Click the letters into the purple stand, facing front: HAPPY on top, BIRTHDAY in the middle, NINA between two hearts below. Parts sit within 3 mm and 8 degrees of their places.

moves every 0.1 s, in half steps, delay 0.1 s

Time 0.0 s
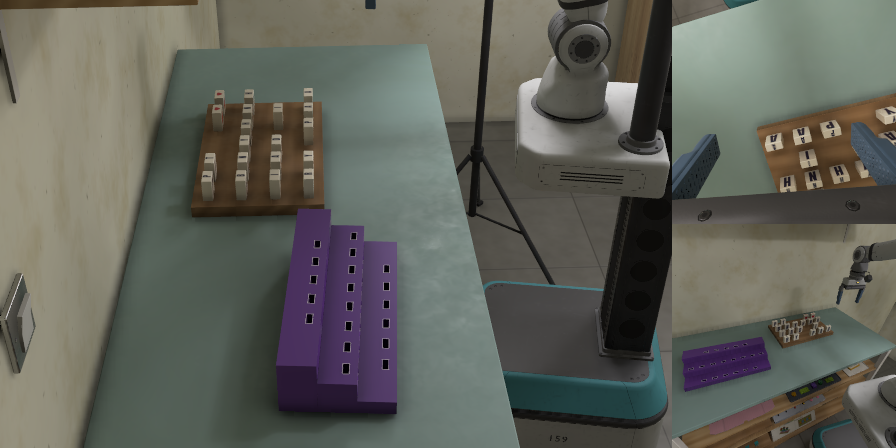C536 R514703733500600500485500401110e607627733

hold
B497500501
B490500504
B479500509
B469499516
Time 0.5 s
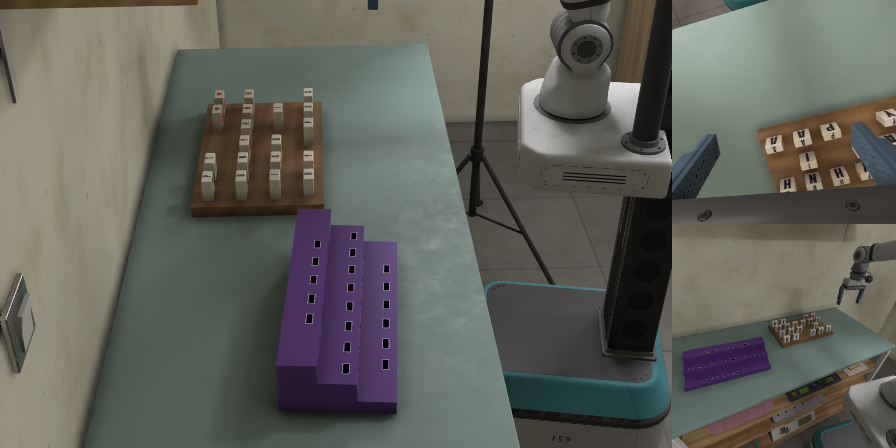C536 R516703733500600500485500401110e608627733

B461499522
R503498498 B454499526
B449499529
B446499532
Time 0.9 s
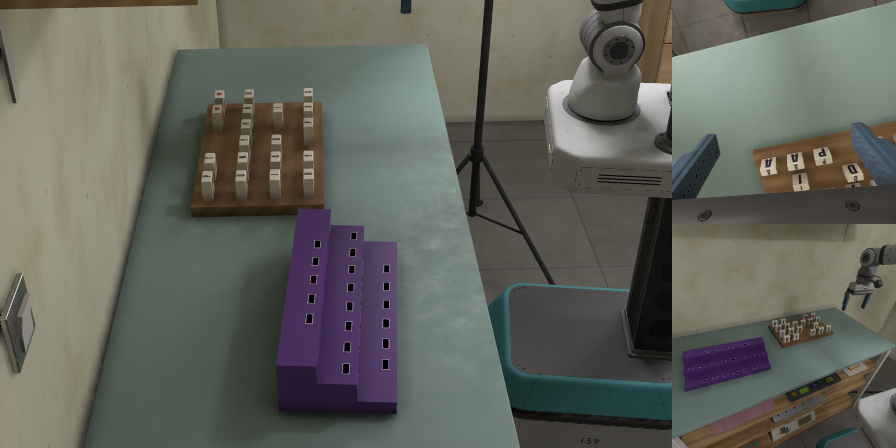C536 R533703726500600500489500401110e623627730

B446499533
B448499534
B453498534
B460498531
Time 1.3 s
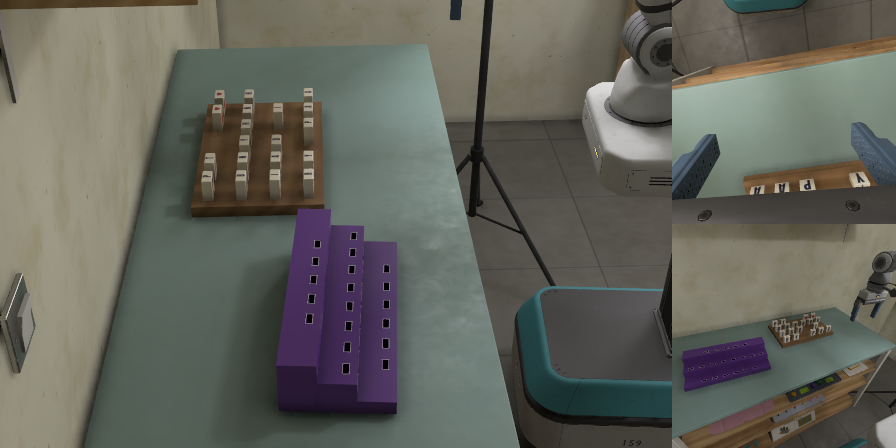C536 R556703717500600500494500400110e645627727

B469498526
B478498519
B489497512
B496497511
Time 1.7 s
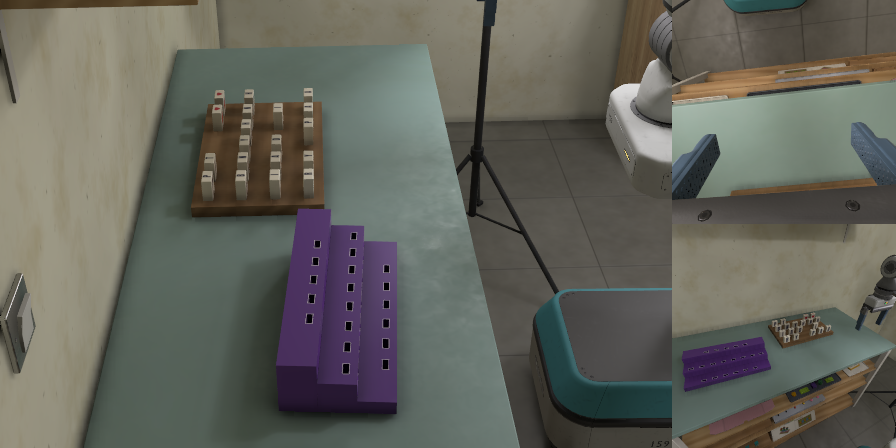C536 R569703711499600500499500400110e659627724

B499497518
B500497531
B500497545
B501498561
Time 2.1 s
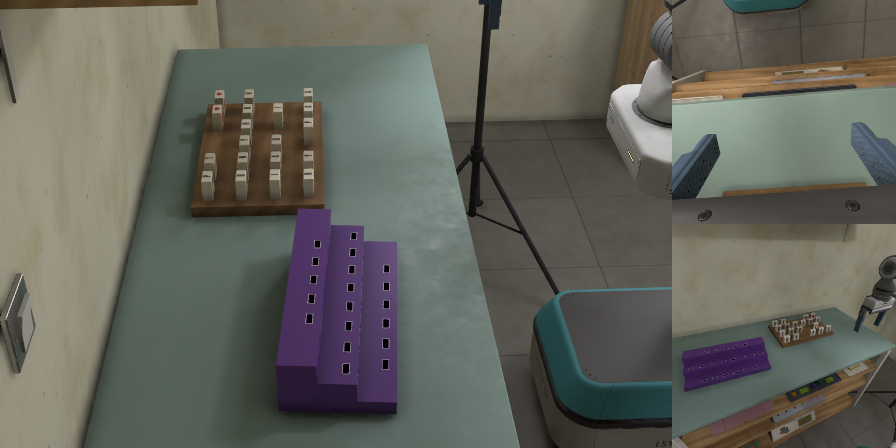C536 R570703706500600500503500400110e660627723

R501500497 B501498576
B501498590
B501499600
R502500499 B502501606
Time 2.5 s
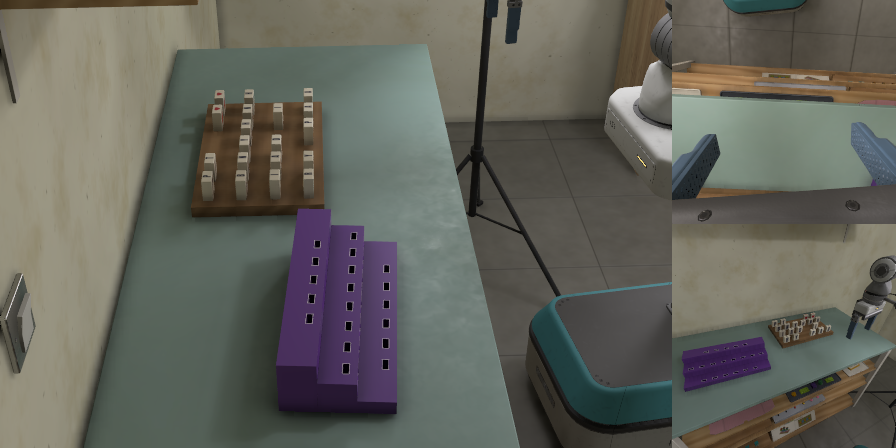C536 R573703691500600499516500401110e661627720

B503501611
R499502498500498500500 B502501615
R501498502 B502502615
B503505610
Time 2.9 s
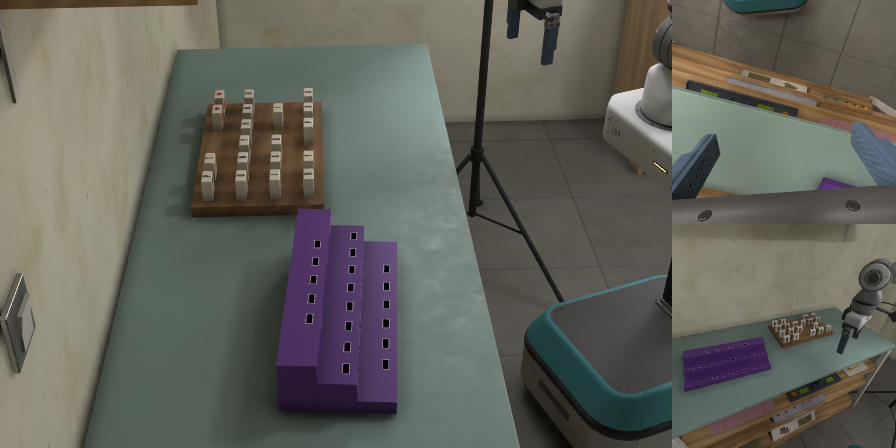C536 R585703666500600499539499408110e663627715

B502504601
B500503588
R501496509 B501507571
B501508554
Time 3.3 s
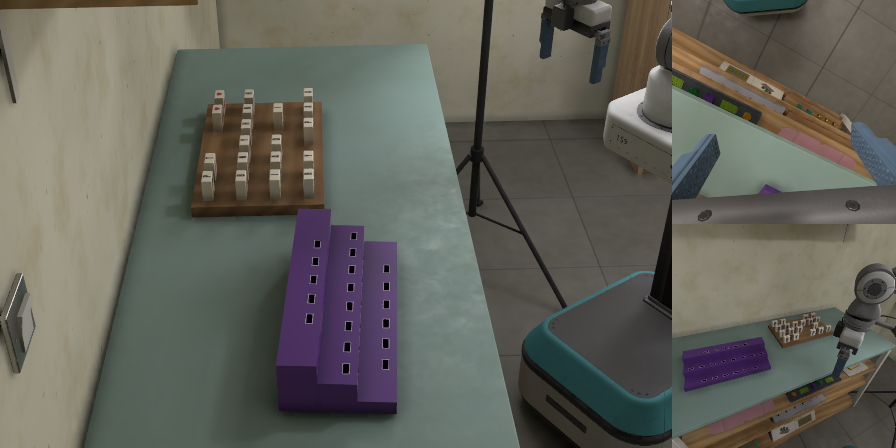C536 R600702646500600499558499418110e666627710

R497504499 B499506538
R498498508500502500500 B500507523
R498500501500502500500 B505508514
B514508513
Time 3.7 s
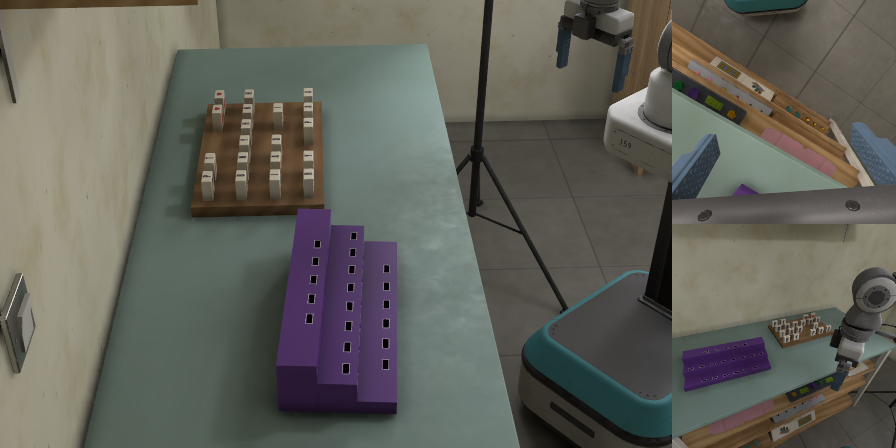C536 R605703638500600500563500423110e667627707

B526508511
B536507506
B542506501
B546505502
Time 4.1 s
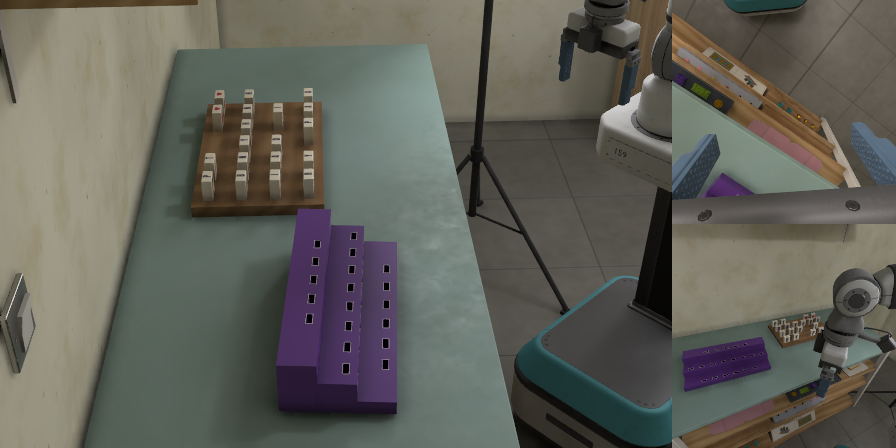C536 R603703626500600500568500427110e662627700

R499498503 B550505505
B551504506
B549504505
B545504505
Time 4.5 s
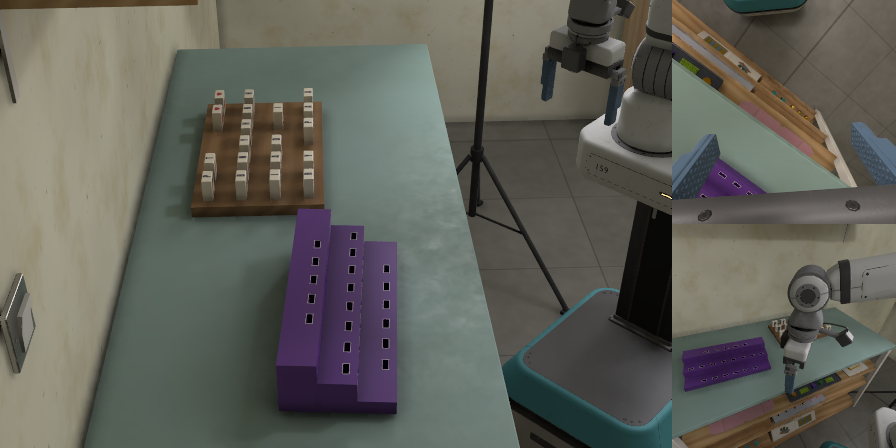C536 R593703609500600500571500430110e649627686

B540504503
B533504499
B524504496
B514505491
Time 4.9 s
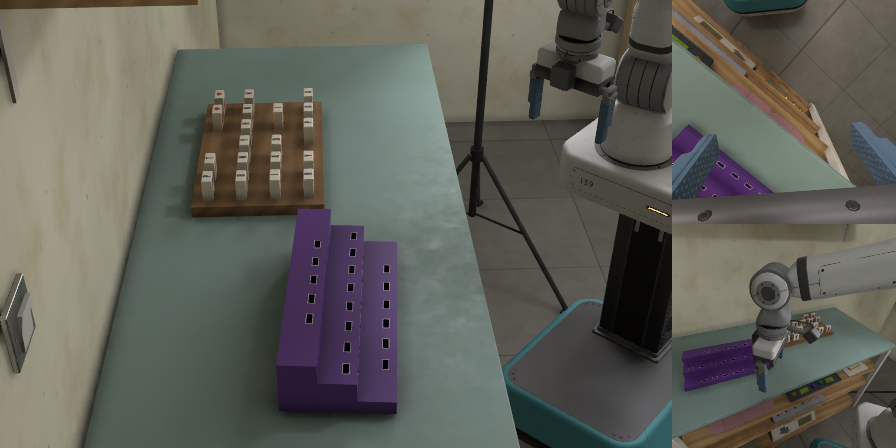C536 R586703595500600500574500433110e639627673

B506505488
B504505480
B507504470
B511504456
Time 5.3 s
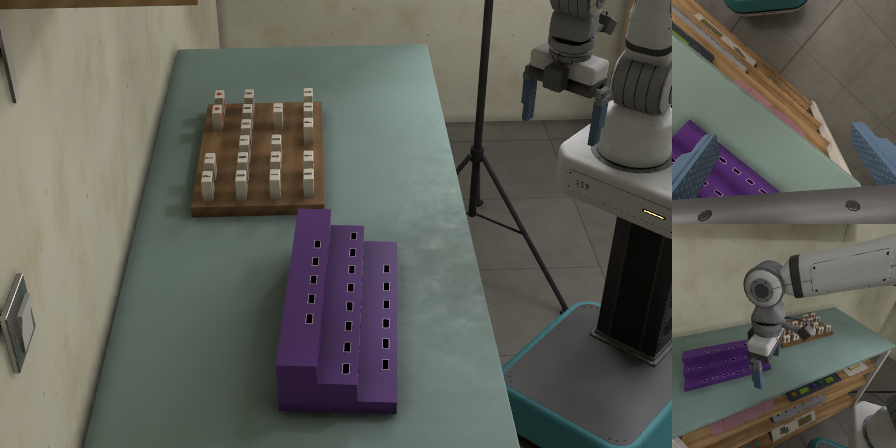C536 R584703594500600499573500432110e636627671

R496502498 B514504440
R498500501 B517503423
B519502407
R497502502 B521501394
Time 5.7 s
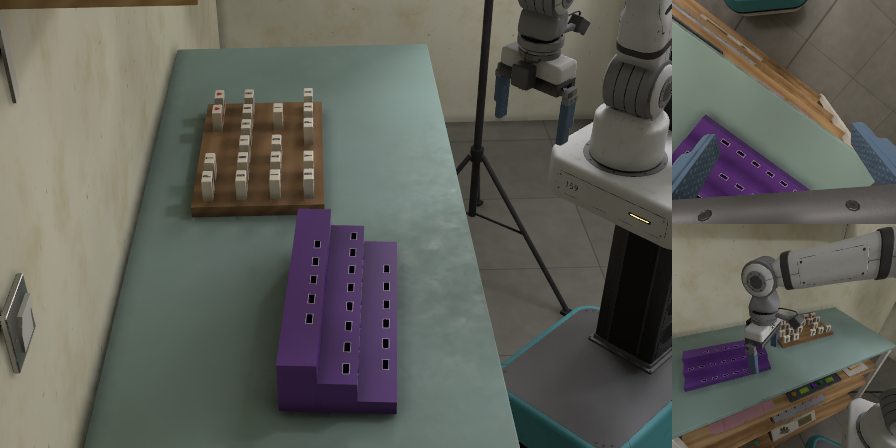C536 R570703597500600499566500425110e630627668

R498500501 B524499383
R498500501500502500500 B526497376
B526497373
B525496370
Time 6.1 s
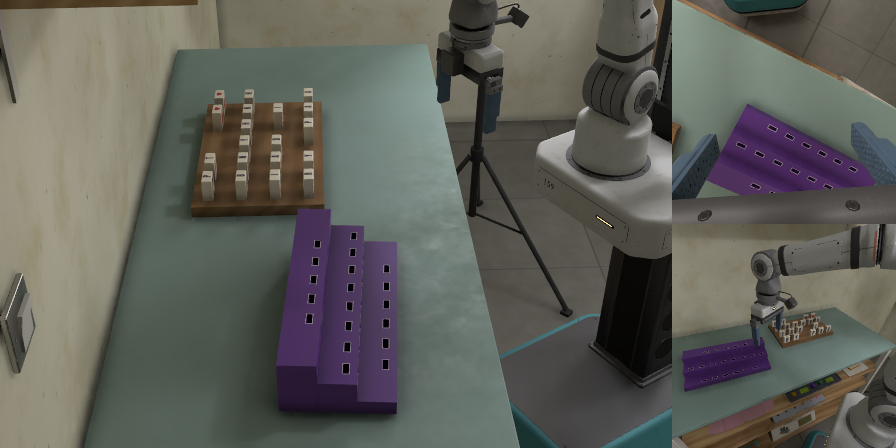C536 R544703610500600500549500413110e619627667

R507496500 B528492376
B527490387
B522494398
B521490413
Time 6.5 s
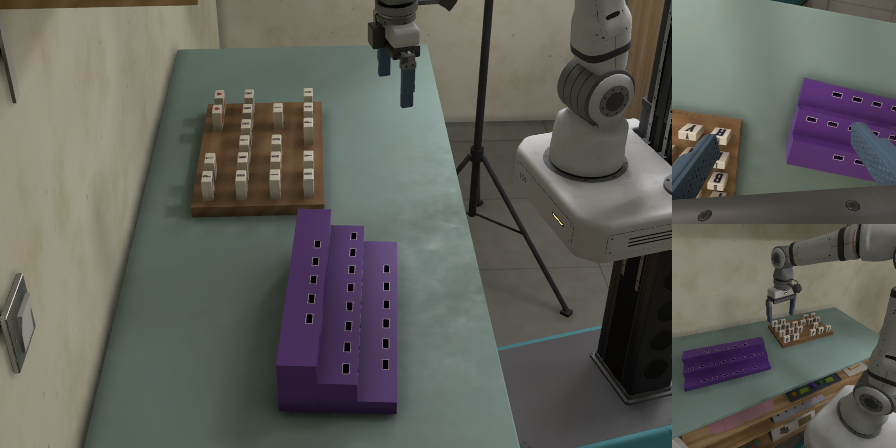C536 R518703635500600500522500402110e606627669

B521485439
R492504505 B515488452
R509496489501498502500 B510487464
B507483485
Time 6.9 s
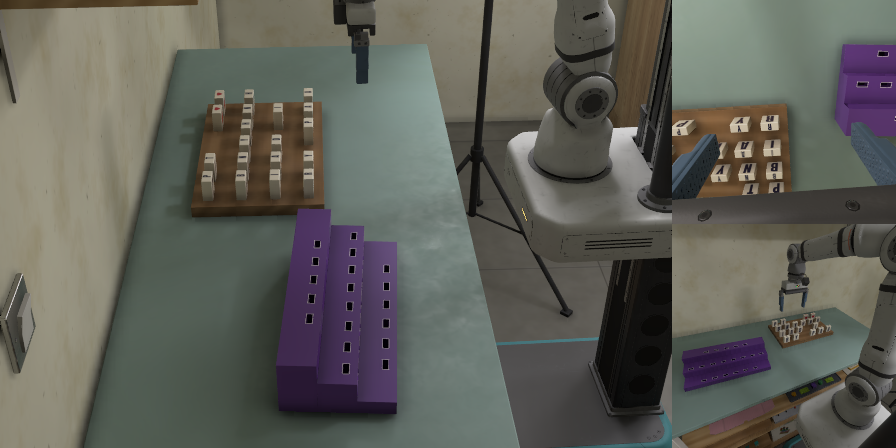C536 R505703654500600500503500400110e596627672

R498502504 B503483491
hold
hold
hold
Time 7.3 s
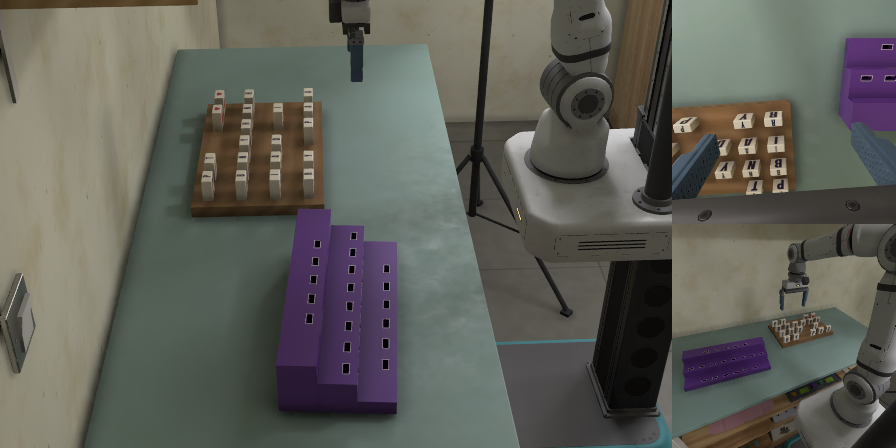C536 R503703655499600500503500400110e594627672

hold
hold
hold
hold
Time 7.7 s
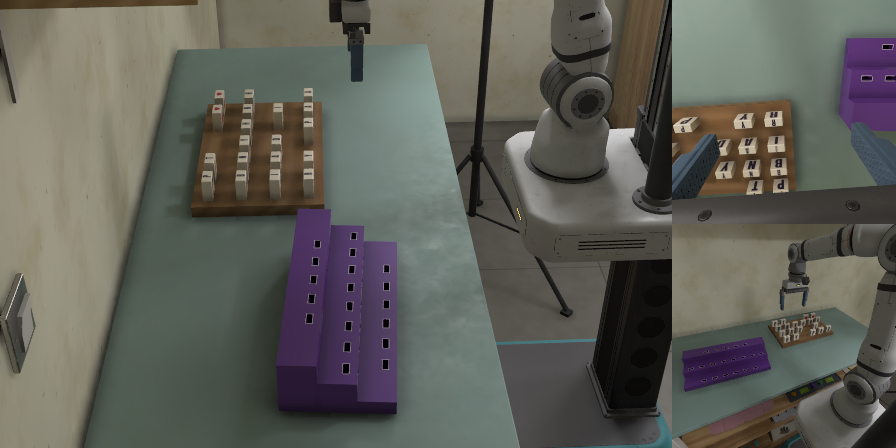C536 R503703656499600500503500400110e594627672

hold
R487514513500512500460 B500500500
R473528528500524500460
R459542539500532500460
R454546540500536500460
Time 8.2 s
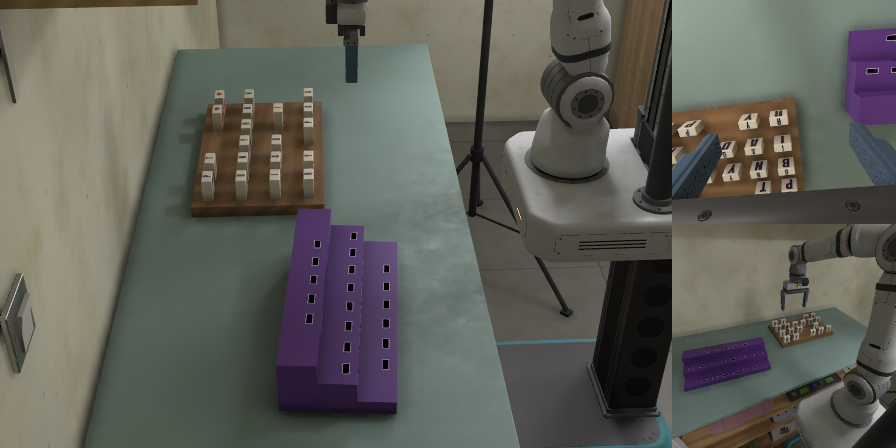C536 R502705657499600500497500400107e592628672

R454548542500538500460
R451548546500540500460
R451548546501540502463
R453546545501540502500
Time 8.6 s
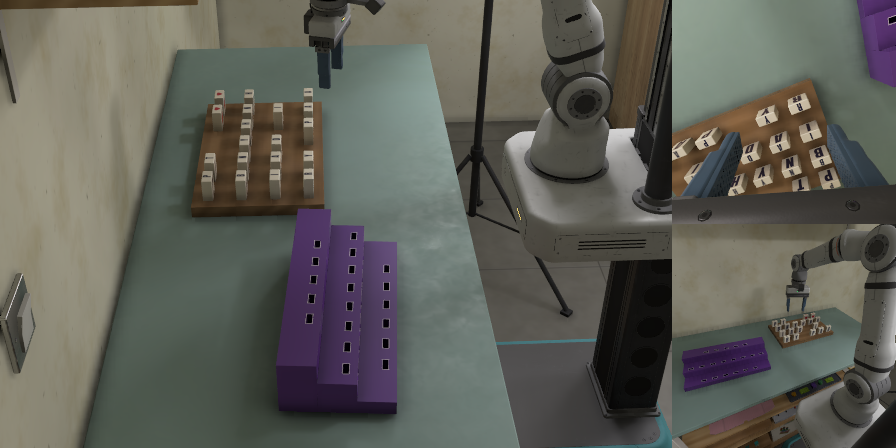C536 R492714666500600500472500404071e581630673

R453546545500540500500
R452548544500538500500
R452548544500538500500
R453546545501540502500
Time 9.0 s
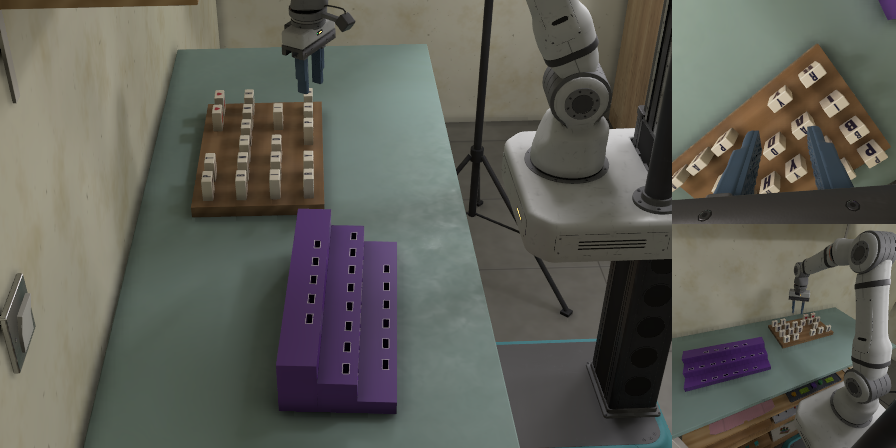C536 R482724676500600500445500416038e569635676

R453546545501540502500
R453548545500538500500
R452548544500538500500
R453548545501540502500
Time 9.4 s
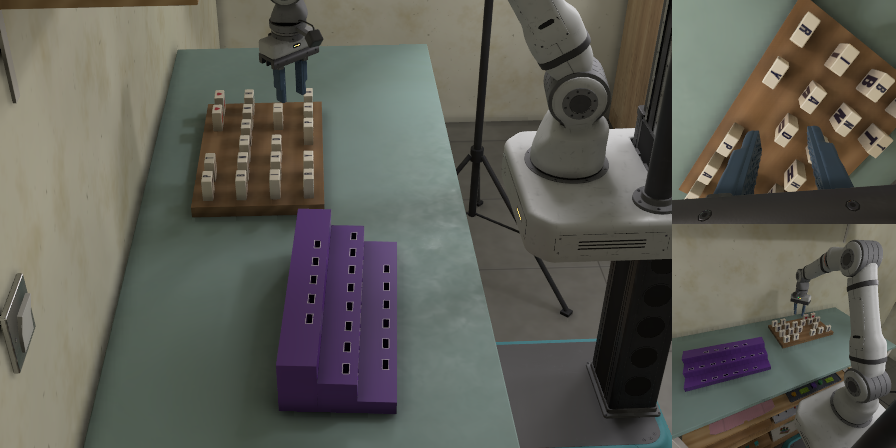C536 R471736686500600500422500437038e557641679

R453548545501540502500
R453548545500540500500
R452548544500538500500
R452548544501538502500
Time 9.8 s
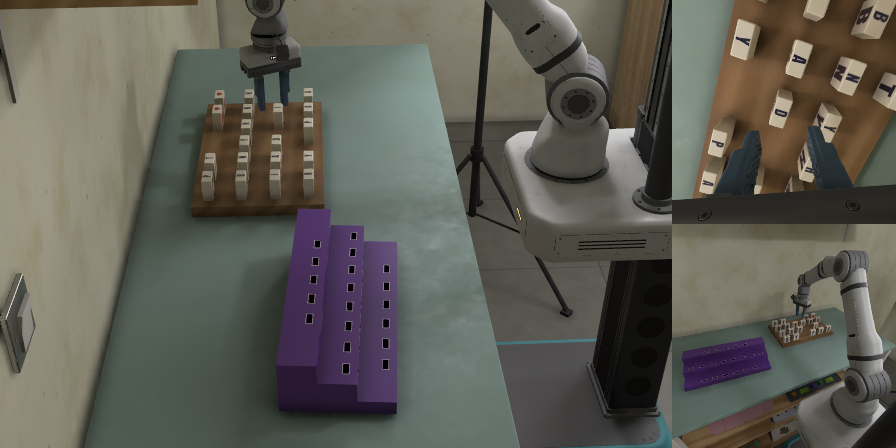C536 R461746695500600500407500462038e546649684

R455544544501538502500
R457542540500536500500
R466534532500528500500
R477526523501520502500
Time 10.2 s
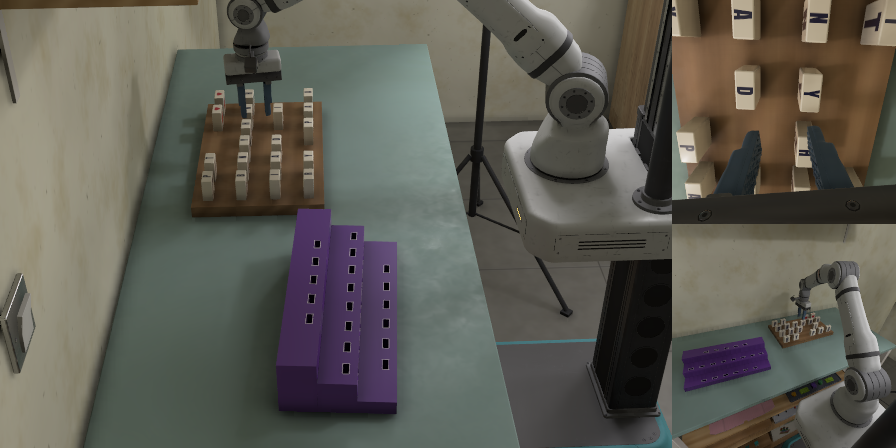C536 R452755704500600500401500489038e536660689

R489512512501510502500
hold
hold
R500498500
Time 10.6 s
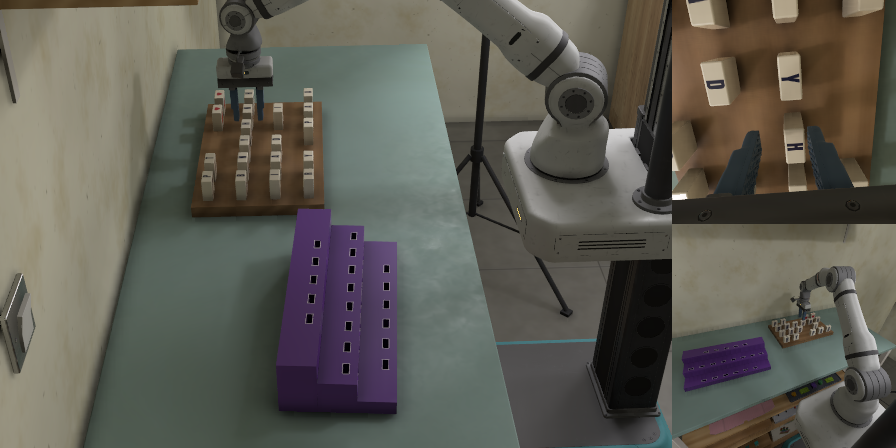C536 R449759707500600500400500498038e533664691

R499500503
R494504513
R489512527
R487530528
R492544520
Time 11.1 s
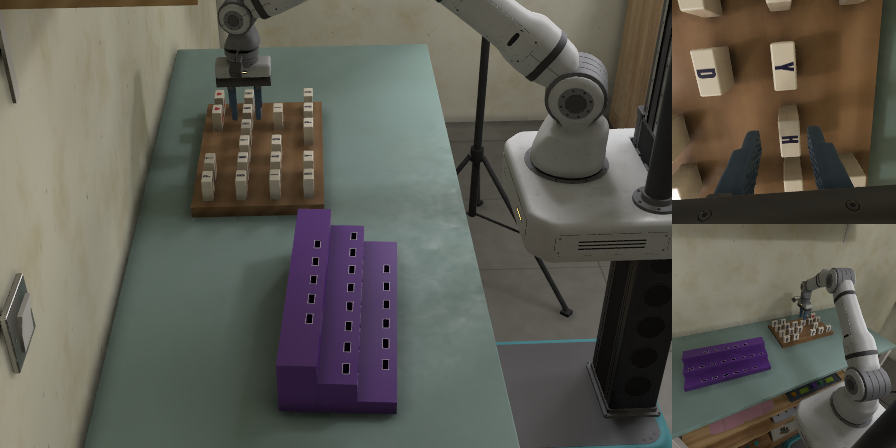C536 R447761711500600500400500498038e532665692

R497548509
R499542503
R500534500
R500524500
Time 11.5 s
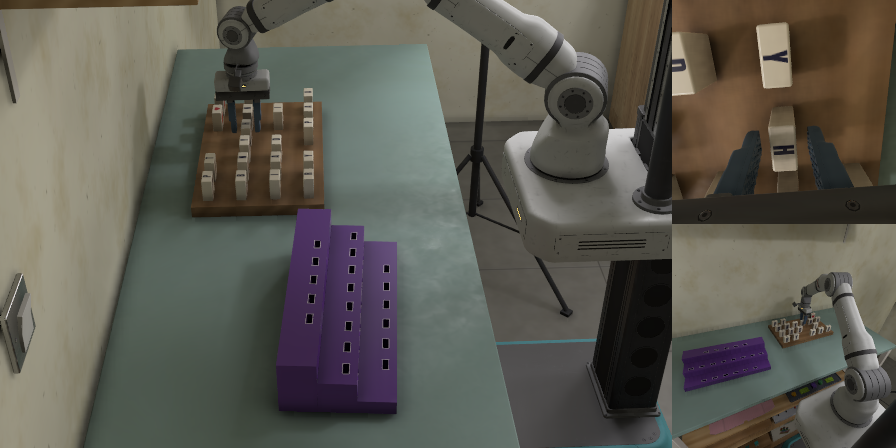C536 R446769713500600500400500498038e529670694

hold
hold
hold
R500500500500502500462
hold
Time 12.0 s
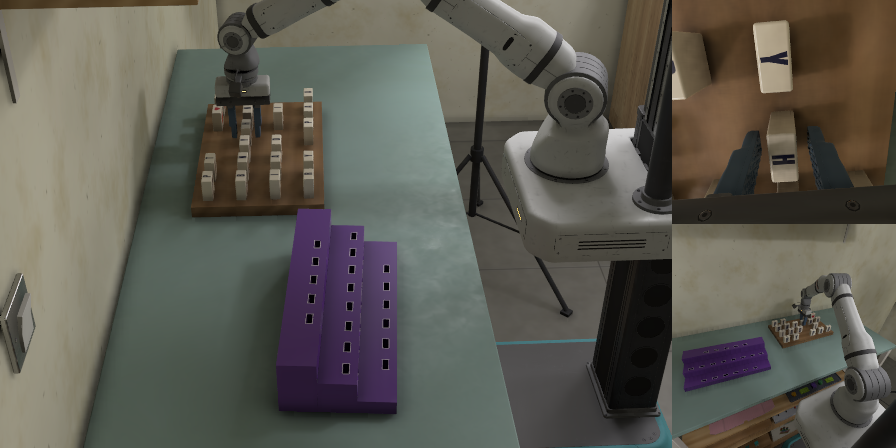C536 R446772713500600500400500498038e528672694

hold
hold
hold
hold
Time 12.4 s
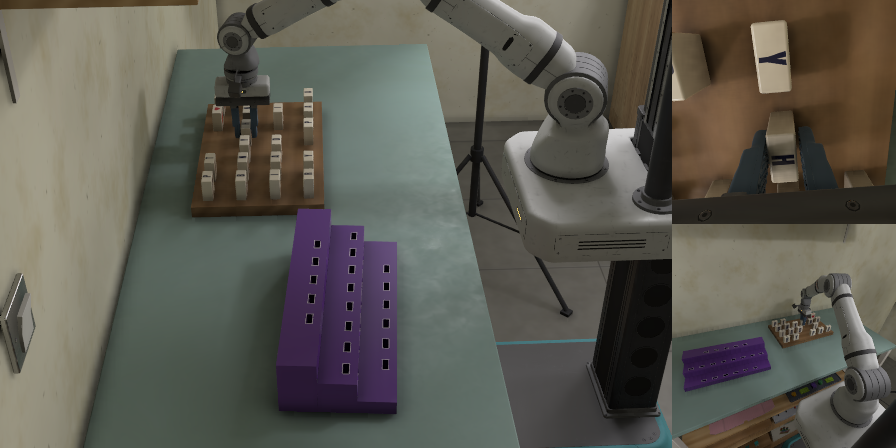C536 R446773713500600500400500499020e528672694

hold
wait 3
R502474499
R502446496
R505416482
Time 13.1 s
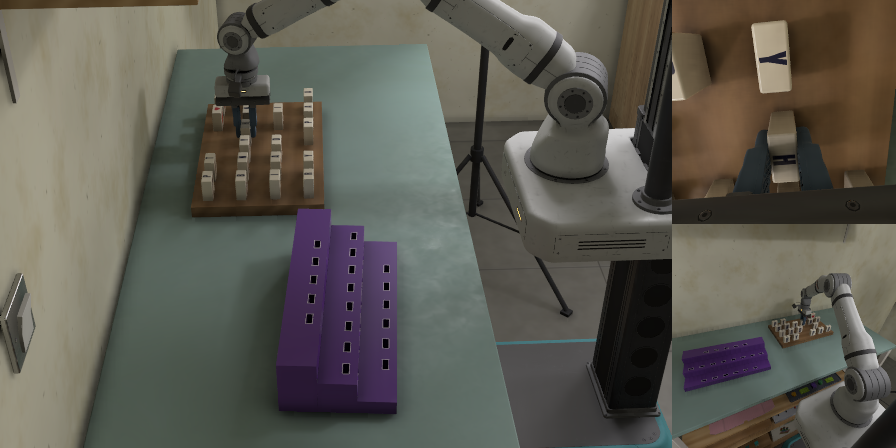C536 R446772713500600500400500499019e528671694

R510408465
R517424431
R524452405
R527474389500502500500
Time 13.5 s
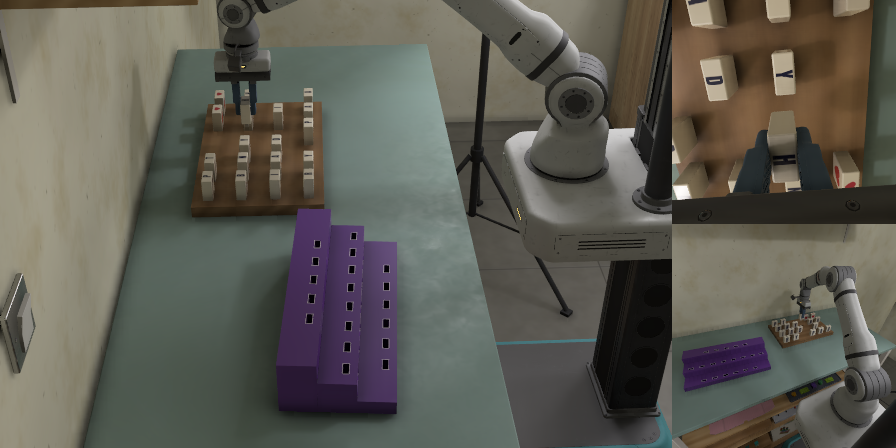C536 R448754705500600500400500499019e534662689

R528486386
R530492385
R530492385
R528490386500502500500
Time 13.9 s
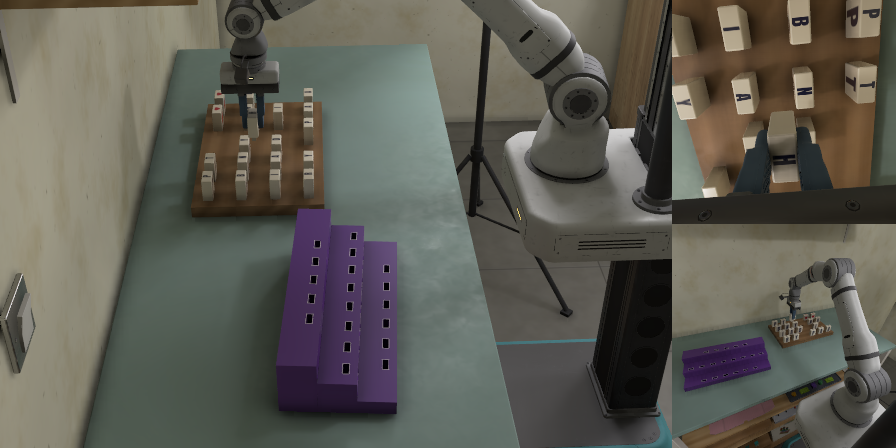C536 R454751682500600500400500500019e540655678

R528490386
R528492386
R527492384499502498500
R528492386
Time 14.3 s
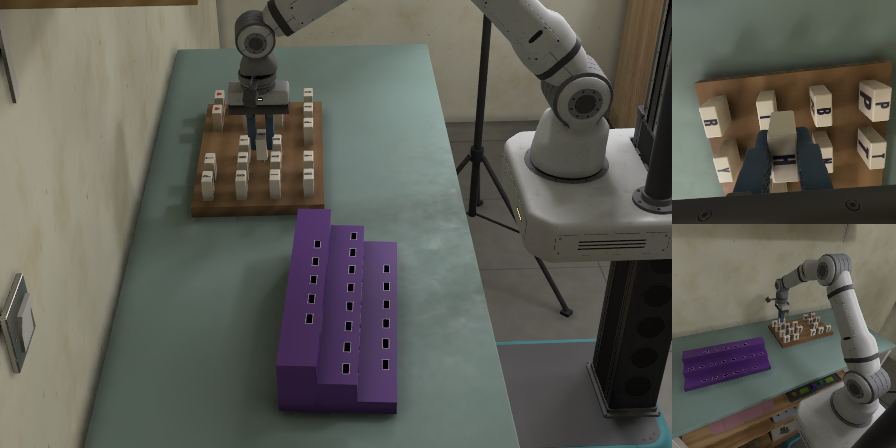C536 R460749658499600501400499500019e544651668

R528492386
R528490386
R527490384498502501500
R527492384
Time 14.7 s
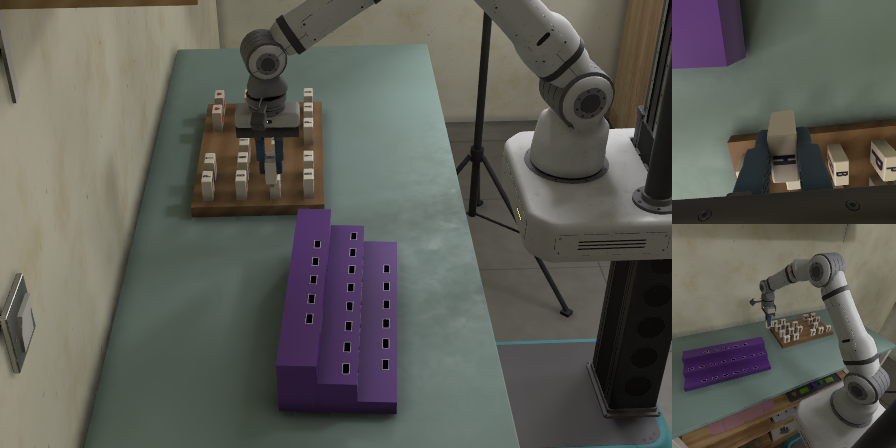C536 R465747634500600500400500501019e547650657

R530492385500502500500
R530492385
R528490386
R526490387
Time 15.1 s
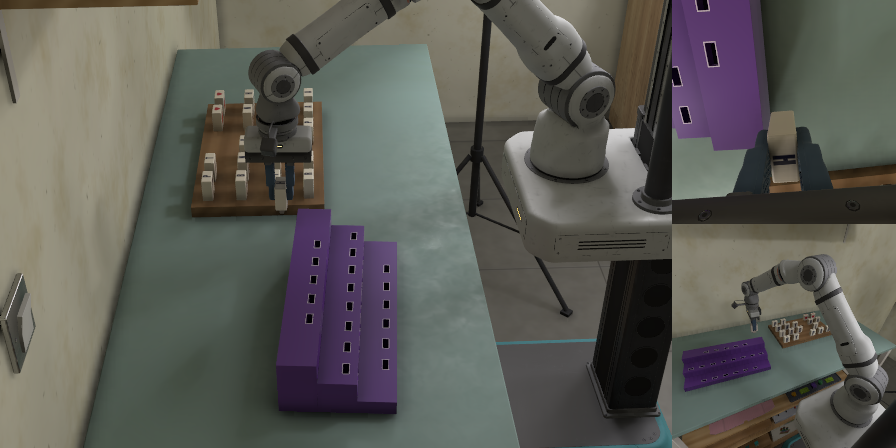C536 R471746613500600501400500503019e550651647

R528492386498502501500
R527492384
R527492384500502500500
R528494386
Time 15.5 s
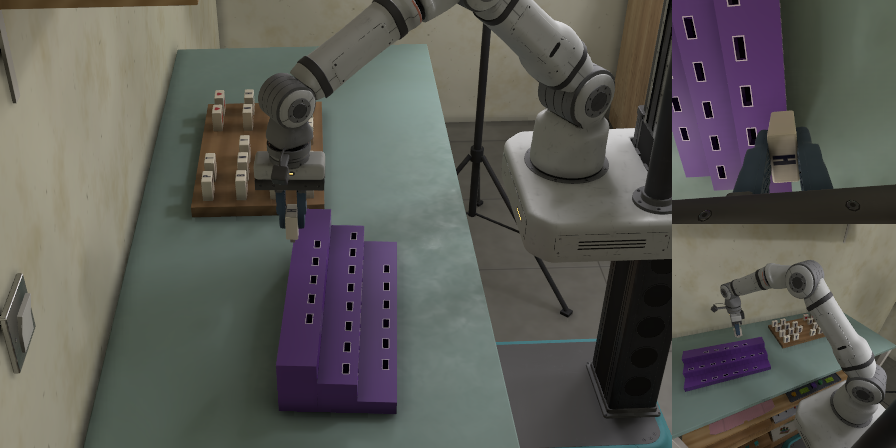C536 R477744586499600500400499504019e551655636

R528496386
R527498391
R523502401498502501500
R517504424
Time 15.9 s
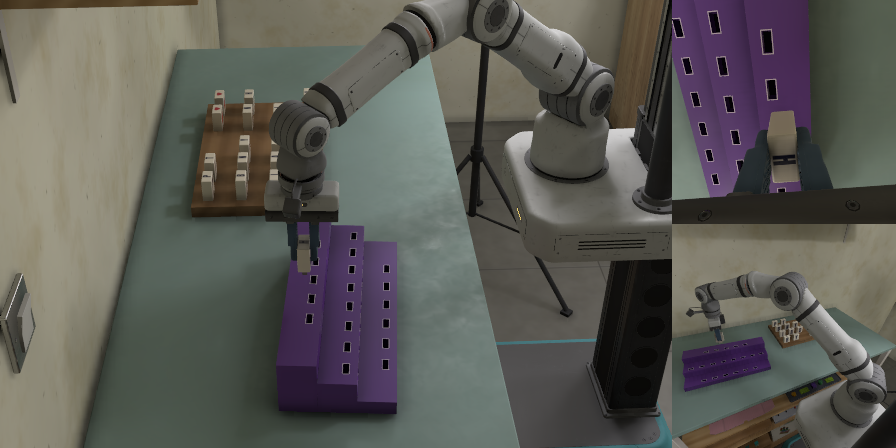C536 R483743563500600501400500504019e551664623

R512504449
R505502475
hold
hold
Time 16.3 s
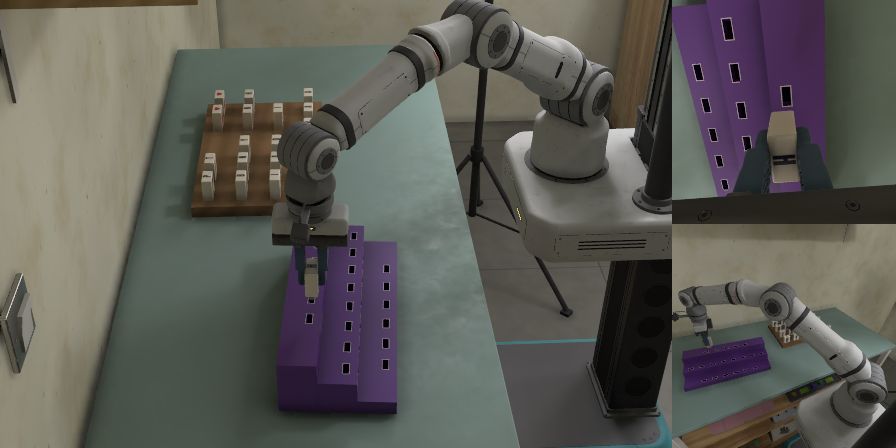C536 R486744551499600500400499505019e551670616

hold
R501500502
R500502500
R498508489499500498500
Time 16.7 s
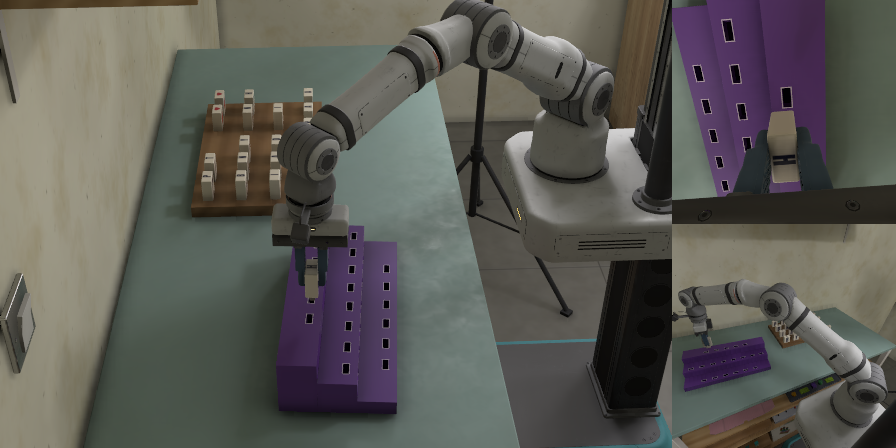C536 R486744551499600500400499505019e551670616

R493516478
R492524477
R495526482
R499522491
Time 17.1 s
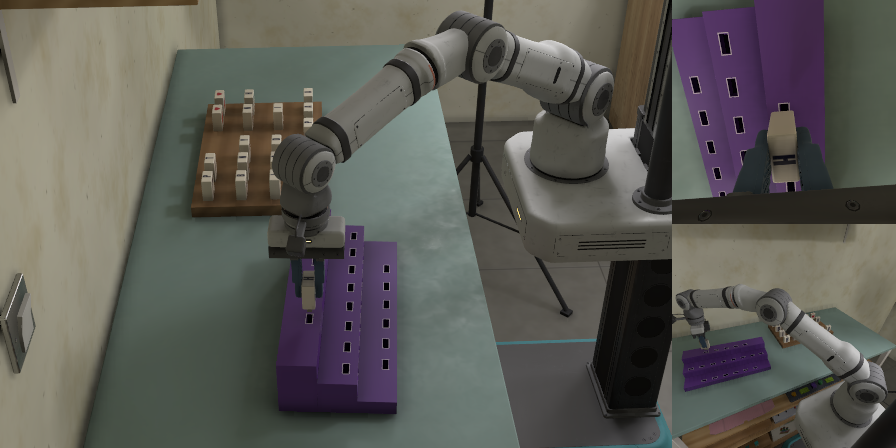C536 R485748547500600500400500505019e549675614

R498518497
R498522501
R500528500
R500532500
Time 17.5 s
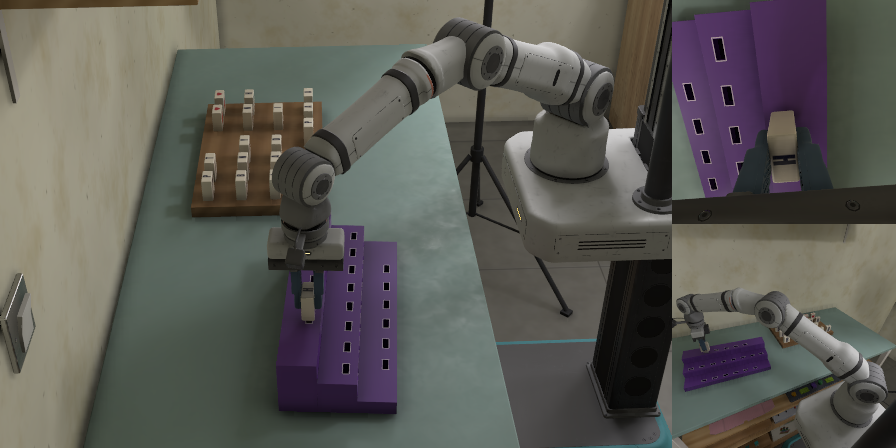C536 R484752546500600499400500505019e548677612

R500534500
R501534502
R501542502
R501544502
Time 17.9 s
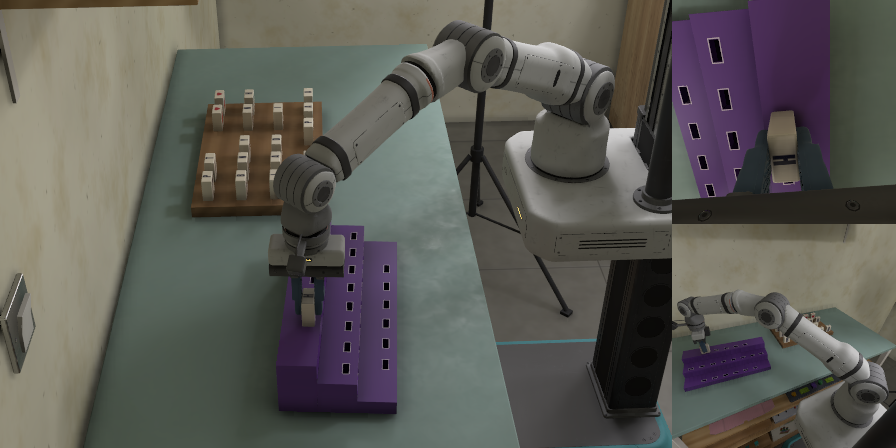C536 R484754546500600499400500505019e548679612

hold
hold
R501522502
R501502502
R501496502
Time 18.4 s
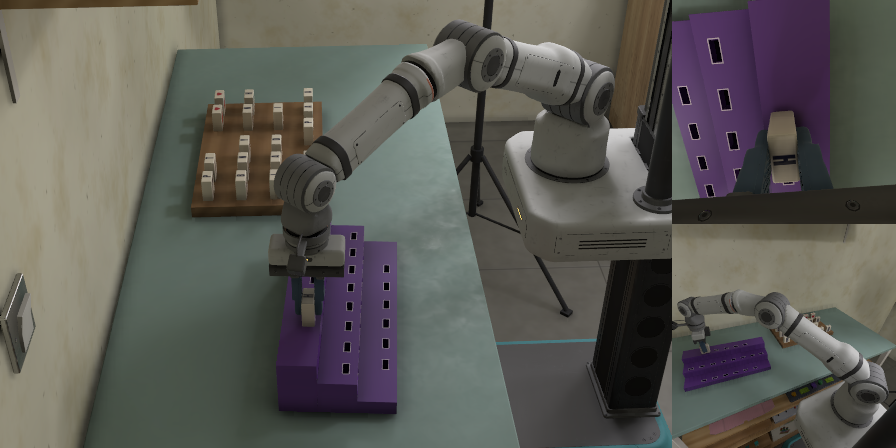C536 R484754546500600499400500505019e548678612

hold
hold
R501498502
R501500502501500497519
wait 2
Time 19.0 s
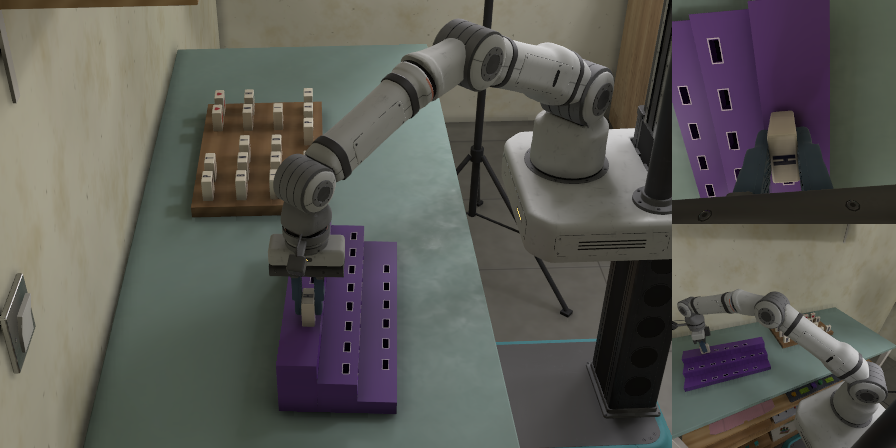C536 R484754546500600499400500505023e548678612

hold
R500496500
R500476500
R499452506
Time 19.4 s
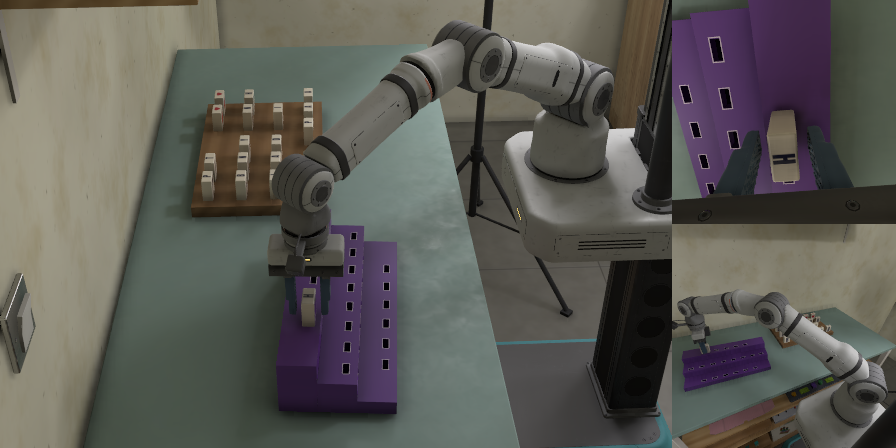C536 R484754546501600500400501505038e548678612

R496434531
R492436565
R488464594500498500500
R483496609
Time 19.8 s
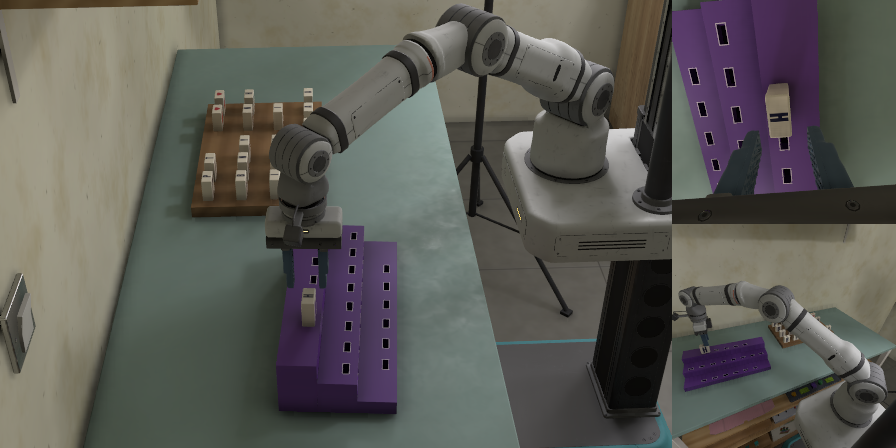C536 R483743552501600499400501505038e550671617

R482518615
R483520616500498500500
R483520616
R484520614
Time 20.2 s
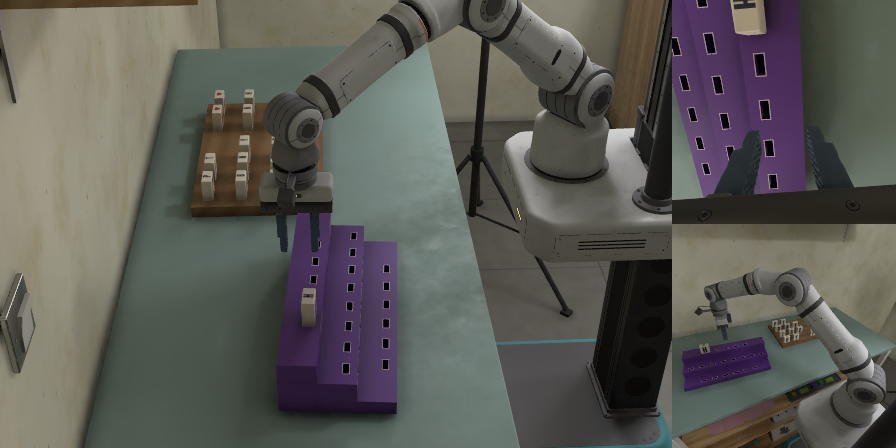C536 R480744576501600499400501504038e551659630

R482522615502498499500
R482522615
R483520616
R484520614501498502500
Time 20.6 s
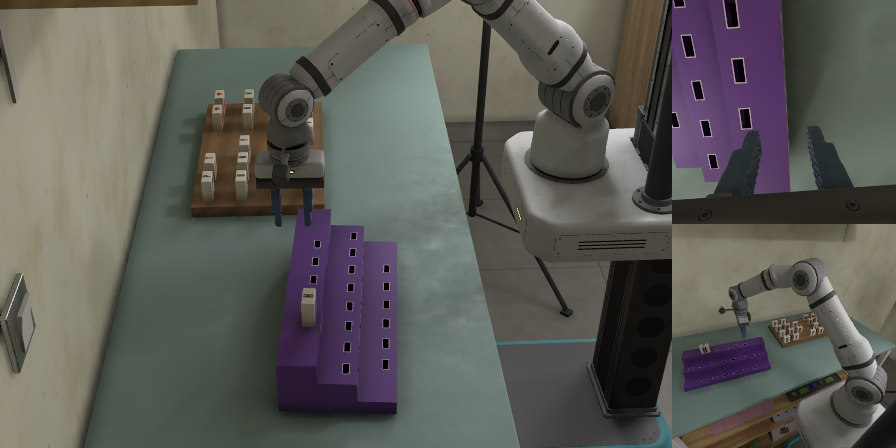C536 R476749599501600499400501503038e550653642

R484520614
R484518614500498500500
R482518615502498499500
R482518615
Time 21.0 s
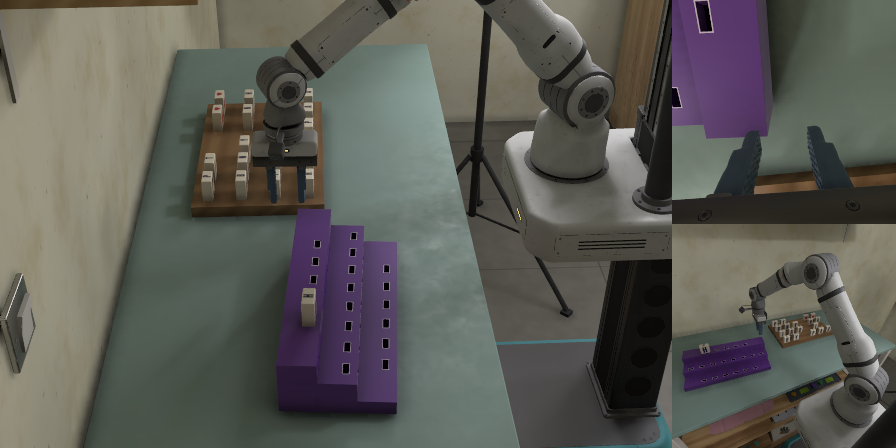C536 R473752620500600499400500502038e549650653

R482518615500498500500
R482516615500498500500
R482516615
R483516612503498501500
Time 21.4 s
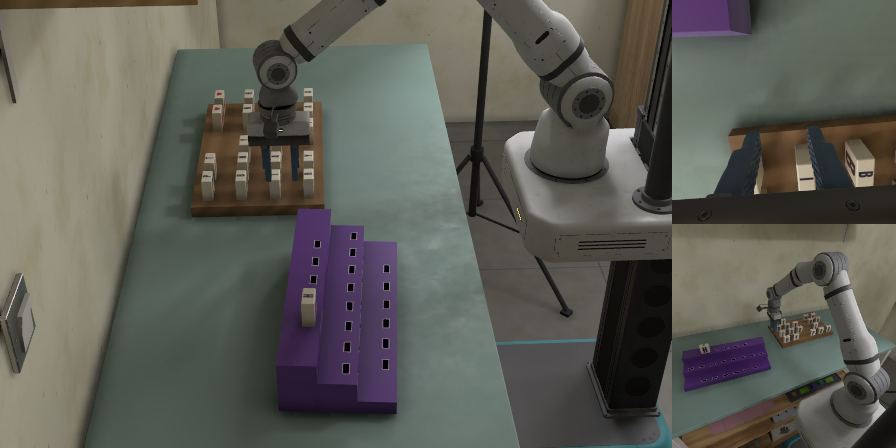C536 R468757647501600499400501500038e547649663

R484516606
R486514598500498500500
R488510577
R492506553
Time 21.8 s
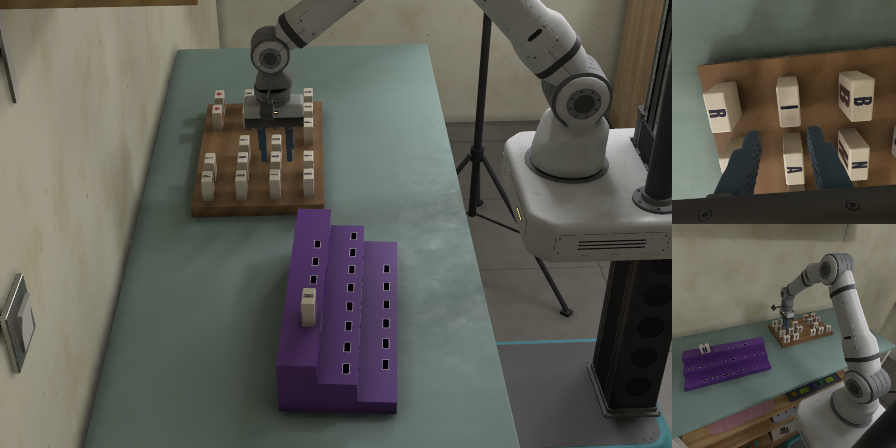C536 R465760670501600500400501499038e544651673

R497504524
R500502507
R500500500
hold
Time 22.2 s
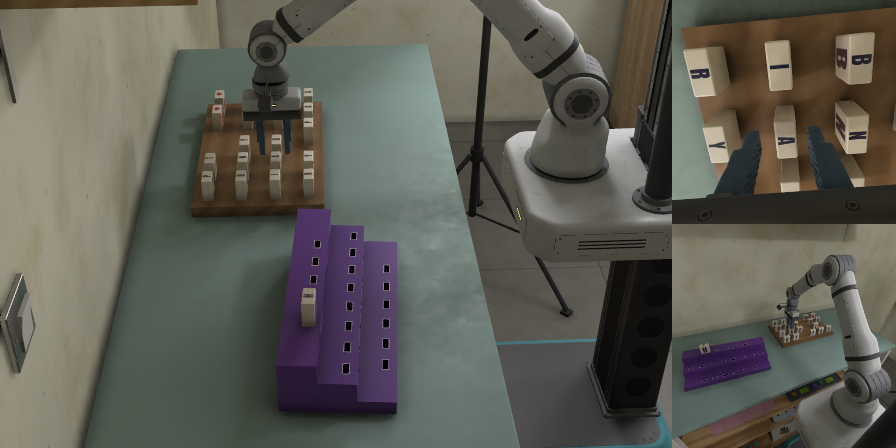C536 R464761677501600500400501498038e543652676

R501502502
R499516510
R498530518501500502500
R497542514
R499546506
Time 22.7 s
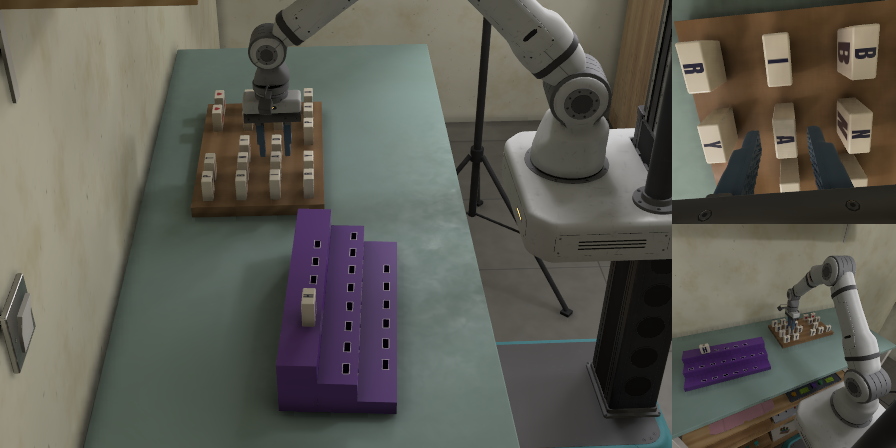C536 R464764679500600500400500499038e541653677

R500538500
R500528500
R500512500
hold
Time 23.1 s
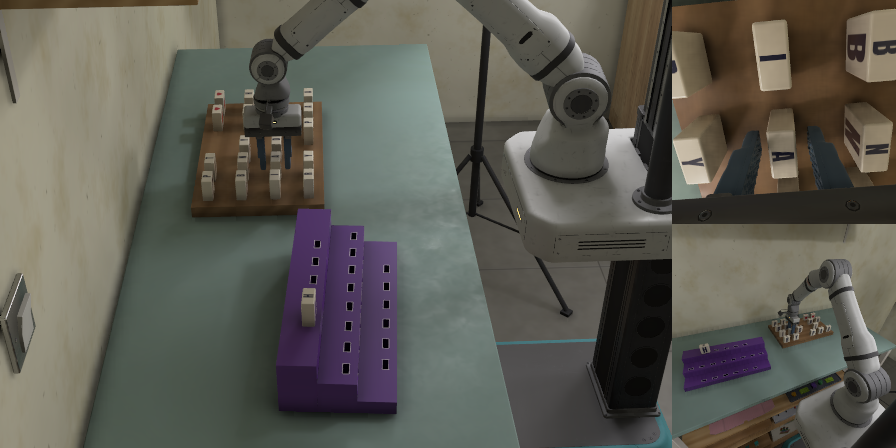C536 R463772679500600500400500499038e538656677

hold
R500500500500498500462
hold
hold
hold
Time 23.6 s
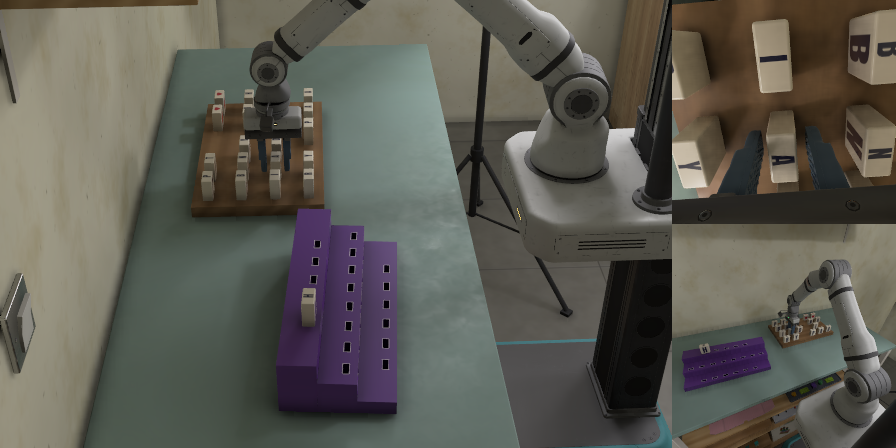C536 R463773679500600500400500498030e538657677

hold
hold
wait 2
R500476500
R502450499
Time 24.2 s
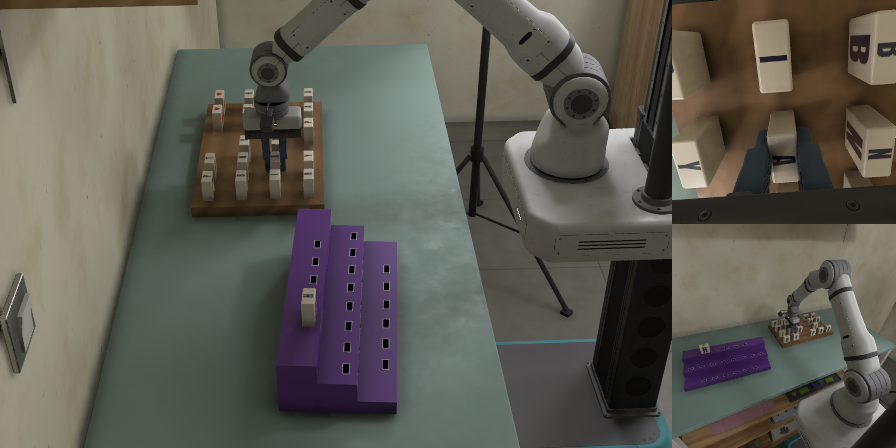C536 R463773679500600500400500498019e538657677

R504422488
R507410471500502500500
R510422443
R517444420500502500500
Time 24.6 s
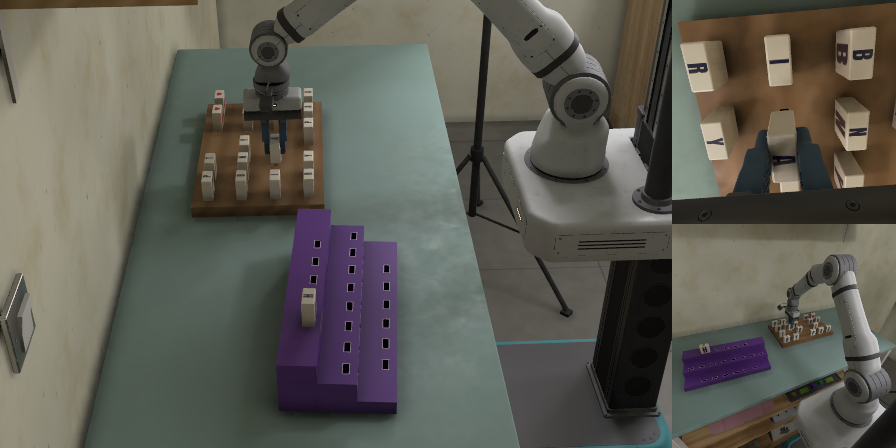C536 R464761678500600500400500498019e544651676

R519470401500502500500
R520482396
R519488394500502500500
R519488394
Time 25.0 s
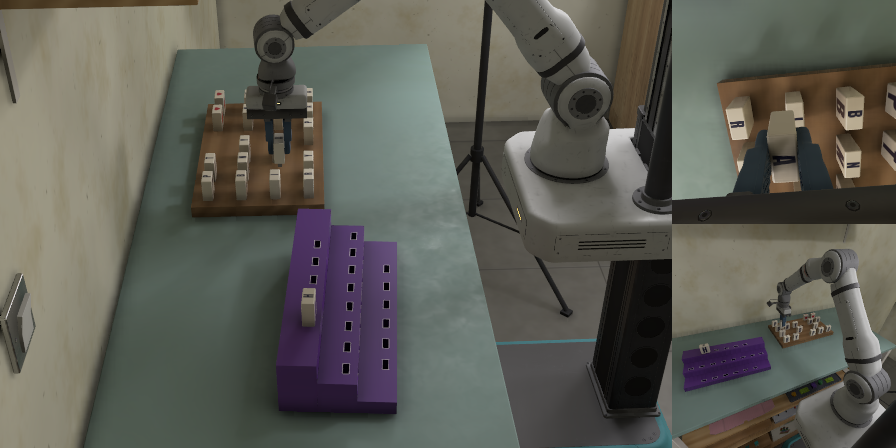C536 R467751660499600501400499499019e549647668

R521490393500502500500
R522490395
R520490396499502498500
R519490394
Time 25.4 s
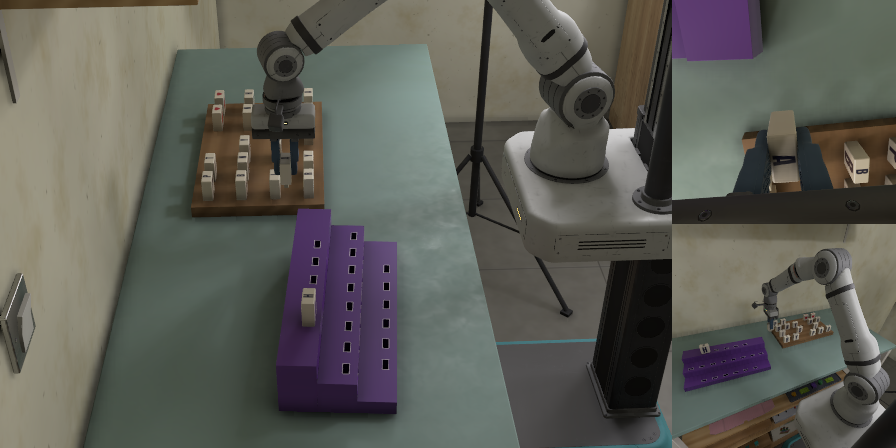C536 R472748636499600501400499501019e552646658

R519490394500502500500
R521488393498502501500
R522486395498502501500
R520488396
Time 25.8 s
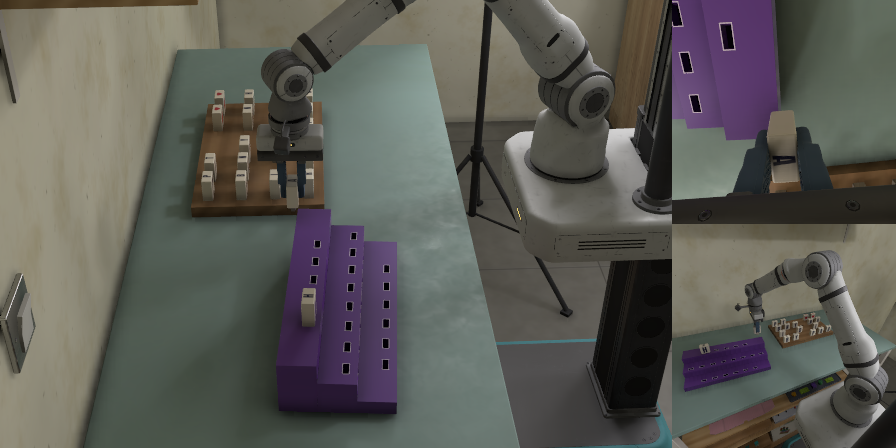C536 R476746613500600501400500502019e553648649

R519490394500502500500
R521490393
R521490393500502500500
R519492394498502501500
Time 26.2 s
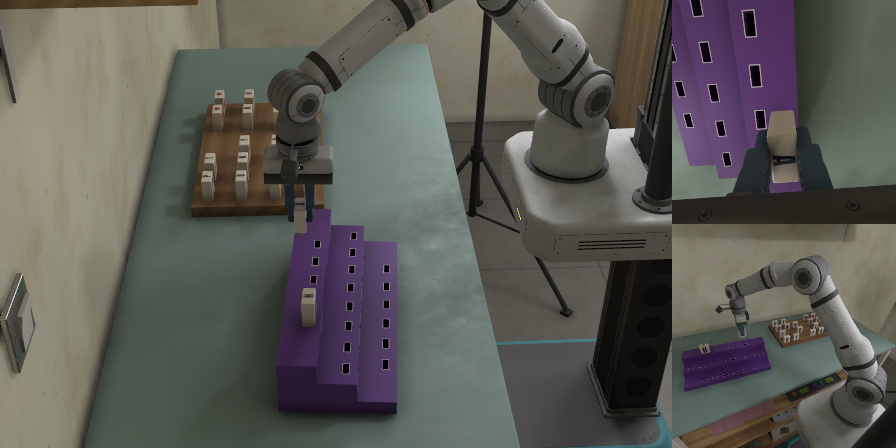C536 R480744591500600501400500503019e554652639

R518496400
R517498410499502498500
R513502432
R508504454
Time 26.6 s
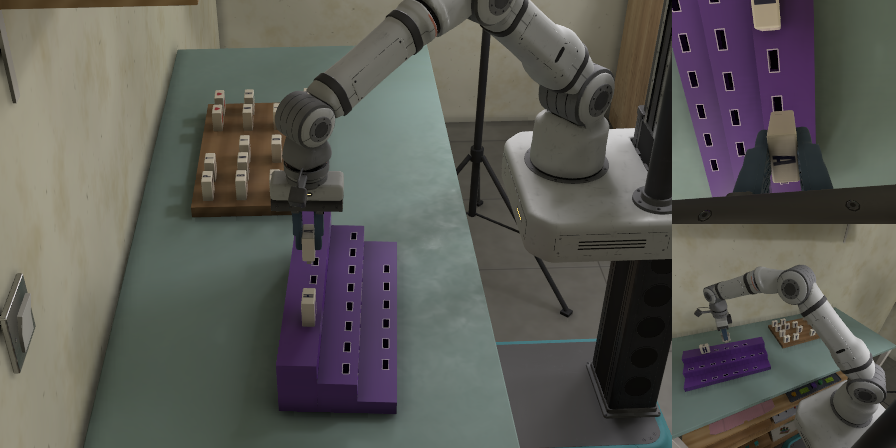C536 R484743571500600501400500505019e553658628

R505504478498500501500
hold
hold
hold
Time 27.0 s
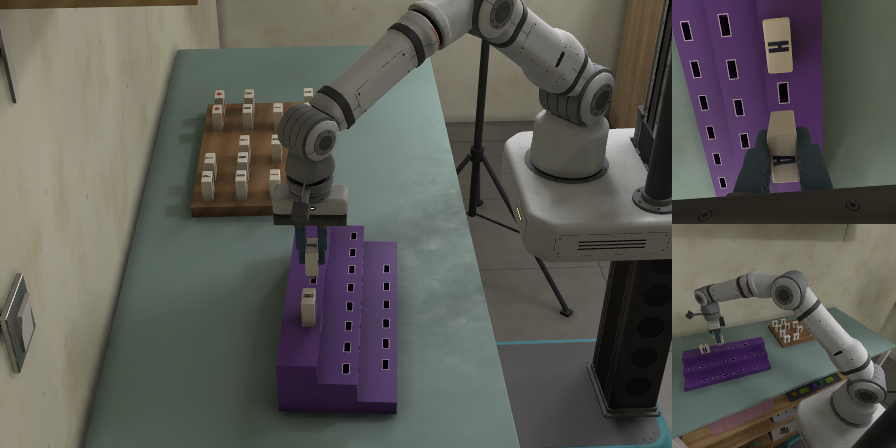C536 R485744564500600500400500505019e553661624

R498508487
R497516473
R496524469500502500500
R496524476
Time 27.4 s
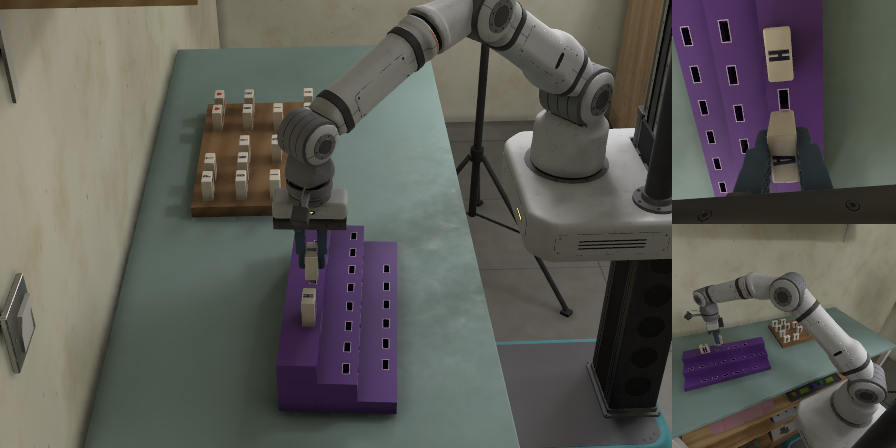C536 R485745562500600500400500505019e552663623

R498522487
R499520496
R500524500
R501528502
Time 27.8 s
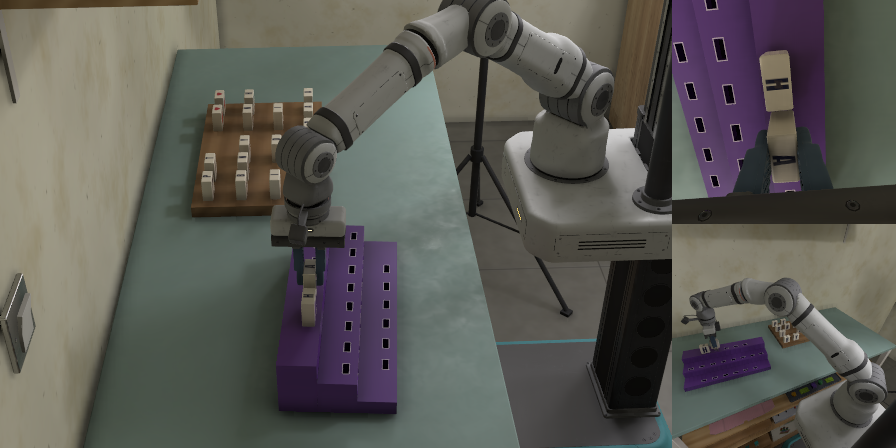C536 R485750558500600500400500506019e551667620

R500532500
R500532500
R500534500
R500540500
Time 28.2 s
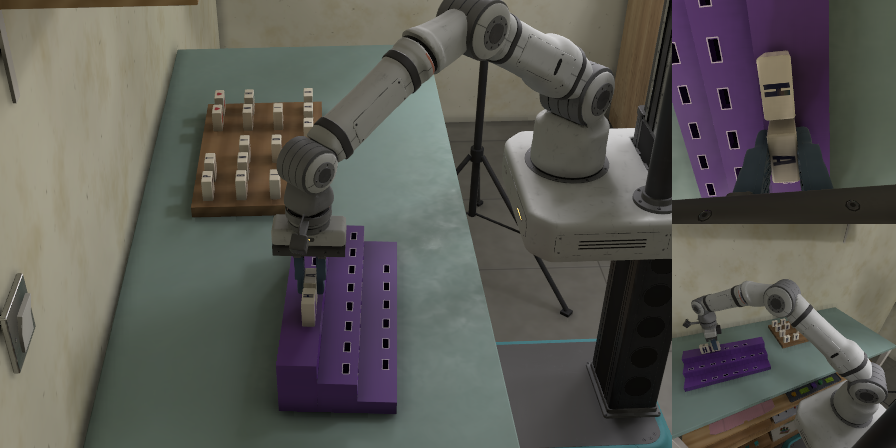C536 R485754558499600500400499506019e550668619

R500542500
R500538500
R500520500
R500500500
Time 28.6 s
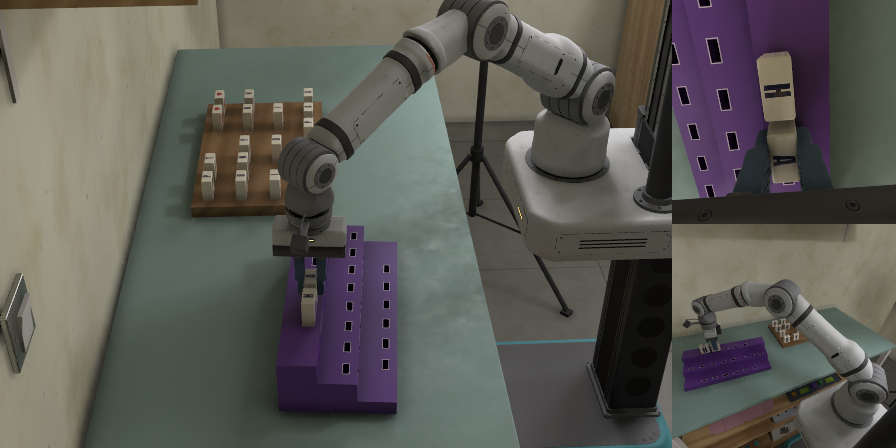C536 R485754558499600500400499506019e550668619

R500496500
hold
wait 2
R500498500500500500519
R498500501
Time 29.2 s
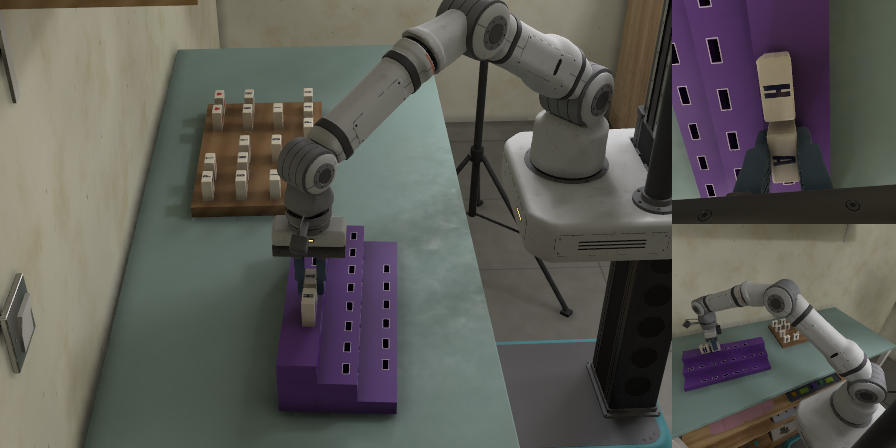C536 R485754558500600500400500506019e550668620

hold
hold
hold
hold
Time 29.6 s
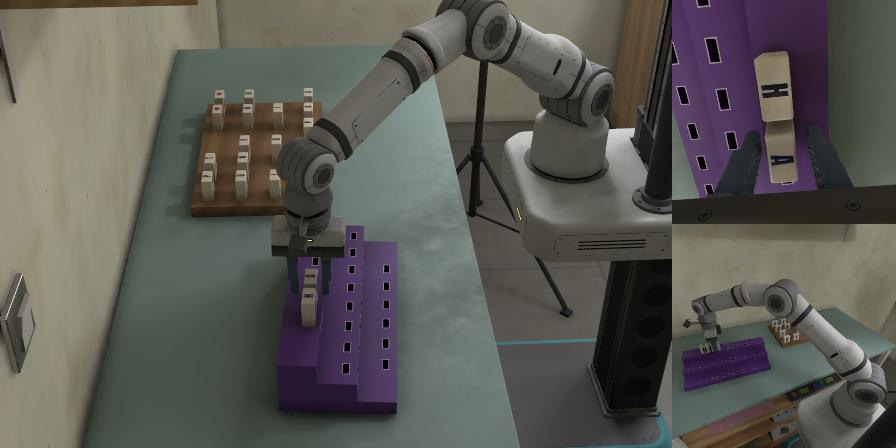C536 R485754558500600500400500506038e550668620

R502496499
R502476499
R498452504
R487436528
R473438554500498500500
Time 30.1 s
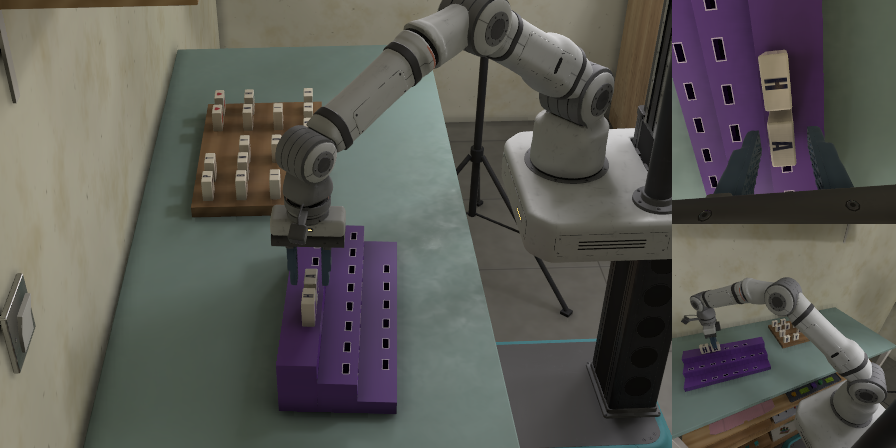C536 R484748559499600500400499506038e551666620

R459464580
R452496591501498497500
R449518598501498497500
R448524599500498500500
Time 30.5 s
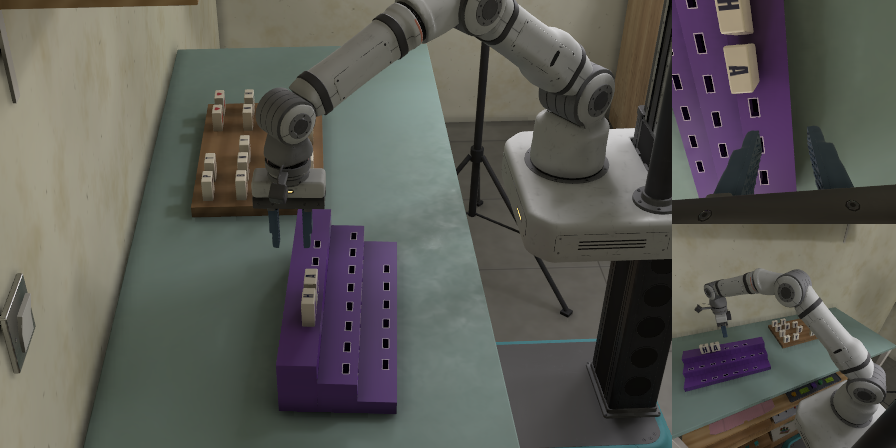C536 R477742573500600500400500505038e549661629

R449522598501498502500
R448522596
R448522596500498500500
R449522598500498500500
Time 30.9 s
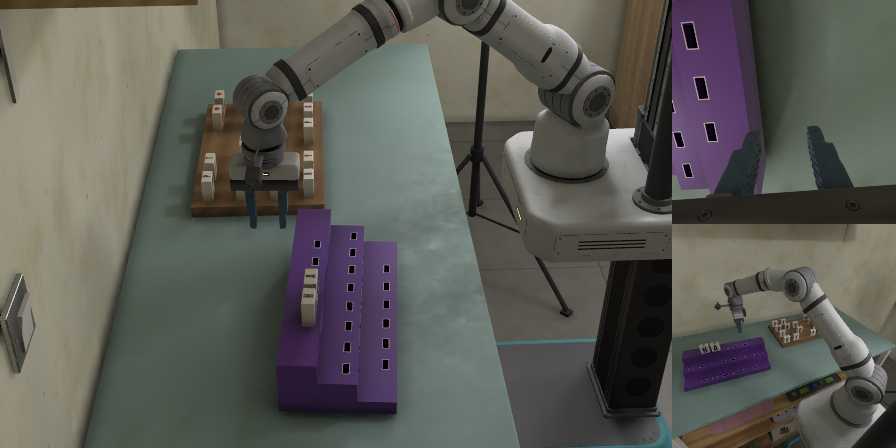C536 R465747596500600500400500503038e544661638

R449522598500498500500
R449524598
R447524597500498500500
R447520597
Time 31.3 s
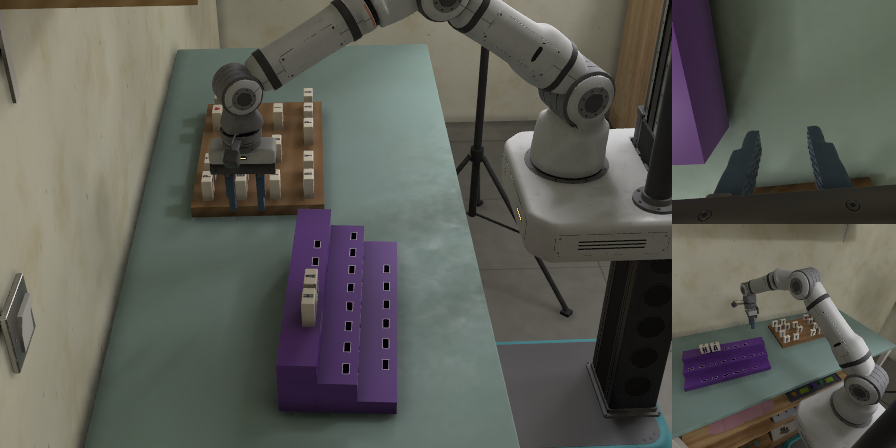C536 R455752614500600499400500502038e538663647

R449520598501498502500
R449520598503498501500
R449520598
R448520596500498500500
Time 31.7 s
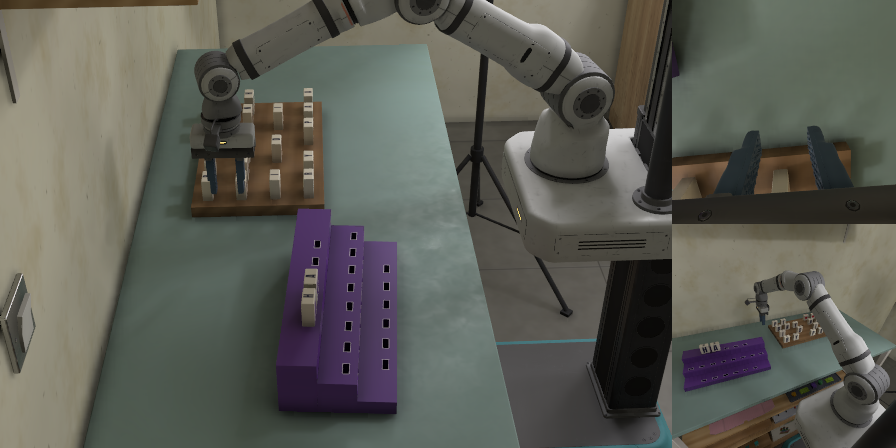C536 R445756634500600500400500501038e531668655

R451516592
R456512582500498500500
R467508562
R476506544501498502500
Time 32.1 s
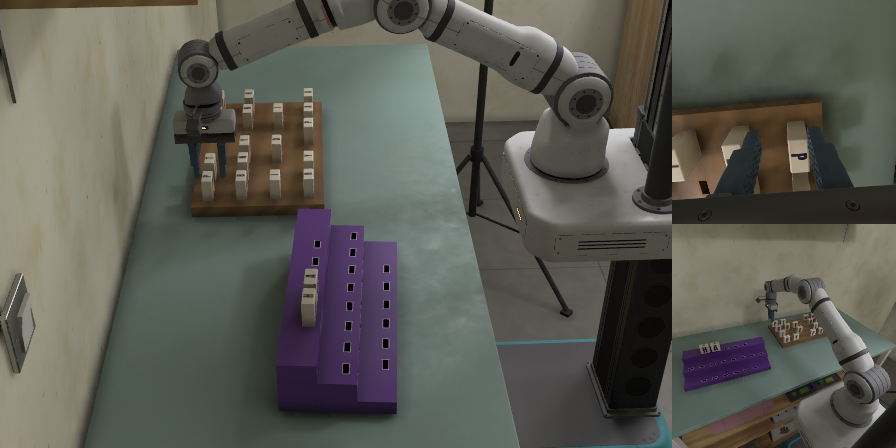C536 R433760655501600500400501499038e524676664

R488502522
R497500507
hold
hold
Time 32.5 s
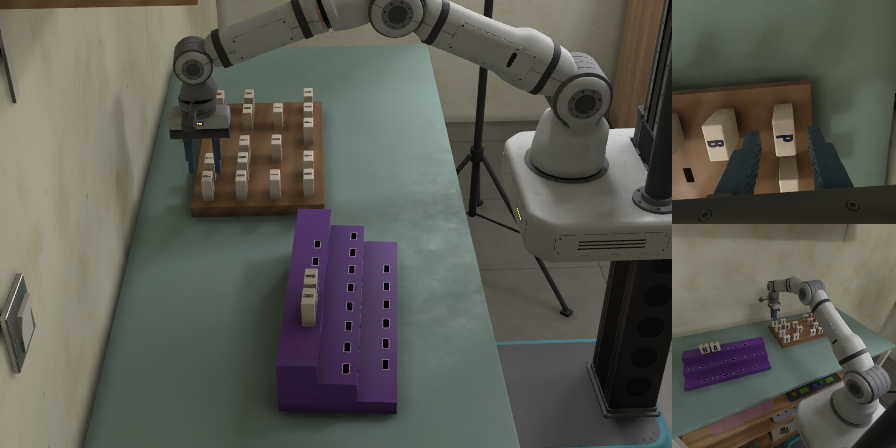C536 R431761659500600500400500498038e522679667

R500516507
R500534514
R502548513
R500550507
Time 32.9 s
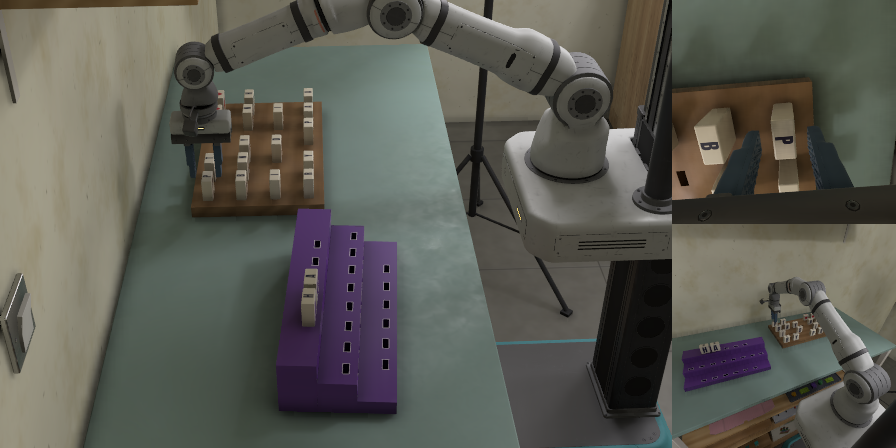C536 R431765661500600500400500498038e521680668

R501540502
R500528500
R500514500
hold
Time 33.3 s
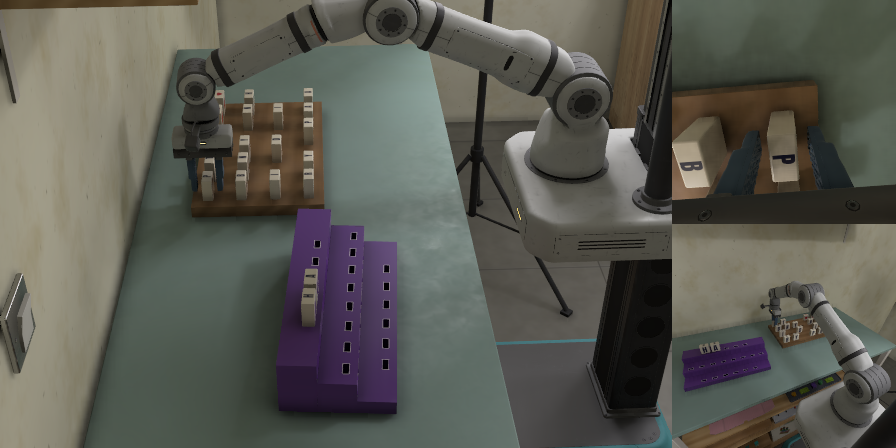C536 R431773661500600500400500498038e519683668

hold
R503498501500500500462
hold
hold
hold
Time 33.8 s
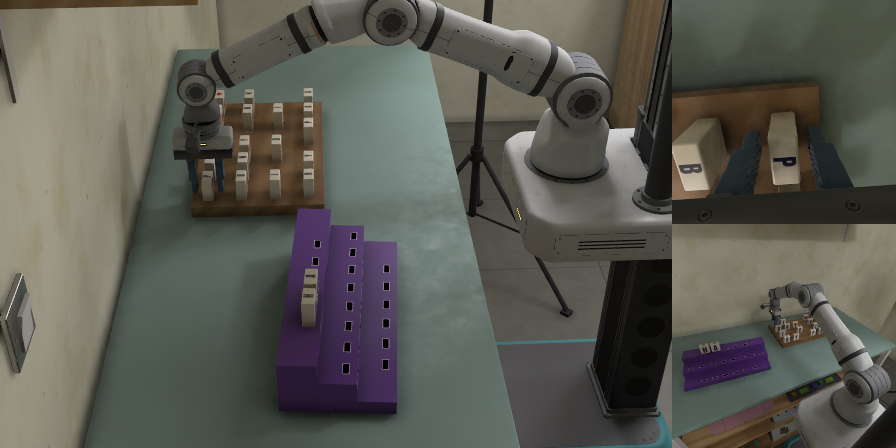C536 R431773661500600500400500498037e519683668

hold
hold
hold
hold
R500476500
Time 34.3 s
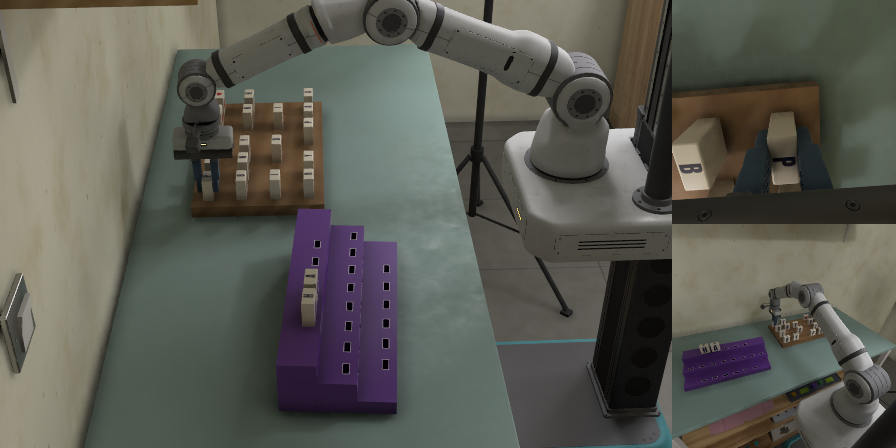C536 R431773661500600500400500498019e519683668

R502450496
R515430478
R530428454500502500500
R543440431
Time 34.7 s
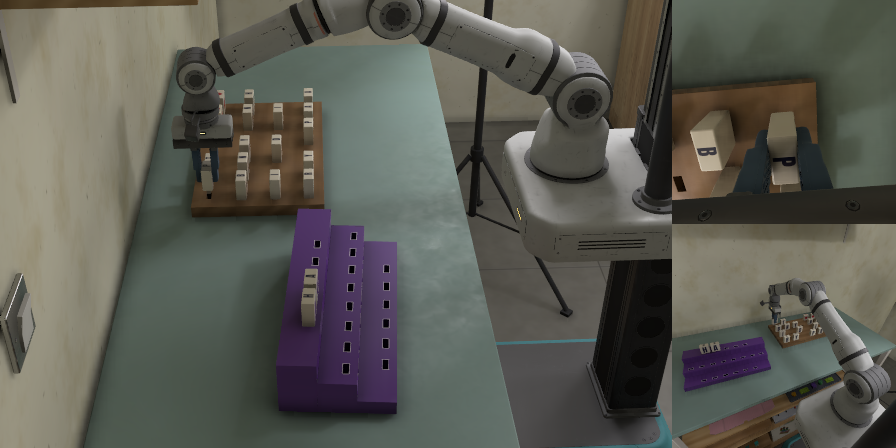C536 R432765660500600500400500498019e522679667

R555460416499502498500
R560474410499502498500
R561478407
R561478407500502500500
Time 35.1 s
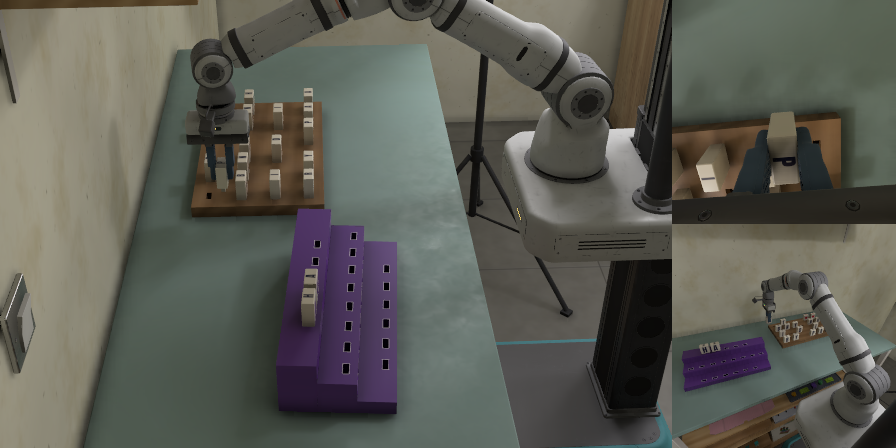C536 R443755643500600500400500500019e530667660

R559480408
R559480408500502500500
R558480407499502498500
R558478407499504498500
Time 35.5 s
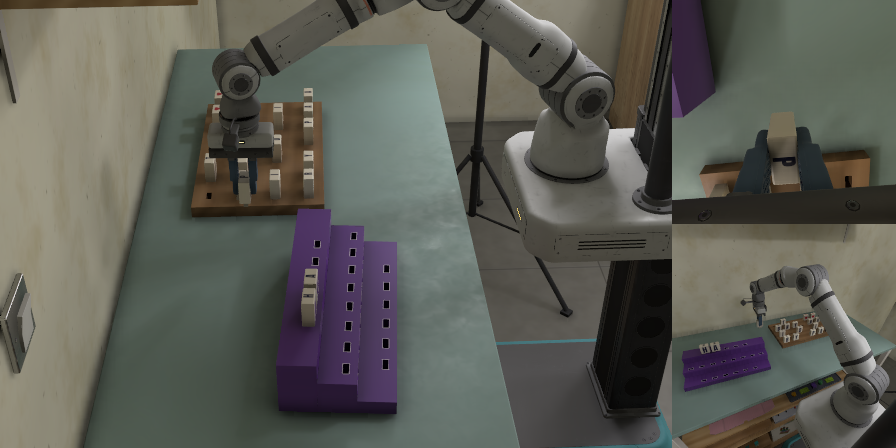C536 R455751624500600500400500501019e539660652

R559478408
R559478408500502500500
R561480407500502500500
R559480408
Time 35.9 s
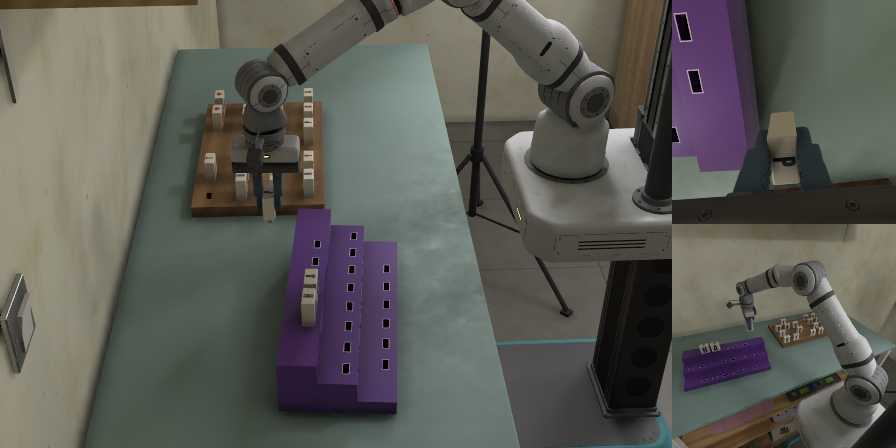C536 R467747605500600500400500503019e546656644

R558482409500502500500
R555486413
R550490419500502500500
R539496439
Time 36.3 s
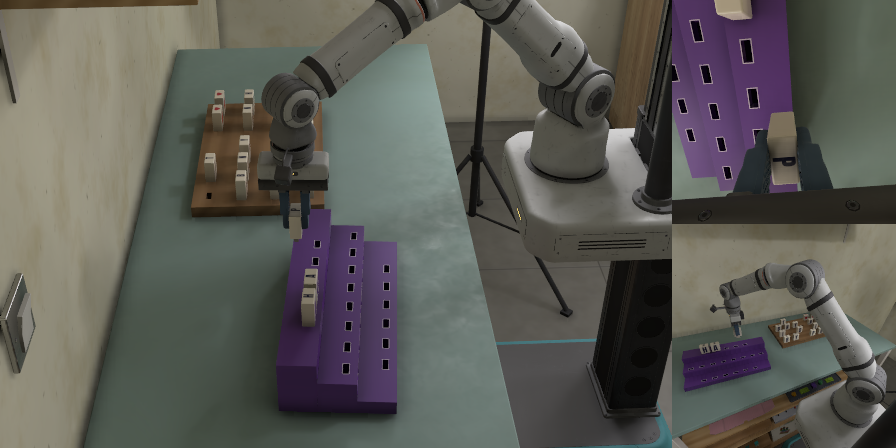C536 R478743588500600500400500505019e552654636

R526502459
R514504481
hold
hold
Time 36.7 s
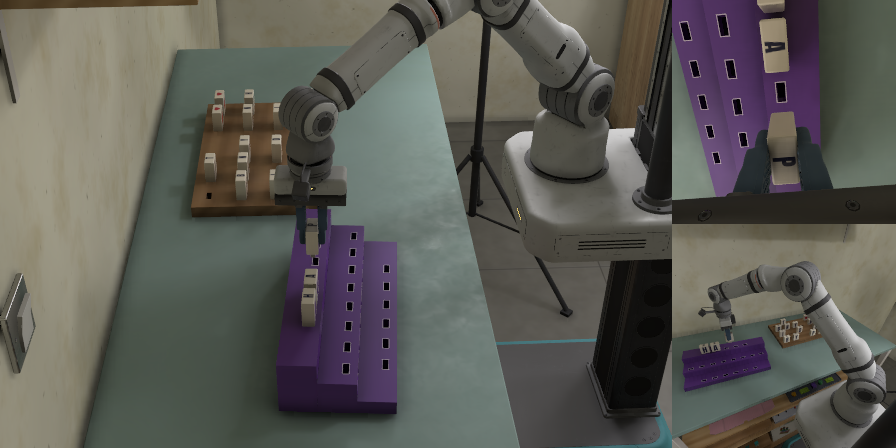C536 R485743577500600501400500505019e555655631

hold
hold
hold
R500508486
R498520472498502501500
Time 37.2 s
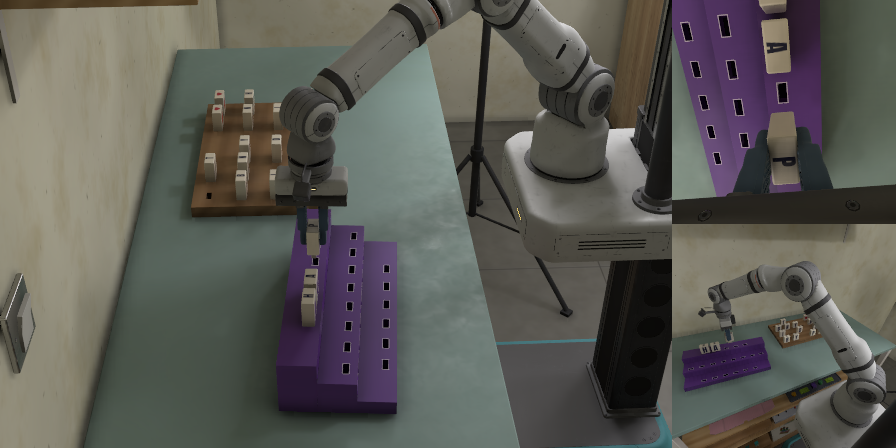C536 R486743576500600500400500505019e555654632

R498528468
R498528475
R498524487
R498520494
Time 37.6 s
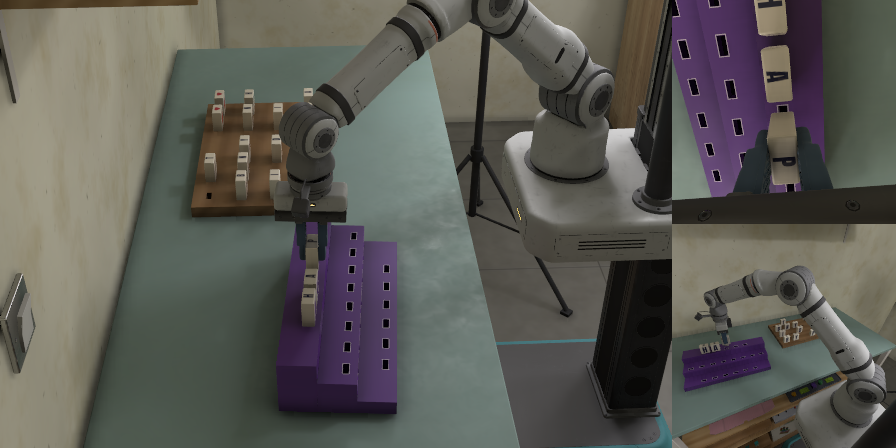C536 R485747571500600500400500506019e553658628

R500522500
R500528500
R500532500
R500532500
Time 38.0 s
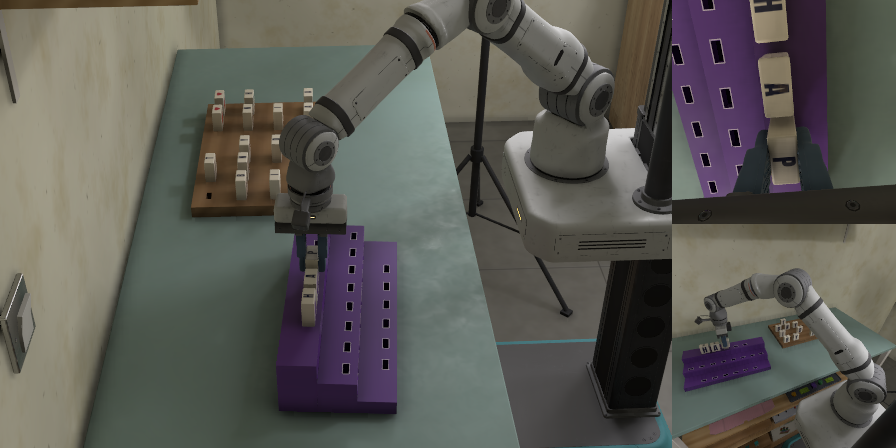C536 R485753570500600500400500506019e552660627

R500530500
R499538498
R499540498
R499536498499500498500
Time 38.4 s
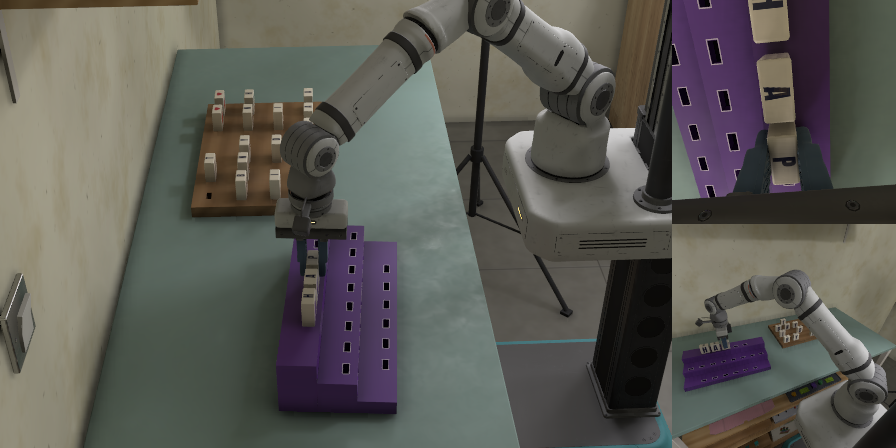C536 R485755570499600500400499506019e551661626

R499518498
R499500498
R500496500
hold
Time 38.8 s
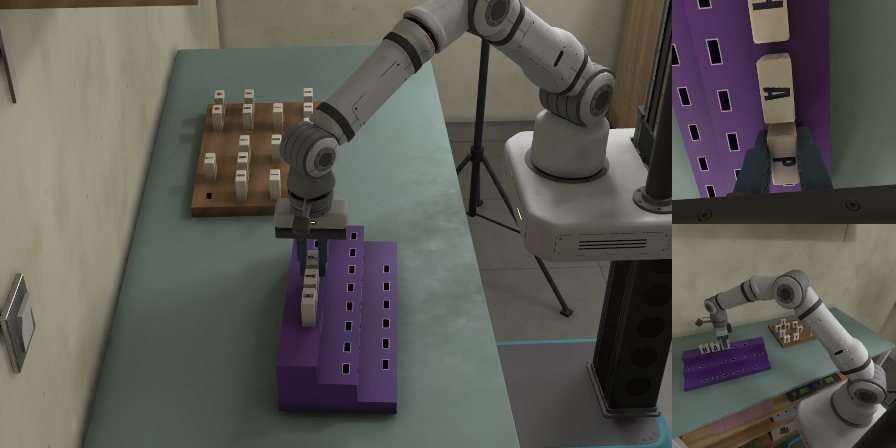C536 R485755570500600500400500506019e552661626

hold
hold
R500498500499500498519
hold
hold
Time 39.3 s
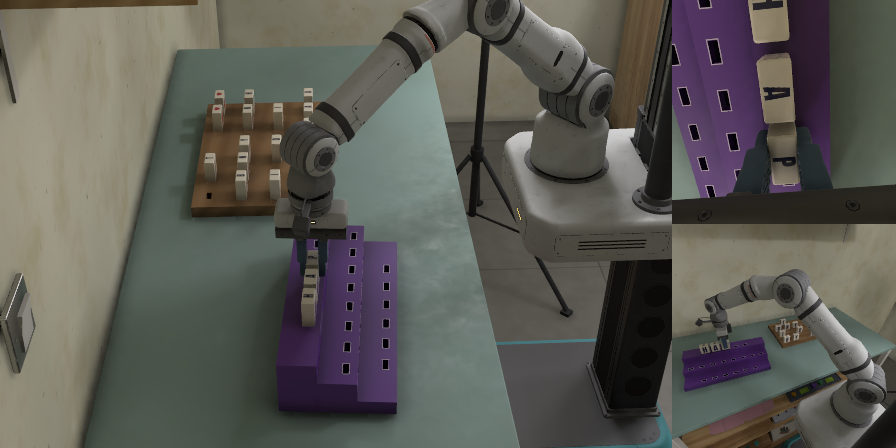C536 R485755570500600500400500506020e552661626

R500500500
R502502499500500500500
hold
R500496500
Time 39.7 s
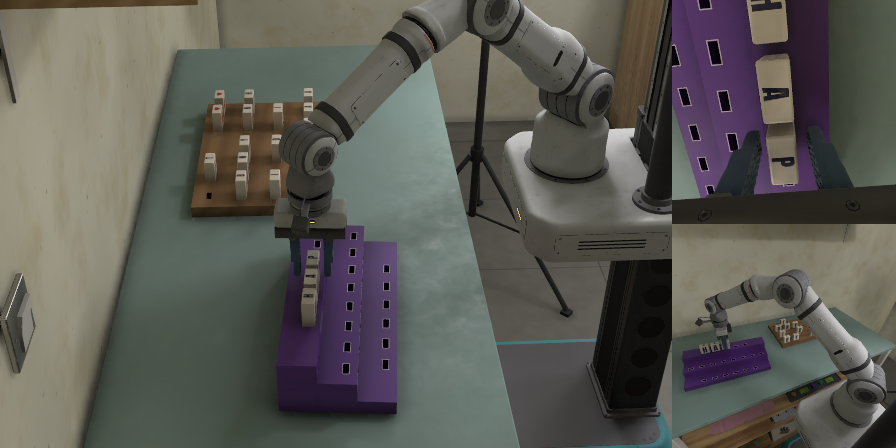C536 R485754570500600499400500506038e552661626

R500476500
R500452507
R501436531
R497436562
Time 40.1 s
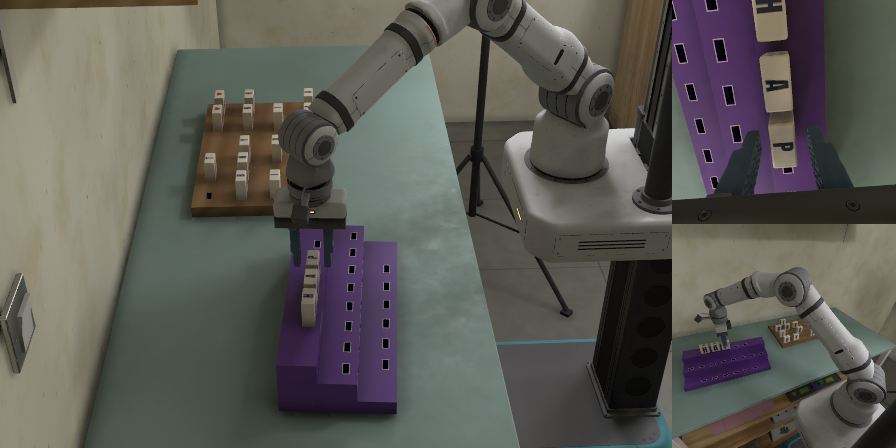C536 R485748571500600499400500506038e553659627

R497464590500498500500
R497496608
R497516612
R497520612500498500500
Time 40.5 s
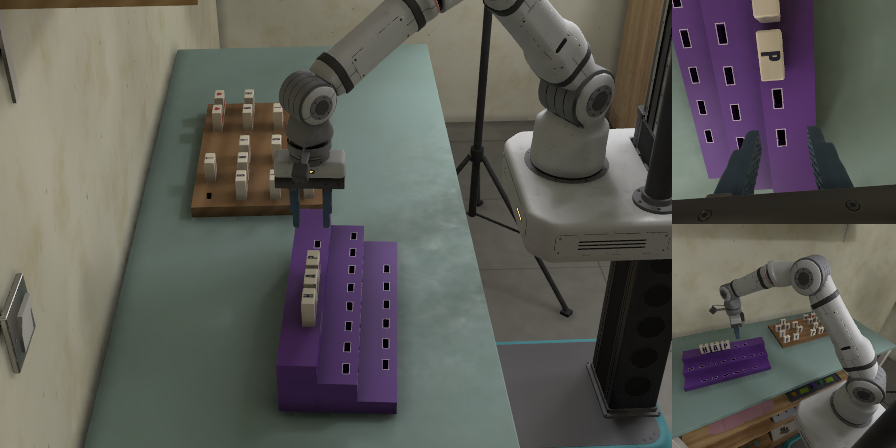C536 R484743590500600499400500505038e556650638

R497520612
R498522614502498499500
R497522612502498499500
R497522612
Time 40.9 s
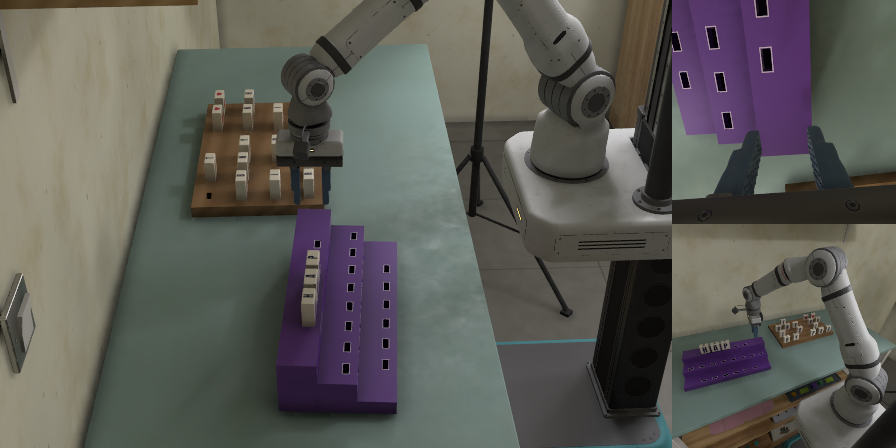C536 R484747613500600499400500504038e558645649

R497520612500498500500
R497520612
R497522612
R497522612502498499500
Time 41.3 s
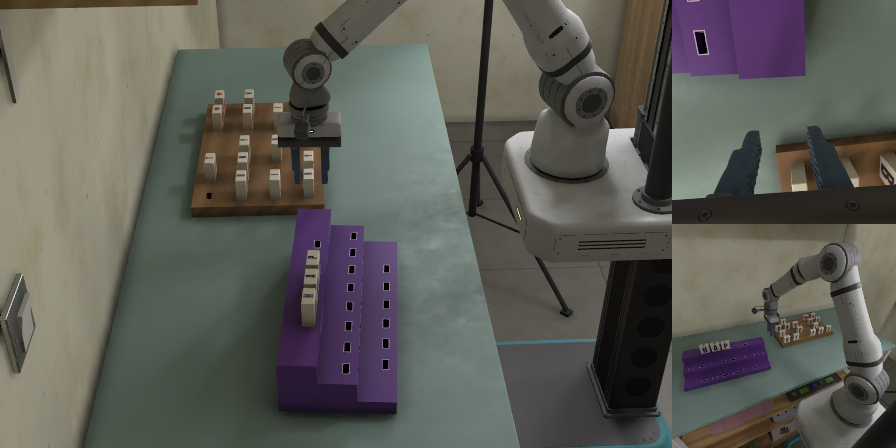C536 R483751634500600499400500503038e558642659

R497520612
R497520612
R497518612501498502500
R495518613
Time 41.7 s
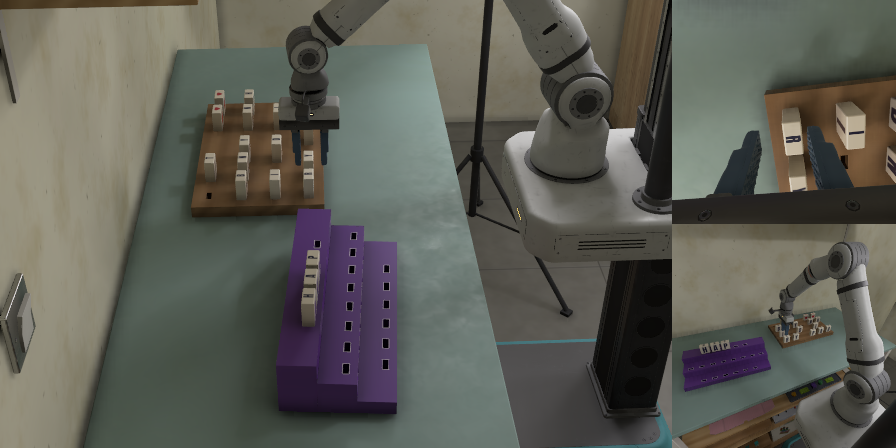C536 R482756660500600499400500502038e557641668

R494516611
R497514612502498499500
R497512612
R497512612
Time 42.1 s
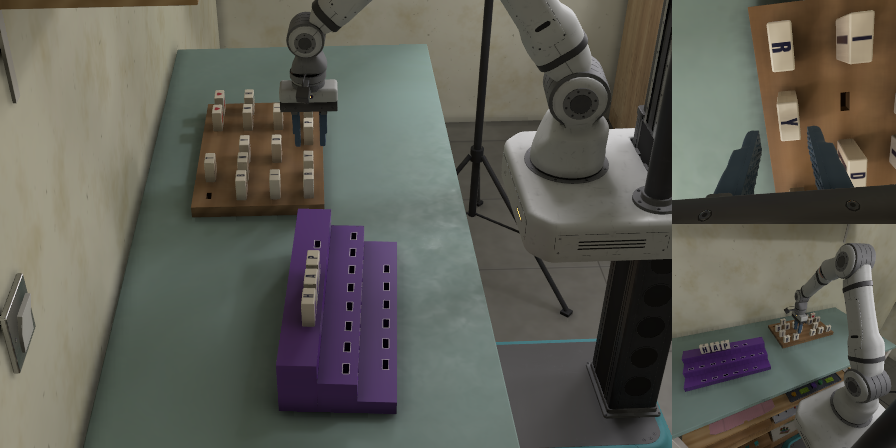C536 R481759684500600499400500500038e555642678

R495510606500498500500
R496506596
R499504575
R500502550
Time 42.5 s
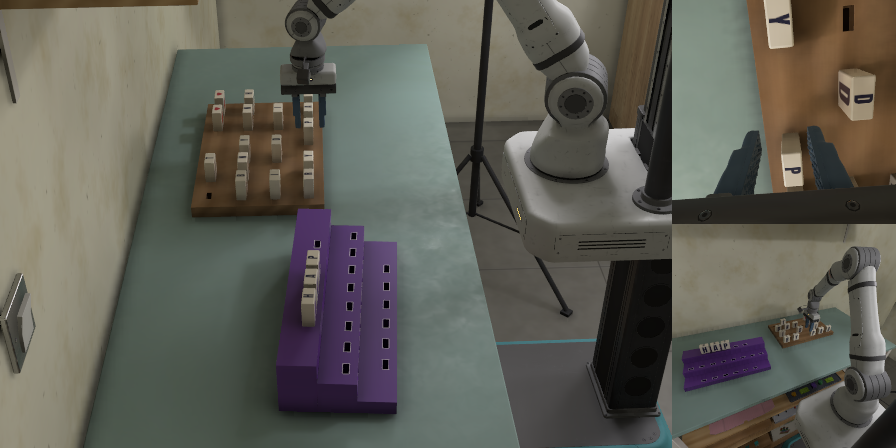C536 R481761705500600499400500499038e553645688

R499500524
R498500508
hold
R500500500
R501502502
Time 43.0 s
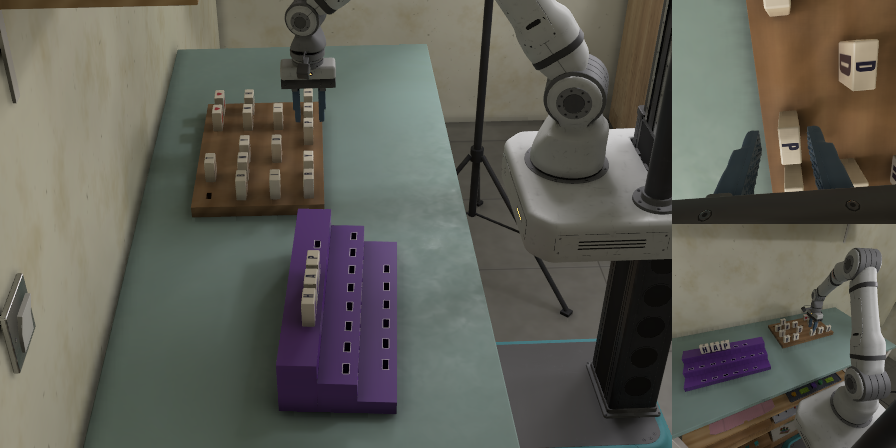C536 R480761710500600499400500499038e552646691

R497512514
R493526526502500499500
R492540524
R495546511
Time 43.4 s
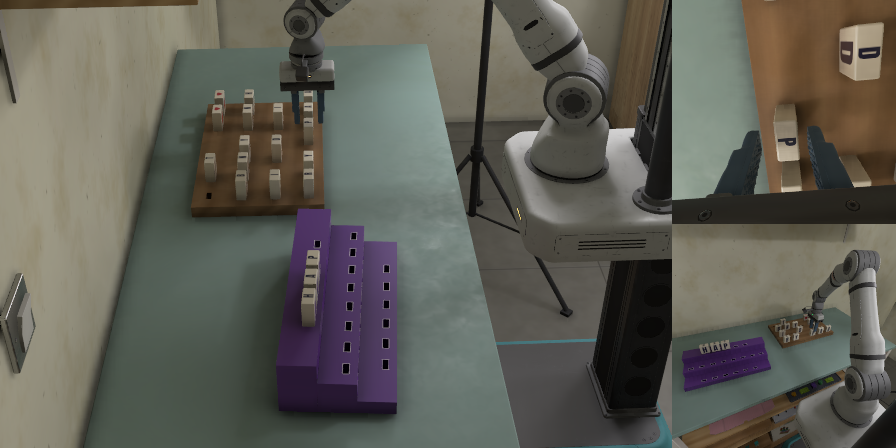C536 R479765713501600500400501499038e550648692

R499540503501498502500
R500528500
R500516500
hold
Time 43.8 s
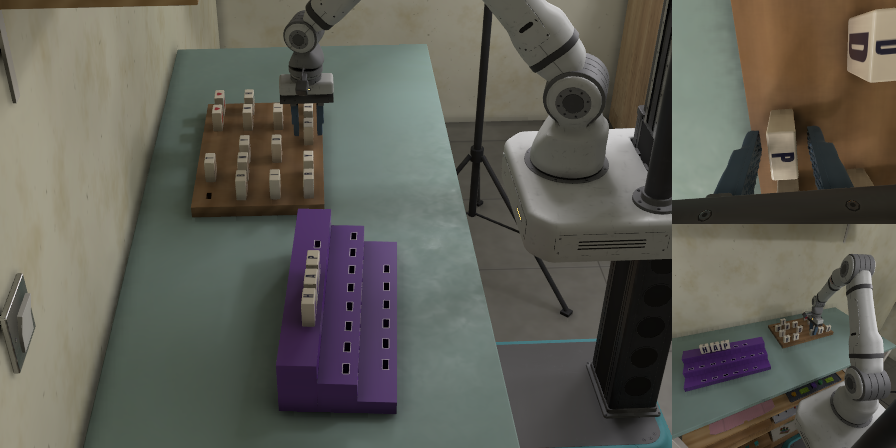C536 R479773714500600500400500498038e546651694

hold
R502498499500500500462
hold
R500498500
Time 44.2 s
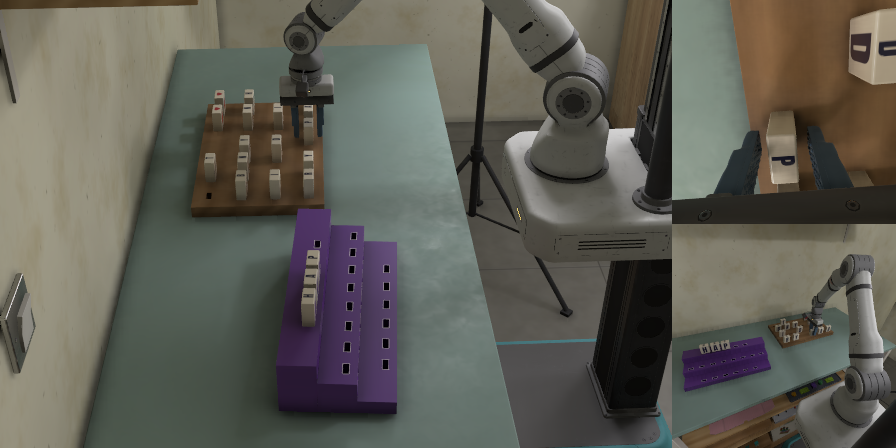C536 R479773714500600500400500498035e546652694

hold
hold
hold
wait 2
R500476500
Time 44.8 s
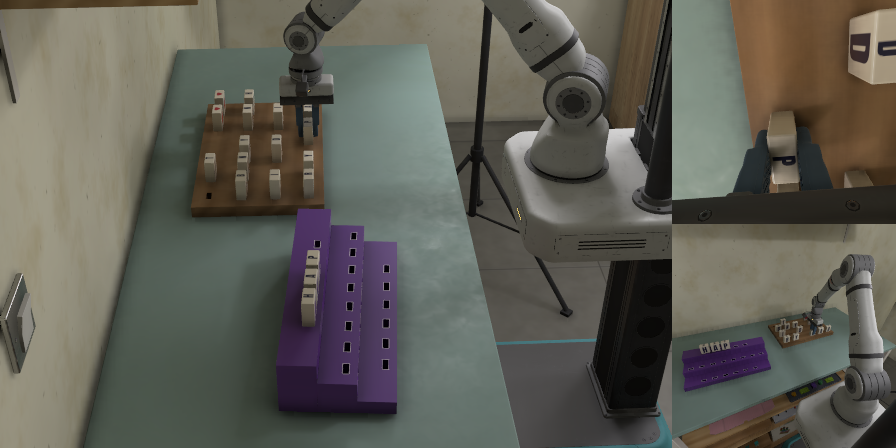C536 R479773714500600500400500498019e546651694

R501450497
R502428474
R505426446500502500500
R505438417
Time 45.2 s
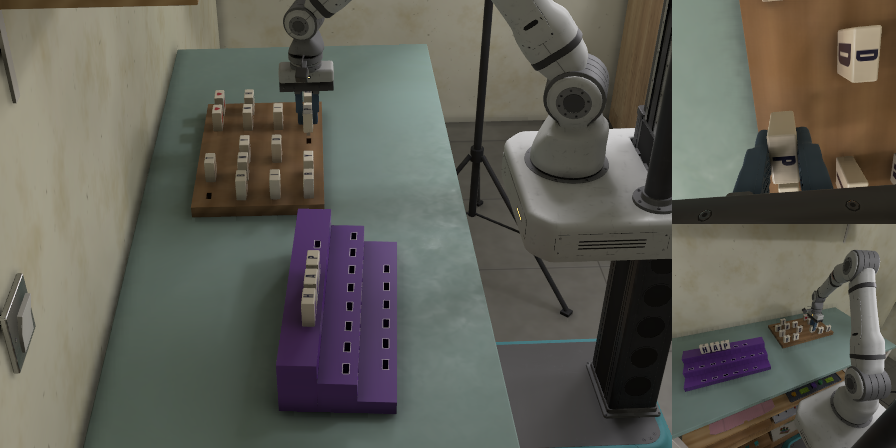C536 R479762711500600500400500498019e550648692

R506456400
R506468393499502498500
R507472390
R507472390500502500500
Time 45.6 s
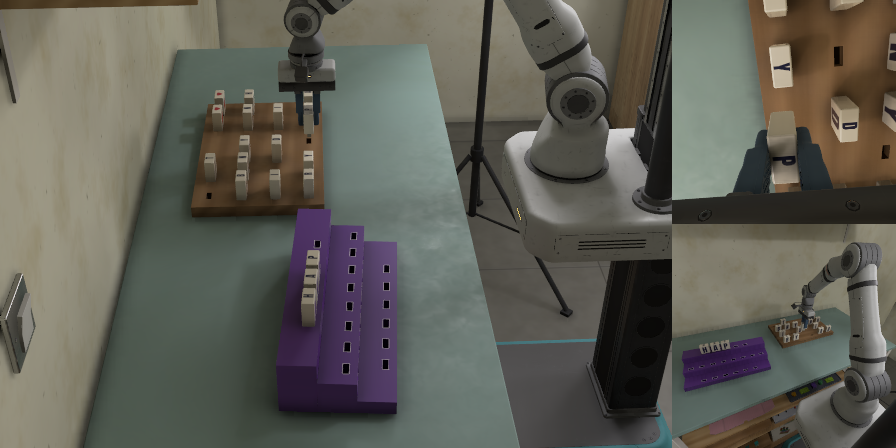C536 R480753690500600501400500500019e556642682

R507472390
R507472390498502501500
R505474391
R507476390499502498500
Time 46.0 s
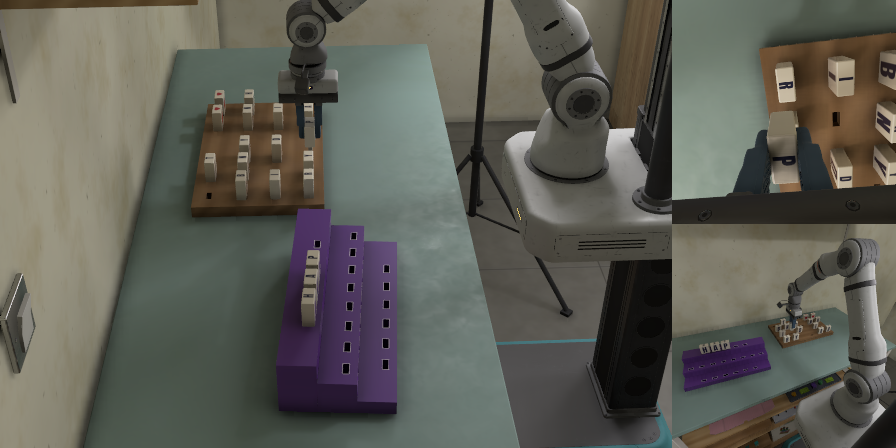C536 R482747667500600501400500501019e561639673

R506480389
R506482389500502500500
R506486389498502501500
R506490389498502501500
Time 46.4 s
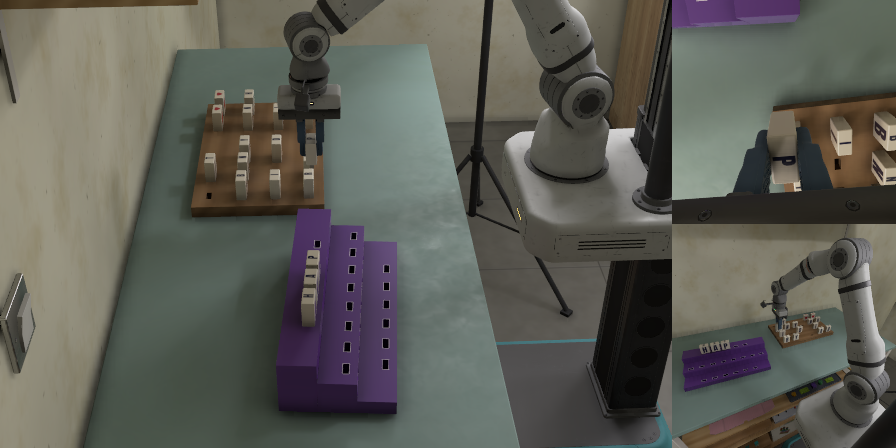C536 R483743644500600501400500502019e562639664

R507496387
R505498387500502500500
R505500387
R506504386
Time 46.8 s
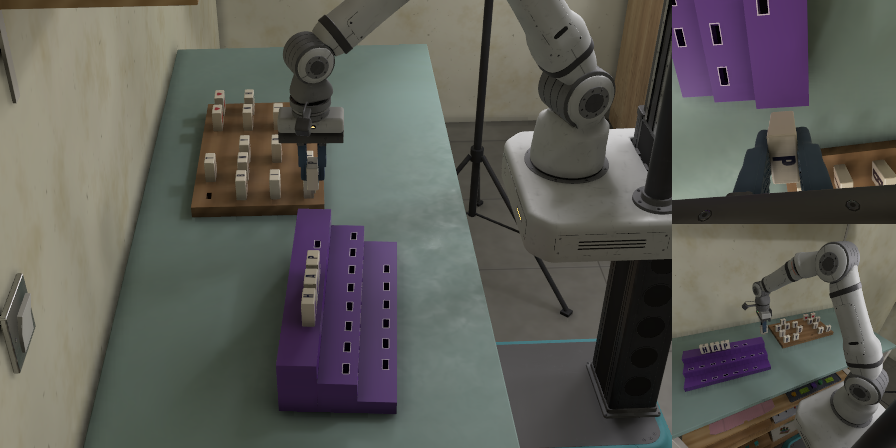C536 R484742620500600501400500504019e561641655

R506504389498502501500
R507504395
R507504405
R504502426
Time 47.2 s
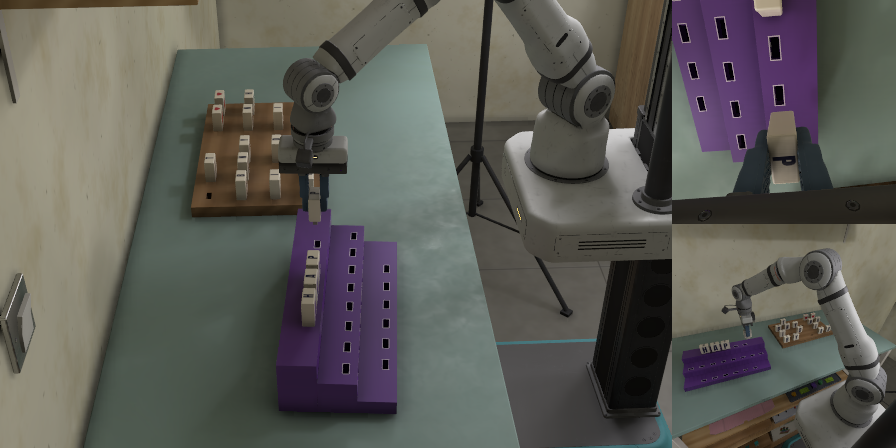C536 R486743598500600501400500505019e559646644

R502502448499502498500
R501500476
hold
hold
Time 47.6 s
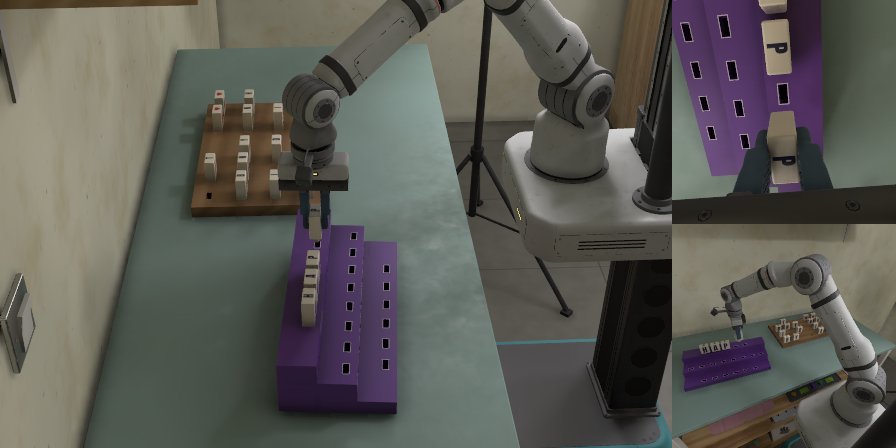C536 R486744588501600501400501506019e557650638

hold
R498508487498500501500
R498516475
R497524471499500503500
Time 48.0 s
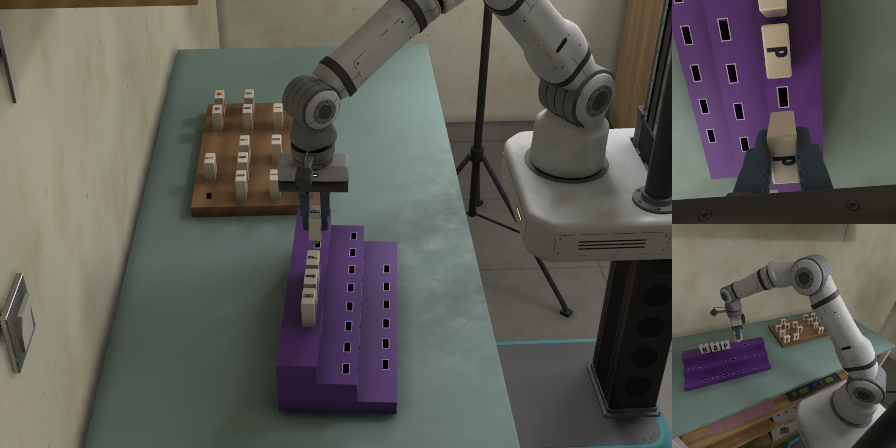C536 R486745587500600500400500506019e557650638

R497528478
R500524488
R499520496
R500522500
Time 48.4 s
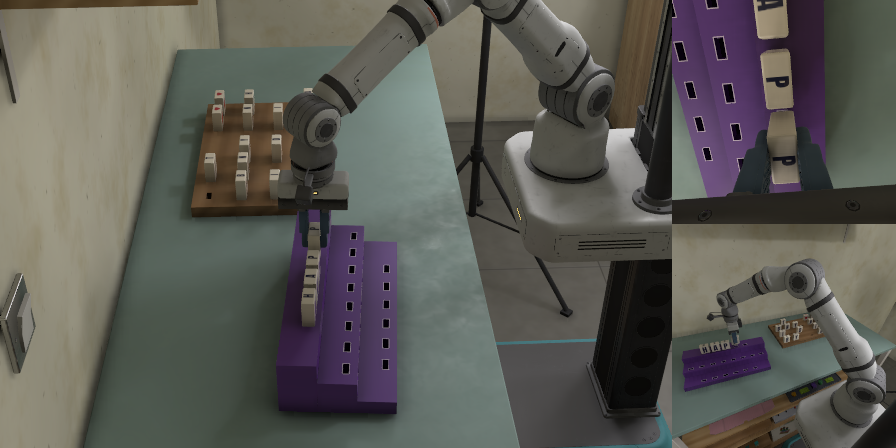C536 R486750583499600500400499506019e555653634

R500526500
R500530500
R500532500
R501528502
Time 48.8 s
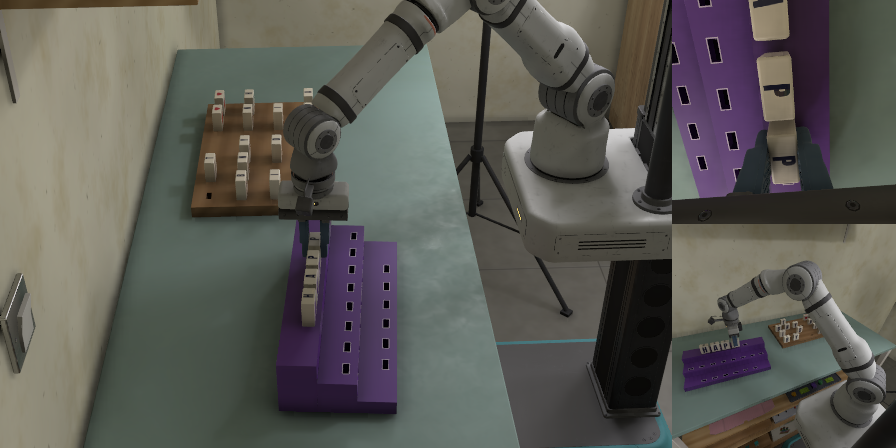C536 R486755583499600500400499506019e554654633

R499536503
hold
R498534501
R499516503
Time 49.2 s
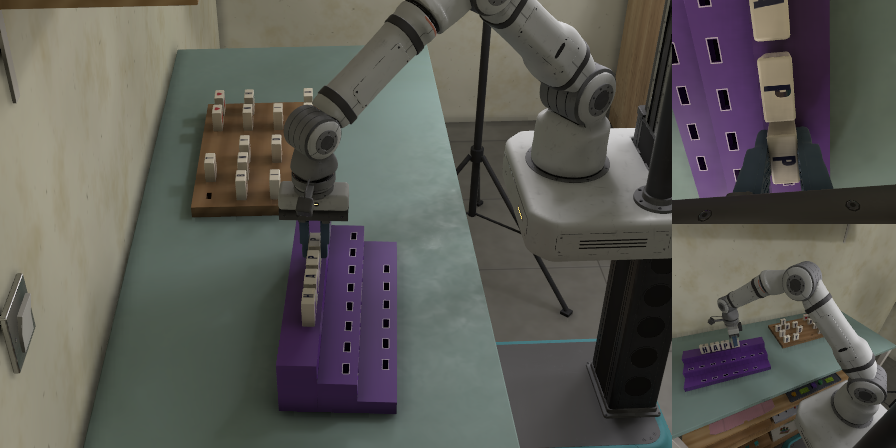C536 R486755583499600500400499506019e553655633

R499498503
R499494503
hold
hold
R500496500
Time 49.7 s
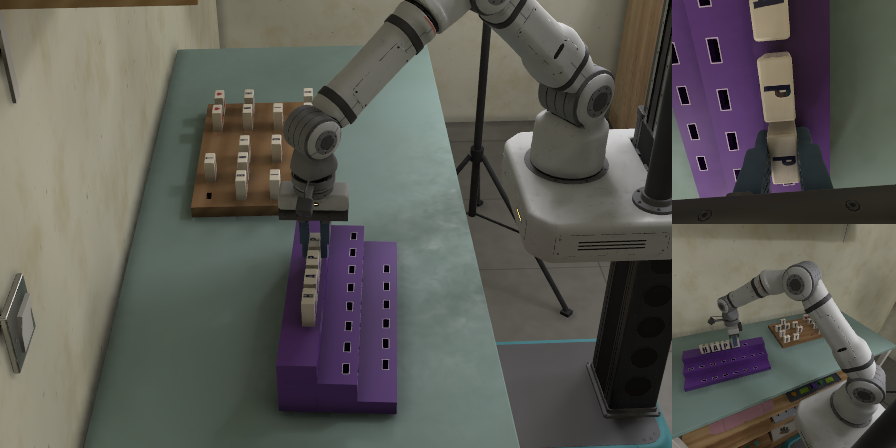C536 R486755583499600500400499506019e554655633

R500498500500500500519
hold
hold
hold
hold
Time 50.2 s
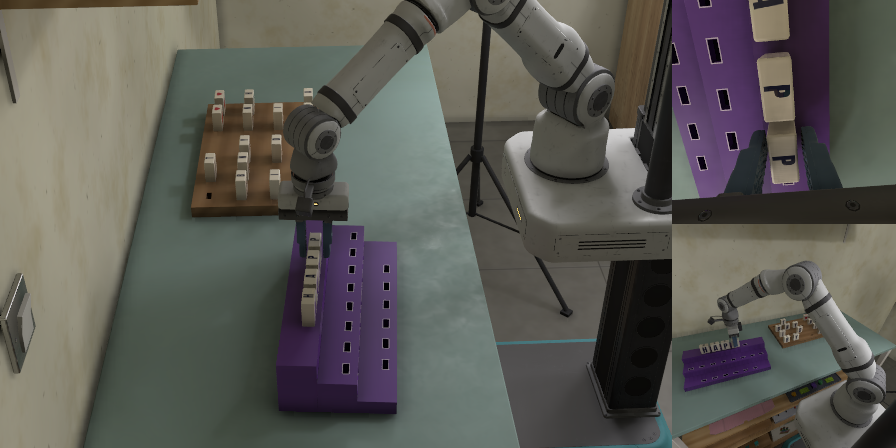C536 R486754583499600500400499506033e554654633

hold
R500496500
R500476500
R500452507
R499440534
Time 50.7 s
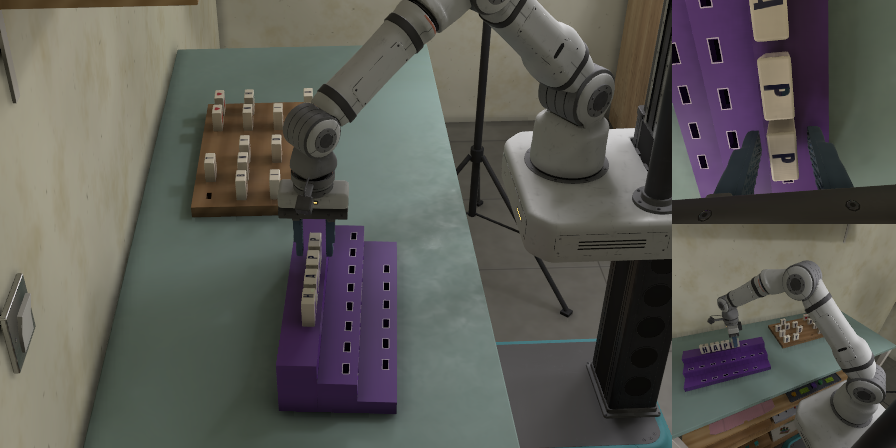C536 R486753583499600500400499506038e554654634

R496446567500498500500
R495480594
R494514607500498500500
R494534611500498500500
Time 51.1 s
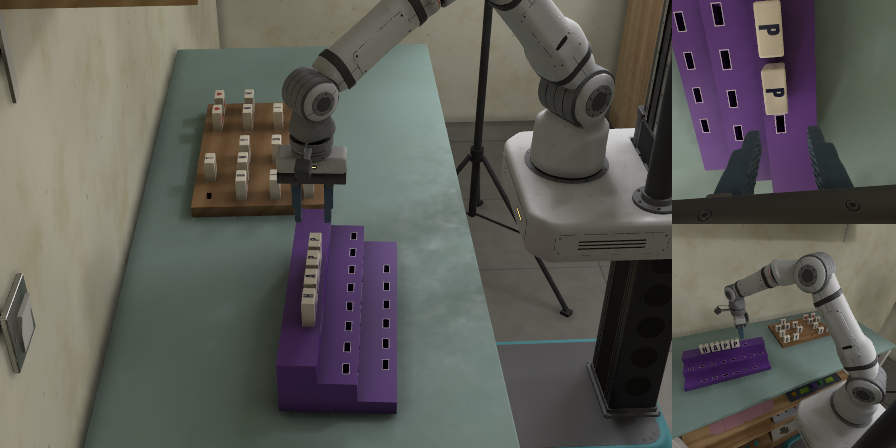C536 R485743595499600499400499505038e558647642

R494536611500496500500
R494534611
R493530613502498499500
R494528614502498499500
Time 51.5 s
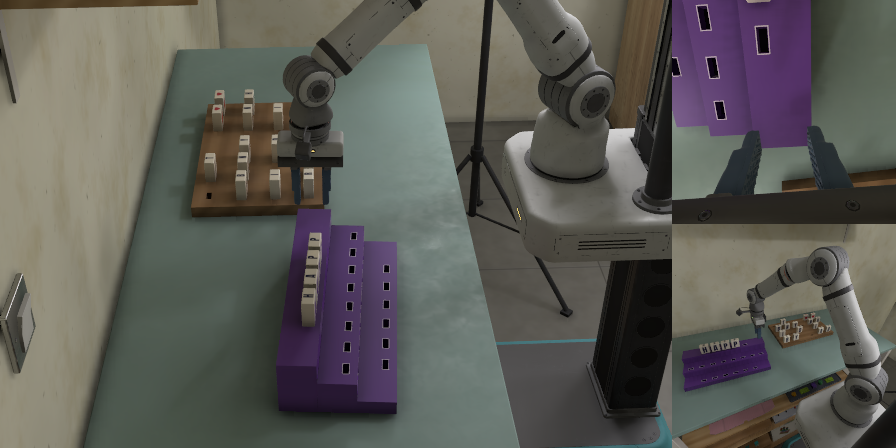C536 R484749615499600499400499503038e558644652

R494526614
R494522614500498500500
R492520615
R492518615502496499500
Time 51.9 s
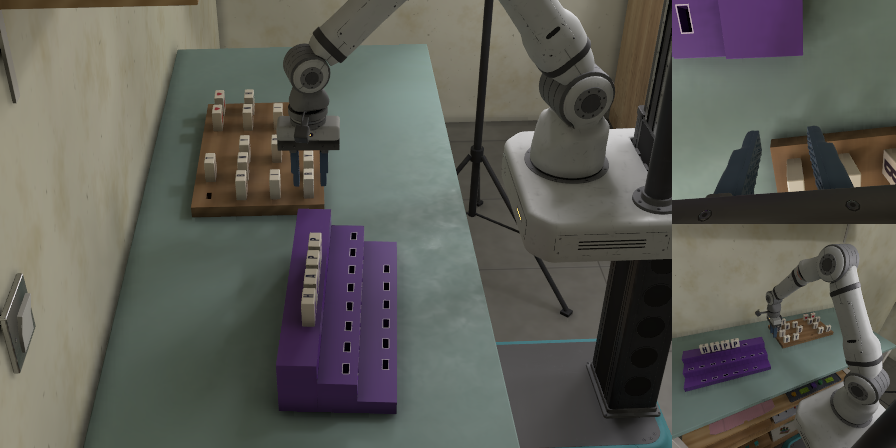C536 R482756642499600499400500501038e556643661

R494516614
R494514607
R493512598501498502500
R495510575
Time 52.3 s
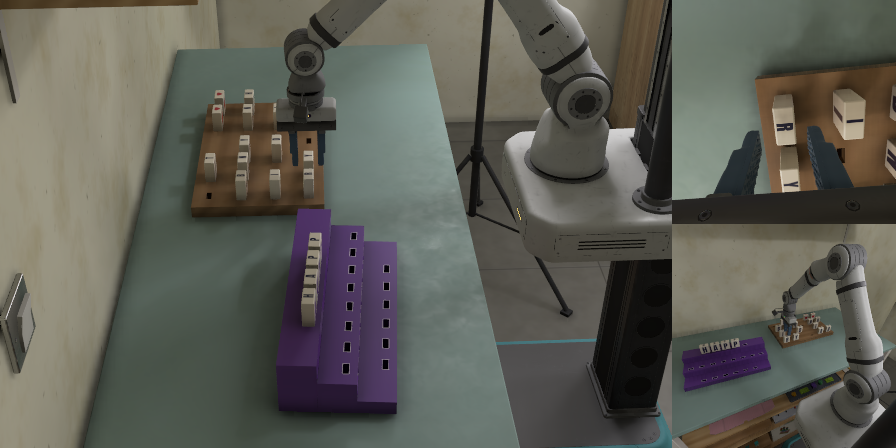C536 R481759663500600499400500499038e554643671

R496506553
R499502527
hold
hold
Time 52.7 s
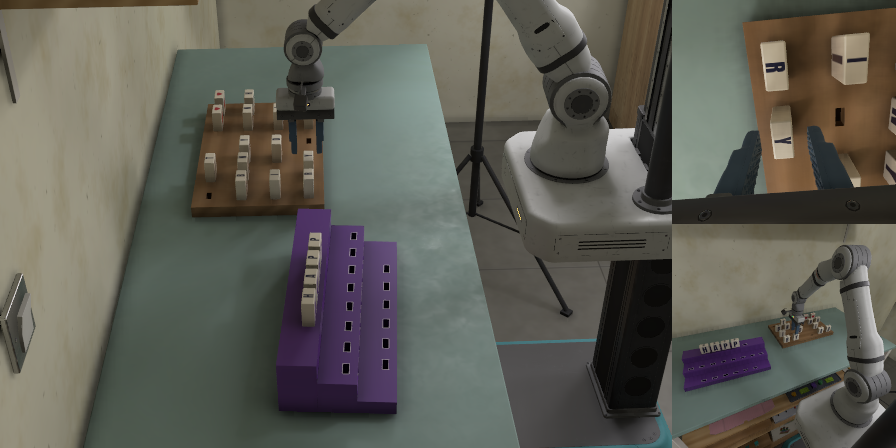C536 R479761677499600500400499499038e553644676

hold
hold
R503516508
R504532514499500498500
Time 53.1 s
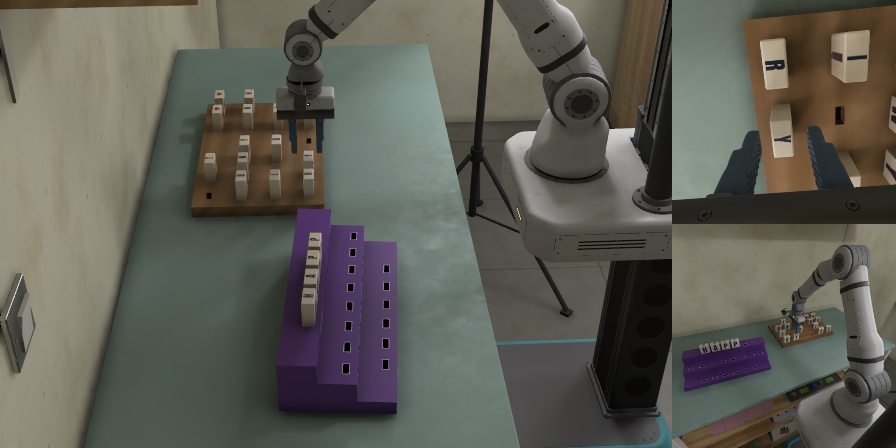C536 R479761677499600500400499499038e553644676

R503546512
R501546504
R501538502
R501528502
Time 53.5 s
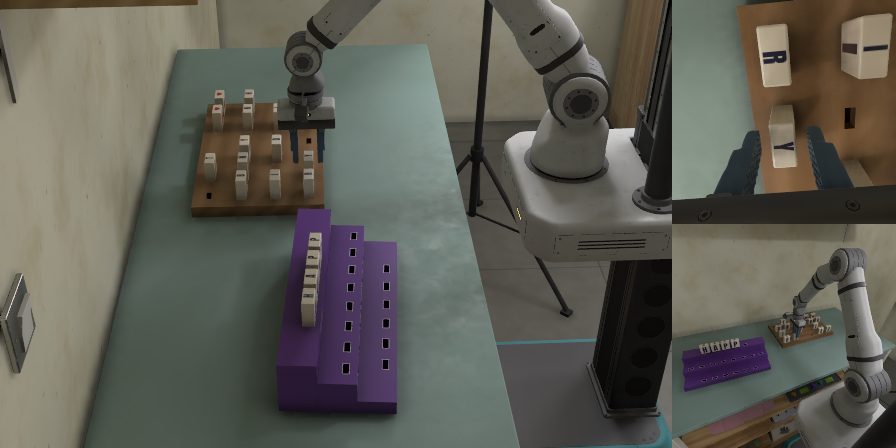C536 R480769679500600499400500499038e549647677

hold
hold
hold
R500500500502500499462
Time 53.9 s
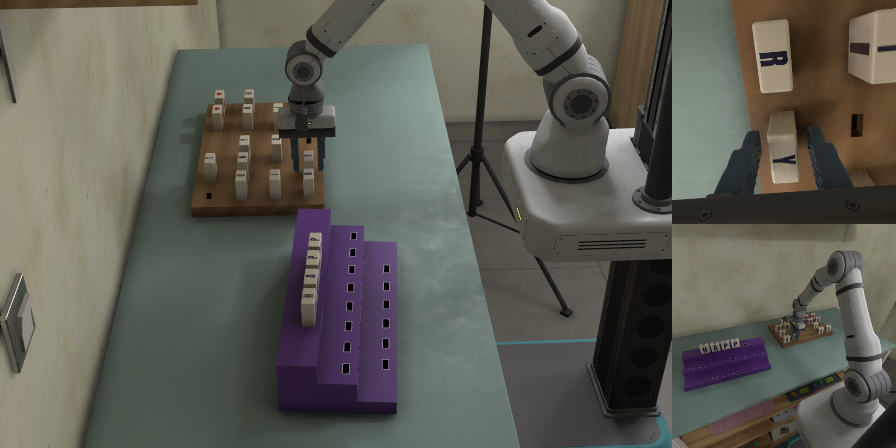C536 R480773680500600499400500499038e547648678

hold
R499500498500500500500
hold
hold
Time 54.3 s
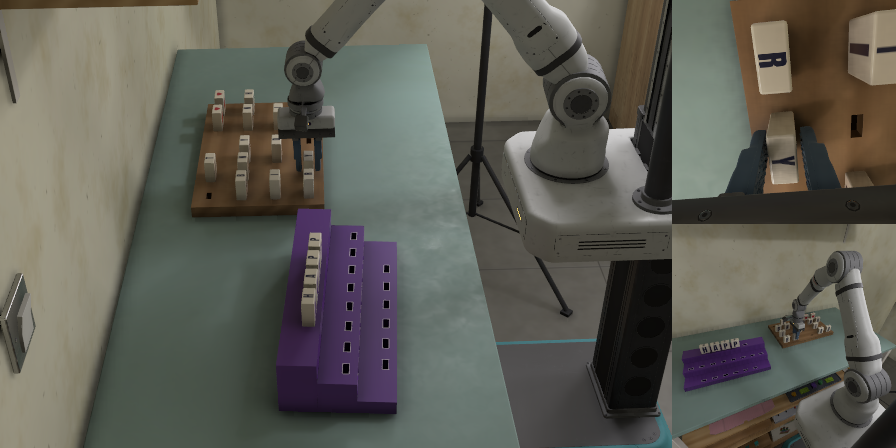C536 R480773680500600500400500499027e547649677

hold
hold
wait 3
R502476499
R501448497
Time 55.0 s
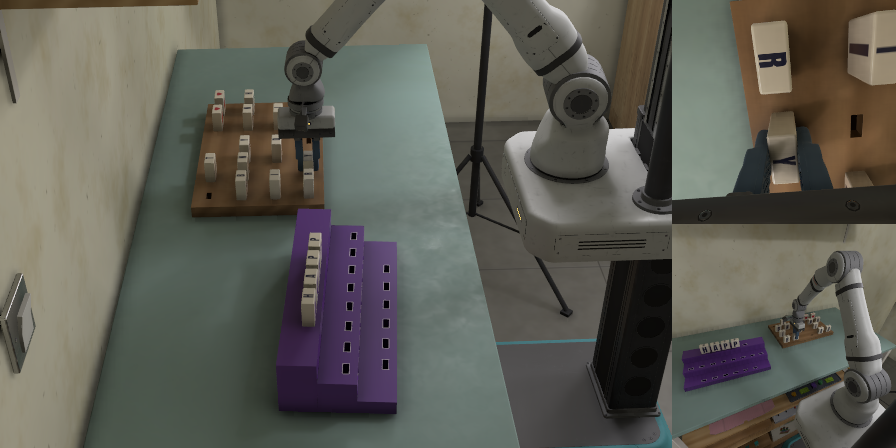C536 R480773680500600500400500499019e547648677

R502418482
R504408462500502500500
R507420431
R508442406500502500500
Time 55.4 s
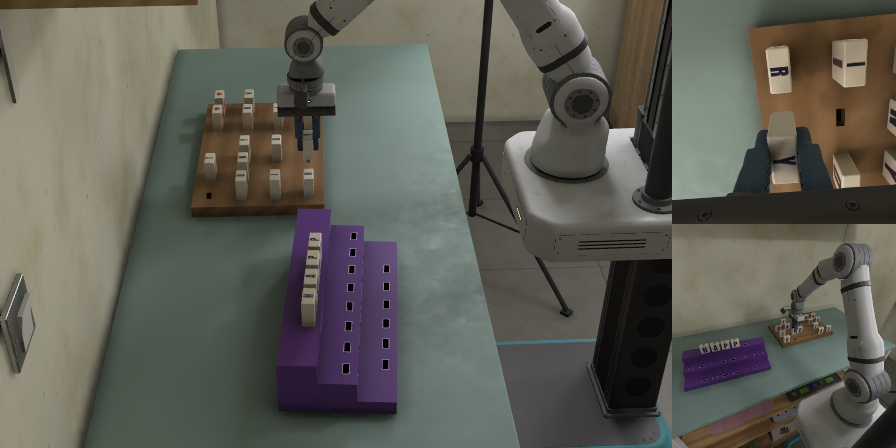C536 R480756674500600500400500499019e555643675

R510460391500502500500
R509466386500504500500
R510470388
R510470388499502498500
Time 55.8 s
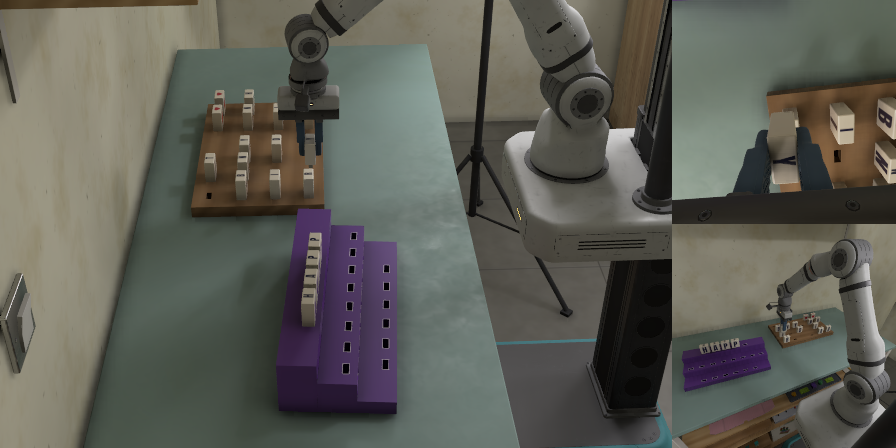C536 R482747651500600501400500501019e560639667

R509474386499502498500
R510478384500504500500
R510484384
R511488385498502501500
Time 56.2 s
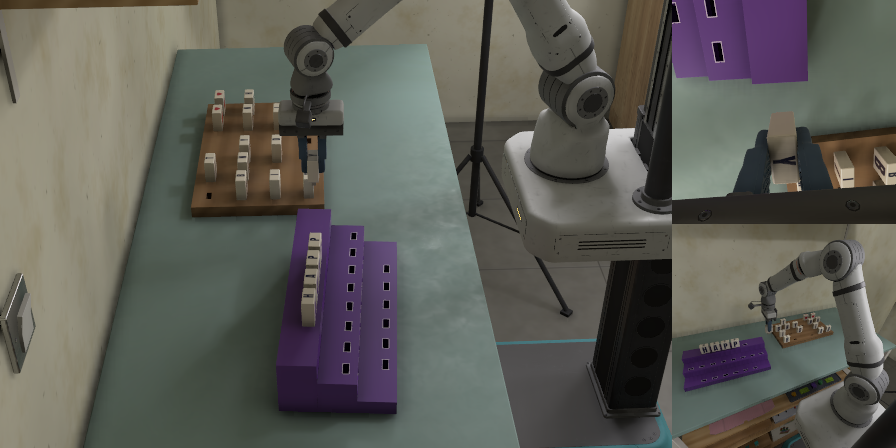C536 R484742628500600501400500504019e562640658

R510496391497502499500
R509504401
R505508425500502500500
R505508449
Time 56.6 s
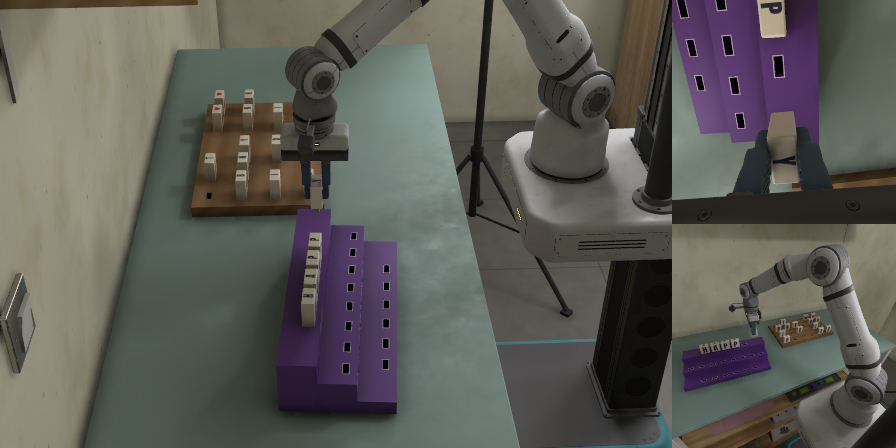C536 R486742606501600500400501505019e561643648

R502502474
hold
R500500500
hold
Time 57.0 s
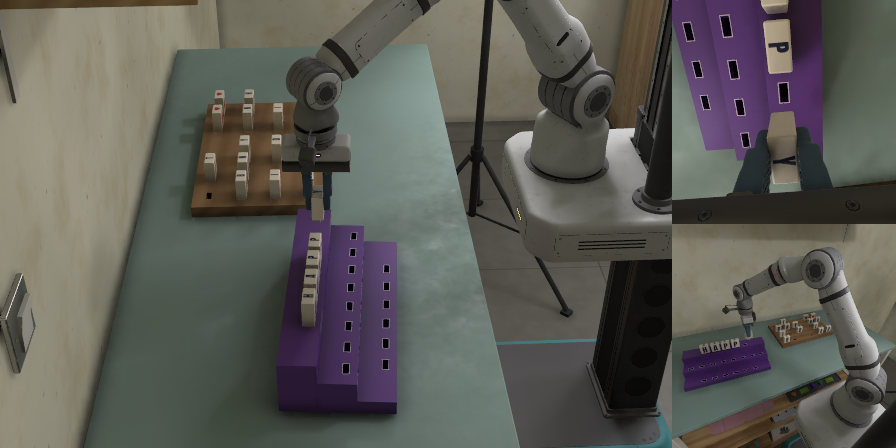C536 R487743601500600500400500505019e560645645

R499502498
R498510487498500501500
R498518475
R497526471
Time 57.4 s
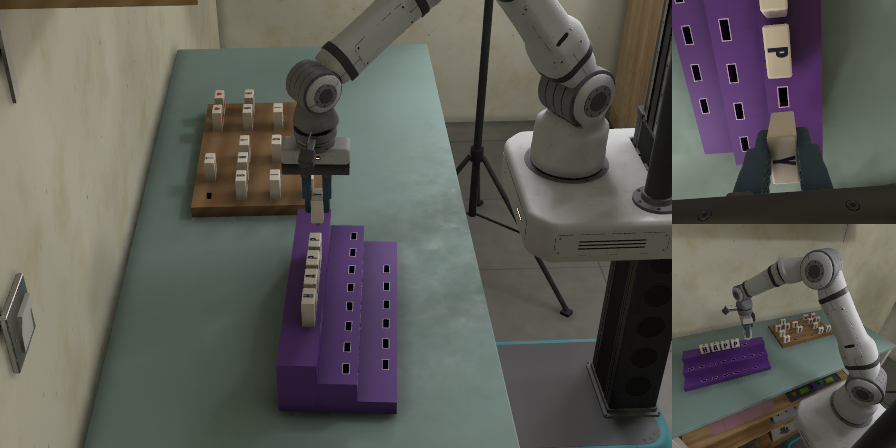C536 R487744599500600500400500505019e559645644

R496528476
R498526487
R499522496
R502524499
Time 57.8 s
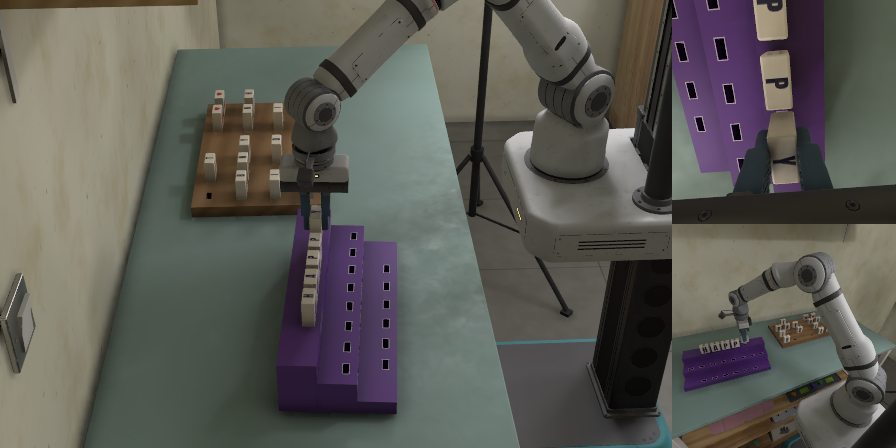C536 R486750595500600500400500505019e557648641

R500528500
R500530500
R500528500
R500530500
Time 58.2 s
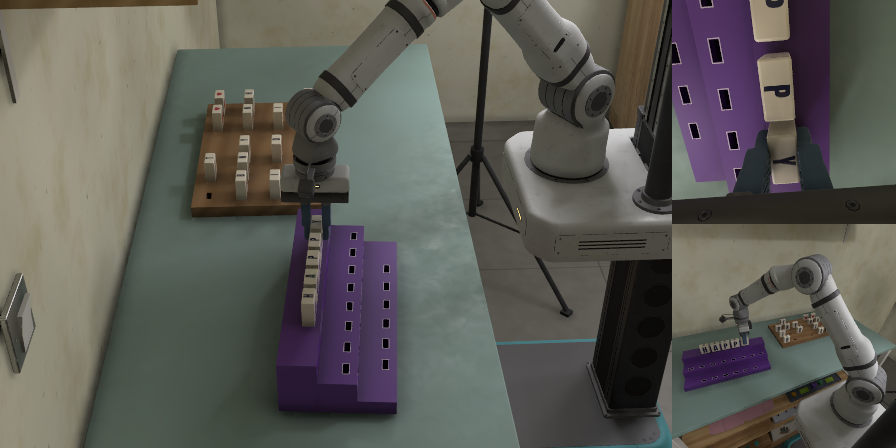C536 R486754595500600499400500505019e555650640

R500538500499500498500
R500540500
R498534501
R499518503
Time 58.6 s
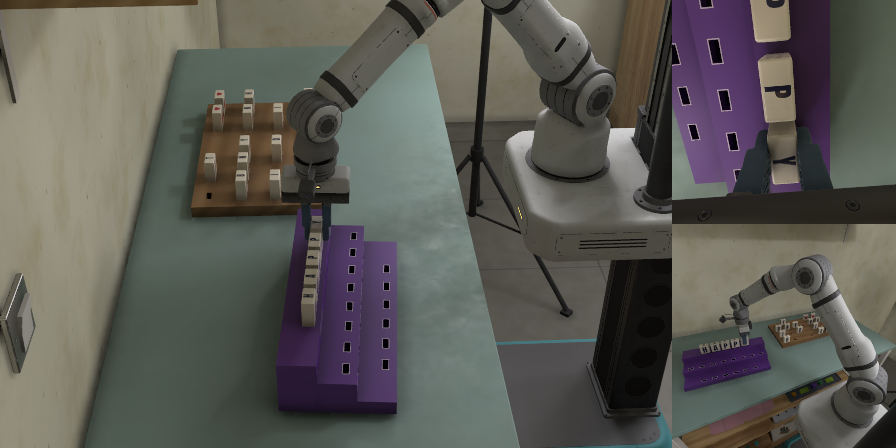C536 R486754595499600499400499505019e555650639

R499500503
R499496503
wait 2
R499498503
R498500501500502500519
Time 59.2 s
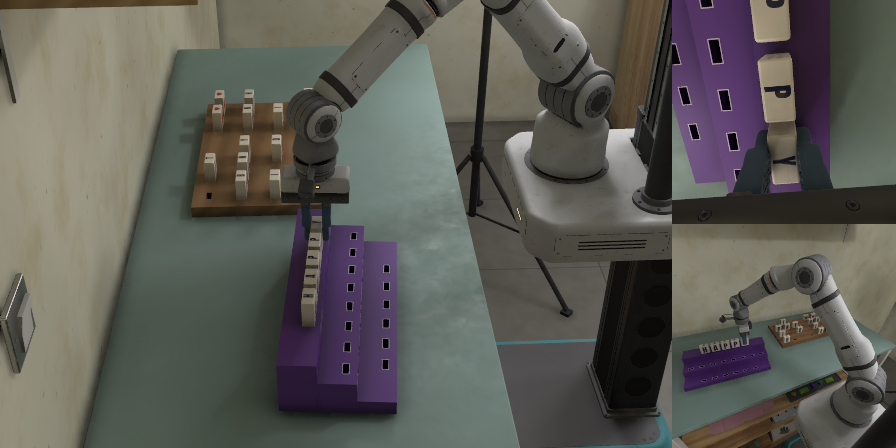C536 R486754595500600499400500505019e555650640

hold
hold
hold
hold
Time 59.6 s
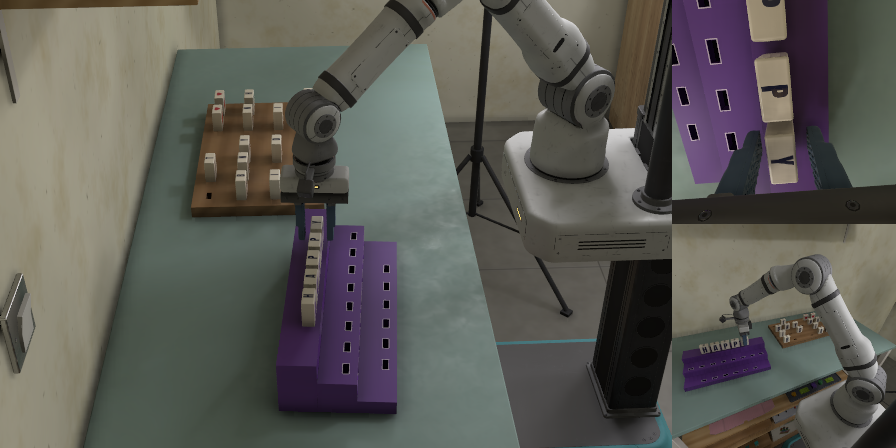C536 R486754595500600499400500506038e555650640

hold
R502496499
R503476501
R499454506
R486440526500498500500
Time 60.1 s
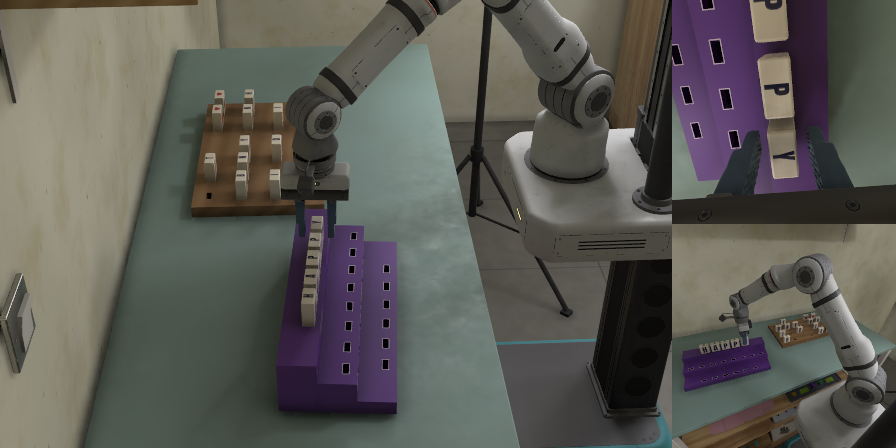C536 R486753595500600499400500506038e556649640

R470444549
R456474572500498500500
R450508583500498500500
R447530587502496499500
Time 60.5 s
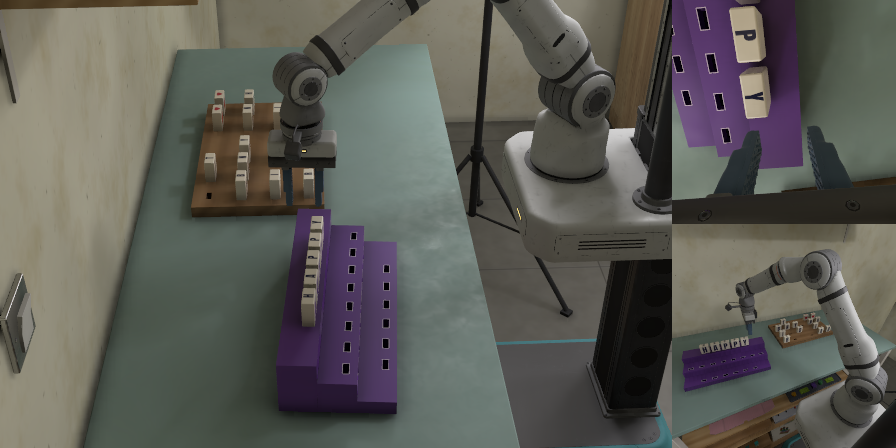C536 R481743604500600499400500505038e556647646

R446534588
R447532590500498500500
R447532590500498500500
R447530590
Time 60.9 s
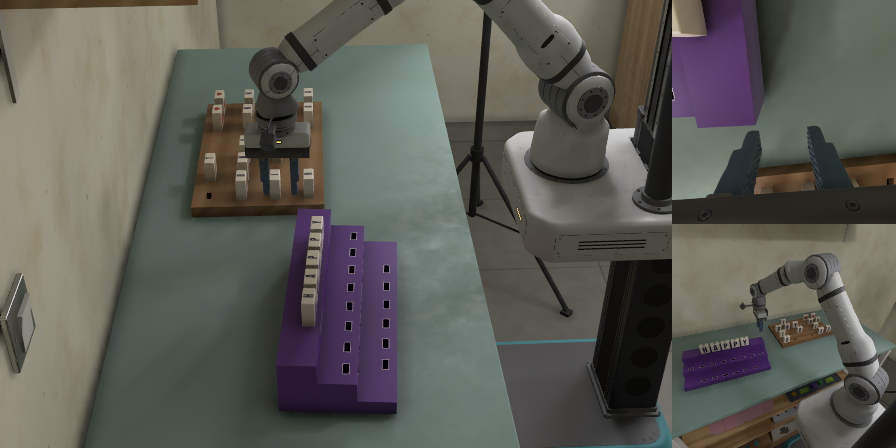C536 R468750625500600499400500503038e549650652

R446530588501496502500
R447528590
R447528590
R451526585500498500500
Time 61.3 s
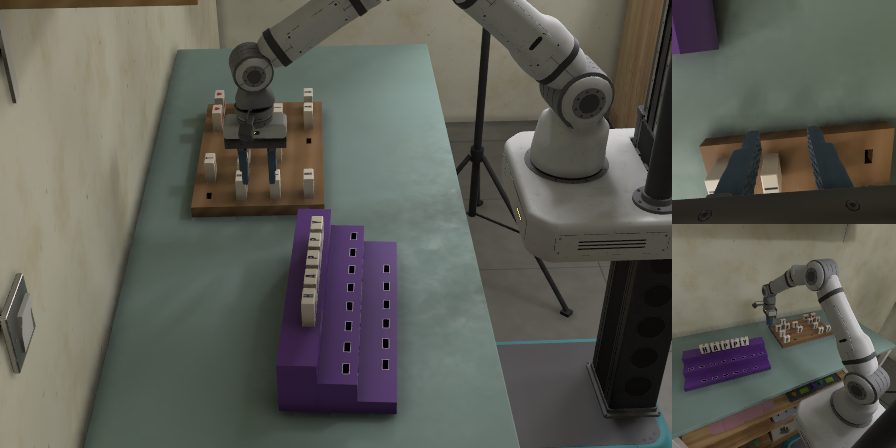C536 R458755641500600499400500501038e541655660

R454522576
R465516559
R476512540
R489506519503498501500
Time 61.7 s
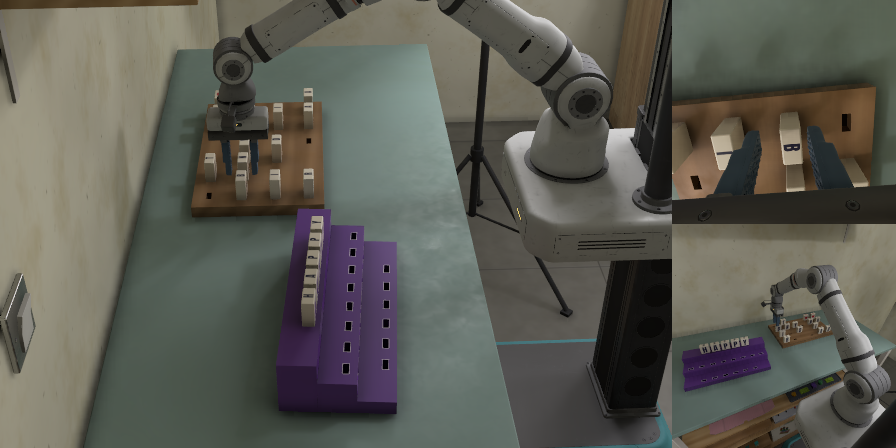C536 R448761658500600499400500500038e533662667

hold
R500498500500500500500
hold
hold
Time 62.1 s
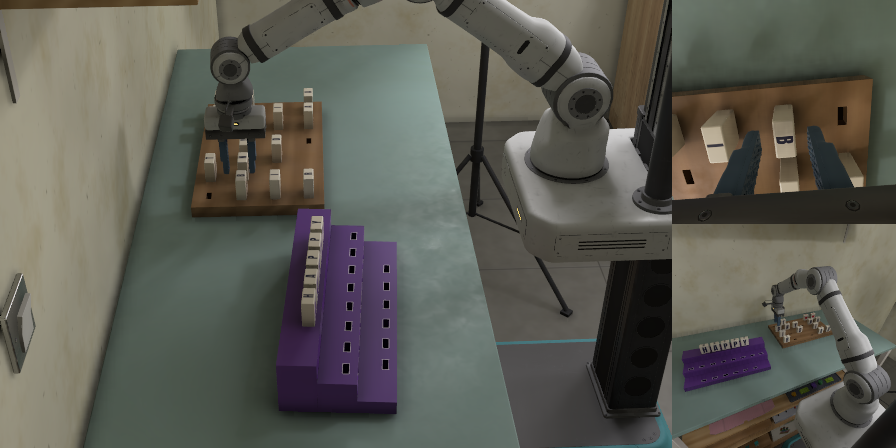C536 R447761659500600500400500499038e532663668

R500516507
R500532514
R502544513500498500500
R501544504
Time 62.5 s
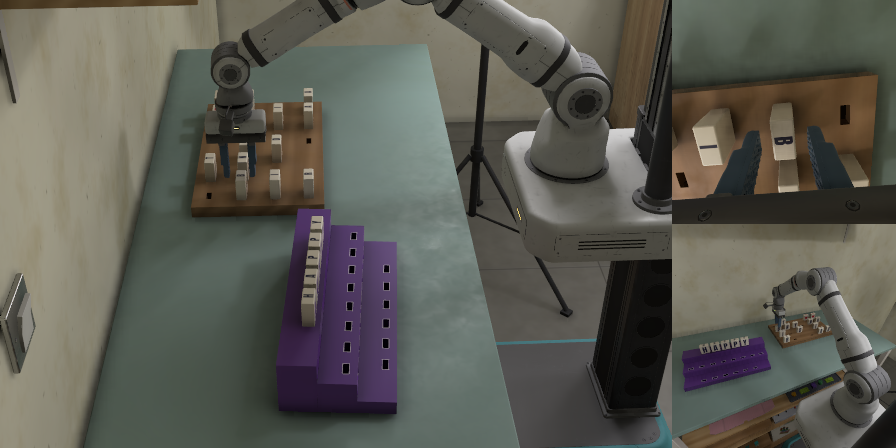C536 R447765661500600500400500499038e531664668

R500536500
R500526500
R501514502
hold
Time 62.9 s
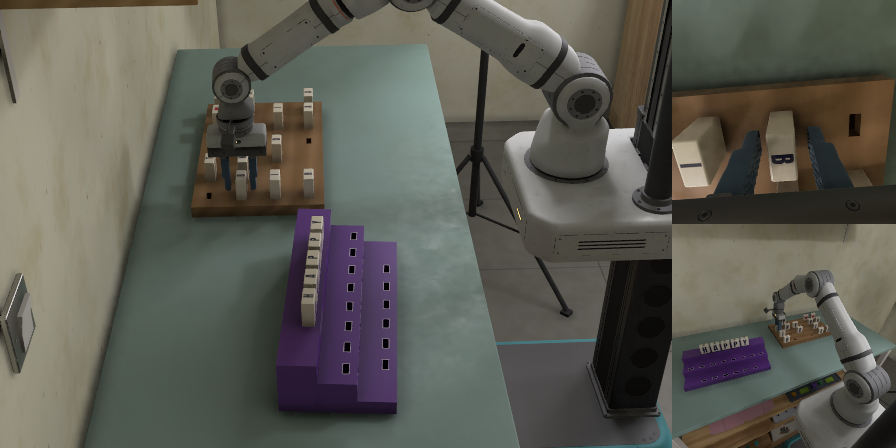C536 R447772662500600500400500498038e529667669

hold
R500498500501500502462
hold
hold
R500500500
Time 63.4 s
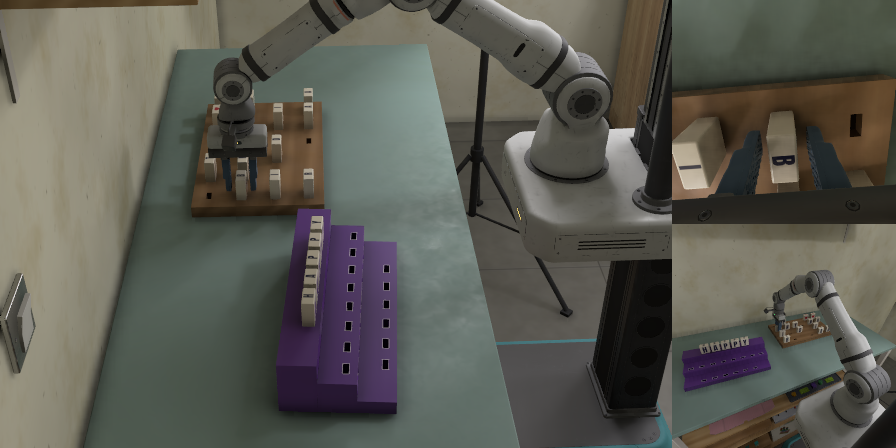C536 R447772662499600500400499498032e529667668

hold
hold
hold
hold
R500476500
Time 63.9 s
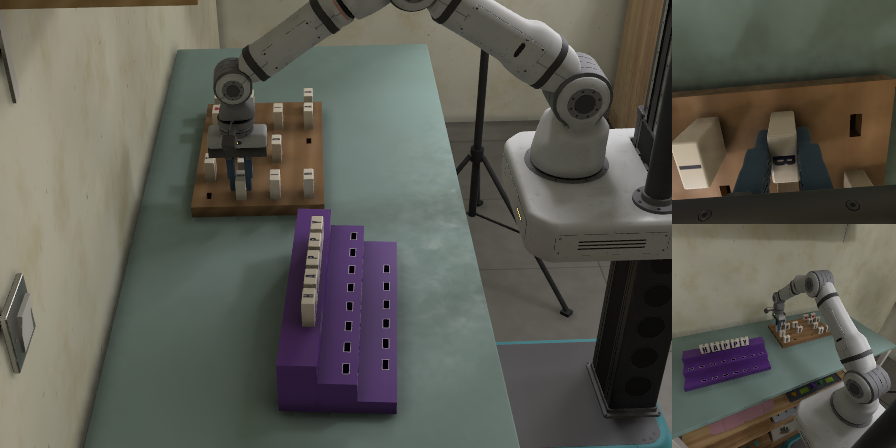C536 R447772662499600500400499498019e529667668

R502452496
R509428477
R520422454
R529432428500502500500
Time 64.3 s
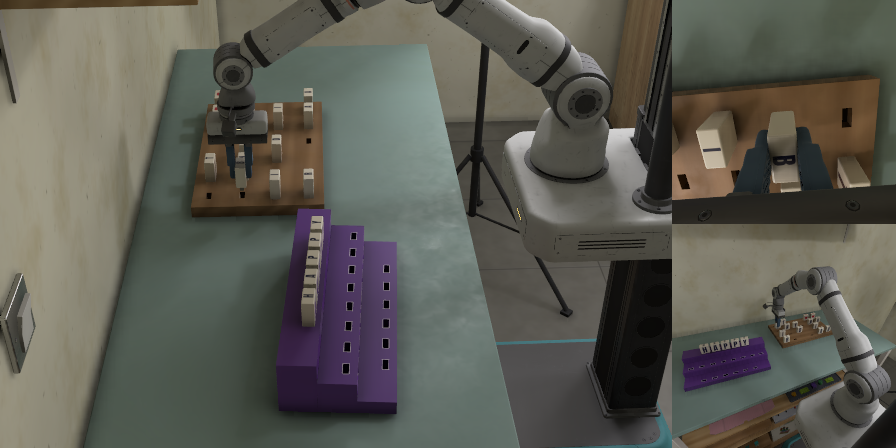C536 R448762659499600500400499498019e532664668

R535450412
R539462403
R539466400499502498500
R539466400
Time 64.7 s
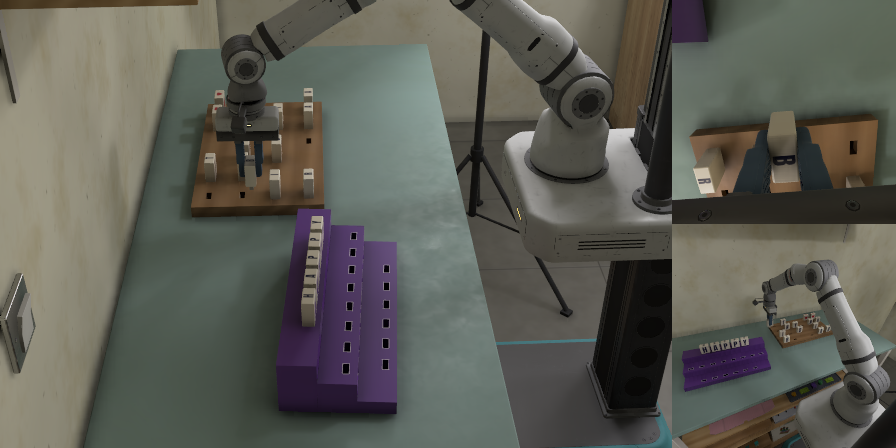C536 R455753643499600500400499499019e539656660

R539466400
R538466401
R539466403500502500500
R539466403
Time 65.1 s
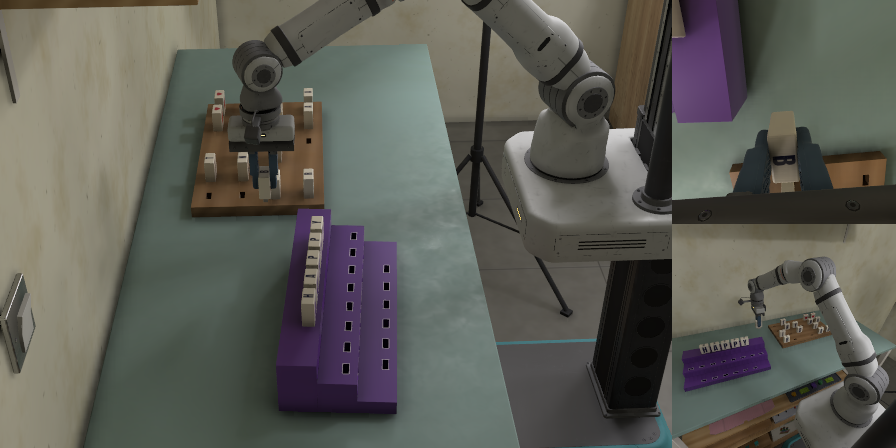C536 R464745620500600500400500500019e545653652

R539466400500502500500
R539466400
R539468400
R538468401500502500500
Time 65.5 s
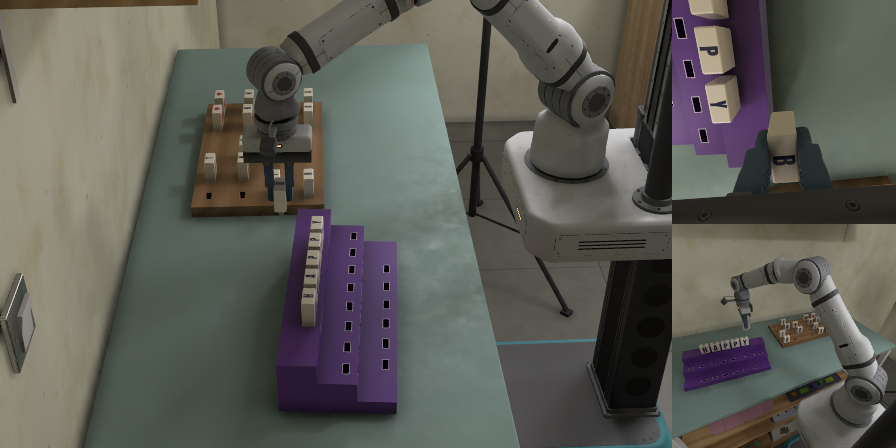C536 R472738599500600500400500502019e550652643

R538468401
R539474400
R541480399
R540494397498502501500
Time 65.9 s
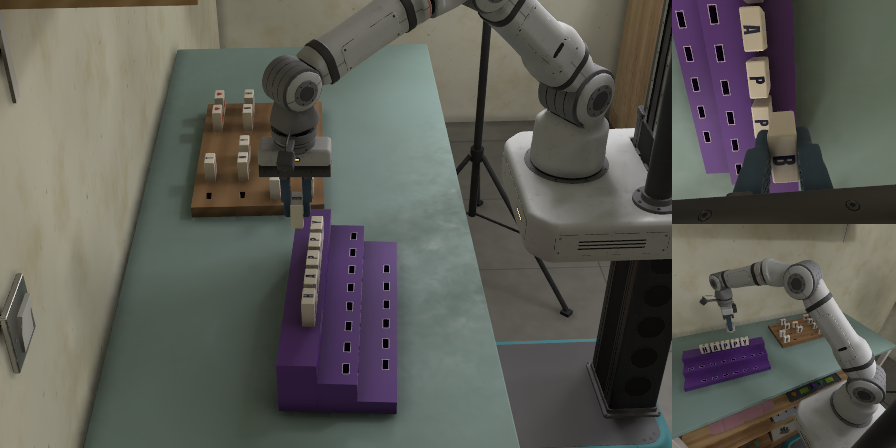C536 R480732578500600501400500502019e553654634

R540508397
R537522399
R537536404499502498500
R535550408
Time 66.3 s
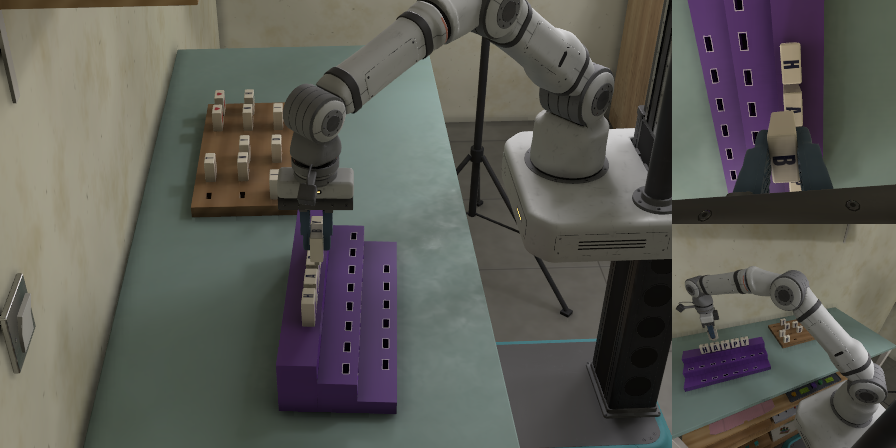C536 R489734557499600500400499503019e555660623

R534558413
R531560420498502501500
R528558429
R520546446
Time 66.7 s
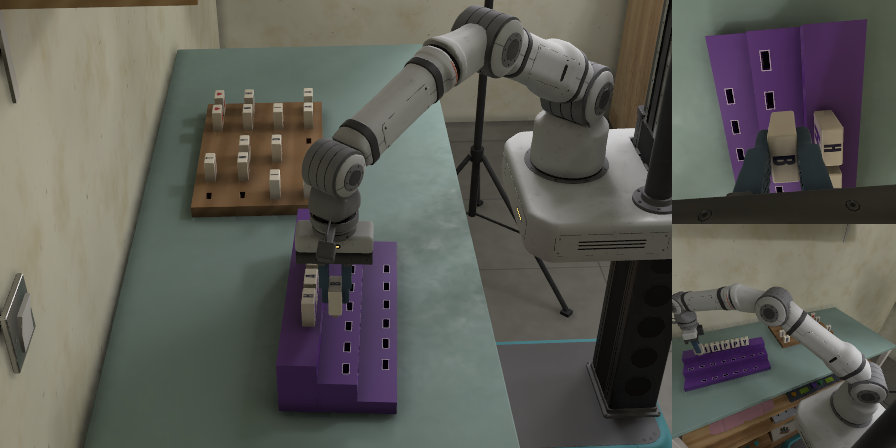C536 R496746539500600500400500505019e555672611

R513532465500500500500
R508514483
hold
R500498500
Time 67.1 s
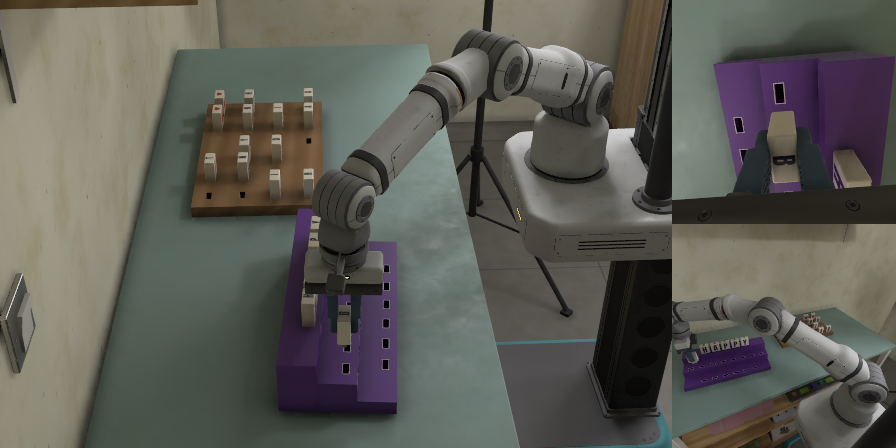C536 R498752533500600500400500505019e555679606

hold
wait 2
R501508487
R501518473
R502526467
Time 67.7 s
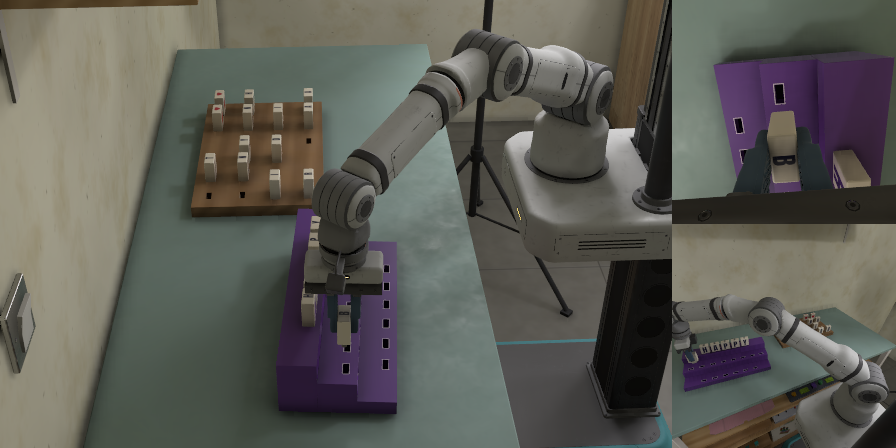C536 R498752532500600500400500505019e555680605

R502526474499500498500
R501524487
R499522496
R500522500498500501500
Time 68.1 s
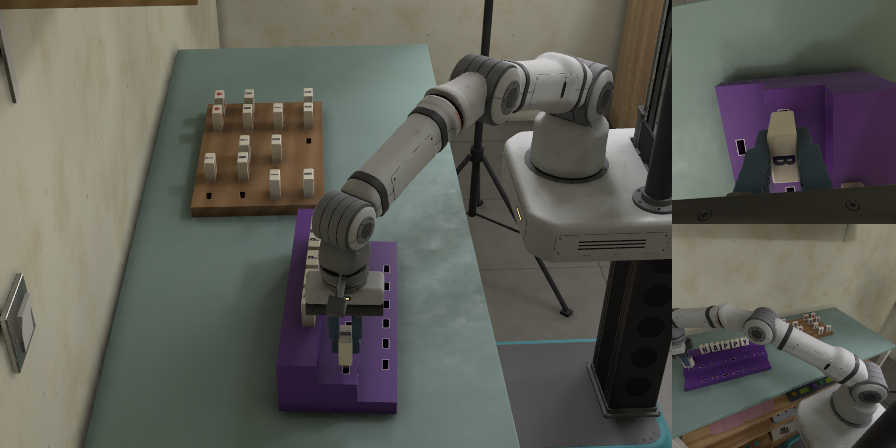C536 R498758527501600500400501505019e554688601

R501528502
R500532500
R500534500
R500534500
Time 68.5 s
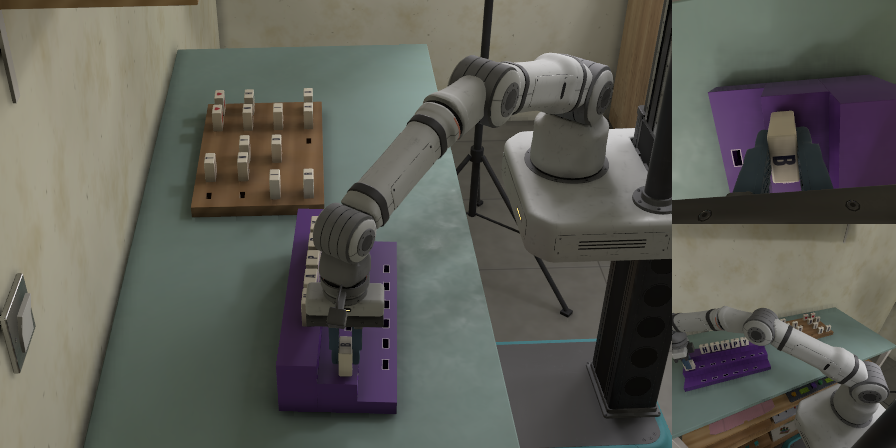C536 R498763527500600499400500505019e554688601

R500542500
R500544500
R500542500
R500520500
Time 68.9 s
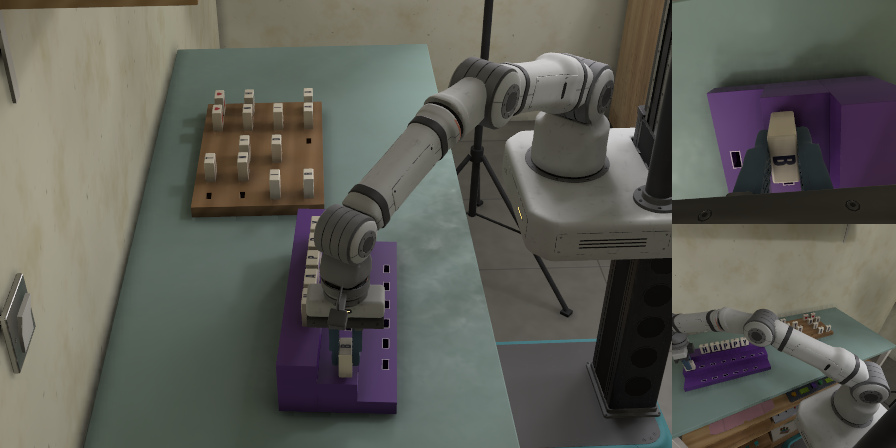C536 R499763527499600499400500505019e553689601

R500500500
R500494500
hold
hold
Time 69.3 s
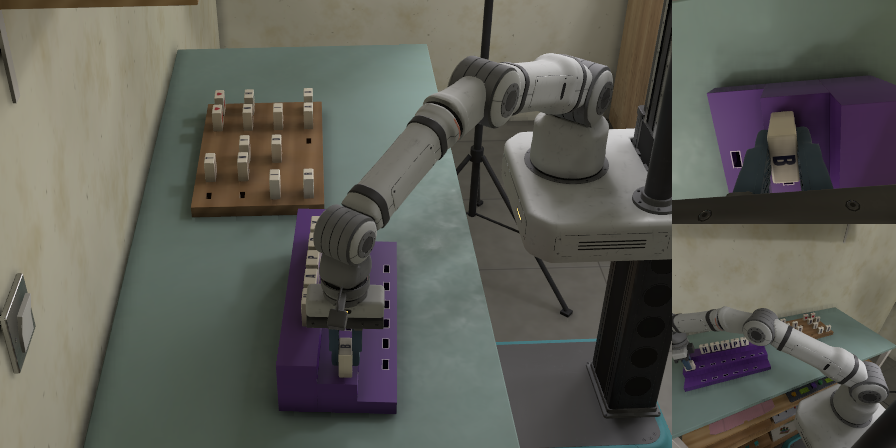C536 R498763527500600499400500505019e554688601

R500496500
R500500500500500500519
hold
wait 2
R501500502
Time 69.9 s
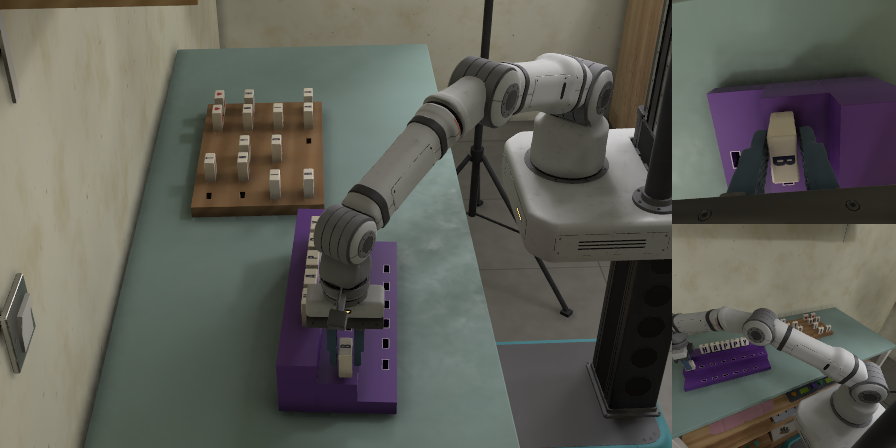C536 R498763527500600499400500505030e554688601

hold
R500496500
R500476500
R499450503
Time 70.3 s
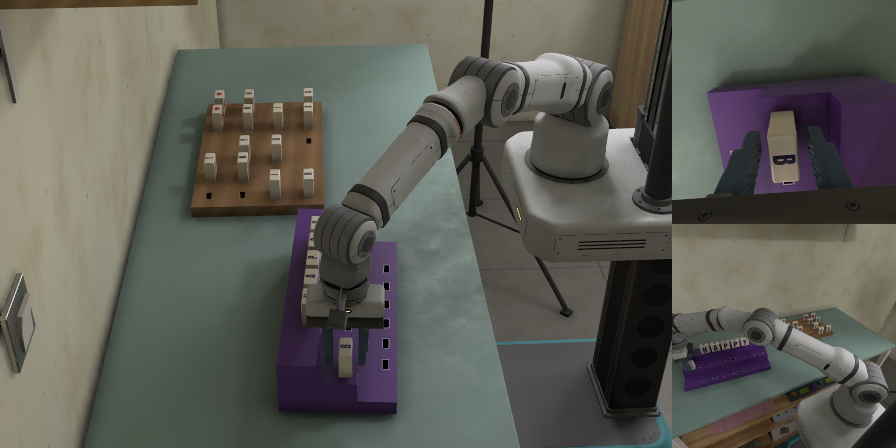C536 R498763527500600499400500505038e554688601

R496420519
R492406539
R483422569
R478450594502498499500
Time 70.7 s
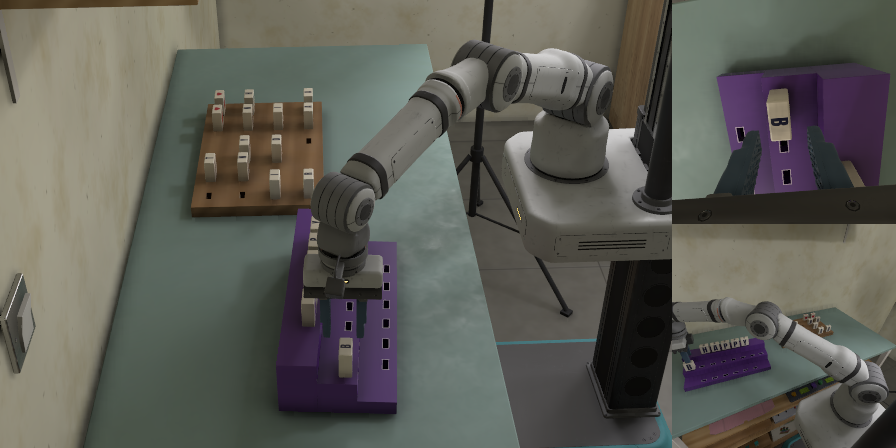C536 R497749531500600499400500505038e555681605

R472474610
R472484614
R472488614500498500500
R472490614
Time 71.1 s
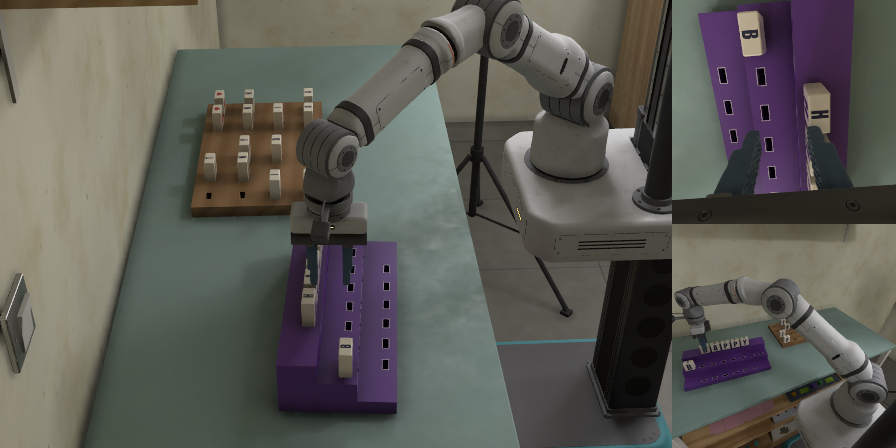C536 R492741551500600499400500504038e555664618

R472490614
R474490613502498499500
R471490612
R471494612
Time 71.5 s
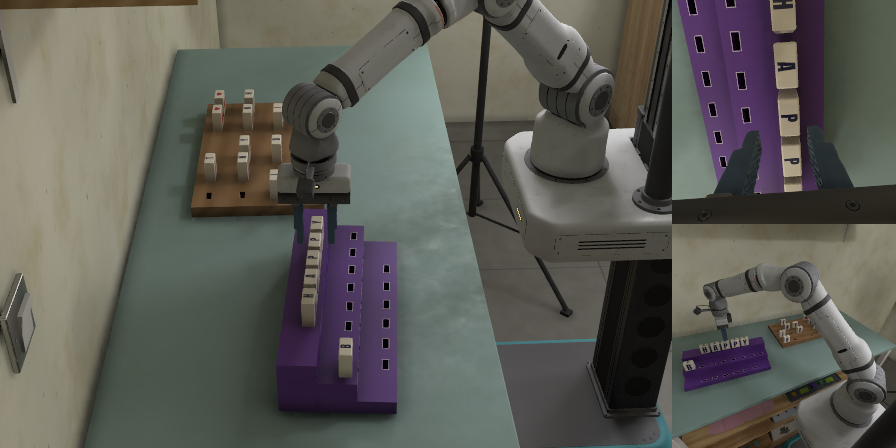C536 R486739575500600499400500503038e556654632

R471500612500498500500
R472504614
R471512612
R473520611503498501500
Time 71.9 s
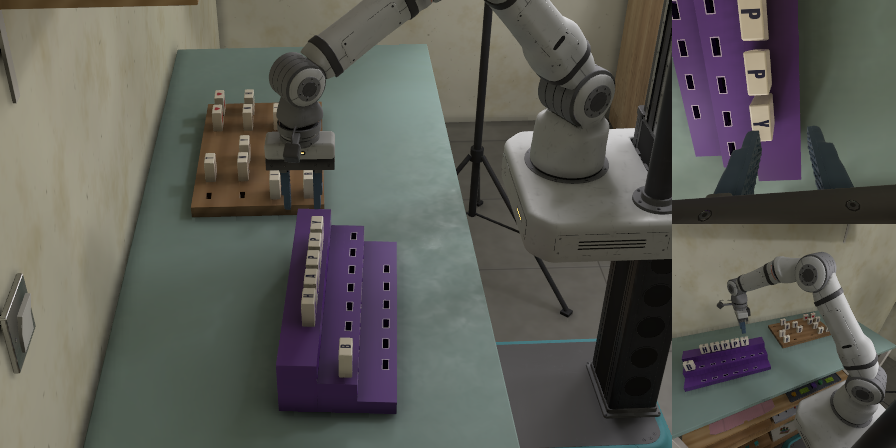C536 R480739599500600499400500502038e556648644

R472526610
R472532607
R472540607500498500500
R473544604
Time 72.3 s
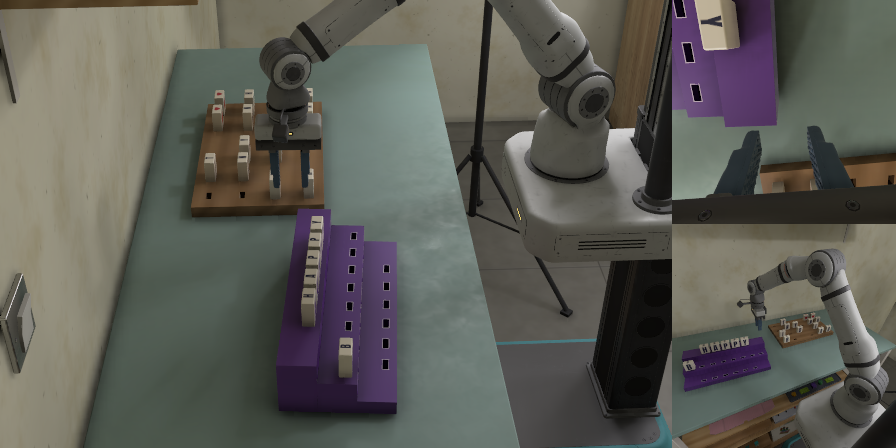C536 R474744622500600500400500501038e553647653

R473546604
R474546603
R476544597500498500500
R478538586
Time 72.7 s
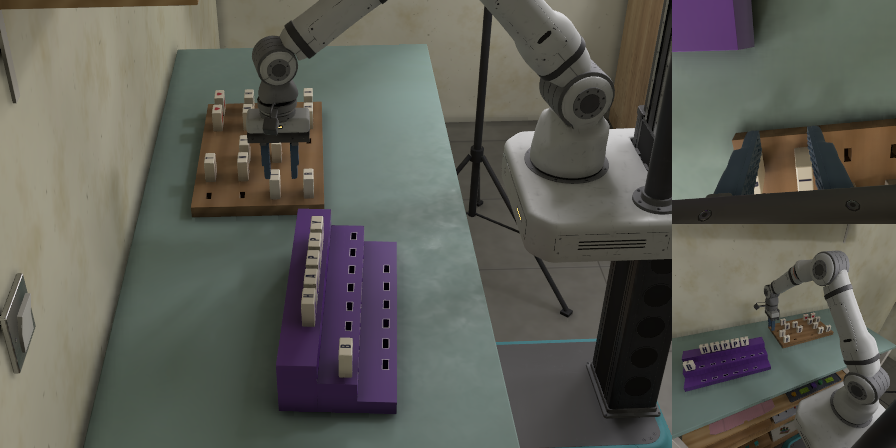C536 R468754643500600499400500500038e548649661

R484530566
R488520547
R494510523
R498502508
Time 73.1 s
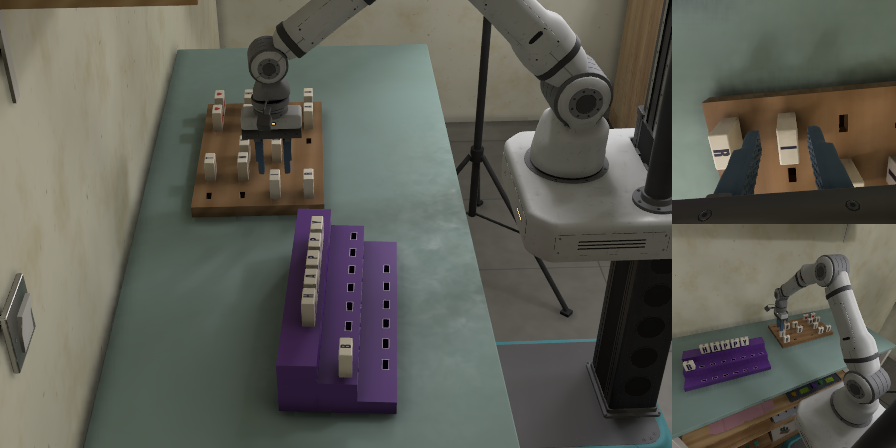C536 R464760658500600499400500499038e543652668

hold
hold
hold
R500516512
R502532521503500501500
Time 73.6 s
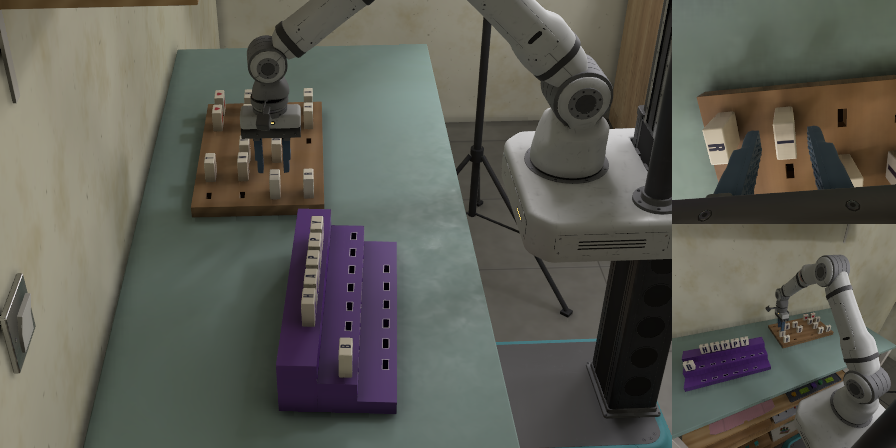C536 R464761659500600499400500499038e543652668

R500546519
R500546507
R498540501
R500528500
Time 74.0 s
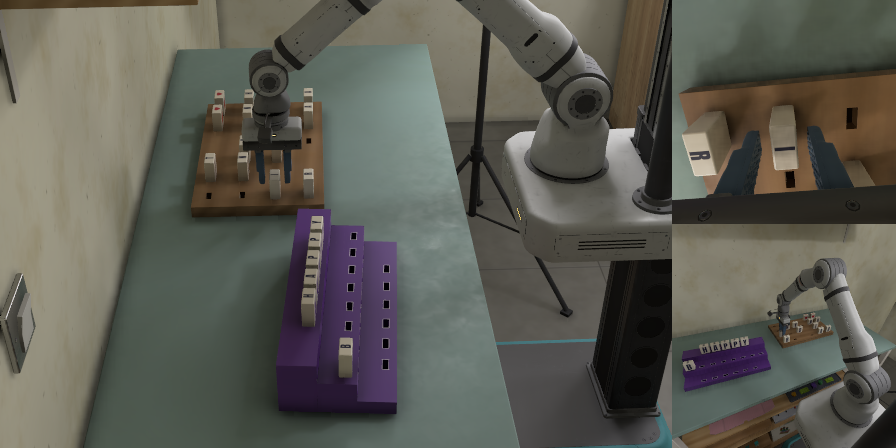C536 R464770662500600501400500499038e540655669

R500514500
hold
hold
R500500500500500500462
hold
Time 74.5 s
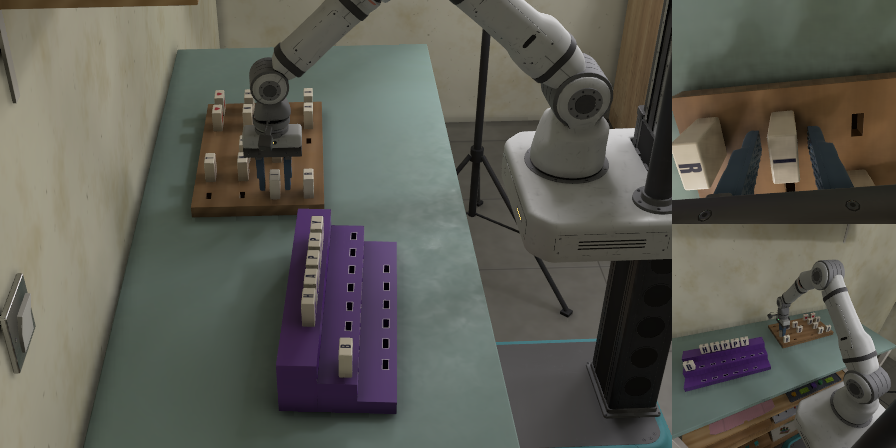C536 R464773662500600501400500499038e538657669

hold
hold
hold
hold
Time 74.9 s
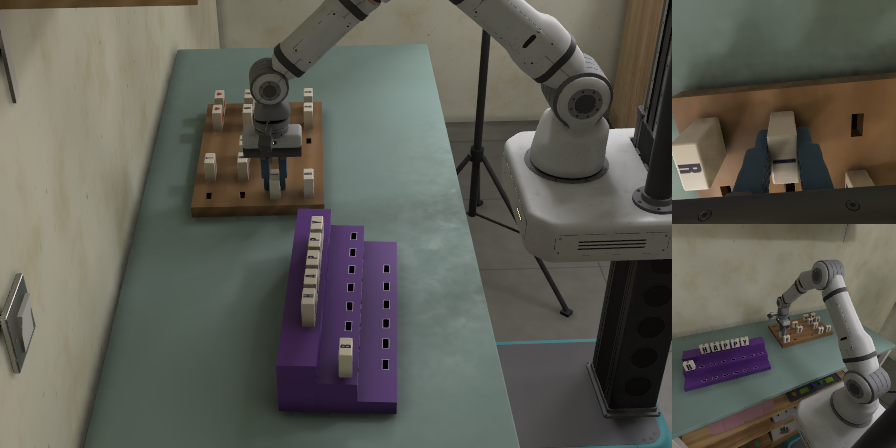C536 R464773662500600501400500499020e538657669

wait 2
R500476500
R501450497
R506424484
R512414463
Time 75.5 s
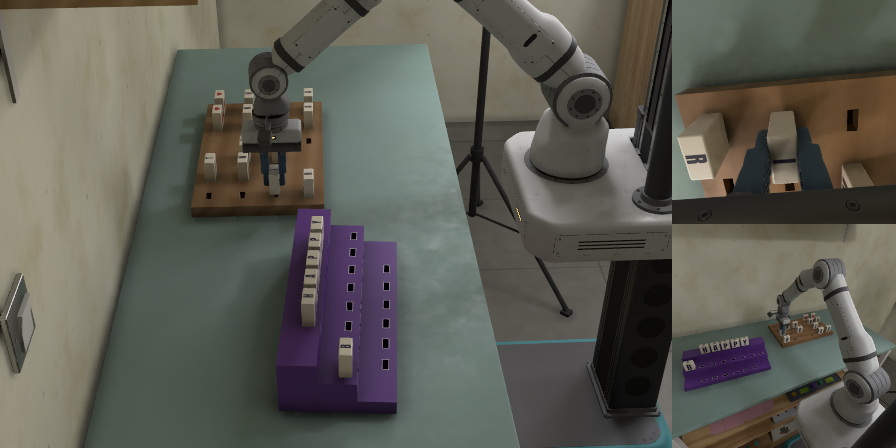C536 R464768662500600501400500499019e540655669

R520424436
R526442416
R530456404500502500500
R529462402
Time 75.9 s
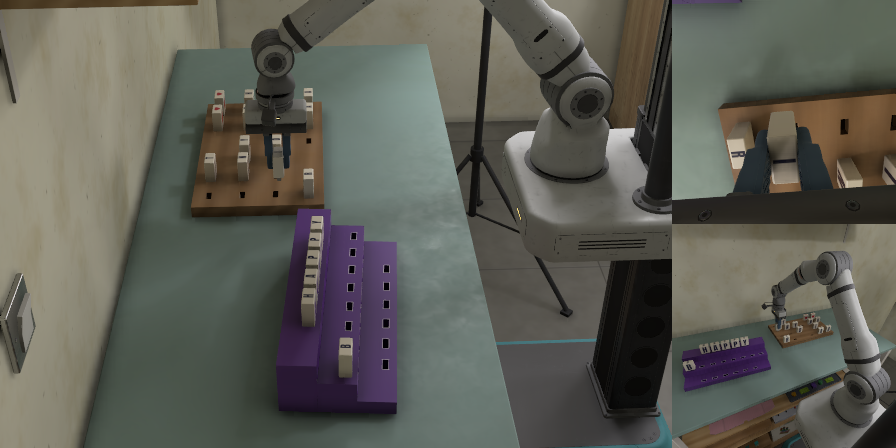C536 R468753650500600501400500499019e548648664

R532464403499502498500
R531464401499502498500
R531464401
R529464399
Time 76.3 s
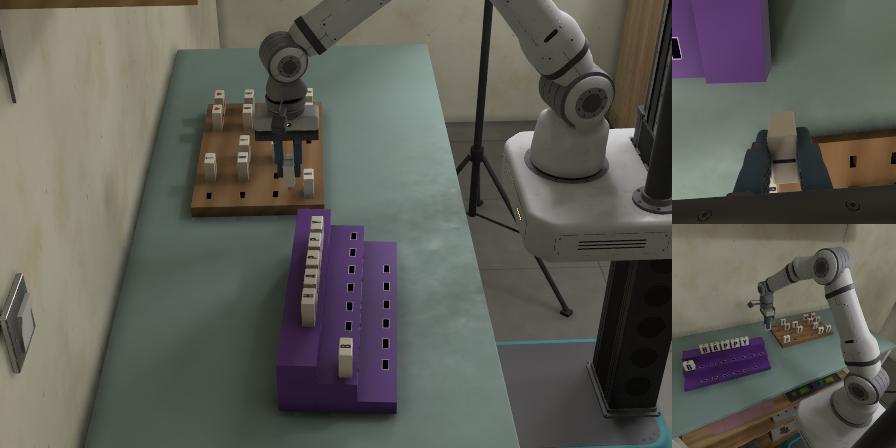C536 R473746632500600501400500500019e554645656

R531464401500502500500
R529466402
R529466402
R531466401498502501500
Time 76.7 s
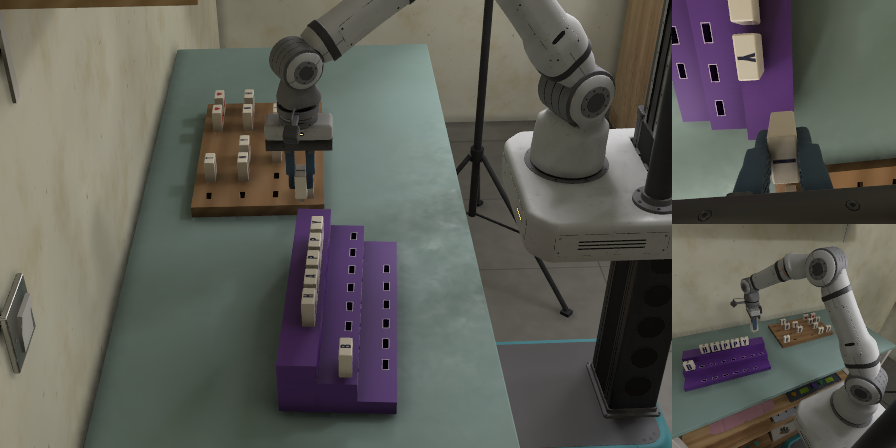C536 R480738609500600501400500502019e558645648

R531472398
R530480396
R530494396499502498500
R530508396
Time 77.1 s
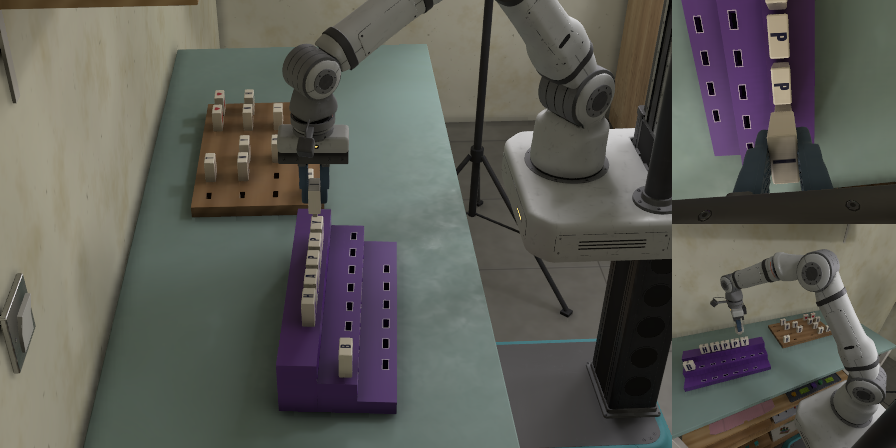C536 R487732588499600501400499503019e560647640

R529522399500502500500
R529536402
R528550408
R527558413
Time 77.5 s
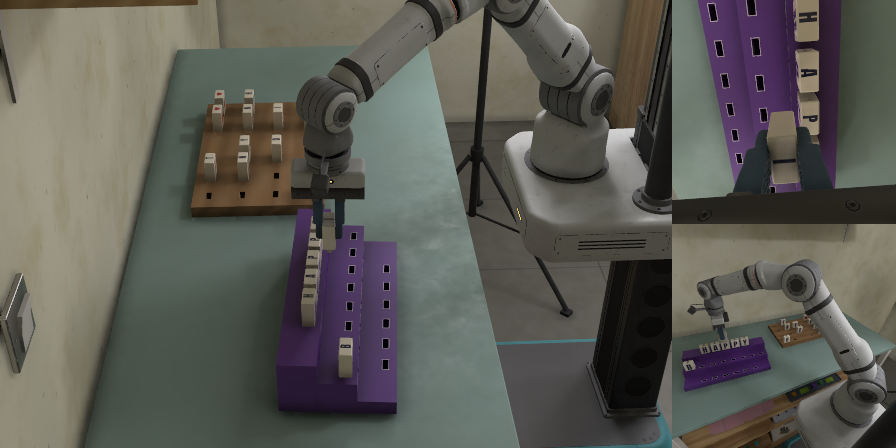C536 R493736567500600501400500504019e559654628

R525560421498502501500
R521558431
R515544447
R510530465
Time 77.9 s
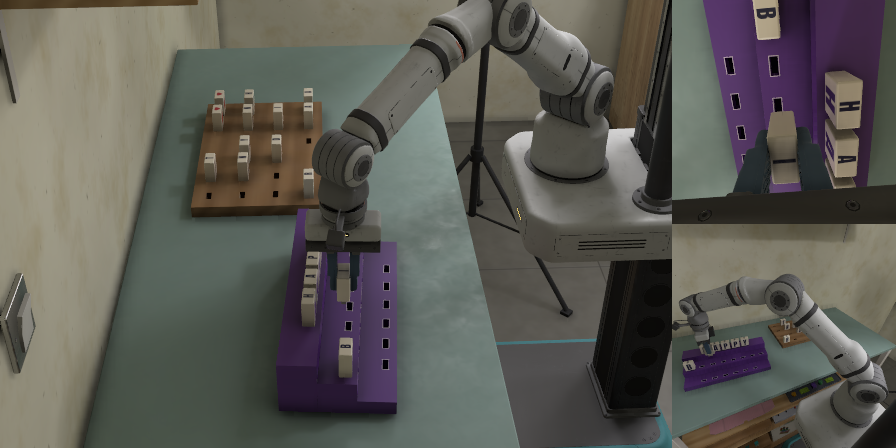C536 R498748550500600501400499505019e558663617

R505514482
hold
hold
hold
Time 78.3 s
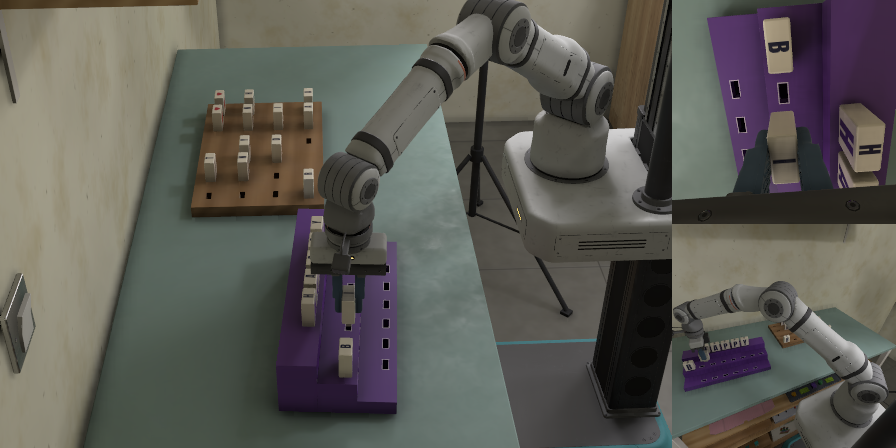C536 R500753545499600500400499505019e558667613

hold
R498508487500502500500
R497516473499502498500
R496524469
R498526475
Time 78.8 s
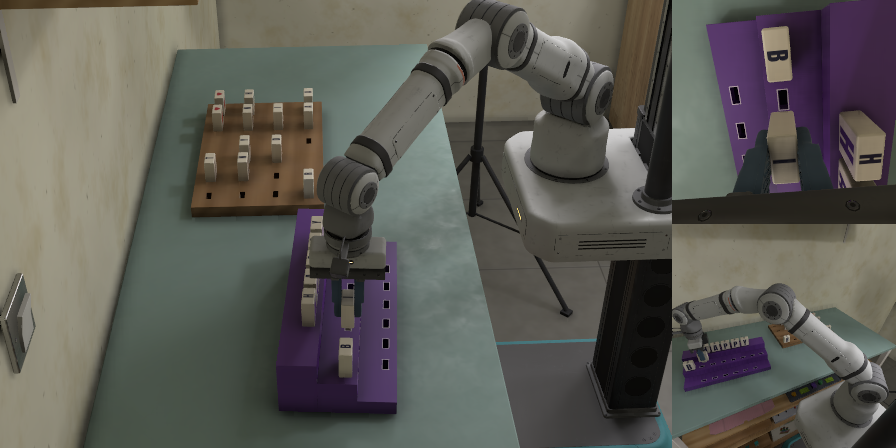C536 R499754543500600500400500506019e557669612

R500524486
R501522494
R500522500
R500526500
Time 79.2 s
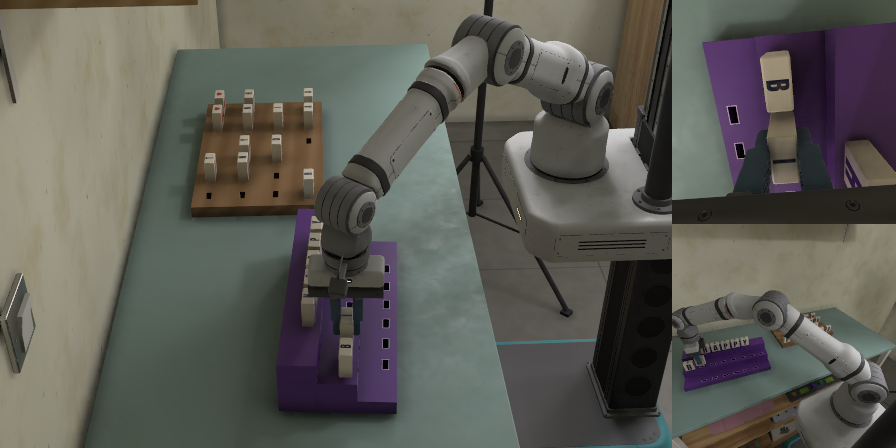C536 R499759539500600500400500506019e556674609

R500532500
R500534500
R500534500
R500540500
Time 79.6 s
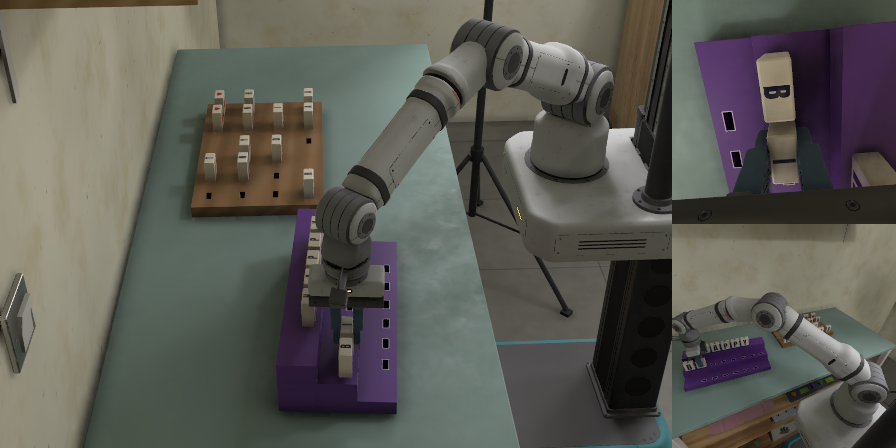C536 R499763539500600500400500506019e555676608

R500542500
R500540500
R500520500
R500500500
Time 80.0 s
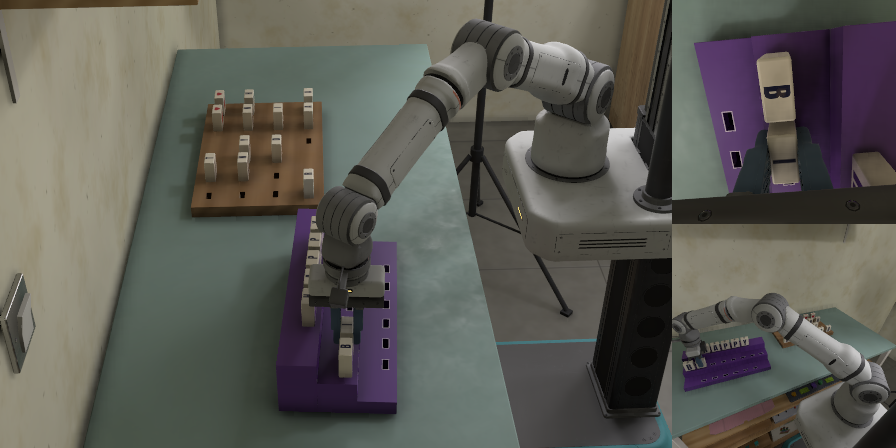C536 R499763539500600500400500506019e555676608

R500496500
R500494500
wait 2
R500496500
R500498500500500500519
hold
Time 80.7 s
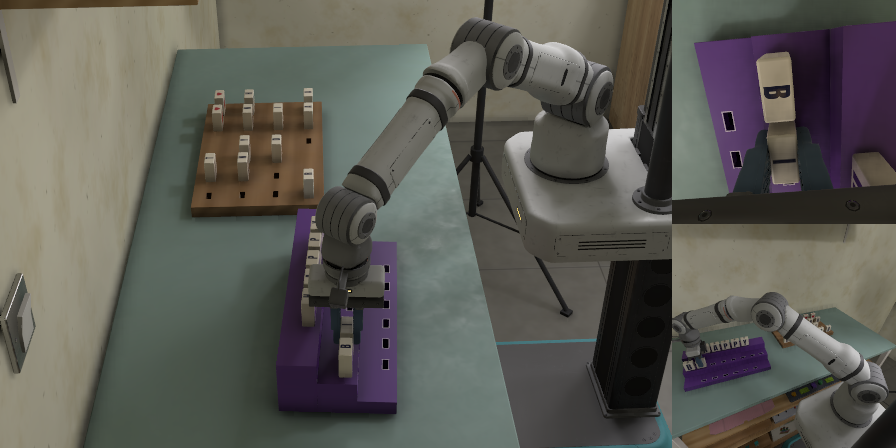C536 R499763539500600500400500506019e555675608

hold
R500500500
hold
hold
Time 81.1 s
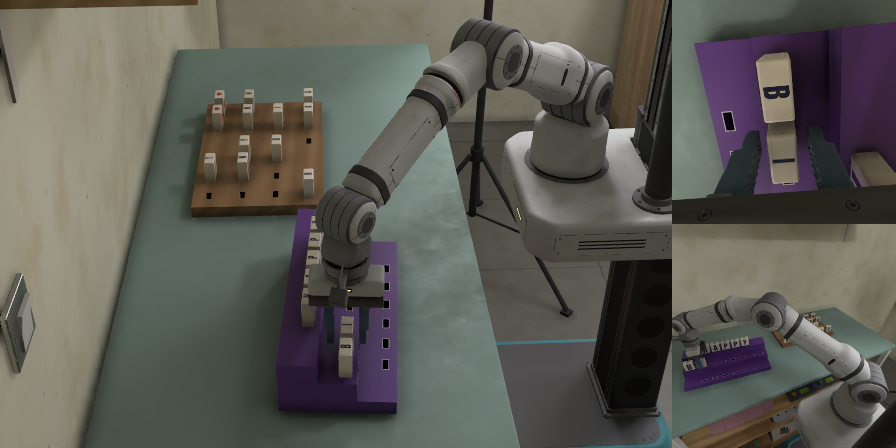C536 R499763539500600500400500506038e555675608

R501496502
R500476500
R499450503
R498422516
R495410537
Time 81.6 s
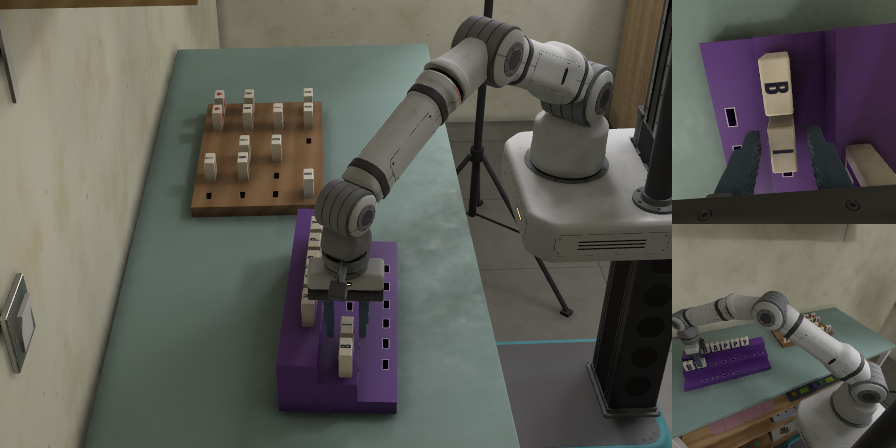C536 R499758539500600500400500506038e556674609

R492424568500498500500
R487450593
R483472609
R484484614
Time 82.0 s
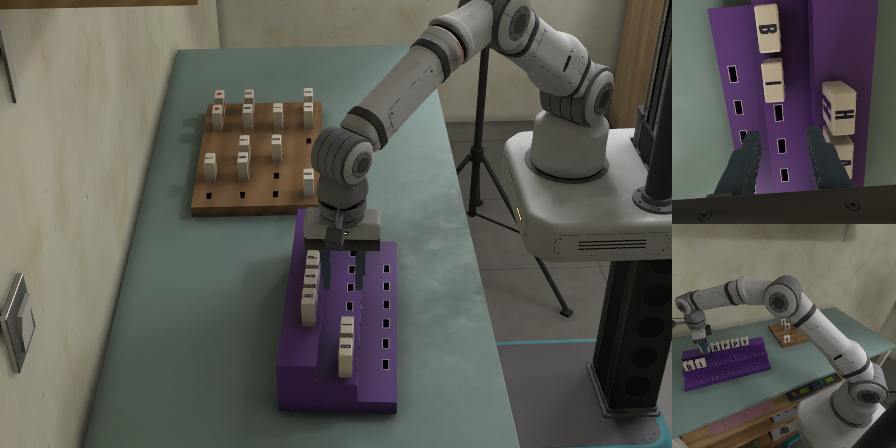C536 R497743552500600500400500505038e558661619

R485492613502498499500
R485492613
R484492614500498500500
R484494614500498500500
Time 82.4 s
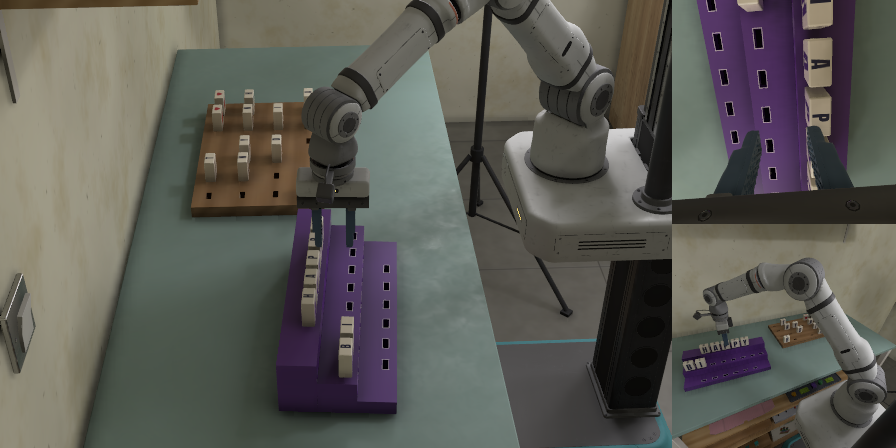C536 R493741575500600500400500504038e560650632

R484500614
R484506614502498499500
R484512614
R484518611
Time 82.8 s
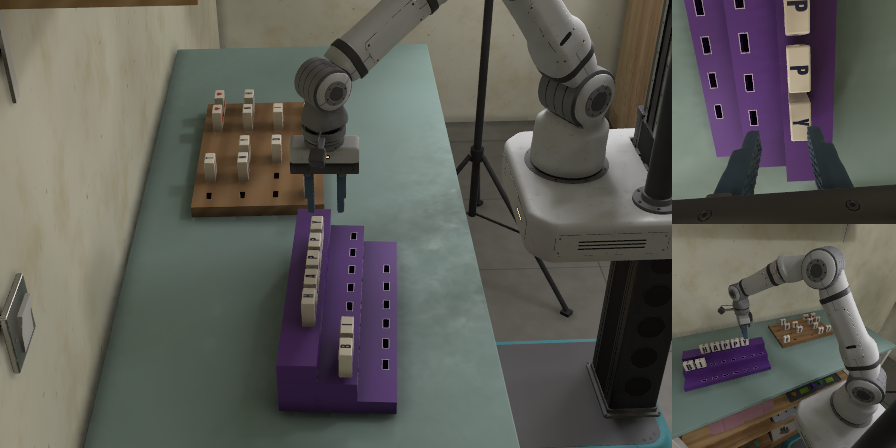C536 R490741599500600500400500503038e562644645

R485524608500498500500
R485530608
R485534608502498499500
R486540605502498499500
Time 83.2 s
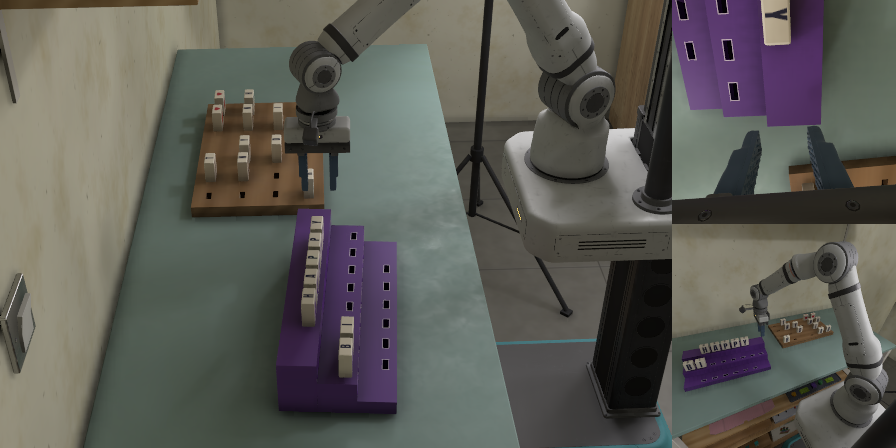C536 R487746622500600499400500502038e561641654

R484542604
R486542605501498502500
R487538600
R487534590
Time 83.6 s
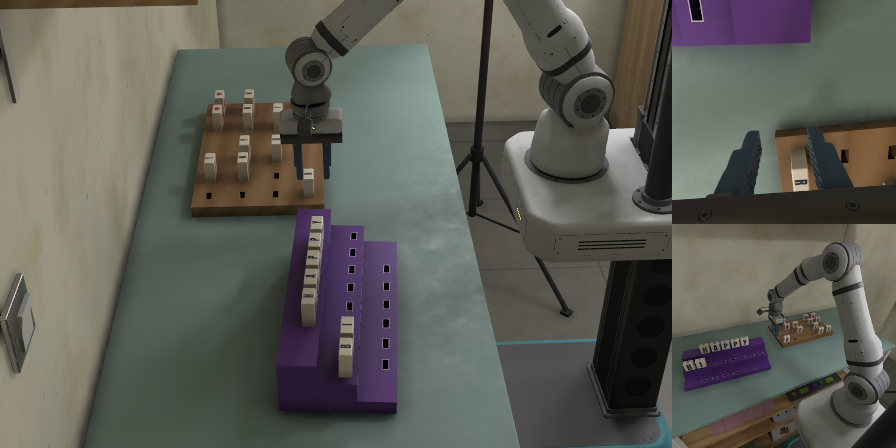C536 R483754644501600500400501500038e558642662

R490528569
R492518546
R497508521
R500502507500498500500
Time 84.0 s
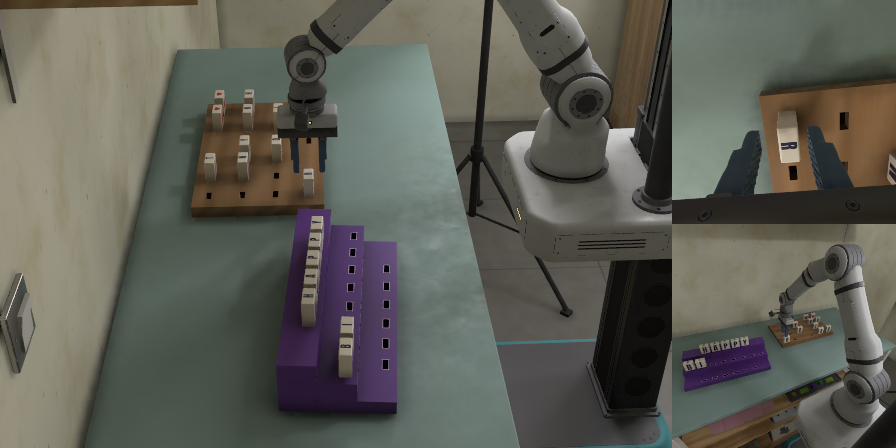C536 R481760659500600500400500500038e554643668

hold
hold
R498514511
R496532519
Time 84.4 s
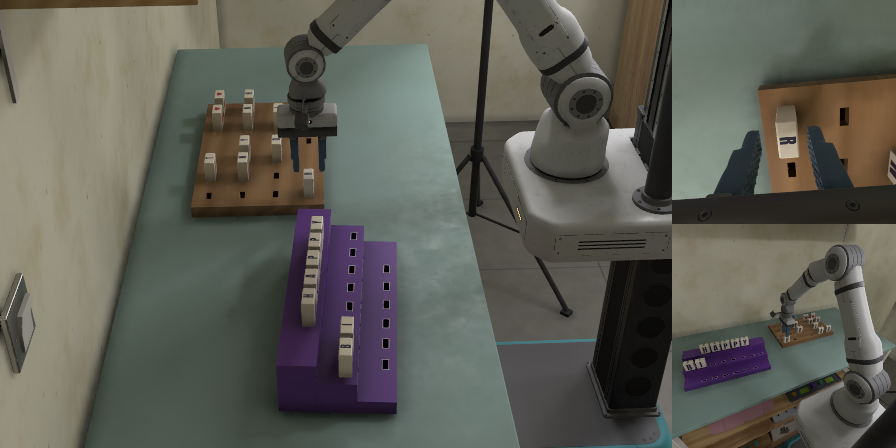C536 R481761660500600500400500499038e554644668

R497546517
R500548507
R501540502
R500530500
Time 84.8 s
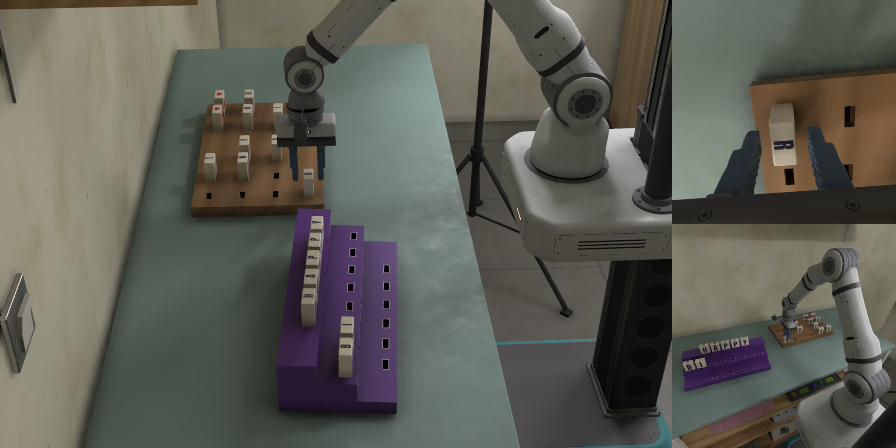C536 R480769663500600500400500499038e549647669

R500514500
hold
hold
R500500500500500500462
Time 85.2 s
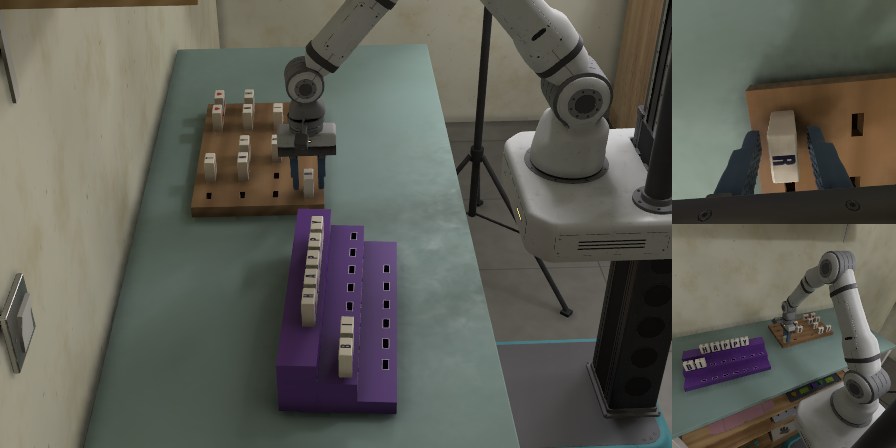C536 R480773663500600500400500499038e547648669

hold
hold
hold
hold
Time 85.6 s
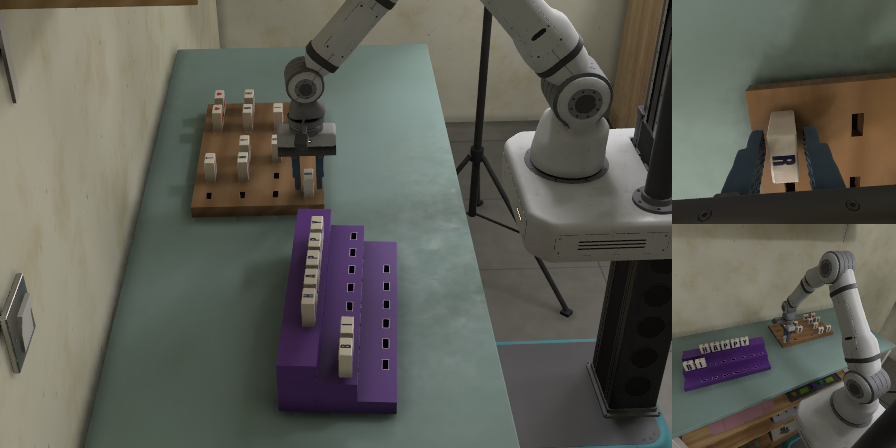C536 R480773663500600500400500499027e547648669

hold
hold
hold
R500476500
R501448497
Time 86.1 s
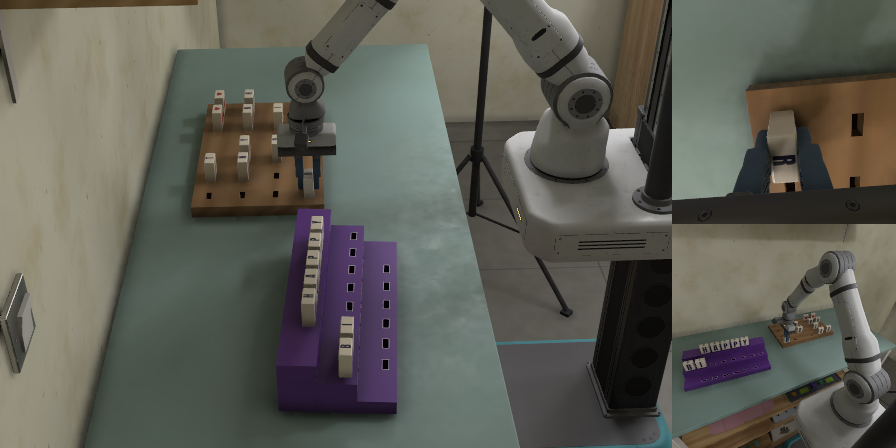C536 R480773663500600500400500499019e547648669

R505424475
R510418450
R513426425502502499500
R516442408
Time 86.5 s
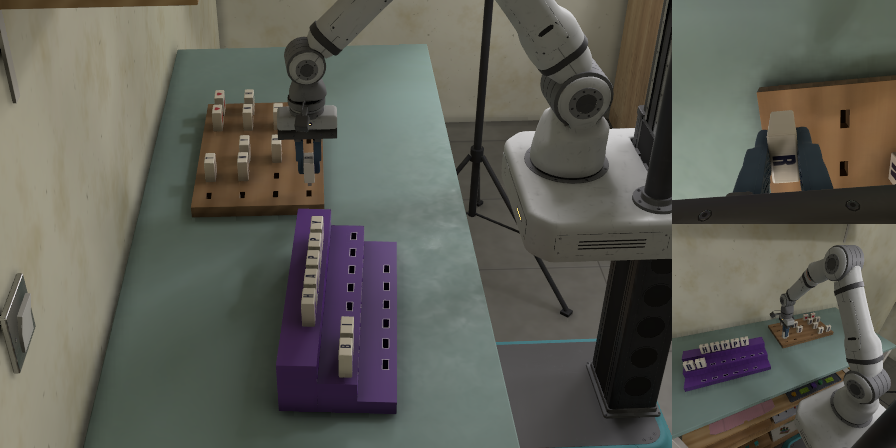C536 R481759658500600500400500499019e554643668

R518452397500502500500
R519456394
R518456397498502501500
R518456397500502500500
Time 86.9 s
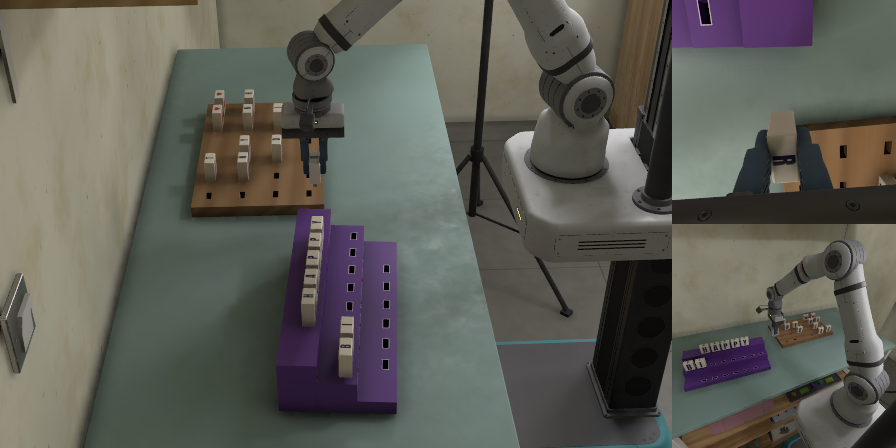C536 R485748637500600501400500500019e561640660

R518456397500502500500
R519458394500502500500
R519460394
R518466392499502498500
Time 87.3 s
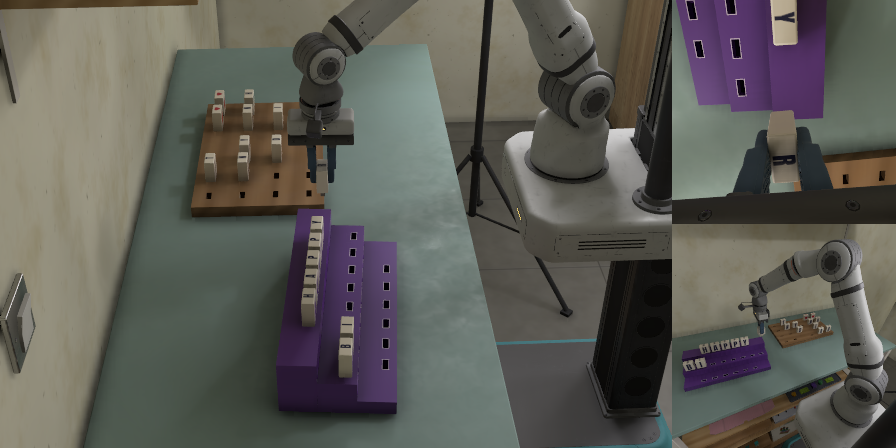C536 R489739616500600501400500502019e564640653

R519478391
R518492390498502501500
R520510389498502501500
R519524391
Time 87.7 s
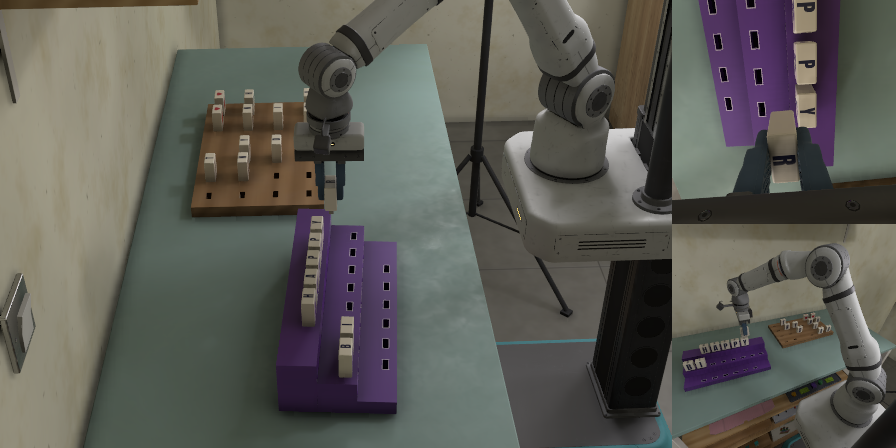C536 R493734593500600501400500503019e564643643

R517542395500502500500
R516552401
R516558411498502501500
R514556424497502499500
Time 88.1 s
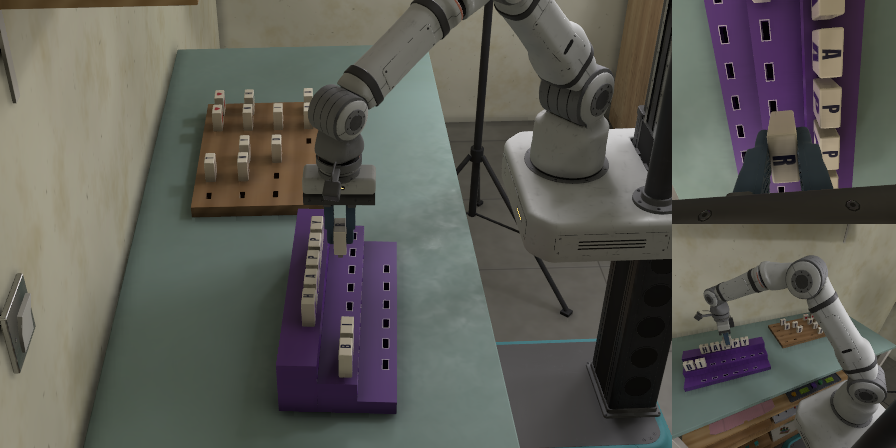C536 R496741574500600501400500504019e561651630

R512544442
R507530460
R503514479
hold
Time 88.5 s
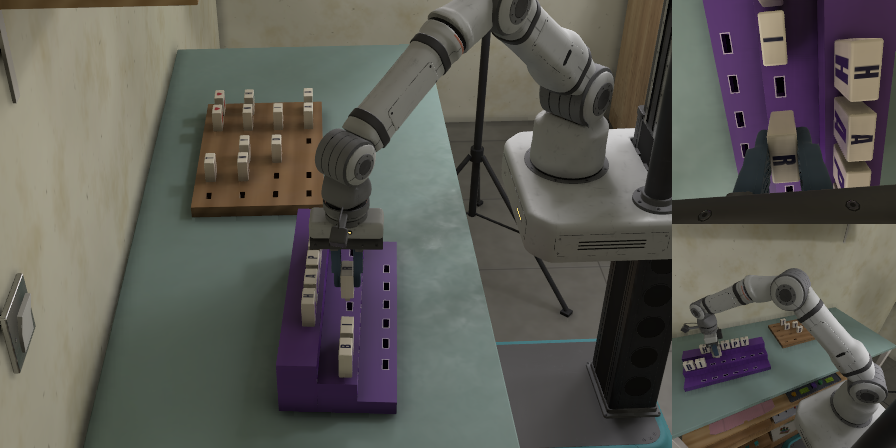C536 R499752558501600501400501505019e559659621

hold
R501500502
R502502499
R501508487501502502500
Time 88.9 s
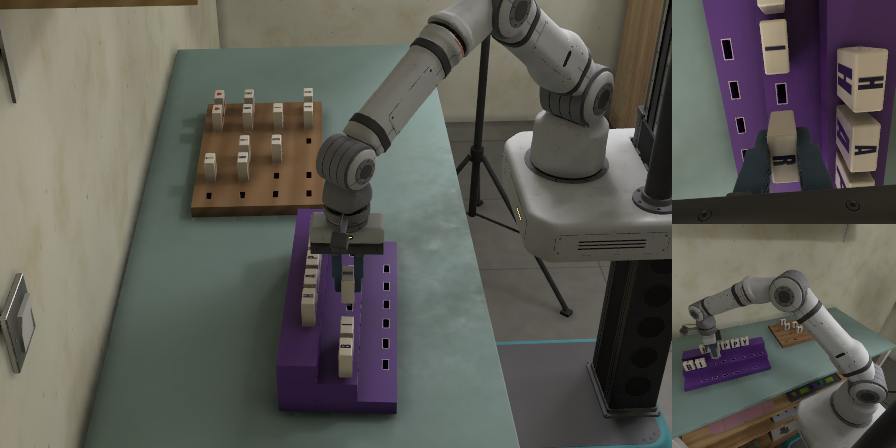C536 R500752557501600500400501505019e559659621

R500516474
R498524472498500501500
R498528479498500501500
R501524490
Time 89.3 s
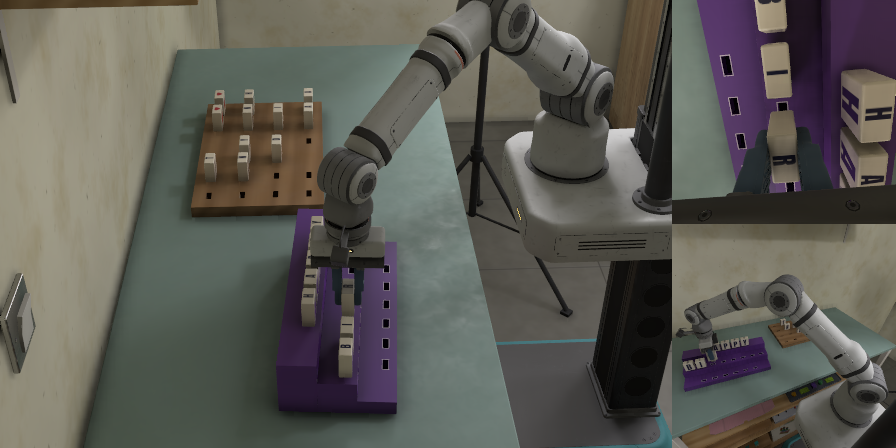C536 R499756553500600500400500506019e558662618

R501520494
R499522498
R498528501
R501532502
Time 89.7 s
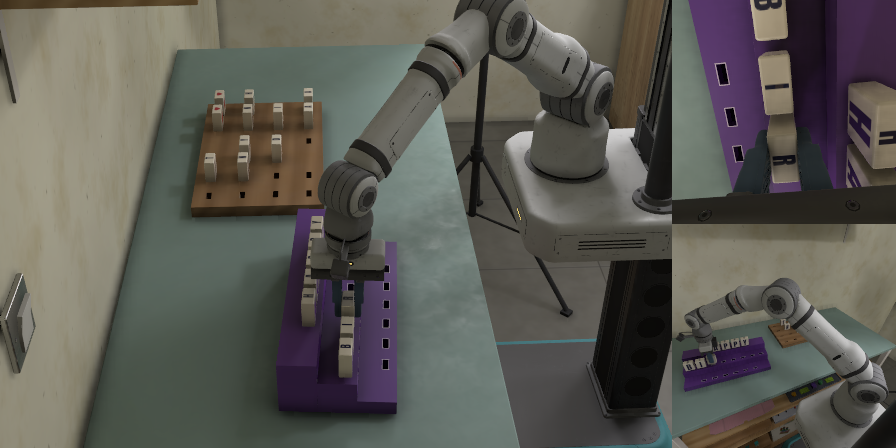C536 R499761551500600500400500506019e557665616

R500532500
R500532500
R498538501
R498540501
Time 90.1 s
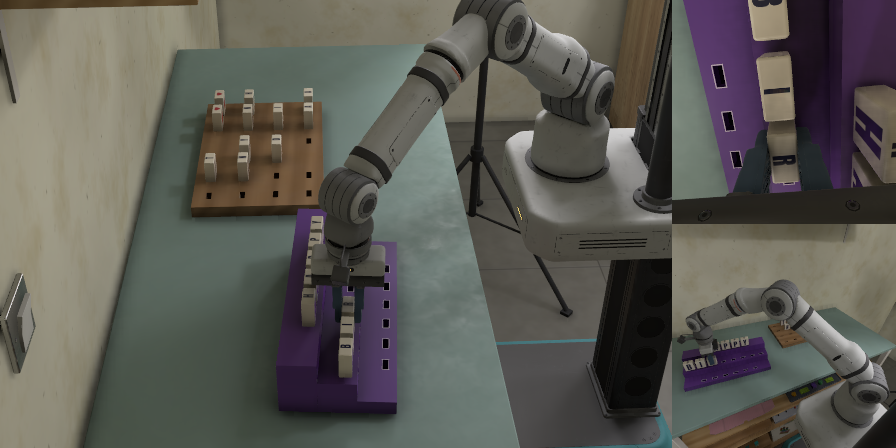C536 R499763551499600500400499506019e556666615

R500538500
R500518500
R501500502
R501496502
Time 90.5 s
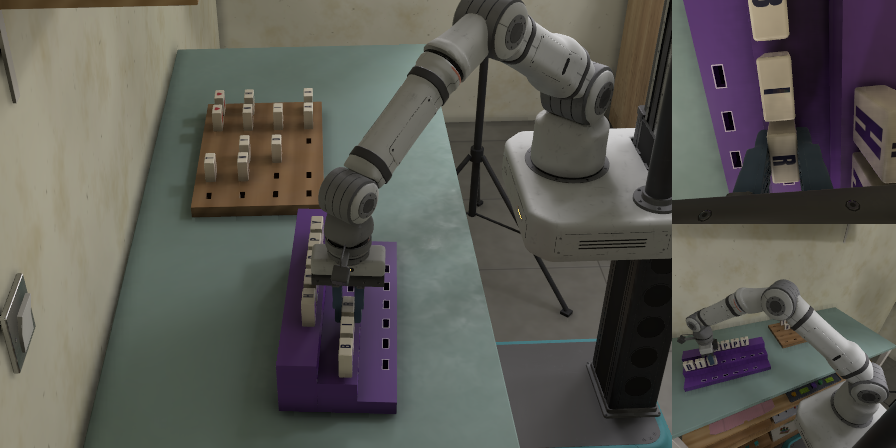C536 R499763551499600500400499506019e556666615

hold
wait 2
R500500500500500500519
hold
hold
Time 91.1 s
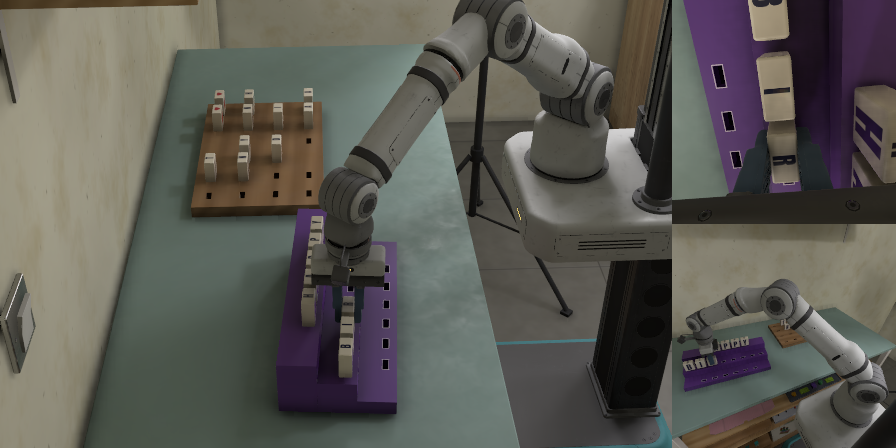C536 R499763551499600500400499506022e556666615

hold
hold
hold
R500496500
R501476502
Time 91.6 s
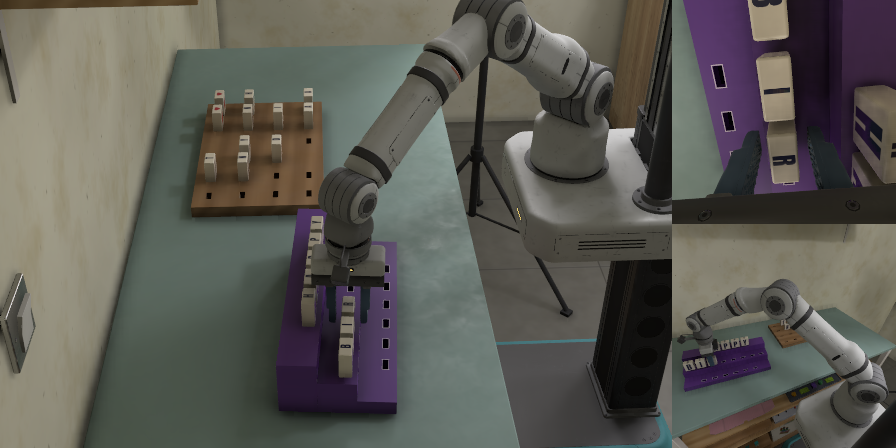C536 R499763551499600500400499506038e556666615

R499450503
R497420507
R490404518
R476414544500498500500
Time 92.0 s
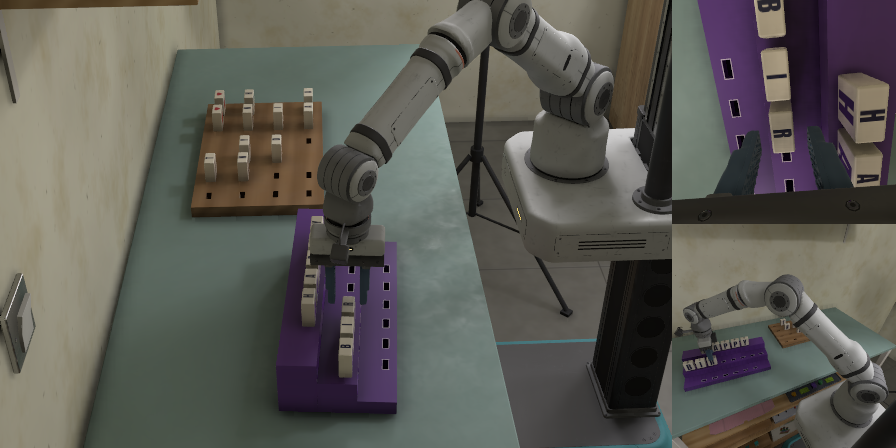C536 R499751552499600500400499506038e558662618

R462438570
R452472591502498499500
R448494596
R448506599
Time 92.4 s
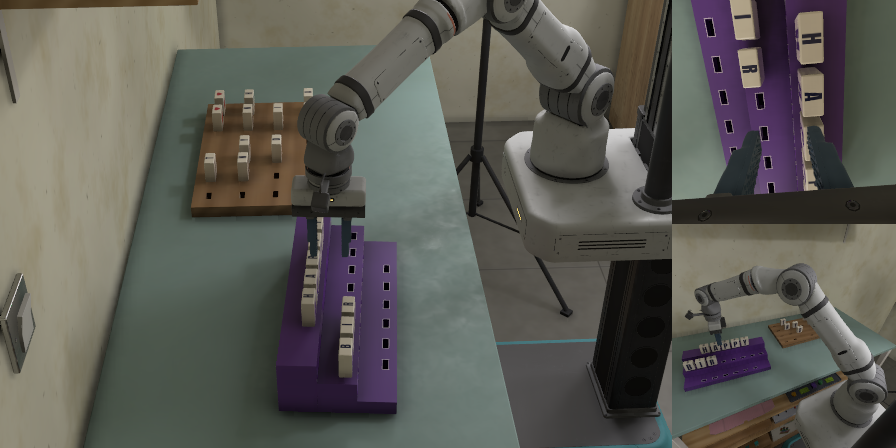C536 R491741568499600500400499505038e558655627

R446506600500498500500
R446506600
R446506600
R448506599
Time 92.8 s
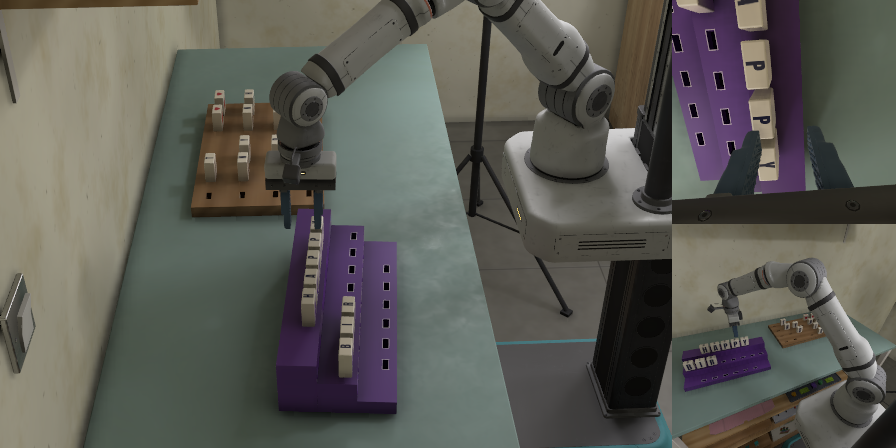C536 R480742588499600499400499504038e554652636

R448506599500498500500
R447506597
R447508597
R445510598503498501500
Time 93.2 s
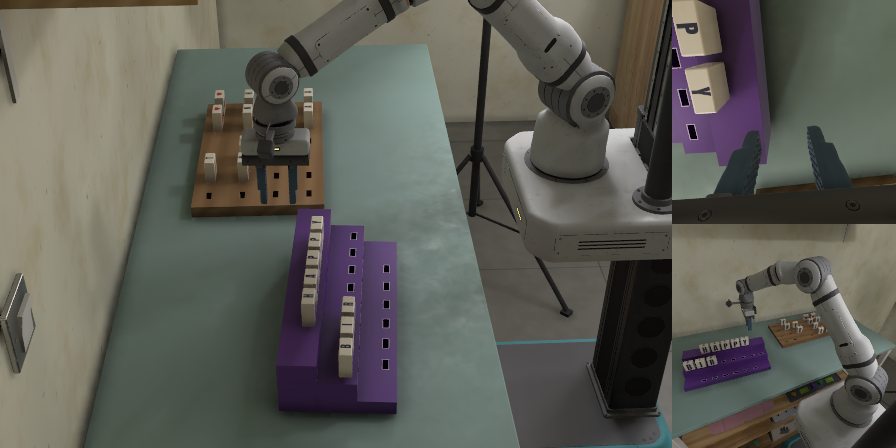C536 R468743609500600499400500503038e549652645

R446514600
R448516599
R448518599500498500500
R447520597
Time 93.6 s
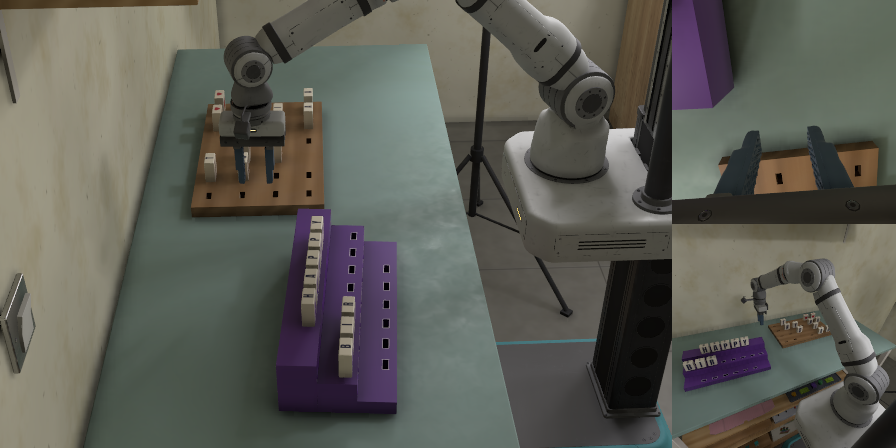C536 R459746627500600500400500502038e543655654

R447524595
R447528595
R448530596500498500500
R448530596
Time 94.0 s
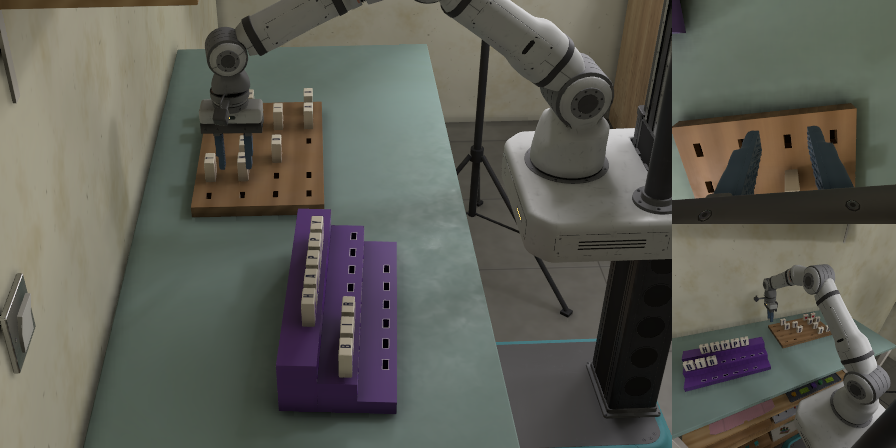C536 R446752649500600500400500501038e535661662

R449530593
R450528588
R456526582501498502500
R467520562
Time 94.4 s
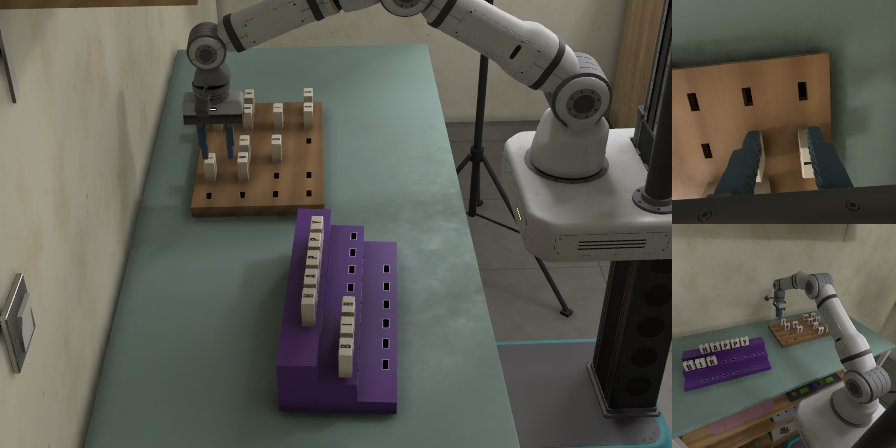C536 R436758668500600500400500500038e526671671

R477512541
R489506519
R496502508
hold
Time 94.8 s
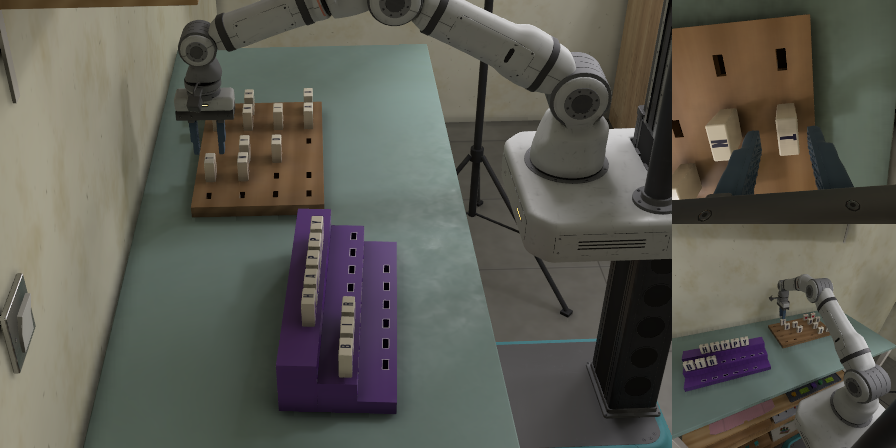C536 R432760676500600500400500499038e522677676

hold
R497516507
R494534513
R496548512501500497500
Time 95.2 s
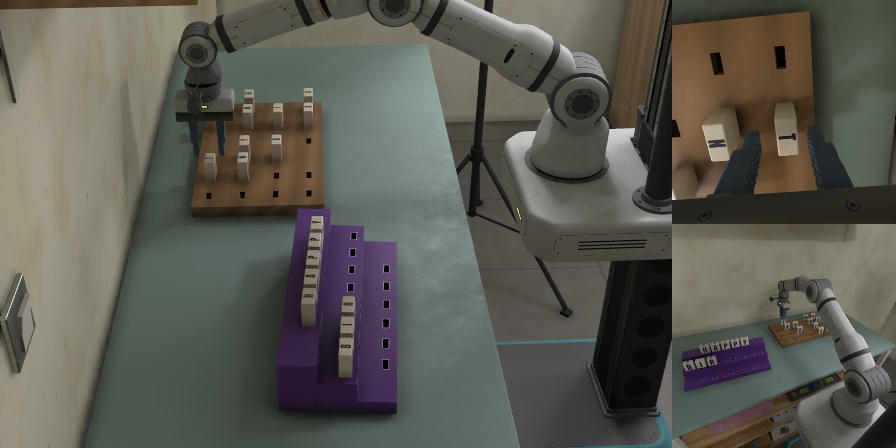C536 R431762677499600500400499499038e522678676

R499546506
R500540500
R500528500
R501514502
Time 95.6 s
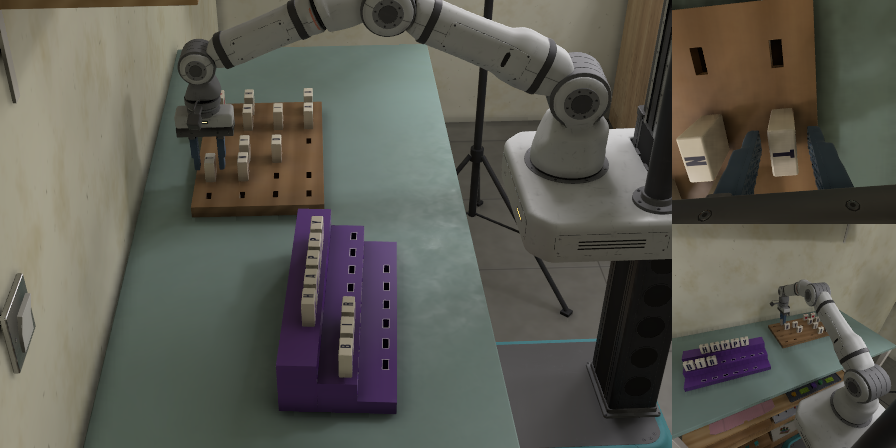C536 R431771678501600500400501499038e519683677

hold
hold
R500498500500500500462
hold
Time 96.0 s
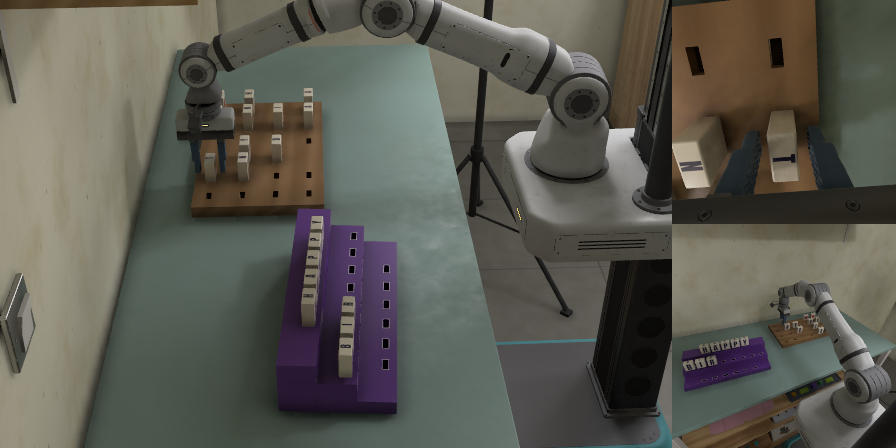C536 R431773678500600500400500499038e519683677

hold
R502500499
hold
hold
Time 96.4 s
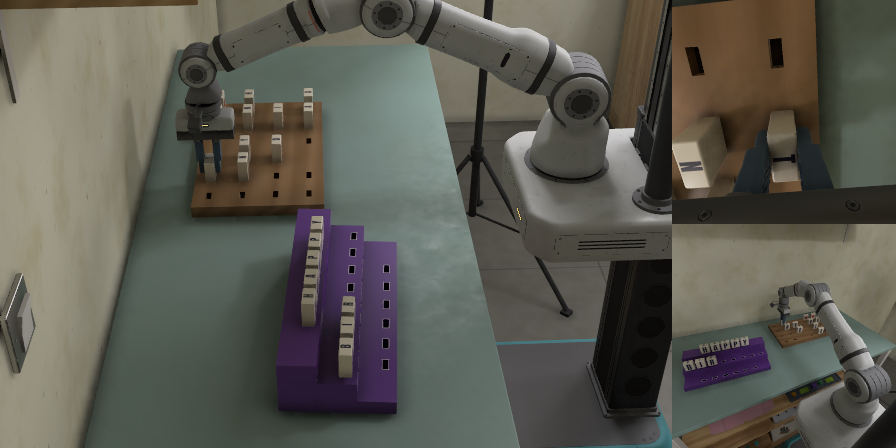C536 R431772678500600500400500499020e519684677

R500500500
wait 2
R500476500
R502450496
R515426478
R531424453
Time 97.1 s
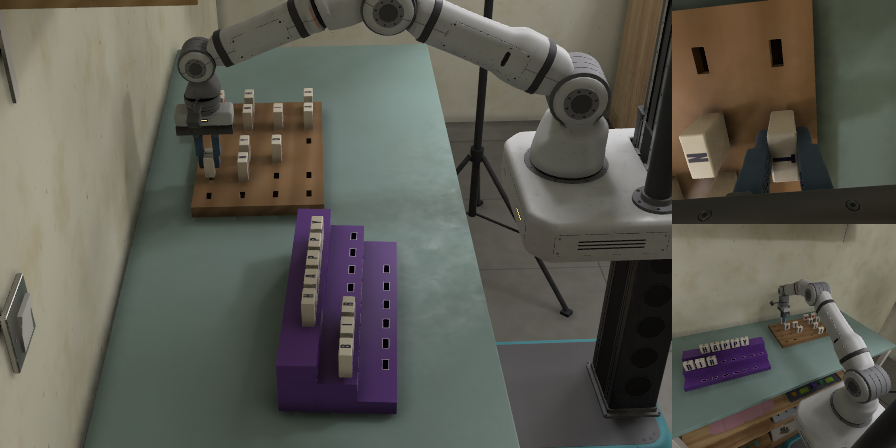C536 R431768678500600500400500499019e520681677

R546436429
R555454413500502500500
R559466408
R560470405
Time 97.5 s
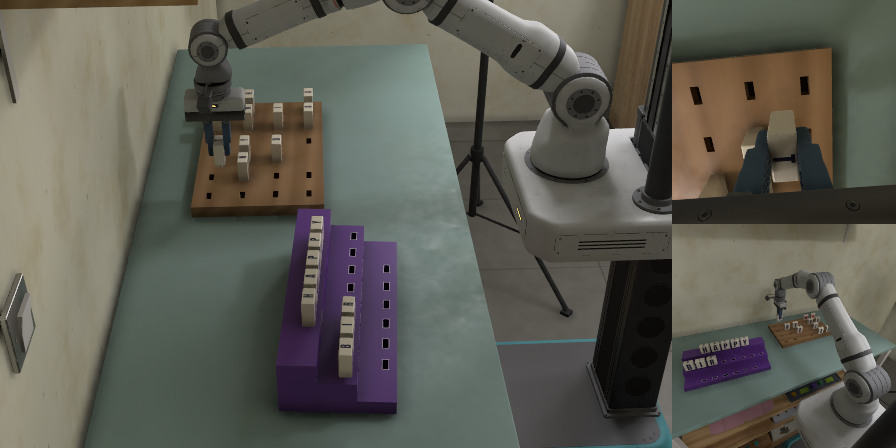C536 R439755665500600500400500500019e528668670

R563470406
R561470407500502500500
R561470407
R560472405499502498500
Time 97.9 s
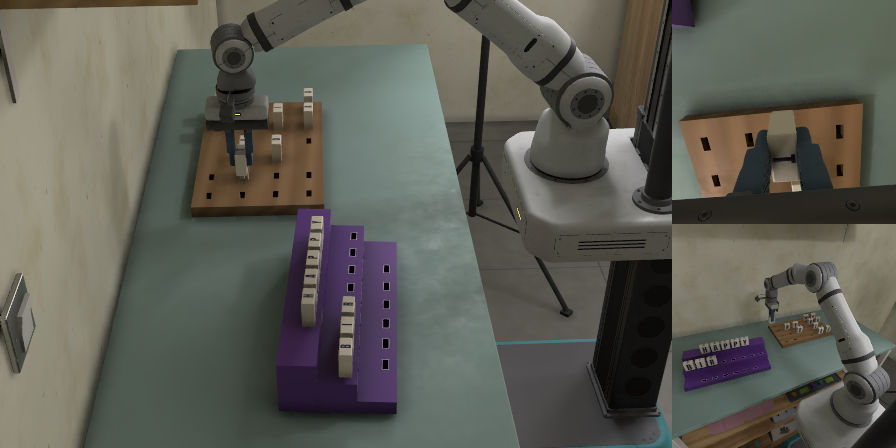C536 R452749645500600501400500501019e538657662

R560472405499502498500
R560470405
R560470405
R560470405500502500500
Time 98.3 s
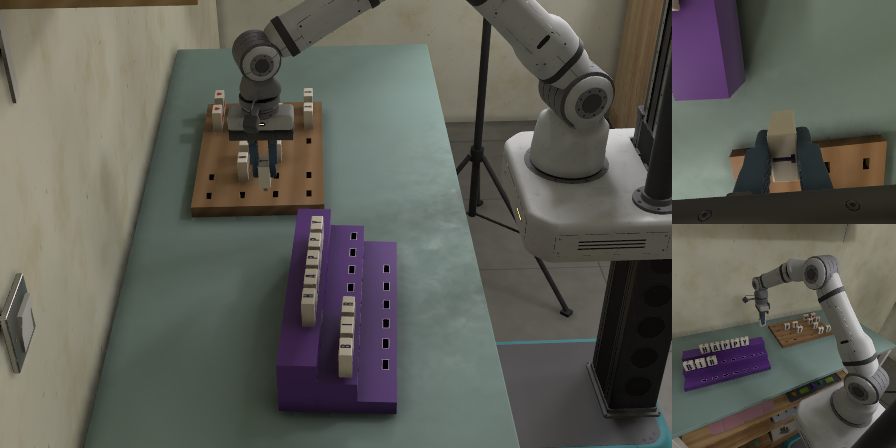C536 R464743626500600500400500502019e547651654

R561472407
R561470407
R561472407500502500500
R558474407
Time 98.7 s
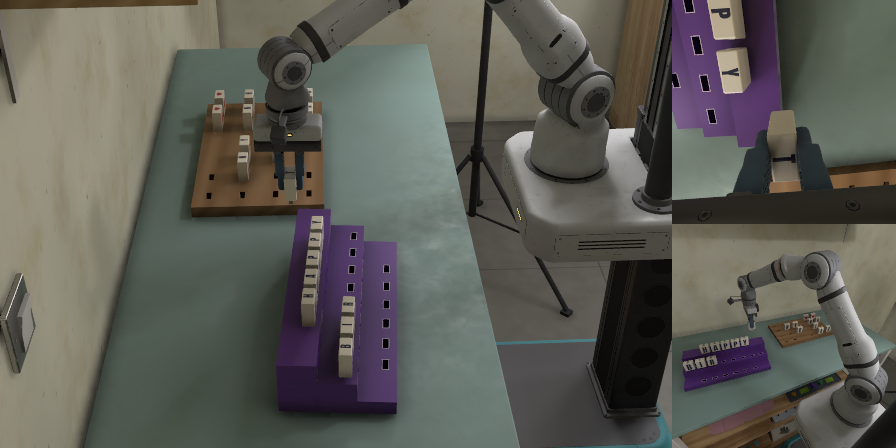C536 R477737606500600501400500503019e555647647

R559484404
R560498405497502499500
R558522409
R553546417
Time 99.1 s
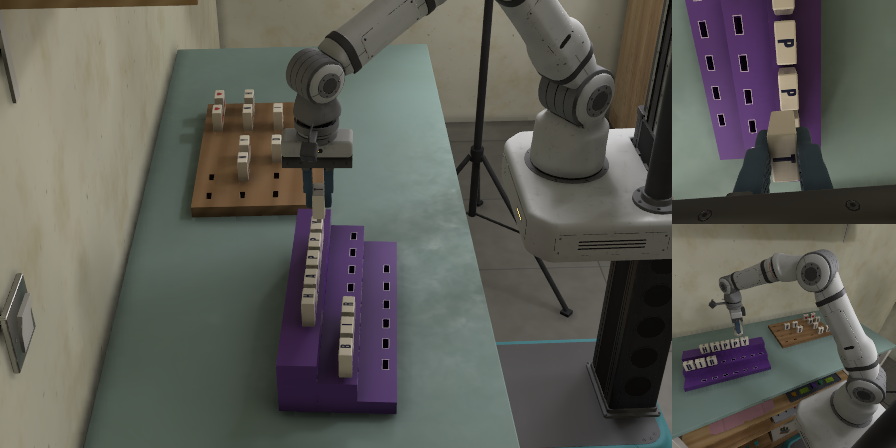C536 R489734586500600501400500504019e561646639

R543566431500502500500
R532572447
R521562467
R512546482
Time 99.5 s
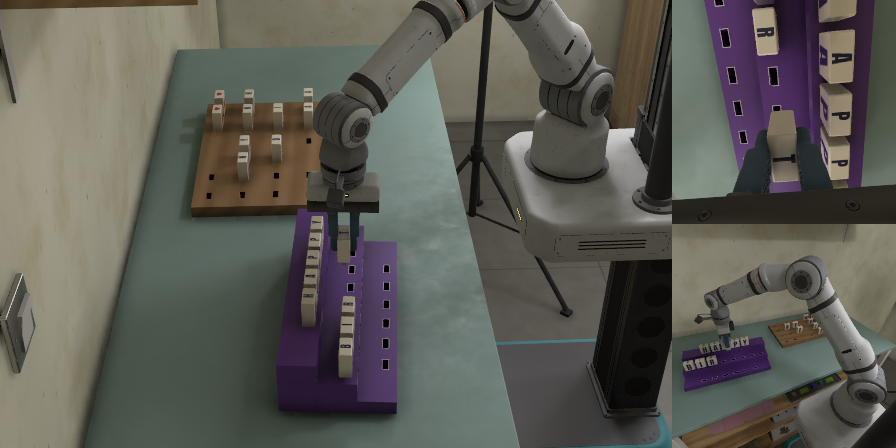C536 R499745572500600501400500506019e562650630

R504524492
R502508499
hold
hold
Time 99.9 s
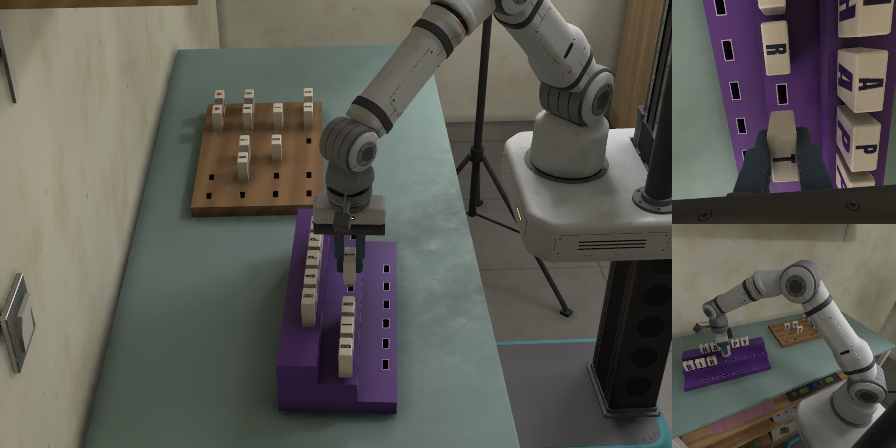C536 R500752569500600500400500506019e561653628

R498508487
R498518475
R498526472
R500526478
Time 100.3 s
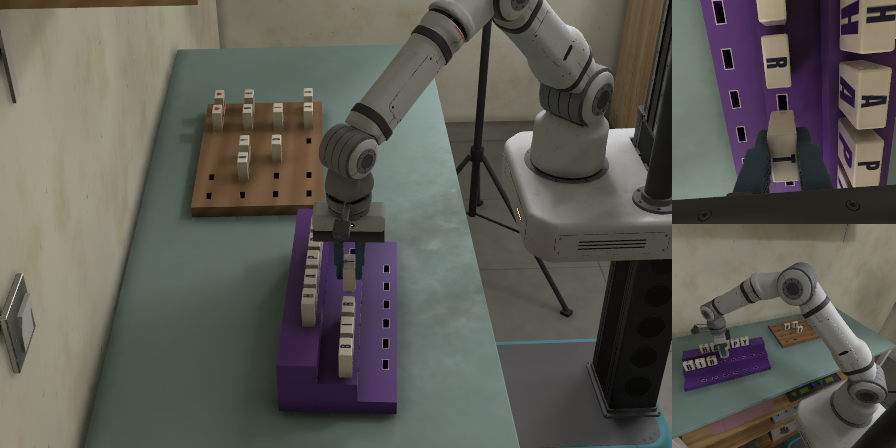C536 R500754566500600500400500506019e560654626

R501522487497500499500
R501520494
R500522500
R500526500
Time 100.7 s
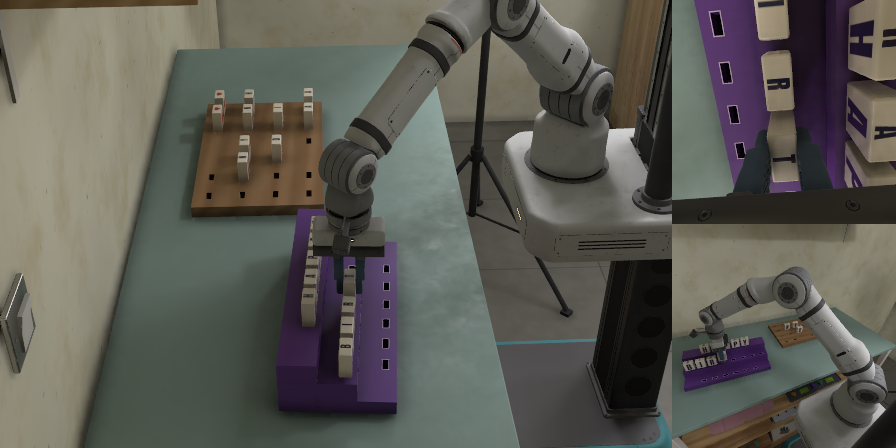C536 R500759564500600499400500506019e559657623

R500530500
R500530500
R501528502
R501536502
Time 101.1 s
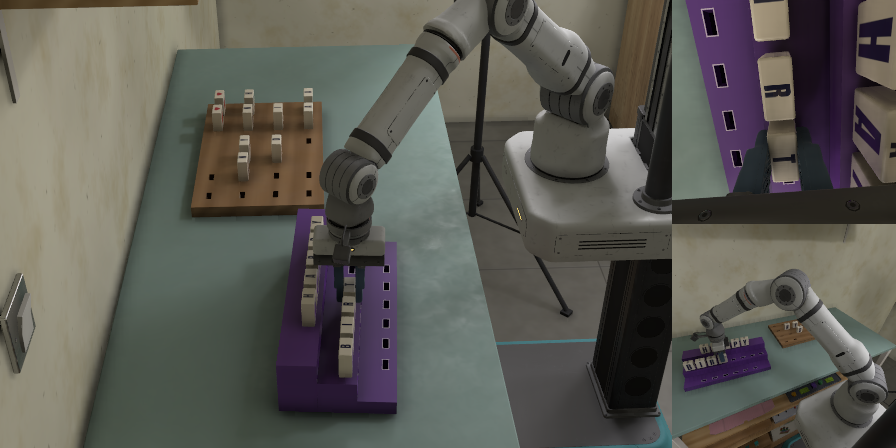C536 R500763564500600499400500506019e557659622

hold
R501534502
R501516502
R501498502
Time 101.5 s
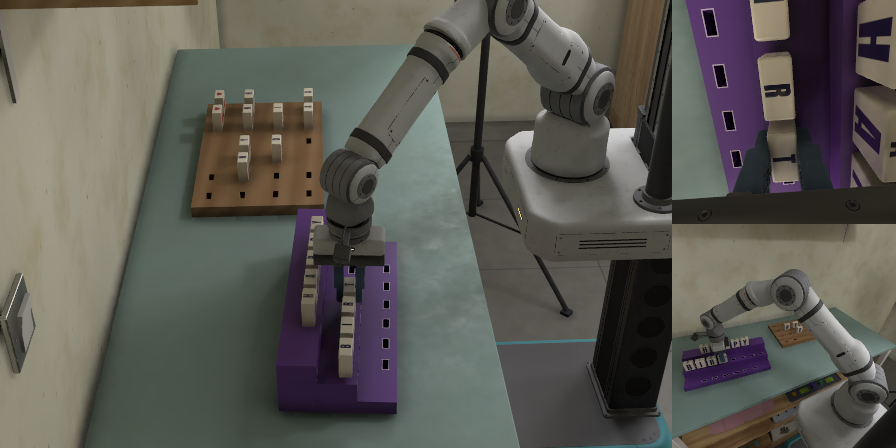C536 R500763564500600499400500505019e557659622

R501492502
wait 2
R501496502
R501498502500500500519
hold
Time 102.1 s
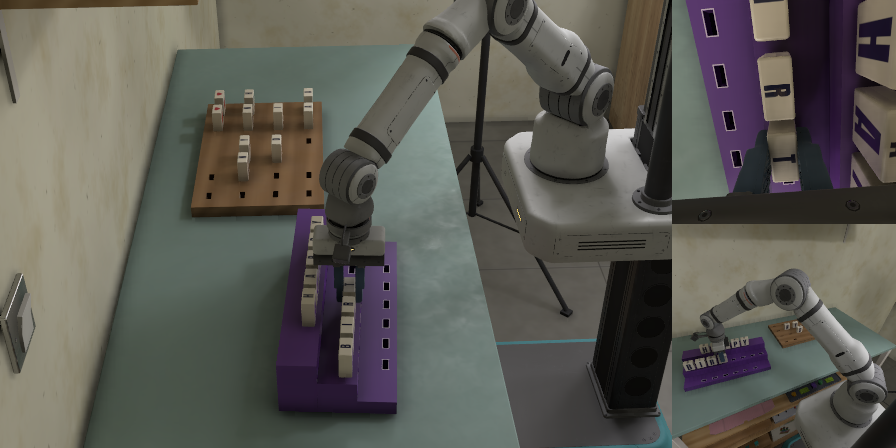C536 R500763564500600499400500505019e558659622

hold
R500500500
hold
hold
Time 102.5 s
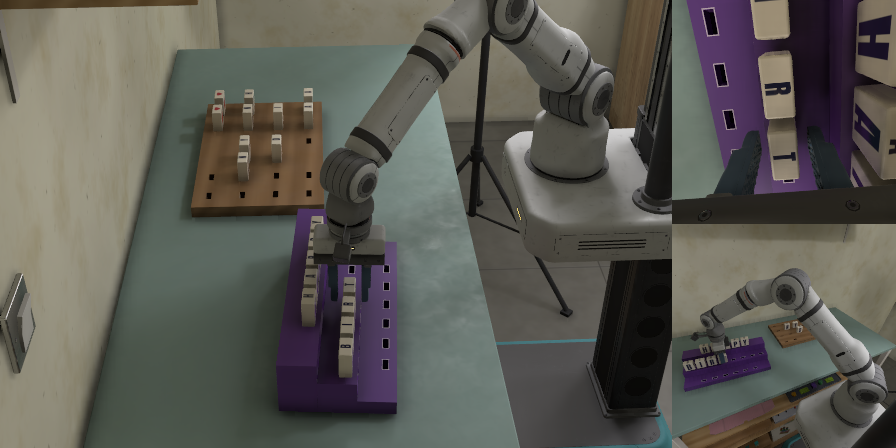C536 R500763564500600499400500505038e558659623

R500496500
R500476500
R499448503
R497418514
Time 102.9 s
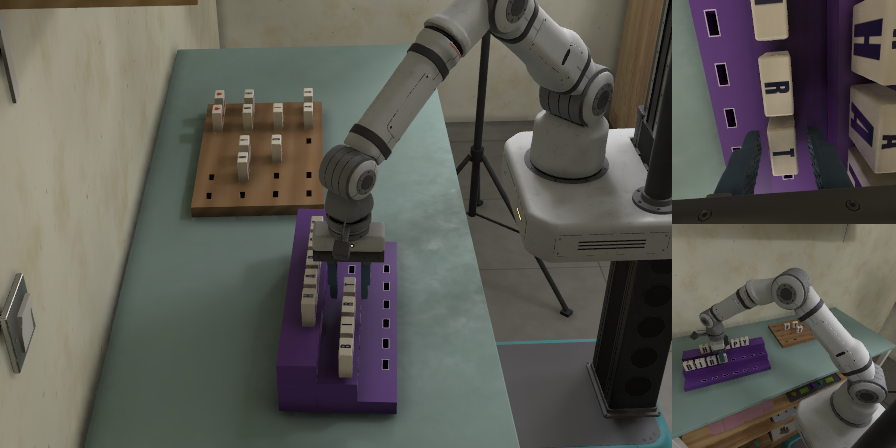C536 R500760564500600499400500505038e558658623

R492404532
R481422563
R474452591502498499500
R468480607
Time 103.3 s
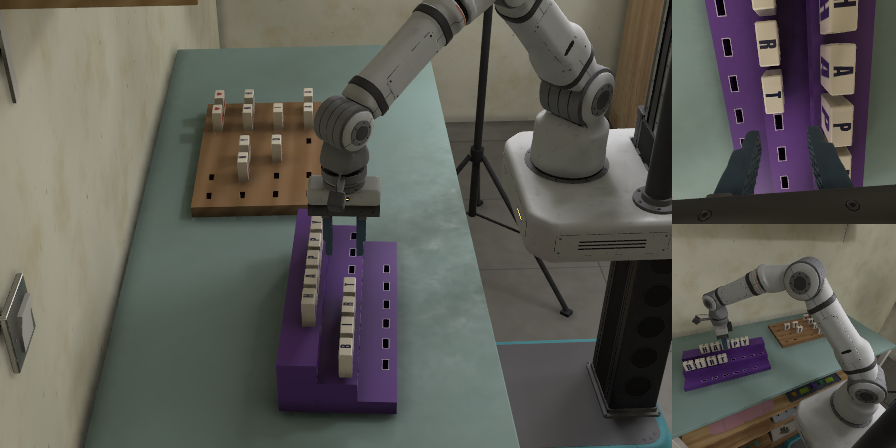C536 R497743573500600499400500505038e562651630

R468496612
R468502612
R468504612
R467502613500498500500
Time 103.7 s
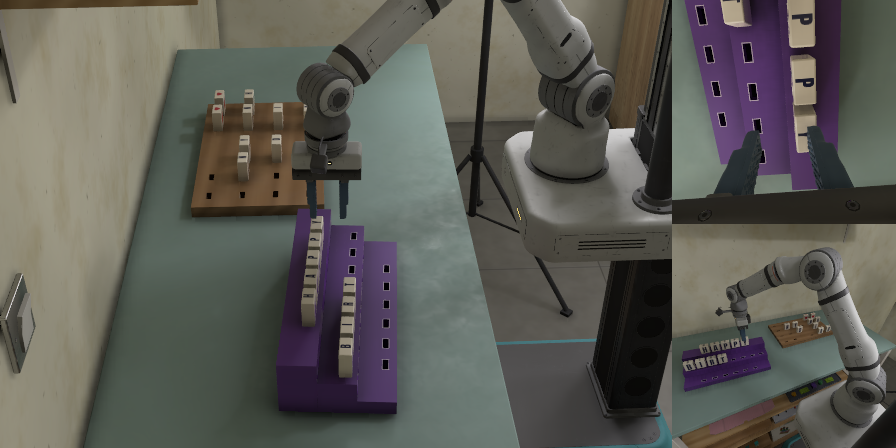C536 R490742596500600499400500505038e562645642

R468504615
R467502613
R468504612
R467502613502498499500
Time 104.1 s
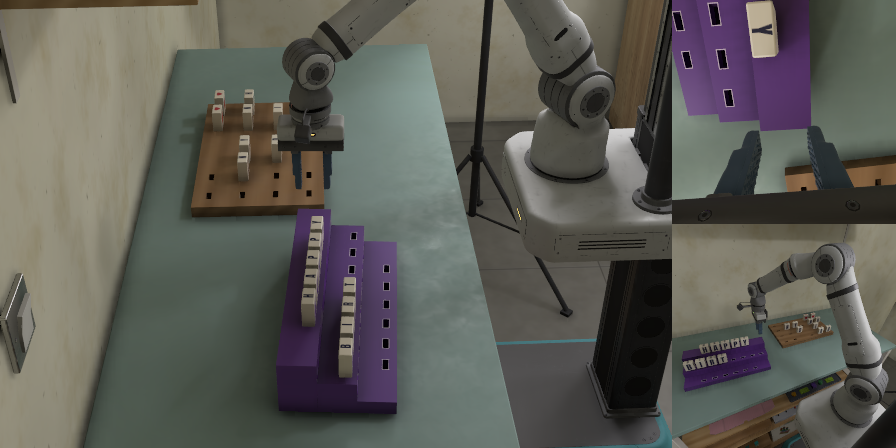C536 R483743619500600499400500504038e560642652

R467502613
R467502613
R468504612
R468504612
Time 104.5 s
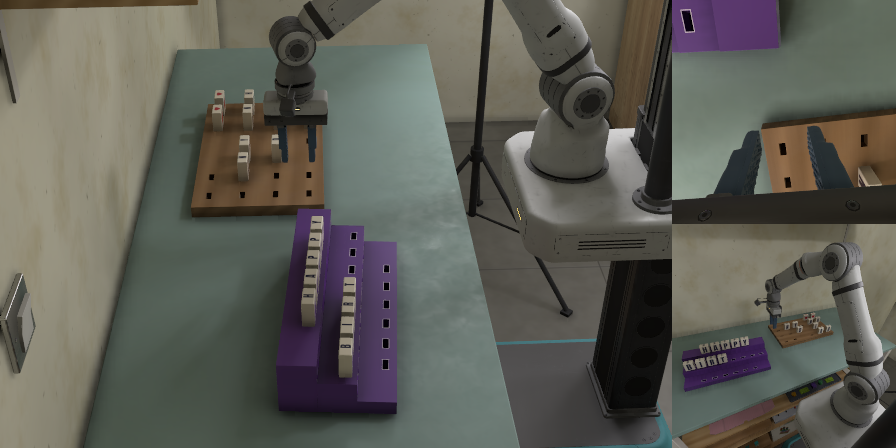C536 R476743643501600499400501503038e558642662

R467504613501498502500
R467504613
R467504613
R467506610
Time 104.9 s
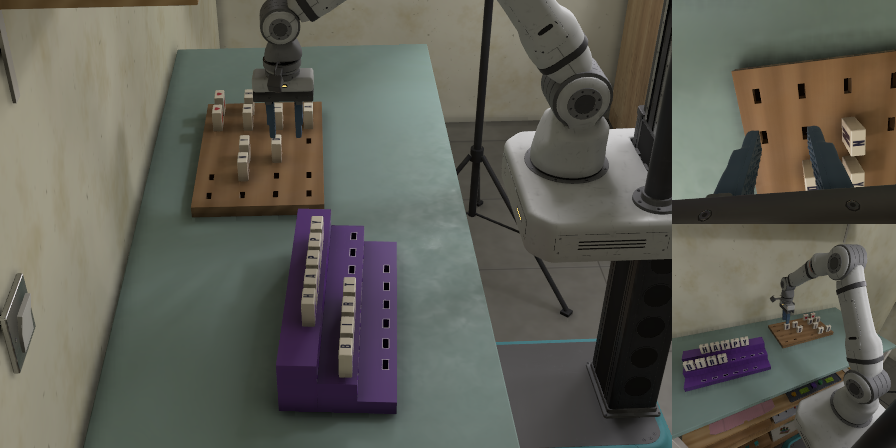C536 R470744667500600500400500502038e554643671

R466508611500498500500
R467512610
R468516612
R468520612
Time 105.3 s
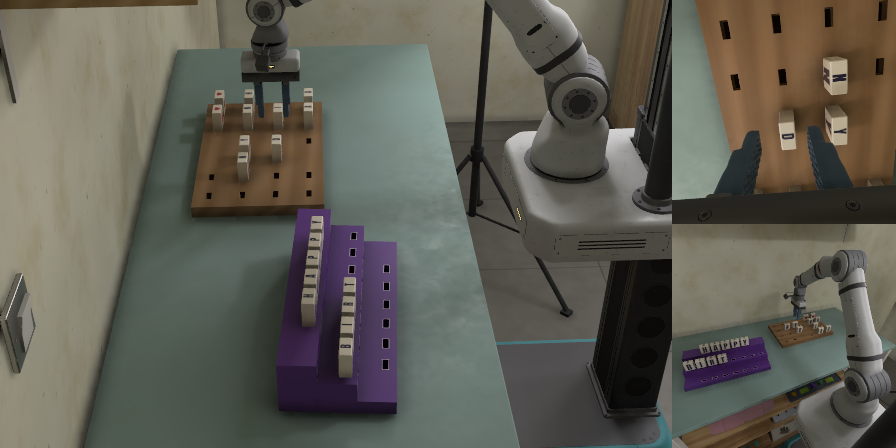C536 R463746687500600499400500501038e548648680

R467524610
R467528610502498499500
R468530607
R468532607
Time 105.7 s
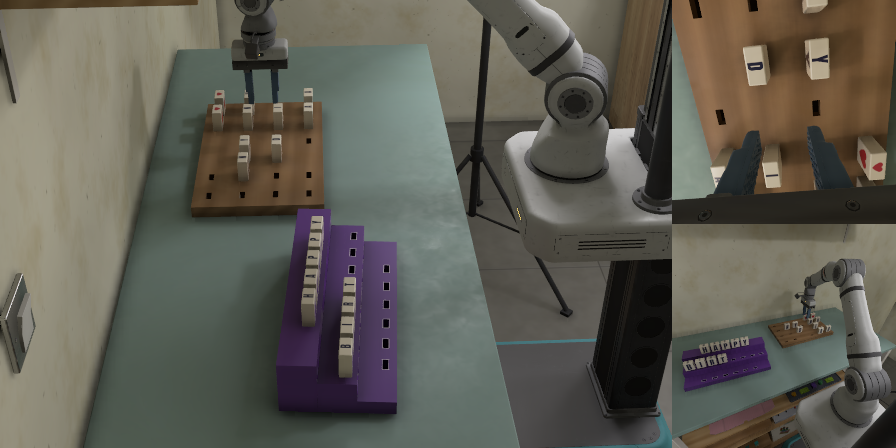C536 R456751713501600500400501500038e540656691

R468532607
R469530602501498502500
R472528592
R480520571
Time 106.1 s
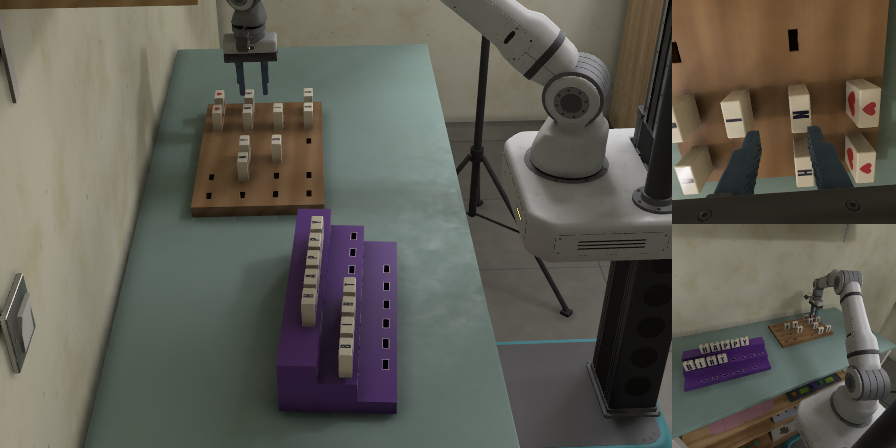C536 R449758735501600500400501499038e533668703

R487514549
R494506523
R498502508
hold
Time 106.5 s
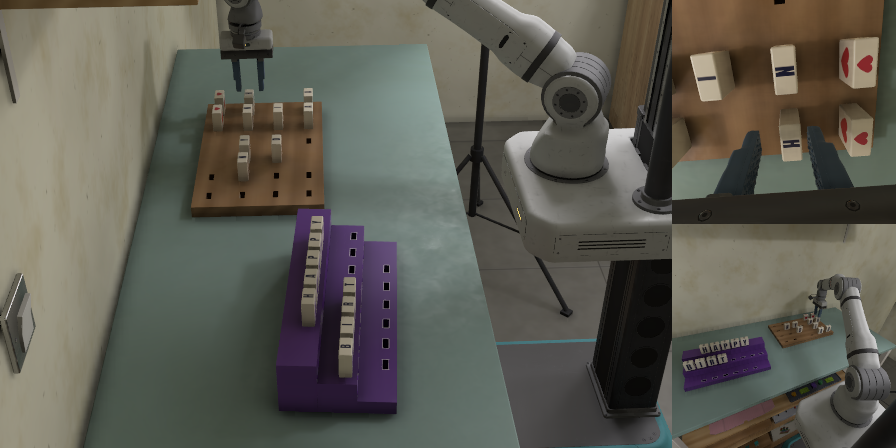C536 R447761743501600500400501499038e530676709

hold
R495514511
R491530523
R490546521
R495548511
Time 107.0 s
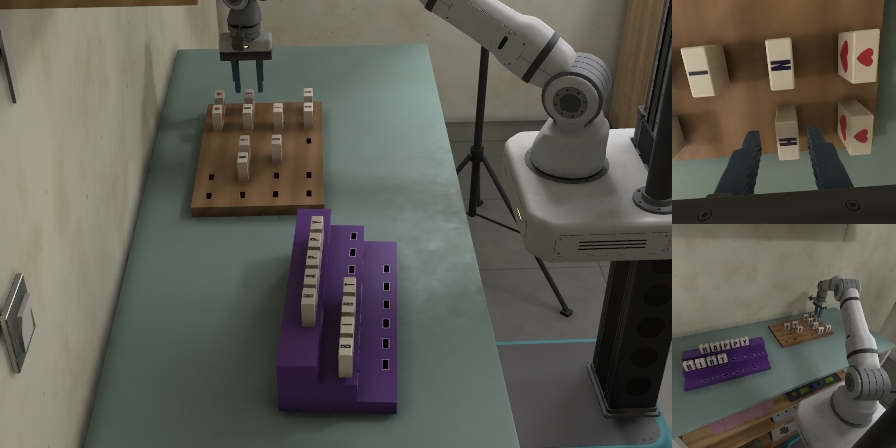C536 R446764746501600500400501499038e528679710

R500540500
R503528501
R500514500
R500504500
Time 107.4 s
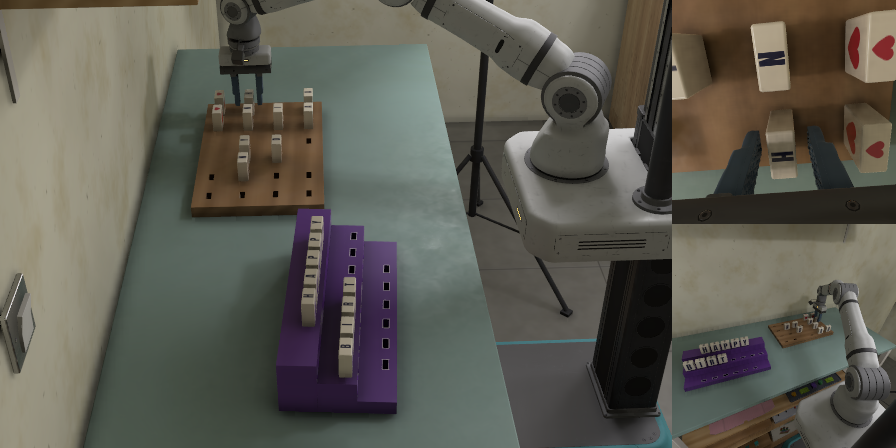C536 R445772747500600500400500499038e526684711

hold
R500498500500500500462
hold
hold
hold
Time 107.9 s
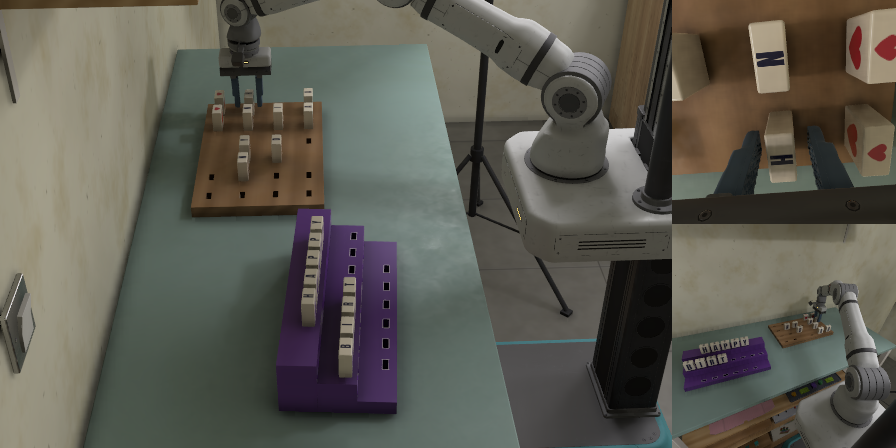C536 R445773747500600500400500499038e526684712

hold
hold
hold
hold
R500476500
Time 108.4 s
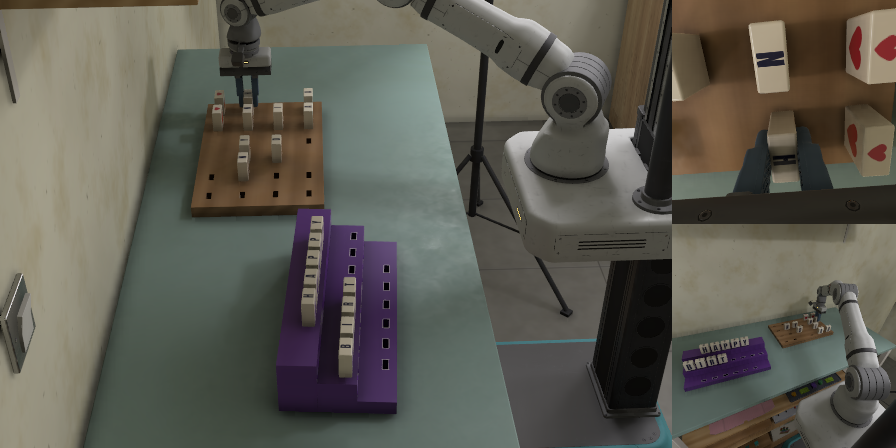C536 R445773747500600500400500499019e526684712

R502450499
R506420487
R512410471
R519420442
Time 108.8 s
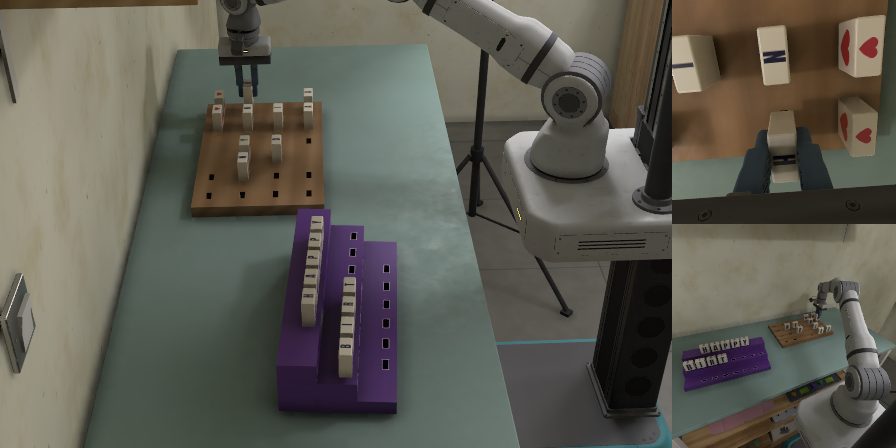C536 R445766747500600500400500499019e528680710

R529444416500502500500
R535466400
R534478396
R536486395
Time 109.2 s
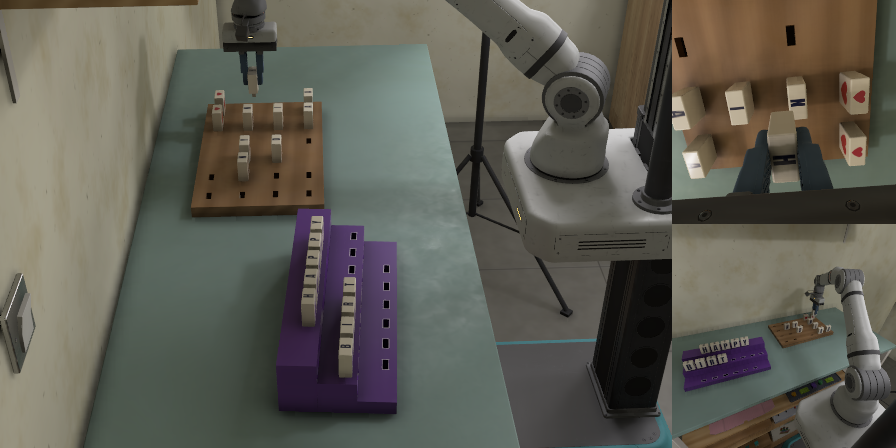C536 R451751731500600501400500500019e535664701

R536488395
R536486395500502500500
R536486395
R536486395
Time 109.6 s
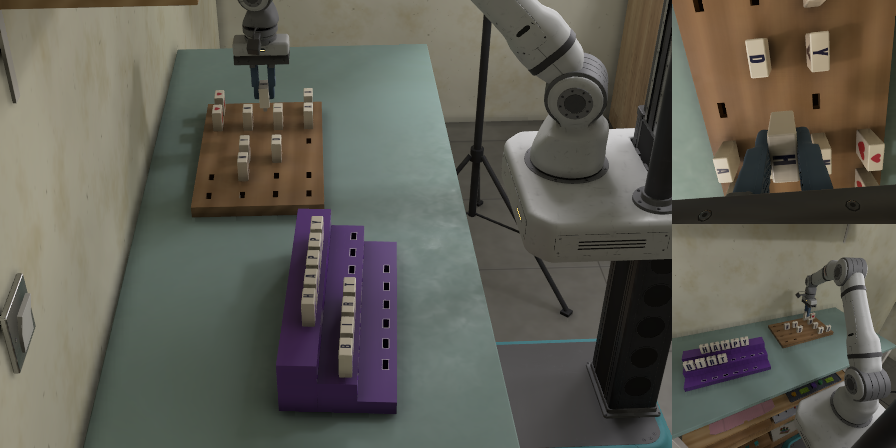C536 R458748709500600501400500500019e543653690

R536486395
R536486395
R536486395499502498500
R534486396
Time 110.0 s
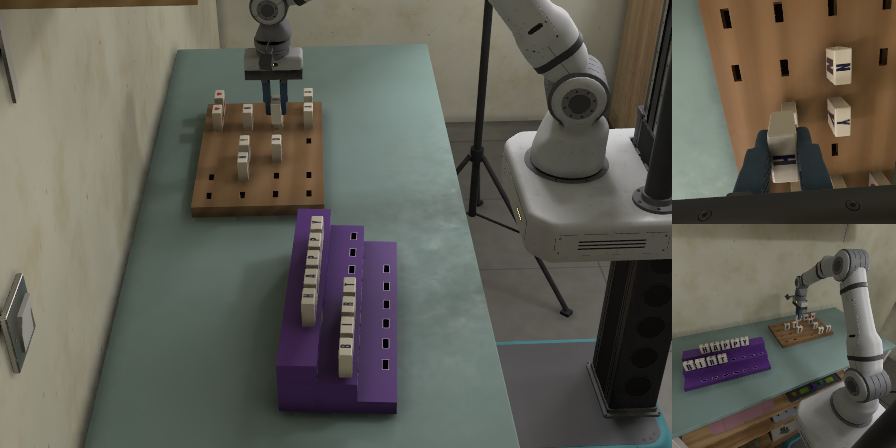C536 R465745687500600501400500501019e550646680

R534486396
R534486396498502501500
R536486395
R536486395
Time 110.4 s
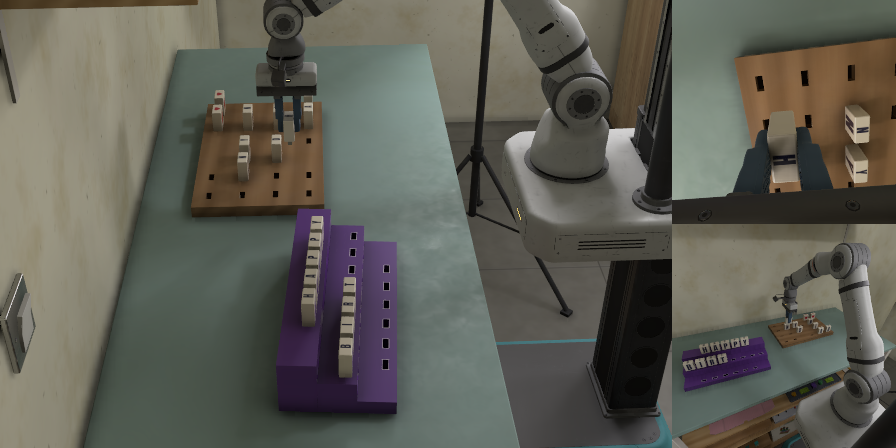C536 R473743665500600501400500502019e556642671

R536488395
R534486396
R534486396500502500500
R534486396
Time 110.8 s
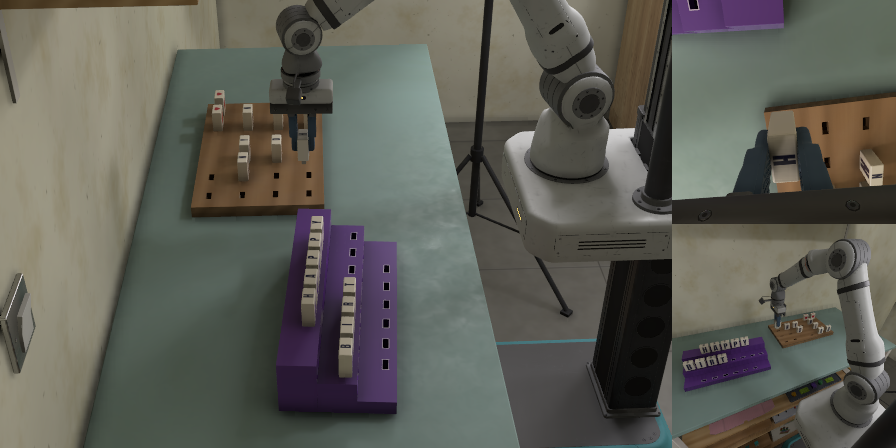C536 R479740646500600500400500503019e562639663

R536488395
R534488396
R534492396499502498500
R534504396
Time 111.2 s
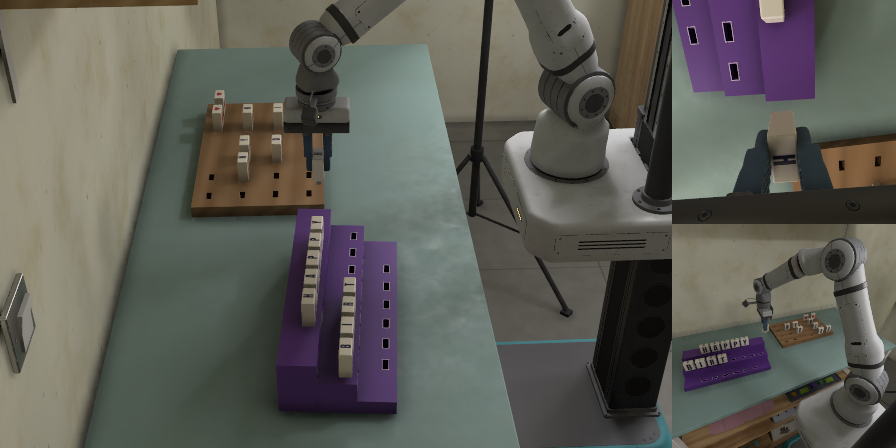C536 R487738624500600501400500503019e565639655

R534516396
R534528399
R533538404498502501500
R529550414
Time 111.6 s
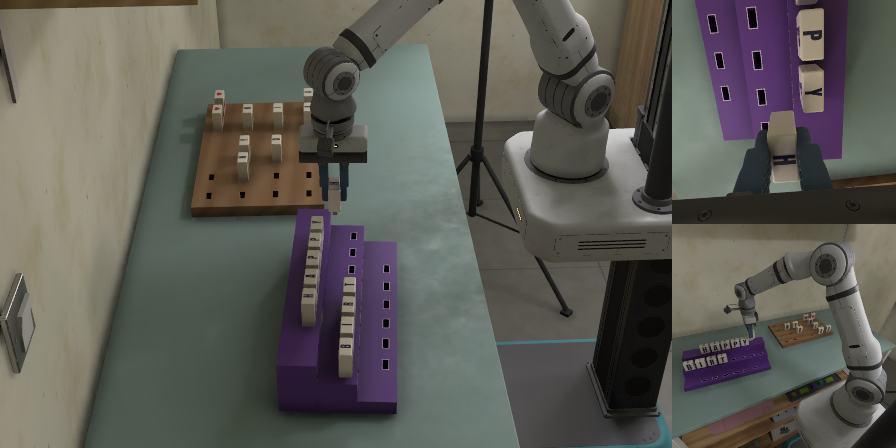C536 R495740600500600501400500504019e565641646

R525552426
R519544445
R512532463
R506516484
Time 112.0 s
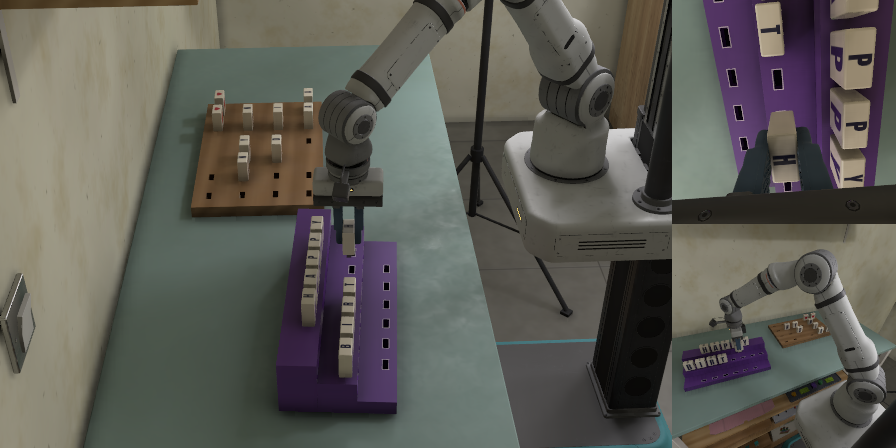C536 R500750584500600501400500505019e563646636

hold
hold
hold
R497508485
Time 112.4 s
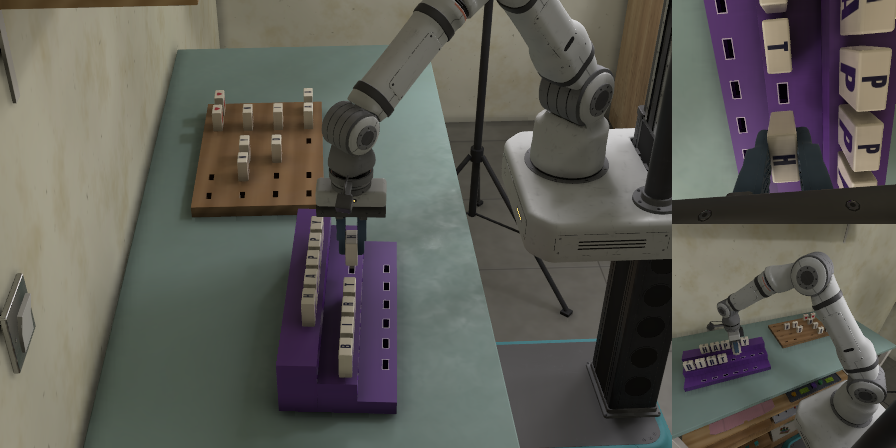C536 R501752582500600500400500505019e563647635

R497516473
R496524469
R497524478498500501500
R500522488
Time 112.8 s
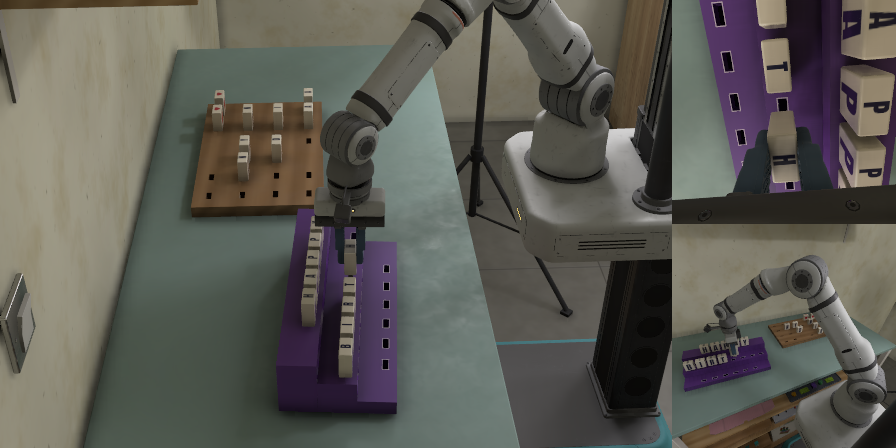C536 R500755578500600500400500505019e561650632

R499520496
R501522497
R500528500
R501530502
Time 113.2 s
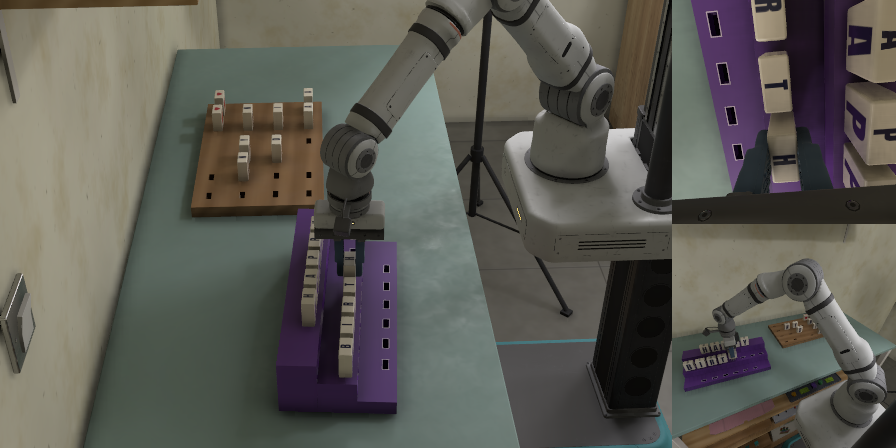C536 R500760576500600499400500505019e560652630

R498530501
R500528500
R498534501
R498536501
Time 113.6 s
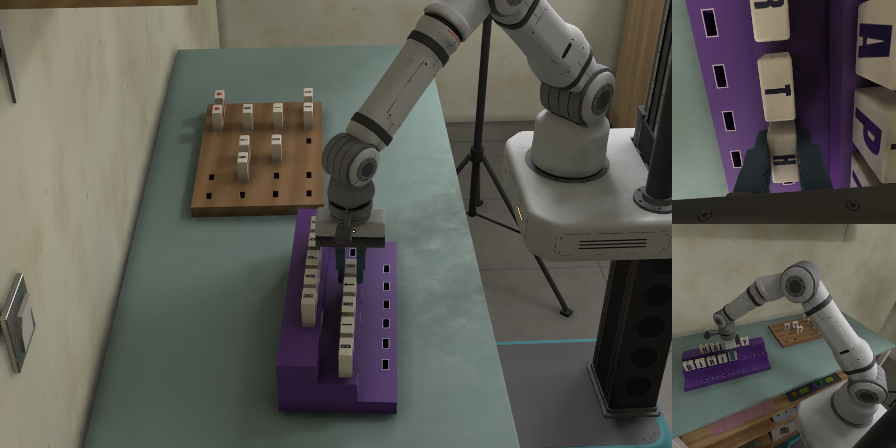C536 R500763576499600499400500505019e558654629

R498532501
R498516501
R498498501
R498494501
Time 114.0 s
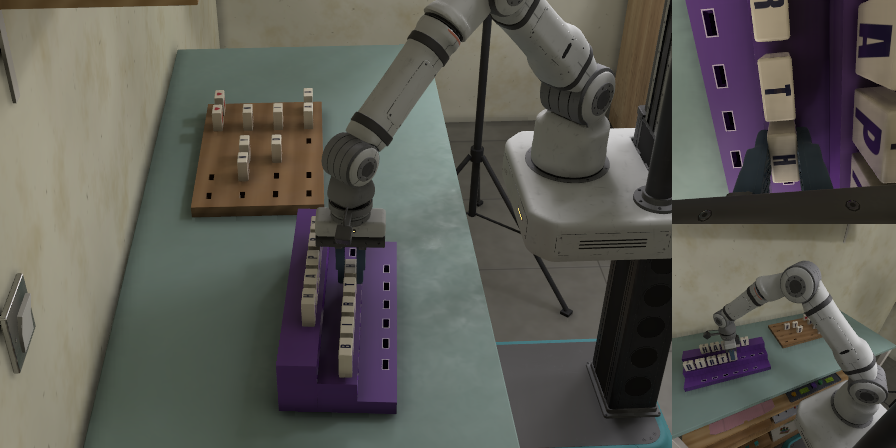C536 R500763576500600499400500505019e559654629

hold
hold
R498496501
R500500500500500500519
hold
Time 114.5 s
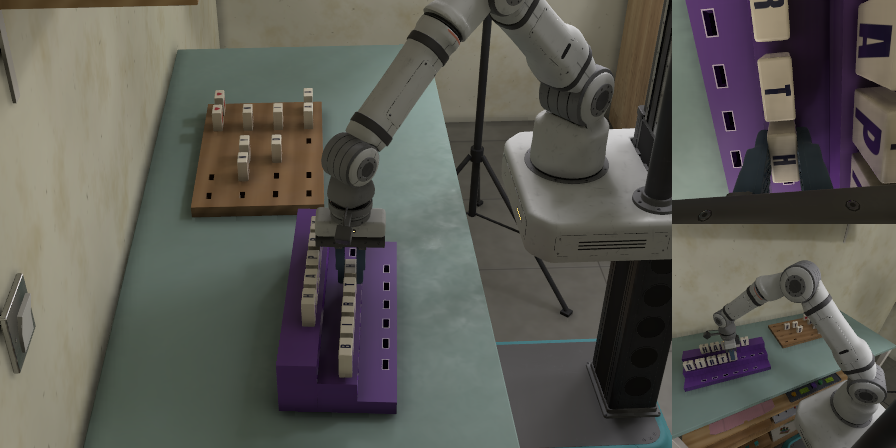C536 R500763576500600499400500505019e559653629

hold
hold
hold
hold
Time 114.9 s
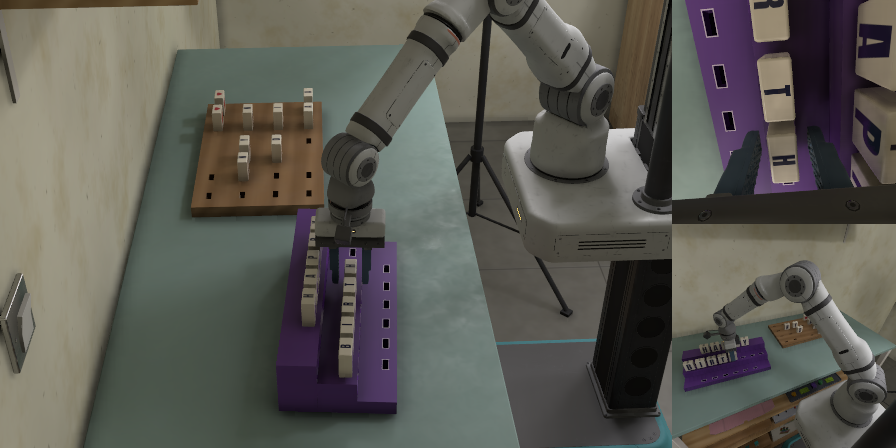C536 R500763576500600500400500505038e559653629

R500496500
R500476500
R499448503
R497420514
R491408530
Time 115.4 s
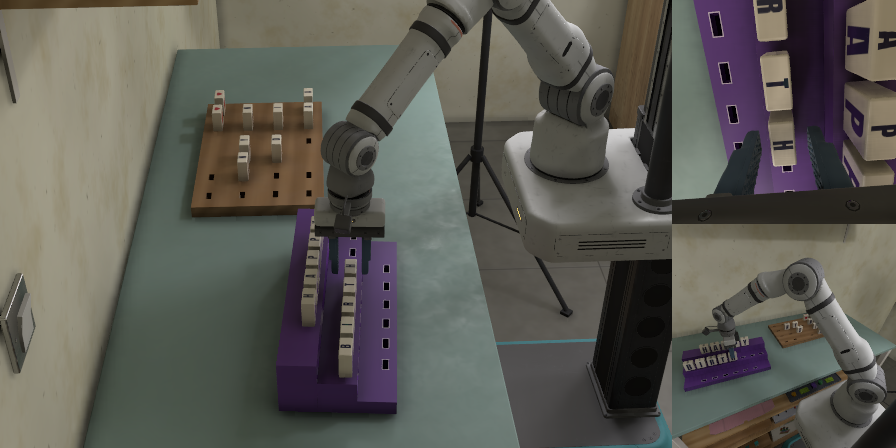C536 R500756576500600499400500505038e560651630

R482424560
R473452587500498500500
R467482606
R464498610502498499500
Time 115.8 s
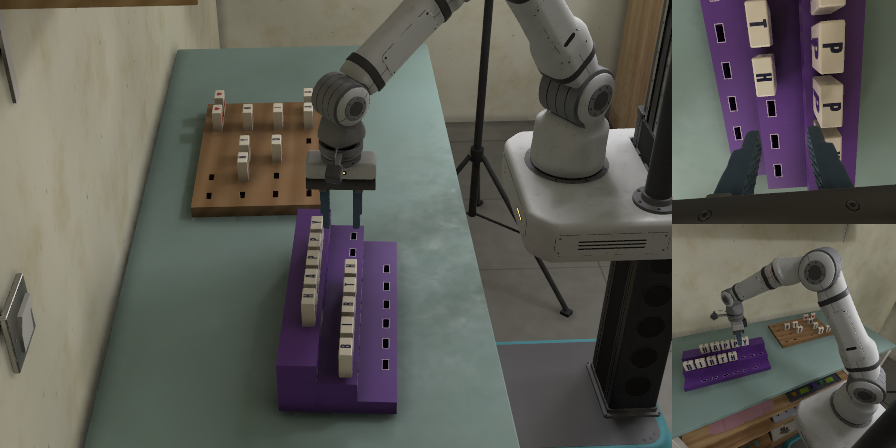C536 R497743587499600499400499505038e564644640

R466504611
R467506610
R466506611500498500500
R464506610
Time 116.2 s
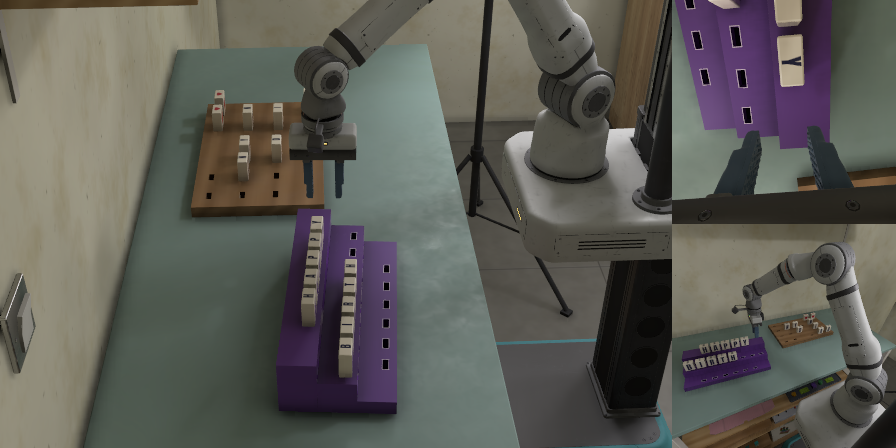C536 R489743613500600499400500504038e563641650

R464510610
R466512609503498501500
R467516610
R466518609500498500500
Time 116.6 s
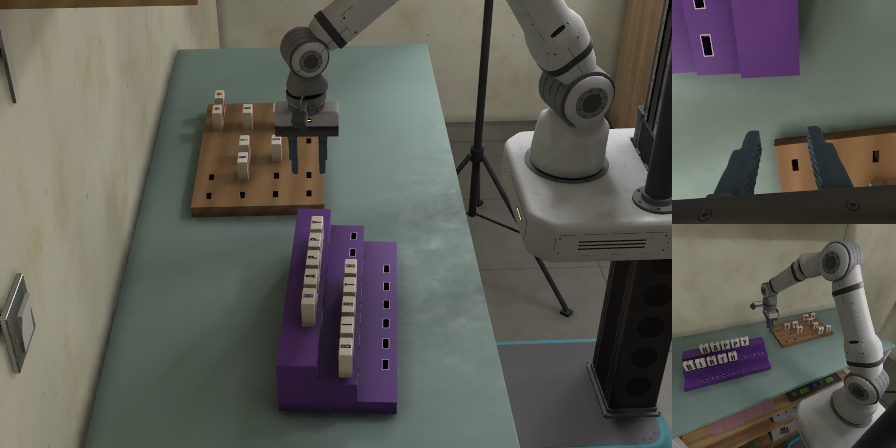C536 R481745636500600500400500502038e560641659

R466522609500498500500
R465524607
R467526606
R467530606500498500500
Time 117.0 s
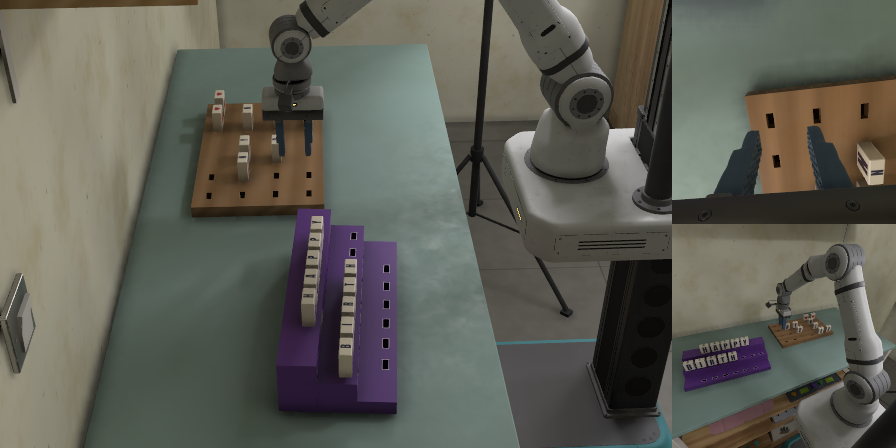C536 R474750658500600500400500501038e555643667

R467530606
R467532606
R468530600503498501500
R471528591
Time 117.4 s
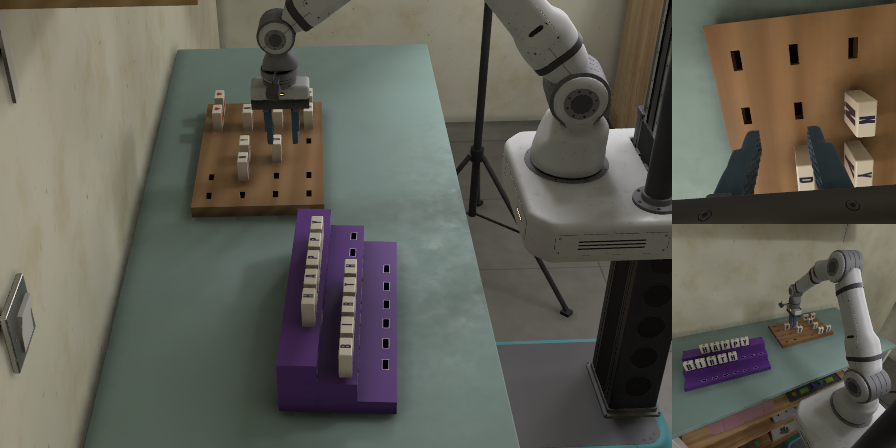C536 R468756678500600499400500500038e547648677

R479520569
R486514548
R494506523
hold
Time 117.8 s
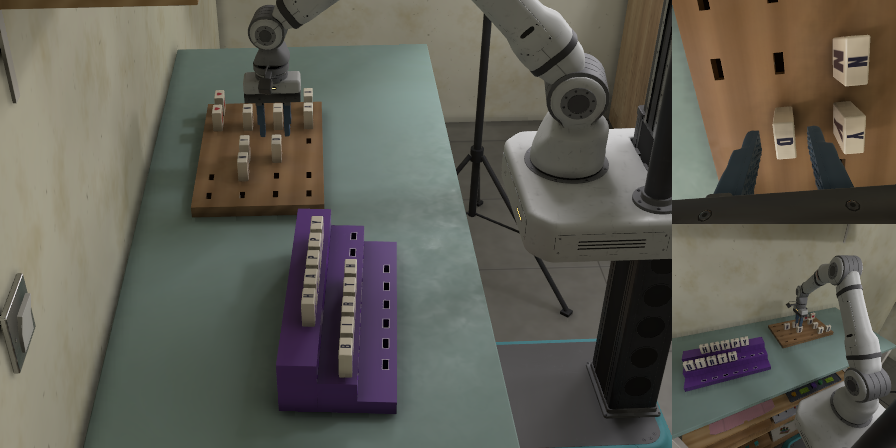C536 R463761694500600500400500499038e542653683

hold
hold
hold
R500516507500498500500
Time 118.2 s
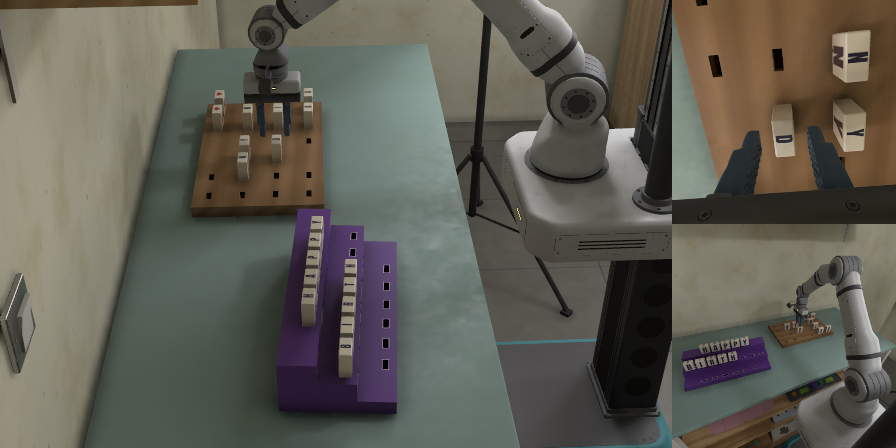C536 R463761694500600500400500499038e542653684

R501532516
R502546513
R502546506
R501540502
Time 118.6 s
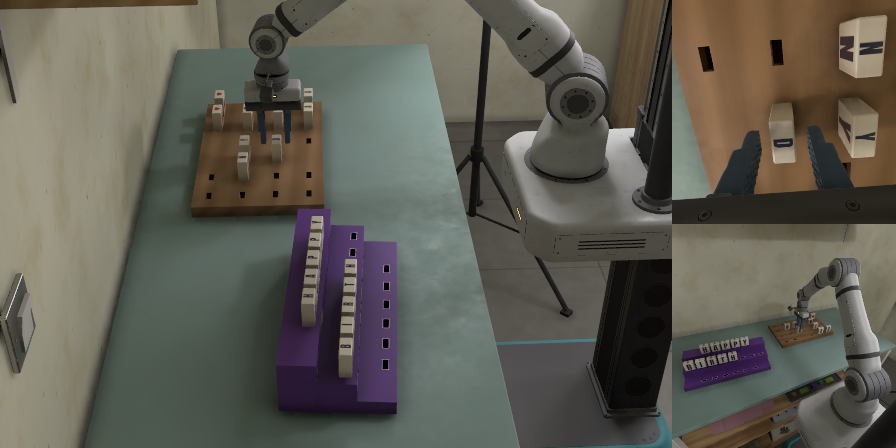C536 R463768696500600500400500499038e540655685

R500526500498500501500
R500514500
hold
hold
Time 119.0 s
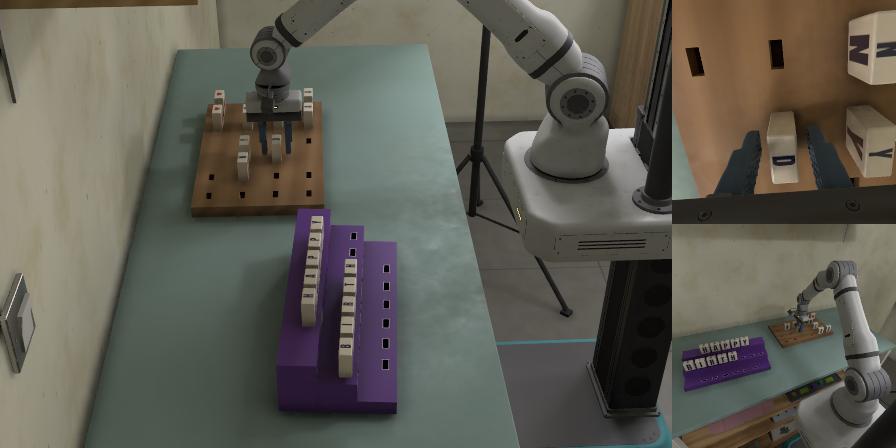C536 R463773696500600500400500499038e537658686

R500498500500500500462
hold
hold
hold
hold
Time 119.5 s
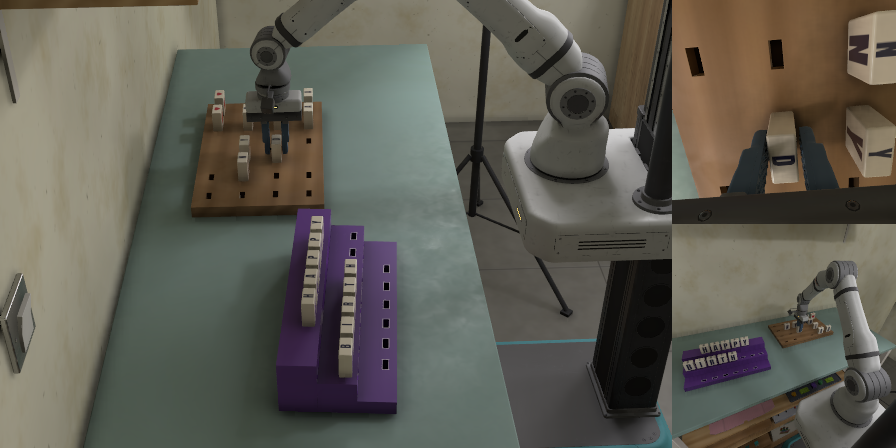C536 R463773696500600500400500499021e537658686

hold
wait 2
R500476500
R502452496
R511432476
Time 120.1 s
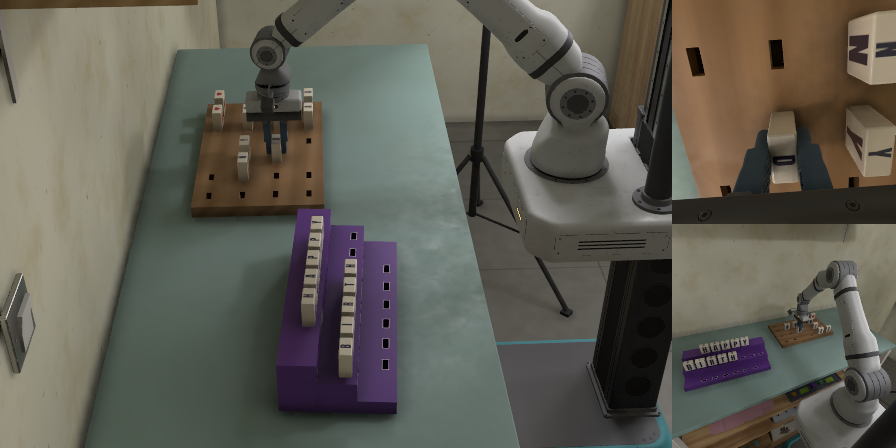C536 R463771696500600500400500499019e538657686

R520430451
R530442425
R537462406500502500500
R539478400
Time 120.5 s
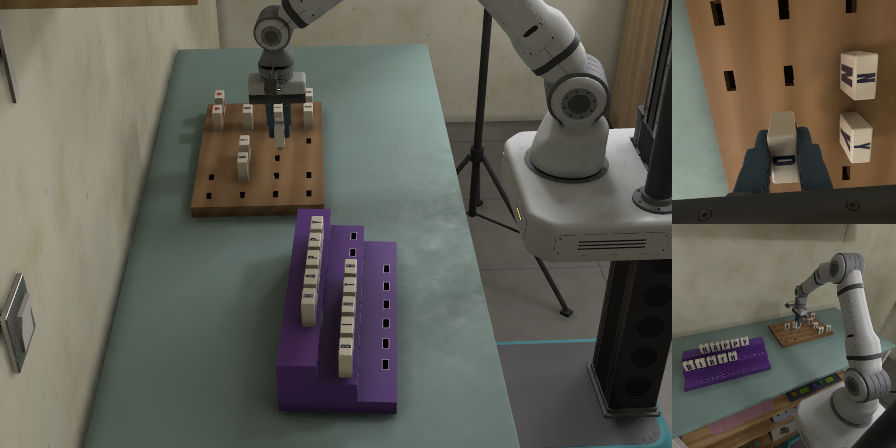C536 R465759689499600500400499499019e546649681

R540482397499502498500
R538482398499502498500
R538482398500502500500
R538482398500502500500
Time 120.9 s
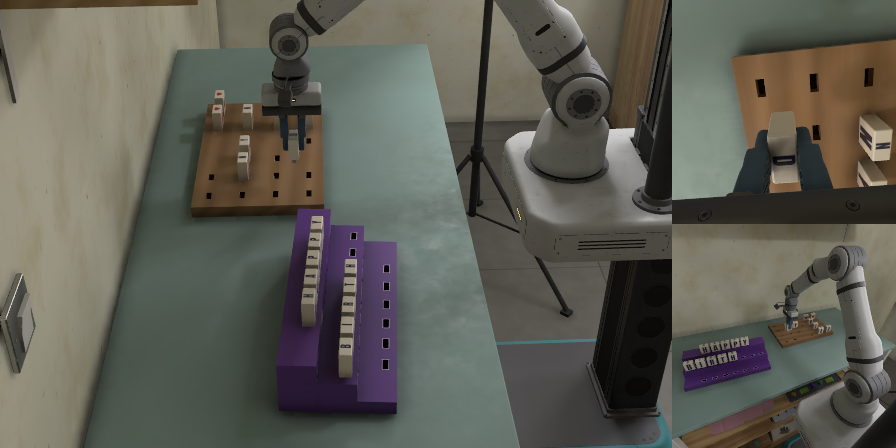C536 R474753666500600500400500500019e553644671

R538482398
R539482400499502498500
R539482400
R540482397500502500500
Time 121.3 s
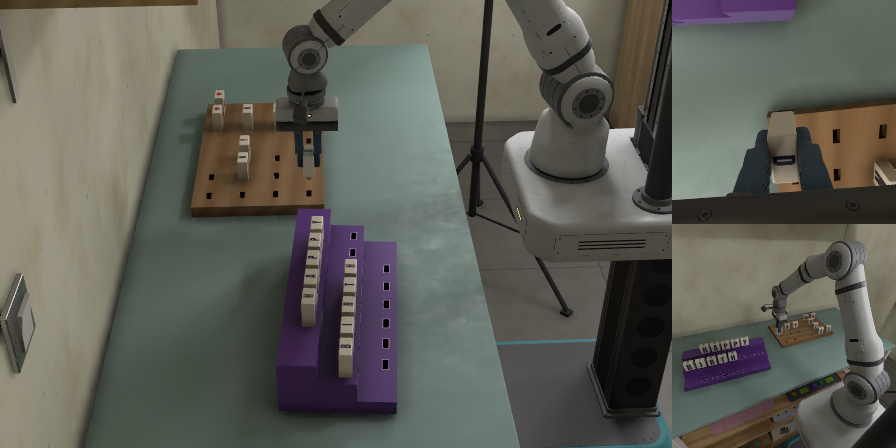C536 R483750645500600500400500501019e559641663

R538480398
R538482398498502501500
R538484398
R538490398499502498500
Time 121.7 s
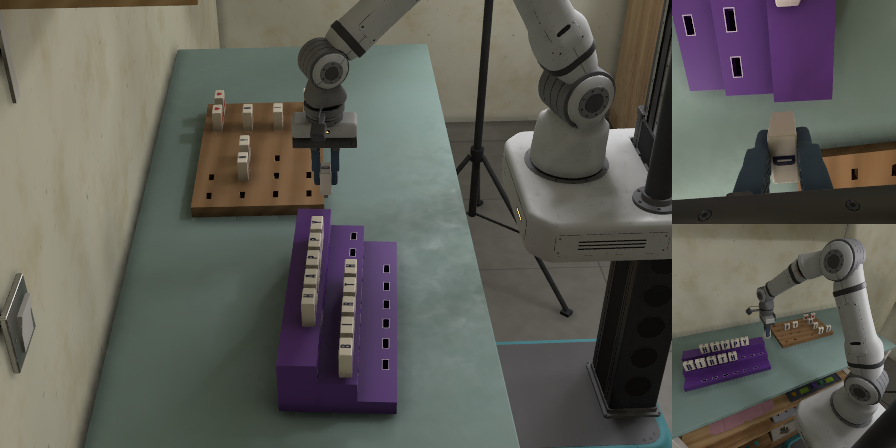C536 R491746623500600500400500503019e565639655

R538496398499502498500
R535512408500502500500
R531524420500502500500
R522532442
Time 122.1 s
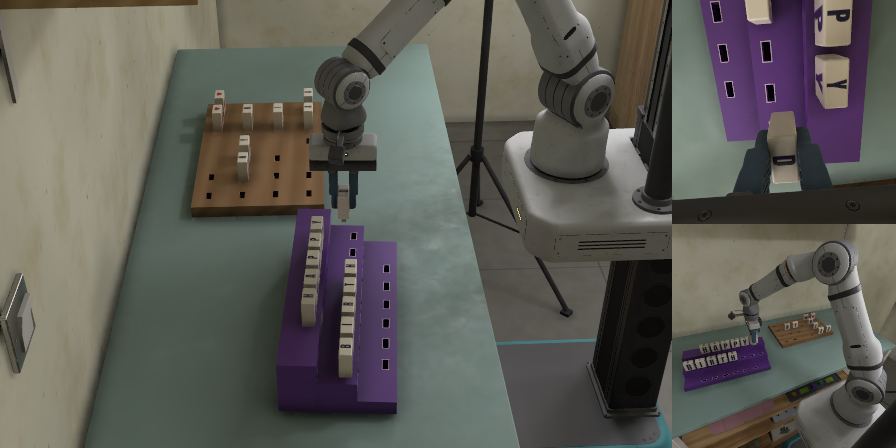C536 R499746603500600500400500504019e567640647

R511530466
R506520487
hold
hold
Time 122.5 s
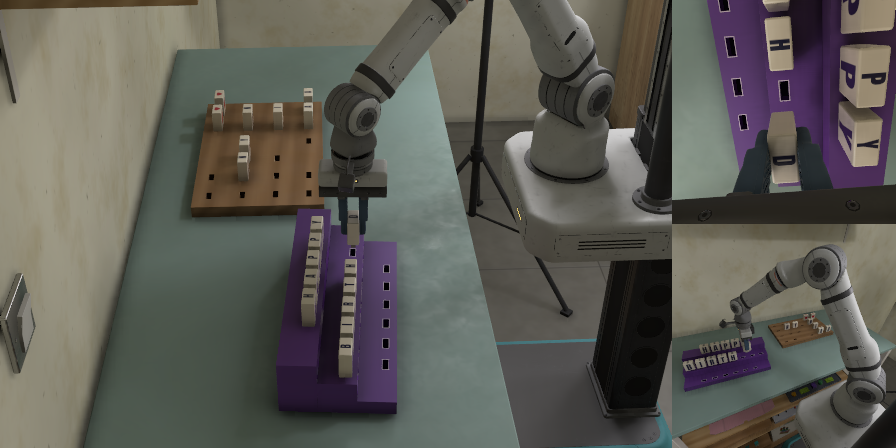C536 R502751594500600500400500505019e565643642

hold
hold
hold
R496508486
R494518473498502501500
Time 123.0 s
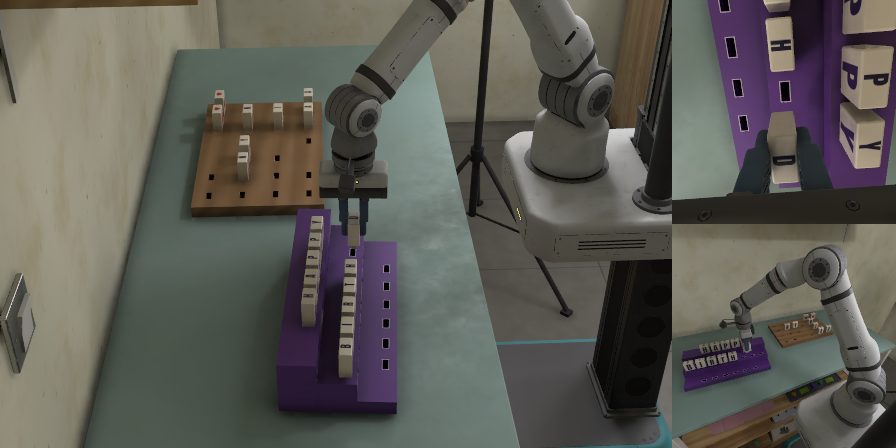C536 R502752594500600500400500505019e565643642

R494526468
R496528476
R497524485
R500522493
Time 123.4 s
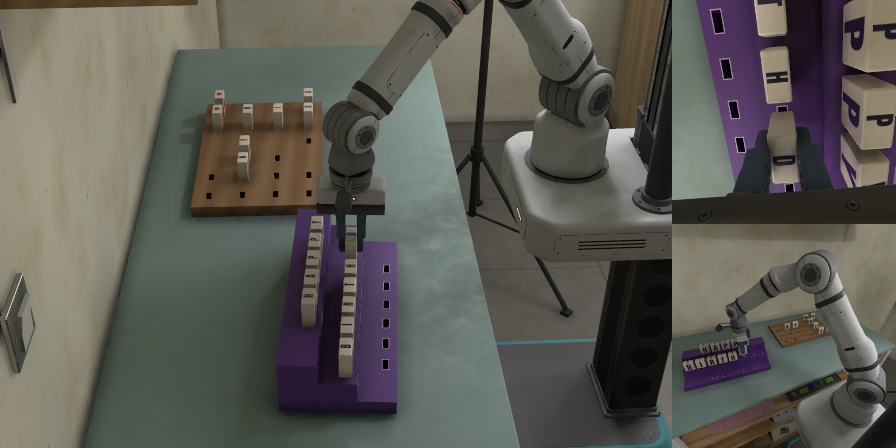C536 R501757588500600499400500506019e562646638

R502524499
R501526502
R500528500
R498528501
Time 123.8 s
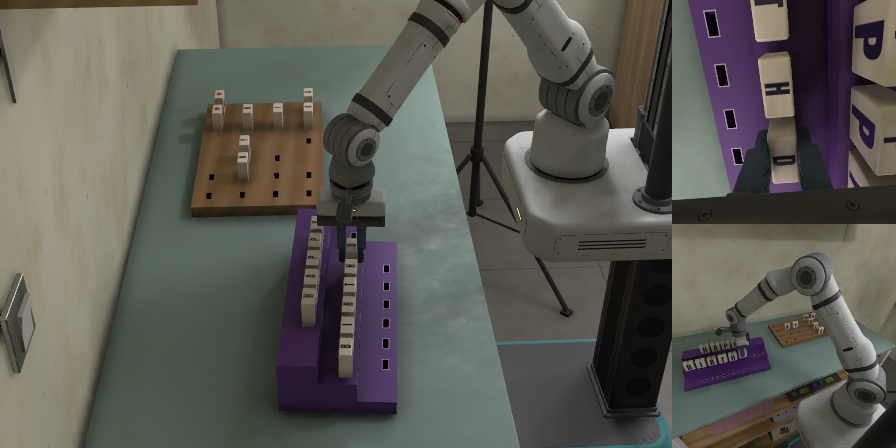C536 R501762588500600499400500506019e561648636

R498526501
R498532501
R498534501
R498532501
R498514501
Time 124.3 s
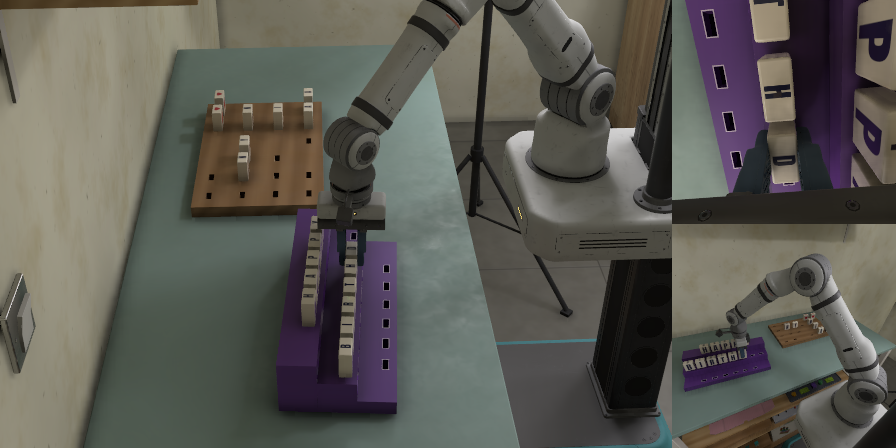C536 R501763588500600499400500506019e559649635

R498498501
R498494501
hold
hold
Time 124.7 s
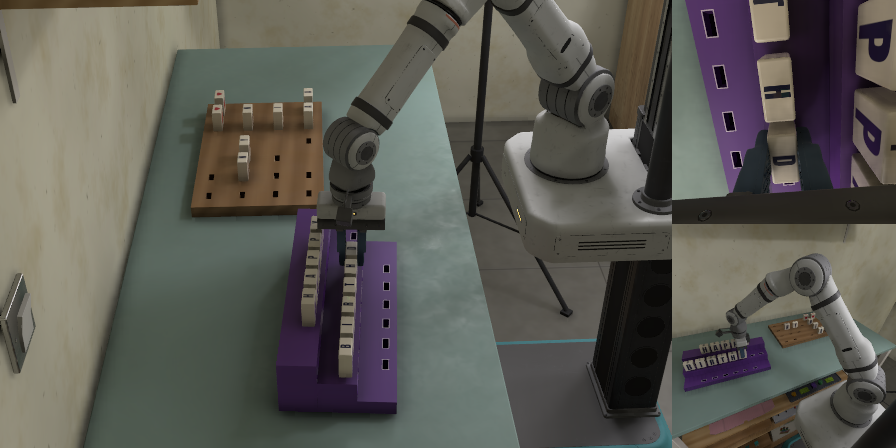C536 R501763588500600499400500506019e560649636

R498496501
R500498500500500500519
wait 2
R500500500
hold
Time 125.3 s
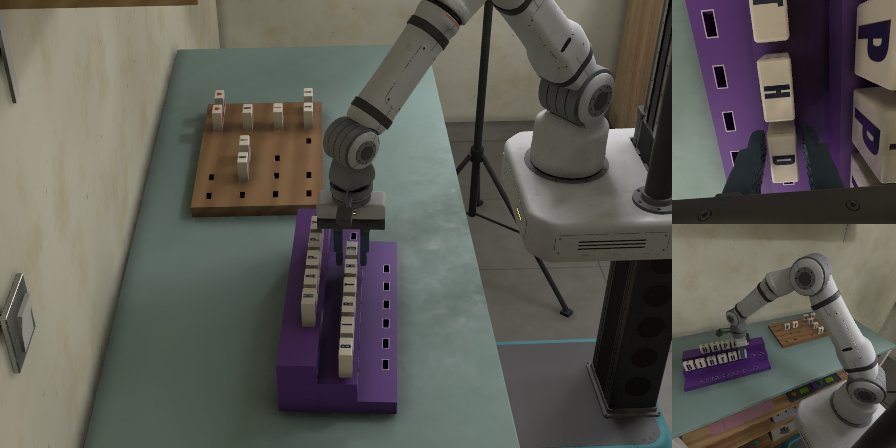C536 R501763588500600499400500506034e560649636

hold
R500496500
R500476500
R499452503
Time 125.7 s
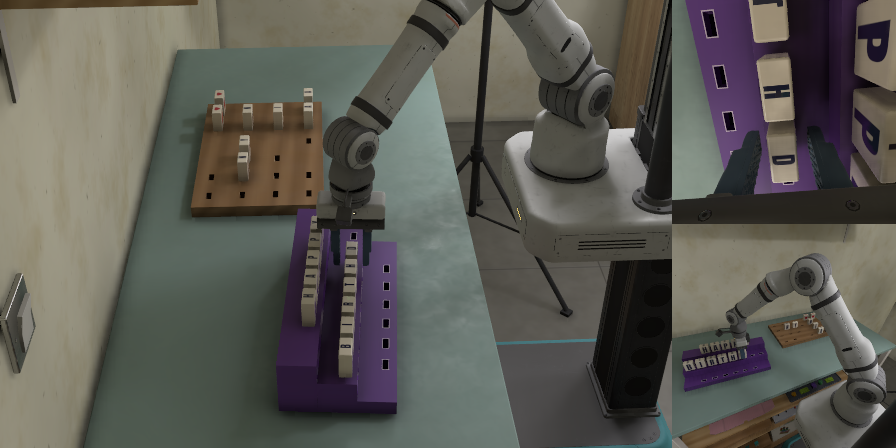C536 R501762588500600499400500506038e560649636

R499424513
R497410528
R494424557500498500500
R488452584
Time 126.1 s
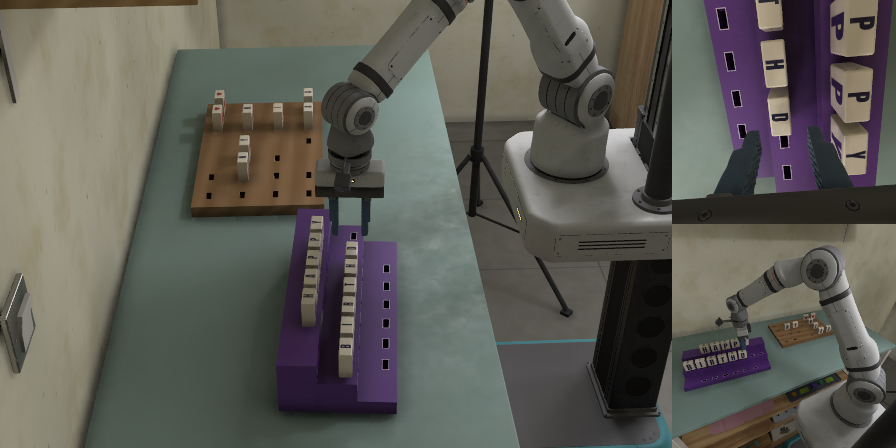C536 R500747592499600499400500505038e565643641

R484482604
R485500608
R485510608502498499500
R485510608
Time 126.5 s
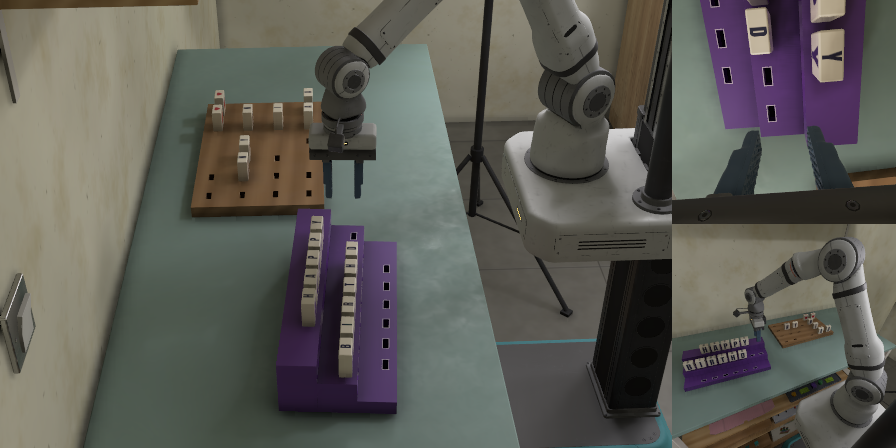C536 R497743613500600499400500505038e568638651

R483510609
R483508609500498500500
R485510608
R485510608
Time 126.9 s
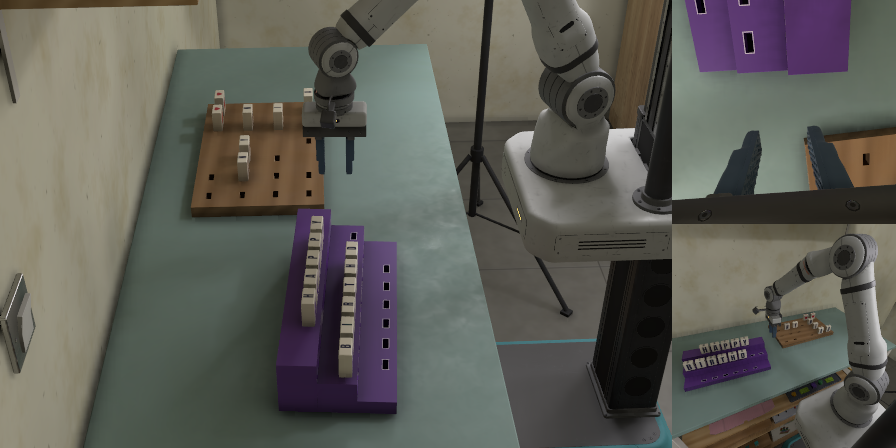C536 R494745636500600499400500503038e568636660

R482510608
R482510608501498502500
R485512608
R485512608
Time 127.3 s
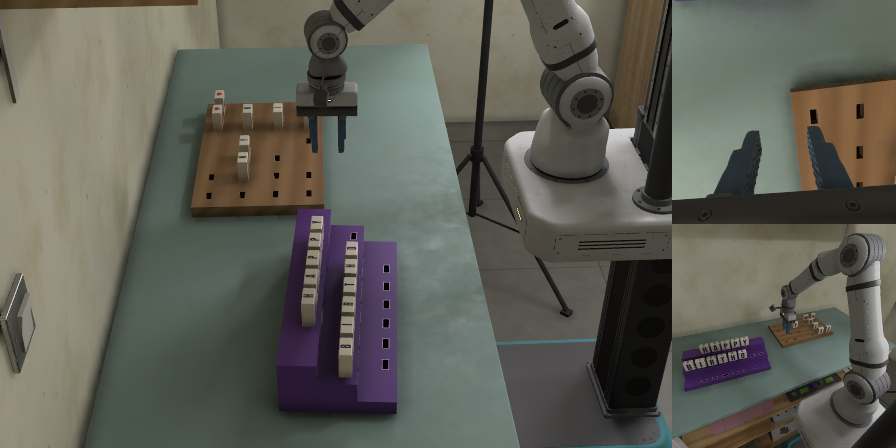C536 R490748658500600499400500502038e567636668

R482514608502498499500
R482518608
R484520606
R484518606
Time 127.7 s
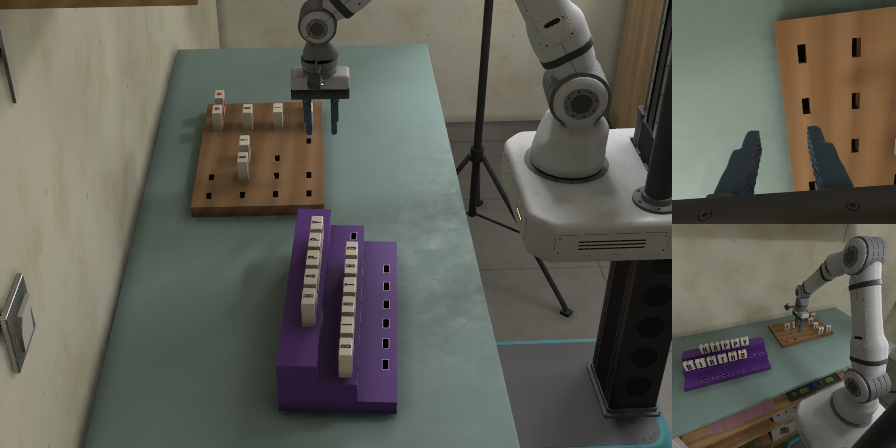C536 R487751678500600499400500501038e563638676

R484520606501498502500
R484522606
R484524606
R483524605
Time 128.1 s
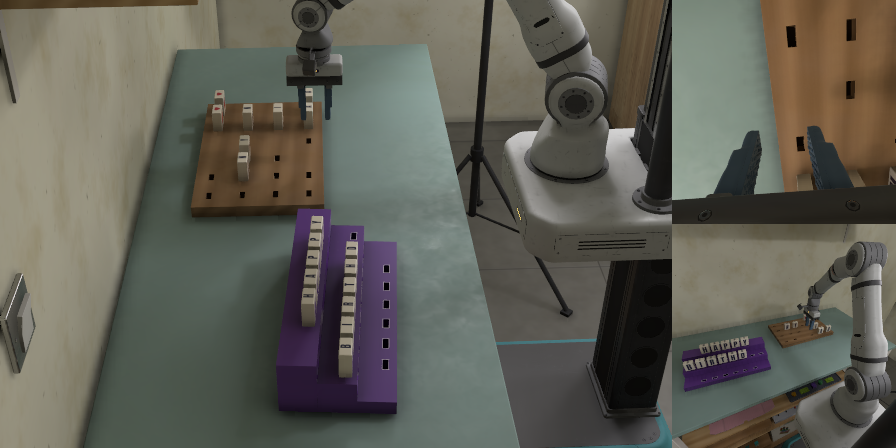C536 R483755703500600499400500500038e558641686

R484522599502498499500
R487518590
R490514569
R493510548501500502500
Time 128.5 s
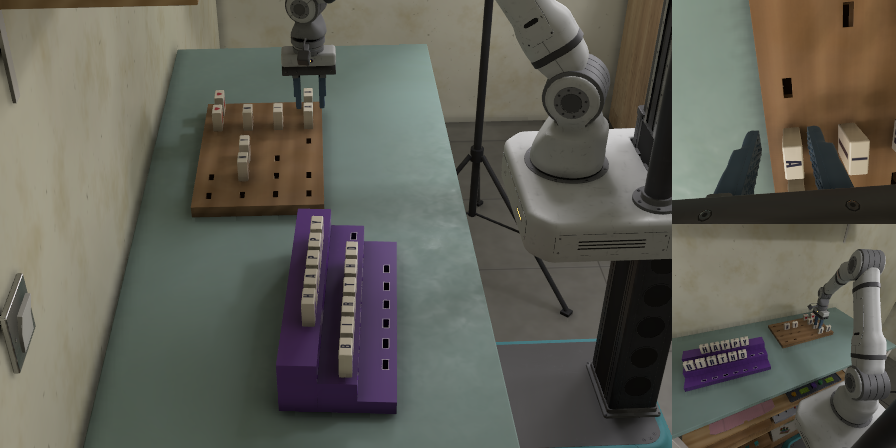C536 R480760723500600499400500499038e552647696

R497504524
R498502508
hold
hold
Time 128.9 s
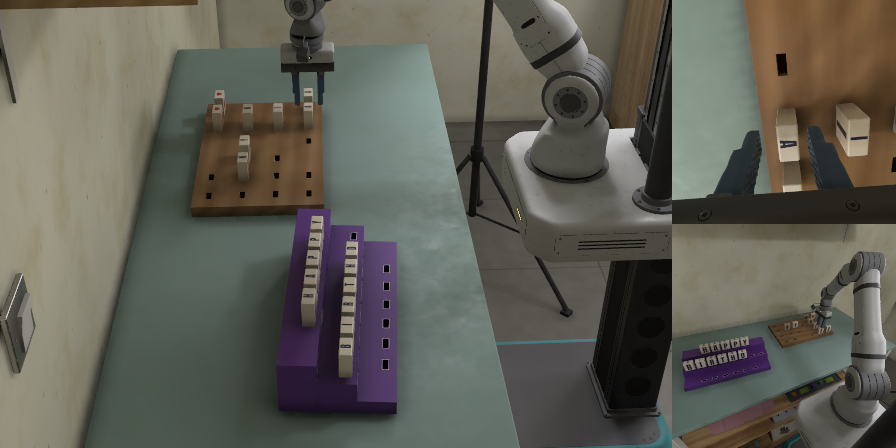C536 R479761727500600500400500499038e551649699

R498514511
R495528522
R495544522
R498548511
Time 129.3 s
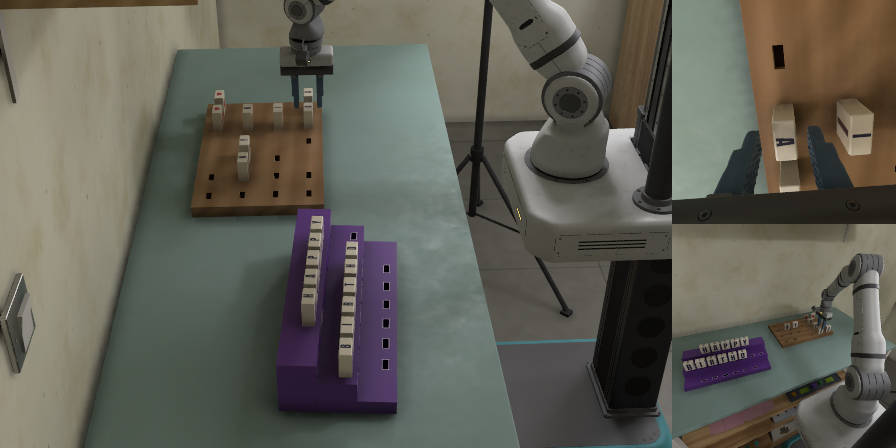C536 R479765730500600500400500499038e549650700

R501540502
R502528499
R500514500
hold
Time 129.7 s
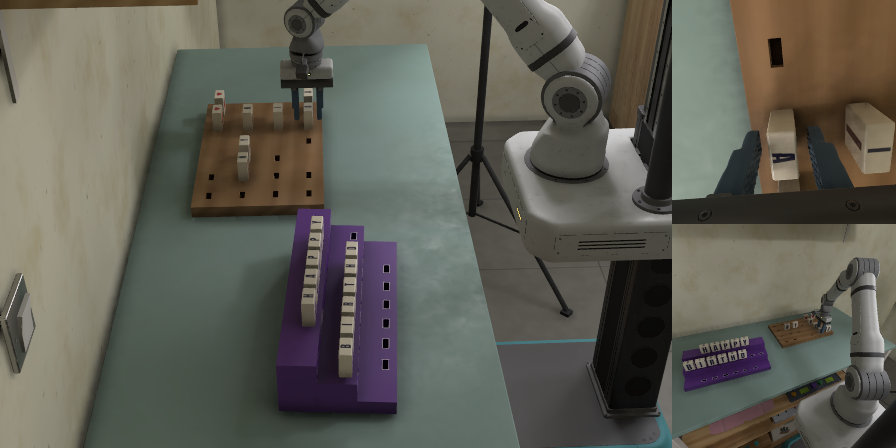C536 R479772731500600500400500499038e546654703

hold
R500500500500500500462
hold
hold
hold
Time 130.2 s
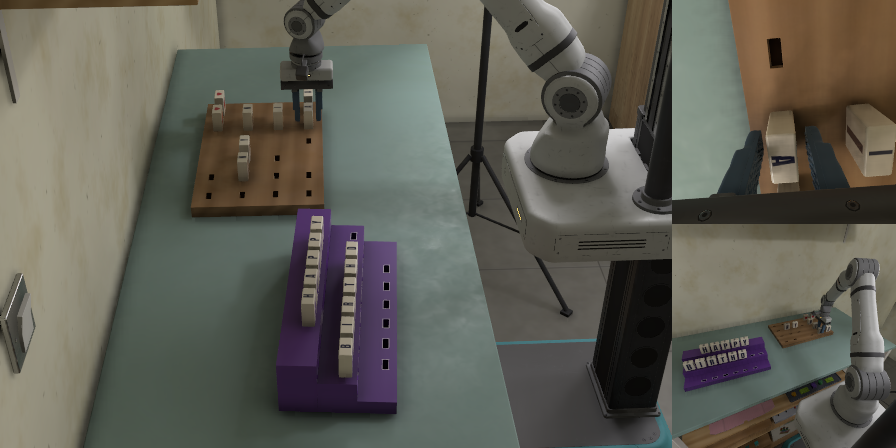C536 R479773731500600500400500499030e545655703

hold
hold
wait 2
R500474500
R501450494
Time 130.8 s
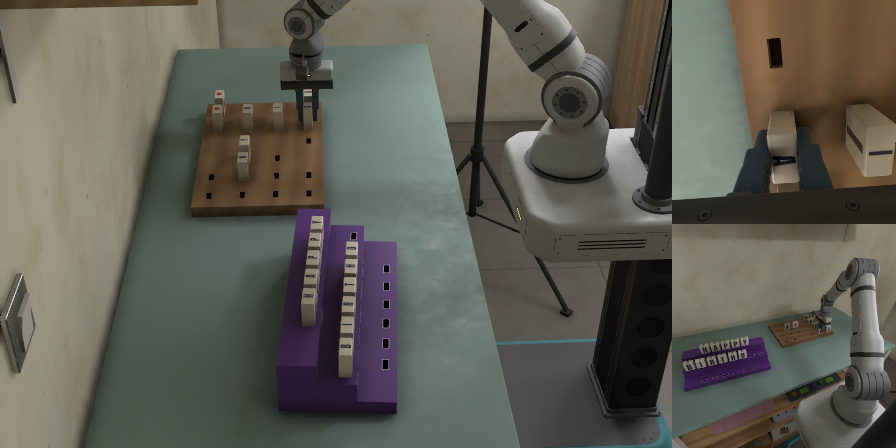C536 R479773731500600500400500499019e545655703

R506432472
R512432442
R516450415
R521472398499502498500
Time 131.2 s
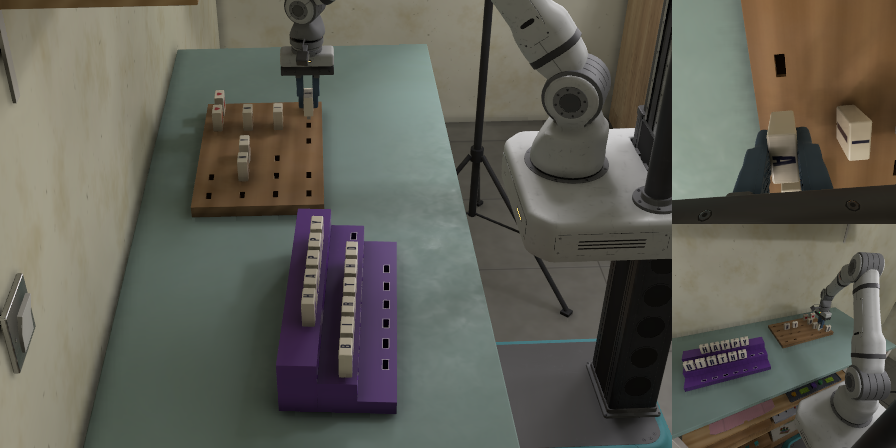C536 R479763727499600500400499499019e551648698

R521488390
R521490390500502500500
R521490390500502500500
R521490390
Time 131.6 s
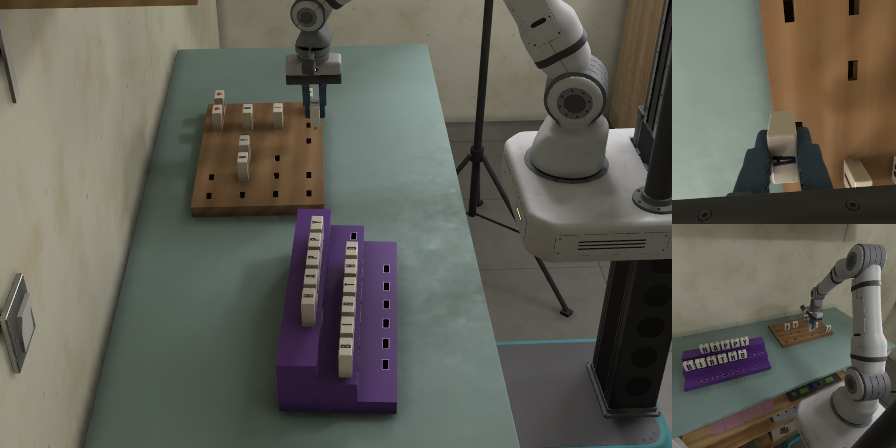C536 R484757703500600500400500500019e557642687

R521492390
R521492390500502500500
R521492390
R518490390
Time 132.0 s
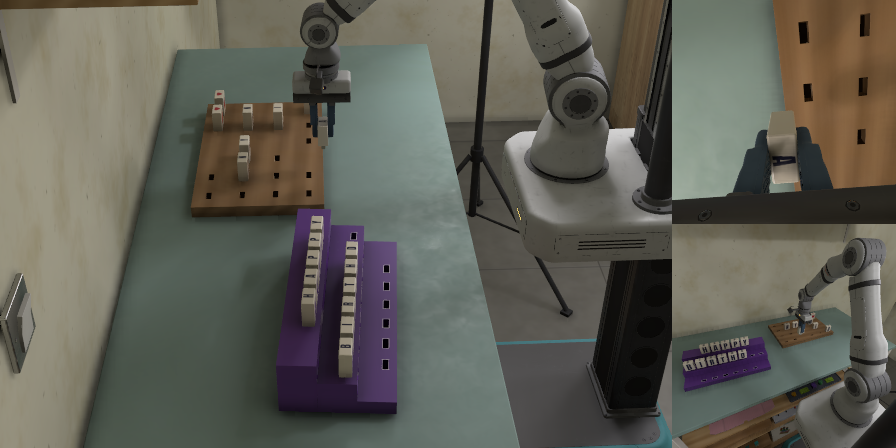C536 R488755681500600501400500502019e562638677

R521490390497502499500
R521490390
R521490390
R518492390500502500500
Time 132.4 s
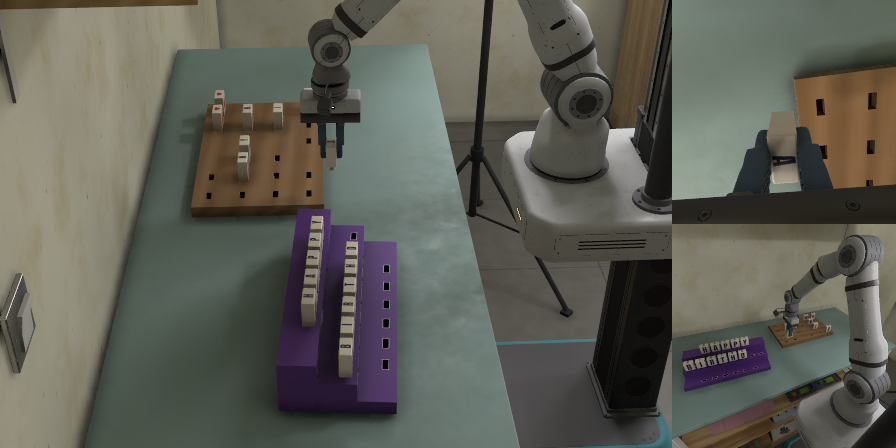C536 R492753657500600500400500503019e566637668

R518492390
R519492391
R521492390
R519496391498502501500
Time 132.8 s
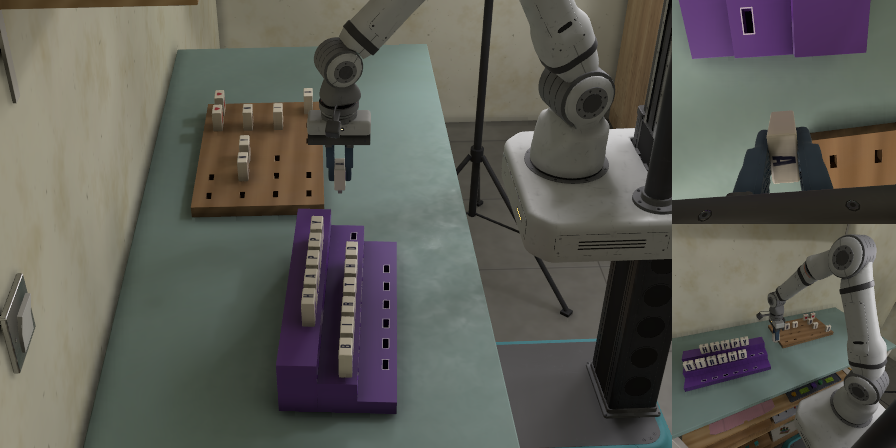C536 R497751634500600501400500504019e567637660

R517498395
R518502407499502498500
R515504428499502498500
R509504451
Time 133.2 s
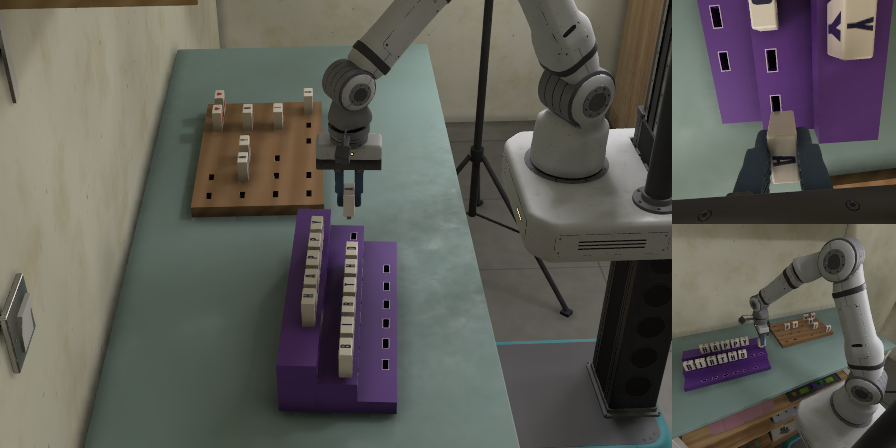C536 R501751613500600501400500505019e567639651

R505504475
hold
hold
hold
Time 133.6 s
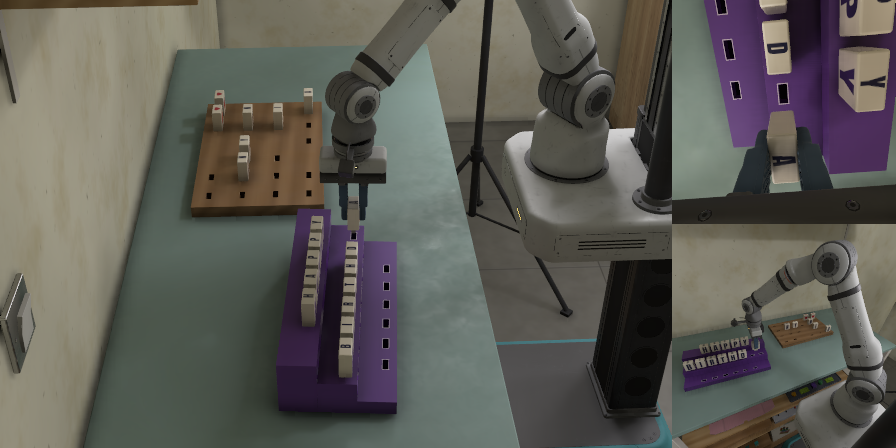C536 R502752606500600500400500506019e567640648

hold
R498508487
R498518475
R496526472
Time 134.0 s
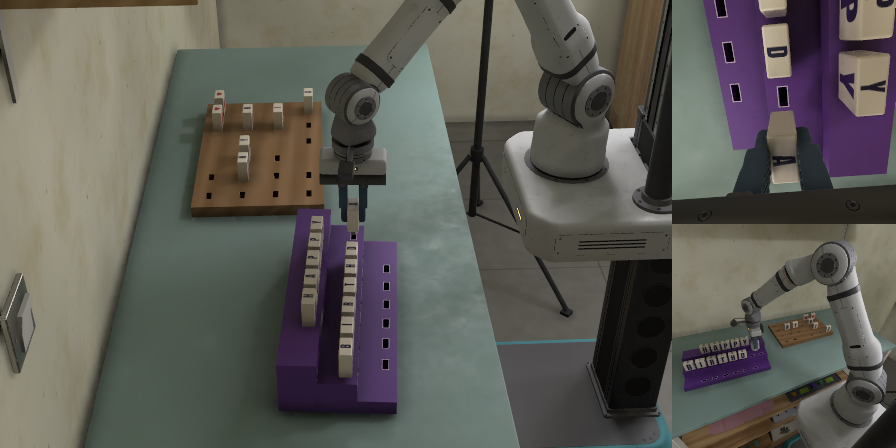C536 R502753604500600500400500506019e566640647

R497528478498500501500
R500524488
R501522497
R500524500
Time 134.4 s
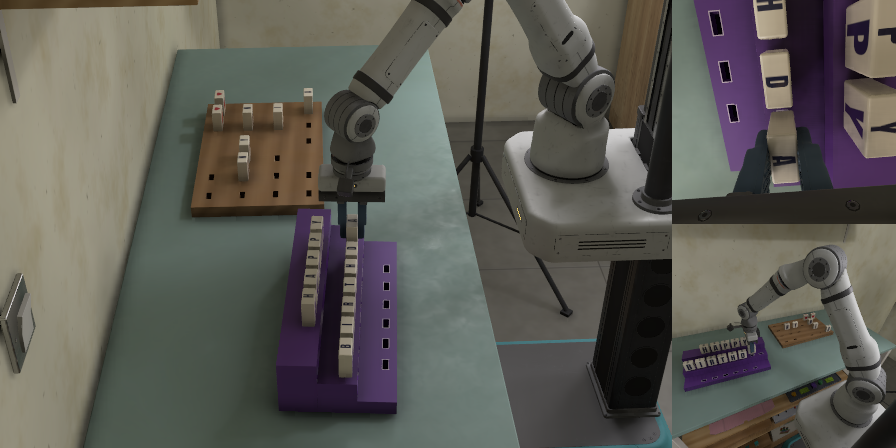C536 R501758601500600499400500506019e564643644

R500528500
R500530500
R500530500
R498524501
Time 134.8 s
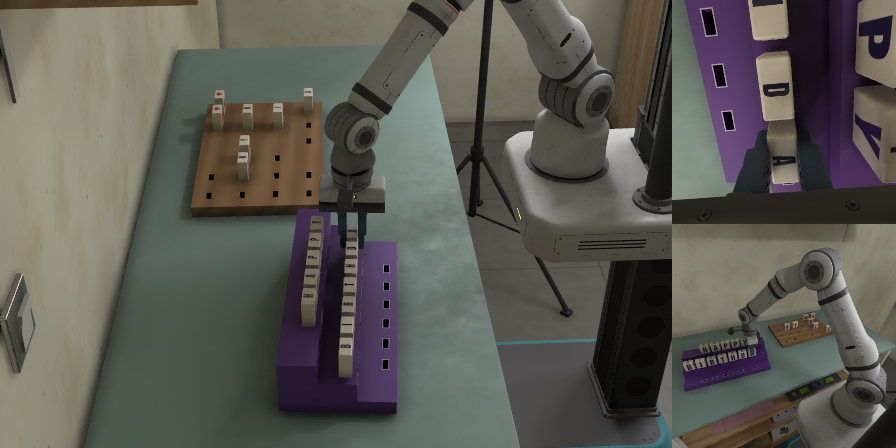C536 R501763600500600499400500506019e561645642

R498530501
R498532501
R498530501
R498514501
R498498501
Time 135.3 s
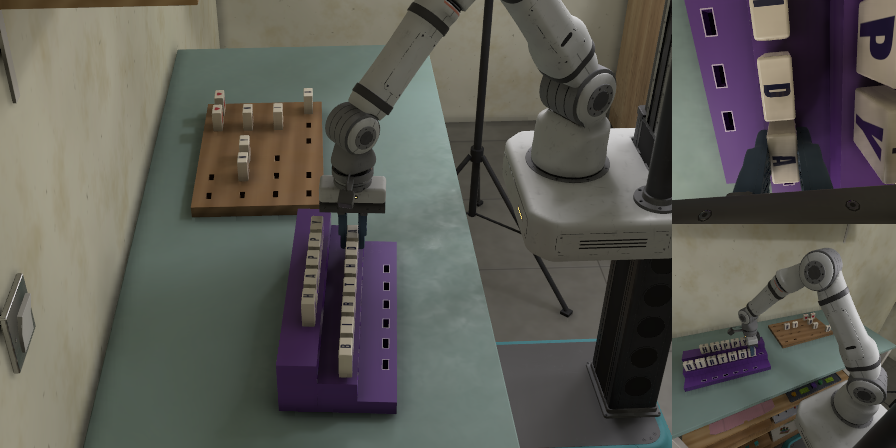C536 R501763600499600499400500506019e561645642

R498494501
hold
hold
R498496501
R498498501500500500519
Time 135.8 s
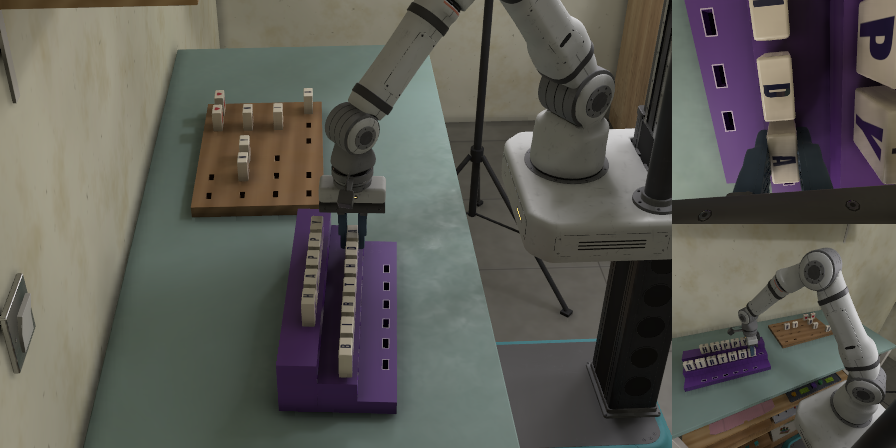C536 R501763600500600499400500506019e561645642

hold
hold
hold
R502496499
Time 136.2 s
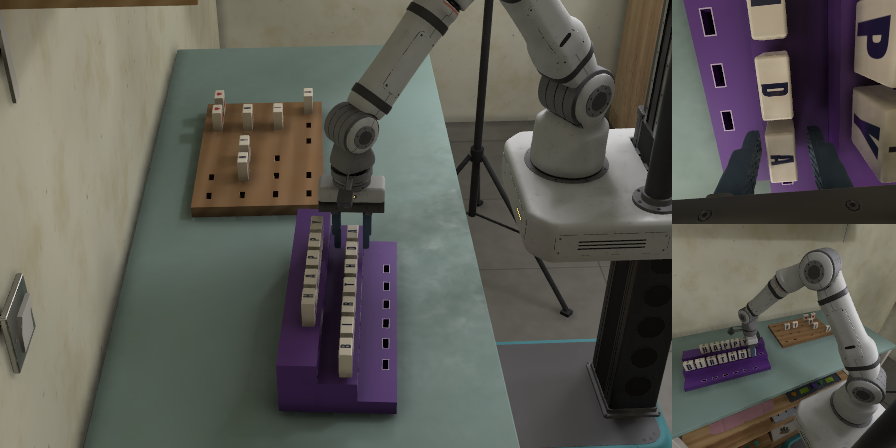C536 R501763601500600499400500506038e561645642

R502476499
R501452502
R493424512
R486410526500498500500
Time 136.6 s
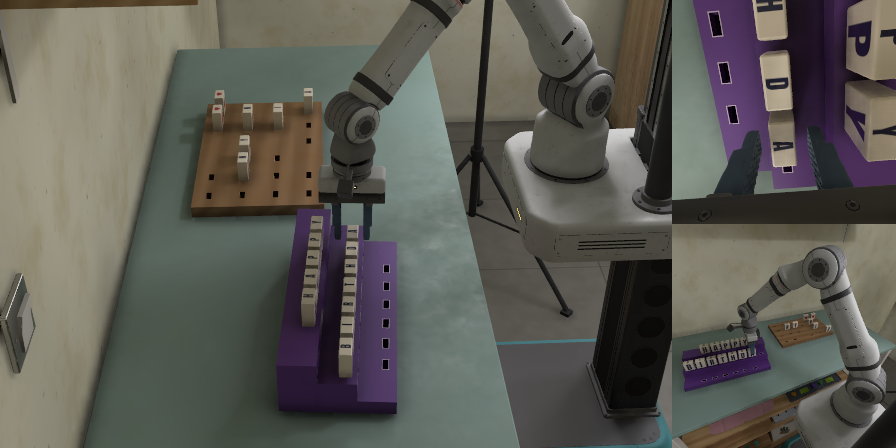C536 R501757601500600499400500506038e563643643

R469428551
R455460577502498499500
R445492591
R443510595500498500500
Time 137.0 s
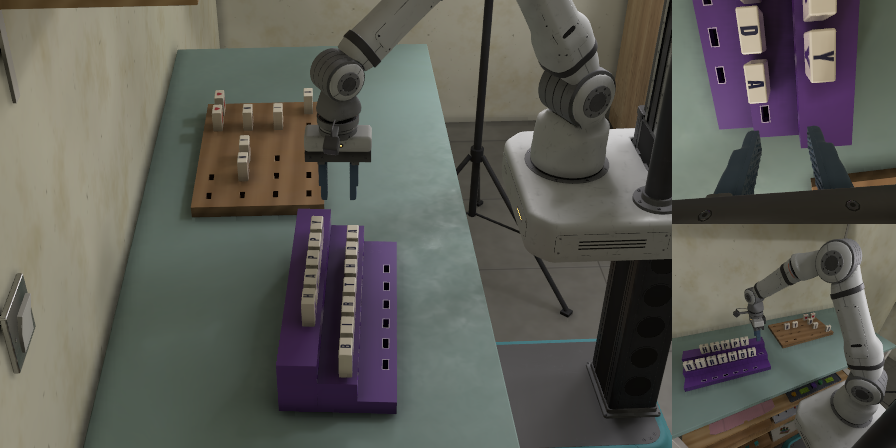C536 R494744613500600500400500504038e567639651

R444518597
R444518597
R445518594503498501500
R445518594
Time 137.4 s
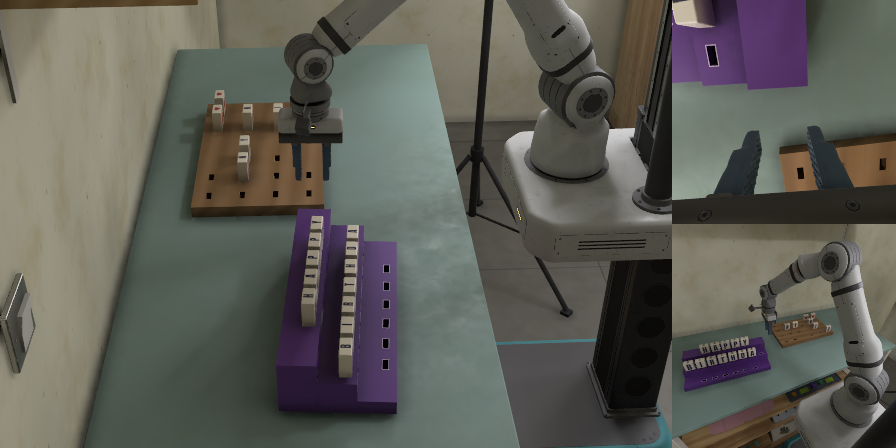C536 R484747630500600499400500503038e560641658

R445518594500498500500
R444518597500498500500
R443518595
R445518594
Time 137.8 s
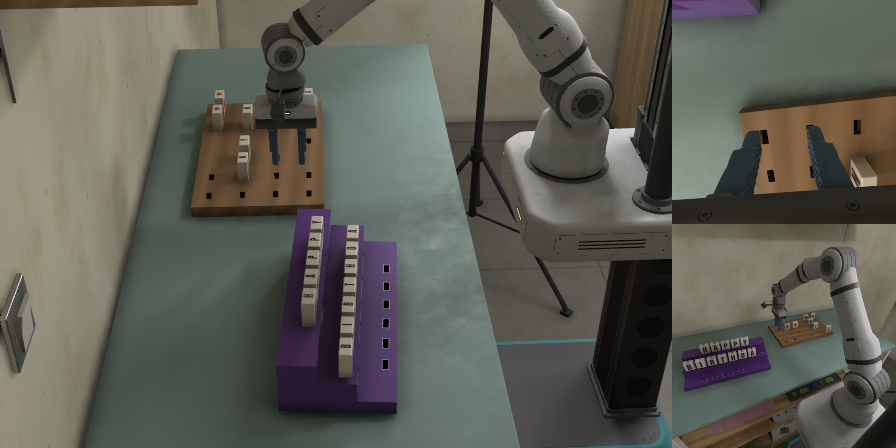C536 R471751653500600500400500502038e552645665

R445518594501498502500
R444516597
R443518595500498500500
R445518594500498500500
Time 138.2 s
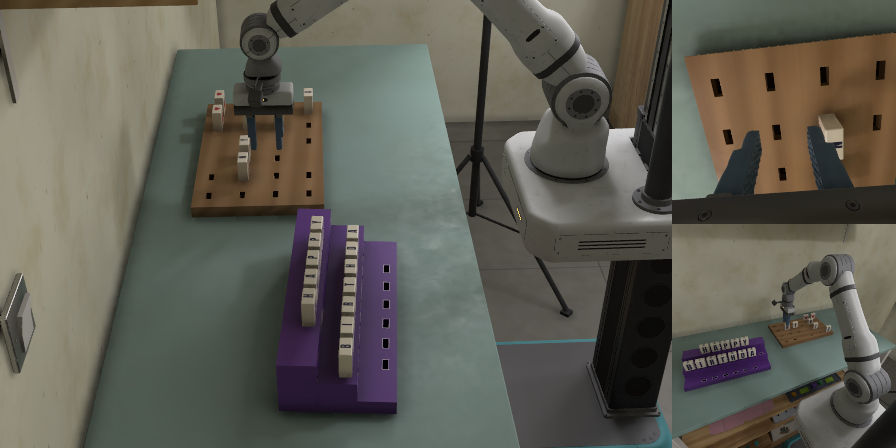C536 R459755673500600500400500500038e543652673

R447520587
R452518580
R464516562503498501500
R475514543
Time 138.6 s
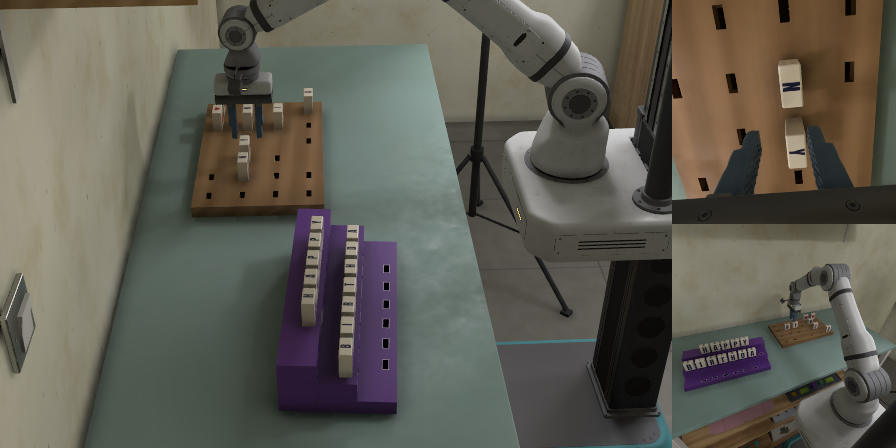C536 R448759690500600500400500500038e534661682

R489506519
R497502507
hold
hold
R503516505
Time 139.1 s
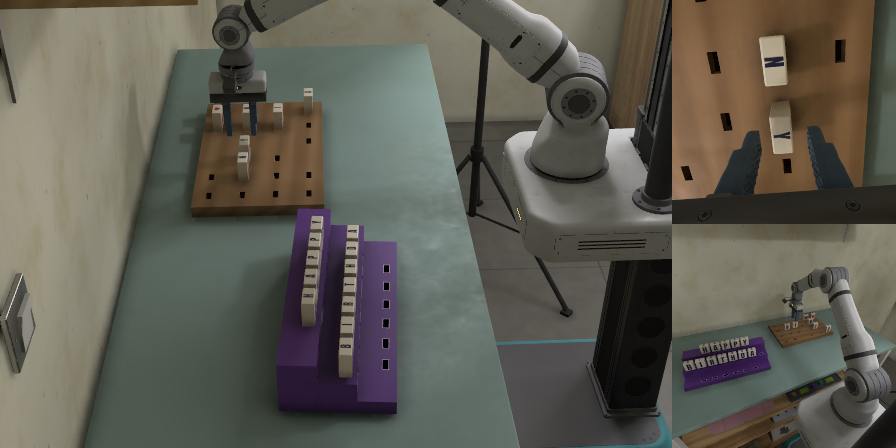C536 R446760694500600501400500499038e531664684

R505534511498500501500
R504548509
R502548503
R500540500
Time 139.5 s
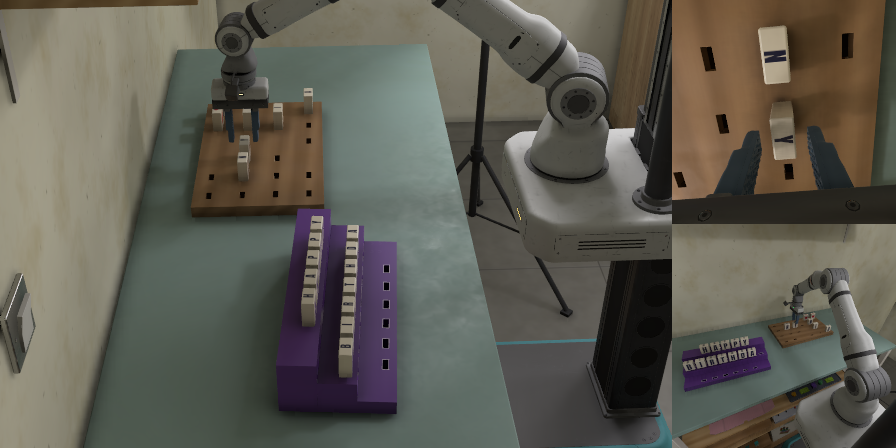C536 R447765696500600500400500499038e530666685

R500528500
R500512500
hold
hold
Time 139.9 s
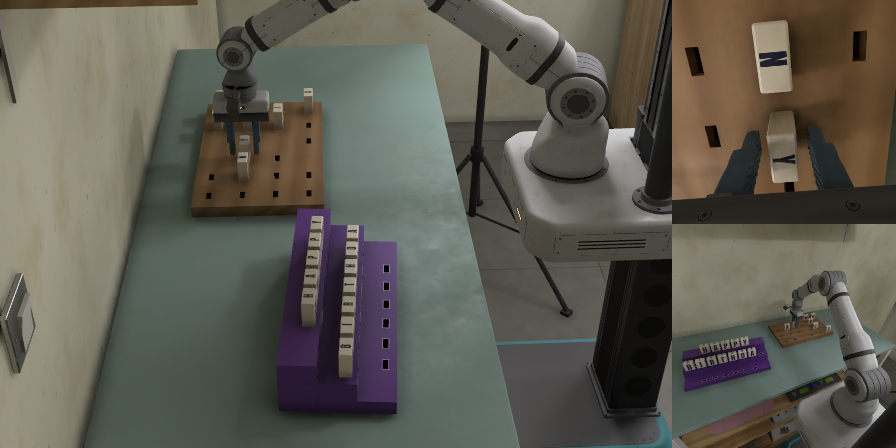C536 R447773696499600500400499499038e528669686

R500500500500500500462
hold
hold
hold
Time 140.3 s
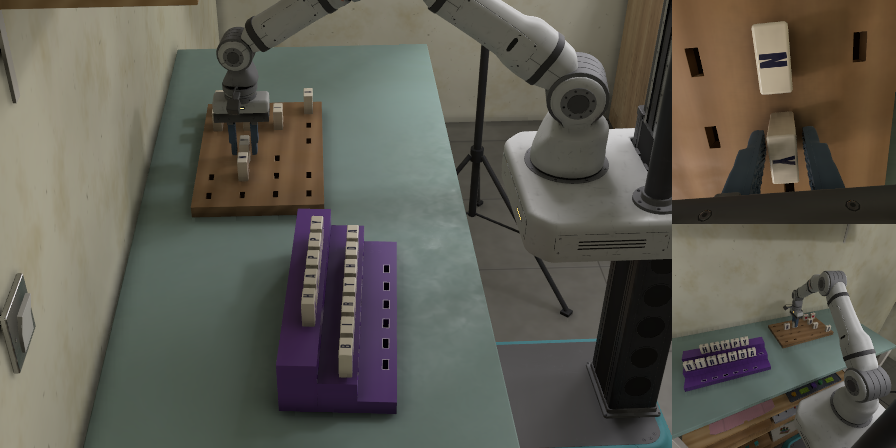C536 R447773696499600500400499499026e528669685

hold
hold
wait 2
R500476500
R503452498
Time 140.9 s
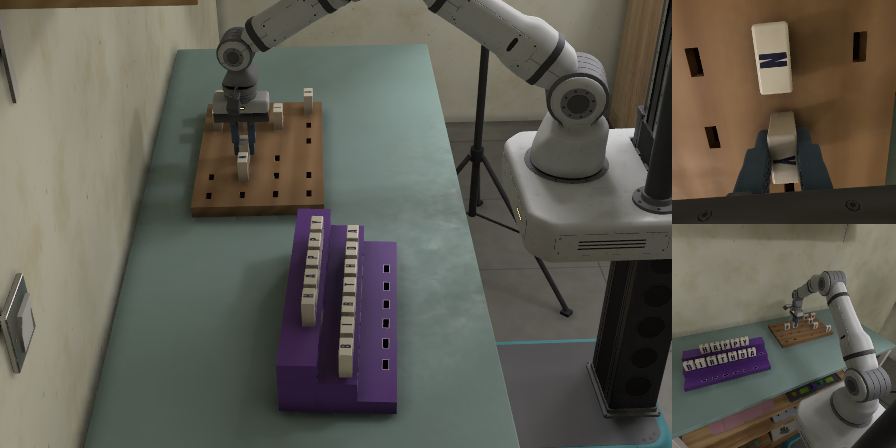C536 R447772696500600500400500499019e528669685

R512426485500502500500
R524420467
R540432445
R555456428499502498500
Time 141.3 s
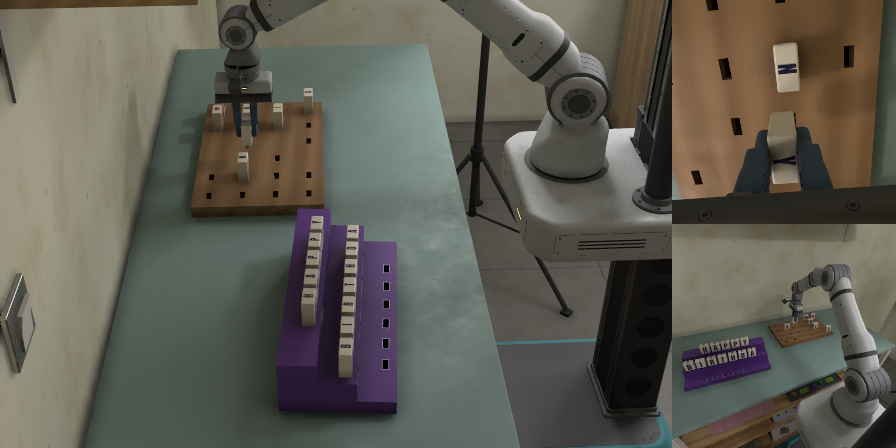C536 R450758691499600500400499500019e534662683

R562472416
R563478413500502500500
R564480415500502500500
R562482416
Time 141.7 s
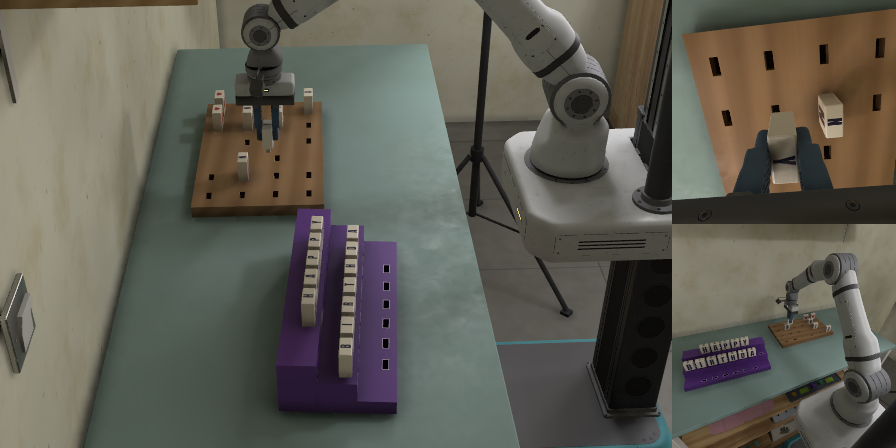C536 R461753676499600500400499501019e544651676

R562482416499502498500
R561484414
R563488413500502500500
R563492413500502500500
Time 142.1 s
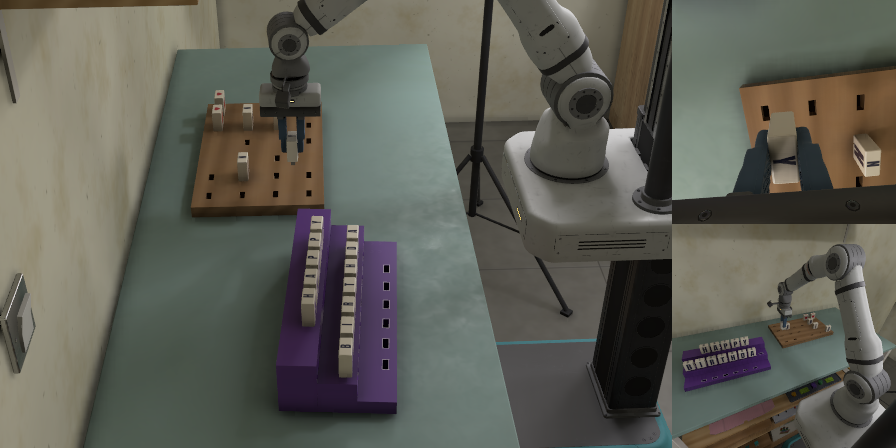C536 R475749656499600500400499502019e554643668

R563496413499502498500
R563500413499502498500
R564506415
R562510416500502500500
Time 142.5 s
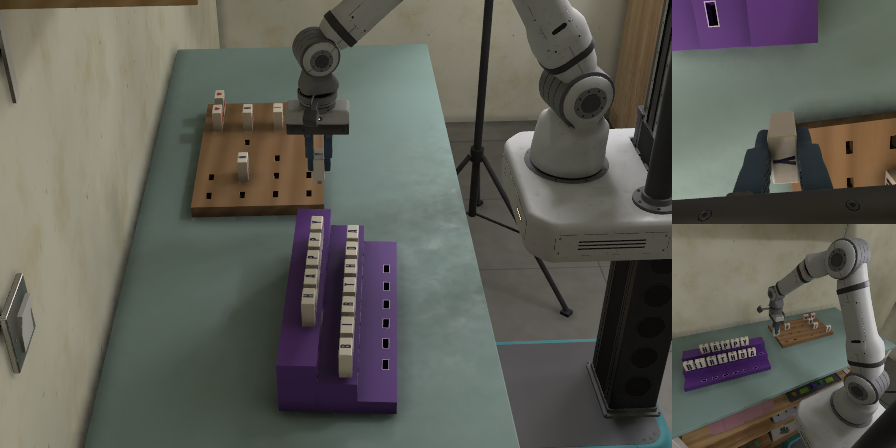C536 R488748638500600500400500504019e563639662

R557512419
R553512427499502498500
R540512445
R528508462498502501500
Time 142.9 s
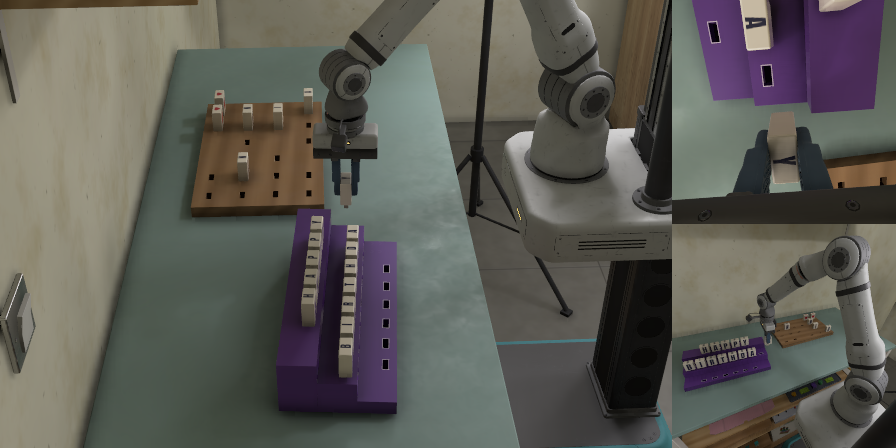C536 R500751622500600500400500505019e568637656

R514504481
hold
hold
hold
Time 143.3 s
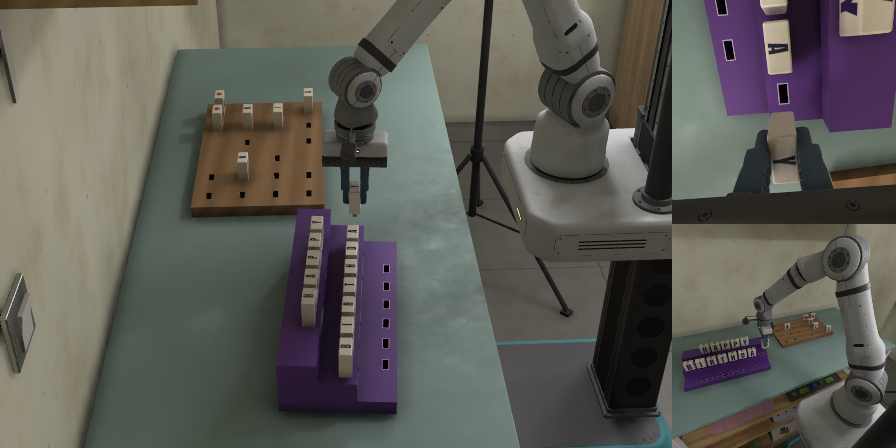C536 R503752618499600500400499506019e569637654

R498508487
R497518473
R496528469
R496530476499500498500
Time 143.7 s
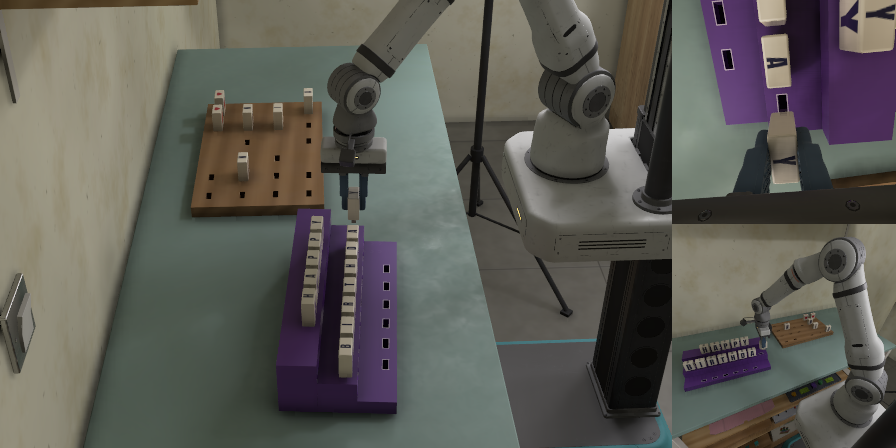C536 R502754615499600500400499506019e568638652

R500524488
R499520496
R500522500
R500528500
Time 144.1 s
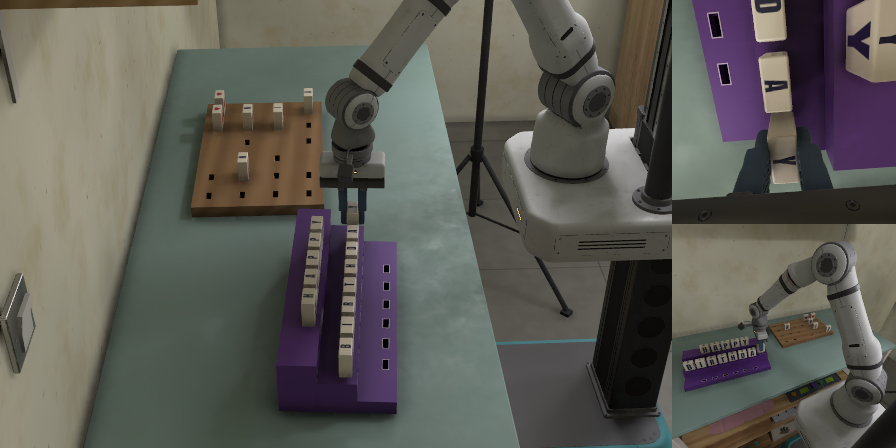C536 R502759613500600499400500506019e565641649

R500530500
R500528500
R498526501
R498532501
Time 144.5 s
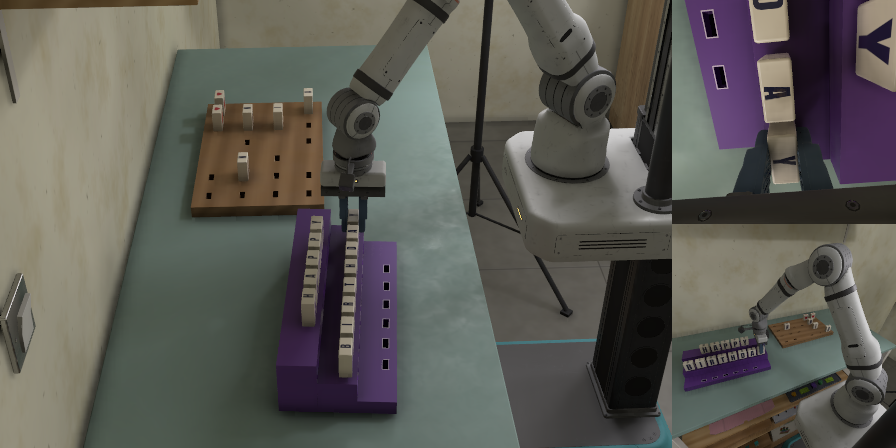C536 R502763612499600500400499506019e562642648

hold
R498530501
R498516501
R498500501
R498496501
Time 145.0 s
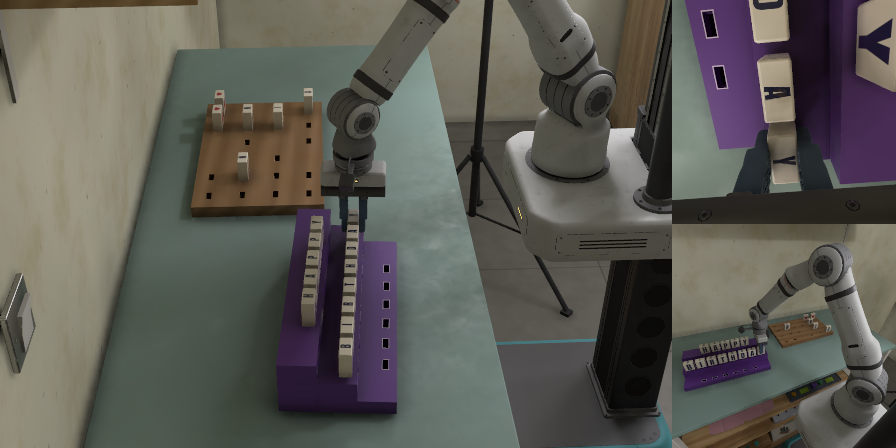C536 R502763612500600500400500506019e562642648

hold
hold
R498498501
R500500500499500498519
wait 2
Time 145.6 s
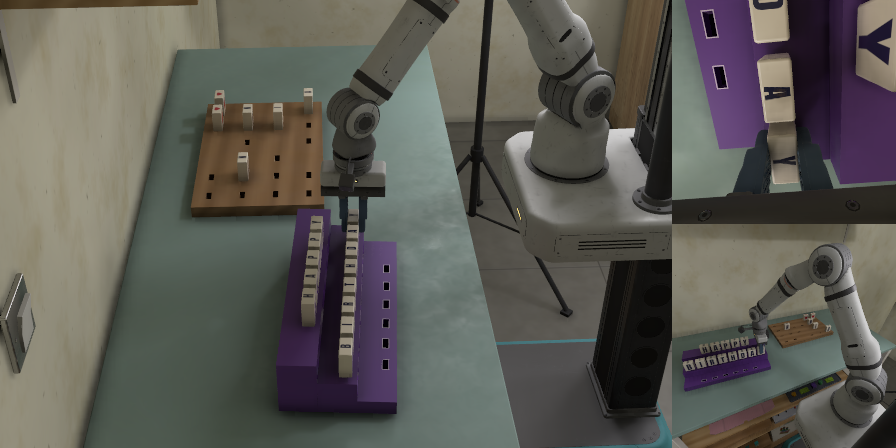C536 R502763612500600500400500506019e563642648

hold
hold
R501500502500500500500
R501496502
R500476500
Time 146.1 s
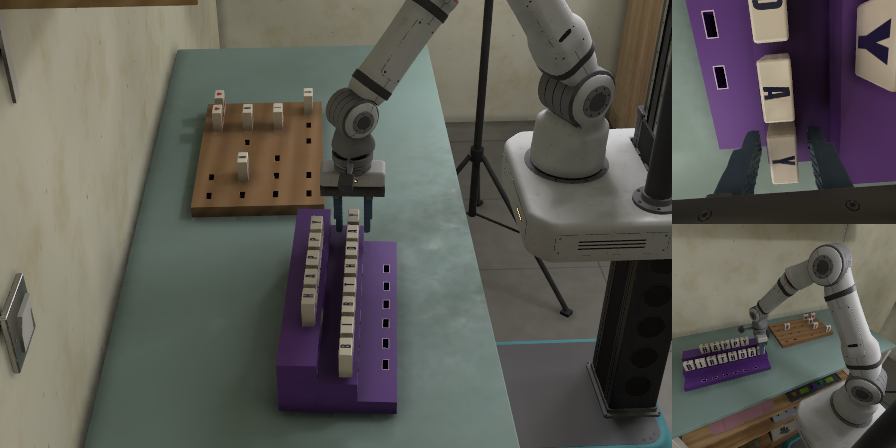C536 R502763612500600499400500506038e563642648

R498454504
R487436523
R471434548
R455458570500498500500
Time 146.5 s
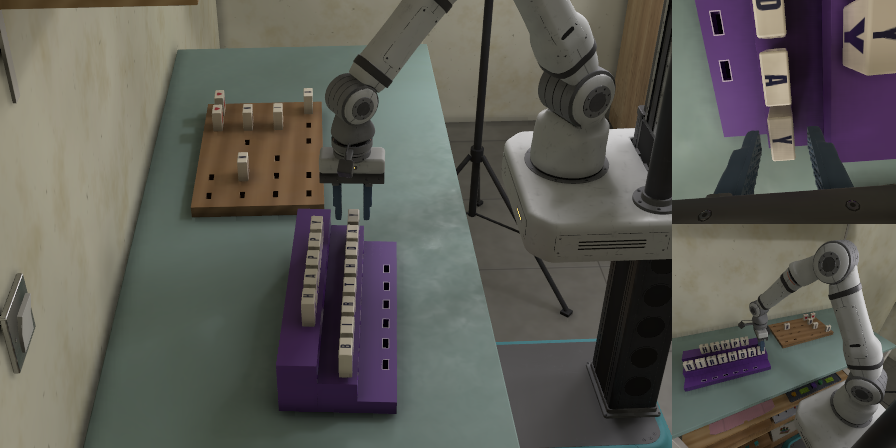C536 R501755614500600499400500506038e566639651

R447488583
R442508591502498499500
R442514593
R443516592
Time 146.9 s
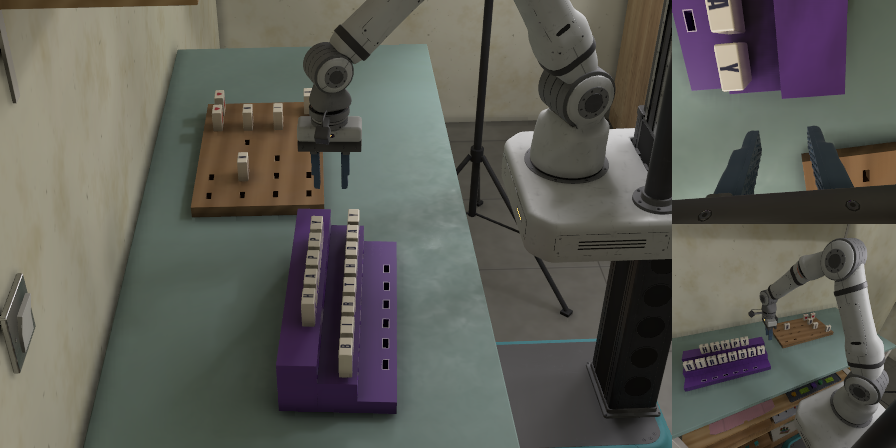C536 R490750630500600499400500504038e563639658

R442516591501498502500
R442516591
R442516593500498500500
R442516593
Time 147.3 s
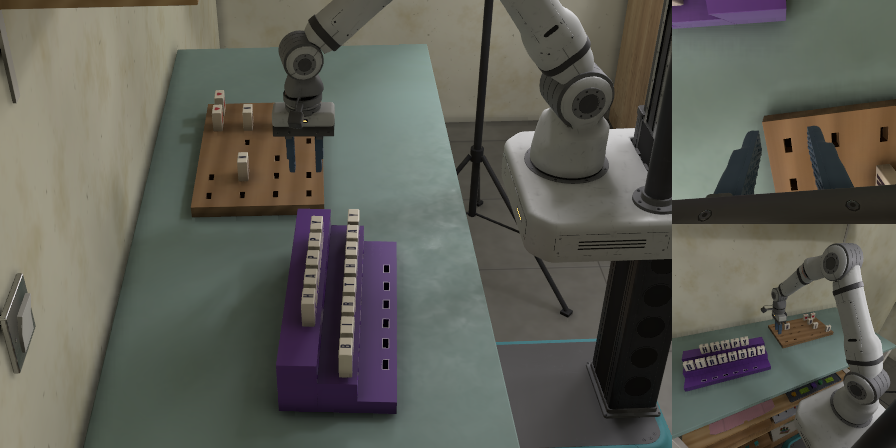C536 R480753647500600500400500503038e555643665

R441514592
R442512591501498502500
R442512591
R442512593
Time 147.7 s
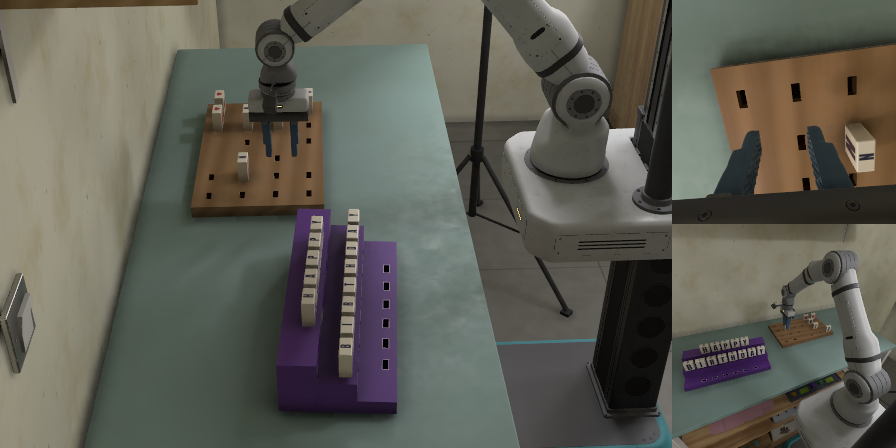C536 R466757669500600499400500502038e546649673

R442510593
R442508593500498500500
R441506592
R441506592503498501500
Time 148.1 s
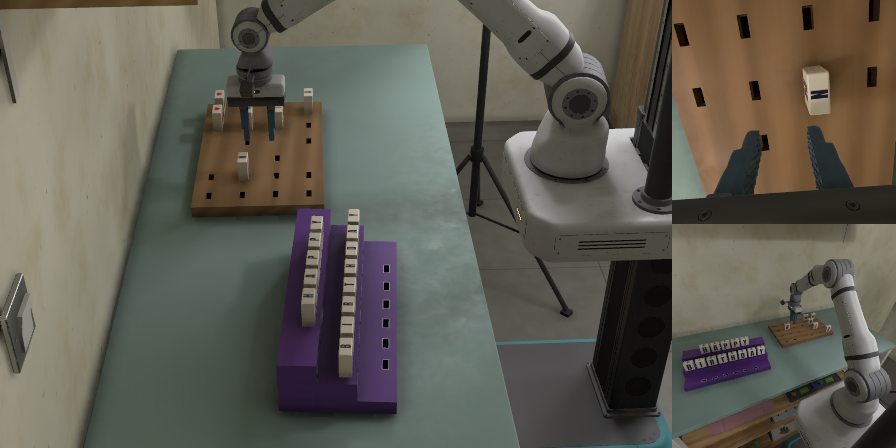C536 R454759688500600499400500501038e537658682

R442506593
R442504593501498502500
R442504593
R445504587
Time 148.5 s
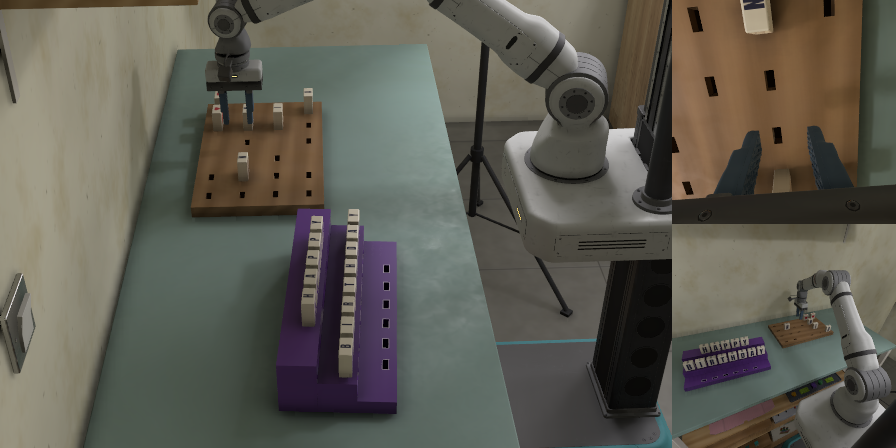C536 R442760708500600500400500500038e528670691

R451504578
R461502561
R473500542
R487498520500498500500
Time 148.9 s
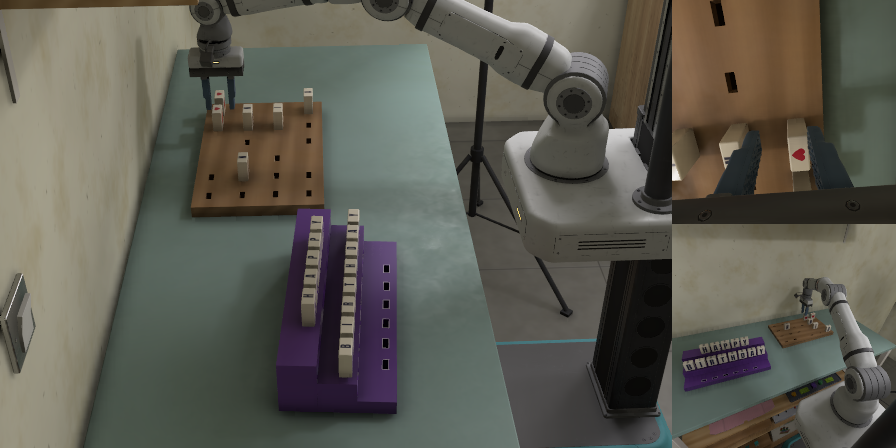C536 R432761724500600500400500500038e521687700

hold
R500500500
hold
R498502501
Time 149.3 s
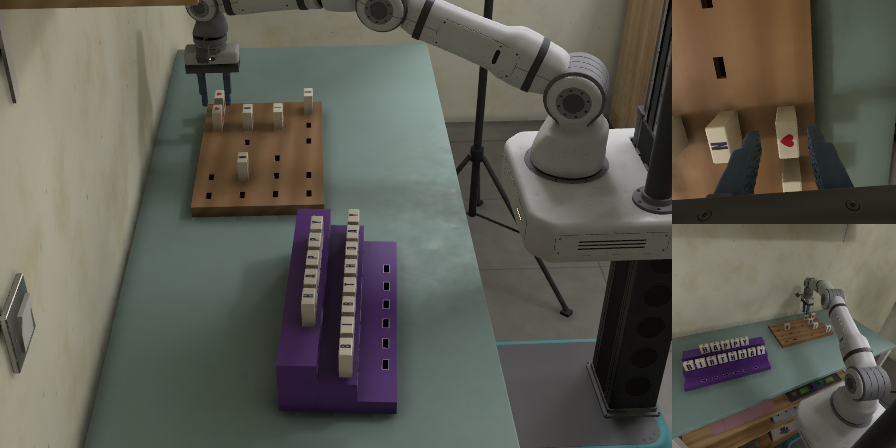C536 R430761727500600500400500499038e519692701

R497516509
R497532517501500502500
R497544517
R498546508
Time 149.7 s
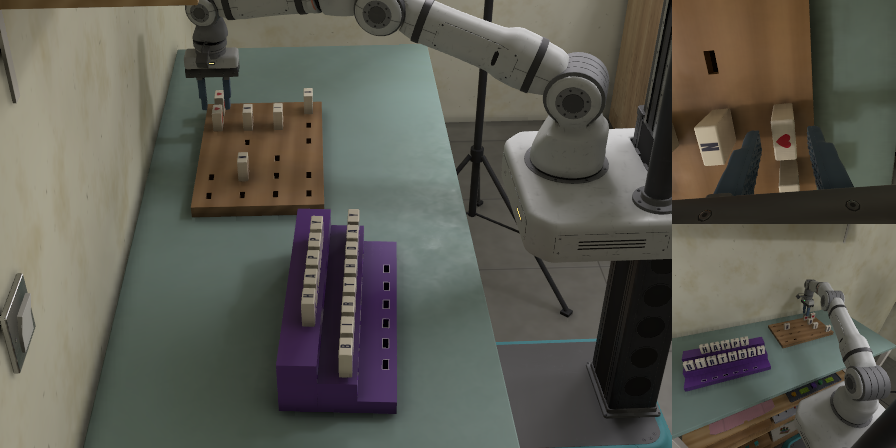C536 R429765729500600500400500499038e519694702

R499540503
R500528500
R502514499
hold
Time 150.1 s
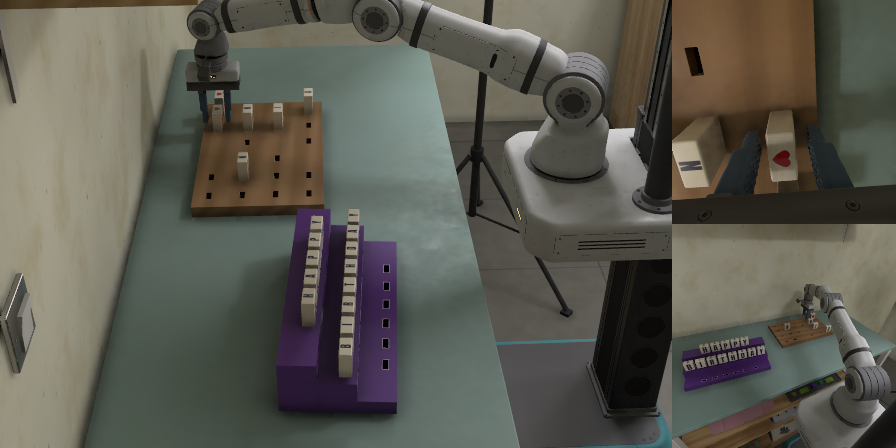C536 R429773729500600500400500499038e518698703

R500500500
R500500500500500500462
hold
hold
hold
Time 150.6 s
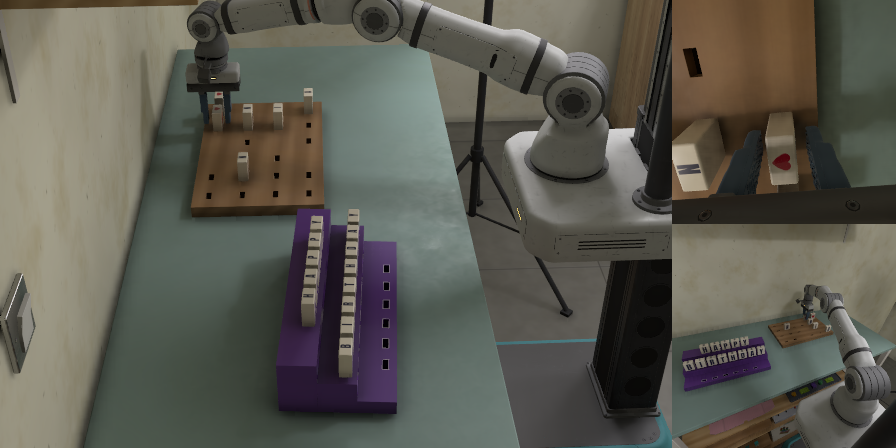C536 R429773729500600500400500499031e518698703

hold
hold
hold
hold
R500474500
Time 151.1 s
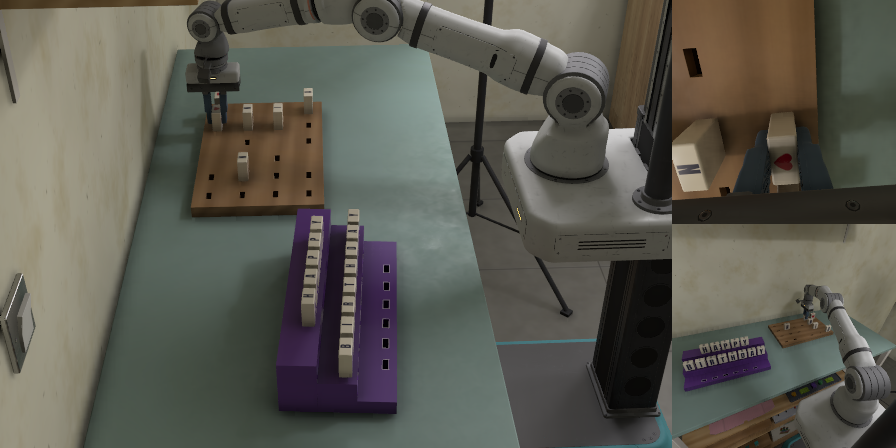C536 R429773729500600500400500499019e518698703

R502448496
R514428474
R525428447
R537440418
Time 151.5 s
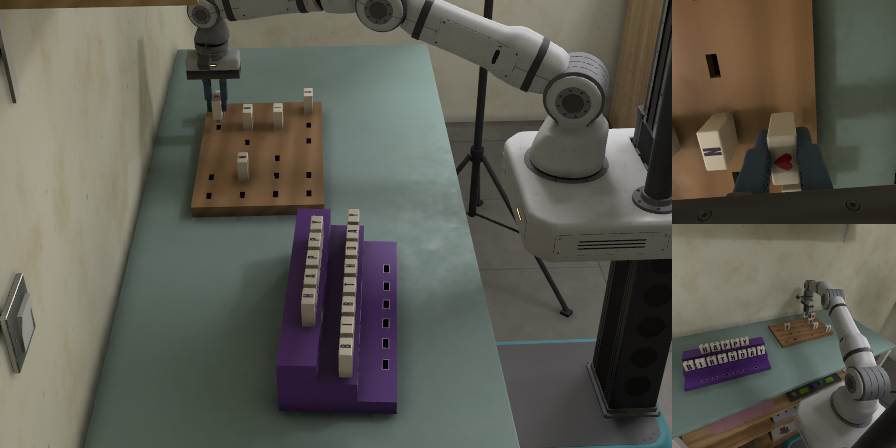C536 R431763726499600500400499499019e519692702

R544460404502502499500
R547476397
R549478396
R549480396
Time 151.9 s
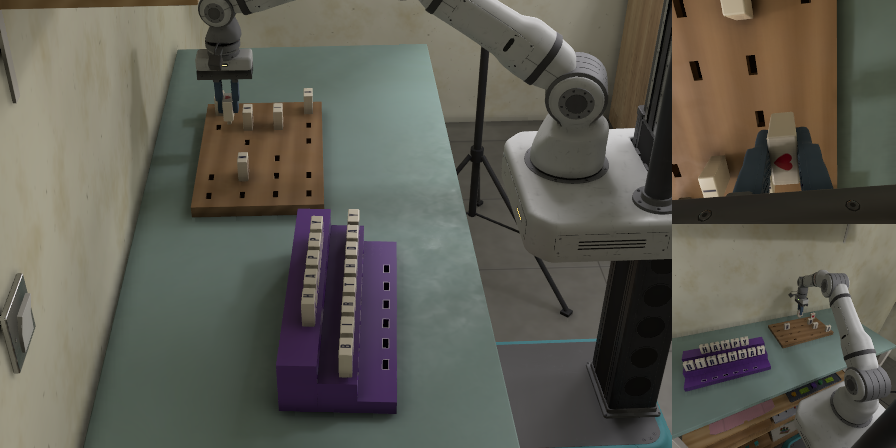C536 R440755706500600501400500500019e527672691

R549478396
R546480395497502499500
R546480395
R547480397500502500500
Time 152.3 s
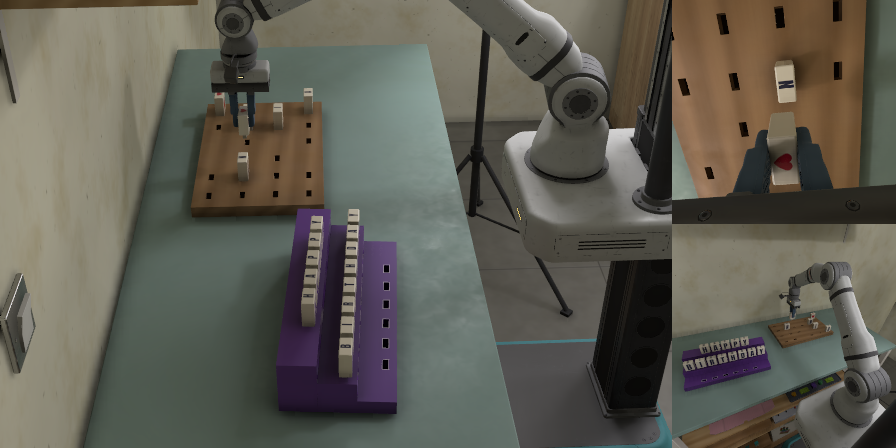C536 R449751685499600500400499501019e536659680

R547478397
R546478395
R547480397
R547480397
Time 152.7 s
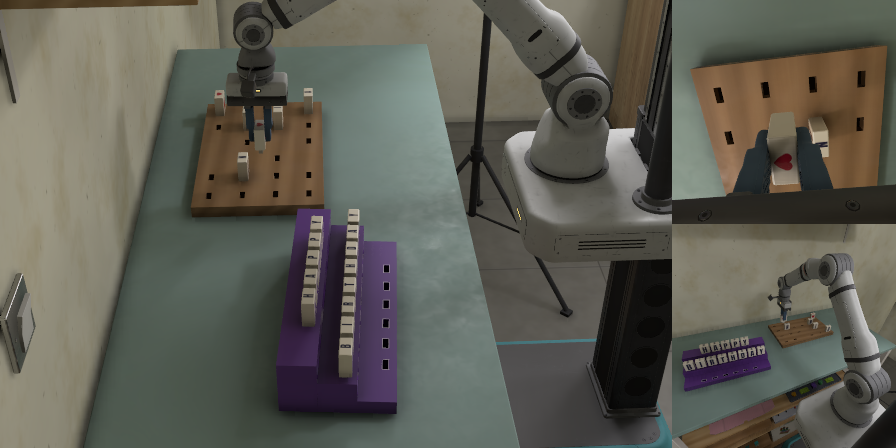C536 R459746663499600501400499501019e544651671

R547480397499502498500
R546480395
R546480395
R547480397
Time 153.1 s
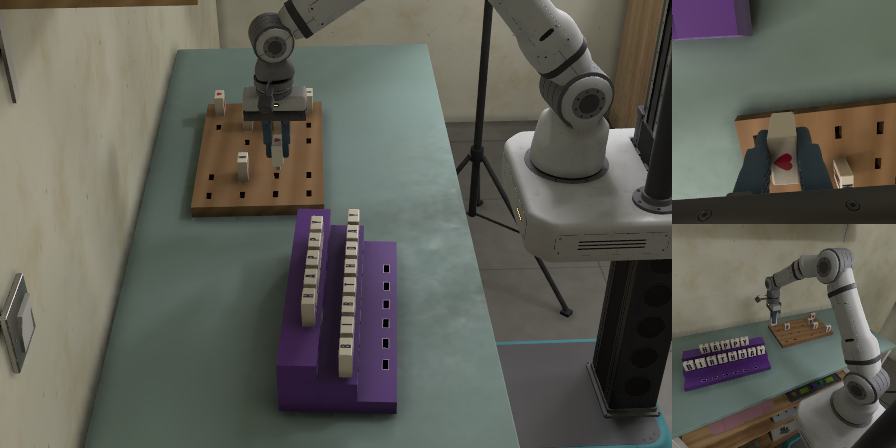C536 R469742641500600501400500502019e551646662

R547478397498502501500
R546480395
R546480395
R546480395
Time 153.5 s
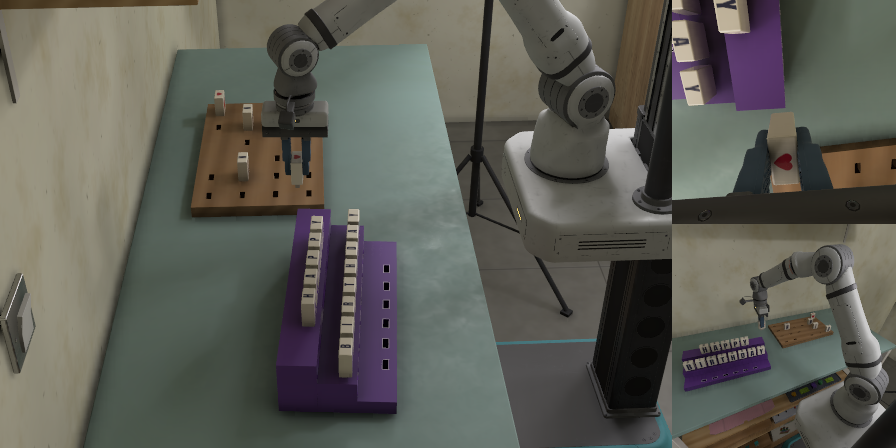C536 R479738619499600501400499503019e558643654

R547480397
R547480397500502500500
R544482397
R546490395
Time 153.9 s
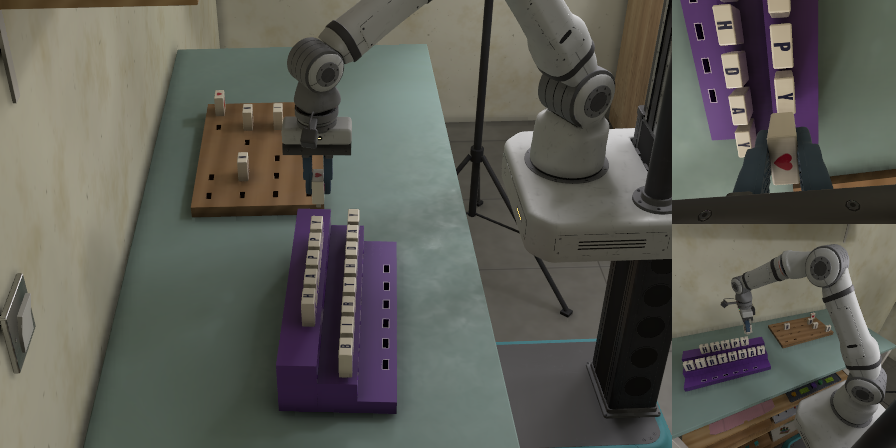C536 R487734601499600501400499504019e562643646

R546500395
R546514395
R544528399499502498500
R542542403
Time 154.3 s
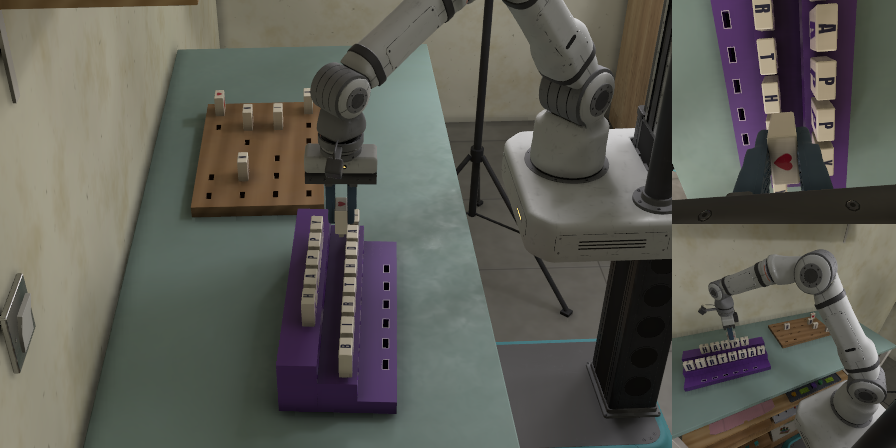C536 R498735576500600501400500504019e564646636

R540554409
R538568415
R535574422498502501500
R532576429
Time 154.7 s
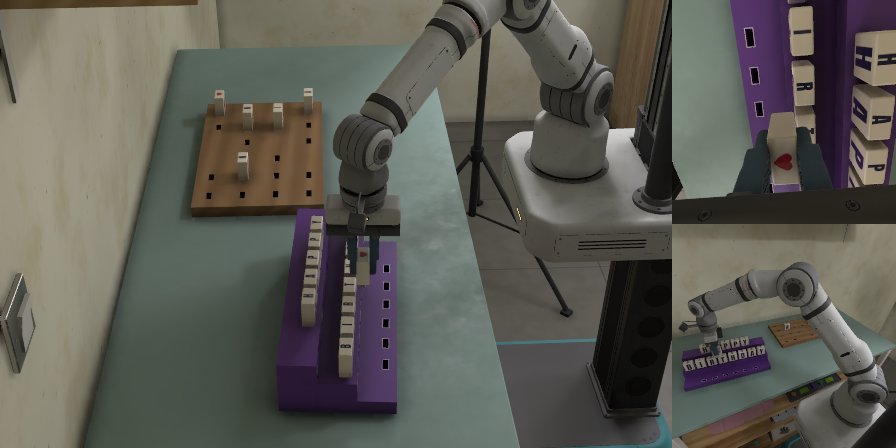C536 R505745559500600501400500505019e564653624

R529568435
R520554451
R514536467
R507516486
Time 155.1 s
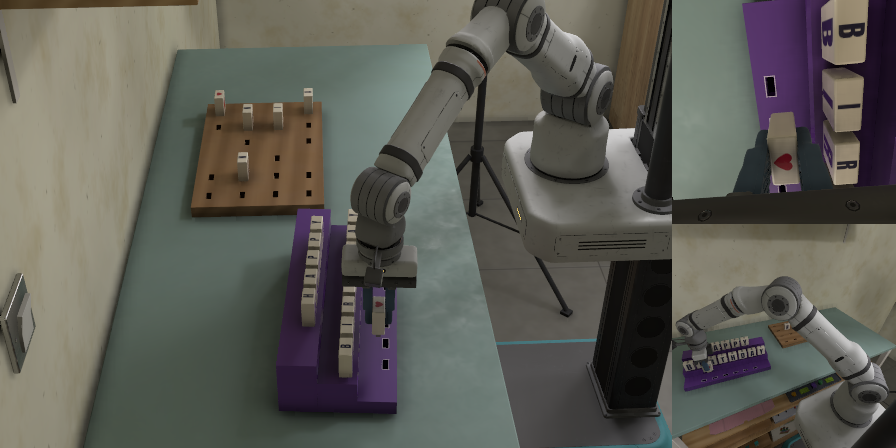C536 R512760545500600501400500506019e563662614

R504504495
hold
hold
R503506486
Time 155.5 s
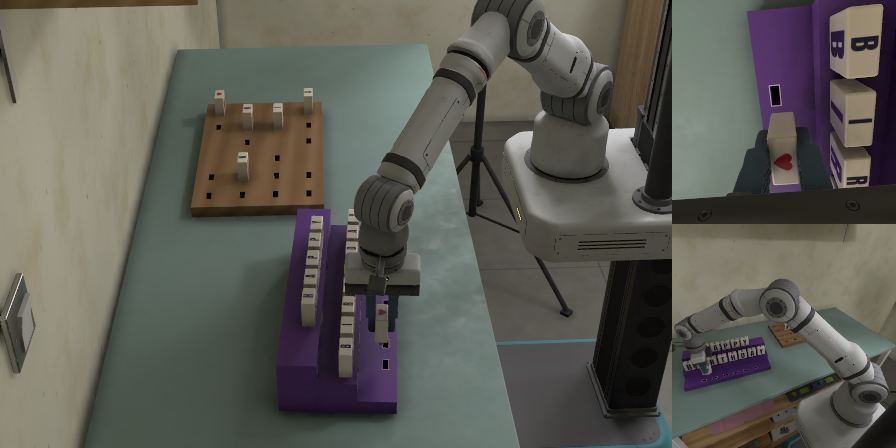C536 R512762544500600500400500506019e563664612

R507514474
R506522470
R505524475
R504522488498500501500
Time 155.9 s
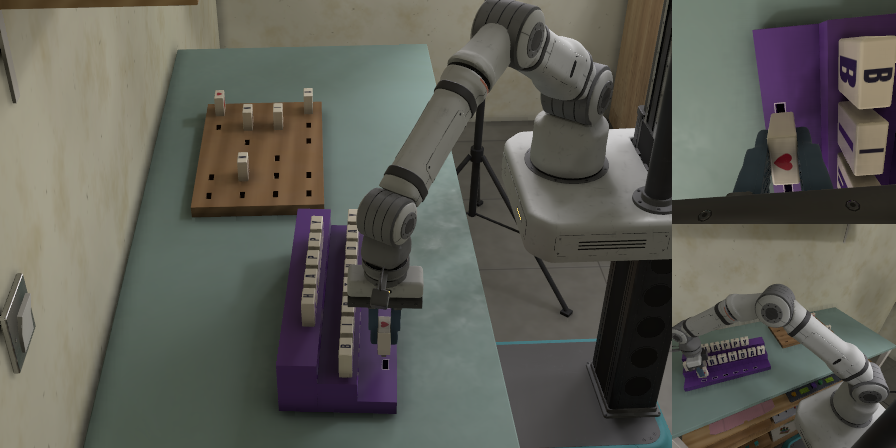C536 R513764540500600500400500506019e563667609

R501520494
R500522500
R500528500
R500530500
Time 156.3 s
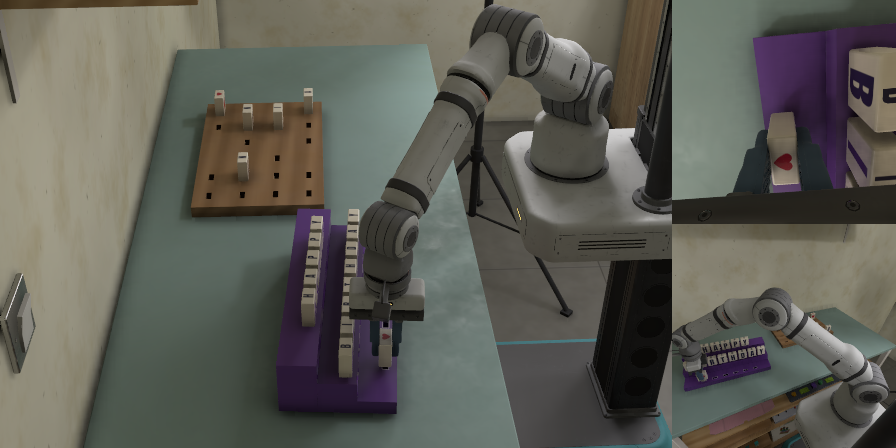C536 R514769538499600500400499506019e562670607

R498534501
R498532501
R498538501
R498540501
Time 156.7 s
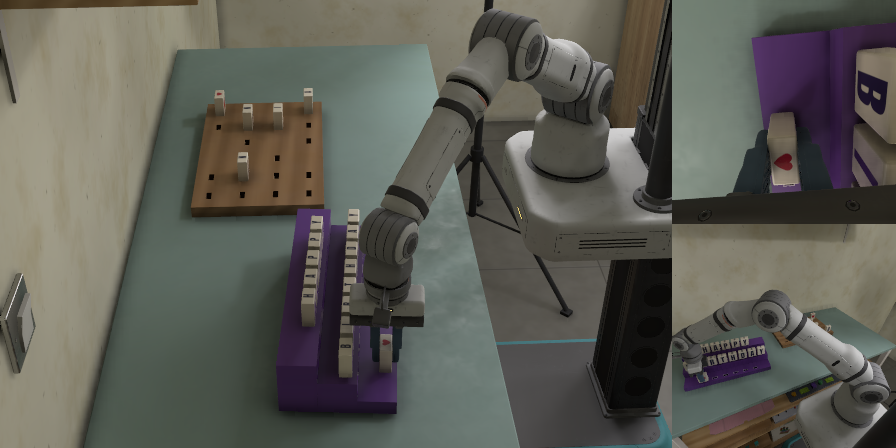C536 R514772538500600499400500506019e561671606

R498538501
R498518501
R498498501
R498494501
hold
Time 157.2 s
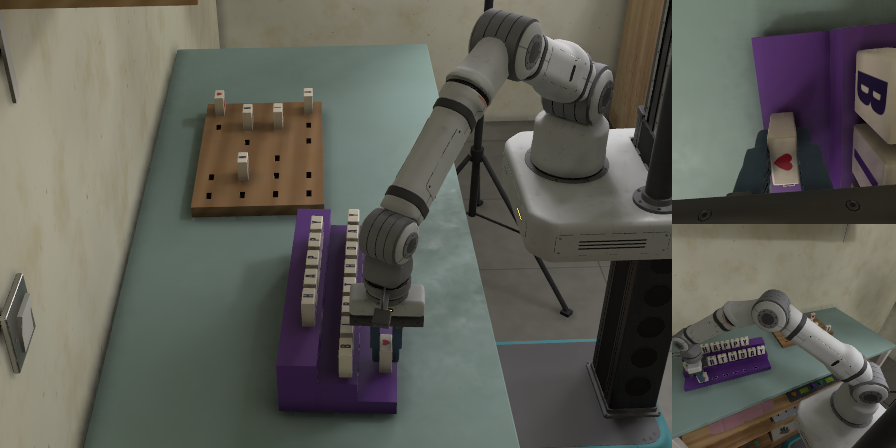C536 R514772538500600500400500506019e562671607

hold
R498496501
R498498501500500500519
R498500501
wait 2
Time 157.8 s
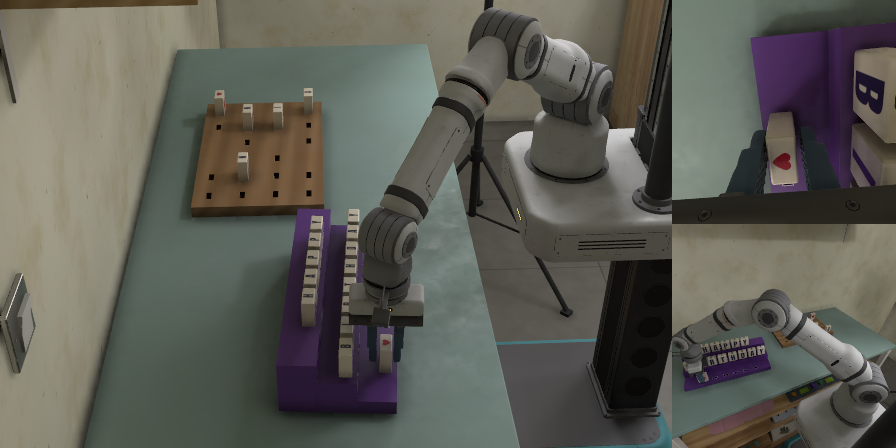C536 R514772538500600499400500506031e562671607

R500496500
R500474500
R501448502
R498418511
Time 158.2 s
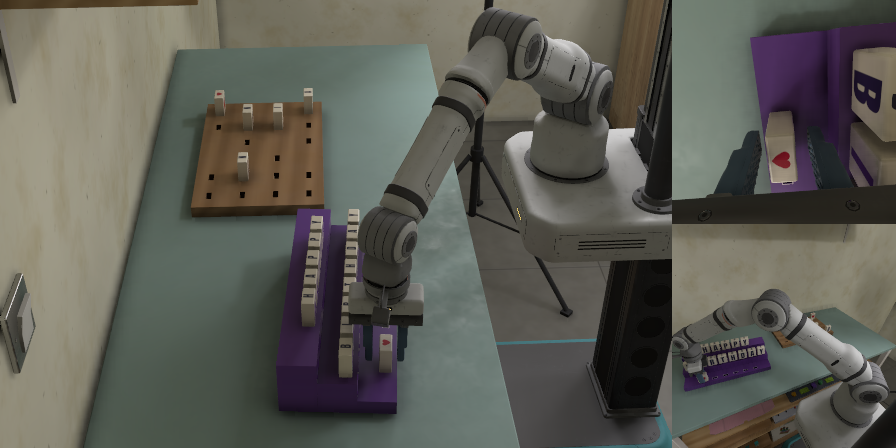C536 R514771538500600500400500506038e562670607

R489404524
R475410550
R465428574502498499500
R456452593
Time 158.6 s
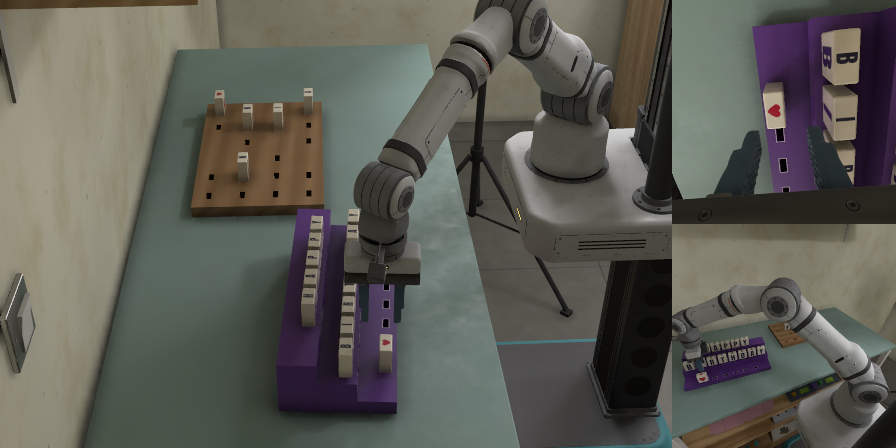C536 R511753543499600499400500506038e564661614

R451468600
R451476604500498500500
R452476601
R453476603
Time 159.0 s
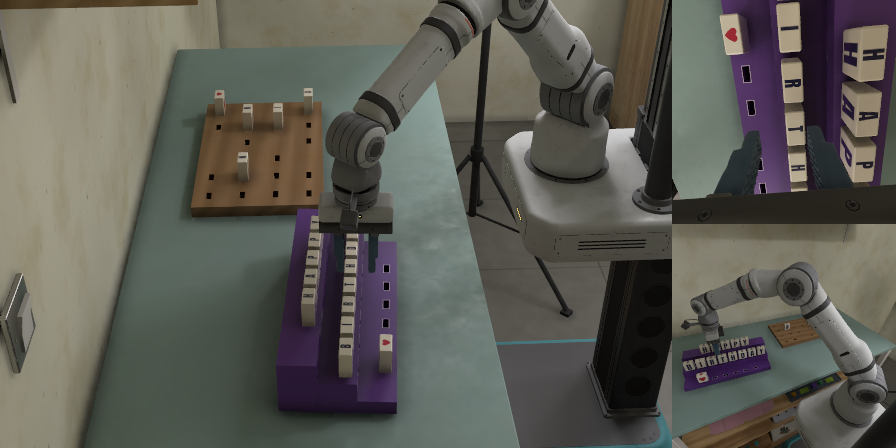C536 R503745561500600500400500505038e562653626

R450478602
R450478602502498499500
R452476601
R453476603
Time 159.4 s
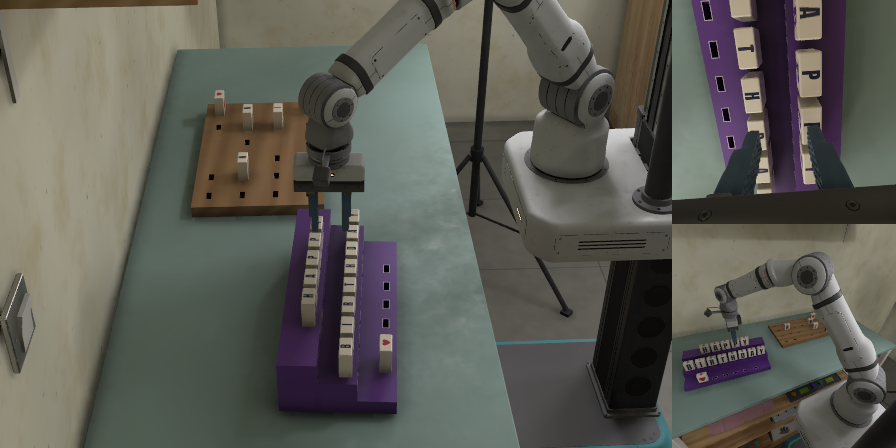C536 R491740585500600500400500503038e561647638

R451476604501498502500
R450480602
R450484602
R450492602
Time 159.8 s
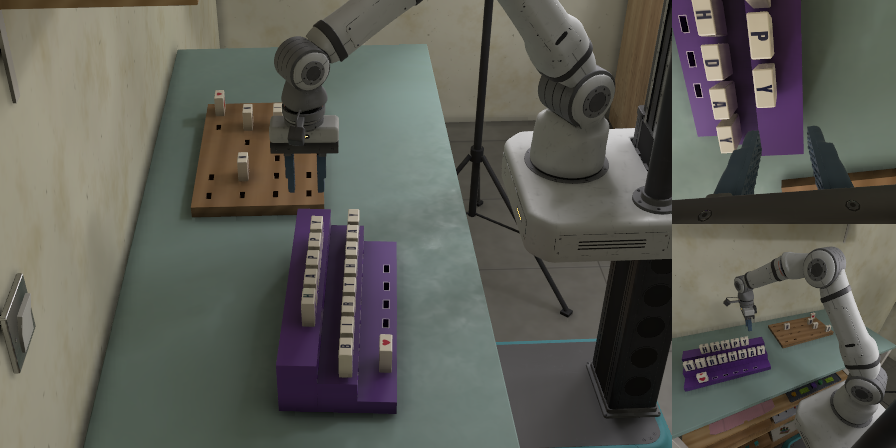C536 R481735606500600500400500502038e559645648

R449500605500498500500
R450512602
R452522601
R452532598
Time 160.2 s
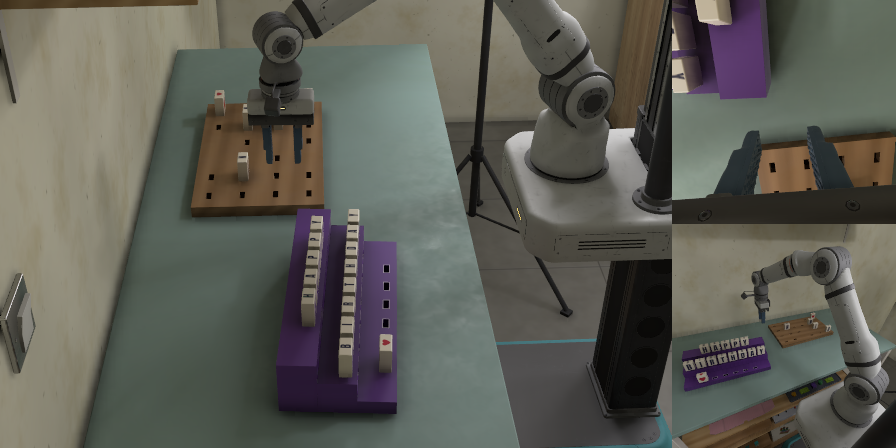C536 R470735628500600499400500501038e554645656

R454540597502498499500
R455550595
R455554592
R455554592
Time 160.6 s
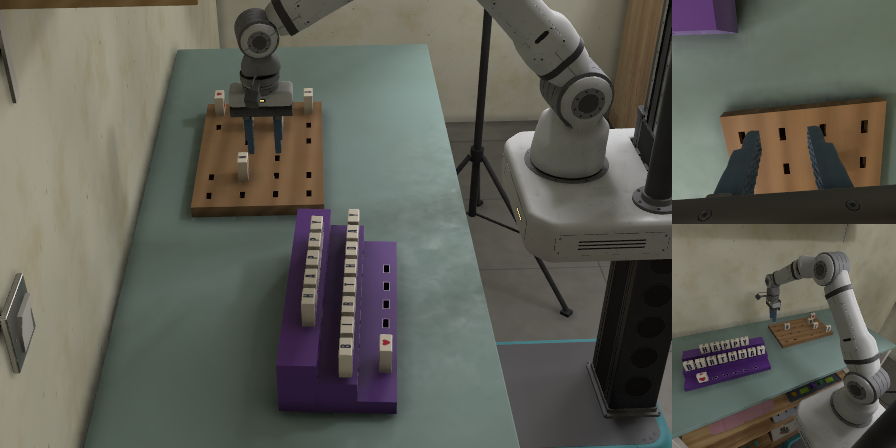C536 R460743648501600500400501500038e546650664

R457552591501498502500
R458552585
R462546577
R470536560
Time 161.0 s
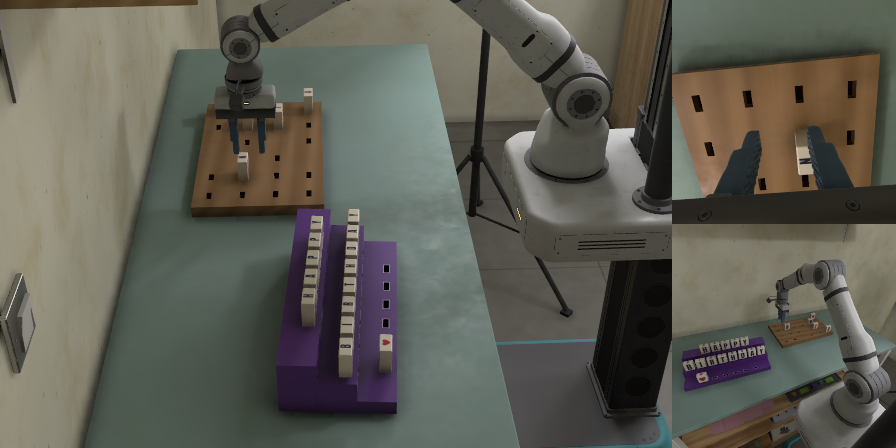C536 R451754667500600500400500499038e537658671

R481524541
R492512520
hold
hold
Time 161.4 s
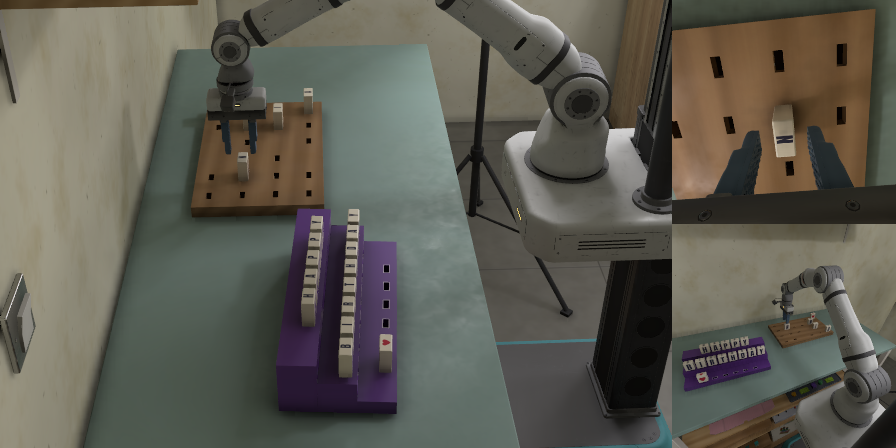C536 R447760676500600500400500499038e532663676

R500498500
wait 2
R501516509500498500500
R501534516
R502548513
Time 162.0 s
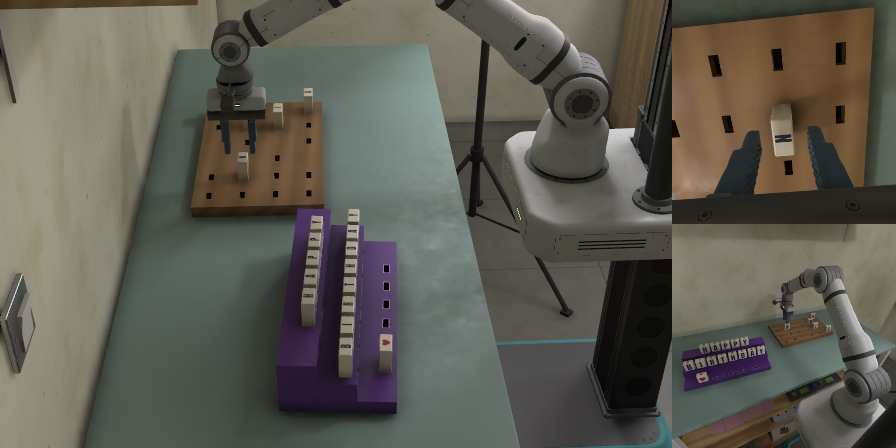C536 R447761677500600501400500499038e532663676

R502550506
R501540502498500501500
R500528500
R500514500
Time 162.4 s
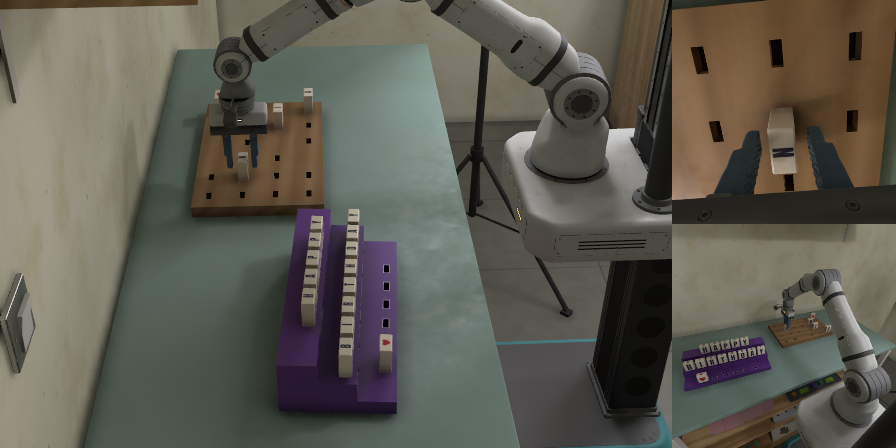C536 R447771679500600500400500498038e529667677

hold
hold
R500500500500500500462
hold
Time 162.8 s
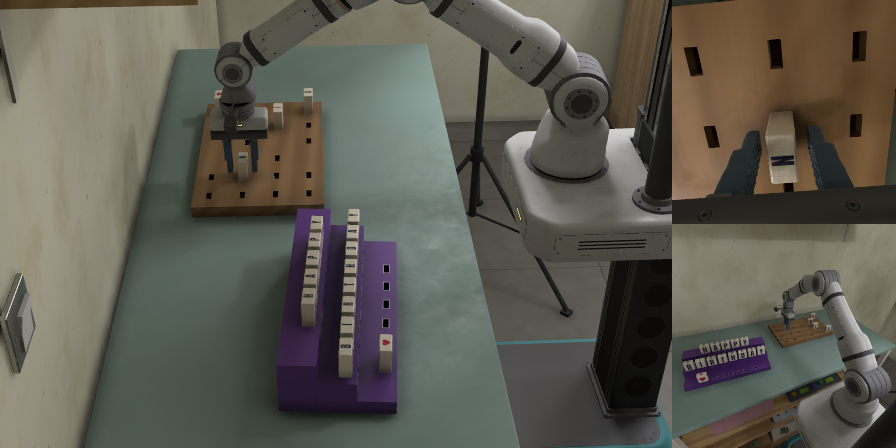C536 R447773679500600500400500498038e528668677

hold
hold
hold
hold
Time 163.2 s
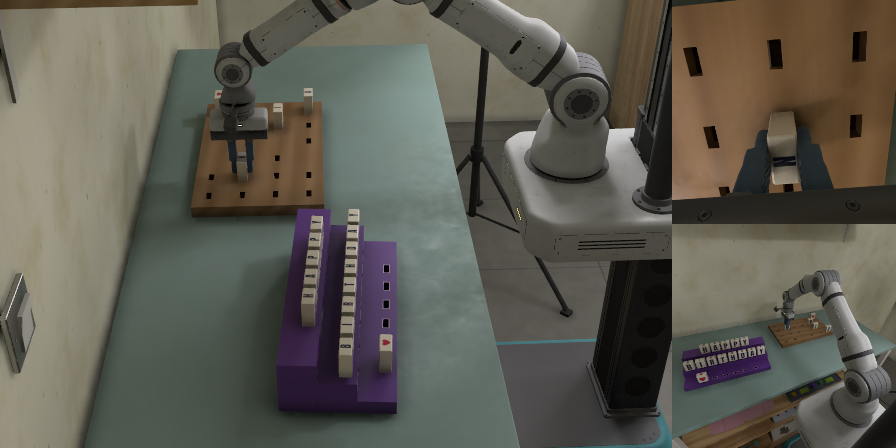C536 R447773679500600500400500498020e528668677

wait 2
R500474500
R502448496
R515424478
R529422452
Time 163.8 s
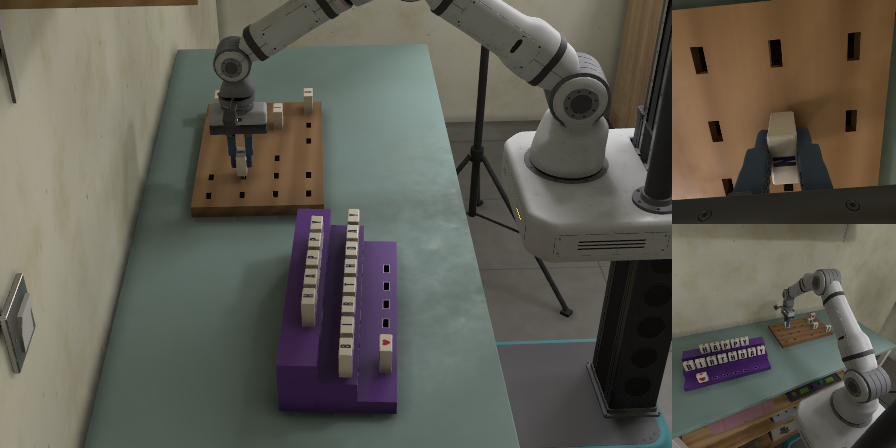C536 R447768678500600500400500498019e530665677

R541434428
R550452412
R555462406499502498500
R556464403
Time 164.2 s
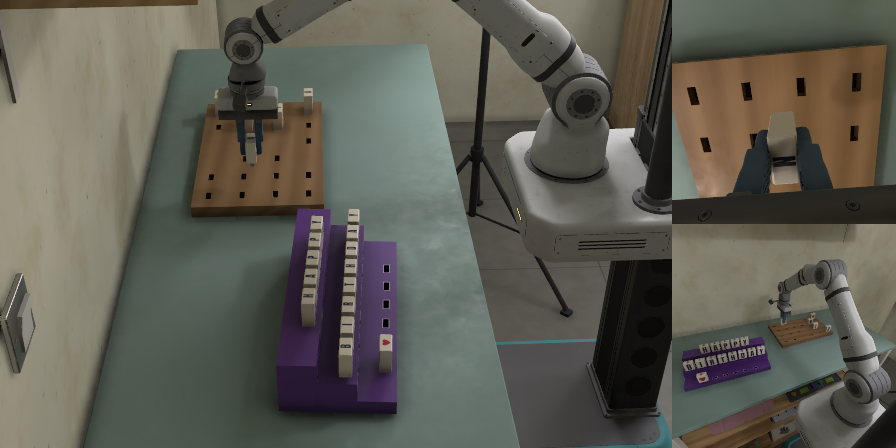C536 R454754665499600500400499498019e539655671

R556466403500502500500
R554468404
R554466404499502498500
R554466404499502498500
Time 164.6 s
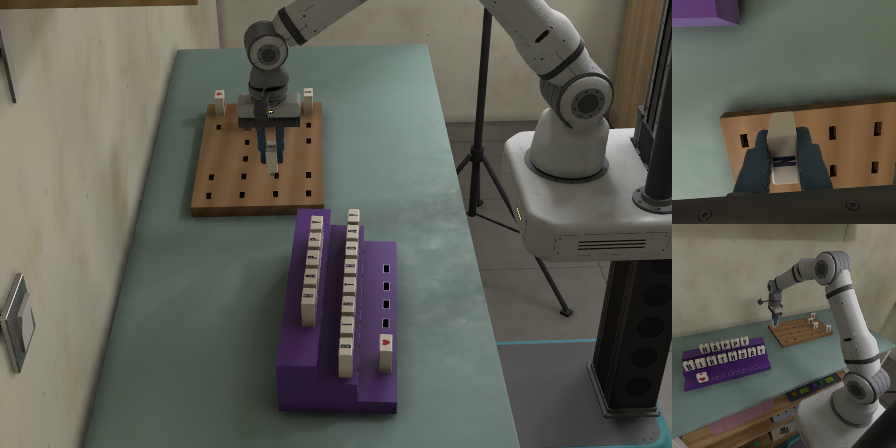C536 R466747645499600500400499500019e549648662

R554466404
R556466403
R554466404500502500500
R554466404
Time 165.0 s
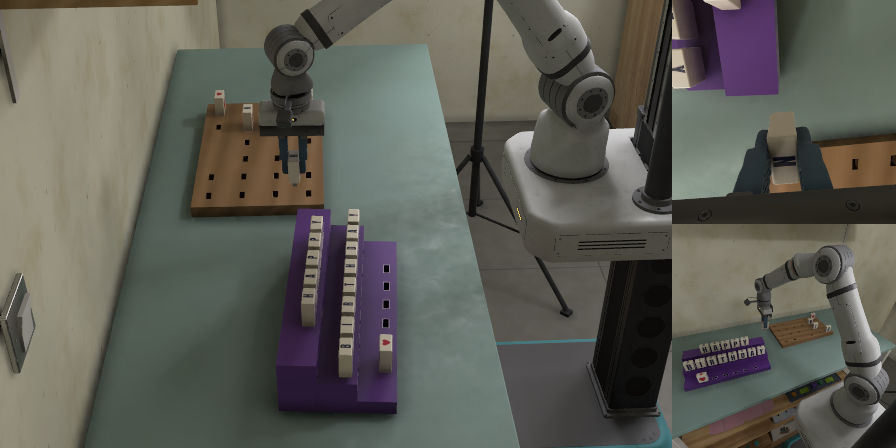C536 R476741627500600500400500501019e557643655

R554468404
R553468403499502498500
R555478402
R555490402
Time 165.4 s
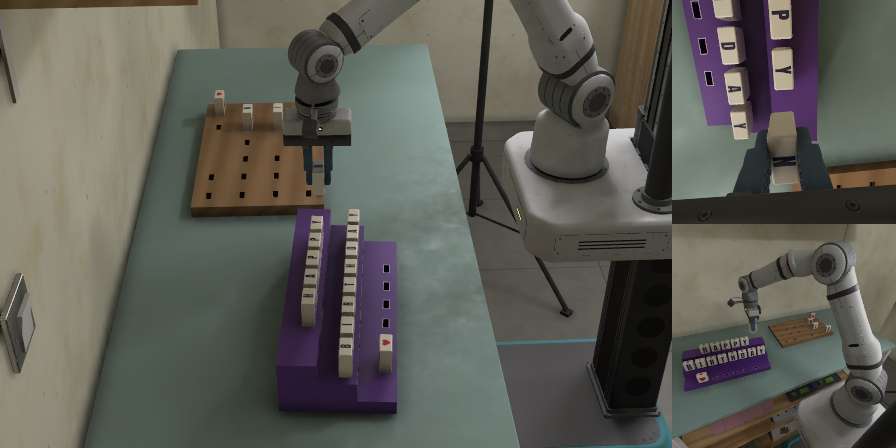C536 R489733605500600500400500502019e564641649

R555506402
R553522403500502500500
R551542407
R548556413
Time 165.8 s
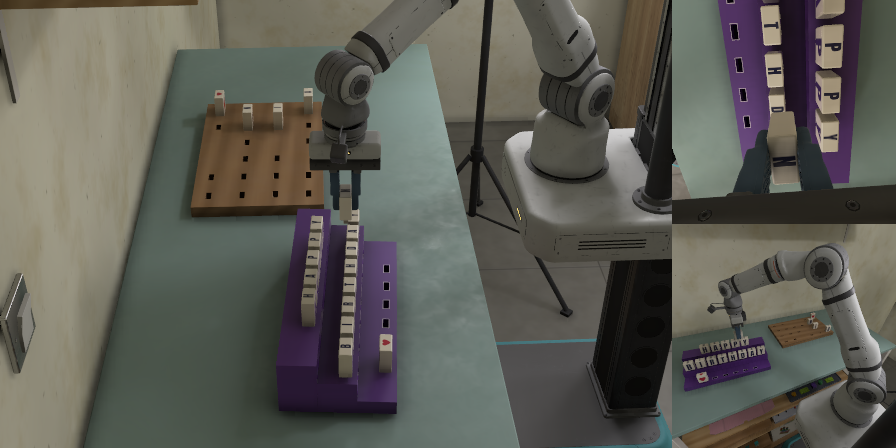C536 R500734584500600500400500503019e567642640

R544570421
R541576428498502501500
R538578434
R534570442
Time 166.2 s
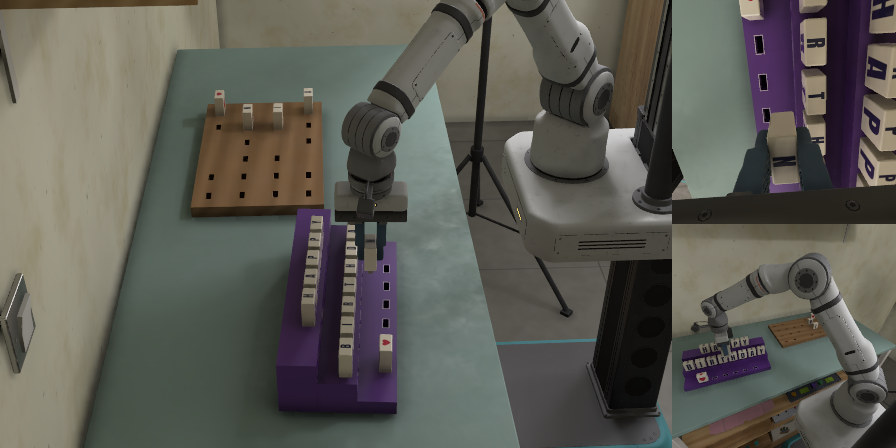C536 R509748567500600500400500504019e567648629

R525554455
R516536470
R509516485
hold
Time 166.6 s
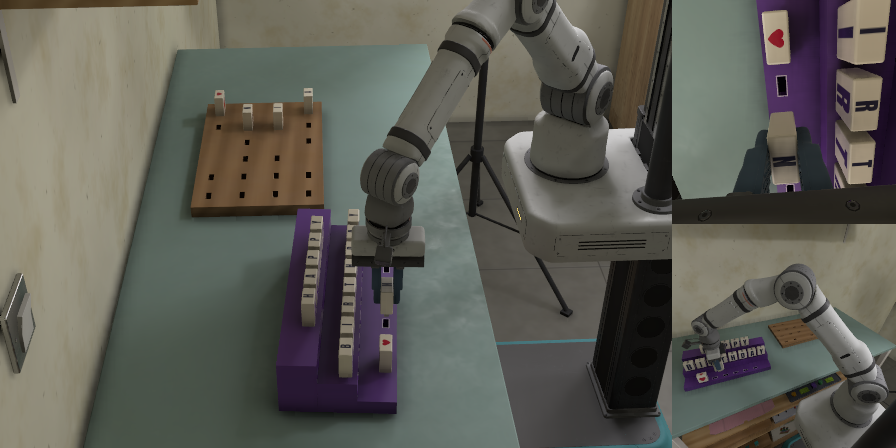C536 R515760558500600500400500504019e566654621

R500500500
hold
R499502498
R497510485500502500500
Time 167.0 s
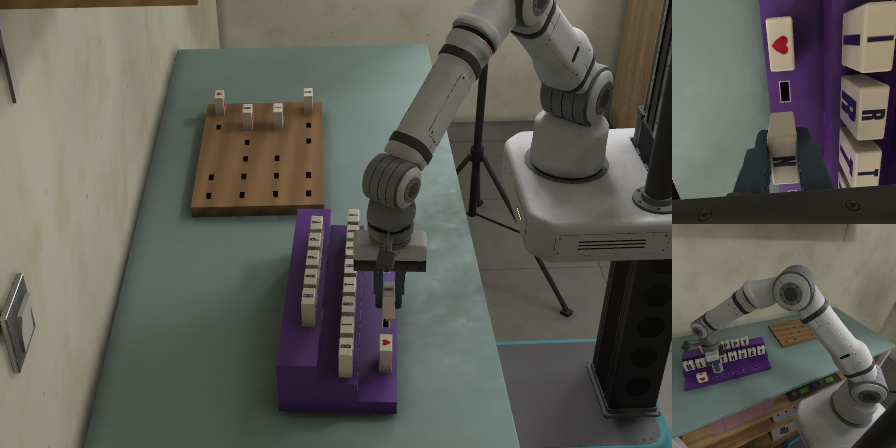C536 R515761557500600500400500505019e566655620

R494518473
R495526470
R495528474
R497526485
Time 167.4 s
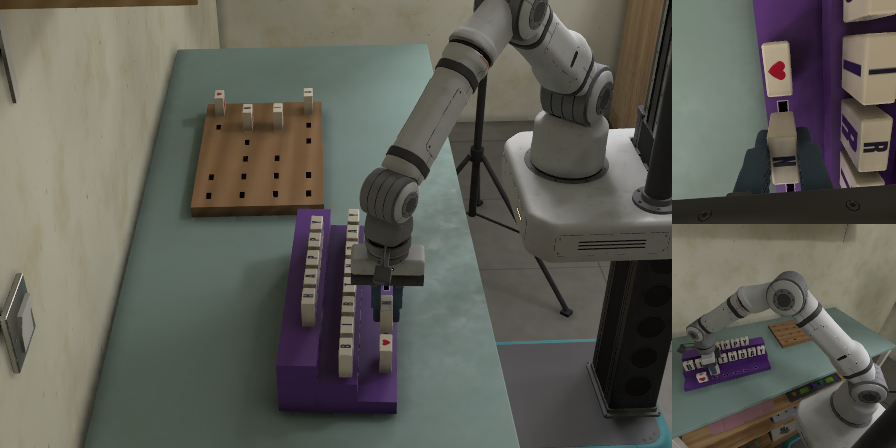C536 R514765552500600500400500505019e564658617

R498522494
R500522500
R501528502
R501532502
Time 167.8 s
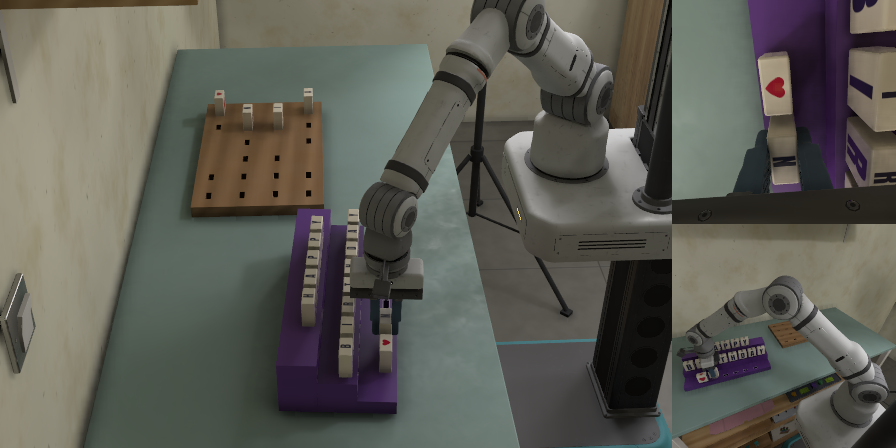C536 R514770551500600500400500505019e563662614

R500534500
R500530500
R498536501
R498540501
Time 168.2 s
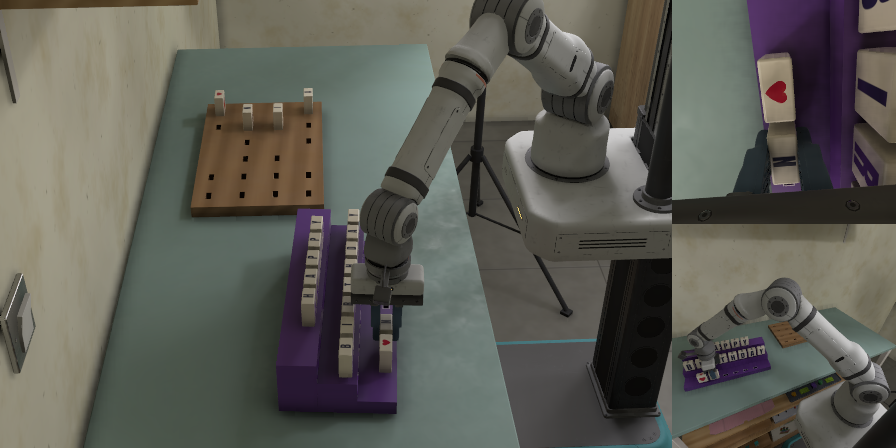C536 R514772550500600499400500505019e562663613

R498536501
R498518501
R498500501
R498496501
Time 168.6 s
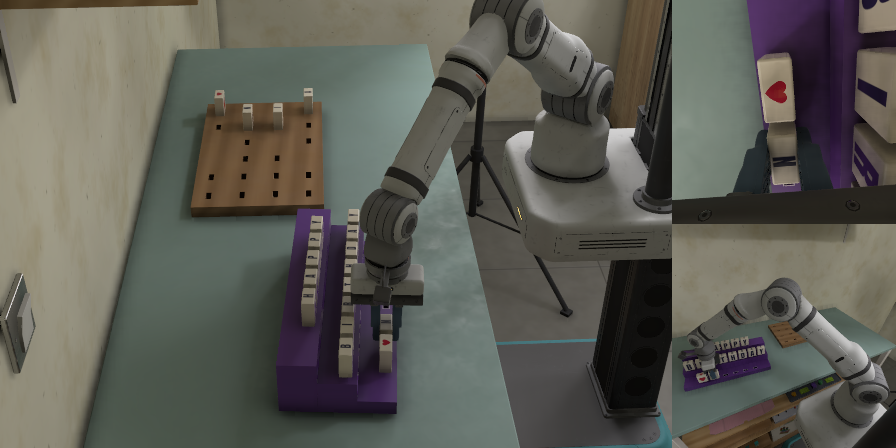C536 R514772550500600500400500505019e562663613

hold
hold
R498498501
R498500501500500500519
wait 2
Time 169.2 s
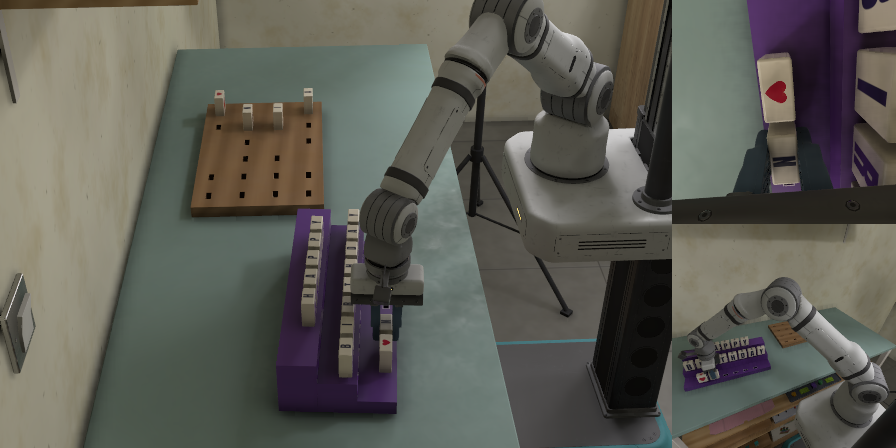C536 R514772550500600499400500505019e562663613

R500500500
hold
hold
R500496500
R500474500
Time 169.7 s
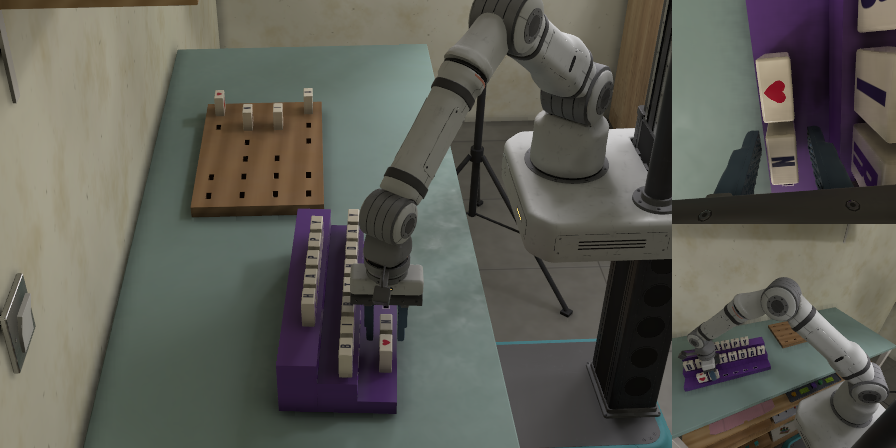C536 R514772551500600500400500505038e562663613

R499448503
R497418514
R493404529
R484412559
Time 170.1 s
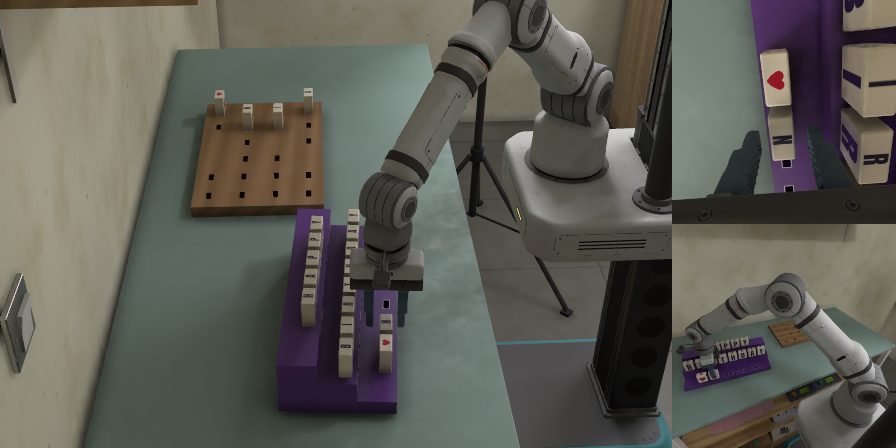C536 R514763552500600499400500505038e564659617

R475436586
R470460604
R469476609502498499500
R469484614
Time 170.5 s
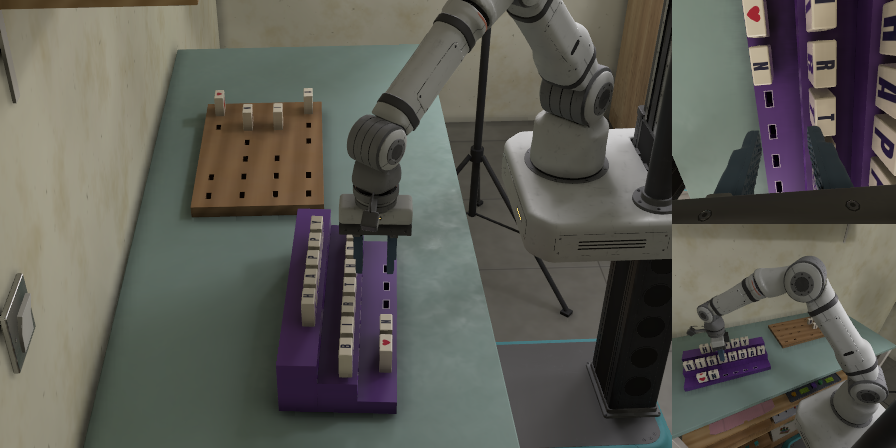C536 R509748567500600499400500505038e567648629

R468484615
R468482615
R469484614500498500500
R468484612
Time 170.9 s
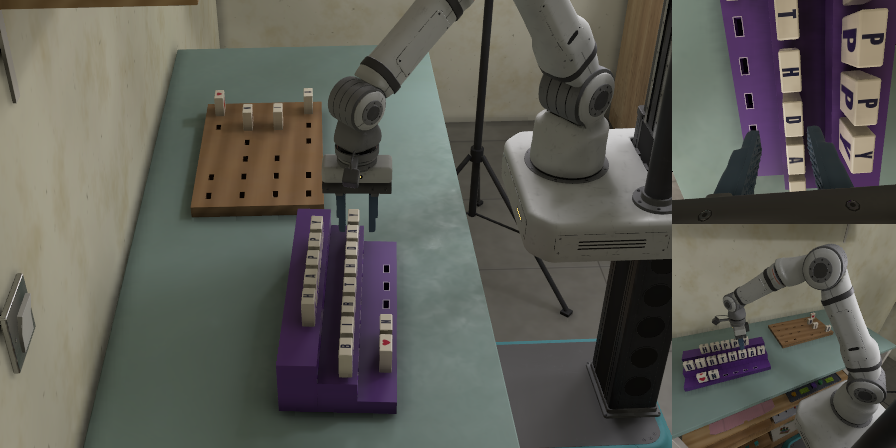C536 R503745591500600499400500504038e567642642

R468484612
R468484612
R469484614
R469484614502498499500
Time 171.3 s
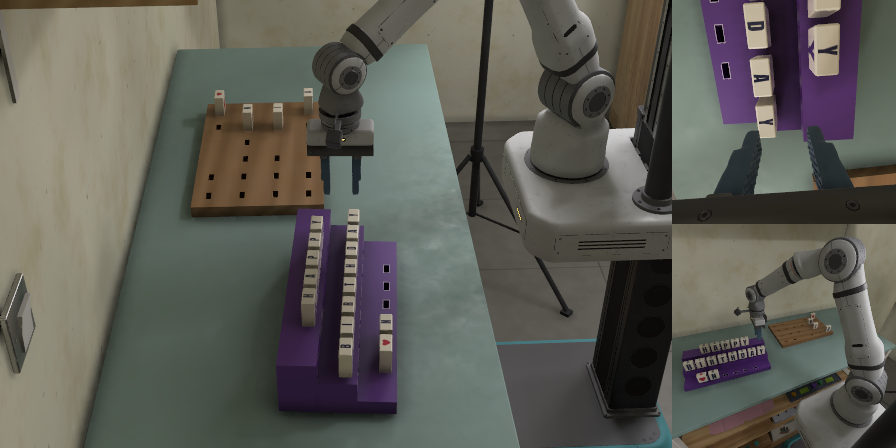C536 R496742614500600499400500503038e568638653

R468484612
R468484612
R467484613
R467484613
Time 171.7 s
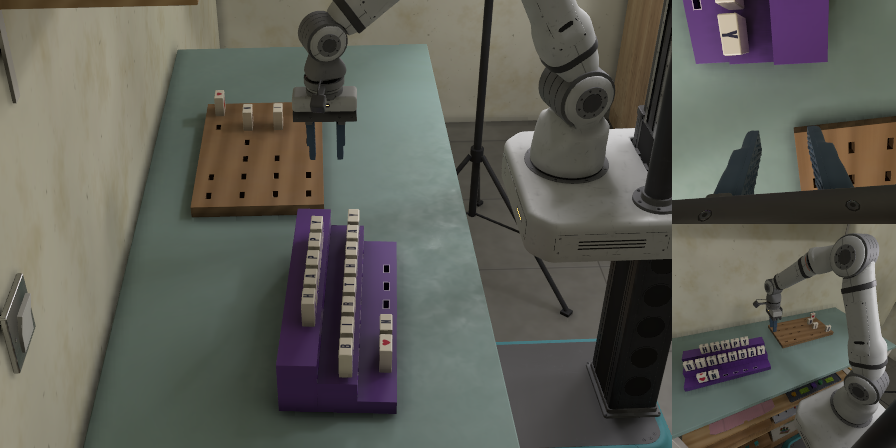C536 R490739635501600499400501503038e568636662

R467486613
R468494612500498500500
R468502612
R468514612
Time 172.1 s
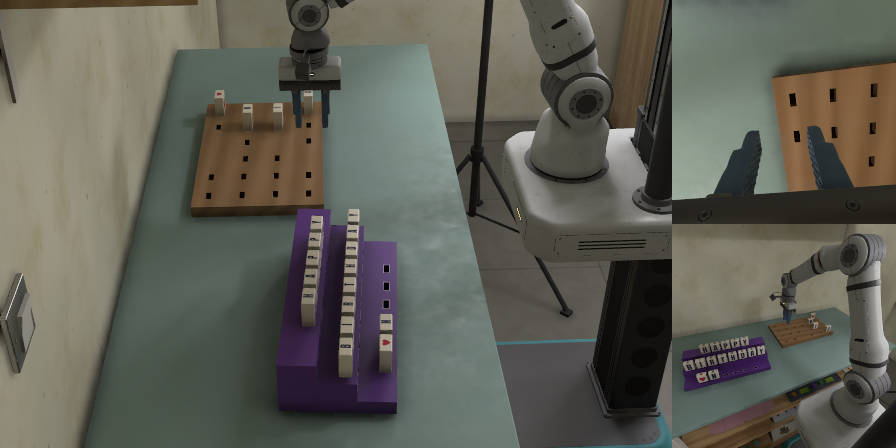C536 R483736659500600499400500502038e566636671

R468522612503498501500
R469530609
R469538606
R470546604
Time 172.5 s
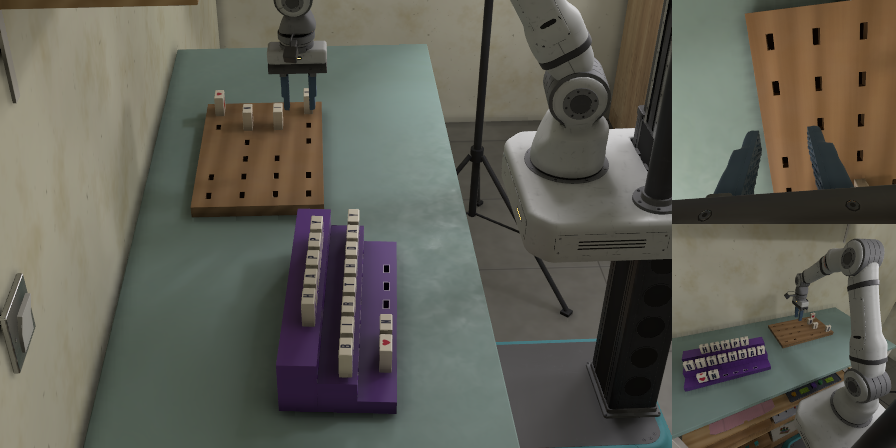C536 R476740685500600500400500501038e559640679

R470552604
R472554602500498500500
R472552600
R473550594
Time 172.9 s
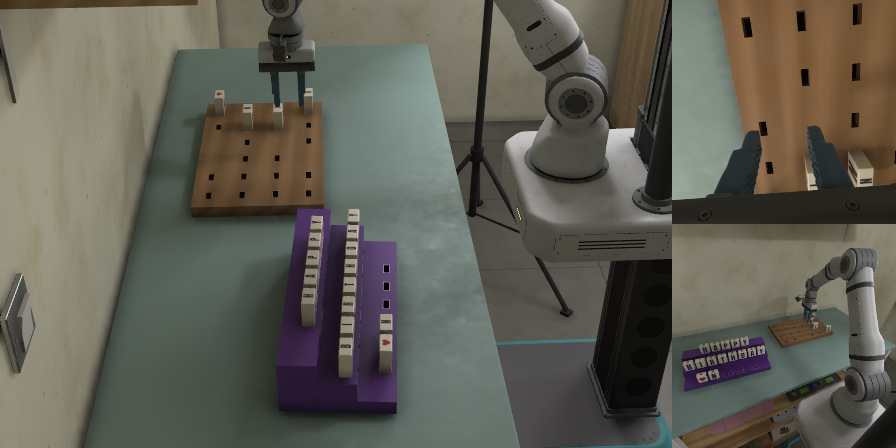C536 R470750706501600499400501500038e550647689

R475546586
R482534567
R488522547
R495510522
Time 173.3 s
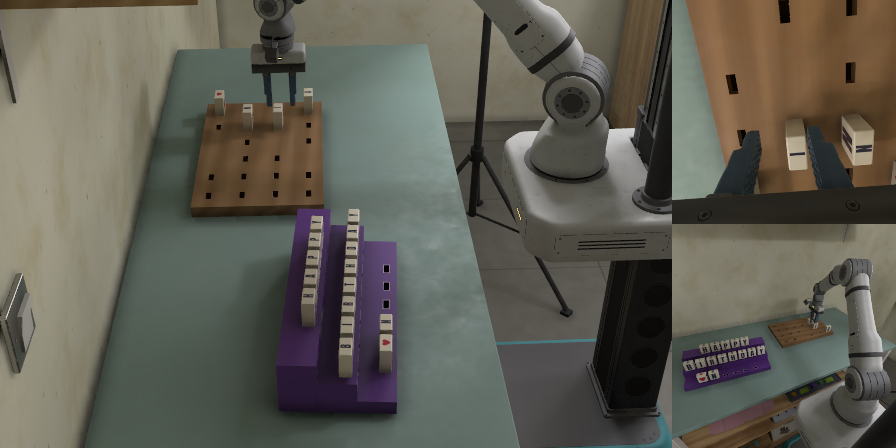C536 R464760724501600499400501500038e542656698

hold
R500500500
hold
R498502501
R495514511500498500500
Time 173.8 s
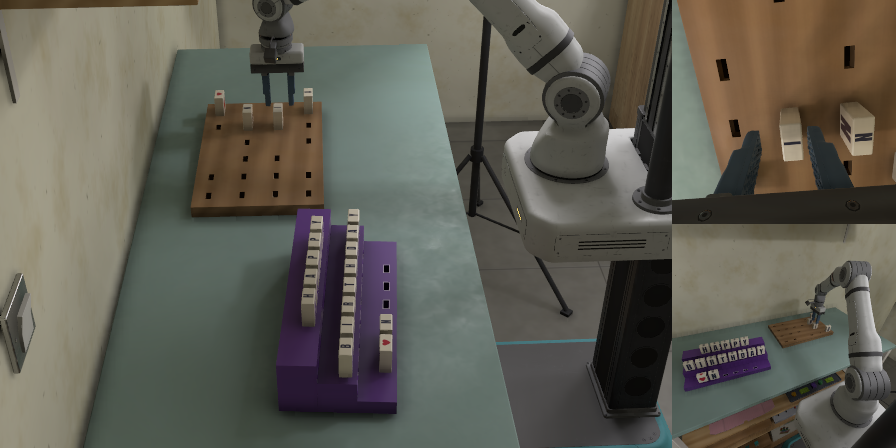C536 R464761727500600500400500500038e541658700

R490528521
R490540518501498502500
R496546508
R501540502
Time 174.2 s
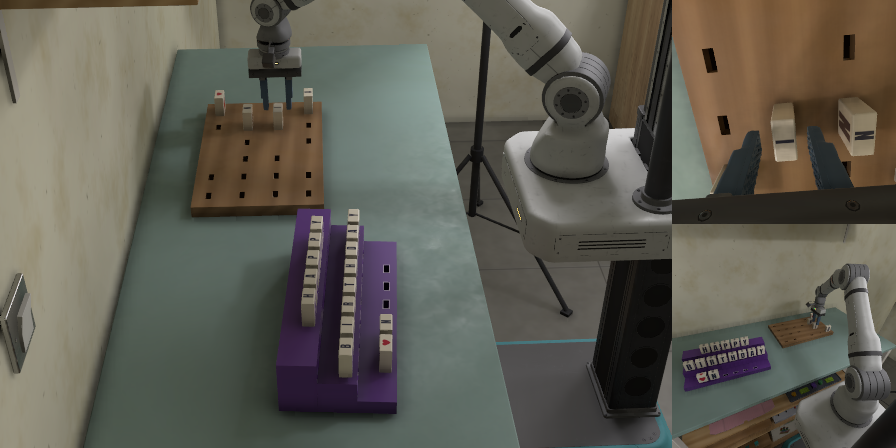C536 R462766730500600500400500499038e538661702

R501528502
R501514502
R502504499
hold
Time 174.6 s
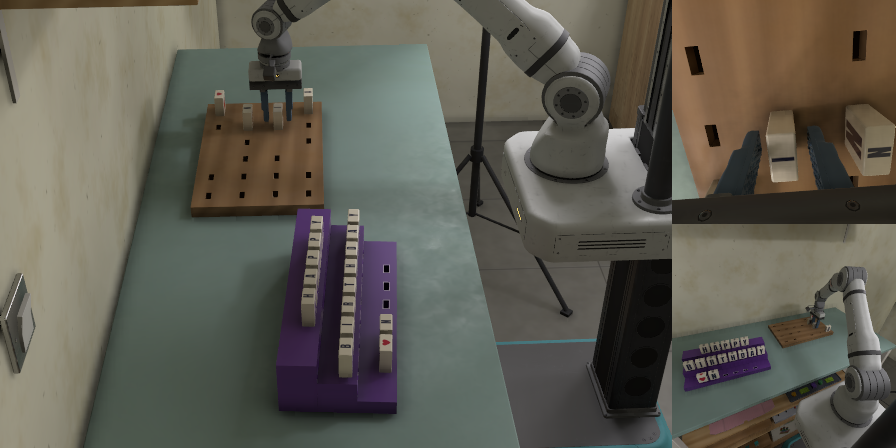C536 R462773730500600500400500499038e536664703

R500500500500500500462
hold
hold
hold
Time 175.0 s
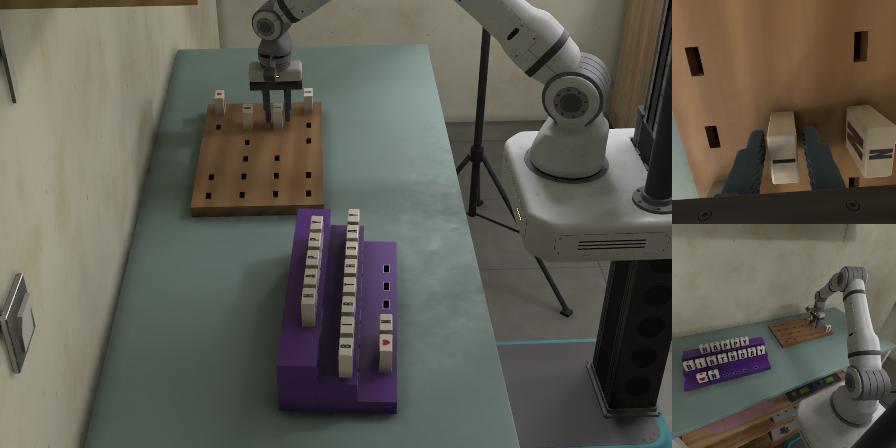C536 R462773730500600500400500499027e536664703

hold
hold
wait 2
R500474500
R501450494
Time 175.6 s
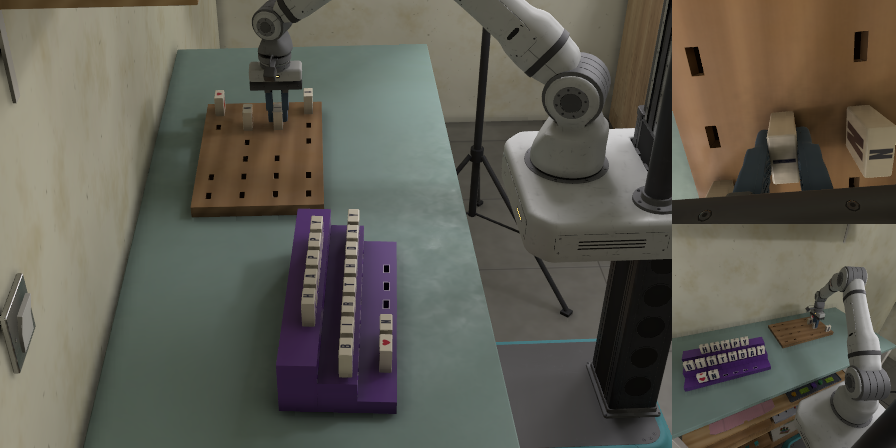C536 R462773730500600500400500499019e536664703

R508430473
R519428445
R527442418
R533464401
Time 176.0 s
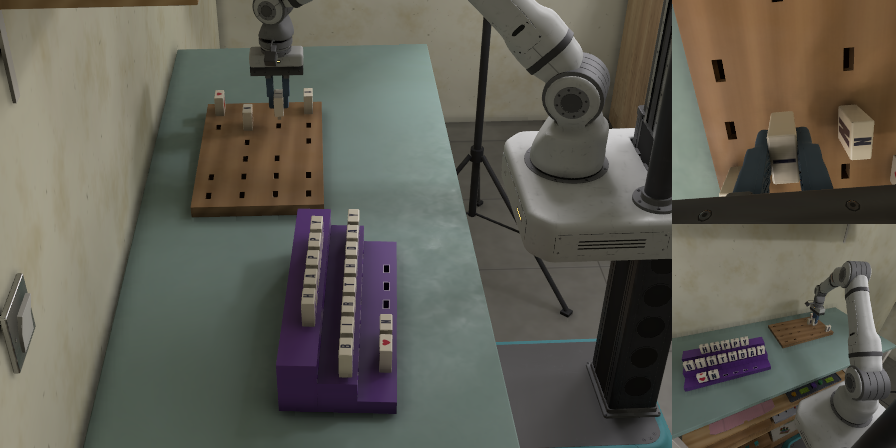C536 R464761725499600500400499499019e542656698

R536478395499502498500
R537482392
R538482391
R537482392500502500500
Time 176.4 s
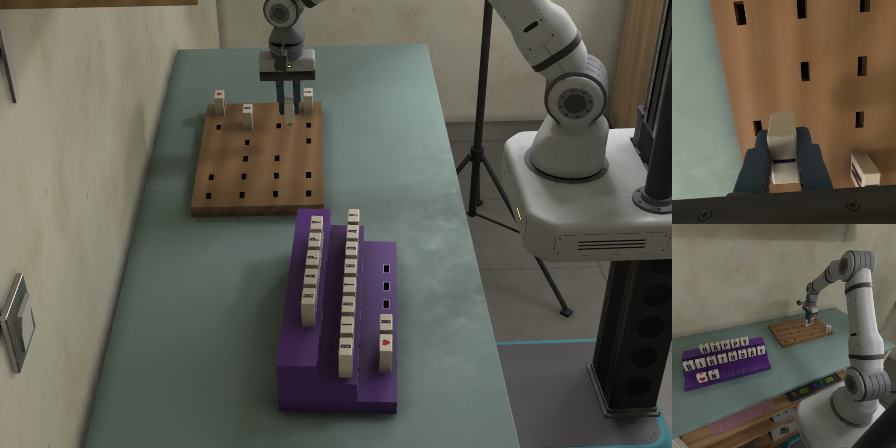C536 R471754704500600500400500499019e550647687

R536482395
R536482395
R537482392
R537480392
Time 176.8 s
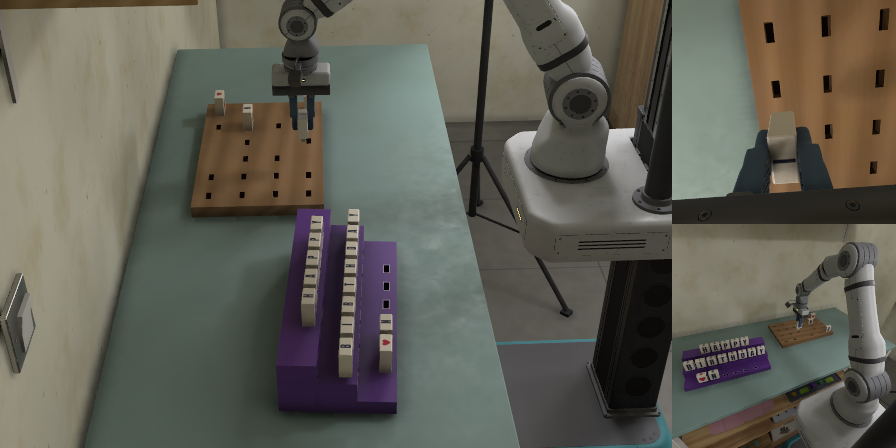C536 R479751681500600501400500500019e557641677

R535480393499502498500
R535482393
R535482393
R538482394
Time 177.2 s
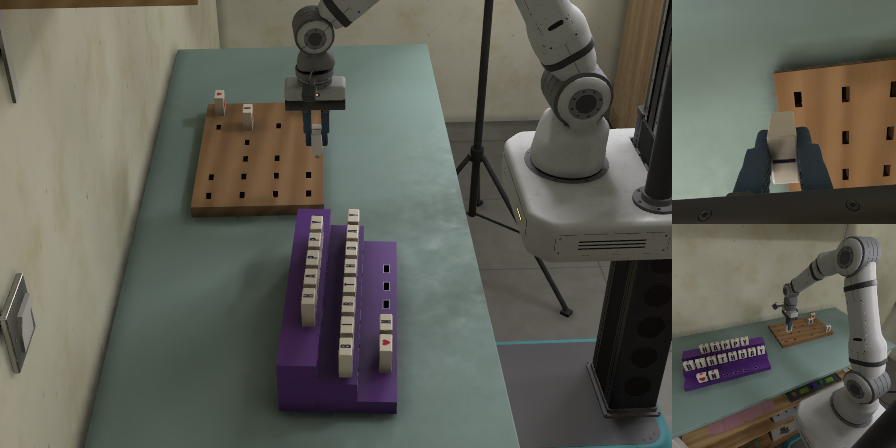C536 R486747659500600501400500501019e564637669

R535482393498502501500
R535482393
R535482393500502500500
R535482393
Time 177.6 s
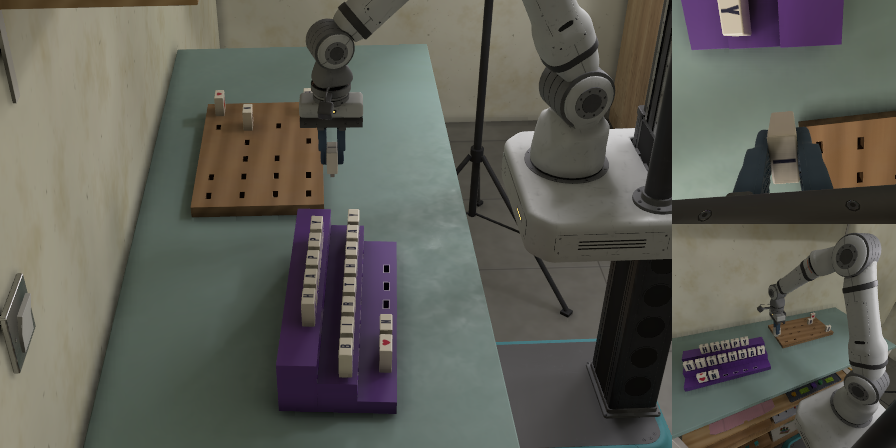C536 R493743636500600501400500502019e569636662

R535486393
R537492392
R537502392
R535512393498502501500
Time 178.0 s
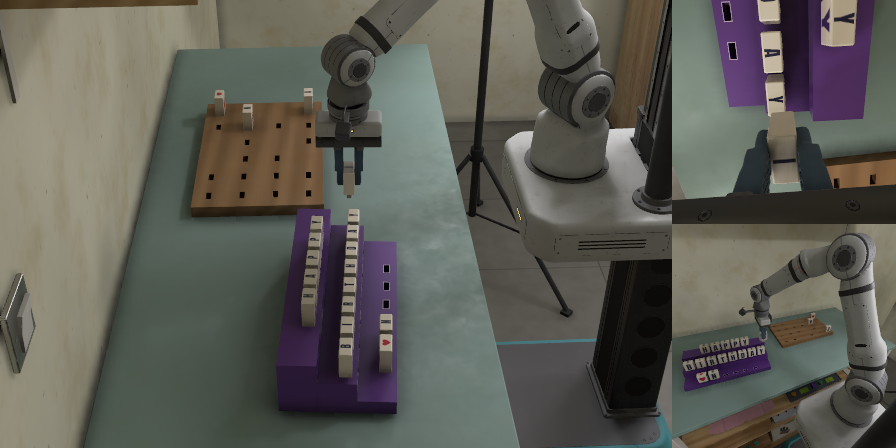C536 R501741614500600501400500503019e572636654

R534526396
R533536397
R532548403499502498500
R529556406
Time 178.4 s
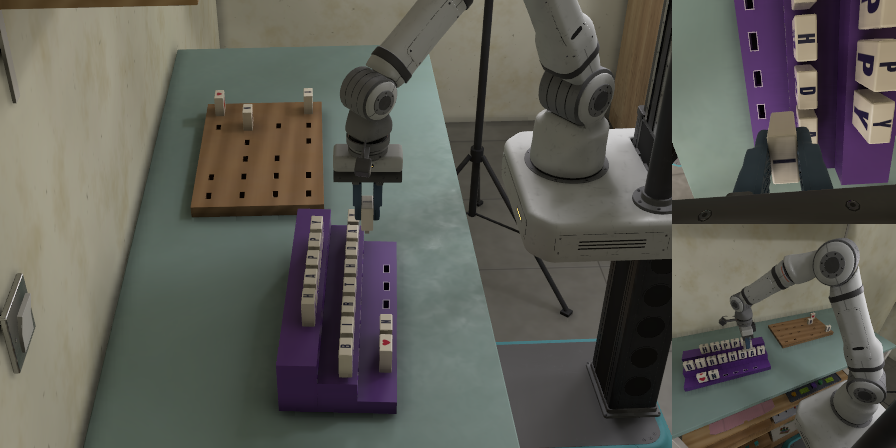C536 R509745592500600501400500504019e571639643

R528560415
R524556424
R519544445
R514530462
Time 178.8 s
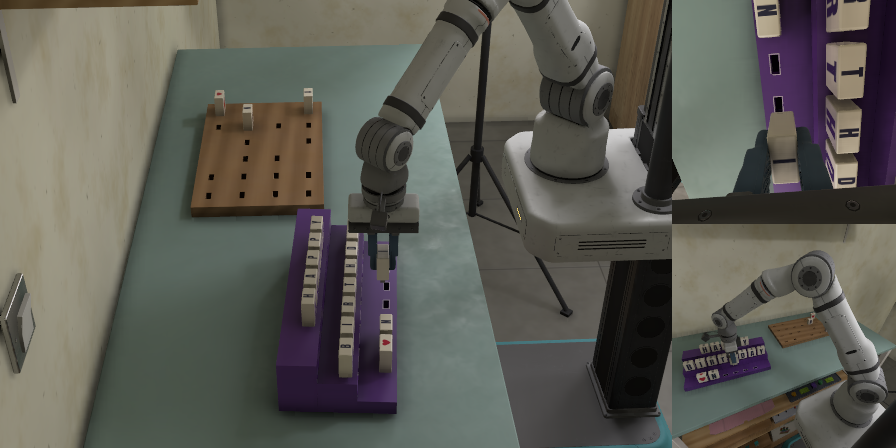C536 R514757574500600501400500504019e568647631

R507514481
R503504493
hold
hold
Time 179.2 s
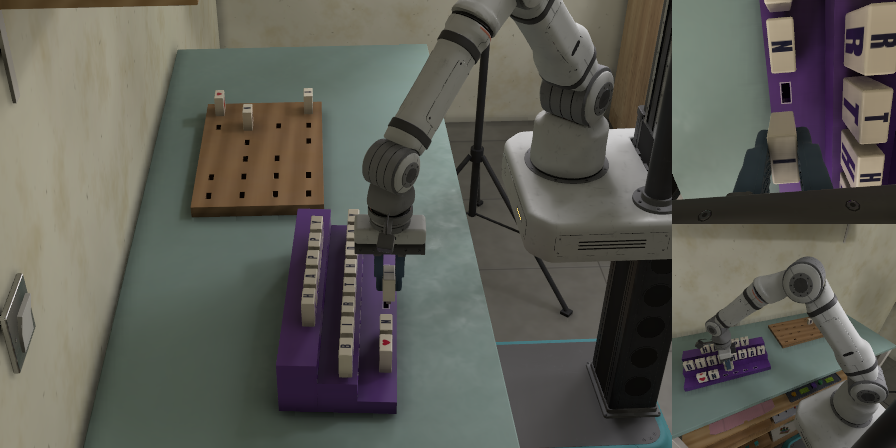C536 R516761569500600500400500505019e567650627

hold
R496508486500502500500
R494516473498502501500
R494524468
R495524477
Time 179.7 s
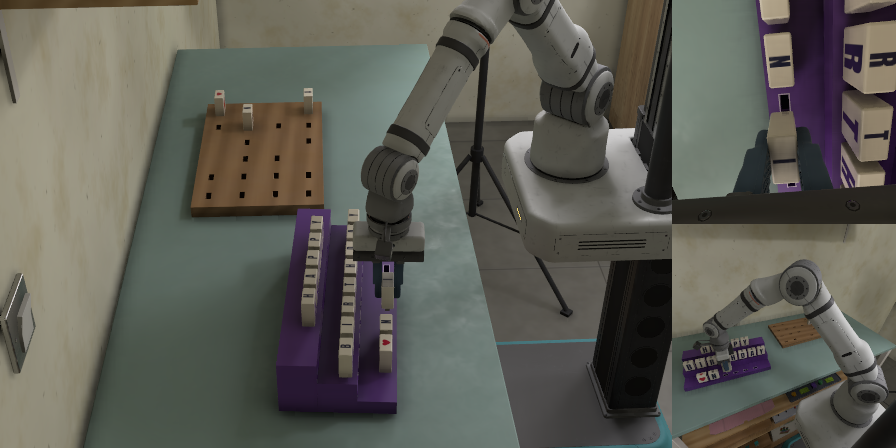C536 R515764565500600500400500505019e566651625

R497522488
R498520494
R499524498
R501528502
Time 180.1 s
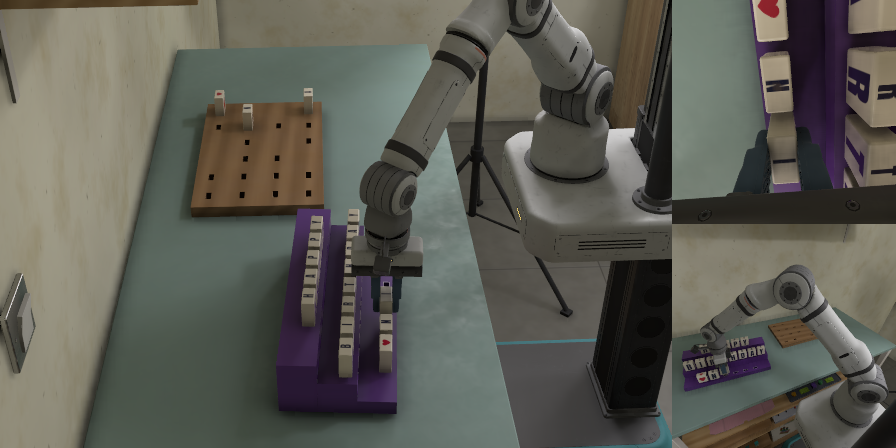C536 R515768563500600500400500505019e564655621

R501530502
R500530500
R500530500
R498536501
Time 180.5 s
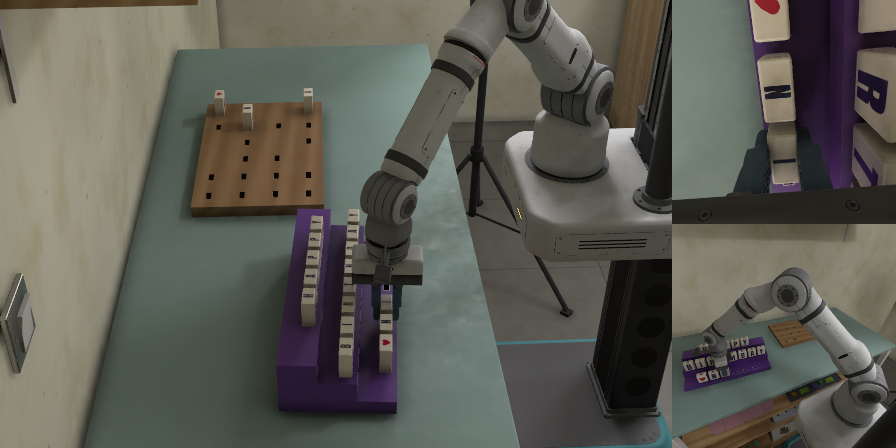C536 R515772563500600500400500505019e563657620

hold
R498534501
R498518501
R498500501
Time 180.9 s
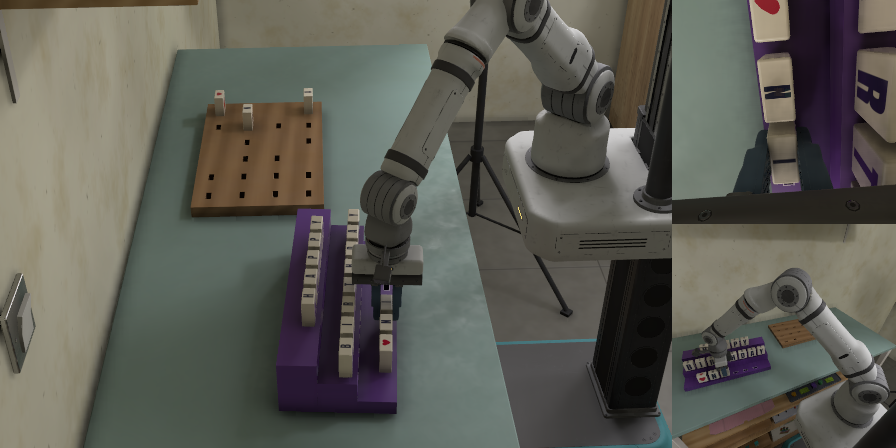C536 R515772563500600500400500505019e563657620

R498496501
hold
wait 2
R500498500500500500519
R500500500
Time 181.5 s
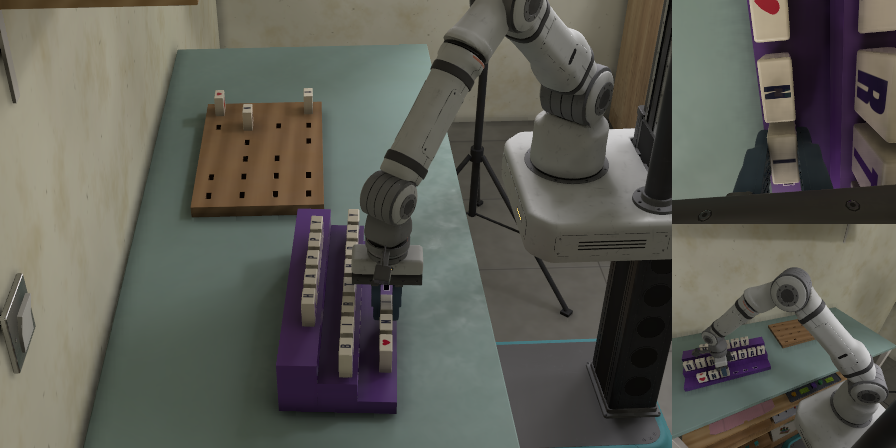C536 R515772563500600500400500505019e563657620

hold
hold
R500496500
R500474500
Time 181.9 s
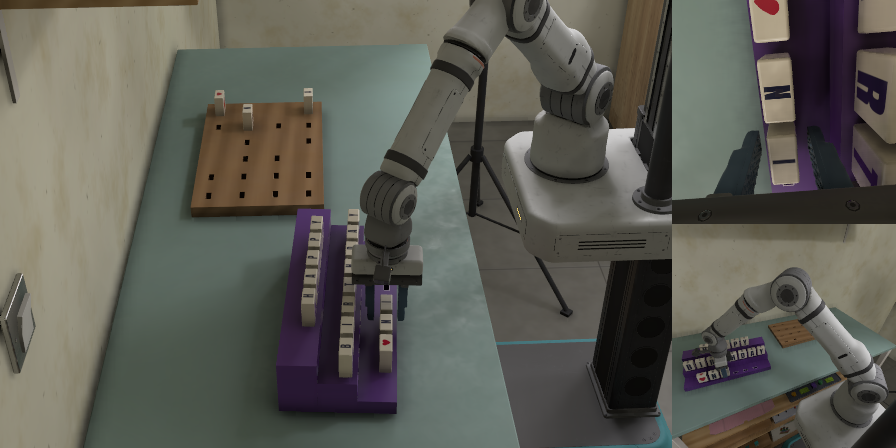C536 R515772563500600500400500505038e563657620

R499448503
R499416506
R495400515
R485402539
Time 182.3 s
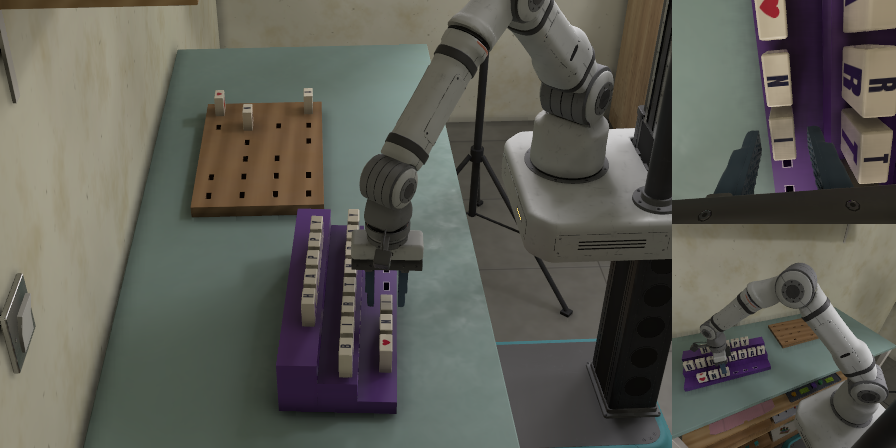C536 R515762563500600500400500505038e566653623

R474420565
R463450589
R459474601500498500500
R458488607
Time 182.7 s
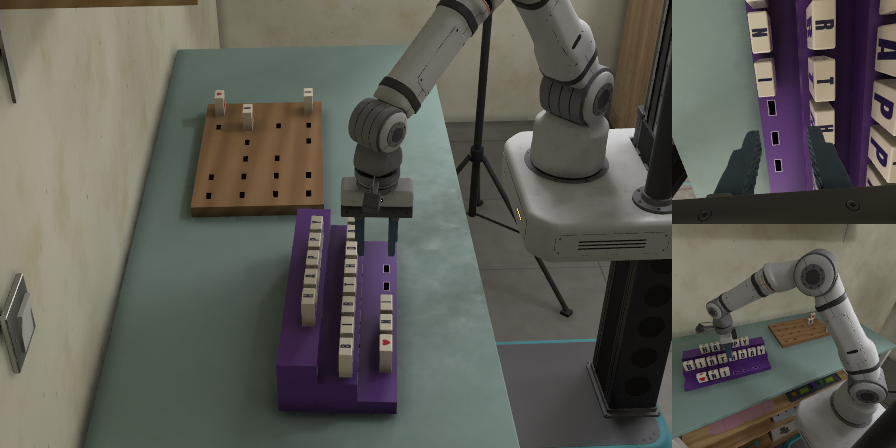C536 R510746575500600499400500505038e569644635

R456490608
R456492608
R456492608
R458490607502498499500
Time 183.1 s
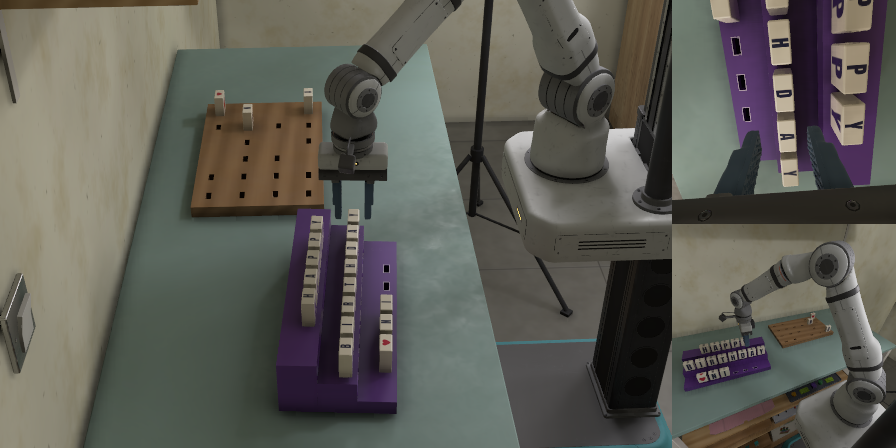C536 R500743598500600499400500504038e568640646

R456490608
R455492606
R456492608
R458490607
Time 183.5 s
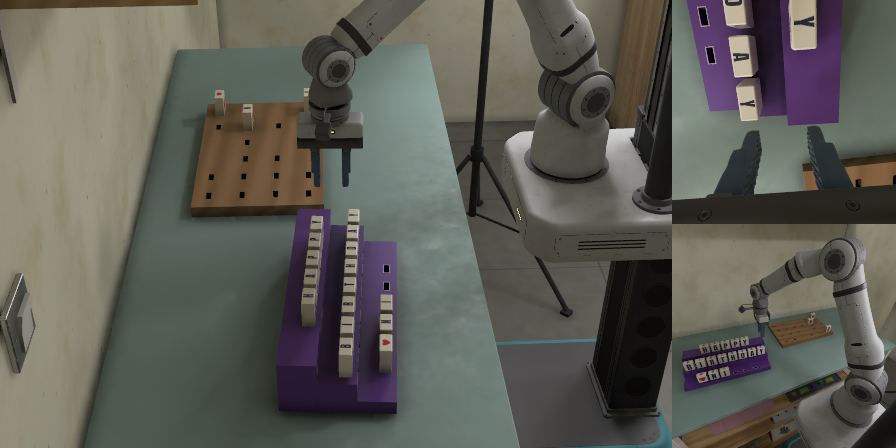C536 R491742620500600499400500503038e566638655

R458490607501498502500
R455490606
R455492606
R455492606
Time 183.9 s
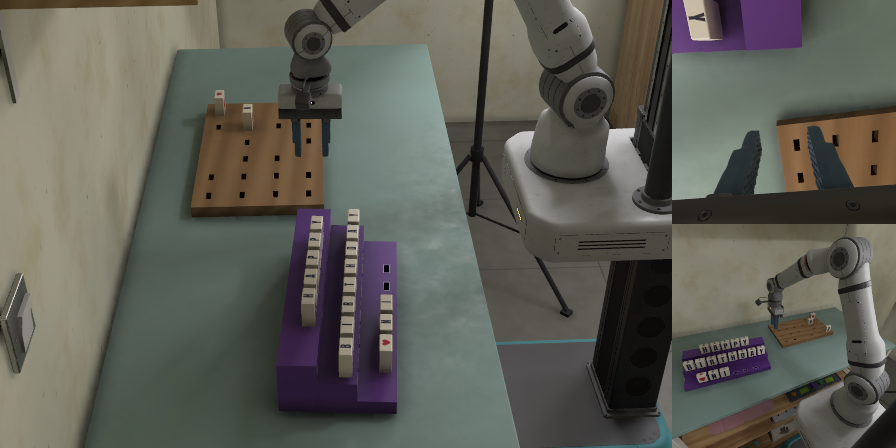C536 R482740642500600499400500502038e563638663

R456494608502498499500
R456498608
R456506608
R457514605
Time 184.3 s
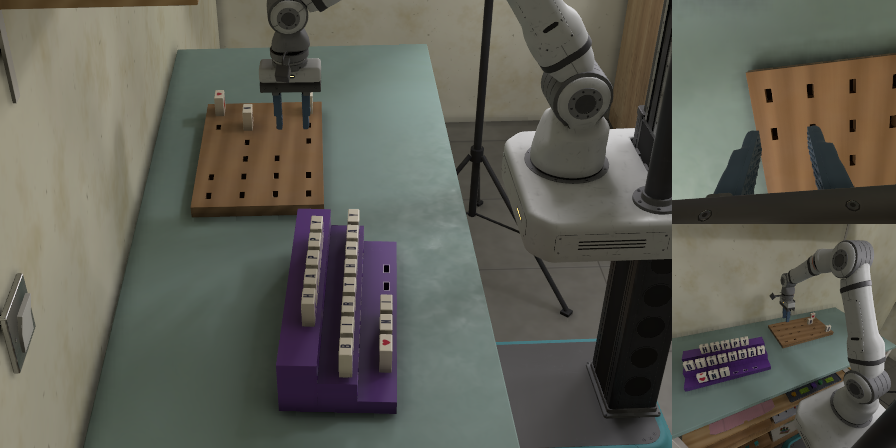C536 R473738665500600500400500502038e558641671

R457520605
R457528602500498500500
R457534602
R459540601
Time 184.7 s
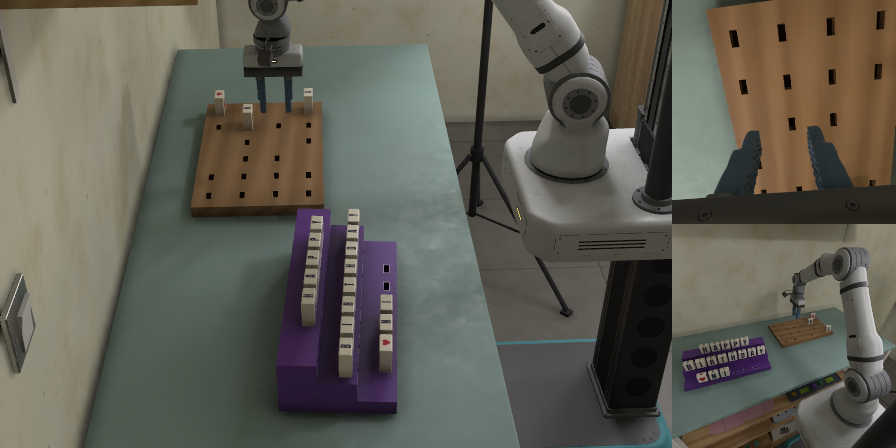C536 R464742687500600499400500501038e549647680

R458542600
R458544600501498502500
R459546598
R462544592
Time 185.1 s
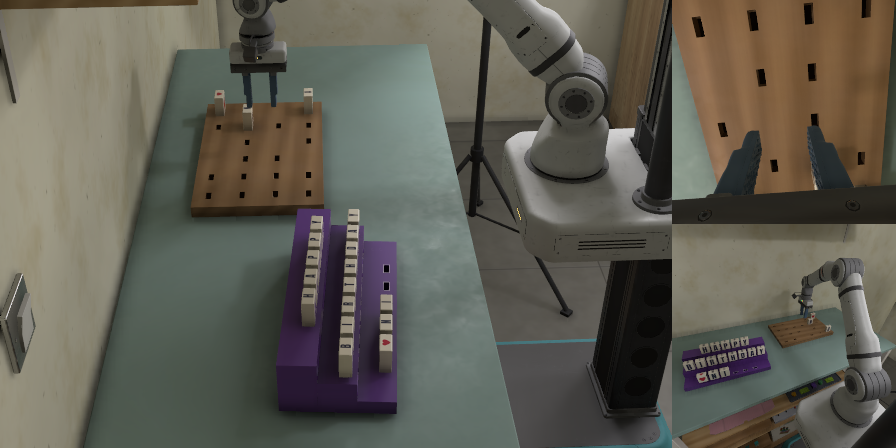C536 R455751708500600499400500500038e539656690

R466540582
R472530564
R482520545
R491508523
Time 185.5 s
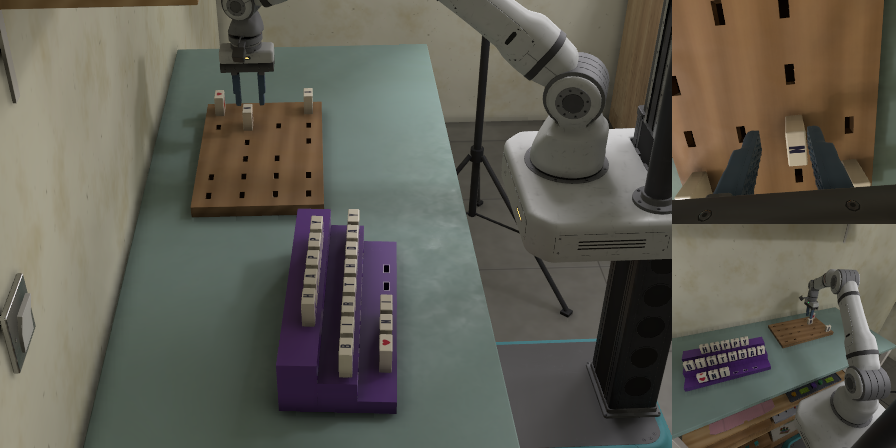C536 R448760725500600499400500500038e532668699

hold
hold
hold
hold
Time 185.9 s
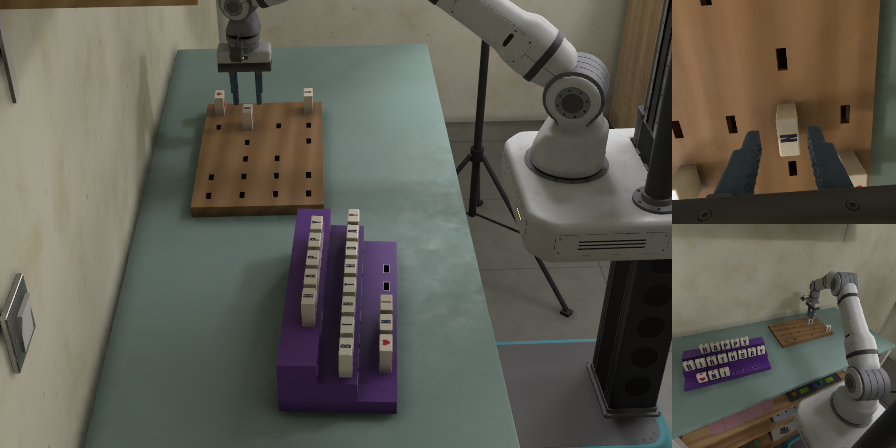C536 R447761728500600500400500500038e531670701

hold
R498516508502498499500
R494534516
R494548513
R497548507
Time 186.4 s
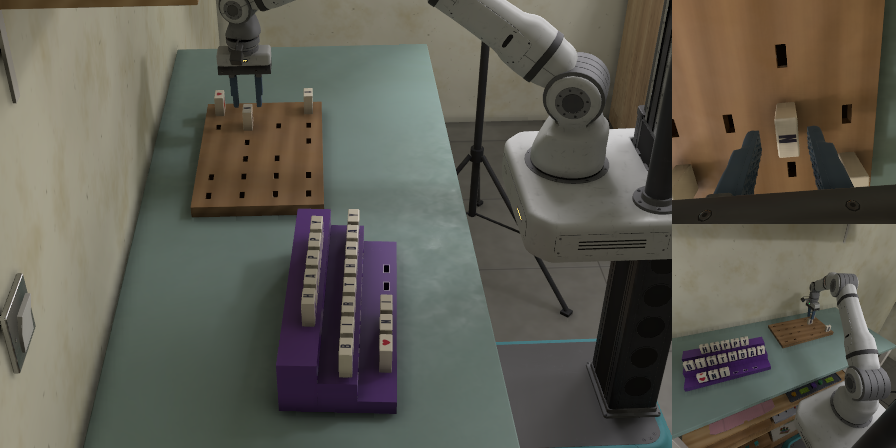C536 R447763729500600500400500499038e529673702

R501538502
R501528502
hold
R500504500
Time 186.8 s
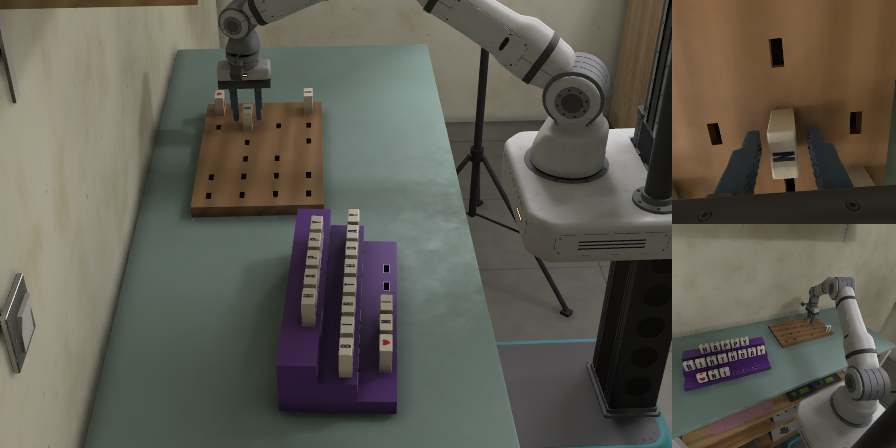C536 R446772730500600500400500499038e527676703

hold
R500500500500500500462
hold
hold
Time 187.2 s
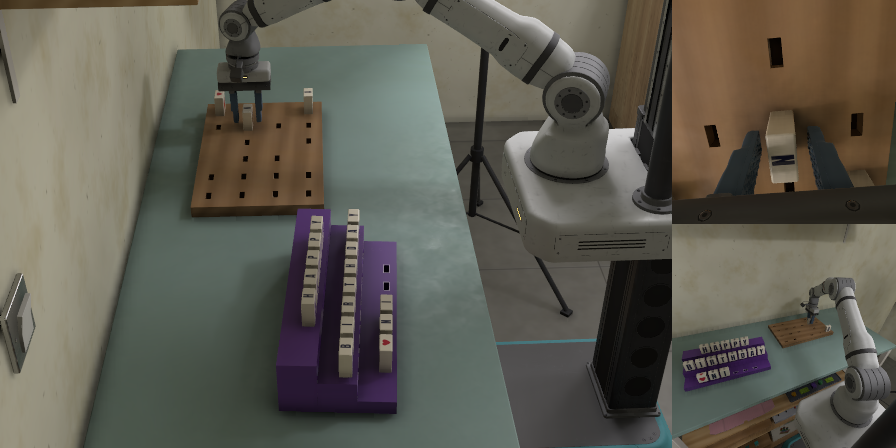C536 R446773730500600500400500499038e527677703

hold
hold
hold
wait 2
R502476499
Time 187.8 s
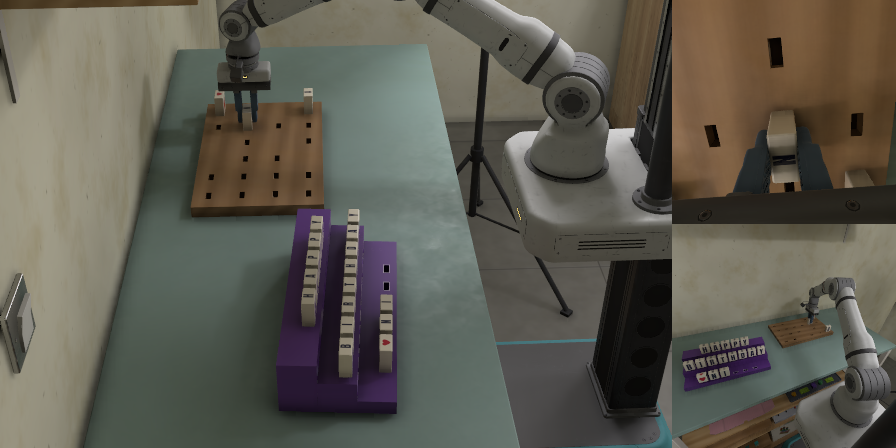C536 R446773730500600500400500499019e527677703

R502450496
R510426479
R520420458
R533436430
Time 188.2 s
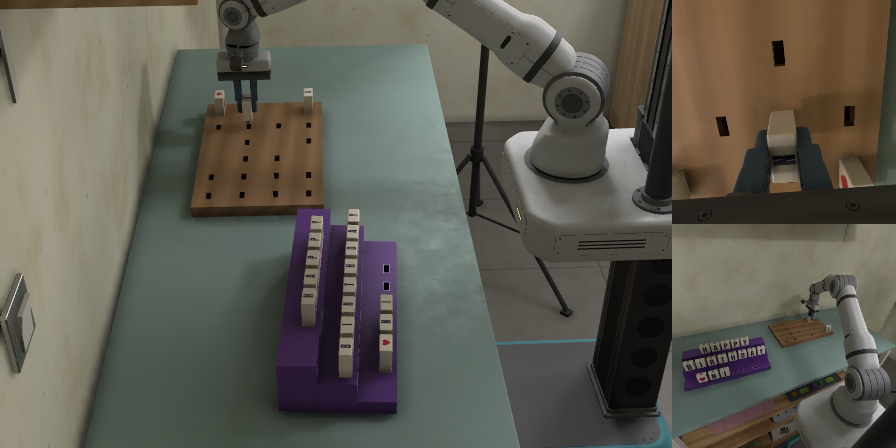C536 R447764729500600500400500499019e530672701

R544460411
R549480400
R548484399500502500500
R548486399
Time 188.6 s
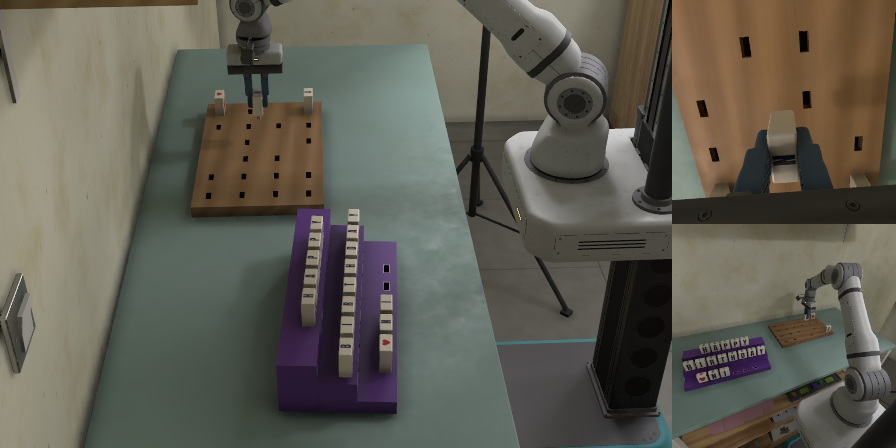C536 R455755712500600501400500499019e538658692

R548486399
R548486399
R548486399499502498500
R549486400
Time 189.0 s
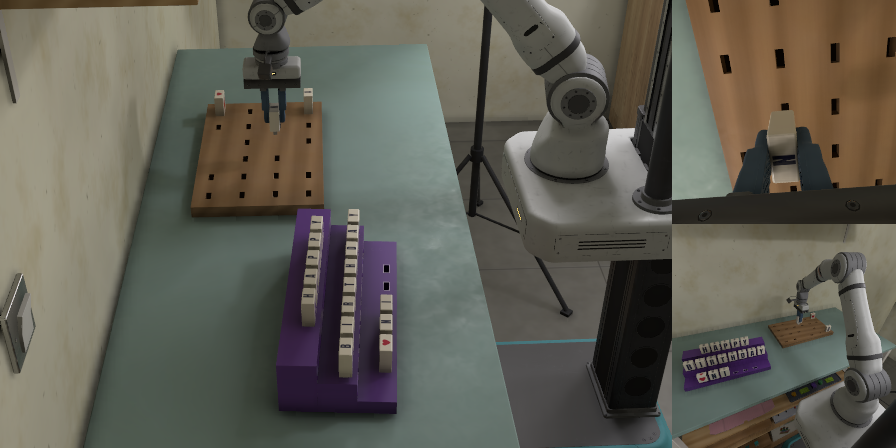C536 R464752691500600501400500500019e547649682

R549486400
R548486399
R548486399
R547486400500502500500
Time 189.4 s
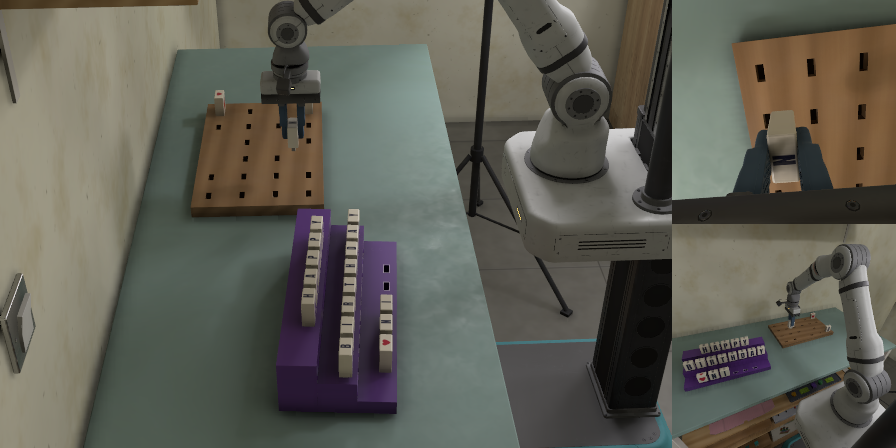C536 R475749670500600501400500501019e555642673

R548484402
R547486400
R548486399497502499500
R547486400
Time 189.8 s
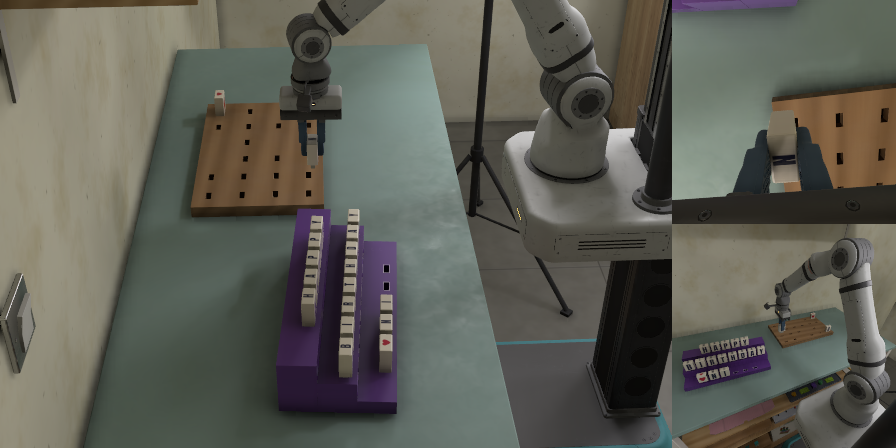C536 R484746649500600501400500502019e563639665

R549486400
R547486400500500500500
R547486400
R547492400500502500500
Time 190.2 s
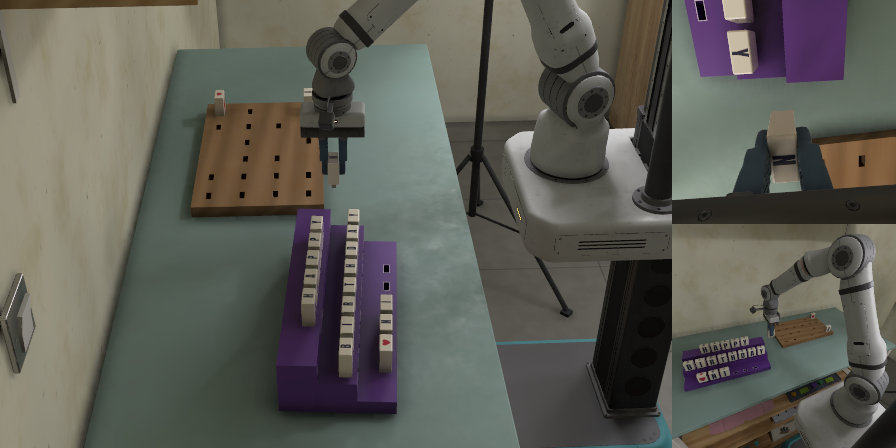C536 R494743628500600501400500503019e569636658

R548498399
R547510400
R546522403
R544538407
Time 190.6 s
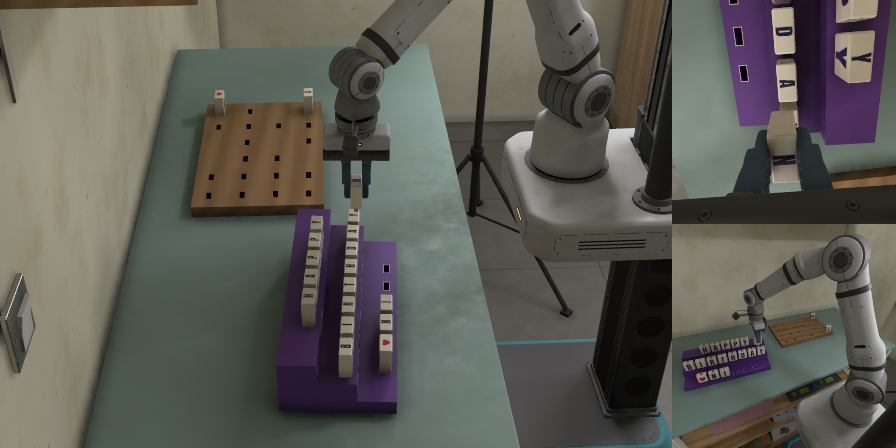C536 R504743607500600501400500504019e572637650

R541550413497502499500
R536560424
R530562437
R522552454
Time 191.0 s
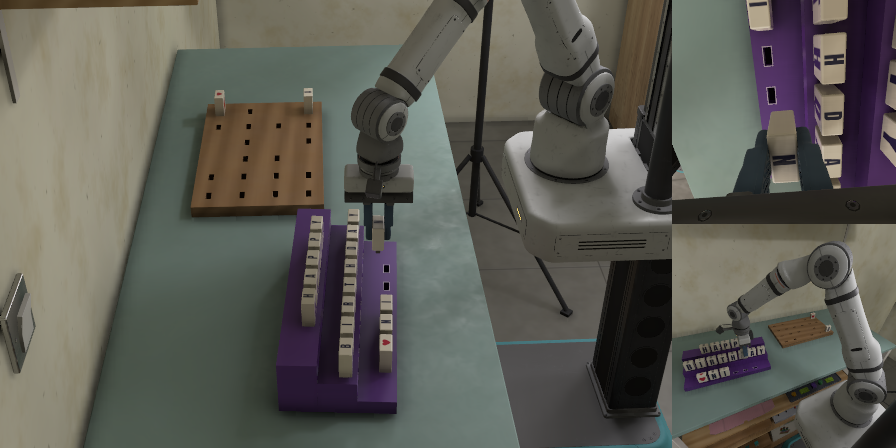C536 R512751590500600501400500504019e570641640

R515538471500502500500
R506518487
R502506496500500500500
hold
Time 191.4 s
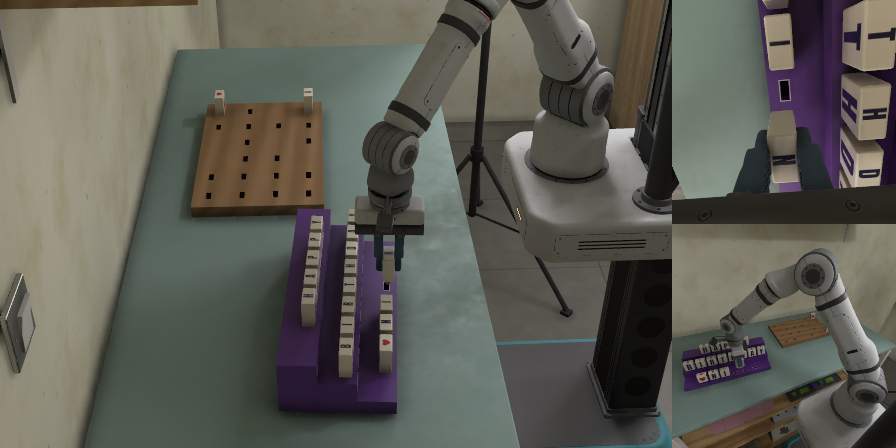C536 R516761581500600501400500505019e568645634

hold
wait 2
R497508485
R494516473498500501500
R494524468
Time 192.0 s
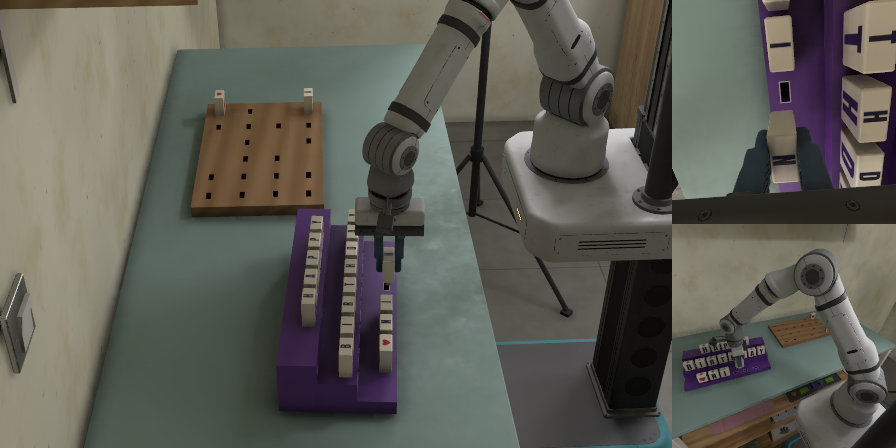C536 R516762581500600500400500505019e568646633

R495524477
R497522485
R498522494
R499522498
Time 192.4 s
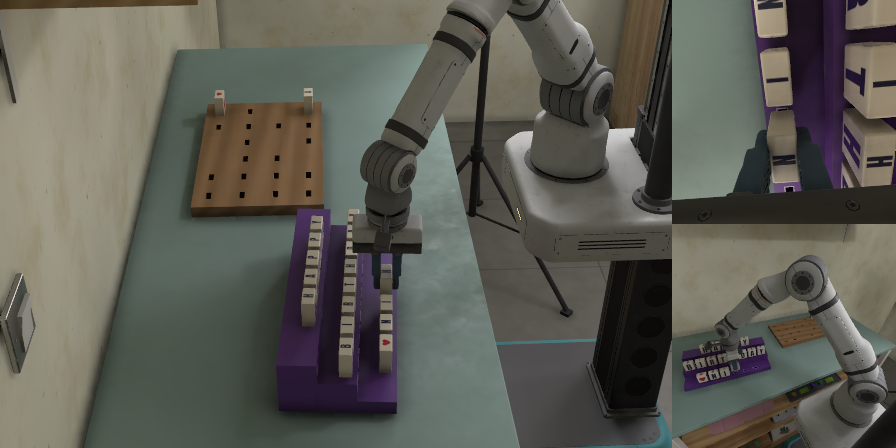C536 R515767575500600500400500505019e566649628

R501526502
R501530502
R498534501
R500526500
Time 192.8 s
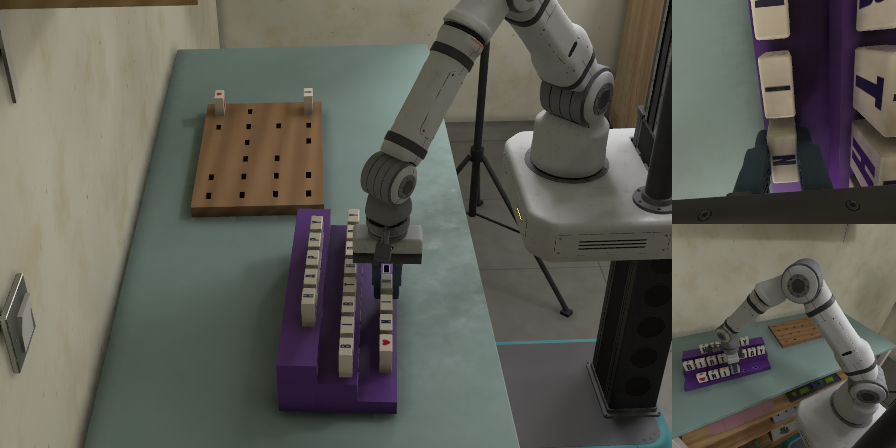C536 R515771575500600500400500505019e564651627

R498532501
R498534501
R498532501
R498516501
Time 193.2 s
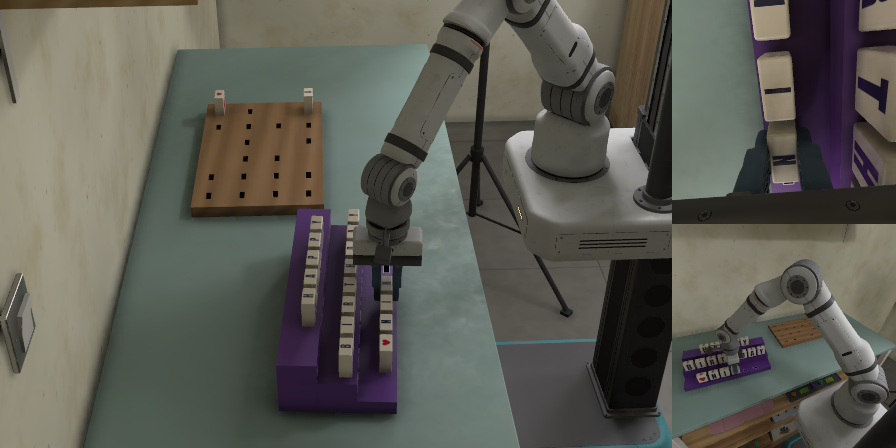C536 R515772575500600500400500505019e563652626

R498498501
R498494501
hold
hold
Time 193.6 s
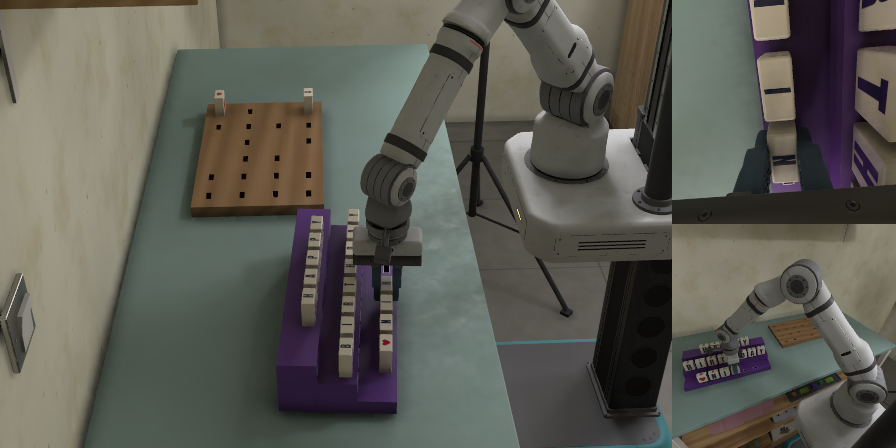C536 R515772575500600500400500505019e564652627

R500496500
R500500500500500500519
hold
hold
hold
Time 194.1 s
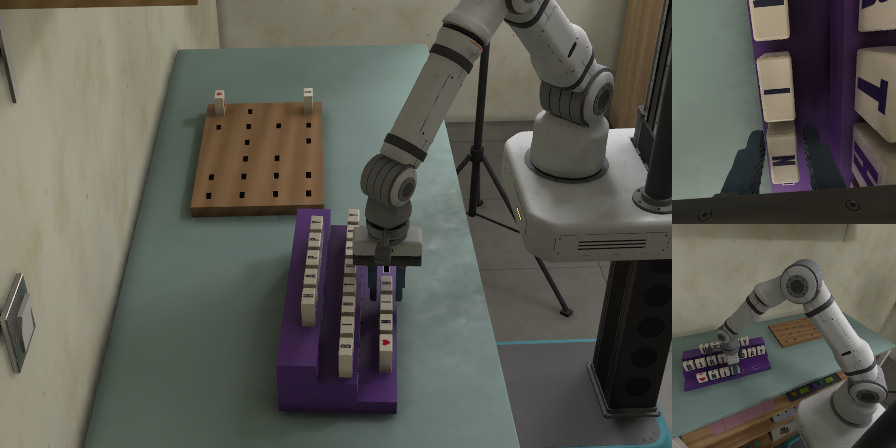C536 R515772575500600500400500505036e564652627

R500496500
R500476500
R499450503
R497420514
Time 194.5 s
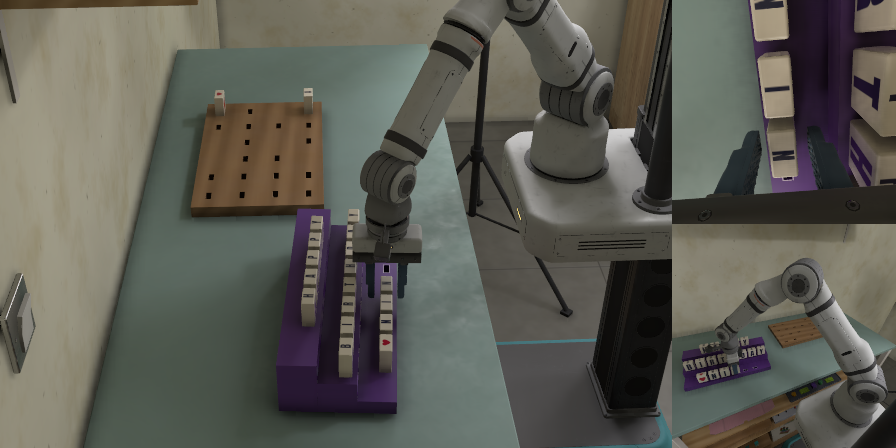C536 R515769575500600500400500505038e564651627

R494406530
R487420561
R483450590500498500500
R479478607
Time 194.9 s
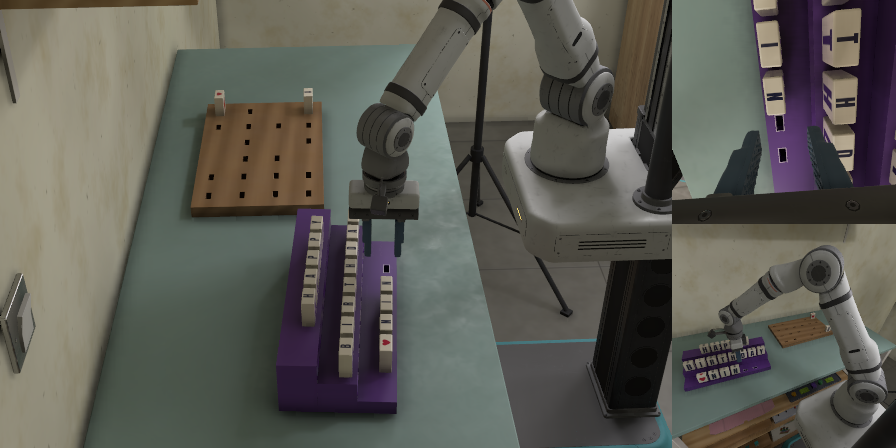C536 R513752584500600500400500505038e570643636

R477494611
R475502612
R475504612
R477502614502498499500
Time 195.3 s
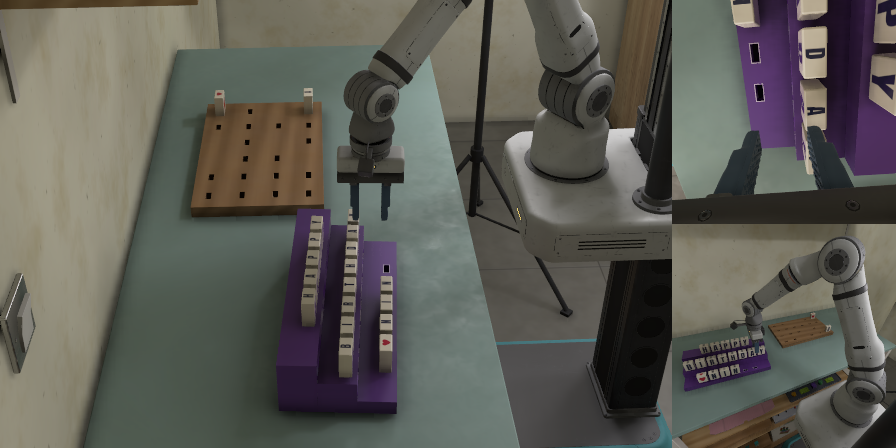C536 R509751604500600499400500504038e572638648

R477502614
R477502614
R475502612
R475502612
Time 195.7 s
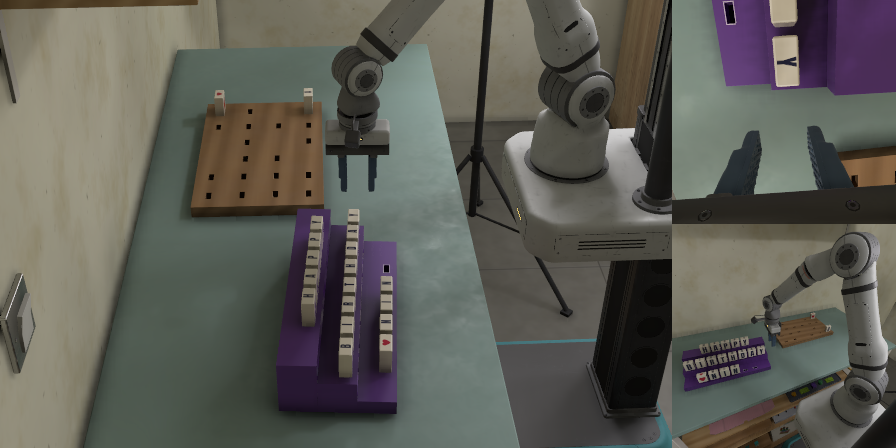C536 R503751631500600499400500503038e572635658

R475504612500498500500
R475502612
R475502612
R475502612503498501500
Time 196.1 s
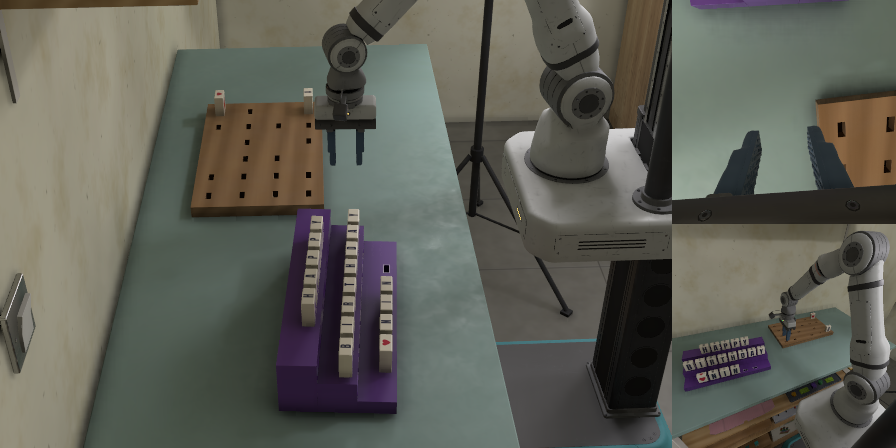C536 R498752654500600499400500502038e570635667

R474502613
R474502613
R475506612
R475508612
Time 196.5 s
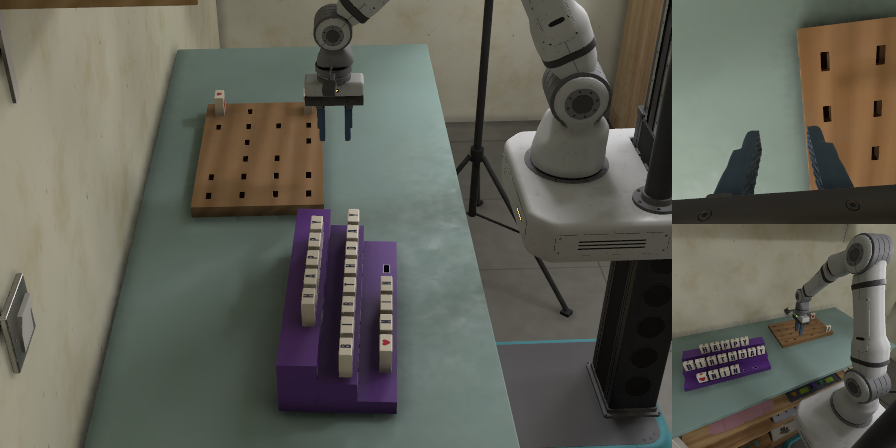C536 R493753678500600500400500501038e567636675

R475508612500498500500
R475510612
R475512612
R475514612
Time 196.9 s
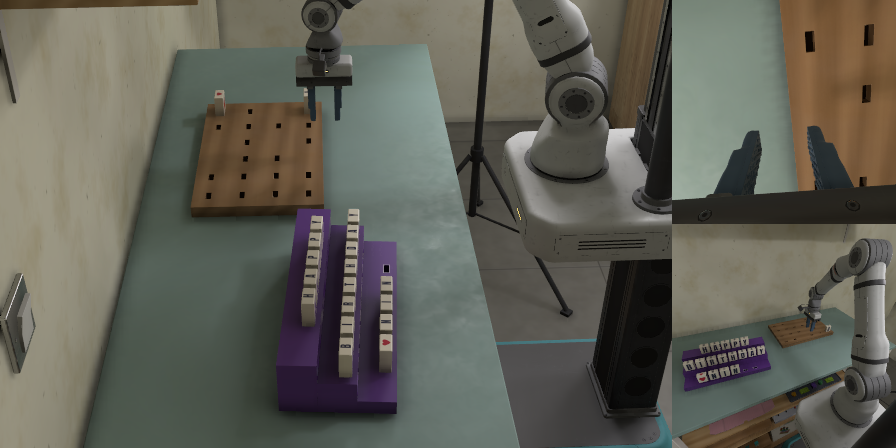C536 R488755701500600499400500500038e562639685

R475514612503498501500
R475516612
R476516609
R476514605
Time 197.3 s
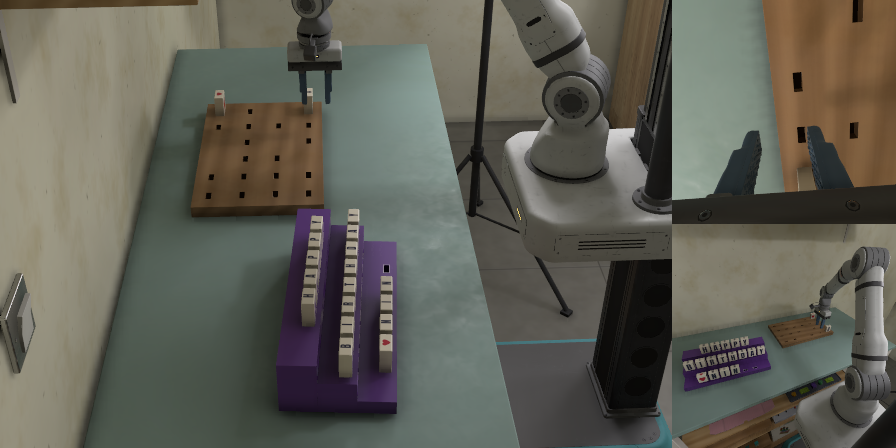C536 R483758725500600500400500499038e555645695

R479512595
R483510573
R490508550500498500500
R495504525
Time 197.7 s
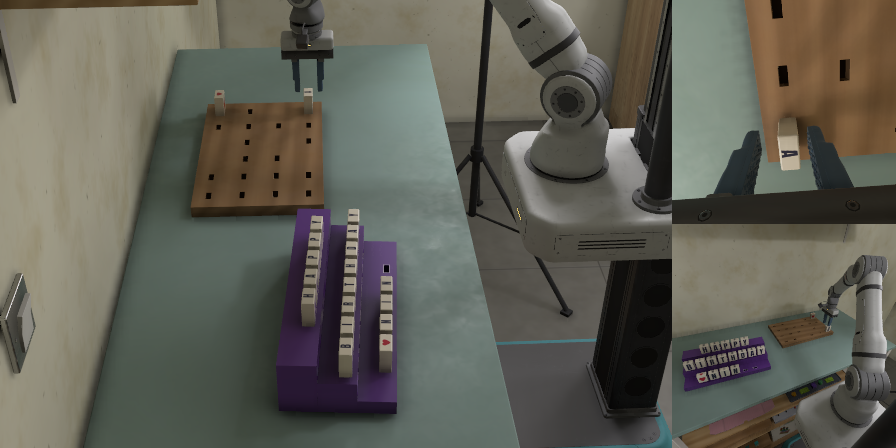C536 R479760741500600500400500500038e550652705

hold
hold
hold
hold
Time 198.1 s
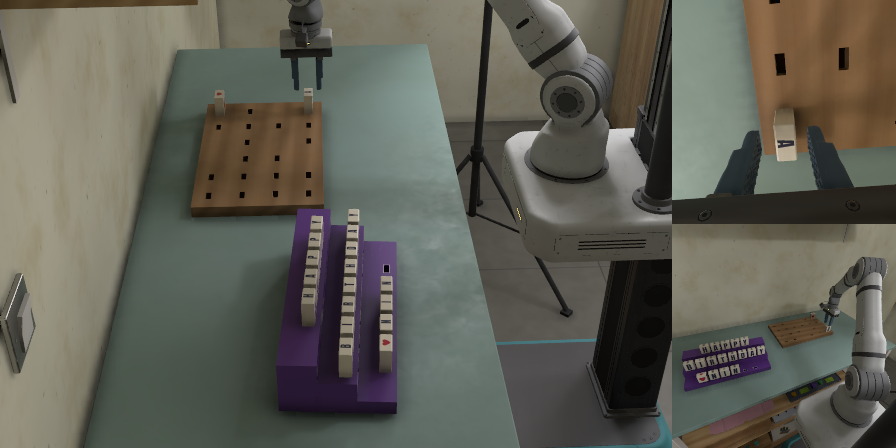C536 R478761745500600500400500499038e549653707

R500514512
R500530522
R499544520
R498548508
R500540500
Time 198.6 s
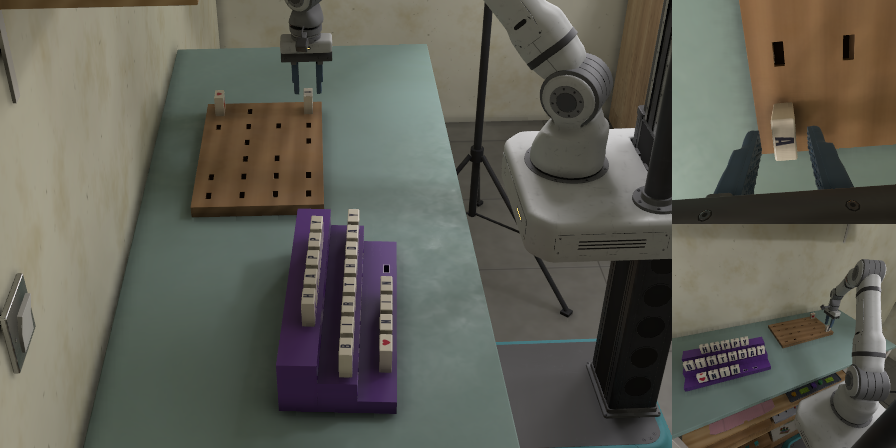C536 R478766748500600500400500499038e547656710

R501528502
R501514502
hold
hold
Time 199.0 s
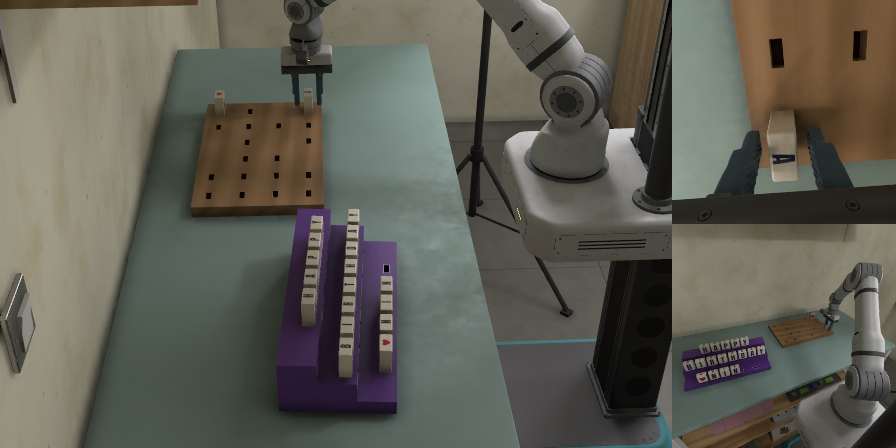C536 R478772748500600500400500499038e545659711

R500498500500502500462
hold
hold
hold
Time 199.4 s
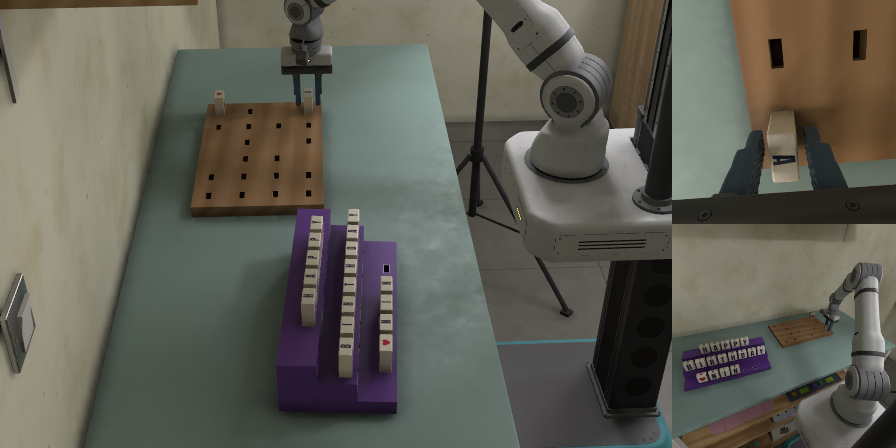C536 R478772748500600500400500500029e545659711

hold
hold
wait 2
R500476500
R501452494
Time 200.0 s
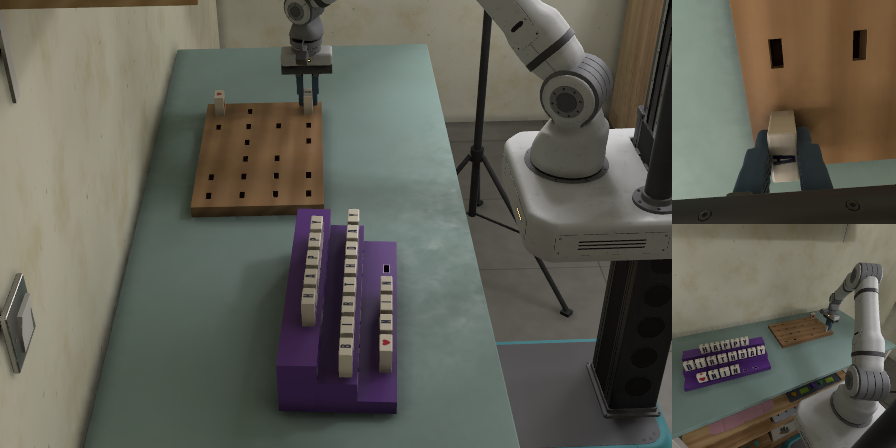C536 R478772748500600500400500500019e545659711

R507432471
R515432442
R520448415
R525470400
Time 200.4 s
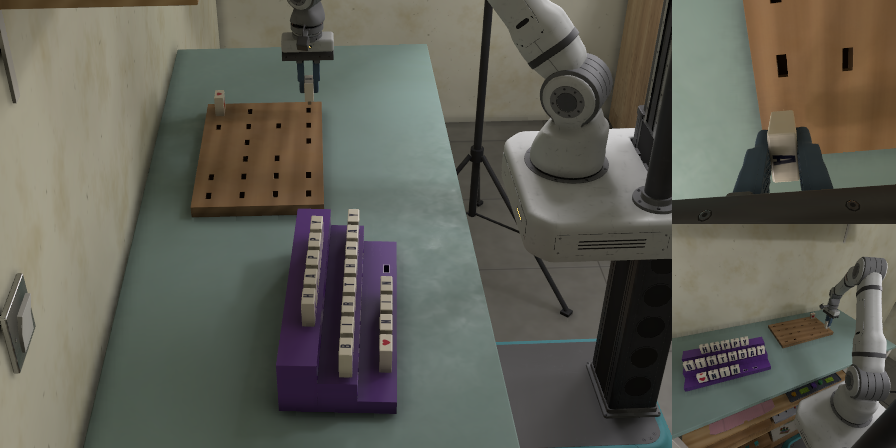C536 R480761742500600500400500500019e550652706

R527484391500502500500
R527488391
R528488390
R528490390
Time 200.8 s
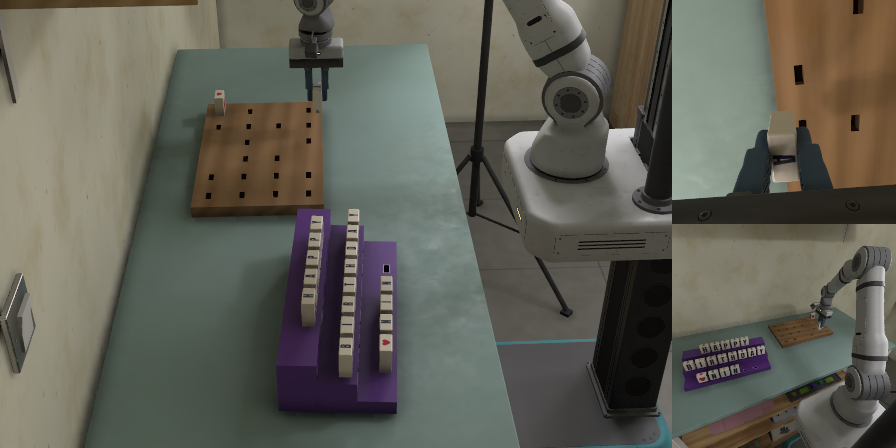C536 R485756721499600501400499500019e557643694

R528490390499502498500
R527488391
R527488391
R527488391
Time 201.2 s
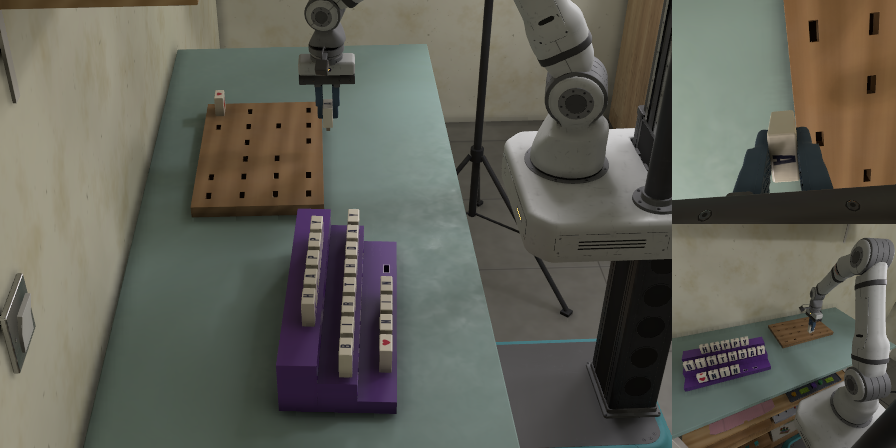C536 R490754698500600501400500501019e563638684

R527490391500502500500
R527490391
R526488390
R526488390
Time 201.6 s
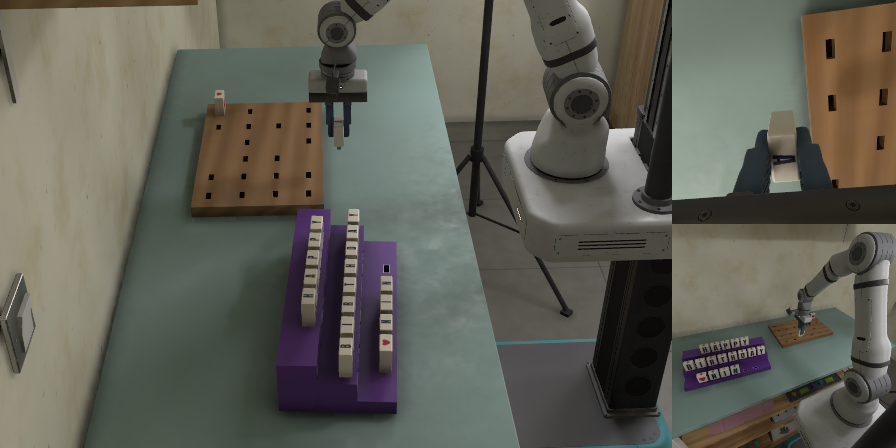C536 R496752675500600501400500502019e569635675

R527488391498502501500
R527490391
R527488391
R524488391499502498500
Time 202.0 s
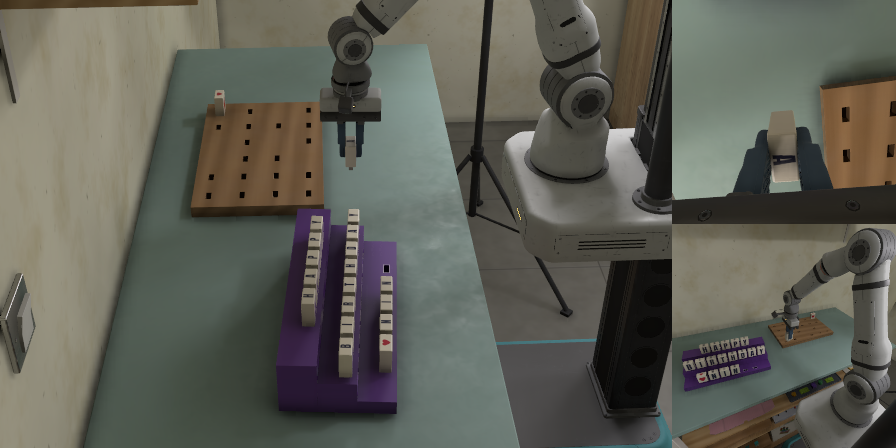C536 R502749652499600501400499503019e574633667

R524490391
R526494390
R527502391
R527512391498502501500
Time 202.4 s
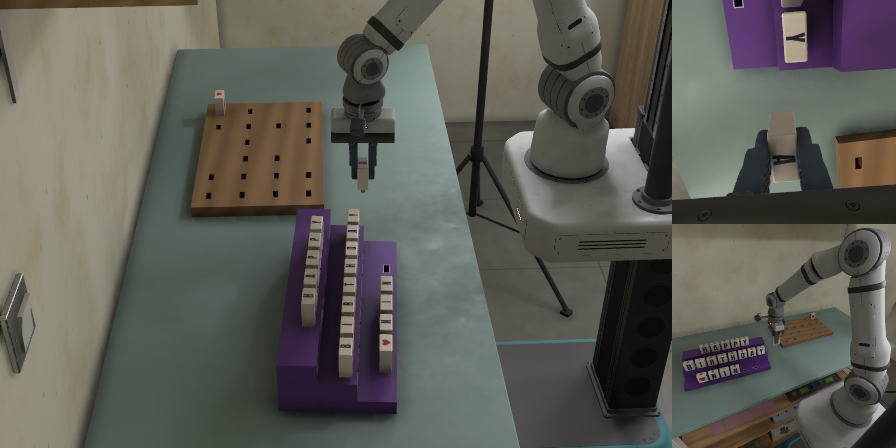C536 R506748632500600501400500504019e576633660

R523526394
R523536396
R521544407
R519546420
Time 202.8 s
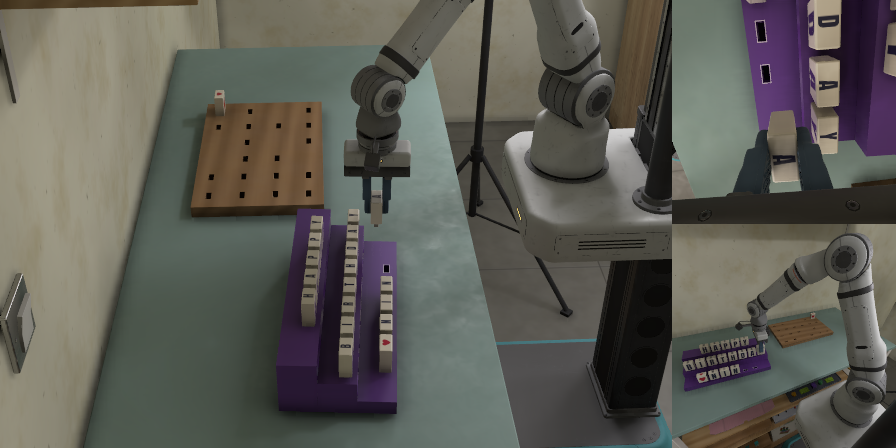C536 R513752607500600501400500505019e574636649

R514540441
R508530461500502500500
R505516482
R501506494
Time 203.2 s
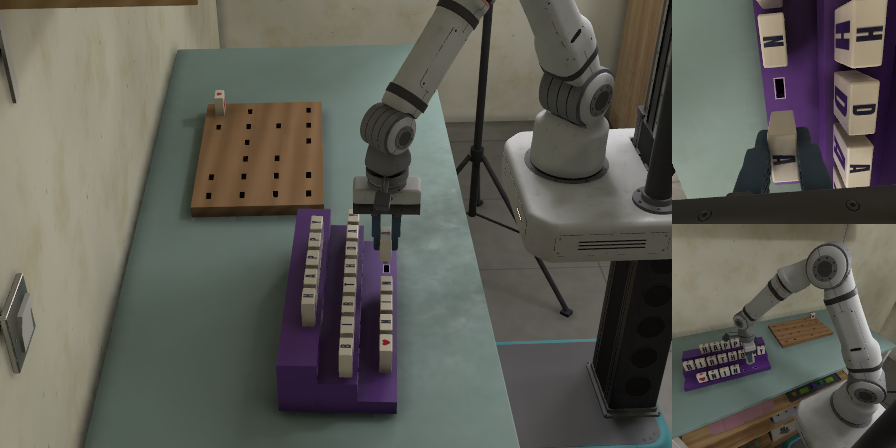C536 R516760594500600501400500505019e570641640

R500500500
hold
R499500498
R498506487498500501500
R500514474497498499500
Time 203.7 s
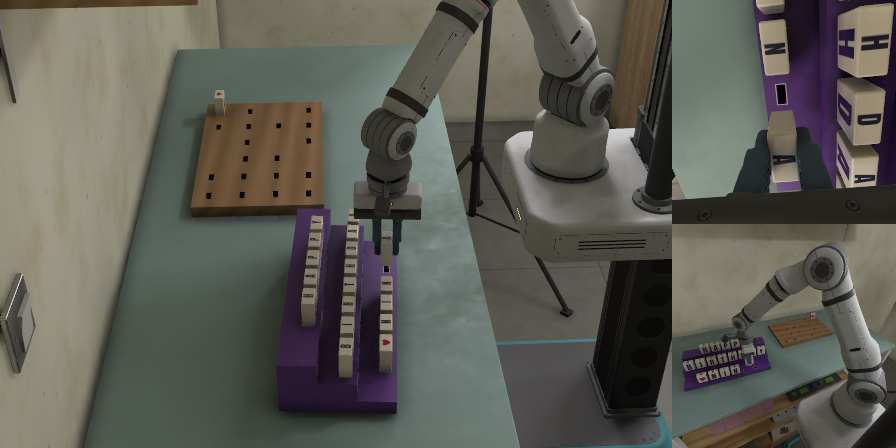C536 R516761593500600501400500506019e569642640

R498522472
R500524478
R500522488498500501500
R499520496
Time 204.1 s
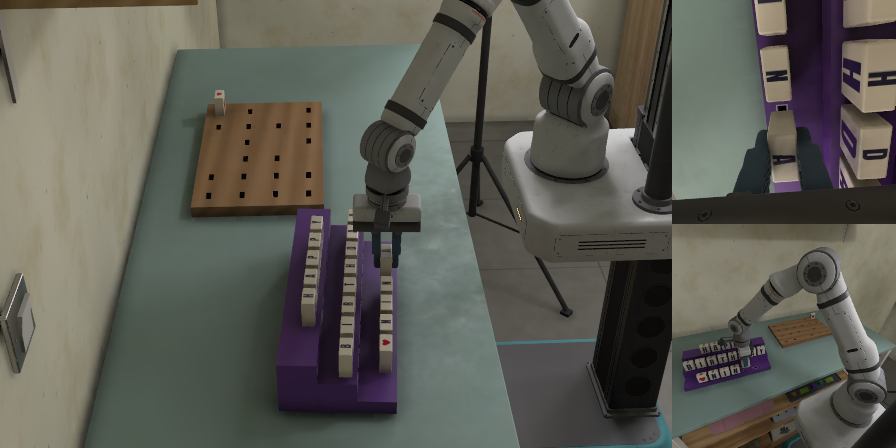C536 R516765588500600500400500505019e567644636

R500522500
R500526500
R500528500
R500532500
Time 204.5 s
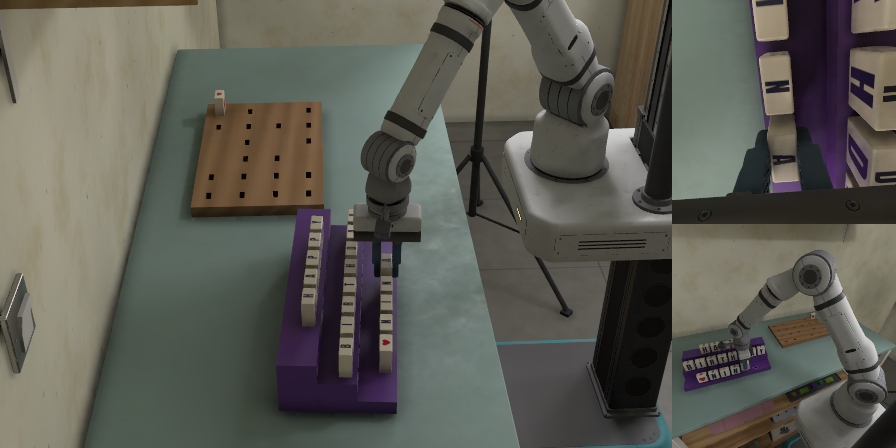C536 R516770587500600499400500505019e565646634

R500524500
R498530501
R498532501
R498530501
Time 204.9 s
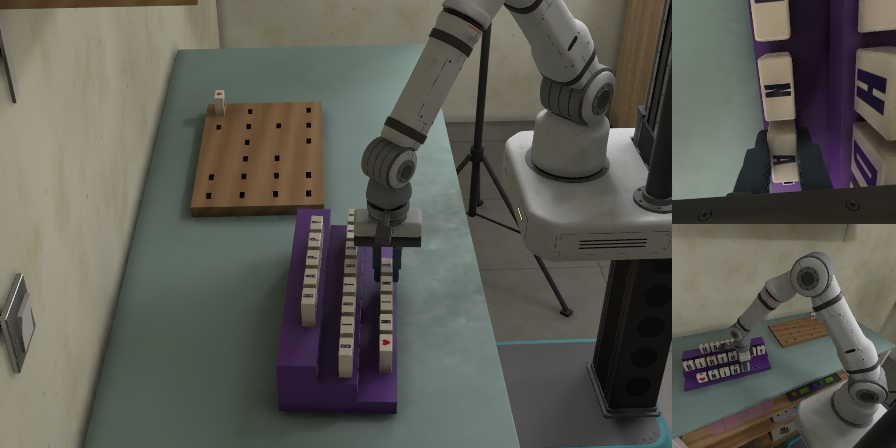C536 R516772587500600499400500505019e564647633

R498514501
R498498501
R498494501
hold
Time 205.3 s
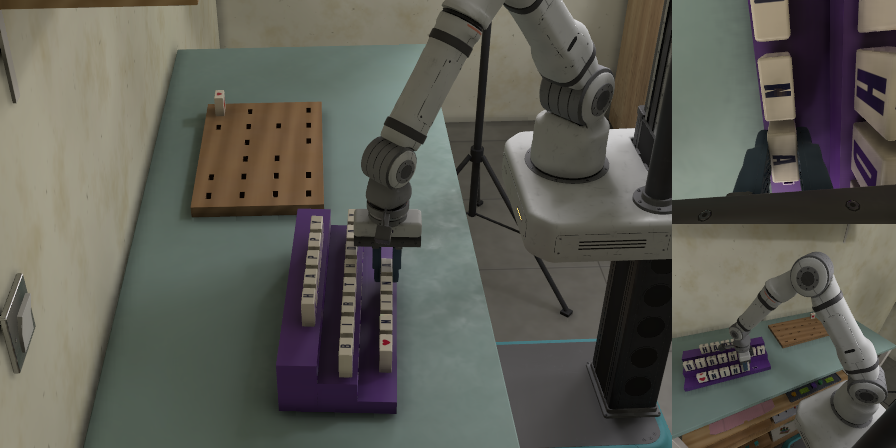C536 R516772587500600499400500505019e565647633

hold
R498496501
R498498501500500500519
hold
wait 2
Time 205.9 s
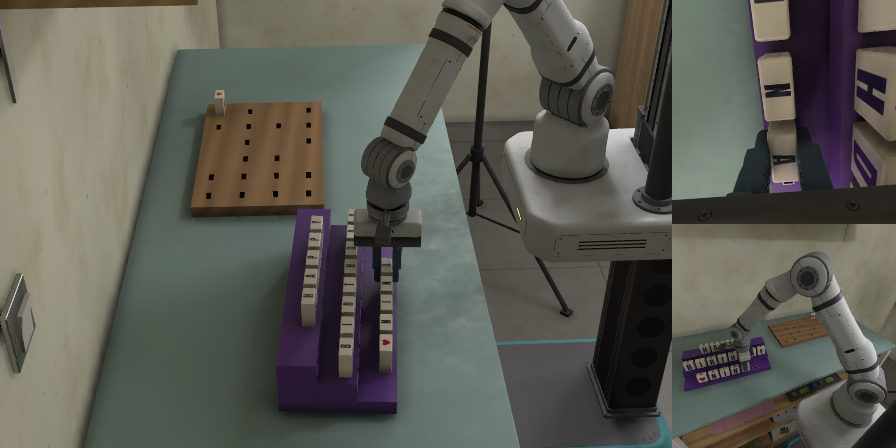C536 R516772587500600499400500505022e565647633

R501500502
hold
R500496500
R500476500
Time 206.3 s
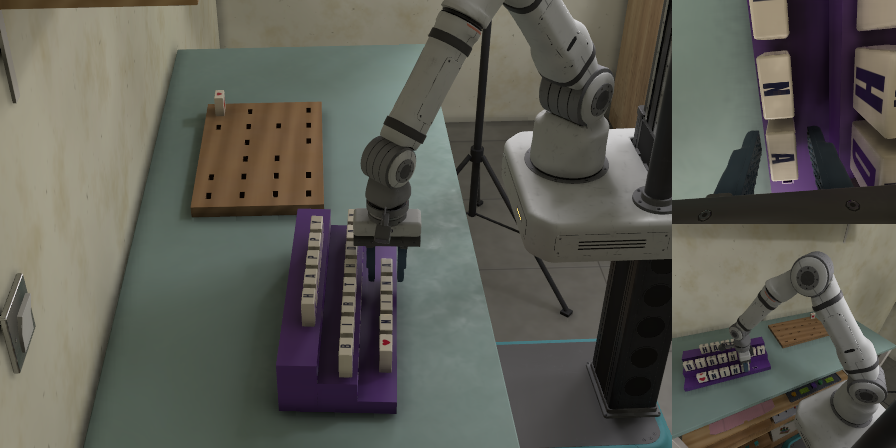C536 R516772588500600499400500505038e565647633

R500450500
R497422507
R490406518
R475416545501498502500
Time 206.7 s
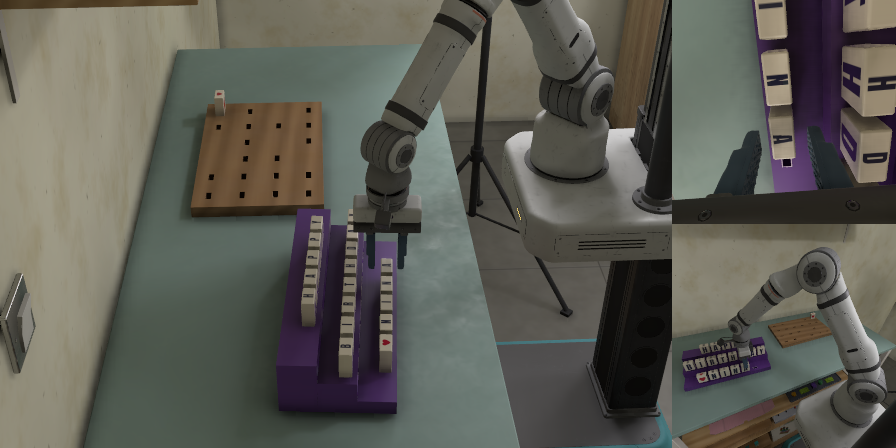C536 R515762588500600499400500505038e568643637

R461442571
R451474590
R448496596501500502500
R447508597
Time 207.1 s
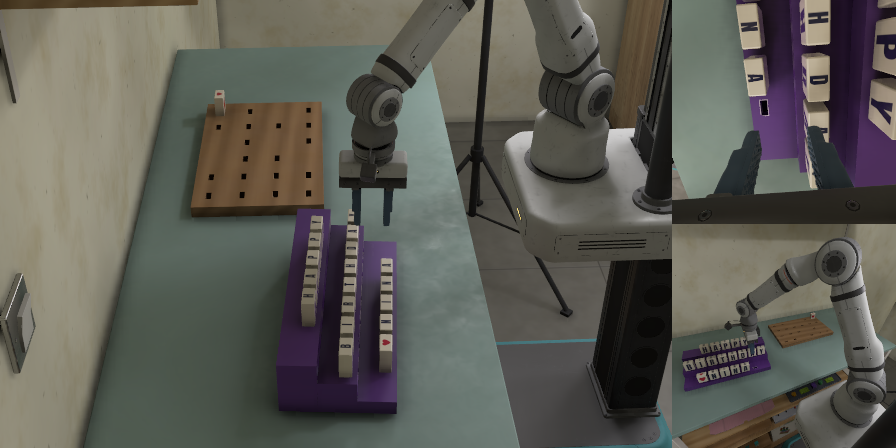C536 R508749601499600499400499504038e571638647

R447512597502498503500
R446512600
R446510600
R445510598501500502500
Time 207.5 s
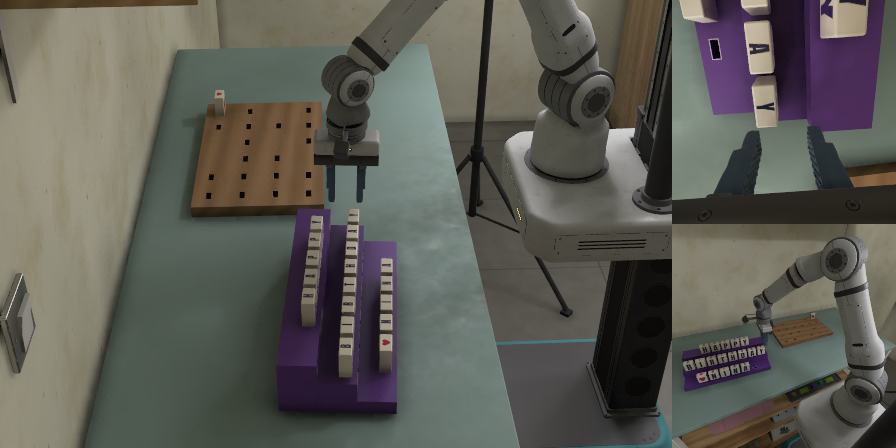C536 R497751621497600500400497503038e567638655

R447510597
R447510597502498503500
R447510597
R445510598
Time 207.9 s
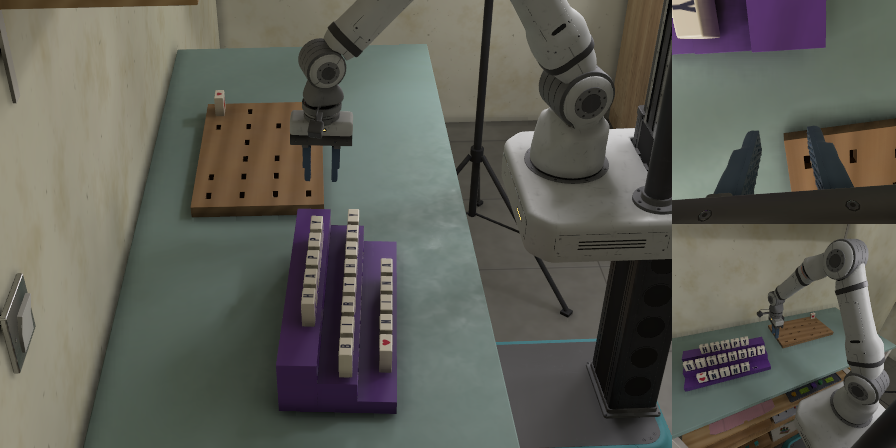C536 R486753642496600500400496503038e561640662

R445508598501500502500
R445508598
R447510597502498503500
R447510597
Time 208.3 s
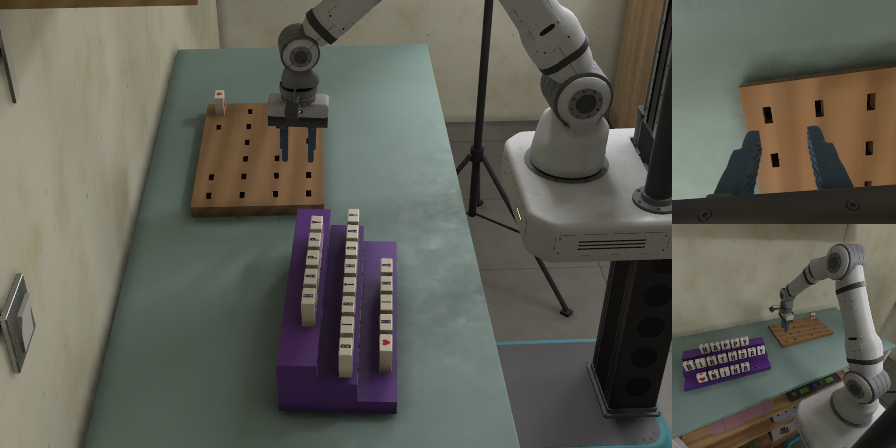C536 R474755663495600500400495502038e554643670

R447510597
R445508598501500502500
R445508598502500503500
R445508598
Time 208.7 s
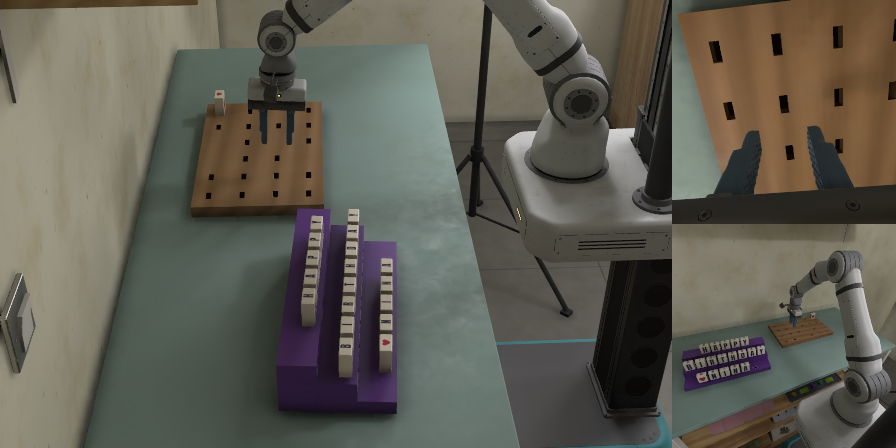C536 R463758683494600501400494501038e546649678

R446508600501498502500
R446508600501498502500
R445506598
R447504597502500503500
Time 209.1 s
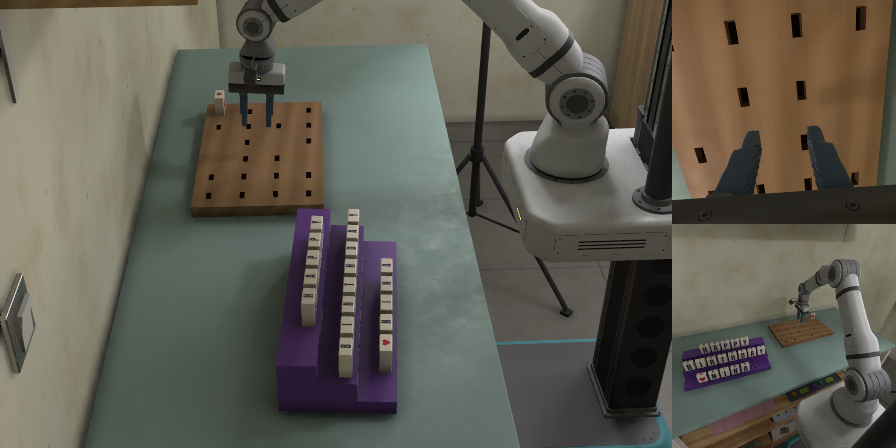C536 R452759704493600502400493500038e538658688

R445504598
R445504598
R445506598501498502500
R449506593501498504500
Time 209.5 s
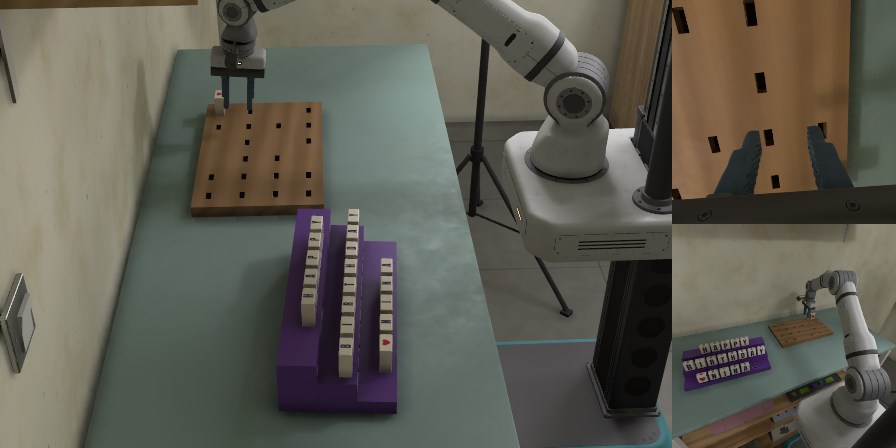C536 R442760722492600502400492500038e530670698

R453504586
R464500565
R474502544
R488500522
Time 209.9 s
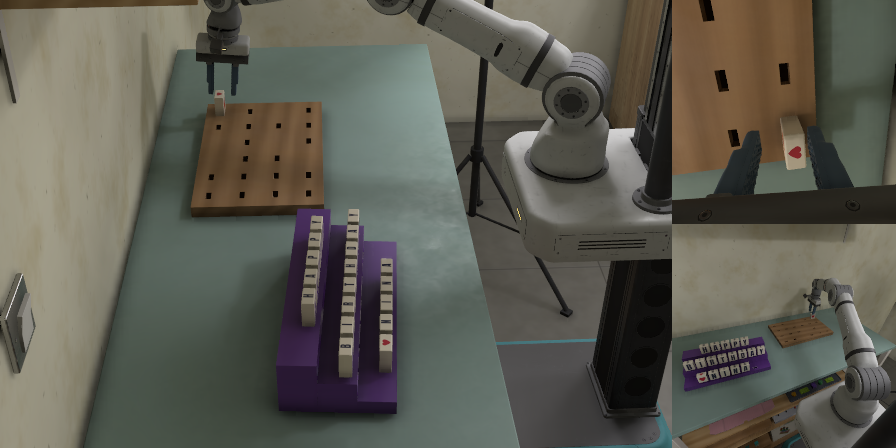C536 R431761742490600502400490499038e523688708

hold
hold
R499498498
hold
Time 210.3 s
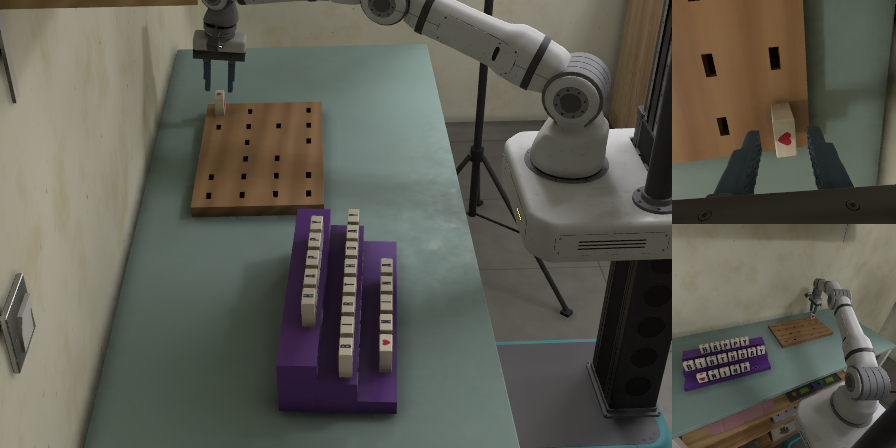C536 R430761744490599502400490499038e522692709

hold
R500514507503500501500
R501530516
R500542514
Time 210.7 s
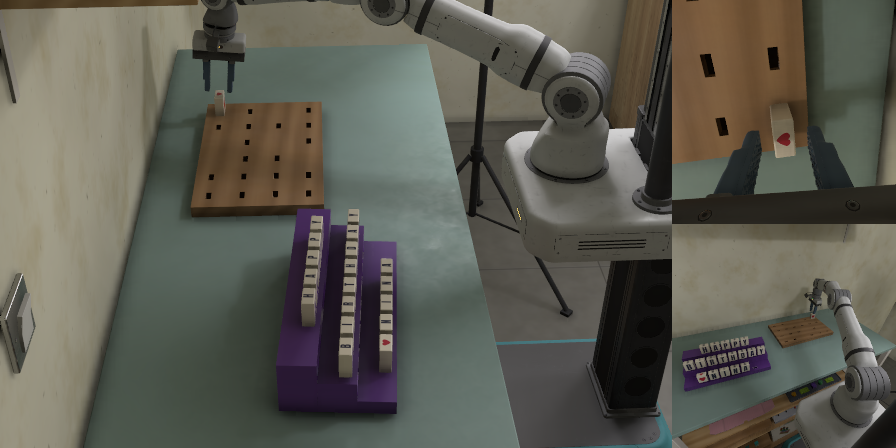C536 R429762745490599503401490499038e522692709

R500544507
R500538500
R500526500
R500512500501500502500
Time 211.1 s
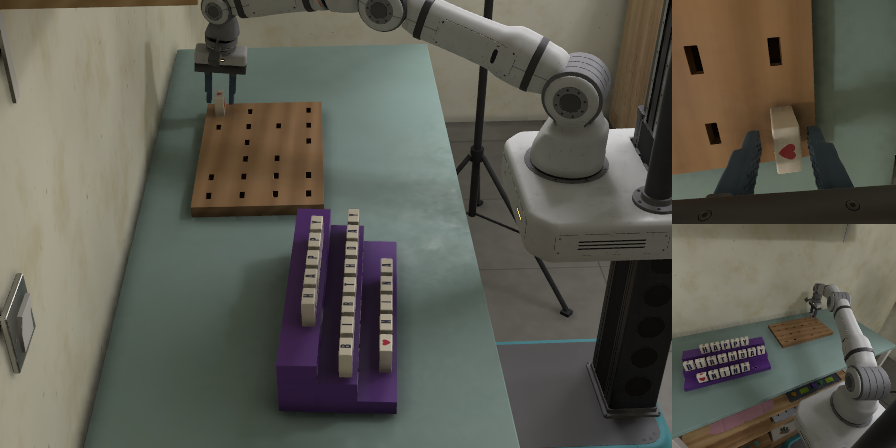C536 R429771747490599504401490499038e521696711

hold
hold
R500498500500500500462
hold
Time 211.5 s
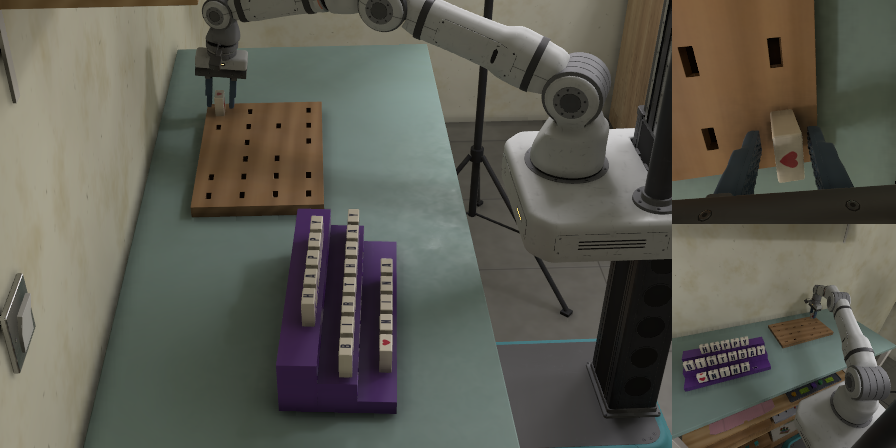C536 R429772747489599504401489499038e521696711

hold
hold
hold
hold
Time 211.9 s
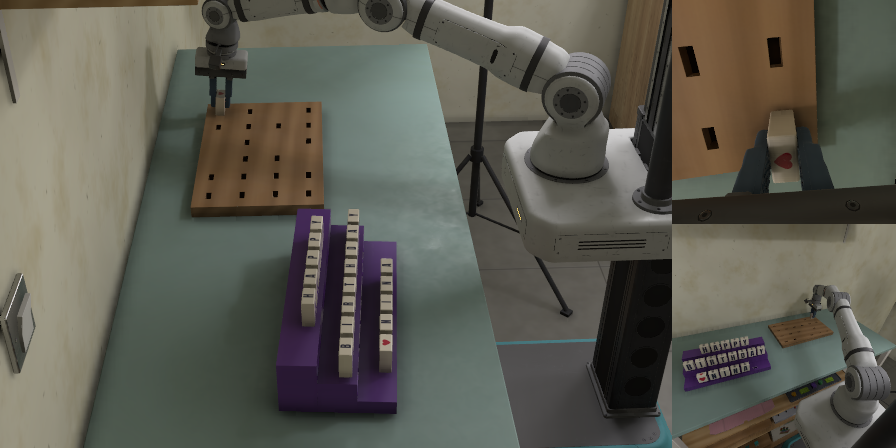C536 R429772747489599504401489499020e521696711

hold
hold
R500476500
R502452496
R516430477500500500500
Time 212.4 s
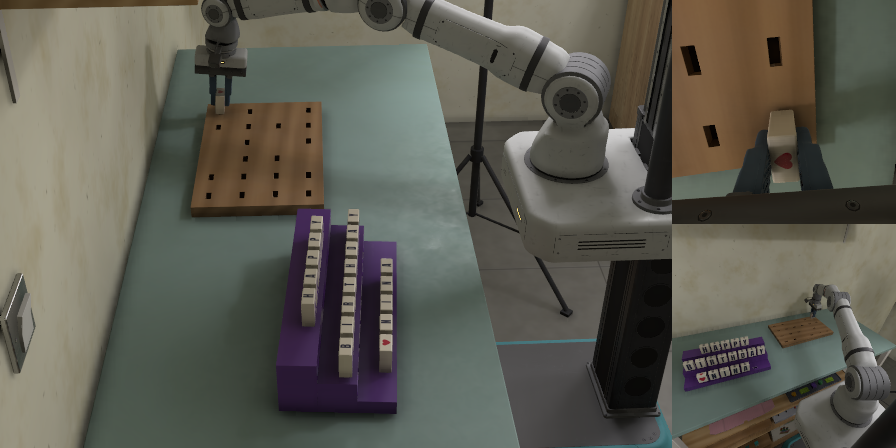C536 R429770747489599504401489499019e521696710

R533428452
R547442426501500497500
R556464410
R560480405501502497500
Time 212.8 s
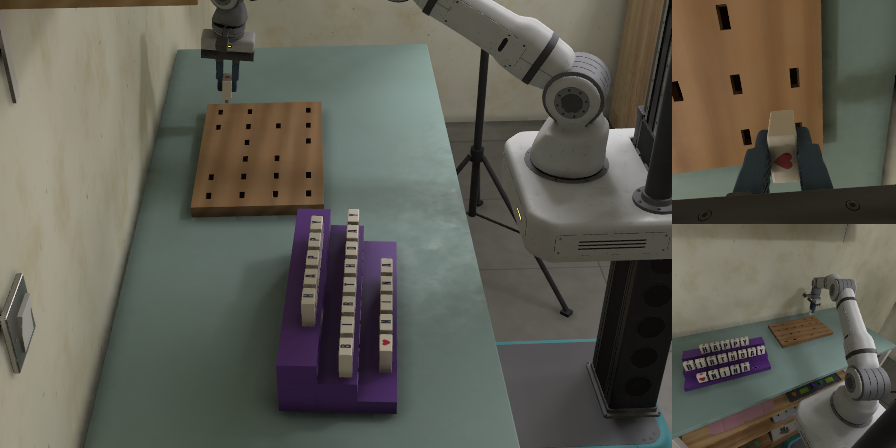C536 R436757736490599504401490499019e527678705

R562482404499502498500
R562482404498502497500
R559484404
R559484404
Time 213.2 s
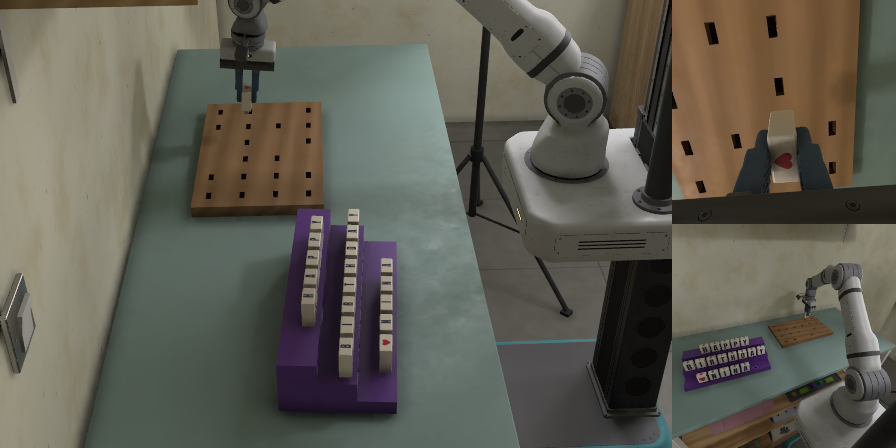C536 R449753716491600504400491500019e537660694

R562484404501500497500
R562482404499502496500
R559484404
R559484404
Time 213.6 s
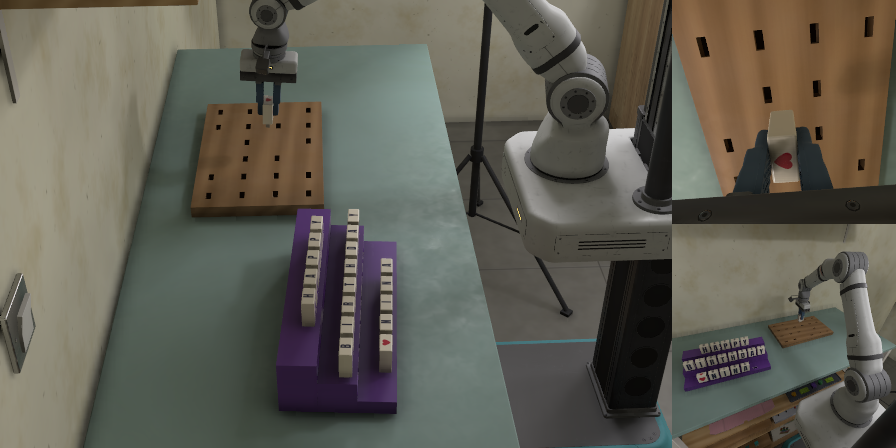C536 R461750696493600504400493501019e546649684

R560482405499500498500
R560482405501502497500
R557484405499502496500
R559484404
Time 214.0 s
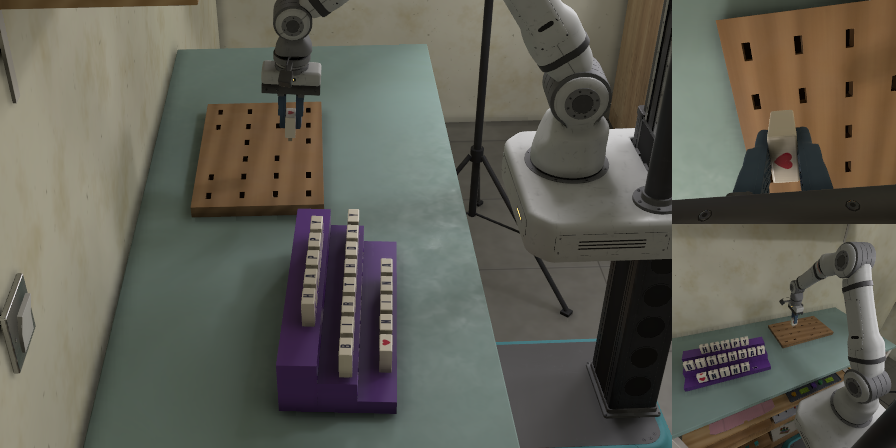C536 R473747676494600505400494502019e556641675

R560484405
R560482405499502498500
R560482405
R557484405
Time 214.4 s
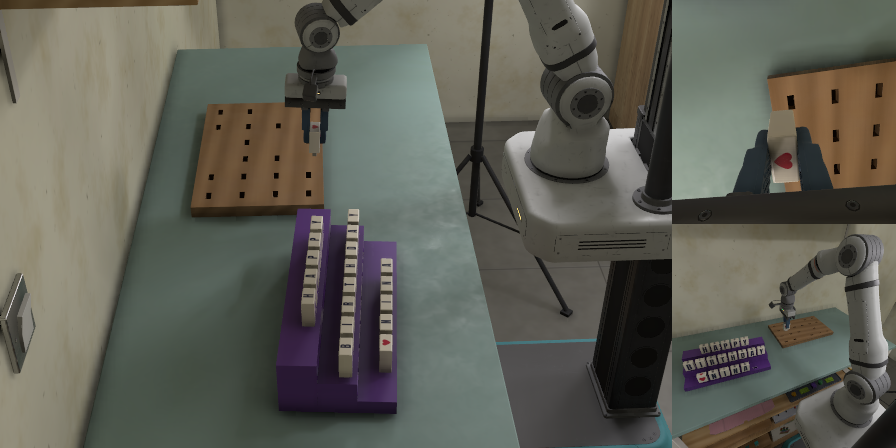C536 R486743656495600504400495503019e566636668

R557484405498500497500
R559490404499502496500
R560496405
R558510407
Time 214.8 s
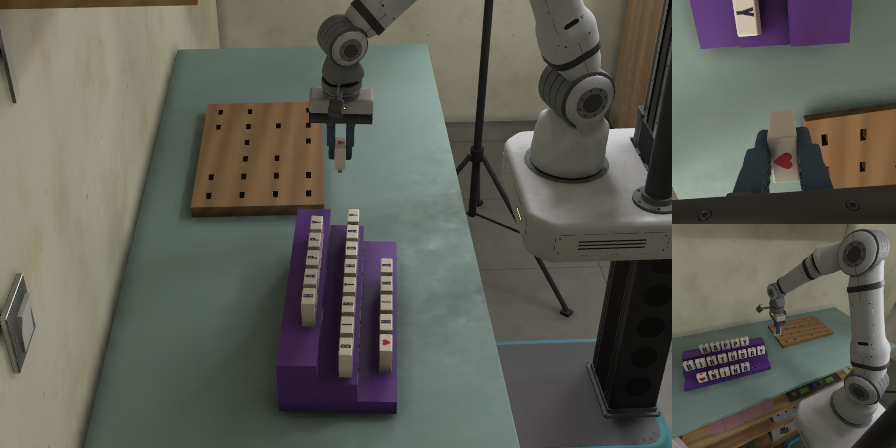C536 R498741636497600505400497504019e574634662

R557524408499500498500
R553544413498502497500
R550558419
R541566432
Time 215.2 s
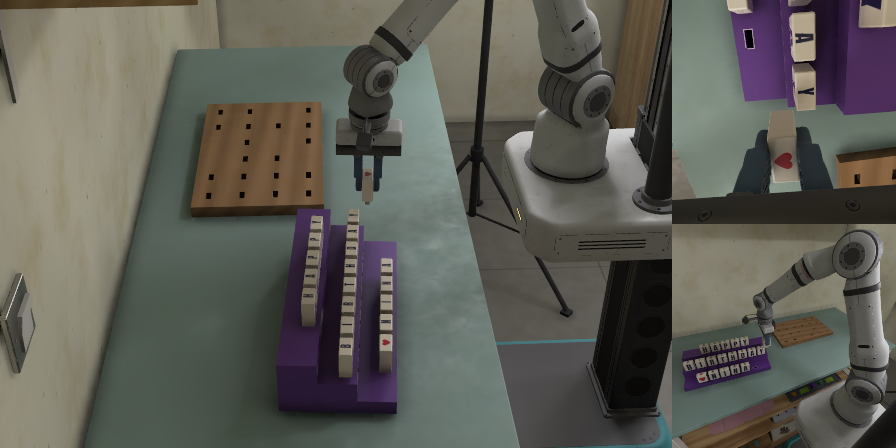C536 R509747617499600504400498505019e576634655

R535566444499500498500
R526556459
R516540473499502498500
R508520487
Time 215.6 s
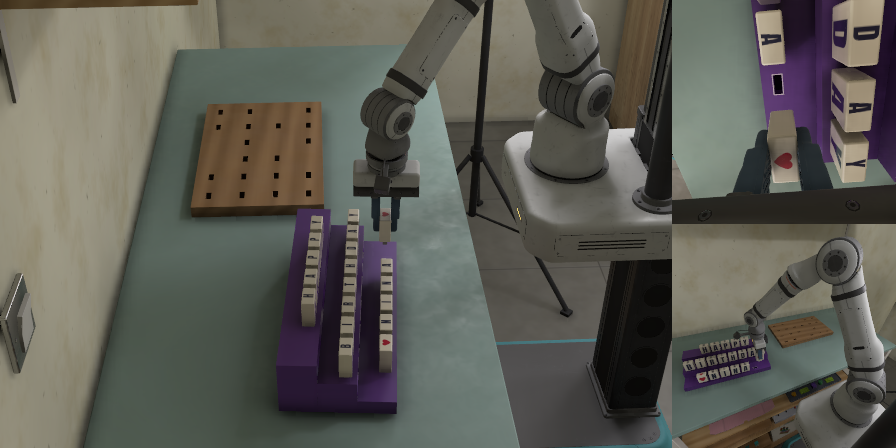C536 R516760606500600504400499505019e572638647

hold
hold
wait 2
R498506487
R498514475500498500500
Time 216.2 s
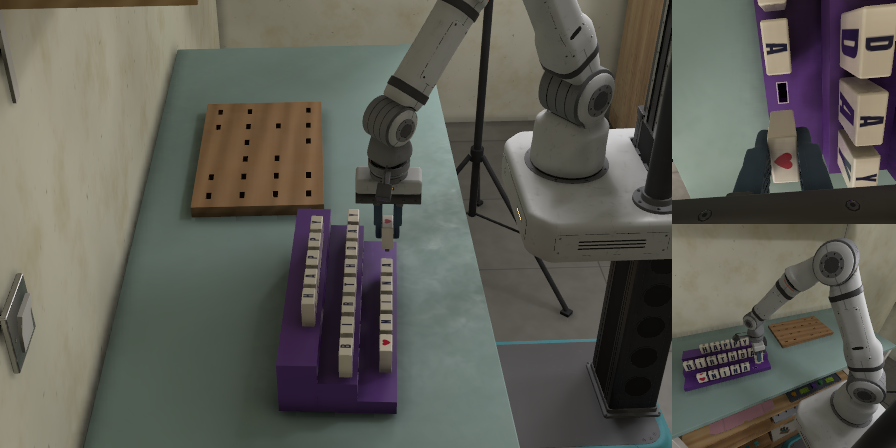C536 R517761605500600504400500506019e571639645

R496522472
R496524479
R500522488498500501500
R501520494
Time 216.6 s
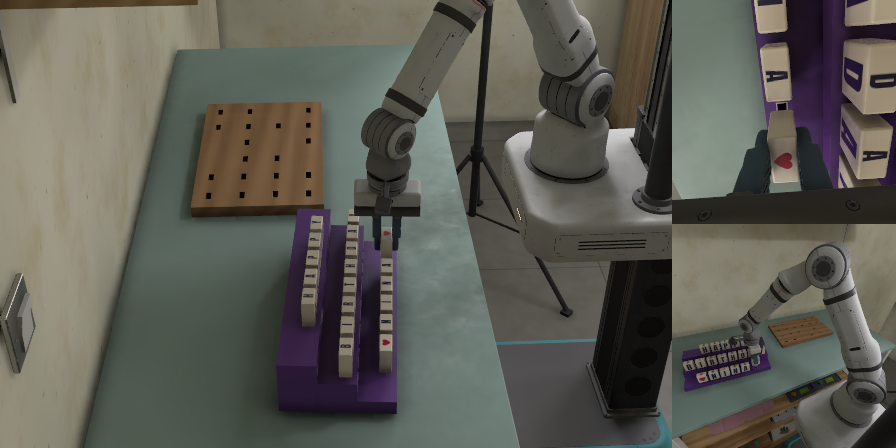C536 R516765601500600504400500505019e568642641

R500522500
R500528500
R500530500
R500530500
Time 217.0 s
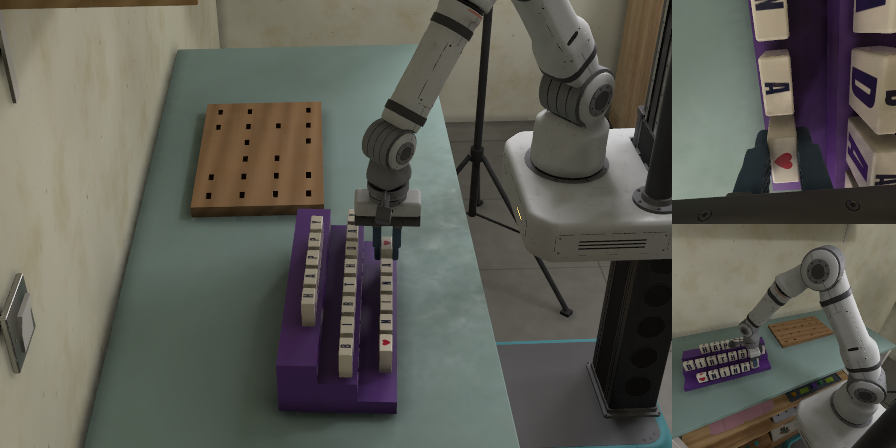C536 R516770600500600503400499505019e566643639

R500524500
R498530501
R498532501
R498530501
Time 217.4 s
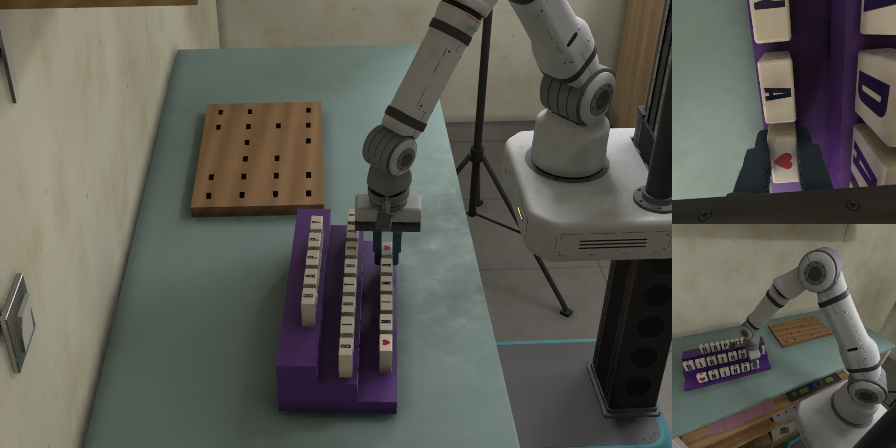C536 R516772600499600504400499505019e565645638

R499514503
R499498503
R499496503
R499494503
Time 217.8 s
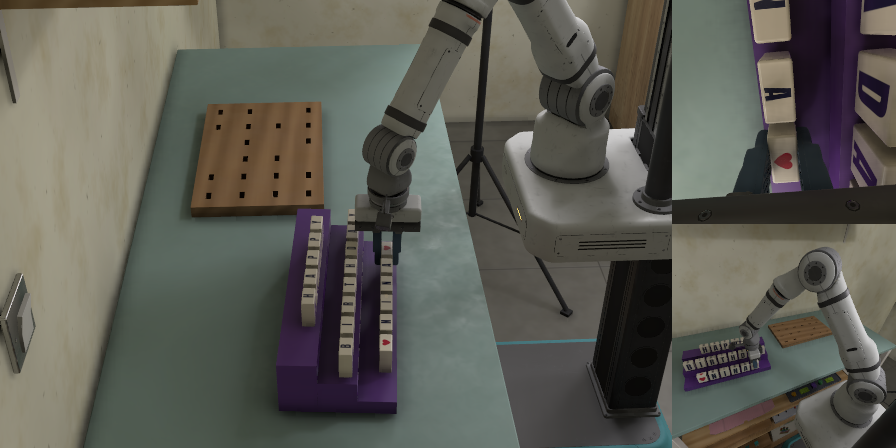C536 R516772600500600504400499505019e566644638

hold
hold
R498498501
R500500500500500500519
hold
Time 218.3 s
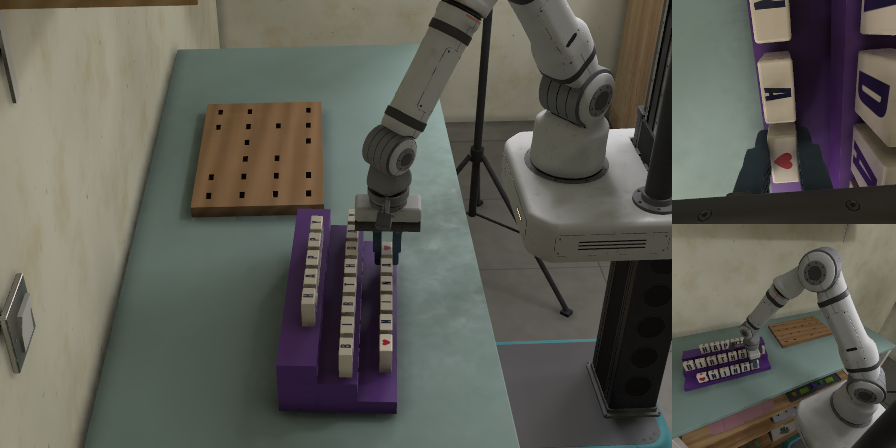C536 R516772600499600504400499505019e566644638

hold
hold
hold
hold
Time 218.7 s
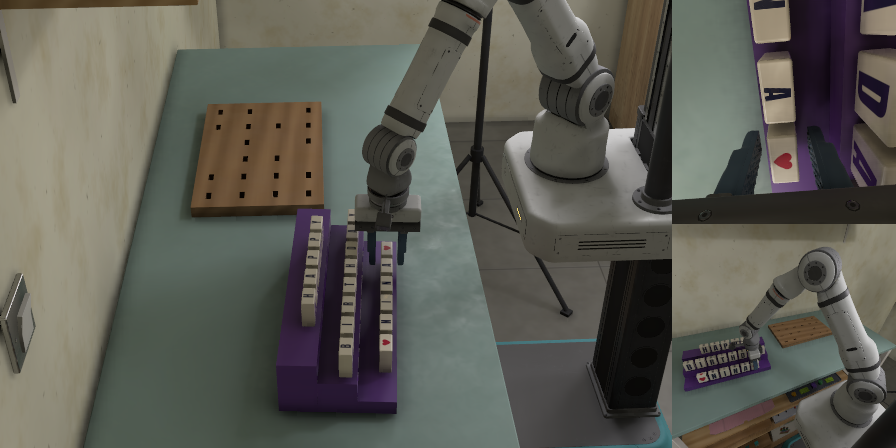C536 R516772600500600504400499505038e565644638

R500496500
R500478500
R500456500
R500428500
R499410503
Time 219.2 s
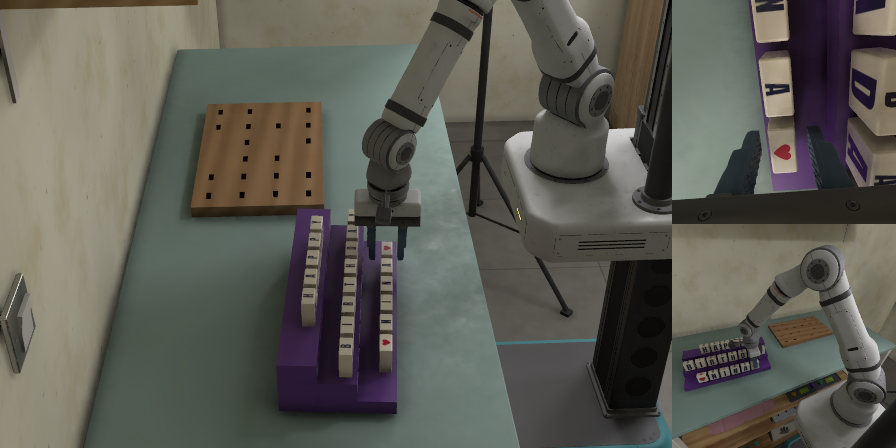C536 R516767600500600504400499505038e568642640

R500398507497500499500
R501398516
R502406532
R503416548497500499500
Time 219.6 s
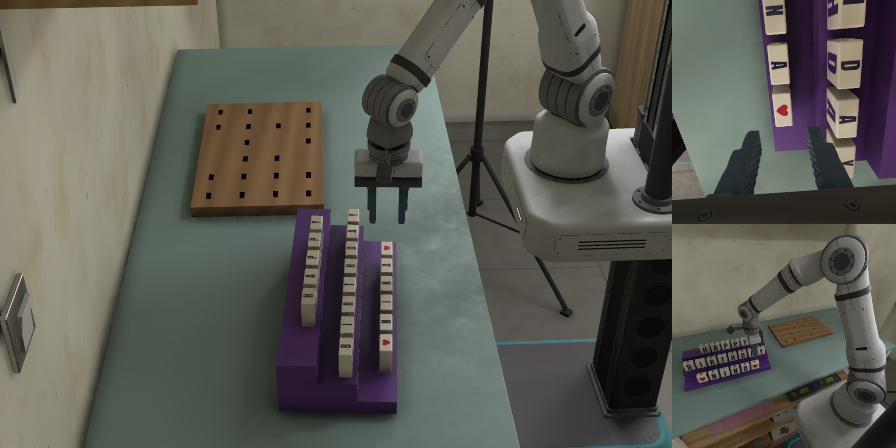C536 R516747601500600502400499505038e577636648

R504434560
R503452563
R501474549499500498500
R502486532
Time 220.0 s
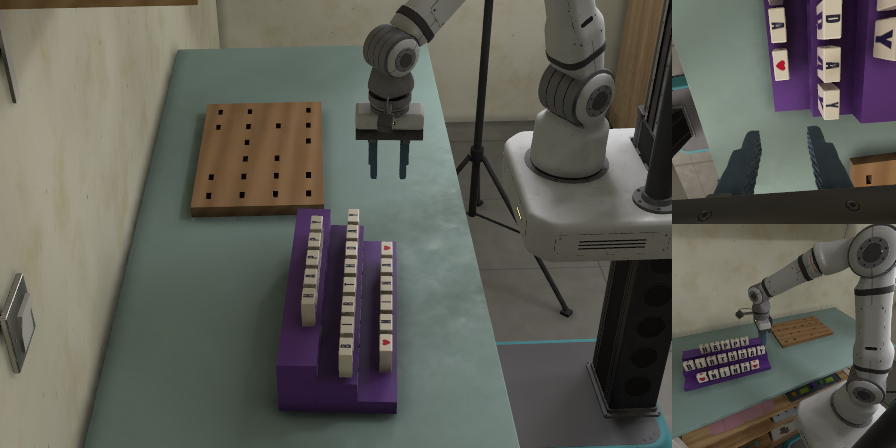C536 R517733613500600500400500505038e586631659

R502494518
R502498506
hold
hold
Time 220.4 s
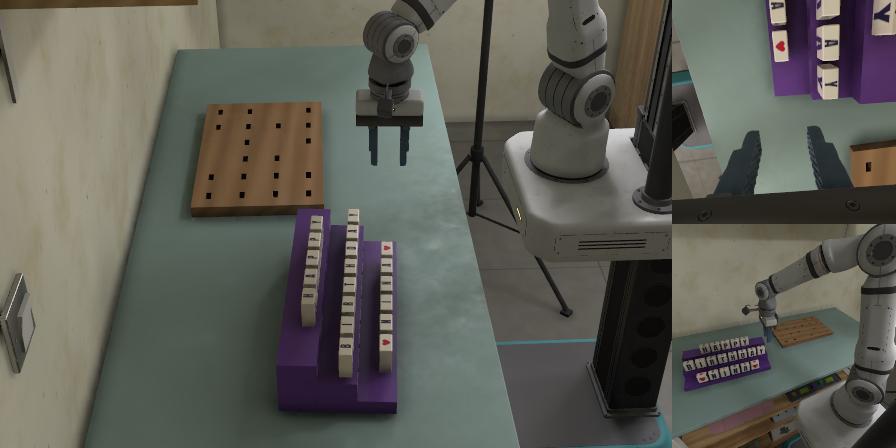C536 R517731617500600500400500505038e588630661

hold
hold
hold
hold
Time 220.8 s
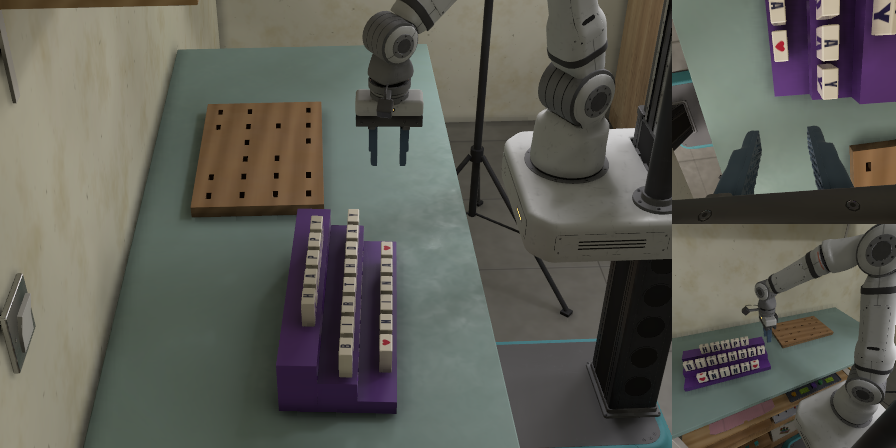C536 R517731617500600500400500505038e588630661

hold
hold
hold
hold
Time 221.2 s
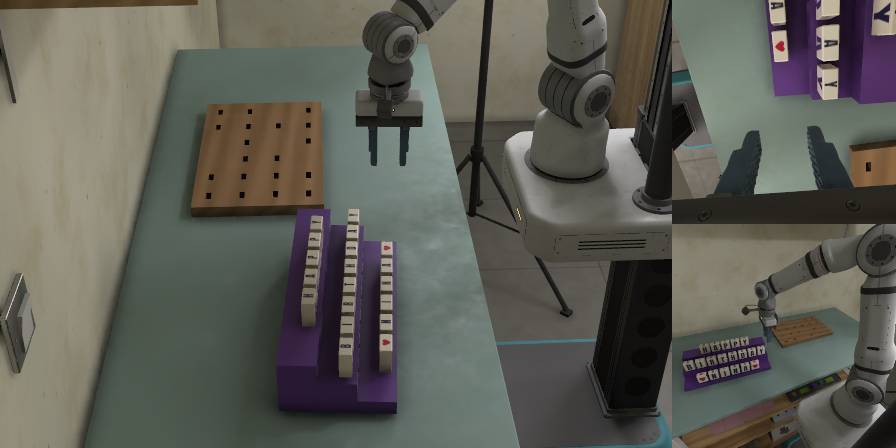C536 R517731617500600500400500505038e588630661

done
